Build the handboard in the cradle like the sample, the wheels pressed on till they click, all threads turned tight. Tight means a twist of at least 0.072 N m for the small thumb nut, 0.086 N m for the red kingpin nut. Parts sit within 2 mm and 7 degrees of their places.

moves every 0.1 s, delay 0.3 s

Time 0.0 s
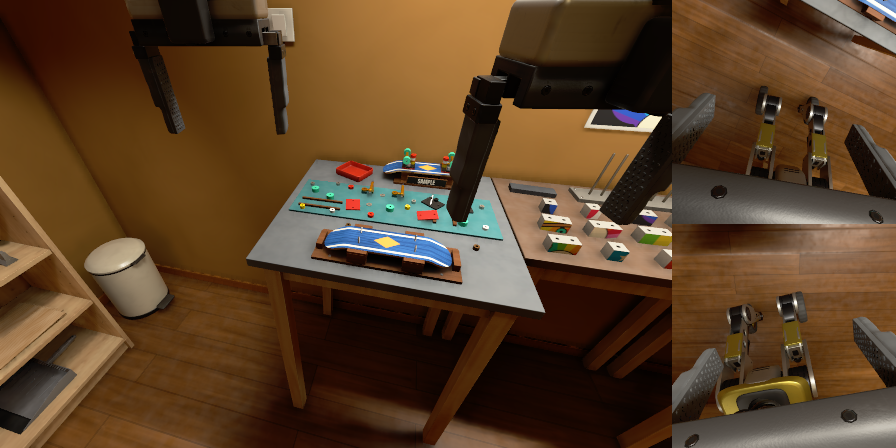C537 R536532291500600500600500498110e601490263 L467528327500600500600500498110e414490281 E501537

hold
B501500494
B504500479
B507500463
L502500501 B508500457
R501500500 B506500463
B504500479
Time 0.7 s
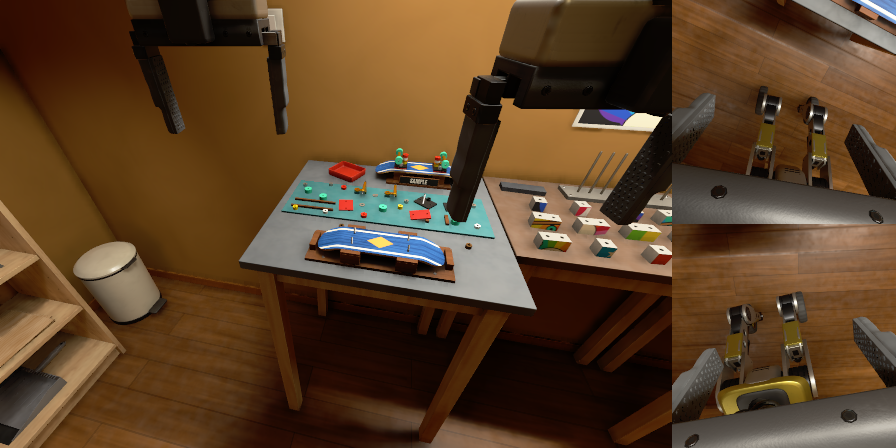C537 R536532291500600500600500498110e601490263 L467528327500600500600500498110e414490281 E501537

B505500494
L498500500 B511500501
L499501501 B522500502
R500501502 B534500501
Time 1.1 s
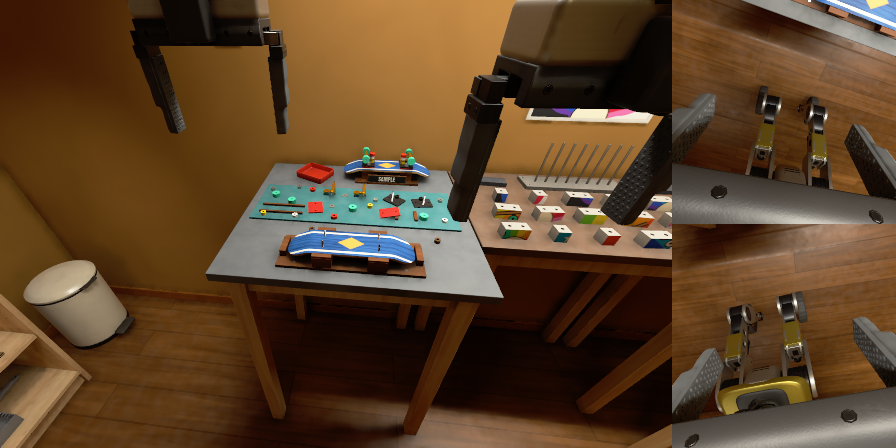C537 R536532291500600500600500498110e601490263 L467528327500600500600500498110e414490281 E501537

B543500501
B551500501
B558500501
B562500500
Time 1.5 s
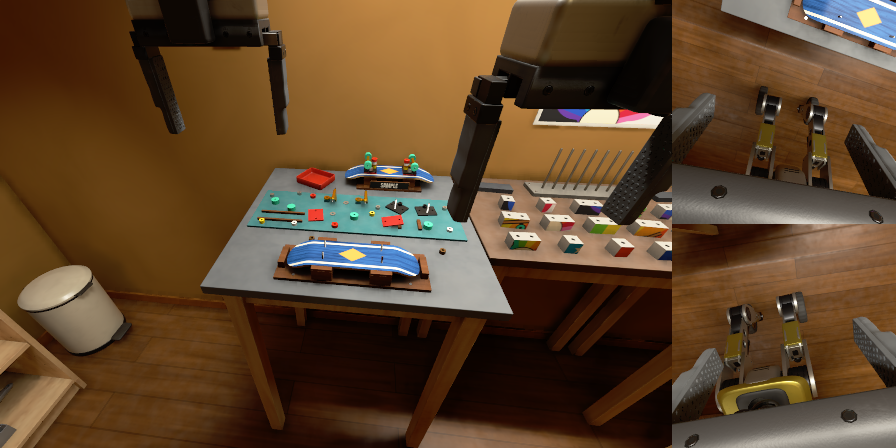C537 R536532291500600500600500498110e601490263 L467528327500600500600500498110e414490281 E501537

B565500500
B566500501
B566500501
B563500501
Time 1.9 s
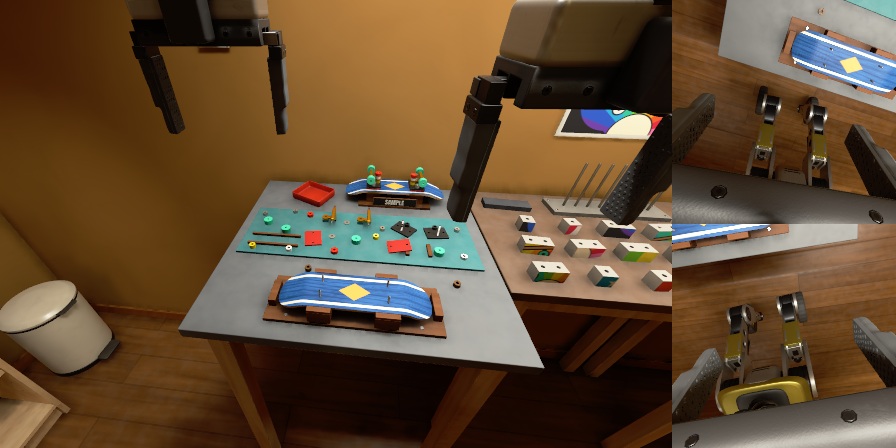C537 R536532291500600500600500498110e601490259 L467528327500600500600500498110e414490277 E501537

R500500500 B559500501
B553500501
B545500501
B536500501
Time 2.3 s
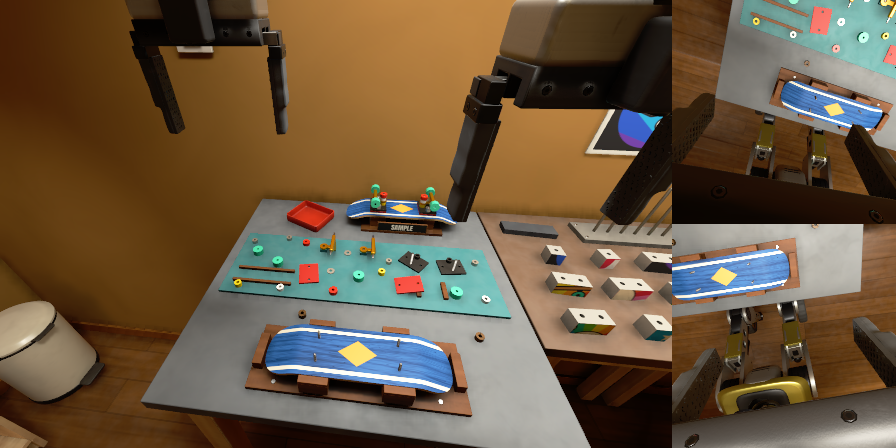C537 R536532291500600500600500498110e601490259 L467528327500600500600500498110e414490278 E501537

B527500500
B517500500
hold
B501500497
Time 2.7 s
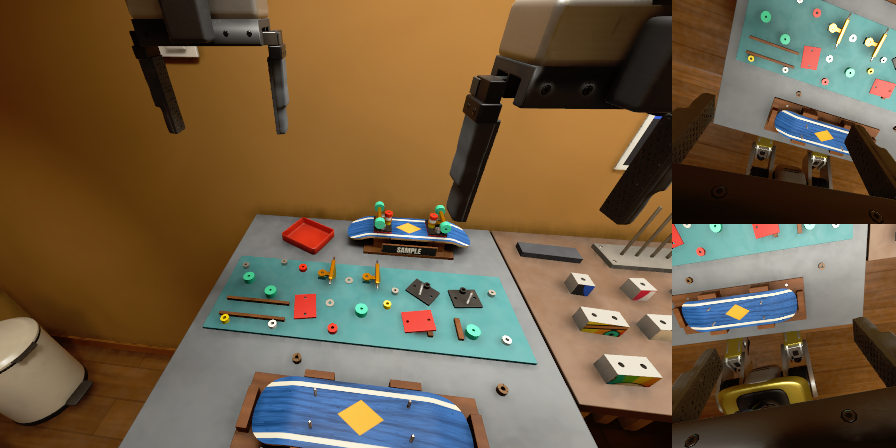C537 R536532291500600500600500498110e601490262 L467528327500600500600500498110e414490281 E501537

B501500492
B503500489
B504500487
B504500486
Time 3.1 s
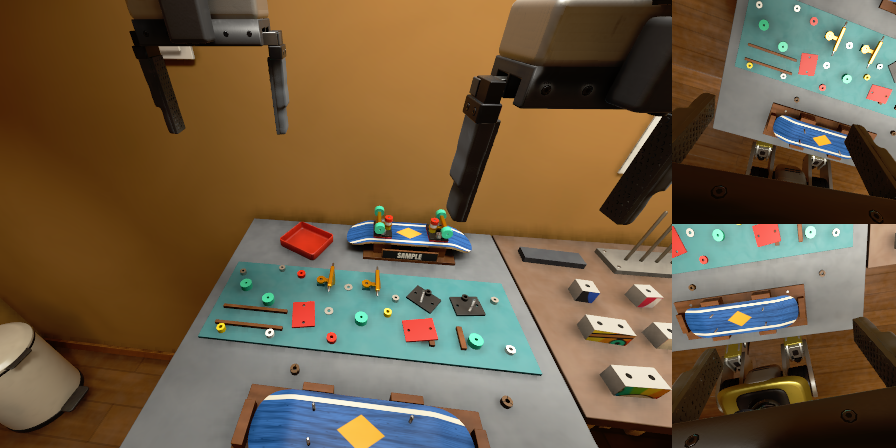C537 R536532291500600500600500498110e601490263 L467528327500600500600500498110e414490282 E501537

B504500488
B503500492
B501500496
hold
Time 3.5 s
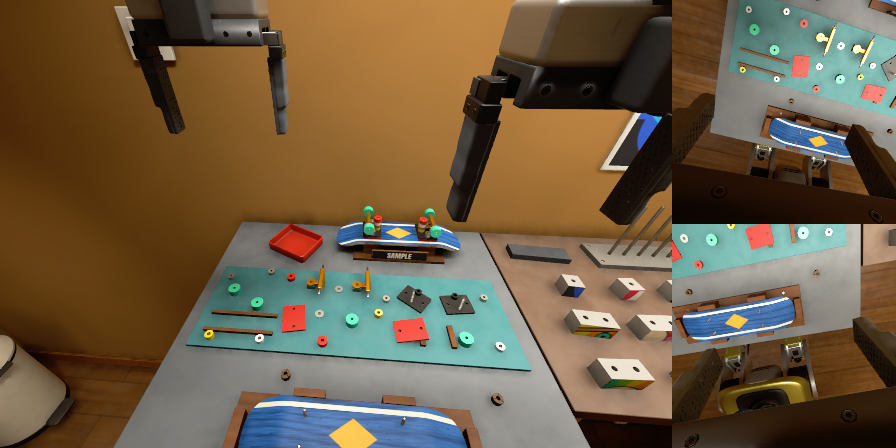C537 R536532291500600500600500498110e601490263 L467528327500600500600500498110e414490281 E501537

hold
hold
hold
hold
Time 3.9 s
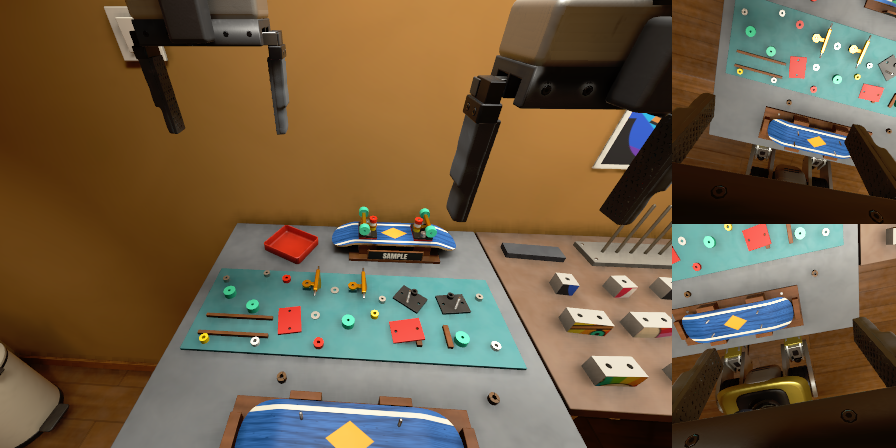C537 R536532291500600500600500498110e601490263 L467528327500600500600500498110e414490281 E501537

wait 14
R500502500 L500502500
R500507500e500507500 L500507500e500507500
R500516500e500516500 L500516500e500516500
R500522500e500522500 L500523500e500522500
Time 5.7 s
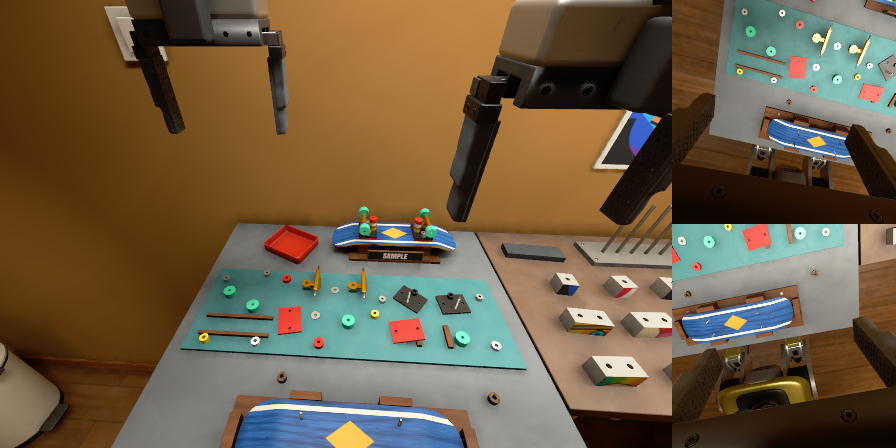C537 R536532291500600500600500498110e601490263 L467528327500600500600500498110e414490281 E501537

R500526500e501524501 L500526500e499524501
R500525500e501523501 L500525500e499523501
R500521500e500521500 L500521500e500521500
R500520500e500520500 L500520500e500521500
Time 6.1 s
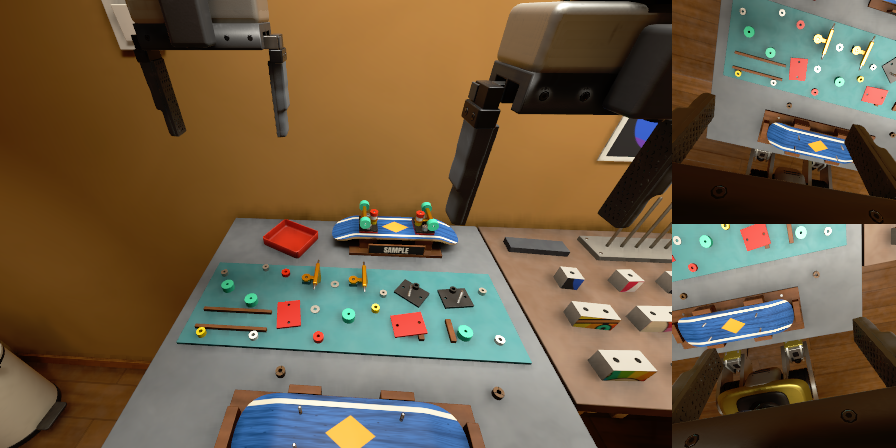C537 R536533291500600500600500498110e601490263 L467529327500600500600500498110e413490281 E501537

R500518500e500519499 L500517500e501519500
R500512500e499516499 L500512500e502515499
L500504500
hold
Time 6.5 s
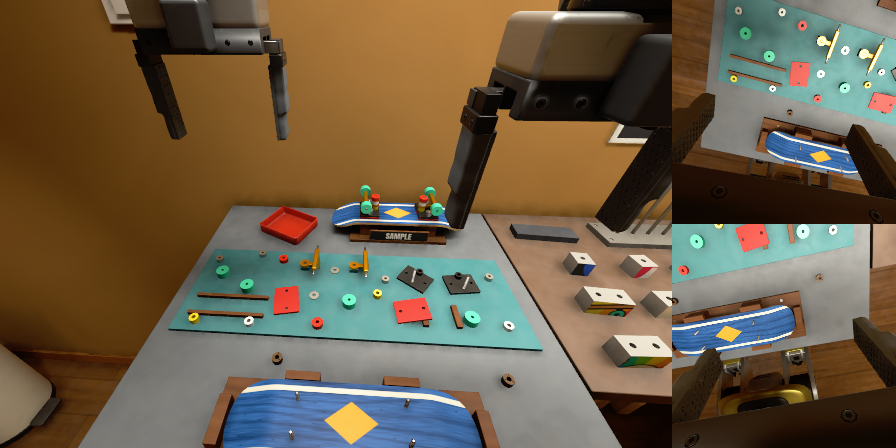C537 R536533291500600500600500498110e601491263 L467529327500600500600500498110e413491281 E501537

hold
hold
hold
E499507
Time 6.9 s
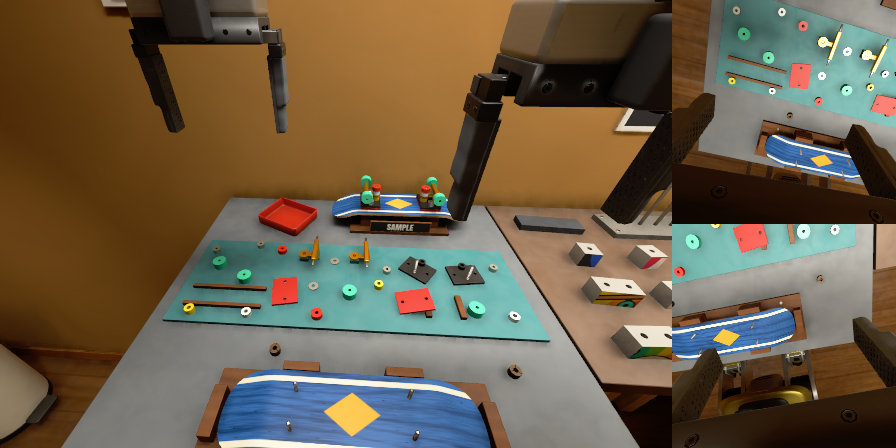C537 R536532291500600500600500498110e601490263 L467528327500600500600500498110e414489281 E501537

E498526
E496549
E495560
E496549
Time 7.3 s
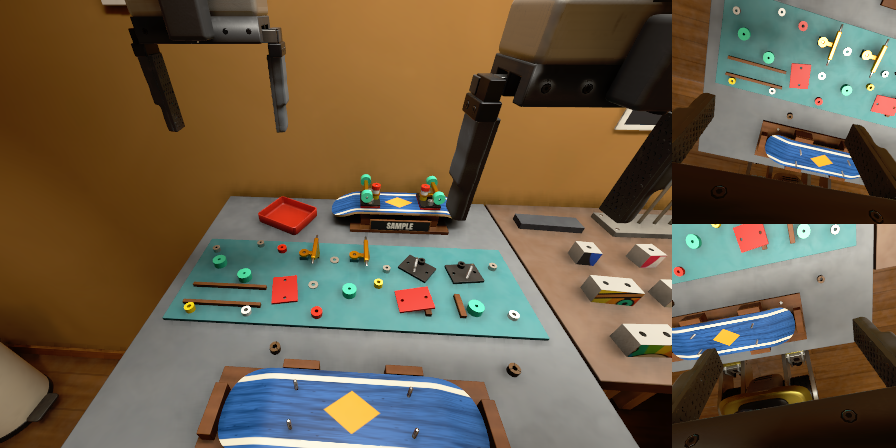C539 R536531291500600500600500498110e601489263 L467527327500600500600500499110e414489281 E501539

hold
hold
hold
hold
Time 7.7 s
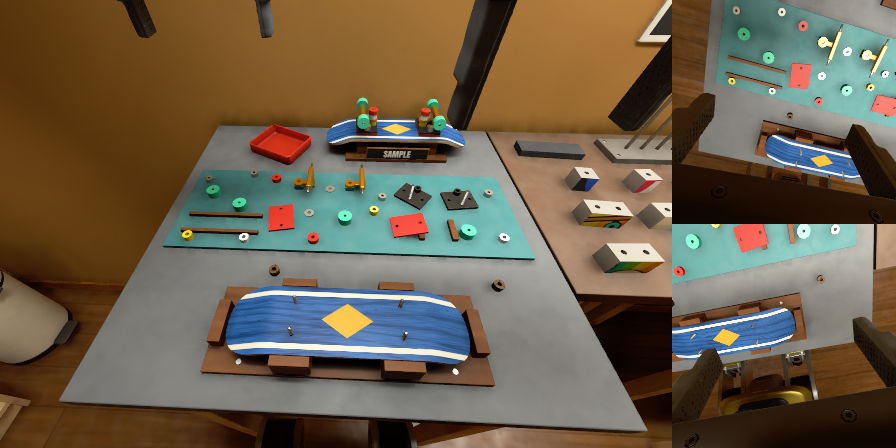C551 R534526294500600500600500500110e600484268 L465522329500600500600500501110e412484282 E500551

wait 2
R495518511502520499485 L492514497500479500489
R490537522504540499471e488496509 L484527495500458500478
R487545526505548498500e482493512 L480533494500450500500
R488544525505548497485e476493516 L481533493500449500490
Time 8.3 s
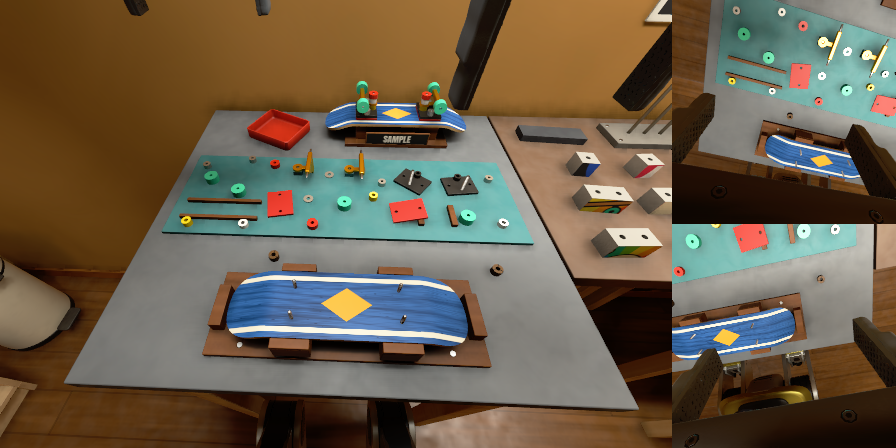C552 R534526295500600501600500497105e599484269 L464522329500600500600500504110e411484281 E500552

R489545524504548496500e470495521 L481534493500449500500
R489546524504547496488e466497523 L481534494500450500489
R489546523503544496500e464501525 L481535494500451500500
R490545522502539496495e464507525 L481535494500453500494
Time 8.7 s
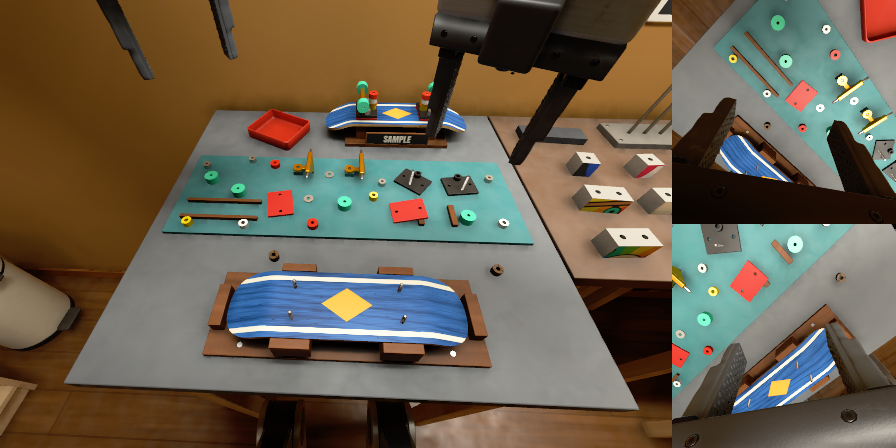C552 R529545306506600505574499432066e589481276 L456536326500600500570500571078e402485277 E500552

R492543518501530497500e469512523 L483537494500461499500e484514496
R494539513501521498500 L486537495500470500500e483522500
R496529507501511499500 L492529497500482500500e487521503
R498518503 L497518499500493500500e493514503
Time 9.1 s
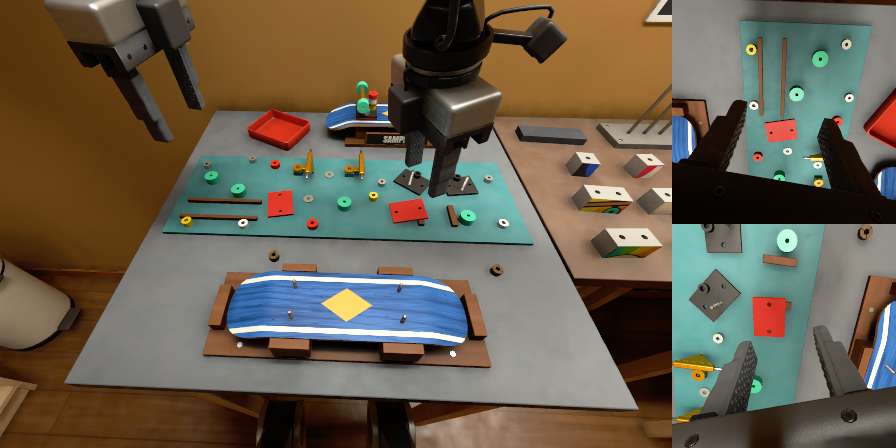C552 R524565316515599501520498402049e574483287 L448552323500600500507500600061e395489273 E500552

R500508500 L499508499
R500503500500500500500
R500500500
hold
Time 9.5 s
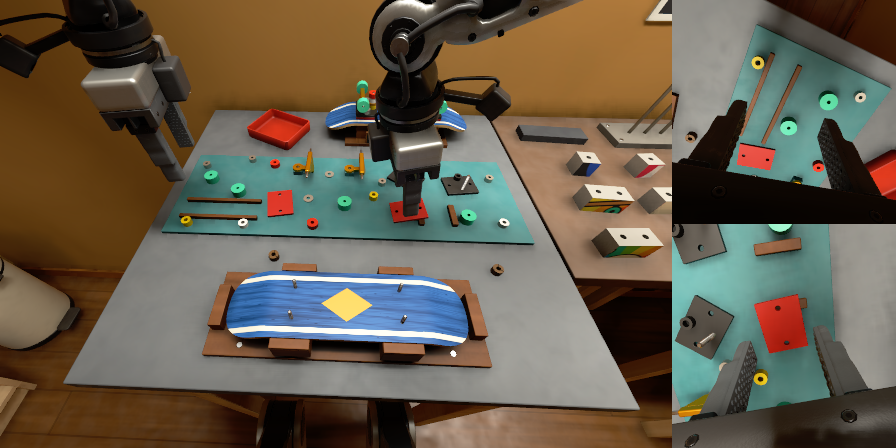C552 R523576318517599500506499400049e570487291 L445563322500600500484500599061e392495274 E500552

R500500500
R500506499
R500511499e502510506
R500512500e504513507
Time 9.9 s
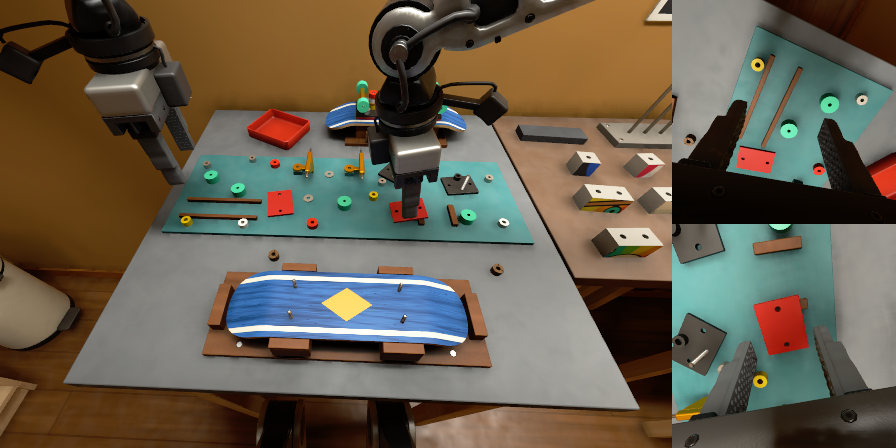C552 R523576318517599500506499400049e570487291 L445563322500600500485500599061e392495274 E500552

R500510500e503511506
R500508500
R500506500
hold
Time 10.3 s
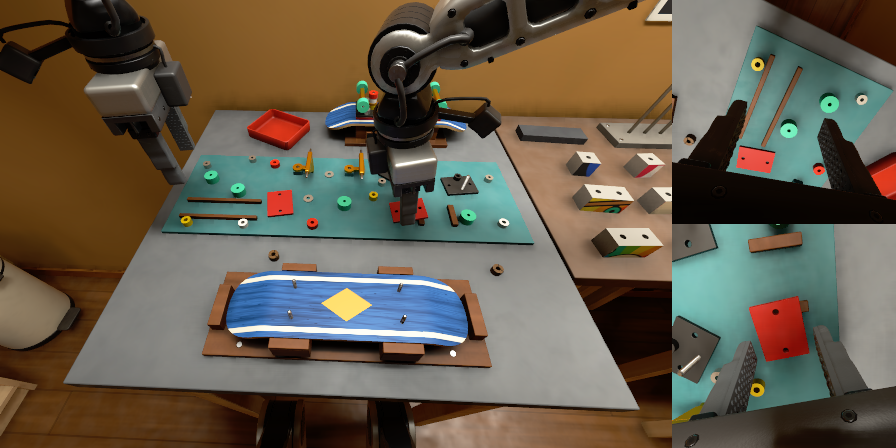C552 R523581318517599500506499400049e571491293 L445563322500600500485500599061e392495274 E500552

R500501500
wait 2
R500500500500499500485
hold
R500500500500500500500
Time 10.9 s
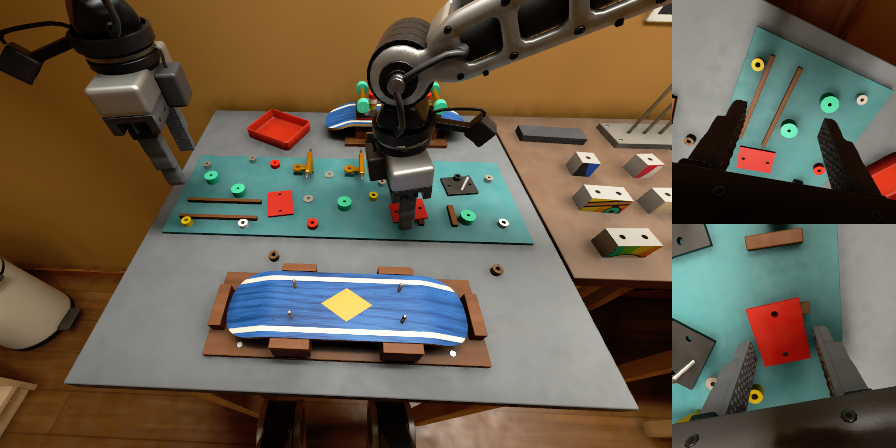C552 R523583318517599500506499400049e571493294 L445563322500600500485500599061e392495275 E500552

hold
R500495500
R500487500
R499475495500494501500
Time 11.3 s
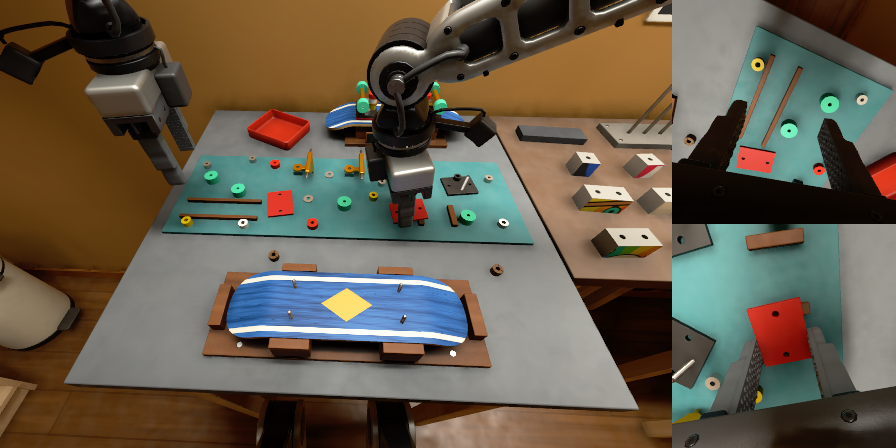C552 R523583318517599500507499400039e571493294 L445563322500600500485500599061e392495275 E500552

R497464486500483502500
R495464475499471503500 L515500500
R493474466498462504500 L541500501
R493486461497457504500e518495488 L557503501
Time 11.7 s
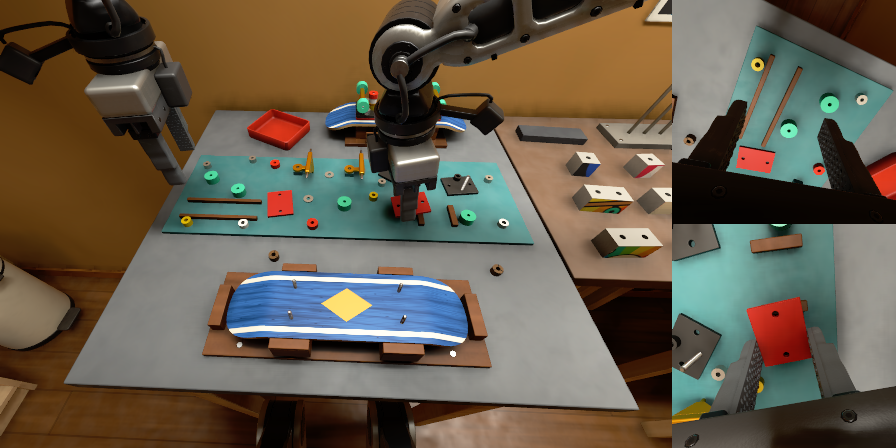C552 R522575316516599501514499401039e575488290 L445563322500600500485500599061e392495274 E500552

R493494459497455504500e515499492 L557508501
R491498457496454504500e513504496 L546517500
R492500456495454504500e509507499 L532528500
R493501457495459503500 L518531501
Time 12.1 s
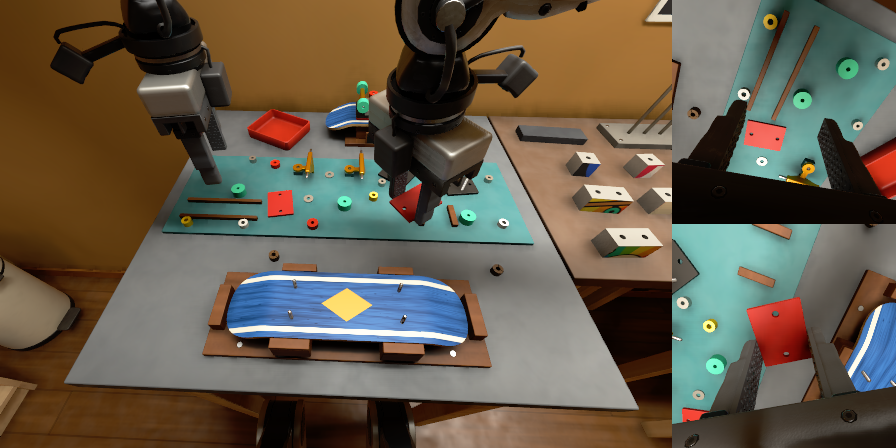C552 R519565301508600506566499425039e582485285 L462564323500600500485500599061e406492285 E500552

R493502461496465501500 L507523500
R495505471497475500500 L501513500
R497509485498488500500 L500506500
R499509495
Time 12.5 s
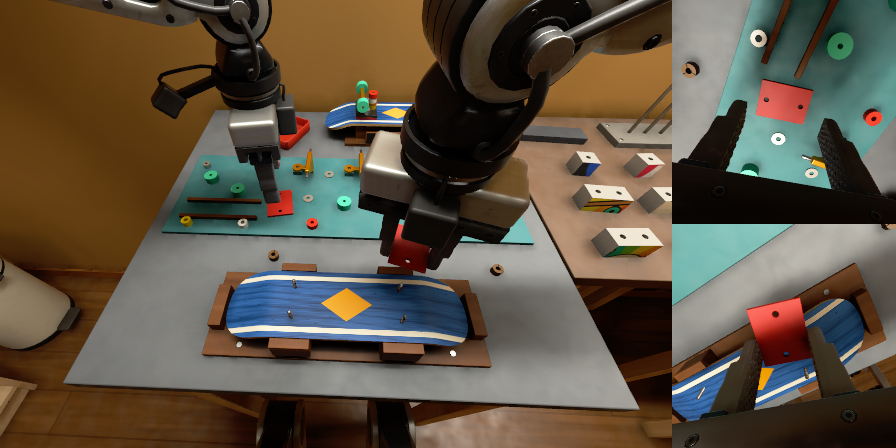C552 R516565283500600503598500480039e584488285 L475575323500600500485500599061e414496292 E500552

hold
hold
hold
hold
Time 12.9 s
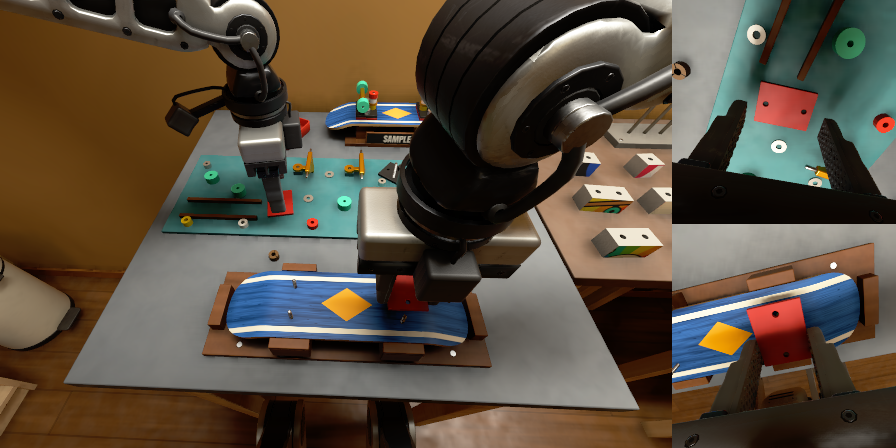C552 R515568277500600500600500497039e583489287 L475578323500600500485500599061e415497292 E500552

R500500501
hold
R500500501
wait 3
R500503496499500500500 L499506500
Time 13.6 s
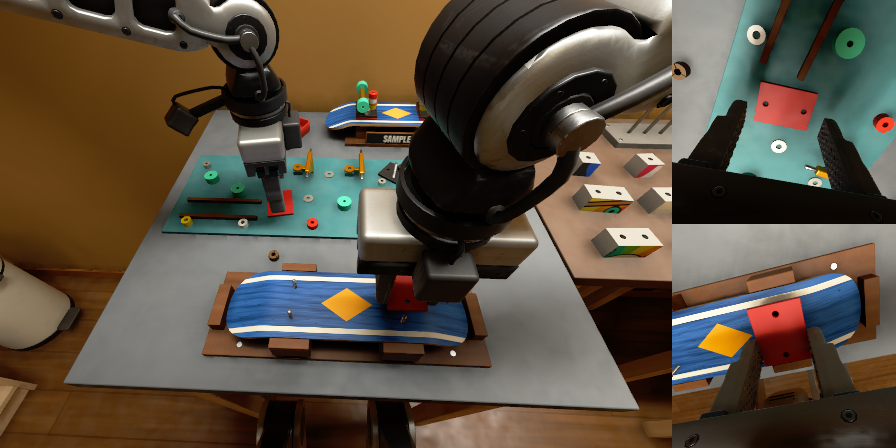C552 R515568277500600500600500497039e583489287 L475577323500600500485500599061e415497292 E500552

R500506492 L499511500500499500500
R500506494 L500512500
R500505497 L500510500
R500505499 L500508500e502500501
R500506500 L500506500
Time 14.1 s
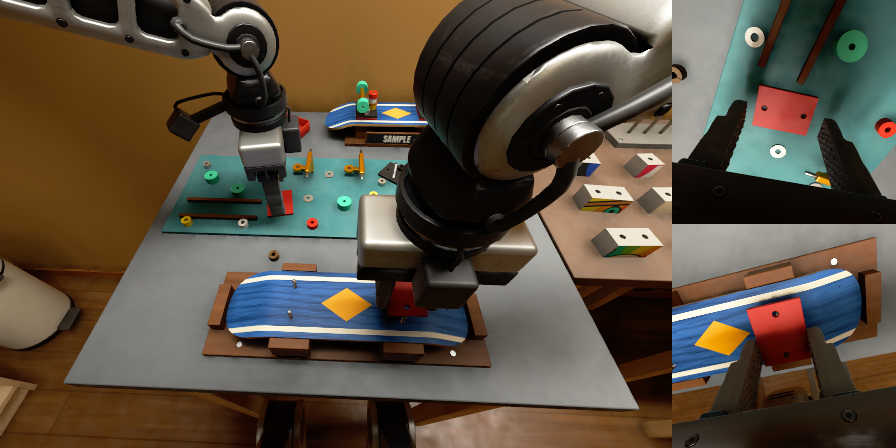C552 R515570275500600499600500497039e582490288 L475580323500600500484500599061e415499293 E500552

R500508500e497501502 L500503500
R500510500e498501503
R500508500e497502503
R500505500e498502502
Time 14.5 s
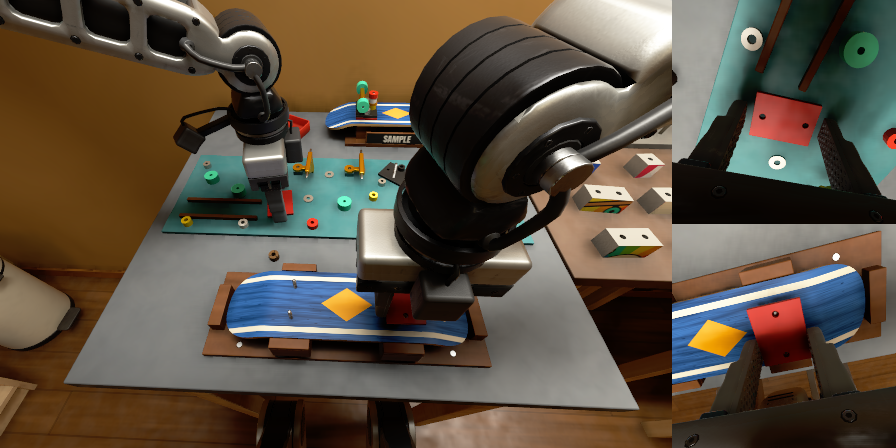C552 R515572275500600499600500497039e581490289 L475584323500600500484500599061e416499293 E500552

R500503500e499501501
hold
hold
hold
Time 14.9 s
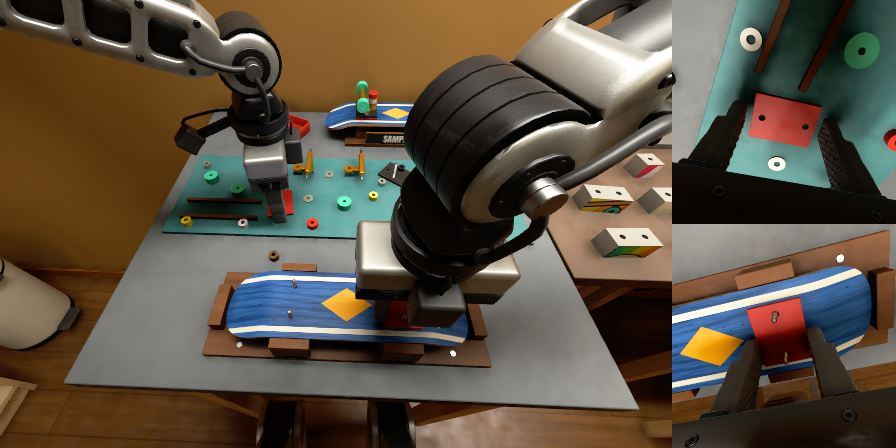C552 R515575275500600499600500497039e580491290 L475584323500600500484500599061e416499293 E500552

R500500500500500500510 L500500500500500500485
R500500500500500500507
hold
hold
R500496500
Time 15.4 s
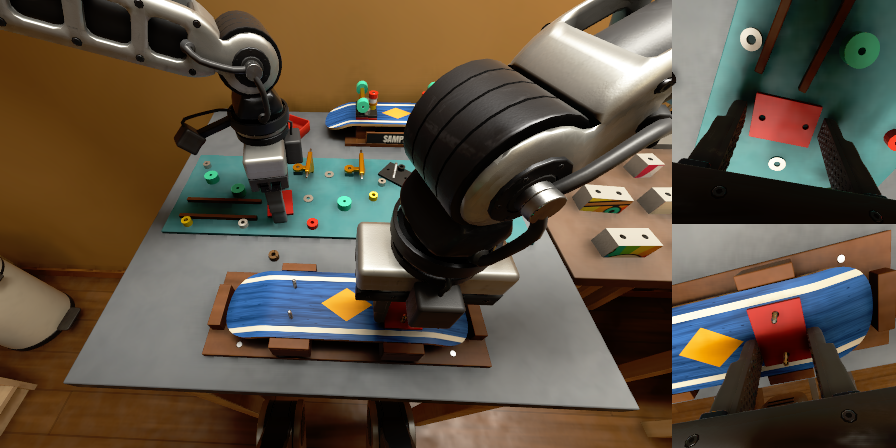C552 R515575275500600500600500497049e580491290 L475584323500600500484500599051e416499293 E500552

R500489500
R500484500
R500483500
R504483508500506500500 L498490498
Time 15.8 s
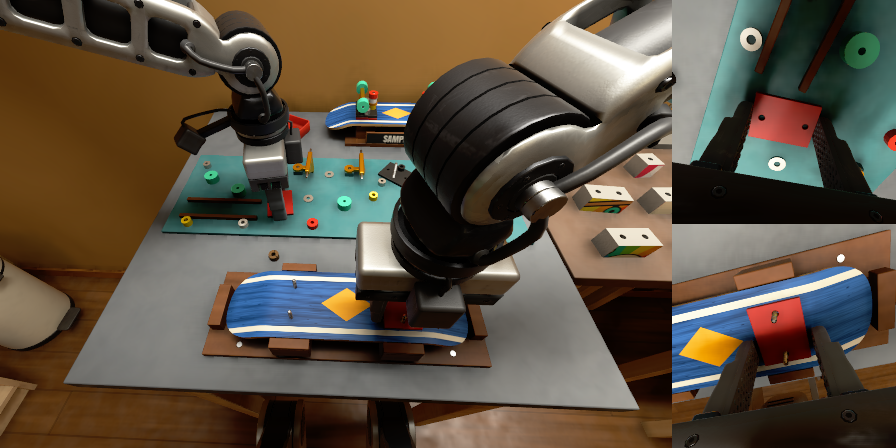C552 R515574275500600500600500497046e580490289 L475584323500600500484500599051e416499293 E500552

R513485522500517500500e522498486 L495472495500501500500
R521489536500527500500e528502484 L490459489500502500500
R527495545500534500500e528507485 L483457480500503501500
R529499550500538500500e524508488 L483463470500504500500
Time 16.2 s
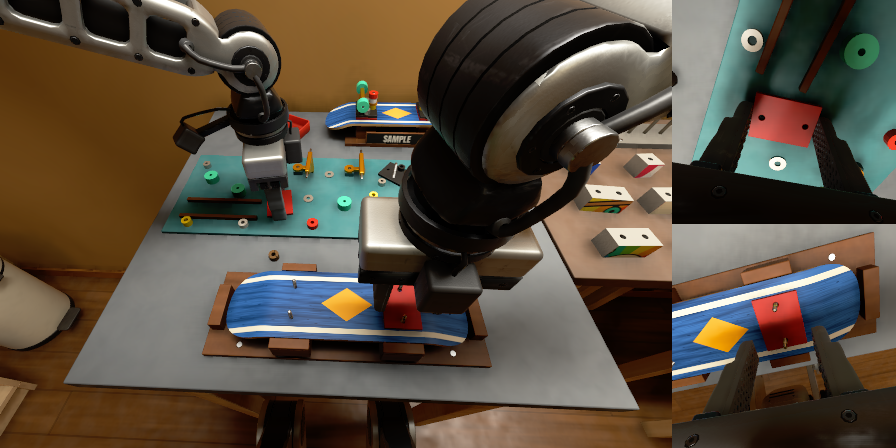C552 R517567277500600500599500490046e586489285 L474580322500600500484500599051e414496291 E500552

R530501551500539500500e518508491 L489474460499505500500
R531501552500539499503e512507494 L497485452499506500500
R531501552501538499500e507506497 L504494446499507500500
R530502551501536499500e503506501 L511500446500507500500
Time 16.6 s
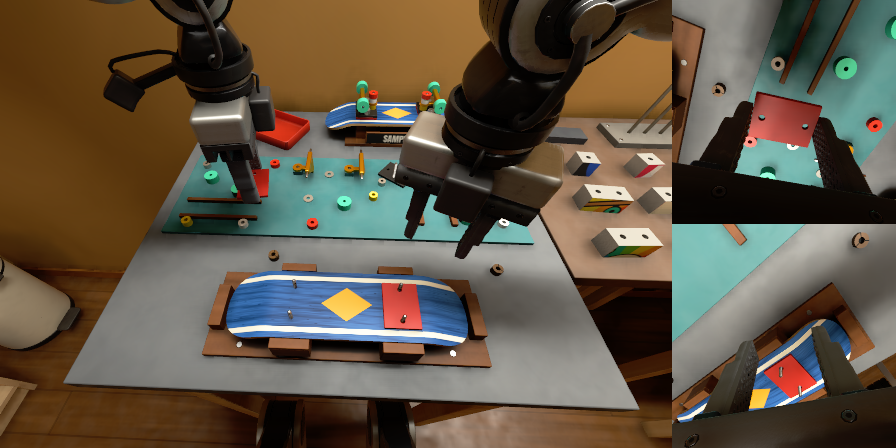C552 R528565297499600499581500442046e597492279 L468564312501600501489499599051e404489281 E500552

R529505549501534499500e499506505 L517504450500506500500
R526509544501529499500e496506508 L522507459499504500500
R521513537501522499500 L527509471499503500500
R514515525501514500500 L524511482
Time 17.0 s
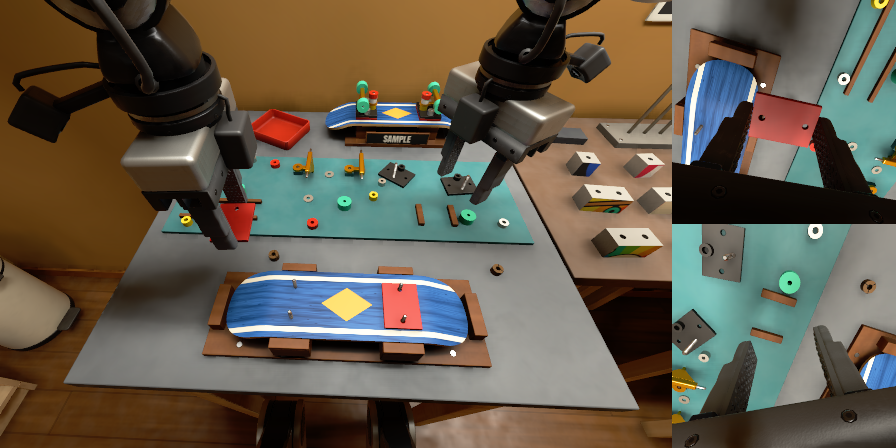C552 R541565319499600499538500407049e599495279 L471561290500600501499499600051e404484277 E500552

R507515512500506500500 L513513492
R501510504 L504510498
hold
L500501500
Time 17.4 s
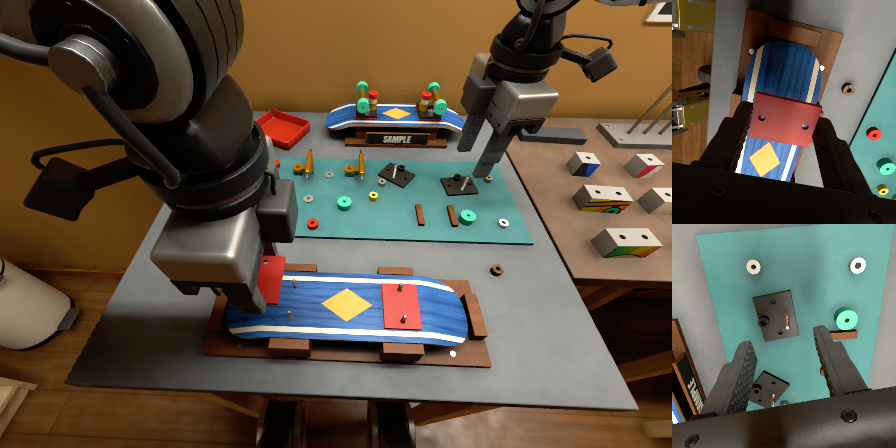C552 R549571333499600500510500400049e598498283 L480565278500600500503500600051e415481281 E500552

hold
hold
hold
hold
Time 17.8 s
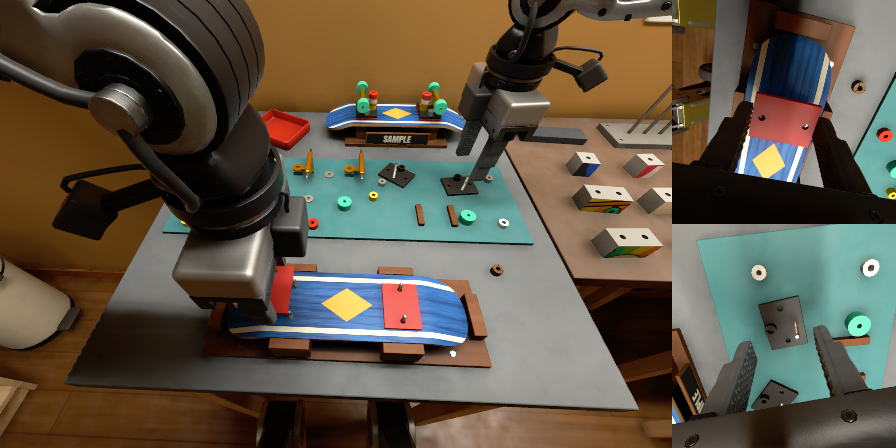C552 R549573333500600500510500400049e598499283 L481567278500600500503500600051e415481282 E500552

R500501499
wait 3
R499505500 L504502500
R499511500e501508503 L509505500
R500515501e503513504 L511507500
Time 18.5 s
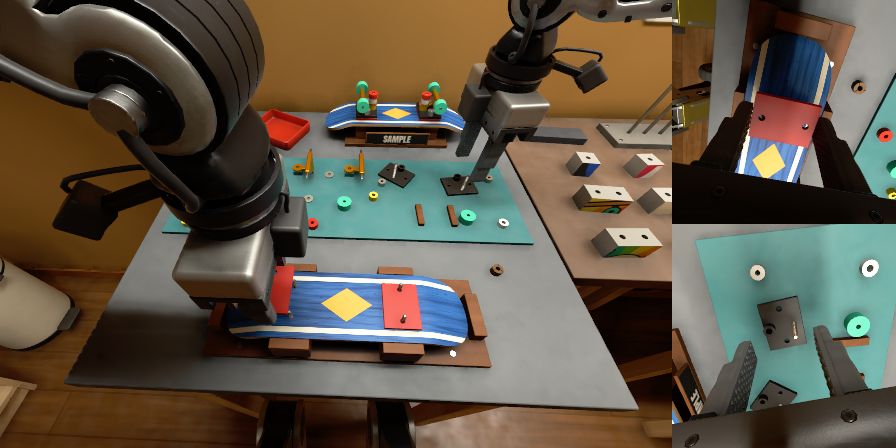C552 R549573333500600500510500400049e598499283 L481567278500600500503500600051e415481282 E500552

R500516501501500500500e503512503 L510506500
R500515500 L505506500
R500514499 L502505500
R500511500 L500505500
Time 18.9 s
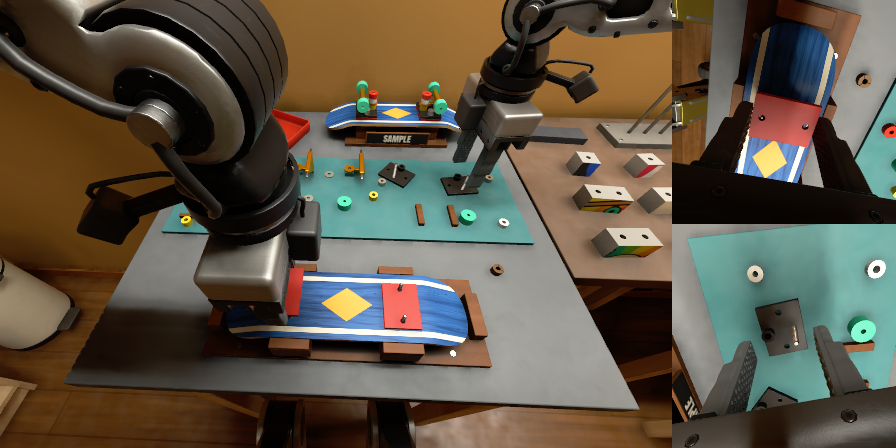C552 R549578333500600500510500400049e598503285 L484569278500600500503500600051e421481284 E500552

R500508500 L500505500
L500507500
L500510500e507500503
R500500500 L500509500499500501500
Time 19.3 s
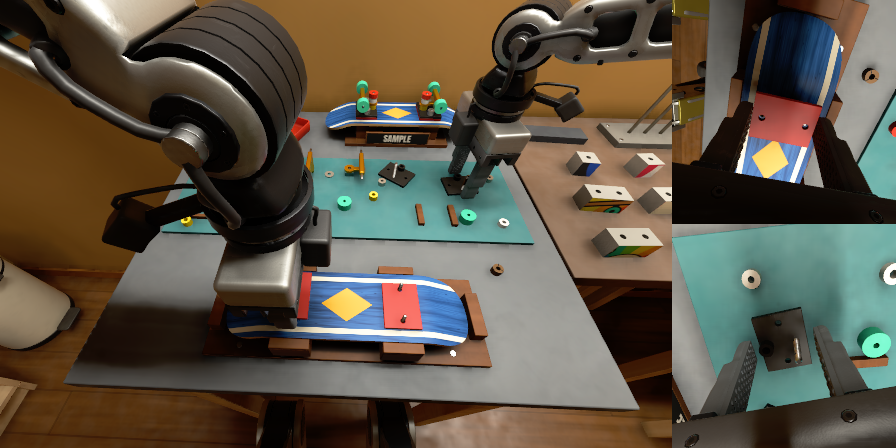C552 R549583333500600501510501400049e598505286 L485571278500600500503500600051e422482285 E500552

L500506500
L500503500500500500500
hold
hold
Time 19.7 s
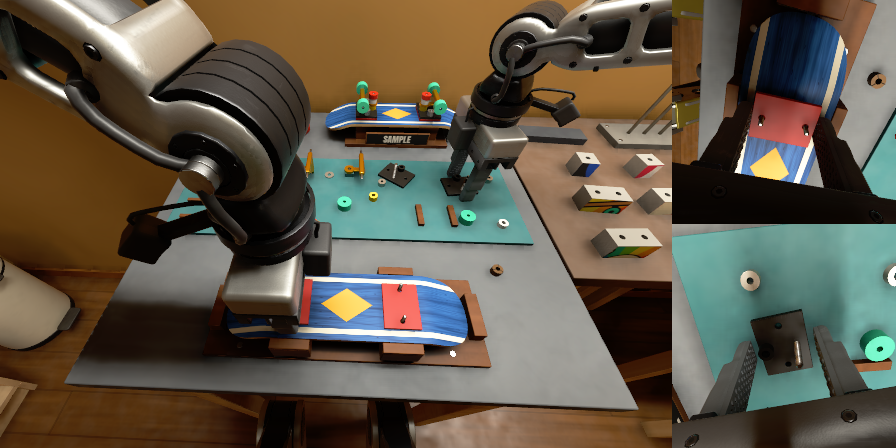C552 R549584333500600501510501400049e598505286 L485575278500600499503501600051e424483287 E500552

R500500500500500500485 L500500500500500500510
L500500500500500500506
hold
hold
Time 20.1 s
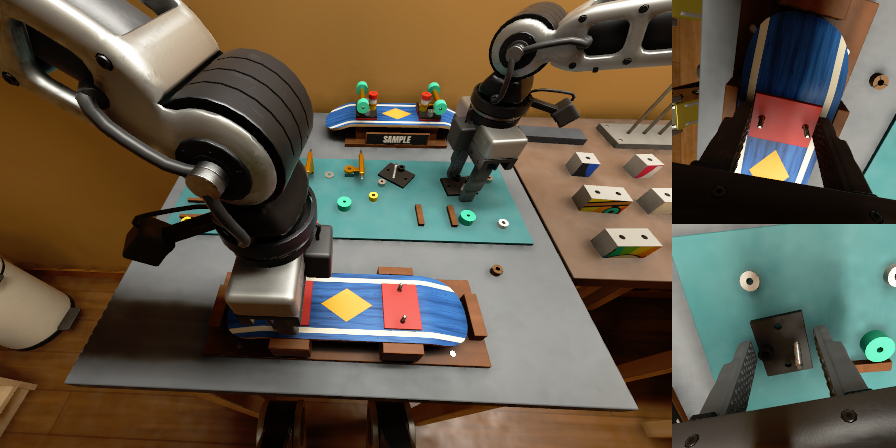C552 R549584333500600501510501400049e598505286 L485576278500600500503500600051e425483287 E500552

hold
hold
L500496500
L500489500
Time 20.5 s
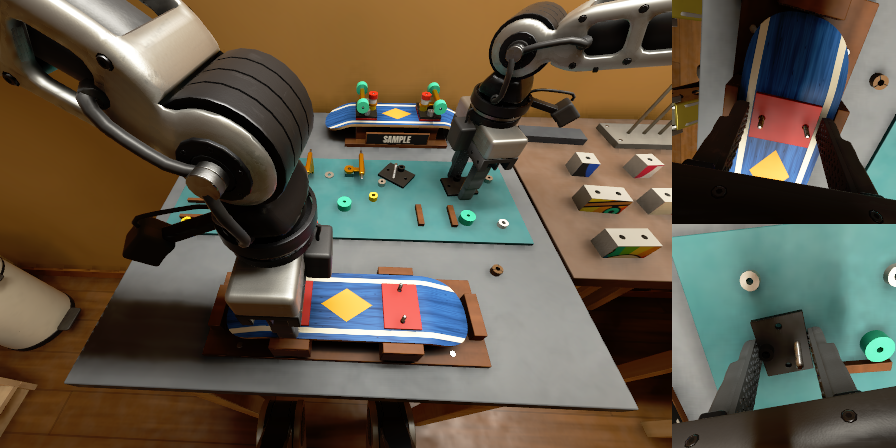C552 R549584333500600501510501400039e598505286 L485576278500600500503500600057e425483287 E500552

L500484500
L500483500
L494484508500506500496
L485485523500516500500
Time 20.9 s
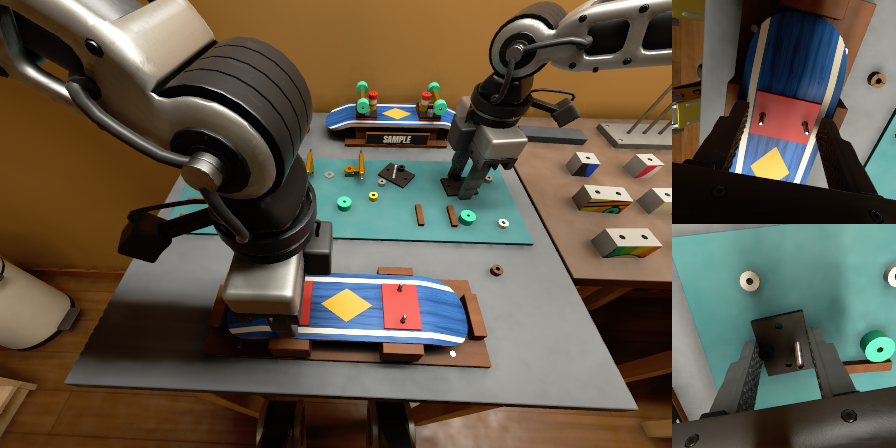C552 R549584333500600501510501400039e598505286 L485573278500600500503500600057e423482285 E500552

R496489498500498500500 L475490537500526500493
R490471493500493500500 L469495547500533500500e462524496
R480462484500486500500 L465499551500536500494e467526496
R468464473499477500500 L464500552500536500500e472524496
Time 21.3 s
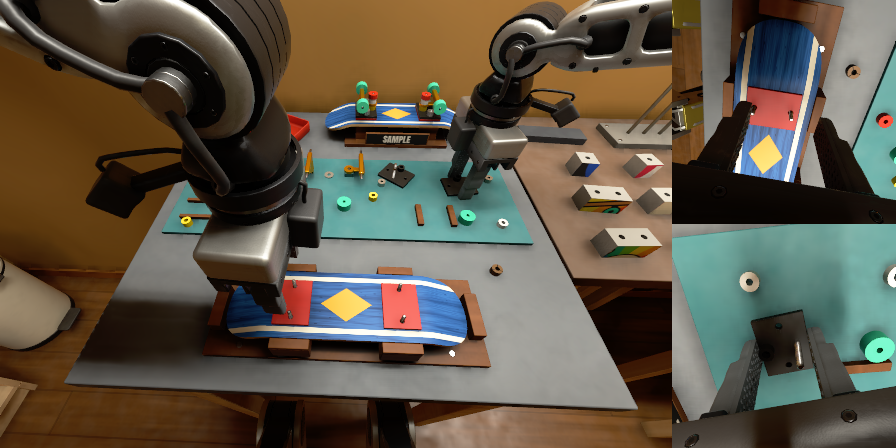C552 R549584333500600500510500401039e598505285 L481566285500600500519500598046e411486283 E500552

R459473466499471499500 L465501553501536500494e479521497
R454483462500468500500 L465501553501536501500
R452491460500467500500 L465502552501536501494
R450496459499466500500e471490514 L466503551500535500500
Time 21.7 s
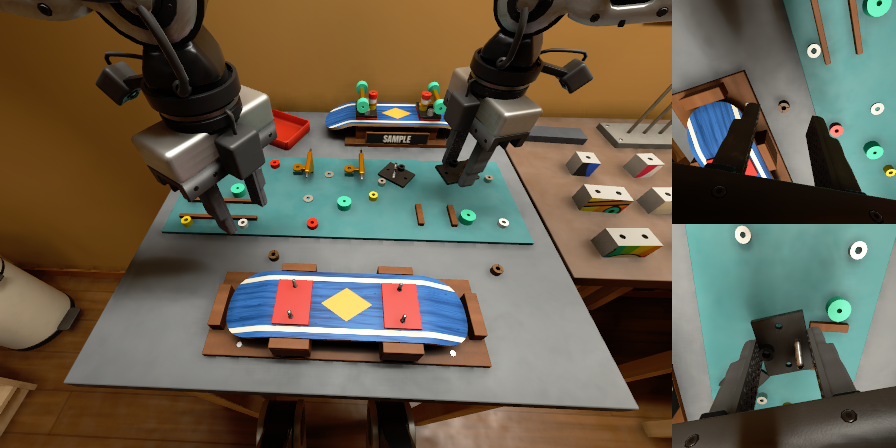C552 R538568324500600500536500407039e595497284 L466565307501600499565500576034e399496282 E500552

R449500459499466500500e465491515 L468507549500532500496
R449501459499466501500e460493515 L471513546501528500500
R450500459499467501500 L475519539501522501500
R451500460500469501500 L480525532501516500500
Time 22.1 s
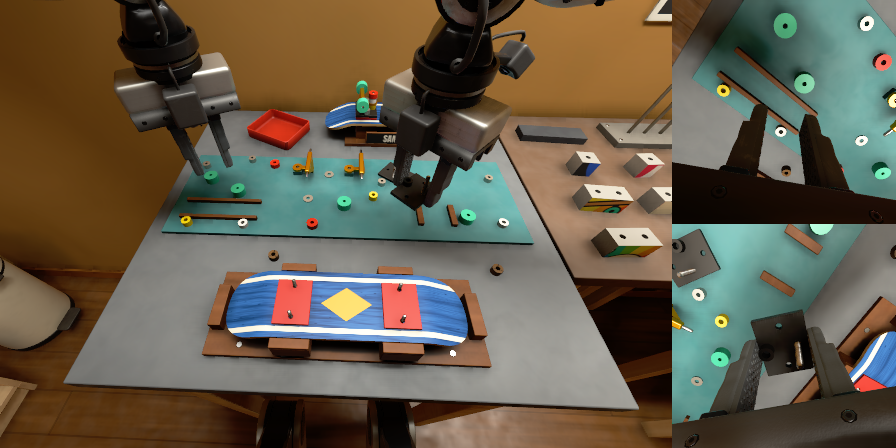C552 R517565307501600501577500436039e583493289 L451566329501600499594500533024e396504283 E500552

R455501463500473500500 L487525522501511500500
R460501467500479500500 L494520511
R471504476499486501500 L499512504501502501497
R485509488499493501500 L501505501
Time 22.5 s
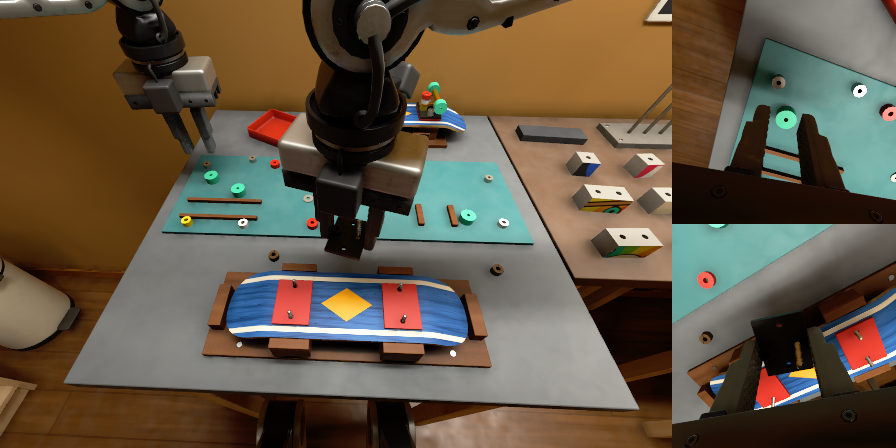C552 R496565289500600501598500479039e562491295 L440575344500600499600500504024e398511287 E500552

R495509498 L502501501501500500500
L501500500
R501501500
R501500500
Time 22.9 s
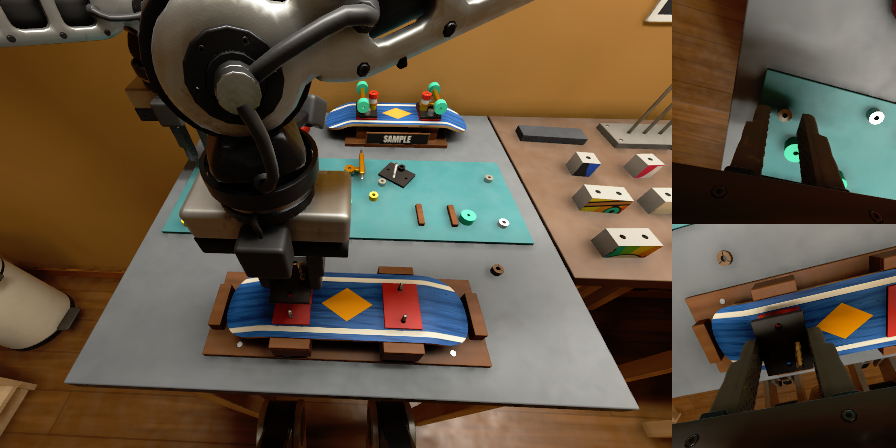C552 R485568280500600500600500497039e553493296 L439579346500600499600500500024e398512288 E500552

hold
hold
hold
R500503496501500500500 L500506501
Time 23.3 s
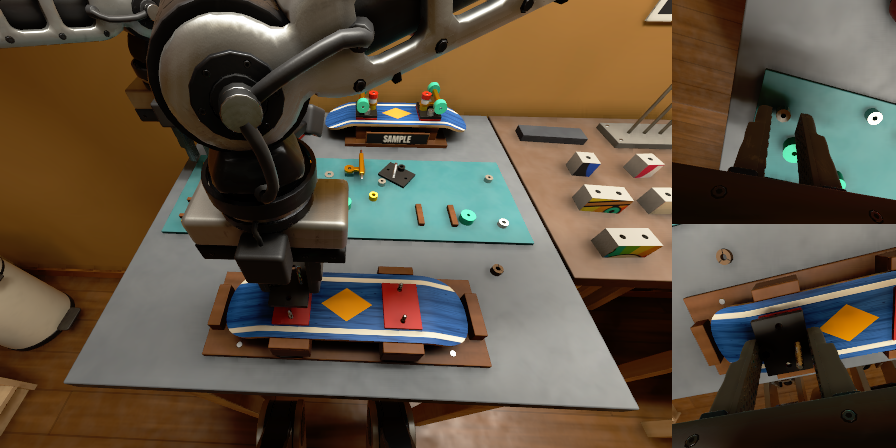C552 R486568280500600500600500497039e553493296 L439579346500600500600500501021e398512288 E500552

R499505492 L500511501
R499506494e494497498 L500511500
R500505498 L500507500
R500505500 L500504500
R500505500
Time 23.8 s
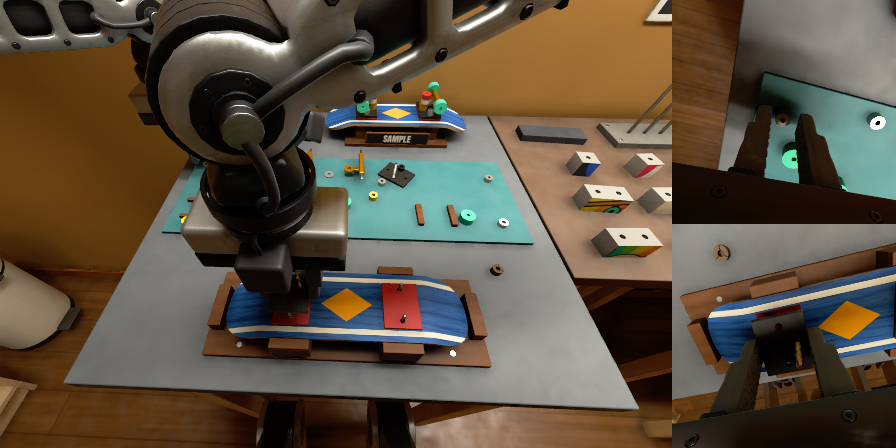C552 R485569279500600501600500497039e552493296 L439582346500600500600500501021e398513288 E500552

R500506500
R500507500
R500506500500500499500
R500504500
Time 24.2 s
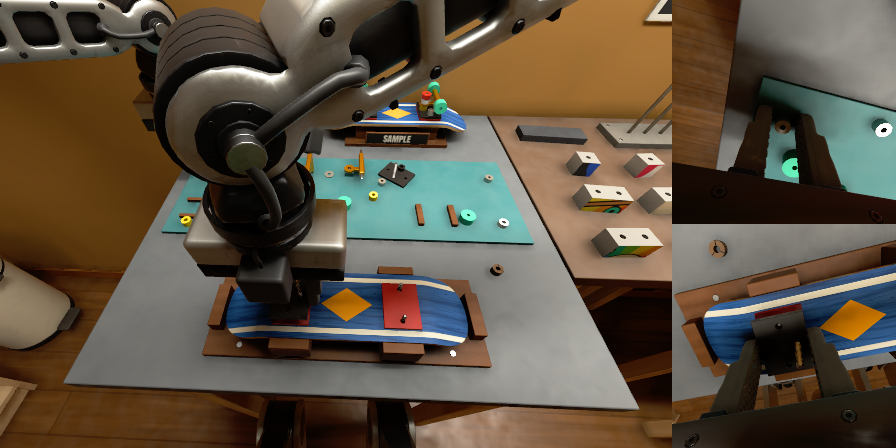C552 R485572278500600501600500497039e551493296 L439584346500600500600500501021e398514288 E500552

R500502500
hold
hold
R500500500500500500510 L500500500500500500487
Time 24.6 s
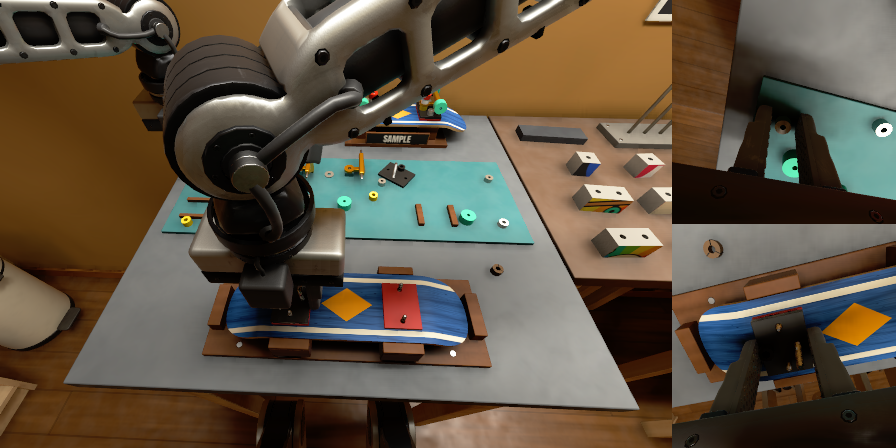C552 R485574278501600501600499497039e550494297 L439584346500600500600500501021e398514288 E500552

R500500500500500500507
hold
hold
R500496500
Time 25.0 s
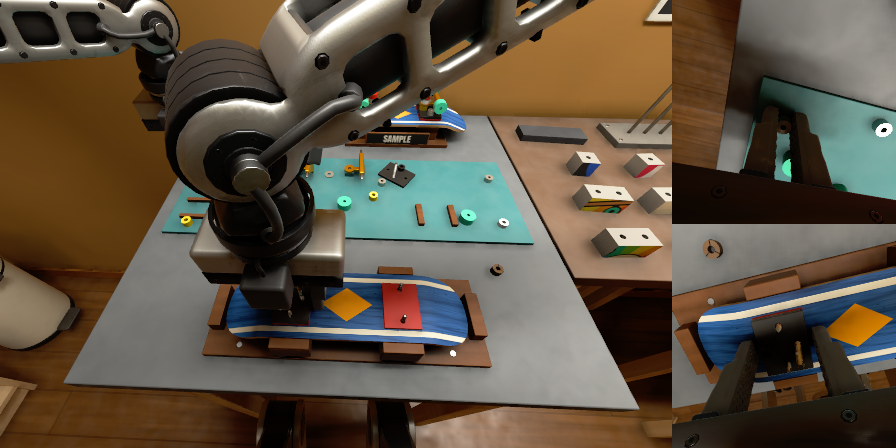C552 R485574278501600501600499497046e550494297 L439584346500600500600500501012e398514288 E500552

R500489500
R500479500
R500470500
R506470508500503500503 L502490497
R518478523500509500500 L506473492e499484495
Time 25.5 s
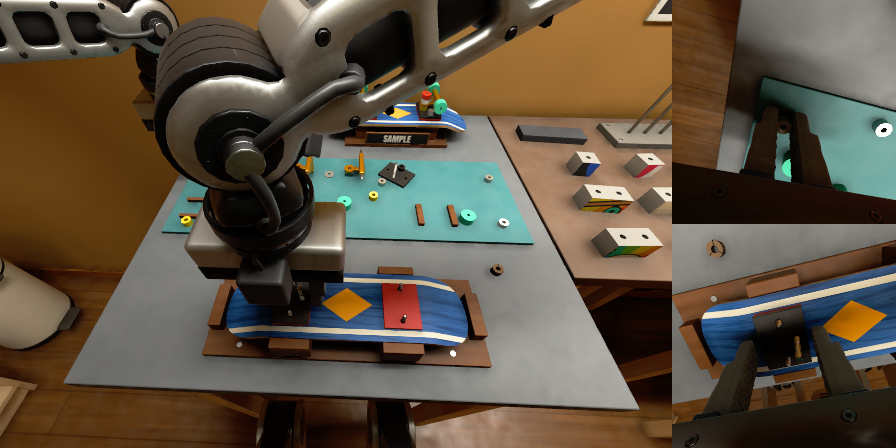C552 R485570278501600501600499497046e551492296 L439584346500600500600500501012e398514288 E500552

R529487537500514500500 L514462482
R537495546500517500500e542504496 L523463470
R540500550500518500505e541506495 L529472461499501500500
R541501551500518500500e537509494 L533483456
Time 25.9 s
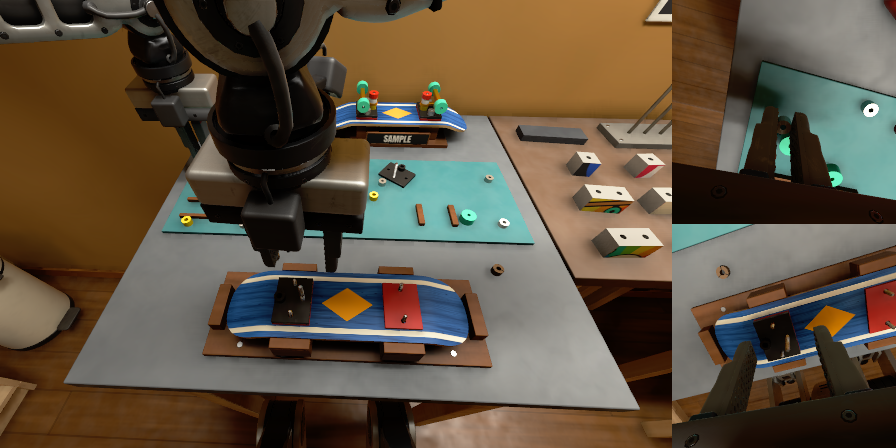C552 R492559287500600501599500485049e562490294 L442574342500600500600500501012e397509286 E500552

R540501552500518500503e531510494 L535491453
R539501551500518500500 L537496451500501500500
R538504549500517500500 L538499450
R536510546500515500500 L538501450499501499500e516488506
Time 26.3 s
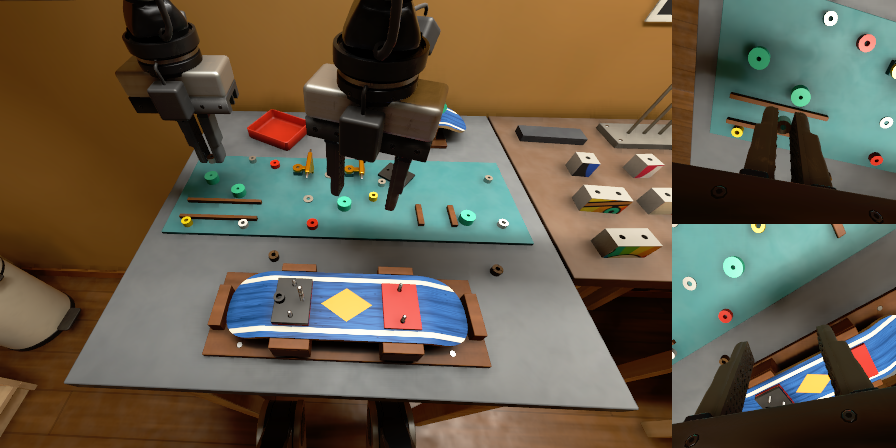C552 R510560310500600500591500459057e579494292 L456565324500600500600500500012e397502283 E500552

R532517541501512499504 L537500451499501499500e521487508
R526524533501509499500 L537500452e528486510
R517525522501506500500 L534501456e530486510
R508520511 L530502462e529488509
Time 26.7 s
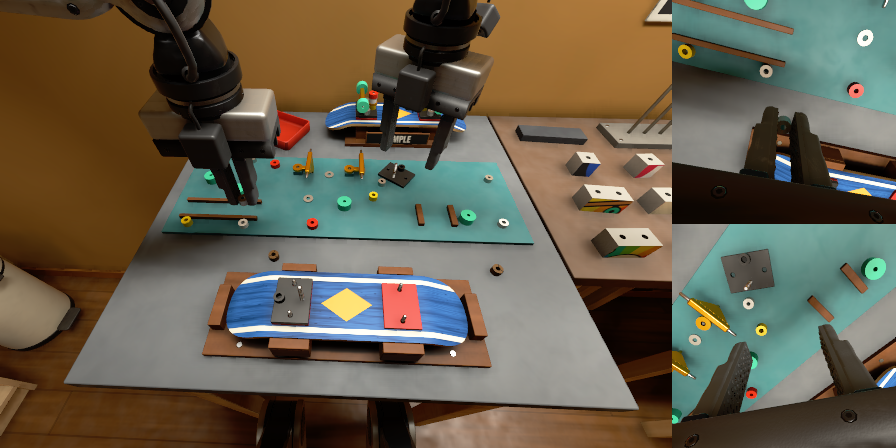C552 R525564329500600499579500439061e586499291 L472565302500600500600500498012e403497286 E500552

R502512503 L521505472
R499505500 L510509486
L503509496
L501504500500501500500
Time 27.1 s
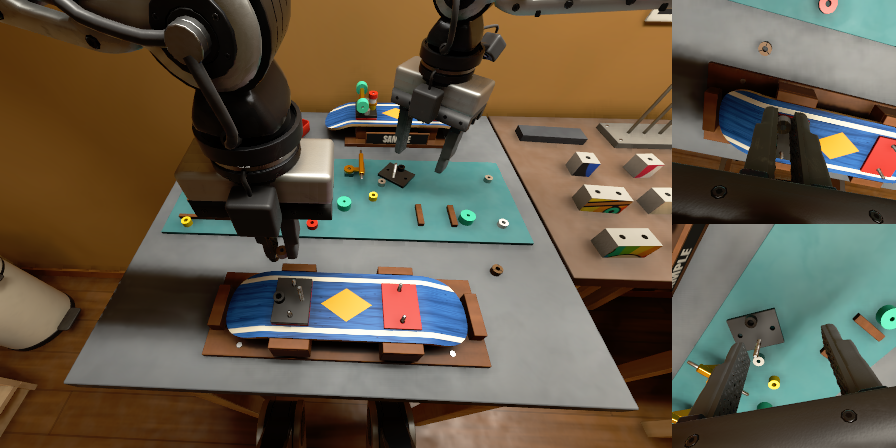C552 R530572336500600500576500435061e587504293 L485566286500600500600500498012e415492290 E500552

R500500500
hold
hold
R488495508500499500500 L500504497
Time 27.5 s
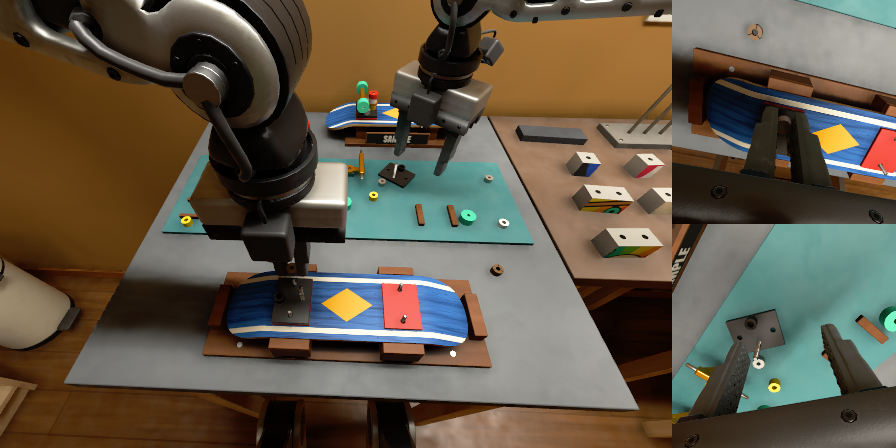C552 R530573336500600500576500435061e587504293 L486568285500600500600500497012e417492291 E500552

R478492514500498500500 L500506495
R482498511 L499507496
R494506504 L500506499
R500506501 L501506500
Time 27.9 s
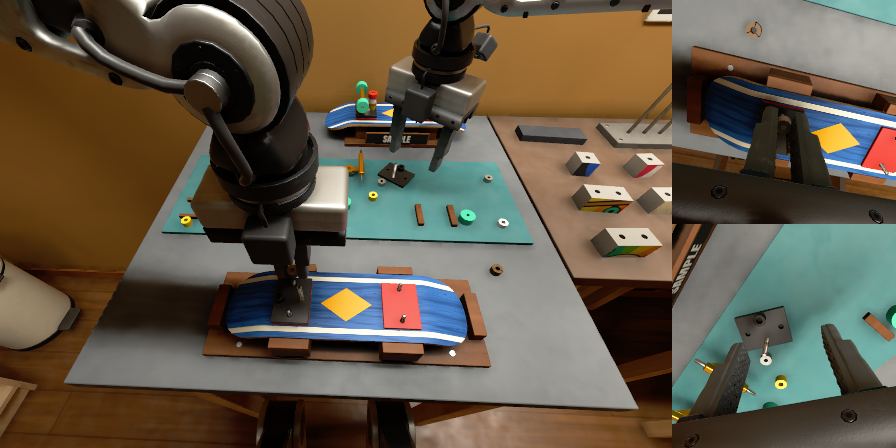C552 R525571339500600500577500436061e582504295 L486569284500600500600500497012e417493291 E500552

L500506500
L500504500
L500502500
hold
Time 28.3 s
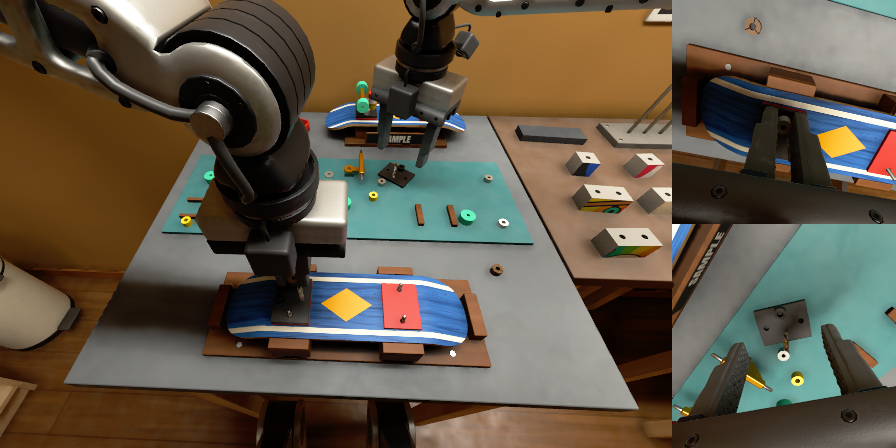C552 R523573340500600500577500436061e580505296 L486572283500600500600500497012e418494292 E500552

hold
L500500500500500500510
L500500500500500500506
hold
hold
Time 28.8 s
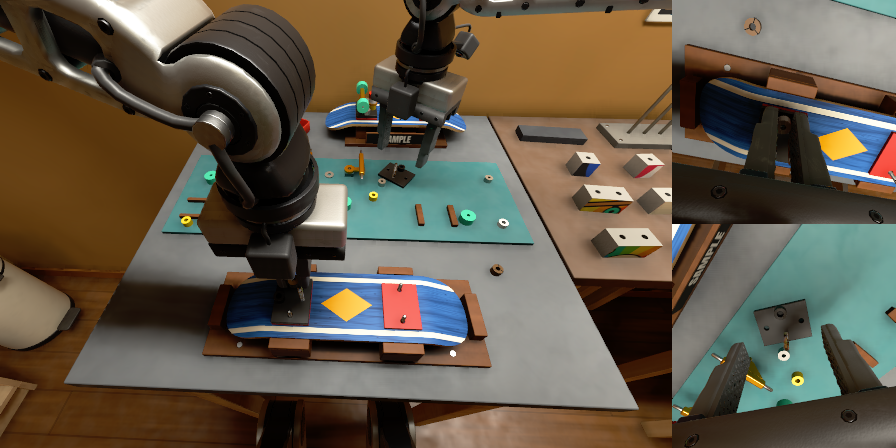C552 R524573340500600500577500436061e580505296 L486573283500600500600500497020e418494292 E500552

L500494500
L500483500
L493478506
L479481517e472497485
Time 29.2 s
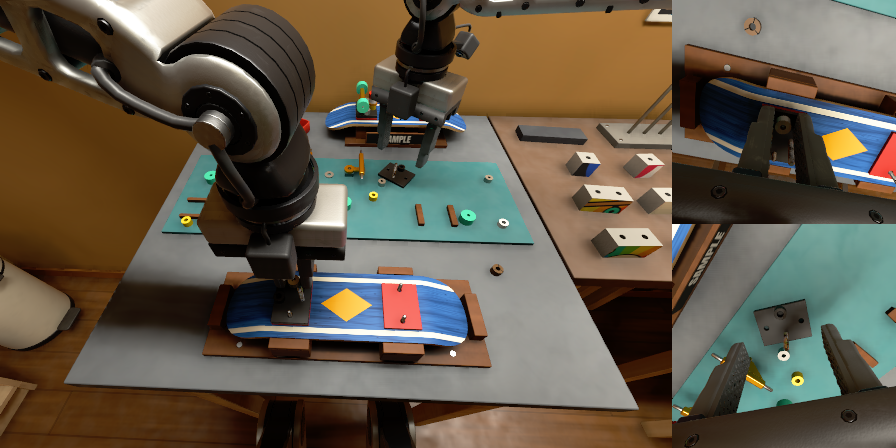C552 R524573340500600500577500436061e580505296 L486572283500600500600500497018e418494292 E500552

L469488529500499500500
L464495539
L466500546500499500500
L470501551500499500500e482513494
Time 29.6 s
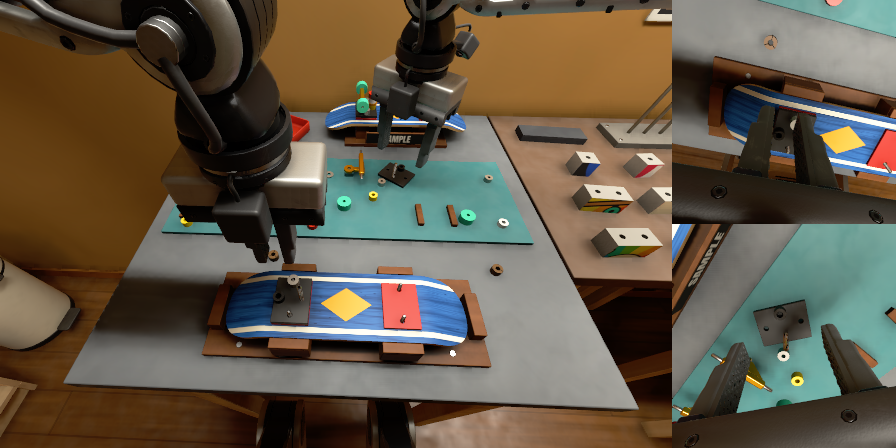C552 R524573340500600500577500436061e580505296 L478564290500600500600500498018e407493286 E500552

L473501554500499501503e492510499
L476500556e498509503
L478502556500499500500e504509508
L482504555e509508511
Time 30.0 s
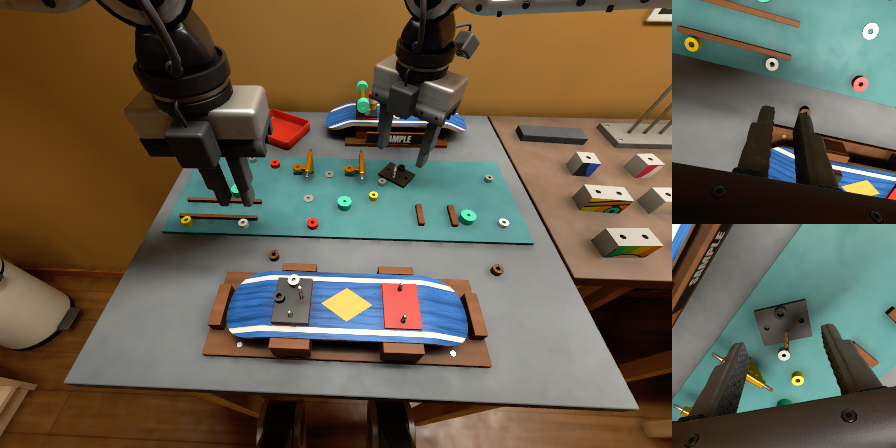C552 R524572340500600500577500436061e580505296 L464564312500600500600500499021e398499283 E500552

L488509550
R500501500 L496516545501499501500
L504522538
L511528530
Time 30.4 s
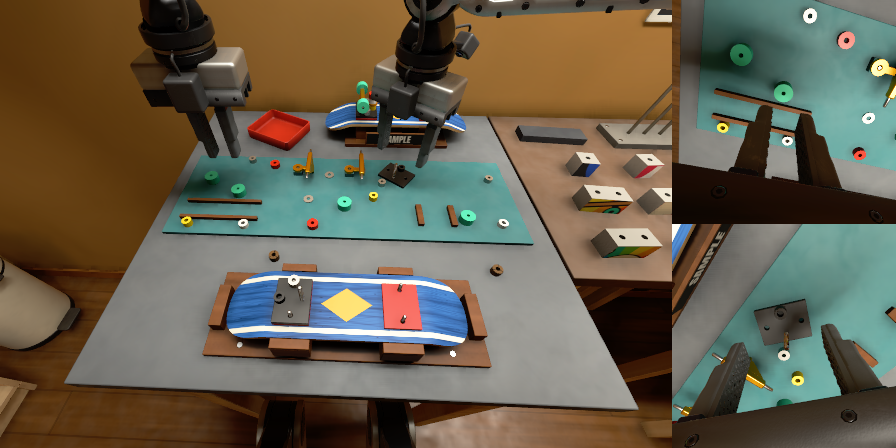C552 R524573340500600500577500436061e580505296 L456566335501600499600499500021e402504288 E500552

L512527520
L508521510
L503512503
hold
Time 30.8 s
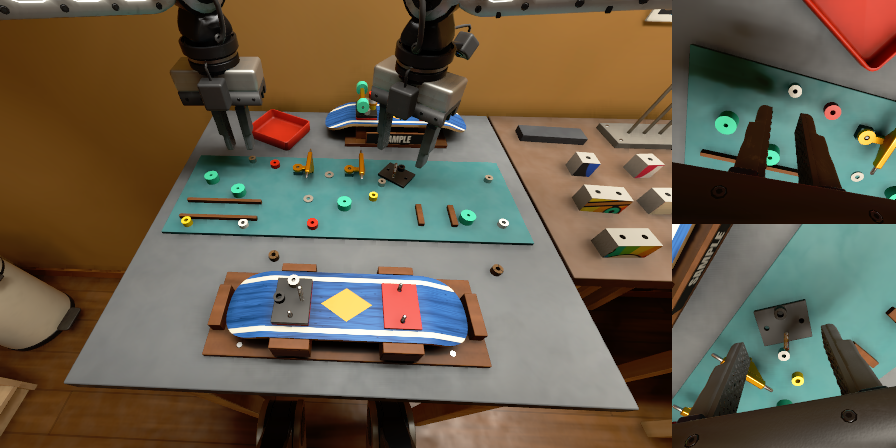C552 R523573340500600500577500436061e580505296 L458576348500600499600500501021e410510295 E500552

hold
hold
R500506500500499500500
R500512500
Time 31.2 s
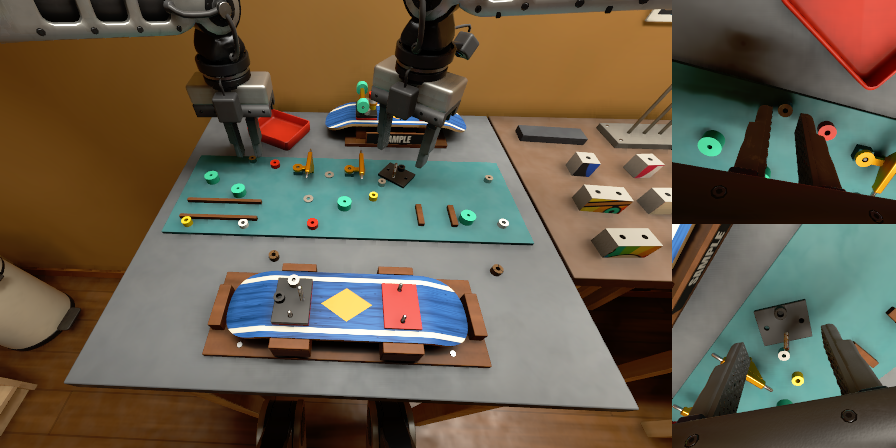C552 R523573340500600500577500436061e580505296 L459579349500600500600500501021e411512296 E500552

R501515500
R500515500
R500515500
R500515500e496504503
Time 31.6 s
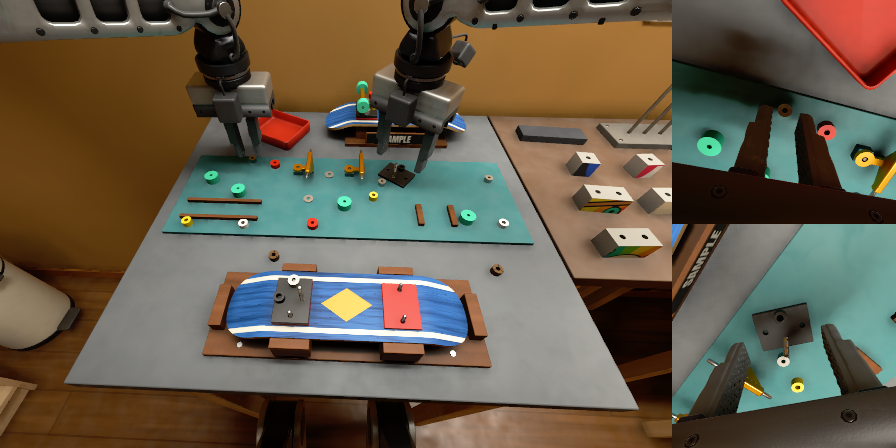C552 R524577340500600500578500437061e580507297 L459579349500600500600500501021e411512296 E500552

R500511500
R500507500500500500500
hold
hold
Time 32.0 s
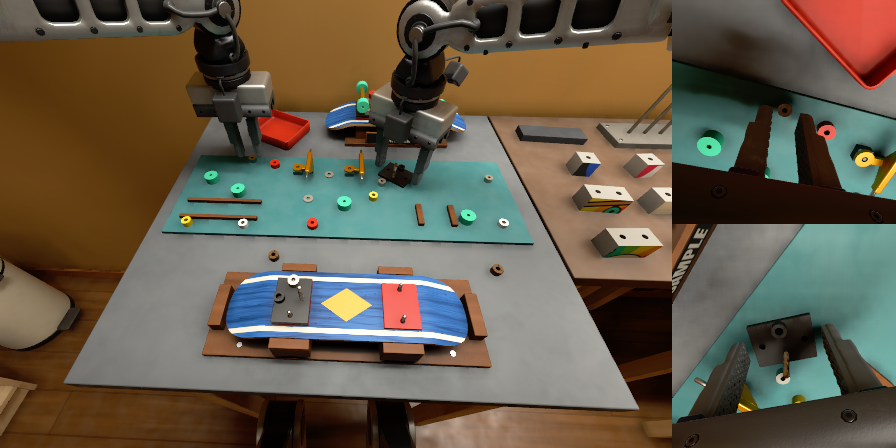C552 R524583340500600500578500437061e579509298 L459579349500600500600500501021e411512296 E500552

hold
R500500500500500500485
hold
hold
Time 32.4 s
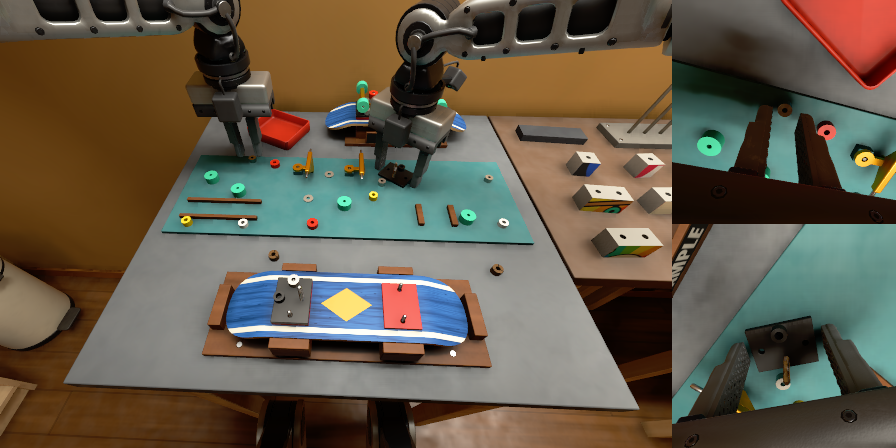C552 R524584340500600500578500437061e579510298 L459579349500600500600500501021e411512296 E500552

hold
R500495500
R500487500
R499476494500503500500
R498465484500508500500
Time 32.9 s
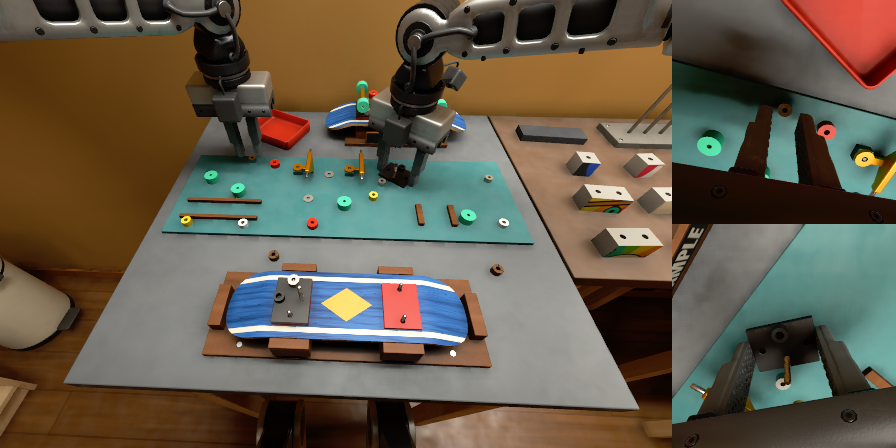C552 R524583340500600500578500437052e579509298 L459579349500600500600500501021e411512296 E500552

R498463470500513500500
R498469459499518500500
R497479451499522500500e513476482
R497489446499525500500
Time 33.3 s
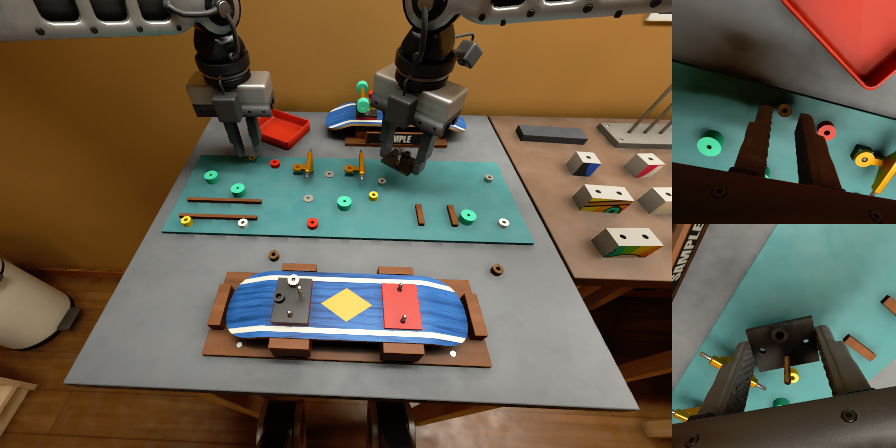C552 R523570333500600501570501429052e583502294 L459579349500600500600500501021e411512296 E500552

R496495443500526500500
R496498441499526500500
R496500441499525500500e503482486
R496501442499525500500e499479486
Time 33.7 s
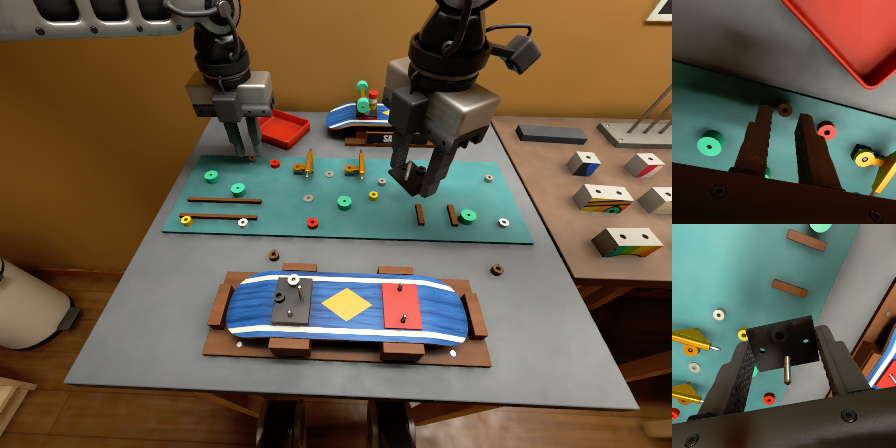C552 R522564310500600501541501409052e588493286 L459579349500600500600500501021e411512296 E500552

R497501447500522500500
R497502456500516500500
R497505469499510500500
R498509485
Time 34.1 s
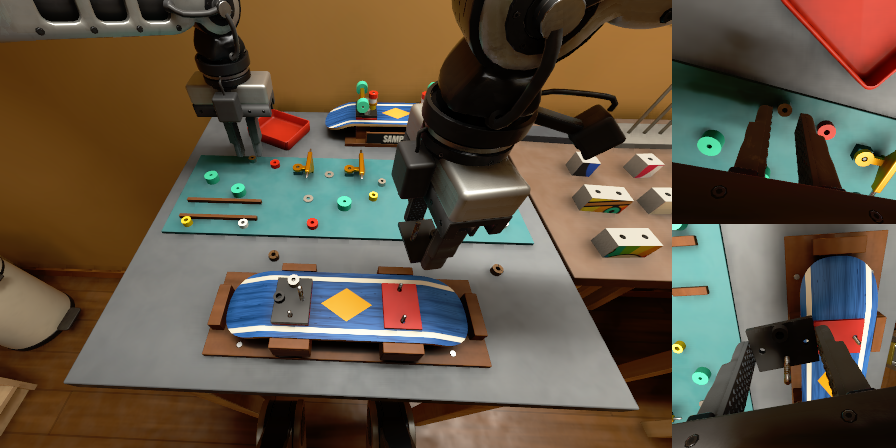C552 R521564286500600501506501400052e589485280 L459579349500600500600500501021e411512296 E500552

R499509496
hold
R500501500
hold
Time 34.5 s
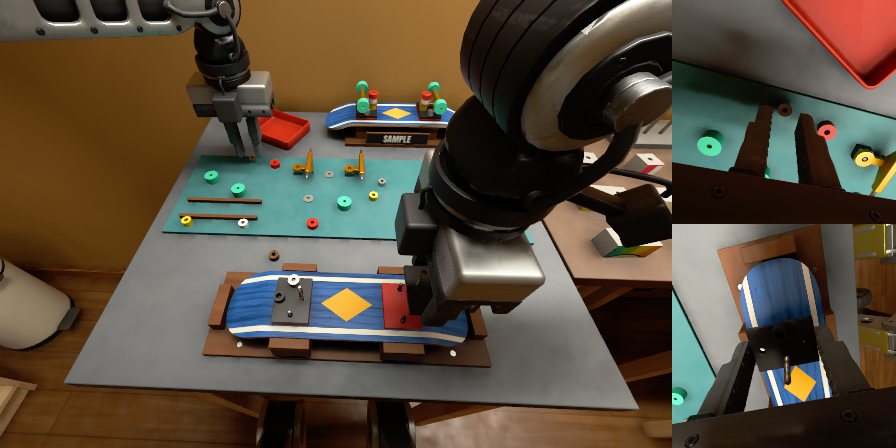C552 R520567277500600500497500400052e586483280 L459579349500600500600500501021e411512296 E500552

hold
R495502500 L500506500
R491505500 L500512500
R489507500 L500512500
R490506500 L500508501
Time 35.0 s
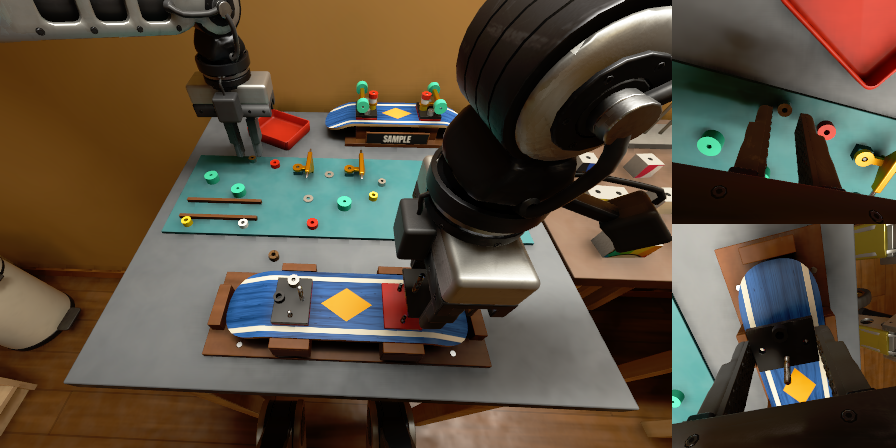C552 R520567277500600500498500400052e585483281 L459579349500600500600500501021e411512296 E500552

R494506500
R498505500
R500504500
R500504500e497498500
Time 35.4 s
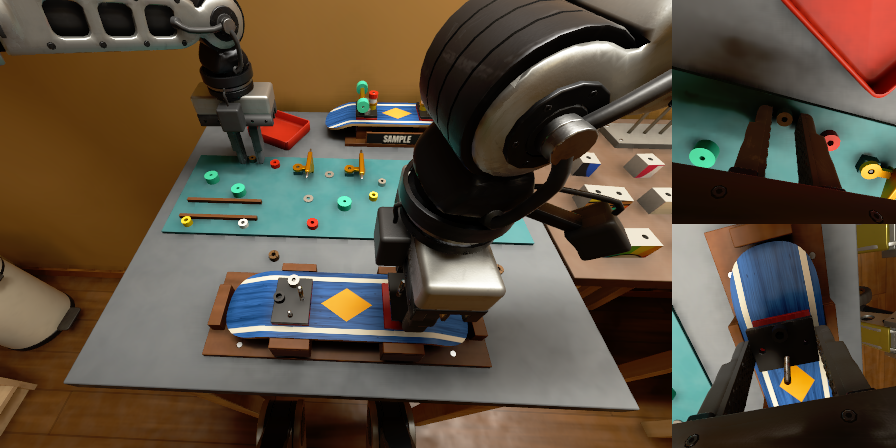C552 R516570277500600500498500400052e579483284 L459584349500600500600500501021e411514296 E500552

R500506500
R500507500
R500506500
R500505500
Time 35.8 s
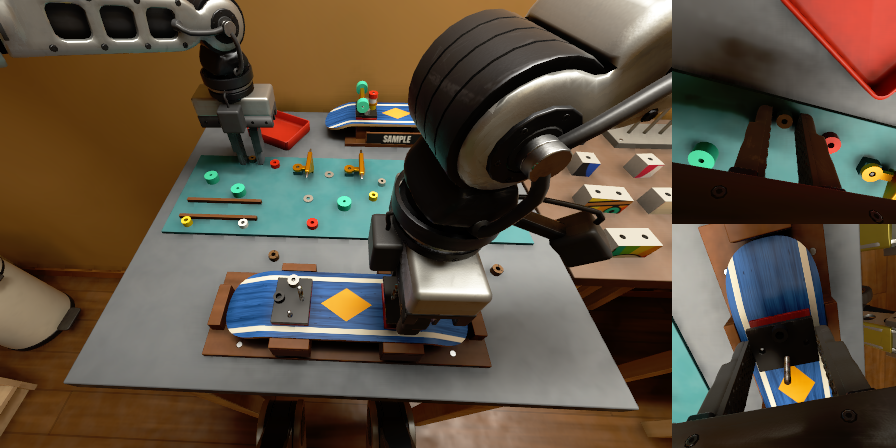C552 R515572277500600500498500400052e578483285 L459584349500600500600500501021e411514296 E500552

hold
hold
hold
R500500500500501500510 L500500500500501500488
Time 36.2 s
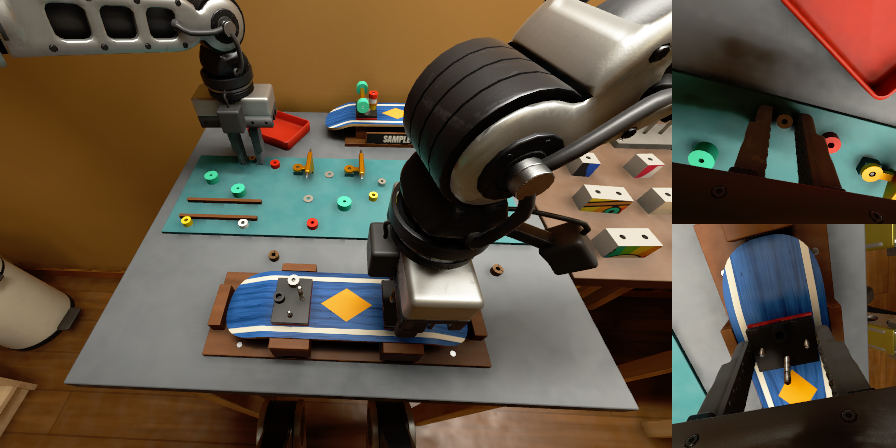C552 R515575277500600500498500400052e577484286 L459584349500600500600500501021e411514296 E500552

R500500500500501500506
R500500500500500500500
hold
R500496500 L500500500500499500497
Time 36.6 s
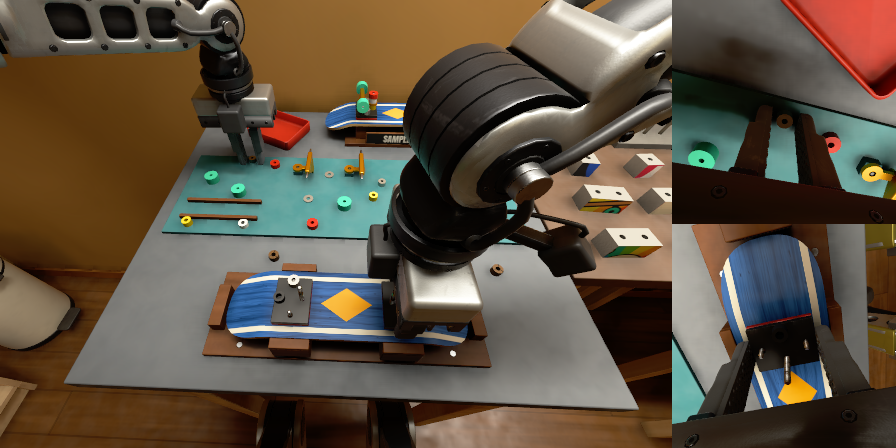C552 R515575277500600500497500400062e577484286 L459584349500600500600500500012e411514296 E500552

R500489500 L500500500500499500505
R500479500 L502487493
R500470500 L507464480500501500500e493477491
R504469507500492500495 L511451469e490471487
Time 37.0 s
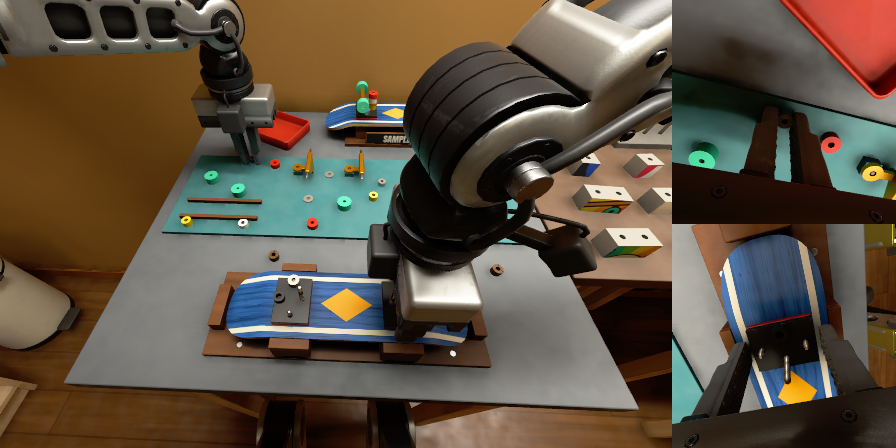C552 R515574277500600500497500400058e578484286 L459584349500600500600500501012e411514296 E500552

R510477519500478500500 L513454463e490473486
R516488532500466500486 L514465459e490478486
R521496541500457500500 L517476452499501500500e492482487
R524500545500451500492 L519486446e494485489
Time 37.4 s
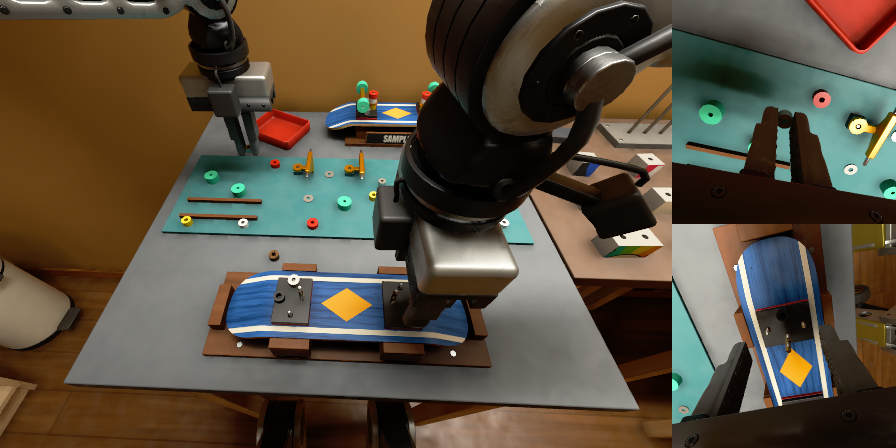C552 R517561280500600500506500400052e586483281 L462569339500600501600500500012e407504292 E500552

R525501547500450500500 L521493442e497487492
R525500548501451500492 L521498440e501488494
R524500547501451499500 L521501439499501500500e506487497
R523501545501455499495 L522503439e512487500
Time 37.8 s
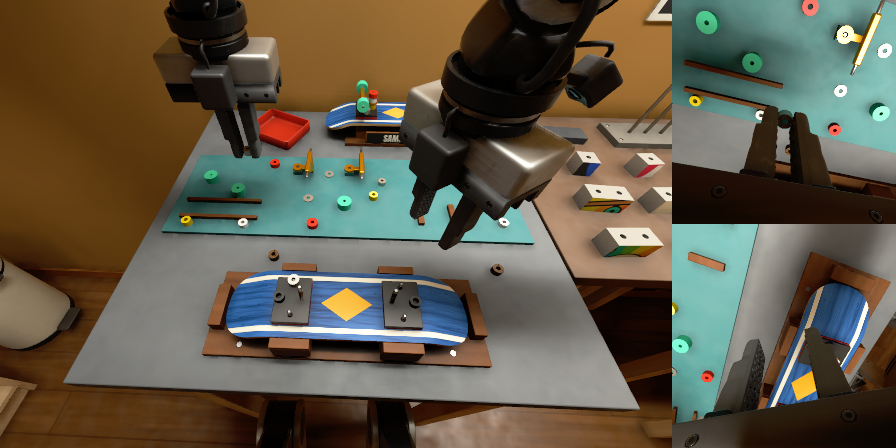C552 R526559297499600500566500425036e597495282 L470559318500600501600500499012e405496286 E500552

R521503541500462500500 L521505442e517486502
R516506531500474500500 L519510447e521488504
R508509516501487500500 L517516455499501499500e525492507
R502509505 L512519467
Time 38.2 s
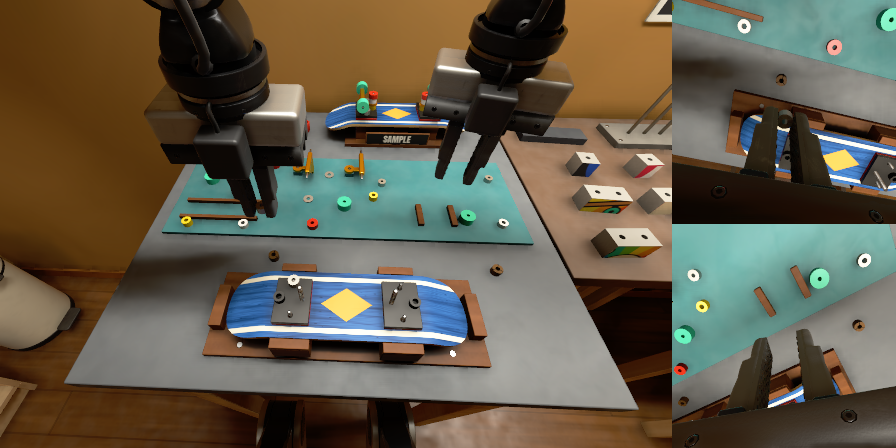C552 R536560317500600500599500483023e600502283 L479560292499600500600501498012e410490286 E500552

L506517483
L502511495
L501505499
hold
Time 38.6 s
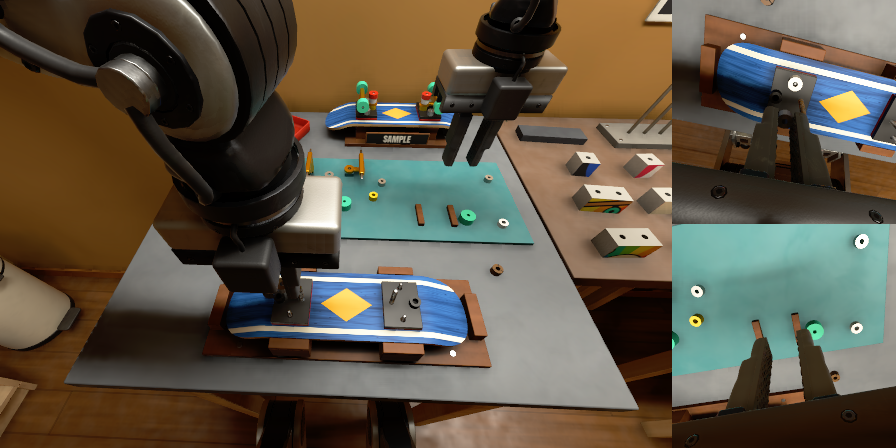C552 R539563323500600500600500501023e600505284 L485566275500600500600500497012e418489289 E500552

hold
hold
L500503498
L500505496
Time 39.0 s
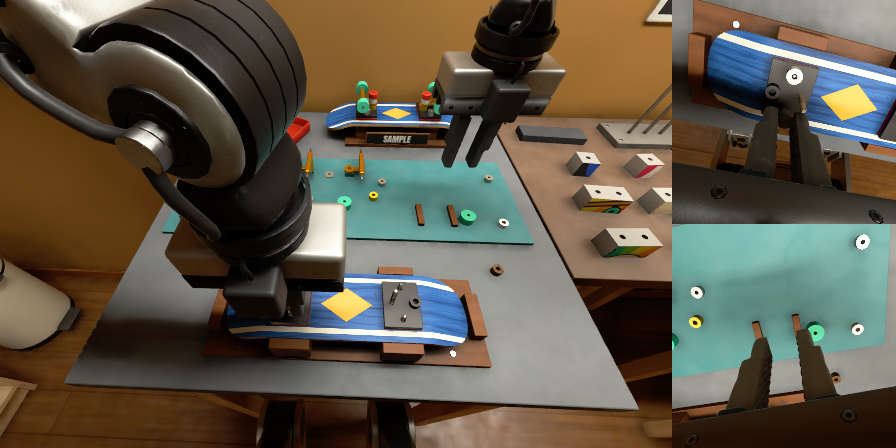C552 R539563323500600500600500500023e600505284 L485568274500600500600500497012e419489289 E500552

L500506497
L500506499
L500506500
L500506500501500500500
L500504500
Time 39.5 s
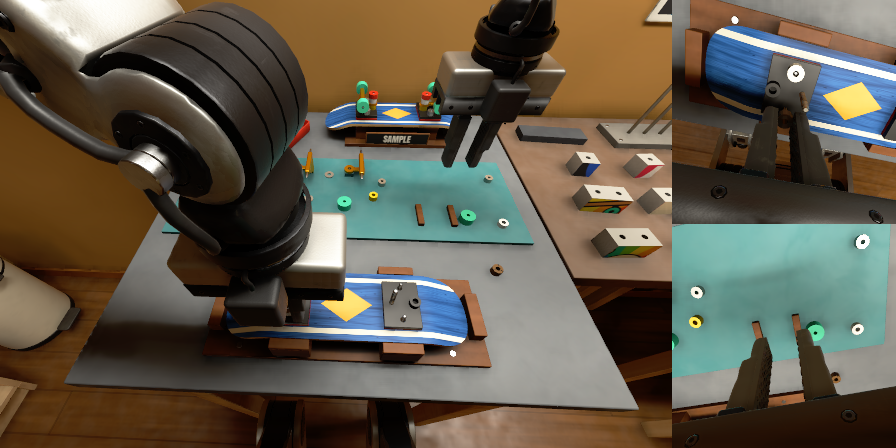C552 R539563323500600500600500500023e600505284 L485571273500600500600500497012e420490290 E500552

L500502500
hold
hold
L500500500500500500540
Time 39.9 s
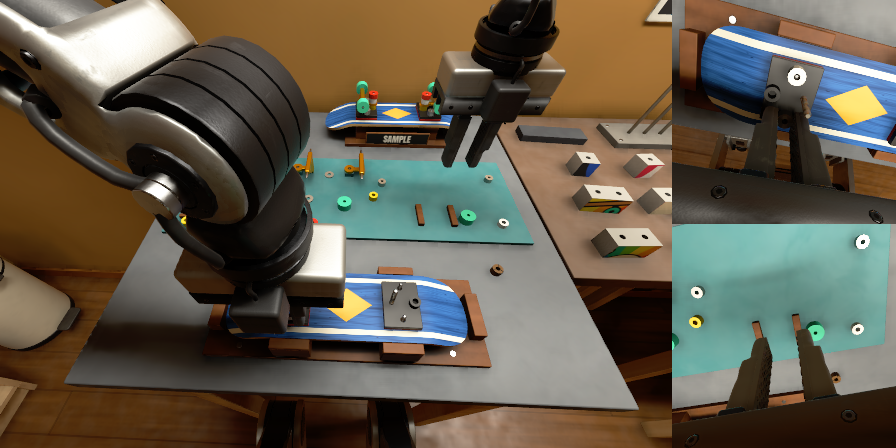C552 R539563323500600500600500500023e600505284 L485573273500600500600500497012e421490291 E500552

L500500500500500500540
L500500500500500500538
hold
L500500503500487500500
L500500508500463500500e501490494
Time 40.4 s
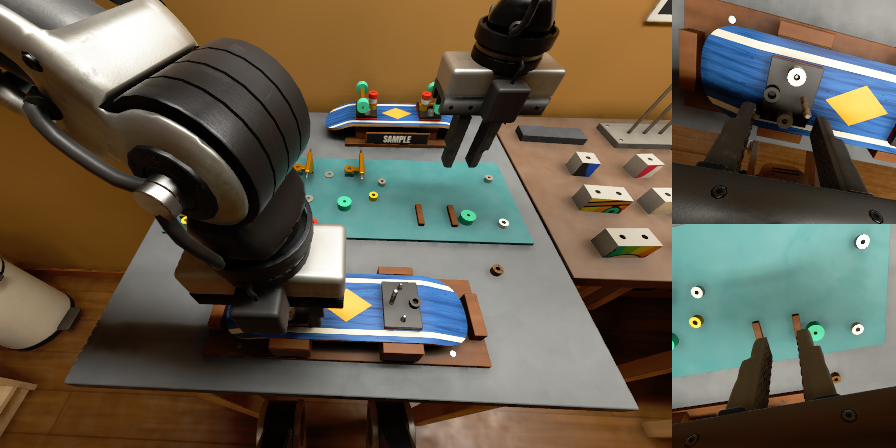C552 R539563323500600500600500500023e600505284 L485573273500600500600500497054e421490291 E500552

L501500511500446500500e502486492
L501500512500442500500e503486492
L501500510500444500500e503487492
L500500504500448500500e504486491
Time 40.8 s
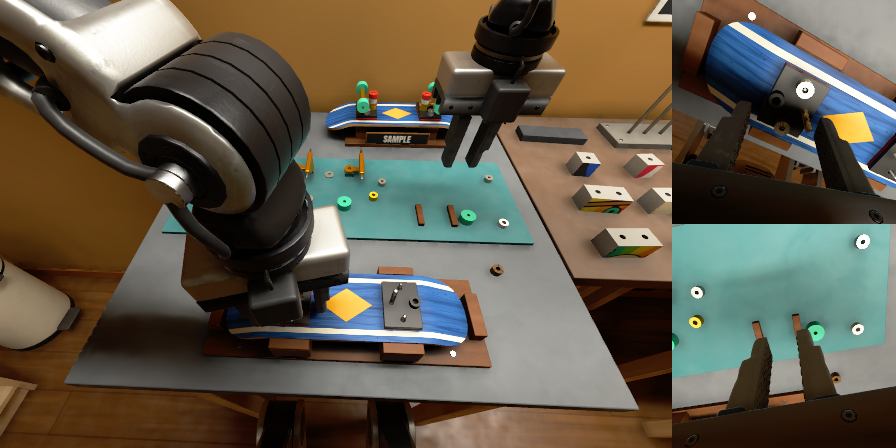C552 R539563323500600500600500500023e600505284 L485573276500600500590500543054e421487289 E500552

L500500501500452500500e506486491
L500499500500453500500
L500500500500453500500
L500500500500453500500e509484488
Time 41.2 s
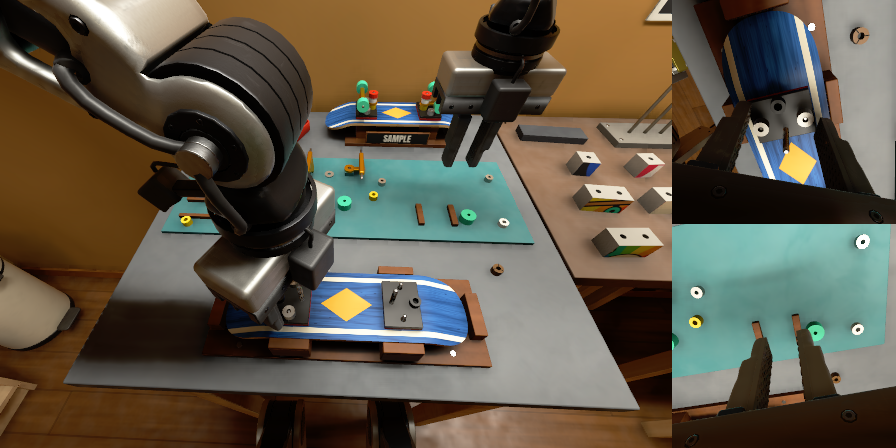C552 R539563323500600500600500500023e600505284 L485573278500600500533500594054e424481285 E500552

L500500499500453500500
L500500500500453500500
L500500500500477500488
L500500500500519500500
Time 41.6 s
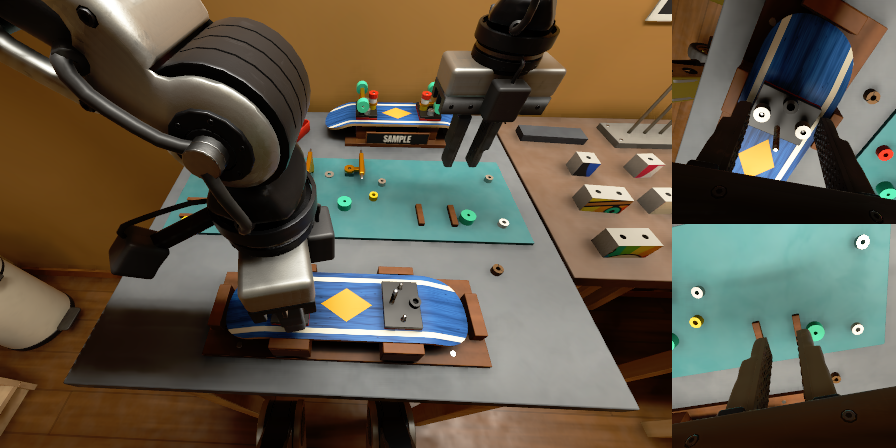C552 R539563323500600500600500500023e600505284 L486572278500600500463500593054e427475280 E500552

L500501500500549500500e490515513
L500501500500559500500
L500501500500560500500
L500501500500559499500e489518512
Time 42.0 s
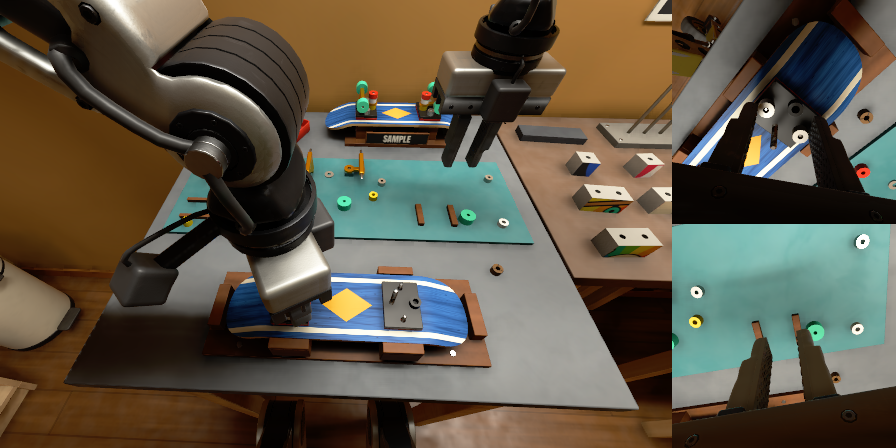C552 R539563323500600500600500500023e600505284 L486573278500600500475500597046e427476281 E500552

L500501500500546500500
L500501500500523500500
L500500500499493500511
L500500500500464500500
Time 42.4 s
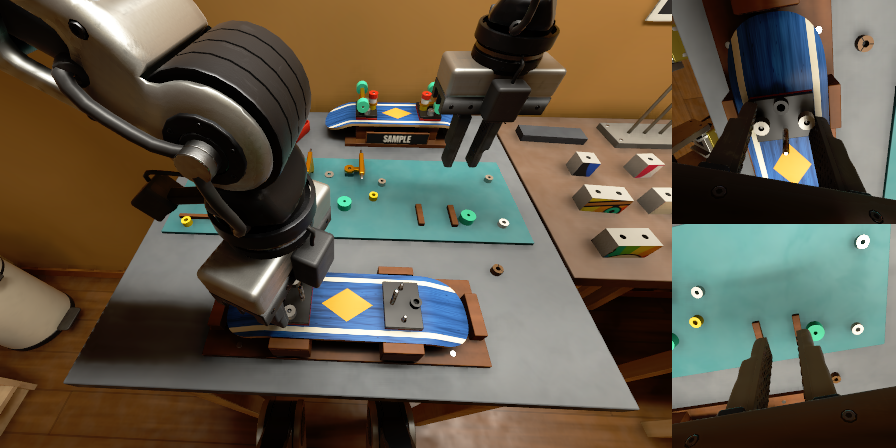C552 R539563323500600500600500500023e600505284 L486573278500600500554500584043e423483287 E500552

L500499500500446500500e509482488
L500499499500441500500
L500499500500441500500
L500499500500442500500e513480483
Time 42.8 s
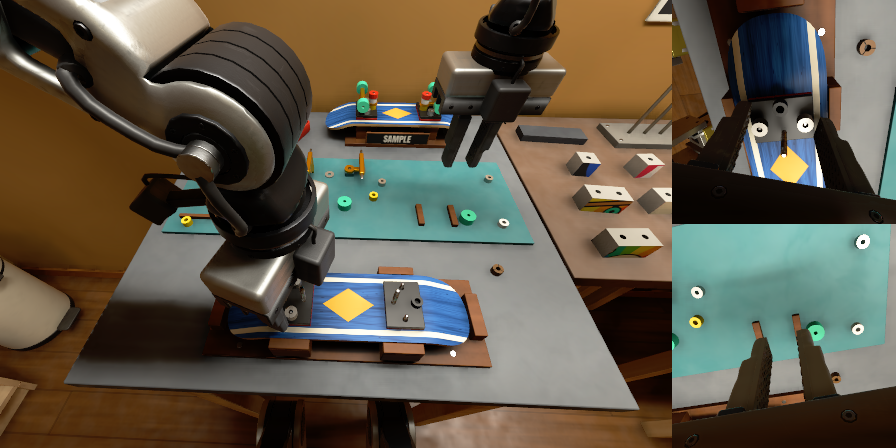C552 R539563323500600500600500500023e600505284 L485573278500600500515500599054e424480284 E500552

L500499500500468500488
L500500500500514500500
L500501500500547500500
L500502501500558500500
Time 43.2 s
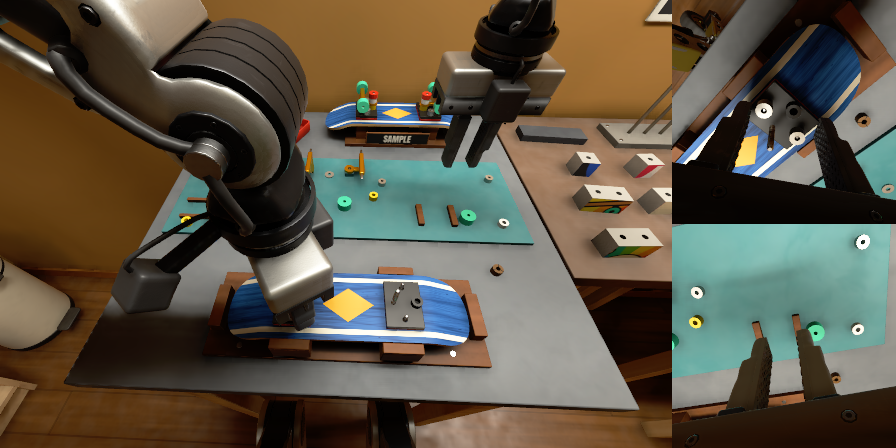C552 R539563323500600500600500500023e600505284 L485572278500600500445500584052e429473279 E500552

L500502500500560500500e490519514
L500501500500560500500
L500501500500547500500
L500501500500523500500
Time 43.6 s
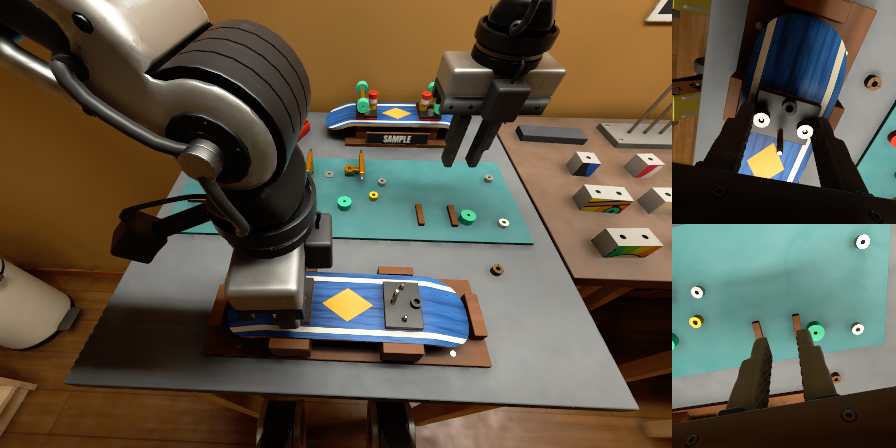C552 R539563323500600500600500500023e600505284 L485573278500600500519500598047e424480285 E500552

L501500499500493500511
L500500499500464500500e506487492
L500499500500447500500
L500499500500441500500e509481487
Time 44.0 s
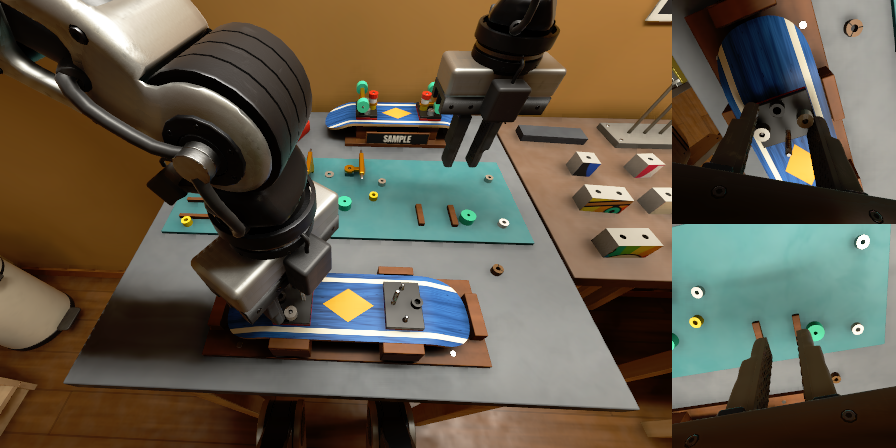C552 R539563323500600500600500500023e600505284 L486573278500600500552500585054e423484287 E500552

L500499500500441499500
L500499500500441500500e512480483
L500500500500467500488
R500500500 L501500500500515500500
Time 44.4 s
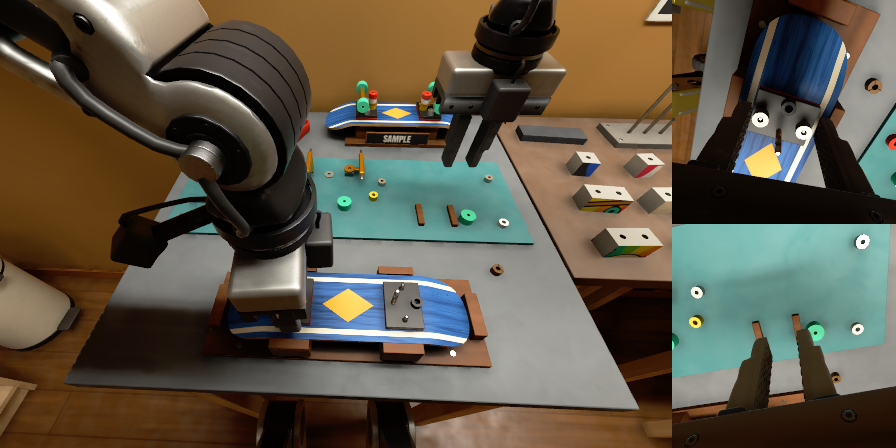C552 R539563323500600500600500500023e600505284 L485573278500600500471500596054e426476282 E500552

L500501500500548500500
L500501501500558500500e488519516
L500501500500560500500
L500501500500560500500e491518513
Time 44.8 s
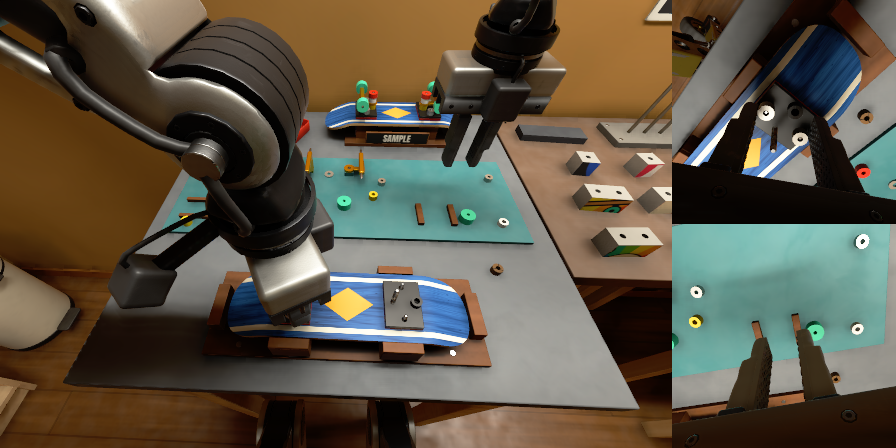C552 R539563323500600500600500500023e600505284 L486572278500600500475500597046e426477282 E500552

L500501500500546500500
L500501500500523500500
hold
hold
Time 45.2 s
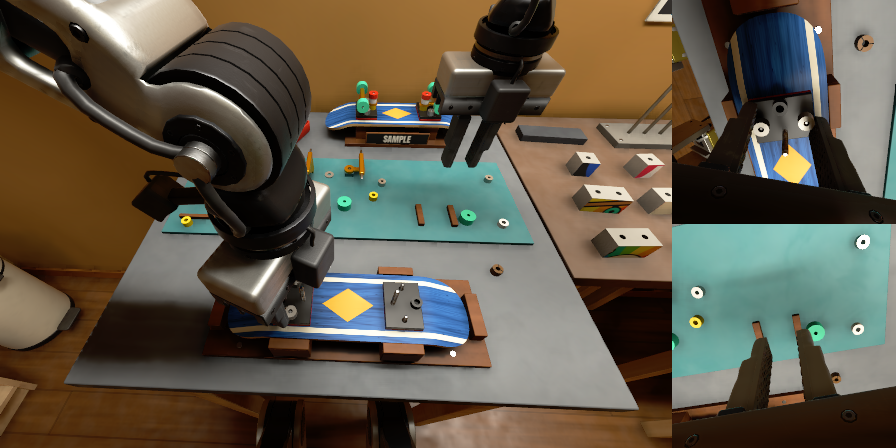C552 R539563323500600500600500500023e600505284 L485573278500600500553500585043e422484287 E500552

L500499499500475500512e504491494
L500499499500450500500
L501499500500442500500e510481487
L501499500500441500500
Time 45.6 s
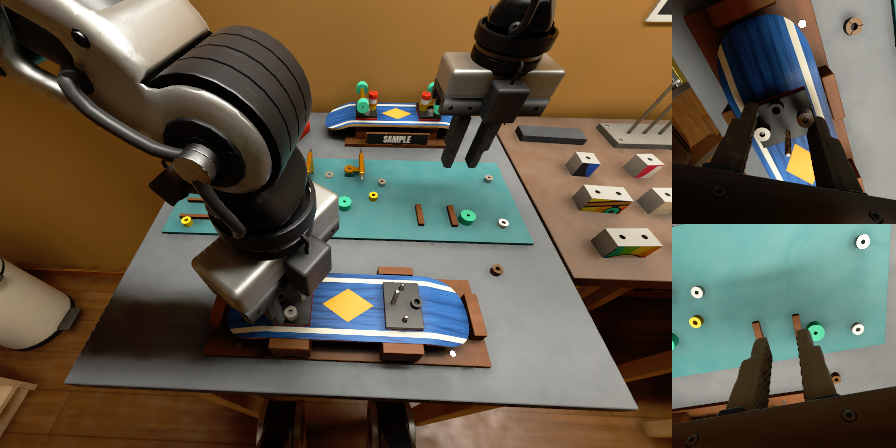C552 R539563323500600500600500500023e600505284 L486573278500600500546500589051e423483287 E500552

L501499500500441500500
L500499500500449500488e511483486
L500500500500490500500
L500501500500534500500
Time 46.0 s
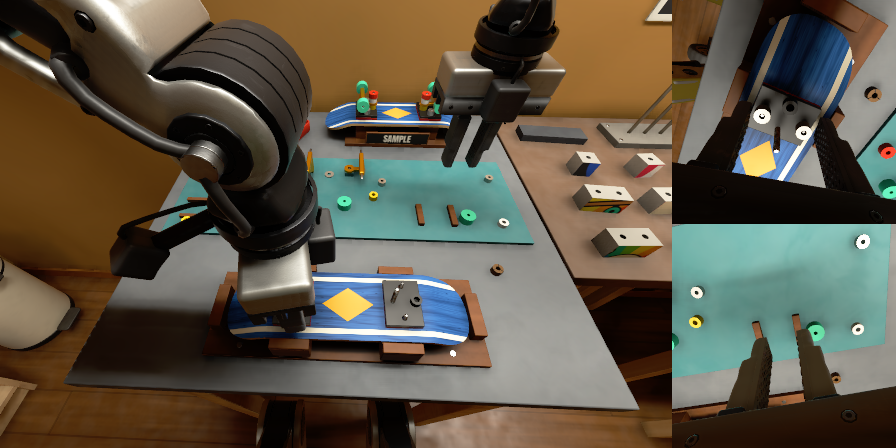C552 R539563323500600500600500500023e600505284 L486573278500600500461500592054e427475281 E500552

L500501500500555500500e488519515
L500501500500560500500
L501502499499561500500e491519514
L500502499499556500500
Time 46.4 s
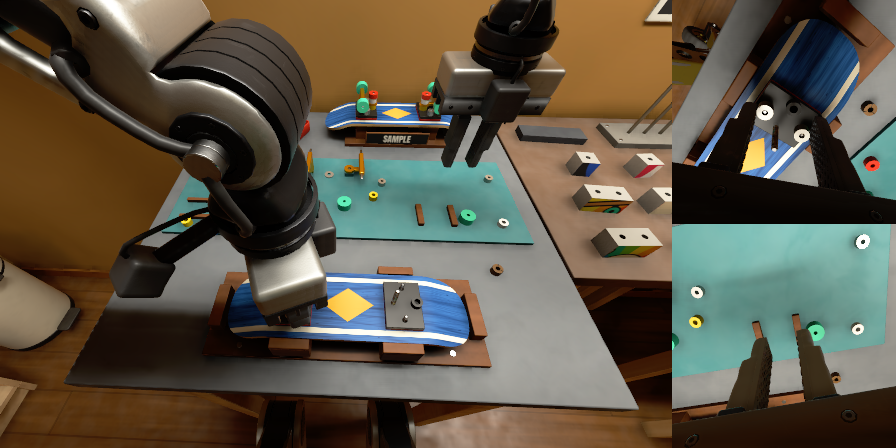C552 R539563323500600500600500500023e600505284 L486573278500600500485500599047e426478283 E500552

L500501500500535500500
L500501500500509500510
L500500500500478500500
L500499500500453500500e507484490
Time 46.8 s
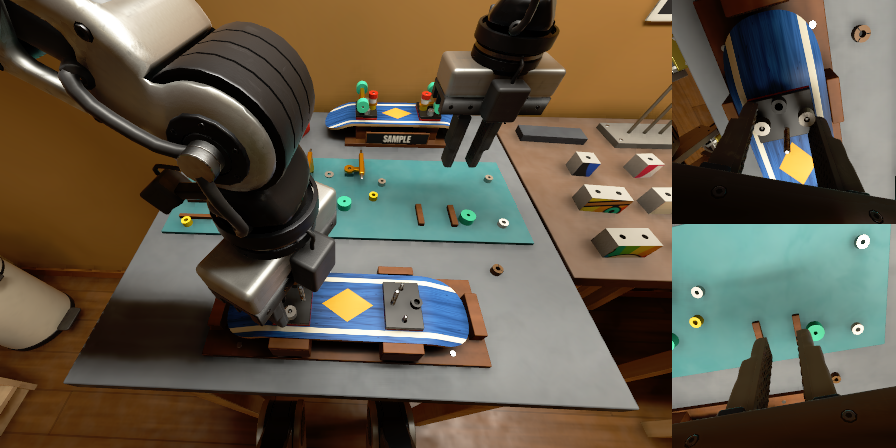C552 R539563323500600500600500500023e600505284 L486573278500600500556500583042e423485287 E500552

L500499500500443500500
L500499500500441500500
L500499500500441500500e512480484
L500499500500449500488
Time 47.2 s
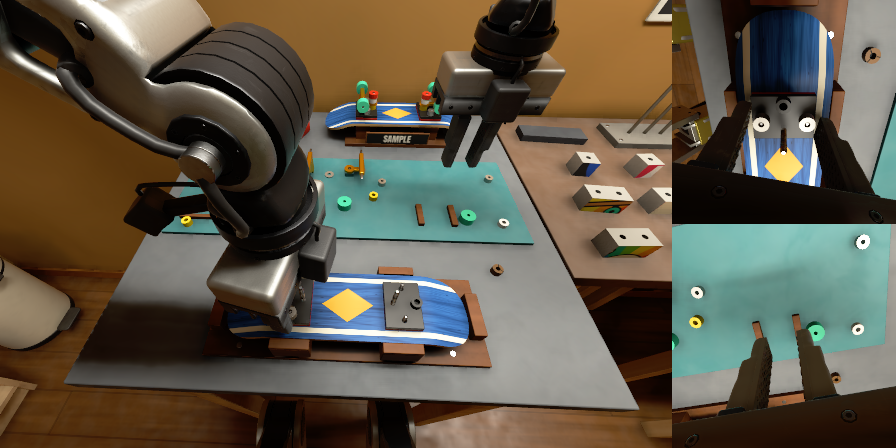C552 R539563323500600500600500500023e600505284 L486573278500600500504500600054e425480284 E500552

L500500500500490500500
L500501500500534500500
L500501500500555500500e489518515
L500501500500560500500
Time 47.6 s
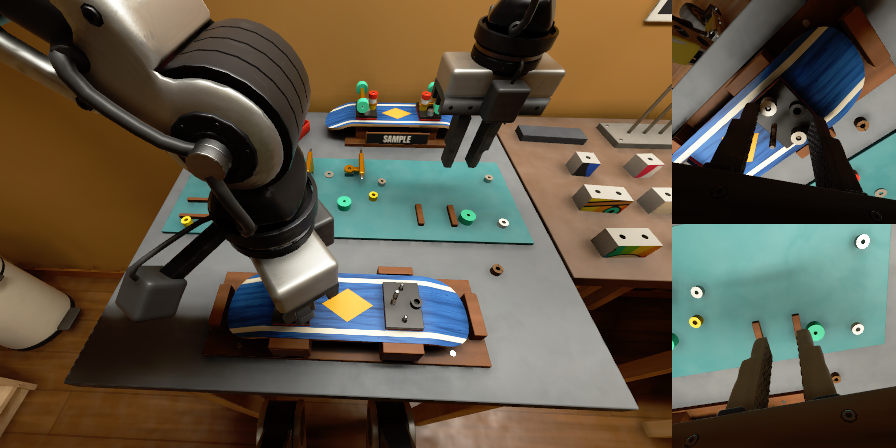C552 R539563323500600500600500500023e600505284 L486573278500600500448500586043e428474280 E500552

L500501499500561500500e490519513
L500501499500556500500
L500501500500535500500
L500501500499509500510
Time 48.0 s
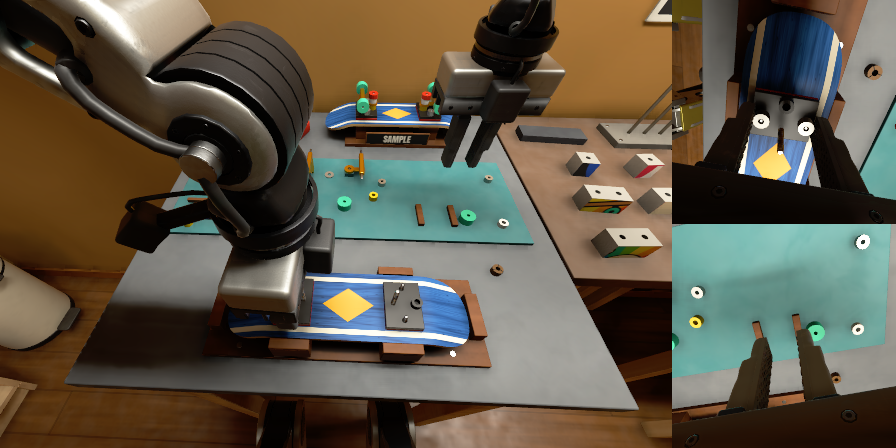C552 R539563323500600500600500500023e600505284 L486573278500600500530500595047e424482286 E500552

L500500500500478500500e504492495
L500500500500453500500
L501499500500443500500e509481488
L500499500500441500500
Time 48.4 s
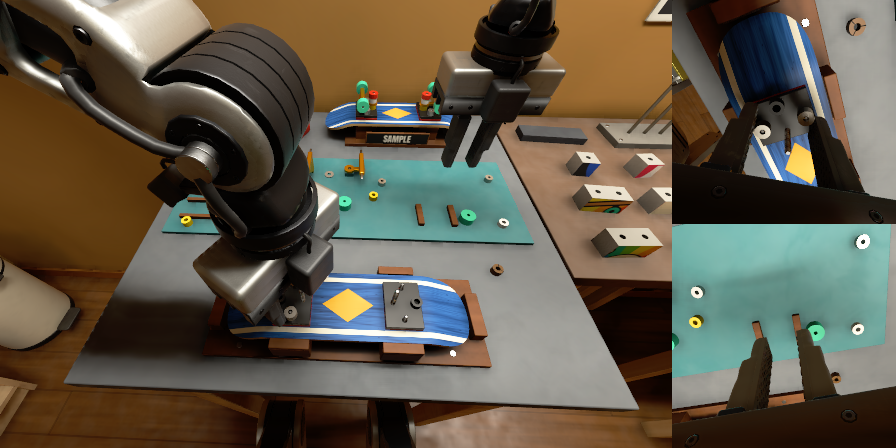C552 R539563323500600500600500500023e600505284 L486573278500600500545500589054e423484287 E500552

L500499500500441500500
L500499500500449500488e511483486
L500500500500490500500
L500500500500534500500
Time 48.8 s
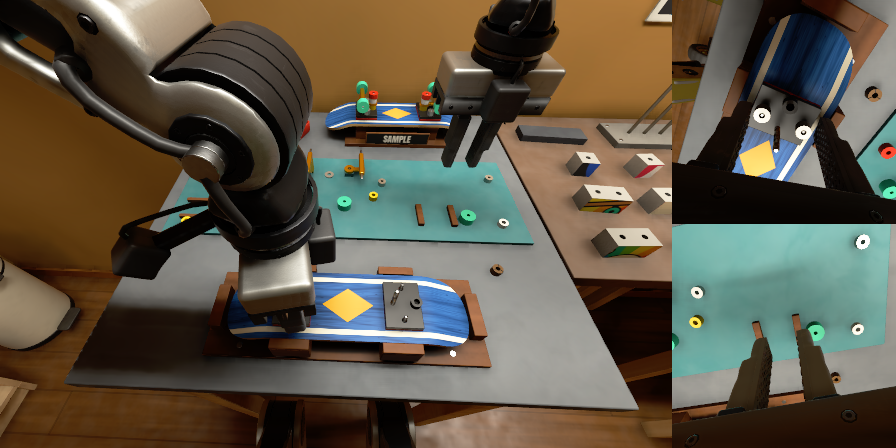C552 R539563323500600500600500500023e600505284 L486573278500600500461500592054e427476282 E500552

L500501500500555500500e489518514
L500501500500560500500
L501501499500560500500e491519513
L501502499499556500500
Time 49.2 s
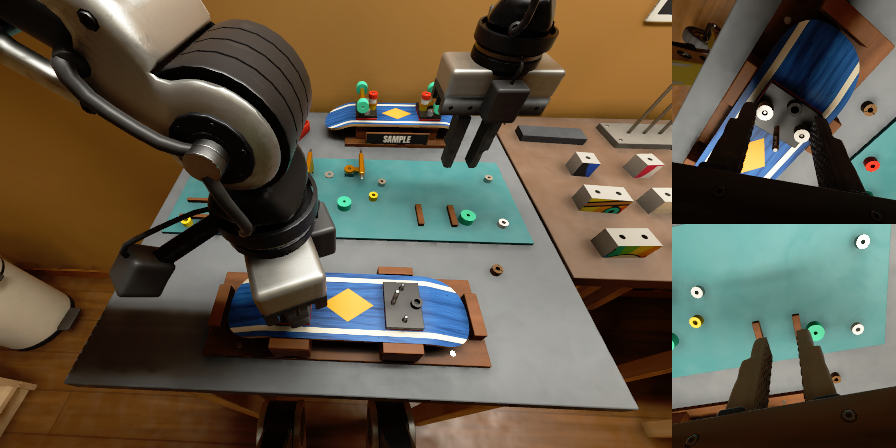C552 R539563323500600500600500500023e600505284 L486573278500600500486500599047e426478283 E500552

L500501500500535500500
L500501500500513500500
hold
hold
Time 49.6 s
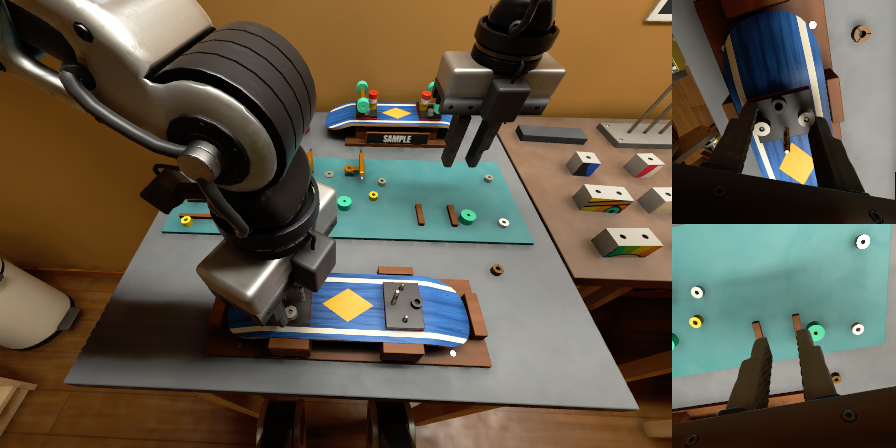C552 R539563323500600500600500500023e600505284 L486573278500600500556500583042e422485288 E500552

L500500500500475500512e503491495
L500499500500451500500
L500499500500442500500e508481487
L500499500500441500500
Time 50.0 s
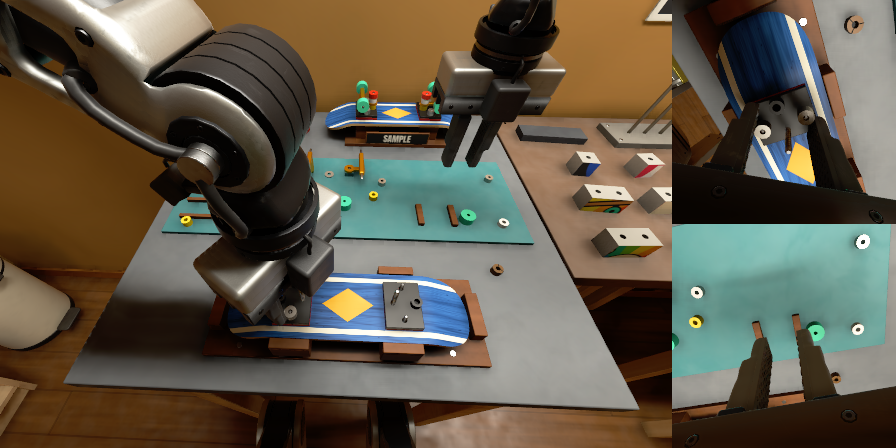C552 R539563323500600500600500500023e600505284 L486573278500600500546500589045e423484287 E500552

L500499500500441500500
L500499500500449500488e510482486
L500500500500490500500
L500500500500534500500
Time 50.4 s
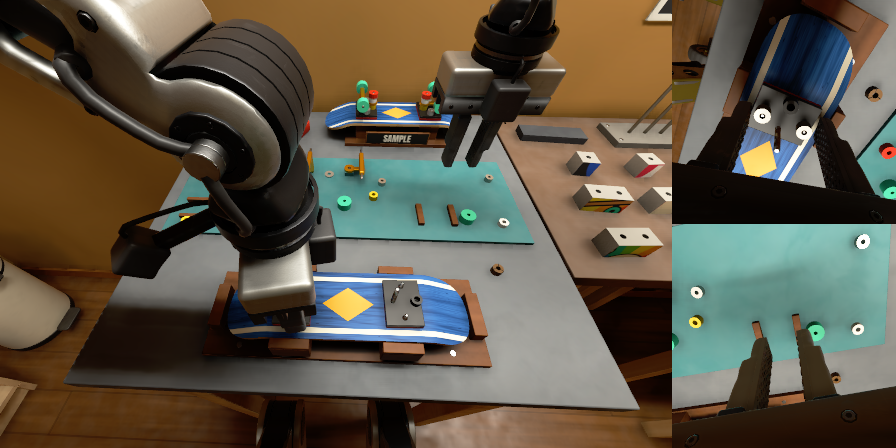C552 R539563323500600500600500500023e600505284 L486573278500600500461500592054e427476282 E500552

L500501500500555500500
L500501499500560500500e490518514
L500501499500560500500
L500501499499556500500
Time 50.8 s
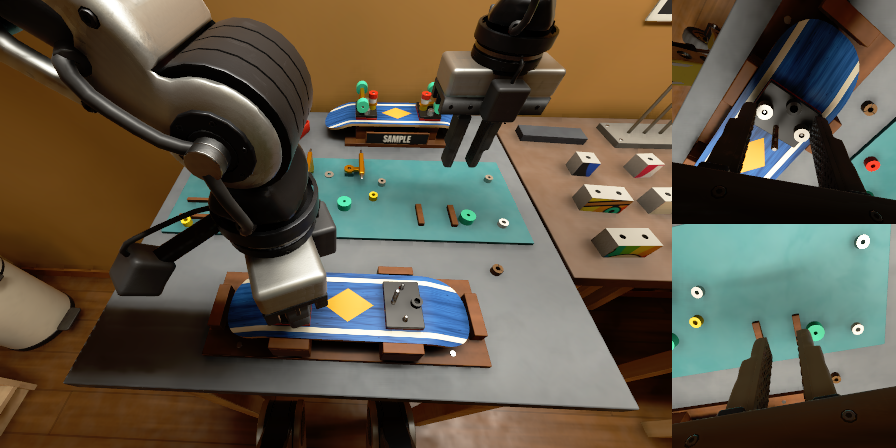C552 R539563323500600500600500500023e600505284 L486573278500600500486500599047e425479284 E500552

L500501500500535500500e495510506
L500501500500508500510
L500500500500477500500
L500500501500454500500e506485491
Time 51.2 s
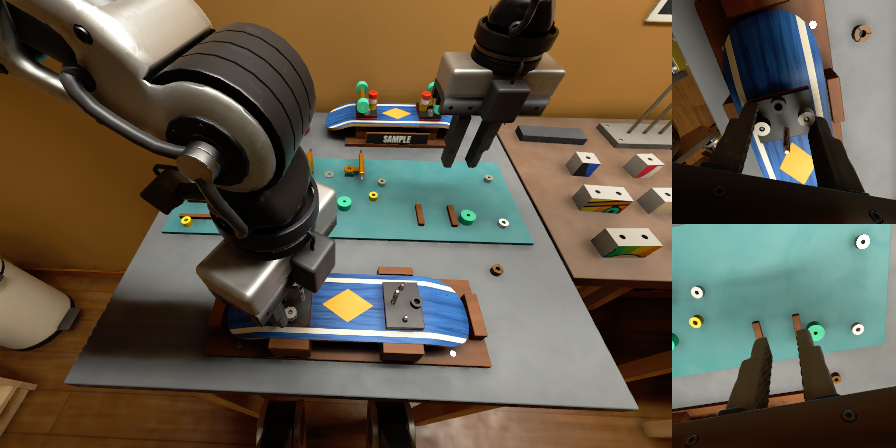C552 R539563323500600500600500500023e600505284 L486573278500600500557500582042e422485288 E500552

L500499500500443500500
L500499500500441500500
L500499500500441500500e511480485
L500499500500449500488
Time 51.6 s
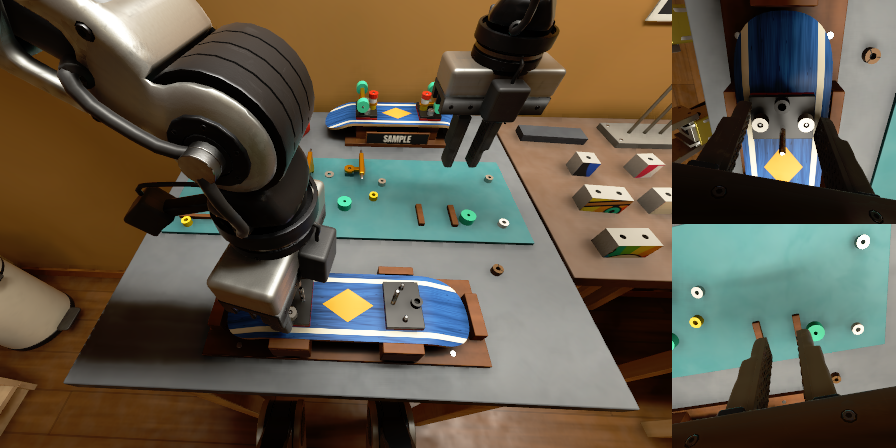C552 R539563323500600500600500500023e600505284 L486573278500600500504500600054e425480285 E500552

L500500500500490500500
L500501500500534500500
L500501500500555500500e489518514
L500501499500560500500
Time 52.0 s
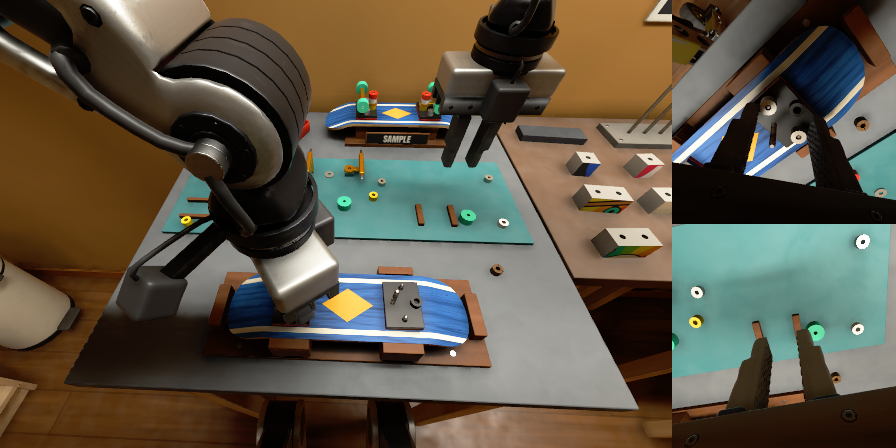C552 R539563323500600500600500500023e600505284 L486573278500600500448500586043e427475281 E500552

L500501499500561500500e491518513
L500501499499556500500
L500501500500535500500
L500501500500509500510
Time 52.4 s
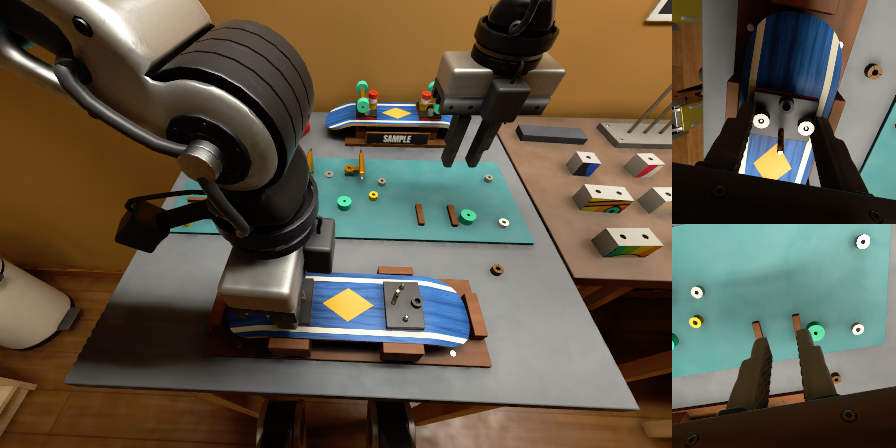C552 R539563323500600500600500500023e600505284 L486573278500600500530500595046e423483286 E500552

L500500500500477500500
L500499500500453500500e506485490
L500499500500443500500
L501499500500441500500e510480486
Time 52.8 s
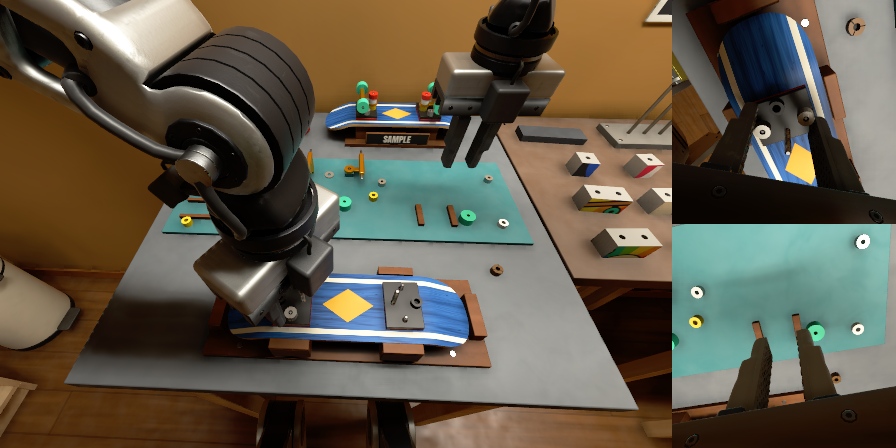C552 R539563323500600500600500500023e600505284 L486573278500600500545500589054e423485288 E500552

L500499500500441500500
L500499500500449500488
L500500500500490500500
L500501500500534500500e494510508
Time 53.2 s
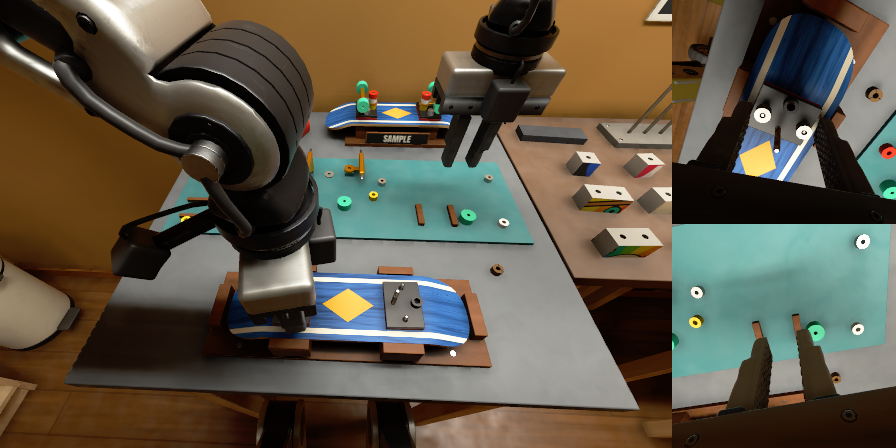C552 R539563323500600500600500500023e600505284 L486573278500600500461500592054e427476282 E500552

L500501500500556500500
L500501500500560500500
L501501499500560500500e491519514
L500501499500556500500
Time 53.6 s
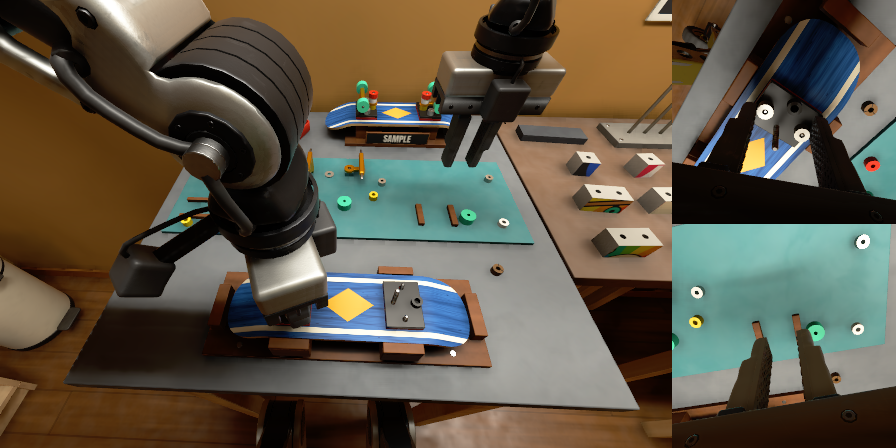C552 R539563323500600500600500500023e600505284 L486572278500600500486500599047e425479284 E500552

L500501500500536500500
hold
L500500500500502500500
L500500500
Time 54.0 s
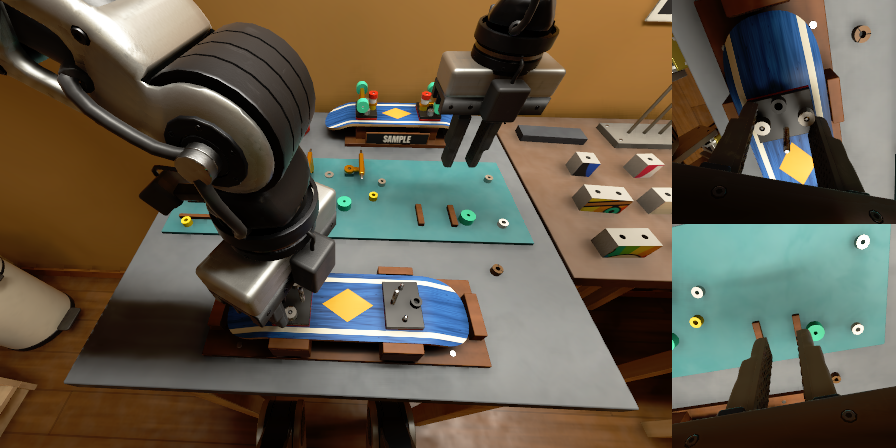C552 R539563323500600500600500500023e600505284 L486573278500600500557500583042e422486288 E500552

L500500500500496500512e501496498
L500500500500475500500e504490494
L500500500500453500500
L500499500500443500500e508483489
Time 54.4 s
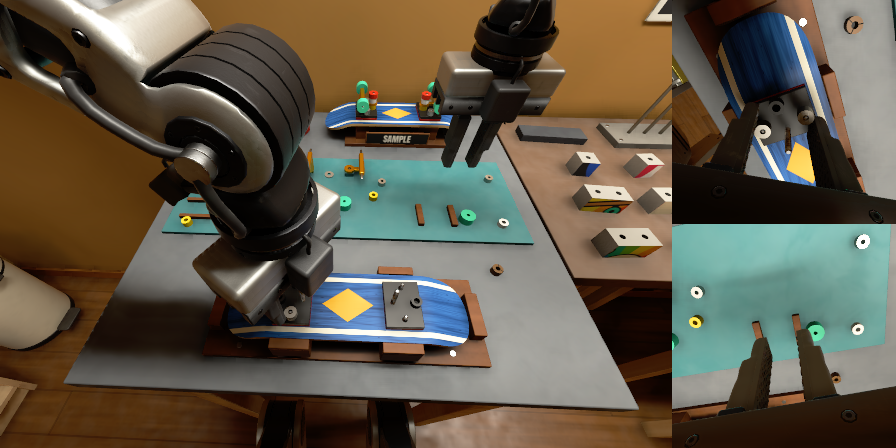C552 R539563323500600500600500500023e600505284 L486573278500600500556500583047e422486288 E500552

L500499500500442500500
L500499500500441500500e510481485
L500500500500449500488
L500500500500490500500
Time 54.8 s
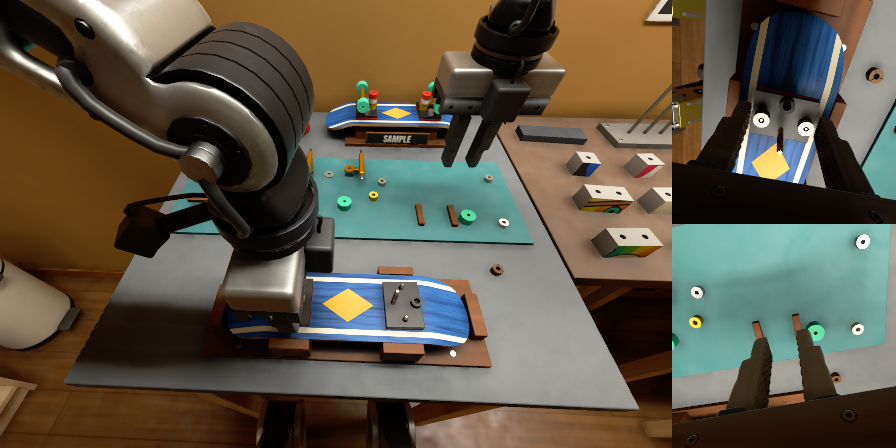C552 R539563323500600500600500500023e600505284 L486573278500600500482500598054e425479284 E500552

L500500500500534500500
L500501500500555499500e490517514
L501501500500560500500
L500501499500560500500
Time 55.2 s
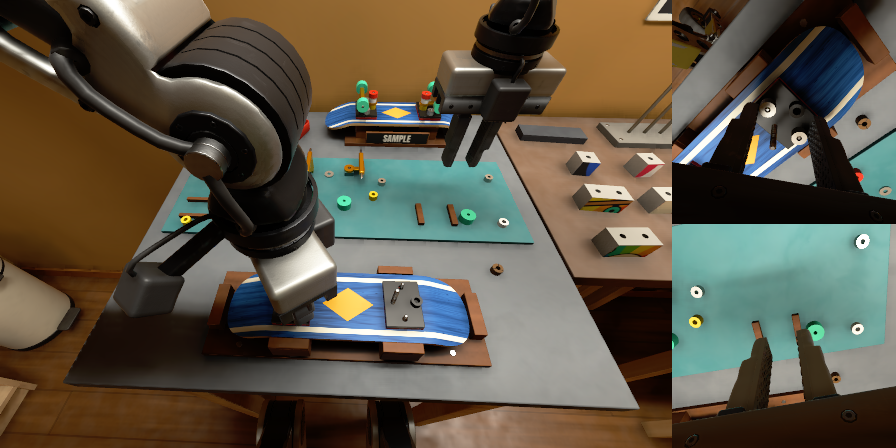C552 R539563323500600500600500500023e600505284 L486572278500600500465500594045e426477283 E500552

L500501499499556500500e492518510
L500501500500535500500
L500501500500509500510
L500500500500478500500
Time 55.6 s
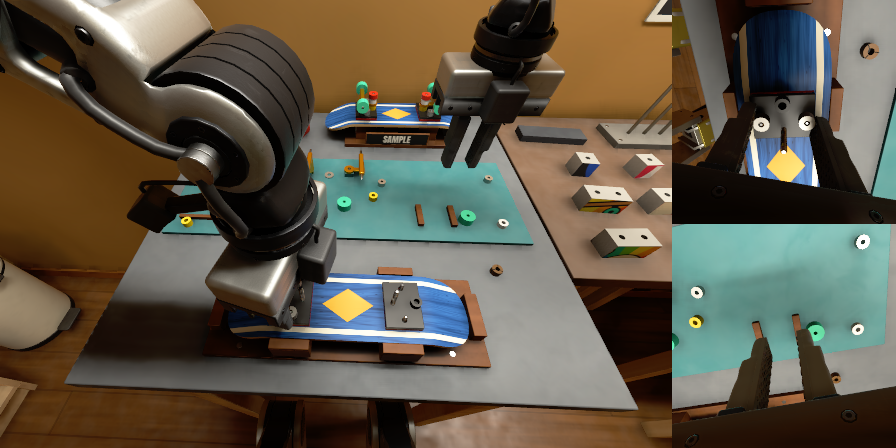C552 R539563323500600500600500500023e600505284 L486573278500600500548500588044e422485288 E500552

L500499500500453500500e506486492
L500499500500443500500
L500499500500441500500e510481487
L500499500500441500500
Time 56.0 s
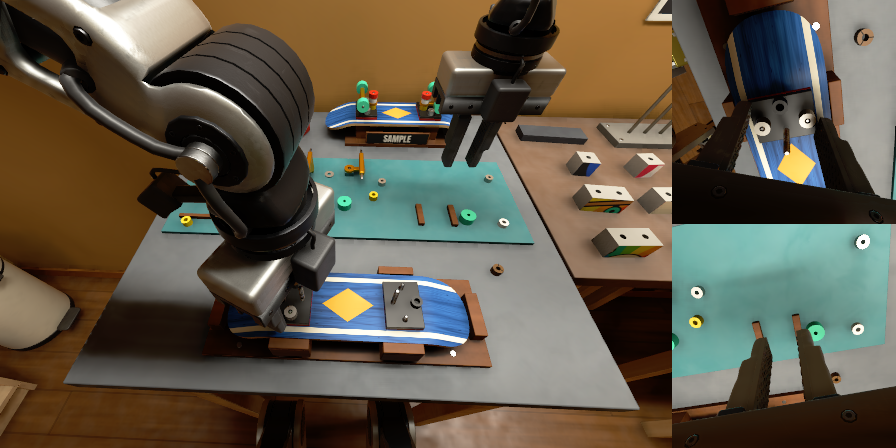C552 R539563323500600500600500500023e600505284 L486573278500600500526500597054e423483287 E500552

L500499500500449500488
L500500500500490500500e502496497
L500501500500534500500
L500501500500555500500
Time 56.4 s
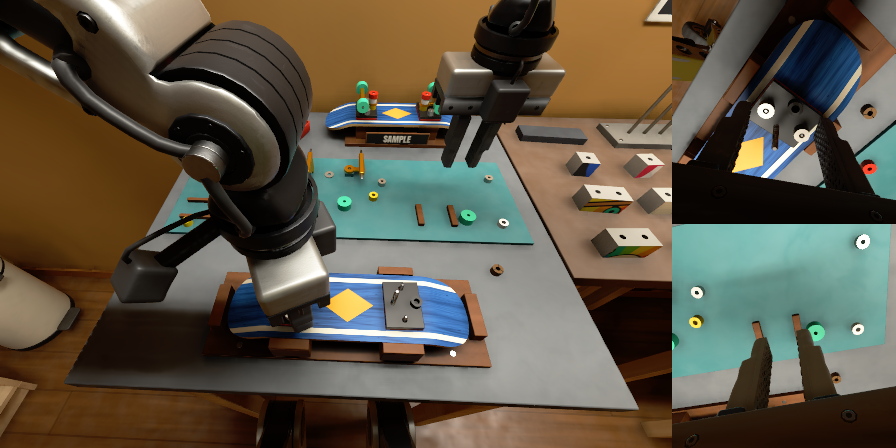C552 R539563323500600500600500500023e600505284 L486573278500600500445500584042e427476281 E500552

L500501500500560500500e490519513
L501502499500561500500
L501501499500557500500
L500501500500535500500e496510506
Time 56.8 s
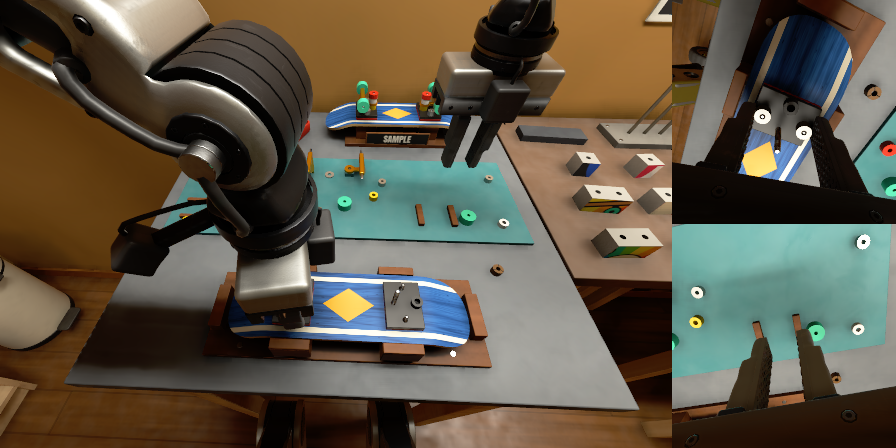C552 R539563323500600500600500500023e600505284 L486573278500600500507500600048e424481285 E500552

L500501500500509500510
L500500500500478500500
L500499500500453500500e505486492
L500499500500443500500
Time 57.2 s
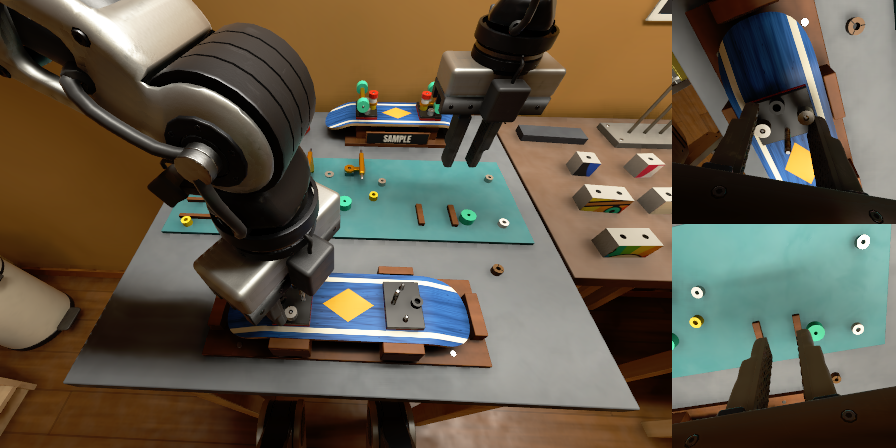C552 R539563323500600500600500500023e600505284 L486573278500600500556500583054e422486288 E500552

L500499500500441500500e509481487
L500499500500441500500
L500499500500449500488
L500500500500490500500e502496497
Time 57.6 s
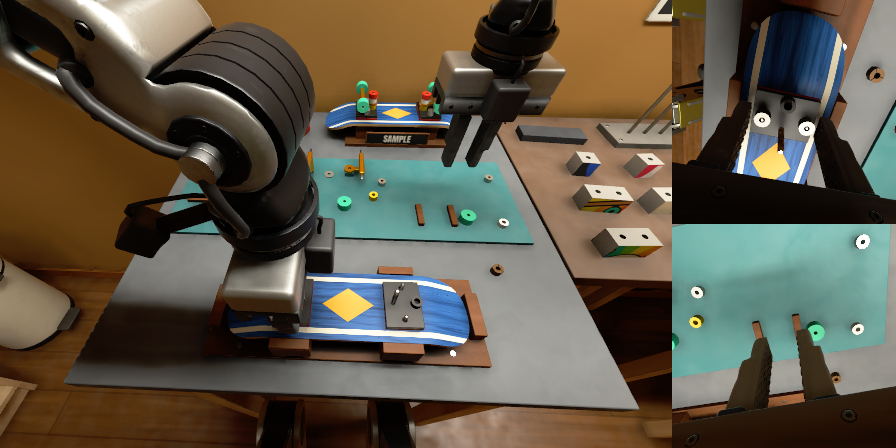C552 R539563323500600500600500500023e600505284 L486573278500600500482500598054e425479284 E500552

L500501500500534500500
L500501500500555500500
L500501500500560500500e490519514
L500501499500561500500
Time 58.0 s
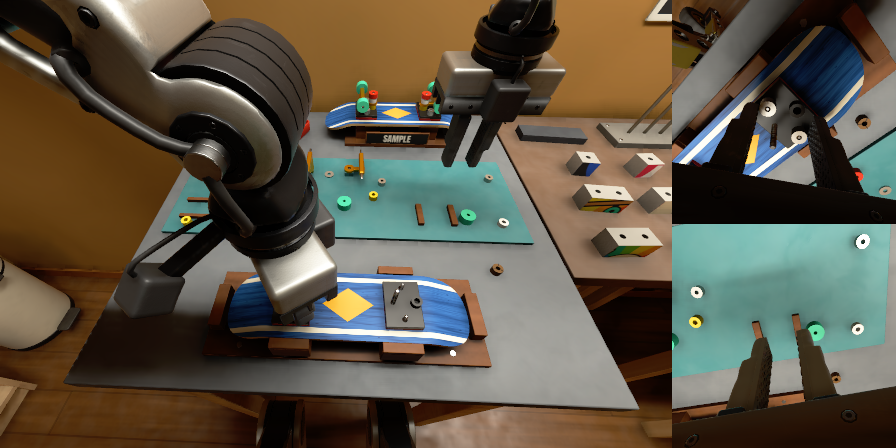C552 R539563323500600500600500500023e600505284 L486573278500600500465500594045e426478283 E500552

L500501499500556500500e493516510
L500501500499535500500
L500501500500513500500
hold
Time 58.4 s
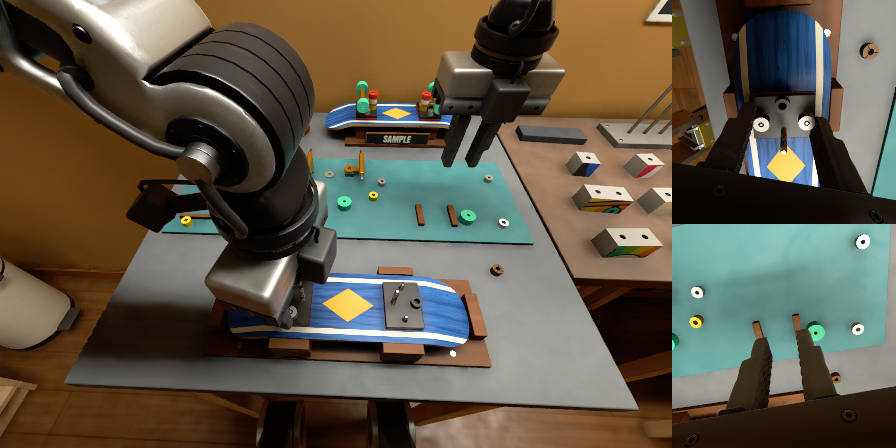C552 R539563323500600500600500500023e600505284 L486573278500600500548500588044e422485288 E500552

L500500500500500500500
hold
hold
L500500500500475500512
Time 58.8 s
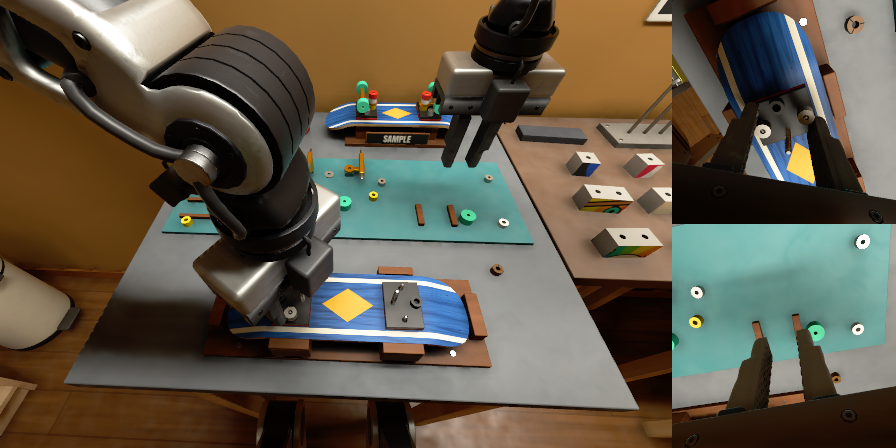C552 R539563323500600500600500500023e600505284 L486573278500600500558500581042e422486289 E500552

L500499500500451500500e506485491
L500499500500442500500
L500499500500441500500e509481487
L500499500500441500500
L500499500500449500488
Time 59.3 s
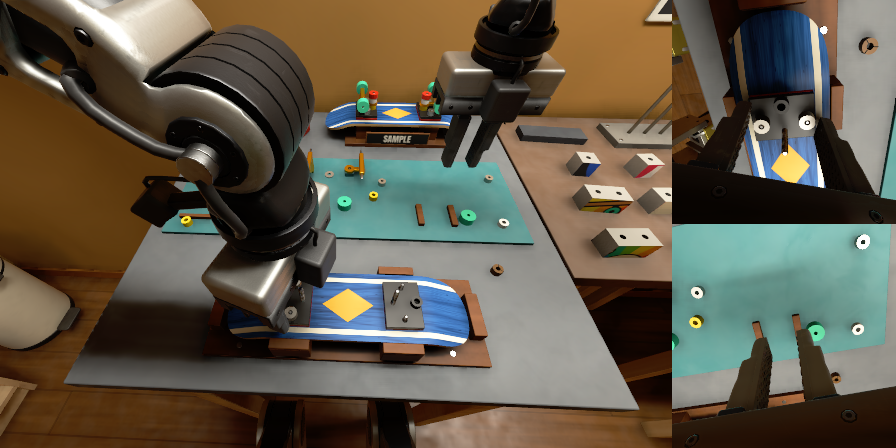C552 R539563323500600500600500500023e600505284 L486573278500600500526500597054e423484287 E500552

L500500500500490500500
L500501500500534500500e495510508
L500501500500555500500
L500501500500559500500
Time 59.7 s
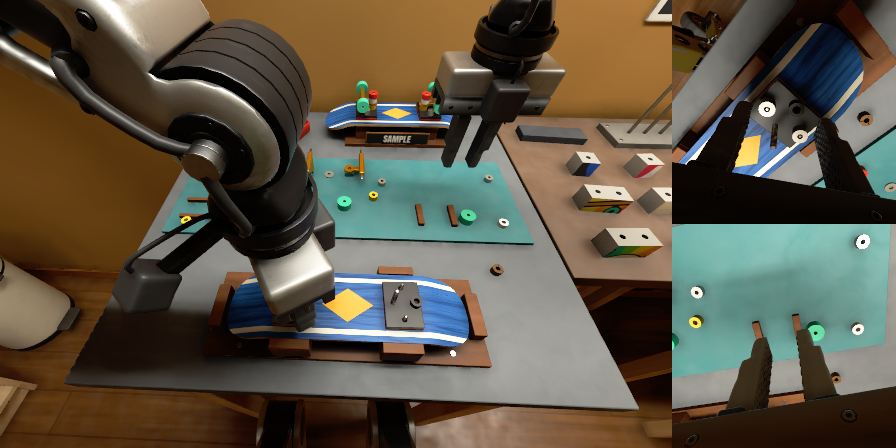C552 R539563323500600500600500500023e600505284 L486573278500600500444500583054e426477282 E500552

L500501500500559500500e492518511
L500501500500555500500
L500501500500535500500
L500500500500509500510
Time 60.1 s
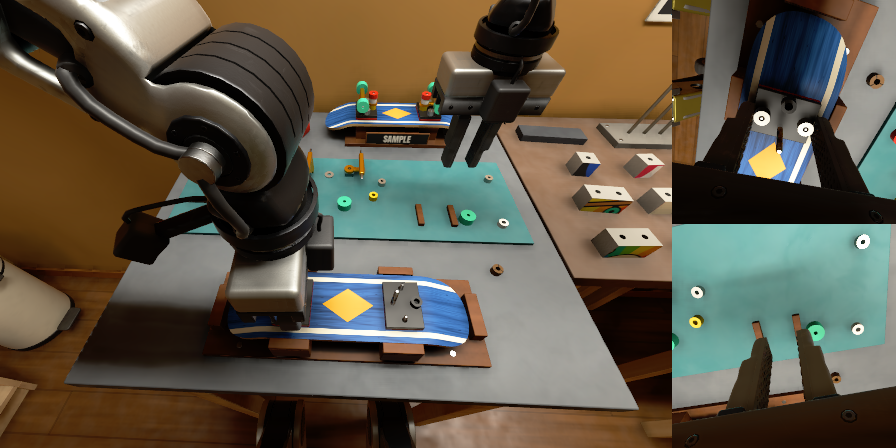C552 R539563323500600500600500500023e600505284 L486573278500600500520500598047e423484287 E500552

L500500500500477500500e503492496
L500499500500453500500
L501499500500443500500e508482489
L500499500500441500500
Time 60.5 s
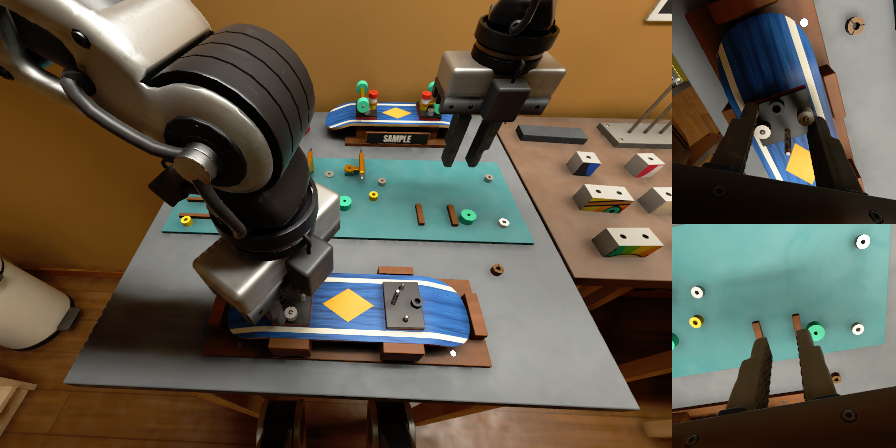C552 R539563323500600500600500500023e600504284 L486573278500600500553500585054e422485288 E500552

L500499500500441500500e510480486
L500499500500449500488
L500500500500490500500
L500501500500534500500
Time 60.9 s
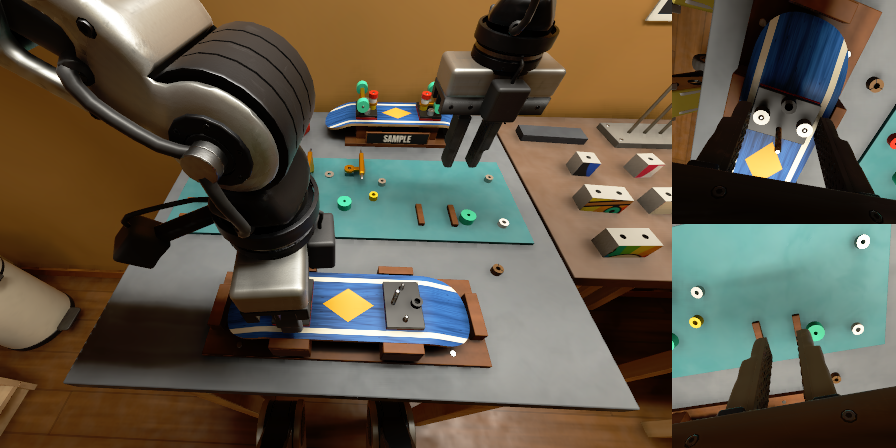C552 R539563323500600500600500500023e600505284 L486573278500600500482500598054e425480284 E500552

L500501500500556500500e490518513
L500501500500560500500
L500501499500560500500e492518512
L500502499499556500500
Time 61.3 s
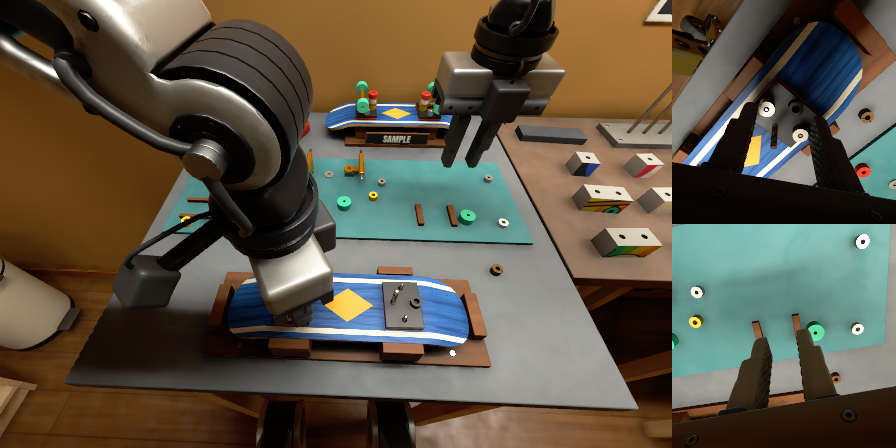C552 R539563323500600500600500500023e600505284 L486573278500600500475500597046e425480285 E500552

L500501500499535500500
L500501500500509500510
L500500500500478500500e503491494
L500499500500453500500
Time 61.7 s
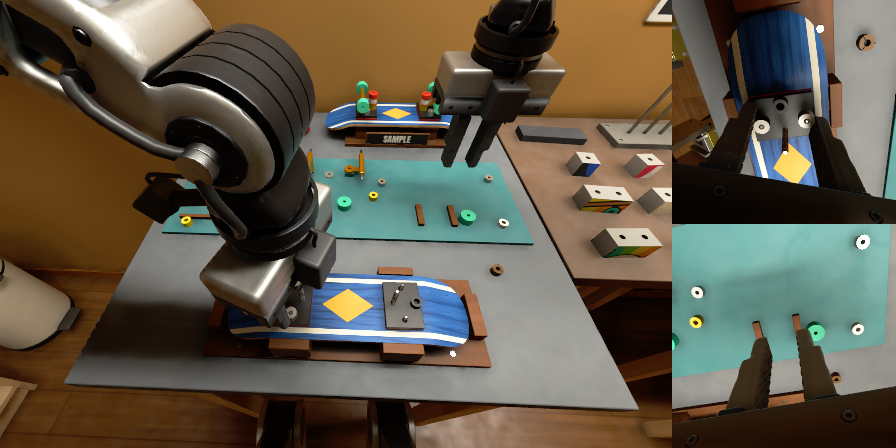C552 R539563323500600500600500500023e600505284 L486573278500600500554500584043e422487289 E500552

L501499500500442500500
L500499500500441500500e509481488
L500499500500442500500
L500499500500450500488
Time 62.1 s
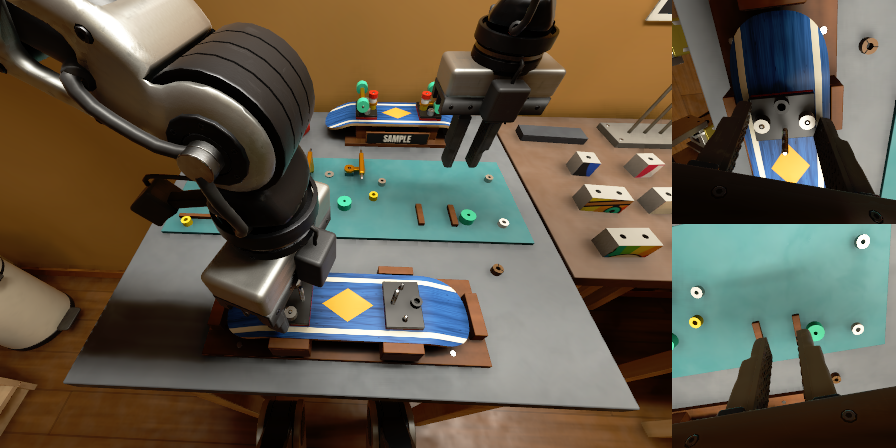C552 R539563323500600500600500500023e600505284 L486573278500600500515500599054e424482286 E500552

L500500500500490500500
L500501500500534500500
L500501500500555500500e491516512
L500501500500559500500
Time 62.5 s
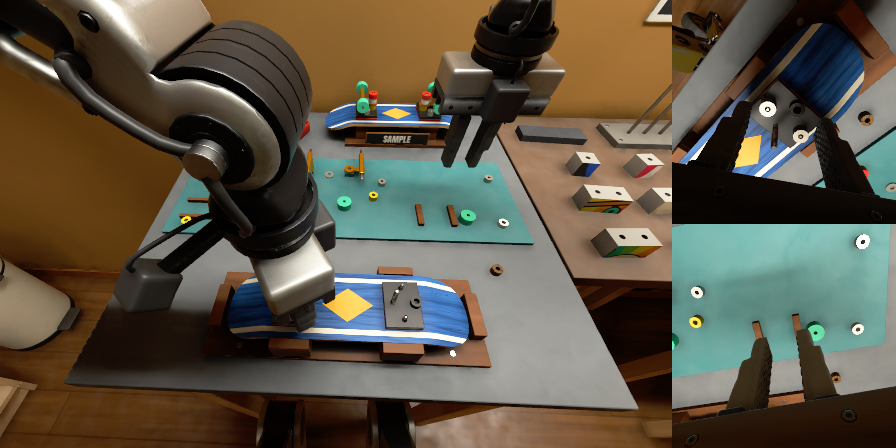C552 R539563323500600500600500500023e600505284 L486573278500600500446500584046e427477282 E500552

L500501499500560500500
L500501499500556500500e493516510
L500501500500535500500
L501501500500513500500
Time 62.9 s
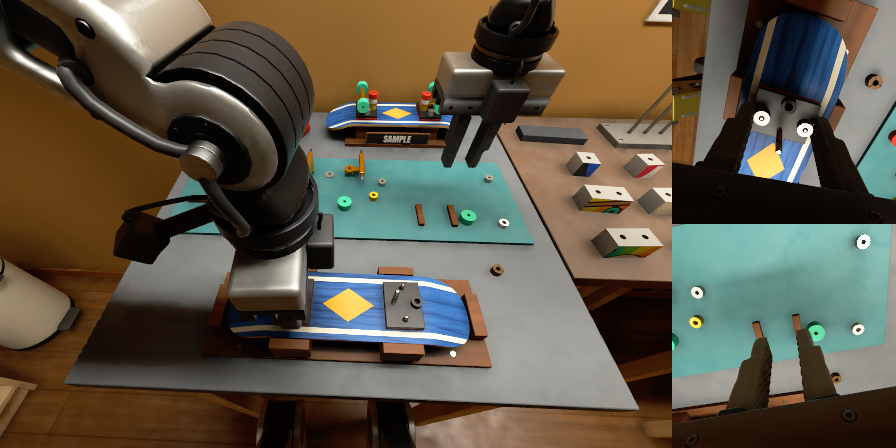C552 R539563323500600500600500500023e600505284 L486573278500600500519500598047e422485288 E500552

hold
L500500500
L500500500500496500512
L500499500500475500500
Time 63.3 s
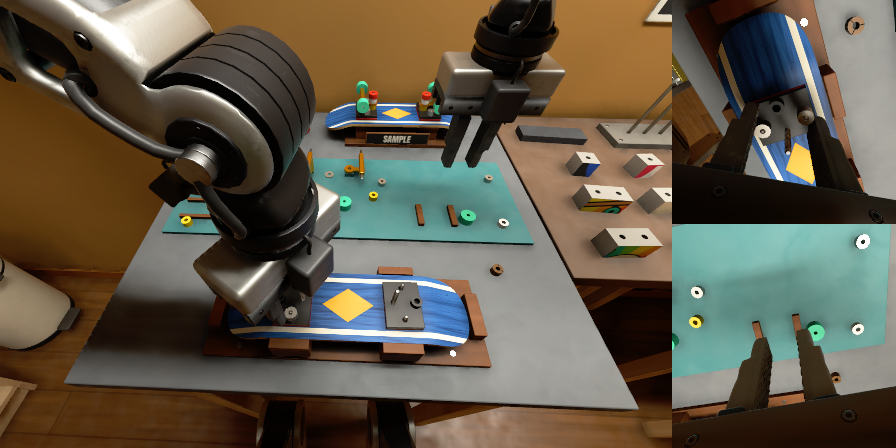C552 R539563323500600500600500500023e600505284 L486573278500600500558500581042e422487289 E500552

L500499500500453500500e505486491
L500499500500443500500
L500499500500441500500e508481487
L500499500500441499500
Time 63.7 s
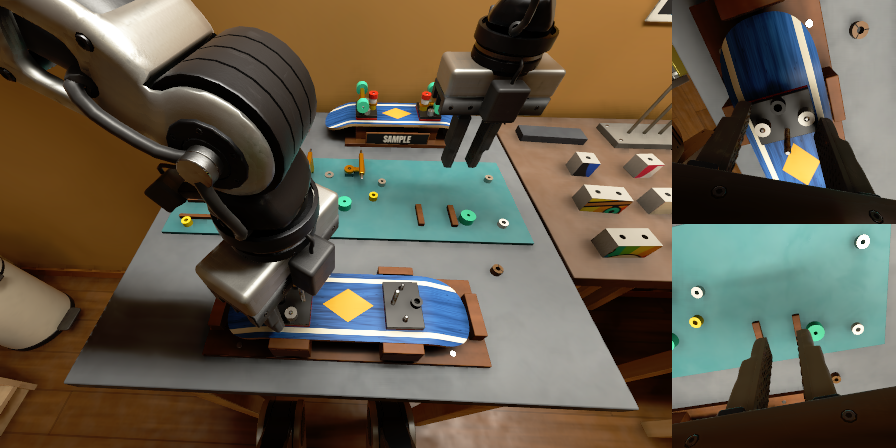C552 R539563323500600500600500500023e600505284 L486573278500600500536500593054e423484287 E500552

L500499500500449500488
L500500500500490500500
L500501500500535500500e495510508
L500501500500556500500
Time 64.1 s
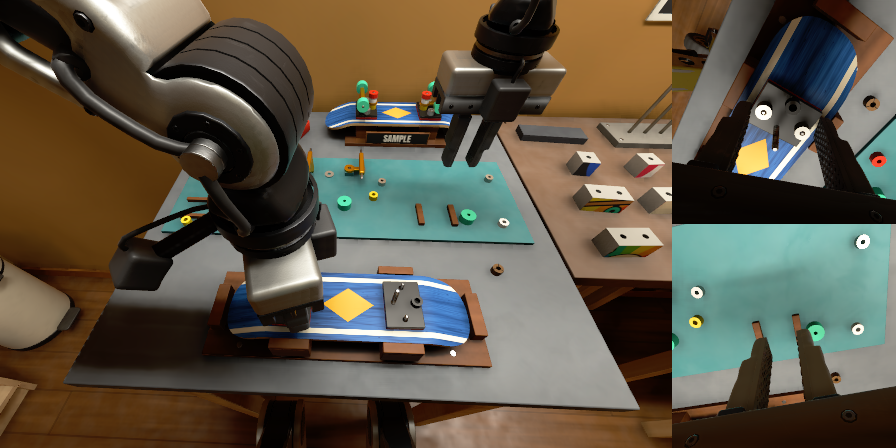C552 R539563323500600500600500500023e600505284 L486572278500600500452500588054e426477282 E500552

L500501500500559500500
L501502499500560500500e492518512
L500502499500557500500
L500501499500536500500
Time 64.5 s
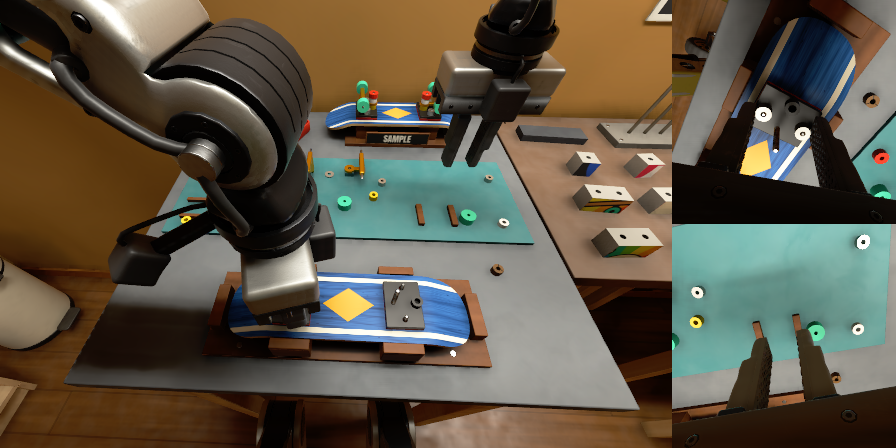C552 R539563323500600500600500500023e600505284 L486573278500600500497500600048e423483286 E500552

L500501500499509500510
L500500500500477500500e504492496
L500499500500453500500
L500499500500443500500e508482489
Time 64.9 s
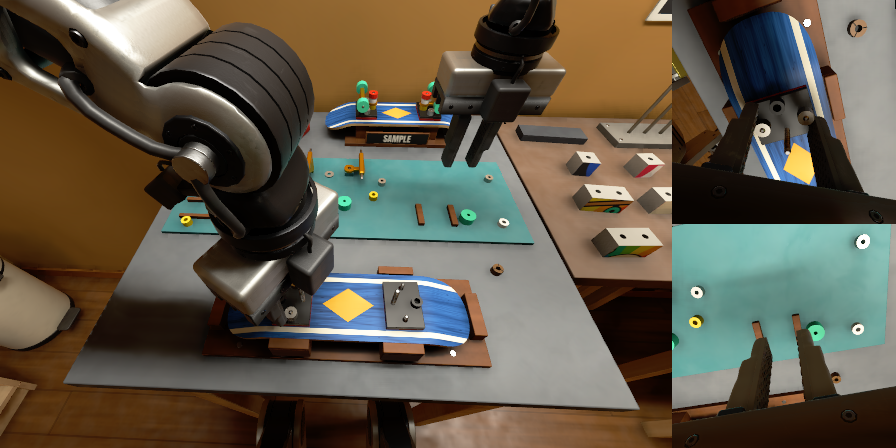C552 R539563323500600500600500500023e600505284 L486573278500600500557500582042e421487289 E500552

L500499500500441500500
L500499500500441500500
L500499500500449500490e509483487
L500500500500490500500
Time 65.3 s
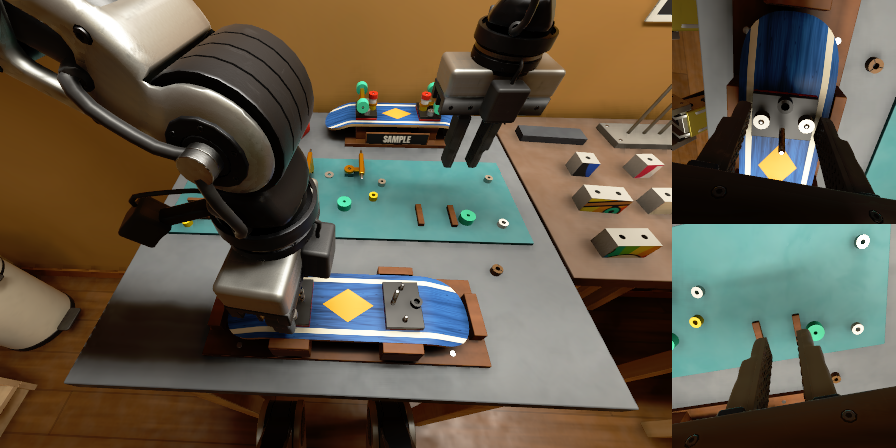C552 R539563323500600500600500500023e600505284 L486573278500600500493500600054e424480285 E500552

L500500500500534500500
L500501500500555500500
L500501500500559500500e492518512
L500501500500559500500
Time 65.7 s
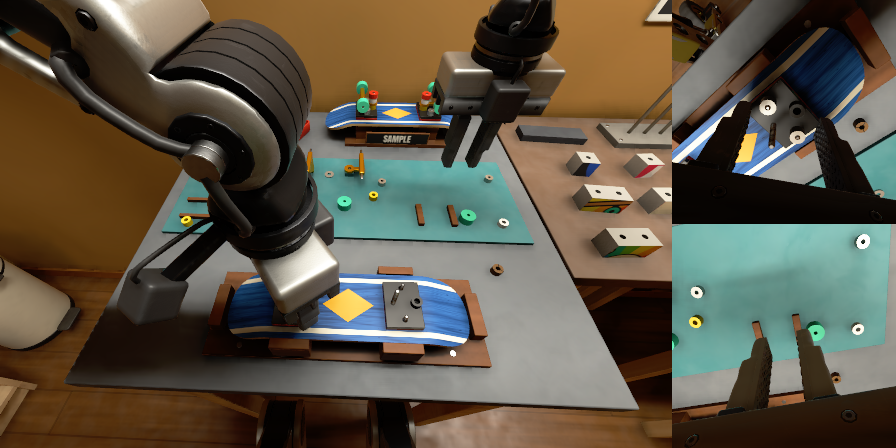C552 R539563323500600500600500500023e600505284 L486573278500600500456500590054e425479284 E500552

L500501500500555500500
L500501500500535500500e497509505
L500500500500509500510
L500500500500477500500
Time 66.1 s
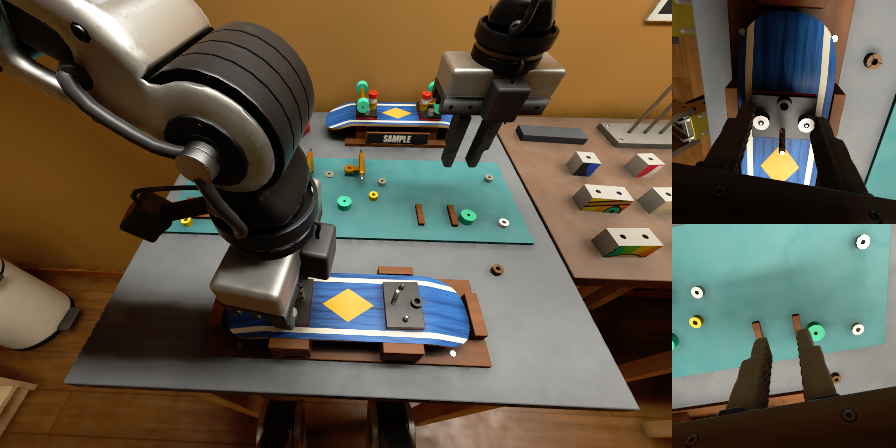C552 R539563323500600500600500500023e600505284 L486573278500600500540500592045e421487289 E500552

L500500500500453500500e506486492
L500499500500443500500
L500498500500441500500
L500499500500441500500e510481487
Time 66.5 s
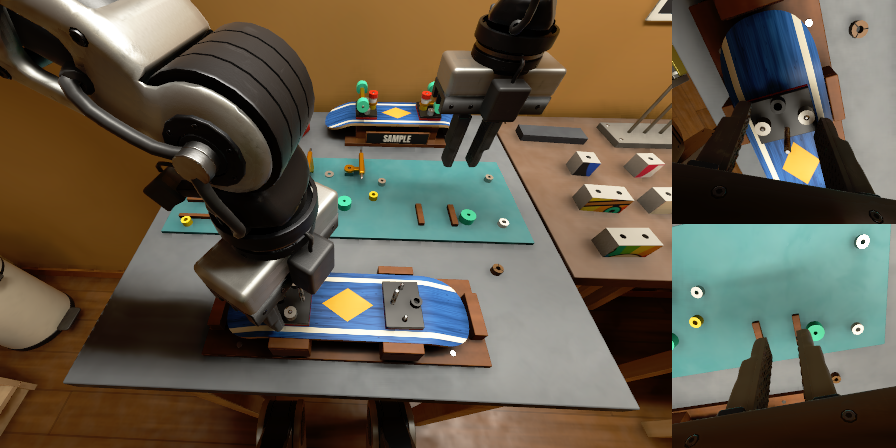C552 R539563323500600500600500500023e600505284 L486573278500600500536500593054e423484287 E500552

L500500500500449500490
L500500500500490500500
L500500500500534500500
L500501500500555500500e491517512
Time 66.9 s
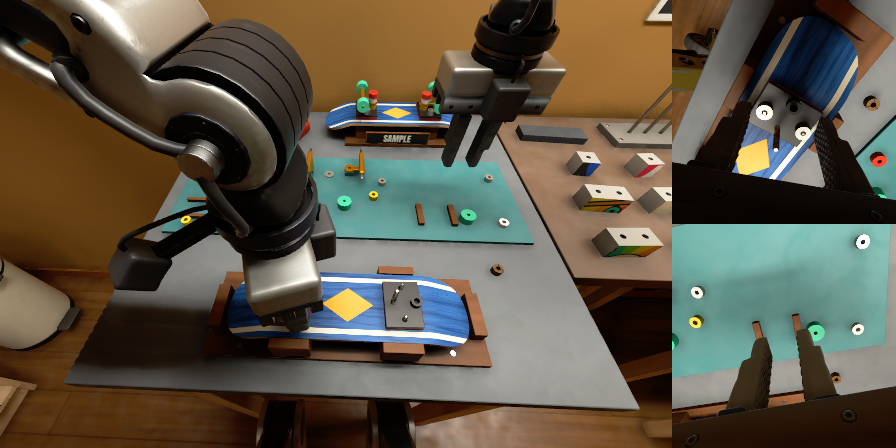C552 R539563323500600500600500500023e600505284 L486573278500600500452500588054e426477282 E500552

L500501500500559500500
L500501499500560500500e493517511
L500501500500556500500
L500501500500535500500
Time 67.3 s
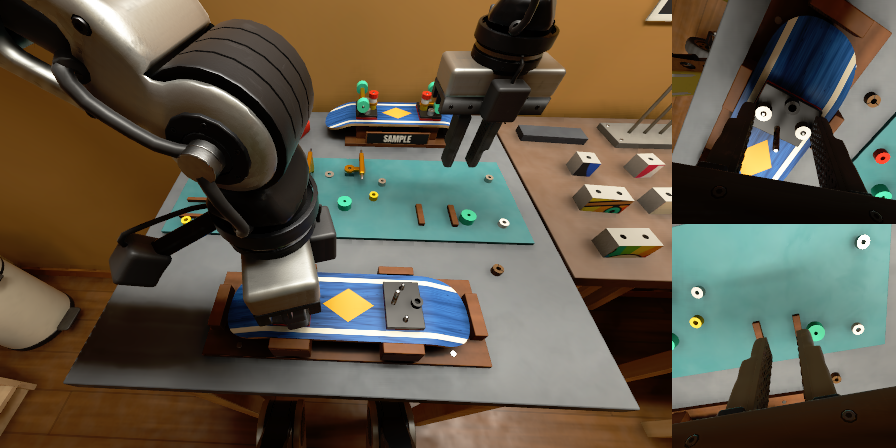C552 R539563323500600500600500500023e600505284 L486573278500600500497500600048e423483286 E500552

hold
L500500500500502500500
hold
hold
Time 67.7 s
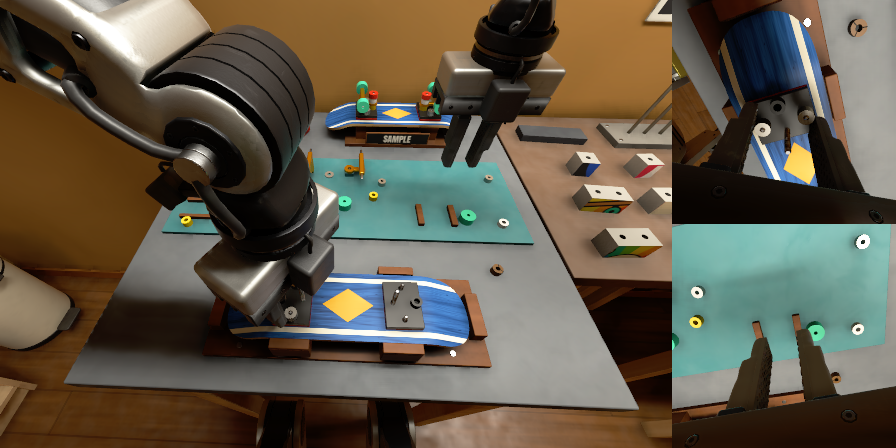C552 R539563323500600500600500500023e600505284 L486573278500600500558500582044e421488289 E500552

L500500500500475500510
L500499500500450500500e506485491
L500499500500442500500
L500499500500442500500e509481488
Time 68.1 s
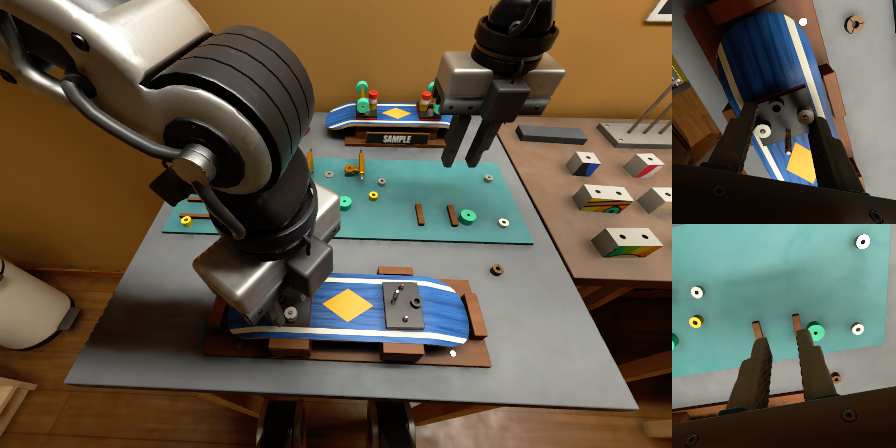C552 R539563323500600500600500500023e600505284 L486573278500600500555500584044e422487289 E500552

L500499500500441500500
L500499500500449500490
L500500500500490500500
L500500500500534500500e495510507
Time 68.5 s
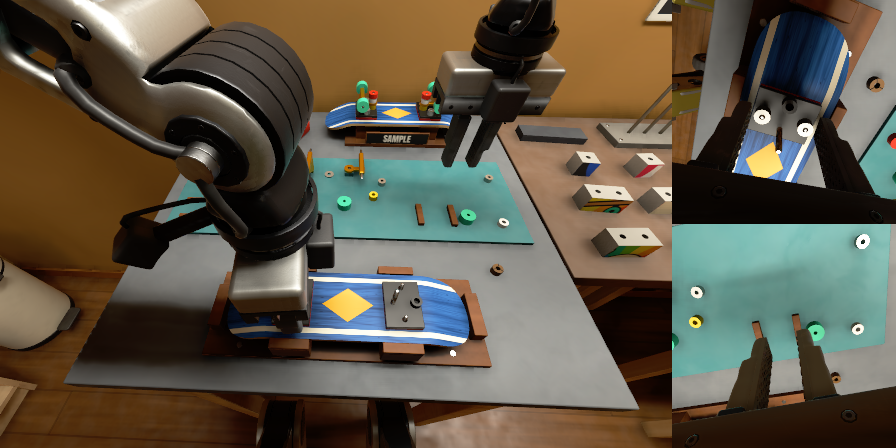C552 R539563323500600500600500500023e600505284 L486573278500600500472500596054e425479284 E500552

L500501500500555500500
L500501500500559500500
L500501499500559500500e492517511
L500501499500556500500
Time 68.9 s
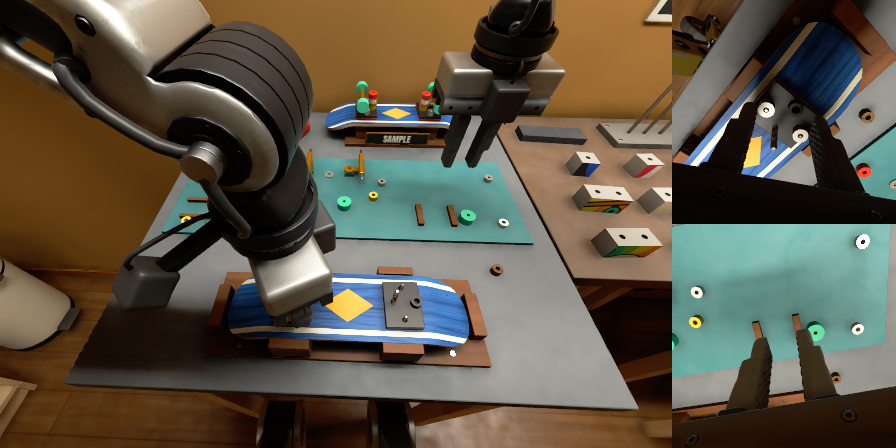C552 R539563323500600500600500500023e600505284 L486573278500600500476500597047e424481286 E500552

L500501500500535500500
L500501500500509500509
L500500500500478500500e503492495
L500499500499453500500
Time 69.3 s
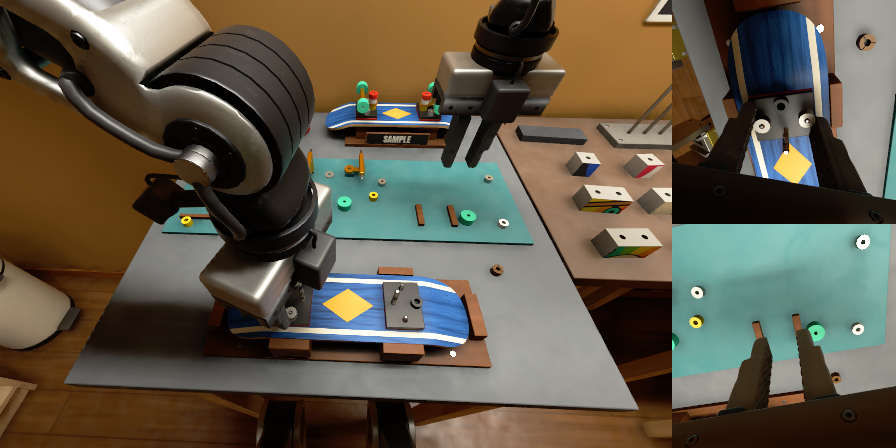C552 R539563323500600500600500500023e600505284 L486573278500600500554500584044e421488290 E500552

L500499500500442500500e507482489
L500499500500441500500
L500499500500441500500e510481487
L500499501500449500490
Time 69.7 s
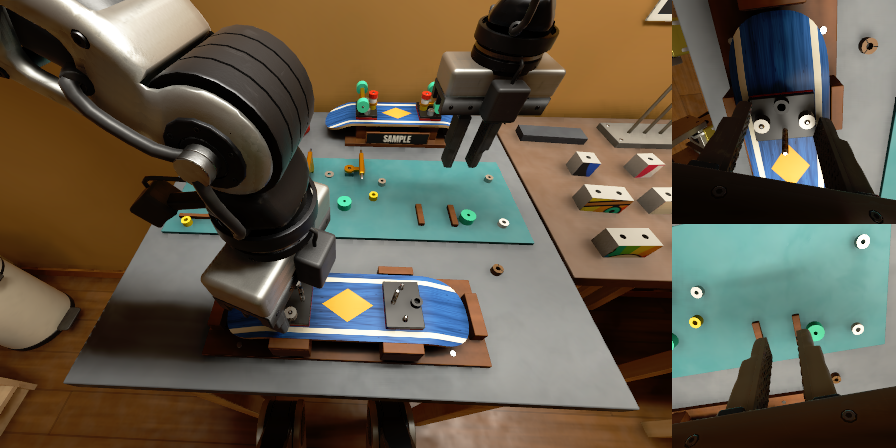C552 R539563323500600500600500500023e600505284 L486573278500600500515500599053e423483287 E500552

L500500500500490500500
L500500500500535500500
L500501500500555500500e492517512
L500501500500559500500
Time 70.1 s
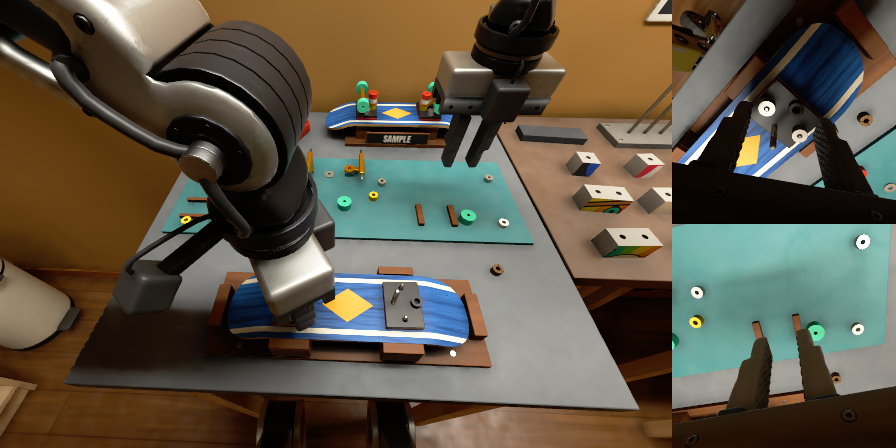C552 R539563323500600500600500500023e600505284 L486573278500600500444500583043e426478283 E500552

L500501499500560500500
L500501499500556500500e495515509
L500501499500535500500
L500500500500513500500
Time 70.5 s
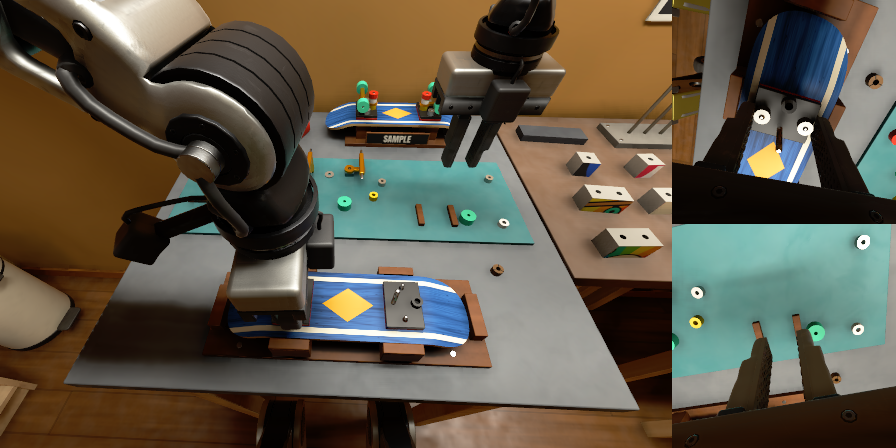C552 R539563323500600500600500500023e600505284 L486573278500600500519500598048e422486288 E500552

hold
hold
L500499500500520500510
L500499498500539500500
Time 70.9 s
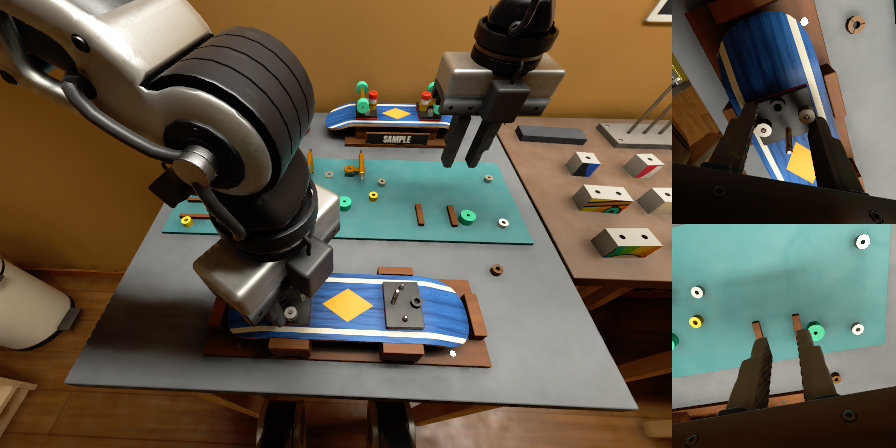C552 R539563323500600500600500500023e600505284 L486573278500600500558500581043e421488289 E500552

L500499490500537500500
L501500482500526500460e506500502
L501500486500514501460
L500500495500505501468
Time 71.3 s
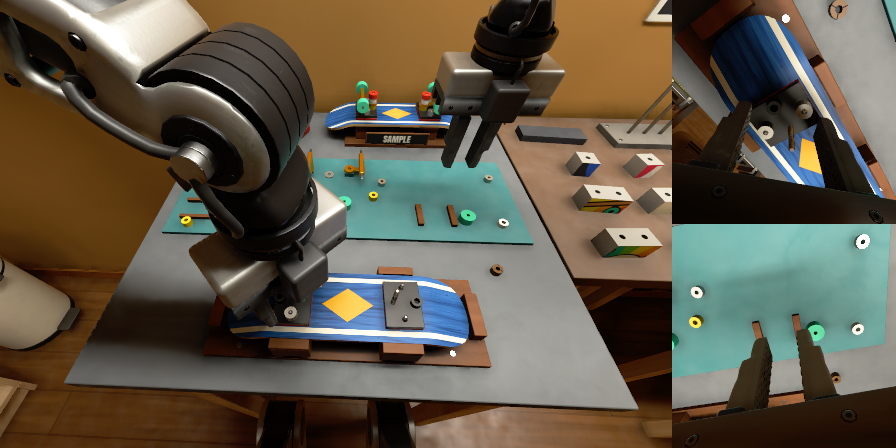C552 R539563323500600500600500500023e600505284 L486573278500600500579500562053e420490291 E500552

hold
L500500500500504500500
L499500500500522500500
L498501499500538500495
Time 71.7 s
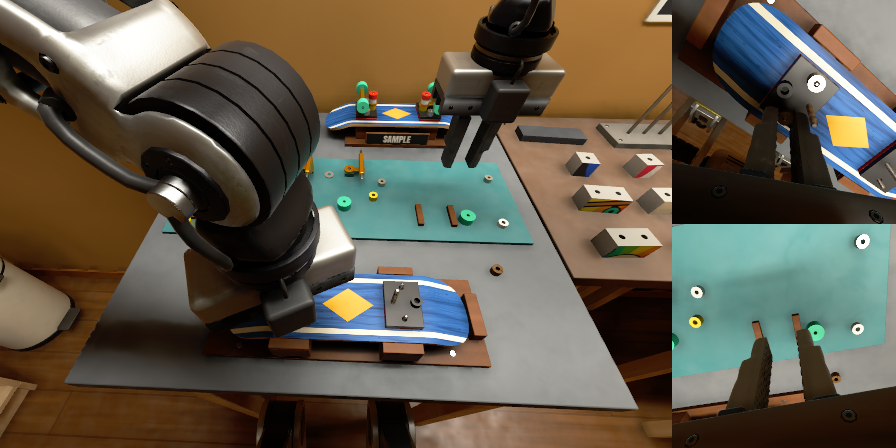C552 R539563323500600500600500500023e600505284 L486573273500600500592500540012e422490291 E500552

L499501499500529500500
L499501499499511500500
L500501500499502500500
hold
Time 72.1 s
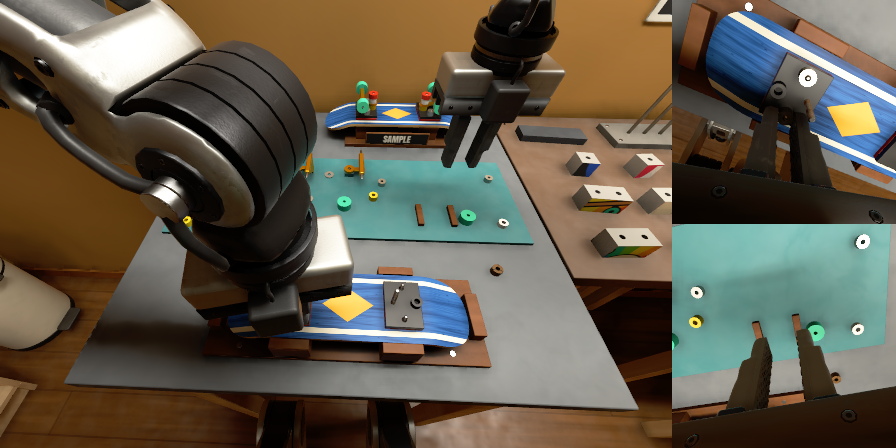C552 R539563323500600500600500500023e600505284 L486573273500600501600500505012e421494293 E500552

L500501500500501500500
L500501500500505500500e501498499
L500501500500509500500
L499501500500511500500
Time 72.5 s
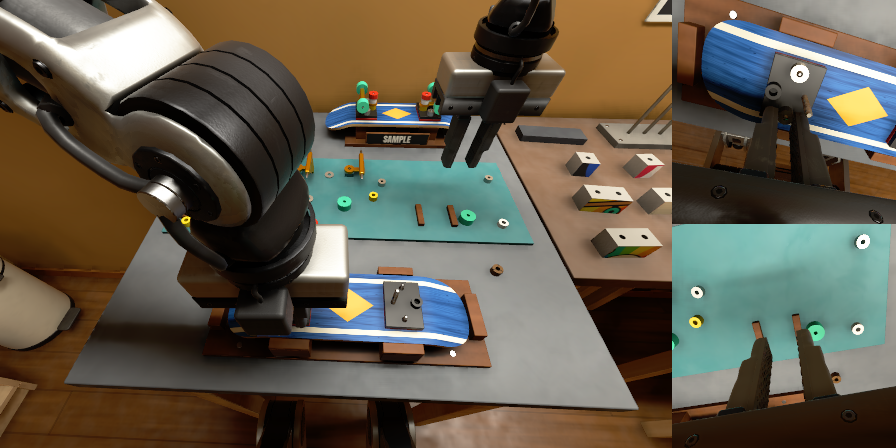C552 R539563323500600500600500500023e600505284 L486573273500600500600500501012e421494293 E500552

L499501500500511500500
L500501500500511500500
L500501500500510500500
L500501500500506500500
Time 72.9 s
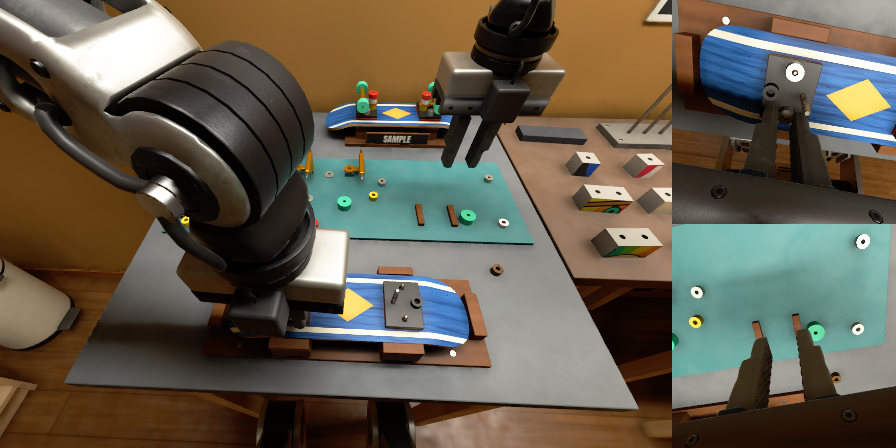C552 R539563323500600500600500500023e600505284 L485573273500600500599500487012e420495293 E500552

L500501500500502500500
hold
hold
L500501500500500500540
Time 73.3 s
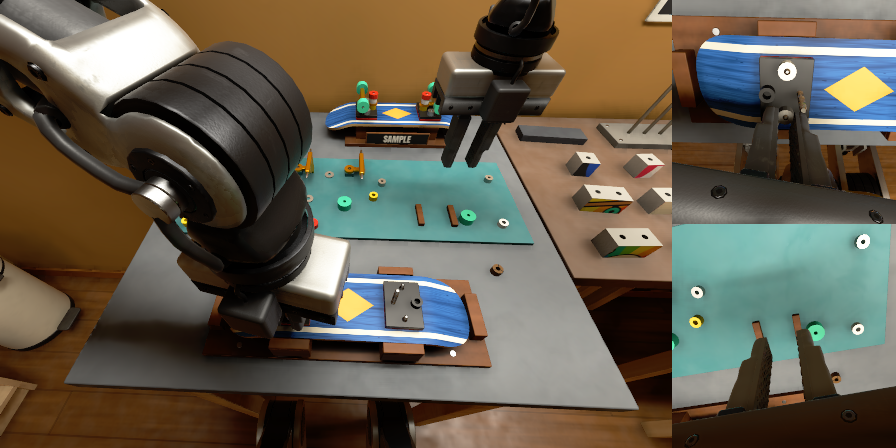C552 R539563323500600500600500500023e600505284 L485573273500600500597500475011e420496293 E500552

L500501500500500500540
L500500500500500500522
hold
L501500506500493500500
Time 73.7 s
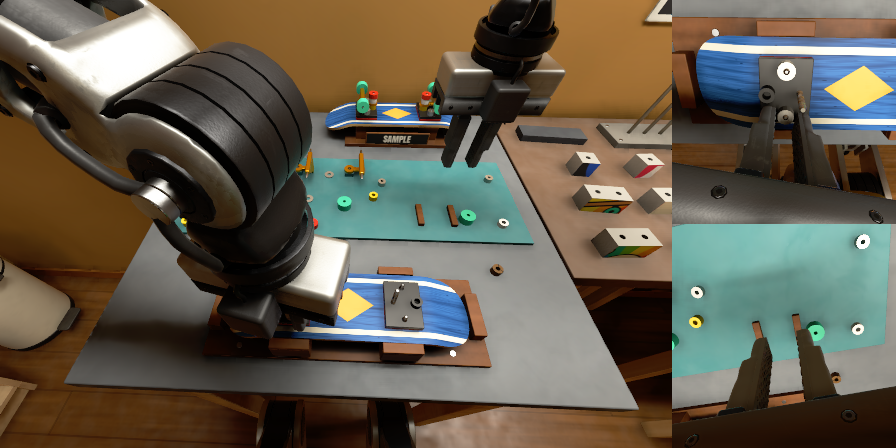C552 R539563323500600500600500500023e600505284 L485573273500600500597500475047e420496293 E500552

L502499516500480500500
L502499524500472500500e495498497
L500500526500470500500e494497496
L500500520500477500460e496498498
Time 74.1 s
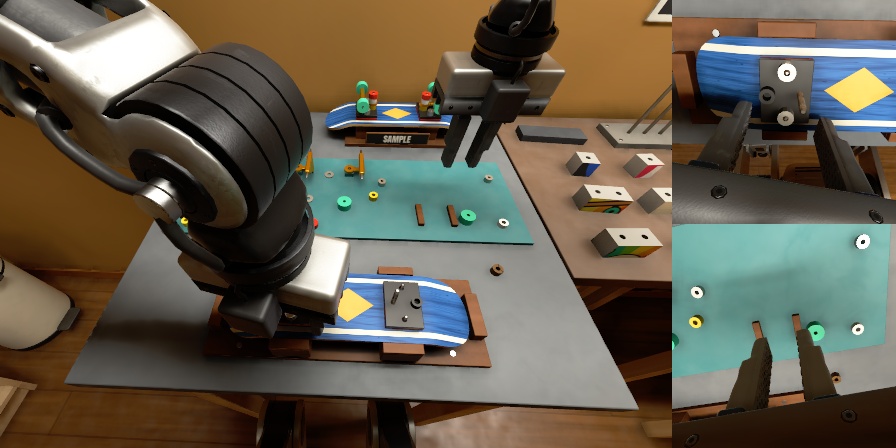C552 R539563323500600500600500500023e600505284 L486573274500600500598500482053e419496293 E500552

L500500509500489500460
L500500502500497500460
L500500500500500500486
hold
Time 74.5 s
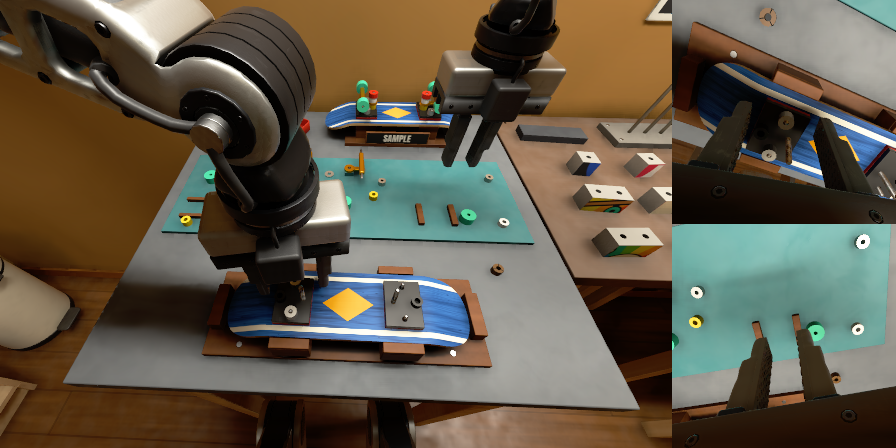C552 R539563323500600500600500500023e600505284 L486573284500600500598500520036e418495292 E500552

hold
L500500500500512500495
L501501500500534500500
L501501500500537500500
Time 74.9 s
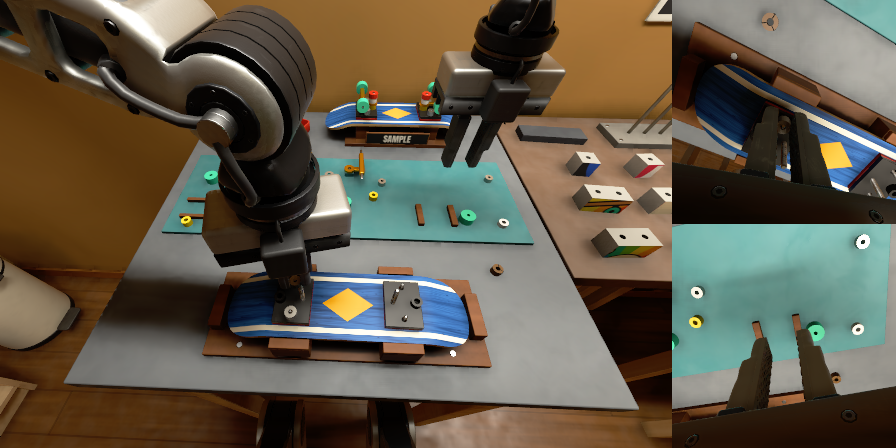C552 R539563323500600500600500500023e600505284 L486573284500600500598500521011e418495292 E500552

L501501500500520500500
hold
hold
L500501500500505500500e501498499
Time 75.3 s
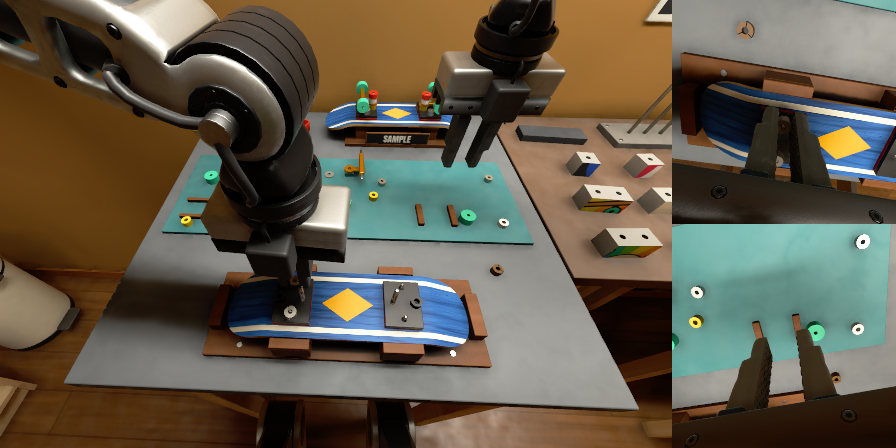C552 R539563323500600500600500500023e600505284 L486573284500600500598500482011e417498294 E500552

L501501499500510500500
L501501499500512500500
L501501499500513500500
L501501500500512500500
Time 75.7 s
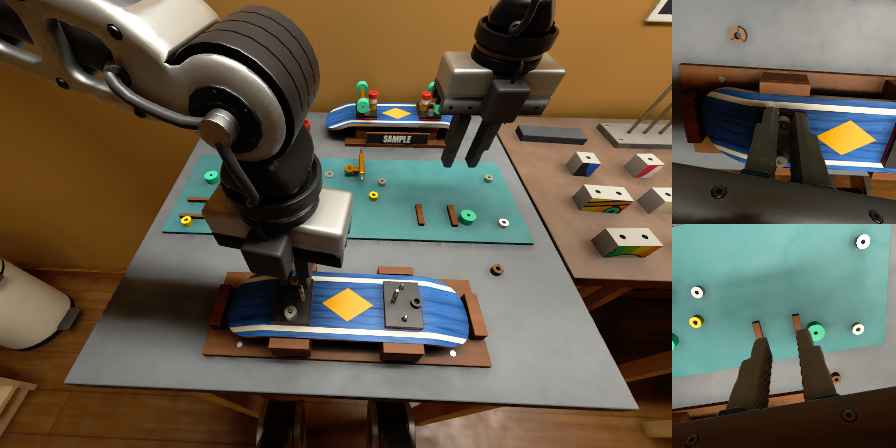C552 R539563323500600500600500500023e600505284 L486573284500600500597500476011e418498294 E500552

L501501500500511500500
L501501500500507499500
hold
hold
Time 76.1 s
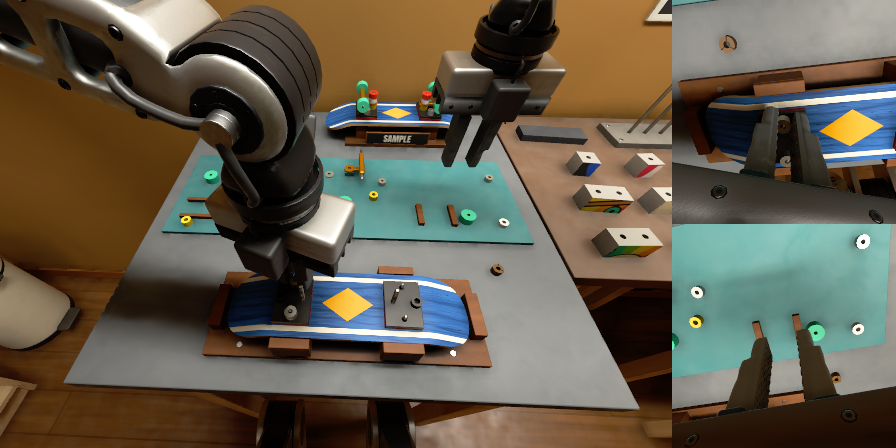C552 R539563323500600500600500500023e600505284 L486573284499600500591501460012e418499294 E500552

L500501500500500500510
L500501500500500500506
hold
hold
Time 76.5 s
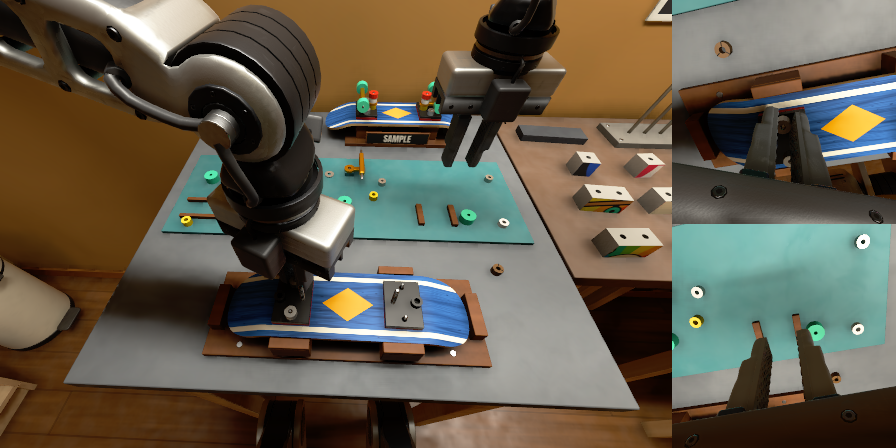C552 R539563323500600500600500500023e600505284 L486573284500600500590500456012e417499294 E500552

R496500502 L500498500
R477500511 L500492500
R458501521e461494526 L500485500
R453508523 L500478500
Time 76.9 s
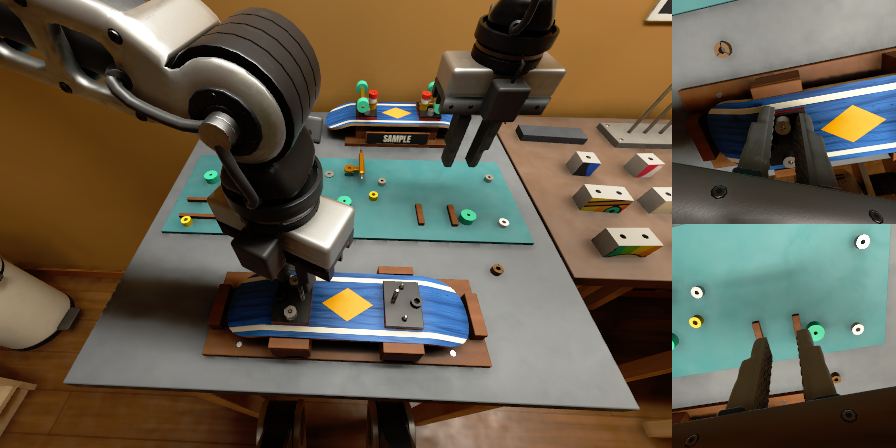C552 R539563323500600500600500500023e599504284 L486573284500600500590500456018e417499294 E500552

R460516520 L497473502
R474526514 L484477510500495500500e478492486
R485531508 L466484520500489500503e462500480
R493527503 L452492529499485500500e452509475
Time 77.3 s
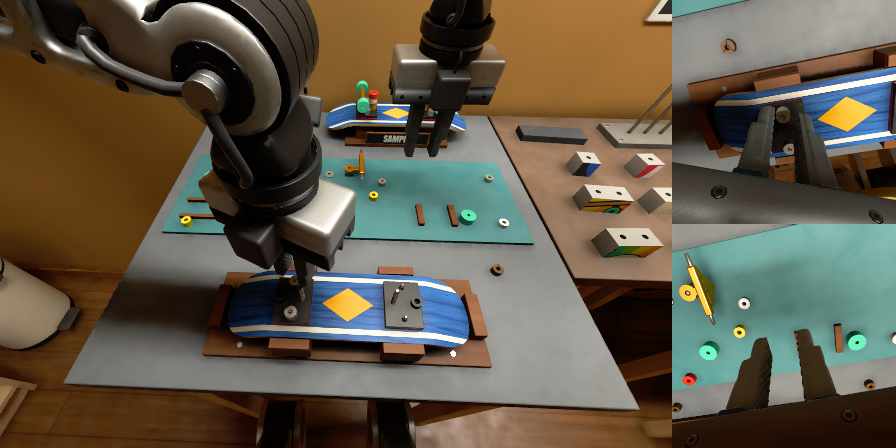C552 R523565331500600500600500500023e582505295 L486565284500600500590500456018e416496292 E500552

R497518501 L446498533500483500500
R499508500 L445502533500482500500
L447506532500483501500
R501500500 L453515529500486501500
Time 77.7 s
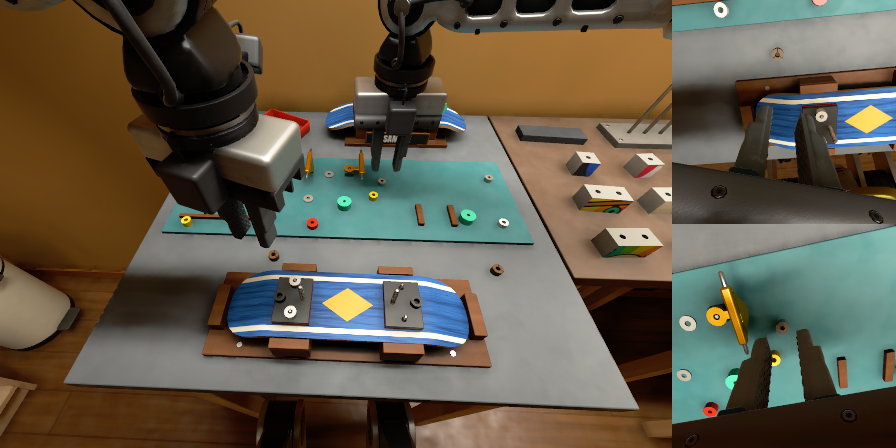C552 R517576334500600500600500500023e578510298 L470559293501600500596499472021e396499281 E500552

L461524524500489501503e481517485
L471534518501493501500e488516491
L480538513501496501500e492516496
L489532507500498500500e497513500
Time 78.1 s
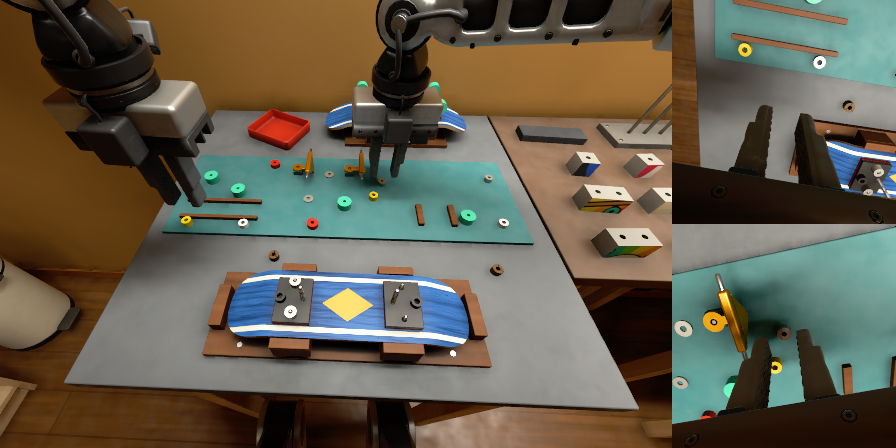C552 R517578334500600500600500500023e578510298 L449564306501600499600499495021e384507272 E500552

L496520503500499500503
L499509501
L500503500
hold
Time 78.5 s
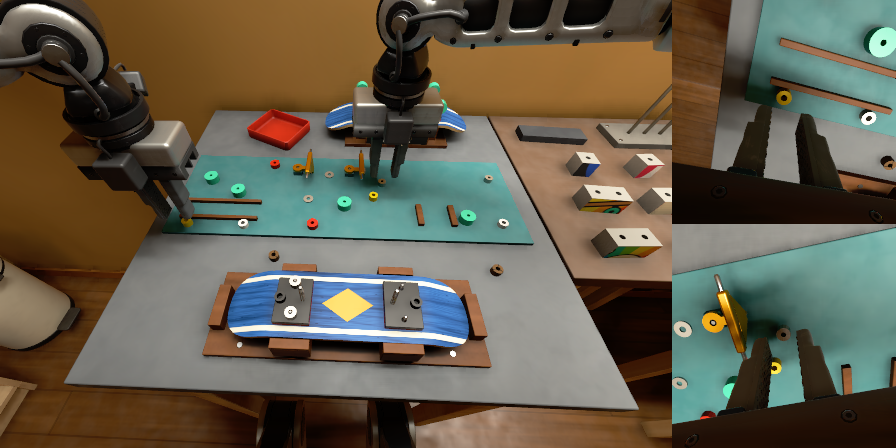C552 R517578334500600500600500500023e578510298 L441578311500600499600500501024e382513271 E500552

hold
hold
hold
R500506500
R499511500500499499500
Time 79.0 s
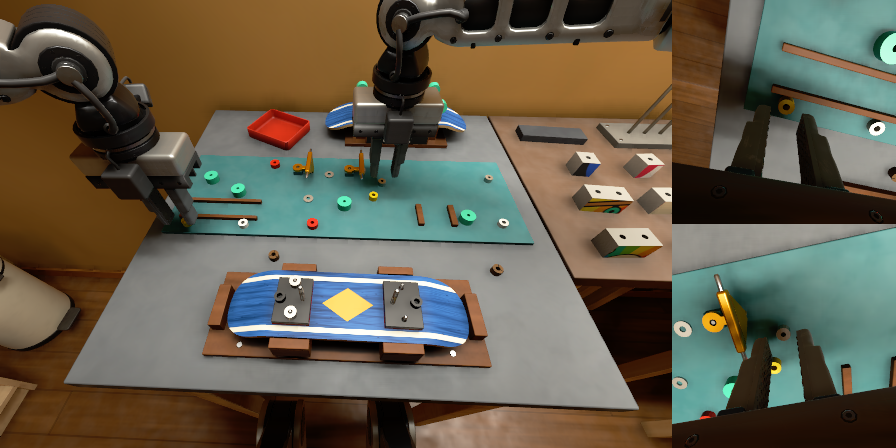C552 R517578334500600500600500500023e578510298 L441579311500600500600500501024e382513271 E500552

R499512500
R500509501500500500500
R501507501
R501506500
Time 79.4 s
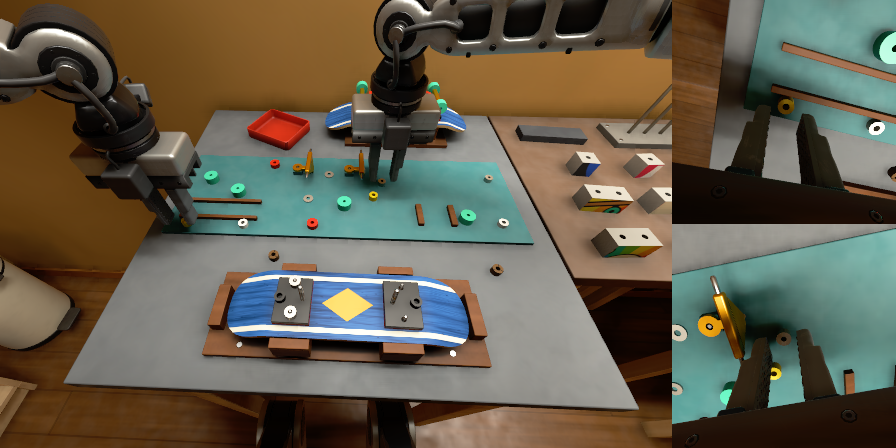C552 R516581334501600500600499501023e577512299 L441579311500600500600500501024e382513271 E500552

hold
R500501500
hold
hold
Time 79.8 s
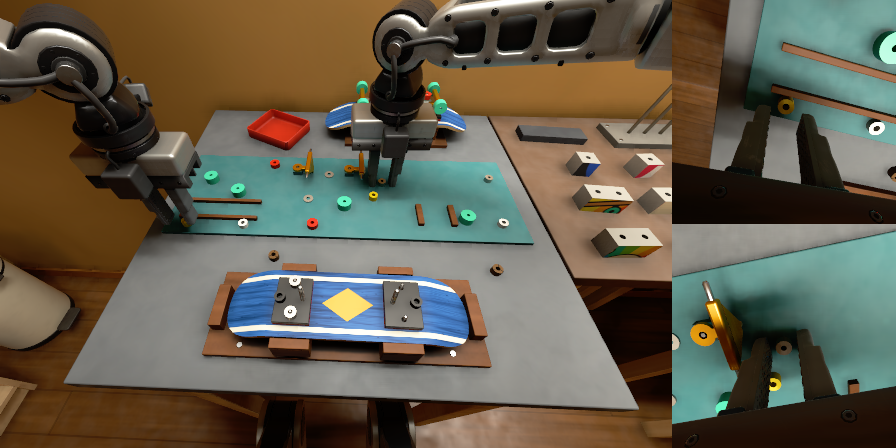C552 R517584334500600500600500501023e577513299 L441579311500600500600500501024e382513271 E500552

R499500500500500500486
hold
R500500500
hold
R500499500
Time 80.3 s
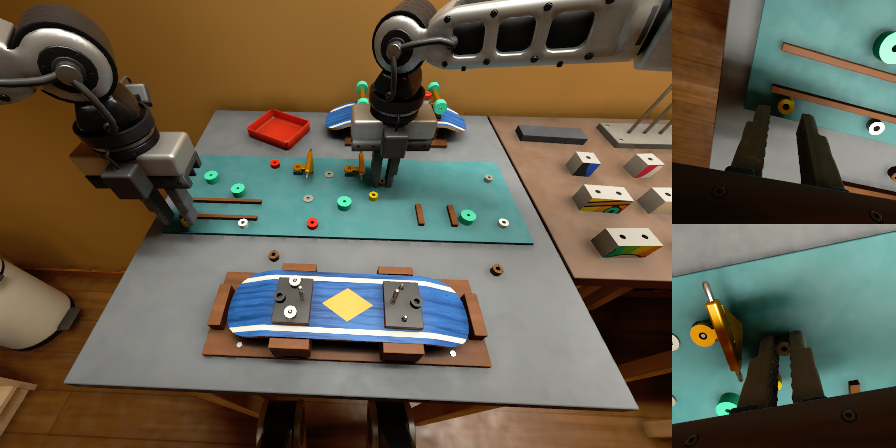C552 R516584335500600500600500501011e577513299 L441579311500600500600500501024e382513271 E500552

R500491500
R500481498
R500469489500499500500
R499462478500498500500
R499467464500497500500e512477488
R499478453500496500500e514480487
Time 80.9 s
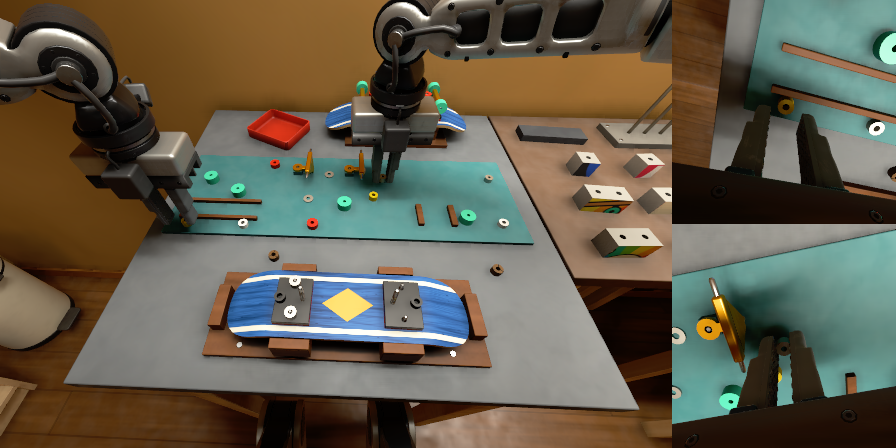C552 R516578334500600500600500501011e579509298 L441579311500600500600500501024e382513271 E500552

R499488446500496500500e514486488
R498495443499496500500e511490490
R498499442499495500500e507491492
R498500443499495500500e504492494
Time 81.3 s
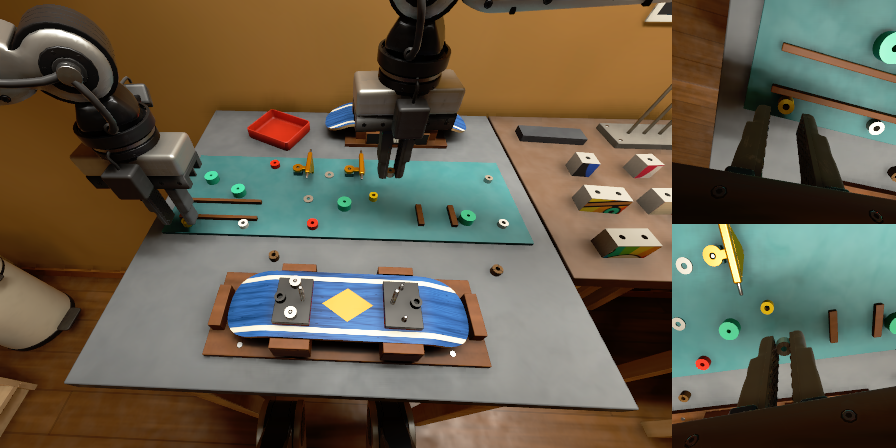C552 R516566317500600501600500506011e585501293 L441580311500600500600500501024e382513271 E500552

R498502449499497500500e500494497
R499504459499498500500e497494498
R499507476
R499509491
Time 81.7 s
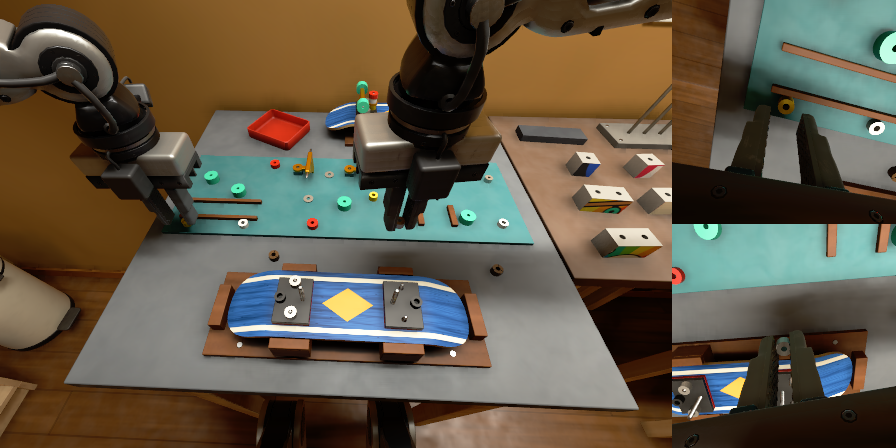C552 R516565292500600500599500513011e586497290 L441579311500600500600500501024e382513271 E500552

R500507498
hold
hold
hold
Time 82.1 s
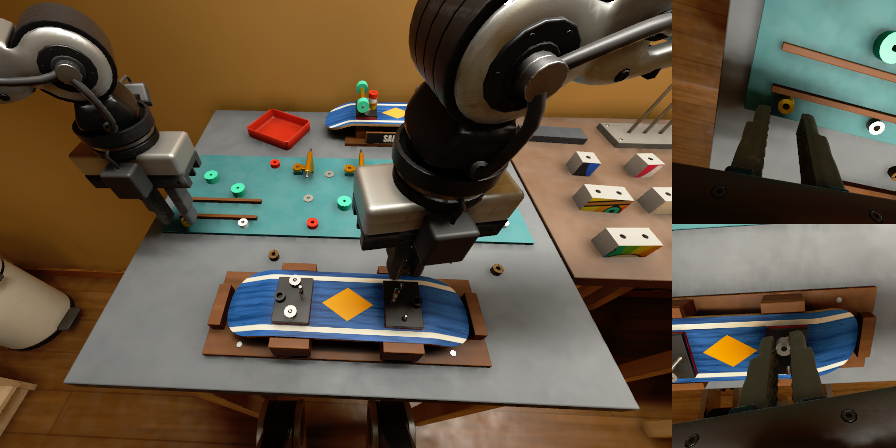C552 R515568283500600500599500514011e585497290 L441579311500600500600500501024e382513271 E500552

R500503497500499500500 L500506500
R501506494 L500511500
R501507495 L500511500
R501506499 L500507501501499500500
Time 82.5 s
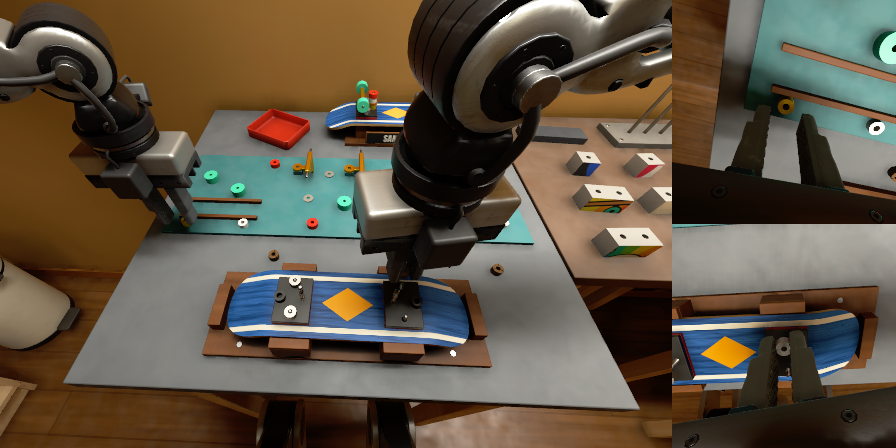C552 R515568283500600500599500515011e585497290 L441580311500600500600500501024e382513271 E500552

R500507500 L500504500
R500507500 L500501500500500500500
R500504500 L500500500
hold
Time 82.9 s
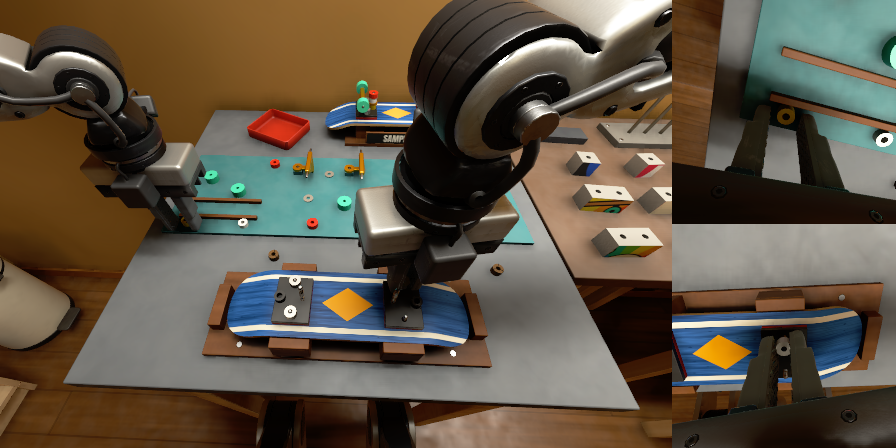C552 R516571282500600500599500515011e585498291 L441583311500600500600500502024e382515272 E500552

hold
R500500500500500501506 L500500500500500500485
hold
R500500500500500500500
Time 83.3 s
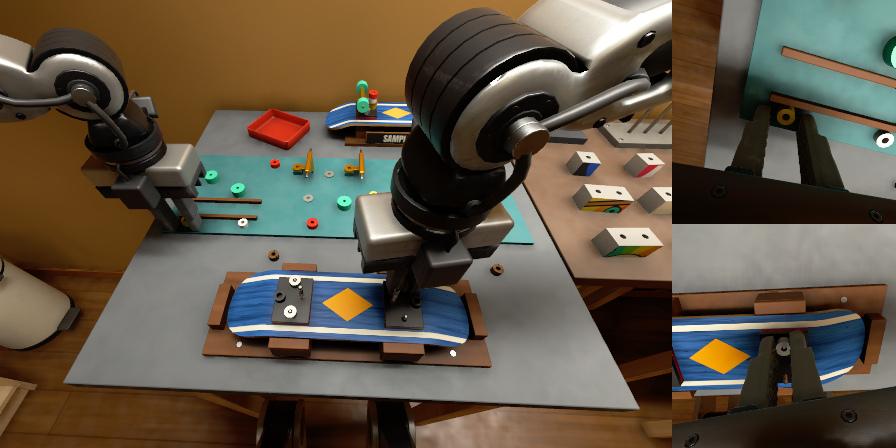C552 R516572282500600500599500515011e585499292 L441583311500600500600500501024e382515272 E500552

hold
R500496500 L500494500
R500489500 L500483500
R500481500 L504470497500496500500
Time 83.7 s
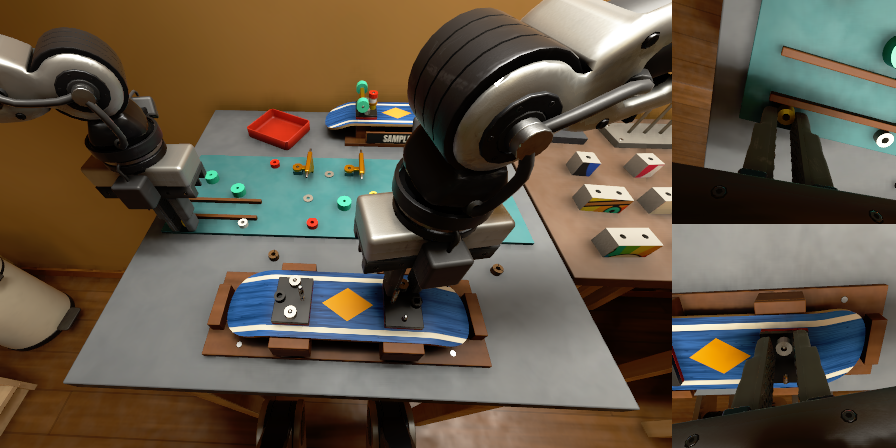C552 R516572282500600500599500515017e585499292 L441583311500600500600500501013e382515272 E500552

R500474500 L511461492500488500500
R506474507 L521460486500480500500e509477503
R517480520500502500500 L529465480500472500500e514474507
R528489532500503500500 L536474475499465500500e518475511
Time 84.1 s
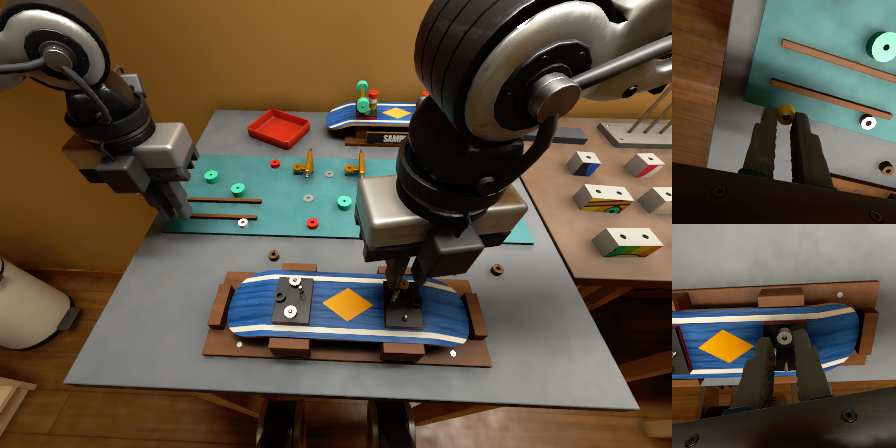C552 R516565282500600500599500515017e587496289 L443572309500600501600500509013e382511271 E500552

R536496541500503500500 L540485471499460500500e524475515
R539499545500503500503 L543493470500457500500e529474516
R540500545500504499500 L546497468500455499500e535473517
R540501546501504499500 L546499468500456499500e541471516
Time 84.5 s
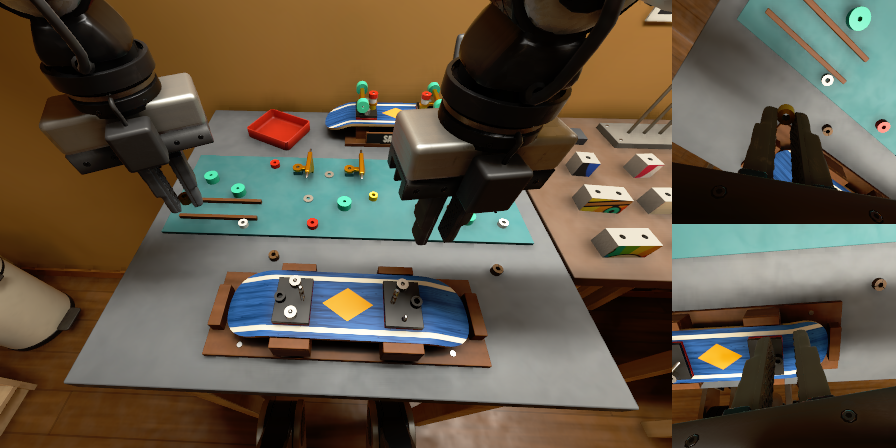C552 R526559294499600500599501512017e598499283 L458560299499600500583500556013e390500275 E500552

R540502546501504499500 L545500468500457499500e546470512
R538505544500503499500 L542502471499462499500e546474508
R535508541500503500500 L536502475499471499500
R531515536501503500500 L525505483500482499500
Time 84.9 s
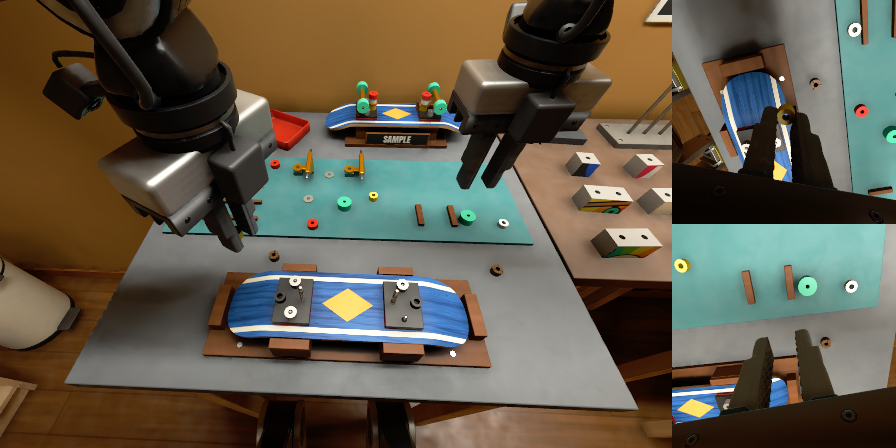C552 R544559314500600500600500506020e606505278 L478559285499600501532500595013e408487282 E500552

R527524531501502499500 L512508493500492499500
R521531526501502499500e499510505 L503508499500497499500
R515534521 L500505500
R511530513
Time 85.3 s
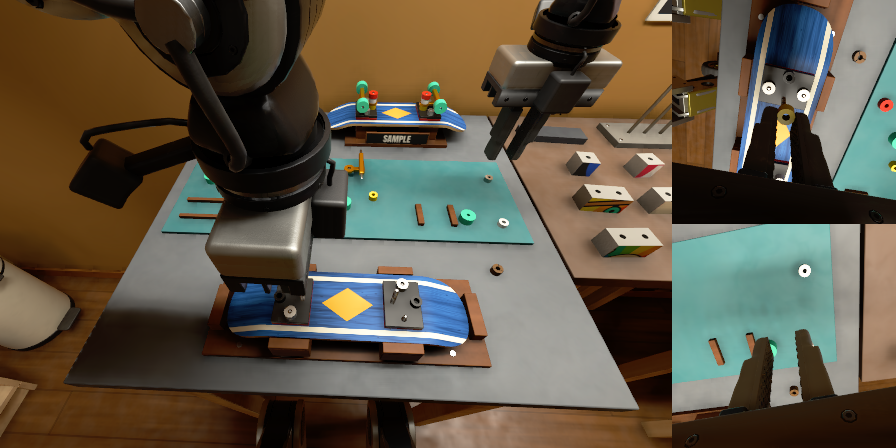C552 R558566330500600499600500502020e608510278 L488561278499600500503500600013e422480284 E500552

R505522506
R501512502
hold
hold
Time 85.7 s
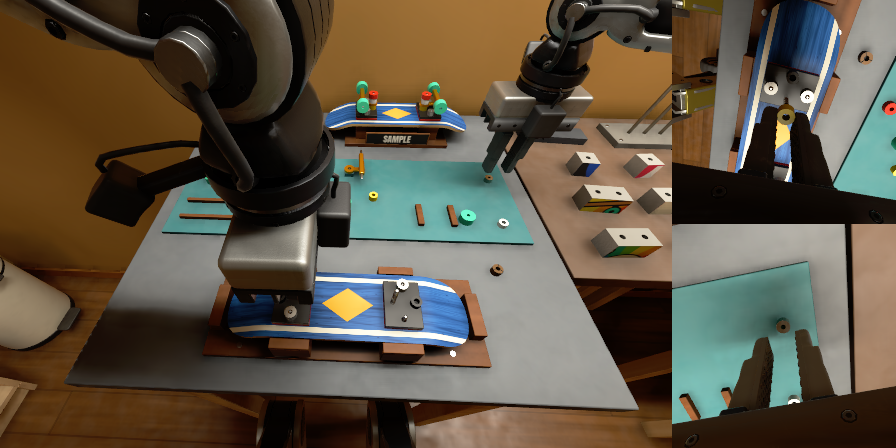C552 R563578336500600500600500501020e607515280 L489563278500600500502500600013e422481284 E500552

hold
R499505500 L503502501
R499511500 L505505501
R499511500 L504506501
R500507500 L502506501
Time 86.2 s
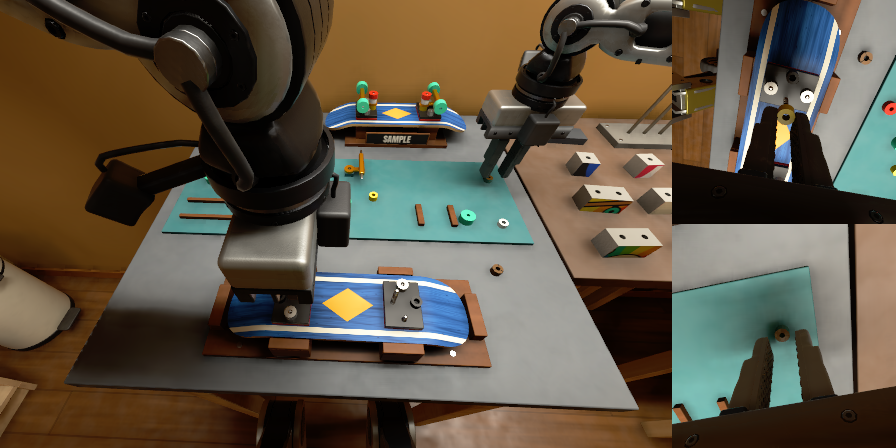C552 R563579336500600500600500501020e607515280 L489563278500600500502500600013e423481285 E500552

R500503500 L500505500
L500505500
L500508500
R500500500 L500512500
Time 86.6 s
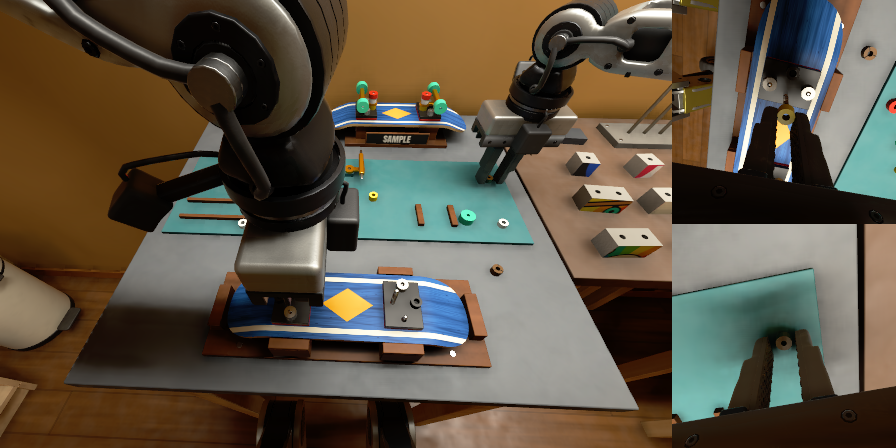C552 R562583336500600500600500501020e607517281 L490565278500600500502500600013e424482286 E500552

L500513500
L500513500
L500509500
L500506500
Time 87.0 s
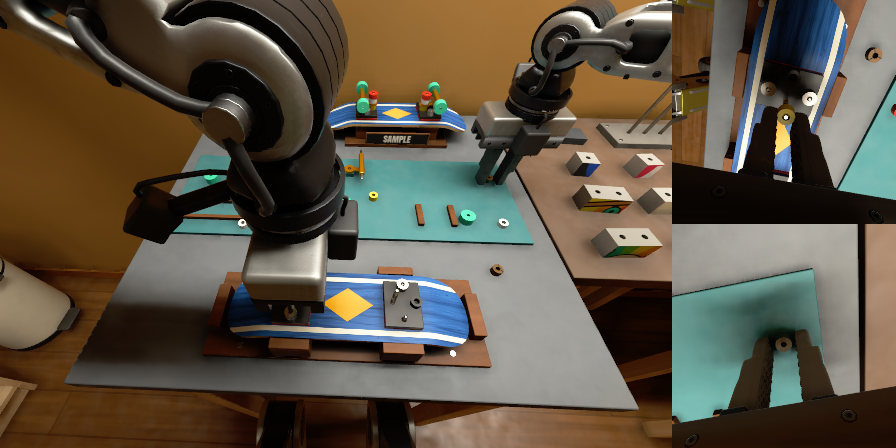C552 R562584336500600500600500501020e607517281 L490570278500600500502500600013e426483288 E500552

hold
hold
hold
R500500500499500500488 L500500500500500500510
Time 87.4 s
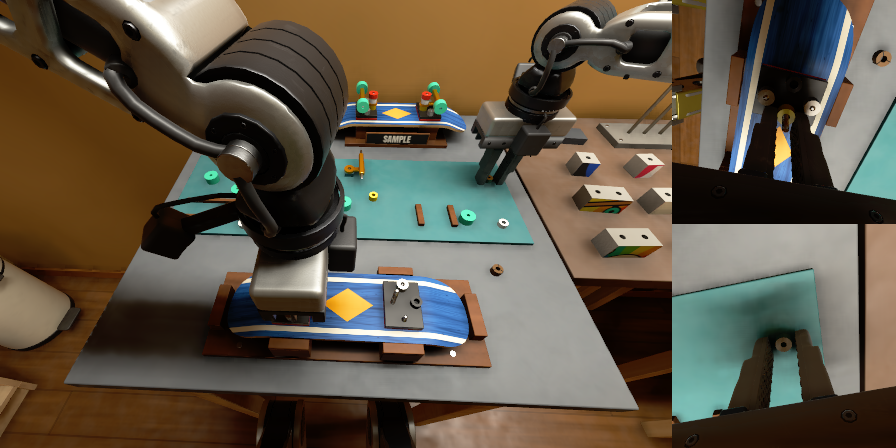C552 R562584336500600500600500501020e607517281 L490573278500600500502500600013e427484289 E500552

L500500500500500500505
R500500500500500500500
hold
hold
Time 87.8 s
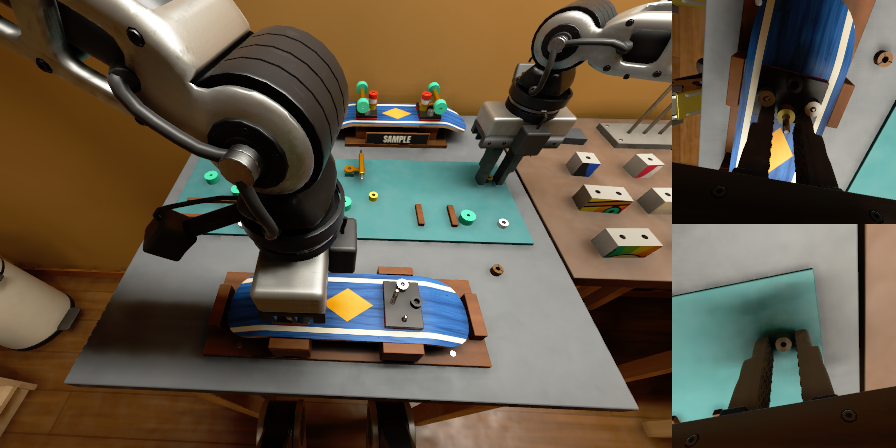C552 R562584336500600500600500501020e607517281 L490573278500600500502500600023e427484289 E500552

hold
hold
hold
L500496500
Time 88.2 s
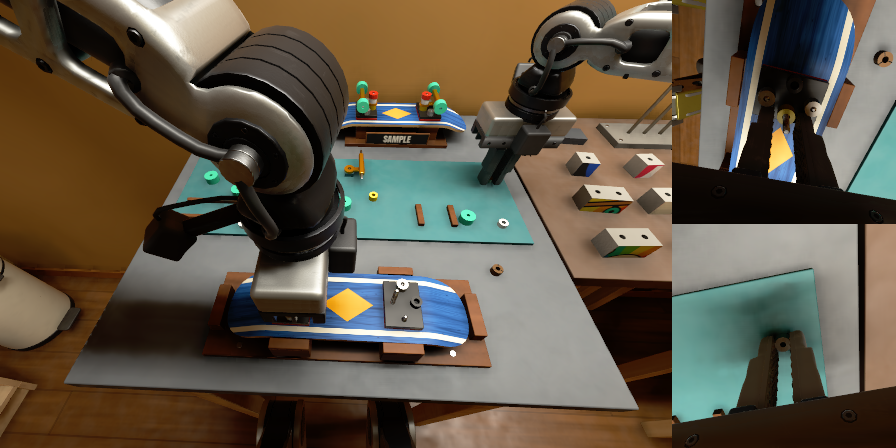C552 R562584336500600500600500501011e607517281 L490573278500600500502500600018e427484289 E500552

L500489500
R497486496 L500479500
R492460489 L499470500
R488441484e501475491 L499470510500508501500e488495492
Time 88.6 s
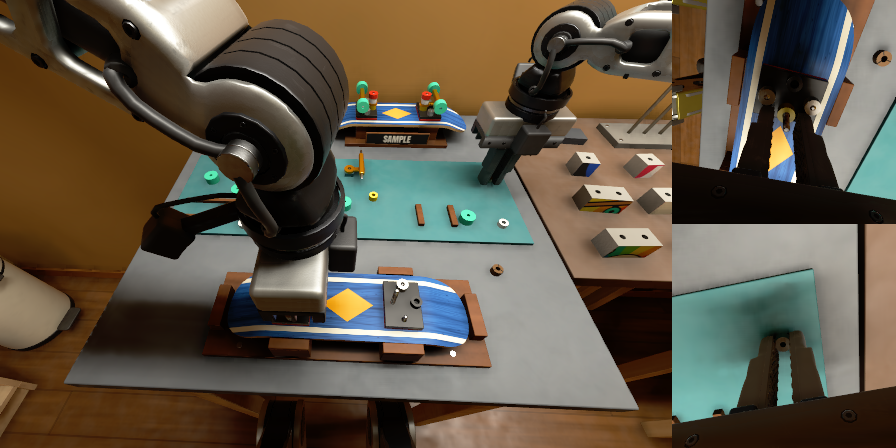C552 R562584336500600500600500501011e607517281 L490571278500600500502500600018e426484288 E500552

R486436482e498472492 L498478528500521500500e487507501
R485441480499501500500e497476493 L498488545499533500500e487519510
R481449476e496479494 L496495557499541500500e491526515
R477459470e496481495 L496499562500545500500e495528516
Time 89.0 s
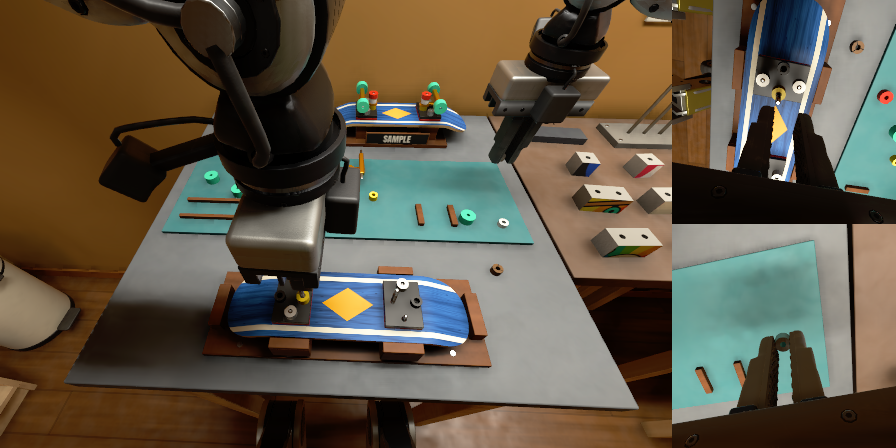C552 R558562330500600501600500501011e607508278 L490559284500600500517500599018e421483286 E500552

R473470464500500500500e496483495 L496501564501546500500e501526516
R468482458e495485496 L496502564501545500500e506524515
R464491452499501500500e493486499 L497504562501544500500e511522514
R461498449e489485502 L497509558501540500503e514521513
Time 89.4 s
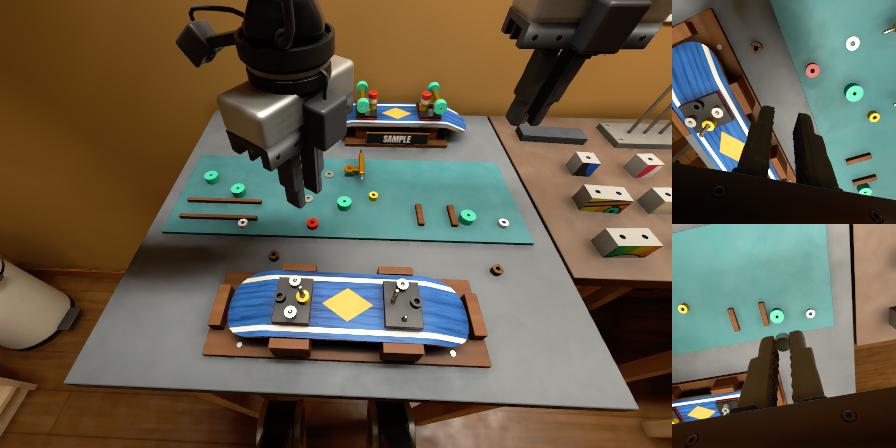C552 R548543317500600501600500500011e606499275 L488558309500600499572500569018e418494292 E500552

R460502448500501501500e485483504 L497515553501535500500
R463508451500501501500e482484506 L498523544501528500500
R467515456e480486509 L499530534501519500500
R471524463e478490512 L500530523501511500500
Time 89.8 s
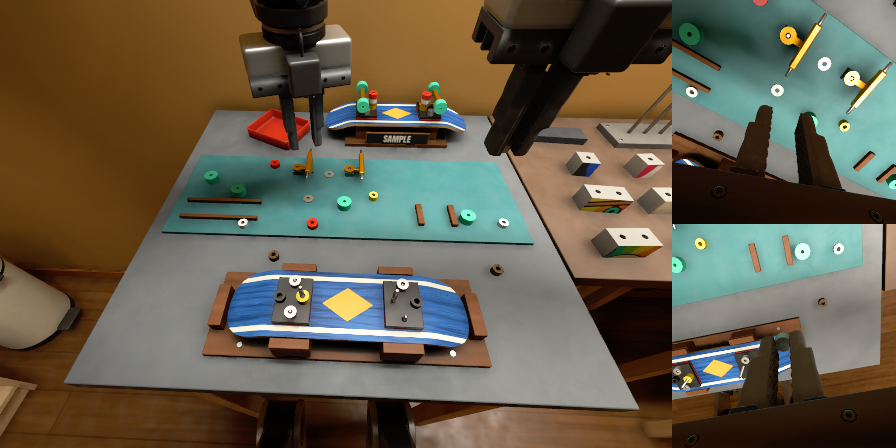C552 R532541296501600501600499498011e601492275 L486562335500600499599500517021e424504298 E500552

R476534470499501501500e477495515 L500523511501506500500
R481541476e477500518 L501514503
R485544480e476504520
R489538486e479506517
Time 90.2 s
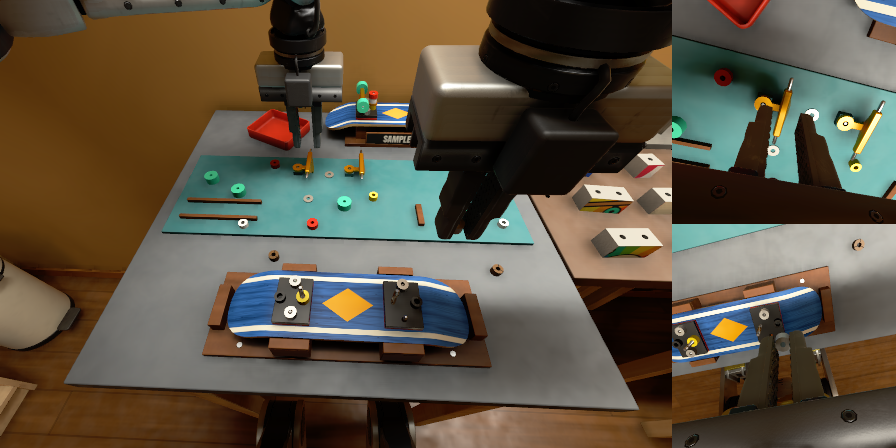C552 R520551279501600501600499497011e592487280 L485573345500600499600500497021e428512301 E500552

R494526493
R498514498
hold
hold
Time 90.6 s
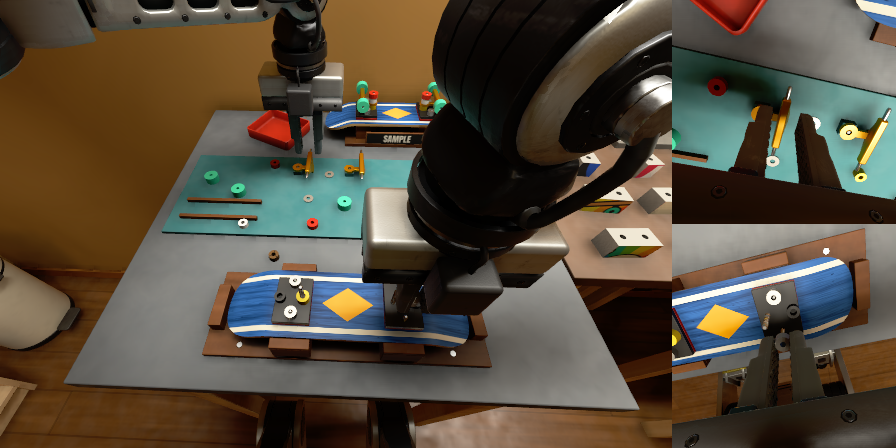C552 R516566273500600500600500497011e583489287 L486574345500600500600500496021e429512301 E500552

R500500500
hold
R500502499
R500504496
R500506496
R500506498
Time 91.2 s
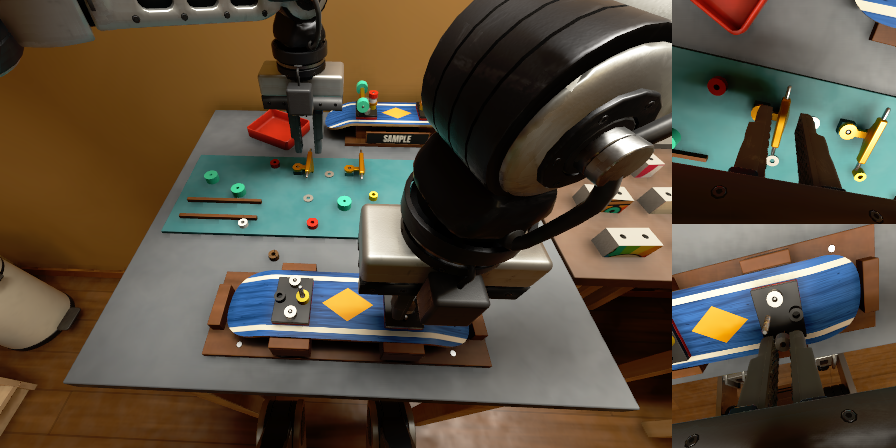C552 R515568273500600500600500497011e582490288 L486574345500600500600500497021e428512301 E500552

R500506500
R500507500
R500506500
hold
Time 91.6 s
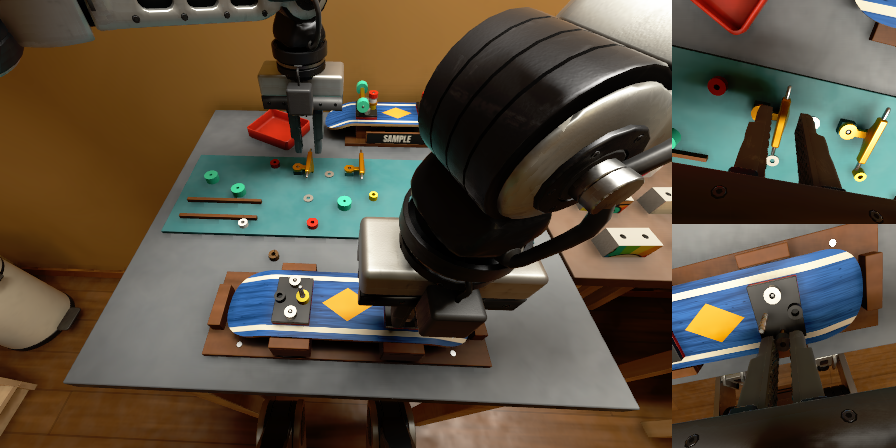C552 R515570272500600500600500497011e581490289 L486574345500600500600500497021e428512301 E500552

hold
hold
R500500500500500500540
R500500500500500500540
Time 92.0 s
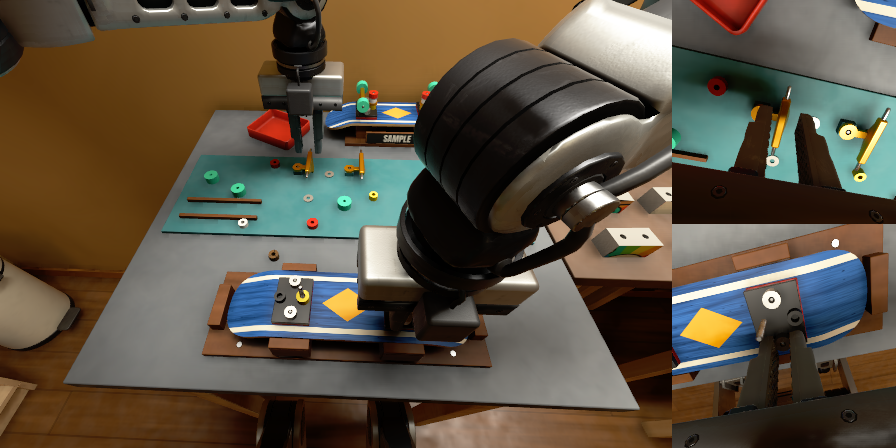C552 R515572272500600500600500497011e580491290 L486574345500600500600500497021e428512301 E500552

R500500500500500500540
R500500500500499500510
hold
R500500500500500500500
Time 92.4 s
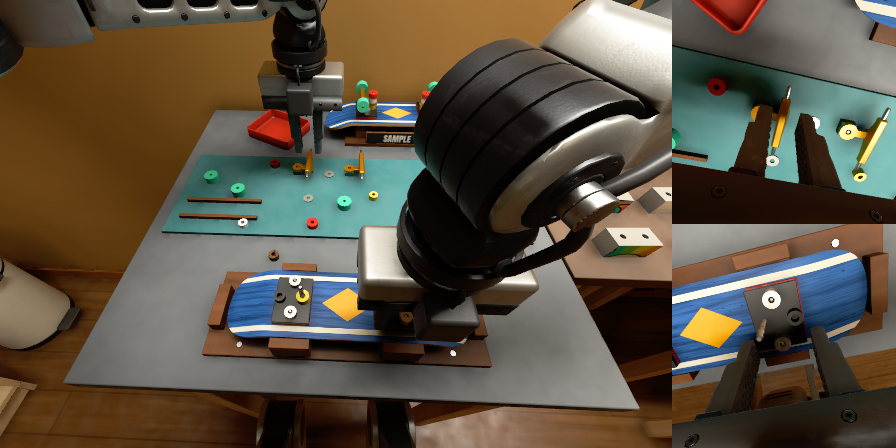C552 R515572272500600500600500497053e580491290 L486574345500600500600500497021e428512301 E500552

R500500503500514500500
R500500508500537500500e499491495
R500500511500553500500e499487493
R501500512500559500500e499488492
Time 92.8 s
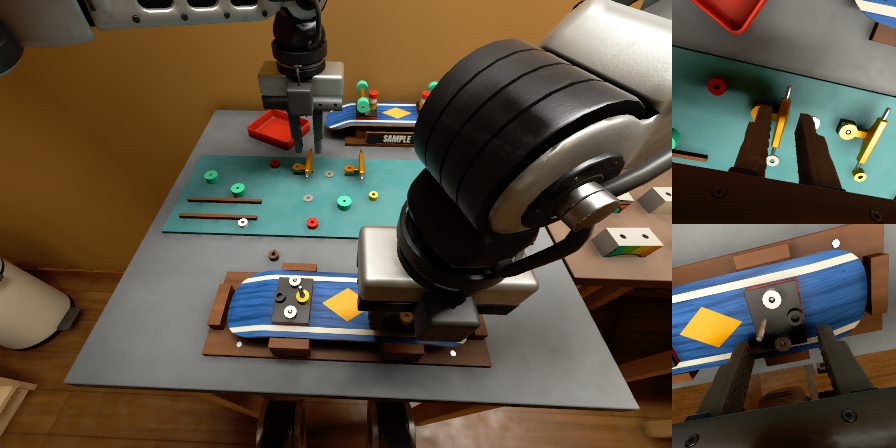C552 R515572272500600500599500490054e580491290 L486574345500600500600500497021e428512301 E500552

R501500509500556500500e498489492 L500501500
R500500505500550500500e496488493
R500500501500545500488e495488493
R500500500500543500500
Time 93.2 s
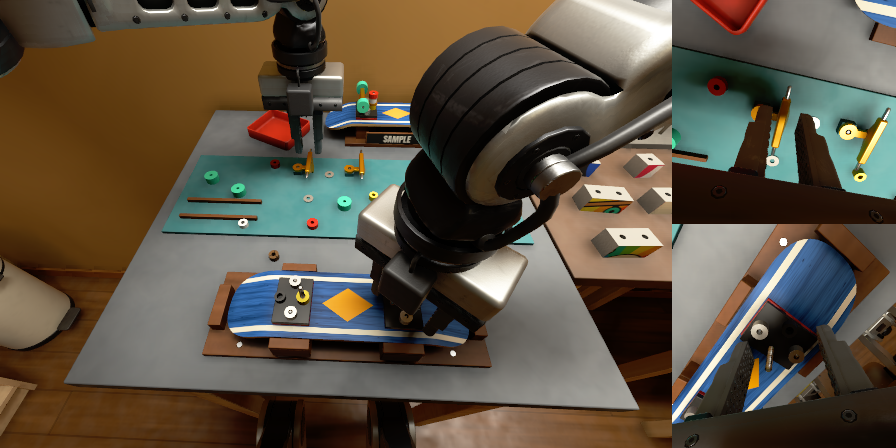C552 R516572277500600500560500420054e580486286 L486574345500600500600500497021e428512301 E500552

R500501500500542500500
R500501500500542500500e492487492
R500501500500542500500
R500501500500542500500
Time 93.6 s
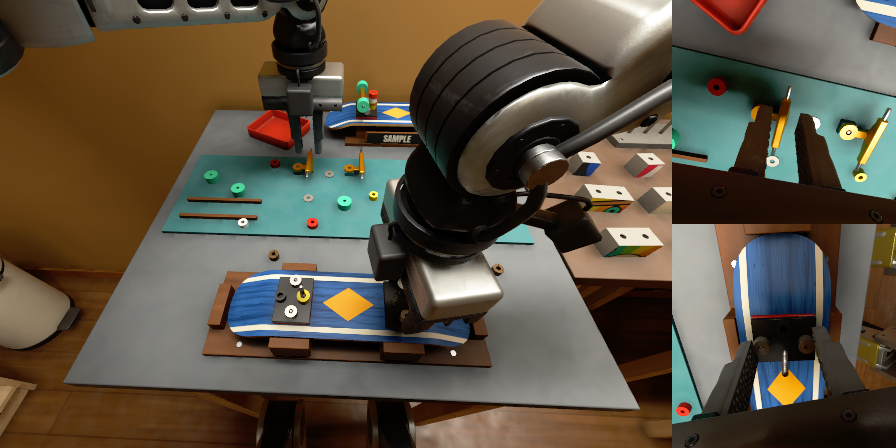C552 R516572277500600500499500400048e578481284 L486574345500600500600500497021e428512301 E500552

R500501500500533500500
R500501500500516500500
R500500500500491500511
R500500499500463500500e506509507
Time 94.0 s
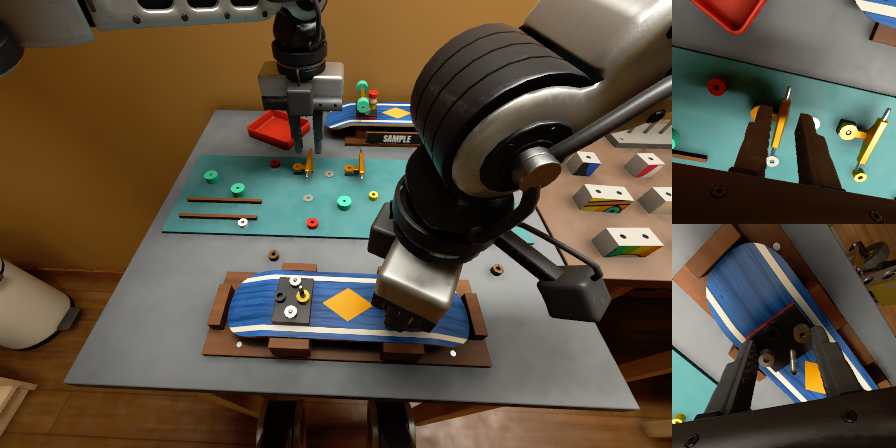C552 R516573277500600500448500414043e575477281 L486574345500600500600500497021e428512301 E500552

R500499500500446500500
R500499500500442500500
R500499500500441500500e509516510
R500499500500441500500
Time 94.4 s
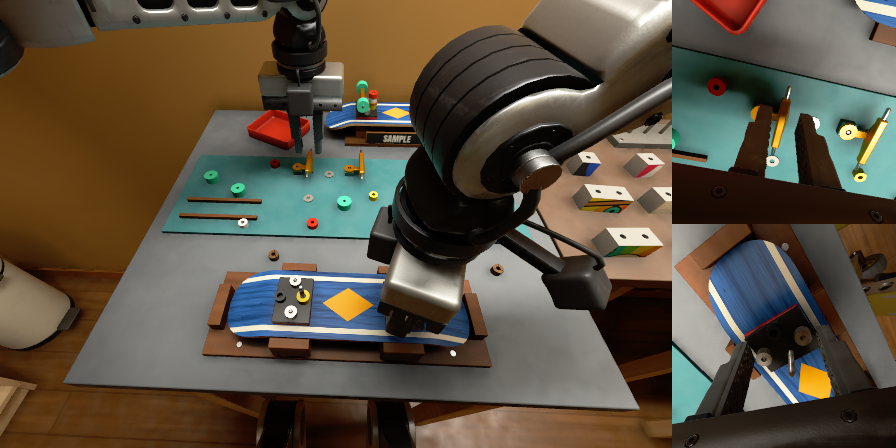C552 R516573277500600500485500401054e577480283 L486574345500600500600500497021e428512301 E500552

R500500500500468500488
R500501500500515500500
R500501500500547500500e493485492
R500501500500558500500
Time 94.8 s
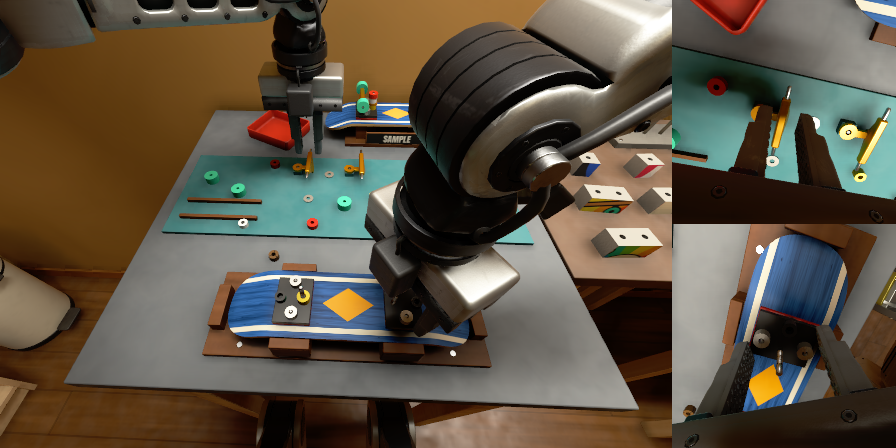C552 R516572277500600500555500416043e580486286 L486575345500600500600500497021e428512301 E500552

R500501500500560500500
R500501500500560500500e489481487
R500500500500546500500
R500500500500523500500
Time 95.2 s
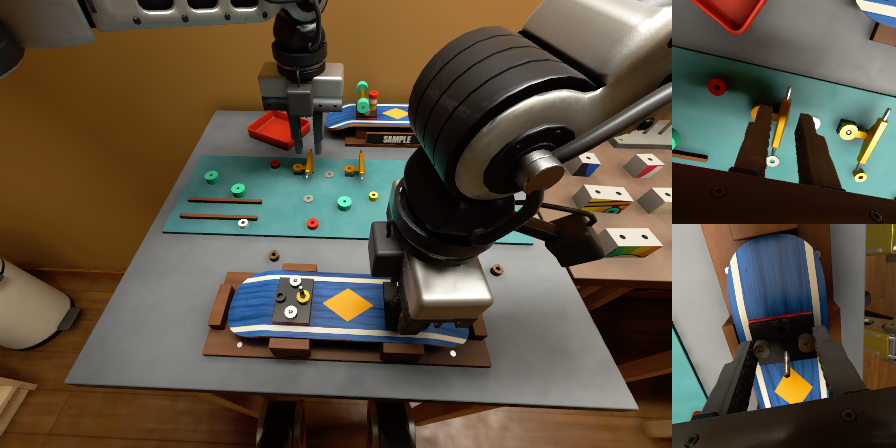C552 R516573277500600500480500402047e577480283 L486575345500600500600500497021e428512301 E500552

R500500500500493500511
R500500500500464500500
R500499500500446500500e511516511
R500499500500441500500
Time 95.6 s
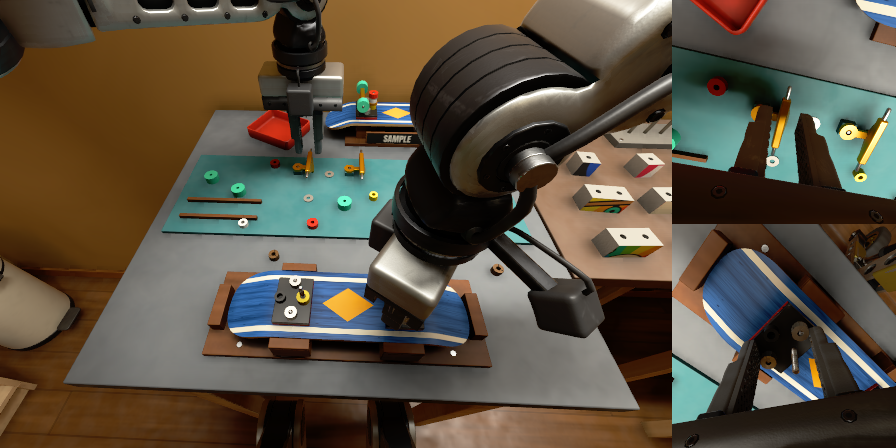C552 R516573277500600500448500415053e574476280 L486574345500600500600500497021e428512301 E500552

R500499500500441500500e509516510
R500499500500442501500
R500500500500468500488
R500501500500514500500e497495497
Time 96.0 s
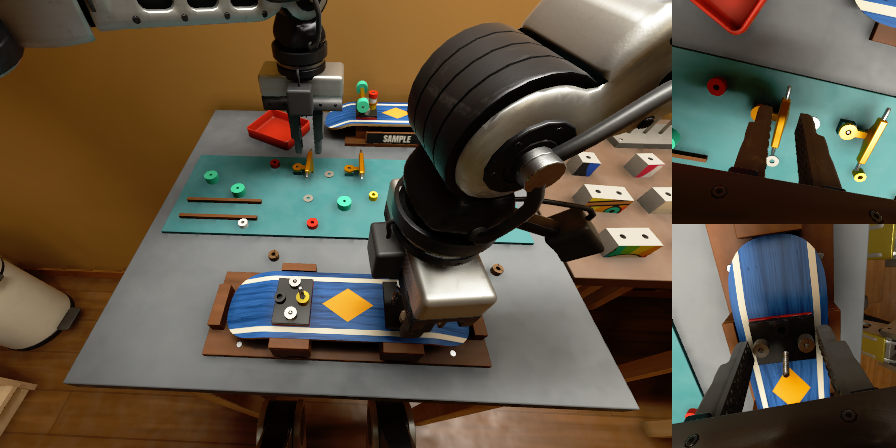C552 R516572277500600500529500404054e579484285 L486574345500600500600500497021e428512301 E500552

R500501500500547500500
R500501500500558500500e491483490
R500501500500560500500
R500501500500560500500
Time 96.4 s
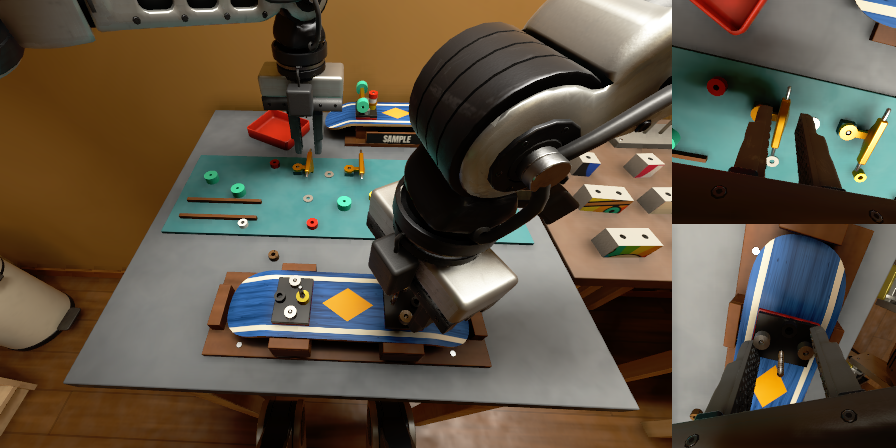C552 R516572277500600500525500403046e579483285 L486574345500600500600500497021e428512302 E500552

R500501500500547500500e491485490
R500500500500523500500
hold
hold
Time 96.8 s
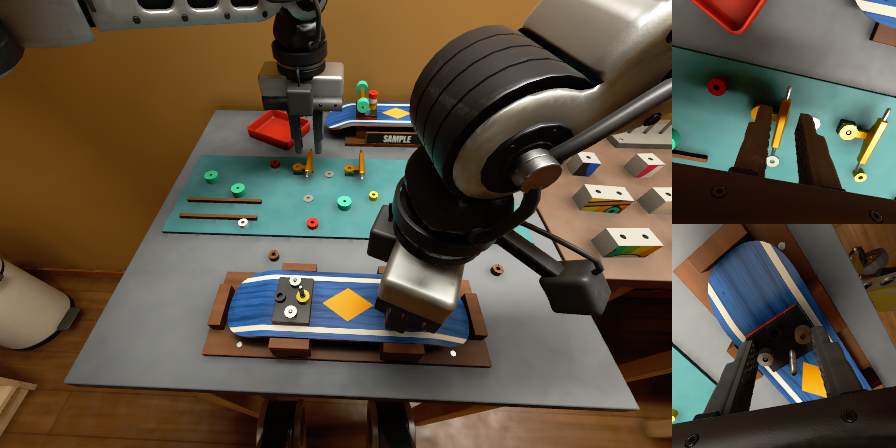C552 R516573277500600500446500416043e575477281 L486574345500600500600500497021e428512301 E500552

R500500499500475500512
R500499499500451500500
R501499500500442500500e511516511
R500500501500441500500
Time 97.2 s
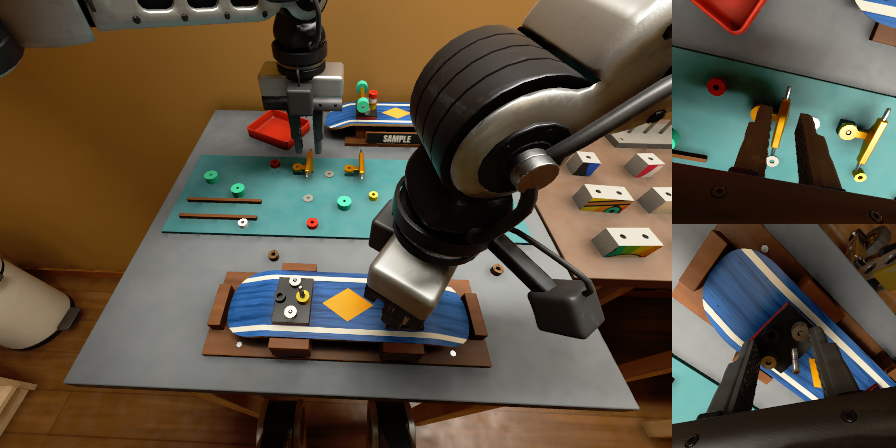C552 R516573277500600500454500411053e575477281 L486574345500600500600500497021e428512302 E500552

R500500500500441500500
R500499500500449500488e507513506
R500500500500490500500
R500501500500534500500
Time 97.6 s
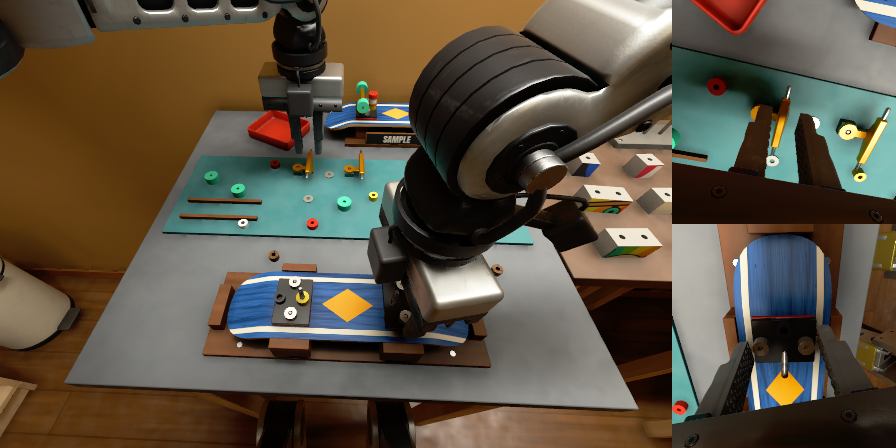C552 R516573277500600500539500408054e579485286 L486575345500600500600500497021e428513301 E500552

R500501500500555500500e492484491
R501501500500559500500
R500501500500560500500e490481489
R500501500500556500500
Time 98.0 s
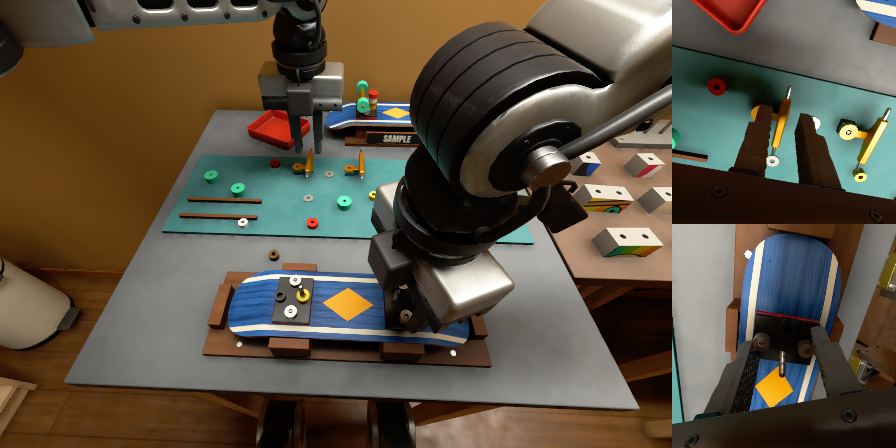C552 R516573277500600500514500401047e578483284 L486574345500600500600500497021e428512301 E500552

R500500500500535500500
R500500500500509500510
R500500500500478500500
R500499500500453500500e508513509
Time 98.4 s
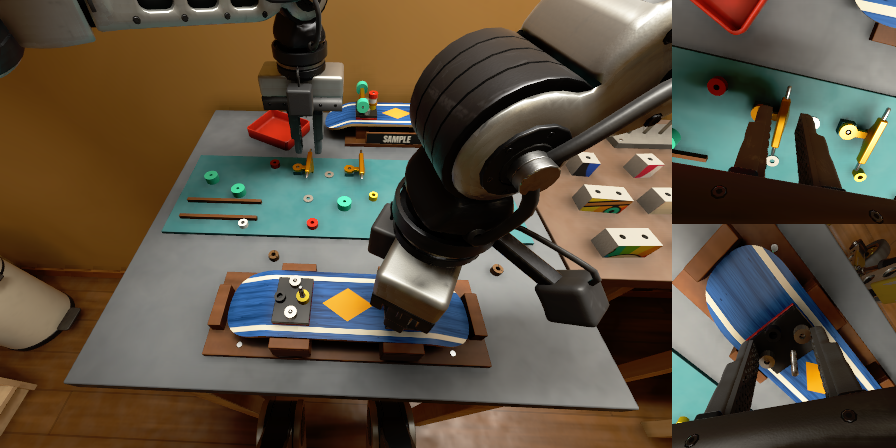C552 R516573277500600500446500416043e575477281 L486574345500600500600500497021e428512302 E500552

R500499500500443500500
R500499500500441500500
R500499500500441500500e509516509
R500500500500449500488
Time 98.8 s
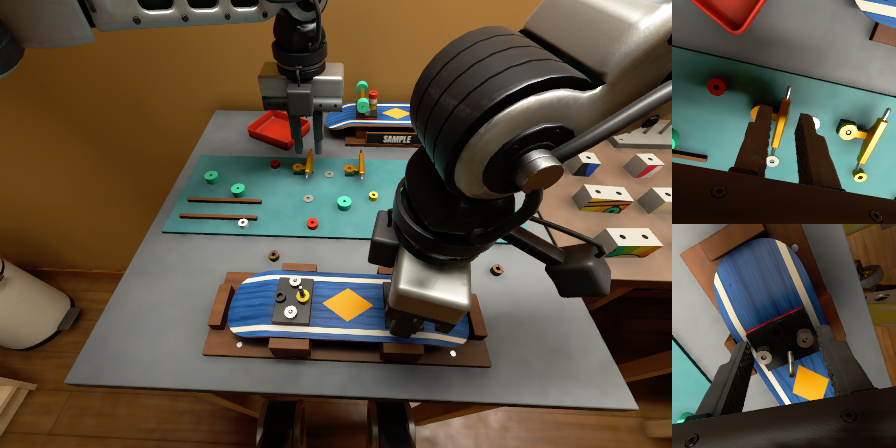C552 R516573277500600500495500400054e577481284 L486575345500600500600500497021e428512301 E500552

R500500500500490500500
R500501500500534500500e496490494
R500501500500555500500
R500501500500560500500e491482490
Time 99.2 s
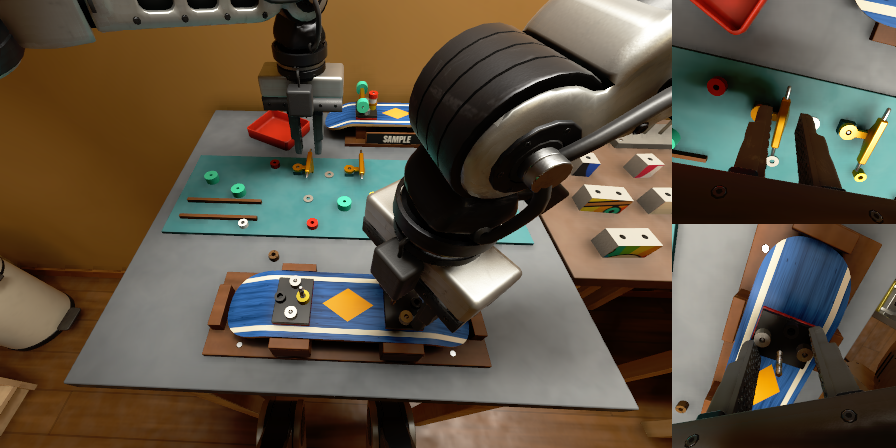C552 R516573277500600500551500414043e580487287 L486575345500600500600500497021e428512301 E500552

R500501500500560500500
R500501500500556500500
R500500500500535500500e493488491
R500500499500509500510
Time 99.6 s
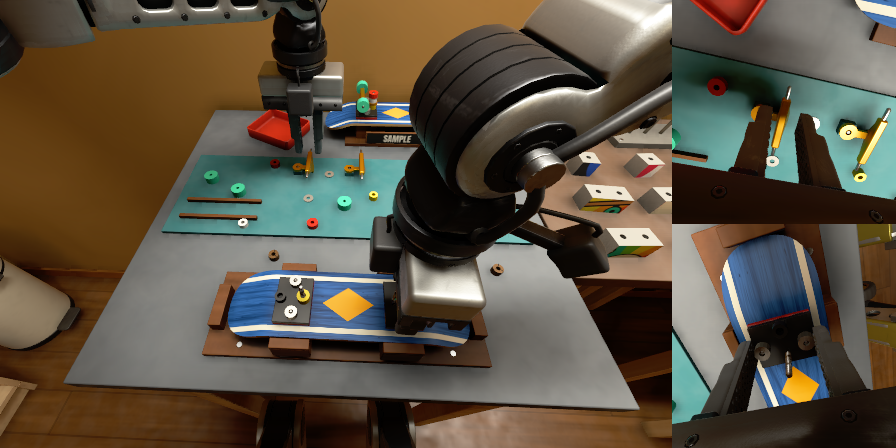C552 R516573277500600500470500405047e576479283 L486574345500600500600500497021e428512302 E500552

R500500499500478500500
R500499500500453500500
R500499501500443500500e511517511
R500499501500441501500
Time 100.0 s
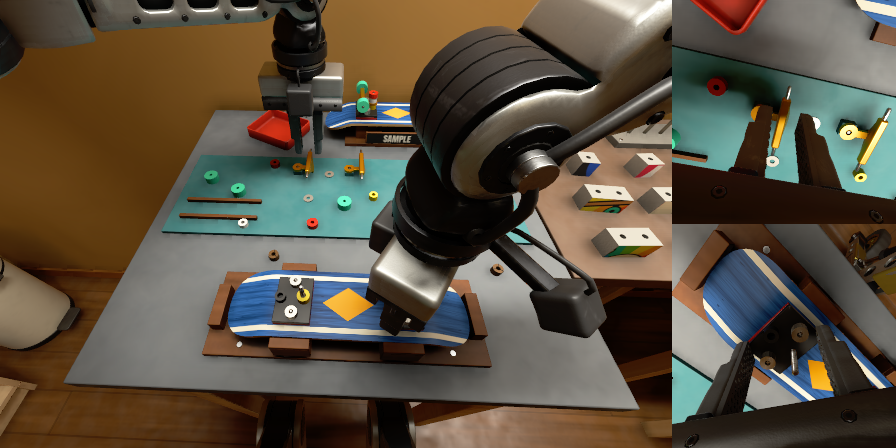C552 R516573277500600500454500411054e575478281 L486574345500600500600500497021e428512302 E500552

R500499500500441501500e509516509
R500500500500449500488
R500500500500490500500
R500501500500534500500e495490494
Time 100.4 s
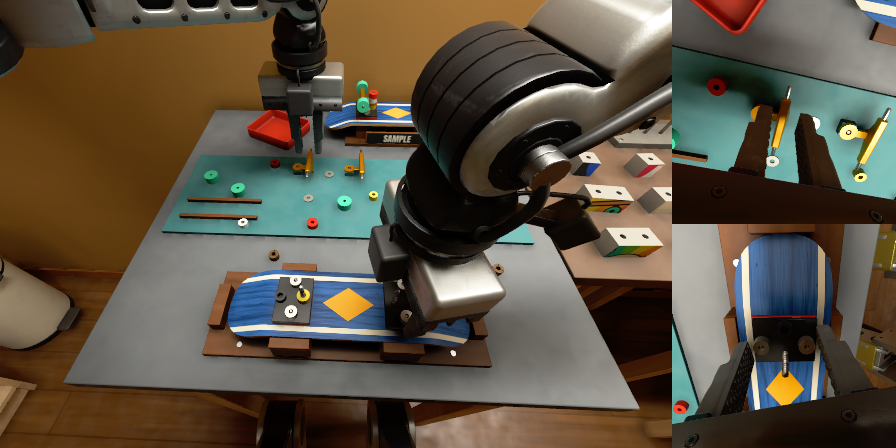C552 R516573277500600500539500408054e580485286 L486574345500600500600500497021e428512301 E500552

R500501500500555500500
R500501500500559499500
R500501500500560500500e489482489
R500501500500556500500
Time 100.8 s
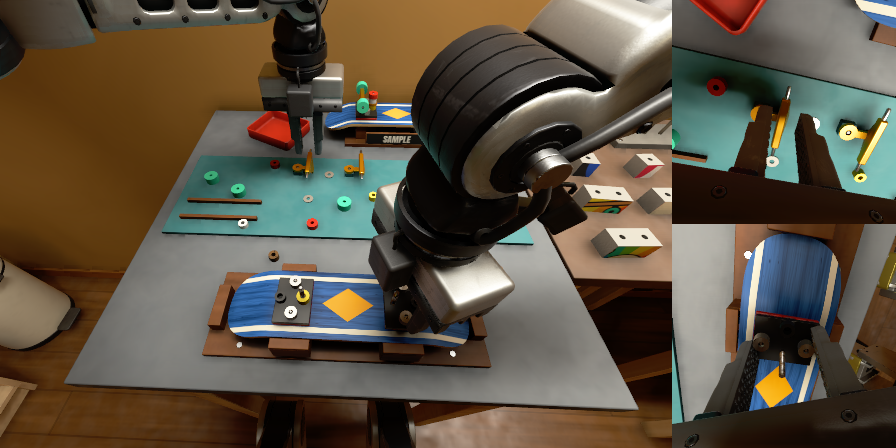C552 R516573277500600500514500401047e579483285 L486575345500600500600500497021e428513302 E500552

R500500500500535500500
R500500500500513500500
hold
hold
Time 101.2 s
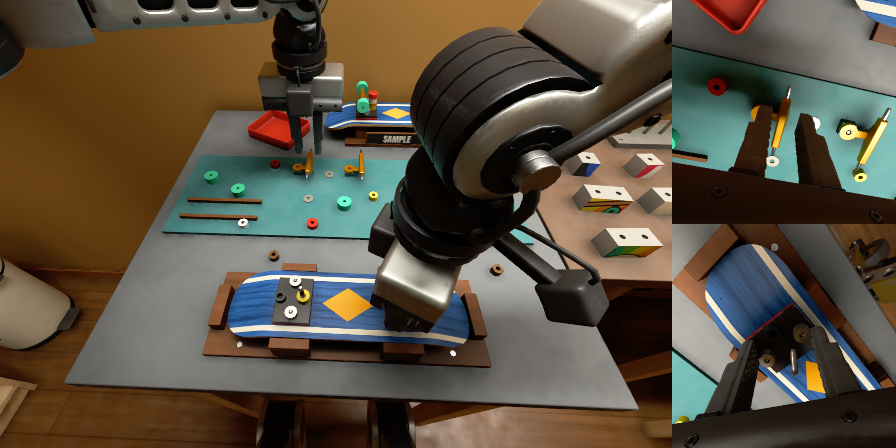C552 R516573277500600500443500418043e575477281 L486575345500600500600500497021e428512302 E500552

R500500499500475500512
R500500499500451500500e509514509
R500499501500442500500
R500499501500441500500e509516509
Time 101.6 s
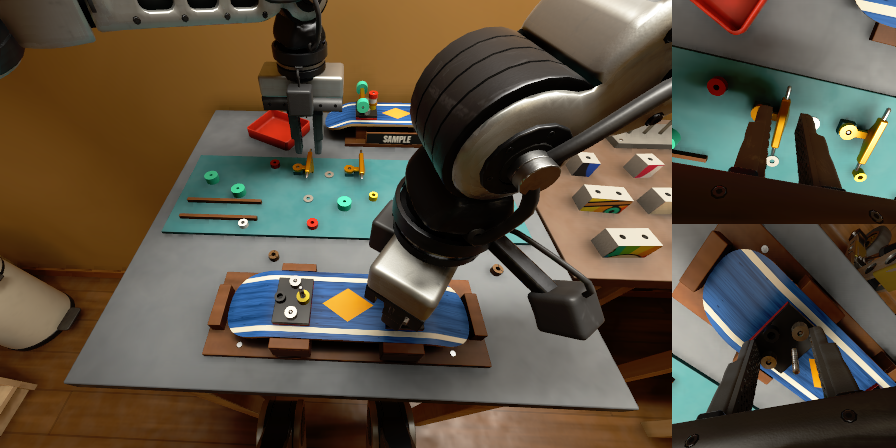C552 R516573277500600500454500411054e576478282 L486575345500600500600500497021e429512302 E500552

R500499500500441500500
R500500500500449500488
R500500500500490500500e501502502
R500501500500534500500
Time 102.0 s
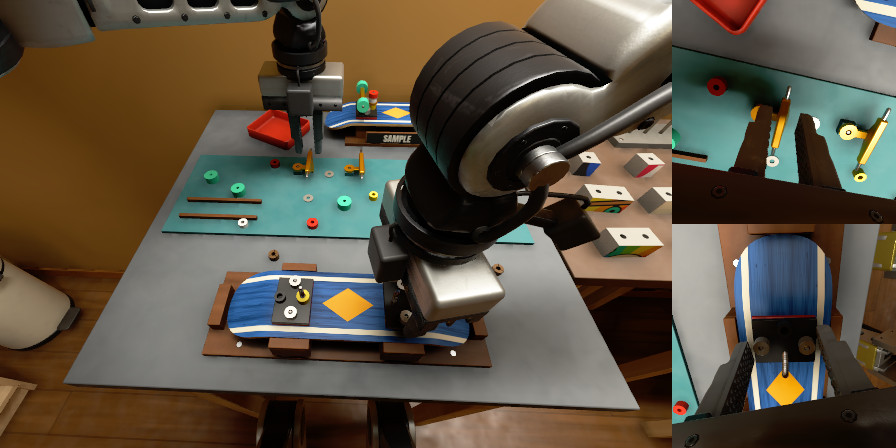C552 R516572277500600500539500408054e580485286 L486574345500600500600500497021e428512301 E500552

R500501499500555500500e492483491
R500501500500560500500
R500501500500560500500
R500501500500556500500e490483488
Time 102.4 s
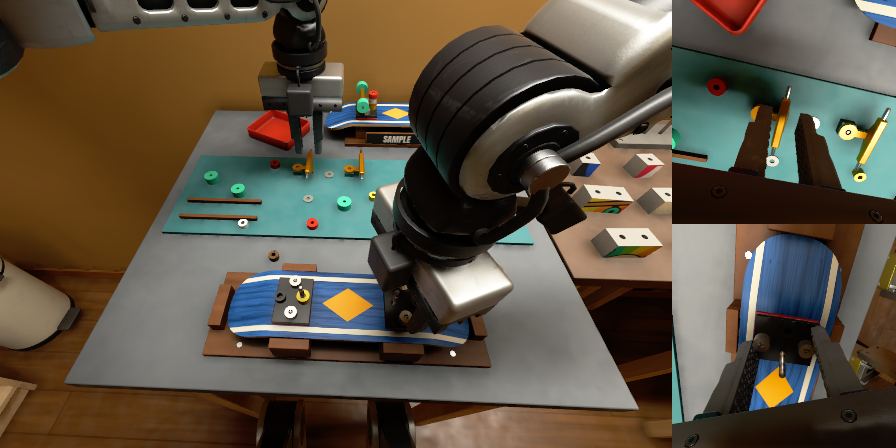C552 R516573277500600500514500401047e579483285 L486575345500600500600500497021e428512301 E500552

R500500500500535500500
R500500500501508500510
R500500500500477500500
R500499499500453500500
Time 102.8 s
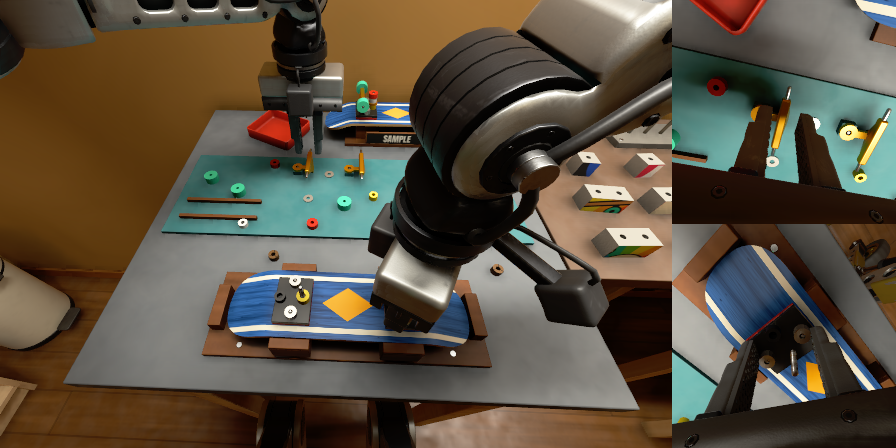C552 R516573277500600500443500418042e575477281 L486574345500600500600500497021e428512302 E500552

R500499500500443501500e511516510
R500499500500442500500
R500499500500441500500
R500500501500449500488e506514507
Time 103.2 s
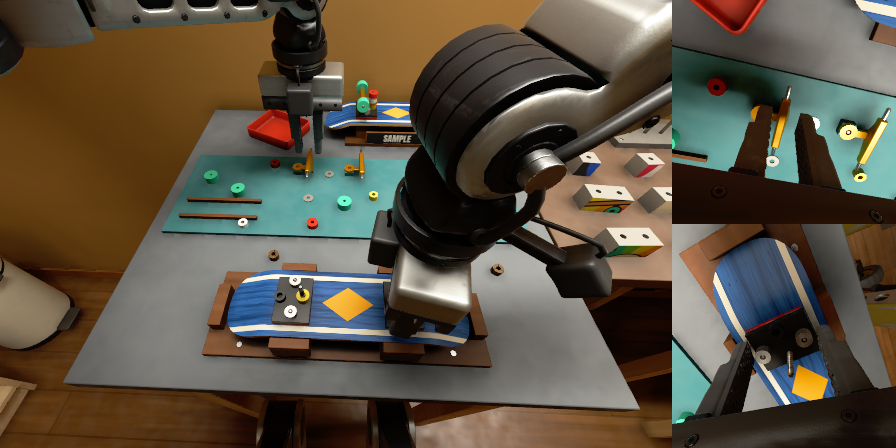C552 R516573277500600500485500401054e577480283 L486574345500600500600500497021e428512301 E500552

R500500500500490500500
R500500500500534500500
R500501500500555500500e492484492
R500501500500560500500
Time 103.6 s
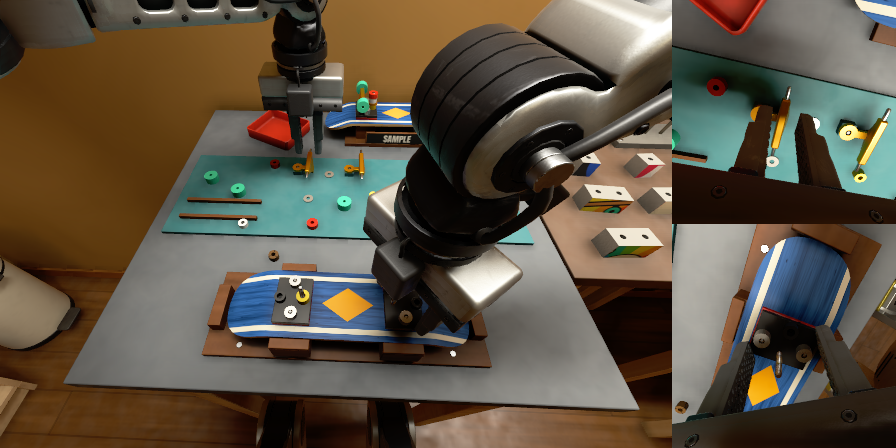C552 R516573277500600500551500414043e580487287 L486575345500600500600500497021e428512301 E500552

R500501500500560500500
R500501500500556500500e490483488
R500500499500535500500
R500500500500509500510
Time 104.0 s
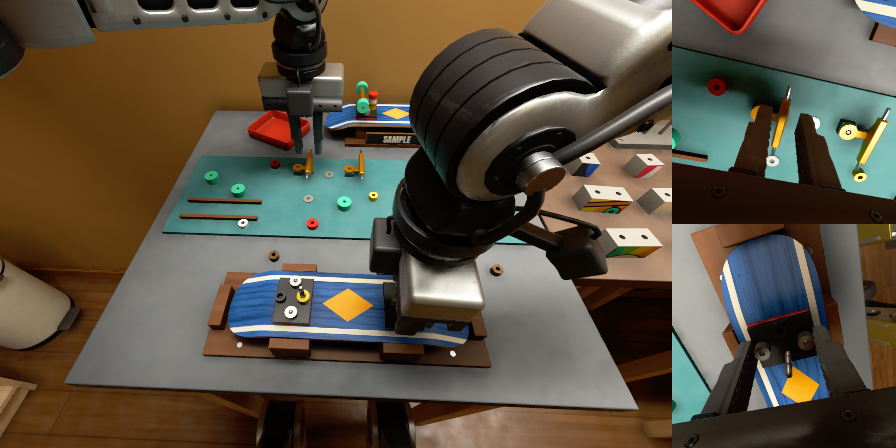C552 R516573277500600500470500405047e577480283 L486575345500600500600500497021e428513301 E500552

R500500500500478500500
R500499500500453500500
R500499500500442500500e510516510
R500499500500441500500
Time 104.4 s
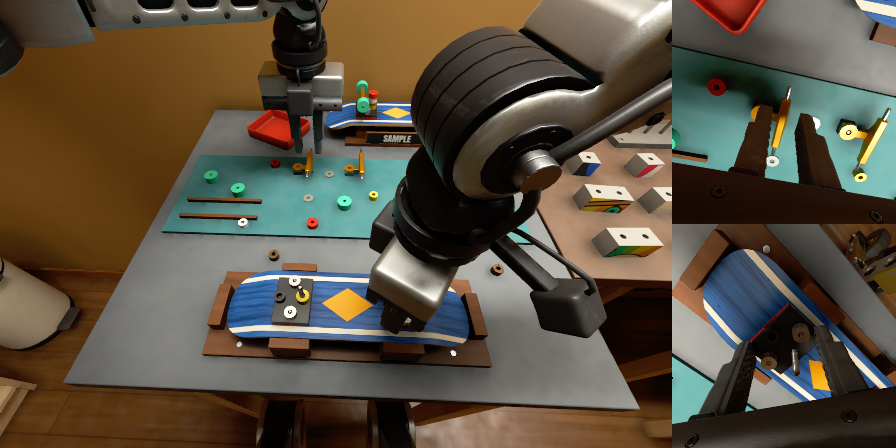C552 R516573277500600500454500411054e576478282 L486574345500600500600500497021e428512301 E500552

R500499500500441500500e508515509
R500500500500449500488
R500500500500490500500
R500501500500534500500e496490495
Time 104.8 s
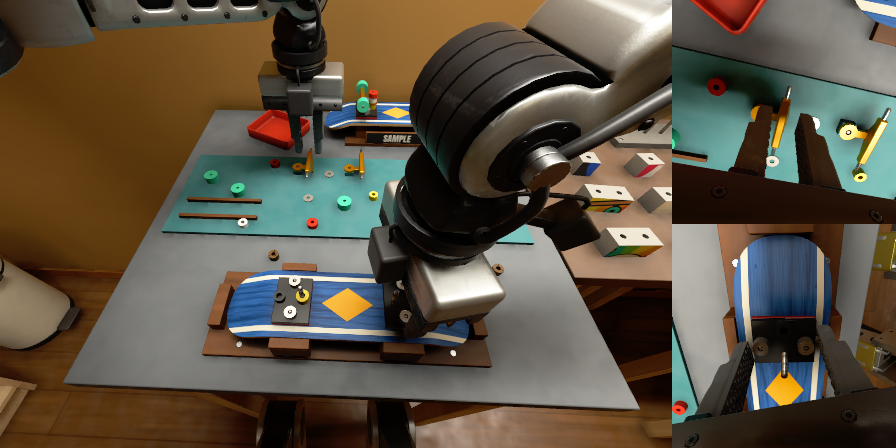C552 R516572277500600500539500408054e580486286 L486574345500600500600500497021e428512301 E500552

R500501500500555500500
R500501500500560500500e492483490
R501501500500560500500
R500501500500556500500e490483489
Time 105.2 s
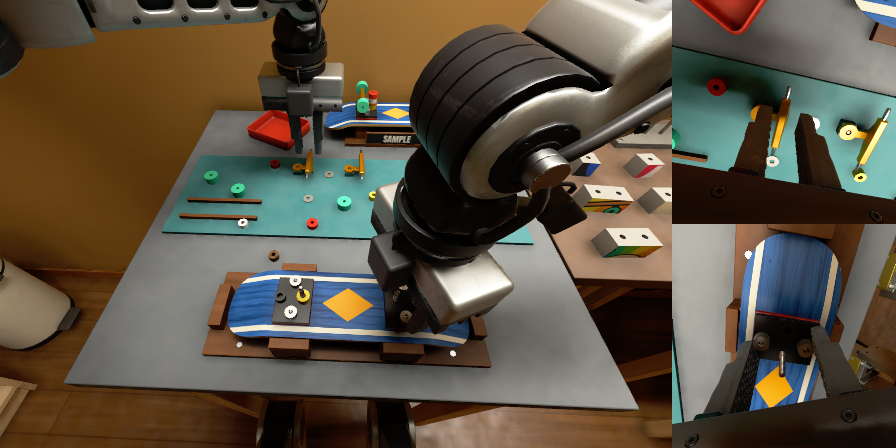C552 R516573277500600500514500401047e579484285 L486575345500600500600500497021e428512302 E500552

R500501500500535500500
R500500500500513500500
hold
hold
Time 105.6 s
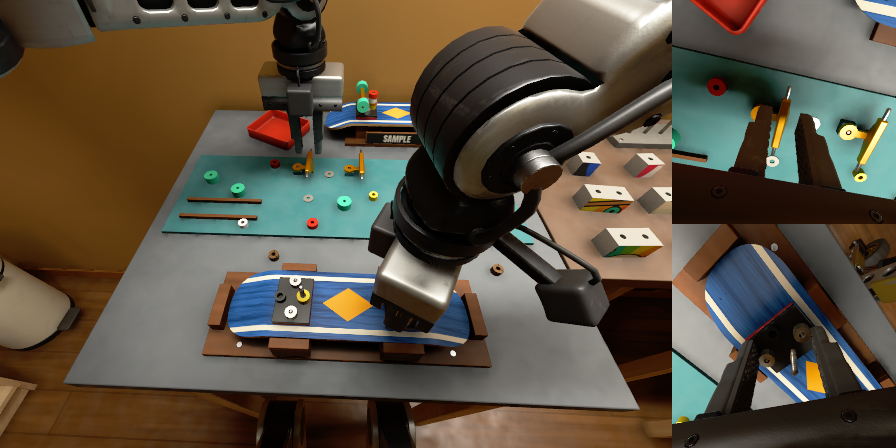C552 R516573277500600500443500418042e575477281 L486574345500600500600500497021e428512301 E500552

R500500499500475500512
R500499499500450500500
R500499500500441500500e509516510
R500499501500441500500
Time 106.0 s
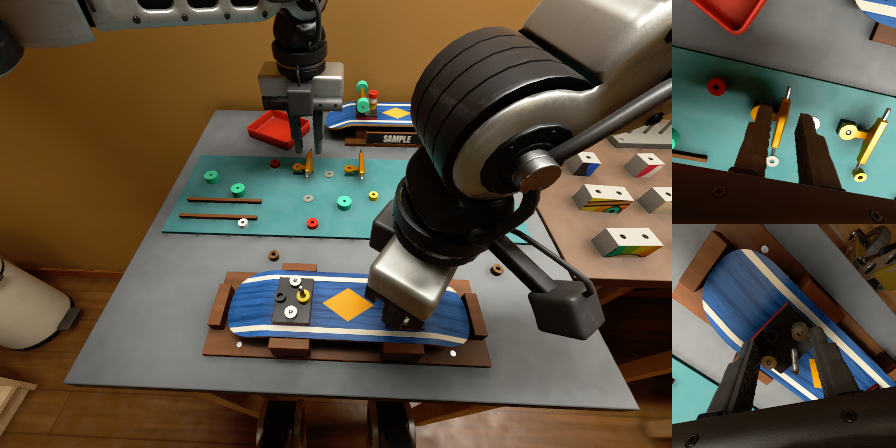C552 R516573277500600500453500412048e576479282 L486574345500600500600500497021e428512302 E500552

R500499500500442500500
R500500500500450500488e506512507
R500501500500490500500
R500501500500534500500
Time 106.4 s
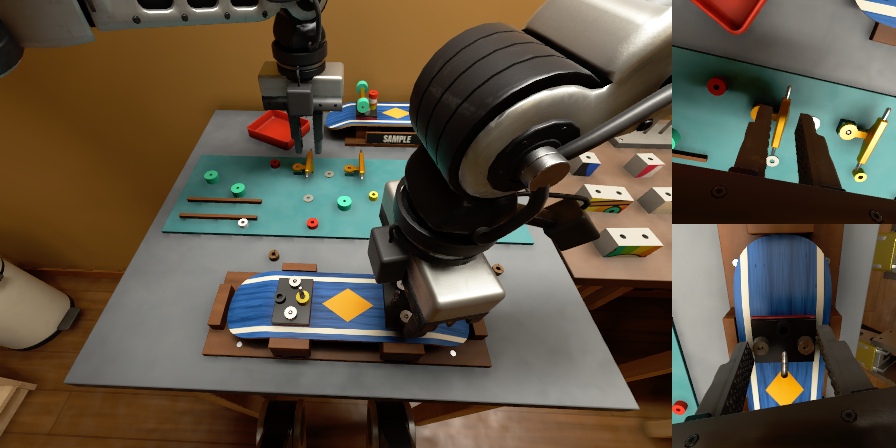C552 R516572277500600500539500408054e580486286 L486574345500600500600500497021e428512301 E500552

R500501500500555500500e493484491
R500501500500559500500
R500500500500560500500
R500500500500556500500e490483489
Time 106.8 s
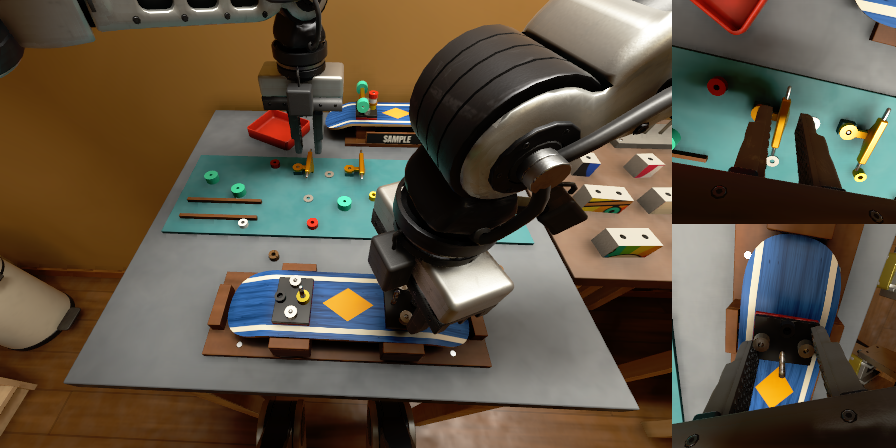C552 R516573277500600500513500401047e579484285 L486574345500600500600500497021e428512301 E500552

R500500500500535500500
R500500500500509500510
R500500500500478500500
R500500500500453500500
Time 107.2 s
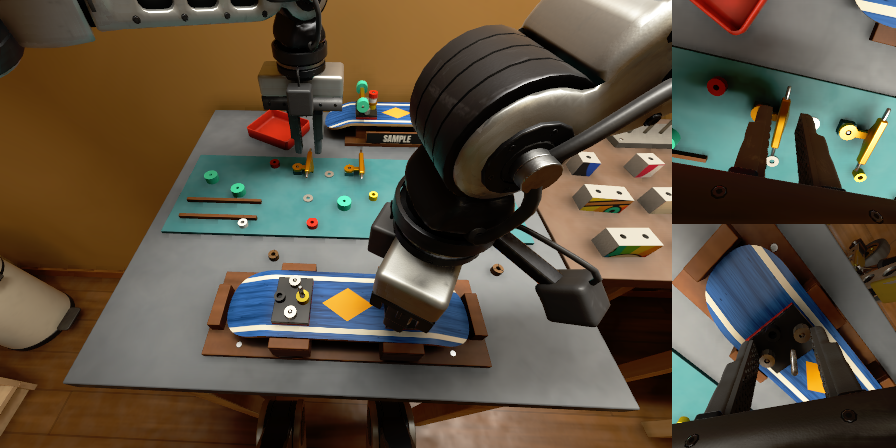C552 R516573277500600500443500418042e575477281 L486574345500600500600500497021e429512302 E500552

R500499500500442500500e509516510
R500499500500441500500
R500499499500441500500e508515509
R500500500500449500488
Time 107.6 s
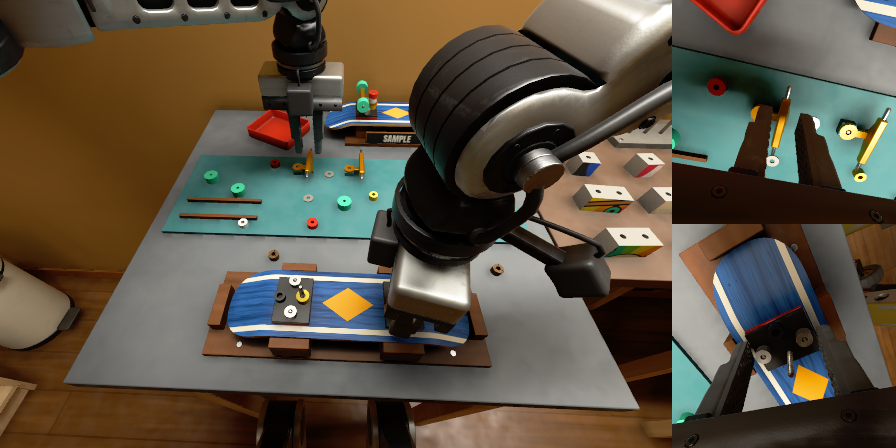C552 R516573277500600500496500400054e578482284 L486574345500600500600500497021e428512301 E500552

R500500500500490500500
R500501500500534500500e496490494
R500501500500555500500
R501501500500560500500e492483490
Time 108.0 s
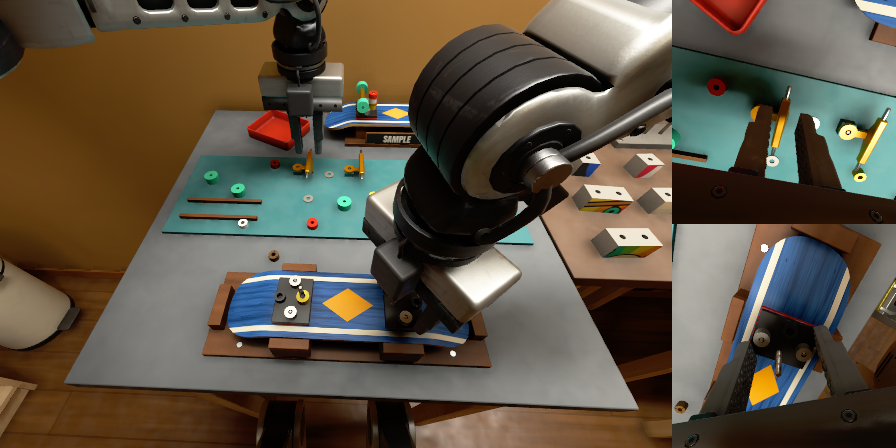C552 R516573277500600500551500414043e580488287 L486575345500600500600500497021e428512301 E500552

R501501500500560500500
R500501500500556500500
R500500500500535500500
R500500500500509500510
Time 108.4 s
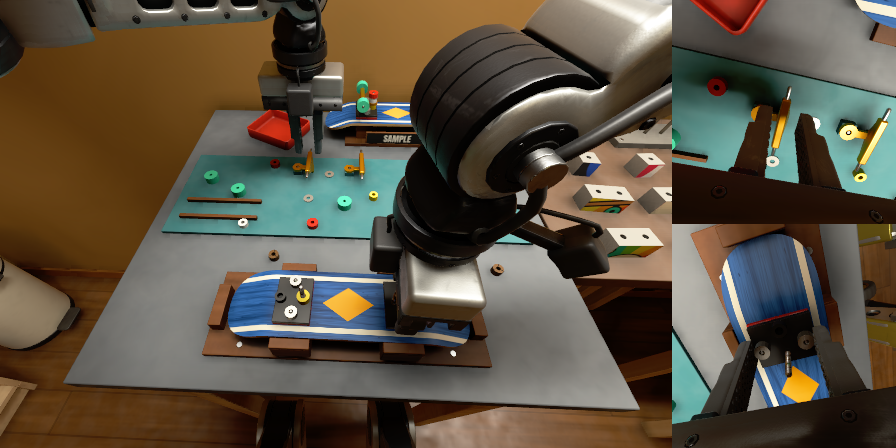C552 R516573277500600500470500405047e577480283 L486574345500600500600500497021e428512301 E500552

R500500500500478500500e502504503
R500499500500453500500
R500499500500443500500
R500500500500441500500e508516509
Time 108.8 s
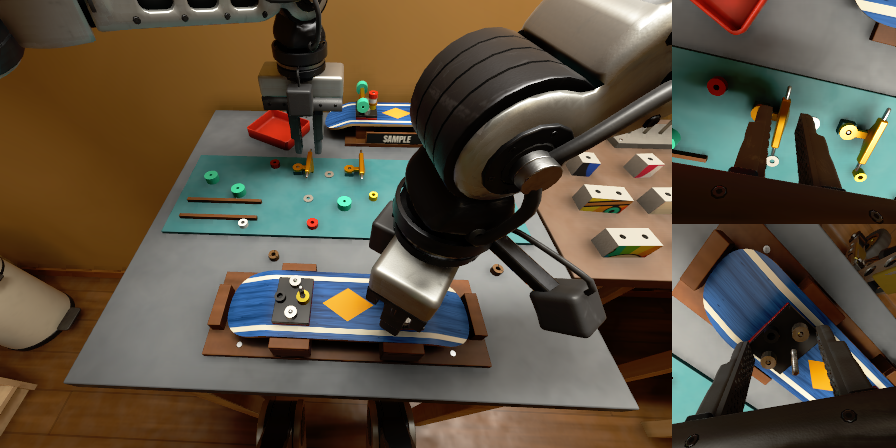C552 R516573277500600500454500411054e576479282 L486574345500600500600500497021e428512301 E500552

R500500500500441500500
R500499500500449500488
R500500500500490500500e501501501
R500500500500534500500
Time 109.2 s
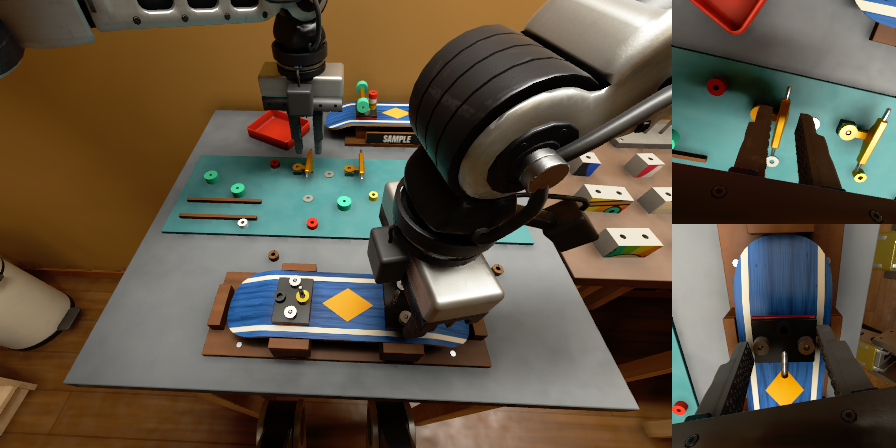C552 R516573277500600500539500408054e580486287 L486574345500600500600500497021e428512301 E500552

R500501500500555500500
R500501500500560500500e492483491
R501501500500560500500
R500500500500556500500e490482489
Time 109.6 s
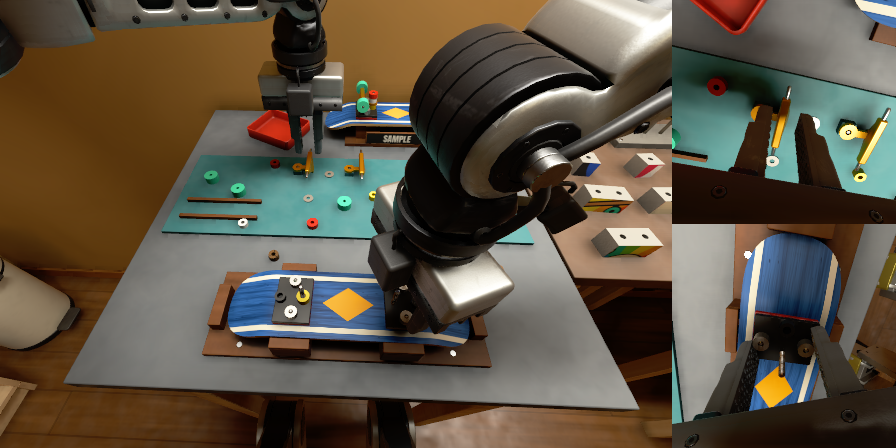C552 R516573277500600500514500401047e579485286 L486574345500600500600500497021e429512301 E500552

R500500500500535500500
hold
R500500500500502500500
hold
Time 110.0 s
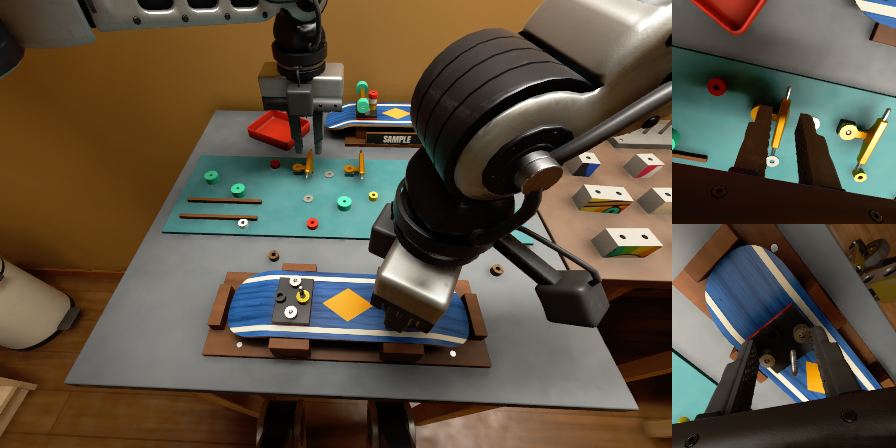C552 R516573277500600500443500418042e576478282 L486575345500600500600500497021e428513302 E500552

hold
R500500500500475500512
R500500500500451500500
R500499500500442500500e509516510
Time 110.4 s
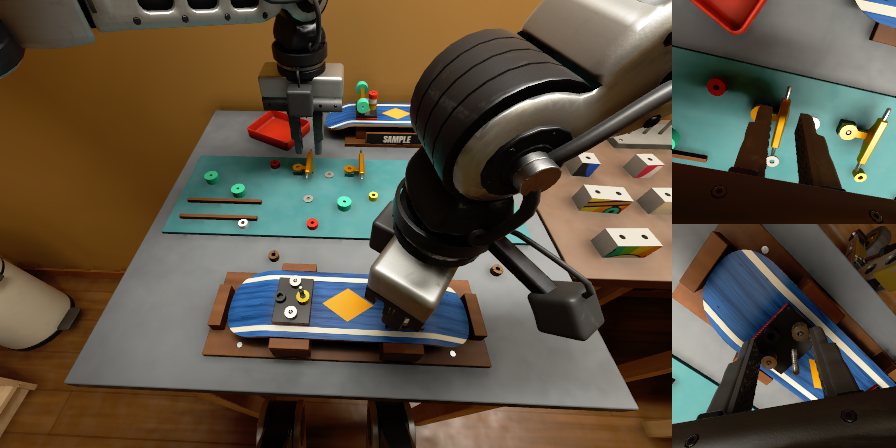C552 R516573277500600500442500419042e575478282 L486575345500600500600500497021e428513301 E500552

R500499500500441500500
R500499500500441500500
R500500500500449500488e506513506
R500500500500490500500
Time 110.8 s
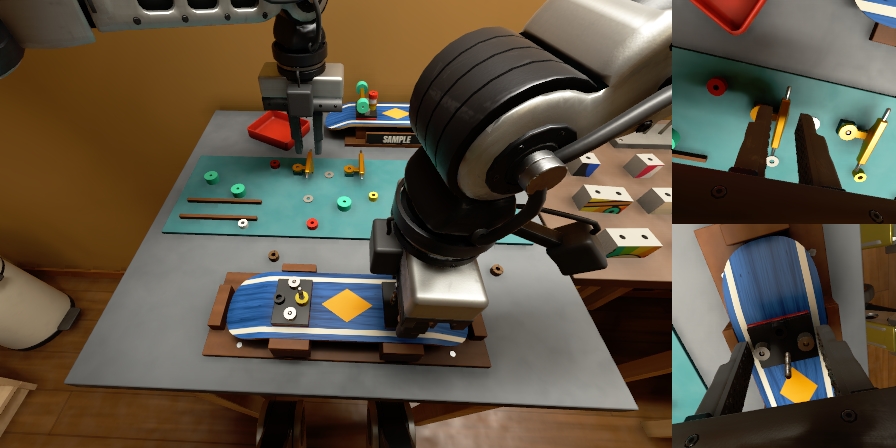C552 R516573277500600500518500402054e579485286 L486575345500600500600500497021e428513302 E500552

R500500499500534500500
R500501500500555500500e493484492
R500501500500559500500
R500501500500560500500e490482490
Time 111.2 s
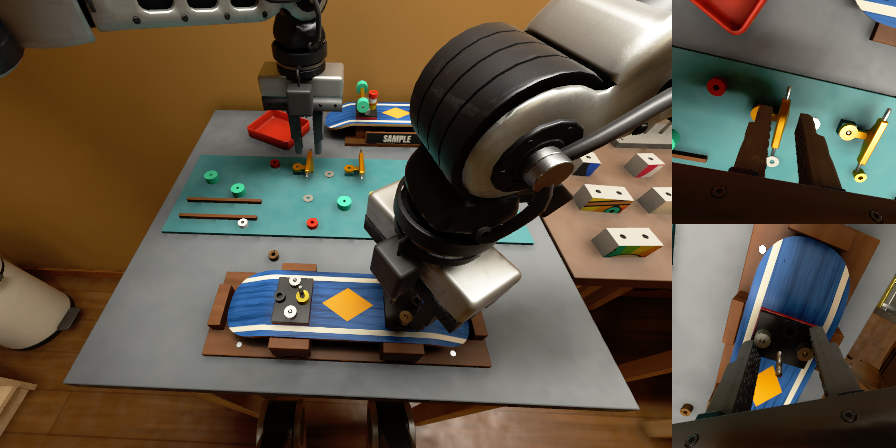C552 R516572277500600500535500406046e580486287 L486574345500600500600500497021e428512301 E500552

R500501500500556500500
R500501500500535500500
R500500500500509500510
R500500500500478500500
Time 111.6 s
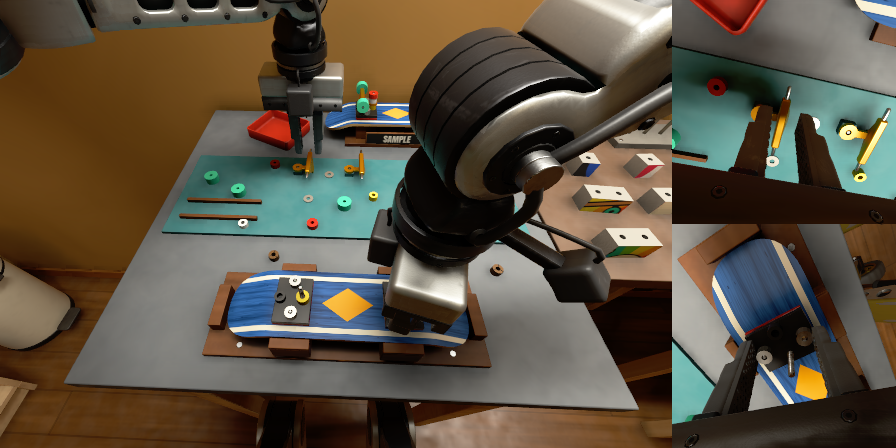C552 R516573277500600500451500413044e576479282 L486575345500600500600500497021e428513302 E500552

R500499500500453500500e508513507
R500499500500443500500
R500499500500441500500e509515509
R500499500500441500500
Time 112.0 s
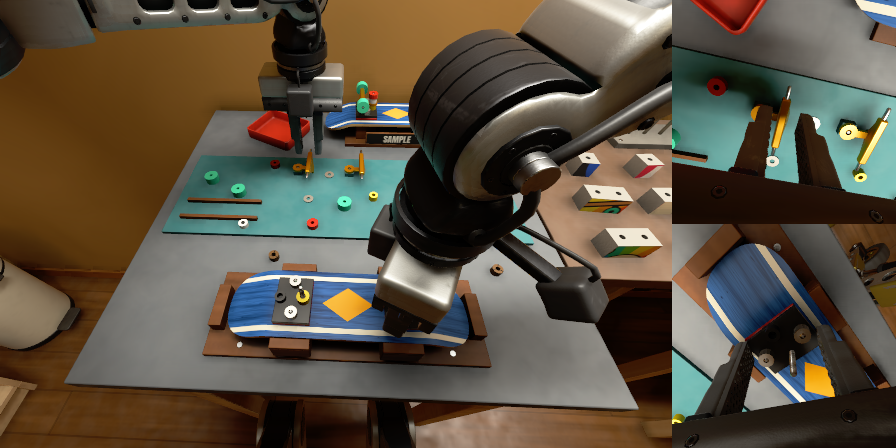C552 R516573277500600500463500407054e576480283 L486575345500600500600500497021e428512302 E500552

R500500500500449500488
R500500500500490500500e501502501
R500501500500534500500
R500501500500555500500e493484491
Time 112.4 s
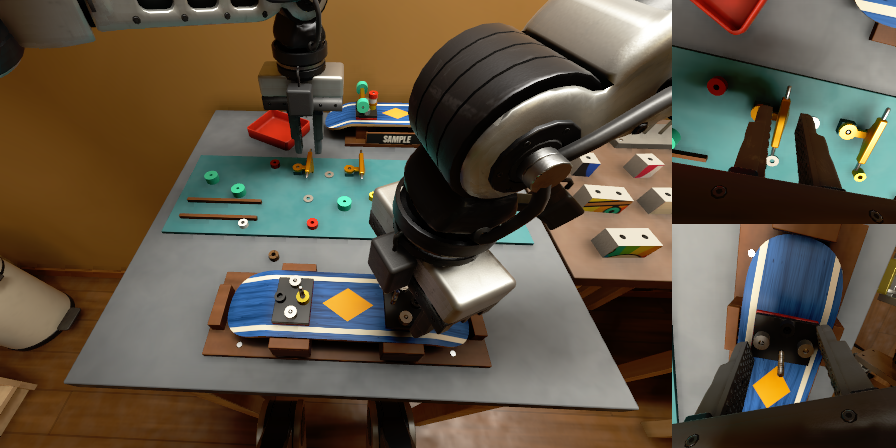C552 R516573277500600500554500416046e581488288 L486574345500600500600500497021e428512301 E500552

R500501500500560500500
R500501500500560500500
R500501500500556500500e491483490
R500500500500535500500
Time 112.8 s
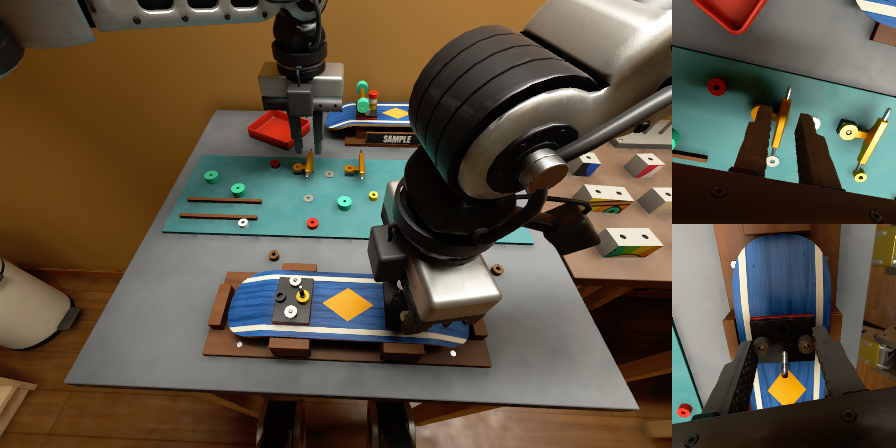C552 R516573277500600500491500400048e578483285 L486574345500600500600500497021e428512301 E500552

R501500499500509500510
R501500499500478500500
R500499500500453500500
R499499500500442500500e509516510
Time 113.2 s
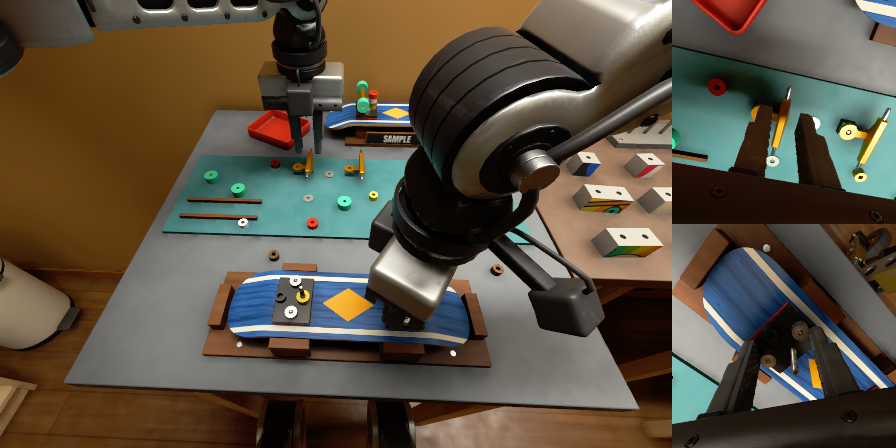C552 R516573277500600500443500418050e576478282 L486574345500600500600500497021e428512301 E500552

R500499500500441500500
R500499500500441500500e507514508
R500500501500449500488
R500500500500490500500
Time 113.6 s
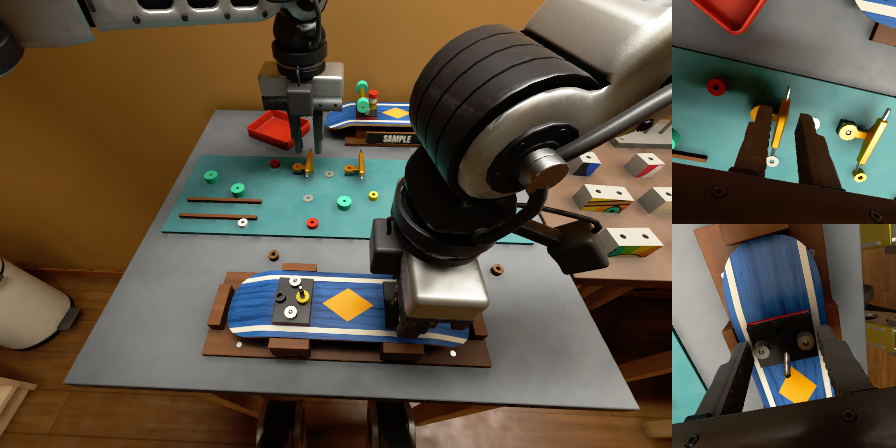C552 R516572277500600500518500402054e579485286 L486574345500600500600500497021e428512301 E500552

R500500500500534500500e496491495
R500501500500555500500
R500501500500559500500e492483491
R500501500500560500500
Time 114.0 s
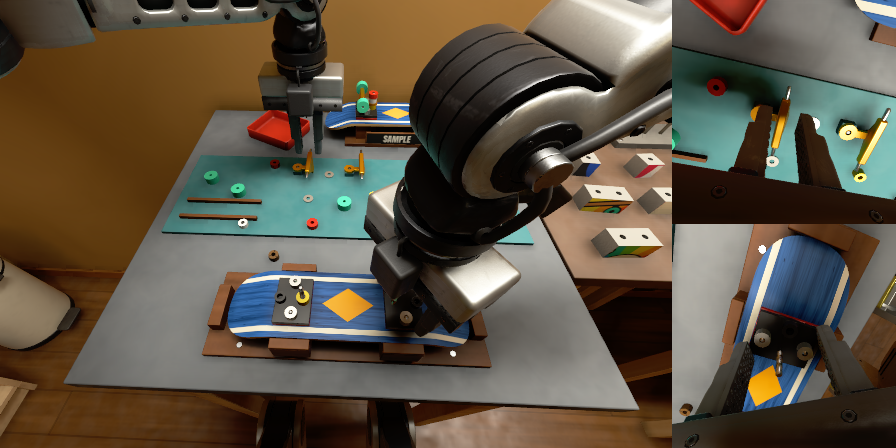C552 R516573277500600500544500410054e581488287 L486575345500600500600500497021e428512301 E500552

R500501500500556500500
R500501500500535500500
R500500500500513500500
hold
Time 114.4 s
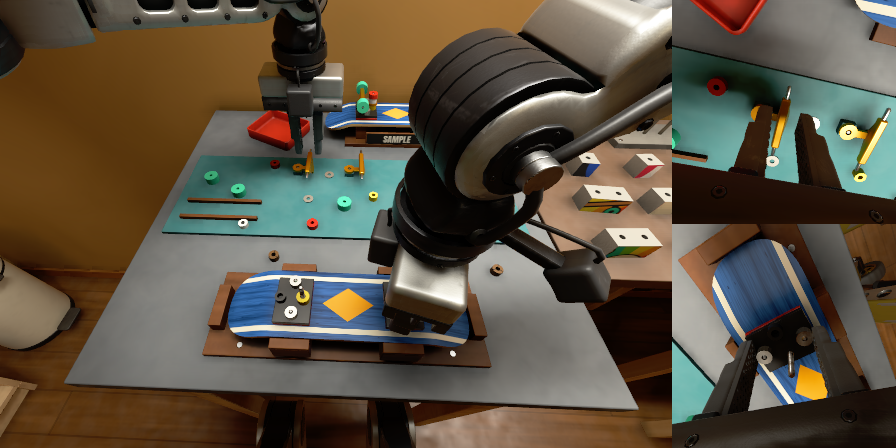C552 R516573277500600500451500413044e577480283 L486575345500600500600500497021e428513302 E500552

hold
R500500500500475500512e503504502
R500499500500450500500
R500499499500441500500
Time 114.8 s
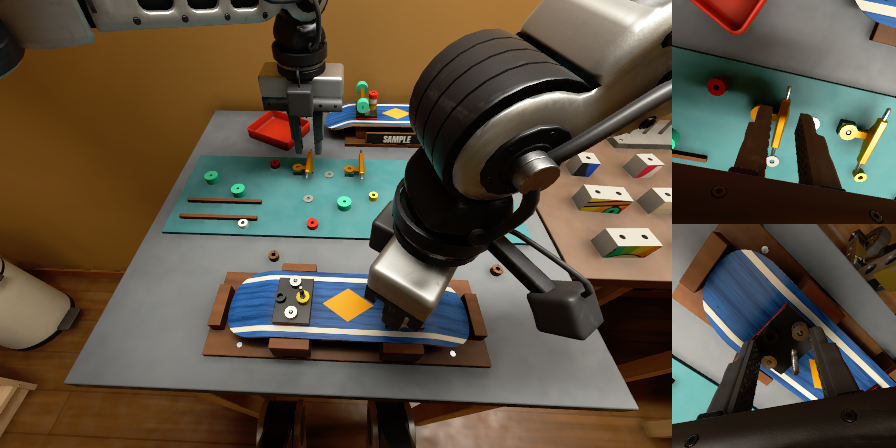C552 R516573277500600500441500419042e576479282 L486575345500600500600500497021e428513301 E500552

R500499500500441501500e509516509
R500500500500441501500
R500500500500449500488
R500500500500490500500
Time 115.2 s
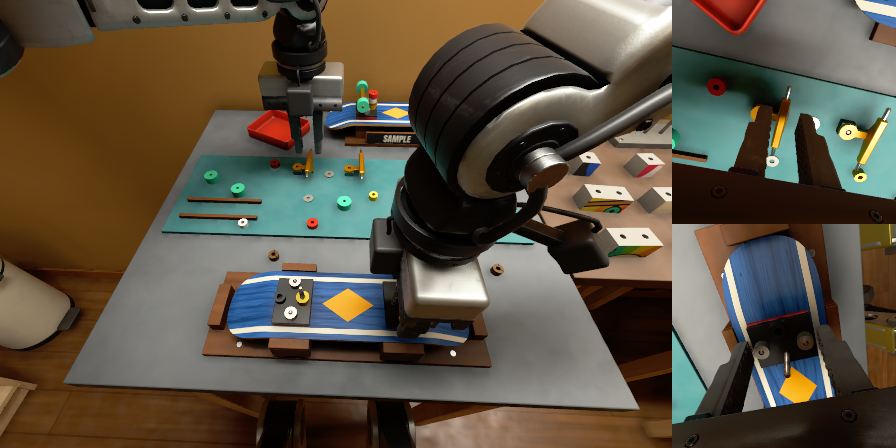C552 R516573277500600500518500402054e580485286 L486574345500600500600500497021e428512301 E500552

R500500500500535500500e495489494
R500501500500556500500
R500501500500559500500
R500501500500559500500e491483490
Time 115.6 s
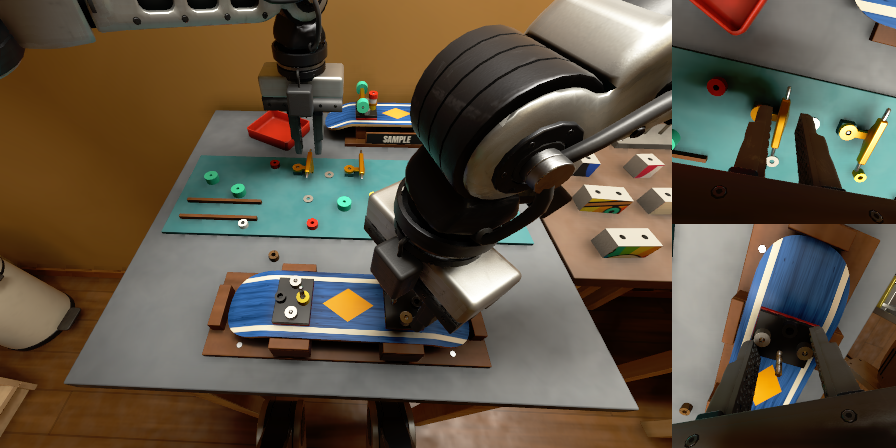C552 R516573277500600500534500406046e580487287 L486575345500600500600500497021e428513301 E500552

R500501500500556500500
R500500500500535500500
R500500500500509500510
R500500500500478500500e502504503
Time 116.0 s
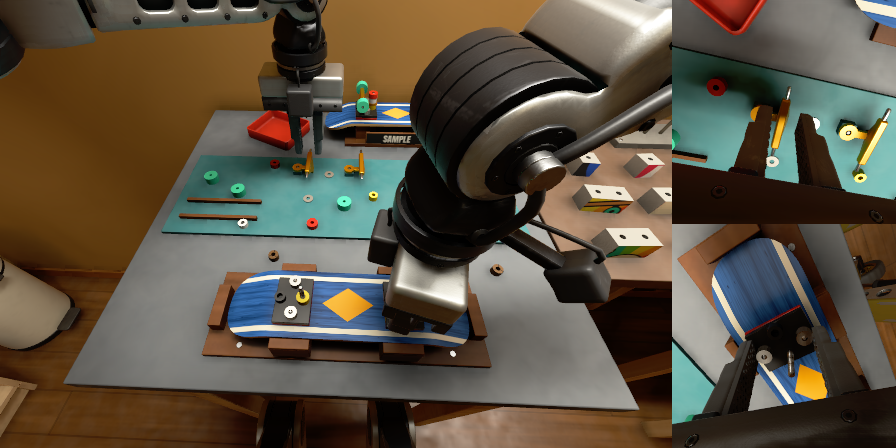C552 R516573277500600500451500413044e577480283 L486575345500600500600500497021e428512302 E500552

R500499500500453500500
R500499500500443500500
R500499500500441500500e508516509
R500499500500441500500
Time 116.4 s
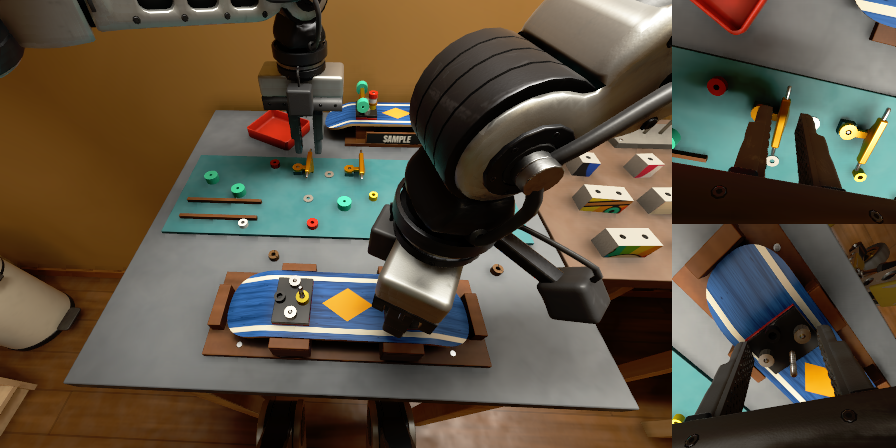C552 R516573277500600500463500407054e577480283 L486574345500600500600500497021e428512301 E500552

R500500500500449500490
R500501500500490500500e501502501
R500501500500534500500
R500500500500555500500e493484492
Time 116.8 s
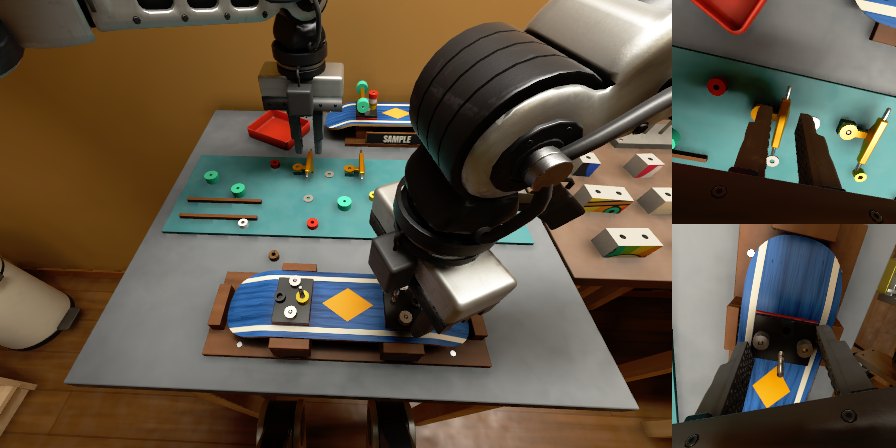C552 R516573277500600500554500416050e581489288 L486574345500600500600500497021e428512301 E500552

R500500500500559500500
R500501500500560500500e491483490
R500501500500556500500
R500500499500535500500
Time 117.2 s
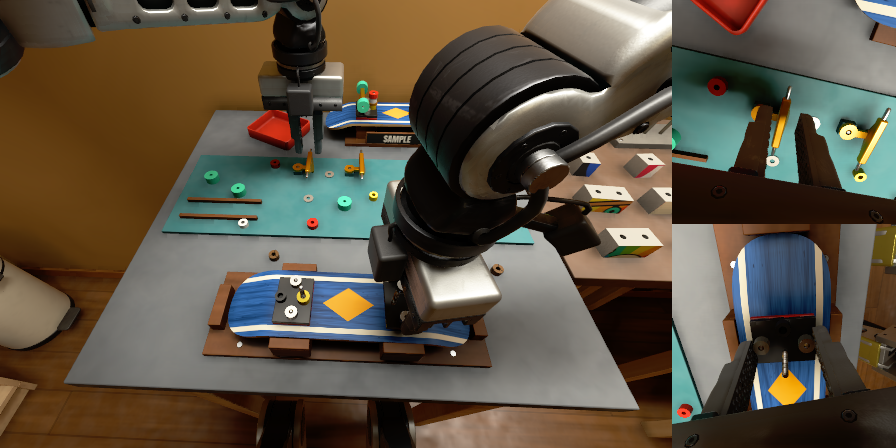C552 R516573277500600500492500400048e579483285 L486575345500600500600500497021e428512302 E500552

R500500499500508500510
R500500500500477500500
R500500500500453500500e507512508
R500499501500443500500
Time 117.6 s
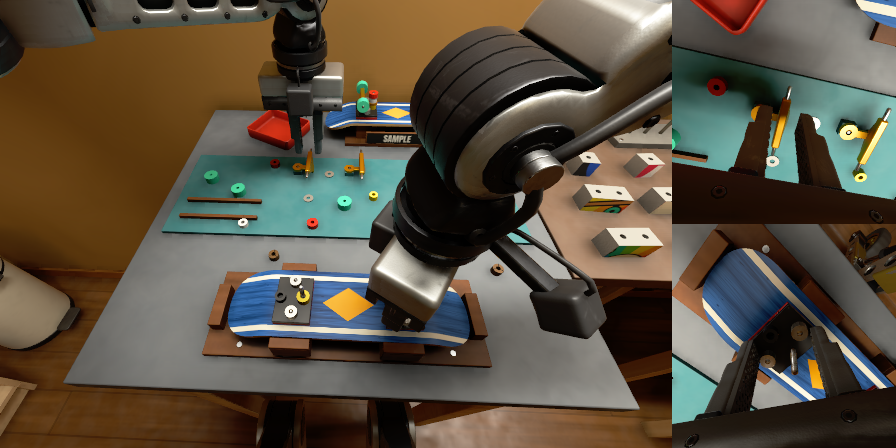C552 R516573277500600500444500417054e576479282 L486574345500600500600500497021e428512302 E500552

R500499500500442500500
R500499500500441500500e508515508
R500499500500449500490
R500500500500490500500
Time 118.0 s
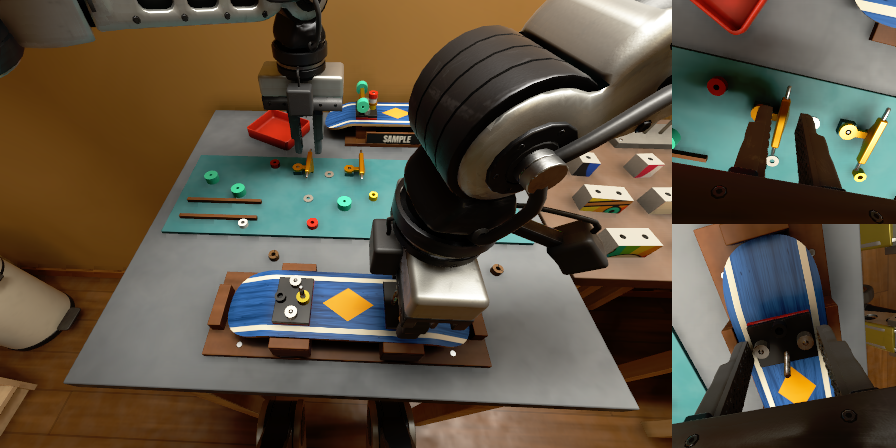C552 R516573277500600500517500402054e580486286 L486574345500600500600500497021e428512301 E500552

R500501500500534500500e496490495
R500501500500555500500
R500501500500559500500e492483491
R500501500500560500500
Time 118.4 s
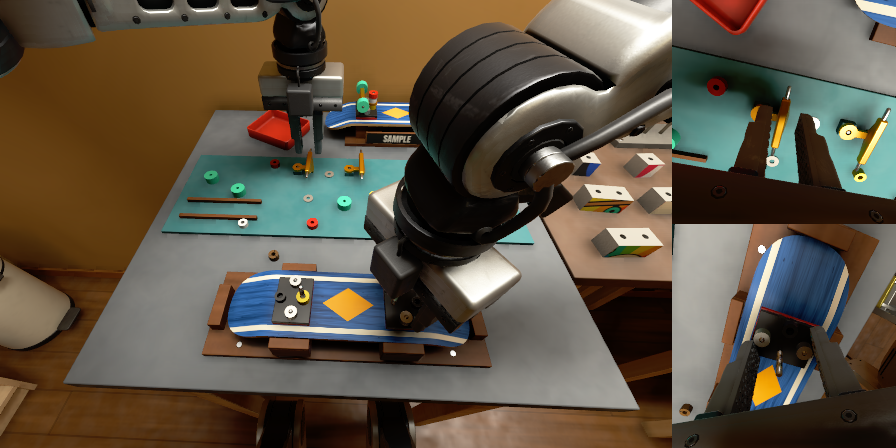C552 R516573277500600500535500406046e580487287 L486574345500600500600500497021e428512301 E500552

R500501500500556500500
R500500500500535500500
hold
R500500500500502500500
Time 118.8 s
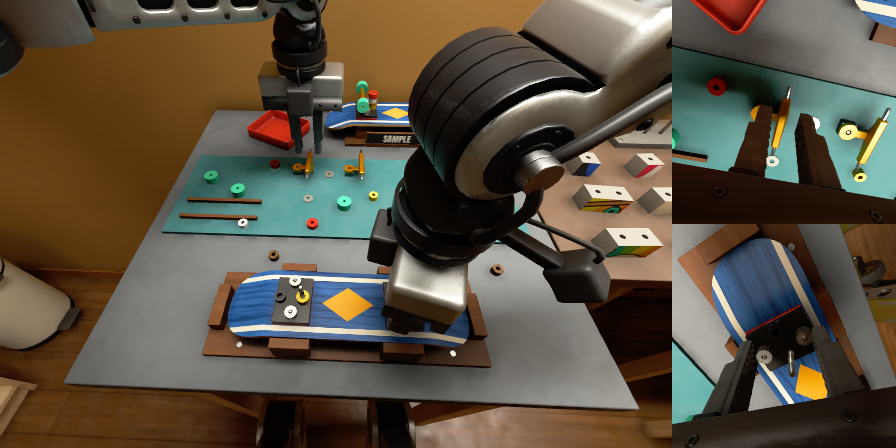C552 R516573277500600500451500413044e577480283 L486574345500600500600500497021e428512301 E500552

hold
hold
R500500500500475500510e503505503
R500499500500450500500
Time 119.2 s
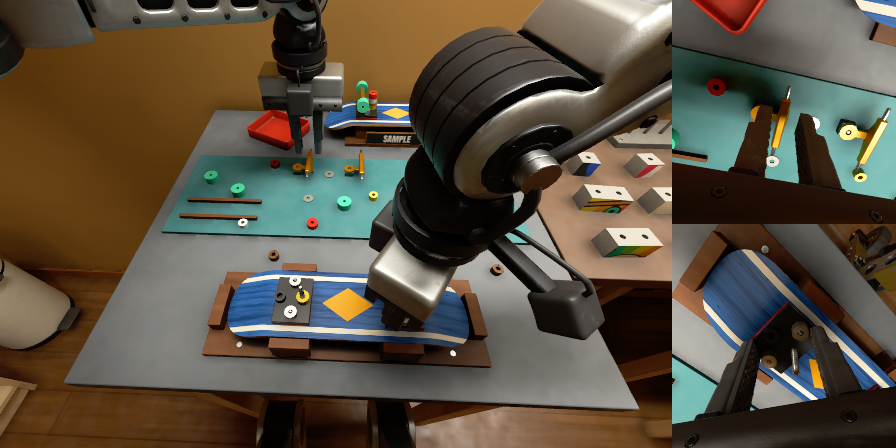C552 R516573277500600500441500419044e576480283 L486574345500600500600500497021e428512301 E500552

R500499500500442500500
R500499500500442500500e508515509
R500500500500441500500
R500500500500449500490e506512506
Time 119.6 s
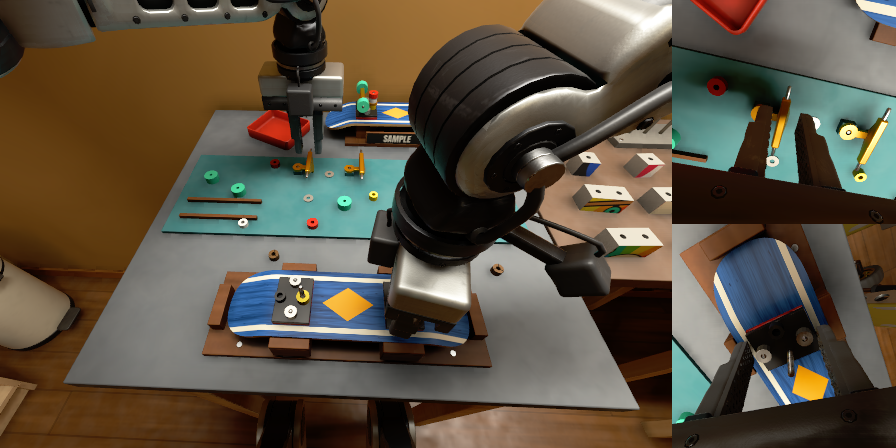C552 R516573277500600500495500400054e579484285 L486574345500600500600500497021e428512301 E500552

R500500500500490500500
R500500500500534500500
R500501500500555500500e494484492
R500501500500559500500
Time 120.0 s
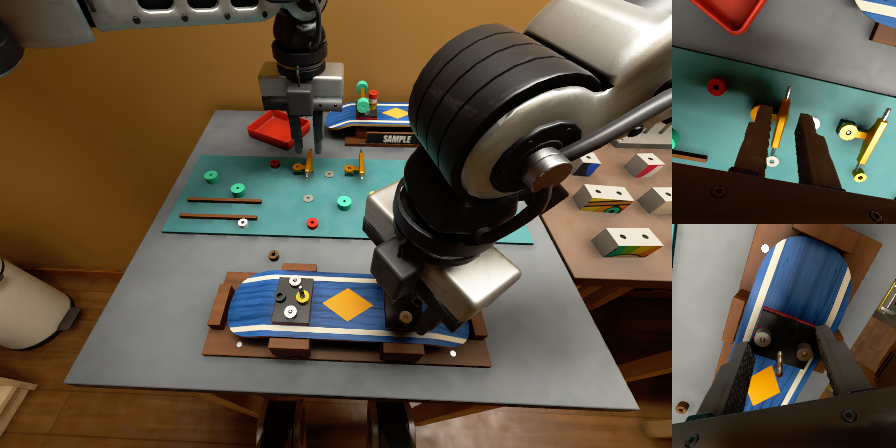C552 R516572277500600500551500414044e581488288 L486574345500600500600500497021e428512301 E500552

R500501500500559500500
R500501500500555500500e492484490
R500500500500535500500
R500500500500509500510
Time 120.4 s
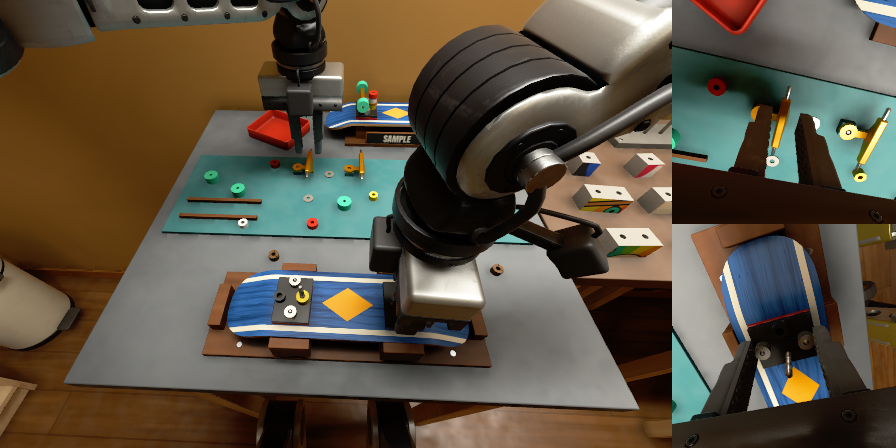C552 R516573277500600500470500405047e578482284 L486574345500600500600500497021e428512301 E500552

R500500500500478500500
R500499500500453500500
R500499500500443500500e509515510
R500500500500441500500
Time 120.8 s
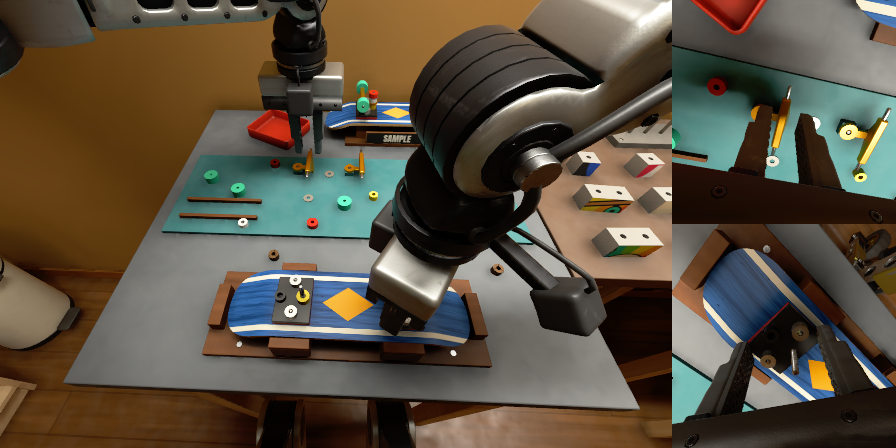C552 R516573277500600500454500411054e577481283 L486574345500600500600500497021e428512301 E500552

R500500500500441500500e507514508
R500499500500449501490
R500499500500490500500
R500501500500534500500e495490495
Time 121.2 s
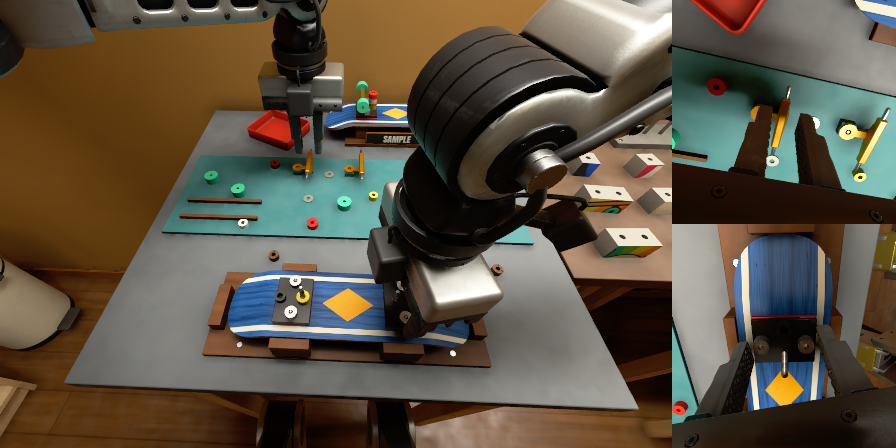C552 R516573277500600500539500408054e580488287 L486575345500600500600500497021e428512301 E500552

R500501500500555500500
R500501500500559500500
R500501500500560500500e491483490
R500501500500556500500
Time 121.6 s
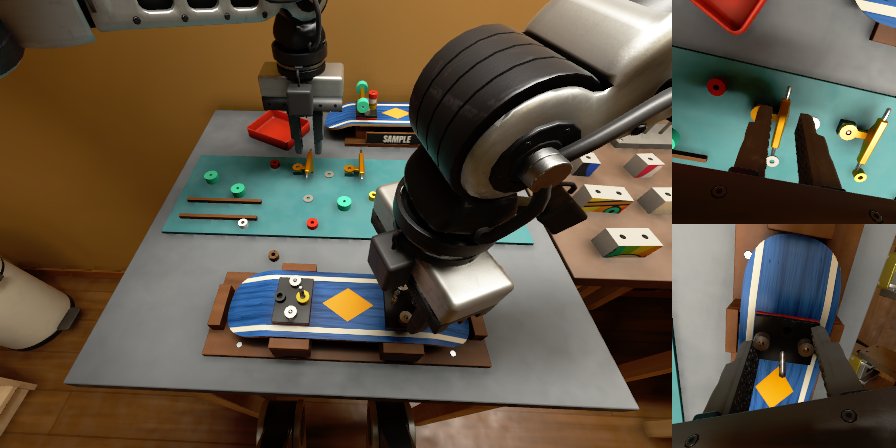C552 R516573277500600500514500401047e580486286 L486575345500600500600500497021e428512302 E500552

R500500500500535500500
R500500500500508500510
R500500500500477500500
R500499500500453500500e507512508
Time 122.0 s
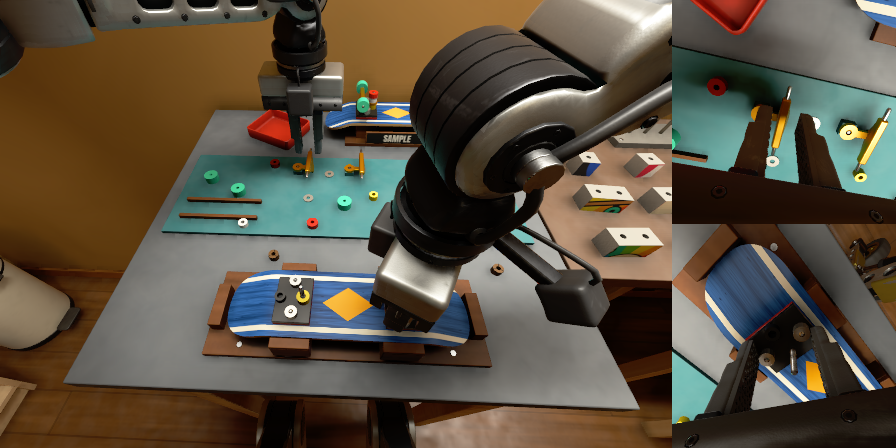C552 R516573277500600500443500418044e577480283 L486574345500600500600500497021e428512302 E500552

R501499500500443500500
R500500500500442500500
R500500500500441500500e506514508
R500499500500449500490
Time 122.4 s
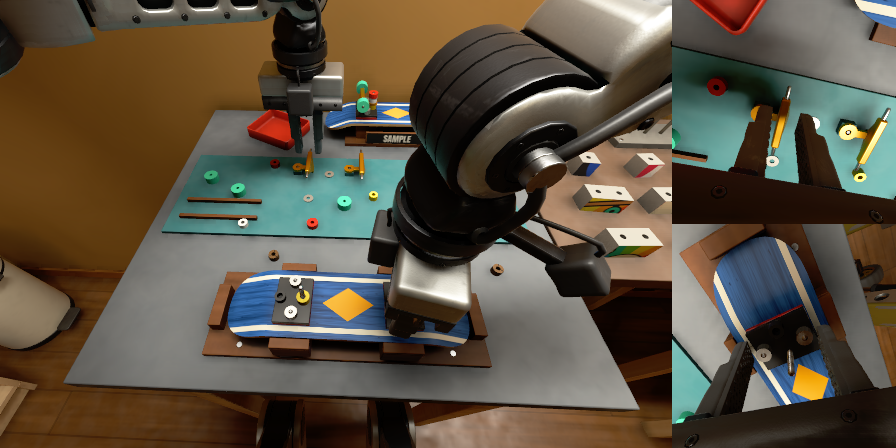C552 R516573277500600500496500400054e579484285 L486574345500600500600500497021e428512301 E500552

R500500500500490500500
R500501500500534500500e497491495
R500501500500555500500
R500500500500559500500
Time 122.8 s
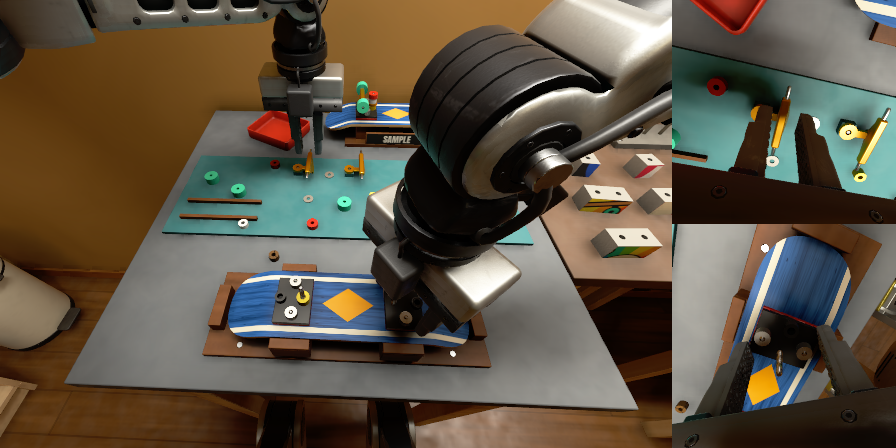C552 R516573277500600500551500414044e581489288 L486575345500600500600500497021e428513301 E500552

R500500500500560500500e491482490
R500501500500556500500
R500501500500535500500
hold
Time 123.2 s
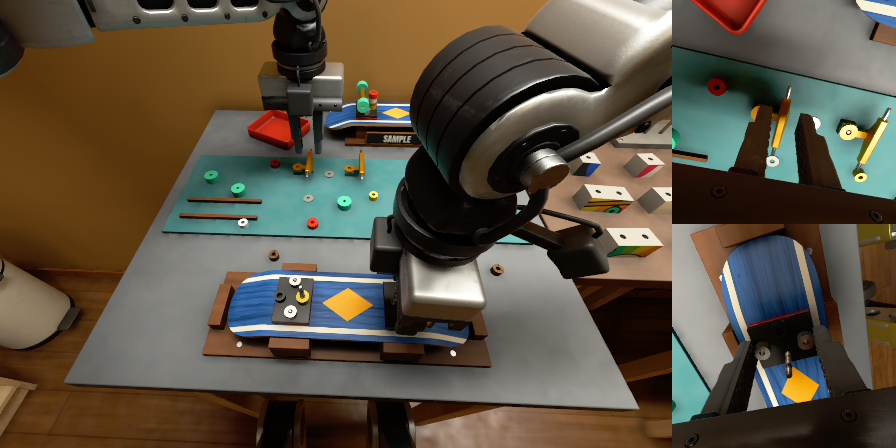C552 R516573277500600500469500405047e578482284 L486574345500600500600500497021e428512301 E500552

R500500500500502500500
hold
hold
R500499500500475500510
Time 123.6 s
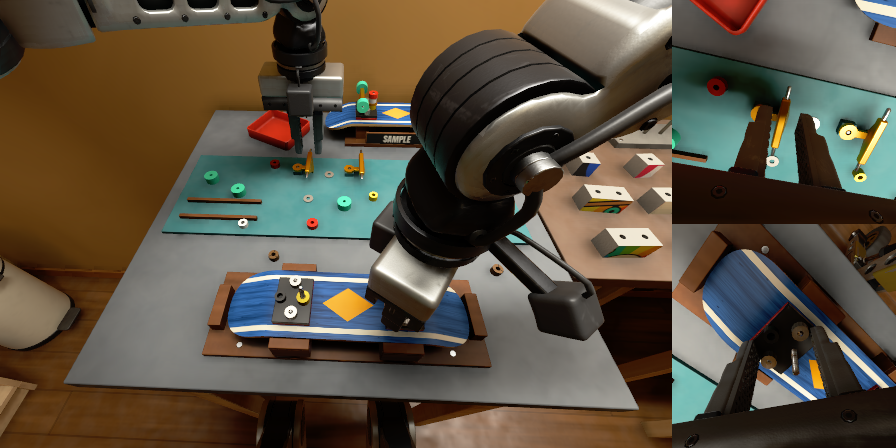C552 R516573277500600500441500419044e577480283 L486575345500600500600500497021e428512301 E500552

R500499500500450500500e508513508
R500500500500442500500
R500500500500442500500
R500499500500441500500e507515507
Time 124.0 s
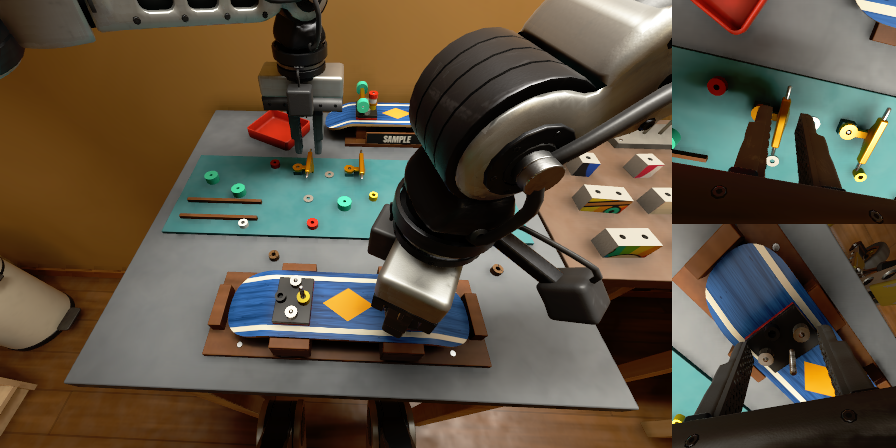C552 R516573277500600500474500403054e578483285 L486575345500600500600500497021e428512301 E500552

R501499500500449500490
R500500500500490500500
R500501500500534500500e496490496
R500501500500555500500
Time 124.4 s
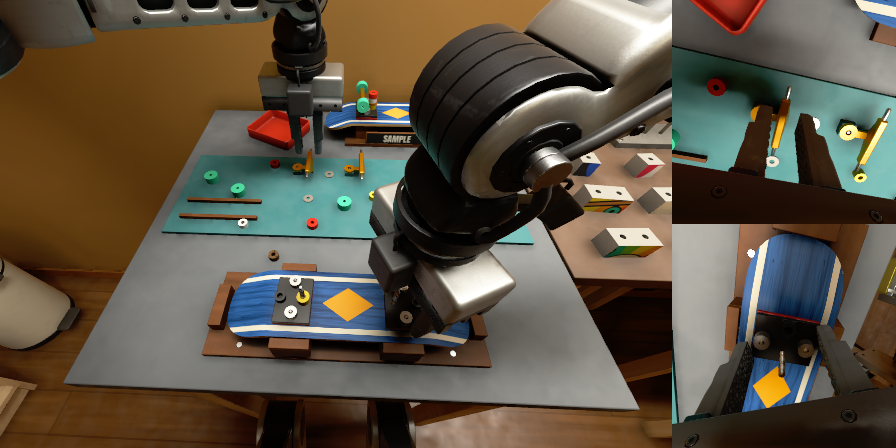C552 R516572277500600500554500416044e581489288 L486574345500600500600500497021e428512301 E500552

R500500500500559500500e492483491
R500501499500559500500
R500501500500556500500
R500501500500535500500
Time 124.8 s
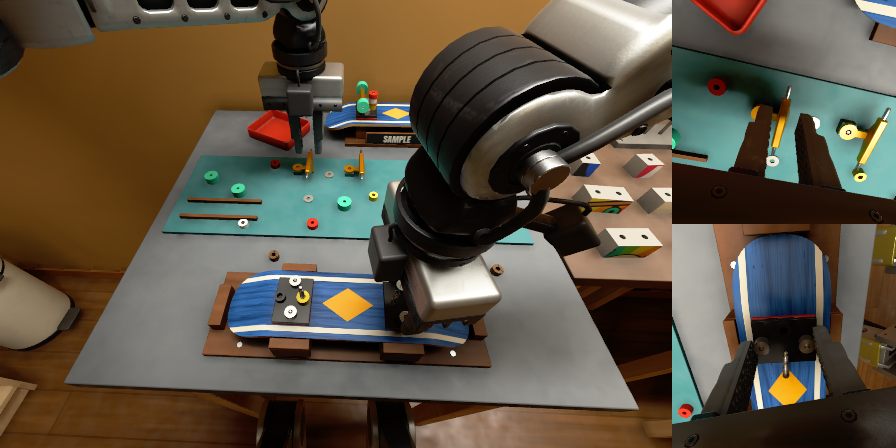C552 R516573277500600500491500400049e579484285 L486575345500600500600500497021e428512301 E500552

R500500500500513500500
R500500500
hold
R500500500500495500510
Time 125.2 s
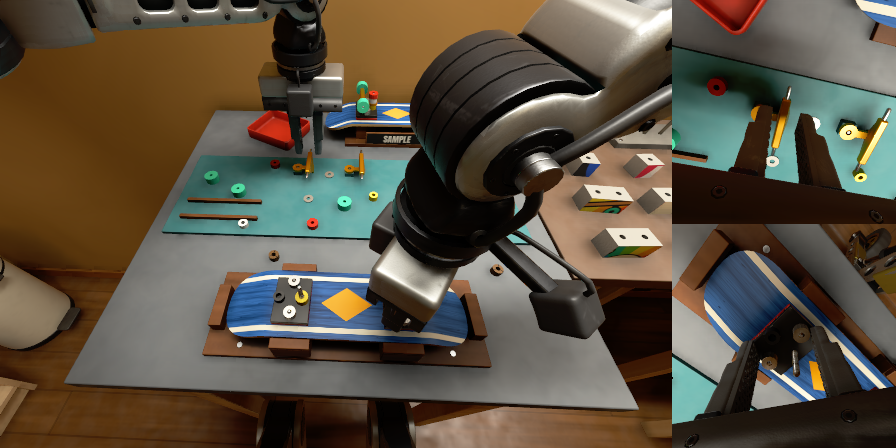C552 R516573277500600500442500419044e577480283 L486575345500600500600500497021e428513301 E500552

R500499500500475500500e503505502
R500499500500454500500
R499499501500443500500
R499500500500441500500e507515510
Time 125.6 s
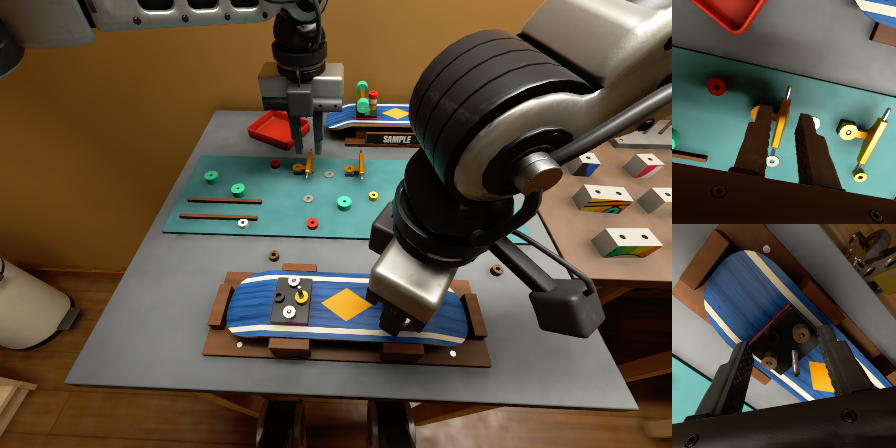C552 R516573277500600500455500411054e577481284 L486575345500600500600500497021e428512301 E500552

R500500500500441500500
R500499500500449500490
R500500500500490500500e501501500
R500501500500535500500
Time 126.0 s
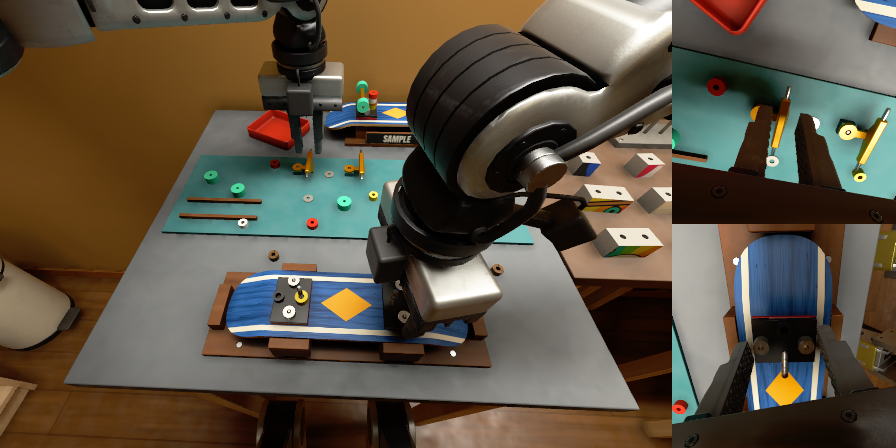C552 R515573277500600500539500408054e580488288 L486574345500600500600500497021e428512301 E500552

R499500500500555500500e493484492
R500500500500559500500
R500501500500560500500
R500501500500556500500e492484491
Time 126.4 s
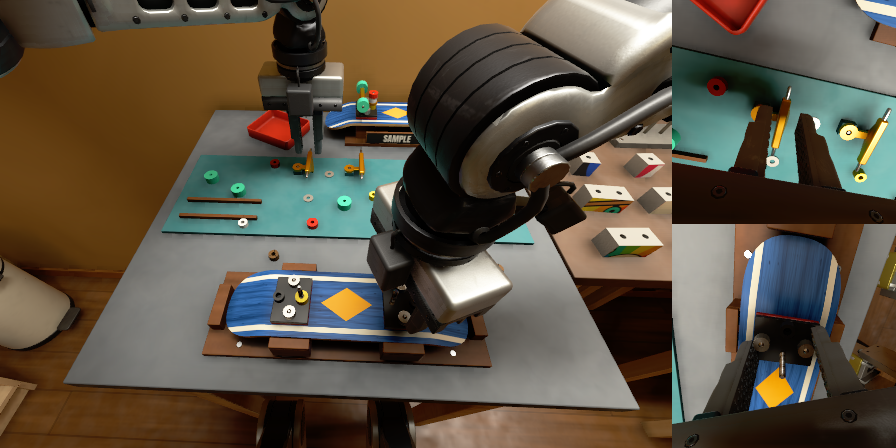C552 R515573277500600500513500401048e579486286 L486574345500600500600500497021e428512301 E500552

R500501500500535500500
hold
R500500500500502500500
hold
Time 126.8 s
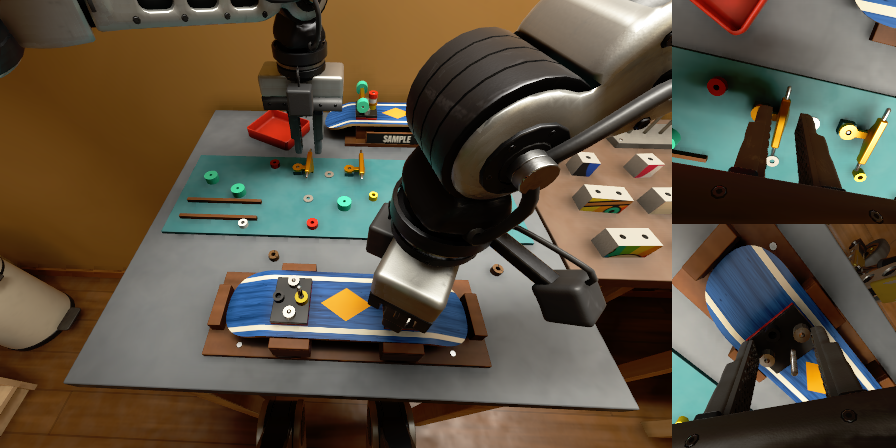C552 R515573277500600500443500418044e576480283 L486574345500600500600500497021e428512302 E500552

hold
R500500500500476500510
R500500500500452500500e508513508
R500500500500443500500
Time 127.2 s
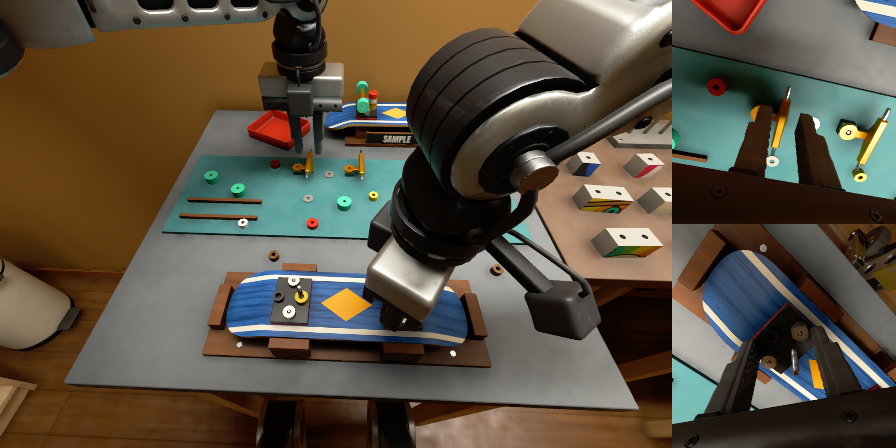C552 R515573277500600500441500419044e576480283 L486575345500600500600500497021e428512302 E500552

R500499500500443500500
R500499500500442500500e507514507
R501500501500442500500
R500500500500443500500e505514507
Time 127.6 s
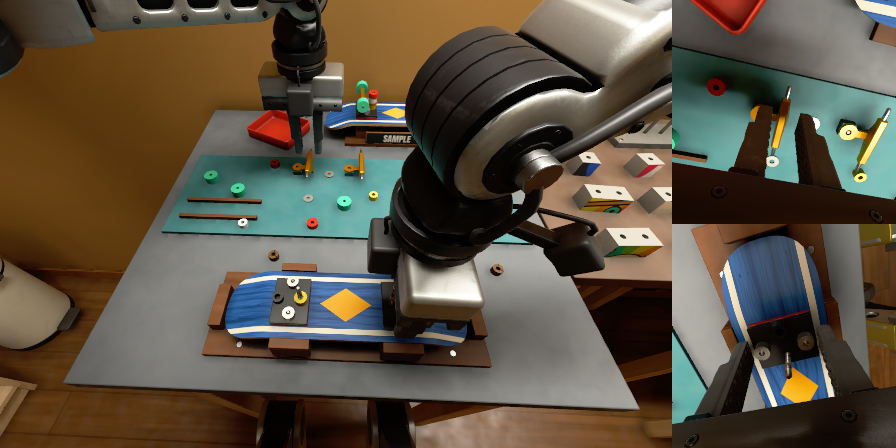C552 R515573277500600500515500401054e580487287 L486574345500600500600500497021e428512301 E500552

R500500500500443500500
R500500500500443500500e504512505
R500500502500443500500
R499499511500442500500e505513505
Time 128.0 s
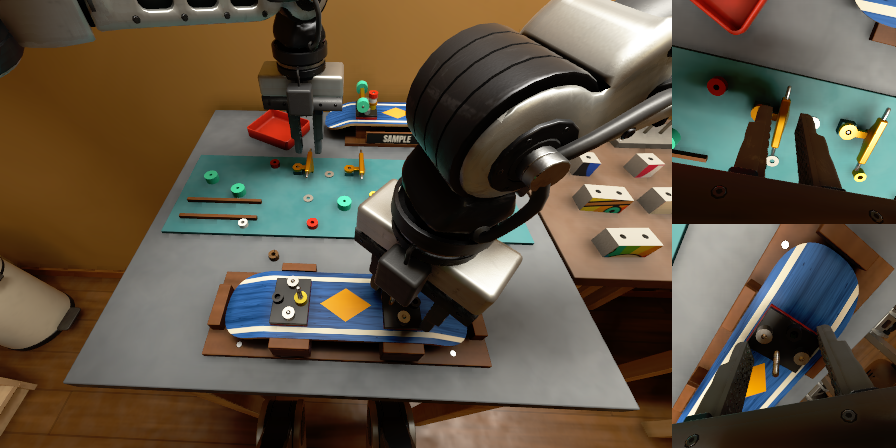C552 R515573277500600500585500448054e582493290 L486574345500600500600500497021e428512301 E500552

R499500518500445500500e505513504
R499500514500465500500
R500500505500487500460
R500500500500498500460
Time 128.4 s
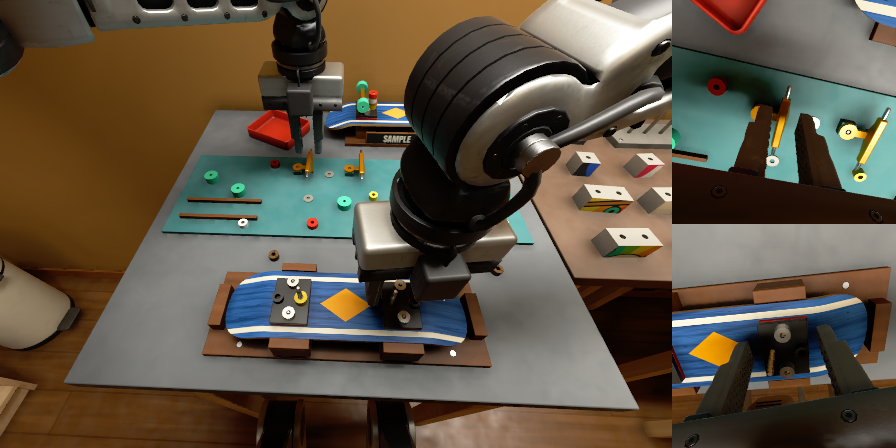C552 R515573281500600500596500529054e584499292 L486574345500600500600500497021e428512301 E500552

R500500500500500500460
R500500500500500500485
hold
hold
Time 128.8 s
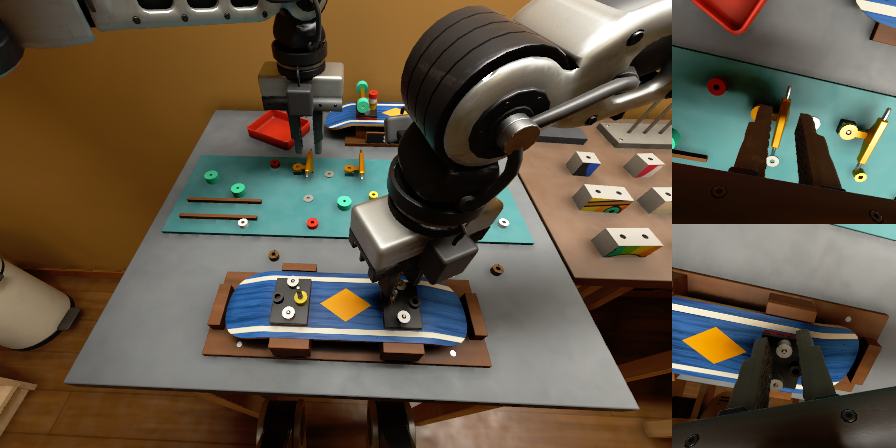C552 R515572283500600500592500540013e585499292 L486574345500600500600500497021e428512301 E500552

R500500500500504500500
R501501500500523500495
R502501500500539500500
R501501500500529500500
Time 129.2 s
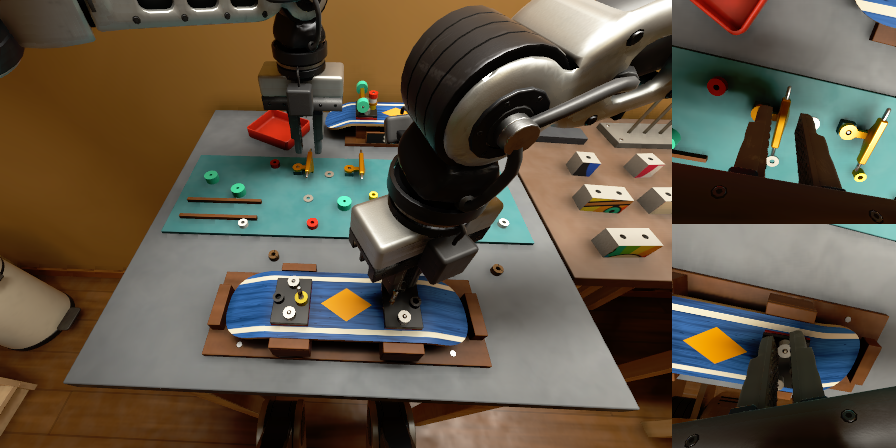C552 R515572283500600500593500538012e585499292 L486574345500600500600500497021e428512301 E500552

hold
R500501500500502500500
hold
R500501500500501500500
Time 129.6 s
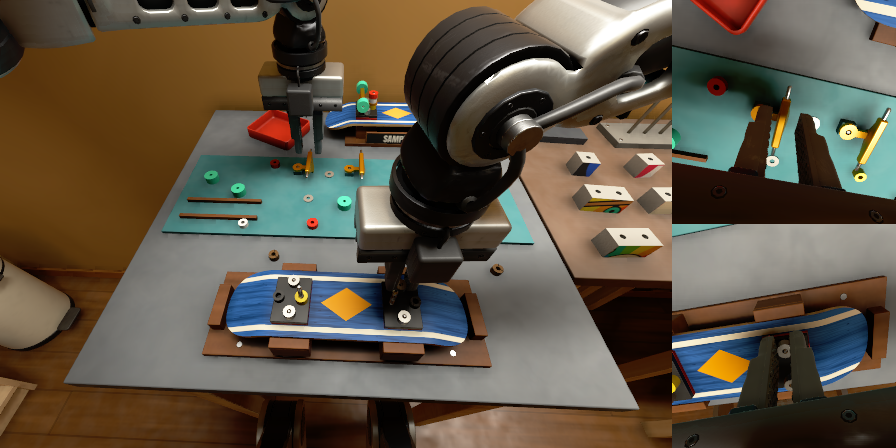C552 R515573283500600500600500501011e585498291 L486574345500600500600500497021e428512302 E500552

R500501500500505500500e498496499
R501501500500509500500
R501501500500512500500
R501501500500512500500
R501501500500512500500
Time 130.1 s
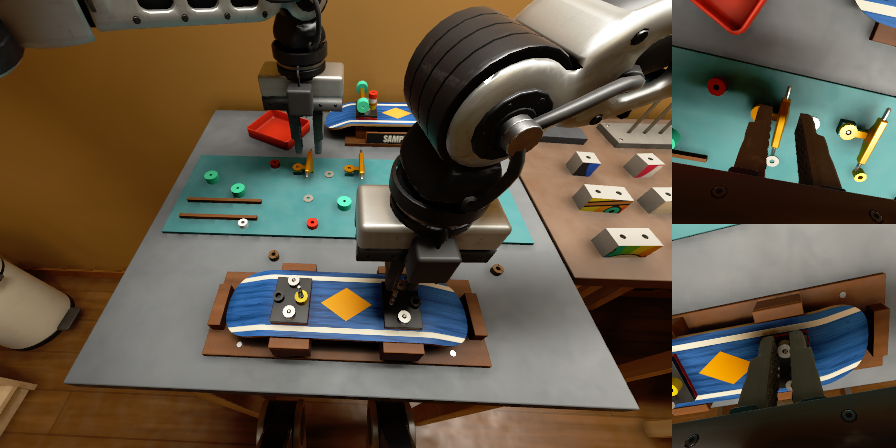C552 R515573283500600500600500496011e584497291 L486575345500600500600500497021e428512302 E500552

R501501500500511500500
R501501500500507499500
hold
hold
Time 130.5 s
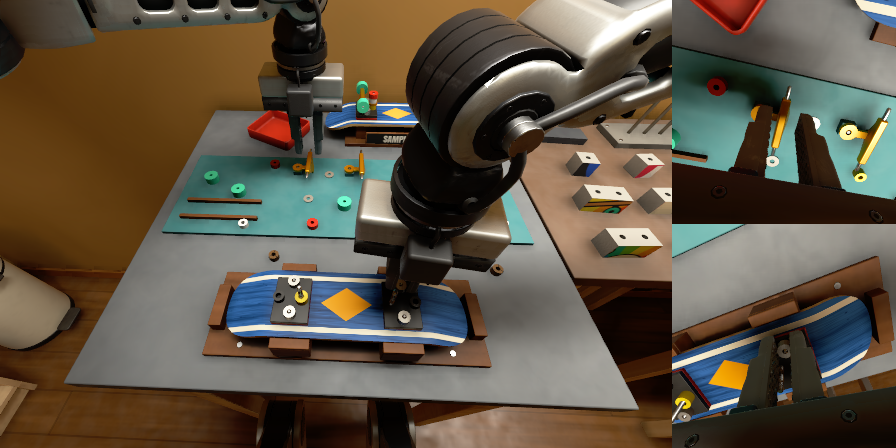C552 R516573283499600500598501479012e585496291 L486575345500600500600500497021e428512302 E500552

R500501500500500500510
R500501500500500500506
hold
hold
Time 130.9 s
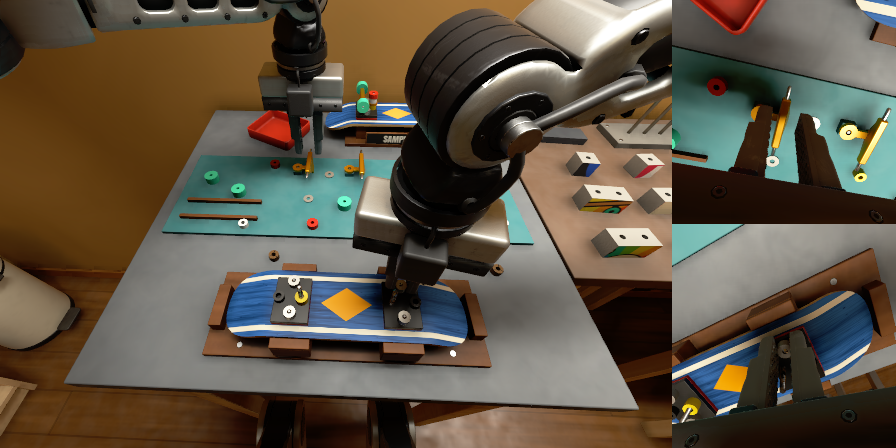C552 R516573283500600500597500475012e584496291 L486575345500600500600500497021e428512302 E500552

R500500500500497500500
R500500500500482500500
R499499501500465500500e501505502
R498499500500457500500
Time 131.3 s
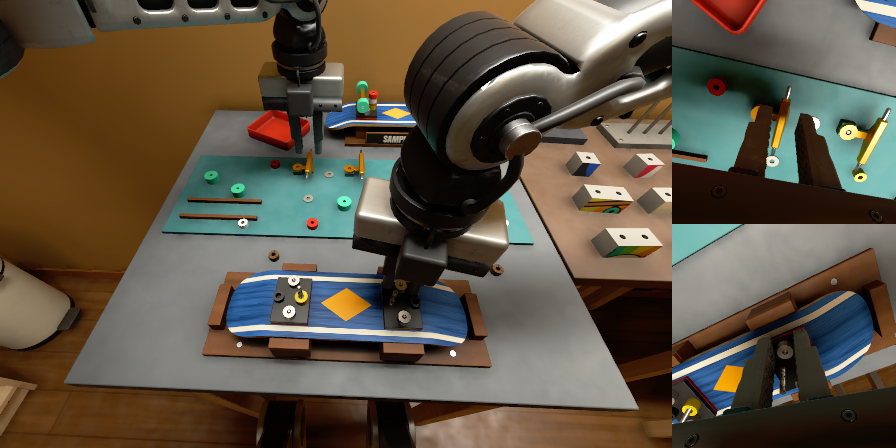C552 R516573283500600500597500475018e584497291 L486575345500600500600500497021e428512302 E500552

R498500500500459500489
R499500500500475500500
R500500500500491500500
hold
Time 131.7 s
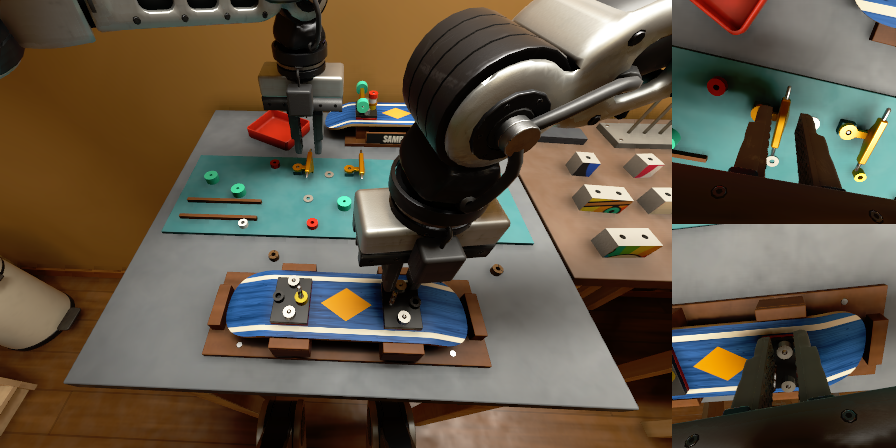C552 R515573283500600500597500526018e585500292 L486575345500600500600500497021e428512301 E500552

R500500500500504500500
R501500500500523500500e499493497
R501501500500539500500
R501501500500529500500
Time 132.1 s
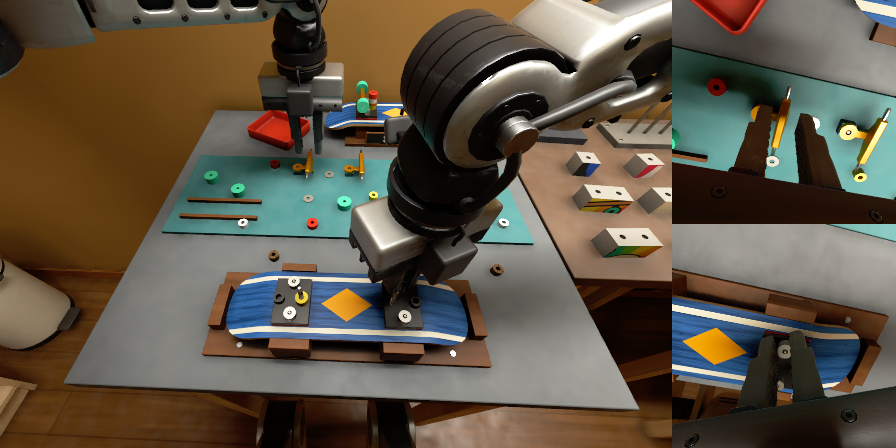C552 R515573283500600500592500539012e585500292 L486575345500600500600500497021e428512301 E500552

R501501500499511500500
hold
R500501500500500500500
hold
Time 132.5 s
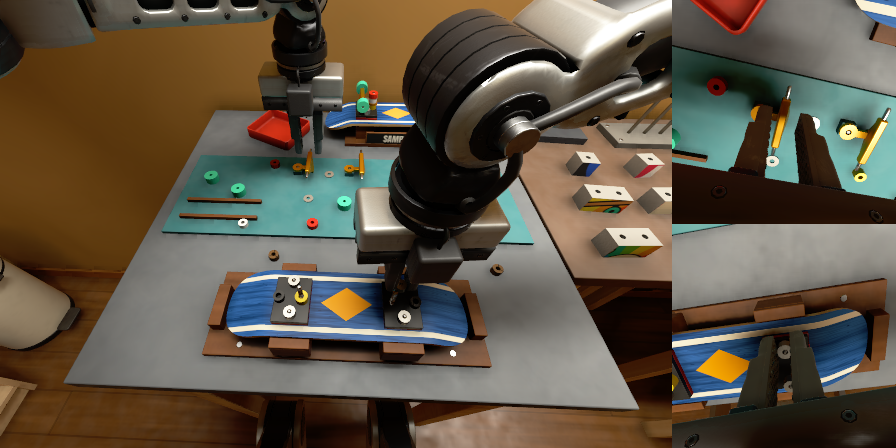C552 R515573283500600500600500501011e585498291 L486574345500600500600500497021e428512301 E500552

R500501500500504500500
R501501500500509500500
R501501500500512500500
R501501500500512500500
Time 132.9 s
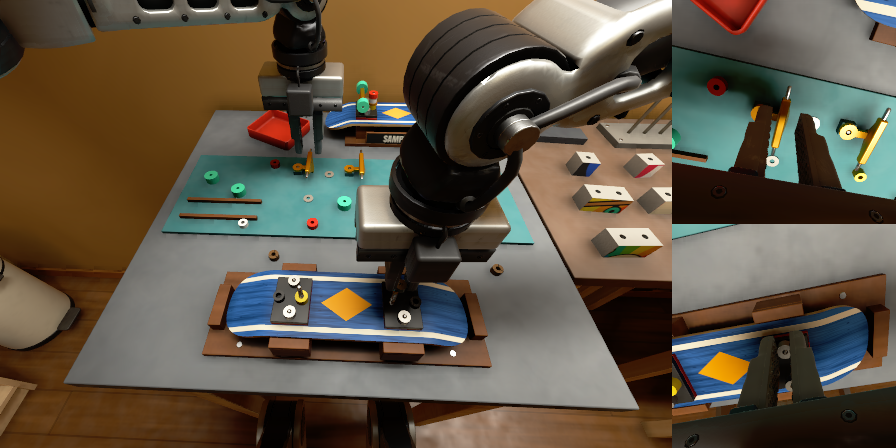C552 R516573283500600500600500500011e585498291 L486574345500600500600500497021e428512301 E500552

R501501500500512500500e498494498
R501500500500511500500
R501500500500507499500
hold
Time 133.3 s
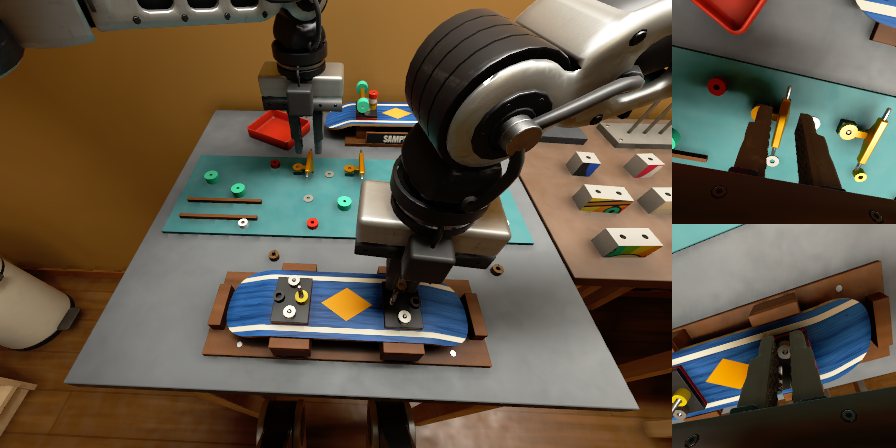C552 R516573283499600500599500483011e585497291 L486574345500600500600500497021e428512302 E500552

R500500501500501500500
hold
R500500501501501500540
R500500500501501500540
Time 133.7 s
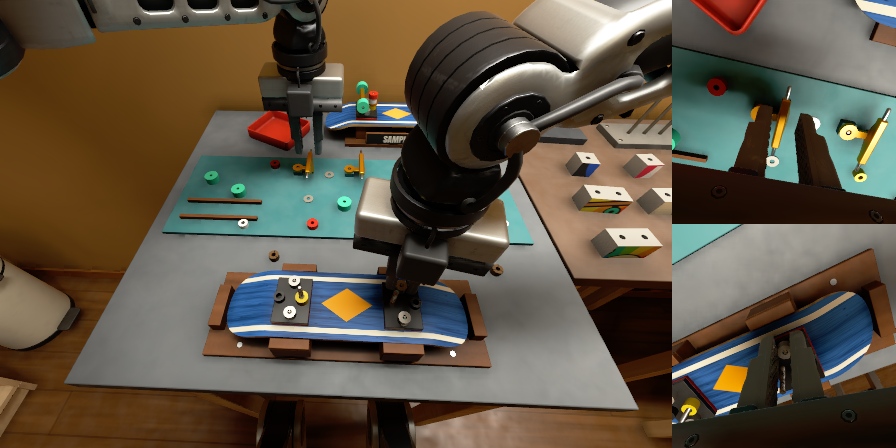C552 R516573283500600500597500475012e584496291 L486575345500600500600500497021e428513302 E500552

R500500500500500500525
R500500500
R500500498500498500500
R499500489500488500500
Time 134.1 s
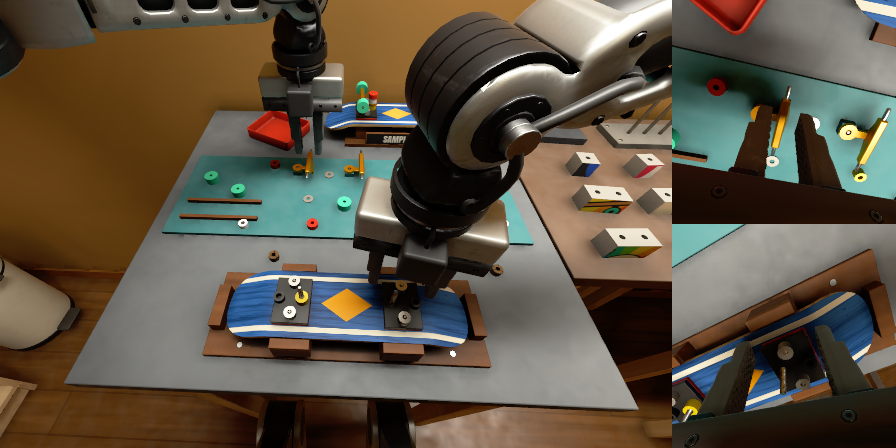C552 R516573283500600500597500475054e584496290 L486575345500600500600500497021e428513302 E500552

R498499479500476500500
R498499474500471500500
R500499476500472500460
R500500485500482500460
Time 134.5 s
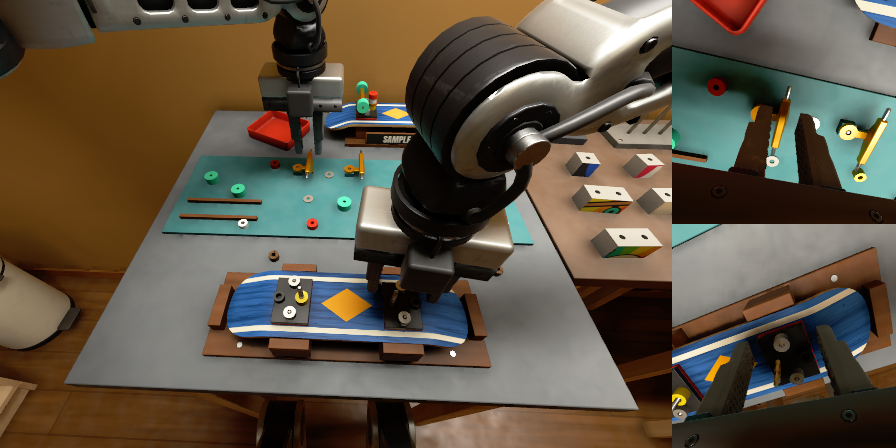C552 R515573278500600500600500493054e583496291 L486575345500600500600500497021e428513301 E500552

R500500495499494500460
R500500500499500500489
hold
hold
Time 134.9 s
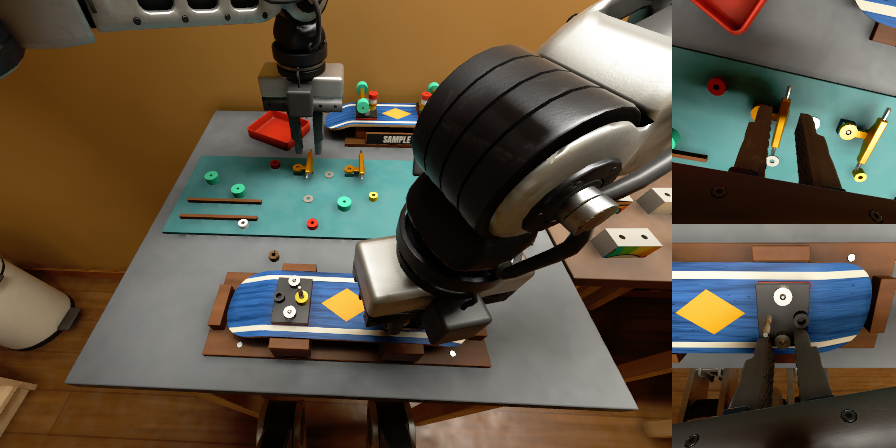C552 R515573271500600500598500520012e581497292 L486575345500600500600500497021e428513301 E500552

R500500500500504500495
R499501500500522500500e497492497
R499501500500538500500
R499501500500529500500
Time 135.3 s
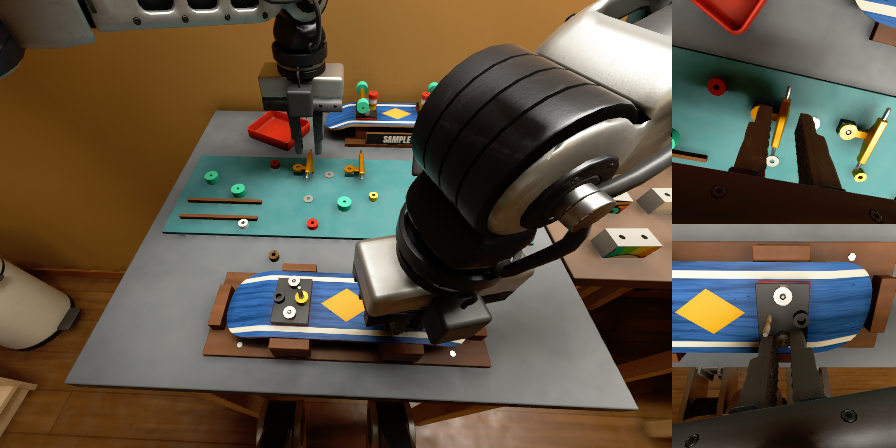C552 R515573272500600500598500518012e581497292 L486575345500600500600500497021e428513301 E500552

R500501500500512500500
hold
hold
R500501500500505500500 L500506501
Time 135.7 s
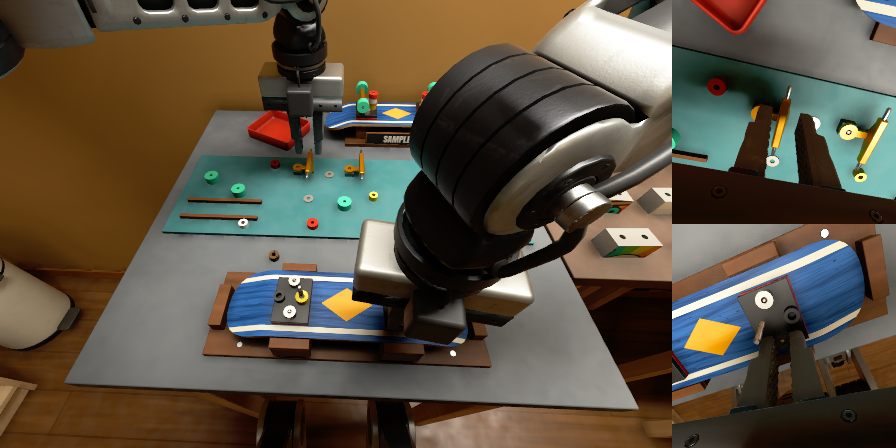C552 R515573272500600500598500480011e580494291 L486575345500600500600500497021e428512302 E500552

R500501500500509500500 L500511501501499500500
R500501500500511500500 L500510500
R500501500500512500500 L500506500
R500501500500512500500
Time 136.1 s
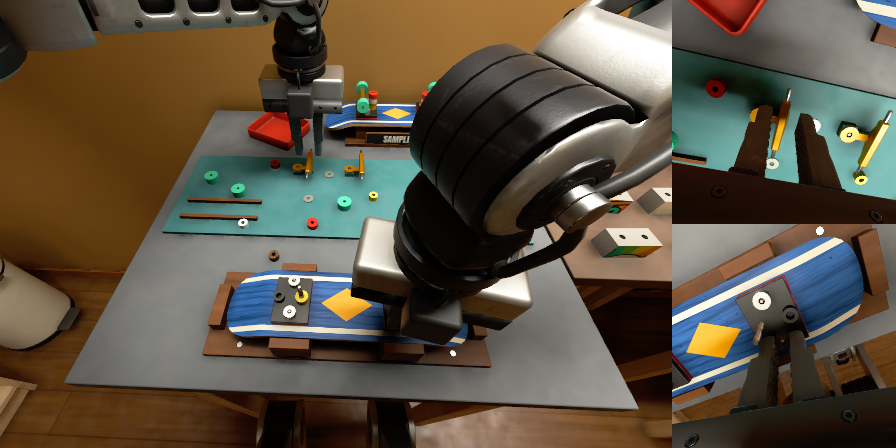C552 R515573272500600500596500473011e580493291 L486577345500600500600500497021e428514302 E500552

R500501500500511500500 L500502500
R500501500500507499500e497495499
hold
R500501500500501500500
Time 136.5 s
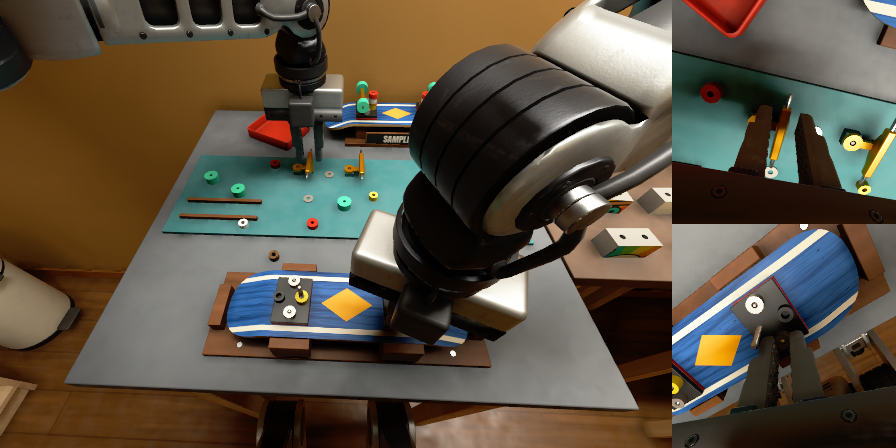C552 R515573272499600500591501457012e580492291 L486579345500600501600500497021e428514302 E500552

hold
R500501500500500500510
R500501500500500500506
R500501500500497500500
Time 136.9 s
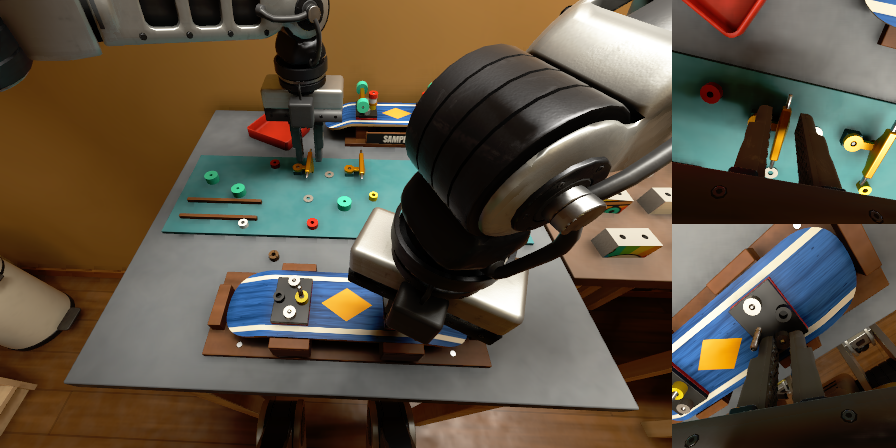C552 R515573272500600500589500455012e579491290 L486579345500600501600500497021e428514302 E500552

R501500500500481500500
R501499500500465500500
R502499500500458500500e505509503
R502500500500459500489
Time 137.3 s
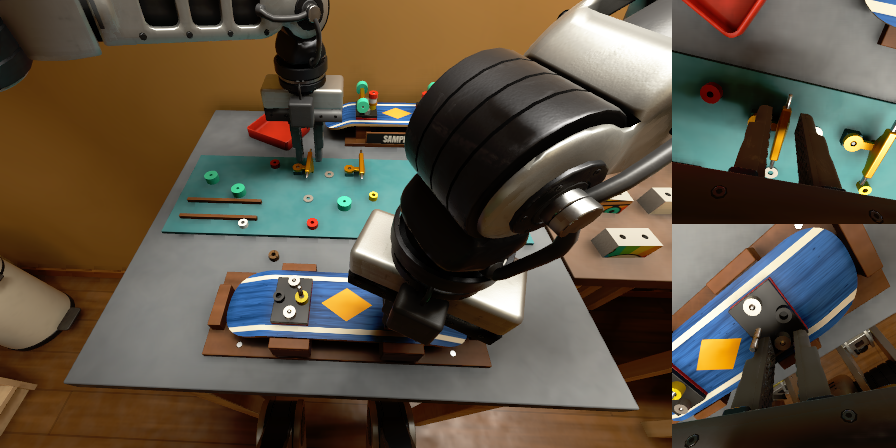C552 R515573272500600500594500466018e580492291 L486579345500600501600500497021e428514302 E500552

R501500499500474500500
L500500500
hold
R500500500500503500500
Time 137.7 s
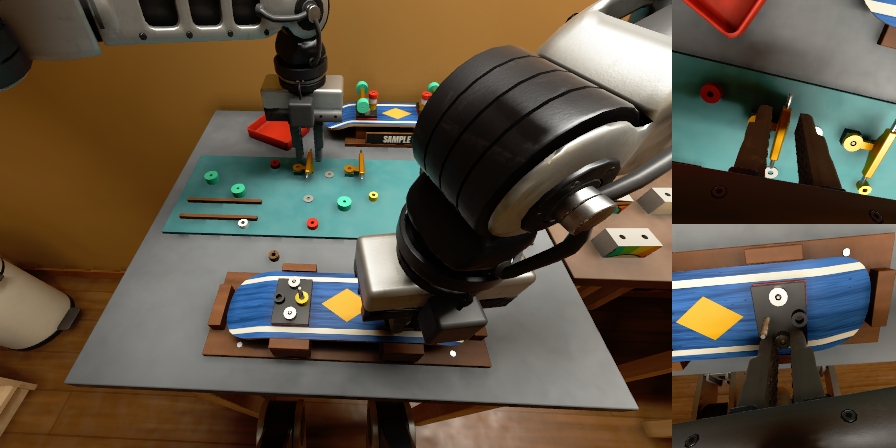C552 R515573272500600500598500518012e581496292 L486579345500600501600500497021e428514302 E500552

R499501500499522500500e498494498
R498501500499539500500
R499501500500530500500
hold
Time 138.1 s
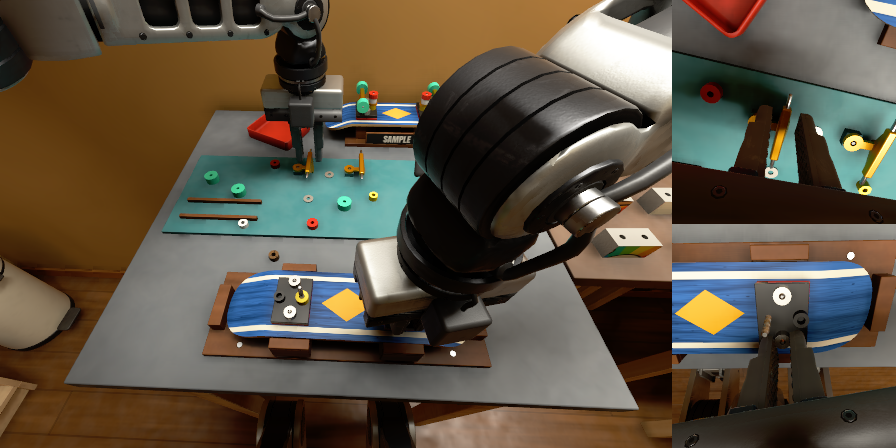C552 R515573271500600500600500507012e581495292 L485579345500600501600500497021e428514302 E500552

R500501500500502500500
hold
hold
R500501500500504500500
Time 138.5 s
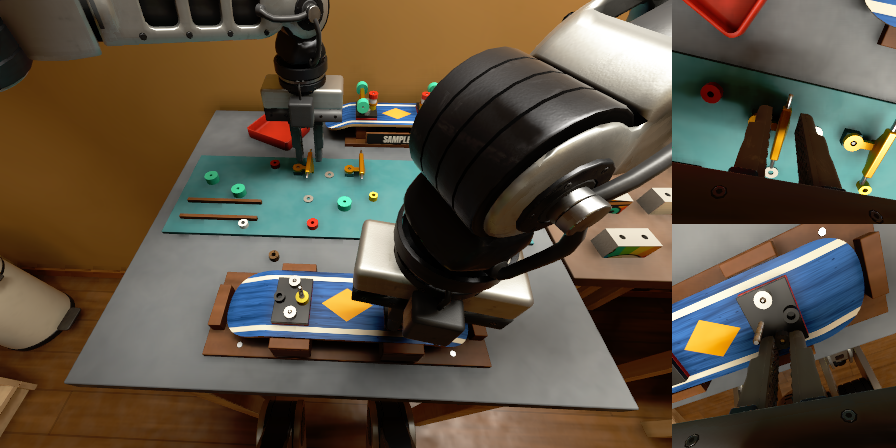C552 R515573271500600500598500479011e580494291 L486579345500600501600500497021e428514302 E500552

R500501500500509500500
R500501500500511500500
R500501500500511500500
R500501500500512500500
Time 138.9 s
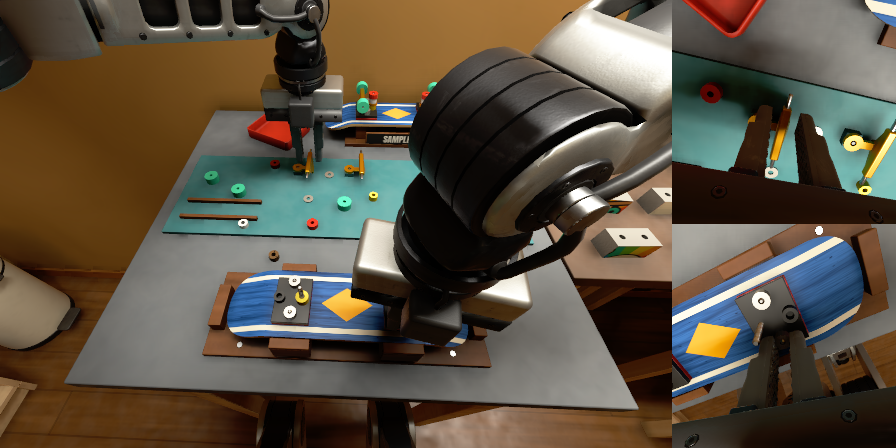C552 R515573271500600500596500473011e580493291 L486579345500600501600500497021e428514302 E500552

R500501501500511500500
R500501500500507500500e498496498
hold
R500501500
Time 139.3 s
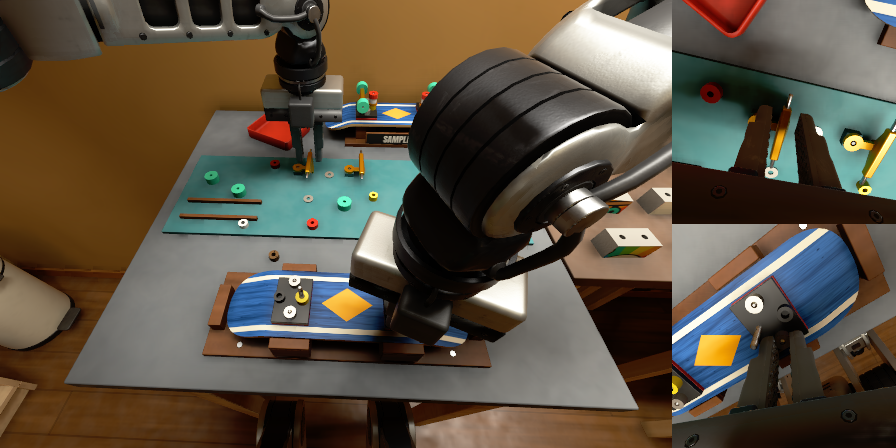C552 R515573272500600500591500458011e580493291 L486579345500600501600500497021e428514302 E500552

hold
R500501500500500500510 L500500500500500500479
R500501500500500500506
hold
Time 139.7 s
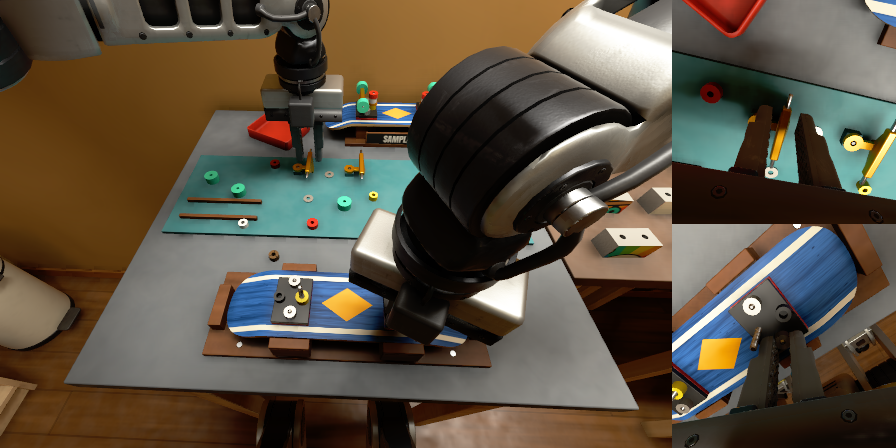C552 R515573272500600500590500455011e579492290 L486579345500600501600500497021e428514302 E500552

hold
L500499500
L500493500
L500486500
L500483500
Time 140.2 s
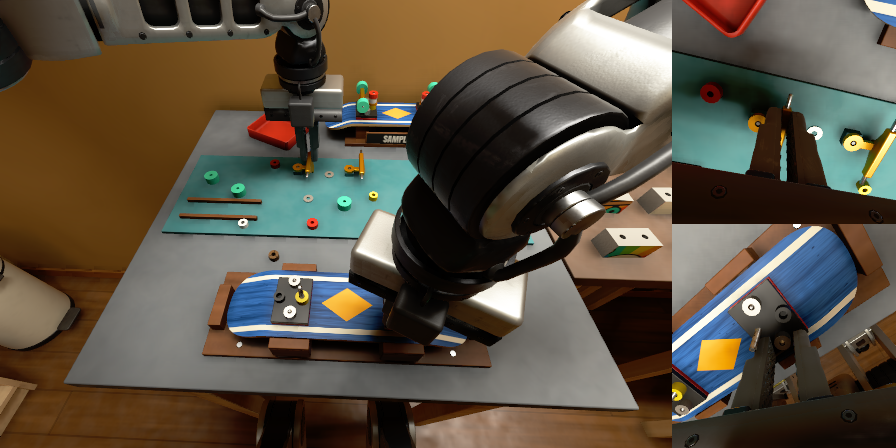C552 R515573271500600500590500455017e579492290 L486579345500600501600500497007e428514302 E500552

L500481499500498500500
L500475490500486500500
R500498500 L499469479499472500500
R500492500 L499471470499461500500
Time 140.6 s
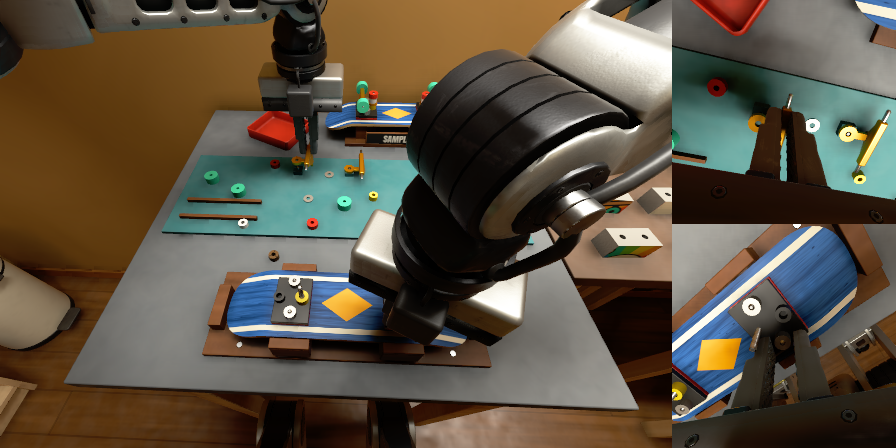C552 R515573271500600500590500455017e579492290 L485573345500600501600500498007e428511301 E500552

R500485500 L498478466500454500500e486476488
R500478500 L498486463500451500500e486476487
R503473501 L498491462499450500500e488479487
R517477508500498500500 L499495462499450500500
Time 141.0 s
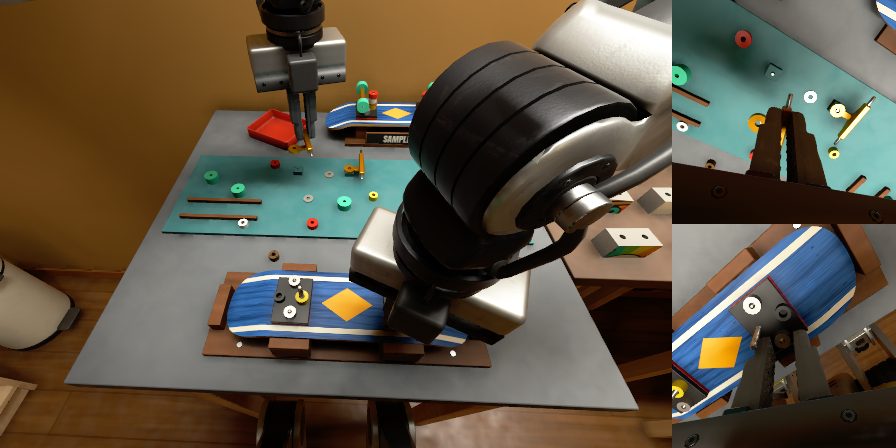C552 R515572272500600500590500456017e580491290 L485562337500600500594500534007e424505298 E500552

R532484517500495500503 L499497463499450500500
R539492528500492500500 L499498463500450500500
R536498537500490499500e538523481 L498499462500450500500e495479485
R526501547500488499500e521518491 L498500462499450500500e497477484
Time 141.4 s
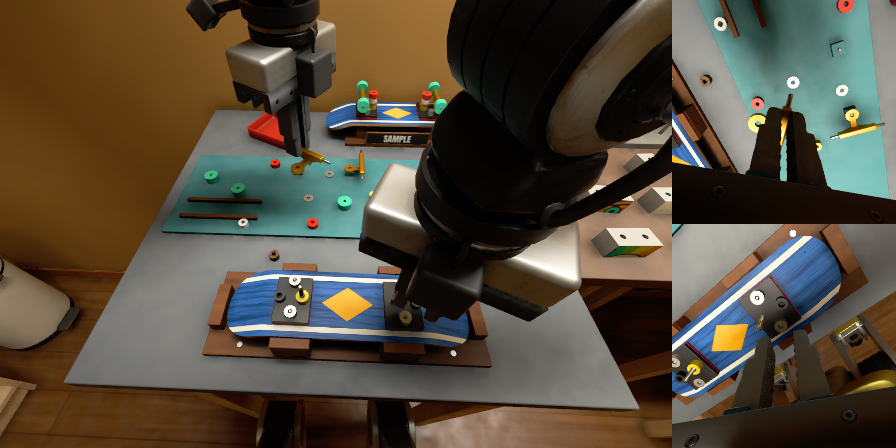C552 R520560274499600501590501457017e593491282 L485557319500600500538500592007e418493291 E500552

R514501554500486499500e505514503 L499500462499450500500e499478484
R503503557500485499500e492510514 L499500462500451500500e500478482
R495506556500485499503e483507521 L498500461500451500500e502476480
R487510550501487500500e477506524 L498500460499451500500e504475478
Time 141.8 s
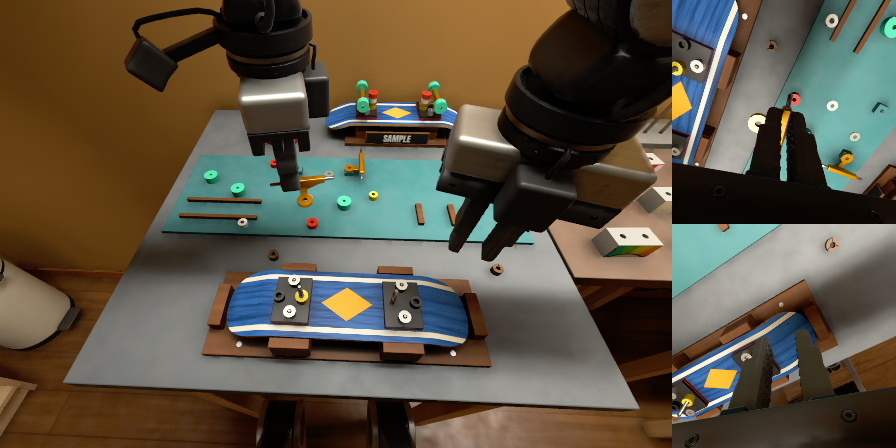C552 R533559291499600500596501472020e603500278 L484557302500600500465500594007e416484284 E500552

R480516542501489500500 L499500460499452500500e506475476
R472523532501492500500 L498501461500457500500e508476475
R467527524501495500500 L498503464500464500500e508479476
R465529517501497500500 L499507476499478500500
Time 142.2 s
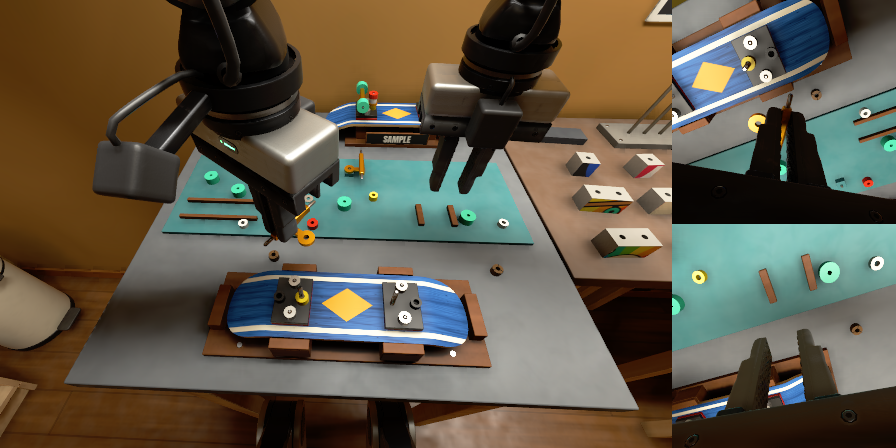C552 R530562314499600499600500492023e595503287 L484557285500600500412500547007e418473275 E500552

R468529513501498500500 L500509490499491500500
R479524508501498500500 L500506498
R491516503 L500502500
R498508501
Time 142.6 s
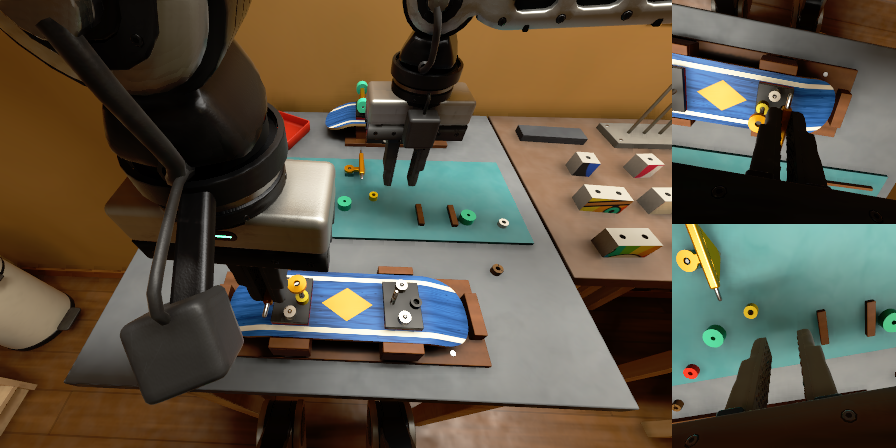C552 R516573323500600499600500499023e581508297 L483559272500600499400500505007e422467268 E500552

hold
hold
hold
R500506499 L500503506
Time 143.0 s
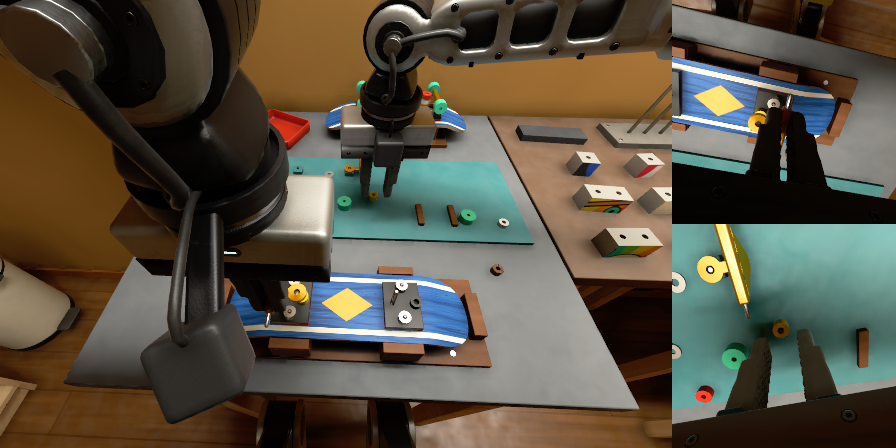C552 R512579325500600500600500501023e578510298 L483560272500600499400500504007e422467269 E500552

R499511499 L500506510499500500500
R499511500 L501506508
R500508500 L501505503
L500505500
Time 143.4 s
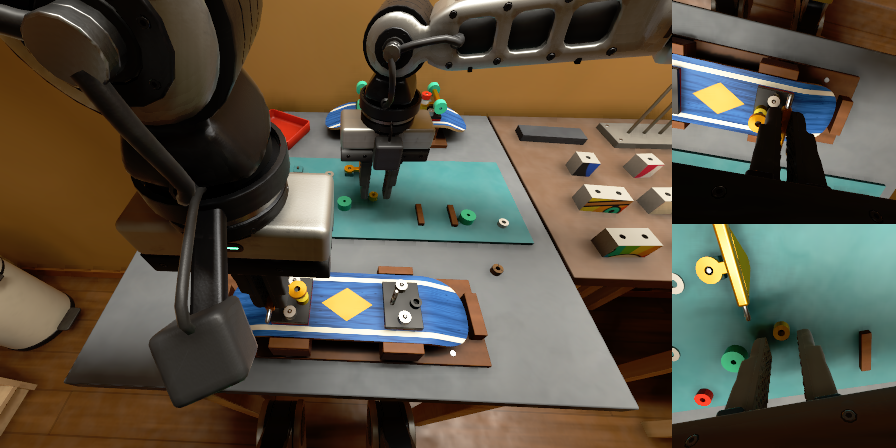C552 R512581324500600500600500501023e578512299 L483561274500600498400500504007e422468270 E500552

R500501500 L500506499
L500509500
L500513500
L500511500
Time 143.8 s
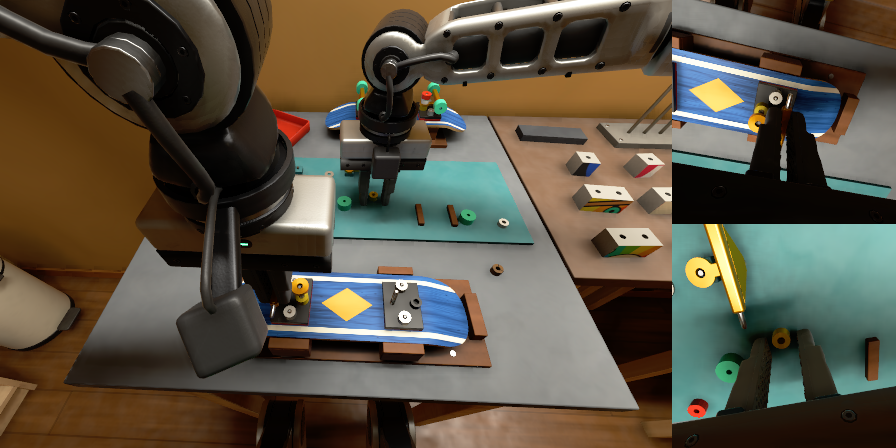C552 R512584324500600500600500501023e578513299 L483564275500600498400500504007e423469272 E500552

L500506500
L500502500
hold
hold
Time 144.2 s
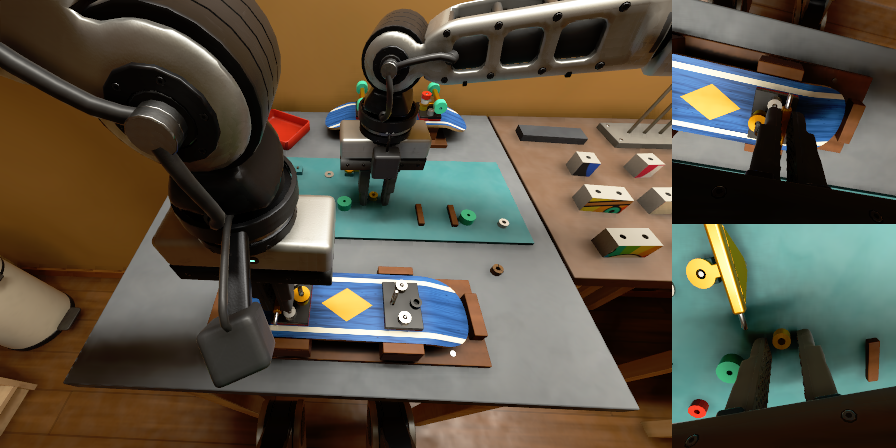C552 R512584324500600500600500501023e578513299 L483568275500600498400500504007e426469273 E500552

R500500500500500500486 L500501500500500500510
L500501500500500500507
hold
hold
L500494500
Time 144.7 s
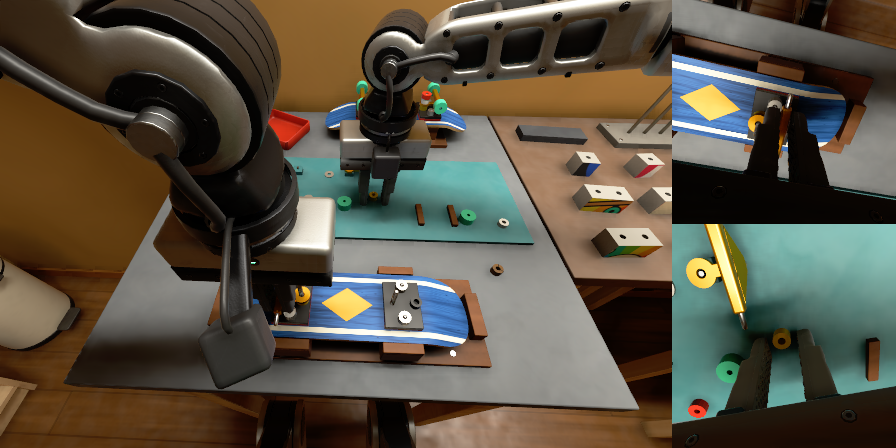C552 R512584324500600500600500501013e578513299 L483568275500600498400500504015e426469273 E500552

R500500500500500500497 L500482500
R500500500500500500505 L497477503500507500500
L492481508500520500500
L488489512500533500503
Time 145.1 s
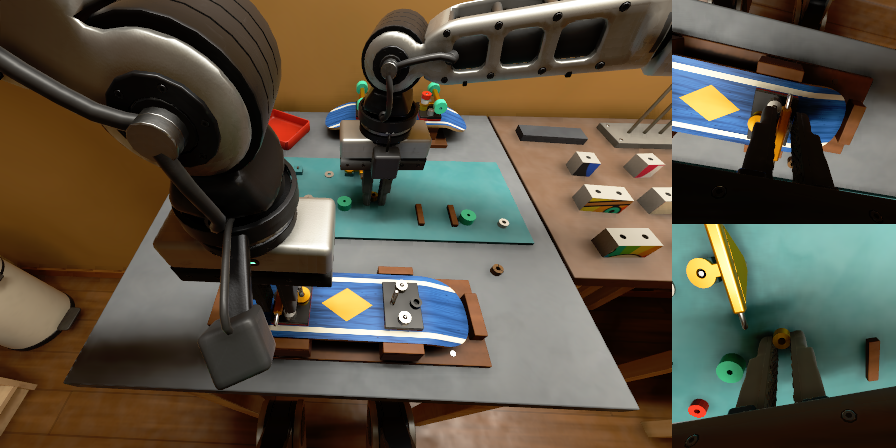C552 R512584324500600500600500501013e578513299 L483566275500600498400500504014e424469272 E500552

L485496515500542500500e474520509
L483499517500547500500e474522509
L482500518500548500500e474524508
L482500519501548500500e475524506
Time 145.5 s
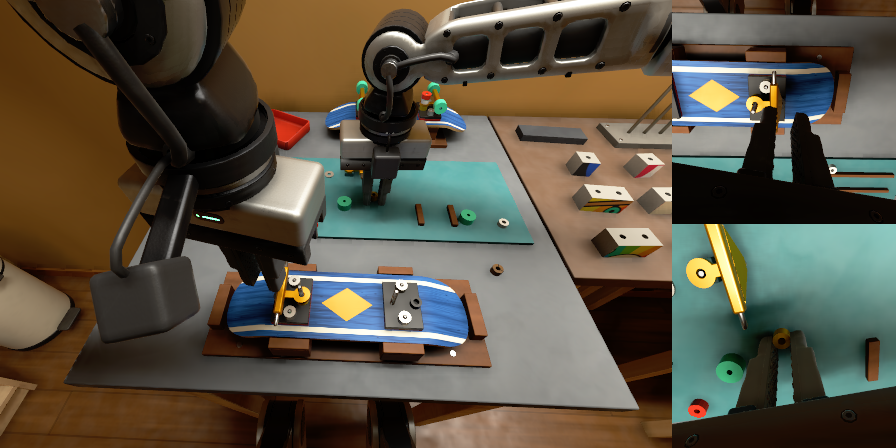C552 R512584324500600500600500501012e578513299 L479559279500600499408500539017e413475274 E500552

L482501519501549500500e477523504
L482500518500549500500e479521502
L482500518500548500503e480521500
R500487496500505500500 L482500518500548500500e481519498
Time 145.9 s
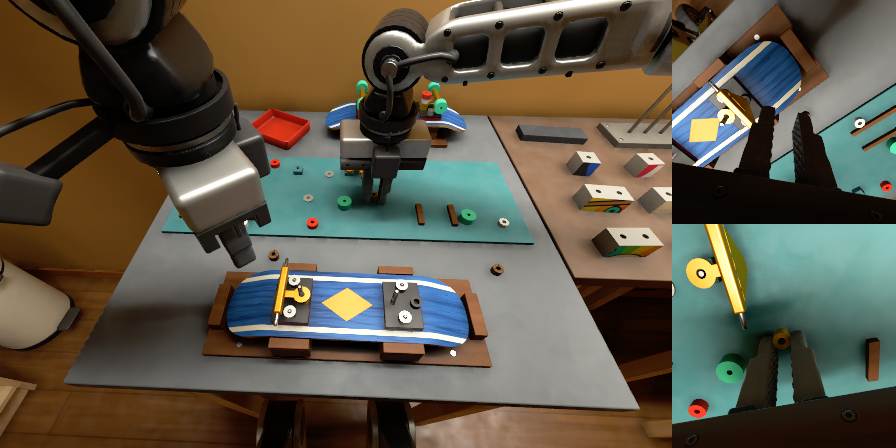C552 R512583324500600500600500501012e578512299 L471559287499600500456500590017e402485276 E500552

R500464488500514500500 L482500519500549500500e484519498
R500452479500522499500 L482500518500549500500e485518497
R500456474499527499500 L481500518500549500500e486516496
R500467470499532500500 L481500519500549500500e488515496
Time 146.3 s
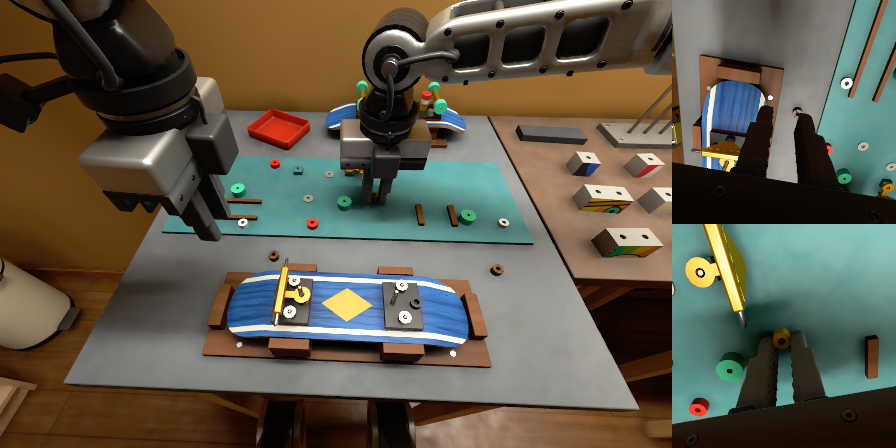C552 R512579323499600500600501495012e579509297 L463559294500600500527500596020e394494276 E500552

R500477465500537500500e506476487 L481501520500548500503e489514496
R500487461500541500500e504477487 L480501520500546500500e490513496
R499494458500544500500e503478487 L480503520500542500500e492512497
R500498456499545500500e501479487 L485506516500531500500
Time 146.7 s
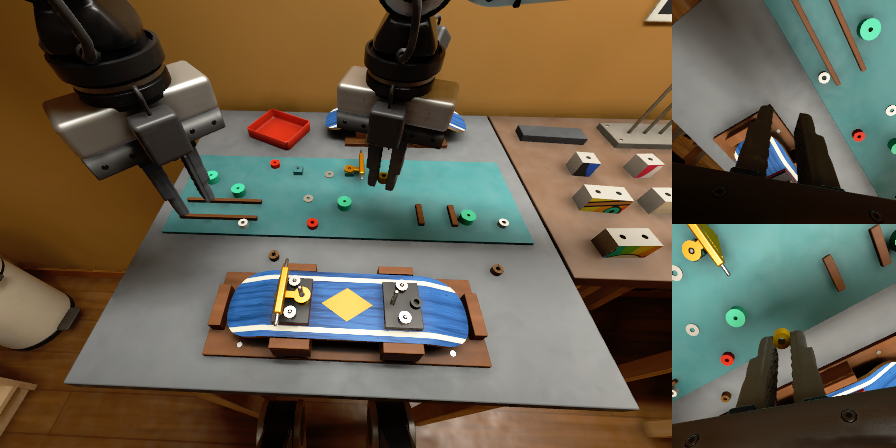C552 R512562311500600500588500453012e582497292 L455559303500600500584500554020e388501274 E500552

R500500455499545500500e499478486 L492509508500516500500
R500501457500542500500e496479487 L497509502501506501500
R500502461500535500500e495481488
R500504471499524501500e495487492 L500501500500500500500
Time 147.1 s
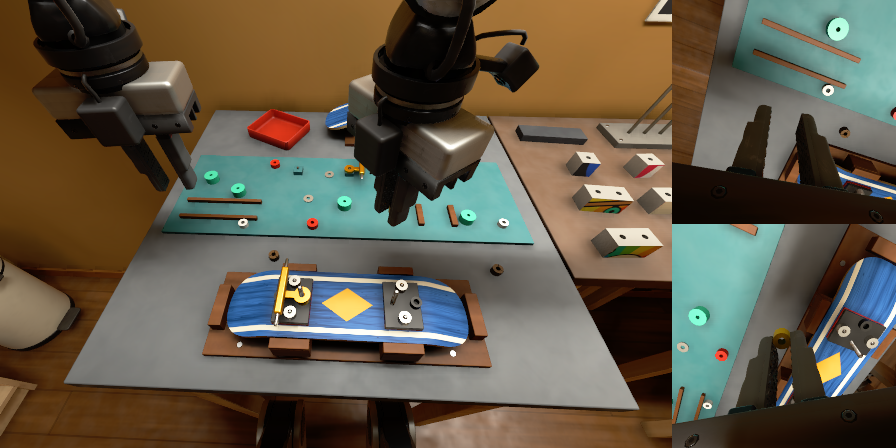C552 R512560293500600500542500409012e582487286 L448561310500600499600500503023e386506273 E500552

R500508486499512501500
R500509496
hold
hold
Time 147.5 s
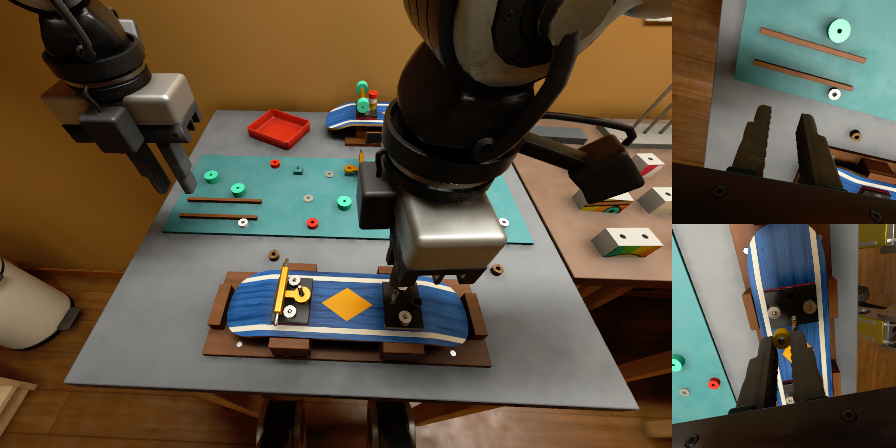C552 R513561278500600500498500400012e580482283 L447563310500600500600500501023e385506273 E500552

hold
R497503500
R494506499500500499500
R495506499
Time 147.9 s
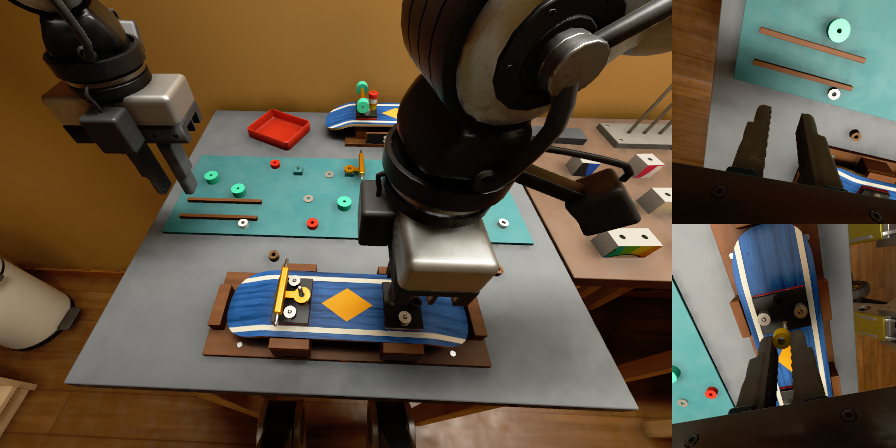C552 R513563277500600500497500400012e580482283 L447563310500600500600500501023e385506273 E500552

R498505500
R500504500
R500505500
R500508500
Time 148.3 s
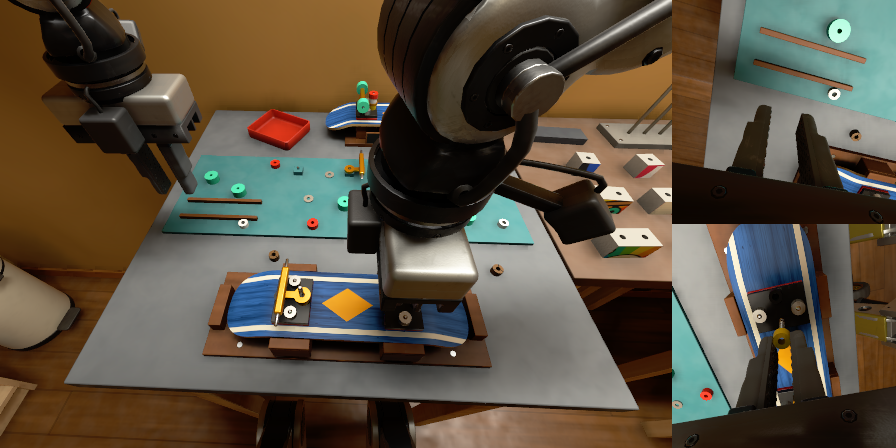C552 R511565277501600500497500400012e577482285 L447563310500600500600500501023e386506273 E500552

R500512500
R500513499
R500513500
R500509500
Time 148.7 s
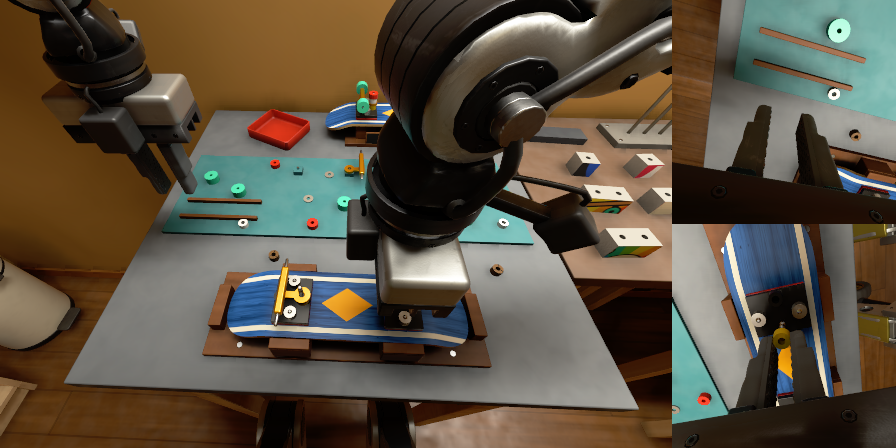C552 R511569277501600500497500400012e575484286 L447563310500600500600500501023e385506273 E500552

R500506500
hold
hold
hold
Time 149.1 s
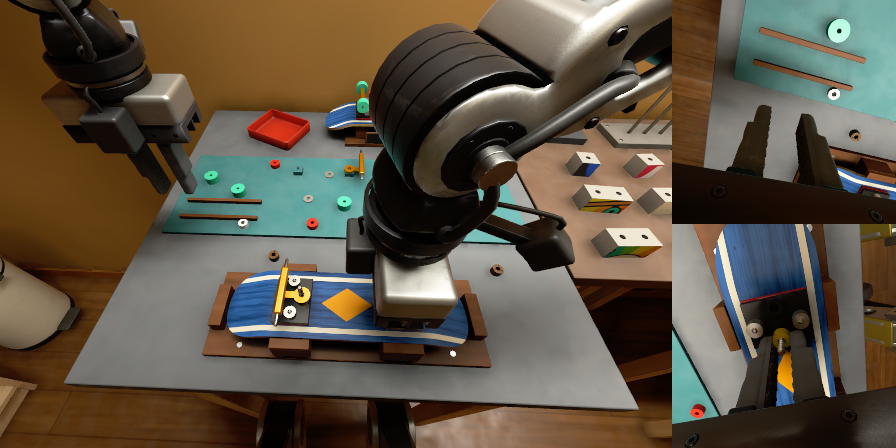C552 R511573277501600500497500400012e574485288 L447563310500600500600500501023e385506273 E500552

R500500500500500500510
R500500500500500500506
hold
hold
R500496500
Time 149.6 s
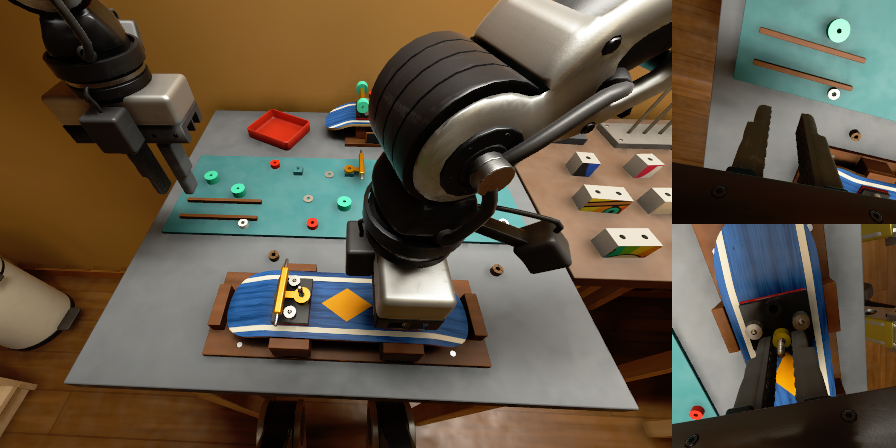C552 R511573277500600500497500400022e574485288 L447563310500600500600500501023e385506273 E500552

R500489500
R500479500
R500470500e511489486
R500470510500492500500e512494490
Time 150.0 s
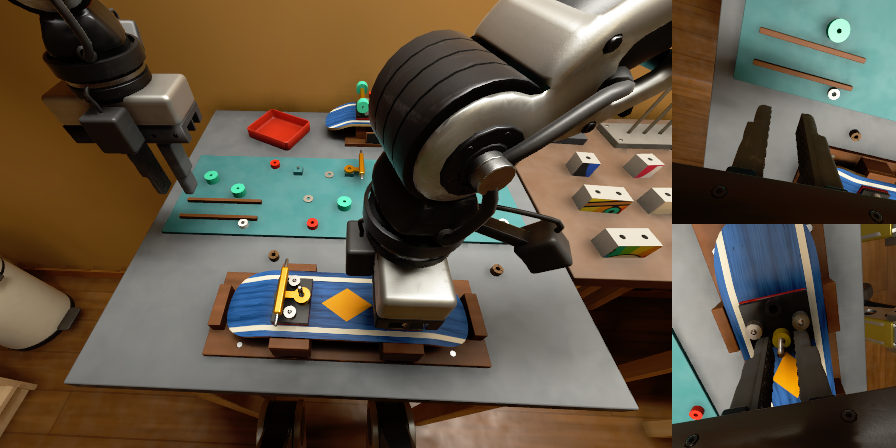C552 R511572277501600500497500400018e575484287 L447563310500600500600500501023e385506273 E500552

R499478528500479500500
R498488546500468500500
R498495558500460500500
R498499562500455500500e498525517
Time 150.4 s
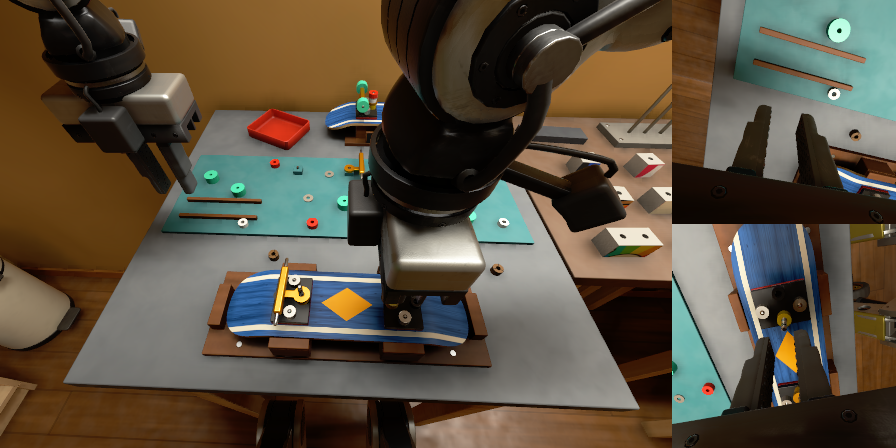C552 R511560280500600500506500400018e579483285 L447563310500600500600500501023e385506273 E500552

R498501564500454500500e493522516
R497502563501455500500 L513502500
R497504562501457500500 L536507500
R498509558501460500500 L543519500
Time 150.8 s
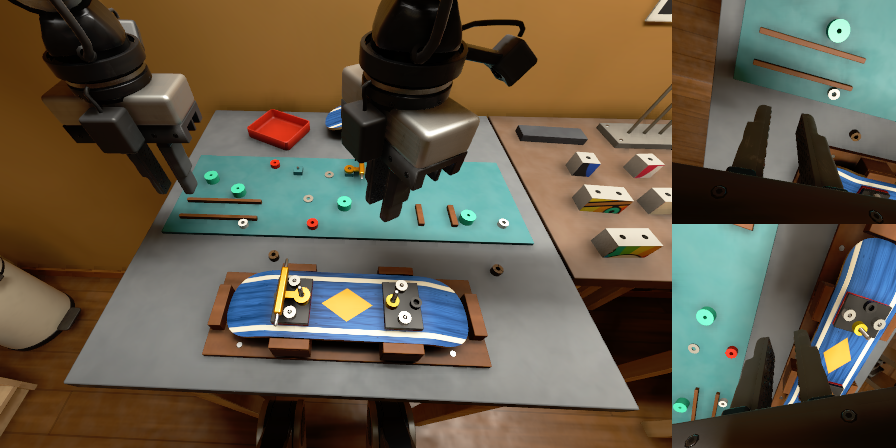C552 R510558305500600500562500421018e579494292 L447563310500600500600500501023e385506273 E500552

R498516553501465500500 L529534500
R497523544501473500500 L512537500e510511513
R497530535501481500500 L503528500
R499530523501488500500 L501515500
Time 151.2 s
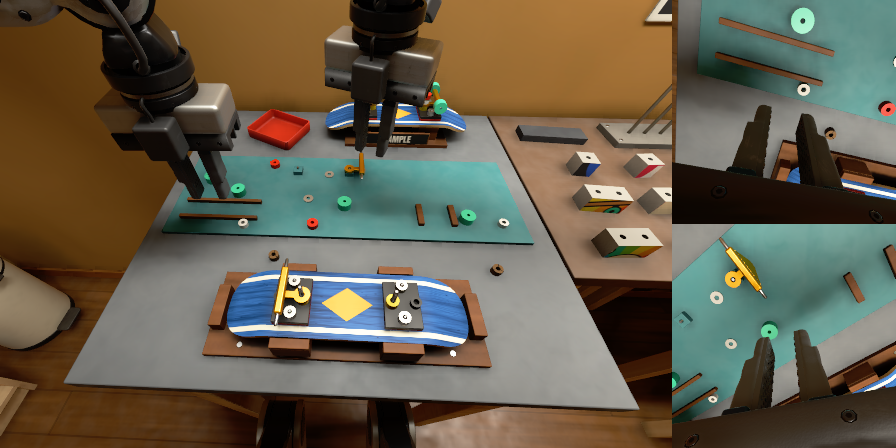C552 R509561331500600499596500471018e571504299 L460569310499600500600501501023e395507284 E500552

R499523511 L501506500
R499513503 L500502500
hold
R500501500
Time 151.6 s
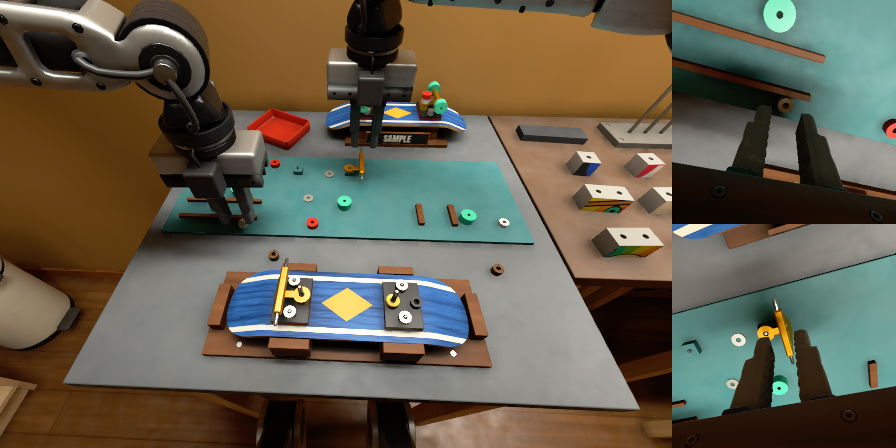C552 R508572344500600499600500496018e566512302 L462579310500600500600500501023e396509286 E500552

hold
hold
L500505500
L499510500
L499510500
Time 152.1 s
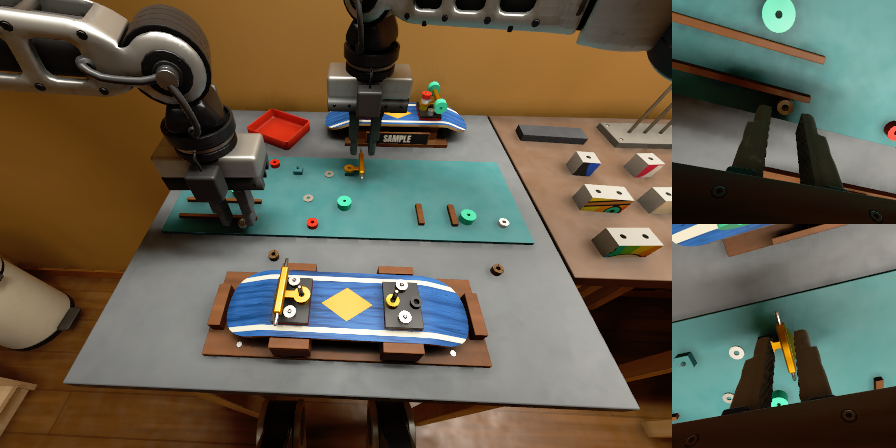C552 R508574344500600500600500496018e566513302 L462579310500600500600500501023e396509286 E500552

L500506500
hold
hold
hold
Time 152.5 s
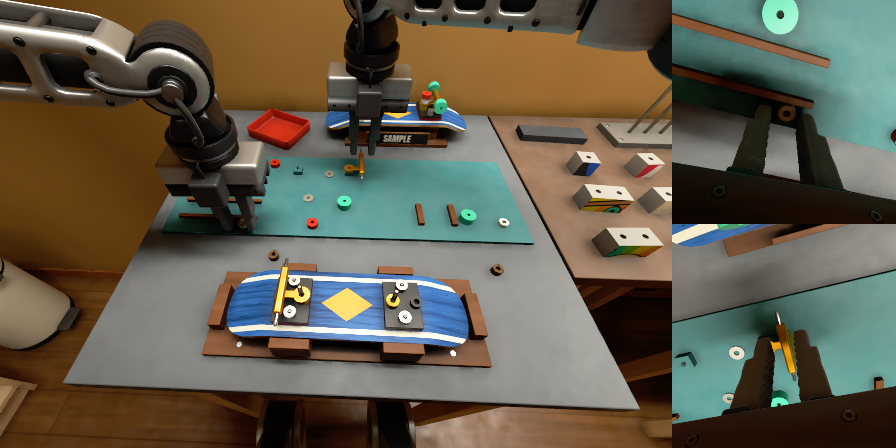C552 R508574344500600500600500496018e566513302 L462583310500600500600500501023e396511286 E500552

L500500500500500500486
hold
hold
hold
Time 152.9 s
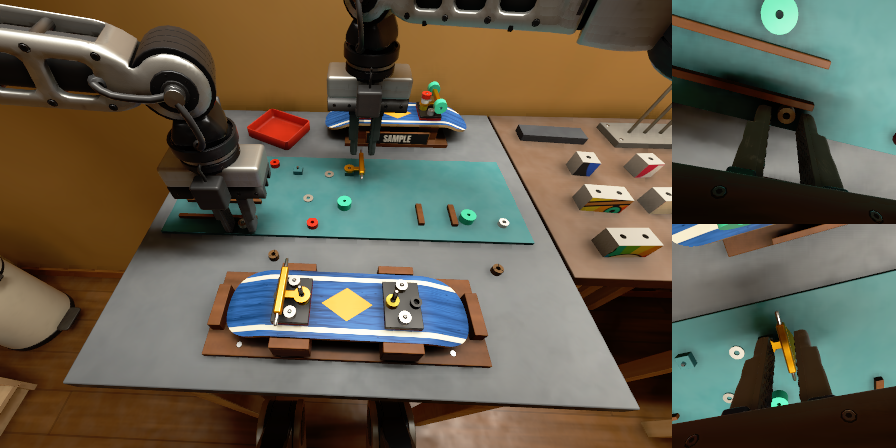C552 R508574344500600500600500496018e566513302 L462583310500600500600500501012e396511286 E500552

L500494500
R499500500500499500500 L500483500
L503468496500497500500
R500500500 L508455489500490500500e503476494
L516454479500480500500e508471495
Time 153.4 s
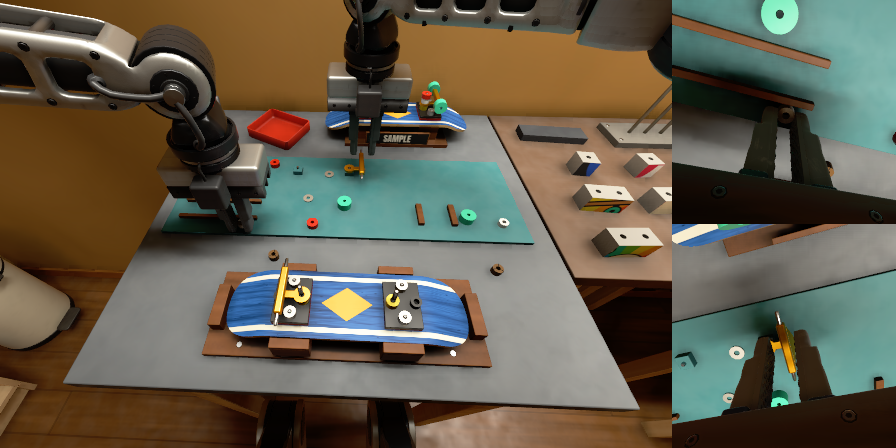C552 R508574344500600500600500496018e566513302 L462581310500600500600500501012e396510286 E500552

L525463468500470500500e515471498
L532477460499463500500e523472502
L536490454499458500500e531470504
L536498453500458500500
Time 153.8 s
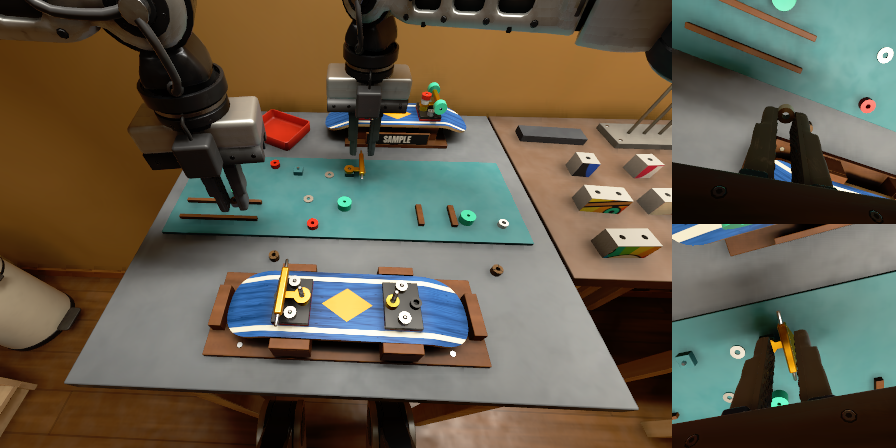C552 R508575344500600500600500497018e566513302 L467564304500600501597500523012e400499284 E500552

L534501456500462499500
L527504466499472499500
L515509481499486499500
L505510494499495499500
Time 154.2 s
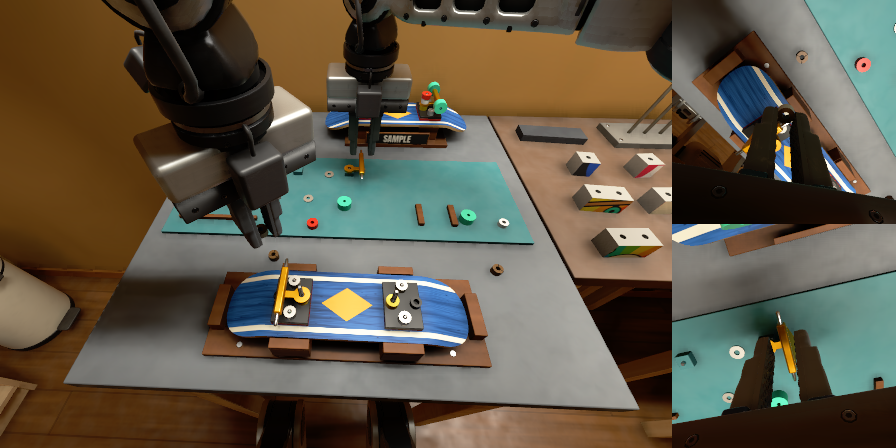C552 R508574344500600500600500497018e566513302 L482559285499600501568500573012e415486285 E500552

L501506499
hold
hold
hold
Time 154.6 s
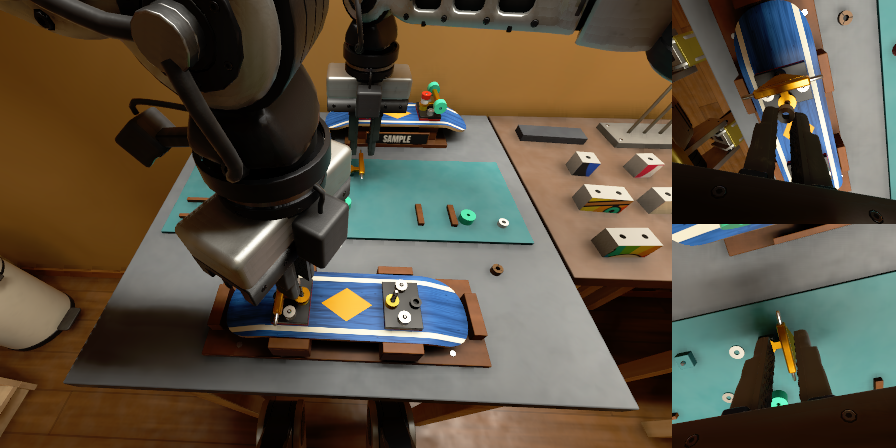C552 R508575344500600500600500497018e566513302 L488562277500600499552500585012e420484287 E500552

R500506500 L503503500
R500511500 L505506500501500500500
R500511500 L504506500
R500506500 L501505500
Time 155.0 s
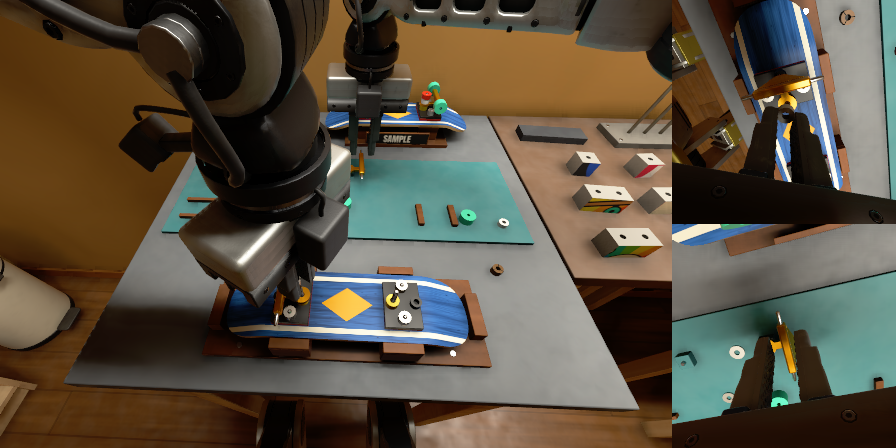C552 R508575344500600500600500497018e566513302 L489563277500600499552500585012e421485287 E500552

L499505500
R500501500 L500506500e502499500
Re498496500 L500508500
L500509500
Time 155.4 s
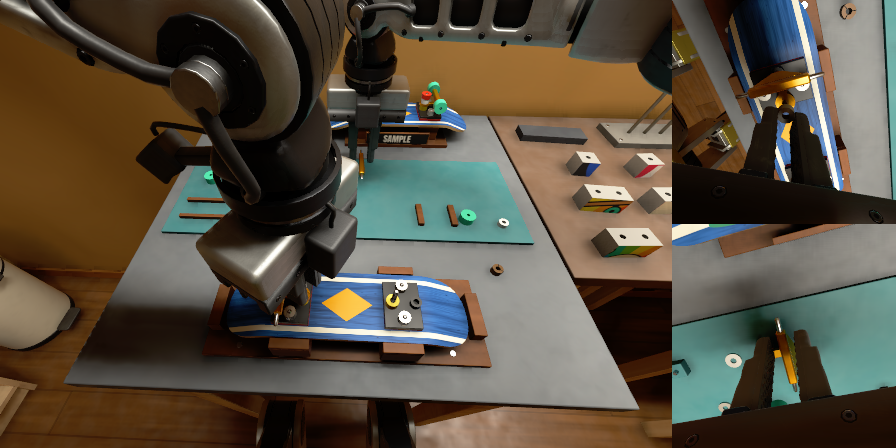C552 R508578344500600500600500497018e566515303 L489565277500600500552500585012e423485288 E500552

L500508500
L500506500
hold
hold
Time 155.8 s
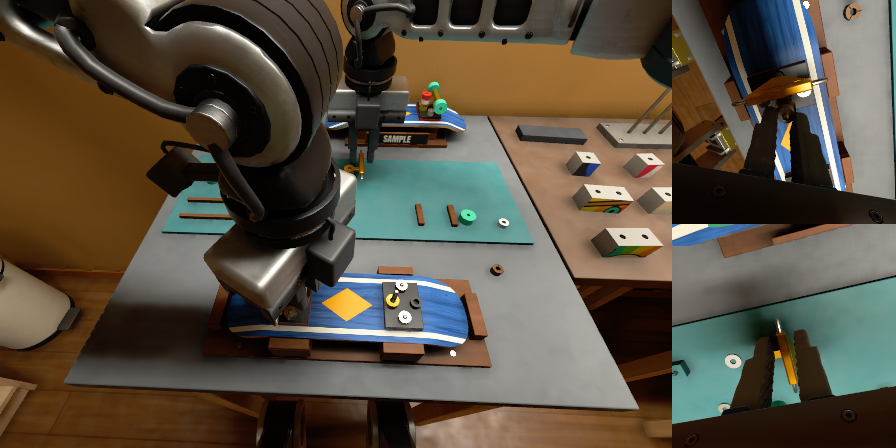C552 R508579344500600500600500497018e566514303 L490569277500600500552500585012e424485289 E500552

hold
R500500500500500500482 L500500500500500500510
L500500500500500500506
hold
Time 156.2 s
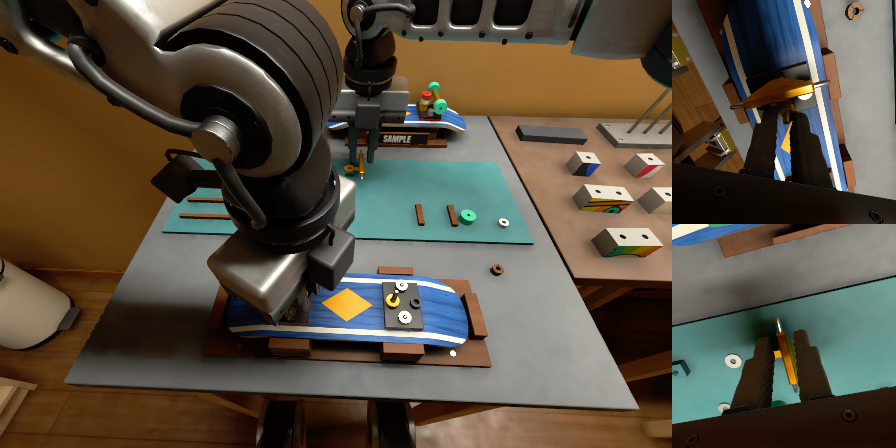C552 R508579344500600500600500497018e566514303 L489569277500600500552500585012e424486289 E500552

hold
R500496500 L500496500
R500489500 L500489500
R500483501 L500484500
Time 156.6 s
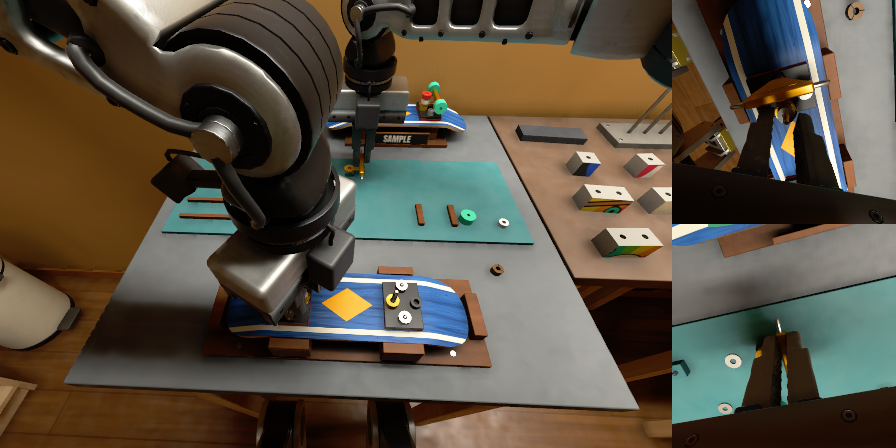C552 R508579344500600500600500497007e566514303 L490569277500600500552500585018e424486289 E500552

R500482500 L500483500
R509480496 L493484506500504500500
R524473488 L481485517500512500500
R536470479 L475489531500520500503
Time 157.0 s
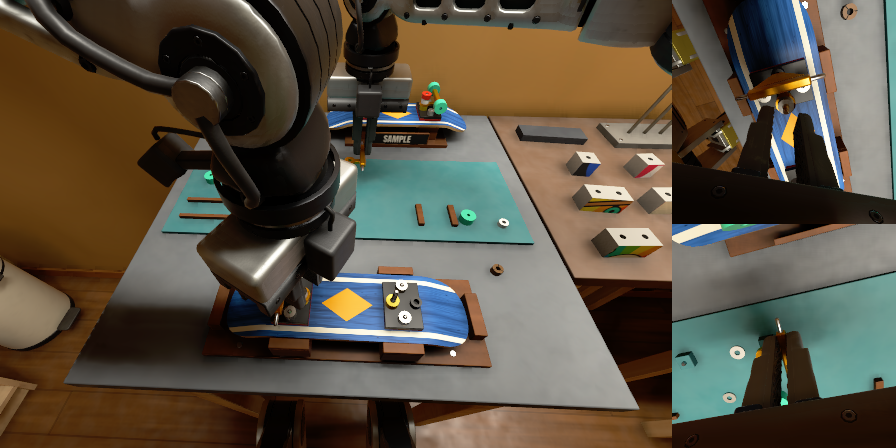C552 R508573344500600500600500497007e566511302 L489564277500600500552500585018e422484287 E500552

R541474471 L477495544500528500500e472521500
R539480463 L483500552500534501500e484521505
R532486454 L490502557500536501500e495521510
R524492446 L496505556500535501500e505520513
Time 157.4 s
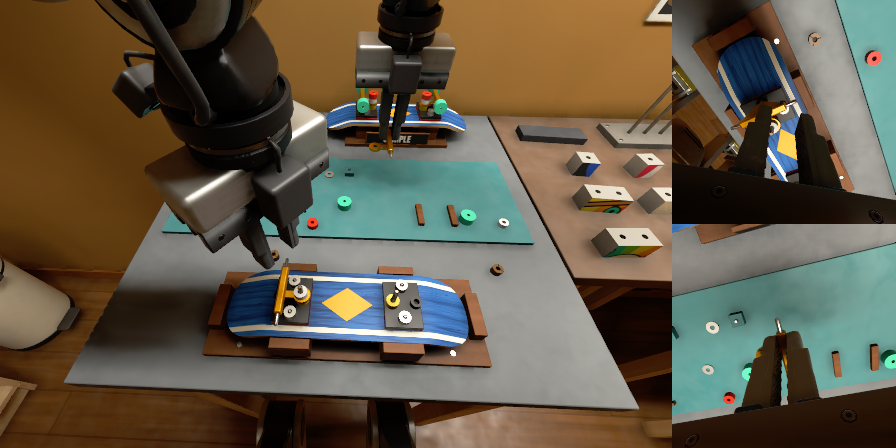C552 R522561336500600501600500497007e582505296 L480559290501600500574499567021e409490286 E500552

R516497441 L502511551501531500500e511519515
R509499439 L508519541501525500500e516517516
R502500441 L513527532501518500500
R492500447 L517533524501513500500
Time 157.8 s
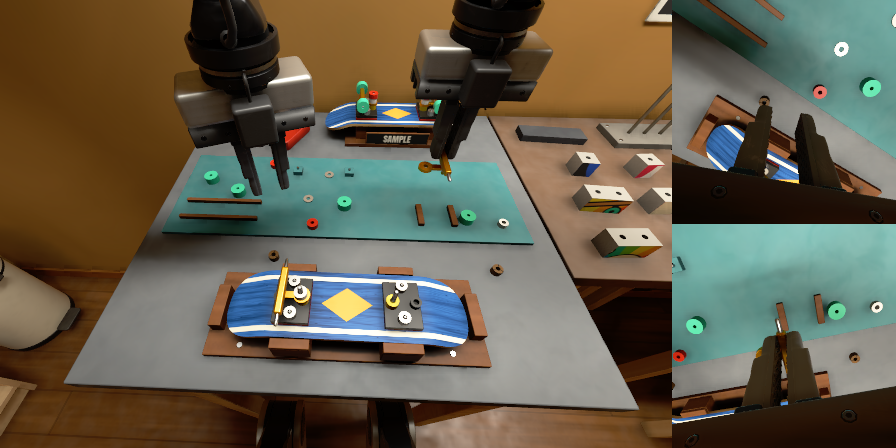C552 R533557314500600501600500497007e599502284 L478561313500600499597500523021e409499291 E500552

R481500455e490487502 L519535517501508500500
R470501465e477483512 L515531511501505500500
R463502473e466483519 L508522505
R468505482e469488517 L502513501
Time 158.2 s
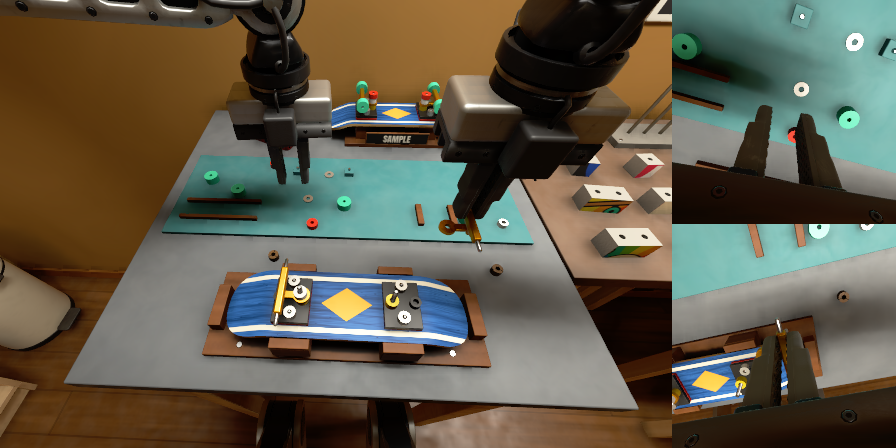C552 R530557291500600501600500497007e601499280 L484574324500600499600500503021e418508297 E500552

R483509492
R495509498
hold
hold
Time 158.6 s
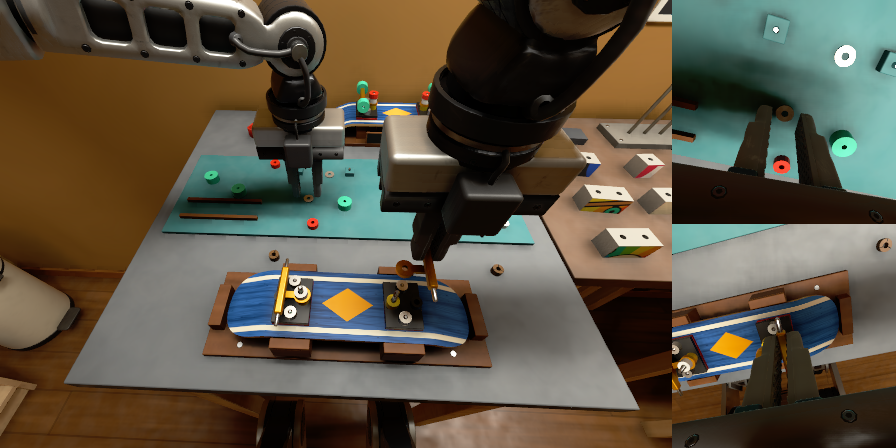C552 R518559283500600500600500497007e590494286 L486581326500600500600500501021e420511299 E500552

hold
R500503494 L500506500
R499506490500499500500 L500512501
R499507493 L500510500
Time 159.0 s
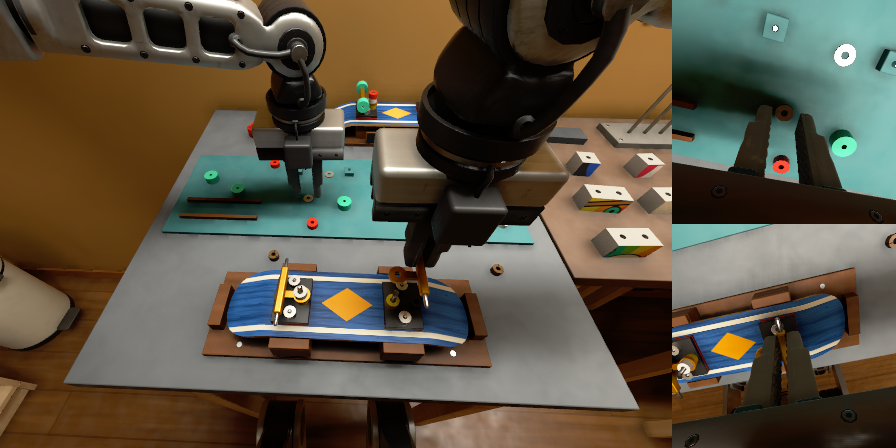C552 R518560283500600500600500497007e589495287 L486581326500600500600500501021e420511299 E500552

R500506498
R501505499 L500501500
R500505500 L500501500499500501500
R500509500
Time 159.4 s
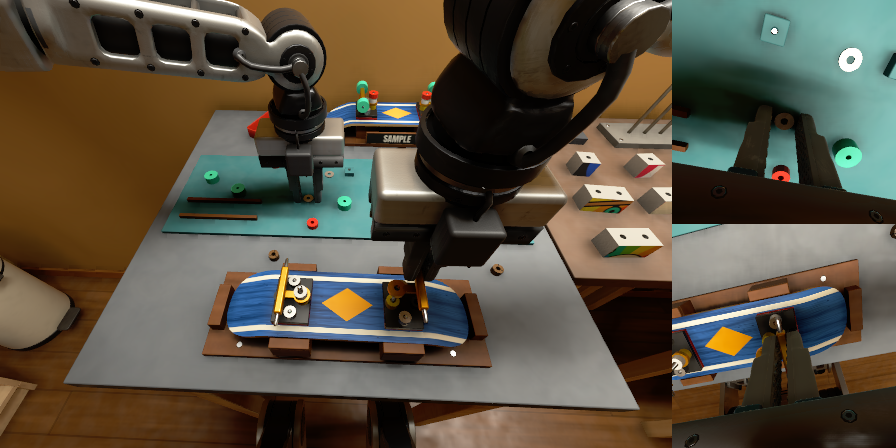C552 R518563280500600500600500498007e588495288 L486584326500600500600500501021e420512299 E500552

R500513500 L500501500500500500500
R500511500
R500506500
R500503500
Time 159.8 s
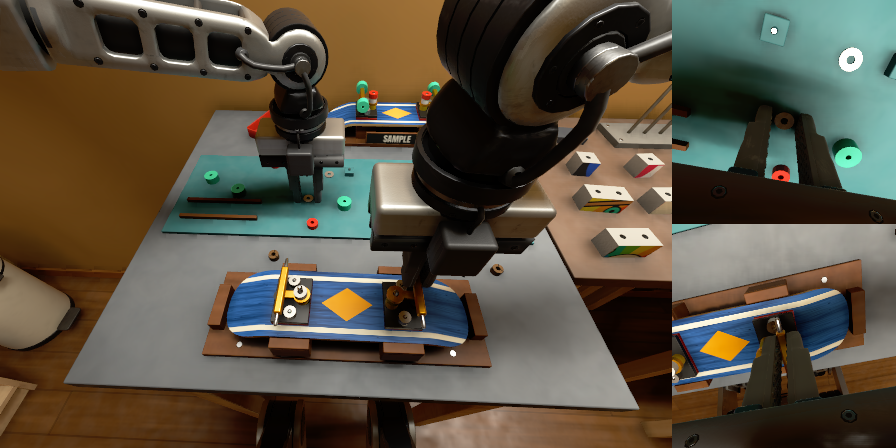C552 R518566280500600500600500498007e588497289 L486584326500600500600500501021e421512300 E500552

hold
hold
R500500500500500500510 L500501500500500500490
R500500500500500500507
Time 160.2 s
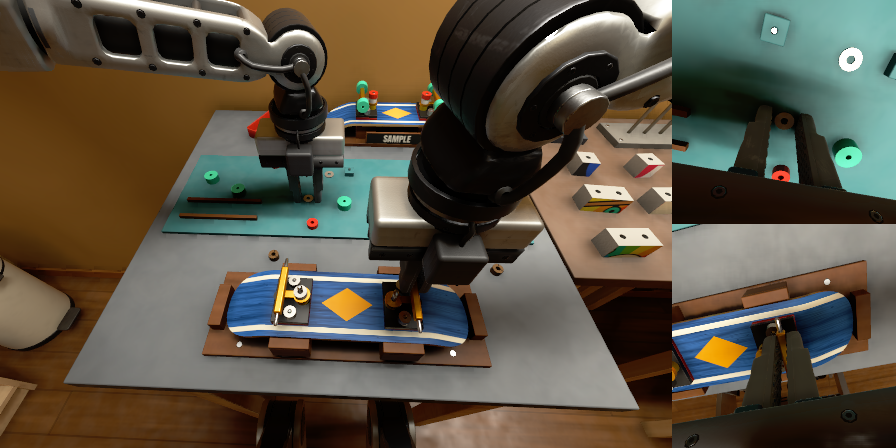C552 R518568280500600500600500498007e588498290 L486584326500600500600500501021e421512300 E500552

hold
hold
R500494500
R500483500
R507478506
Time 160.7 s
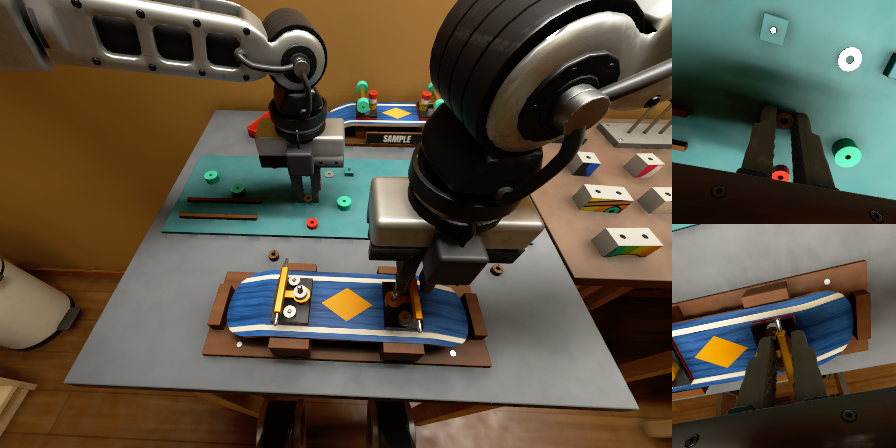C552 R518568280500600500600500498014e588498290 L486584326500600500600500501014e421512300 E500552

R519481516e524499483
R532488526500499500504e534508479 L500487495500495500500
R541495532e538516476 L501462486500487500500
R545500535500499500503e535520476 L501448477500479500500
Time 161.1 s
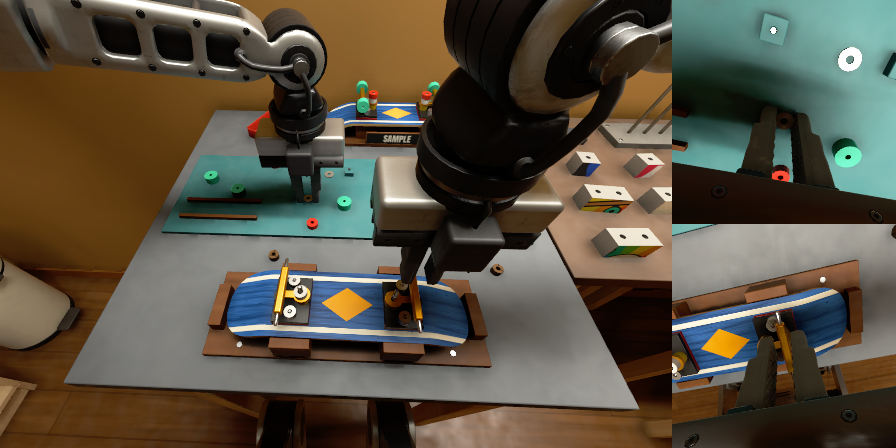C552 R520561282500600500600500498014e593496285 L486584326500600500600500501014e421512300 E500552

R546501536e530519476 L500452469499473500500
R544504535 L500465462499467500500
R541509532500499499500 L500479453500460500500e495472485
R535516528 L501489447500455500500e497472484
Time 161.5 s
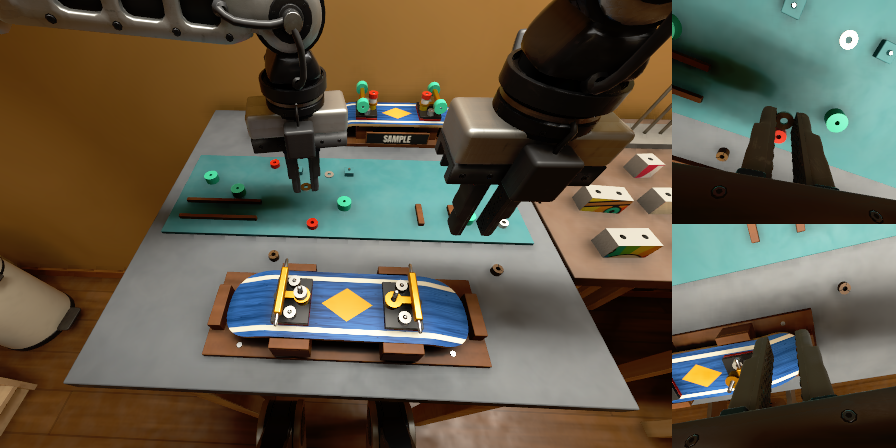C552 R537559296499600500600501499020e609504275 L486568318500600500597500524014e417501295 E500552

R529525523 L501496443499452500500e500474485
R522532518501500499503 L501500445499454500500e504475485
R516534513 L501502449499461500500e507476486
R510529508 L500505462499473500500
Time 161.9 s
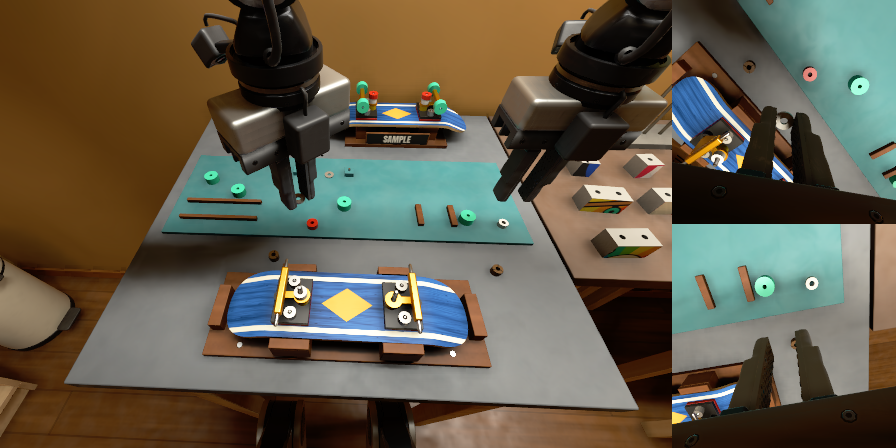C552 R554564309499600499600501500020e615511269 L486560298500600501566499575014e416489288 E500552

R504521504 L500509480499486499500
R501513501 L501510493
hold
hold
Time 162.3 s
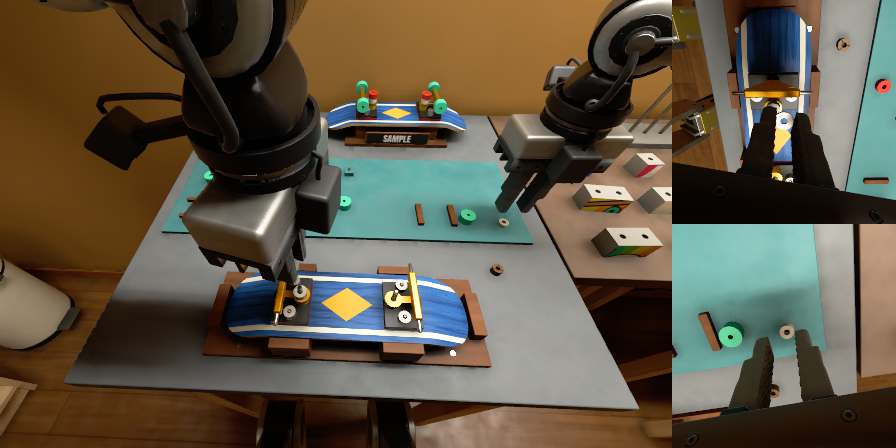C552 R560577314500600500600500500023e616516269 L486561279500600500522500598014e419482284 E500552

hold
hold
hold
hold
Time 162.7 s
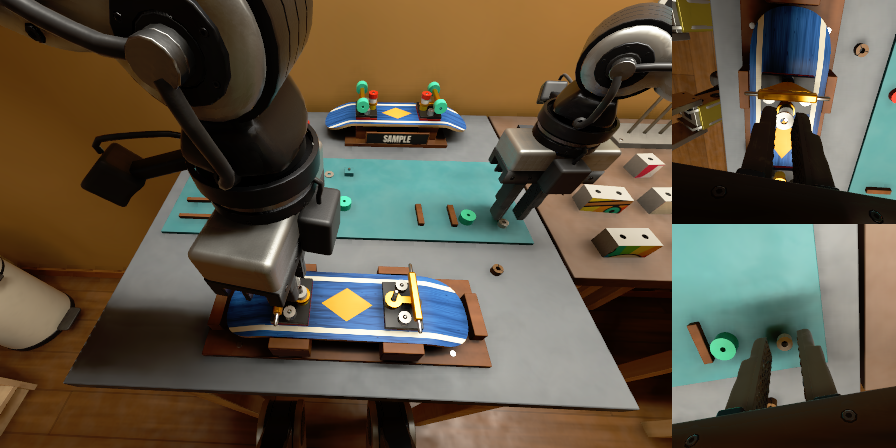C552 R560580314500600500600500500023e616517269 L487563278501600500520500598014e419483285 E500552

R500506501 L503503501501500501500
R500511501500499500500 L505506502
R500510500 L504507501
R499505500 L501506500
R499502500 L499505500
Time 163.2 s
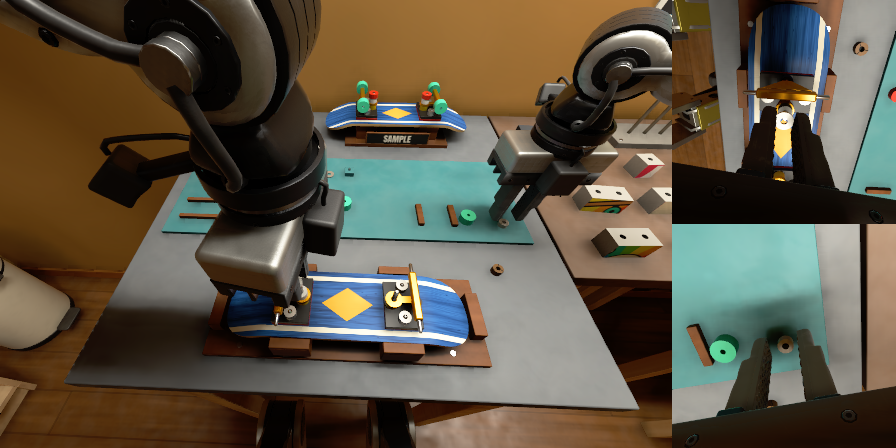C552 R560582314500600500600500501023e616517269 L488564278500600500520500598014e421483286 E500552

L500505500
L500506500
L500507500
hold
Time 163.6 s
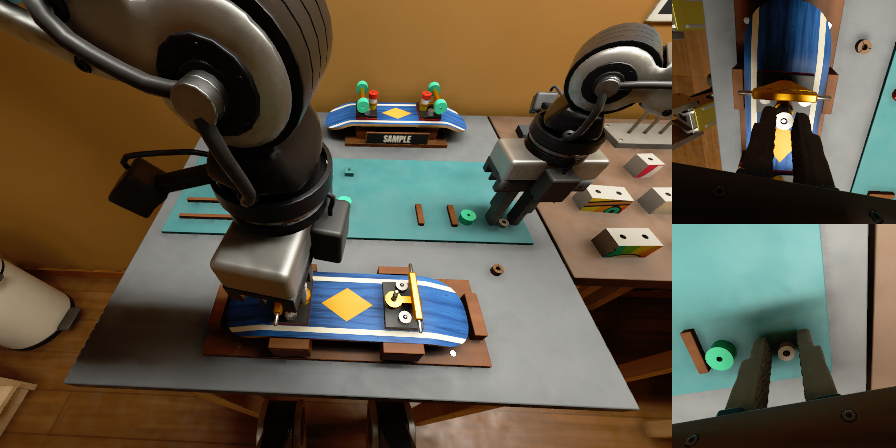C552 R560583314500600500600500501023e616518270 L488567278500600500520500598014e422483287 E500552

hold
L500500500
hold
R500500500499500500486 L500500500500500500510
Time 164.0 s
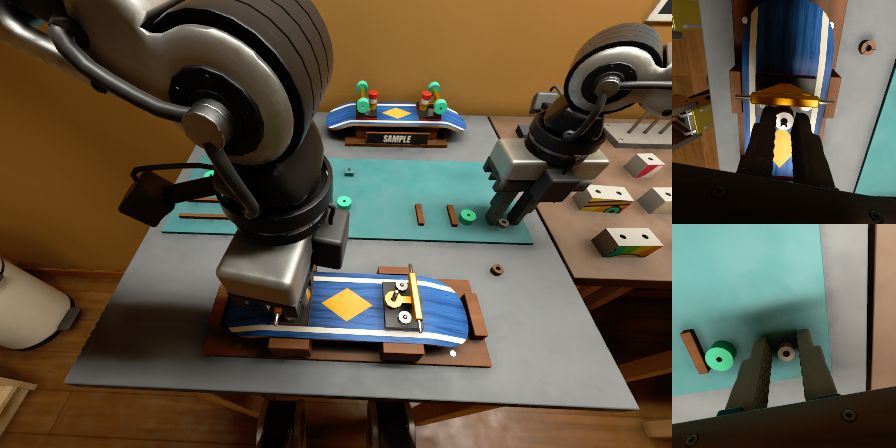C552 R560583314500600500600500501023e616518270 L488568278500600500520500598014e423484287 E500552

L500500500500500500507
R500500500500500500500
hold
L500498500
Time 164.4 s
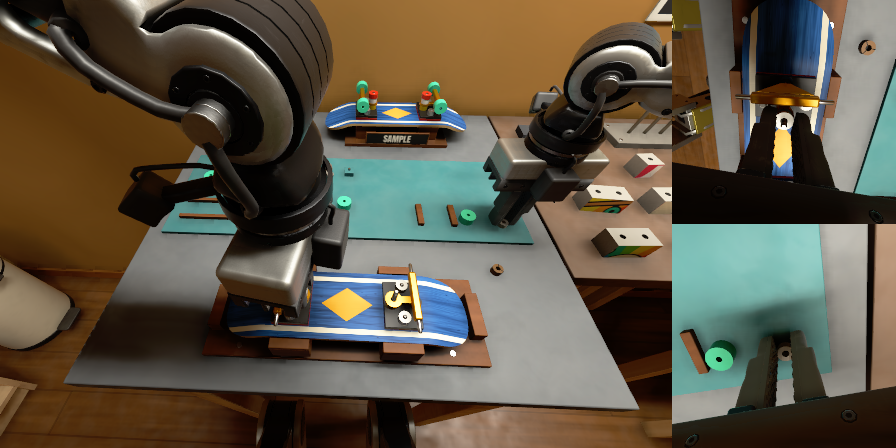C552 R560583314500600499600500501013e616518270 L488568278500600500520500598021e423484287 E500552

L500489500
R499496499500499500500 L498479503
R491476494500495500500 L489479516500504500500
R482456488500489500500 L480484532500508500500e470509494
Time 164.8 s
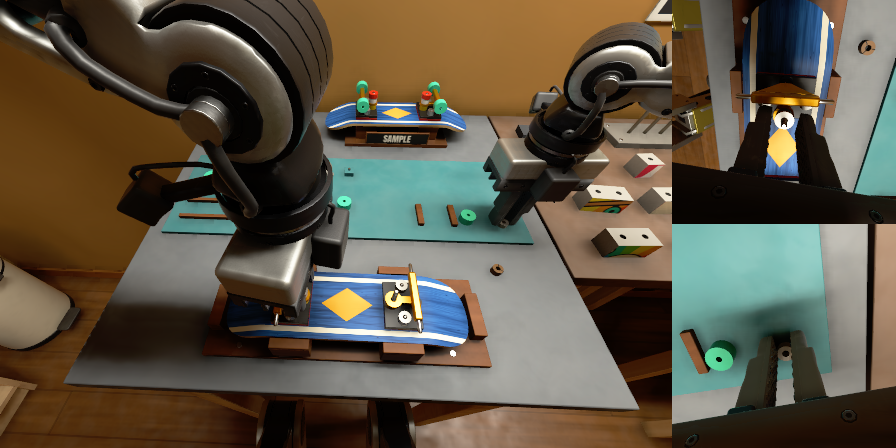C552 R560583314500600500600500501013e616518270 L488566278500600500520500598021e422484287 E500552

R474453483500484500500 L481492548500512500500e476515500
R470460479500481500500 L490498559500514500500e489518508
R465472475499478500500 L498501565500515500500e503519514
R459482471499475500500 L504502566500516500500e513517517
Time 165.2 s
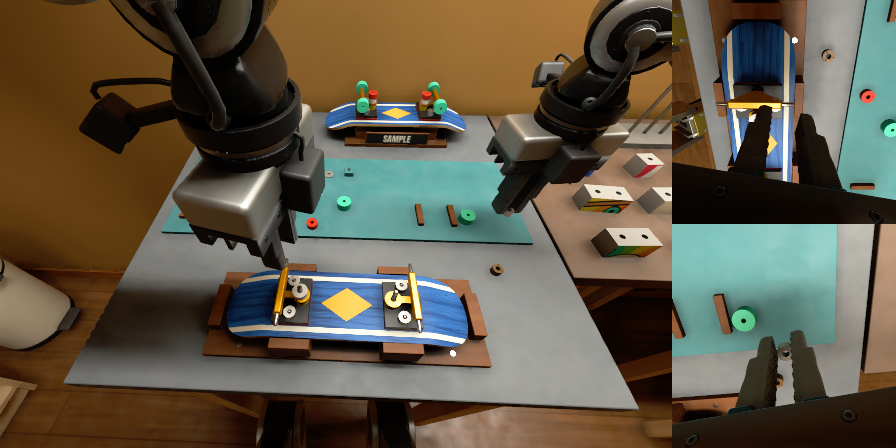C552 R553568310500600500599500516013e614512271 L482559291500600501531499595021e412487285 E500552

R454491468500472500500e473482523 L508505563500515501500
R451497467500471501500e468483526 L512509558501513501500
R450500467499471501500e461485528 L516517549501511500500
R452501467499473501500 L520525540501509500500
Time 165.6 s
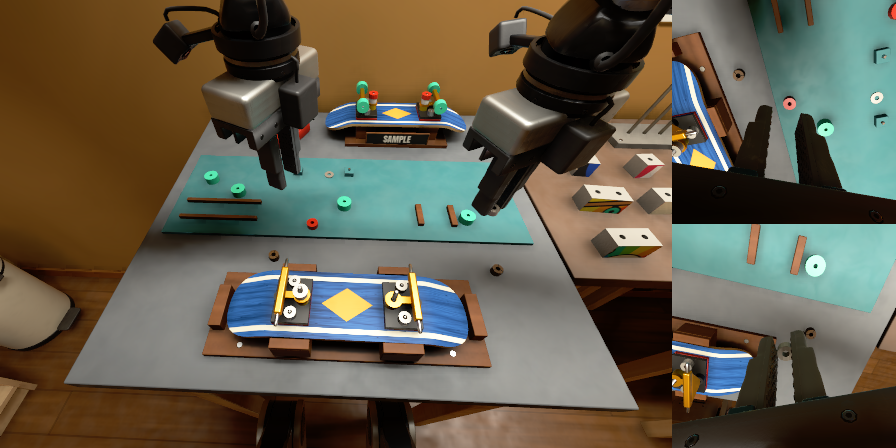C552 R536559297501600500586499551013e605504279 L482560319500600499551501586021e416495292 E500552

R457501470500478501500 L523533531501506500500
R464503475500483501500 L524535523501504500500
R478507486499490501500 L517529513
R491510495 L508520505501501499500
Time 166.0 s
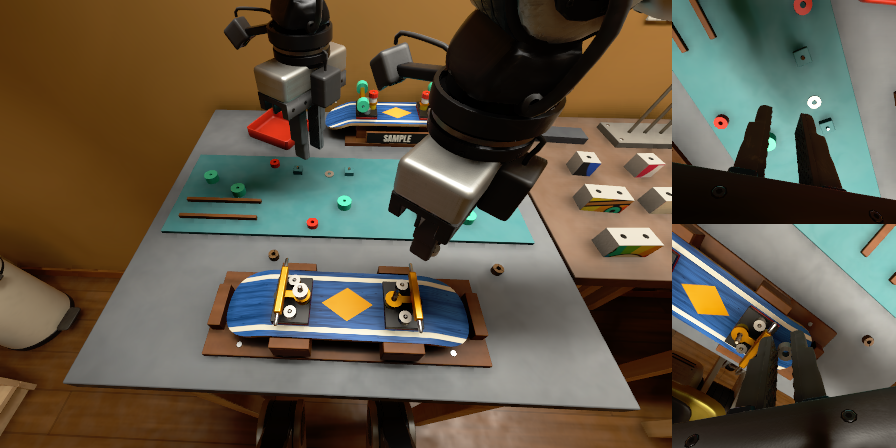C552 R516559283500600500560499580013e587498290 L490570337500600499562501579021e429504299 E500552

L503510501
R500502500
hold
hold
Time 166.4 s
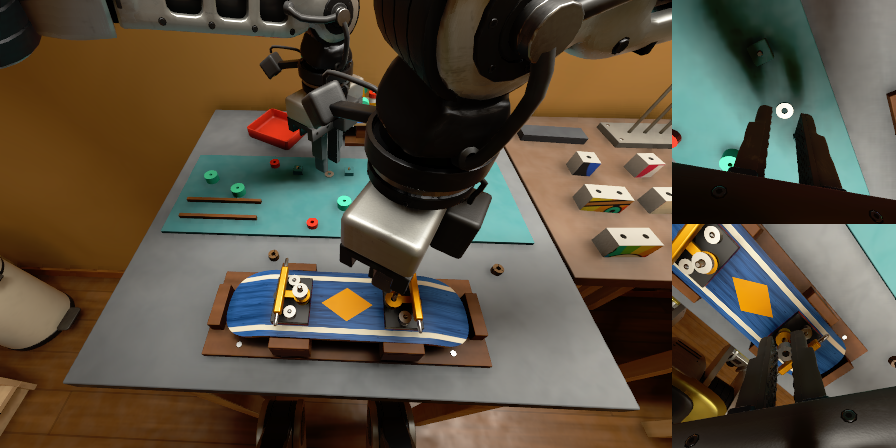C552 R510562279500600499552501585013e580499293 L494579340500600500564500577021e434510302 E500552

R503504498501500499500 L501506500
R505506496 L501512499
R503506497 L501513499
R501506499 L501509500
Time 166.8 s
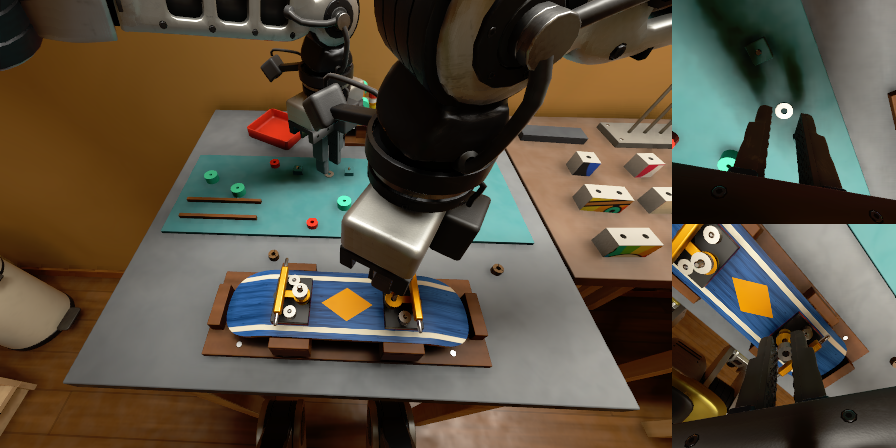C552 R511563279500600500552500585013e581499294 L494580340500600500564500577021e435510302 E500552

R500505500e499499500
R500505500 L500501500
R500507500
R500510499
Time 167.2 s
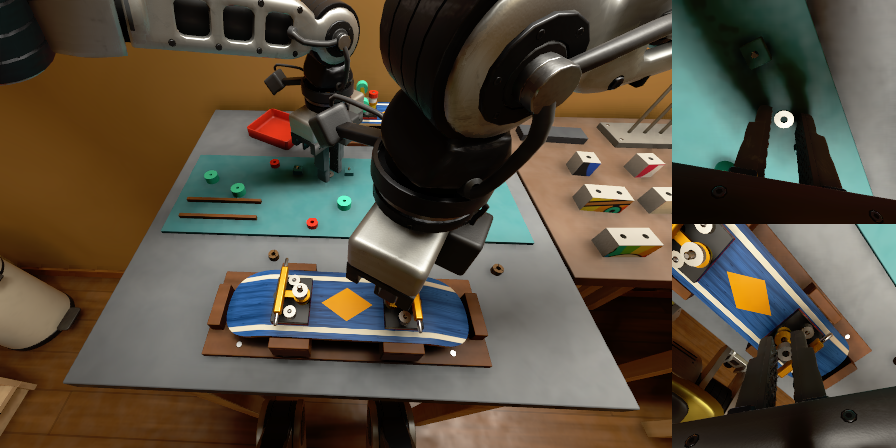C552 R511565278500600500552500585013e581499294 L494584340500600500564500577021e435512302 E500552

R500509500
R500506500
hold
hold
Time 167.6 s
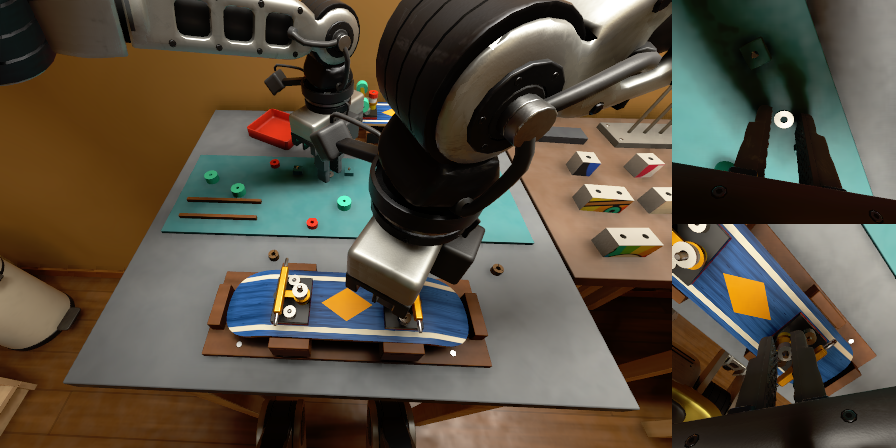C552 R511569278500600500552500585013e580501295 L494584340500600500564500577021e435512302 E500552

L500501500
hold
L500502500
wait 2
R500501500500500500510 L500502500500500500490
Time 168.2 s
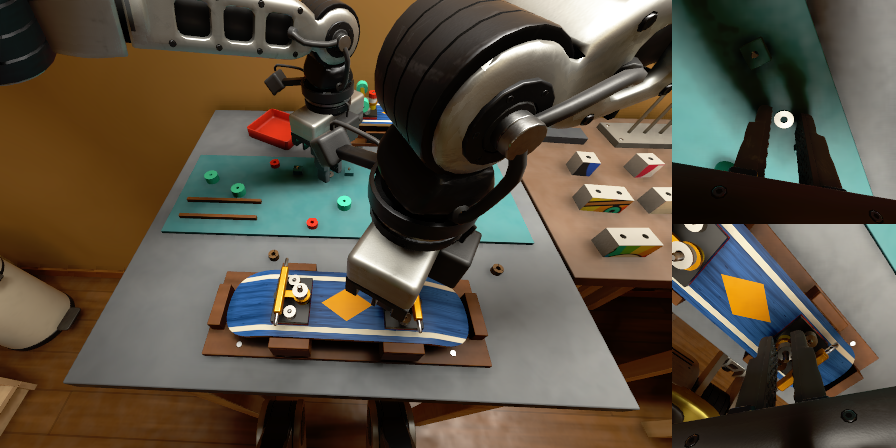C552 R511569278500600500552499585013e580501295 L494584340500600500564500577021e435512302 E500552

R500500500500500500505
hold
R500500501
R500496501
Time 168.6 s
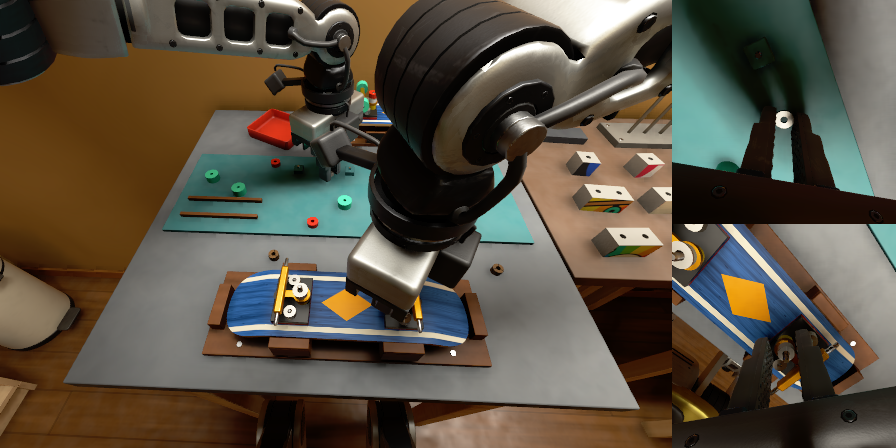C552 R511570278500600500552499585018e580501295 L494584340500600500564500577015e435512302 E500552

R500489500
R500484500
R500483500
R508484505500504500500
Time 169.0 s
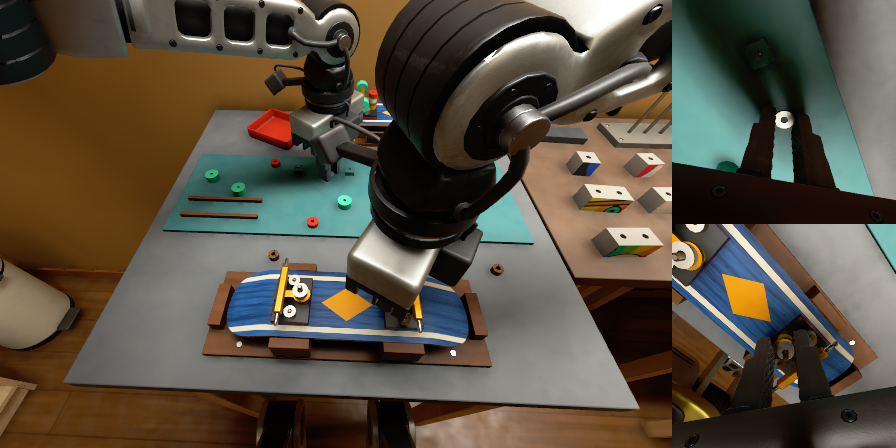C552 R511567278500600500552499585018e580500294 L494584340500600500564500577015e435512302 E500552

R522485514500512500500e529496484
R536490522500519500503e541502477 L500497500
R546496527500524500500e549511471 L500489500
R551499530500526500500e548516467 L501474495500499500500
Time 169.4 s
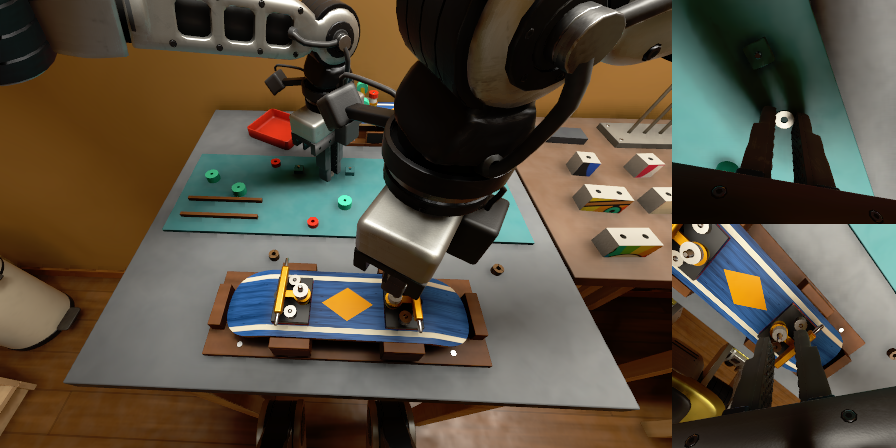C552 R516560281500600501559499581018e587498290 L494584340500600500564500577015e435512302 E500552

R552500531500527500500e542517466 L504460485500497500500
R552500530500527500503e535517467 L507456473500493500500
R552500530500526499500e528515470 L510461463500491500500
R551500531500525499500 L512471455499489501500
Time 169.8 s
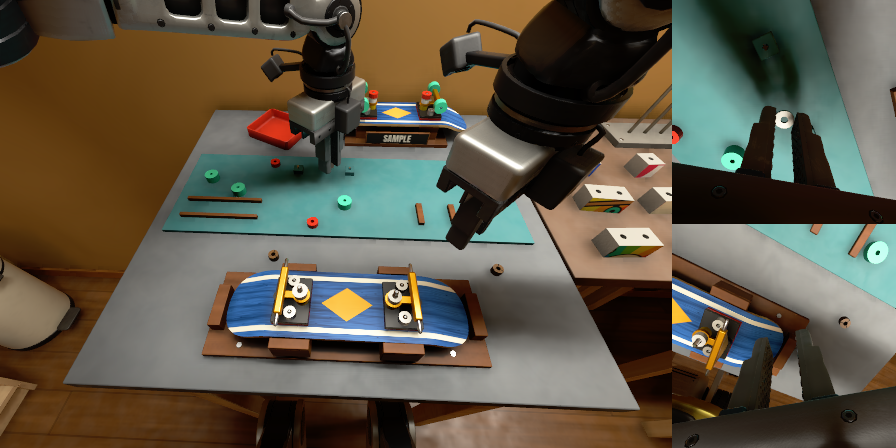C552 R537559293500600500585500553021e607504276 L495574337500600500562500578015e434506301 E500552

R550501531500524499500 L514482448499488500500e501475489
R546502528500521499500 L515492444499487500500
R539504523501516499500 L516497441500486500500
R527507517501510500500 L517499440500486500500
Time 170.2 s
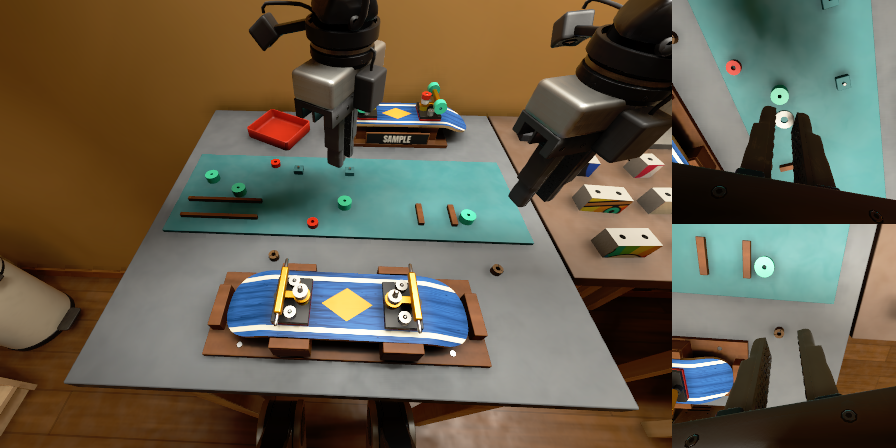C552 R559559307499600499598501518024e617511265 L500561318500600500549500587015e432495296 E500552

R513509508500505500500 L516500440499486500500e517480489
R503508503 L515501445499488500500
R500504501 L513502452499490499500
L509505466499493499500
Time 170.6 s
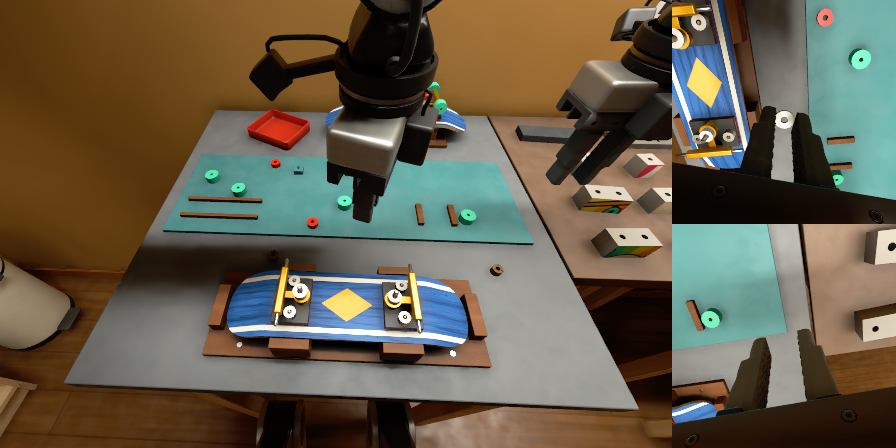C552 R571562314499600499600501501024e620514261 L507560292500600501530500595015e438486292 E500552

L504509484
L502508496
L501505499
R500500500
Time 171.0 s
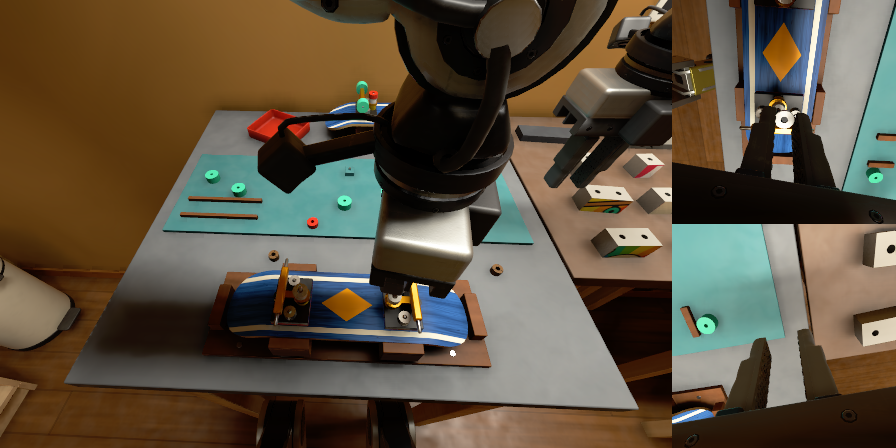C552 R571563314500600500600500500024e620514261 L511562278500600500520500598015e444482289 E500552

hold
hold
L502502500
L505505500501500501500
L504507500
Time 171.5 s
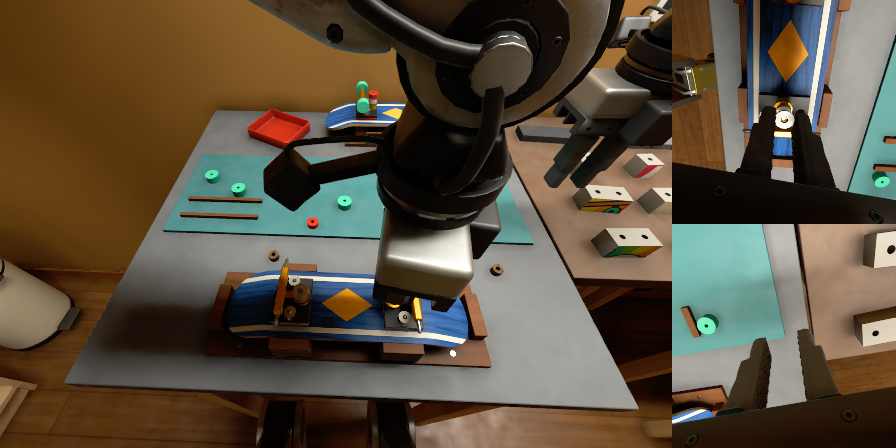C552 R571563314500600500600500500024e620514261 L512563277500600500520500598015e445483289 E500552

L501506500
L500505500
L500504500
L500506500
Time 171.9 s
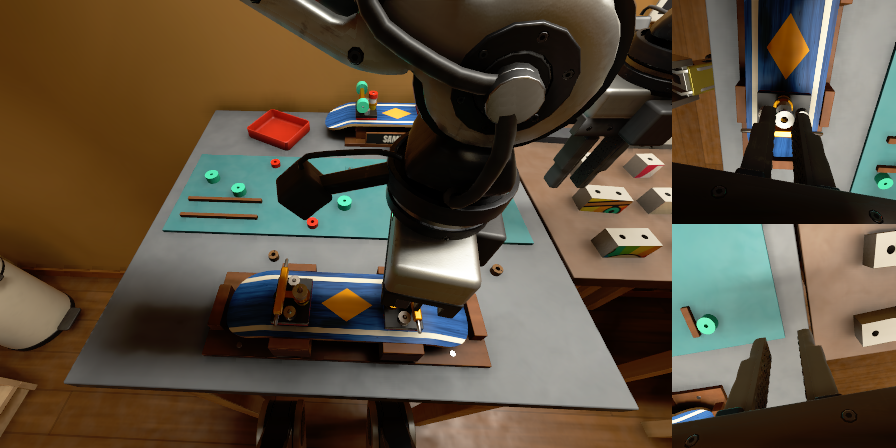C552 R571563314500600500600500500024e620514261 L513566277499600500520500598015e448483290 E500552

L500507500
L500505500
hold
hold
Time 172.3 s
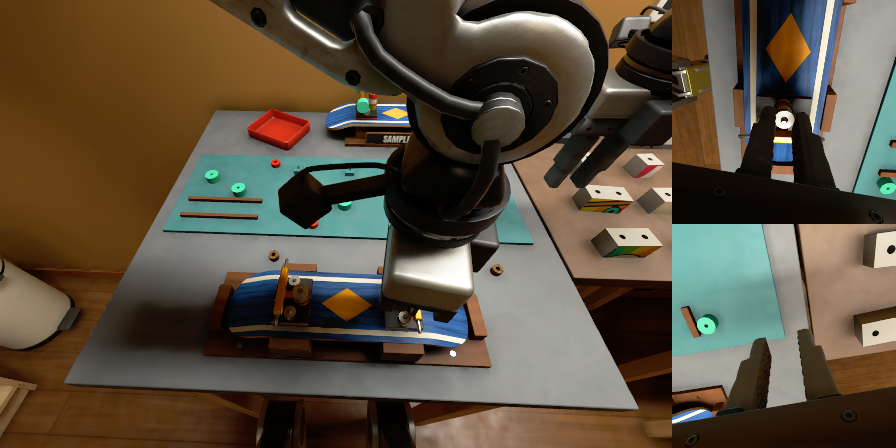C552 R571563314500600500600500500024e620514261 L513568277499600500520500598015e449484290 E500552

hold
L500500500500500500510
L500500500500500500506
hold
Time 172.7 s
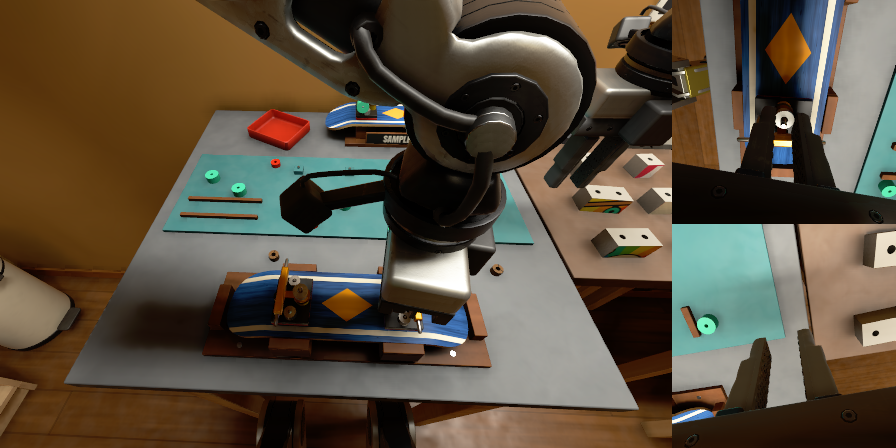C552 R571563314500600500600500500024e620514261 L513569277499600501520500598015e449484290 E500552

hold
L500498500
L500488500
R496500500 L497479502500502500500
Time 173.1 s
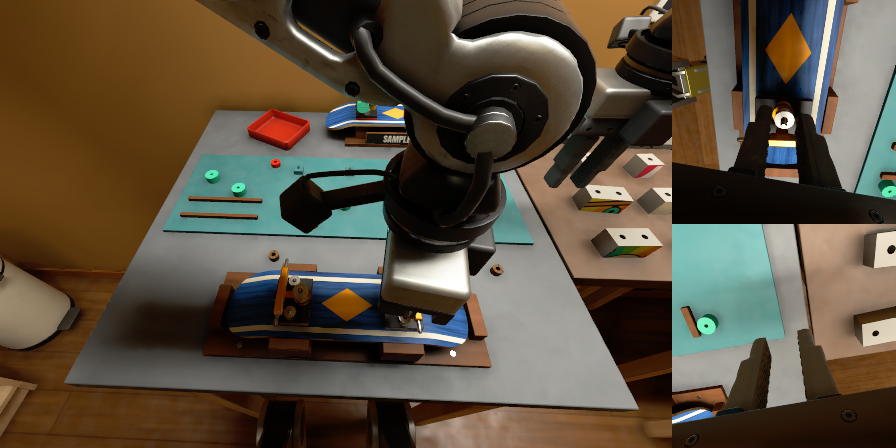C552 R571563314500600500600500500024e620514261 L513569277499600501520500598021e449484290 E500552

R474500500 L484479511500509500500
R450500500e480485531 L470484523500518500500e459504502
R438500501e471482539 L457492533499525499500e447512504
R437500500e466484540 L450498537499529500503
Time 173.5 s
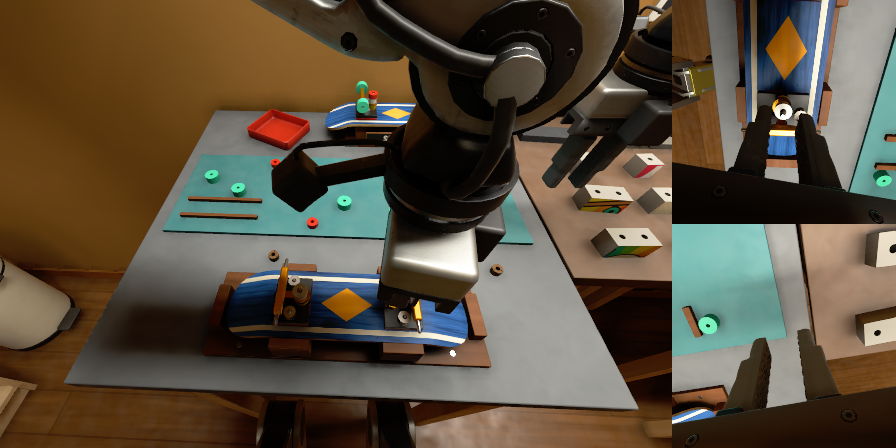C552 R566563314499600500600501500024e618513264 L510562279499600501526499597021e443483290 E500552

R438501500e461486539 L447501539500530501500
R438500500e457487536 L447501539500530500500
R438500500 L448500539500530500500
R439500500 L448500539501530501500
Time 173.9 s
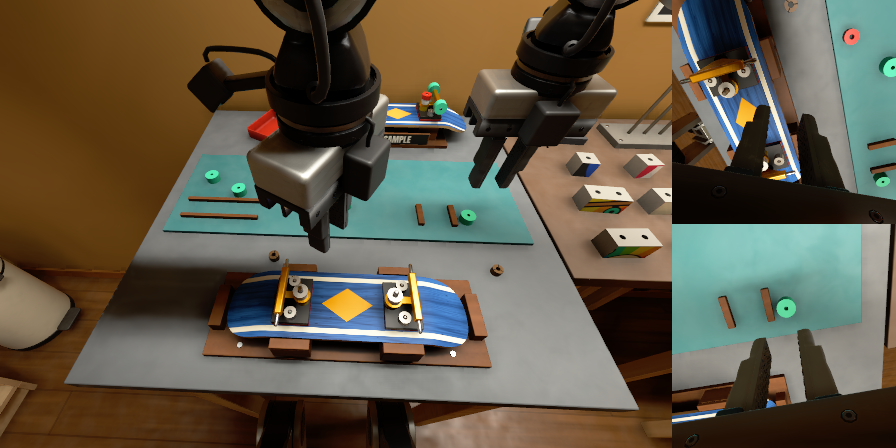C552 R539563314500600500600500500024e604506281 L490559294500600500562500579024e419490290 E500552

R441503500 L448500539501529501500e464518485
R443507500 L448500539500529501500e470516485
R448513500 L449500538500528501500e476515487
R455520501 L452500537500525500500e481513489
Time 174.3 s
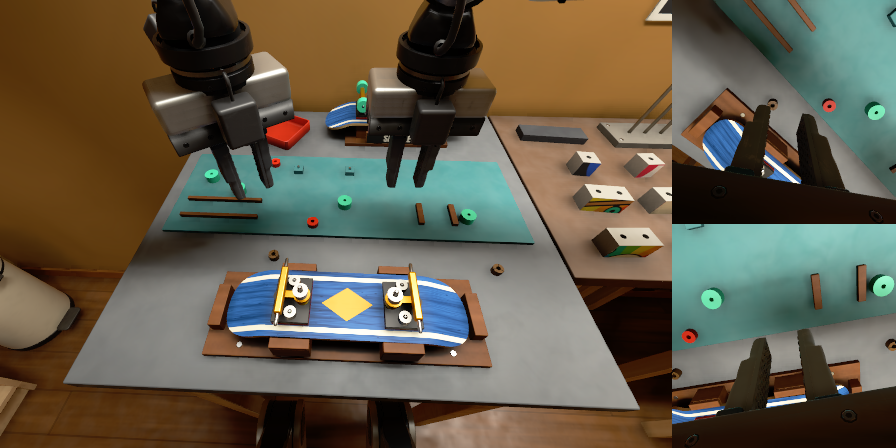C552 R513563314500600499600500500024e582502294 L467559311500600500589500545024e399500284 E500552

R464526501 L457501533500521500500
R472528500 L464503527501516501500
R484523500 L478507517501509501500
R494516500 L492510507
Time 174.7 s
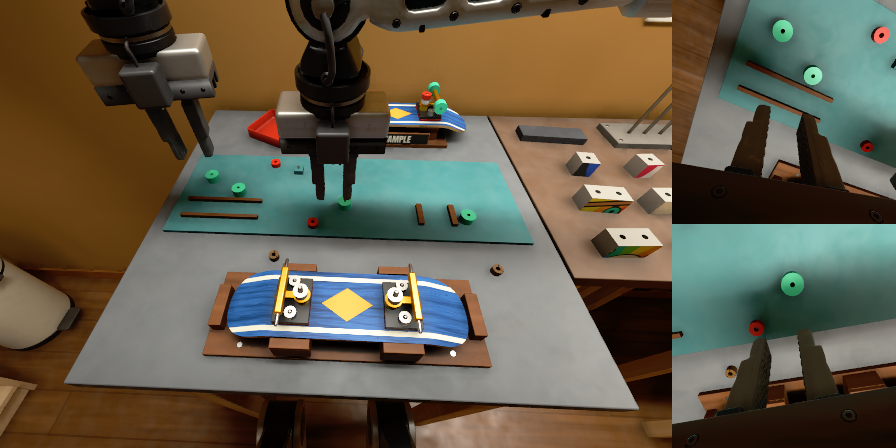C552 R493572313500600499600500500024e563506301 L446560326501600499600499509024e391506279 E500552

R500508500
L501502500
R500500500 L501500500500501500500
hold
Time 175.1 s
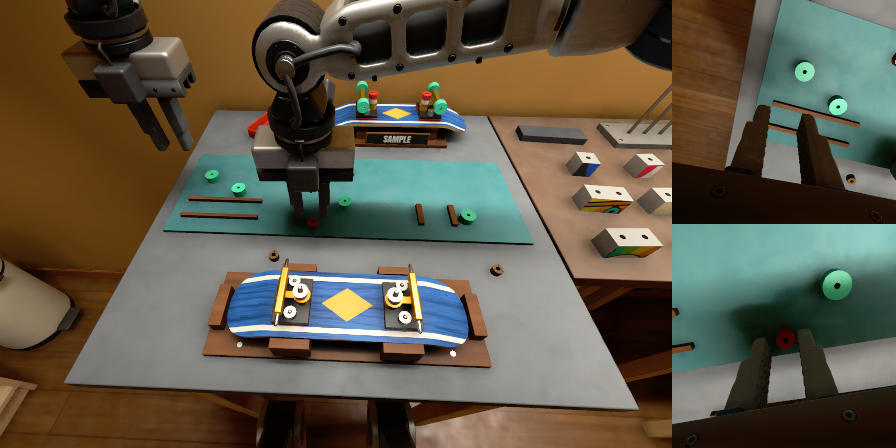C552 R488579313500600499600500500024e558510303 L440563331500600500600500501024e389509279 E500552

L500500500500500500500
hold
R501503501501500499500
R501506502
R500507501
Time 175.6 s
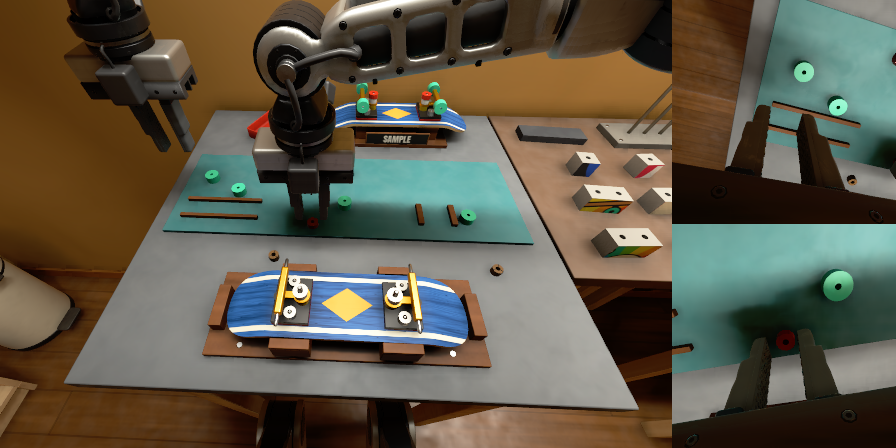C552 R488579313500600500600500500024e558510303 L440563331500600500600500501024e389509279 E500552

R500506501500499500500
R500505500
R500505500
hold
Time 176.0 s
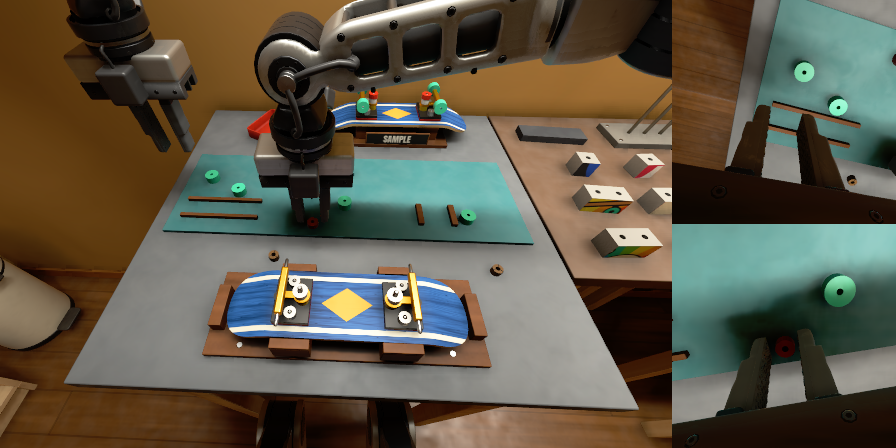C552 R488582314500600500600500501024e558511303 L440563331500600500600500501024e389509279 E500552

hold
hold
R500500500500500500487
hold
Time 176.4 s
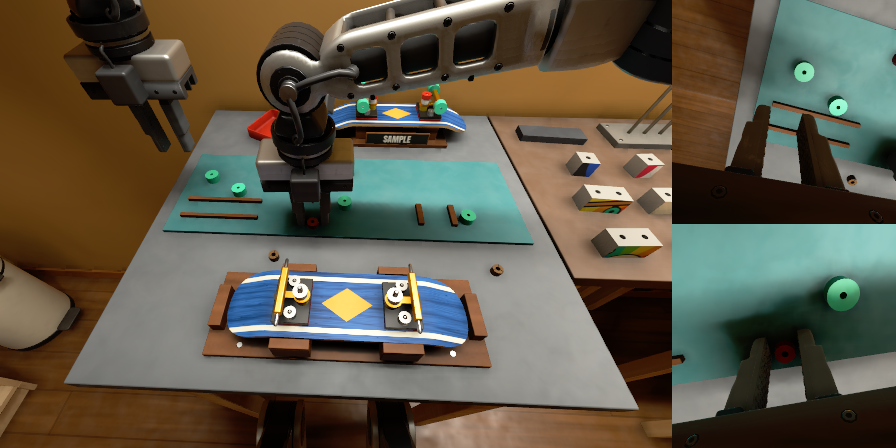C552 R488583314500600500600500501024e558512303 L440563331500600500600500501024e389509279 E500552

hold
hold
R502487497500497500500
R505465491500492500500
R510452484500486500500e515473491 L512500506
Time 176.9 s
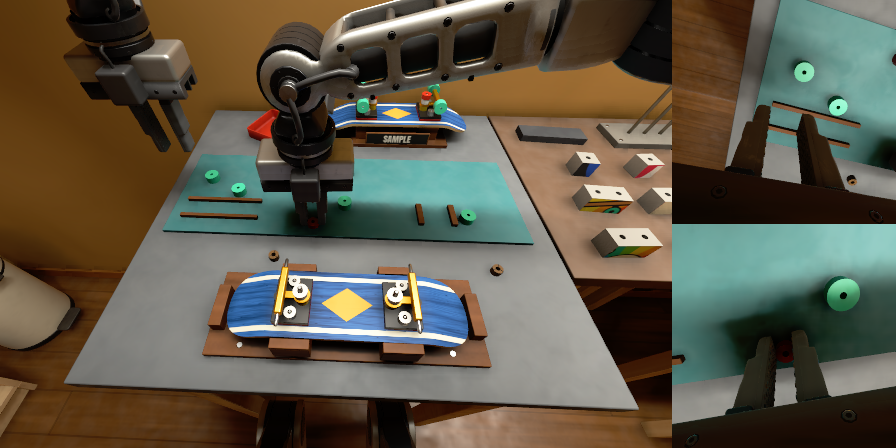C552 R488583314500600500600500501015e558512303 L440563331500600500600500501024e389509279 E500552

R513454479500482500500e516475490 L532500516
R517464473499476500500e521482490 L546501524
R522477465499470500500 L550502526
R526488458500465500500 L544508523
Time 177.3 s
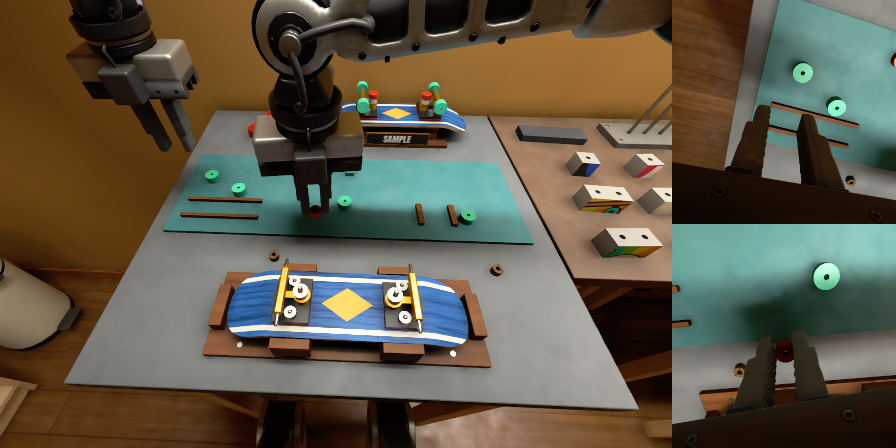C552 R492568309500600501599500517015e564503300 L443563333500600500600500501024e395508284 E500552

R528495454500461500500 L536517518
R527500456499464499500 L526525513
R523503462499472499500 L517530509e517511510
R516506473499482500500 L509528505
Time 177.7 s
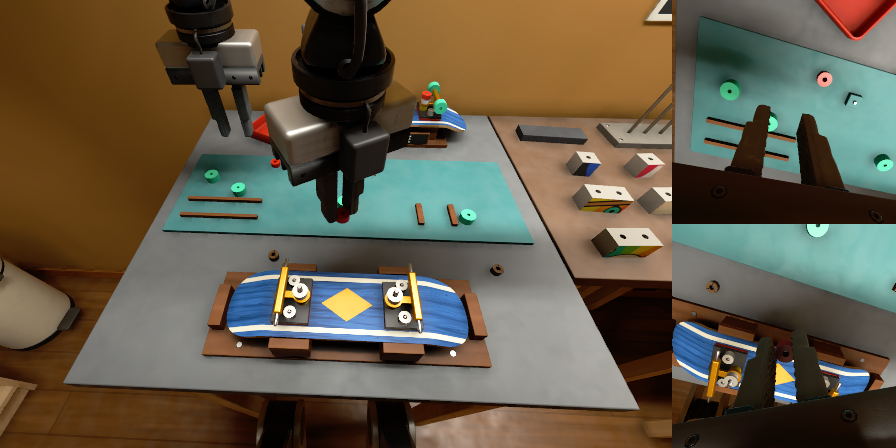C552 R501559293499600501580500560015e575500296 L463565343500600499600500501024e412509295 E500552

R507509487499491500500 L504520502
R501508496 L501512501
hold
R500502500
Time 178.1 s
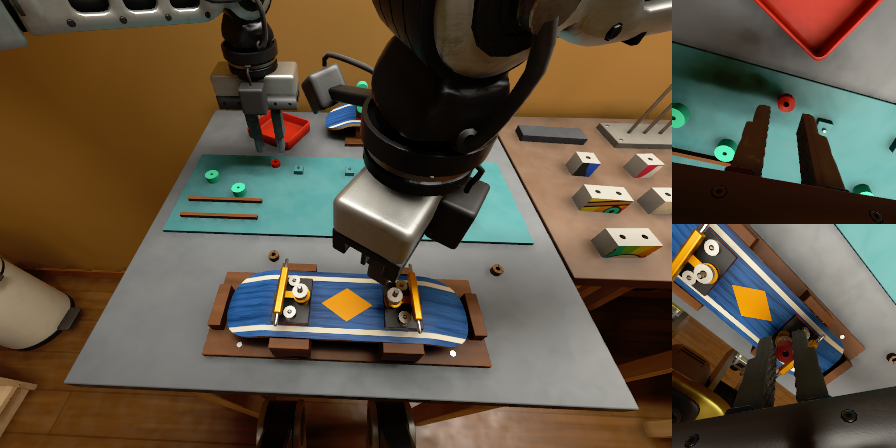C552 R510560280499600501554500584015e581502295 L469576347500600500600500501024e417513298 E500552

L500500500500501500500
L500500500
hold
R501501499
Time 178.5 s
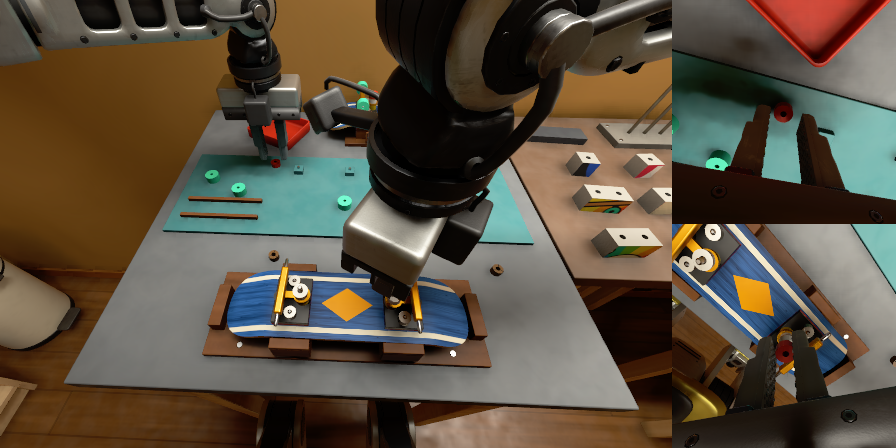C552 R510563279499600500552500585015e581503295 L470579347500600500600500501024e417515299 E500552

R503504498e503498498
R504506498
R502505499
R500505500
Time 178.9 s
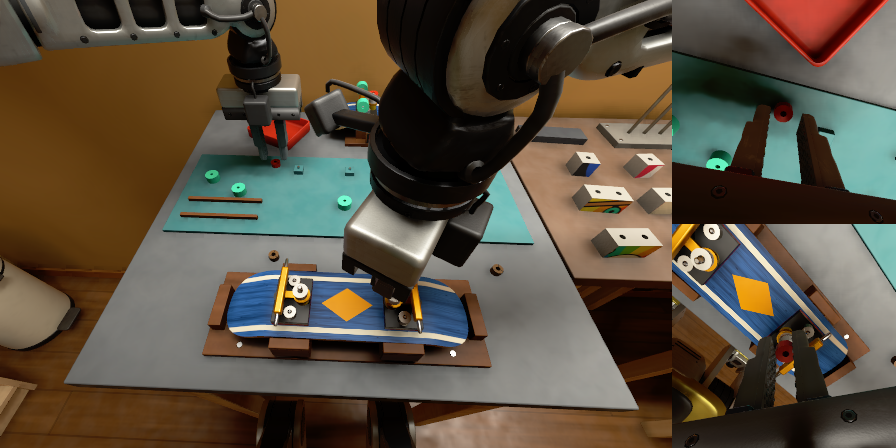C552 R511563278499600500552500585015e581503295 L470579347500600500600500500024e417515299 E500552

R500506500
R500505500
R500503500
hold
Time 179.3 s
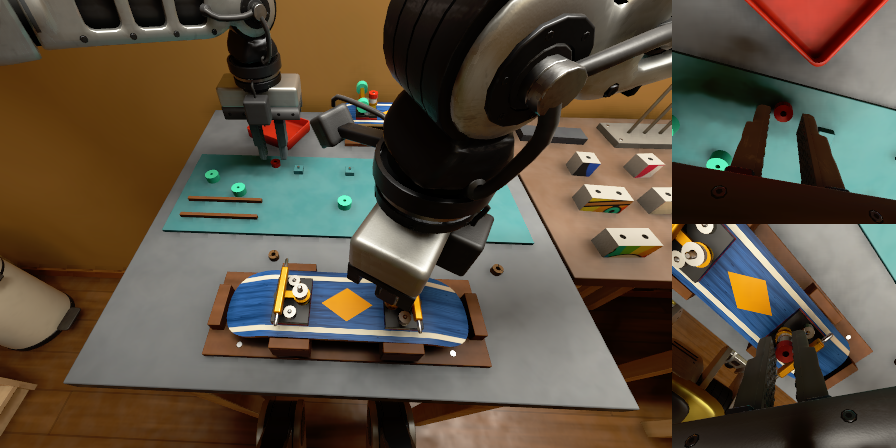C552 R511566278499600500552500585015e581504295 L470579347500600500600500500024e417515299 E500552

hold
R501500501500523500504
R502500501500547500500
R503500501500555500500e502485493
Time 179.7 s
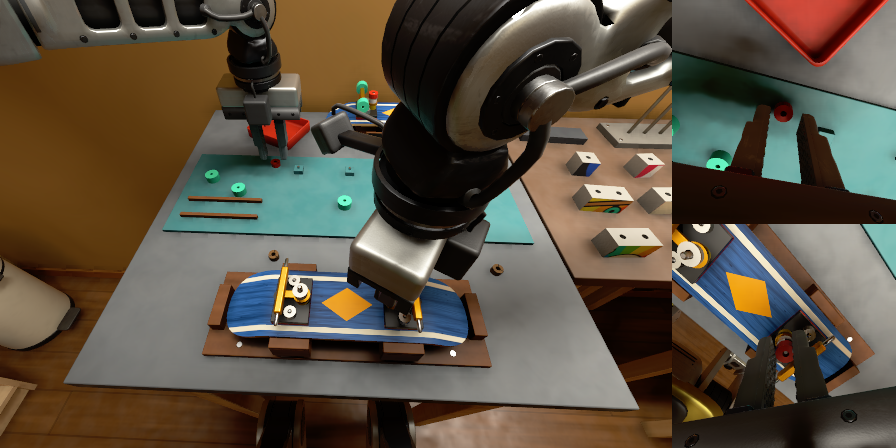C552 R511566278500600500552500585015e581504295 L470579347500600500600500500024e417515299 E500552

R503500500500555500500
R503500500500556500500
R503500499499556500500e501487493
R502500498500556500500
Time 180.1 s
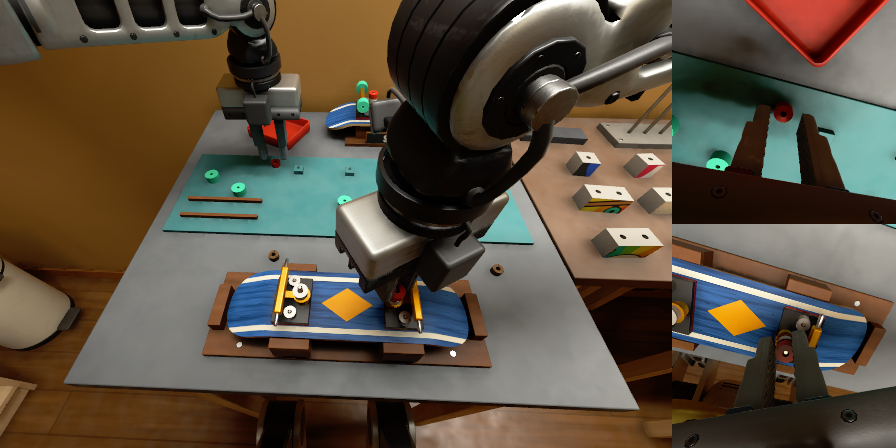C552 R512567279500600501596500526015e582499293 L470579347500600500600500500024e417515299 E500552

R501500497500556500500
R501500497500555500500e498486493
R500500497499555500500
R499500497499556500500e496484492
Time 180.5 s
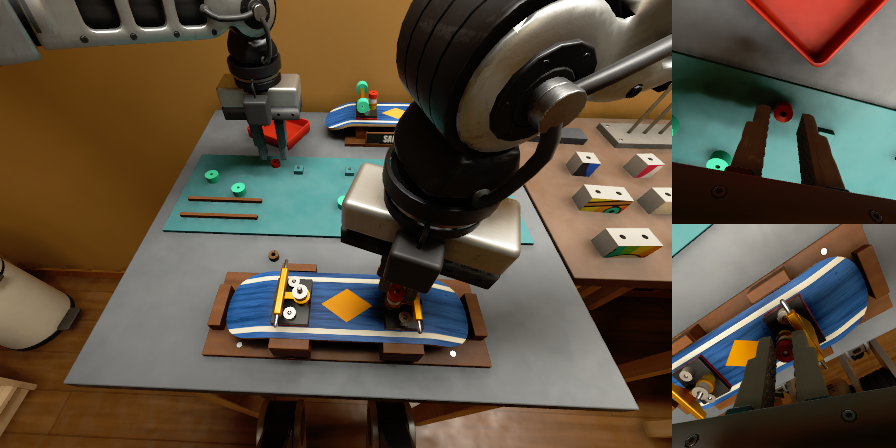C552 R513567278500600501584500445015e582494290 L470579347500600500600500500024e417515299 E500552

R498500497500556501500
R498500498500556500500
R498499499500556500500e493482489
R498499500501556500500
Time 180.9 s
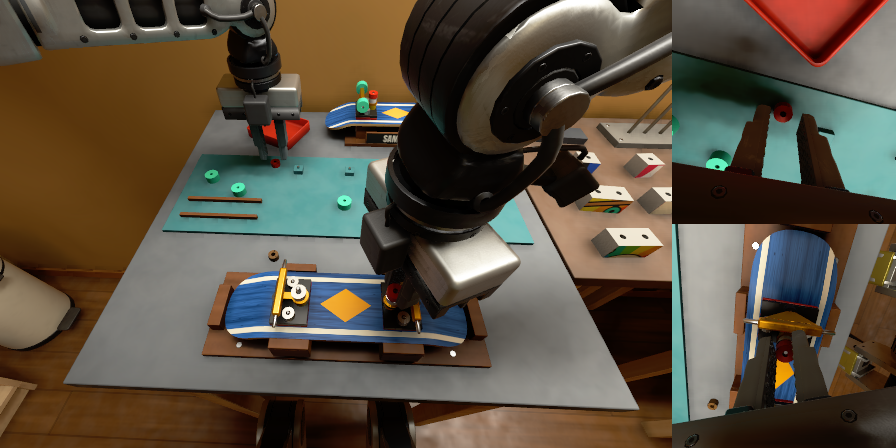C552 R514567277500600500516500401015e581487287 L470579347500600500600500500024e417515299 E500552

R498500500501556501500
R498500501501556501500e490481487
R498500502500555500500
R498499503500555499500
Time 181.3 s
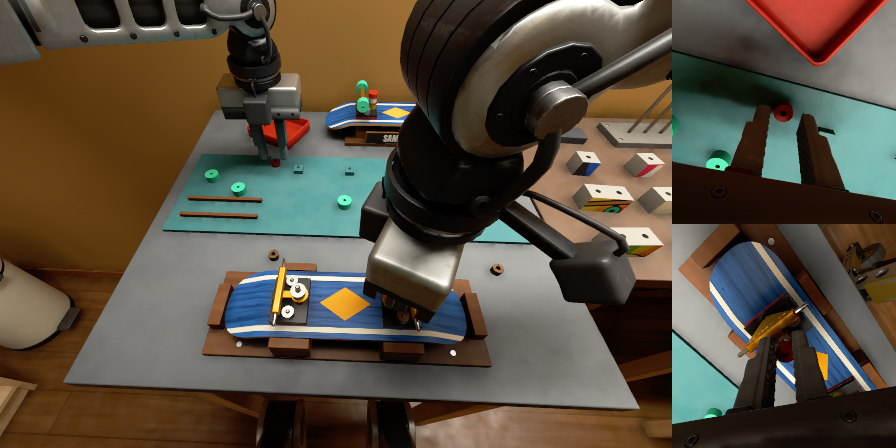C552 R513566276500600500437500422015e578479282 L470579347500600500600500500024e417515299 E500552

R499500503501556499500e485479481
R500500503502556499500
R501500503501556499500
R502501503501556499500e486485485
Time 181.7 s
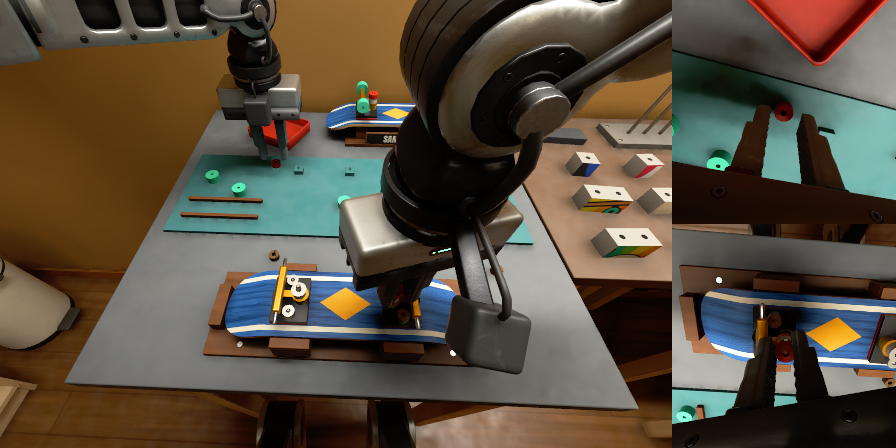C552 R512566276500600499400500494015e573471276 L470579347500600500600500500024e417515299 E500552

R502501503501548499510e490490490
R502501503501508499508
R501500502500465500500
R500500500500444500500
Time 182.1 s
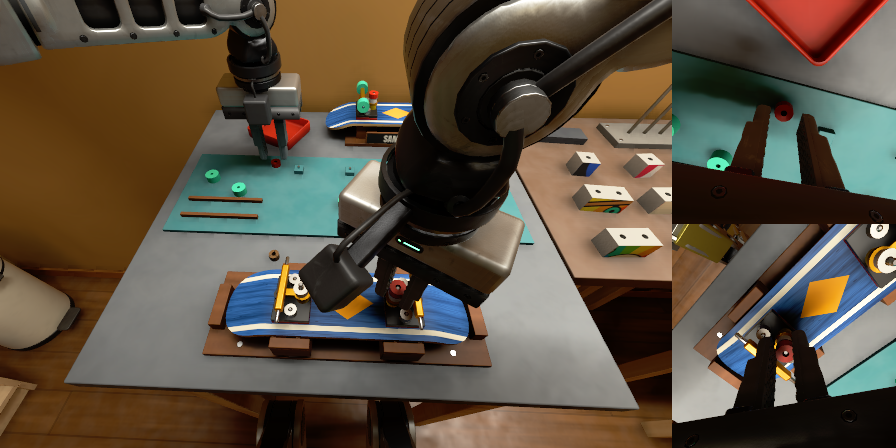C552 R513566277500600500426500567025e567465269 L470579347500600500600500500024e417515299 E500552

R500500500500440500500
R500500500500440500500
R500500501500441500500
R500500500500441500500e509518514
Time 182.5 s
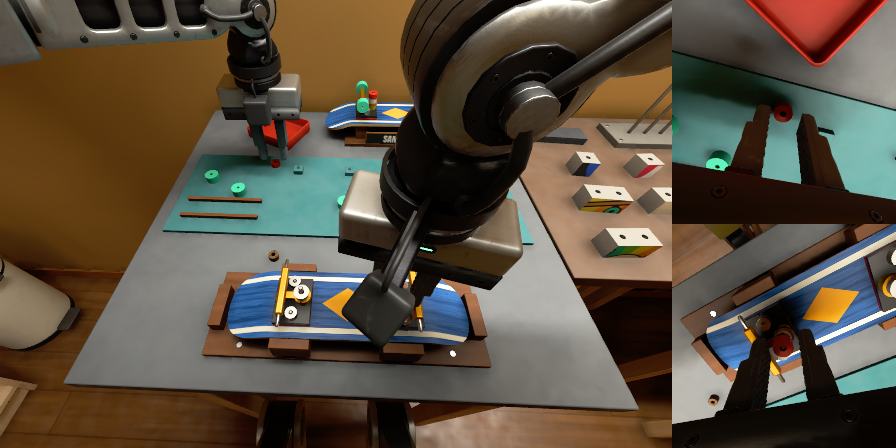C552 R513566277500600500400500505023e573472277 L470579347500600500600500500024e417515299 E500552

R500500500500441500500
R500500500500441500500
R500500500500440500500e507518511
R500501500500440500500
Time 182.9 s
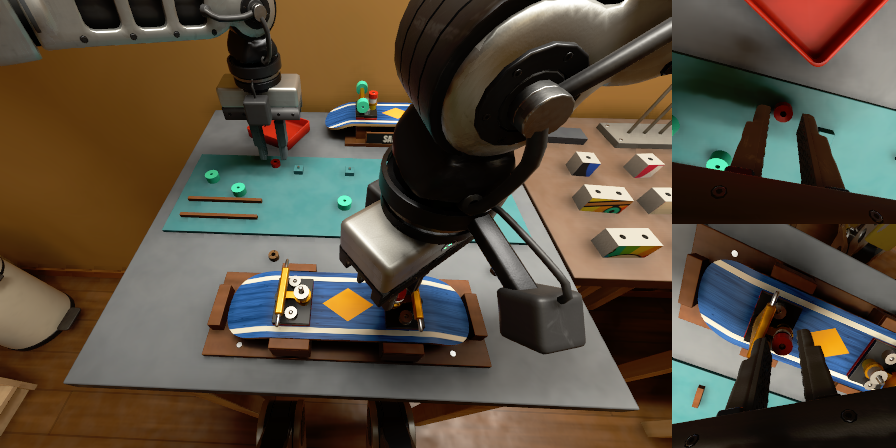C552 R513566277500600500433500426023e578481283 L470579347500600500600500500024e417515299 E500552

R500500500500441500500e505516509
R500500500500441500500
R500500500500440500500
R500500500499440500500e503516508
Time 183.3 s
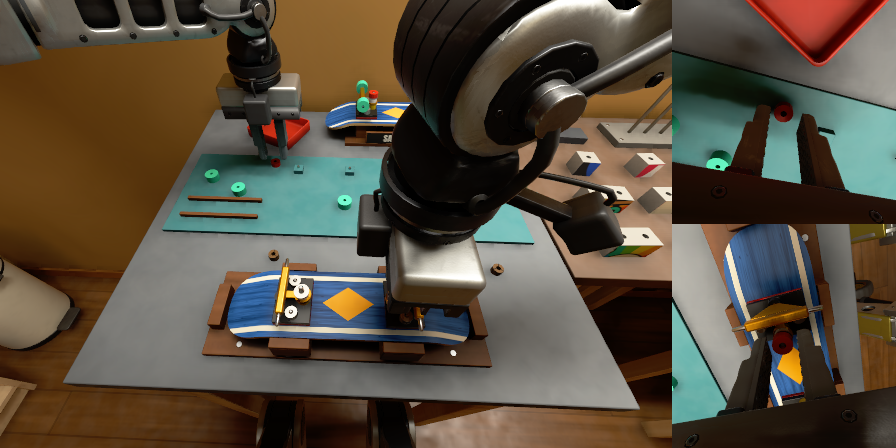C552 R513566277500600500516500401023e580489288 L470579347500600500600500500024e417514299 E500552

R500500500499441500500
R500500500500441500500e502514506
R500501500500440500500
R500500500500440500500e501513506
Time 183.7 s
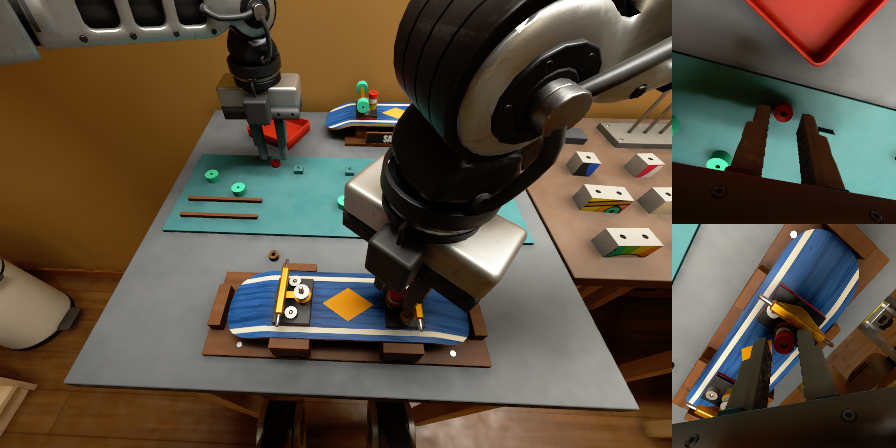C552 R513566277500600500587500451023e582496292 L470579347500600500600500500024e417515299 E500552

R500500500500440500500
R500500500500440500500
R500500500500445500500e500512504
R500500500500466500500
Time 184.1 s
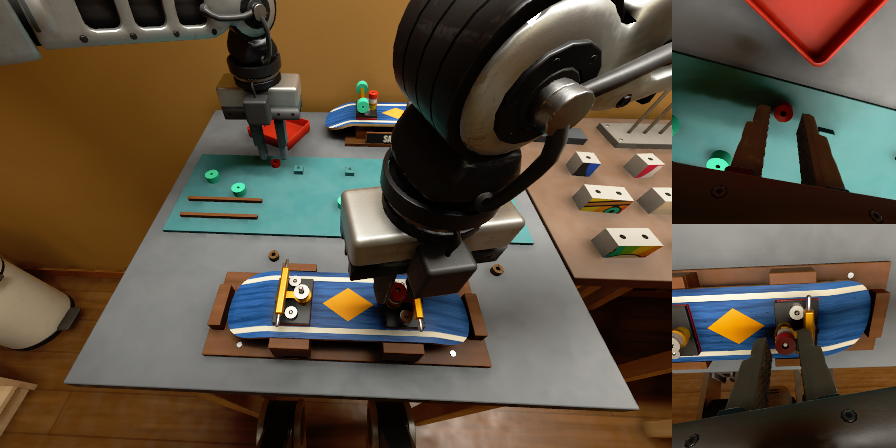C552 R513567277500600500593500537023e582503294 L470579347500600500600500500024e417515299 E500552

R500500500500487500500
hold
hold
R500500500500526500486
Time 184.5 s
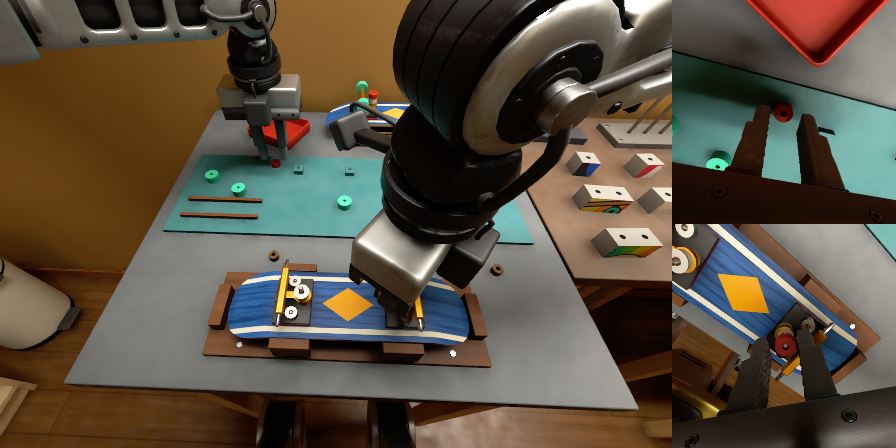C552 R513566277500600500561500579023e582506296 L470579347500600500600500500024e417515299 E500552

R500500500500550500500e498487495
R500500500500559500500
R500500500500560500500
R500500500500560500500e499485494
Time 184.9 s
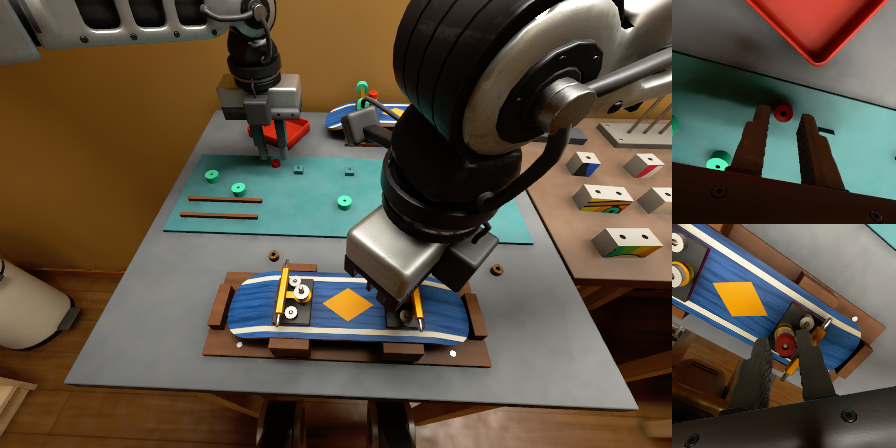C552 R513566277500600500585500553015e582504295 L470579347500600500600500500024e417515299 E500552

R500500500500559500500
R500500500500559500504
R500500501500560500500e498484493
R500500501500560500500
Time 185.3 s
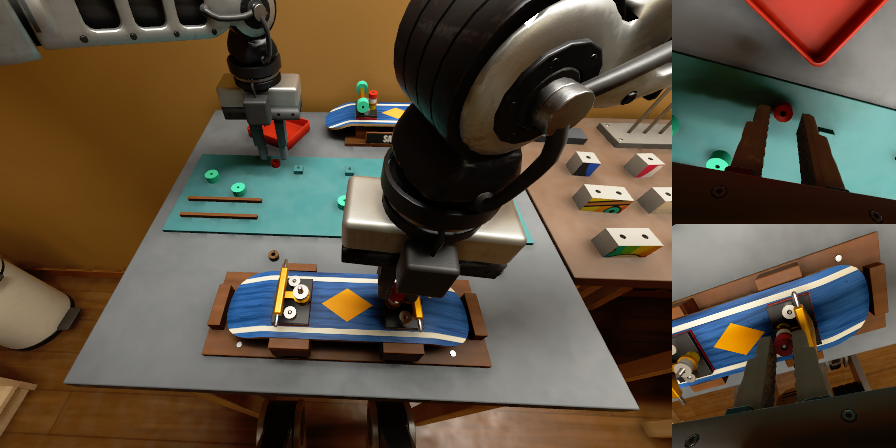C552 R513566277500600500594500467015e582497292 L470579347500600500600500500024e417515299 E500552

R500500500500560500500e497483491
R500500500500560500500
R500500500500559500500
R500500500500559500500e494481489
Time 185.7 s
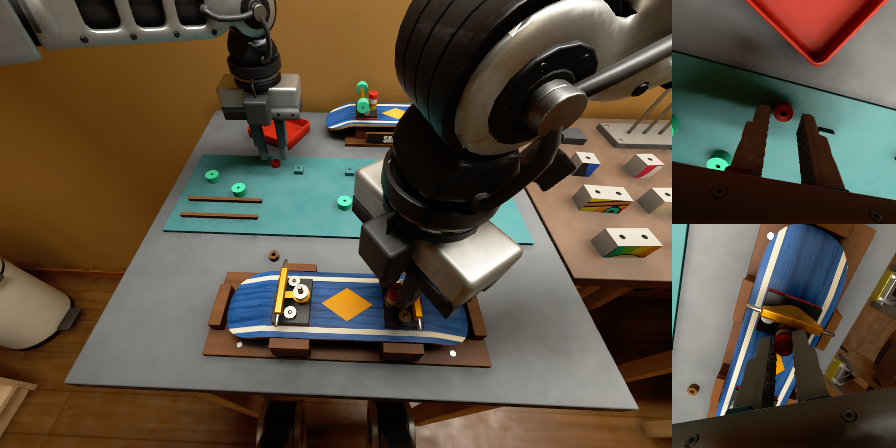C552 R513566277500600500533500406015e581491289 L470579347500600500600500500024e417515299 E500552

R500500500500560500500
R500500500500560499500
R500500500500560499500
R500500500500560500500e490479485
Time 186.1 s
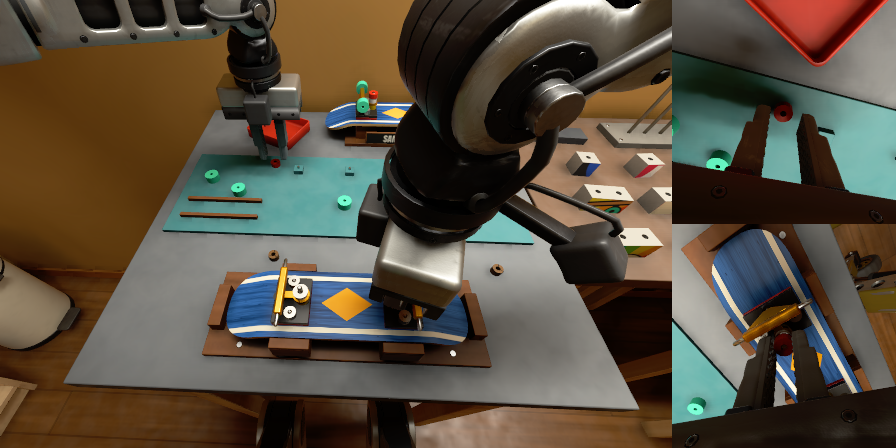C552 R513567277500600500447500415015e579483284 L470579347500600500600500500024e417515299 E500552

R501500500501559500500
R501500500501559499500
R500500500500559499500
R500500500500560500500e484480479
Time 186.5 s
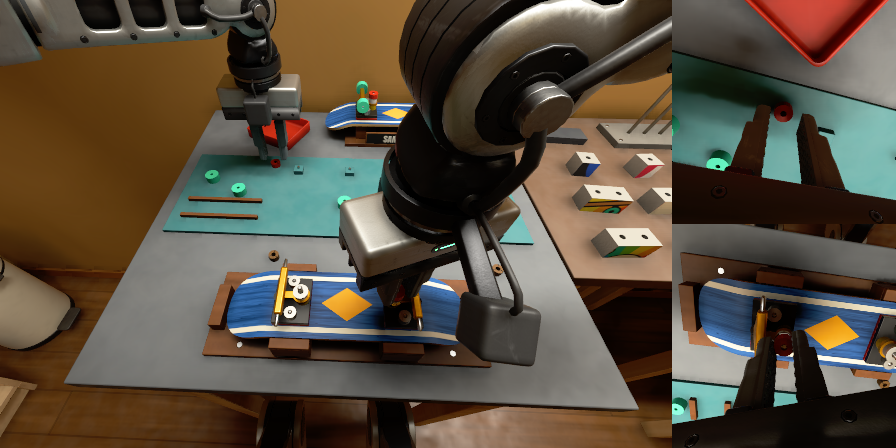C552 R513567277500600500401500488015e575475278 L470579347500600500600500500024e417515299 E500552

R500500500500552500510
R500500500500510500508
R500500500500465500500
R501500501500444500500
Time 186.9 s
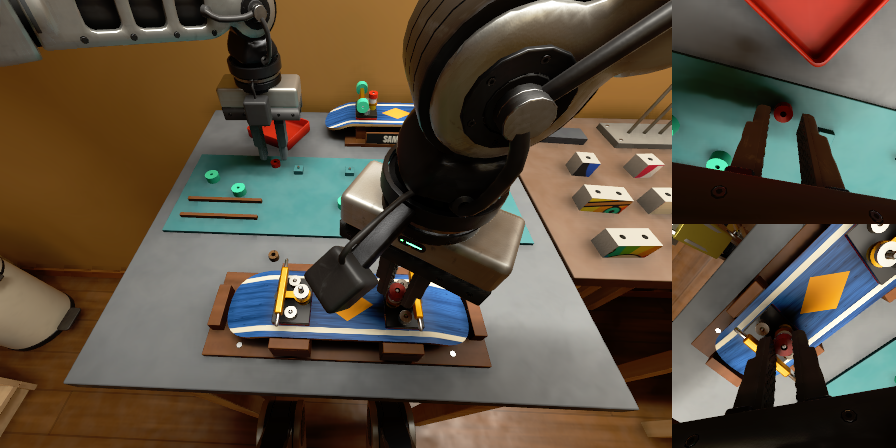C552 R513566277500600500426500567020e569466270 L470579347500600500600500500024e417515299 E500552

R500500500500440500500
R500500500500440500500e512519517
R500500500500440500500
R500500500500441500500
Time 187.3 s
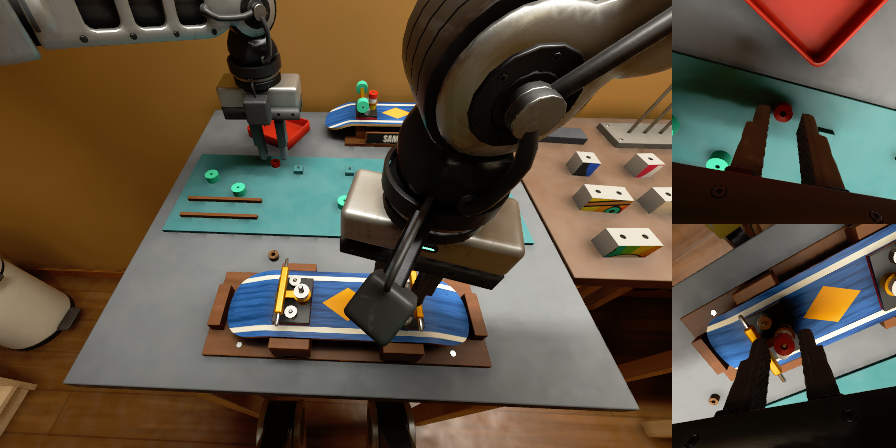C552 R513566277500600500400500506025e574473277 L470579347500600500600500500024e417515299 E500552

R500500500500441500500
R500500501500441500500e507518511
R500500500500440500500
R500500500500440500500
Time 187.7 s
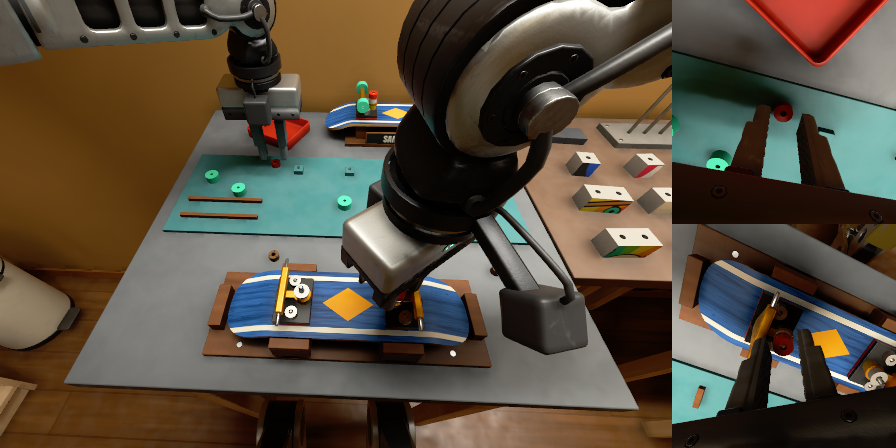C552 R513566277500600500433500426023e579482284 L470579347500600500600500500024e417515299 E500552

R500500500500441500500e505516510
R500501500500441500500
R500501500500440500500e503515508
R500500500500440500500
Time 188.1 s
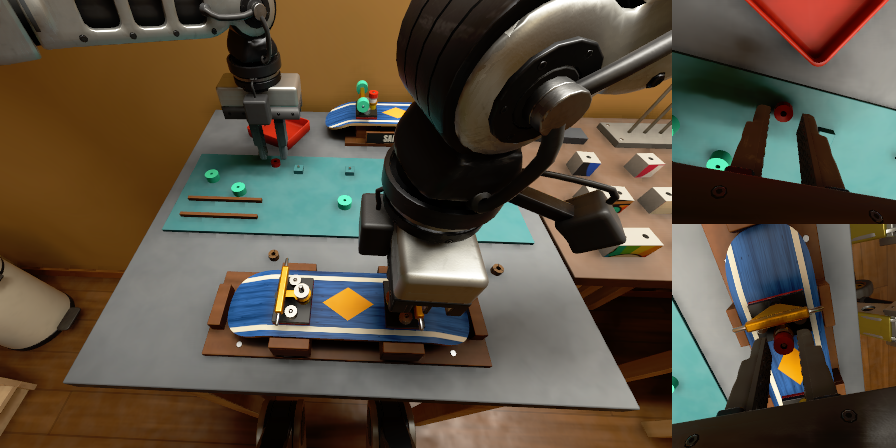C552 R513566277500600500516500401023e581490288 L470579347500600500600500500024e417514299 E500552

R500500500500440500500
R500500500499441500500e502514506
R500500500500441500500
R500500499500440500500
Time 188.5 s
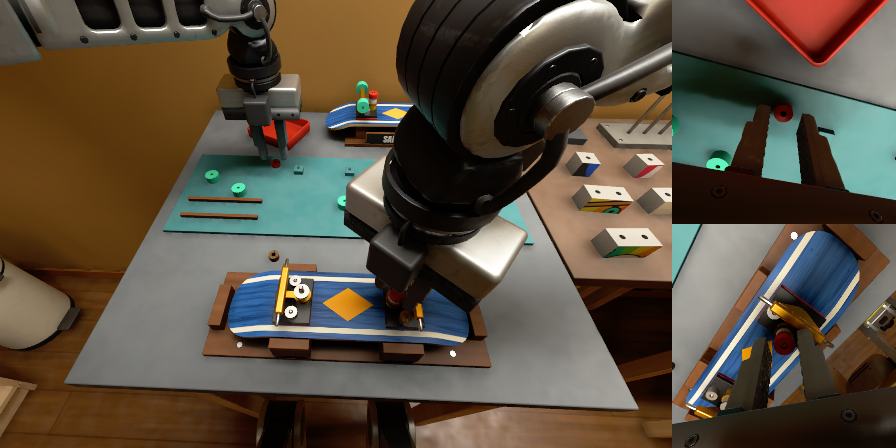C552 R513567277500600500587500451023e582497292 L470579347500600500600500500024e417515299 E500552

R500500499500440500500e500513505
R500500501500441500500
R500500500500445500500
R500500500500465500500
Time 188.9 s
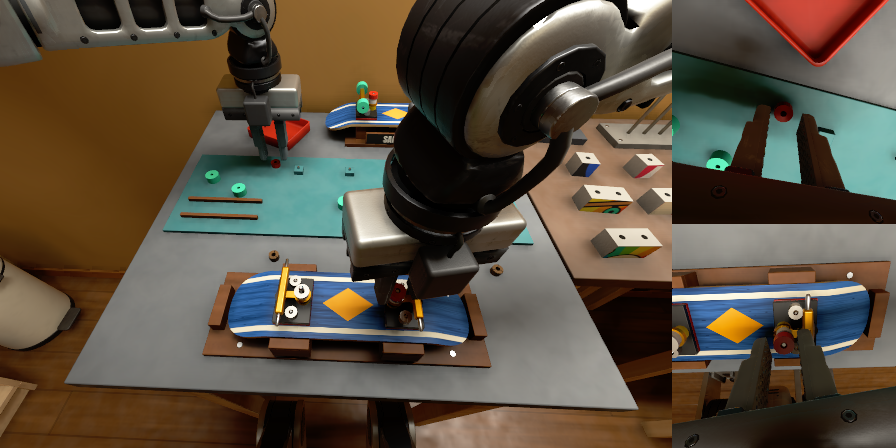C552 R513567277500600500593500537023e583503294 L470579347500600500600500500024e417515299 E500552

R500500500500487500500
hold
hold
R500500500500525500486e499489496
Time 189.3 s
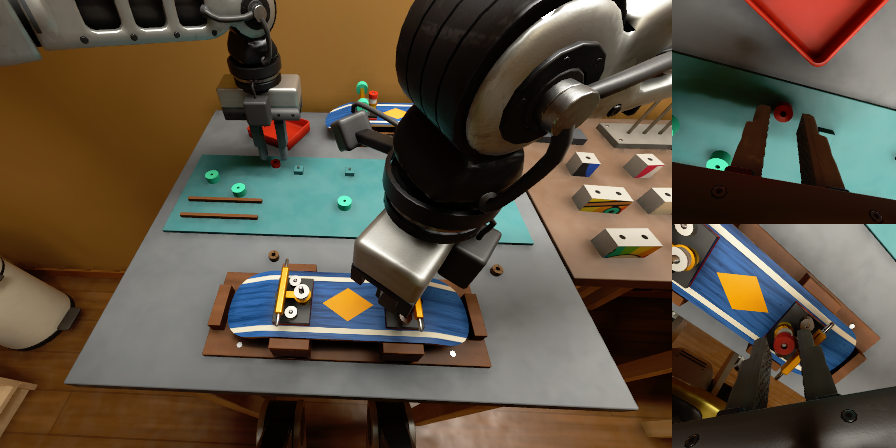C552 R513567277500600500561501579023e583507296 L470579347500600500600500500024e417515299 E500552

R500500500500550500500
R500500500500559499500
R500500500500560500500
R500500500500560500500e499485494
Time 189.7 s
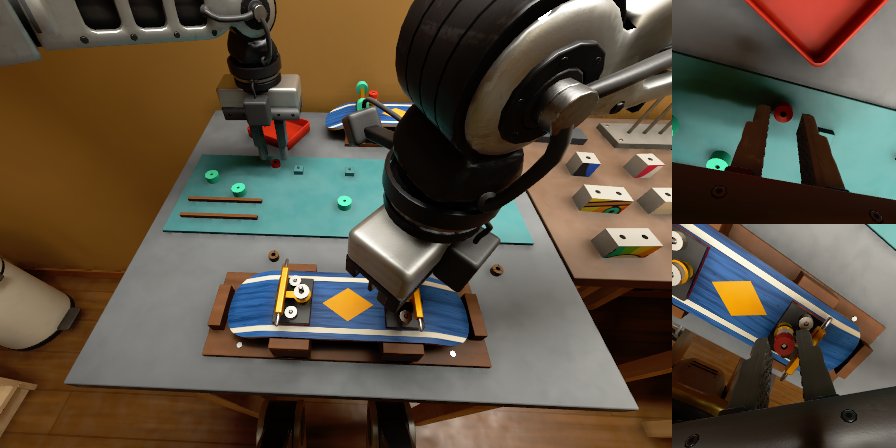C552 R513566277500600500585500553016e583504295 L470579347500600500600500500024e417515299 E500552

R500500500500560500500
R500500500500559500504
R500500500500559500500e498484493
R500500500500560500500
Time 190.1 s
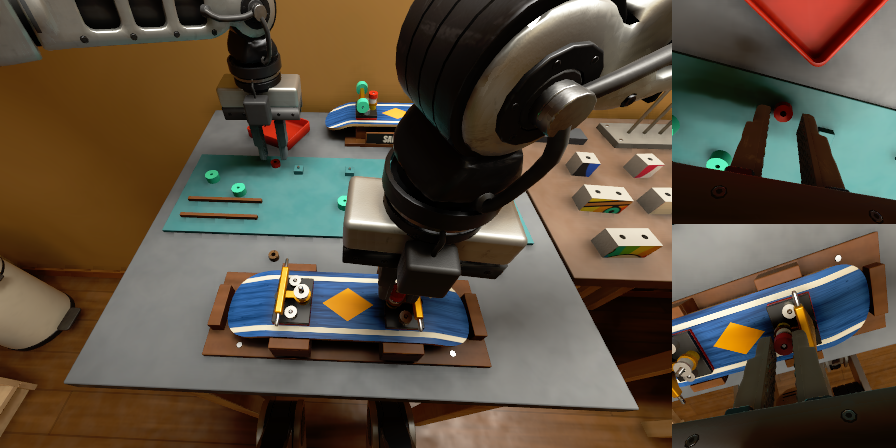C552 R513567277500600500594500466016e582498292 L470579347500600500600500500024e417515299 E500552

R500500500500560500500e496483491
R500500500500560500500
R500500500500560500500
R500500500500559500500e494482490
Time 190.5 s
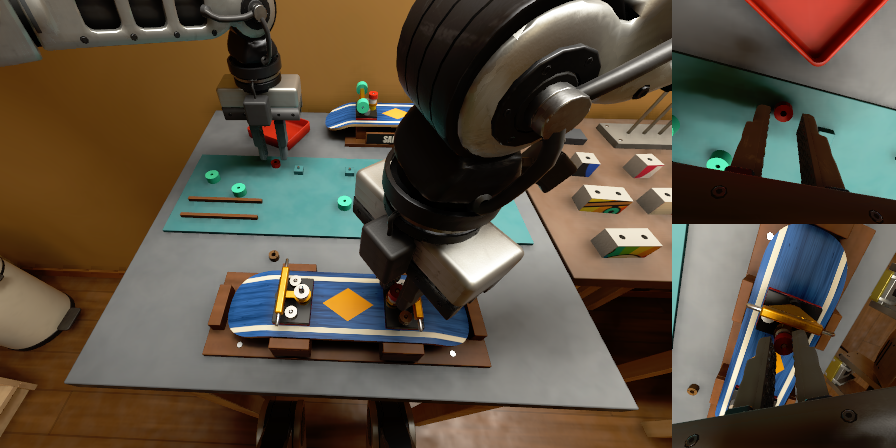C552 R513567277500600500533500406016e581491289 L470579347500600500600500500024e417515299 E500552

R500500500500559500500
R500500500500560499500
R500500500500560500500e491480486
R500500500500559500500
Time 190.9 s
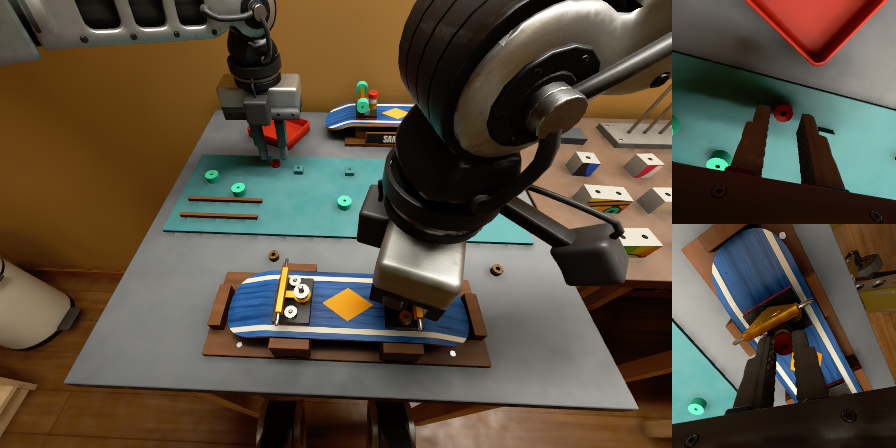C552 R513567277500600500447500415016e579484285 L470579347500600500600500500024e417515299 E500552

R500500500500559500500
R500500500500560500500
R500500500500560499500e485478481
R500500500500559499500
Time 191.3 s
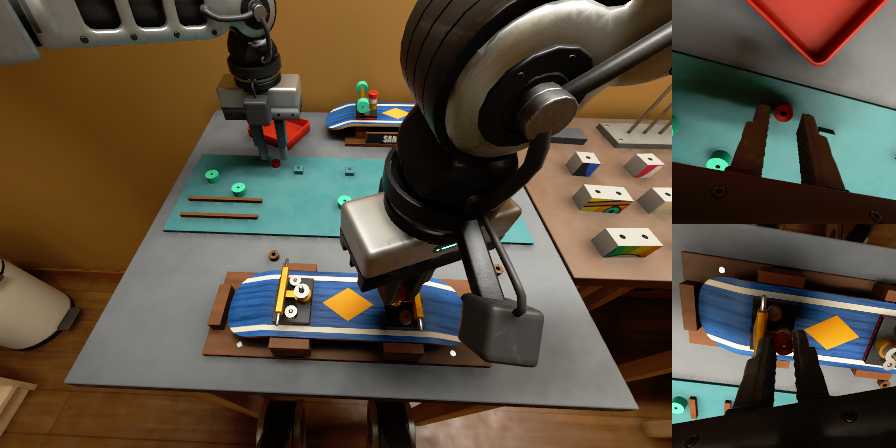C552 R513567277500600500401500488016e576476279 L470579347500600500600500500024e417515299 E500552

R500500500500551500510
R500500500500510500507
R500500500500465500500
R500500501500444500500
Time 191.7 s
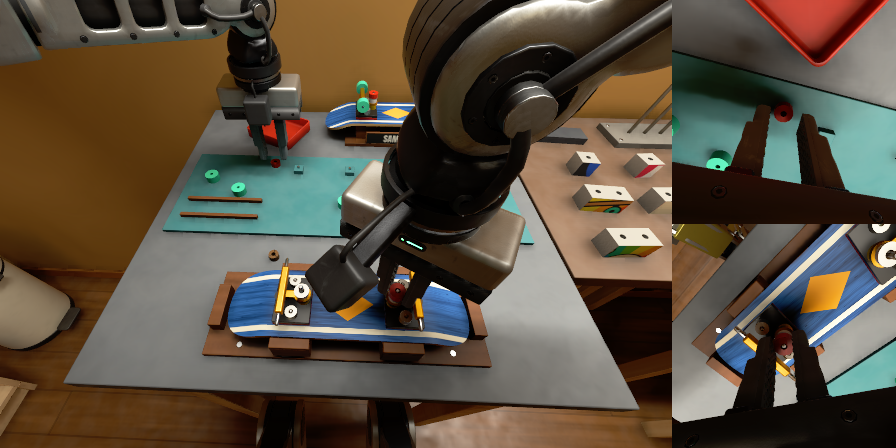C552 R513566277500600500426500567020e570467271 L470579347500600500600500500024e417515299 E500552

R500500501500441500500
R500500500500441500500e511519516
R500500500500440500500
R500500500500440500500
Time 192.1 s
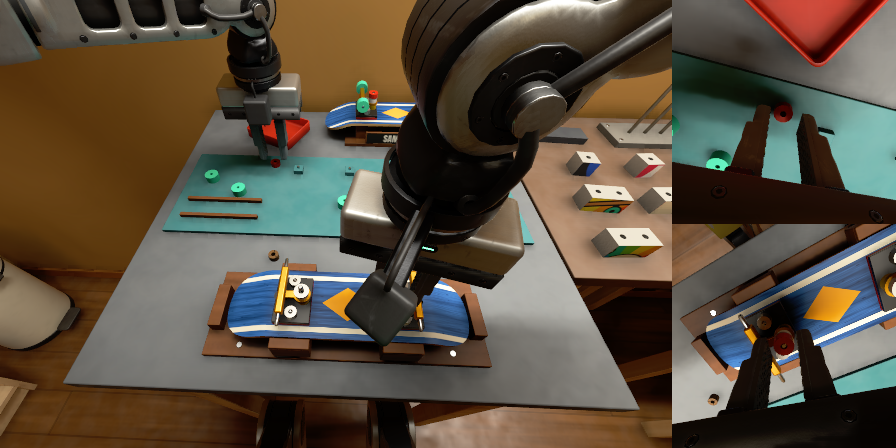C552 R513566277500600500400500506023e575474278 L470579347500600500600500500024e417515299 E500552

R500500500500441500500
R500500500500441500500e507517511
R500500500500440500500
R500500500500440500500e506516510
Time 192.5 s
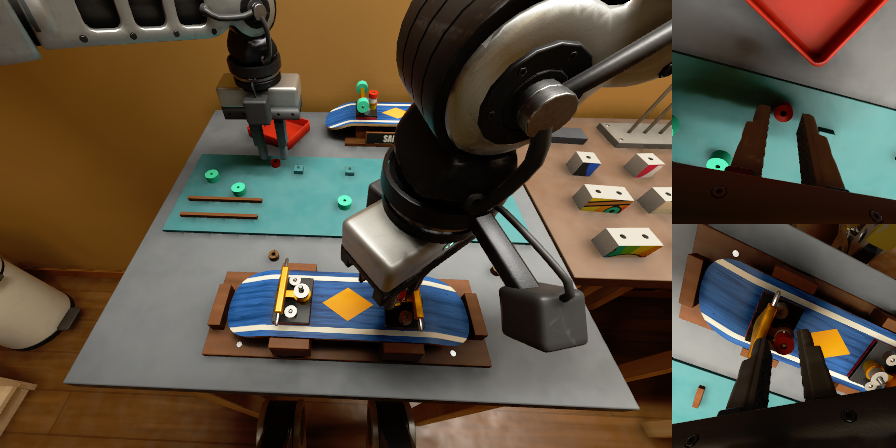C552 R513566277500600500433500426023e579483284 L470579347500600500600500500024e417515299 E500552

R500500500500441500500
R500500500500441500500
R500500500500440500500e504515507
R500500500500440500500
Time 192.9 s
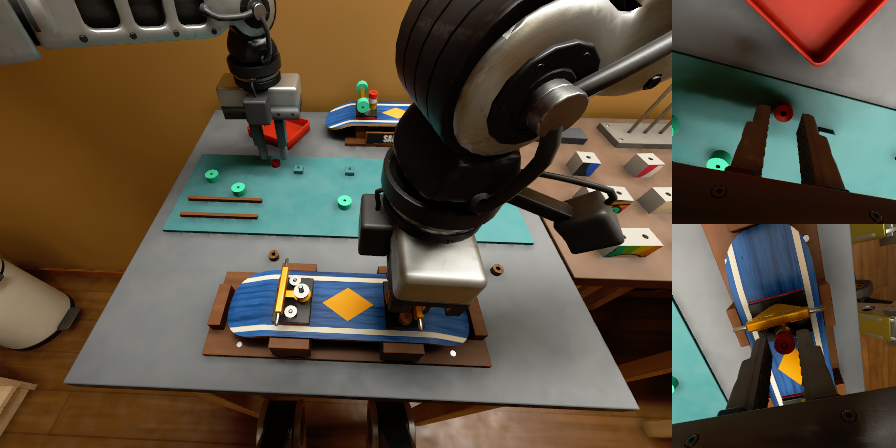C552 R513566277500600500516500401023e581490289 L470579347500600500600500500024e417515299 E500552

R500500500500441500500
R500501500499441500500e502514506
R500501500500440500500
R500500500500440500500
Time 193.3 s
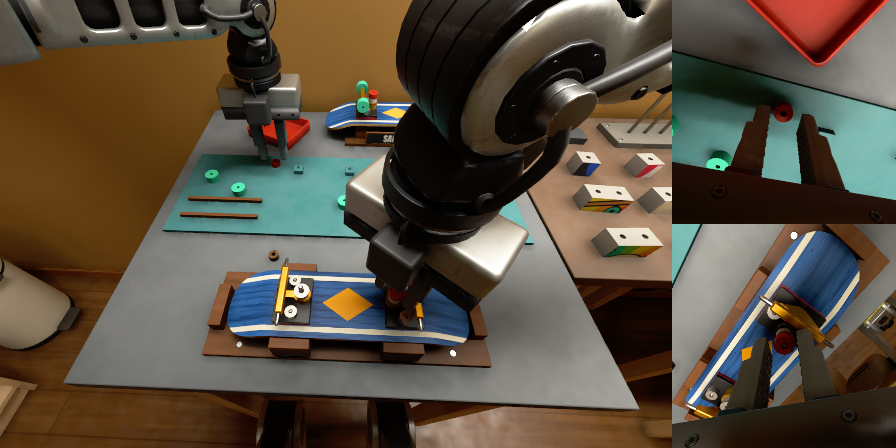C552 R513566277500600500587500451023e582497292 L470579347500600500600500500024e417515299 E500552

R500500500500440500500e500513505
R500500500500441500500
R500500500500445500500
R500500500500465500500
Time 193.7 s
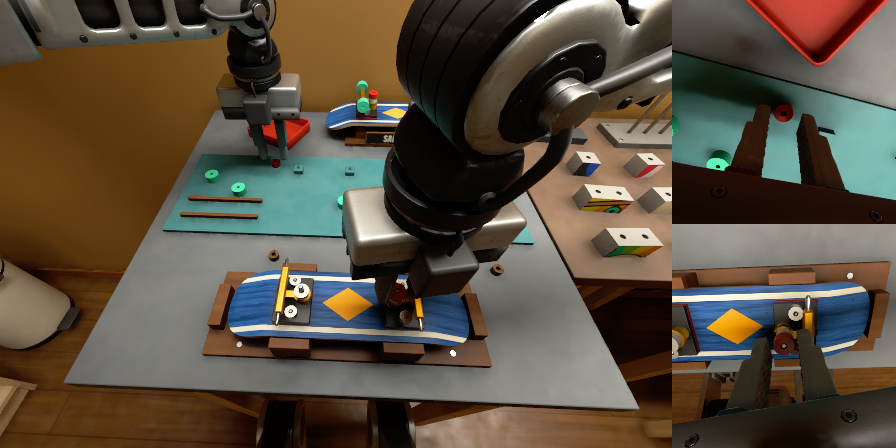C552 R513566277500600500593500537023e583503294 L470579347500600500600500500024e417515299 E500552

R500500500500487500500
hold
hold
R500500500500525500487e499491497
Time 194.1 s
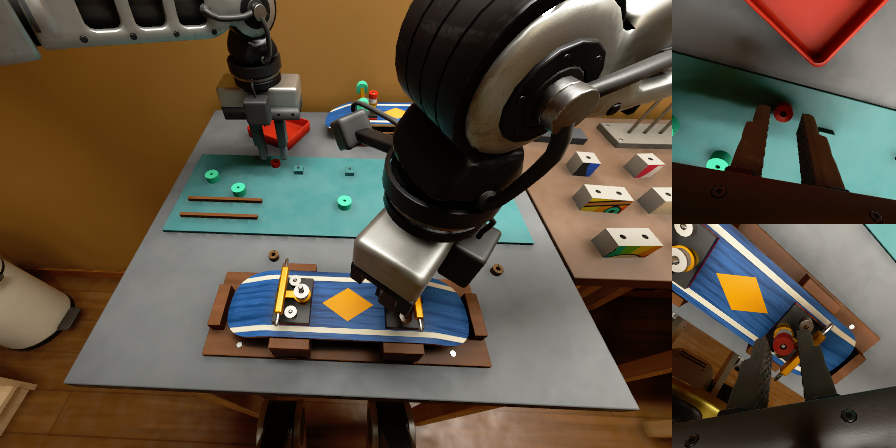C552 R513566277500600500561501579023e583507296 L470579347500600500600500500024e417515299 E500552

R500500500500550500500
R500500500500559500500
R500500500500560500500e499484494
R500500500500560500500
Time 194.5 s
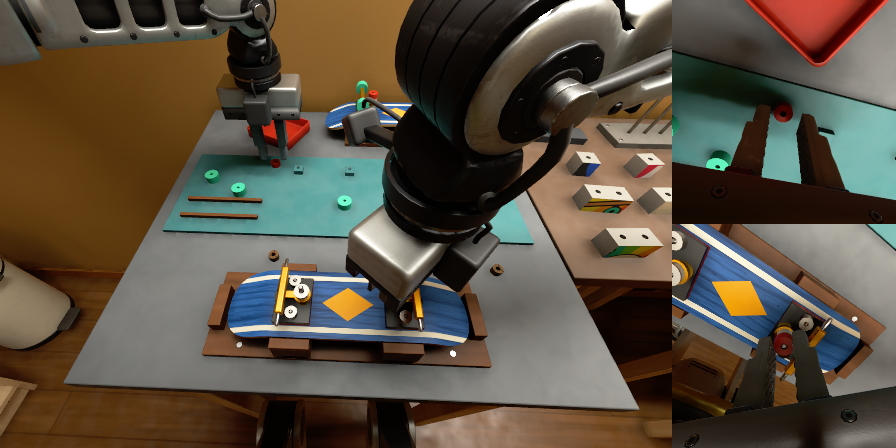C552 R513567277500600500585500553016e583505295 L470579347500600500600500500024e417515299 E500552

R500500500500560500500
R500500500500560500500e498485494
R500500500500559500500
R500499500500559500500e497484493
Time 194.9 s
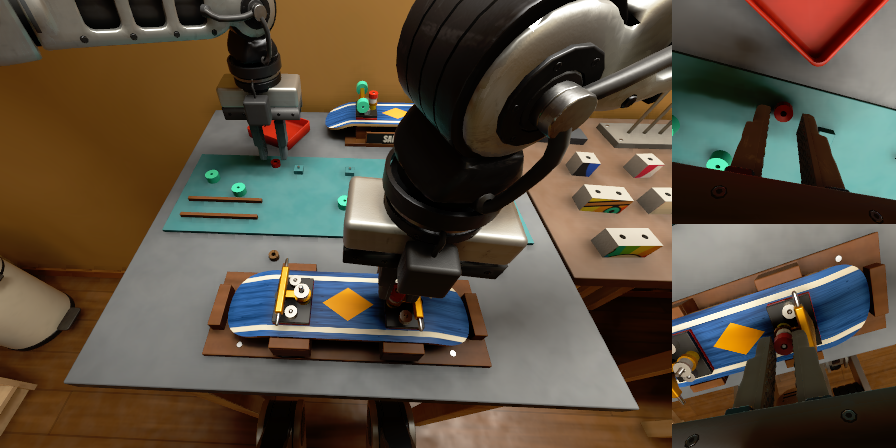C552 R513567277499600500594501466016e583499293 L470579347500600500600500500024e417515299 E500552

R500499500500560500500
R500500500500560500500e496483491
R500500500500560500500
R500499500500560500500e495482490
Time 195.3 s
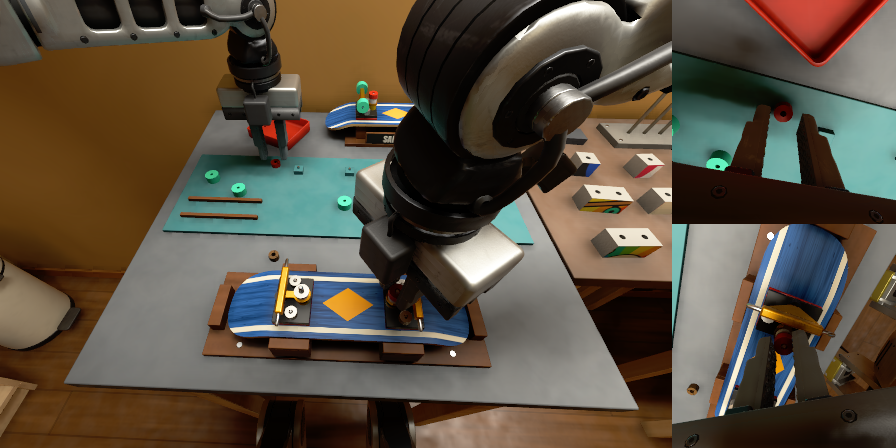C552 R513567277500600500533500406016e581492290 L470579347500600500600500500024e417515299 E500552

R500499500500559500500
R500499500500559500500e493481488
R500500500500560500500
R500500500500560500500
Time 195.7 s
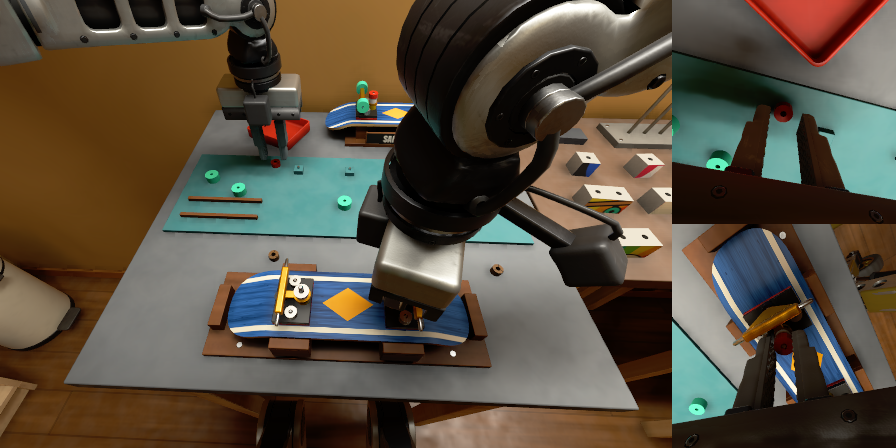C552 R513567277500600500447500415016e579484285 L470579347500600500600500500024e417515299 E500552

R500499500500559500500e490480484
R500499500500559500500
R500499500500560500500
R500499500500560500500
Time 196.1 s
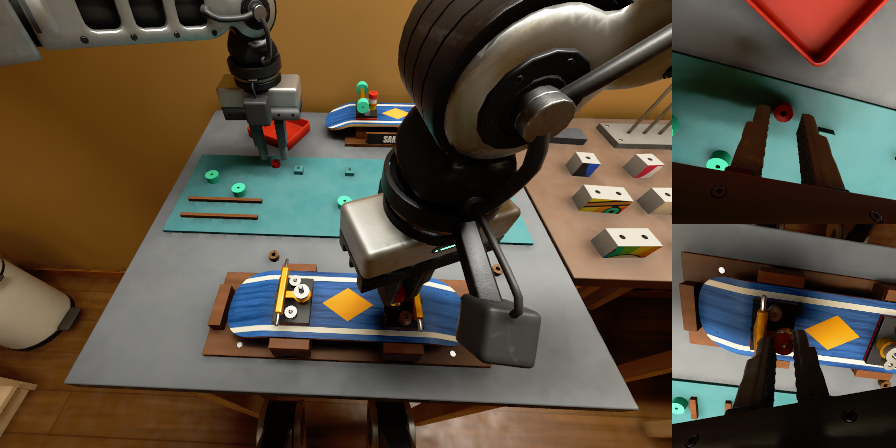C552 R513567277500600500401500488016e576476279 L470579347500600500600500500024e417515299 E500552

R500500500500551500510
R500500500500510500507
R500499500500465500500
R500500500500444500500e513518517
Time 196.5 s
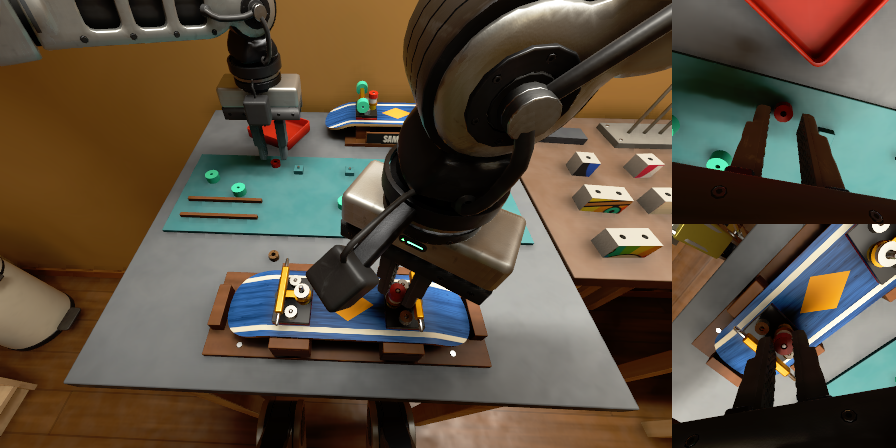C552 R513567277500600500426500567017e570468272 L470579347500600500600500500024e417515299 E500552

R500500500500441500500
R500500500500440500500
R500500500500440500500
R500500500500441500500e508518513
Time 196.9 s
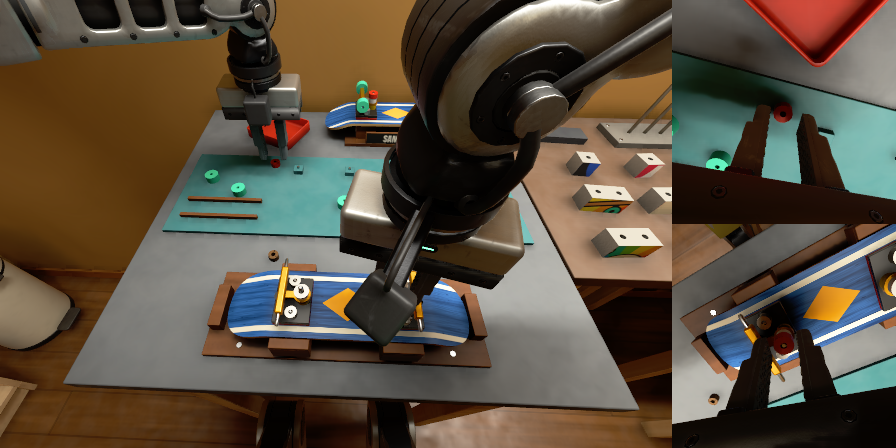C552 R513566277500600500401500517023e573472276 L470579347500600500600500500024e417515299 E500552

R500500500500441500500
R500500500500440500500
R500501500500440500500e505517511
R500501500500441500500
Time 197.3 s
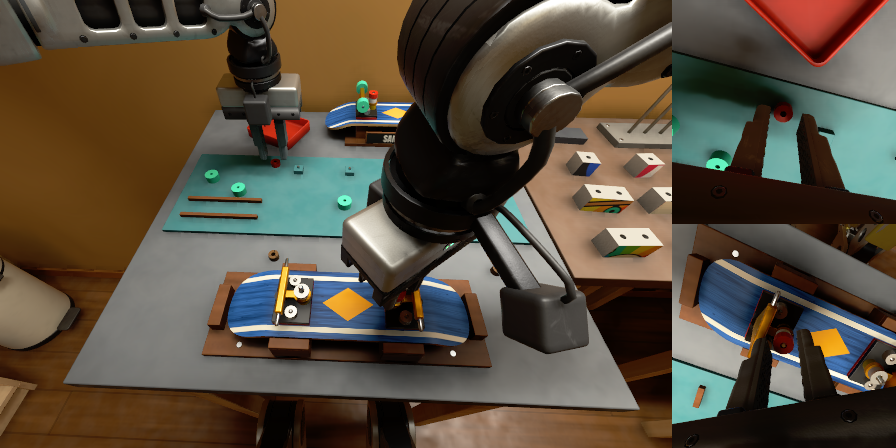C552 R513566277500600500433500426023e579483285 L470579347500600500600500500024e417515299 E500552

R500500500500441500500
R500500500500440500500e504516508
R500500500500440500500
R500500500500440500500e503514507
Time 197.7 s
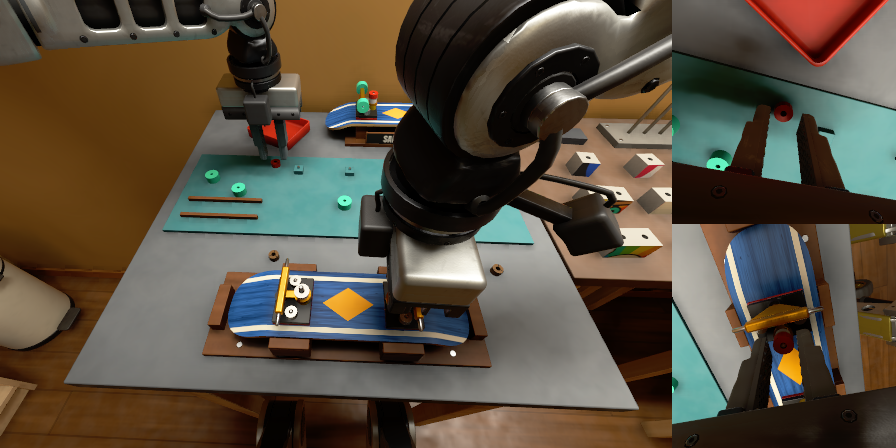C552 R513566277500600500516500401023e581491289 L470579347500600500600500500024e417515299 E500552

R500500500500441500500
R500500500500441500500
R500500500500440500500e501514505
R500500500500440500500
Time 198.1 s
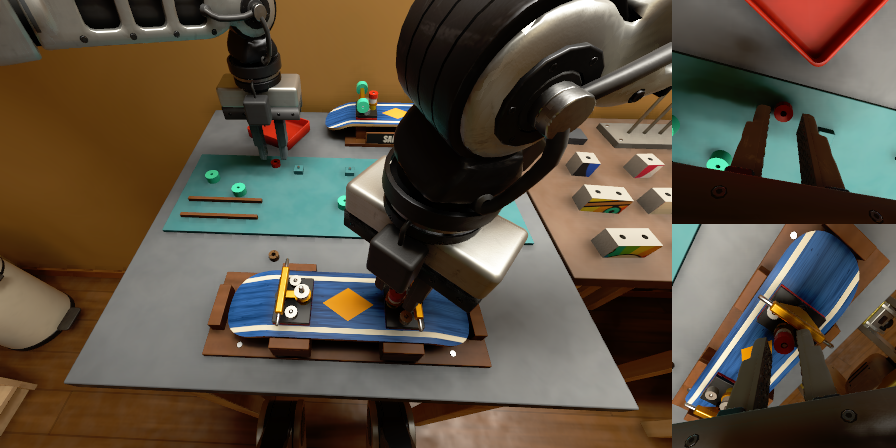C552 R513567277500600500587500451023e582498292 L470579347500600500600500500024e417515299 E500552

R500500500500441500500
R500500500500441500500e498512504
R500500500500444500500
R500500500500465500500
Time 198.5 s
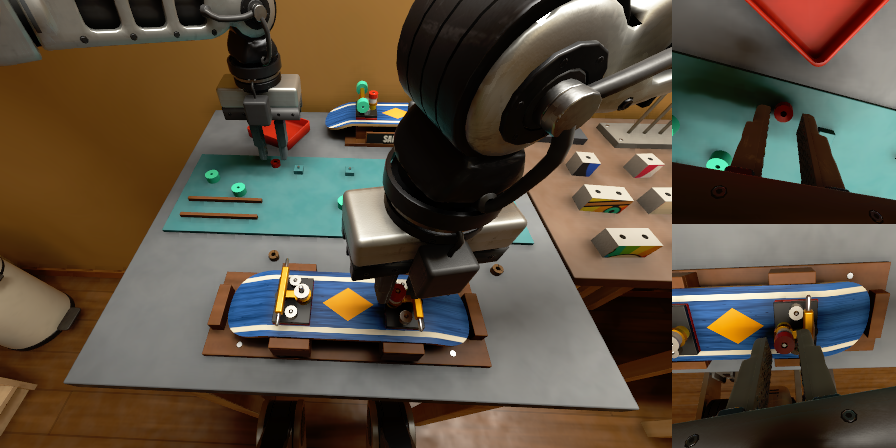C552 R513566277499600500593501537023e583504295 L470579347500600500600500500024e417515299 E500552

R500500500500488500500
hold
hold
R500500500500525499487
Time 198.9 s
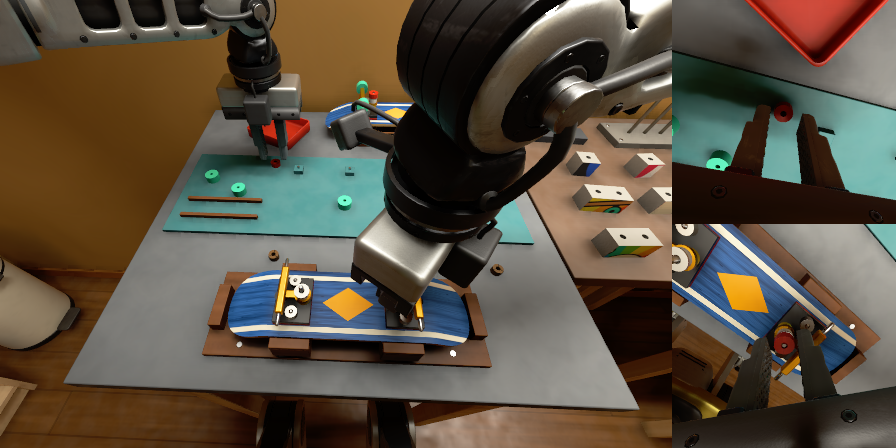C552 R513566277499600500561501579023e583507296 L470579347500600500600500500024e417515299 E500552

R500500500500549499500e499488497
R500500500500559500500
R500500500500560500500e500484494
R500500500500560500494
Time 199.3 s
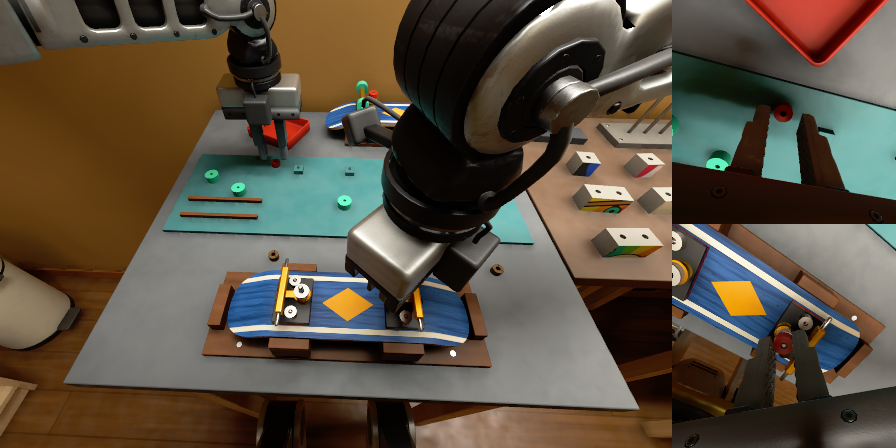C552 R513566277500600500585500553016e582505295 L470579347500600500600500500024e417515299 E500552

R500500500500559500500
R500500500500559500500e499485494
R500500500500560500500
R500500500500560500500
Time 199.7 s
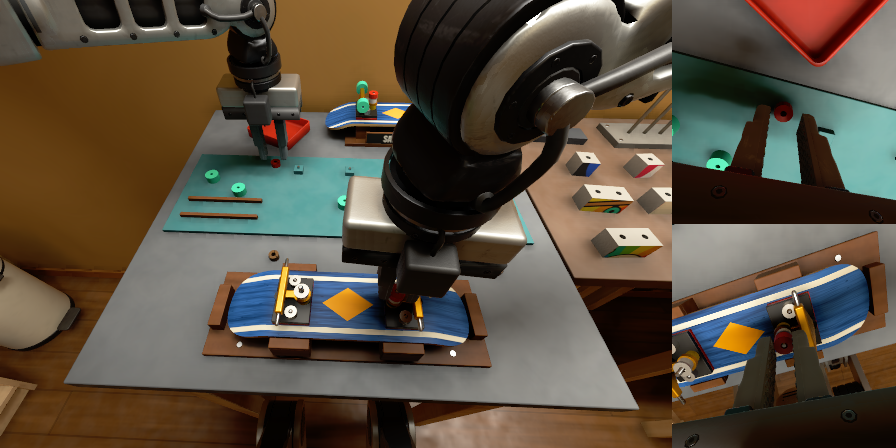C552 R513566277500600500594500467016e582499293 L470579347500600500600500500024e417515299 E500552

R500500500500560500500e497483492
R500500500500560500500
R500500500500559500500
R500500500500559500500e494482490
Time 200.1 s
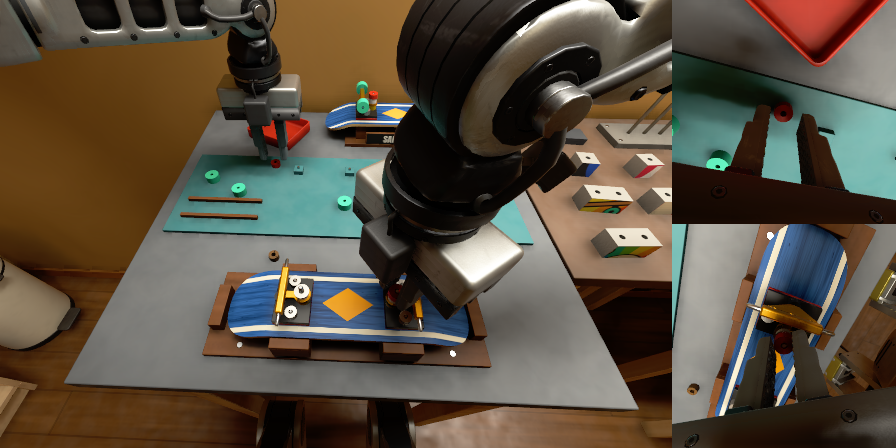C552 R513567277500600500533500406016e581492290 L470579347500600500600500500024e417515299 E500552

R500500500500560499500
R500500500500560499500
R500500500500559500500e493481487
R500500500500559500500
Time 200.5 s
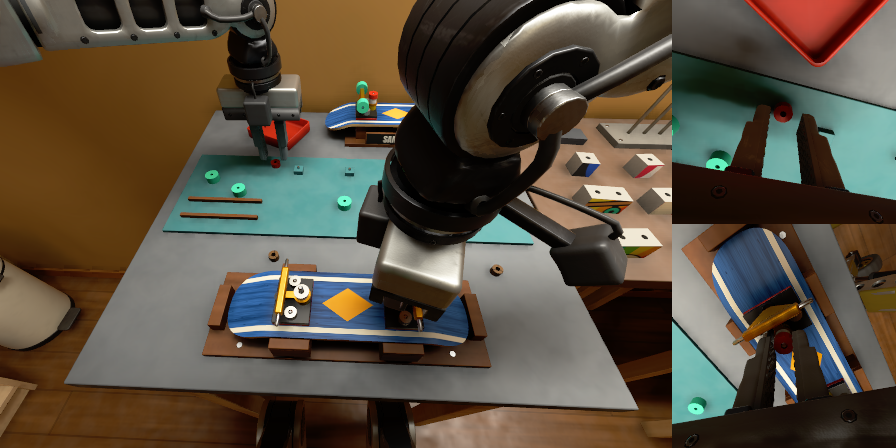C552 R513567277500600500447500415016e579485286 L470579347500600500600500500024e417515299 E500552

R500500500500560500500
R500500500500560500500
R500500500500559500500e486478482
R500500500500559499500
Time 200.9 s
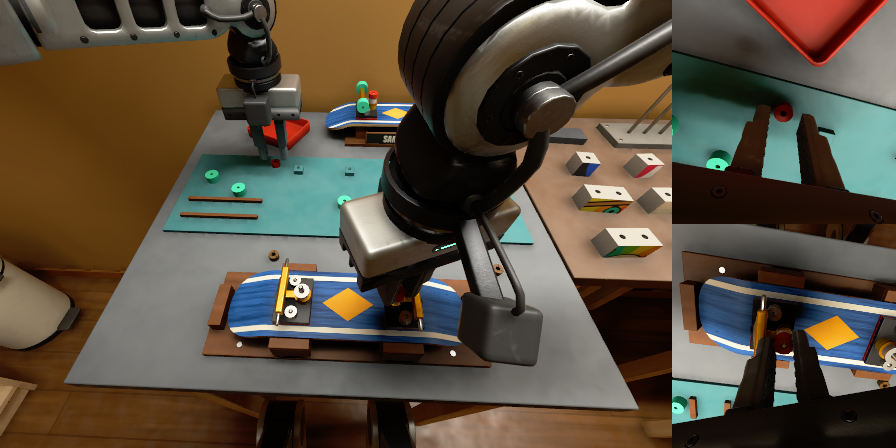C552 R513567277500600500401500489016e576477280 L470579347500600500600500500024e417515299 E500552

R500500500500552499510
R500500500500512500507
R500500500500468500500
R500500500500448500500
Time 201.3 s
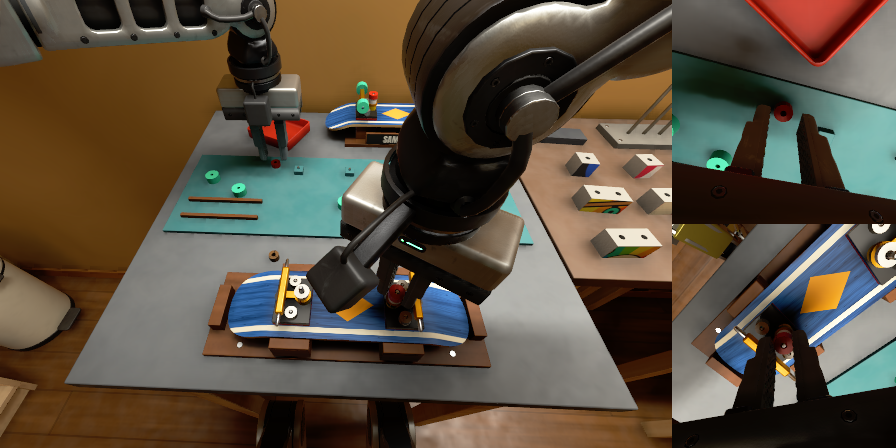C552 R513567277500600500426500567024e570468273 L470579347500600500600500500024e417515299 E500552

R500500500500445500500
R500500500500444500500
R500500500500444500500
R500500500500444500500e509517511
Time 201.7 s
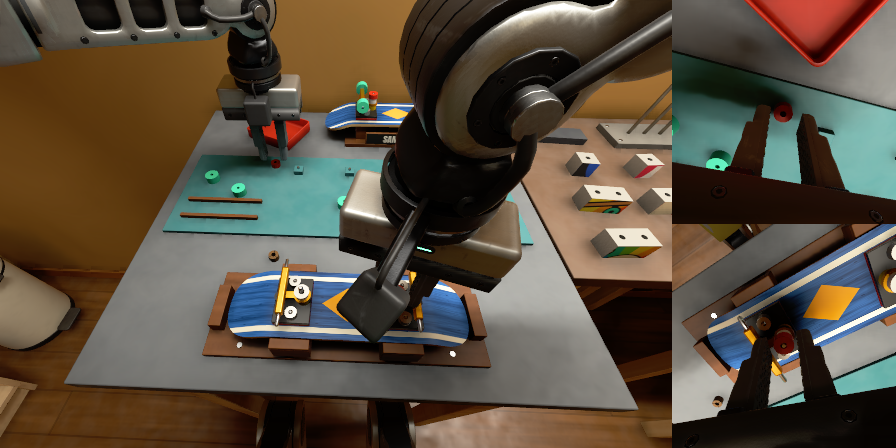C552 R513567277500600500401500511023e575475279 L470579347500600500600500500024e417515299 E500552

R500500500500444500500
R500500500500445500500
R500500501500445500500e506516511
R500500500500444500500
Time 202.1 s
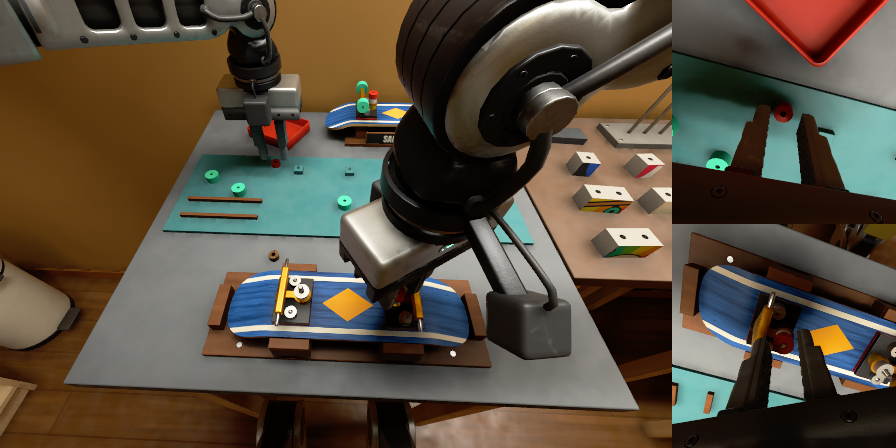C552 R513566277500600500426500433023e579483284 L470579347500600500600500500024e417515299 E500552

R500500500500444500500e505515508
R500500500500445500500
R500500500500445500500e504514507
R500500500499444500500
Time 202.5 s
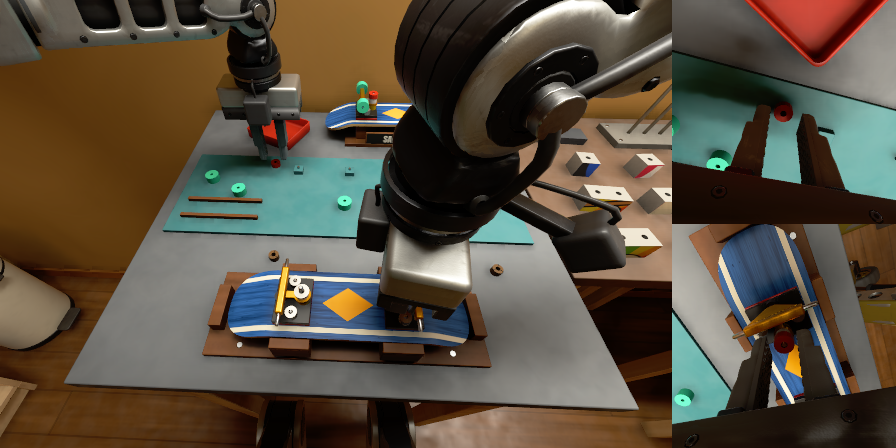C552 R513566277500600500499500400023e581490289 L470579347500600500600500500024e417515299 E500552

R500500500500444500500
R500501500500444500500e502513506
R500501500500452500487
R500500500500492500500
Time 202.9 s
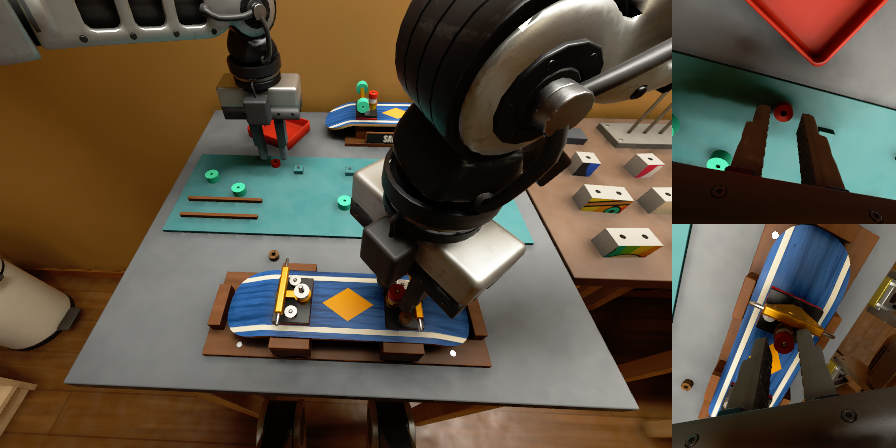C552 R513566277500600500574500432023e582497292 L470579347500600500600500500024e417515299 E500552

R500500500500535500500e499490496
R500500499500555500500
R500500499500558500495
R500500500500558500504e497484492
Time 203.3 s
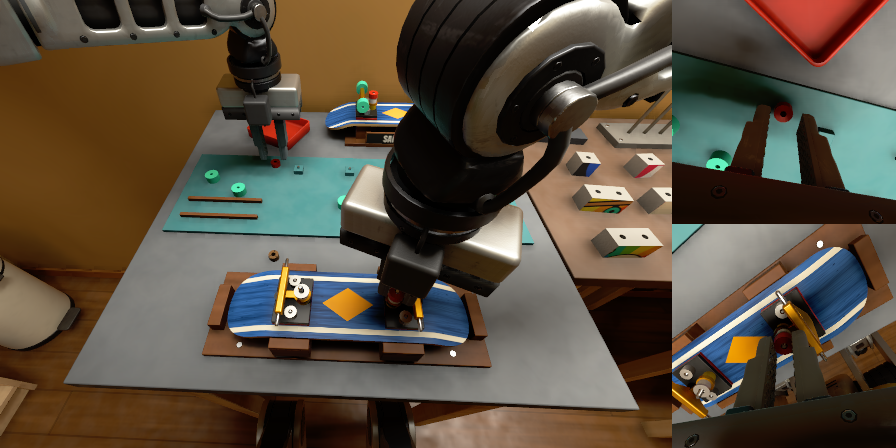C552 R513567277500600500583500444015e582497292 L470579347500600500600500500024e417515299 E500552

R500500500500558500500
R500500500500559500500e496483491
R500500500500555500500
R500500500500534500500
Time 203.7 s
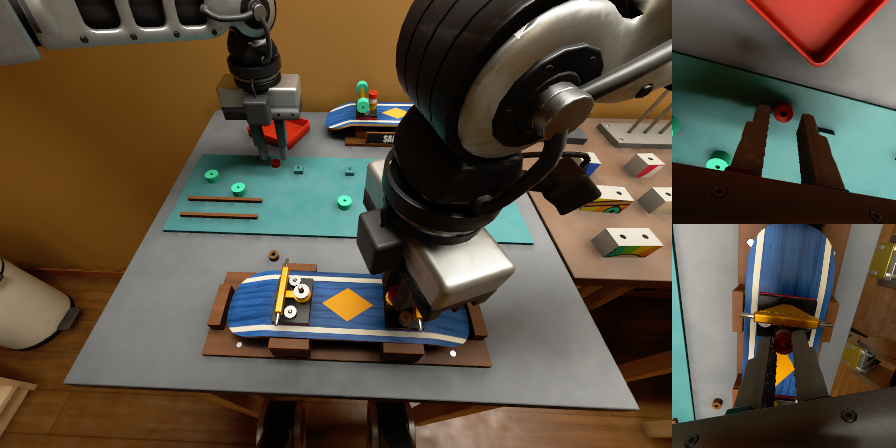C552 R513566277500600500510500401015e581491289 L470579347500600500600500500024e417515299 E500552

R500500501500512500500
hold
hold
R500500500500522500500
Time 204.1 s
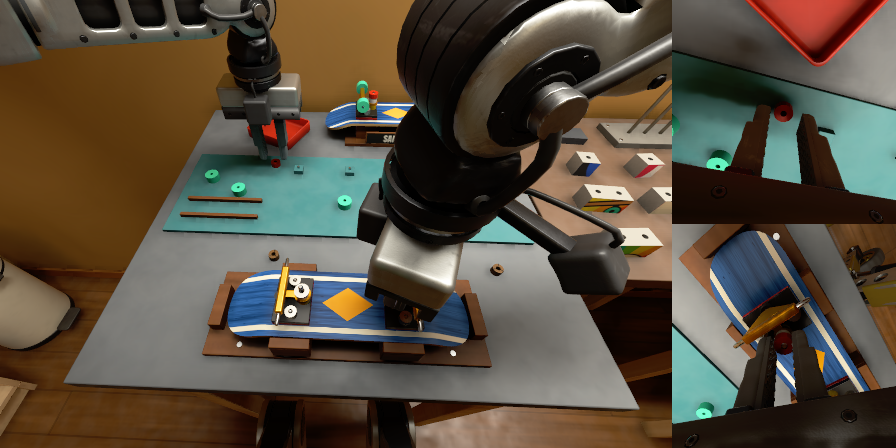C552 R513566277500600500459500409015e580487287 L470579347500600500600500500024e417515299 E500552

R500500500500545500500e494484491
R500500500500553500500
R500500500500554500500
R500500500500554500500
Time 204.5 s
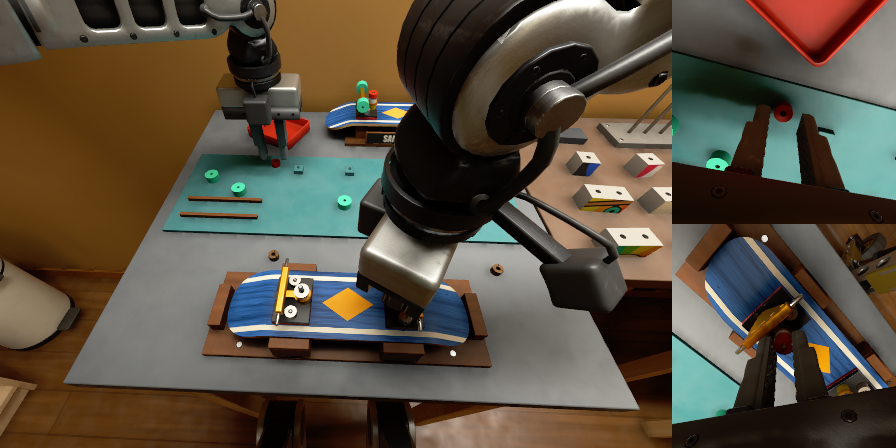C552 R513567277500600500432500427015e579484285 L470579347500600500600500500024e417515299 E500552

R500500500500554499500e489481485
R500500500500554499504
R500500500500554500500
R500500500500554500500
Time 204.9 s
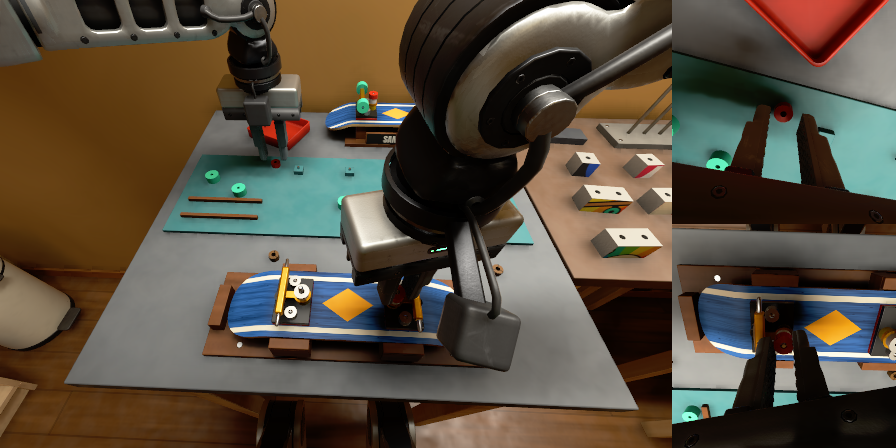C552 R513567277500600500400500498016e576476280 L470579347500600500600500500024e417515299 E500552

R500500500500550500510
R500500500500532500507
R500500500500508499500
R500500500500480499500
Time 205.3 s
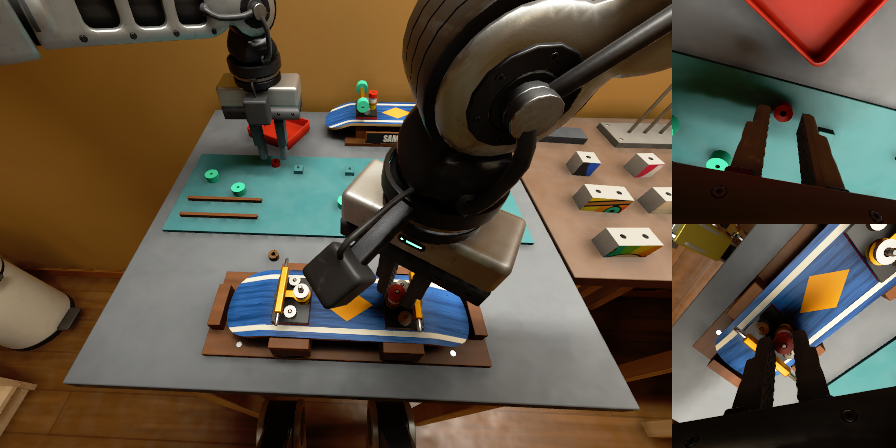C552 R513566277500600500428500569026e571469273 L470579347500600500600500500024e417515299 E500552

R500500500500458500500
R500500500500449501500
R500500500500448500500e511516515
R500500500500448500500
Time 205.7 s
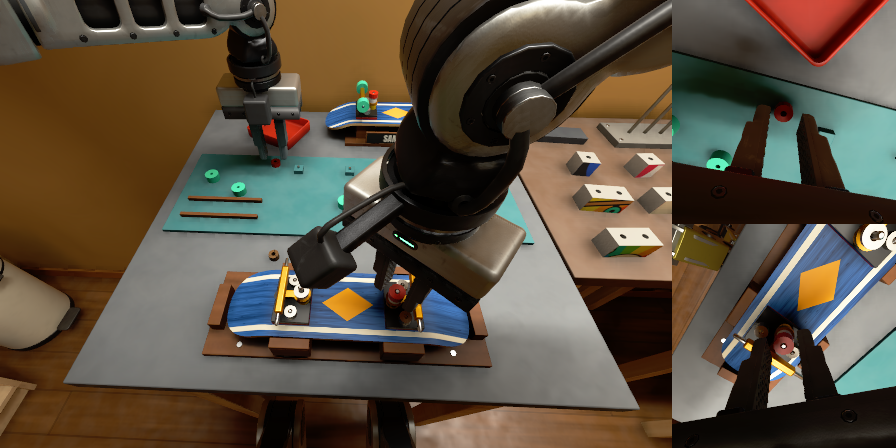C552 R513566277500600500415500552023e573471275 L470579347500600500600500500024e417515299 E500552

R500500501500448500500
R501500501500448500500
R500500500500455500486e506512509
R500500499500489500500
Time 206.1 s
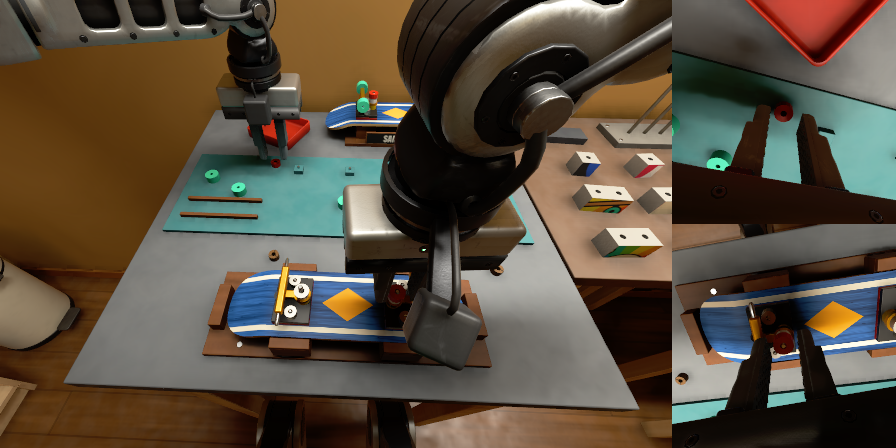C552 R513567277500600500403500476023e577479282 L470579347500600500600500500024e417515299 E500552

R500500500500526500500
R500501500500543500500
R500500500500543500500
R500500500500528500504
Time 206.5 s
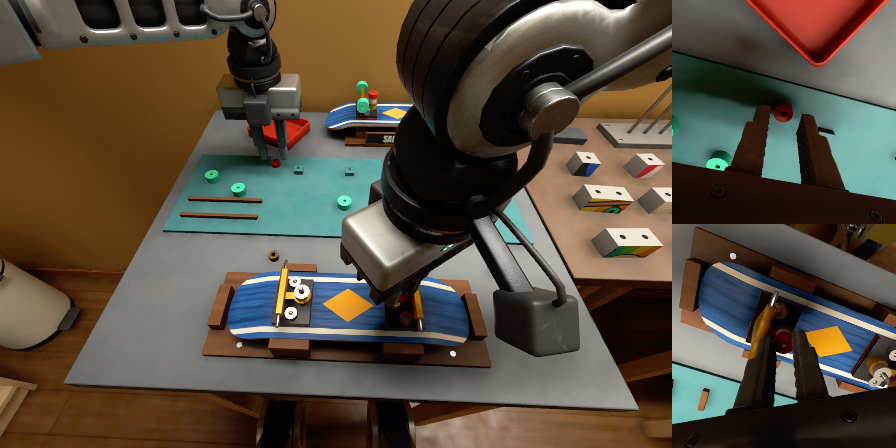C552 R513567277500600500409500459015e578481283 L470579347500600500600500500024e417515299 E500552

hold
hold
hold
hold
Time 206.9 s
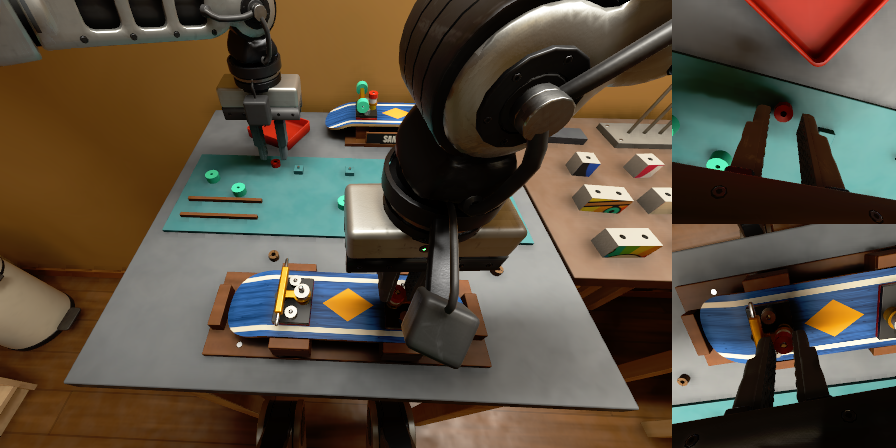C552 R513567277500600500400500499016e576477280 L470579347500600500600500500024e417515299 E500552

hold
R499500500500505500500 L500506500
R499500500500510500500e496494495 L499511500
R500500500500512500500 L499510499
R500500500500512500500 L499506500
R500500500500512500500 L500503500
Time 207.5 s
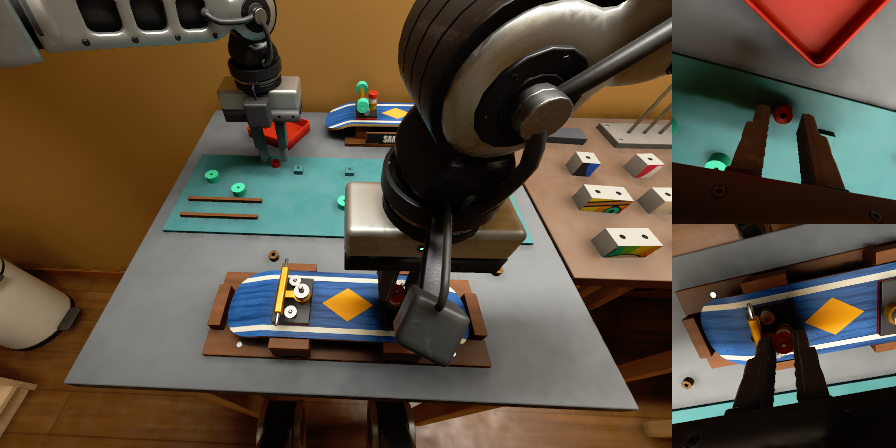C552 R513567277500600500400500506016e575476280 L470582347500600500600500500024e417516299 E500552

R500500500500511500500
hold
R500500500500502500500
R500500500500500500504
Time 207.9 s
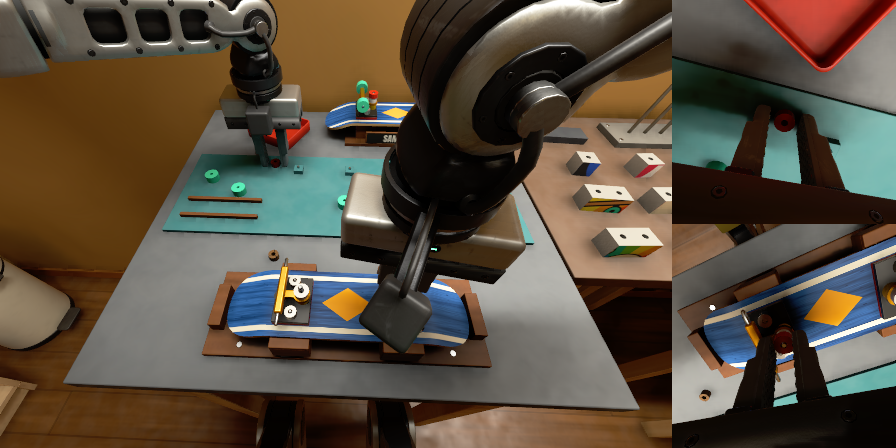C552 R513567277500600500403500524015e575474278 L470583347500600500600500500024e417516299 E500552

hold
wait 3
R500500500500500500510 L500500500500500500487
R500500500500500500508
hold
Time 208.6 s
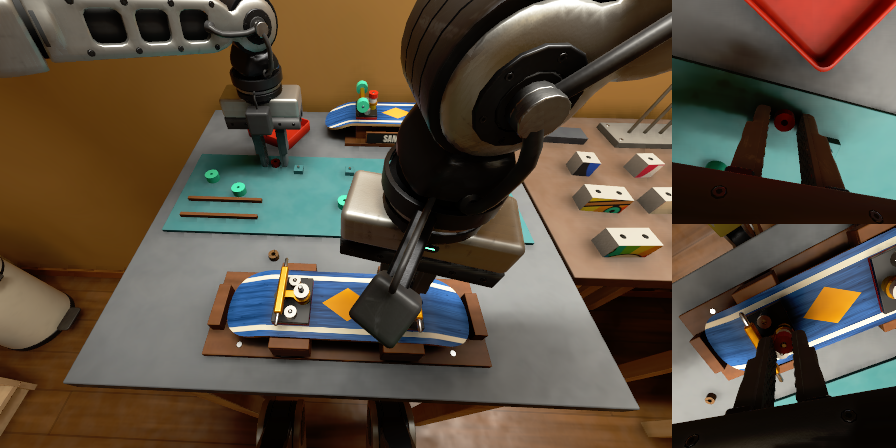C552 R513567277500600500403500525015e575474278 L470583347500600500600500500024e417516299 E500552

hold
R500495500 L502488494500495500500
R500487500 L504467483500486500500
R505483505504493499500 L506454473500479500500
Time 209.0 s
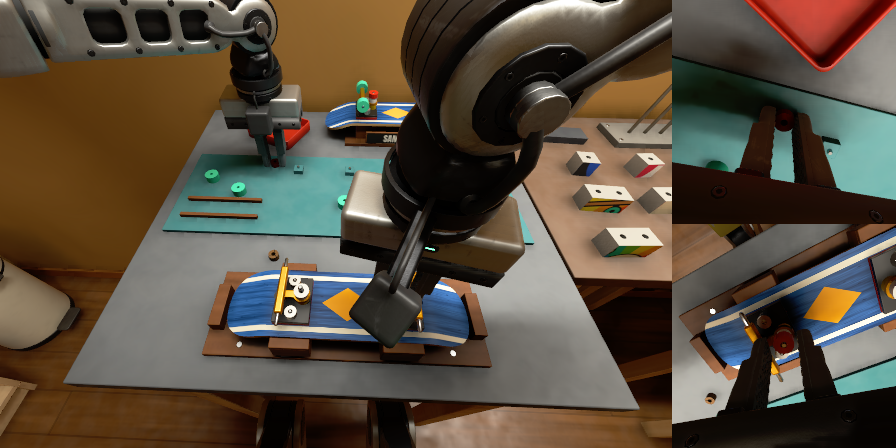C552 R513567277500600500403500525023e575474278 L470583347500600500600500500016e417516299 E500552

R513484514509479498500 L508455467500475500500
R520488524514466499503 L509465462500471500500e492473488
R525494531518458502500 L511476456499467500500e492475487
R526498533519455505500 L512486452499464500500e494479489
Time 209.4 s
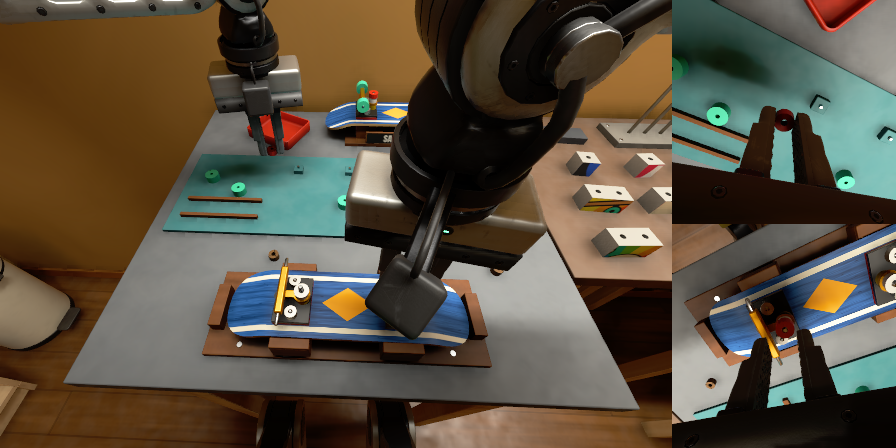C552 R515561279501600504401500517023e577473276 L472569338500600500597500523016e414510297 E500552

R522499530517459507500 L512493450499462500500e496482490
R513499519510475504500 L510497457499467500500
L505500476499482500500
hold
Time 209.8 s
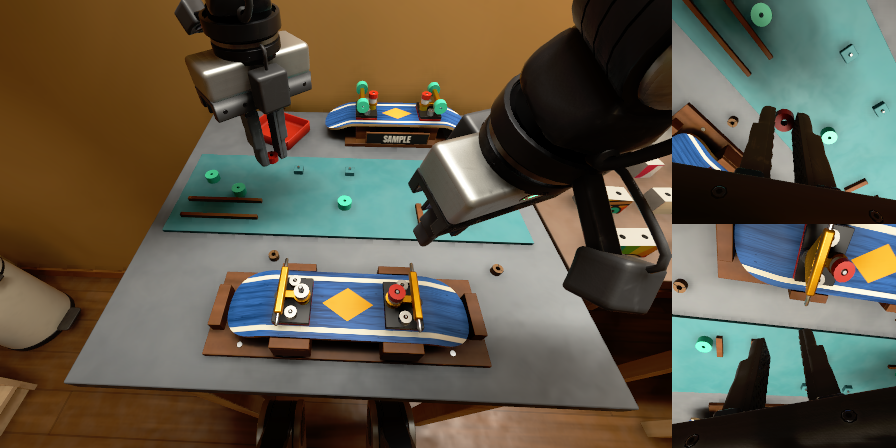C552 R525559294482594528413498450026e604487267 L477559316500600501569500572016e410497290 E500552

L500501500500499499500
hold
L501500500500500500500
R502500504502495502505 L502500494500495500500
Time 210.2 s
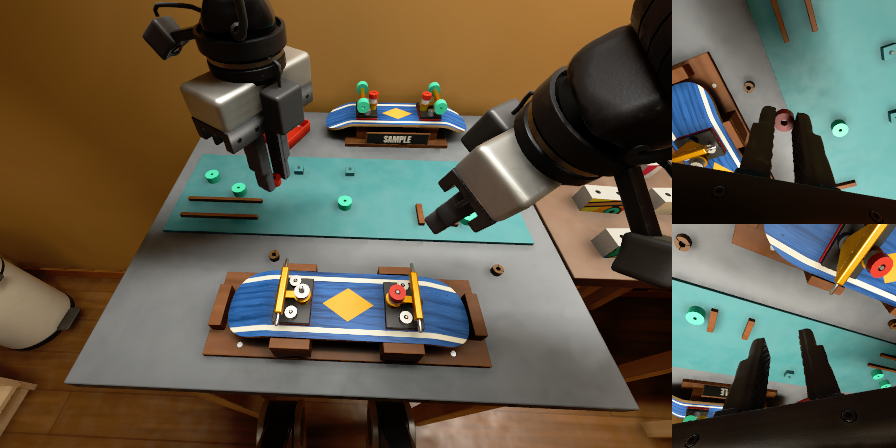C552 R527559295480594529417499444026e606489266 L479559310500600500557500582016e410495289 E500552

R509499512506482506500 L506500477500483500500
R515499517509471509500 L510499462500474500500
R518499519510468511500 L511499458500472500500e508481492
R516499518508469511500e526550473 L509500460499472500500
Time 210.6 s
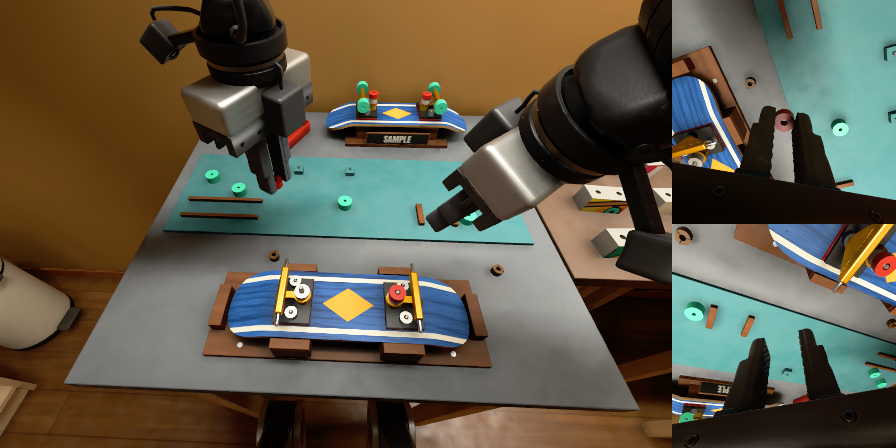C552 R528558297473591530425499434026e612495263 L480559306500600500547500588016e411494288 E500552

R516498517507470511500e515539481 L509501462499473500500
R517500517506470511500e508527489 L509501465499477500500
R517503516505470512500e503520499 L508502468499481500500
R516508515503471513500e499519510 L505504475500485500500
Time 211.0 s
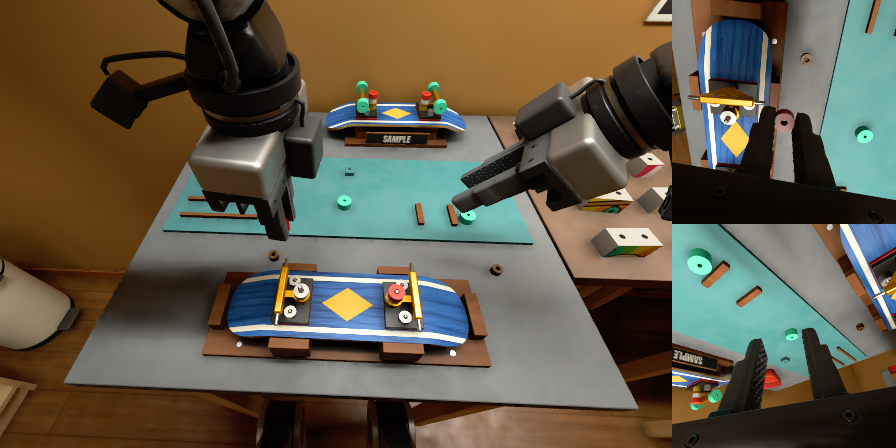C552 R535558305446581521462498408031e624516252 L484559288500600500507500600016e414486285 E500552

R516517514502474512500 L503507487500492500500
R514527511501479509500 L501508496
R510534508500486506500 L500506500
R506534505500492503500 L500502500
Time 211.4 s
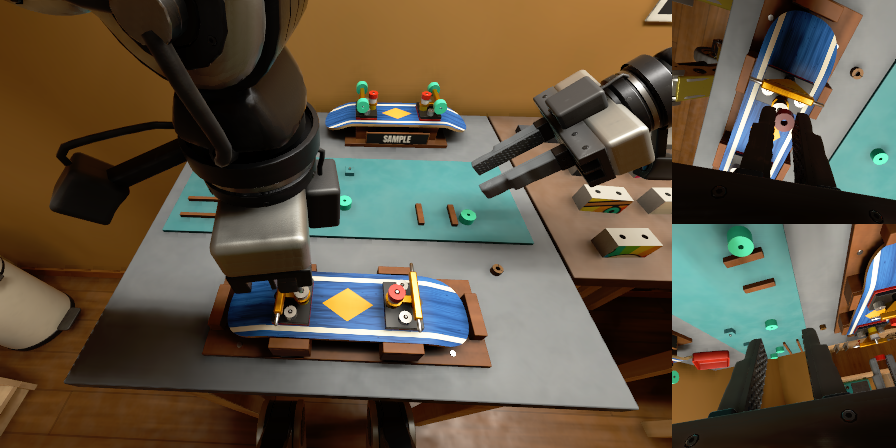C552 R543561312427569497503499400031e624524254 L487561278500600500486500599016e419481283 E500552

R503526502
R501515501
R501506500
R500502500500500500500
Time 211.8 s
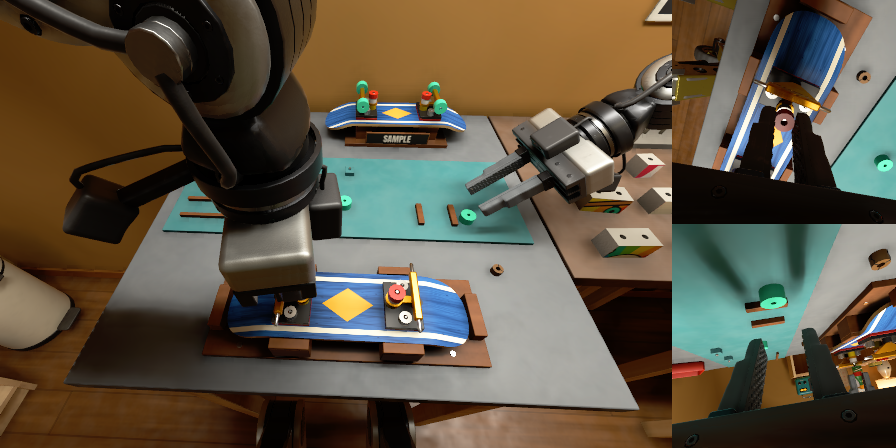C552 R546575315424564487517500401031e622527260 L487562277500600500486500599016e420481284 E500552

hold
hold
R500499500 L503503502
L506506503
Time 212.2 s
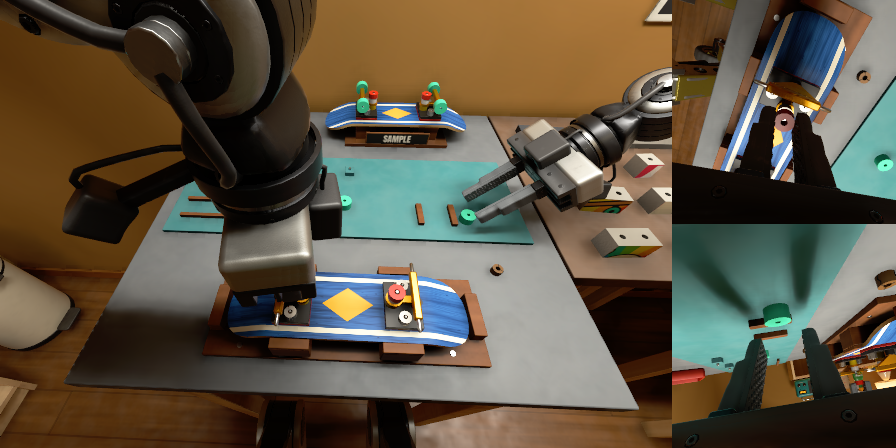C552 R546576315424564487517500401031e622528260 L487562277500600500486500599016e420481284 E500552

L505506502500499500500
L501506500
L500506500
L500506500
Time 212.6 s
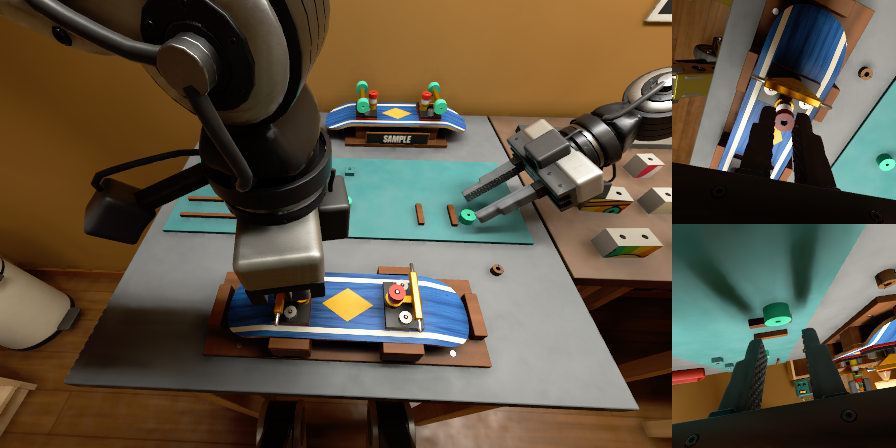C552 R546576315424564487517500401031e622528260 L488564278500600500485500599016e421482285 E500552

L500504500
hold
hold
L500500500500522500504
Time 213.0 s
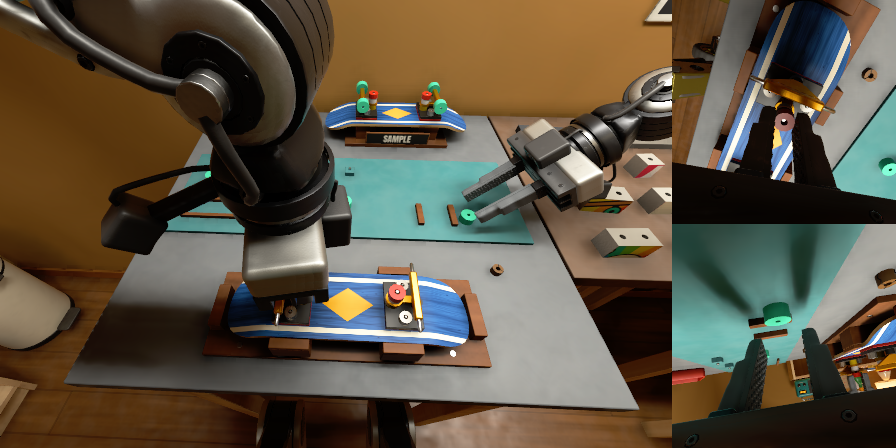C552 R546576315424564487517500401031e622528260 L489566278500600500485500599016e423483286 E500552

L500500500500543500500
L500500500500550500500e495515509
L500500500500551500500
L500500500500551500500e496514508
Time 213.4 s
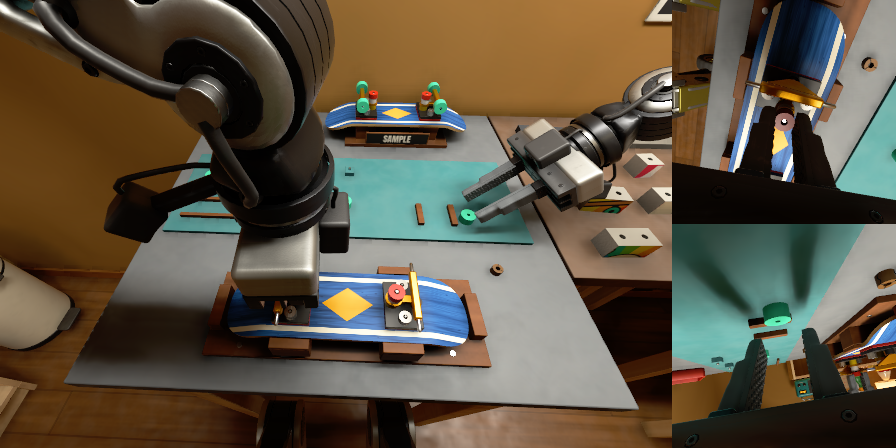C552 R546576315424564487517500401031e622528260 L489566278500600500516500599016e422486288 E500552

L500500500500551500500
L500500500500551500500
L500500500500551500500e498513506
L500500500500551500500
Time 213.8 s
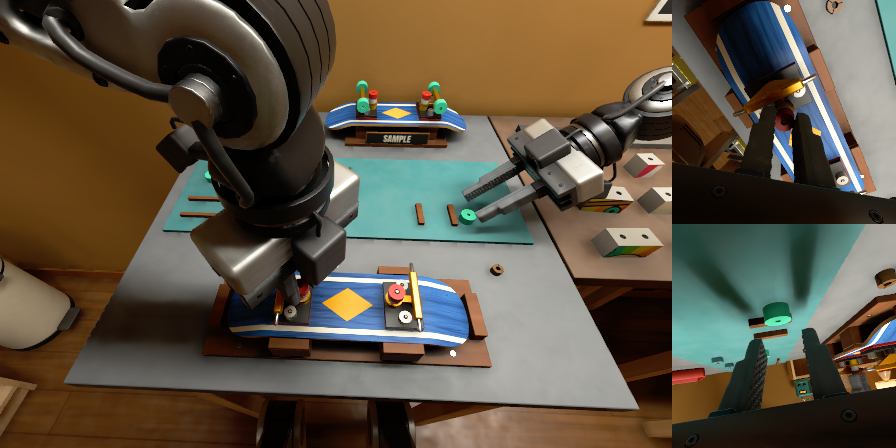C552 R546576315424564487517500401031e622528260 L488567278500600500580500560016e420492292 E500552

L500500500500551500500
L500500501500551500500e499512505
L500500501500551500500
L500500501500551500500
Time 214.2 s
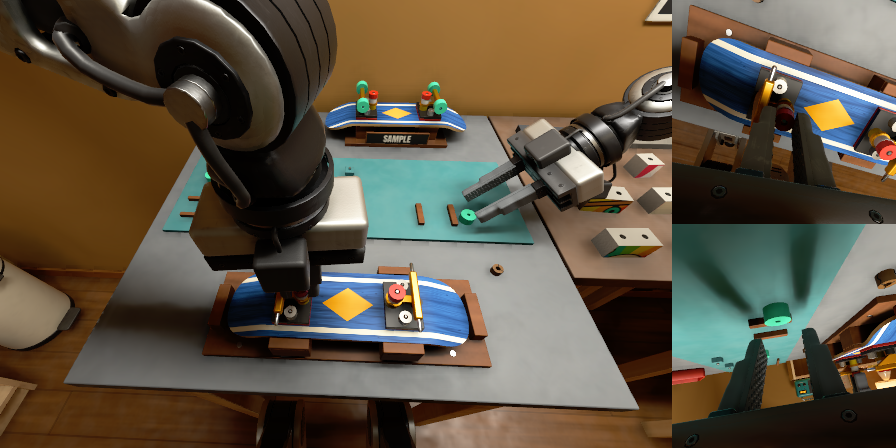C552 R546576315424564487517500401031e622528260 L488566278500600500599500488016e419499295 E500552

L500500501500544500510e500509503
L500500500500506500507
L500500499500464500500
L500500499500444500500e503485494
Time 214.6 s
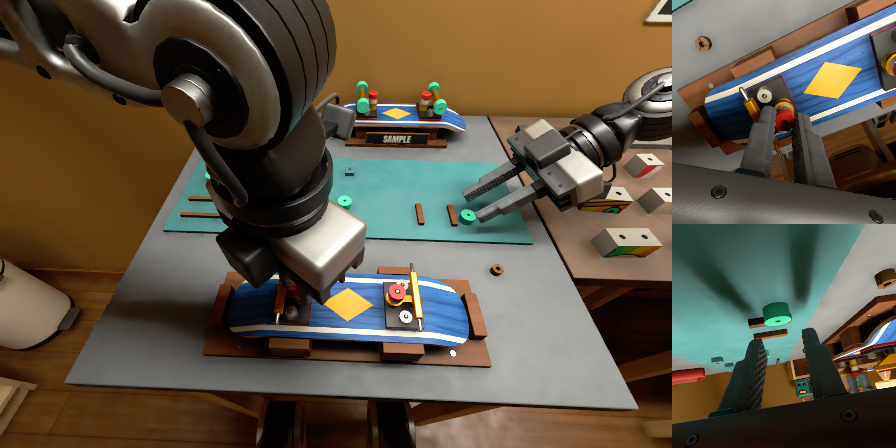C552 R546576315424564487517500401031e622528260 L488567278500600500566500425026e419504296 E500552

L500500500500441500500
L500500500500440500500
L500500500500440500500e502484493
L500500500500440500500
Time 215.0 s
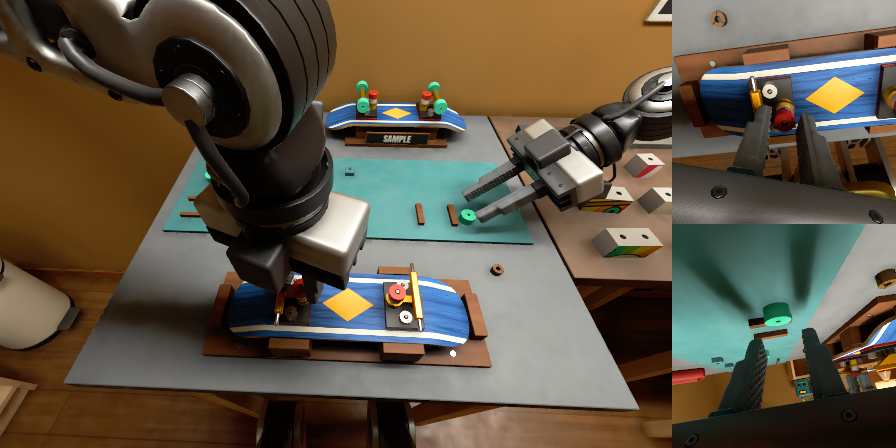C552 R546576315424564487517500401031e622528260 L488566278500600500599500483023e419499295 E500552

L500499500500440500500e503482491
L500500500500441500500
L500500500500441500500
L500500500500440500500e504482489
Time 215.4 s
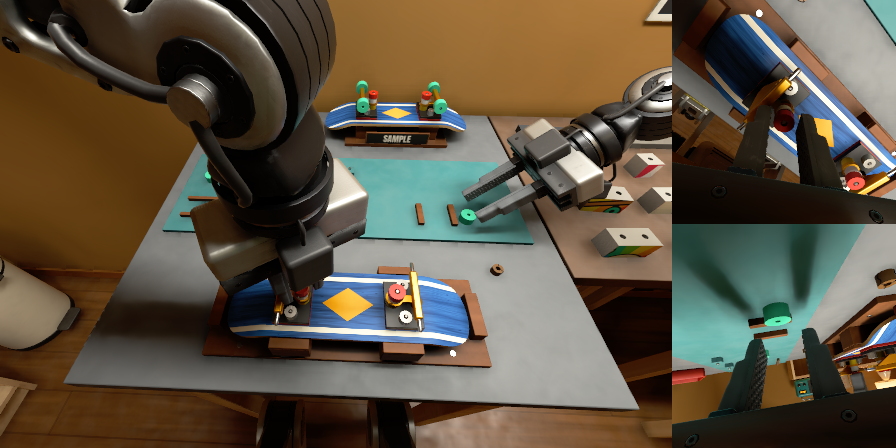C552 R546576315424564487517500401031e622528260 L488566278500600500574500567023e420491291 E500552

L500500500500440500500
L500500500500441500500e507480487
L500500500500441500500
L500500500500440500500
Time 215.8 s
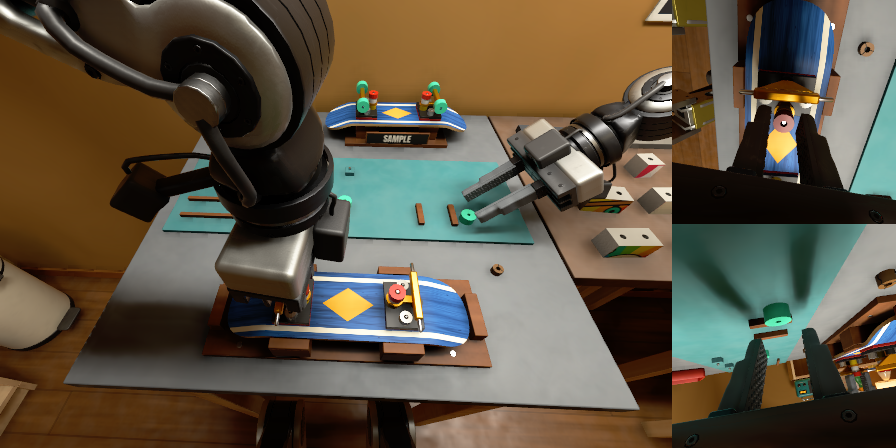C552 R546576315424564487517500401031e622528260 L488566278500600500494500600023e422484287 E500552

L500500500500440500500e510479483
L500499500500441500500
L500499499500441500500
L500500500500440500500
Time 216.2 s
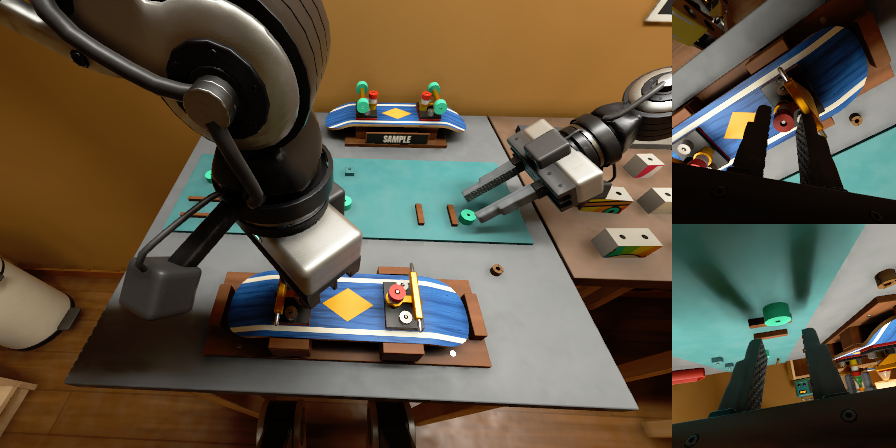C552 R546576315424564487517500401031e622528260 L488567278500600499418500558023e426475281 E500552

L500500500500440501500
L500500500500441501500
L500500500500449500487e512488484
L500500500500490500500
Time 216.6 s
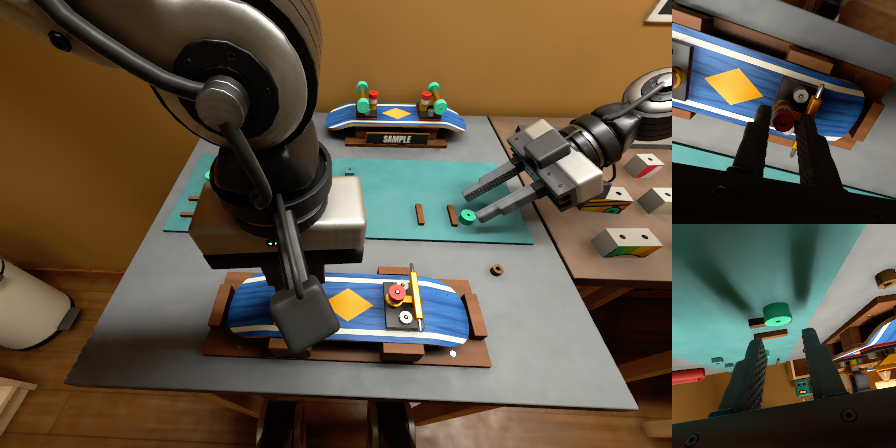C552 R546576315424564487517500401031e622528260 L488567278500600500404500472023e432467272 E500552

L500500500500535500500
L500500500500556500500
L500500500500560499494
L500500500500560499500
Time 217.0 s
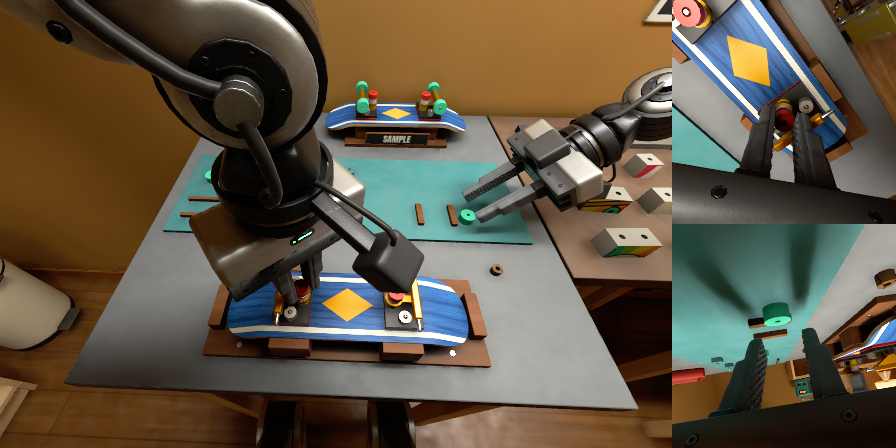C552 R546576315424564487517500401031e622528260 L488567278500600500410500456016e433466271 E500552

L500500500500560500500
L501500500500559500500
L501500500500559500500
L500500500500559500500e491520514
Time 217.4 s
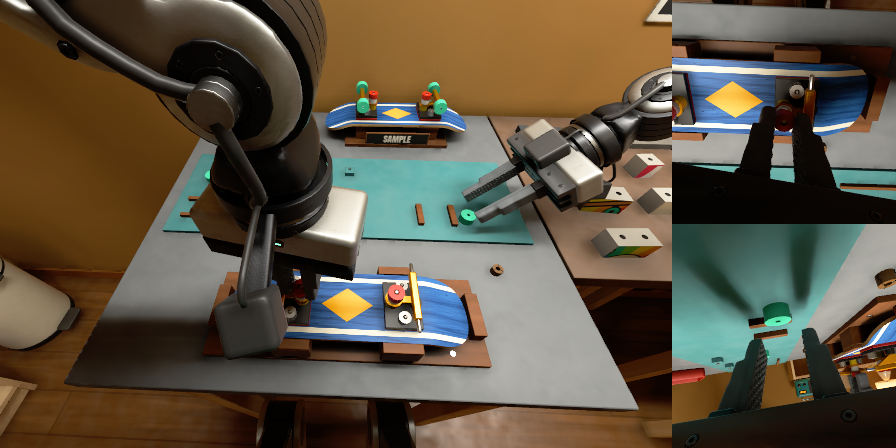C552 R546576315424564487517500401031e622528260 L488567278500600500410500544016e426476281 E500552

L500500500500560500500
L500500500499560500500e494518511
L500500500499555500500
L500500500500534500500
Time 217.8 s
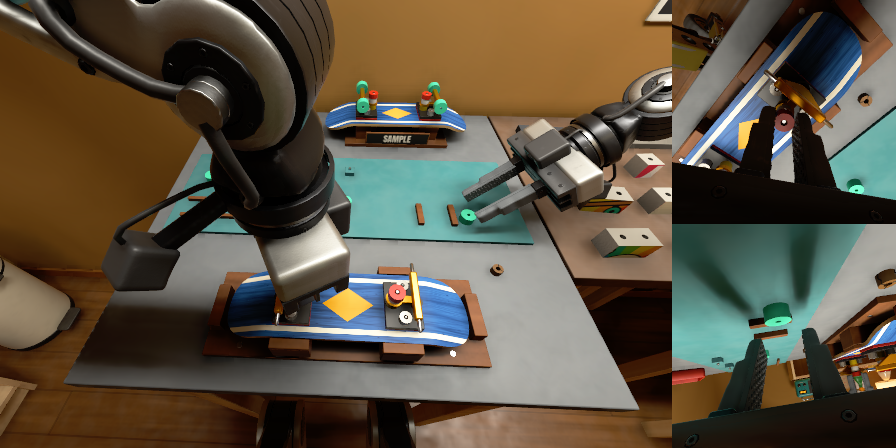C552 R546576315424564487517500401031e622528260 L488566278500600500477499597016e422485287 E500552

L500500500500513500500
hold
hold
L500500500500524500500
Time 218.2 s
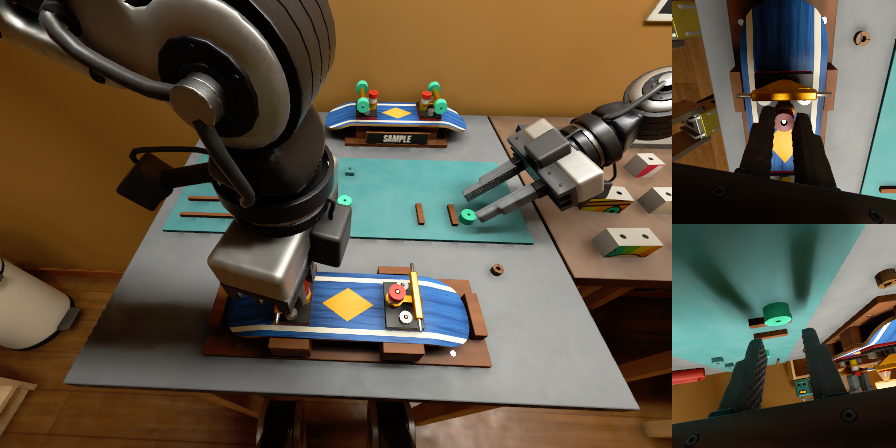C552 R546576315424564487517500401031e622528260 L488566278500600500530500595016e421489290 E500552

L500500500500549500500e497513507
L500500500500559500500
L500500500500559500500
L500500500500559500500e498515507
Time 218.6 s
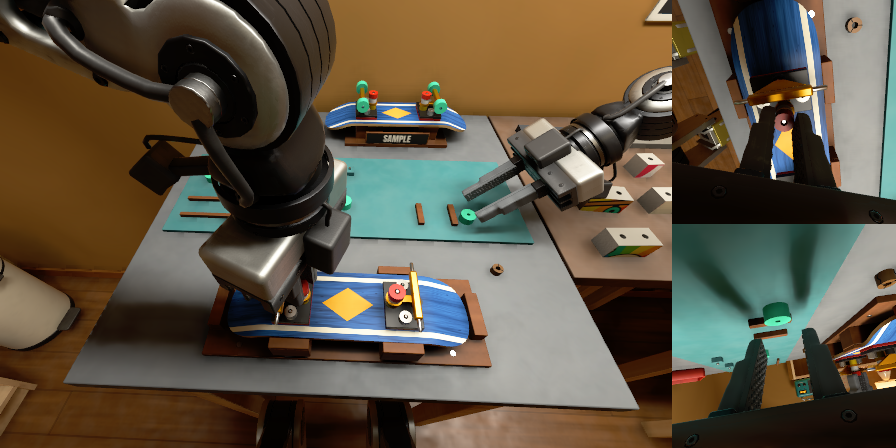C552 R546576315424564487517500401031e622528260 L488566278500600500562500579016e420492292 E500552

L500500500500560500500
L500500500500560501500
L500500500500560501500e501512505
L500500500500560500500
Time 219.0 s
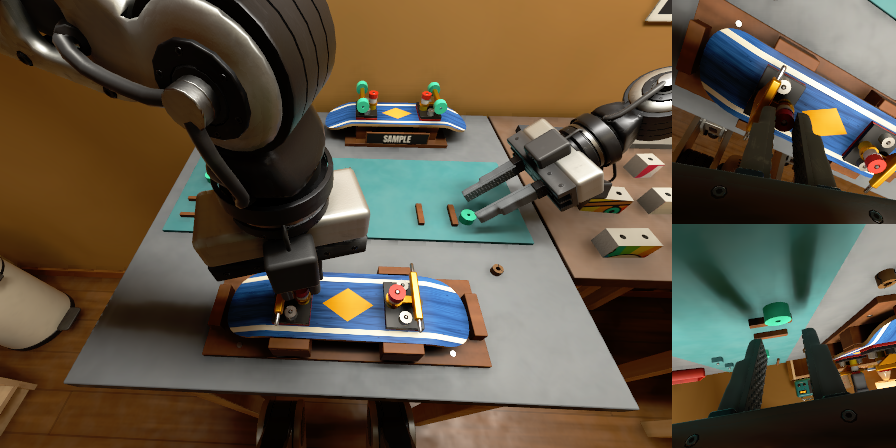C552 R546576315424564487517500401031e622528260 L488567278500600500600500501016e419500295 E500552

L500500500500551500510
L500500500500510500507
L500500500500466500500e501489496
L500500500500444500500
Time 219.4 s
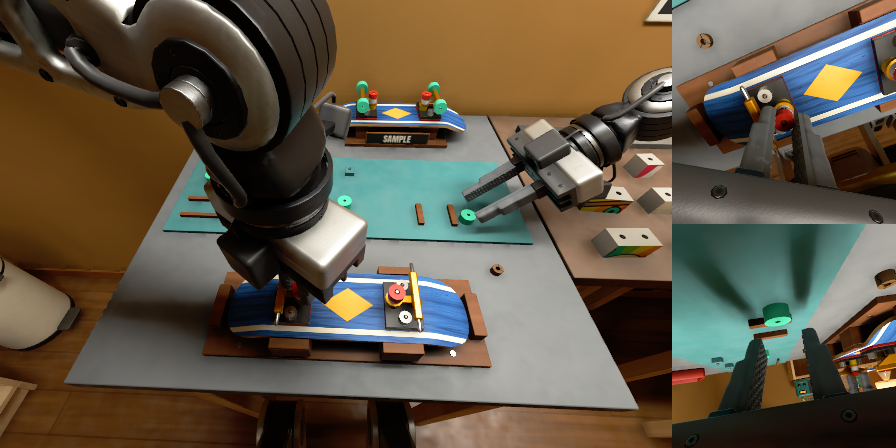C552 R546576315424564487517500401031e622528260 L488567278500600500567500426026e419505297 E500552

L500500500500440500500
L500500500500440500500e502485494
L500500500500441500500
L500499500500441500500e502483493
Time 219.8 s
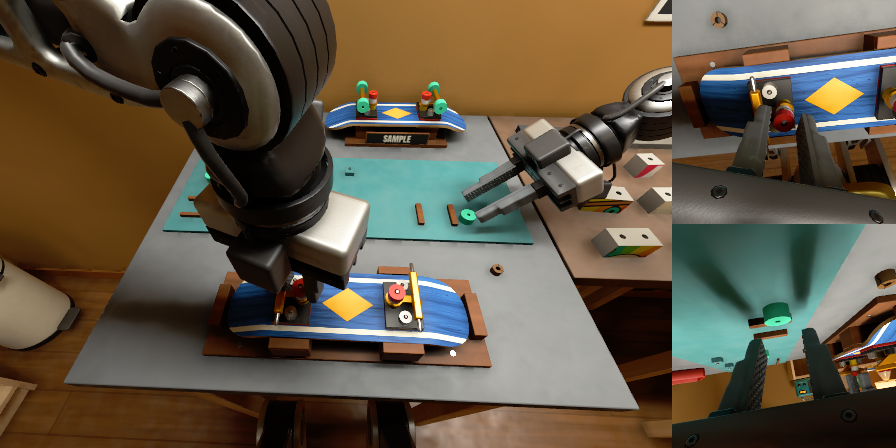C552 R546576315424564487517500401031e622528260 L488567278500600500599500484023e419501295 E500552

L500500500500440500500
L500500500500440500500
L500500500500440499500e502483490
L500500500500440500500
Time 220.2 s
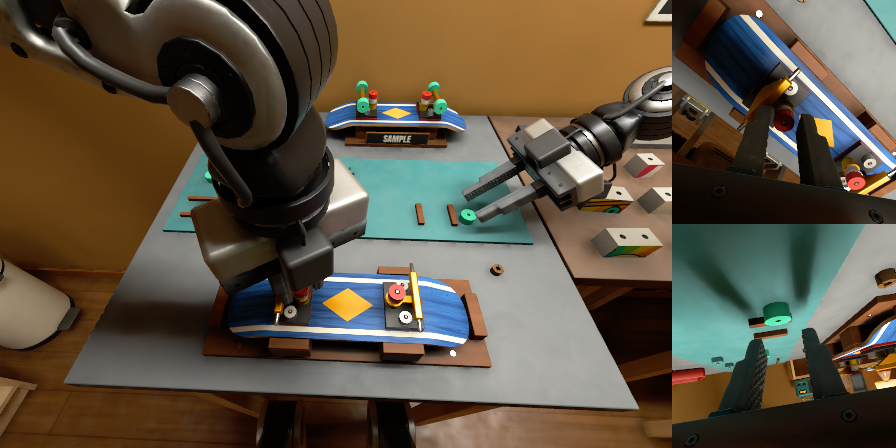C552 R546576315424564487517500401031e622528260 L488567278499600500574500567023e420494293 E500552

L500500499500441500500
L500500500500441500500e505481488
L500500500500440500500
L500499500500440500500
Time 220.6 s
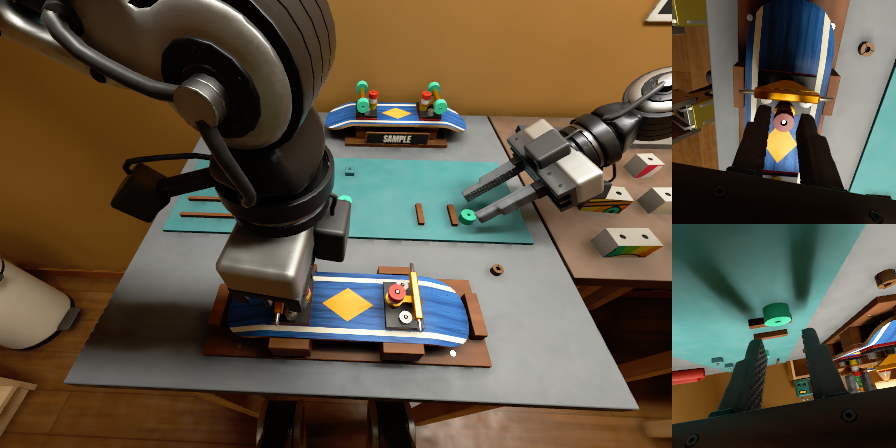C552 R546576315424564487517500401031e622528260 L488567278500600500494500600023e422487289 E500552

L500499500500441500500
L500500500500441500500e510478483
L500500500500440500500
L500500500500440500500
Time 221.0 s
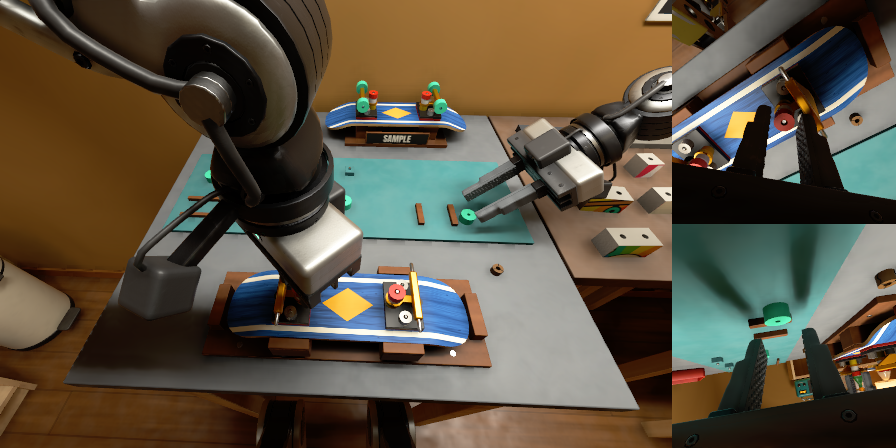C552 R546576315424564487517500401031e622528260 L488566278500600500419500558023e424478283 E500552

L500500500500441500500
L500500500500441501500
L500500500500449501487
L500500500500490500500
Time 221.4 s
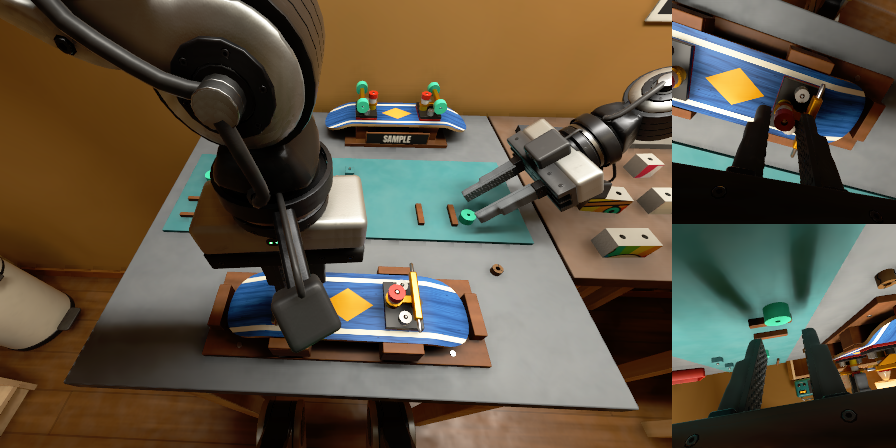C552 R546576315424564487517500401031e622528260 L488567278501600500404500473023e430469275 E500552

L500500500500535500500
L500500500500556500500
L500500500500560500500e485519520
L500500500500560500494
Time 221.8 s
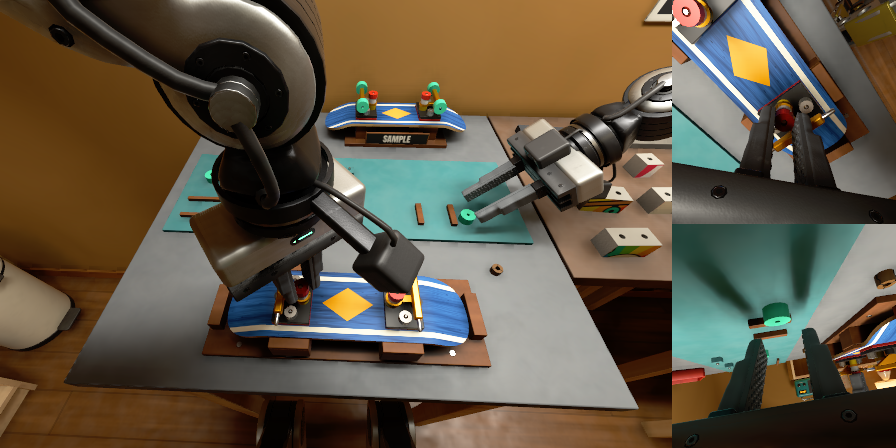C552 R546576315424564487517500401031e622528260 L488567278500600500415500447016e433466271 E500552

L500500500500560500500
L500500500500559500500
L500500500499559500500e491519514
L500500500499560500500
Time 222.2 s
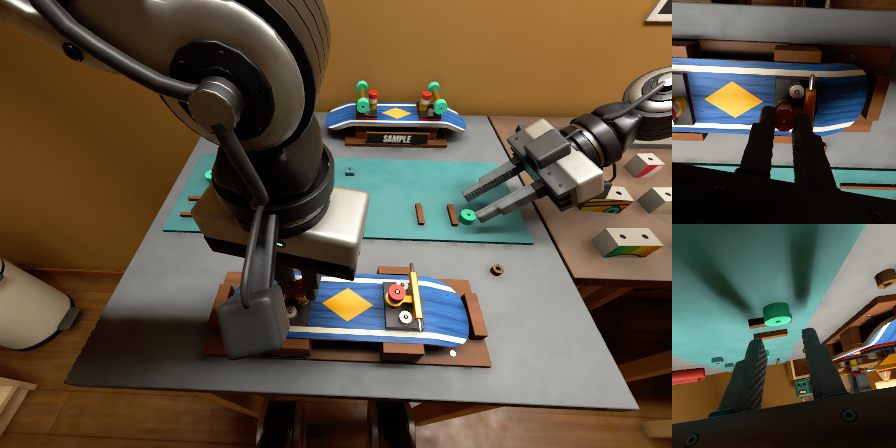C552 R546576315424564487517500401031e622528260 L488567278500600500410500543016e425477282 E500552

L500500500500560500500
L500500500500559500500e494518512
L500500500500559500500
L500499500500560500500e496516509
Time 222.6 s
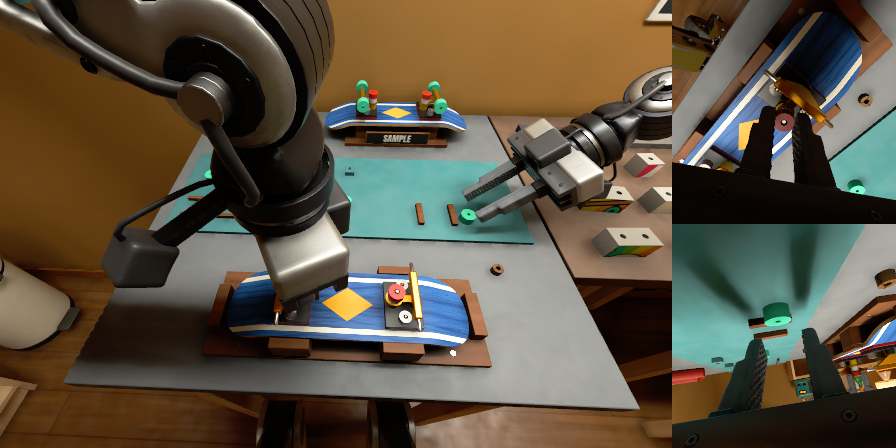C552 R546576315424564487517500401031e622528260 L488566278500600500478500597016e422485288 E500552

L500499500499560500500
L500500500499559500500
L500500500500555500500e498514506
L500500500500535500500
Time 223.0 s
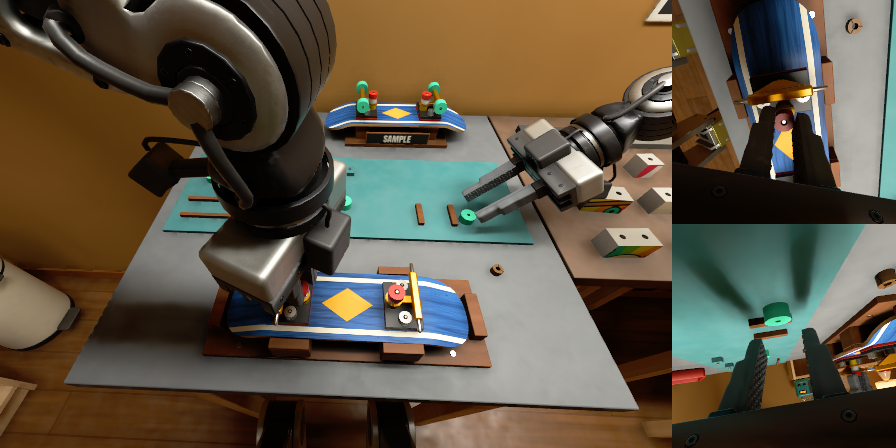C552 R546576315424564487517500401031e622528260 L488567278500600500562500579016e420493292 E500552

L500500500500513500500
hold
hold
L500500500500524500500
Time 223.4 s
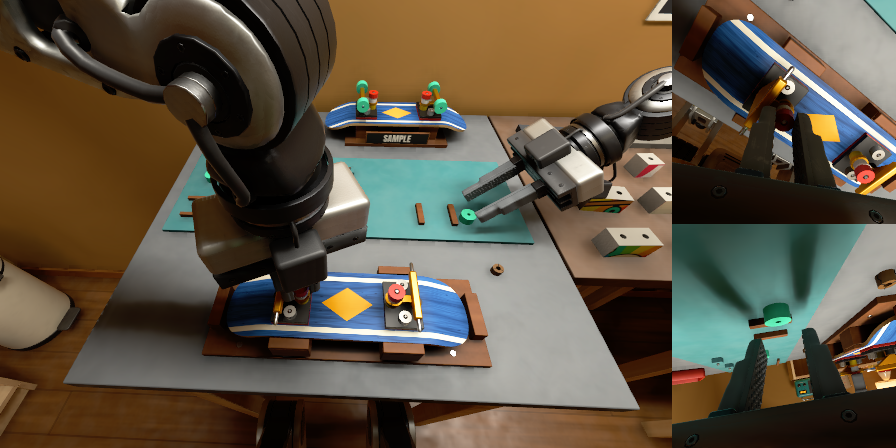C552 R546576315424564487517500401031e622528260 L488566278500600500593500536016e419497294 E500552

L500499500500549500500e499511505
L500499500500559500500
L500500500500560500500
L500500500500560500500e500513504
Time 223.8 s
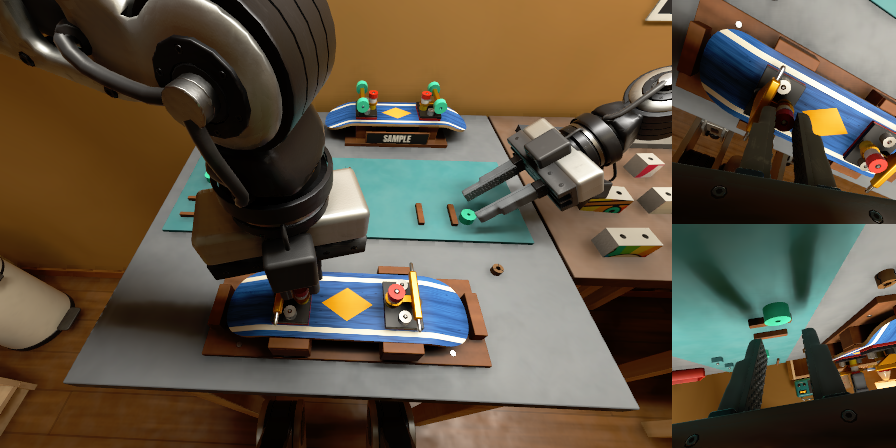C552 R546576315424564487517500401031e622528260 L488566278500600500600500501016e419500295 E500552

L500499500500551500510
L500499500500510500507
L500500500500466500500
L500500500500444500500e501485495
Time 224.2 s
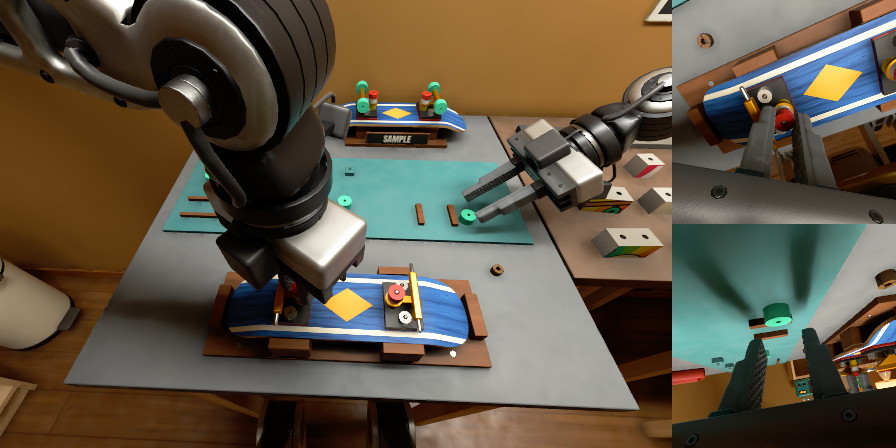C552 R546576315424564487517500401031e622528260 L488566278500600500567500426024e419505297 E500552

L500500500500440500500
L500500500500440500500e502484494
L500500500500441500500
L500500500500441500500e502484493
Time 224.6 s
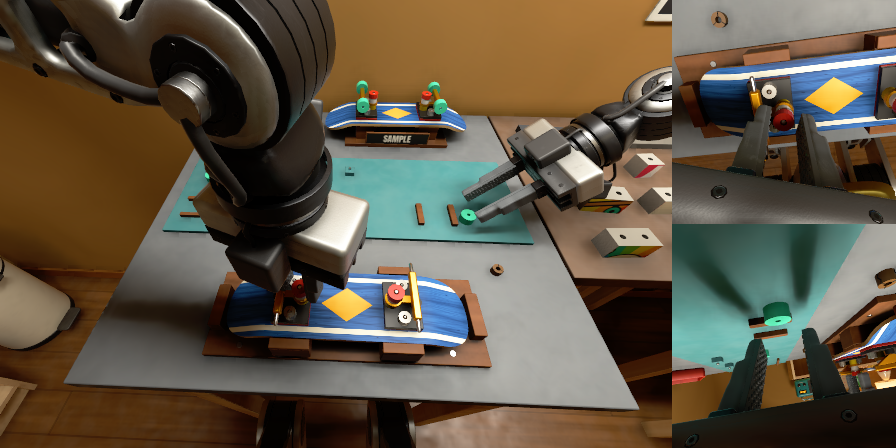C552 R546576315424564487517500401031e622528260 L488566278500600500599500484023e419501296 E500552

L500500500500440500500
L500500500500440500500
R500500500 L500500500500440500500e502483491
L500500500500440500500
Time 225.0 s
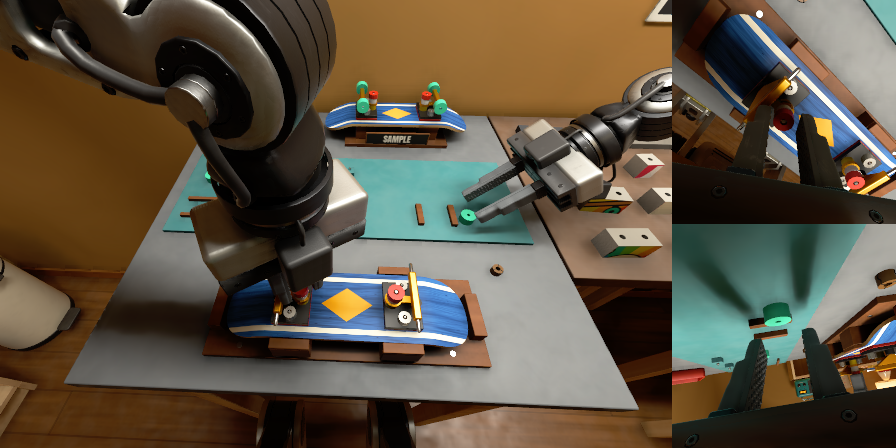C552 R546576315424564487517500401031e622528260 L488566278500600500574500567023e420494293 E500552

L500500500500441500500
L500500500500441500500e505481489
L500500499500440500500
L501499499501440500500
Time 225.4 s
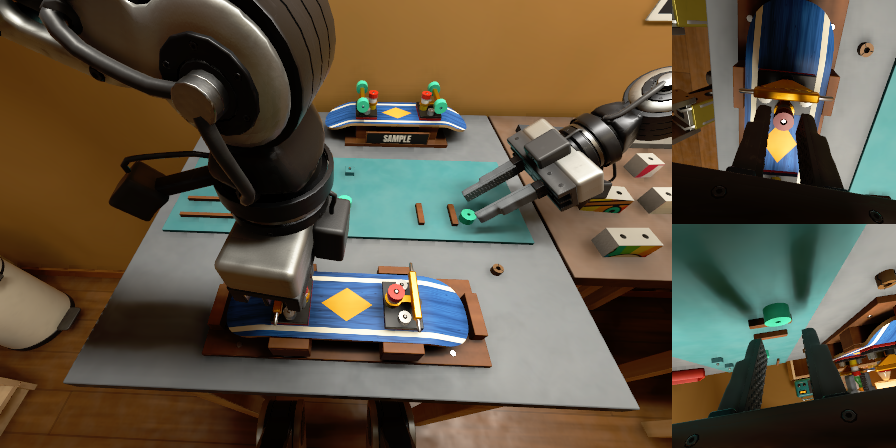C552 R546576315424564487517500401031e622528260 L488566278500600500494500600023e421487289 E500552

L500500500501441500500e508480485
L500500500500441500500
L500500500500440500500
L500500500500440500500e512478481
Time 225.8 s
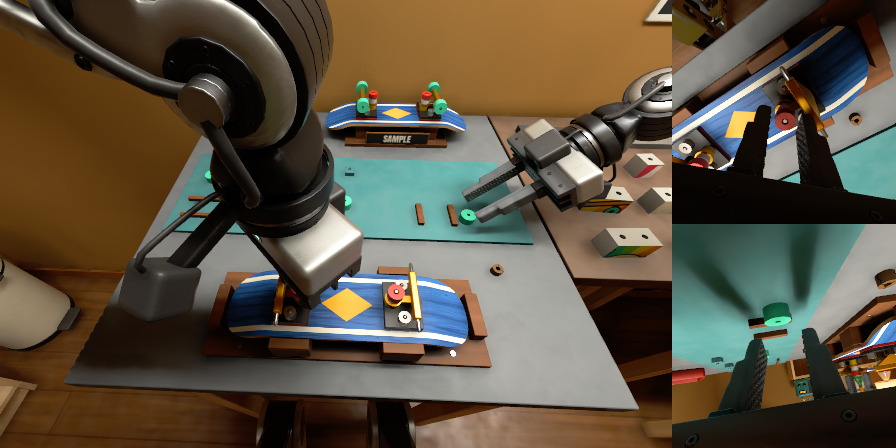C552 R546576315424564487517500401031e622528260 L488566278500600500419500558023e424478283 E500552

L500500500500441500500
L500500500500441500500
L500500500500449500487
L500500500500490500500
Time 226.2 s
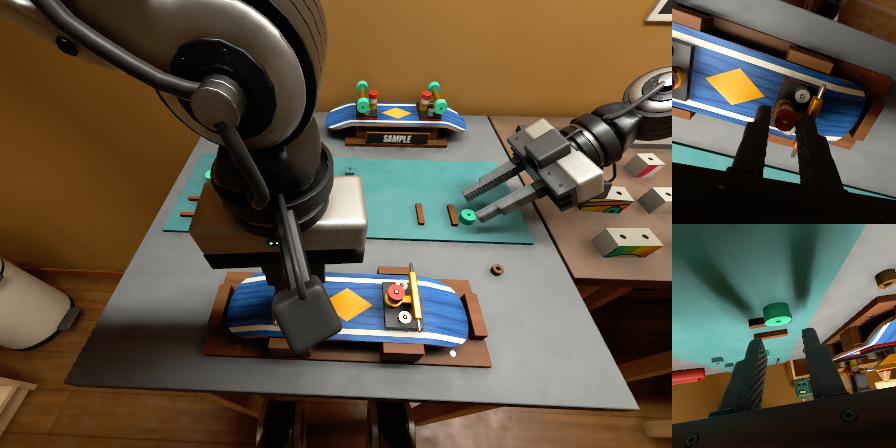C552 R546576315424564487517500401031e622528260 L488566278500600500404500473023e430470275 E500552

L500500500500535500500
L500500500500556500500
L500500501500560500494
L500500500500560500500e487520518
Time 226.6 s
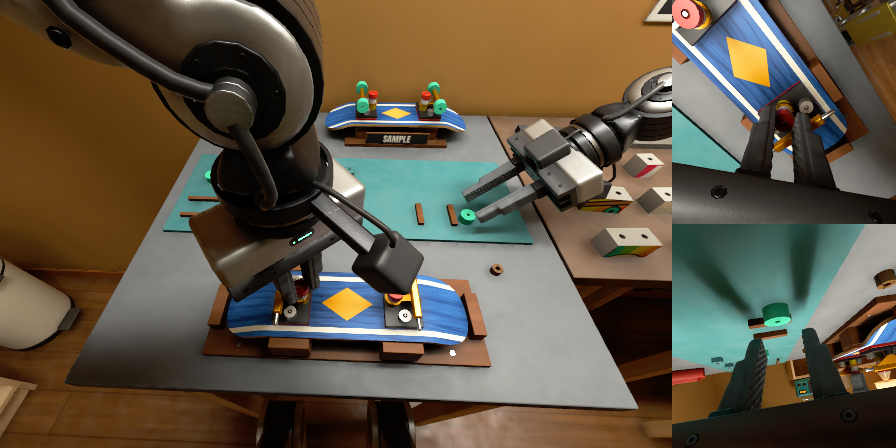C552 R546576315424564487517500401031e622528260 L488567278500600500410500457015e431468274 E500552

L500500500500559500500
L500499500500559500500
L500499500500560500500
L500500500500560500500e493518513
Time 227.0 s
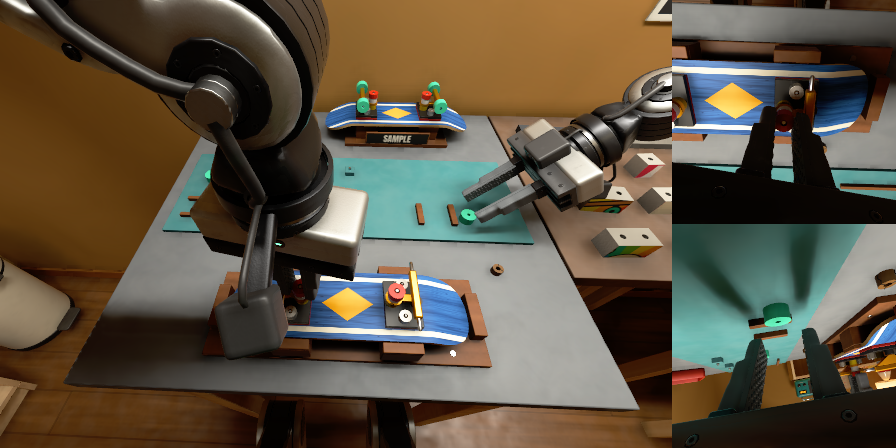C552 R546576315424564487517500401031e622528260 L488566278500600500410500543015e425477282 E500552

L500500500499559500500
L500500500499559500500
L500500500500560500500e496517510
L500500500500560500500
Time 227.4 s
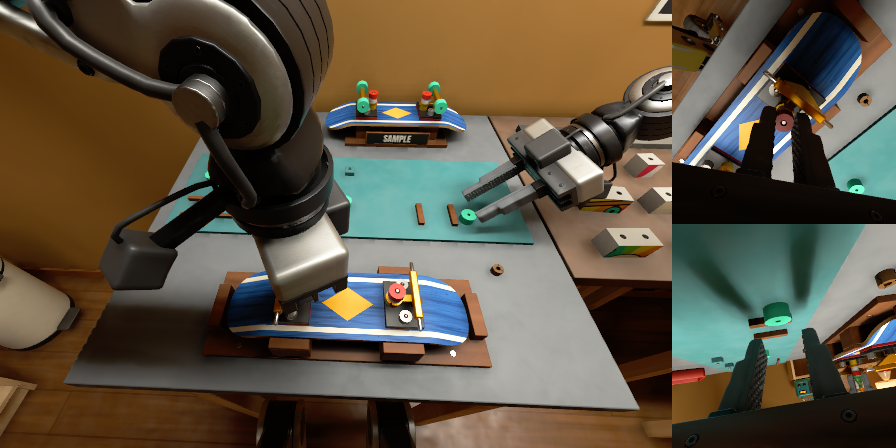C552 R546576315424564487517500401031e622528260 L488566278500600500477500597015e422486288 E500552

L501500500500559500500
L500500500500559500500e497515507
L500500500500560500500
L500499500500560500500
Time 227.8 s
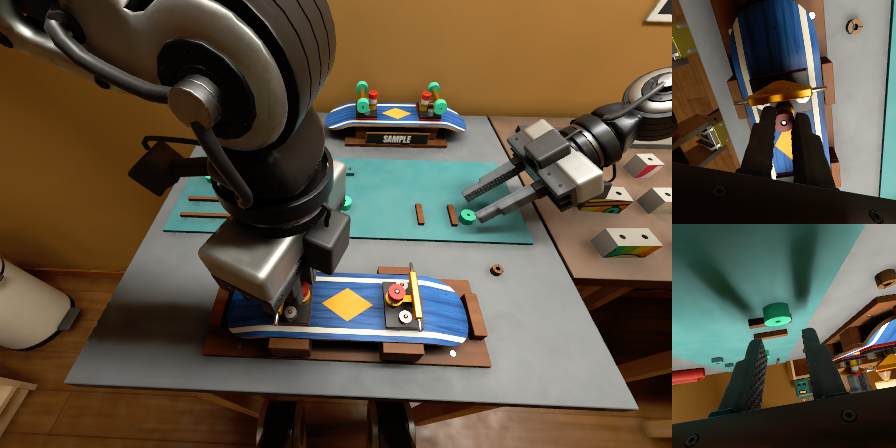C552 R546576315424564487517500401031e622528260 L488567278500600500562500579015e420494293 E500552

L500499500500560500500e500513505
L500500500500560500500
L500500500500555500500
L500500500500534500500
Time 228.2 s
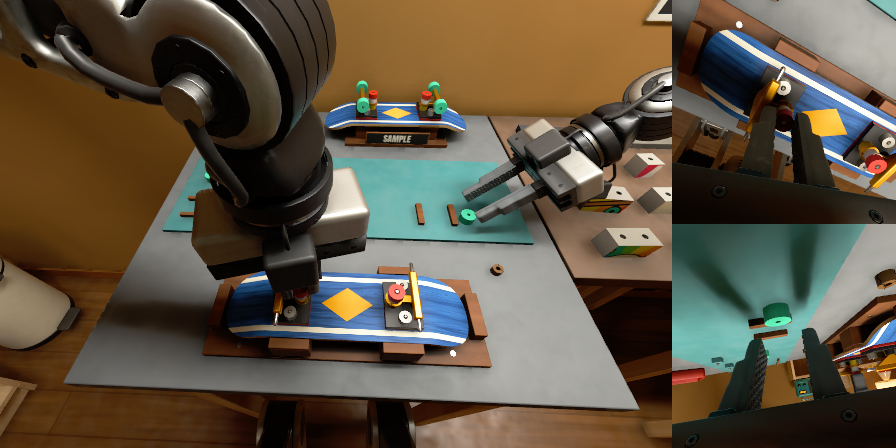C552 R546576315424564487517500401031e622528260 L488566278500600500600500501015e419500295 E500552

L500499500500513500500
hold
hold
L501500500500475500510e501491497
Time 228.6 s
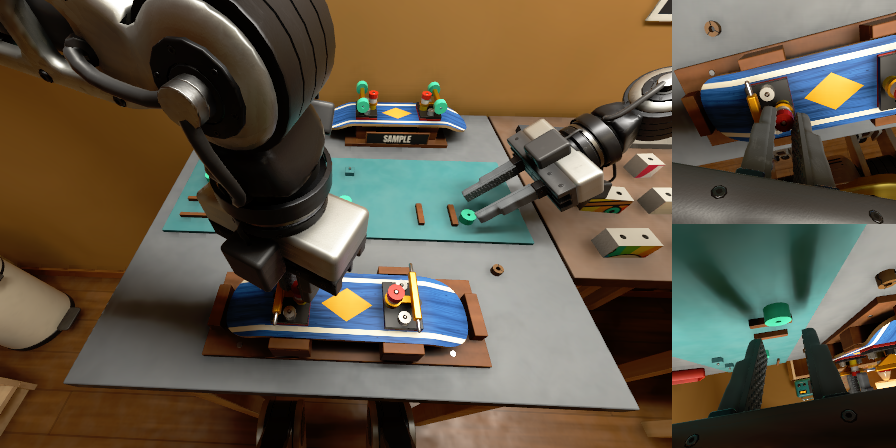C552 R546576315424564487517500401031e622528260 L488567278500600500587500451015e419504297 E500552

L501500500500450500508
L500500500500441500500
L499500500500440500500e500484494
L500500500500440500500
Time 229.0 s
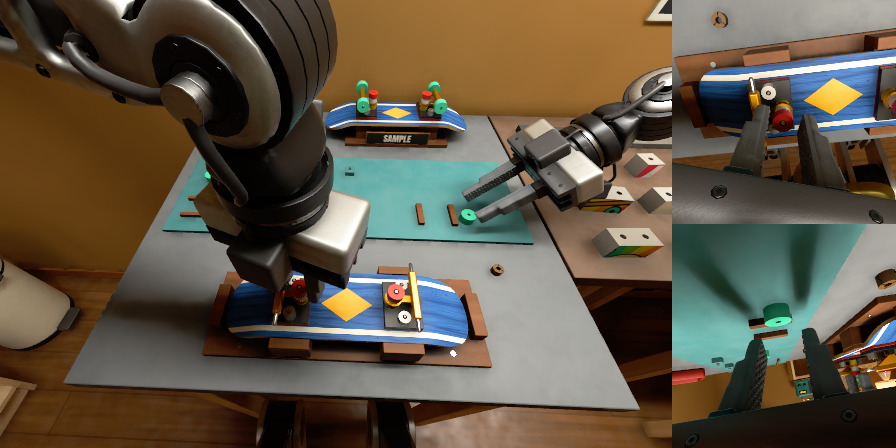C552 R546576315424564487517500401031e622528260 L488566278500600500599500484023e419501296 E500552

L500500499500440500500e500483493
L500500500500440500500
L500500500500441500500e502483491
L500500500500441500500
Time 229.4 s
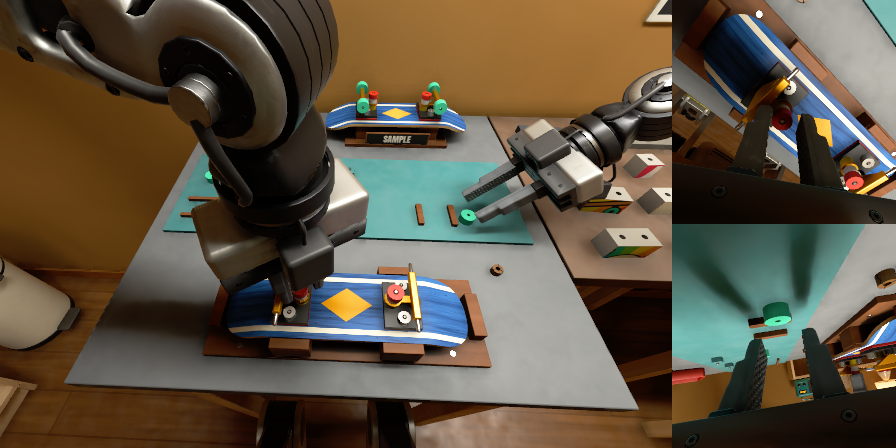C552 R546576315424564487517500401031e622528260 L488567278500600500574500567023e420495293 E500552

L500499500500440500500
L500499500500440500500e504481489
L500500500500441500500
L500500500501441500500
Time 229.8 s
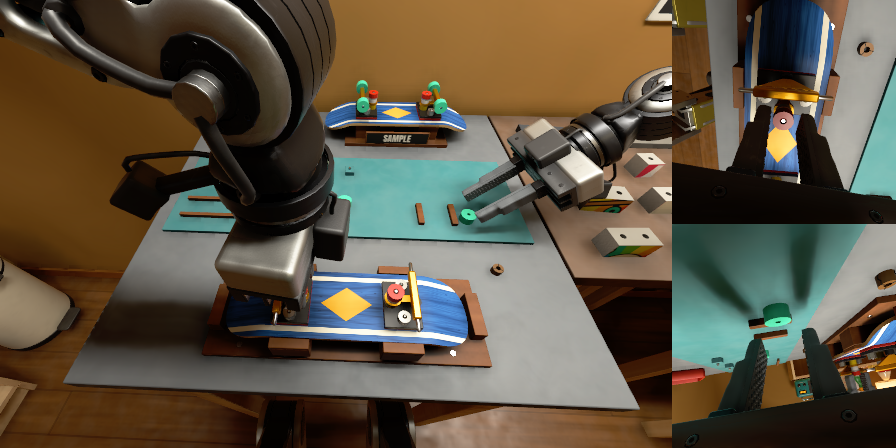C552 R546576315424564487517500401031e622528260 L488566278500600500494500600023e421488289 E500552

L500500500501440500500
L500500500500440500500e509479484
L500500500500441500500
L500500500500441500500
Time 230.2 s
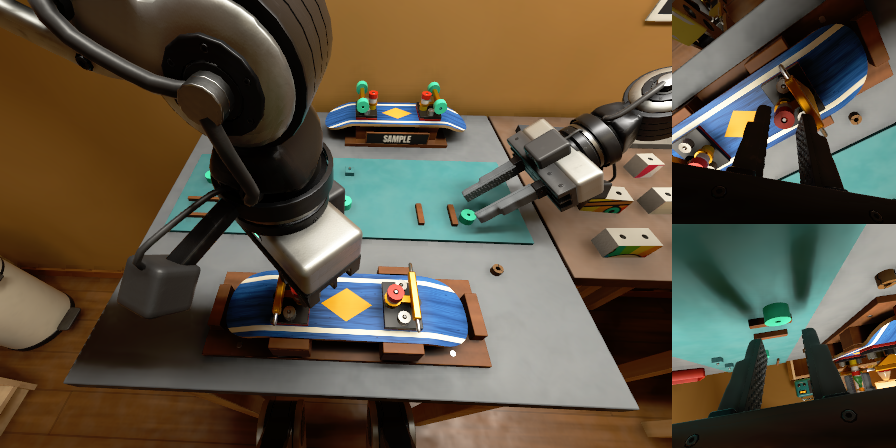C552 R546576315424564487517500401031e622528260 L488566278500600500418500558023e424480284 E500552

L500500499500441500500
L500500500500440500500e515479478
L500500500500448500487
L500500500500490500500
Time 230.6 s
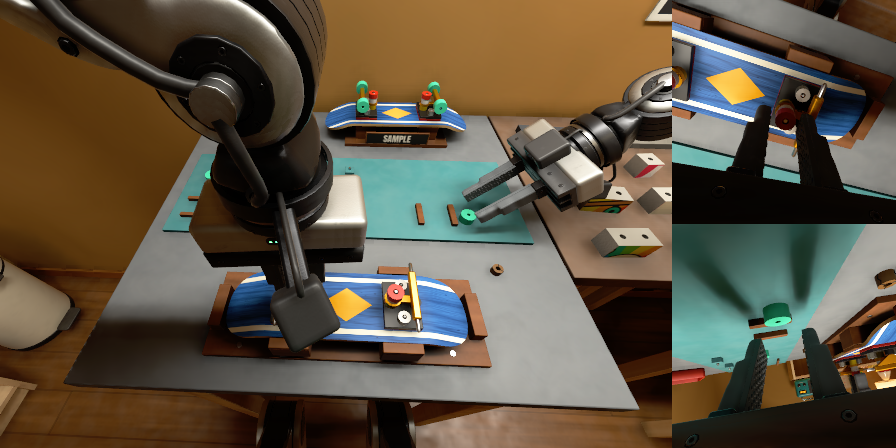C552 R546576315424564487517500401031e622528260 L488566278500600500401500484023e427473278 E500552

L500500500500535500500
L500500500500556500500
L500500500500560500494
L500500500500560500500
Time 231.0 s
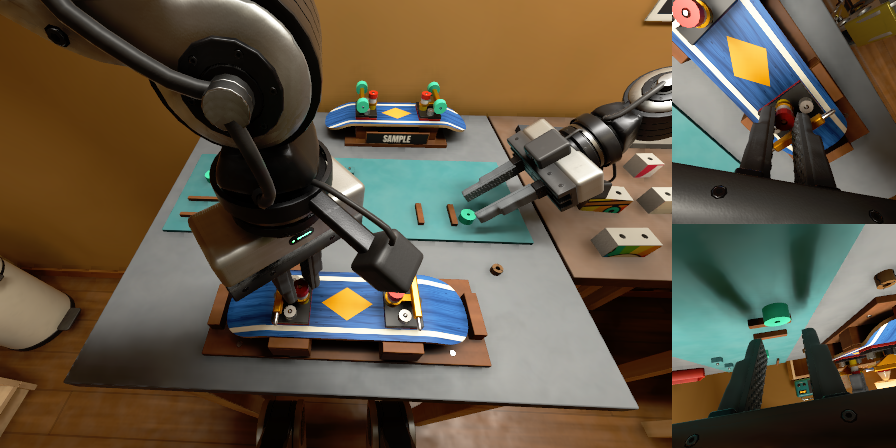C552 R546576315424564487517500401031e622528260 L488566278500600500410500456016e430469274 E500552

L500500501500560500500e489520517
L500500500500560500500
L500500500500559500500
L500500500500559500500e493518512
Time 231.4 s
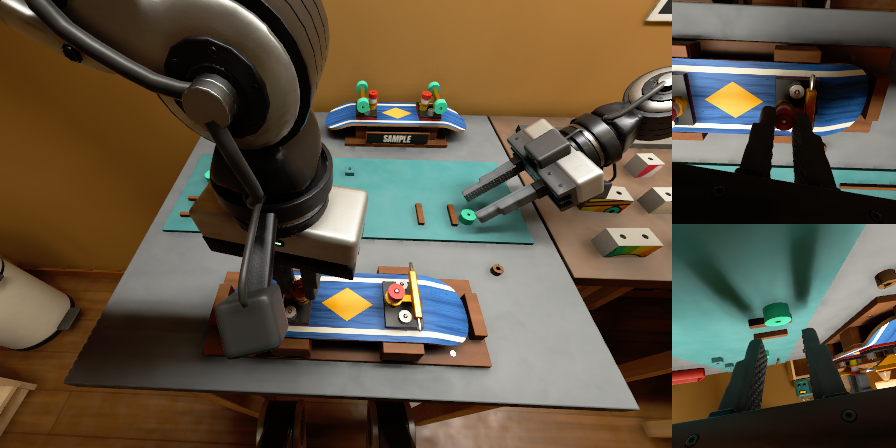C552 R546576315424564487517500401031e622528260 L488566278500600500410500543016e425478283 E500552

L500500500500560500500
L500500500500560500500
L500500500500559500500e496517510
L500500500500559500500
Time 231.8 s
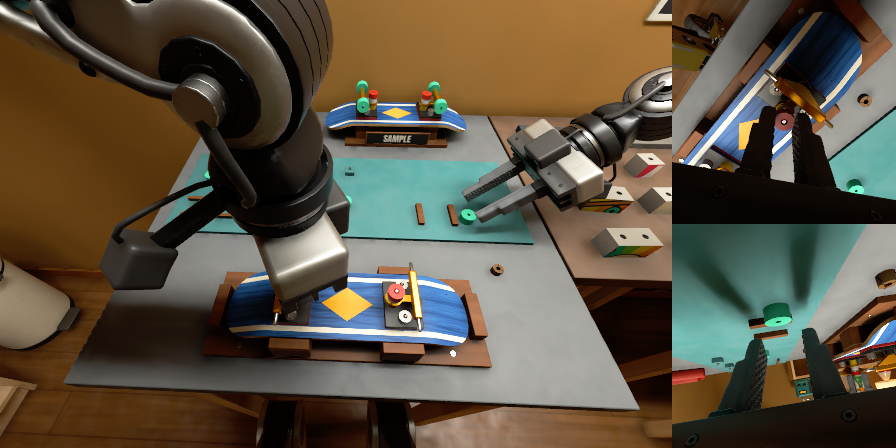C552 R546576315424564487517500401031e622528260 L488566278500600500477500597016e421486288 E500552

L500499500500560500500
L500499500500560500500e497515507
L500500500500560500500
L500500500500560500500e499514506
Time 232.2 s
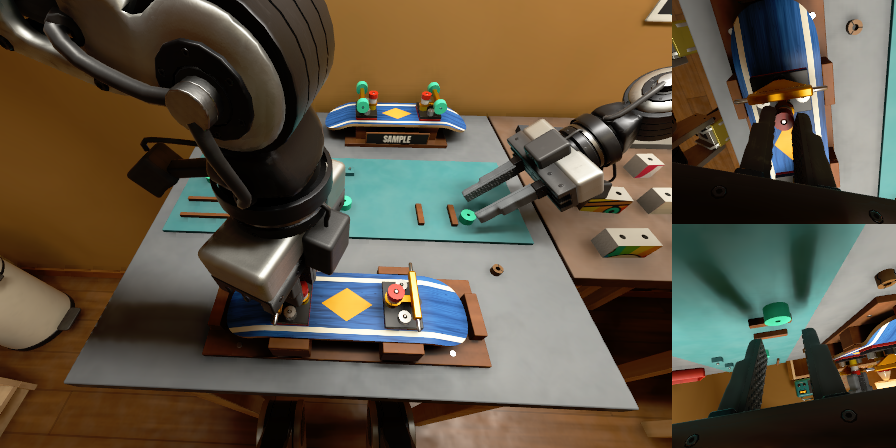C552 R546576315424564487517500401031e622528260 L488566278500600500562500579016e420495293 E500552

L500500500500559500500
L500499500500559500500
L500500500500560500500e500513504
L501500500500560500500
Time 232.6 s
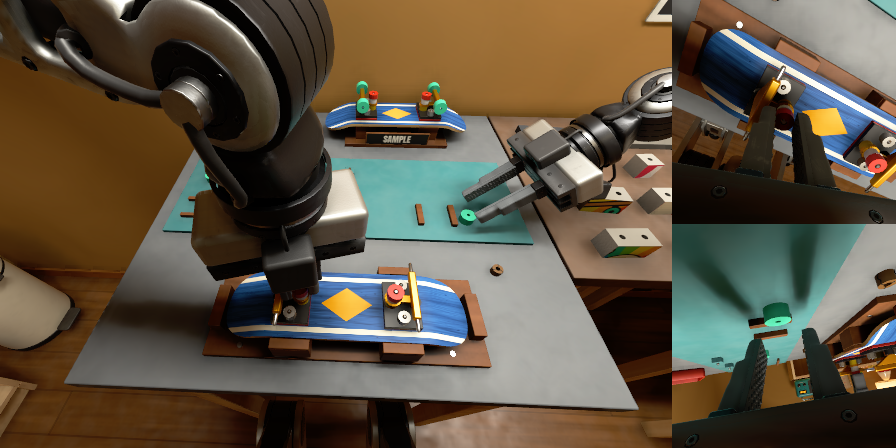C552 R546576315424564487517500401031e622528260 L488567278500600500600500501016e419501295 E500552

L501499501500551500510
L500500501500510500507
L500500500500466500500e500490497
L500500499500445500500
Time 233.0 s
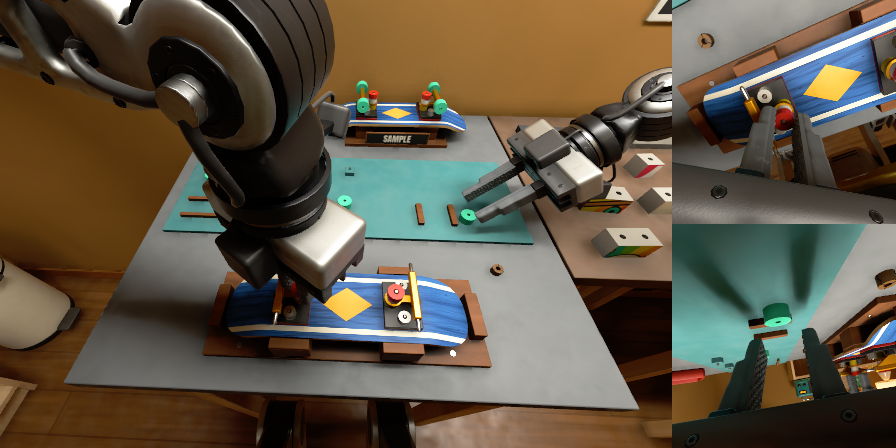C552 R546576315424564487517500401031e622528260 L488566278500600500567500426026e419507297 E500552

L500500499500440500500
L500500500500440500500e501484494
L500500500500444500500
L500500500500465500500
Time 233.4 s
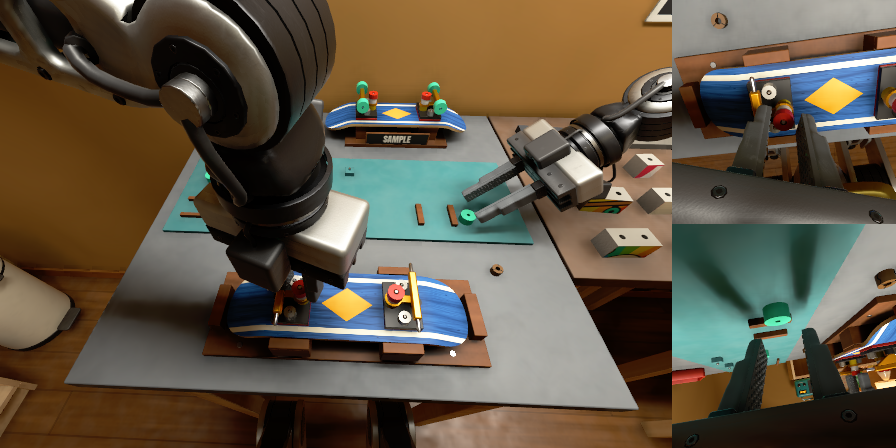C552 R546576315424564487517500401031e622528260 L488566278500600500599500484023e419503296 E500552

hold
hold
L500500500500500500500
hold
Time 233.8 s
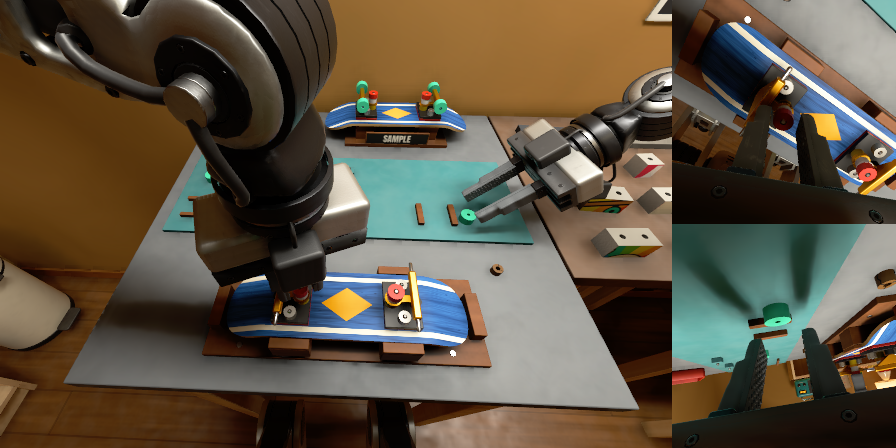C552 R546576315424564487517500401031e622528260 L488566278500600500593500536023e419498294 E500552

L500500500500496500500
L500500500500475500500
L500500500500453500500e501486494
L500500500500443500500
L500499500500441500500
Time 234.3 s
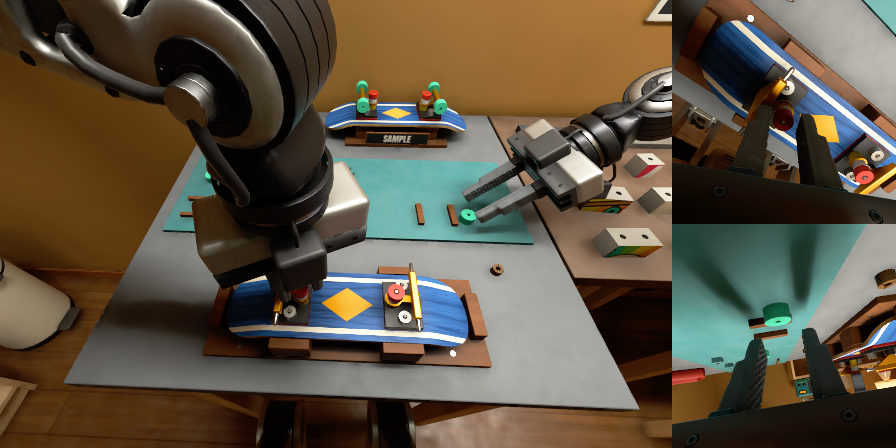C552 R546576315424564487517500401031e622528260 L488566278500600500590500543023e419498294 E500552

L500499499500440499500e502482490
L500500500500440500500
L500500500500441500500
L500500500500441500500e505481488
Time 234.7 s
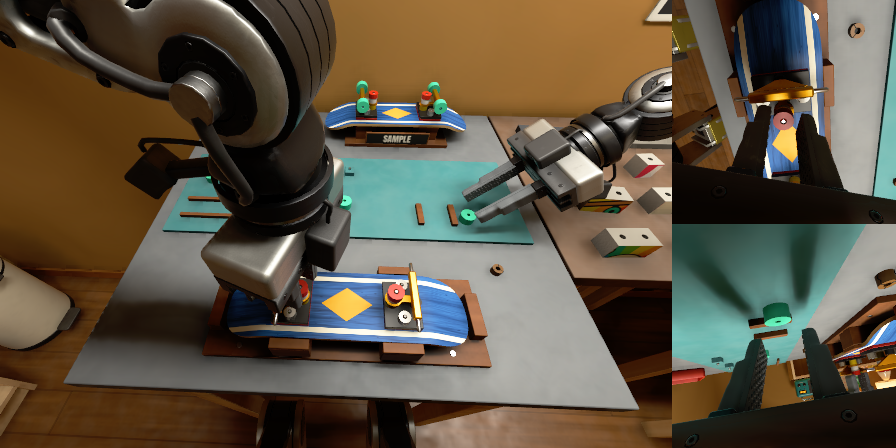C552 R546576315424564487517500401031e622528260 L488566278500600500517500599023e420490290 E500552

L500500499500440500500
L500500499500440500500
L500500500500441500500e509480485
L500500500500441500500
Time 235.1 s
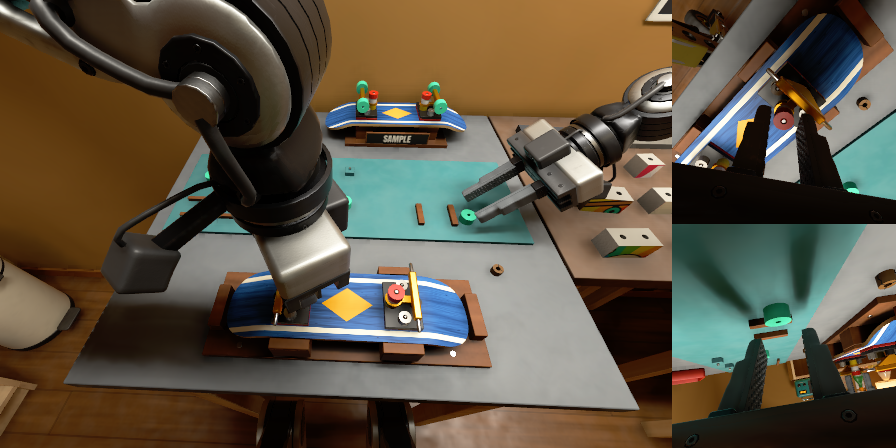C552 R546576315424564487517500401031e622528260 L488566278500600500433500575023e423482286 E500552

L500500500500440500500
L500500500500440500500
L500500500500441500500
L500500500500449500487e515481480
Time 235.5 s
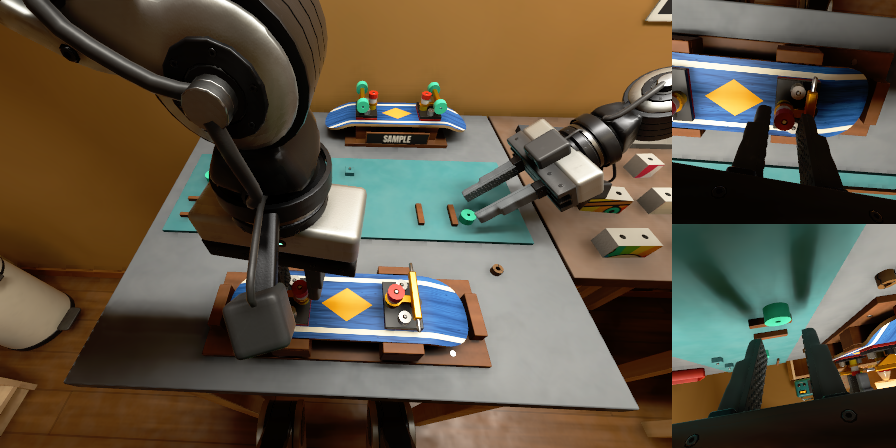C552 R546576315424564487517500401031e622528260 L488567278500600500400500495023e427473279 E500552

L500499500500490500500
L500499500500535500500
L500500501500556500500
L500500501500560500494
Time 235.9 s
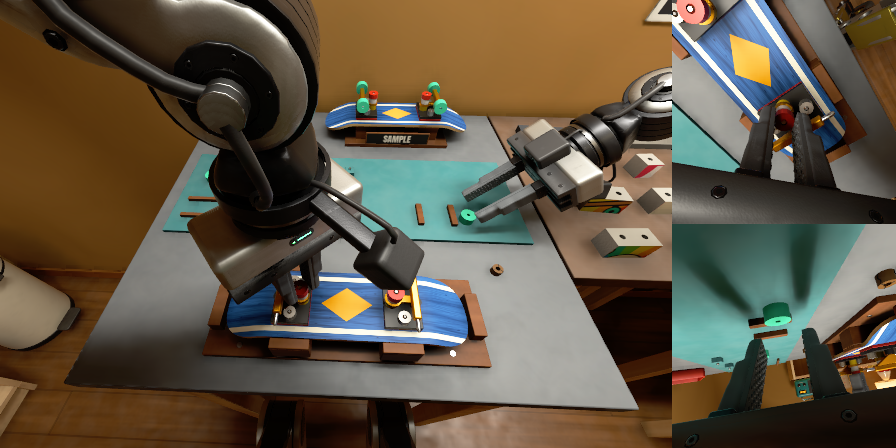C552 R546576315424564487517500401031e622528260 L488567278500600500420500440016e431467273 E500552

L500499500500560500500
L500500500500559500500
L500500500500559500500e492518513
L501500500500559500500
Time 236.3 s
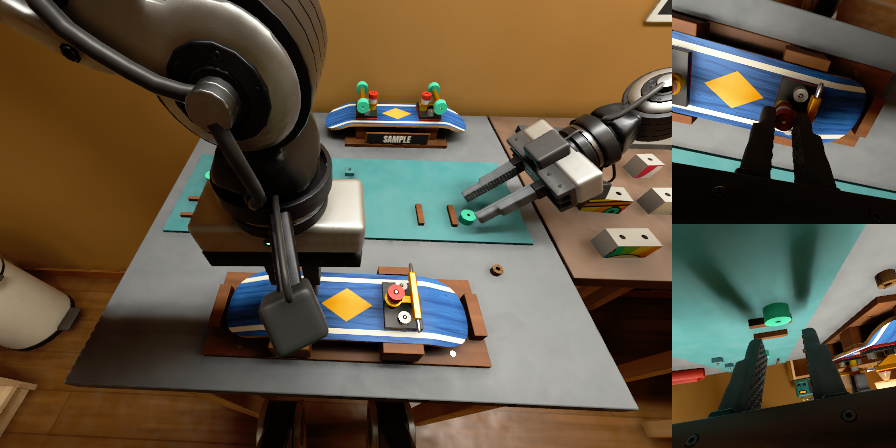C552 R546576315424564487517500401031e622528260 L488567278500600500403500522016e425477282 E500552

L501500500500560500500
L500500500500560500500e493518512
L500499500500559500500
L500499500500559500500
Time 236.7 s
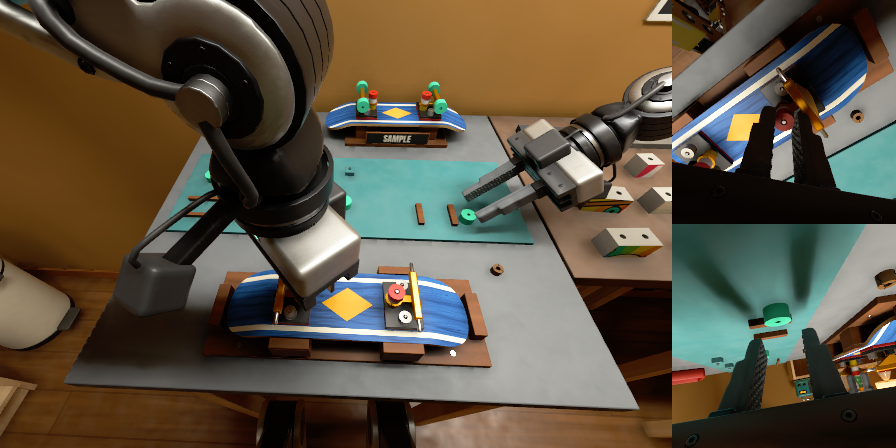C552 R546576315424564487517500401031e622528260 L488566278500600500456500590016e422485288 E500552

L500500500499560500500e497516508
L500500500499560500500
L500500500500560500500
L500500500500560500500e498515507
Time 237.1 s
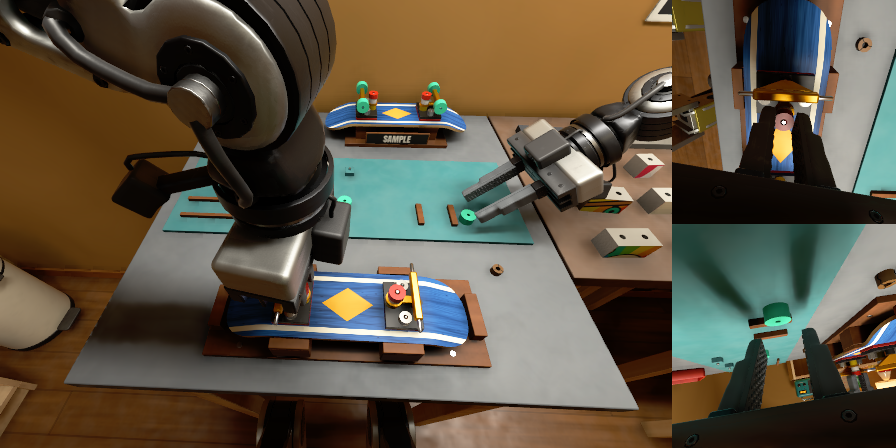C552 R546576315424564487517500401031e622528260 L488566278500600500543500590016e420493292 E500552

L500500500500559500500
L500500500500559500500
L500500500500560500500e499513505
L500500500500560500500
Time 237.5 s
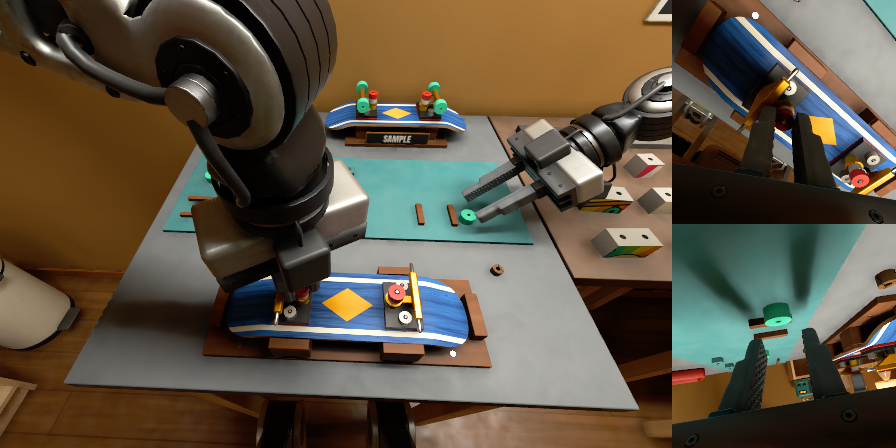C552 R546576315424564487517500401031e622528260 L488567278500600500597500523016e419500295 E500552

L500500500500560500500
L500500500500556500510e500511503
L500500500500535500507
hold
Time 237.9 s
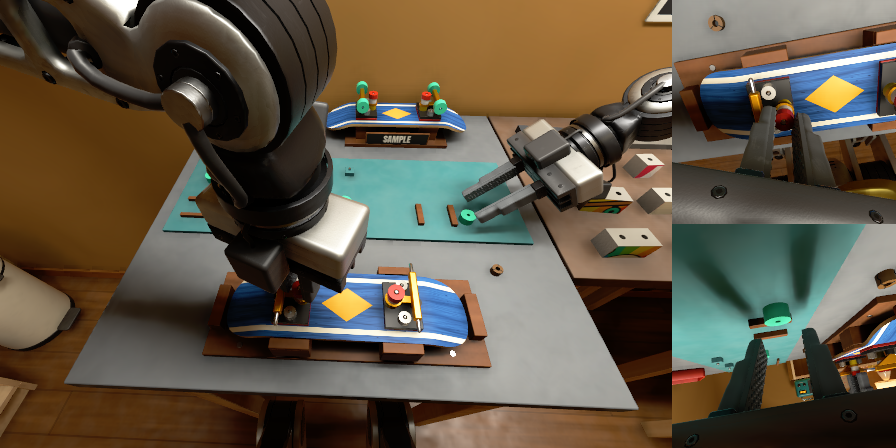C552 R546576315424564487517500401031e622528260 L488567278500600500579500439016e419506297 E500552

hold
L500500500500497500500
L500500500500479500500
L500500499500460500500
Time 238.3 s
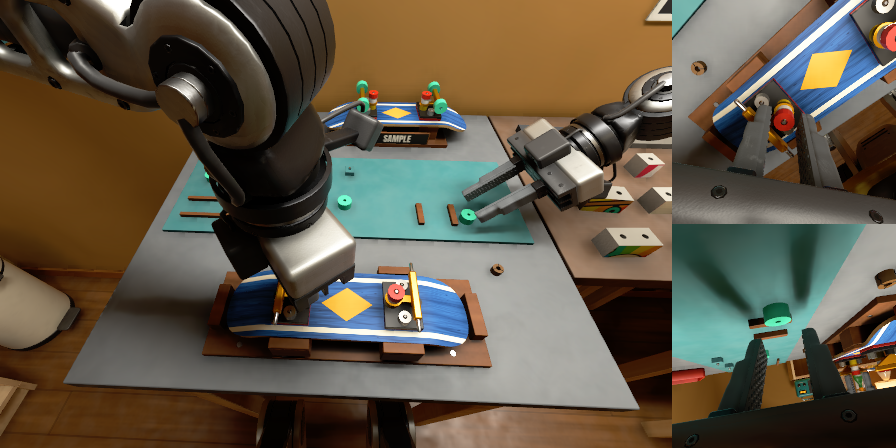C552 R546576315424564487517500401031e622528260 L488566278500600500557500418023e419507298 E500552

L500500499500452500500
L500500500500451500500e500487496
L500500500500450500500
L500499500500450500500
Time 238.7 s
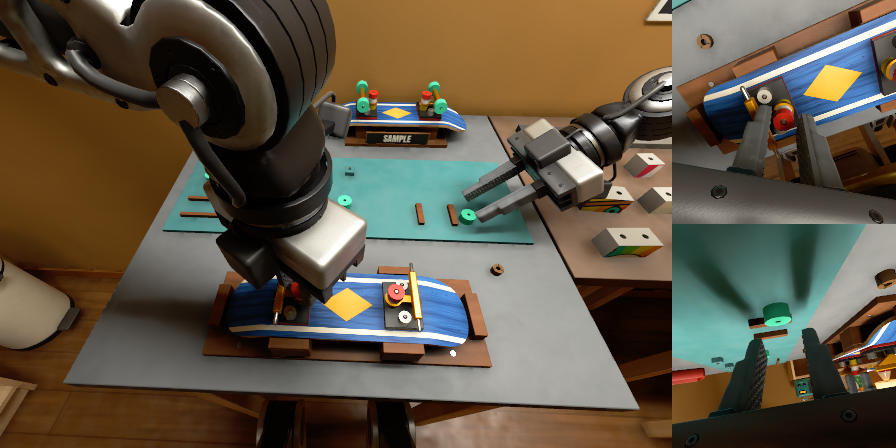C552 R546576315424564487517500401031e622528260 L488566278500600500589500454023e419505297 E500552

L500500500500450500500e500487495
L500500500500454500500
L500500500500471500500
hold
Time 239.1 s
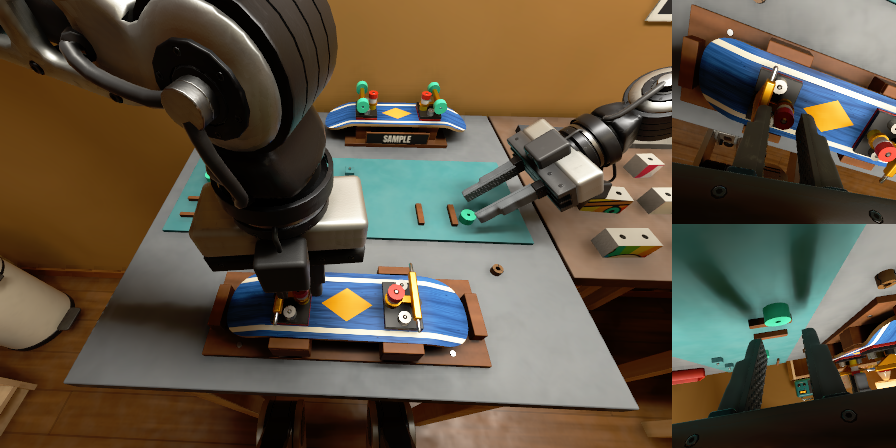C552 R546576315424564487517500401031e622528260 L488567278500600500596500527023e419499295 E500552

hold
L500500500500500500500
hold
hold
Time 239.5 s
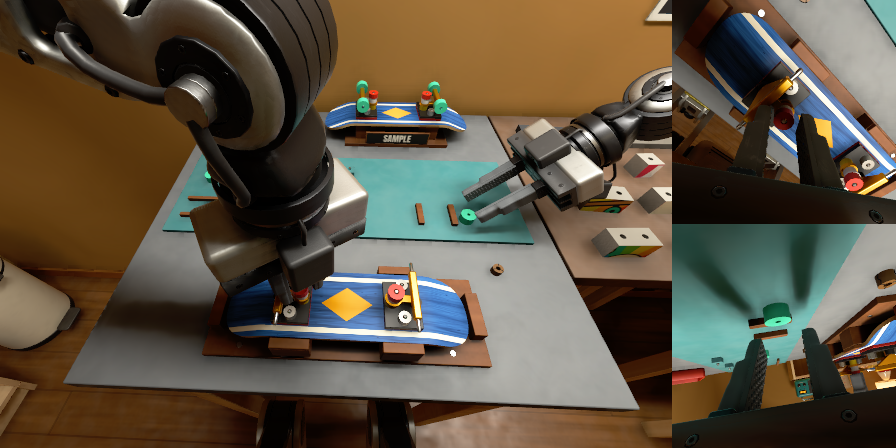C552 R546576315424564487517500401031e622528260 L488566278500600500586500551023e420498294 E500552

L500500500500477500500
L500499500500454500500e500486494
L500499500500445500500
L500500500500452500487
L500500500500490500500
L500501500500532500500e498507504
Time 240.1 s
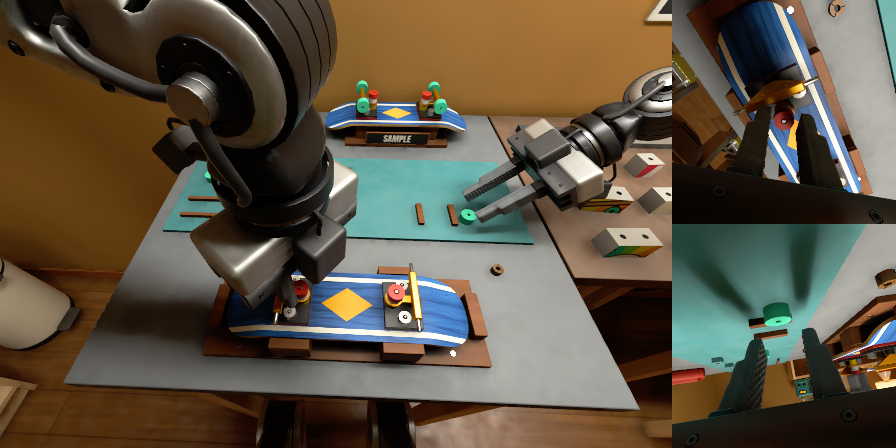C552 R546576315424564487517500401031e622528260 L488566278499600500548500588023e420493292 E500552

L500501500500552499500
L500501500500556500494
L499501501500556500500e498514506
L499501501500556500500
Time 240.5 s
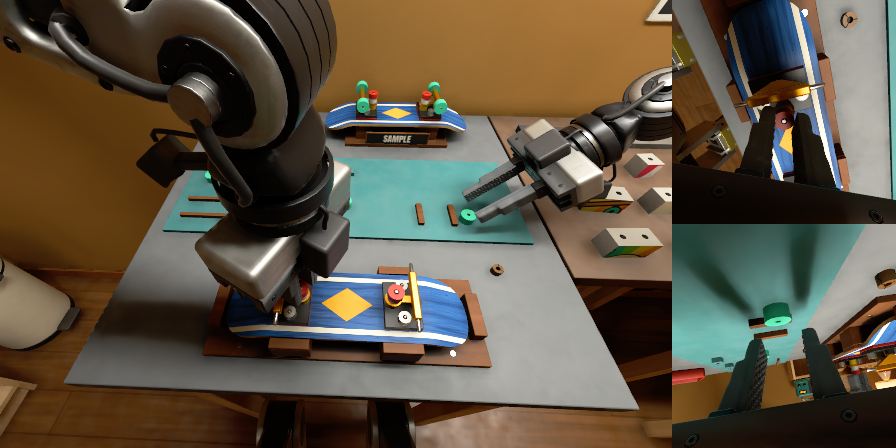C552 R546576315424564487517500401031e622528260 L488566278500600500567500574016e420495293 E500552

L500500501500556500500
L500500501500556500500e500514505
L500500501500555500500
L500500500501552500500
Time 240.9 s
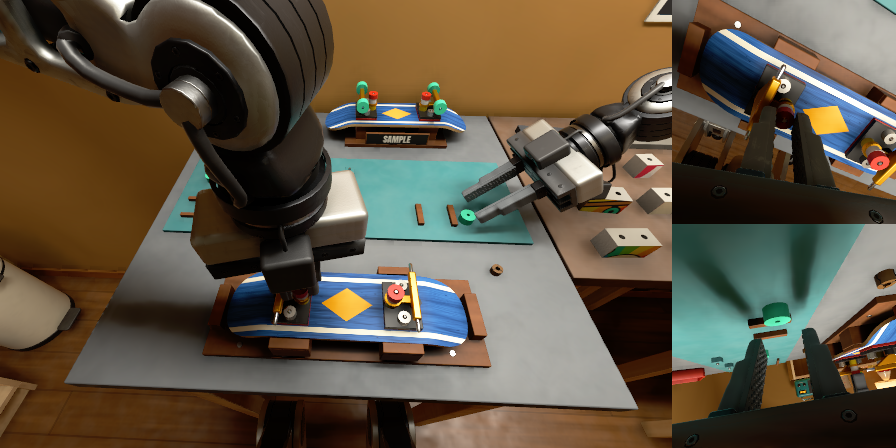C552 R546576315424564487517500401031e622528260 L488567278500600500600500500015e419502296 E500552

L500500500501533500500
L501500501500512500500
hold
hold
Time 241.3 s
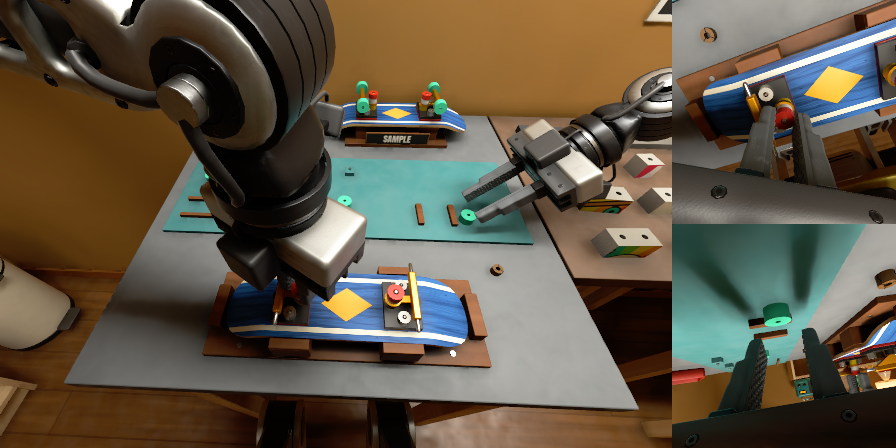C552 R546576315424564487517500401031e622528260 L488567278500600500577500436016e419507298 E500552

R500506501 L500500500500504500500e500497499
R500511501501499500500 L500500500500509500500
R500511501 L500500500500511500500
R500508500 L501500501501511499500
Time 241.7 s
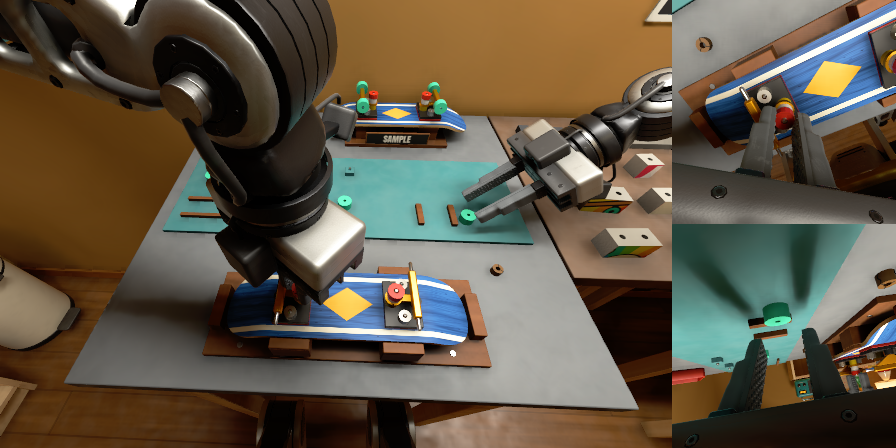C552 R546577315424564487517500401031e622528260 L488567278500600500574500433015e419507298 E500552

R500506500 L501500500501511500500
R500505500 L500500500500511500500
L500501500500507500500
R500501500 L500501500500503500500
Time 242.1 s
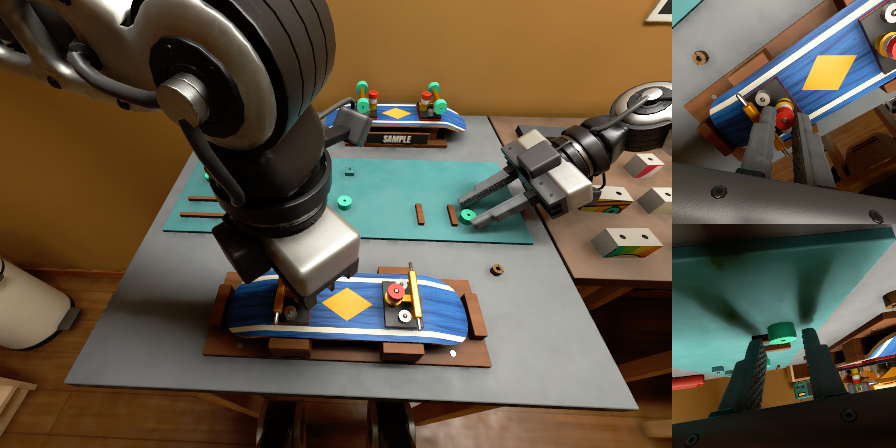C552 R546581315424564487518501402031e621529261 L488566278500600500562500421015e419507298 E500552

hold
hold
R500500500500500500482 L500500500500501500510
L500500500500500500508
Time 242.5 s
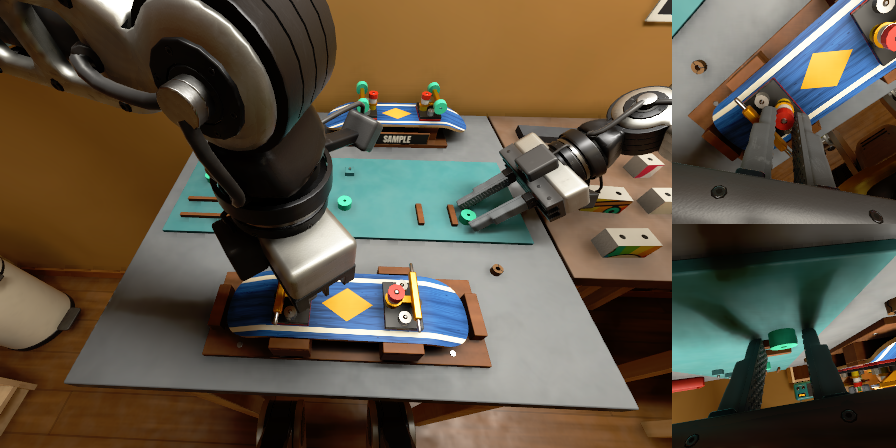C552 R546582315424564487518501402031e621529261 L488567278500600500557500418015e419508298 E500552

L500500500500500500500
hold
R500494500500500500493 L500496500
R500483500 L500487500
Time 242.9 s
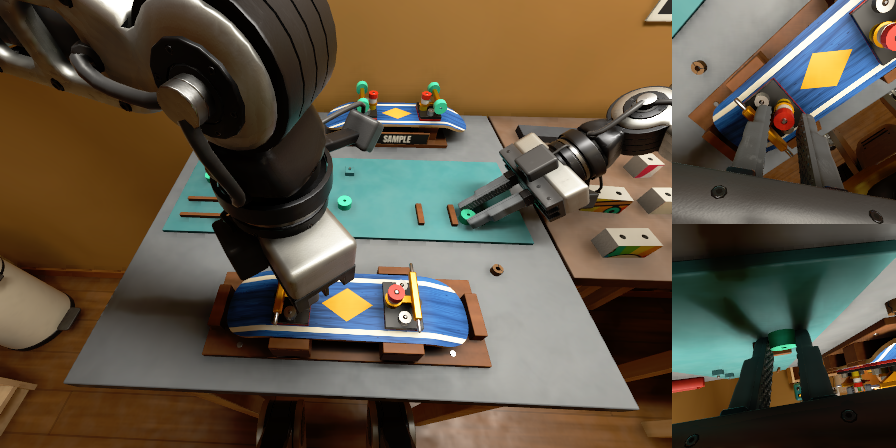C552 R546582315424564487518501402020e621529261 L488567278500600500557500417023e419508298 E500552

R498472499500506495500 L497482503499492501500
R493464497500515486500 L493484507497478503500
R489466496500523479500 L489489511495468505500e491490493
R488476495499526477500e498478500 L488495512493464505500e489493493
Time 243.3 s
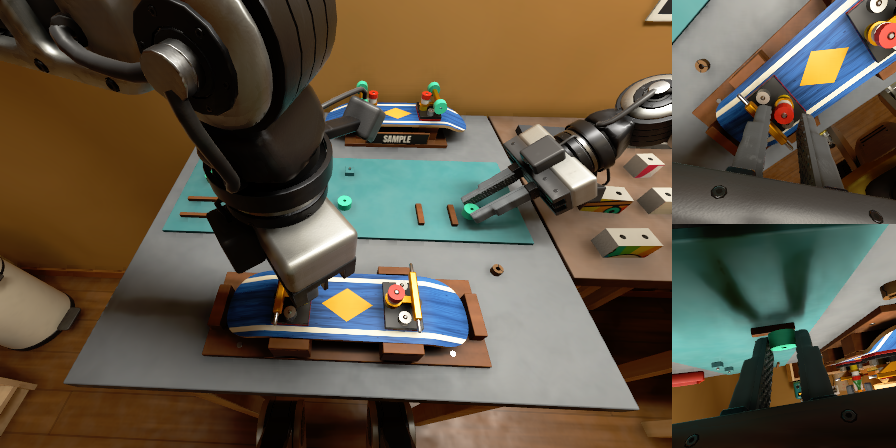C552 R546575315426566489515500401020e622527259 L488562279499600500560500420023e418506297 E500552

R489485493497528477500e492475513 L489499512493462504500e487498494
R489492491492530475500e483470527 L488500513492460503500e483502493
R488496489489532474500 L488500514491458502503e480503491
R486498487485534474500 L488500516490455501500e476505489
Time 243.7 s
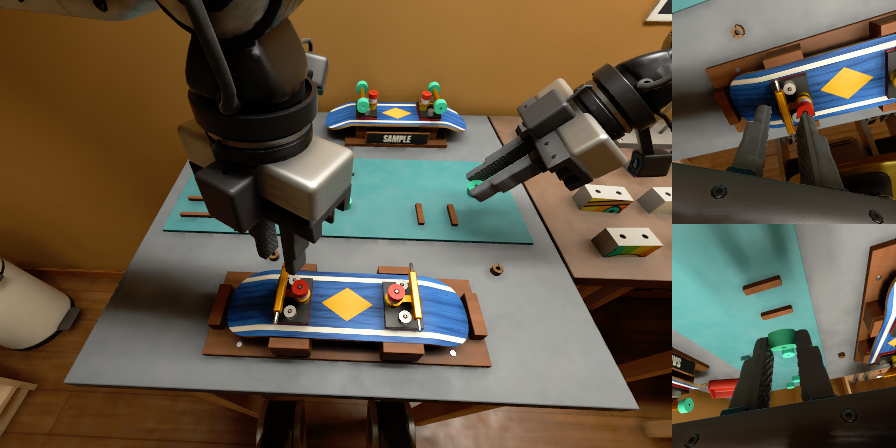C552 R541564312452587511478500402020e621518259 L483559284496599489592500461023e413503294 E500552

R485498483482535475500 L488499517490452499500e472507486
R484499481478536477500 L489499518490451497500e469509483
R482499479475536480500 L490499520491451495500e469509480
R479499478472536483500 L490500521492452493500e468509476
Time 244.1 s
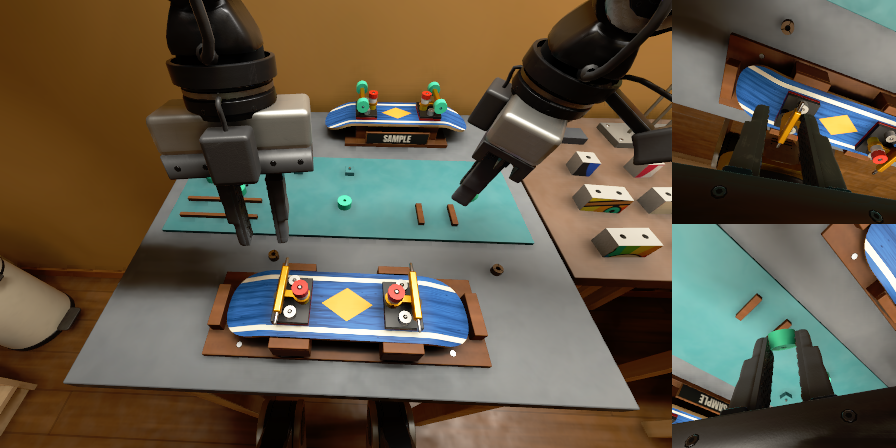C552 R535562306494600504434499425020e605502277 L478559290507596474596500528026e403505289 E500552

R476498477471536487500 L490499522493452492500e467509472
R474498478472534492500 L490499523495451491500e468509469
R474498479474530496500 L489499524497451491503e470510467
R481503486481520498500 L488498525499451490500e474508466
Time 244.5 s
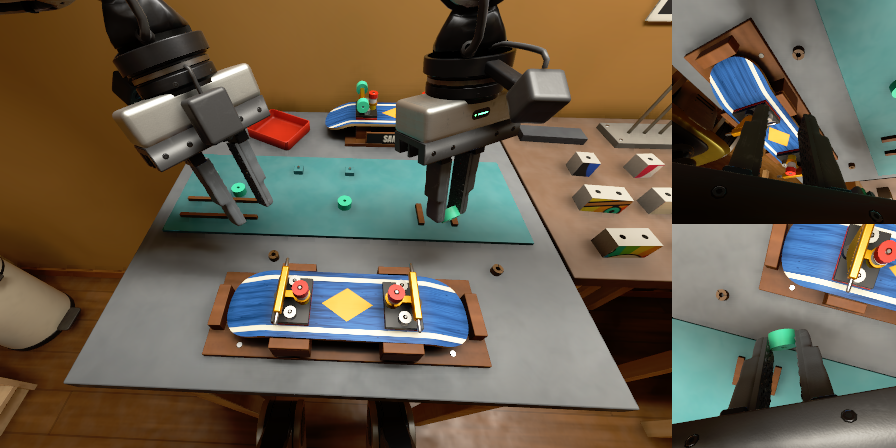C552 R526562297512592462404500471020e585497291 L473558299536591478552500585026e389509279 E500552

R490508493491509500500 L487499526500451489500
R497507498498503501500 L486499526502453490500
L485499526504455491500
R501501500 L485500525505457492500
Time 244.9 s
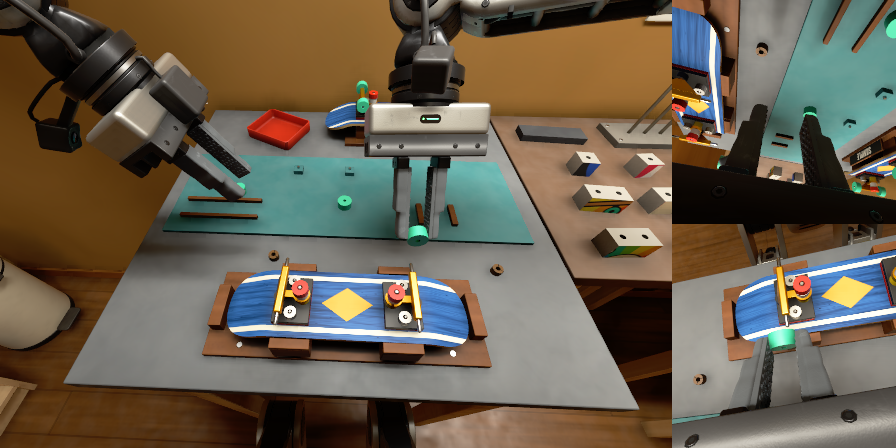C552 R518563291499577436400500501020e581503295 L468558310554583511481500598029e378513264 E500552

R500501500 L484502523505458493500
L483503523506459494500e501506505
L480505524508457496500e506510518
L477507526509455497500
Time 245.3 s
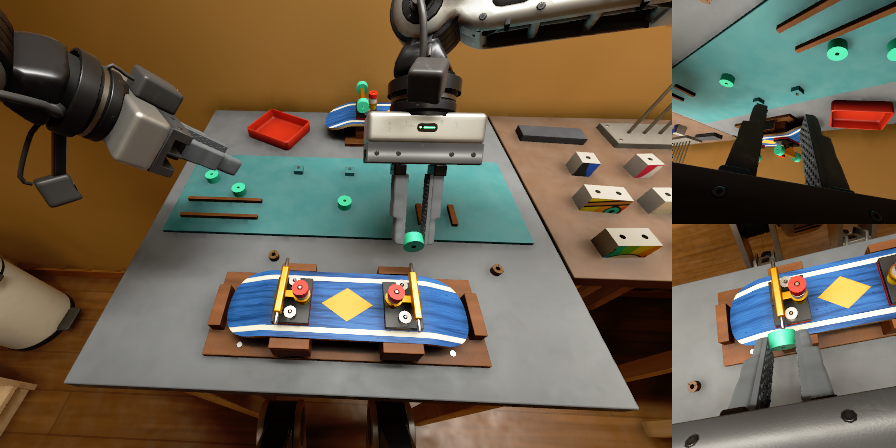C552 R518564291499577436400500502020e582503295 L461558321544575550425500567029e374515258 E500552

L476512526510455497500
L477519523510458499500
L478528520509464501500
L481532517507472501500e527515532
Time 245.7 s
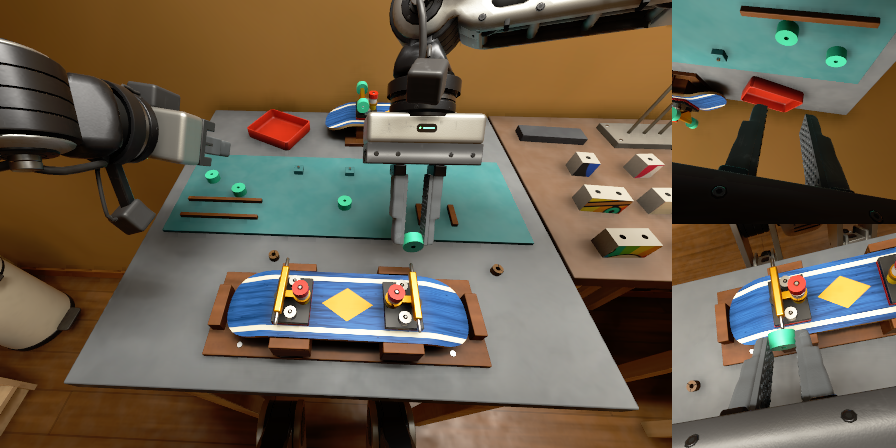C552 R518564291499577436400500502020e582503295 L452562331506565575400500508029e380519269 E500552

L488527510503484501500
R500500500500501500500 L495518504501493501500
L499509500
L500503500
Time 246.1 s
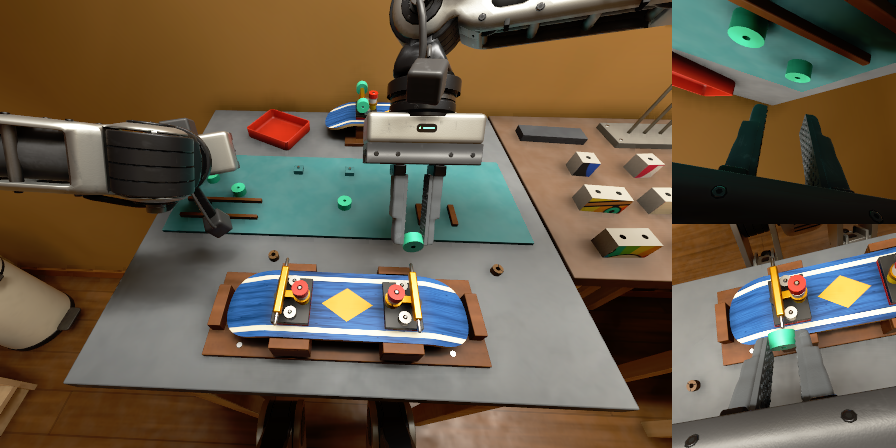C552 R518564291499577436400500502020e582503295 L444574338474558577405500468029e390525283 E500552

hold
hold
R500507498 L499503500
R500514497500501500500 L499506499
R501512498 L499509499500500499500
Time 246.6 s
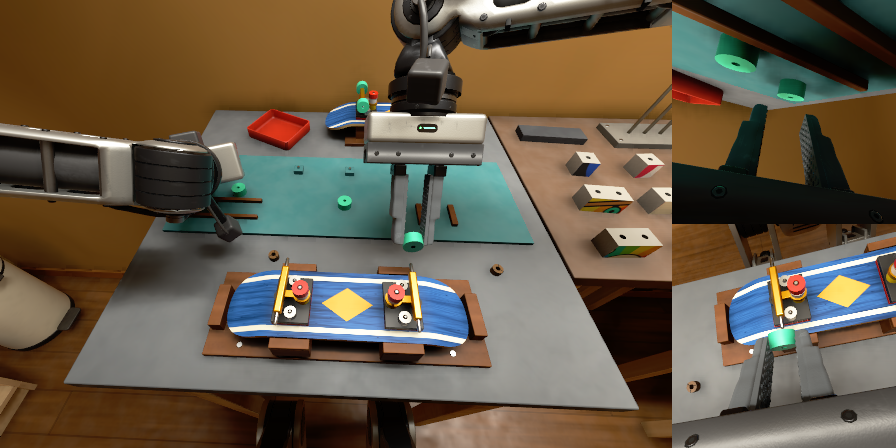C552 R518564291498577436400500503020e582503295 L444576338472557577406500466029e391526284 E500552

R500507499 L500511500
R500503498 L500509500
R500501496 L500506500
R500500495 L500503500
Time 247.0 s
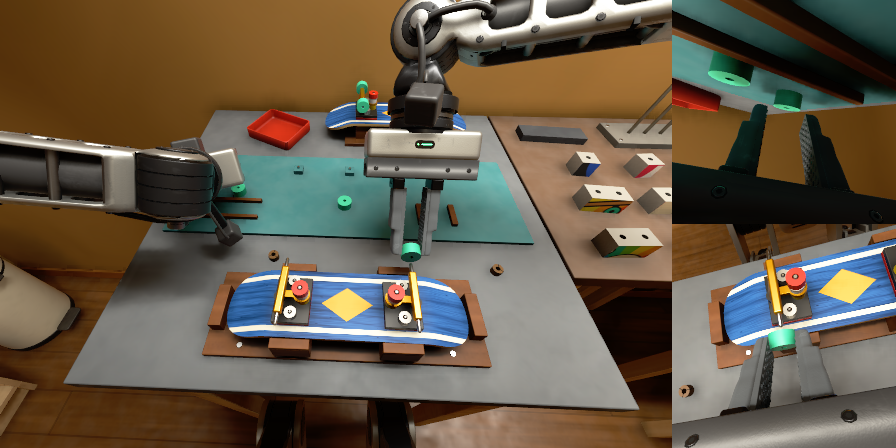C552 R518568290497577436400500504020e582505295 L444580338472557577406501466029e390528283 E500552

R499499494
R499499493
R500500492 L500500500
R500501493
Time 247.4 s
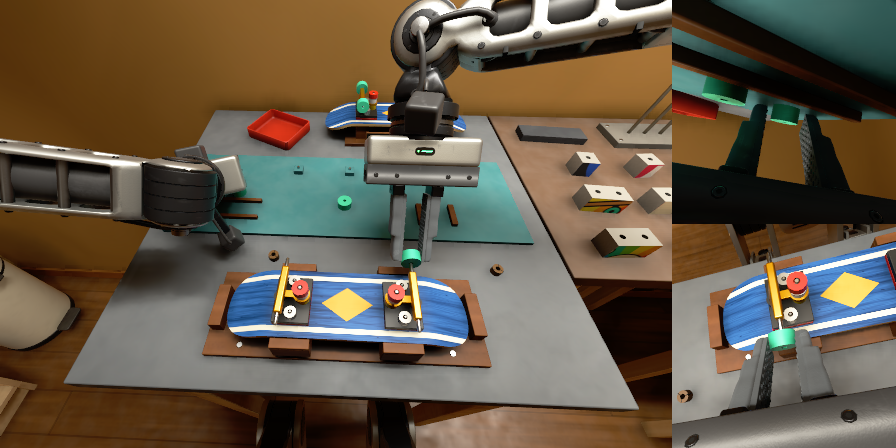C552 R518569288498577436400500504020e583505295 L444582338472557577406500466029e391529284 E500552

R500501494
R499501493
R500502491
hold
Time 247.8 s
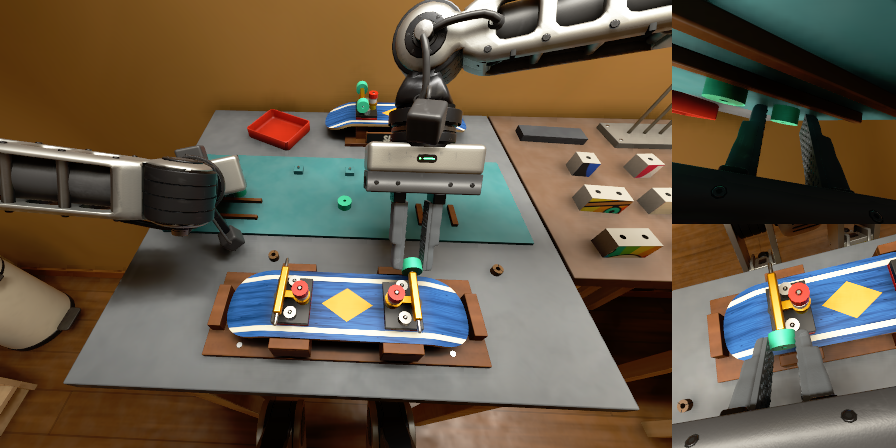C552 R518569285497577437400500504020e584505294 L444582338472558577406500466029e391529283 E500552

R500502492
hold
hold
hold
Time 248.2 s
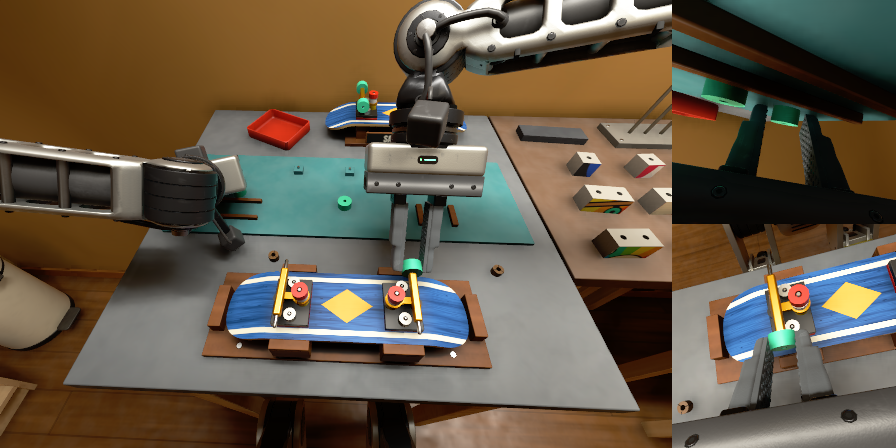C552 R518569285497578437400500504020e584505294 L444582338472558577406500466029e391529283 E500552

hold
L500499499
hold
hold
R500503497 L500499499
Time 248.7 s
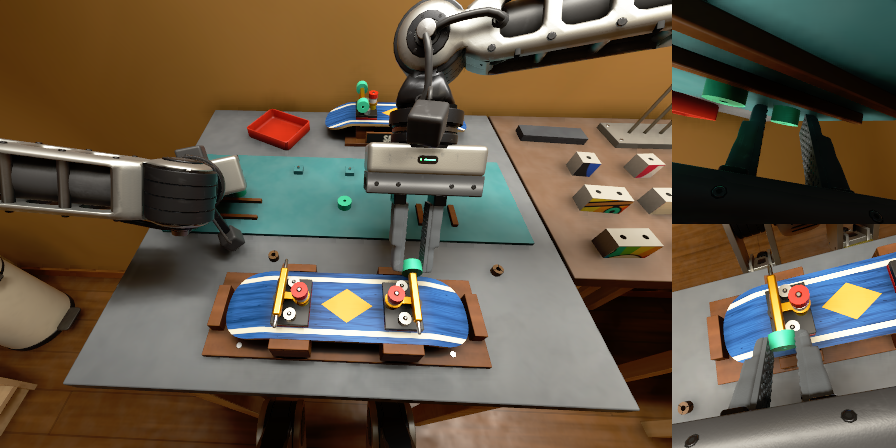C552 R518569285497578437400500504020e584504294 L444582338472558577406500466029e391529283 E500552

R500503500498499500510 L500499499500500500484
R500502500499499500509
R500501501500500500500
hold
R500499501
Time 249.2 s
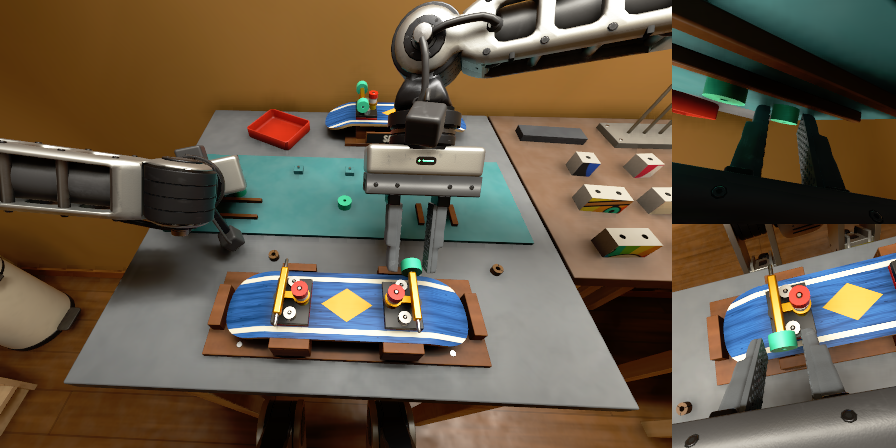C552 R518569285498577436400500503029e583505295 L444581338472558577406500466021e391529284 E500552

R500493500 L500500500500500500492
R500485500
R500480500
R500478501501498500500
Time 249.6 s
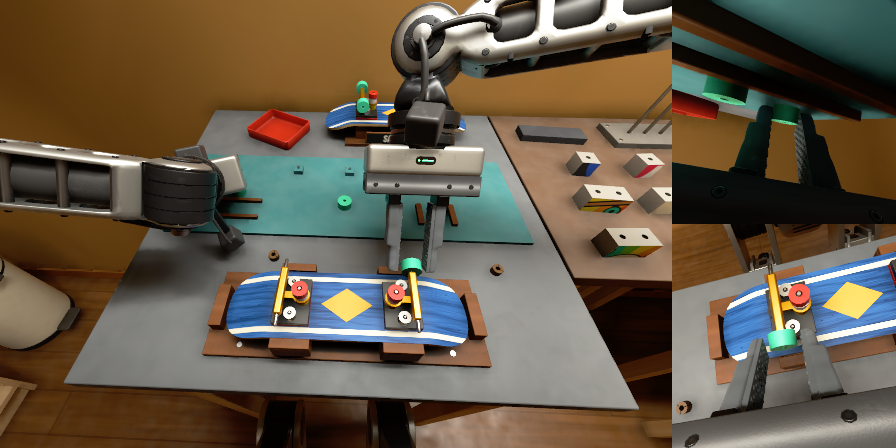C552 R518568285498577436400500504029e583505295 L444581338472558577406500466021e391529284 E500552

R500482507508489500500
R499488515516478501500
R497495521522468504500
R495501525526463508500e488485497
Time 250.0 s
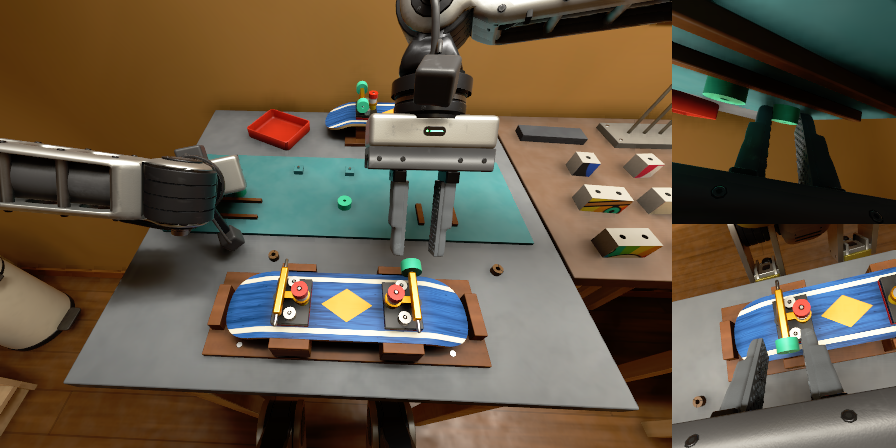C552 R518560287502580440400500497029e582500293 L444581338472558577406500466021e391529284 E500552

R493503527526461512500e499489495
R491502527524461515500e510497495 L501496498499501500500
R489501527521461519500e522507494 L508478492491502497500
R487500525518461523500e530516493 L515459485483504495500
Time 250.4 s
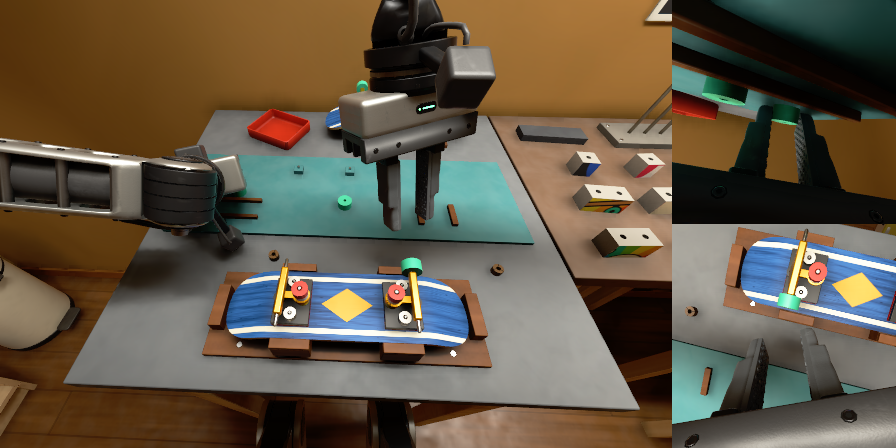C552 R516559297513597478416499446029e578494292 L444581338472558577406500466021e391529284 E500552

R486499523514461525500 L521456478477506493500
R485499521511461526500 L525465473472507492500
R485501519507461528500 L530478467466508492500
R487501517503462528500 L534487461462510492500
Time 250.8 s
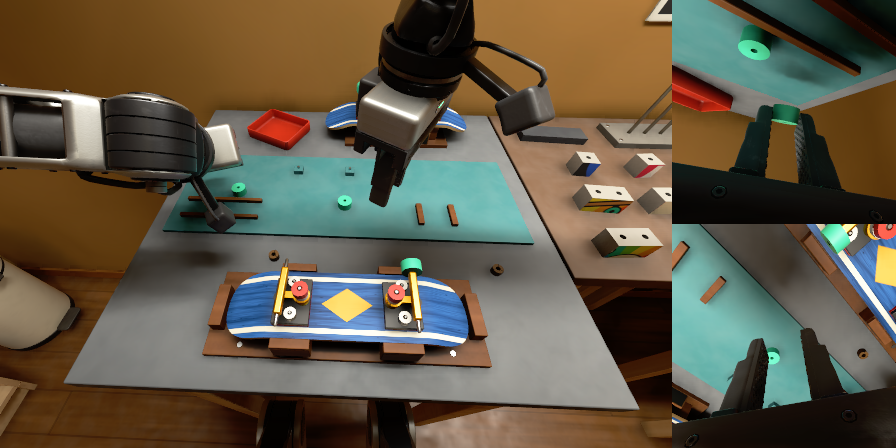C552 R510559308484599505460499408029e589501290 L449568332481575564404500471021e389520282 E500552

R488503515499463527500 L537493456458511492500e523492517
R488506513496464526503 L538497453455511494500
R490512512494467523500 L539499453454511496500
R492519511492471520500 L538499454456511497500
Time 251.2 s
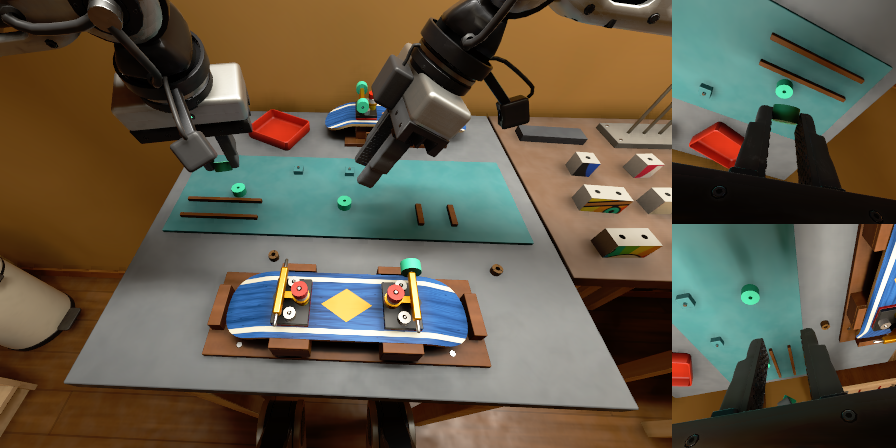C552 R504559315446584490517498401029e598519289 L463560316497599517401500485021e396513287 E500552

R493528510492476515500 L533499458463509499500
R495533508494483511500 L527500465471507500500
R497528505497491506500 L516504479483503500500
R499519502499496502500 L506509492494501500500
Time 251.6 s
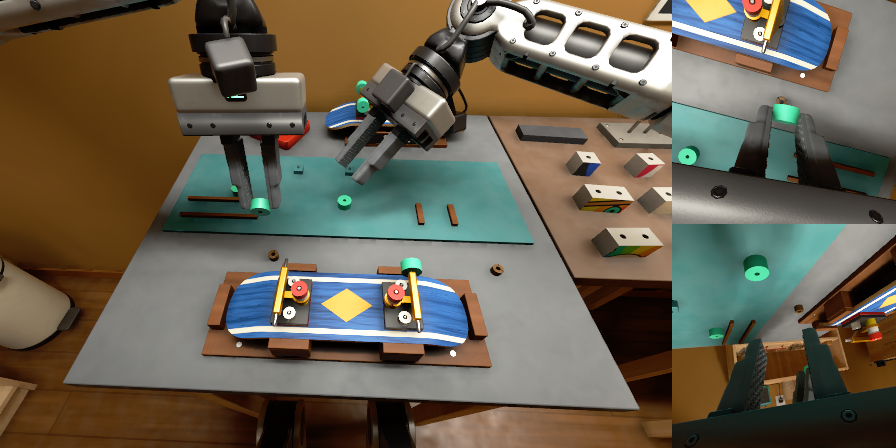C552 R501567320436562454557499418032e588536296 L479559296499590455400500501021e412518297 E500552

R500509500e498499501 L501507498
Re501496500
hold
hold
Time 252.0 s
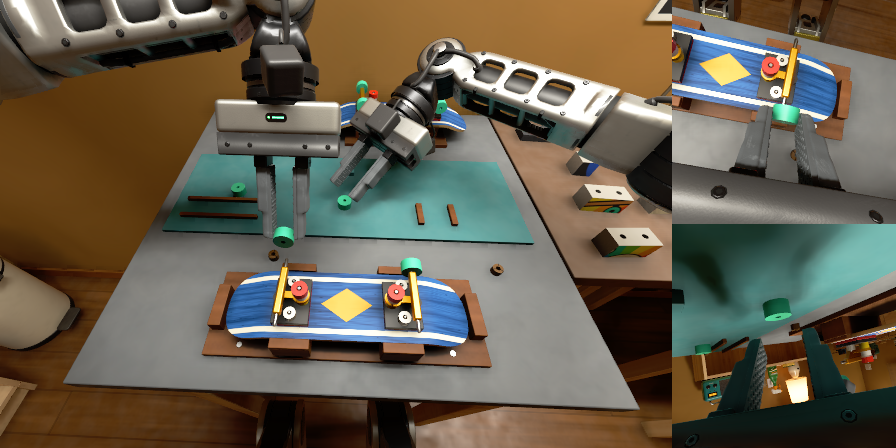C552 R500576321437556446565499424032e583541297 L484562291498582442400500505021e417522300 E500552

hold
hold
L500500501
L500501501
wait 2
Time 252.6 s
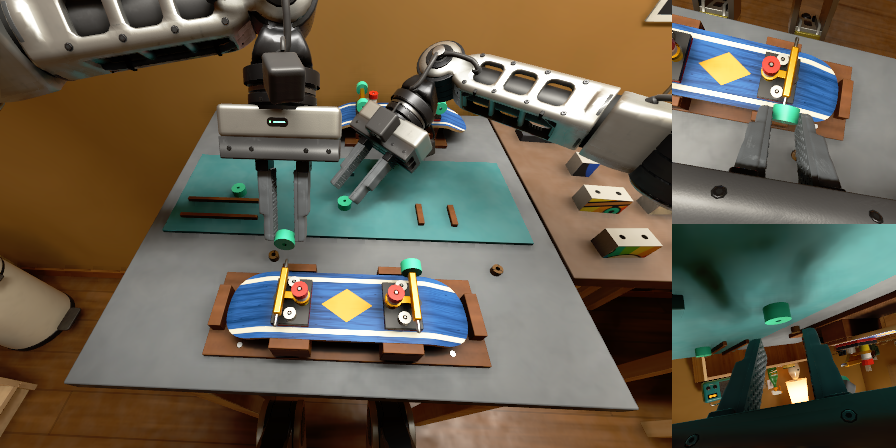C552 R500576322437557447564500424032e583541297 L484562291498582442400500505021e417523300 E500552

hold
R499506500501500500500 L500505501
R499511500 L500509501
R500511500 L501511501501501500500
R500508500 L501511501
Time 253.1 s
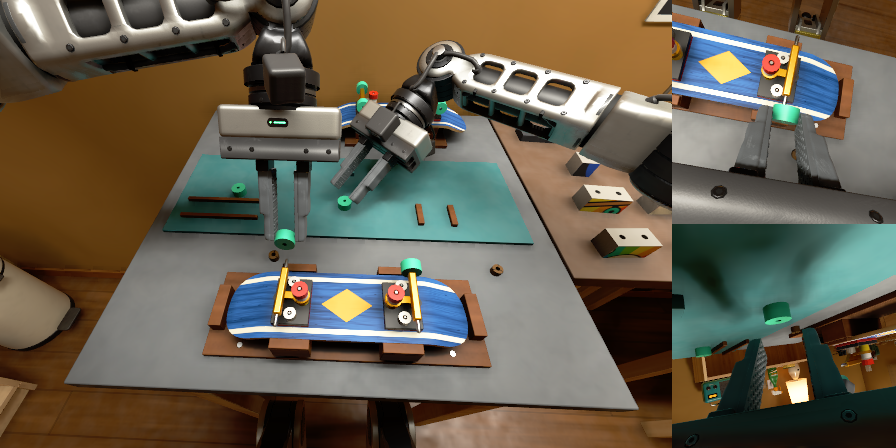C552 R500576322437557447564500424032e583542297 L484563291498582443400500505021e417523300 E500552

R500506500 L500509501
R500505500 L500506500
R500503500 L500503498
L500501496
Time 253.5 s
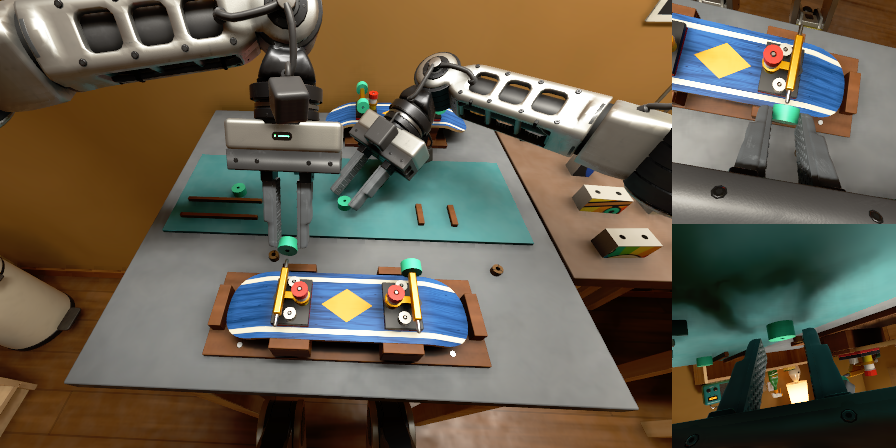C552 R500581321437557447564500424032e582543297 L484567291497582443400500506021e417525300 E500552

L499500495
L499500494
L500499493
L500500492
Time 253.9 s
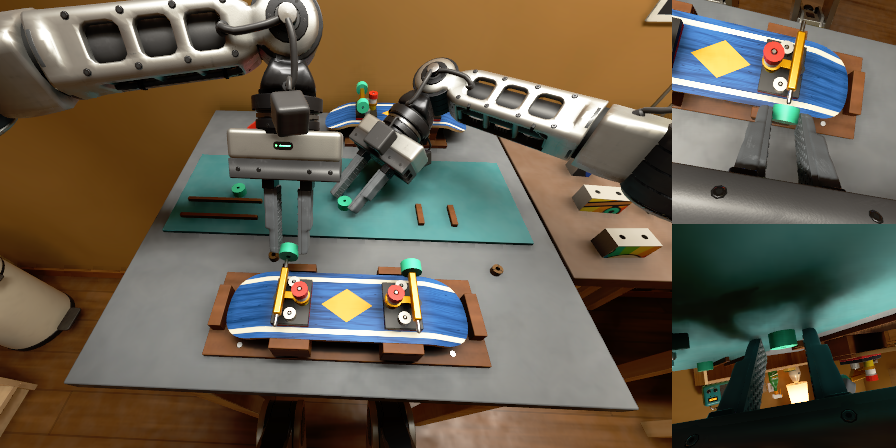C552 R500582322437557447564500424032e582544297 L484569290497582443400500505021e417526300 E500552

L500500493
L499501494
L499502493
L500502492
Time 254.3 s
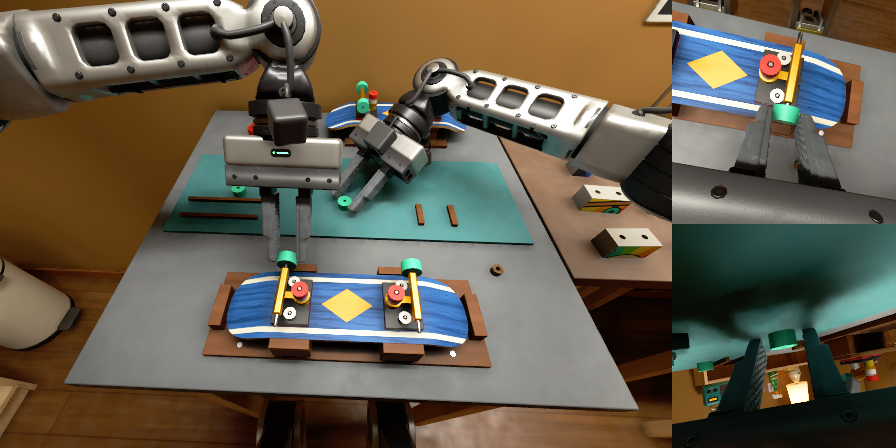C552 R500582321437557447564500424032e582544297 L484569288497582443400500506021e416526299 E500552

L500502491
hold
L500503492
hold
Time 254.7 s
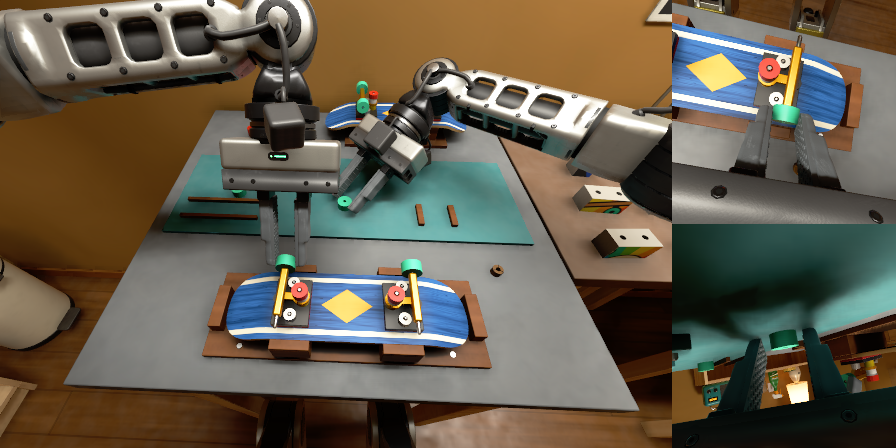C552 R500582321437557447564500424032e582544297 L484568287498583445400500505021e415525299 E500552

hold
hold
hold
R500499498
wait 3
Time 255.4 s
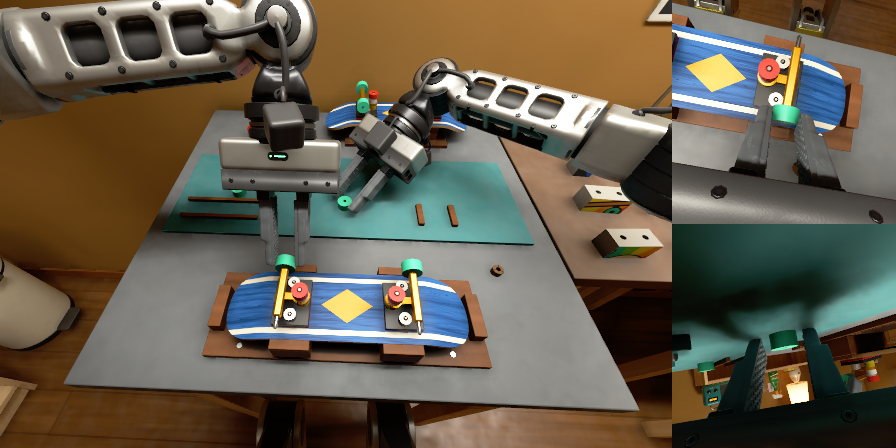C552 R500582321437557447564500424032e582544297 L484568287498583445400500505021e415525299 E500552

L500503497
R500499499500500500481 L501503500499501500510
L501502501499501500508
hold
hold
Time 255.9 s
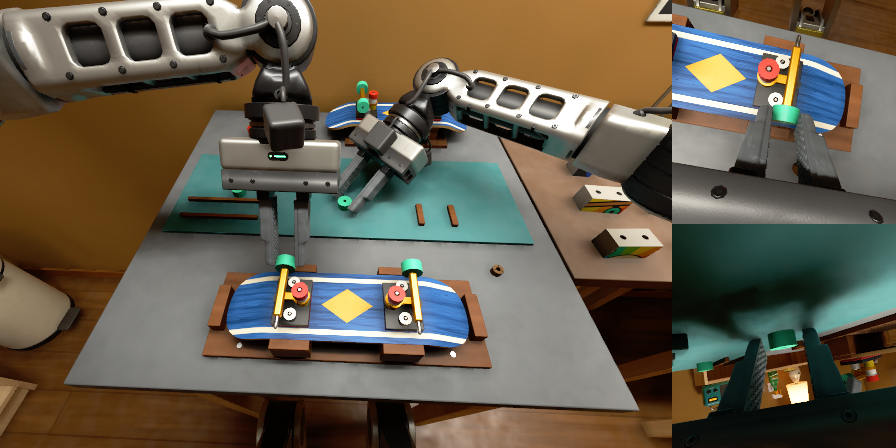C552 R500582321437557447564500424032e583544297 L484569287497583444400500505021e416526299 E500552

L500499500
L500493500
L500486501
L500480500
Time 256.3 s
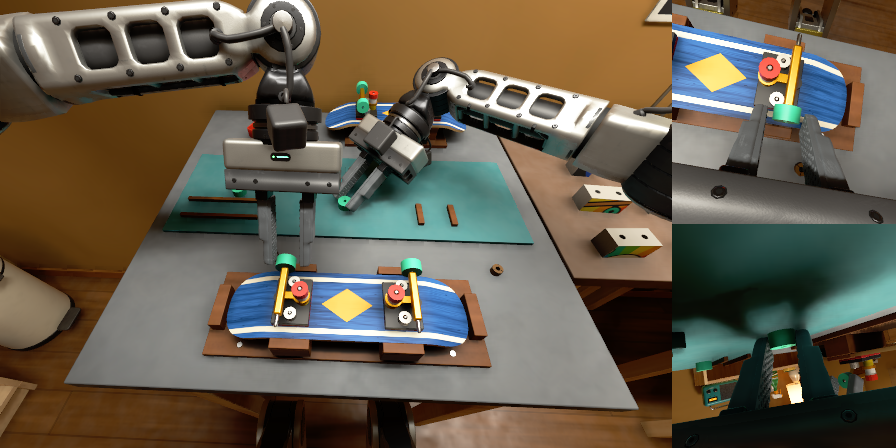C552 R500581321437557447564500424021e583544297 L484569287497582443400500506029e416526299 E500552

L498478501501502500500
L487481508507512499500e498478497
L475487515513523498500e493465492
L469494521517533495500e485460486
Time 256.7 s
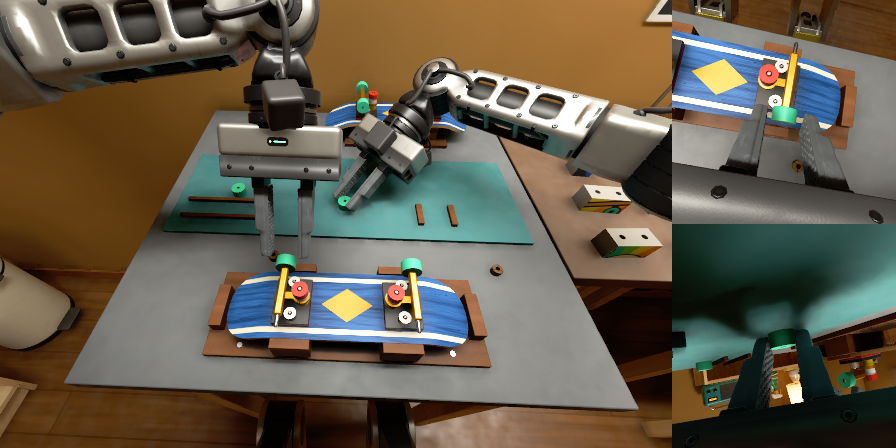C552 R500582321437557447564500424021e582544297 L484562287497583444400500506029e416522299 E500552

L468500525519540491500e479474484
L473502528519542488500e473493485
R501496500502500499500 L479501528517542485500e468506484
R504477500507499494500 L484501526514542483500e464513481
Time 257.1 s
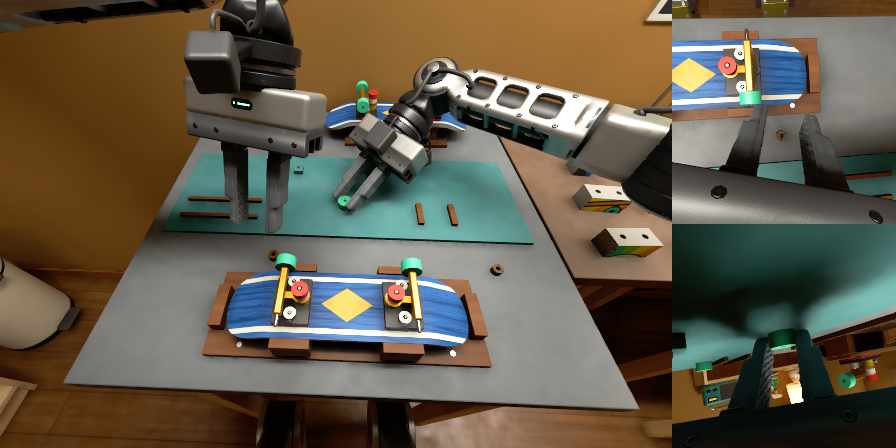C552 R500581321437557447564500424021e582544297 L473558295484593466410501544029e410508294 E500552

R507456499513497489500 L487501525512542481500
R509452498518496487500 L489500523508542479500
R511460497522495486500 L490500521505543478500
R513472498527493485500 L492500520501543477500
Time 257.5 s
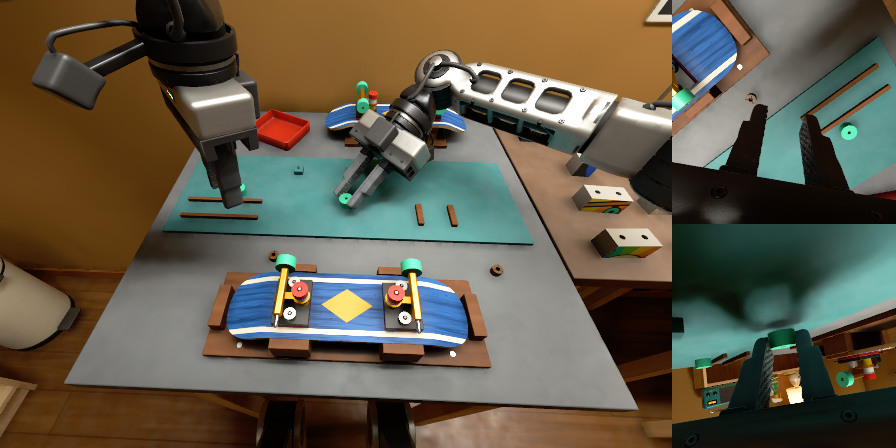C552 R501575321441564451565502424021e585535297 L464559306496600497453501589029e395513286 E500552

R514482498531491484500 L492499519498542477500
R516492499535489485500 L491500517495541478500
R517497500539486487500 L491502515492541480503
R516498500541484489500e518480484 L493505514489540483500
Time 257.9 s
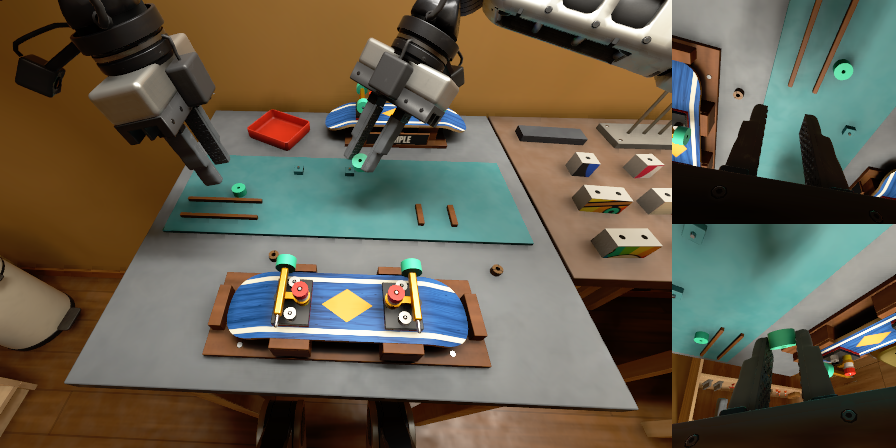C552 R506559320461589476573514434021e588519296 L460558315529596494515501599029e386524279 E500552

R515498500542483491500 L494508514488537485500e533509529
R513498499539483494500 L496515513487534487500e540503531
R511499497534484496500 L499522512487530491500e546498530
R506503498521490498500 L504525511490523494500e545492526
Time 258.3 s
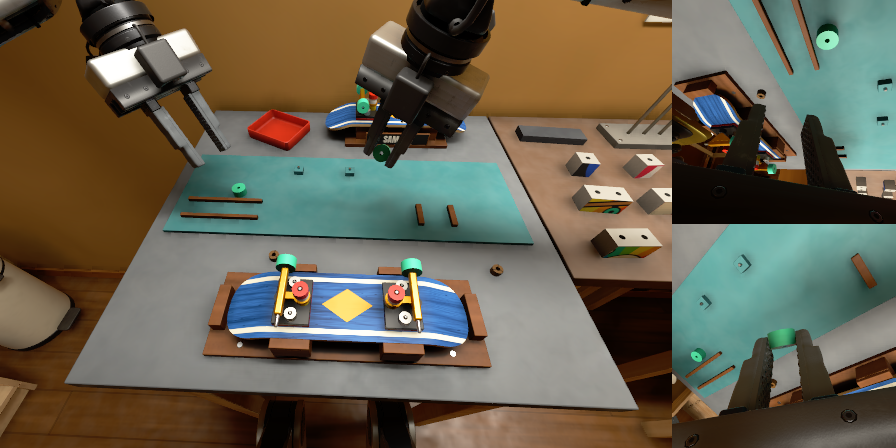C552 R513557320479594526589530465021e596510289 L456560322542581460568501573032e395530288 E500552

R502506499508496500500 L507527509493516497500e542489521
R500507500501499500500e502504500 L505525507496510499500e536490514
Re501502500 L502519504499505499500e521495509
L500512502
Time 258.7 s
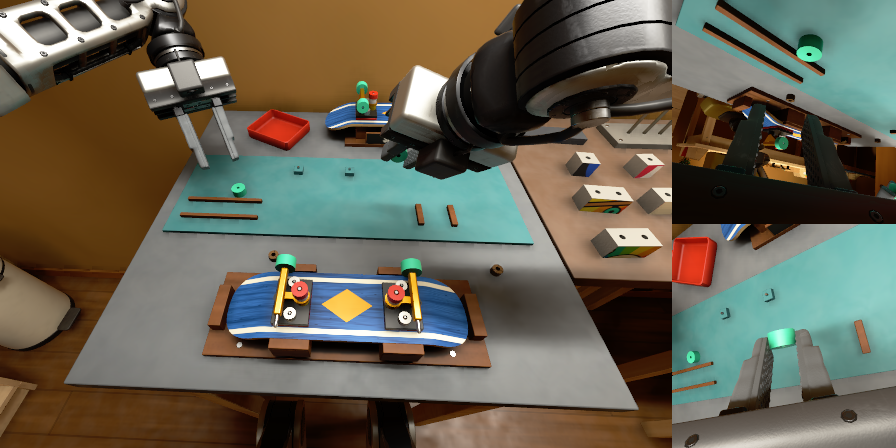C552 R516558319474577558594534496021e603512284 L456569327531566432591500541032e414527299 E500552

L500506501
R500500500 L500502500
hold
hold
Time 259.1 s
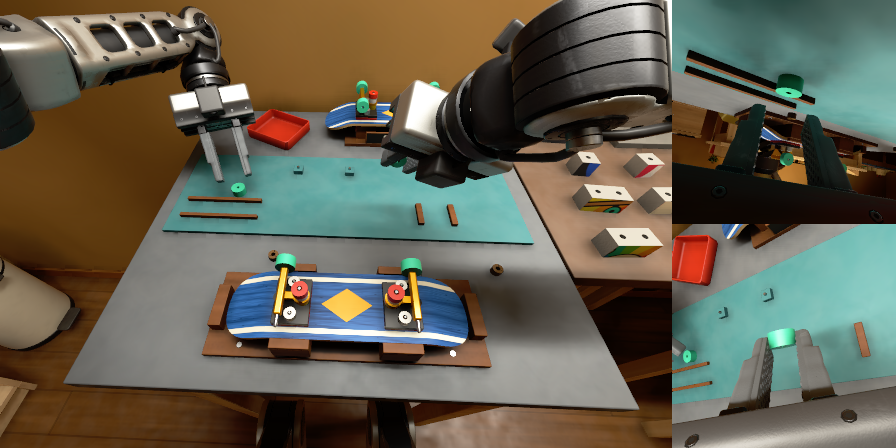C552 R517559319474577558594534496021e603513284 L458576328527564428594499534032e420527301 E500552

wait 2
R500501501
R500501502
hold
R500500500
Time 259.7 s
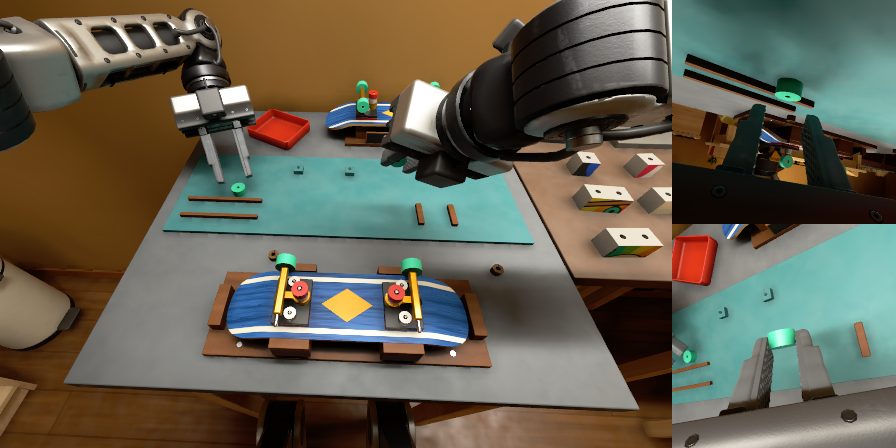C552 R517559319474577558594534496021e603513284 L458576328527564428594500534032e420527301 E500552

hold
L500501500
L500505500
L500510499499501501500
L500511499
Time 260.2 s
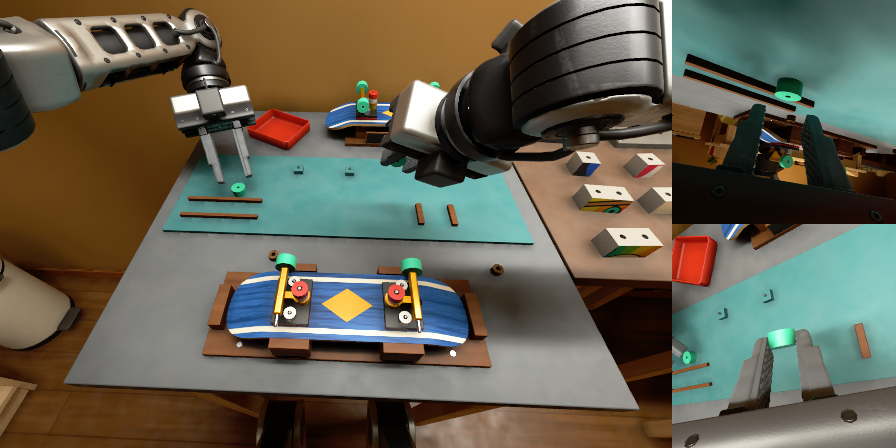C552 R517559319474577558594534496021e603513284 L458576328527564428594500534032e420527301 E500552

L500509500500500500500
L500507500
L500505500
L500503500
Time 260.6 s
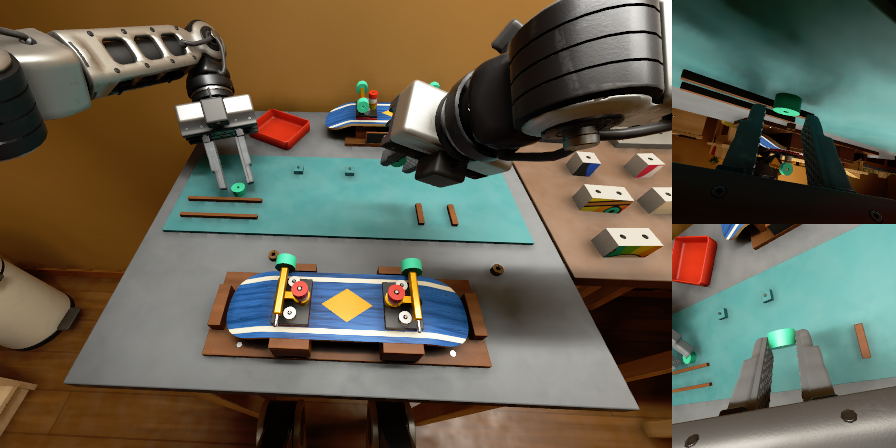C552 R517559319474577558594534496021e603513284 L457580328526564428594501534032e421529301 E500552

hold
hold
L500500500500500500481
hold
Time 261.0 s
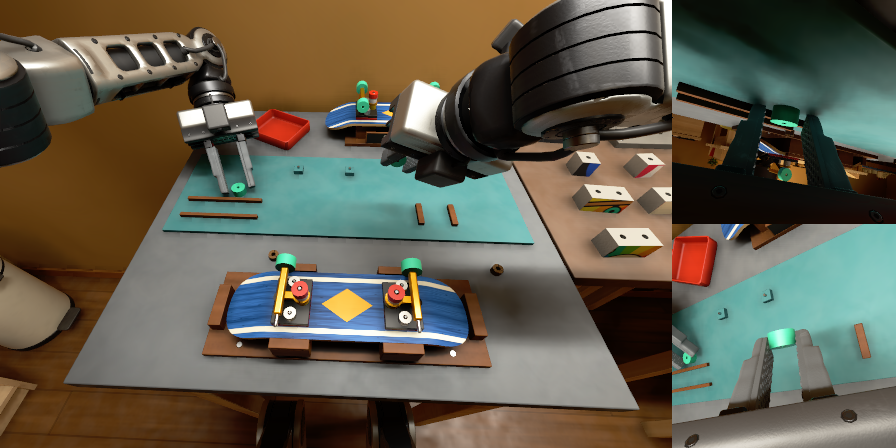C552 R517559319474577558594534496021e603513284 L457582328526564428594500534032e421530301 E500552

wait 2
L500499500
L500492500
L500482500501500500504
L504467498508499501500
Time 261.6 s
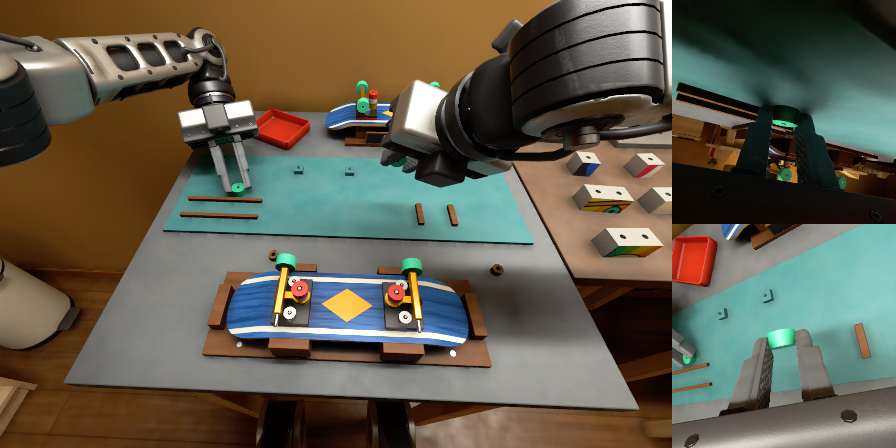C552 R517559319474577558594534496021e603513284 L457582328526564428594500534020e421530301 E500552

L509456496517498502500e469456485
L513459495526497503500
L516471495531497502500
L518482495536499501500
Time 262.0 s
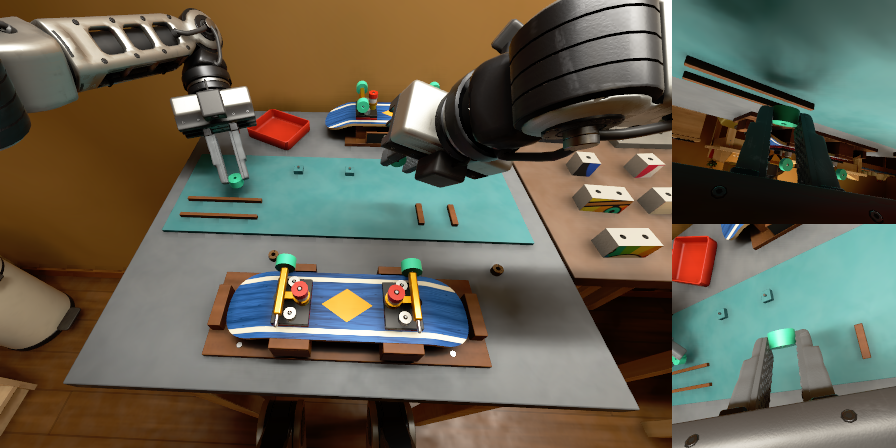C552 R517559319474577558594534496021e603513284 L459571328526570434594499535020e413519298 E500552

L521490494540500501500
L523495494544501500500
L524497494546503499500e482480476
L525497492545506499500e492477481
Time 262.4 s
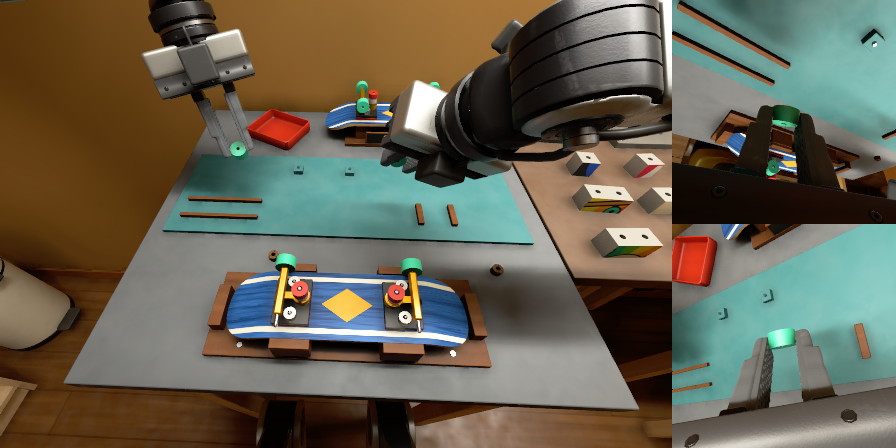C552 R517559319474577558594534496021e603513284 L466560326524594477593485534020e400504286 E500552

L525498490540507499500e501481490
L524498490535508499500
L518501493525506499500
L510506496513503498500
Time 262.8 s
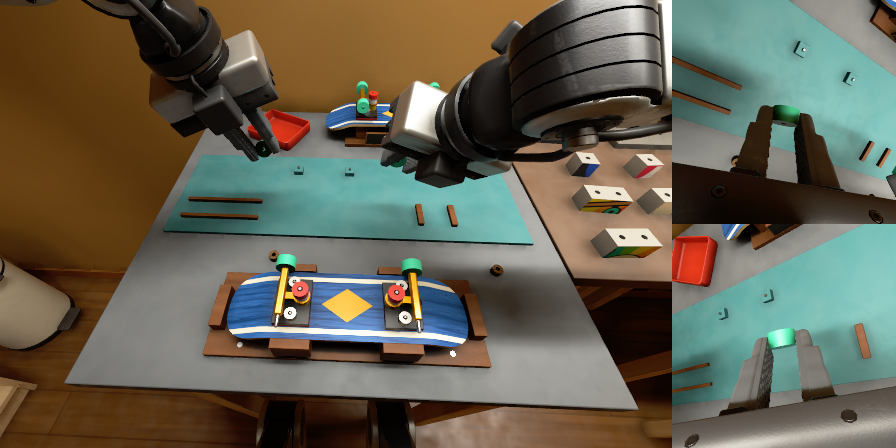C552 R517560320474577558594534496021e603513284 L476559323525588540594468512020e396496279 E500552

L503507499504501499500
L501504500
hold
hold
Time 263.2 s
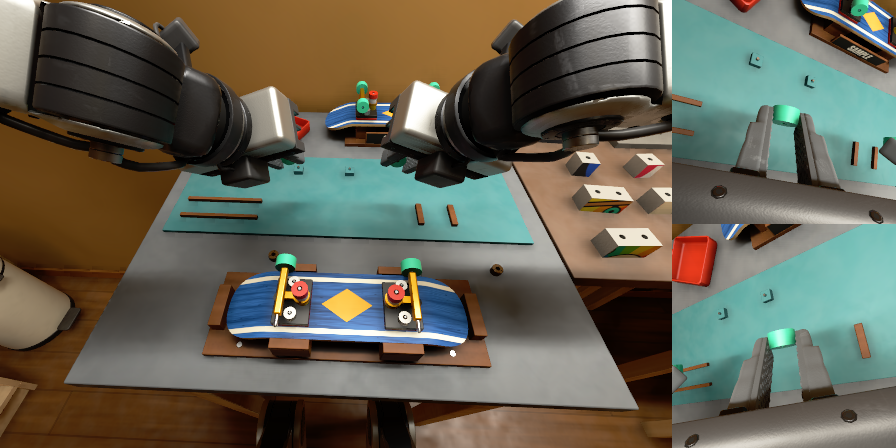C552 R517560319474577558594534496021e603513284 L482560320530572562594466495020e398497281 E500552

L499500501
B496500500
B486500500
B471500500
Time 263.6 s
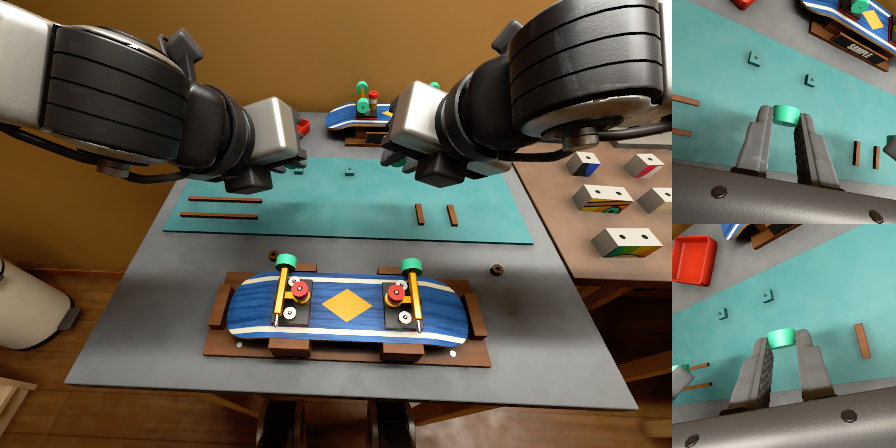C552 R517559319474577558594534496021e603513284 L483561320530572562594466495020e398497282 E500552

L500499498501500500500 B458500499
B448500499
B442500499
B440500500
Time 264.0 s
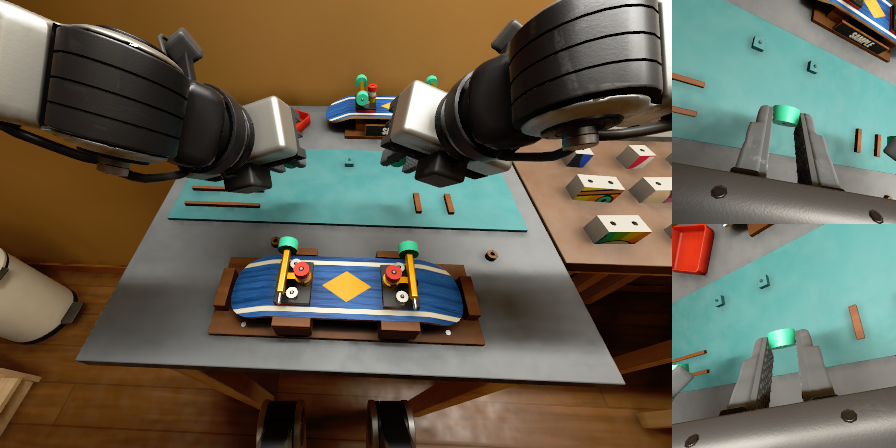C552 R517560319474577558594534496021e603513284 L482561320530572562594466495020e398497282 E500552

B441500500
B446500500
B454500499
B465500499
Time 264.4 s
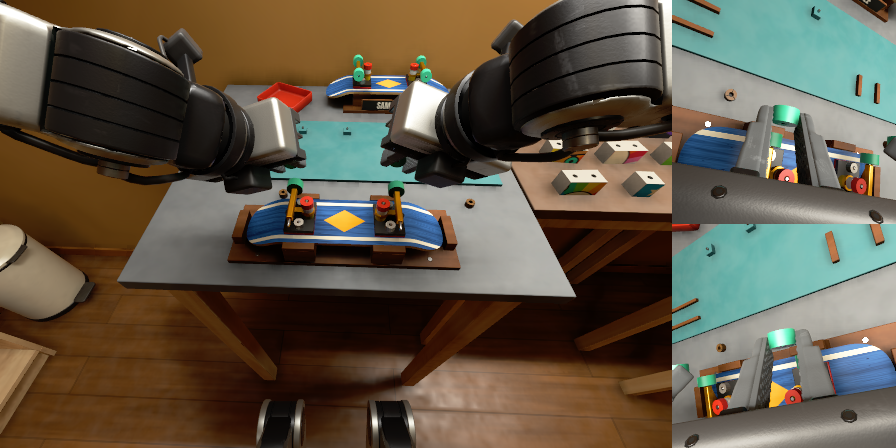C552 R517559319474577558594534496021e603513284 L482561320530572563594466495020e398497282 E500552

B478500500
hold
hold
L500502501 B500500500
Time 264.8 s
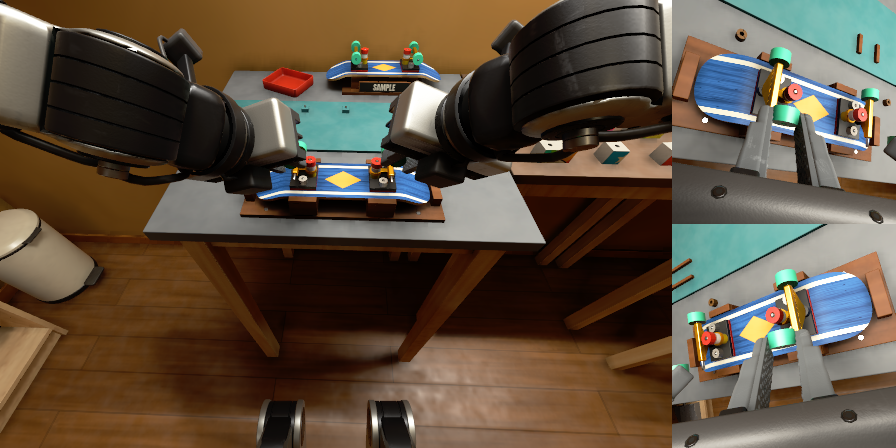C552 R517559320474577558594534496021e603513286 L482561320530572563594466495020e398497284 E500552

L500507499
L500513496500499500500
L501517497499498500500
L501516498
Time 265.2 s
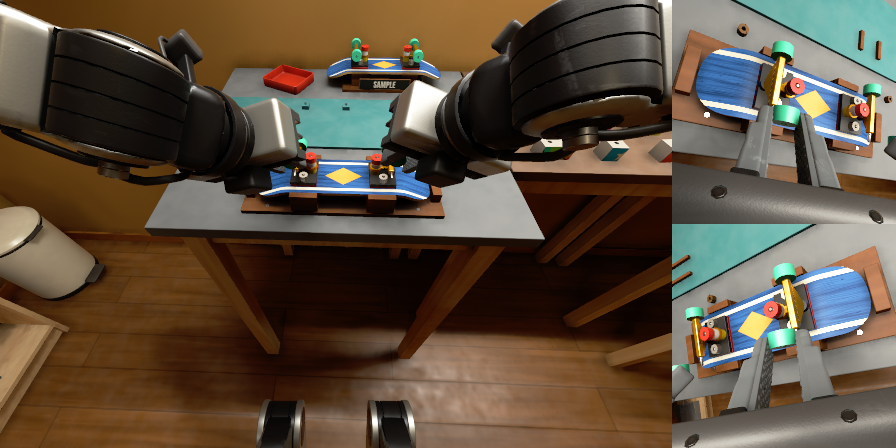C552 R517559320474577558594534496021e603513284 L482562320530572563594466495020e398498283 E500552

L500511498
L500507500
L500503502
L500500504
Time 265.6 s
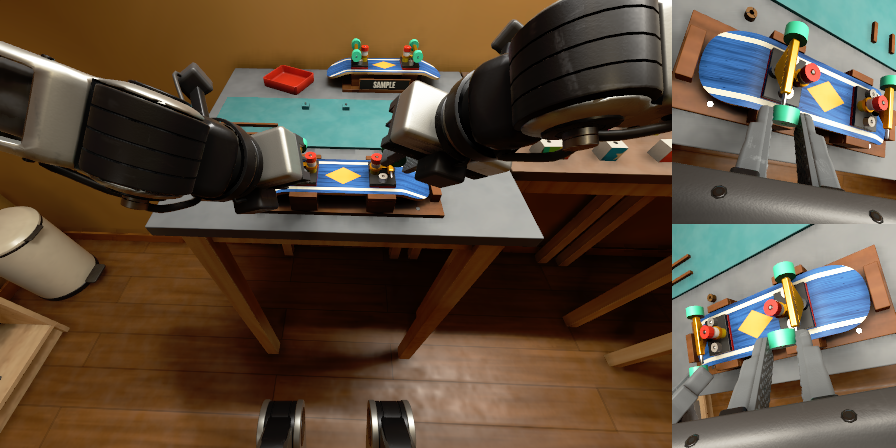C552 R517559319474577558594534496021e603513284 L483568319529573563594466497020e400502286 E500552

L500500505
L500500506
L500500507
L500500509
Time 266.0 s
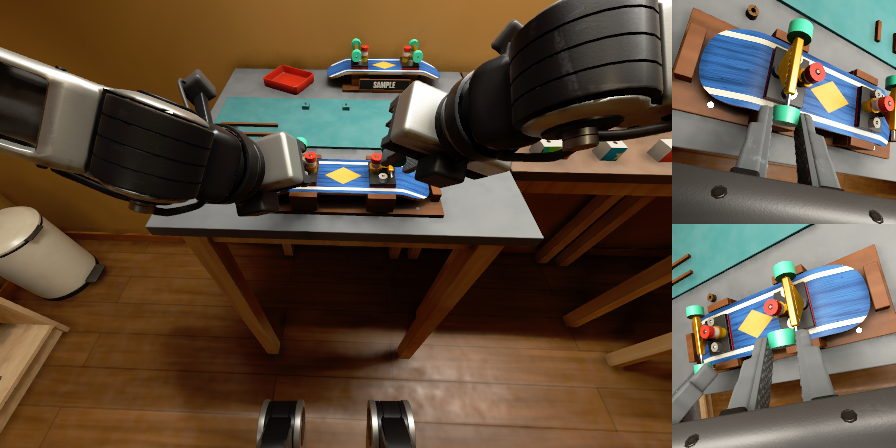C552 R517559319474577558594534496021e603513284 L483569321528573563594466497020e400502286 E500552

L500501508
L500501506500499500500
L500502508
L500503510
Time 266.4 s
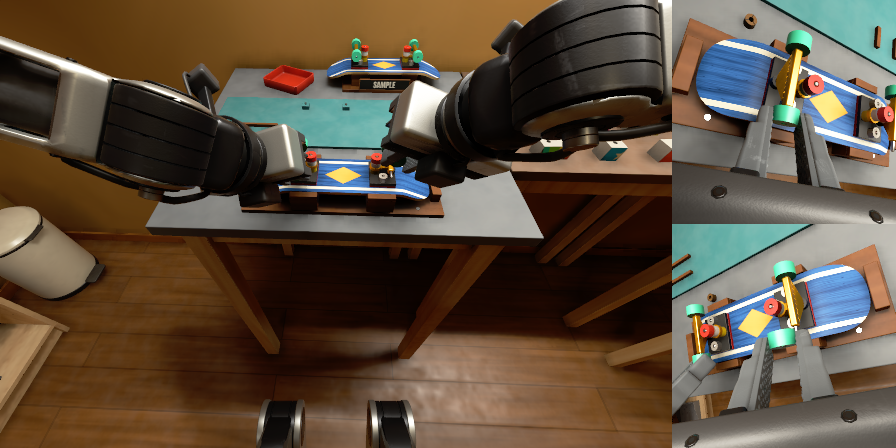C552 R517559320474577558594534496021e603513285 L483569323529573562594466496020e400503286 E500552

hold
hold
hold
R500509500 L500503505
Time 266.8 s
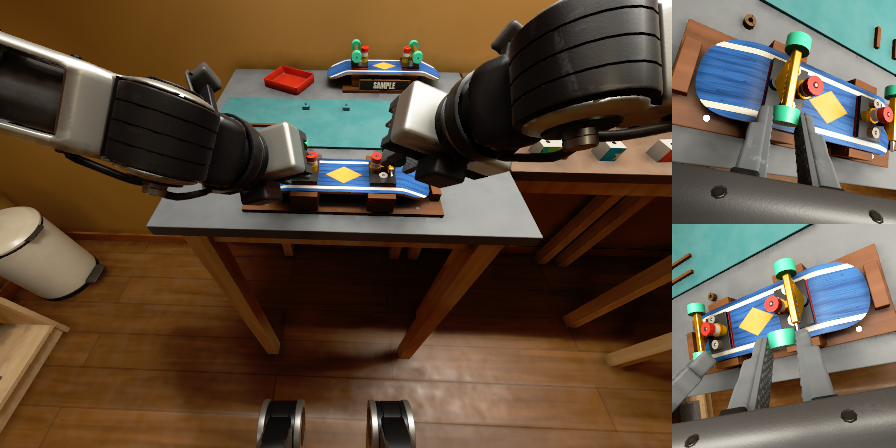C552 R517559320474577558594534496021e603513285 L483569324529573562594466497020e400503287 E500552

R500517499 L500503501501499500510
R499521497 L500503500500499500509
R499519497
R499513498 L500500500
R500507500
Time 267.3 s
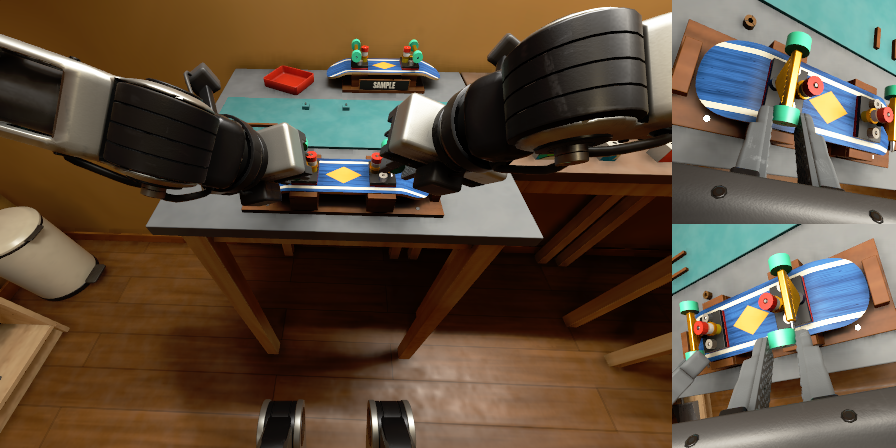C552 R517564319474577558594534496021e603516285 L483569323528572563594466497030e400503286 E500552

R500503502
R500501504 L500498500e500496499
R500500505 L500487500e499488494
R501500506 L498476499e496483489
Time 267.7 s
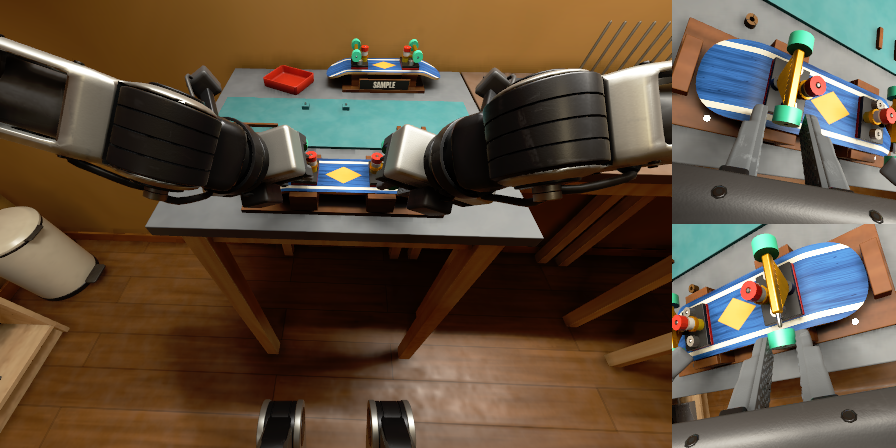C552 R516569318474577558594534496021e602519286 L483570323528573563594466498029e400503286 E500552

R501500508 L487475499496499501500
R500500509 L474480499491497503500
R500501507 L463484497488496504500
R501501507 L457486495486496504500
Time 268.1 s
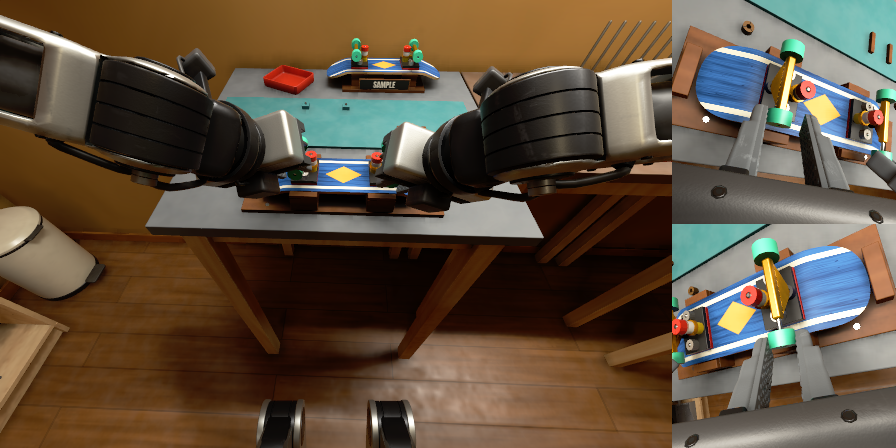C552 R516569321474577558594534496021e602519286 L482563323528573562594466498029e398497282 E500552

R501502509 L453488496484495505500
R501502511 L453489496484496506500
R501503511 L454489496484497506500
L457489496484497505500e489504483
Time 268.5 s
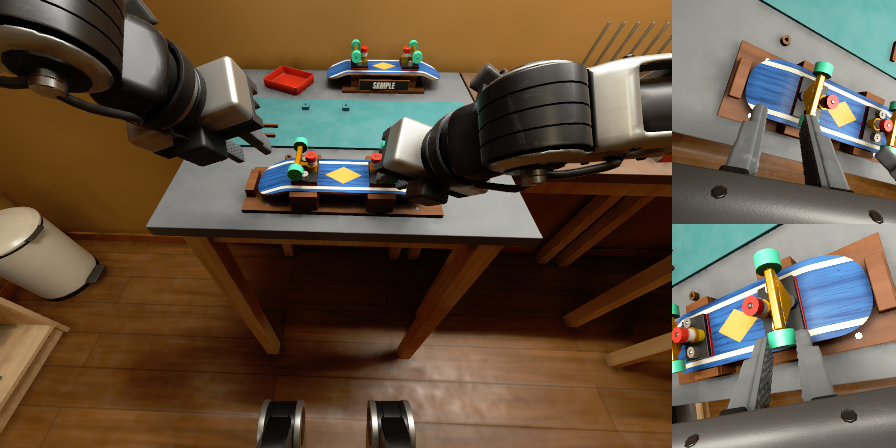C552 R516569322474578557594534496021e603519286 L465556322520585549595472509029e386497269 E500552

L473493498490498503500e495500490
L490499501496499502500
L498502502
hold
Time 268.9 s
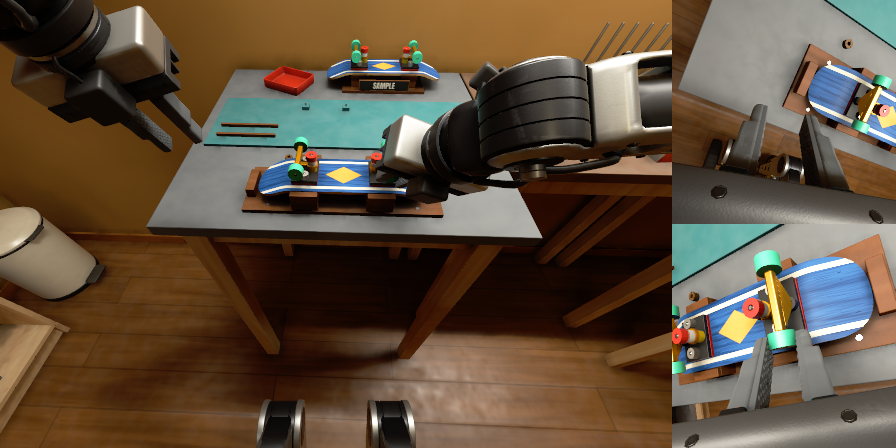C552 R516569323474578557594534496021e603519286 L447550319513595530596481519029e381499262 E500552

hold
hold
L500502503
L499502504
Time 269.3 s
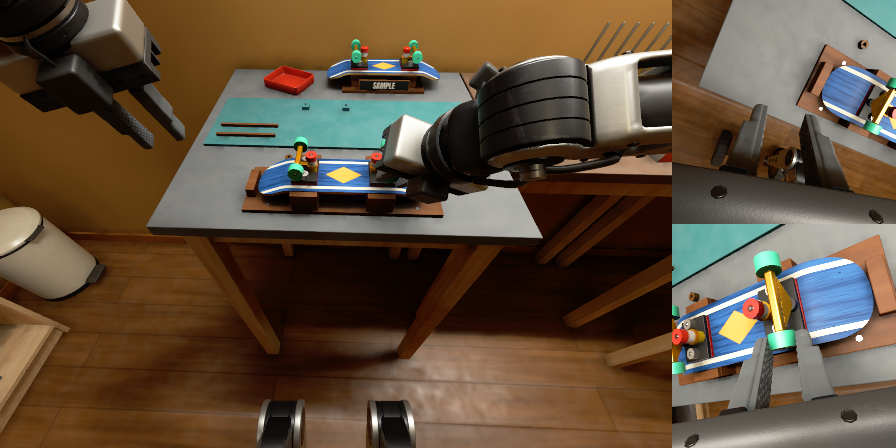C552 R516569323474578557594534497021e602519286 L446550319511595528597483520029e381499262 E500552

hold
L500501502
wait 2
R500502505
R500502501501501500510
R500502501501500500508
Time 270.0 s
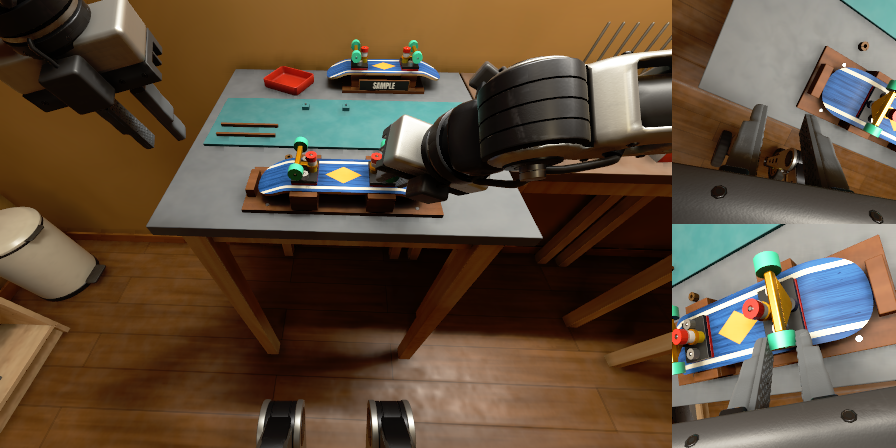C552 R516569323474578557594534497021e602519286 L446551320511595528597483520029e381499262 E500552

hold
L500500500
R500498499
R500488499
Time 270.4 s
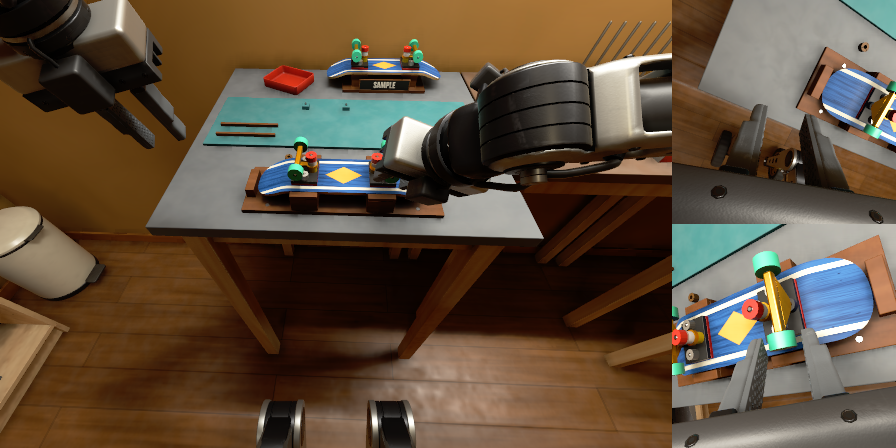C552 R516570323474577558594534497029e603520286 L446551320511595528597483520029e381499262 E500552

R502478500500501500500
R510476499497502499500
R519479498493502498500
R530483498489503497500
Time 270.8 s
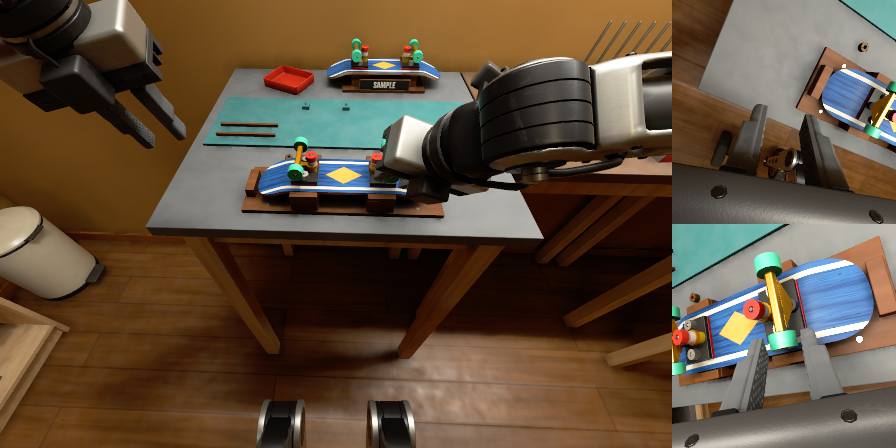C552 R517566322474577558594534497029e603517285 L446551320511595528597483520029e381499262 E500552

R539485497487504496500
R542487496486504495500e518493476
R542487496485503495500e514494479
R542487496485503495500e511498483
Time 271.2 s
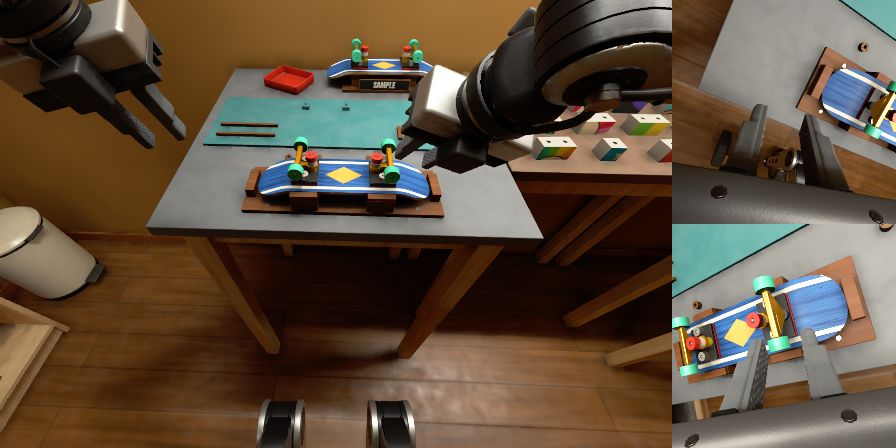C552 R527558322479585549595530489029e610513277 L446551320511595528597483520029e381499262 E500552

R539488496486503495500e508498487
R524493497491501497500
hold
R501500500500500499500
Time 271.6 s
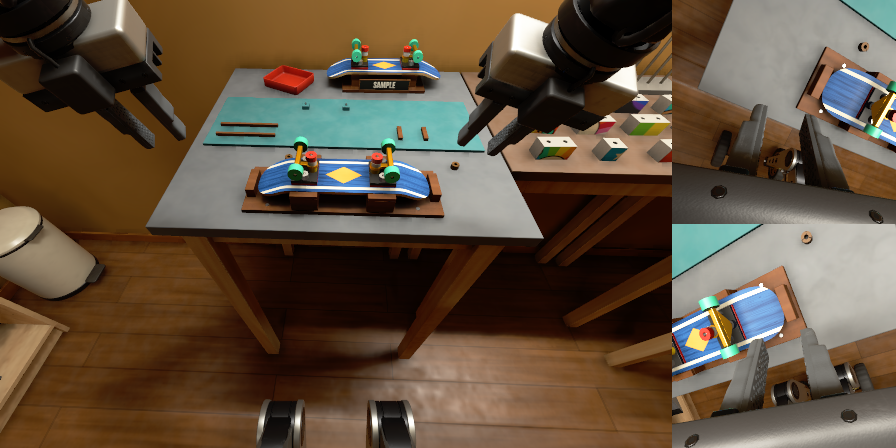C552 R545552320487594530596520479029e615511269 L446551320511595528597483520029e381499262 E500552

hold
hold
hold
hold
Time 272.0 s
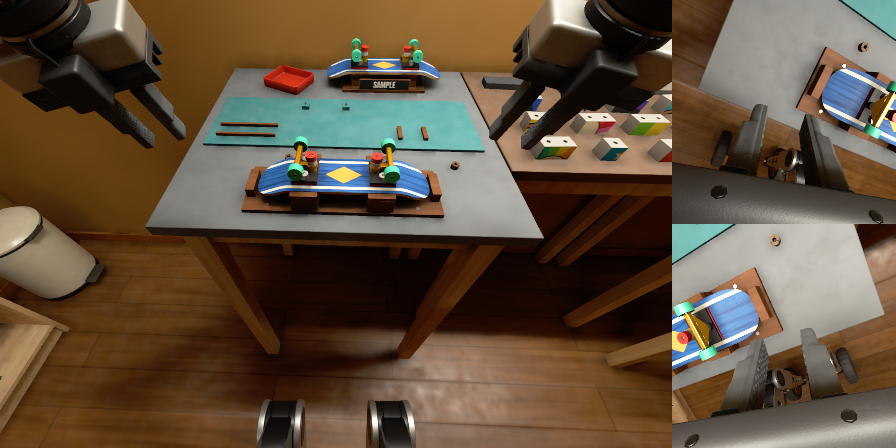C552 R549550319489596525596516478029e615511268 L446551320511595528597483520029e381499262 E500552

hold
hold
hold
hold
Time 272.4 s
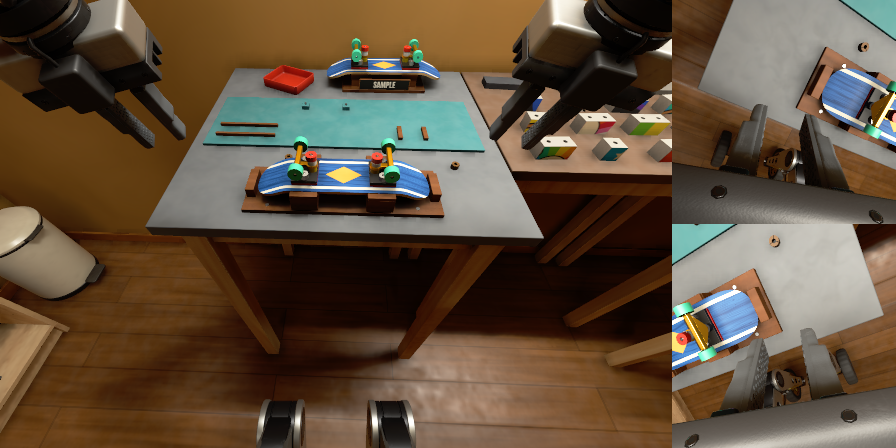C552 R549550320490596526596516478029e615511268 L446551320511595528597483520029e381499262 E500552

hold
hold
hold
hold
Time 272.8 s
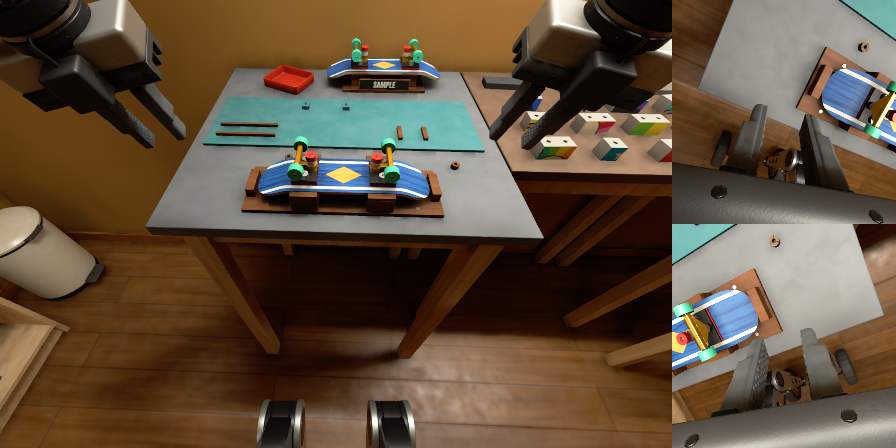C552 R549550320490596526596516478029e615511268 L446551320511595528597483520029e381499262 E500552

done
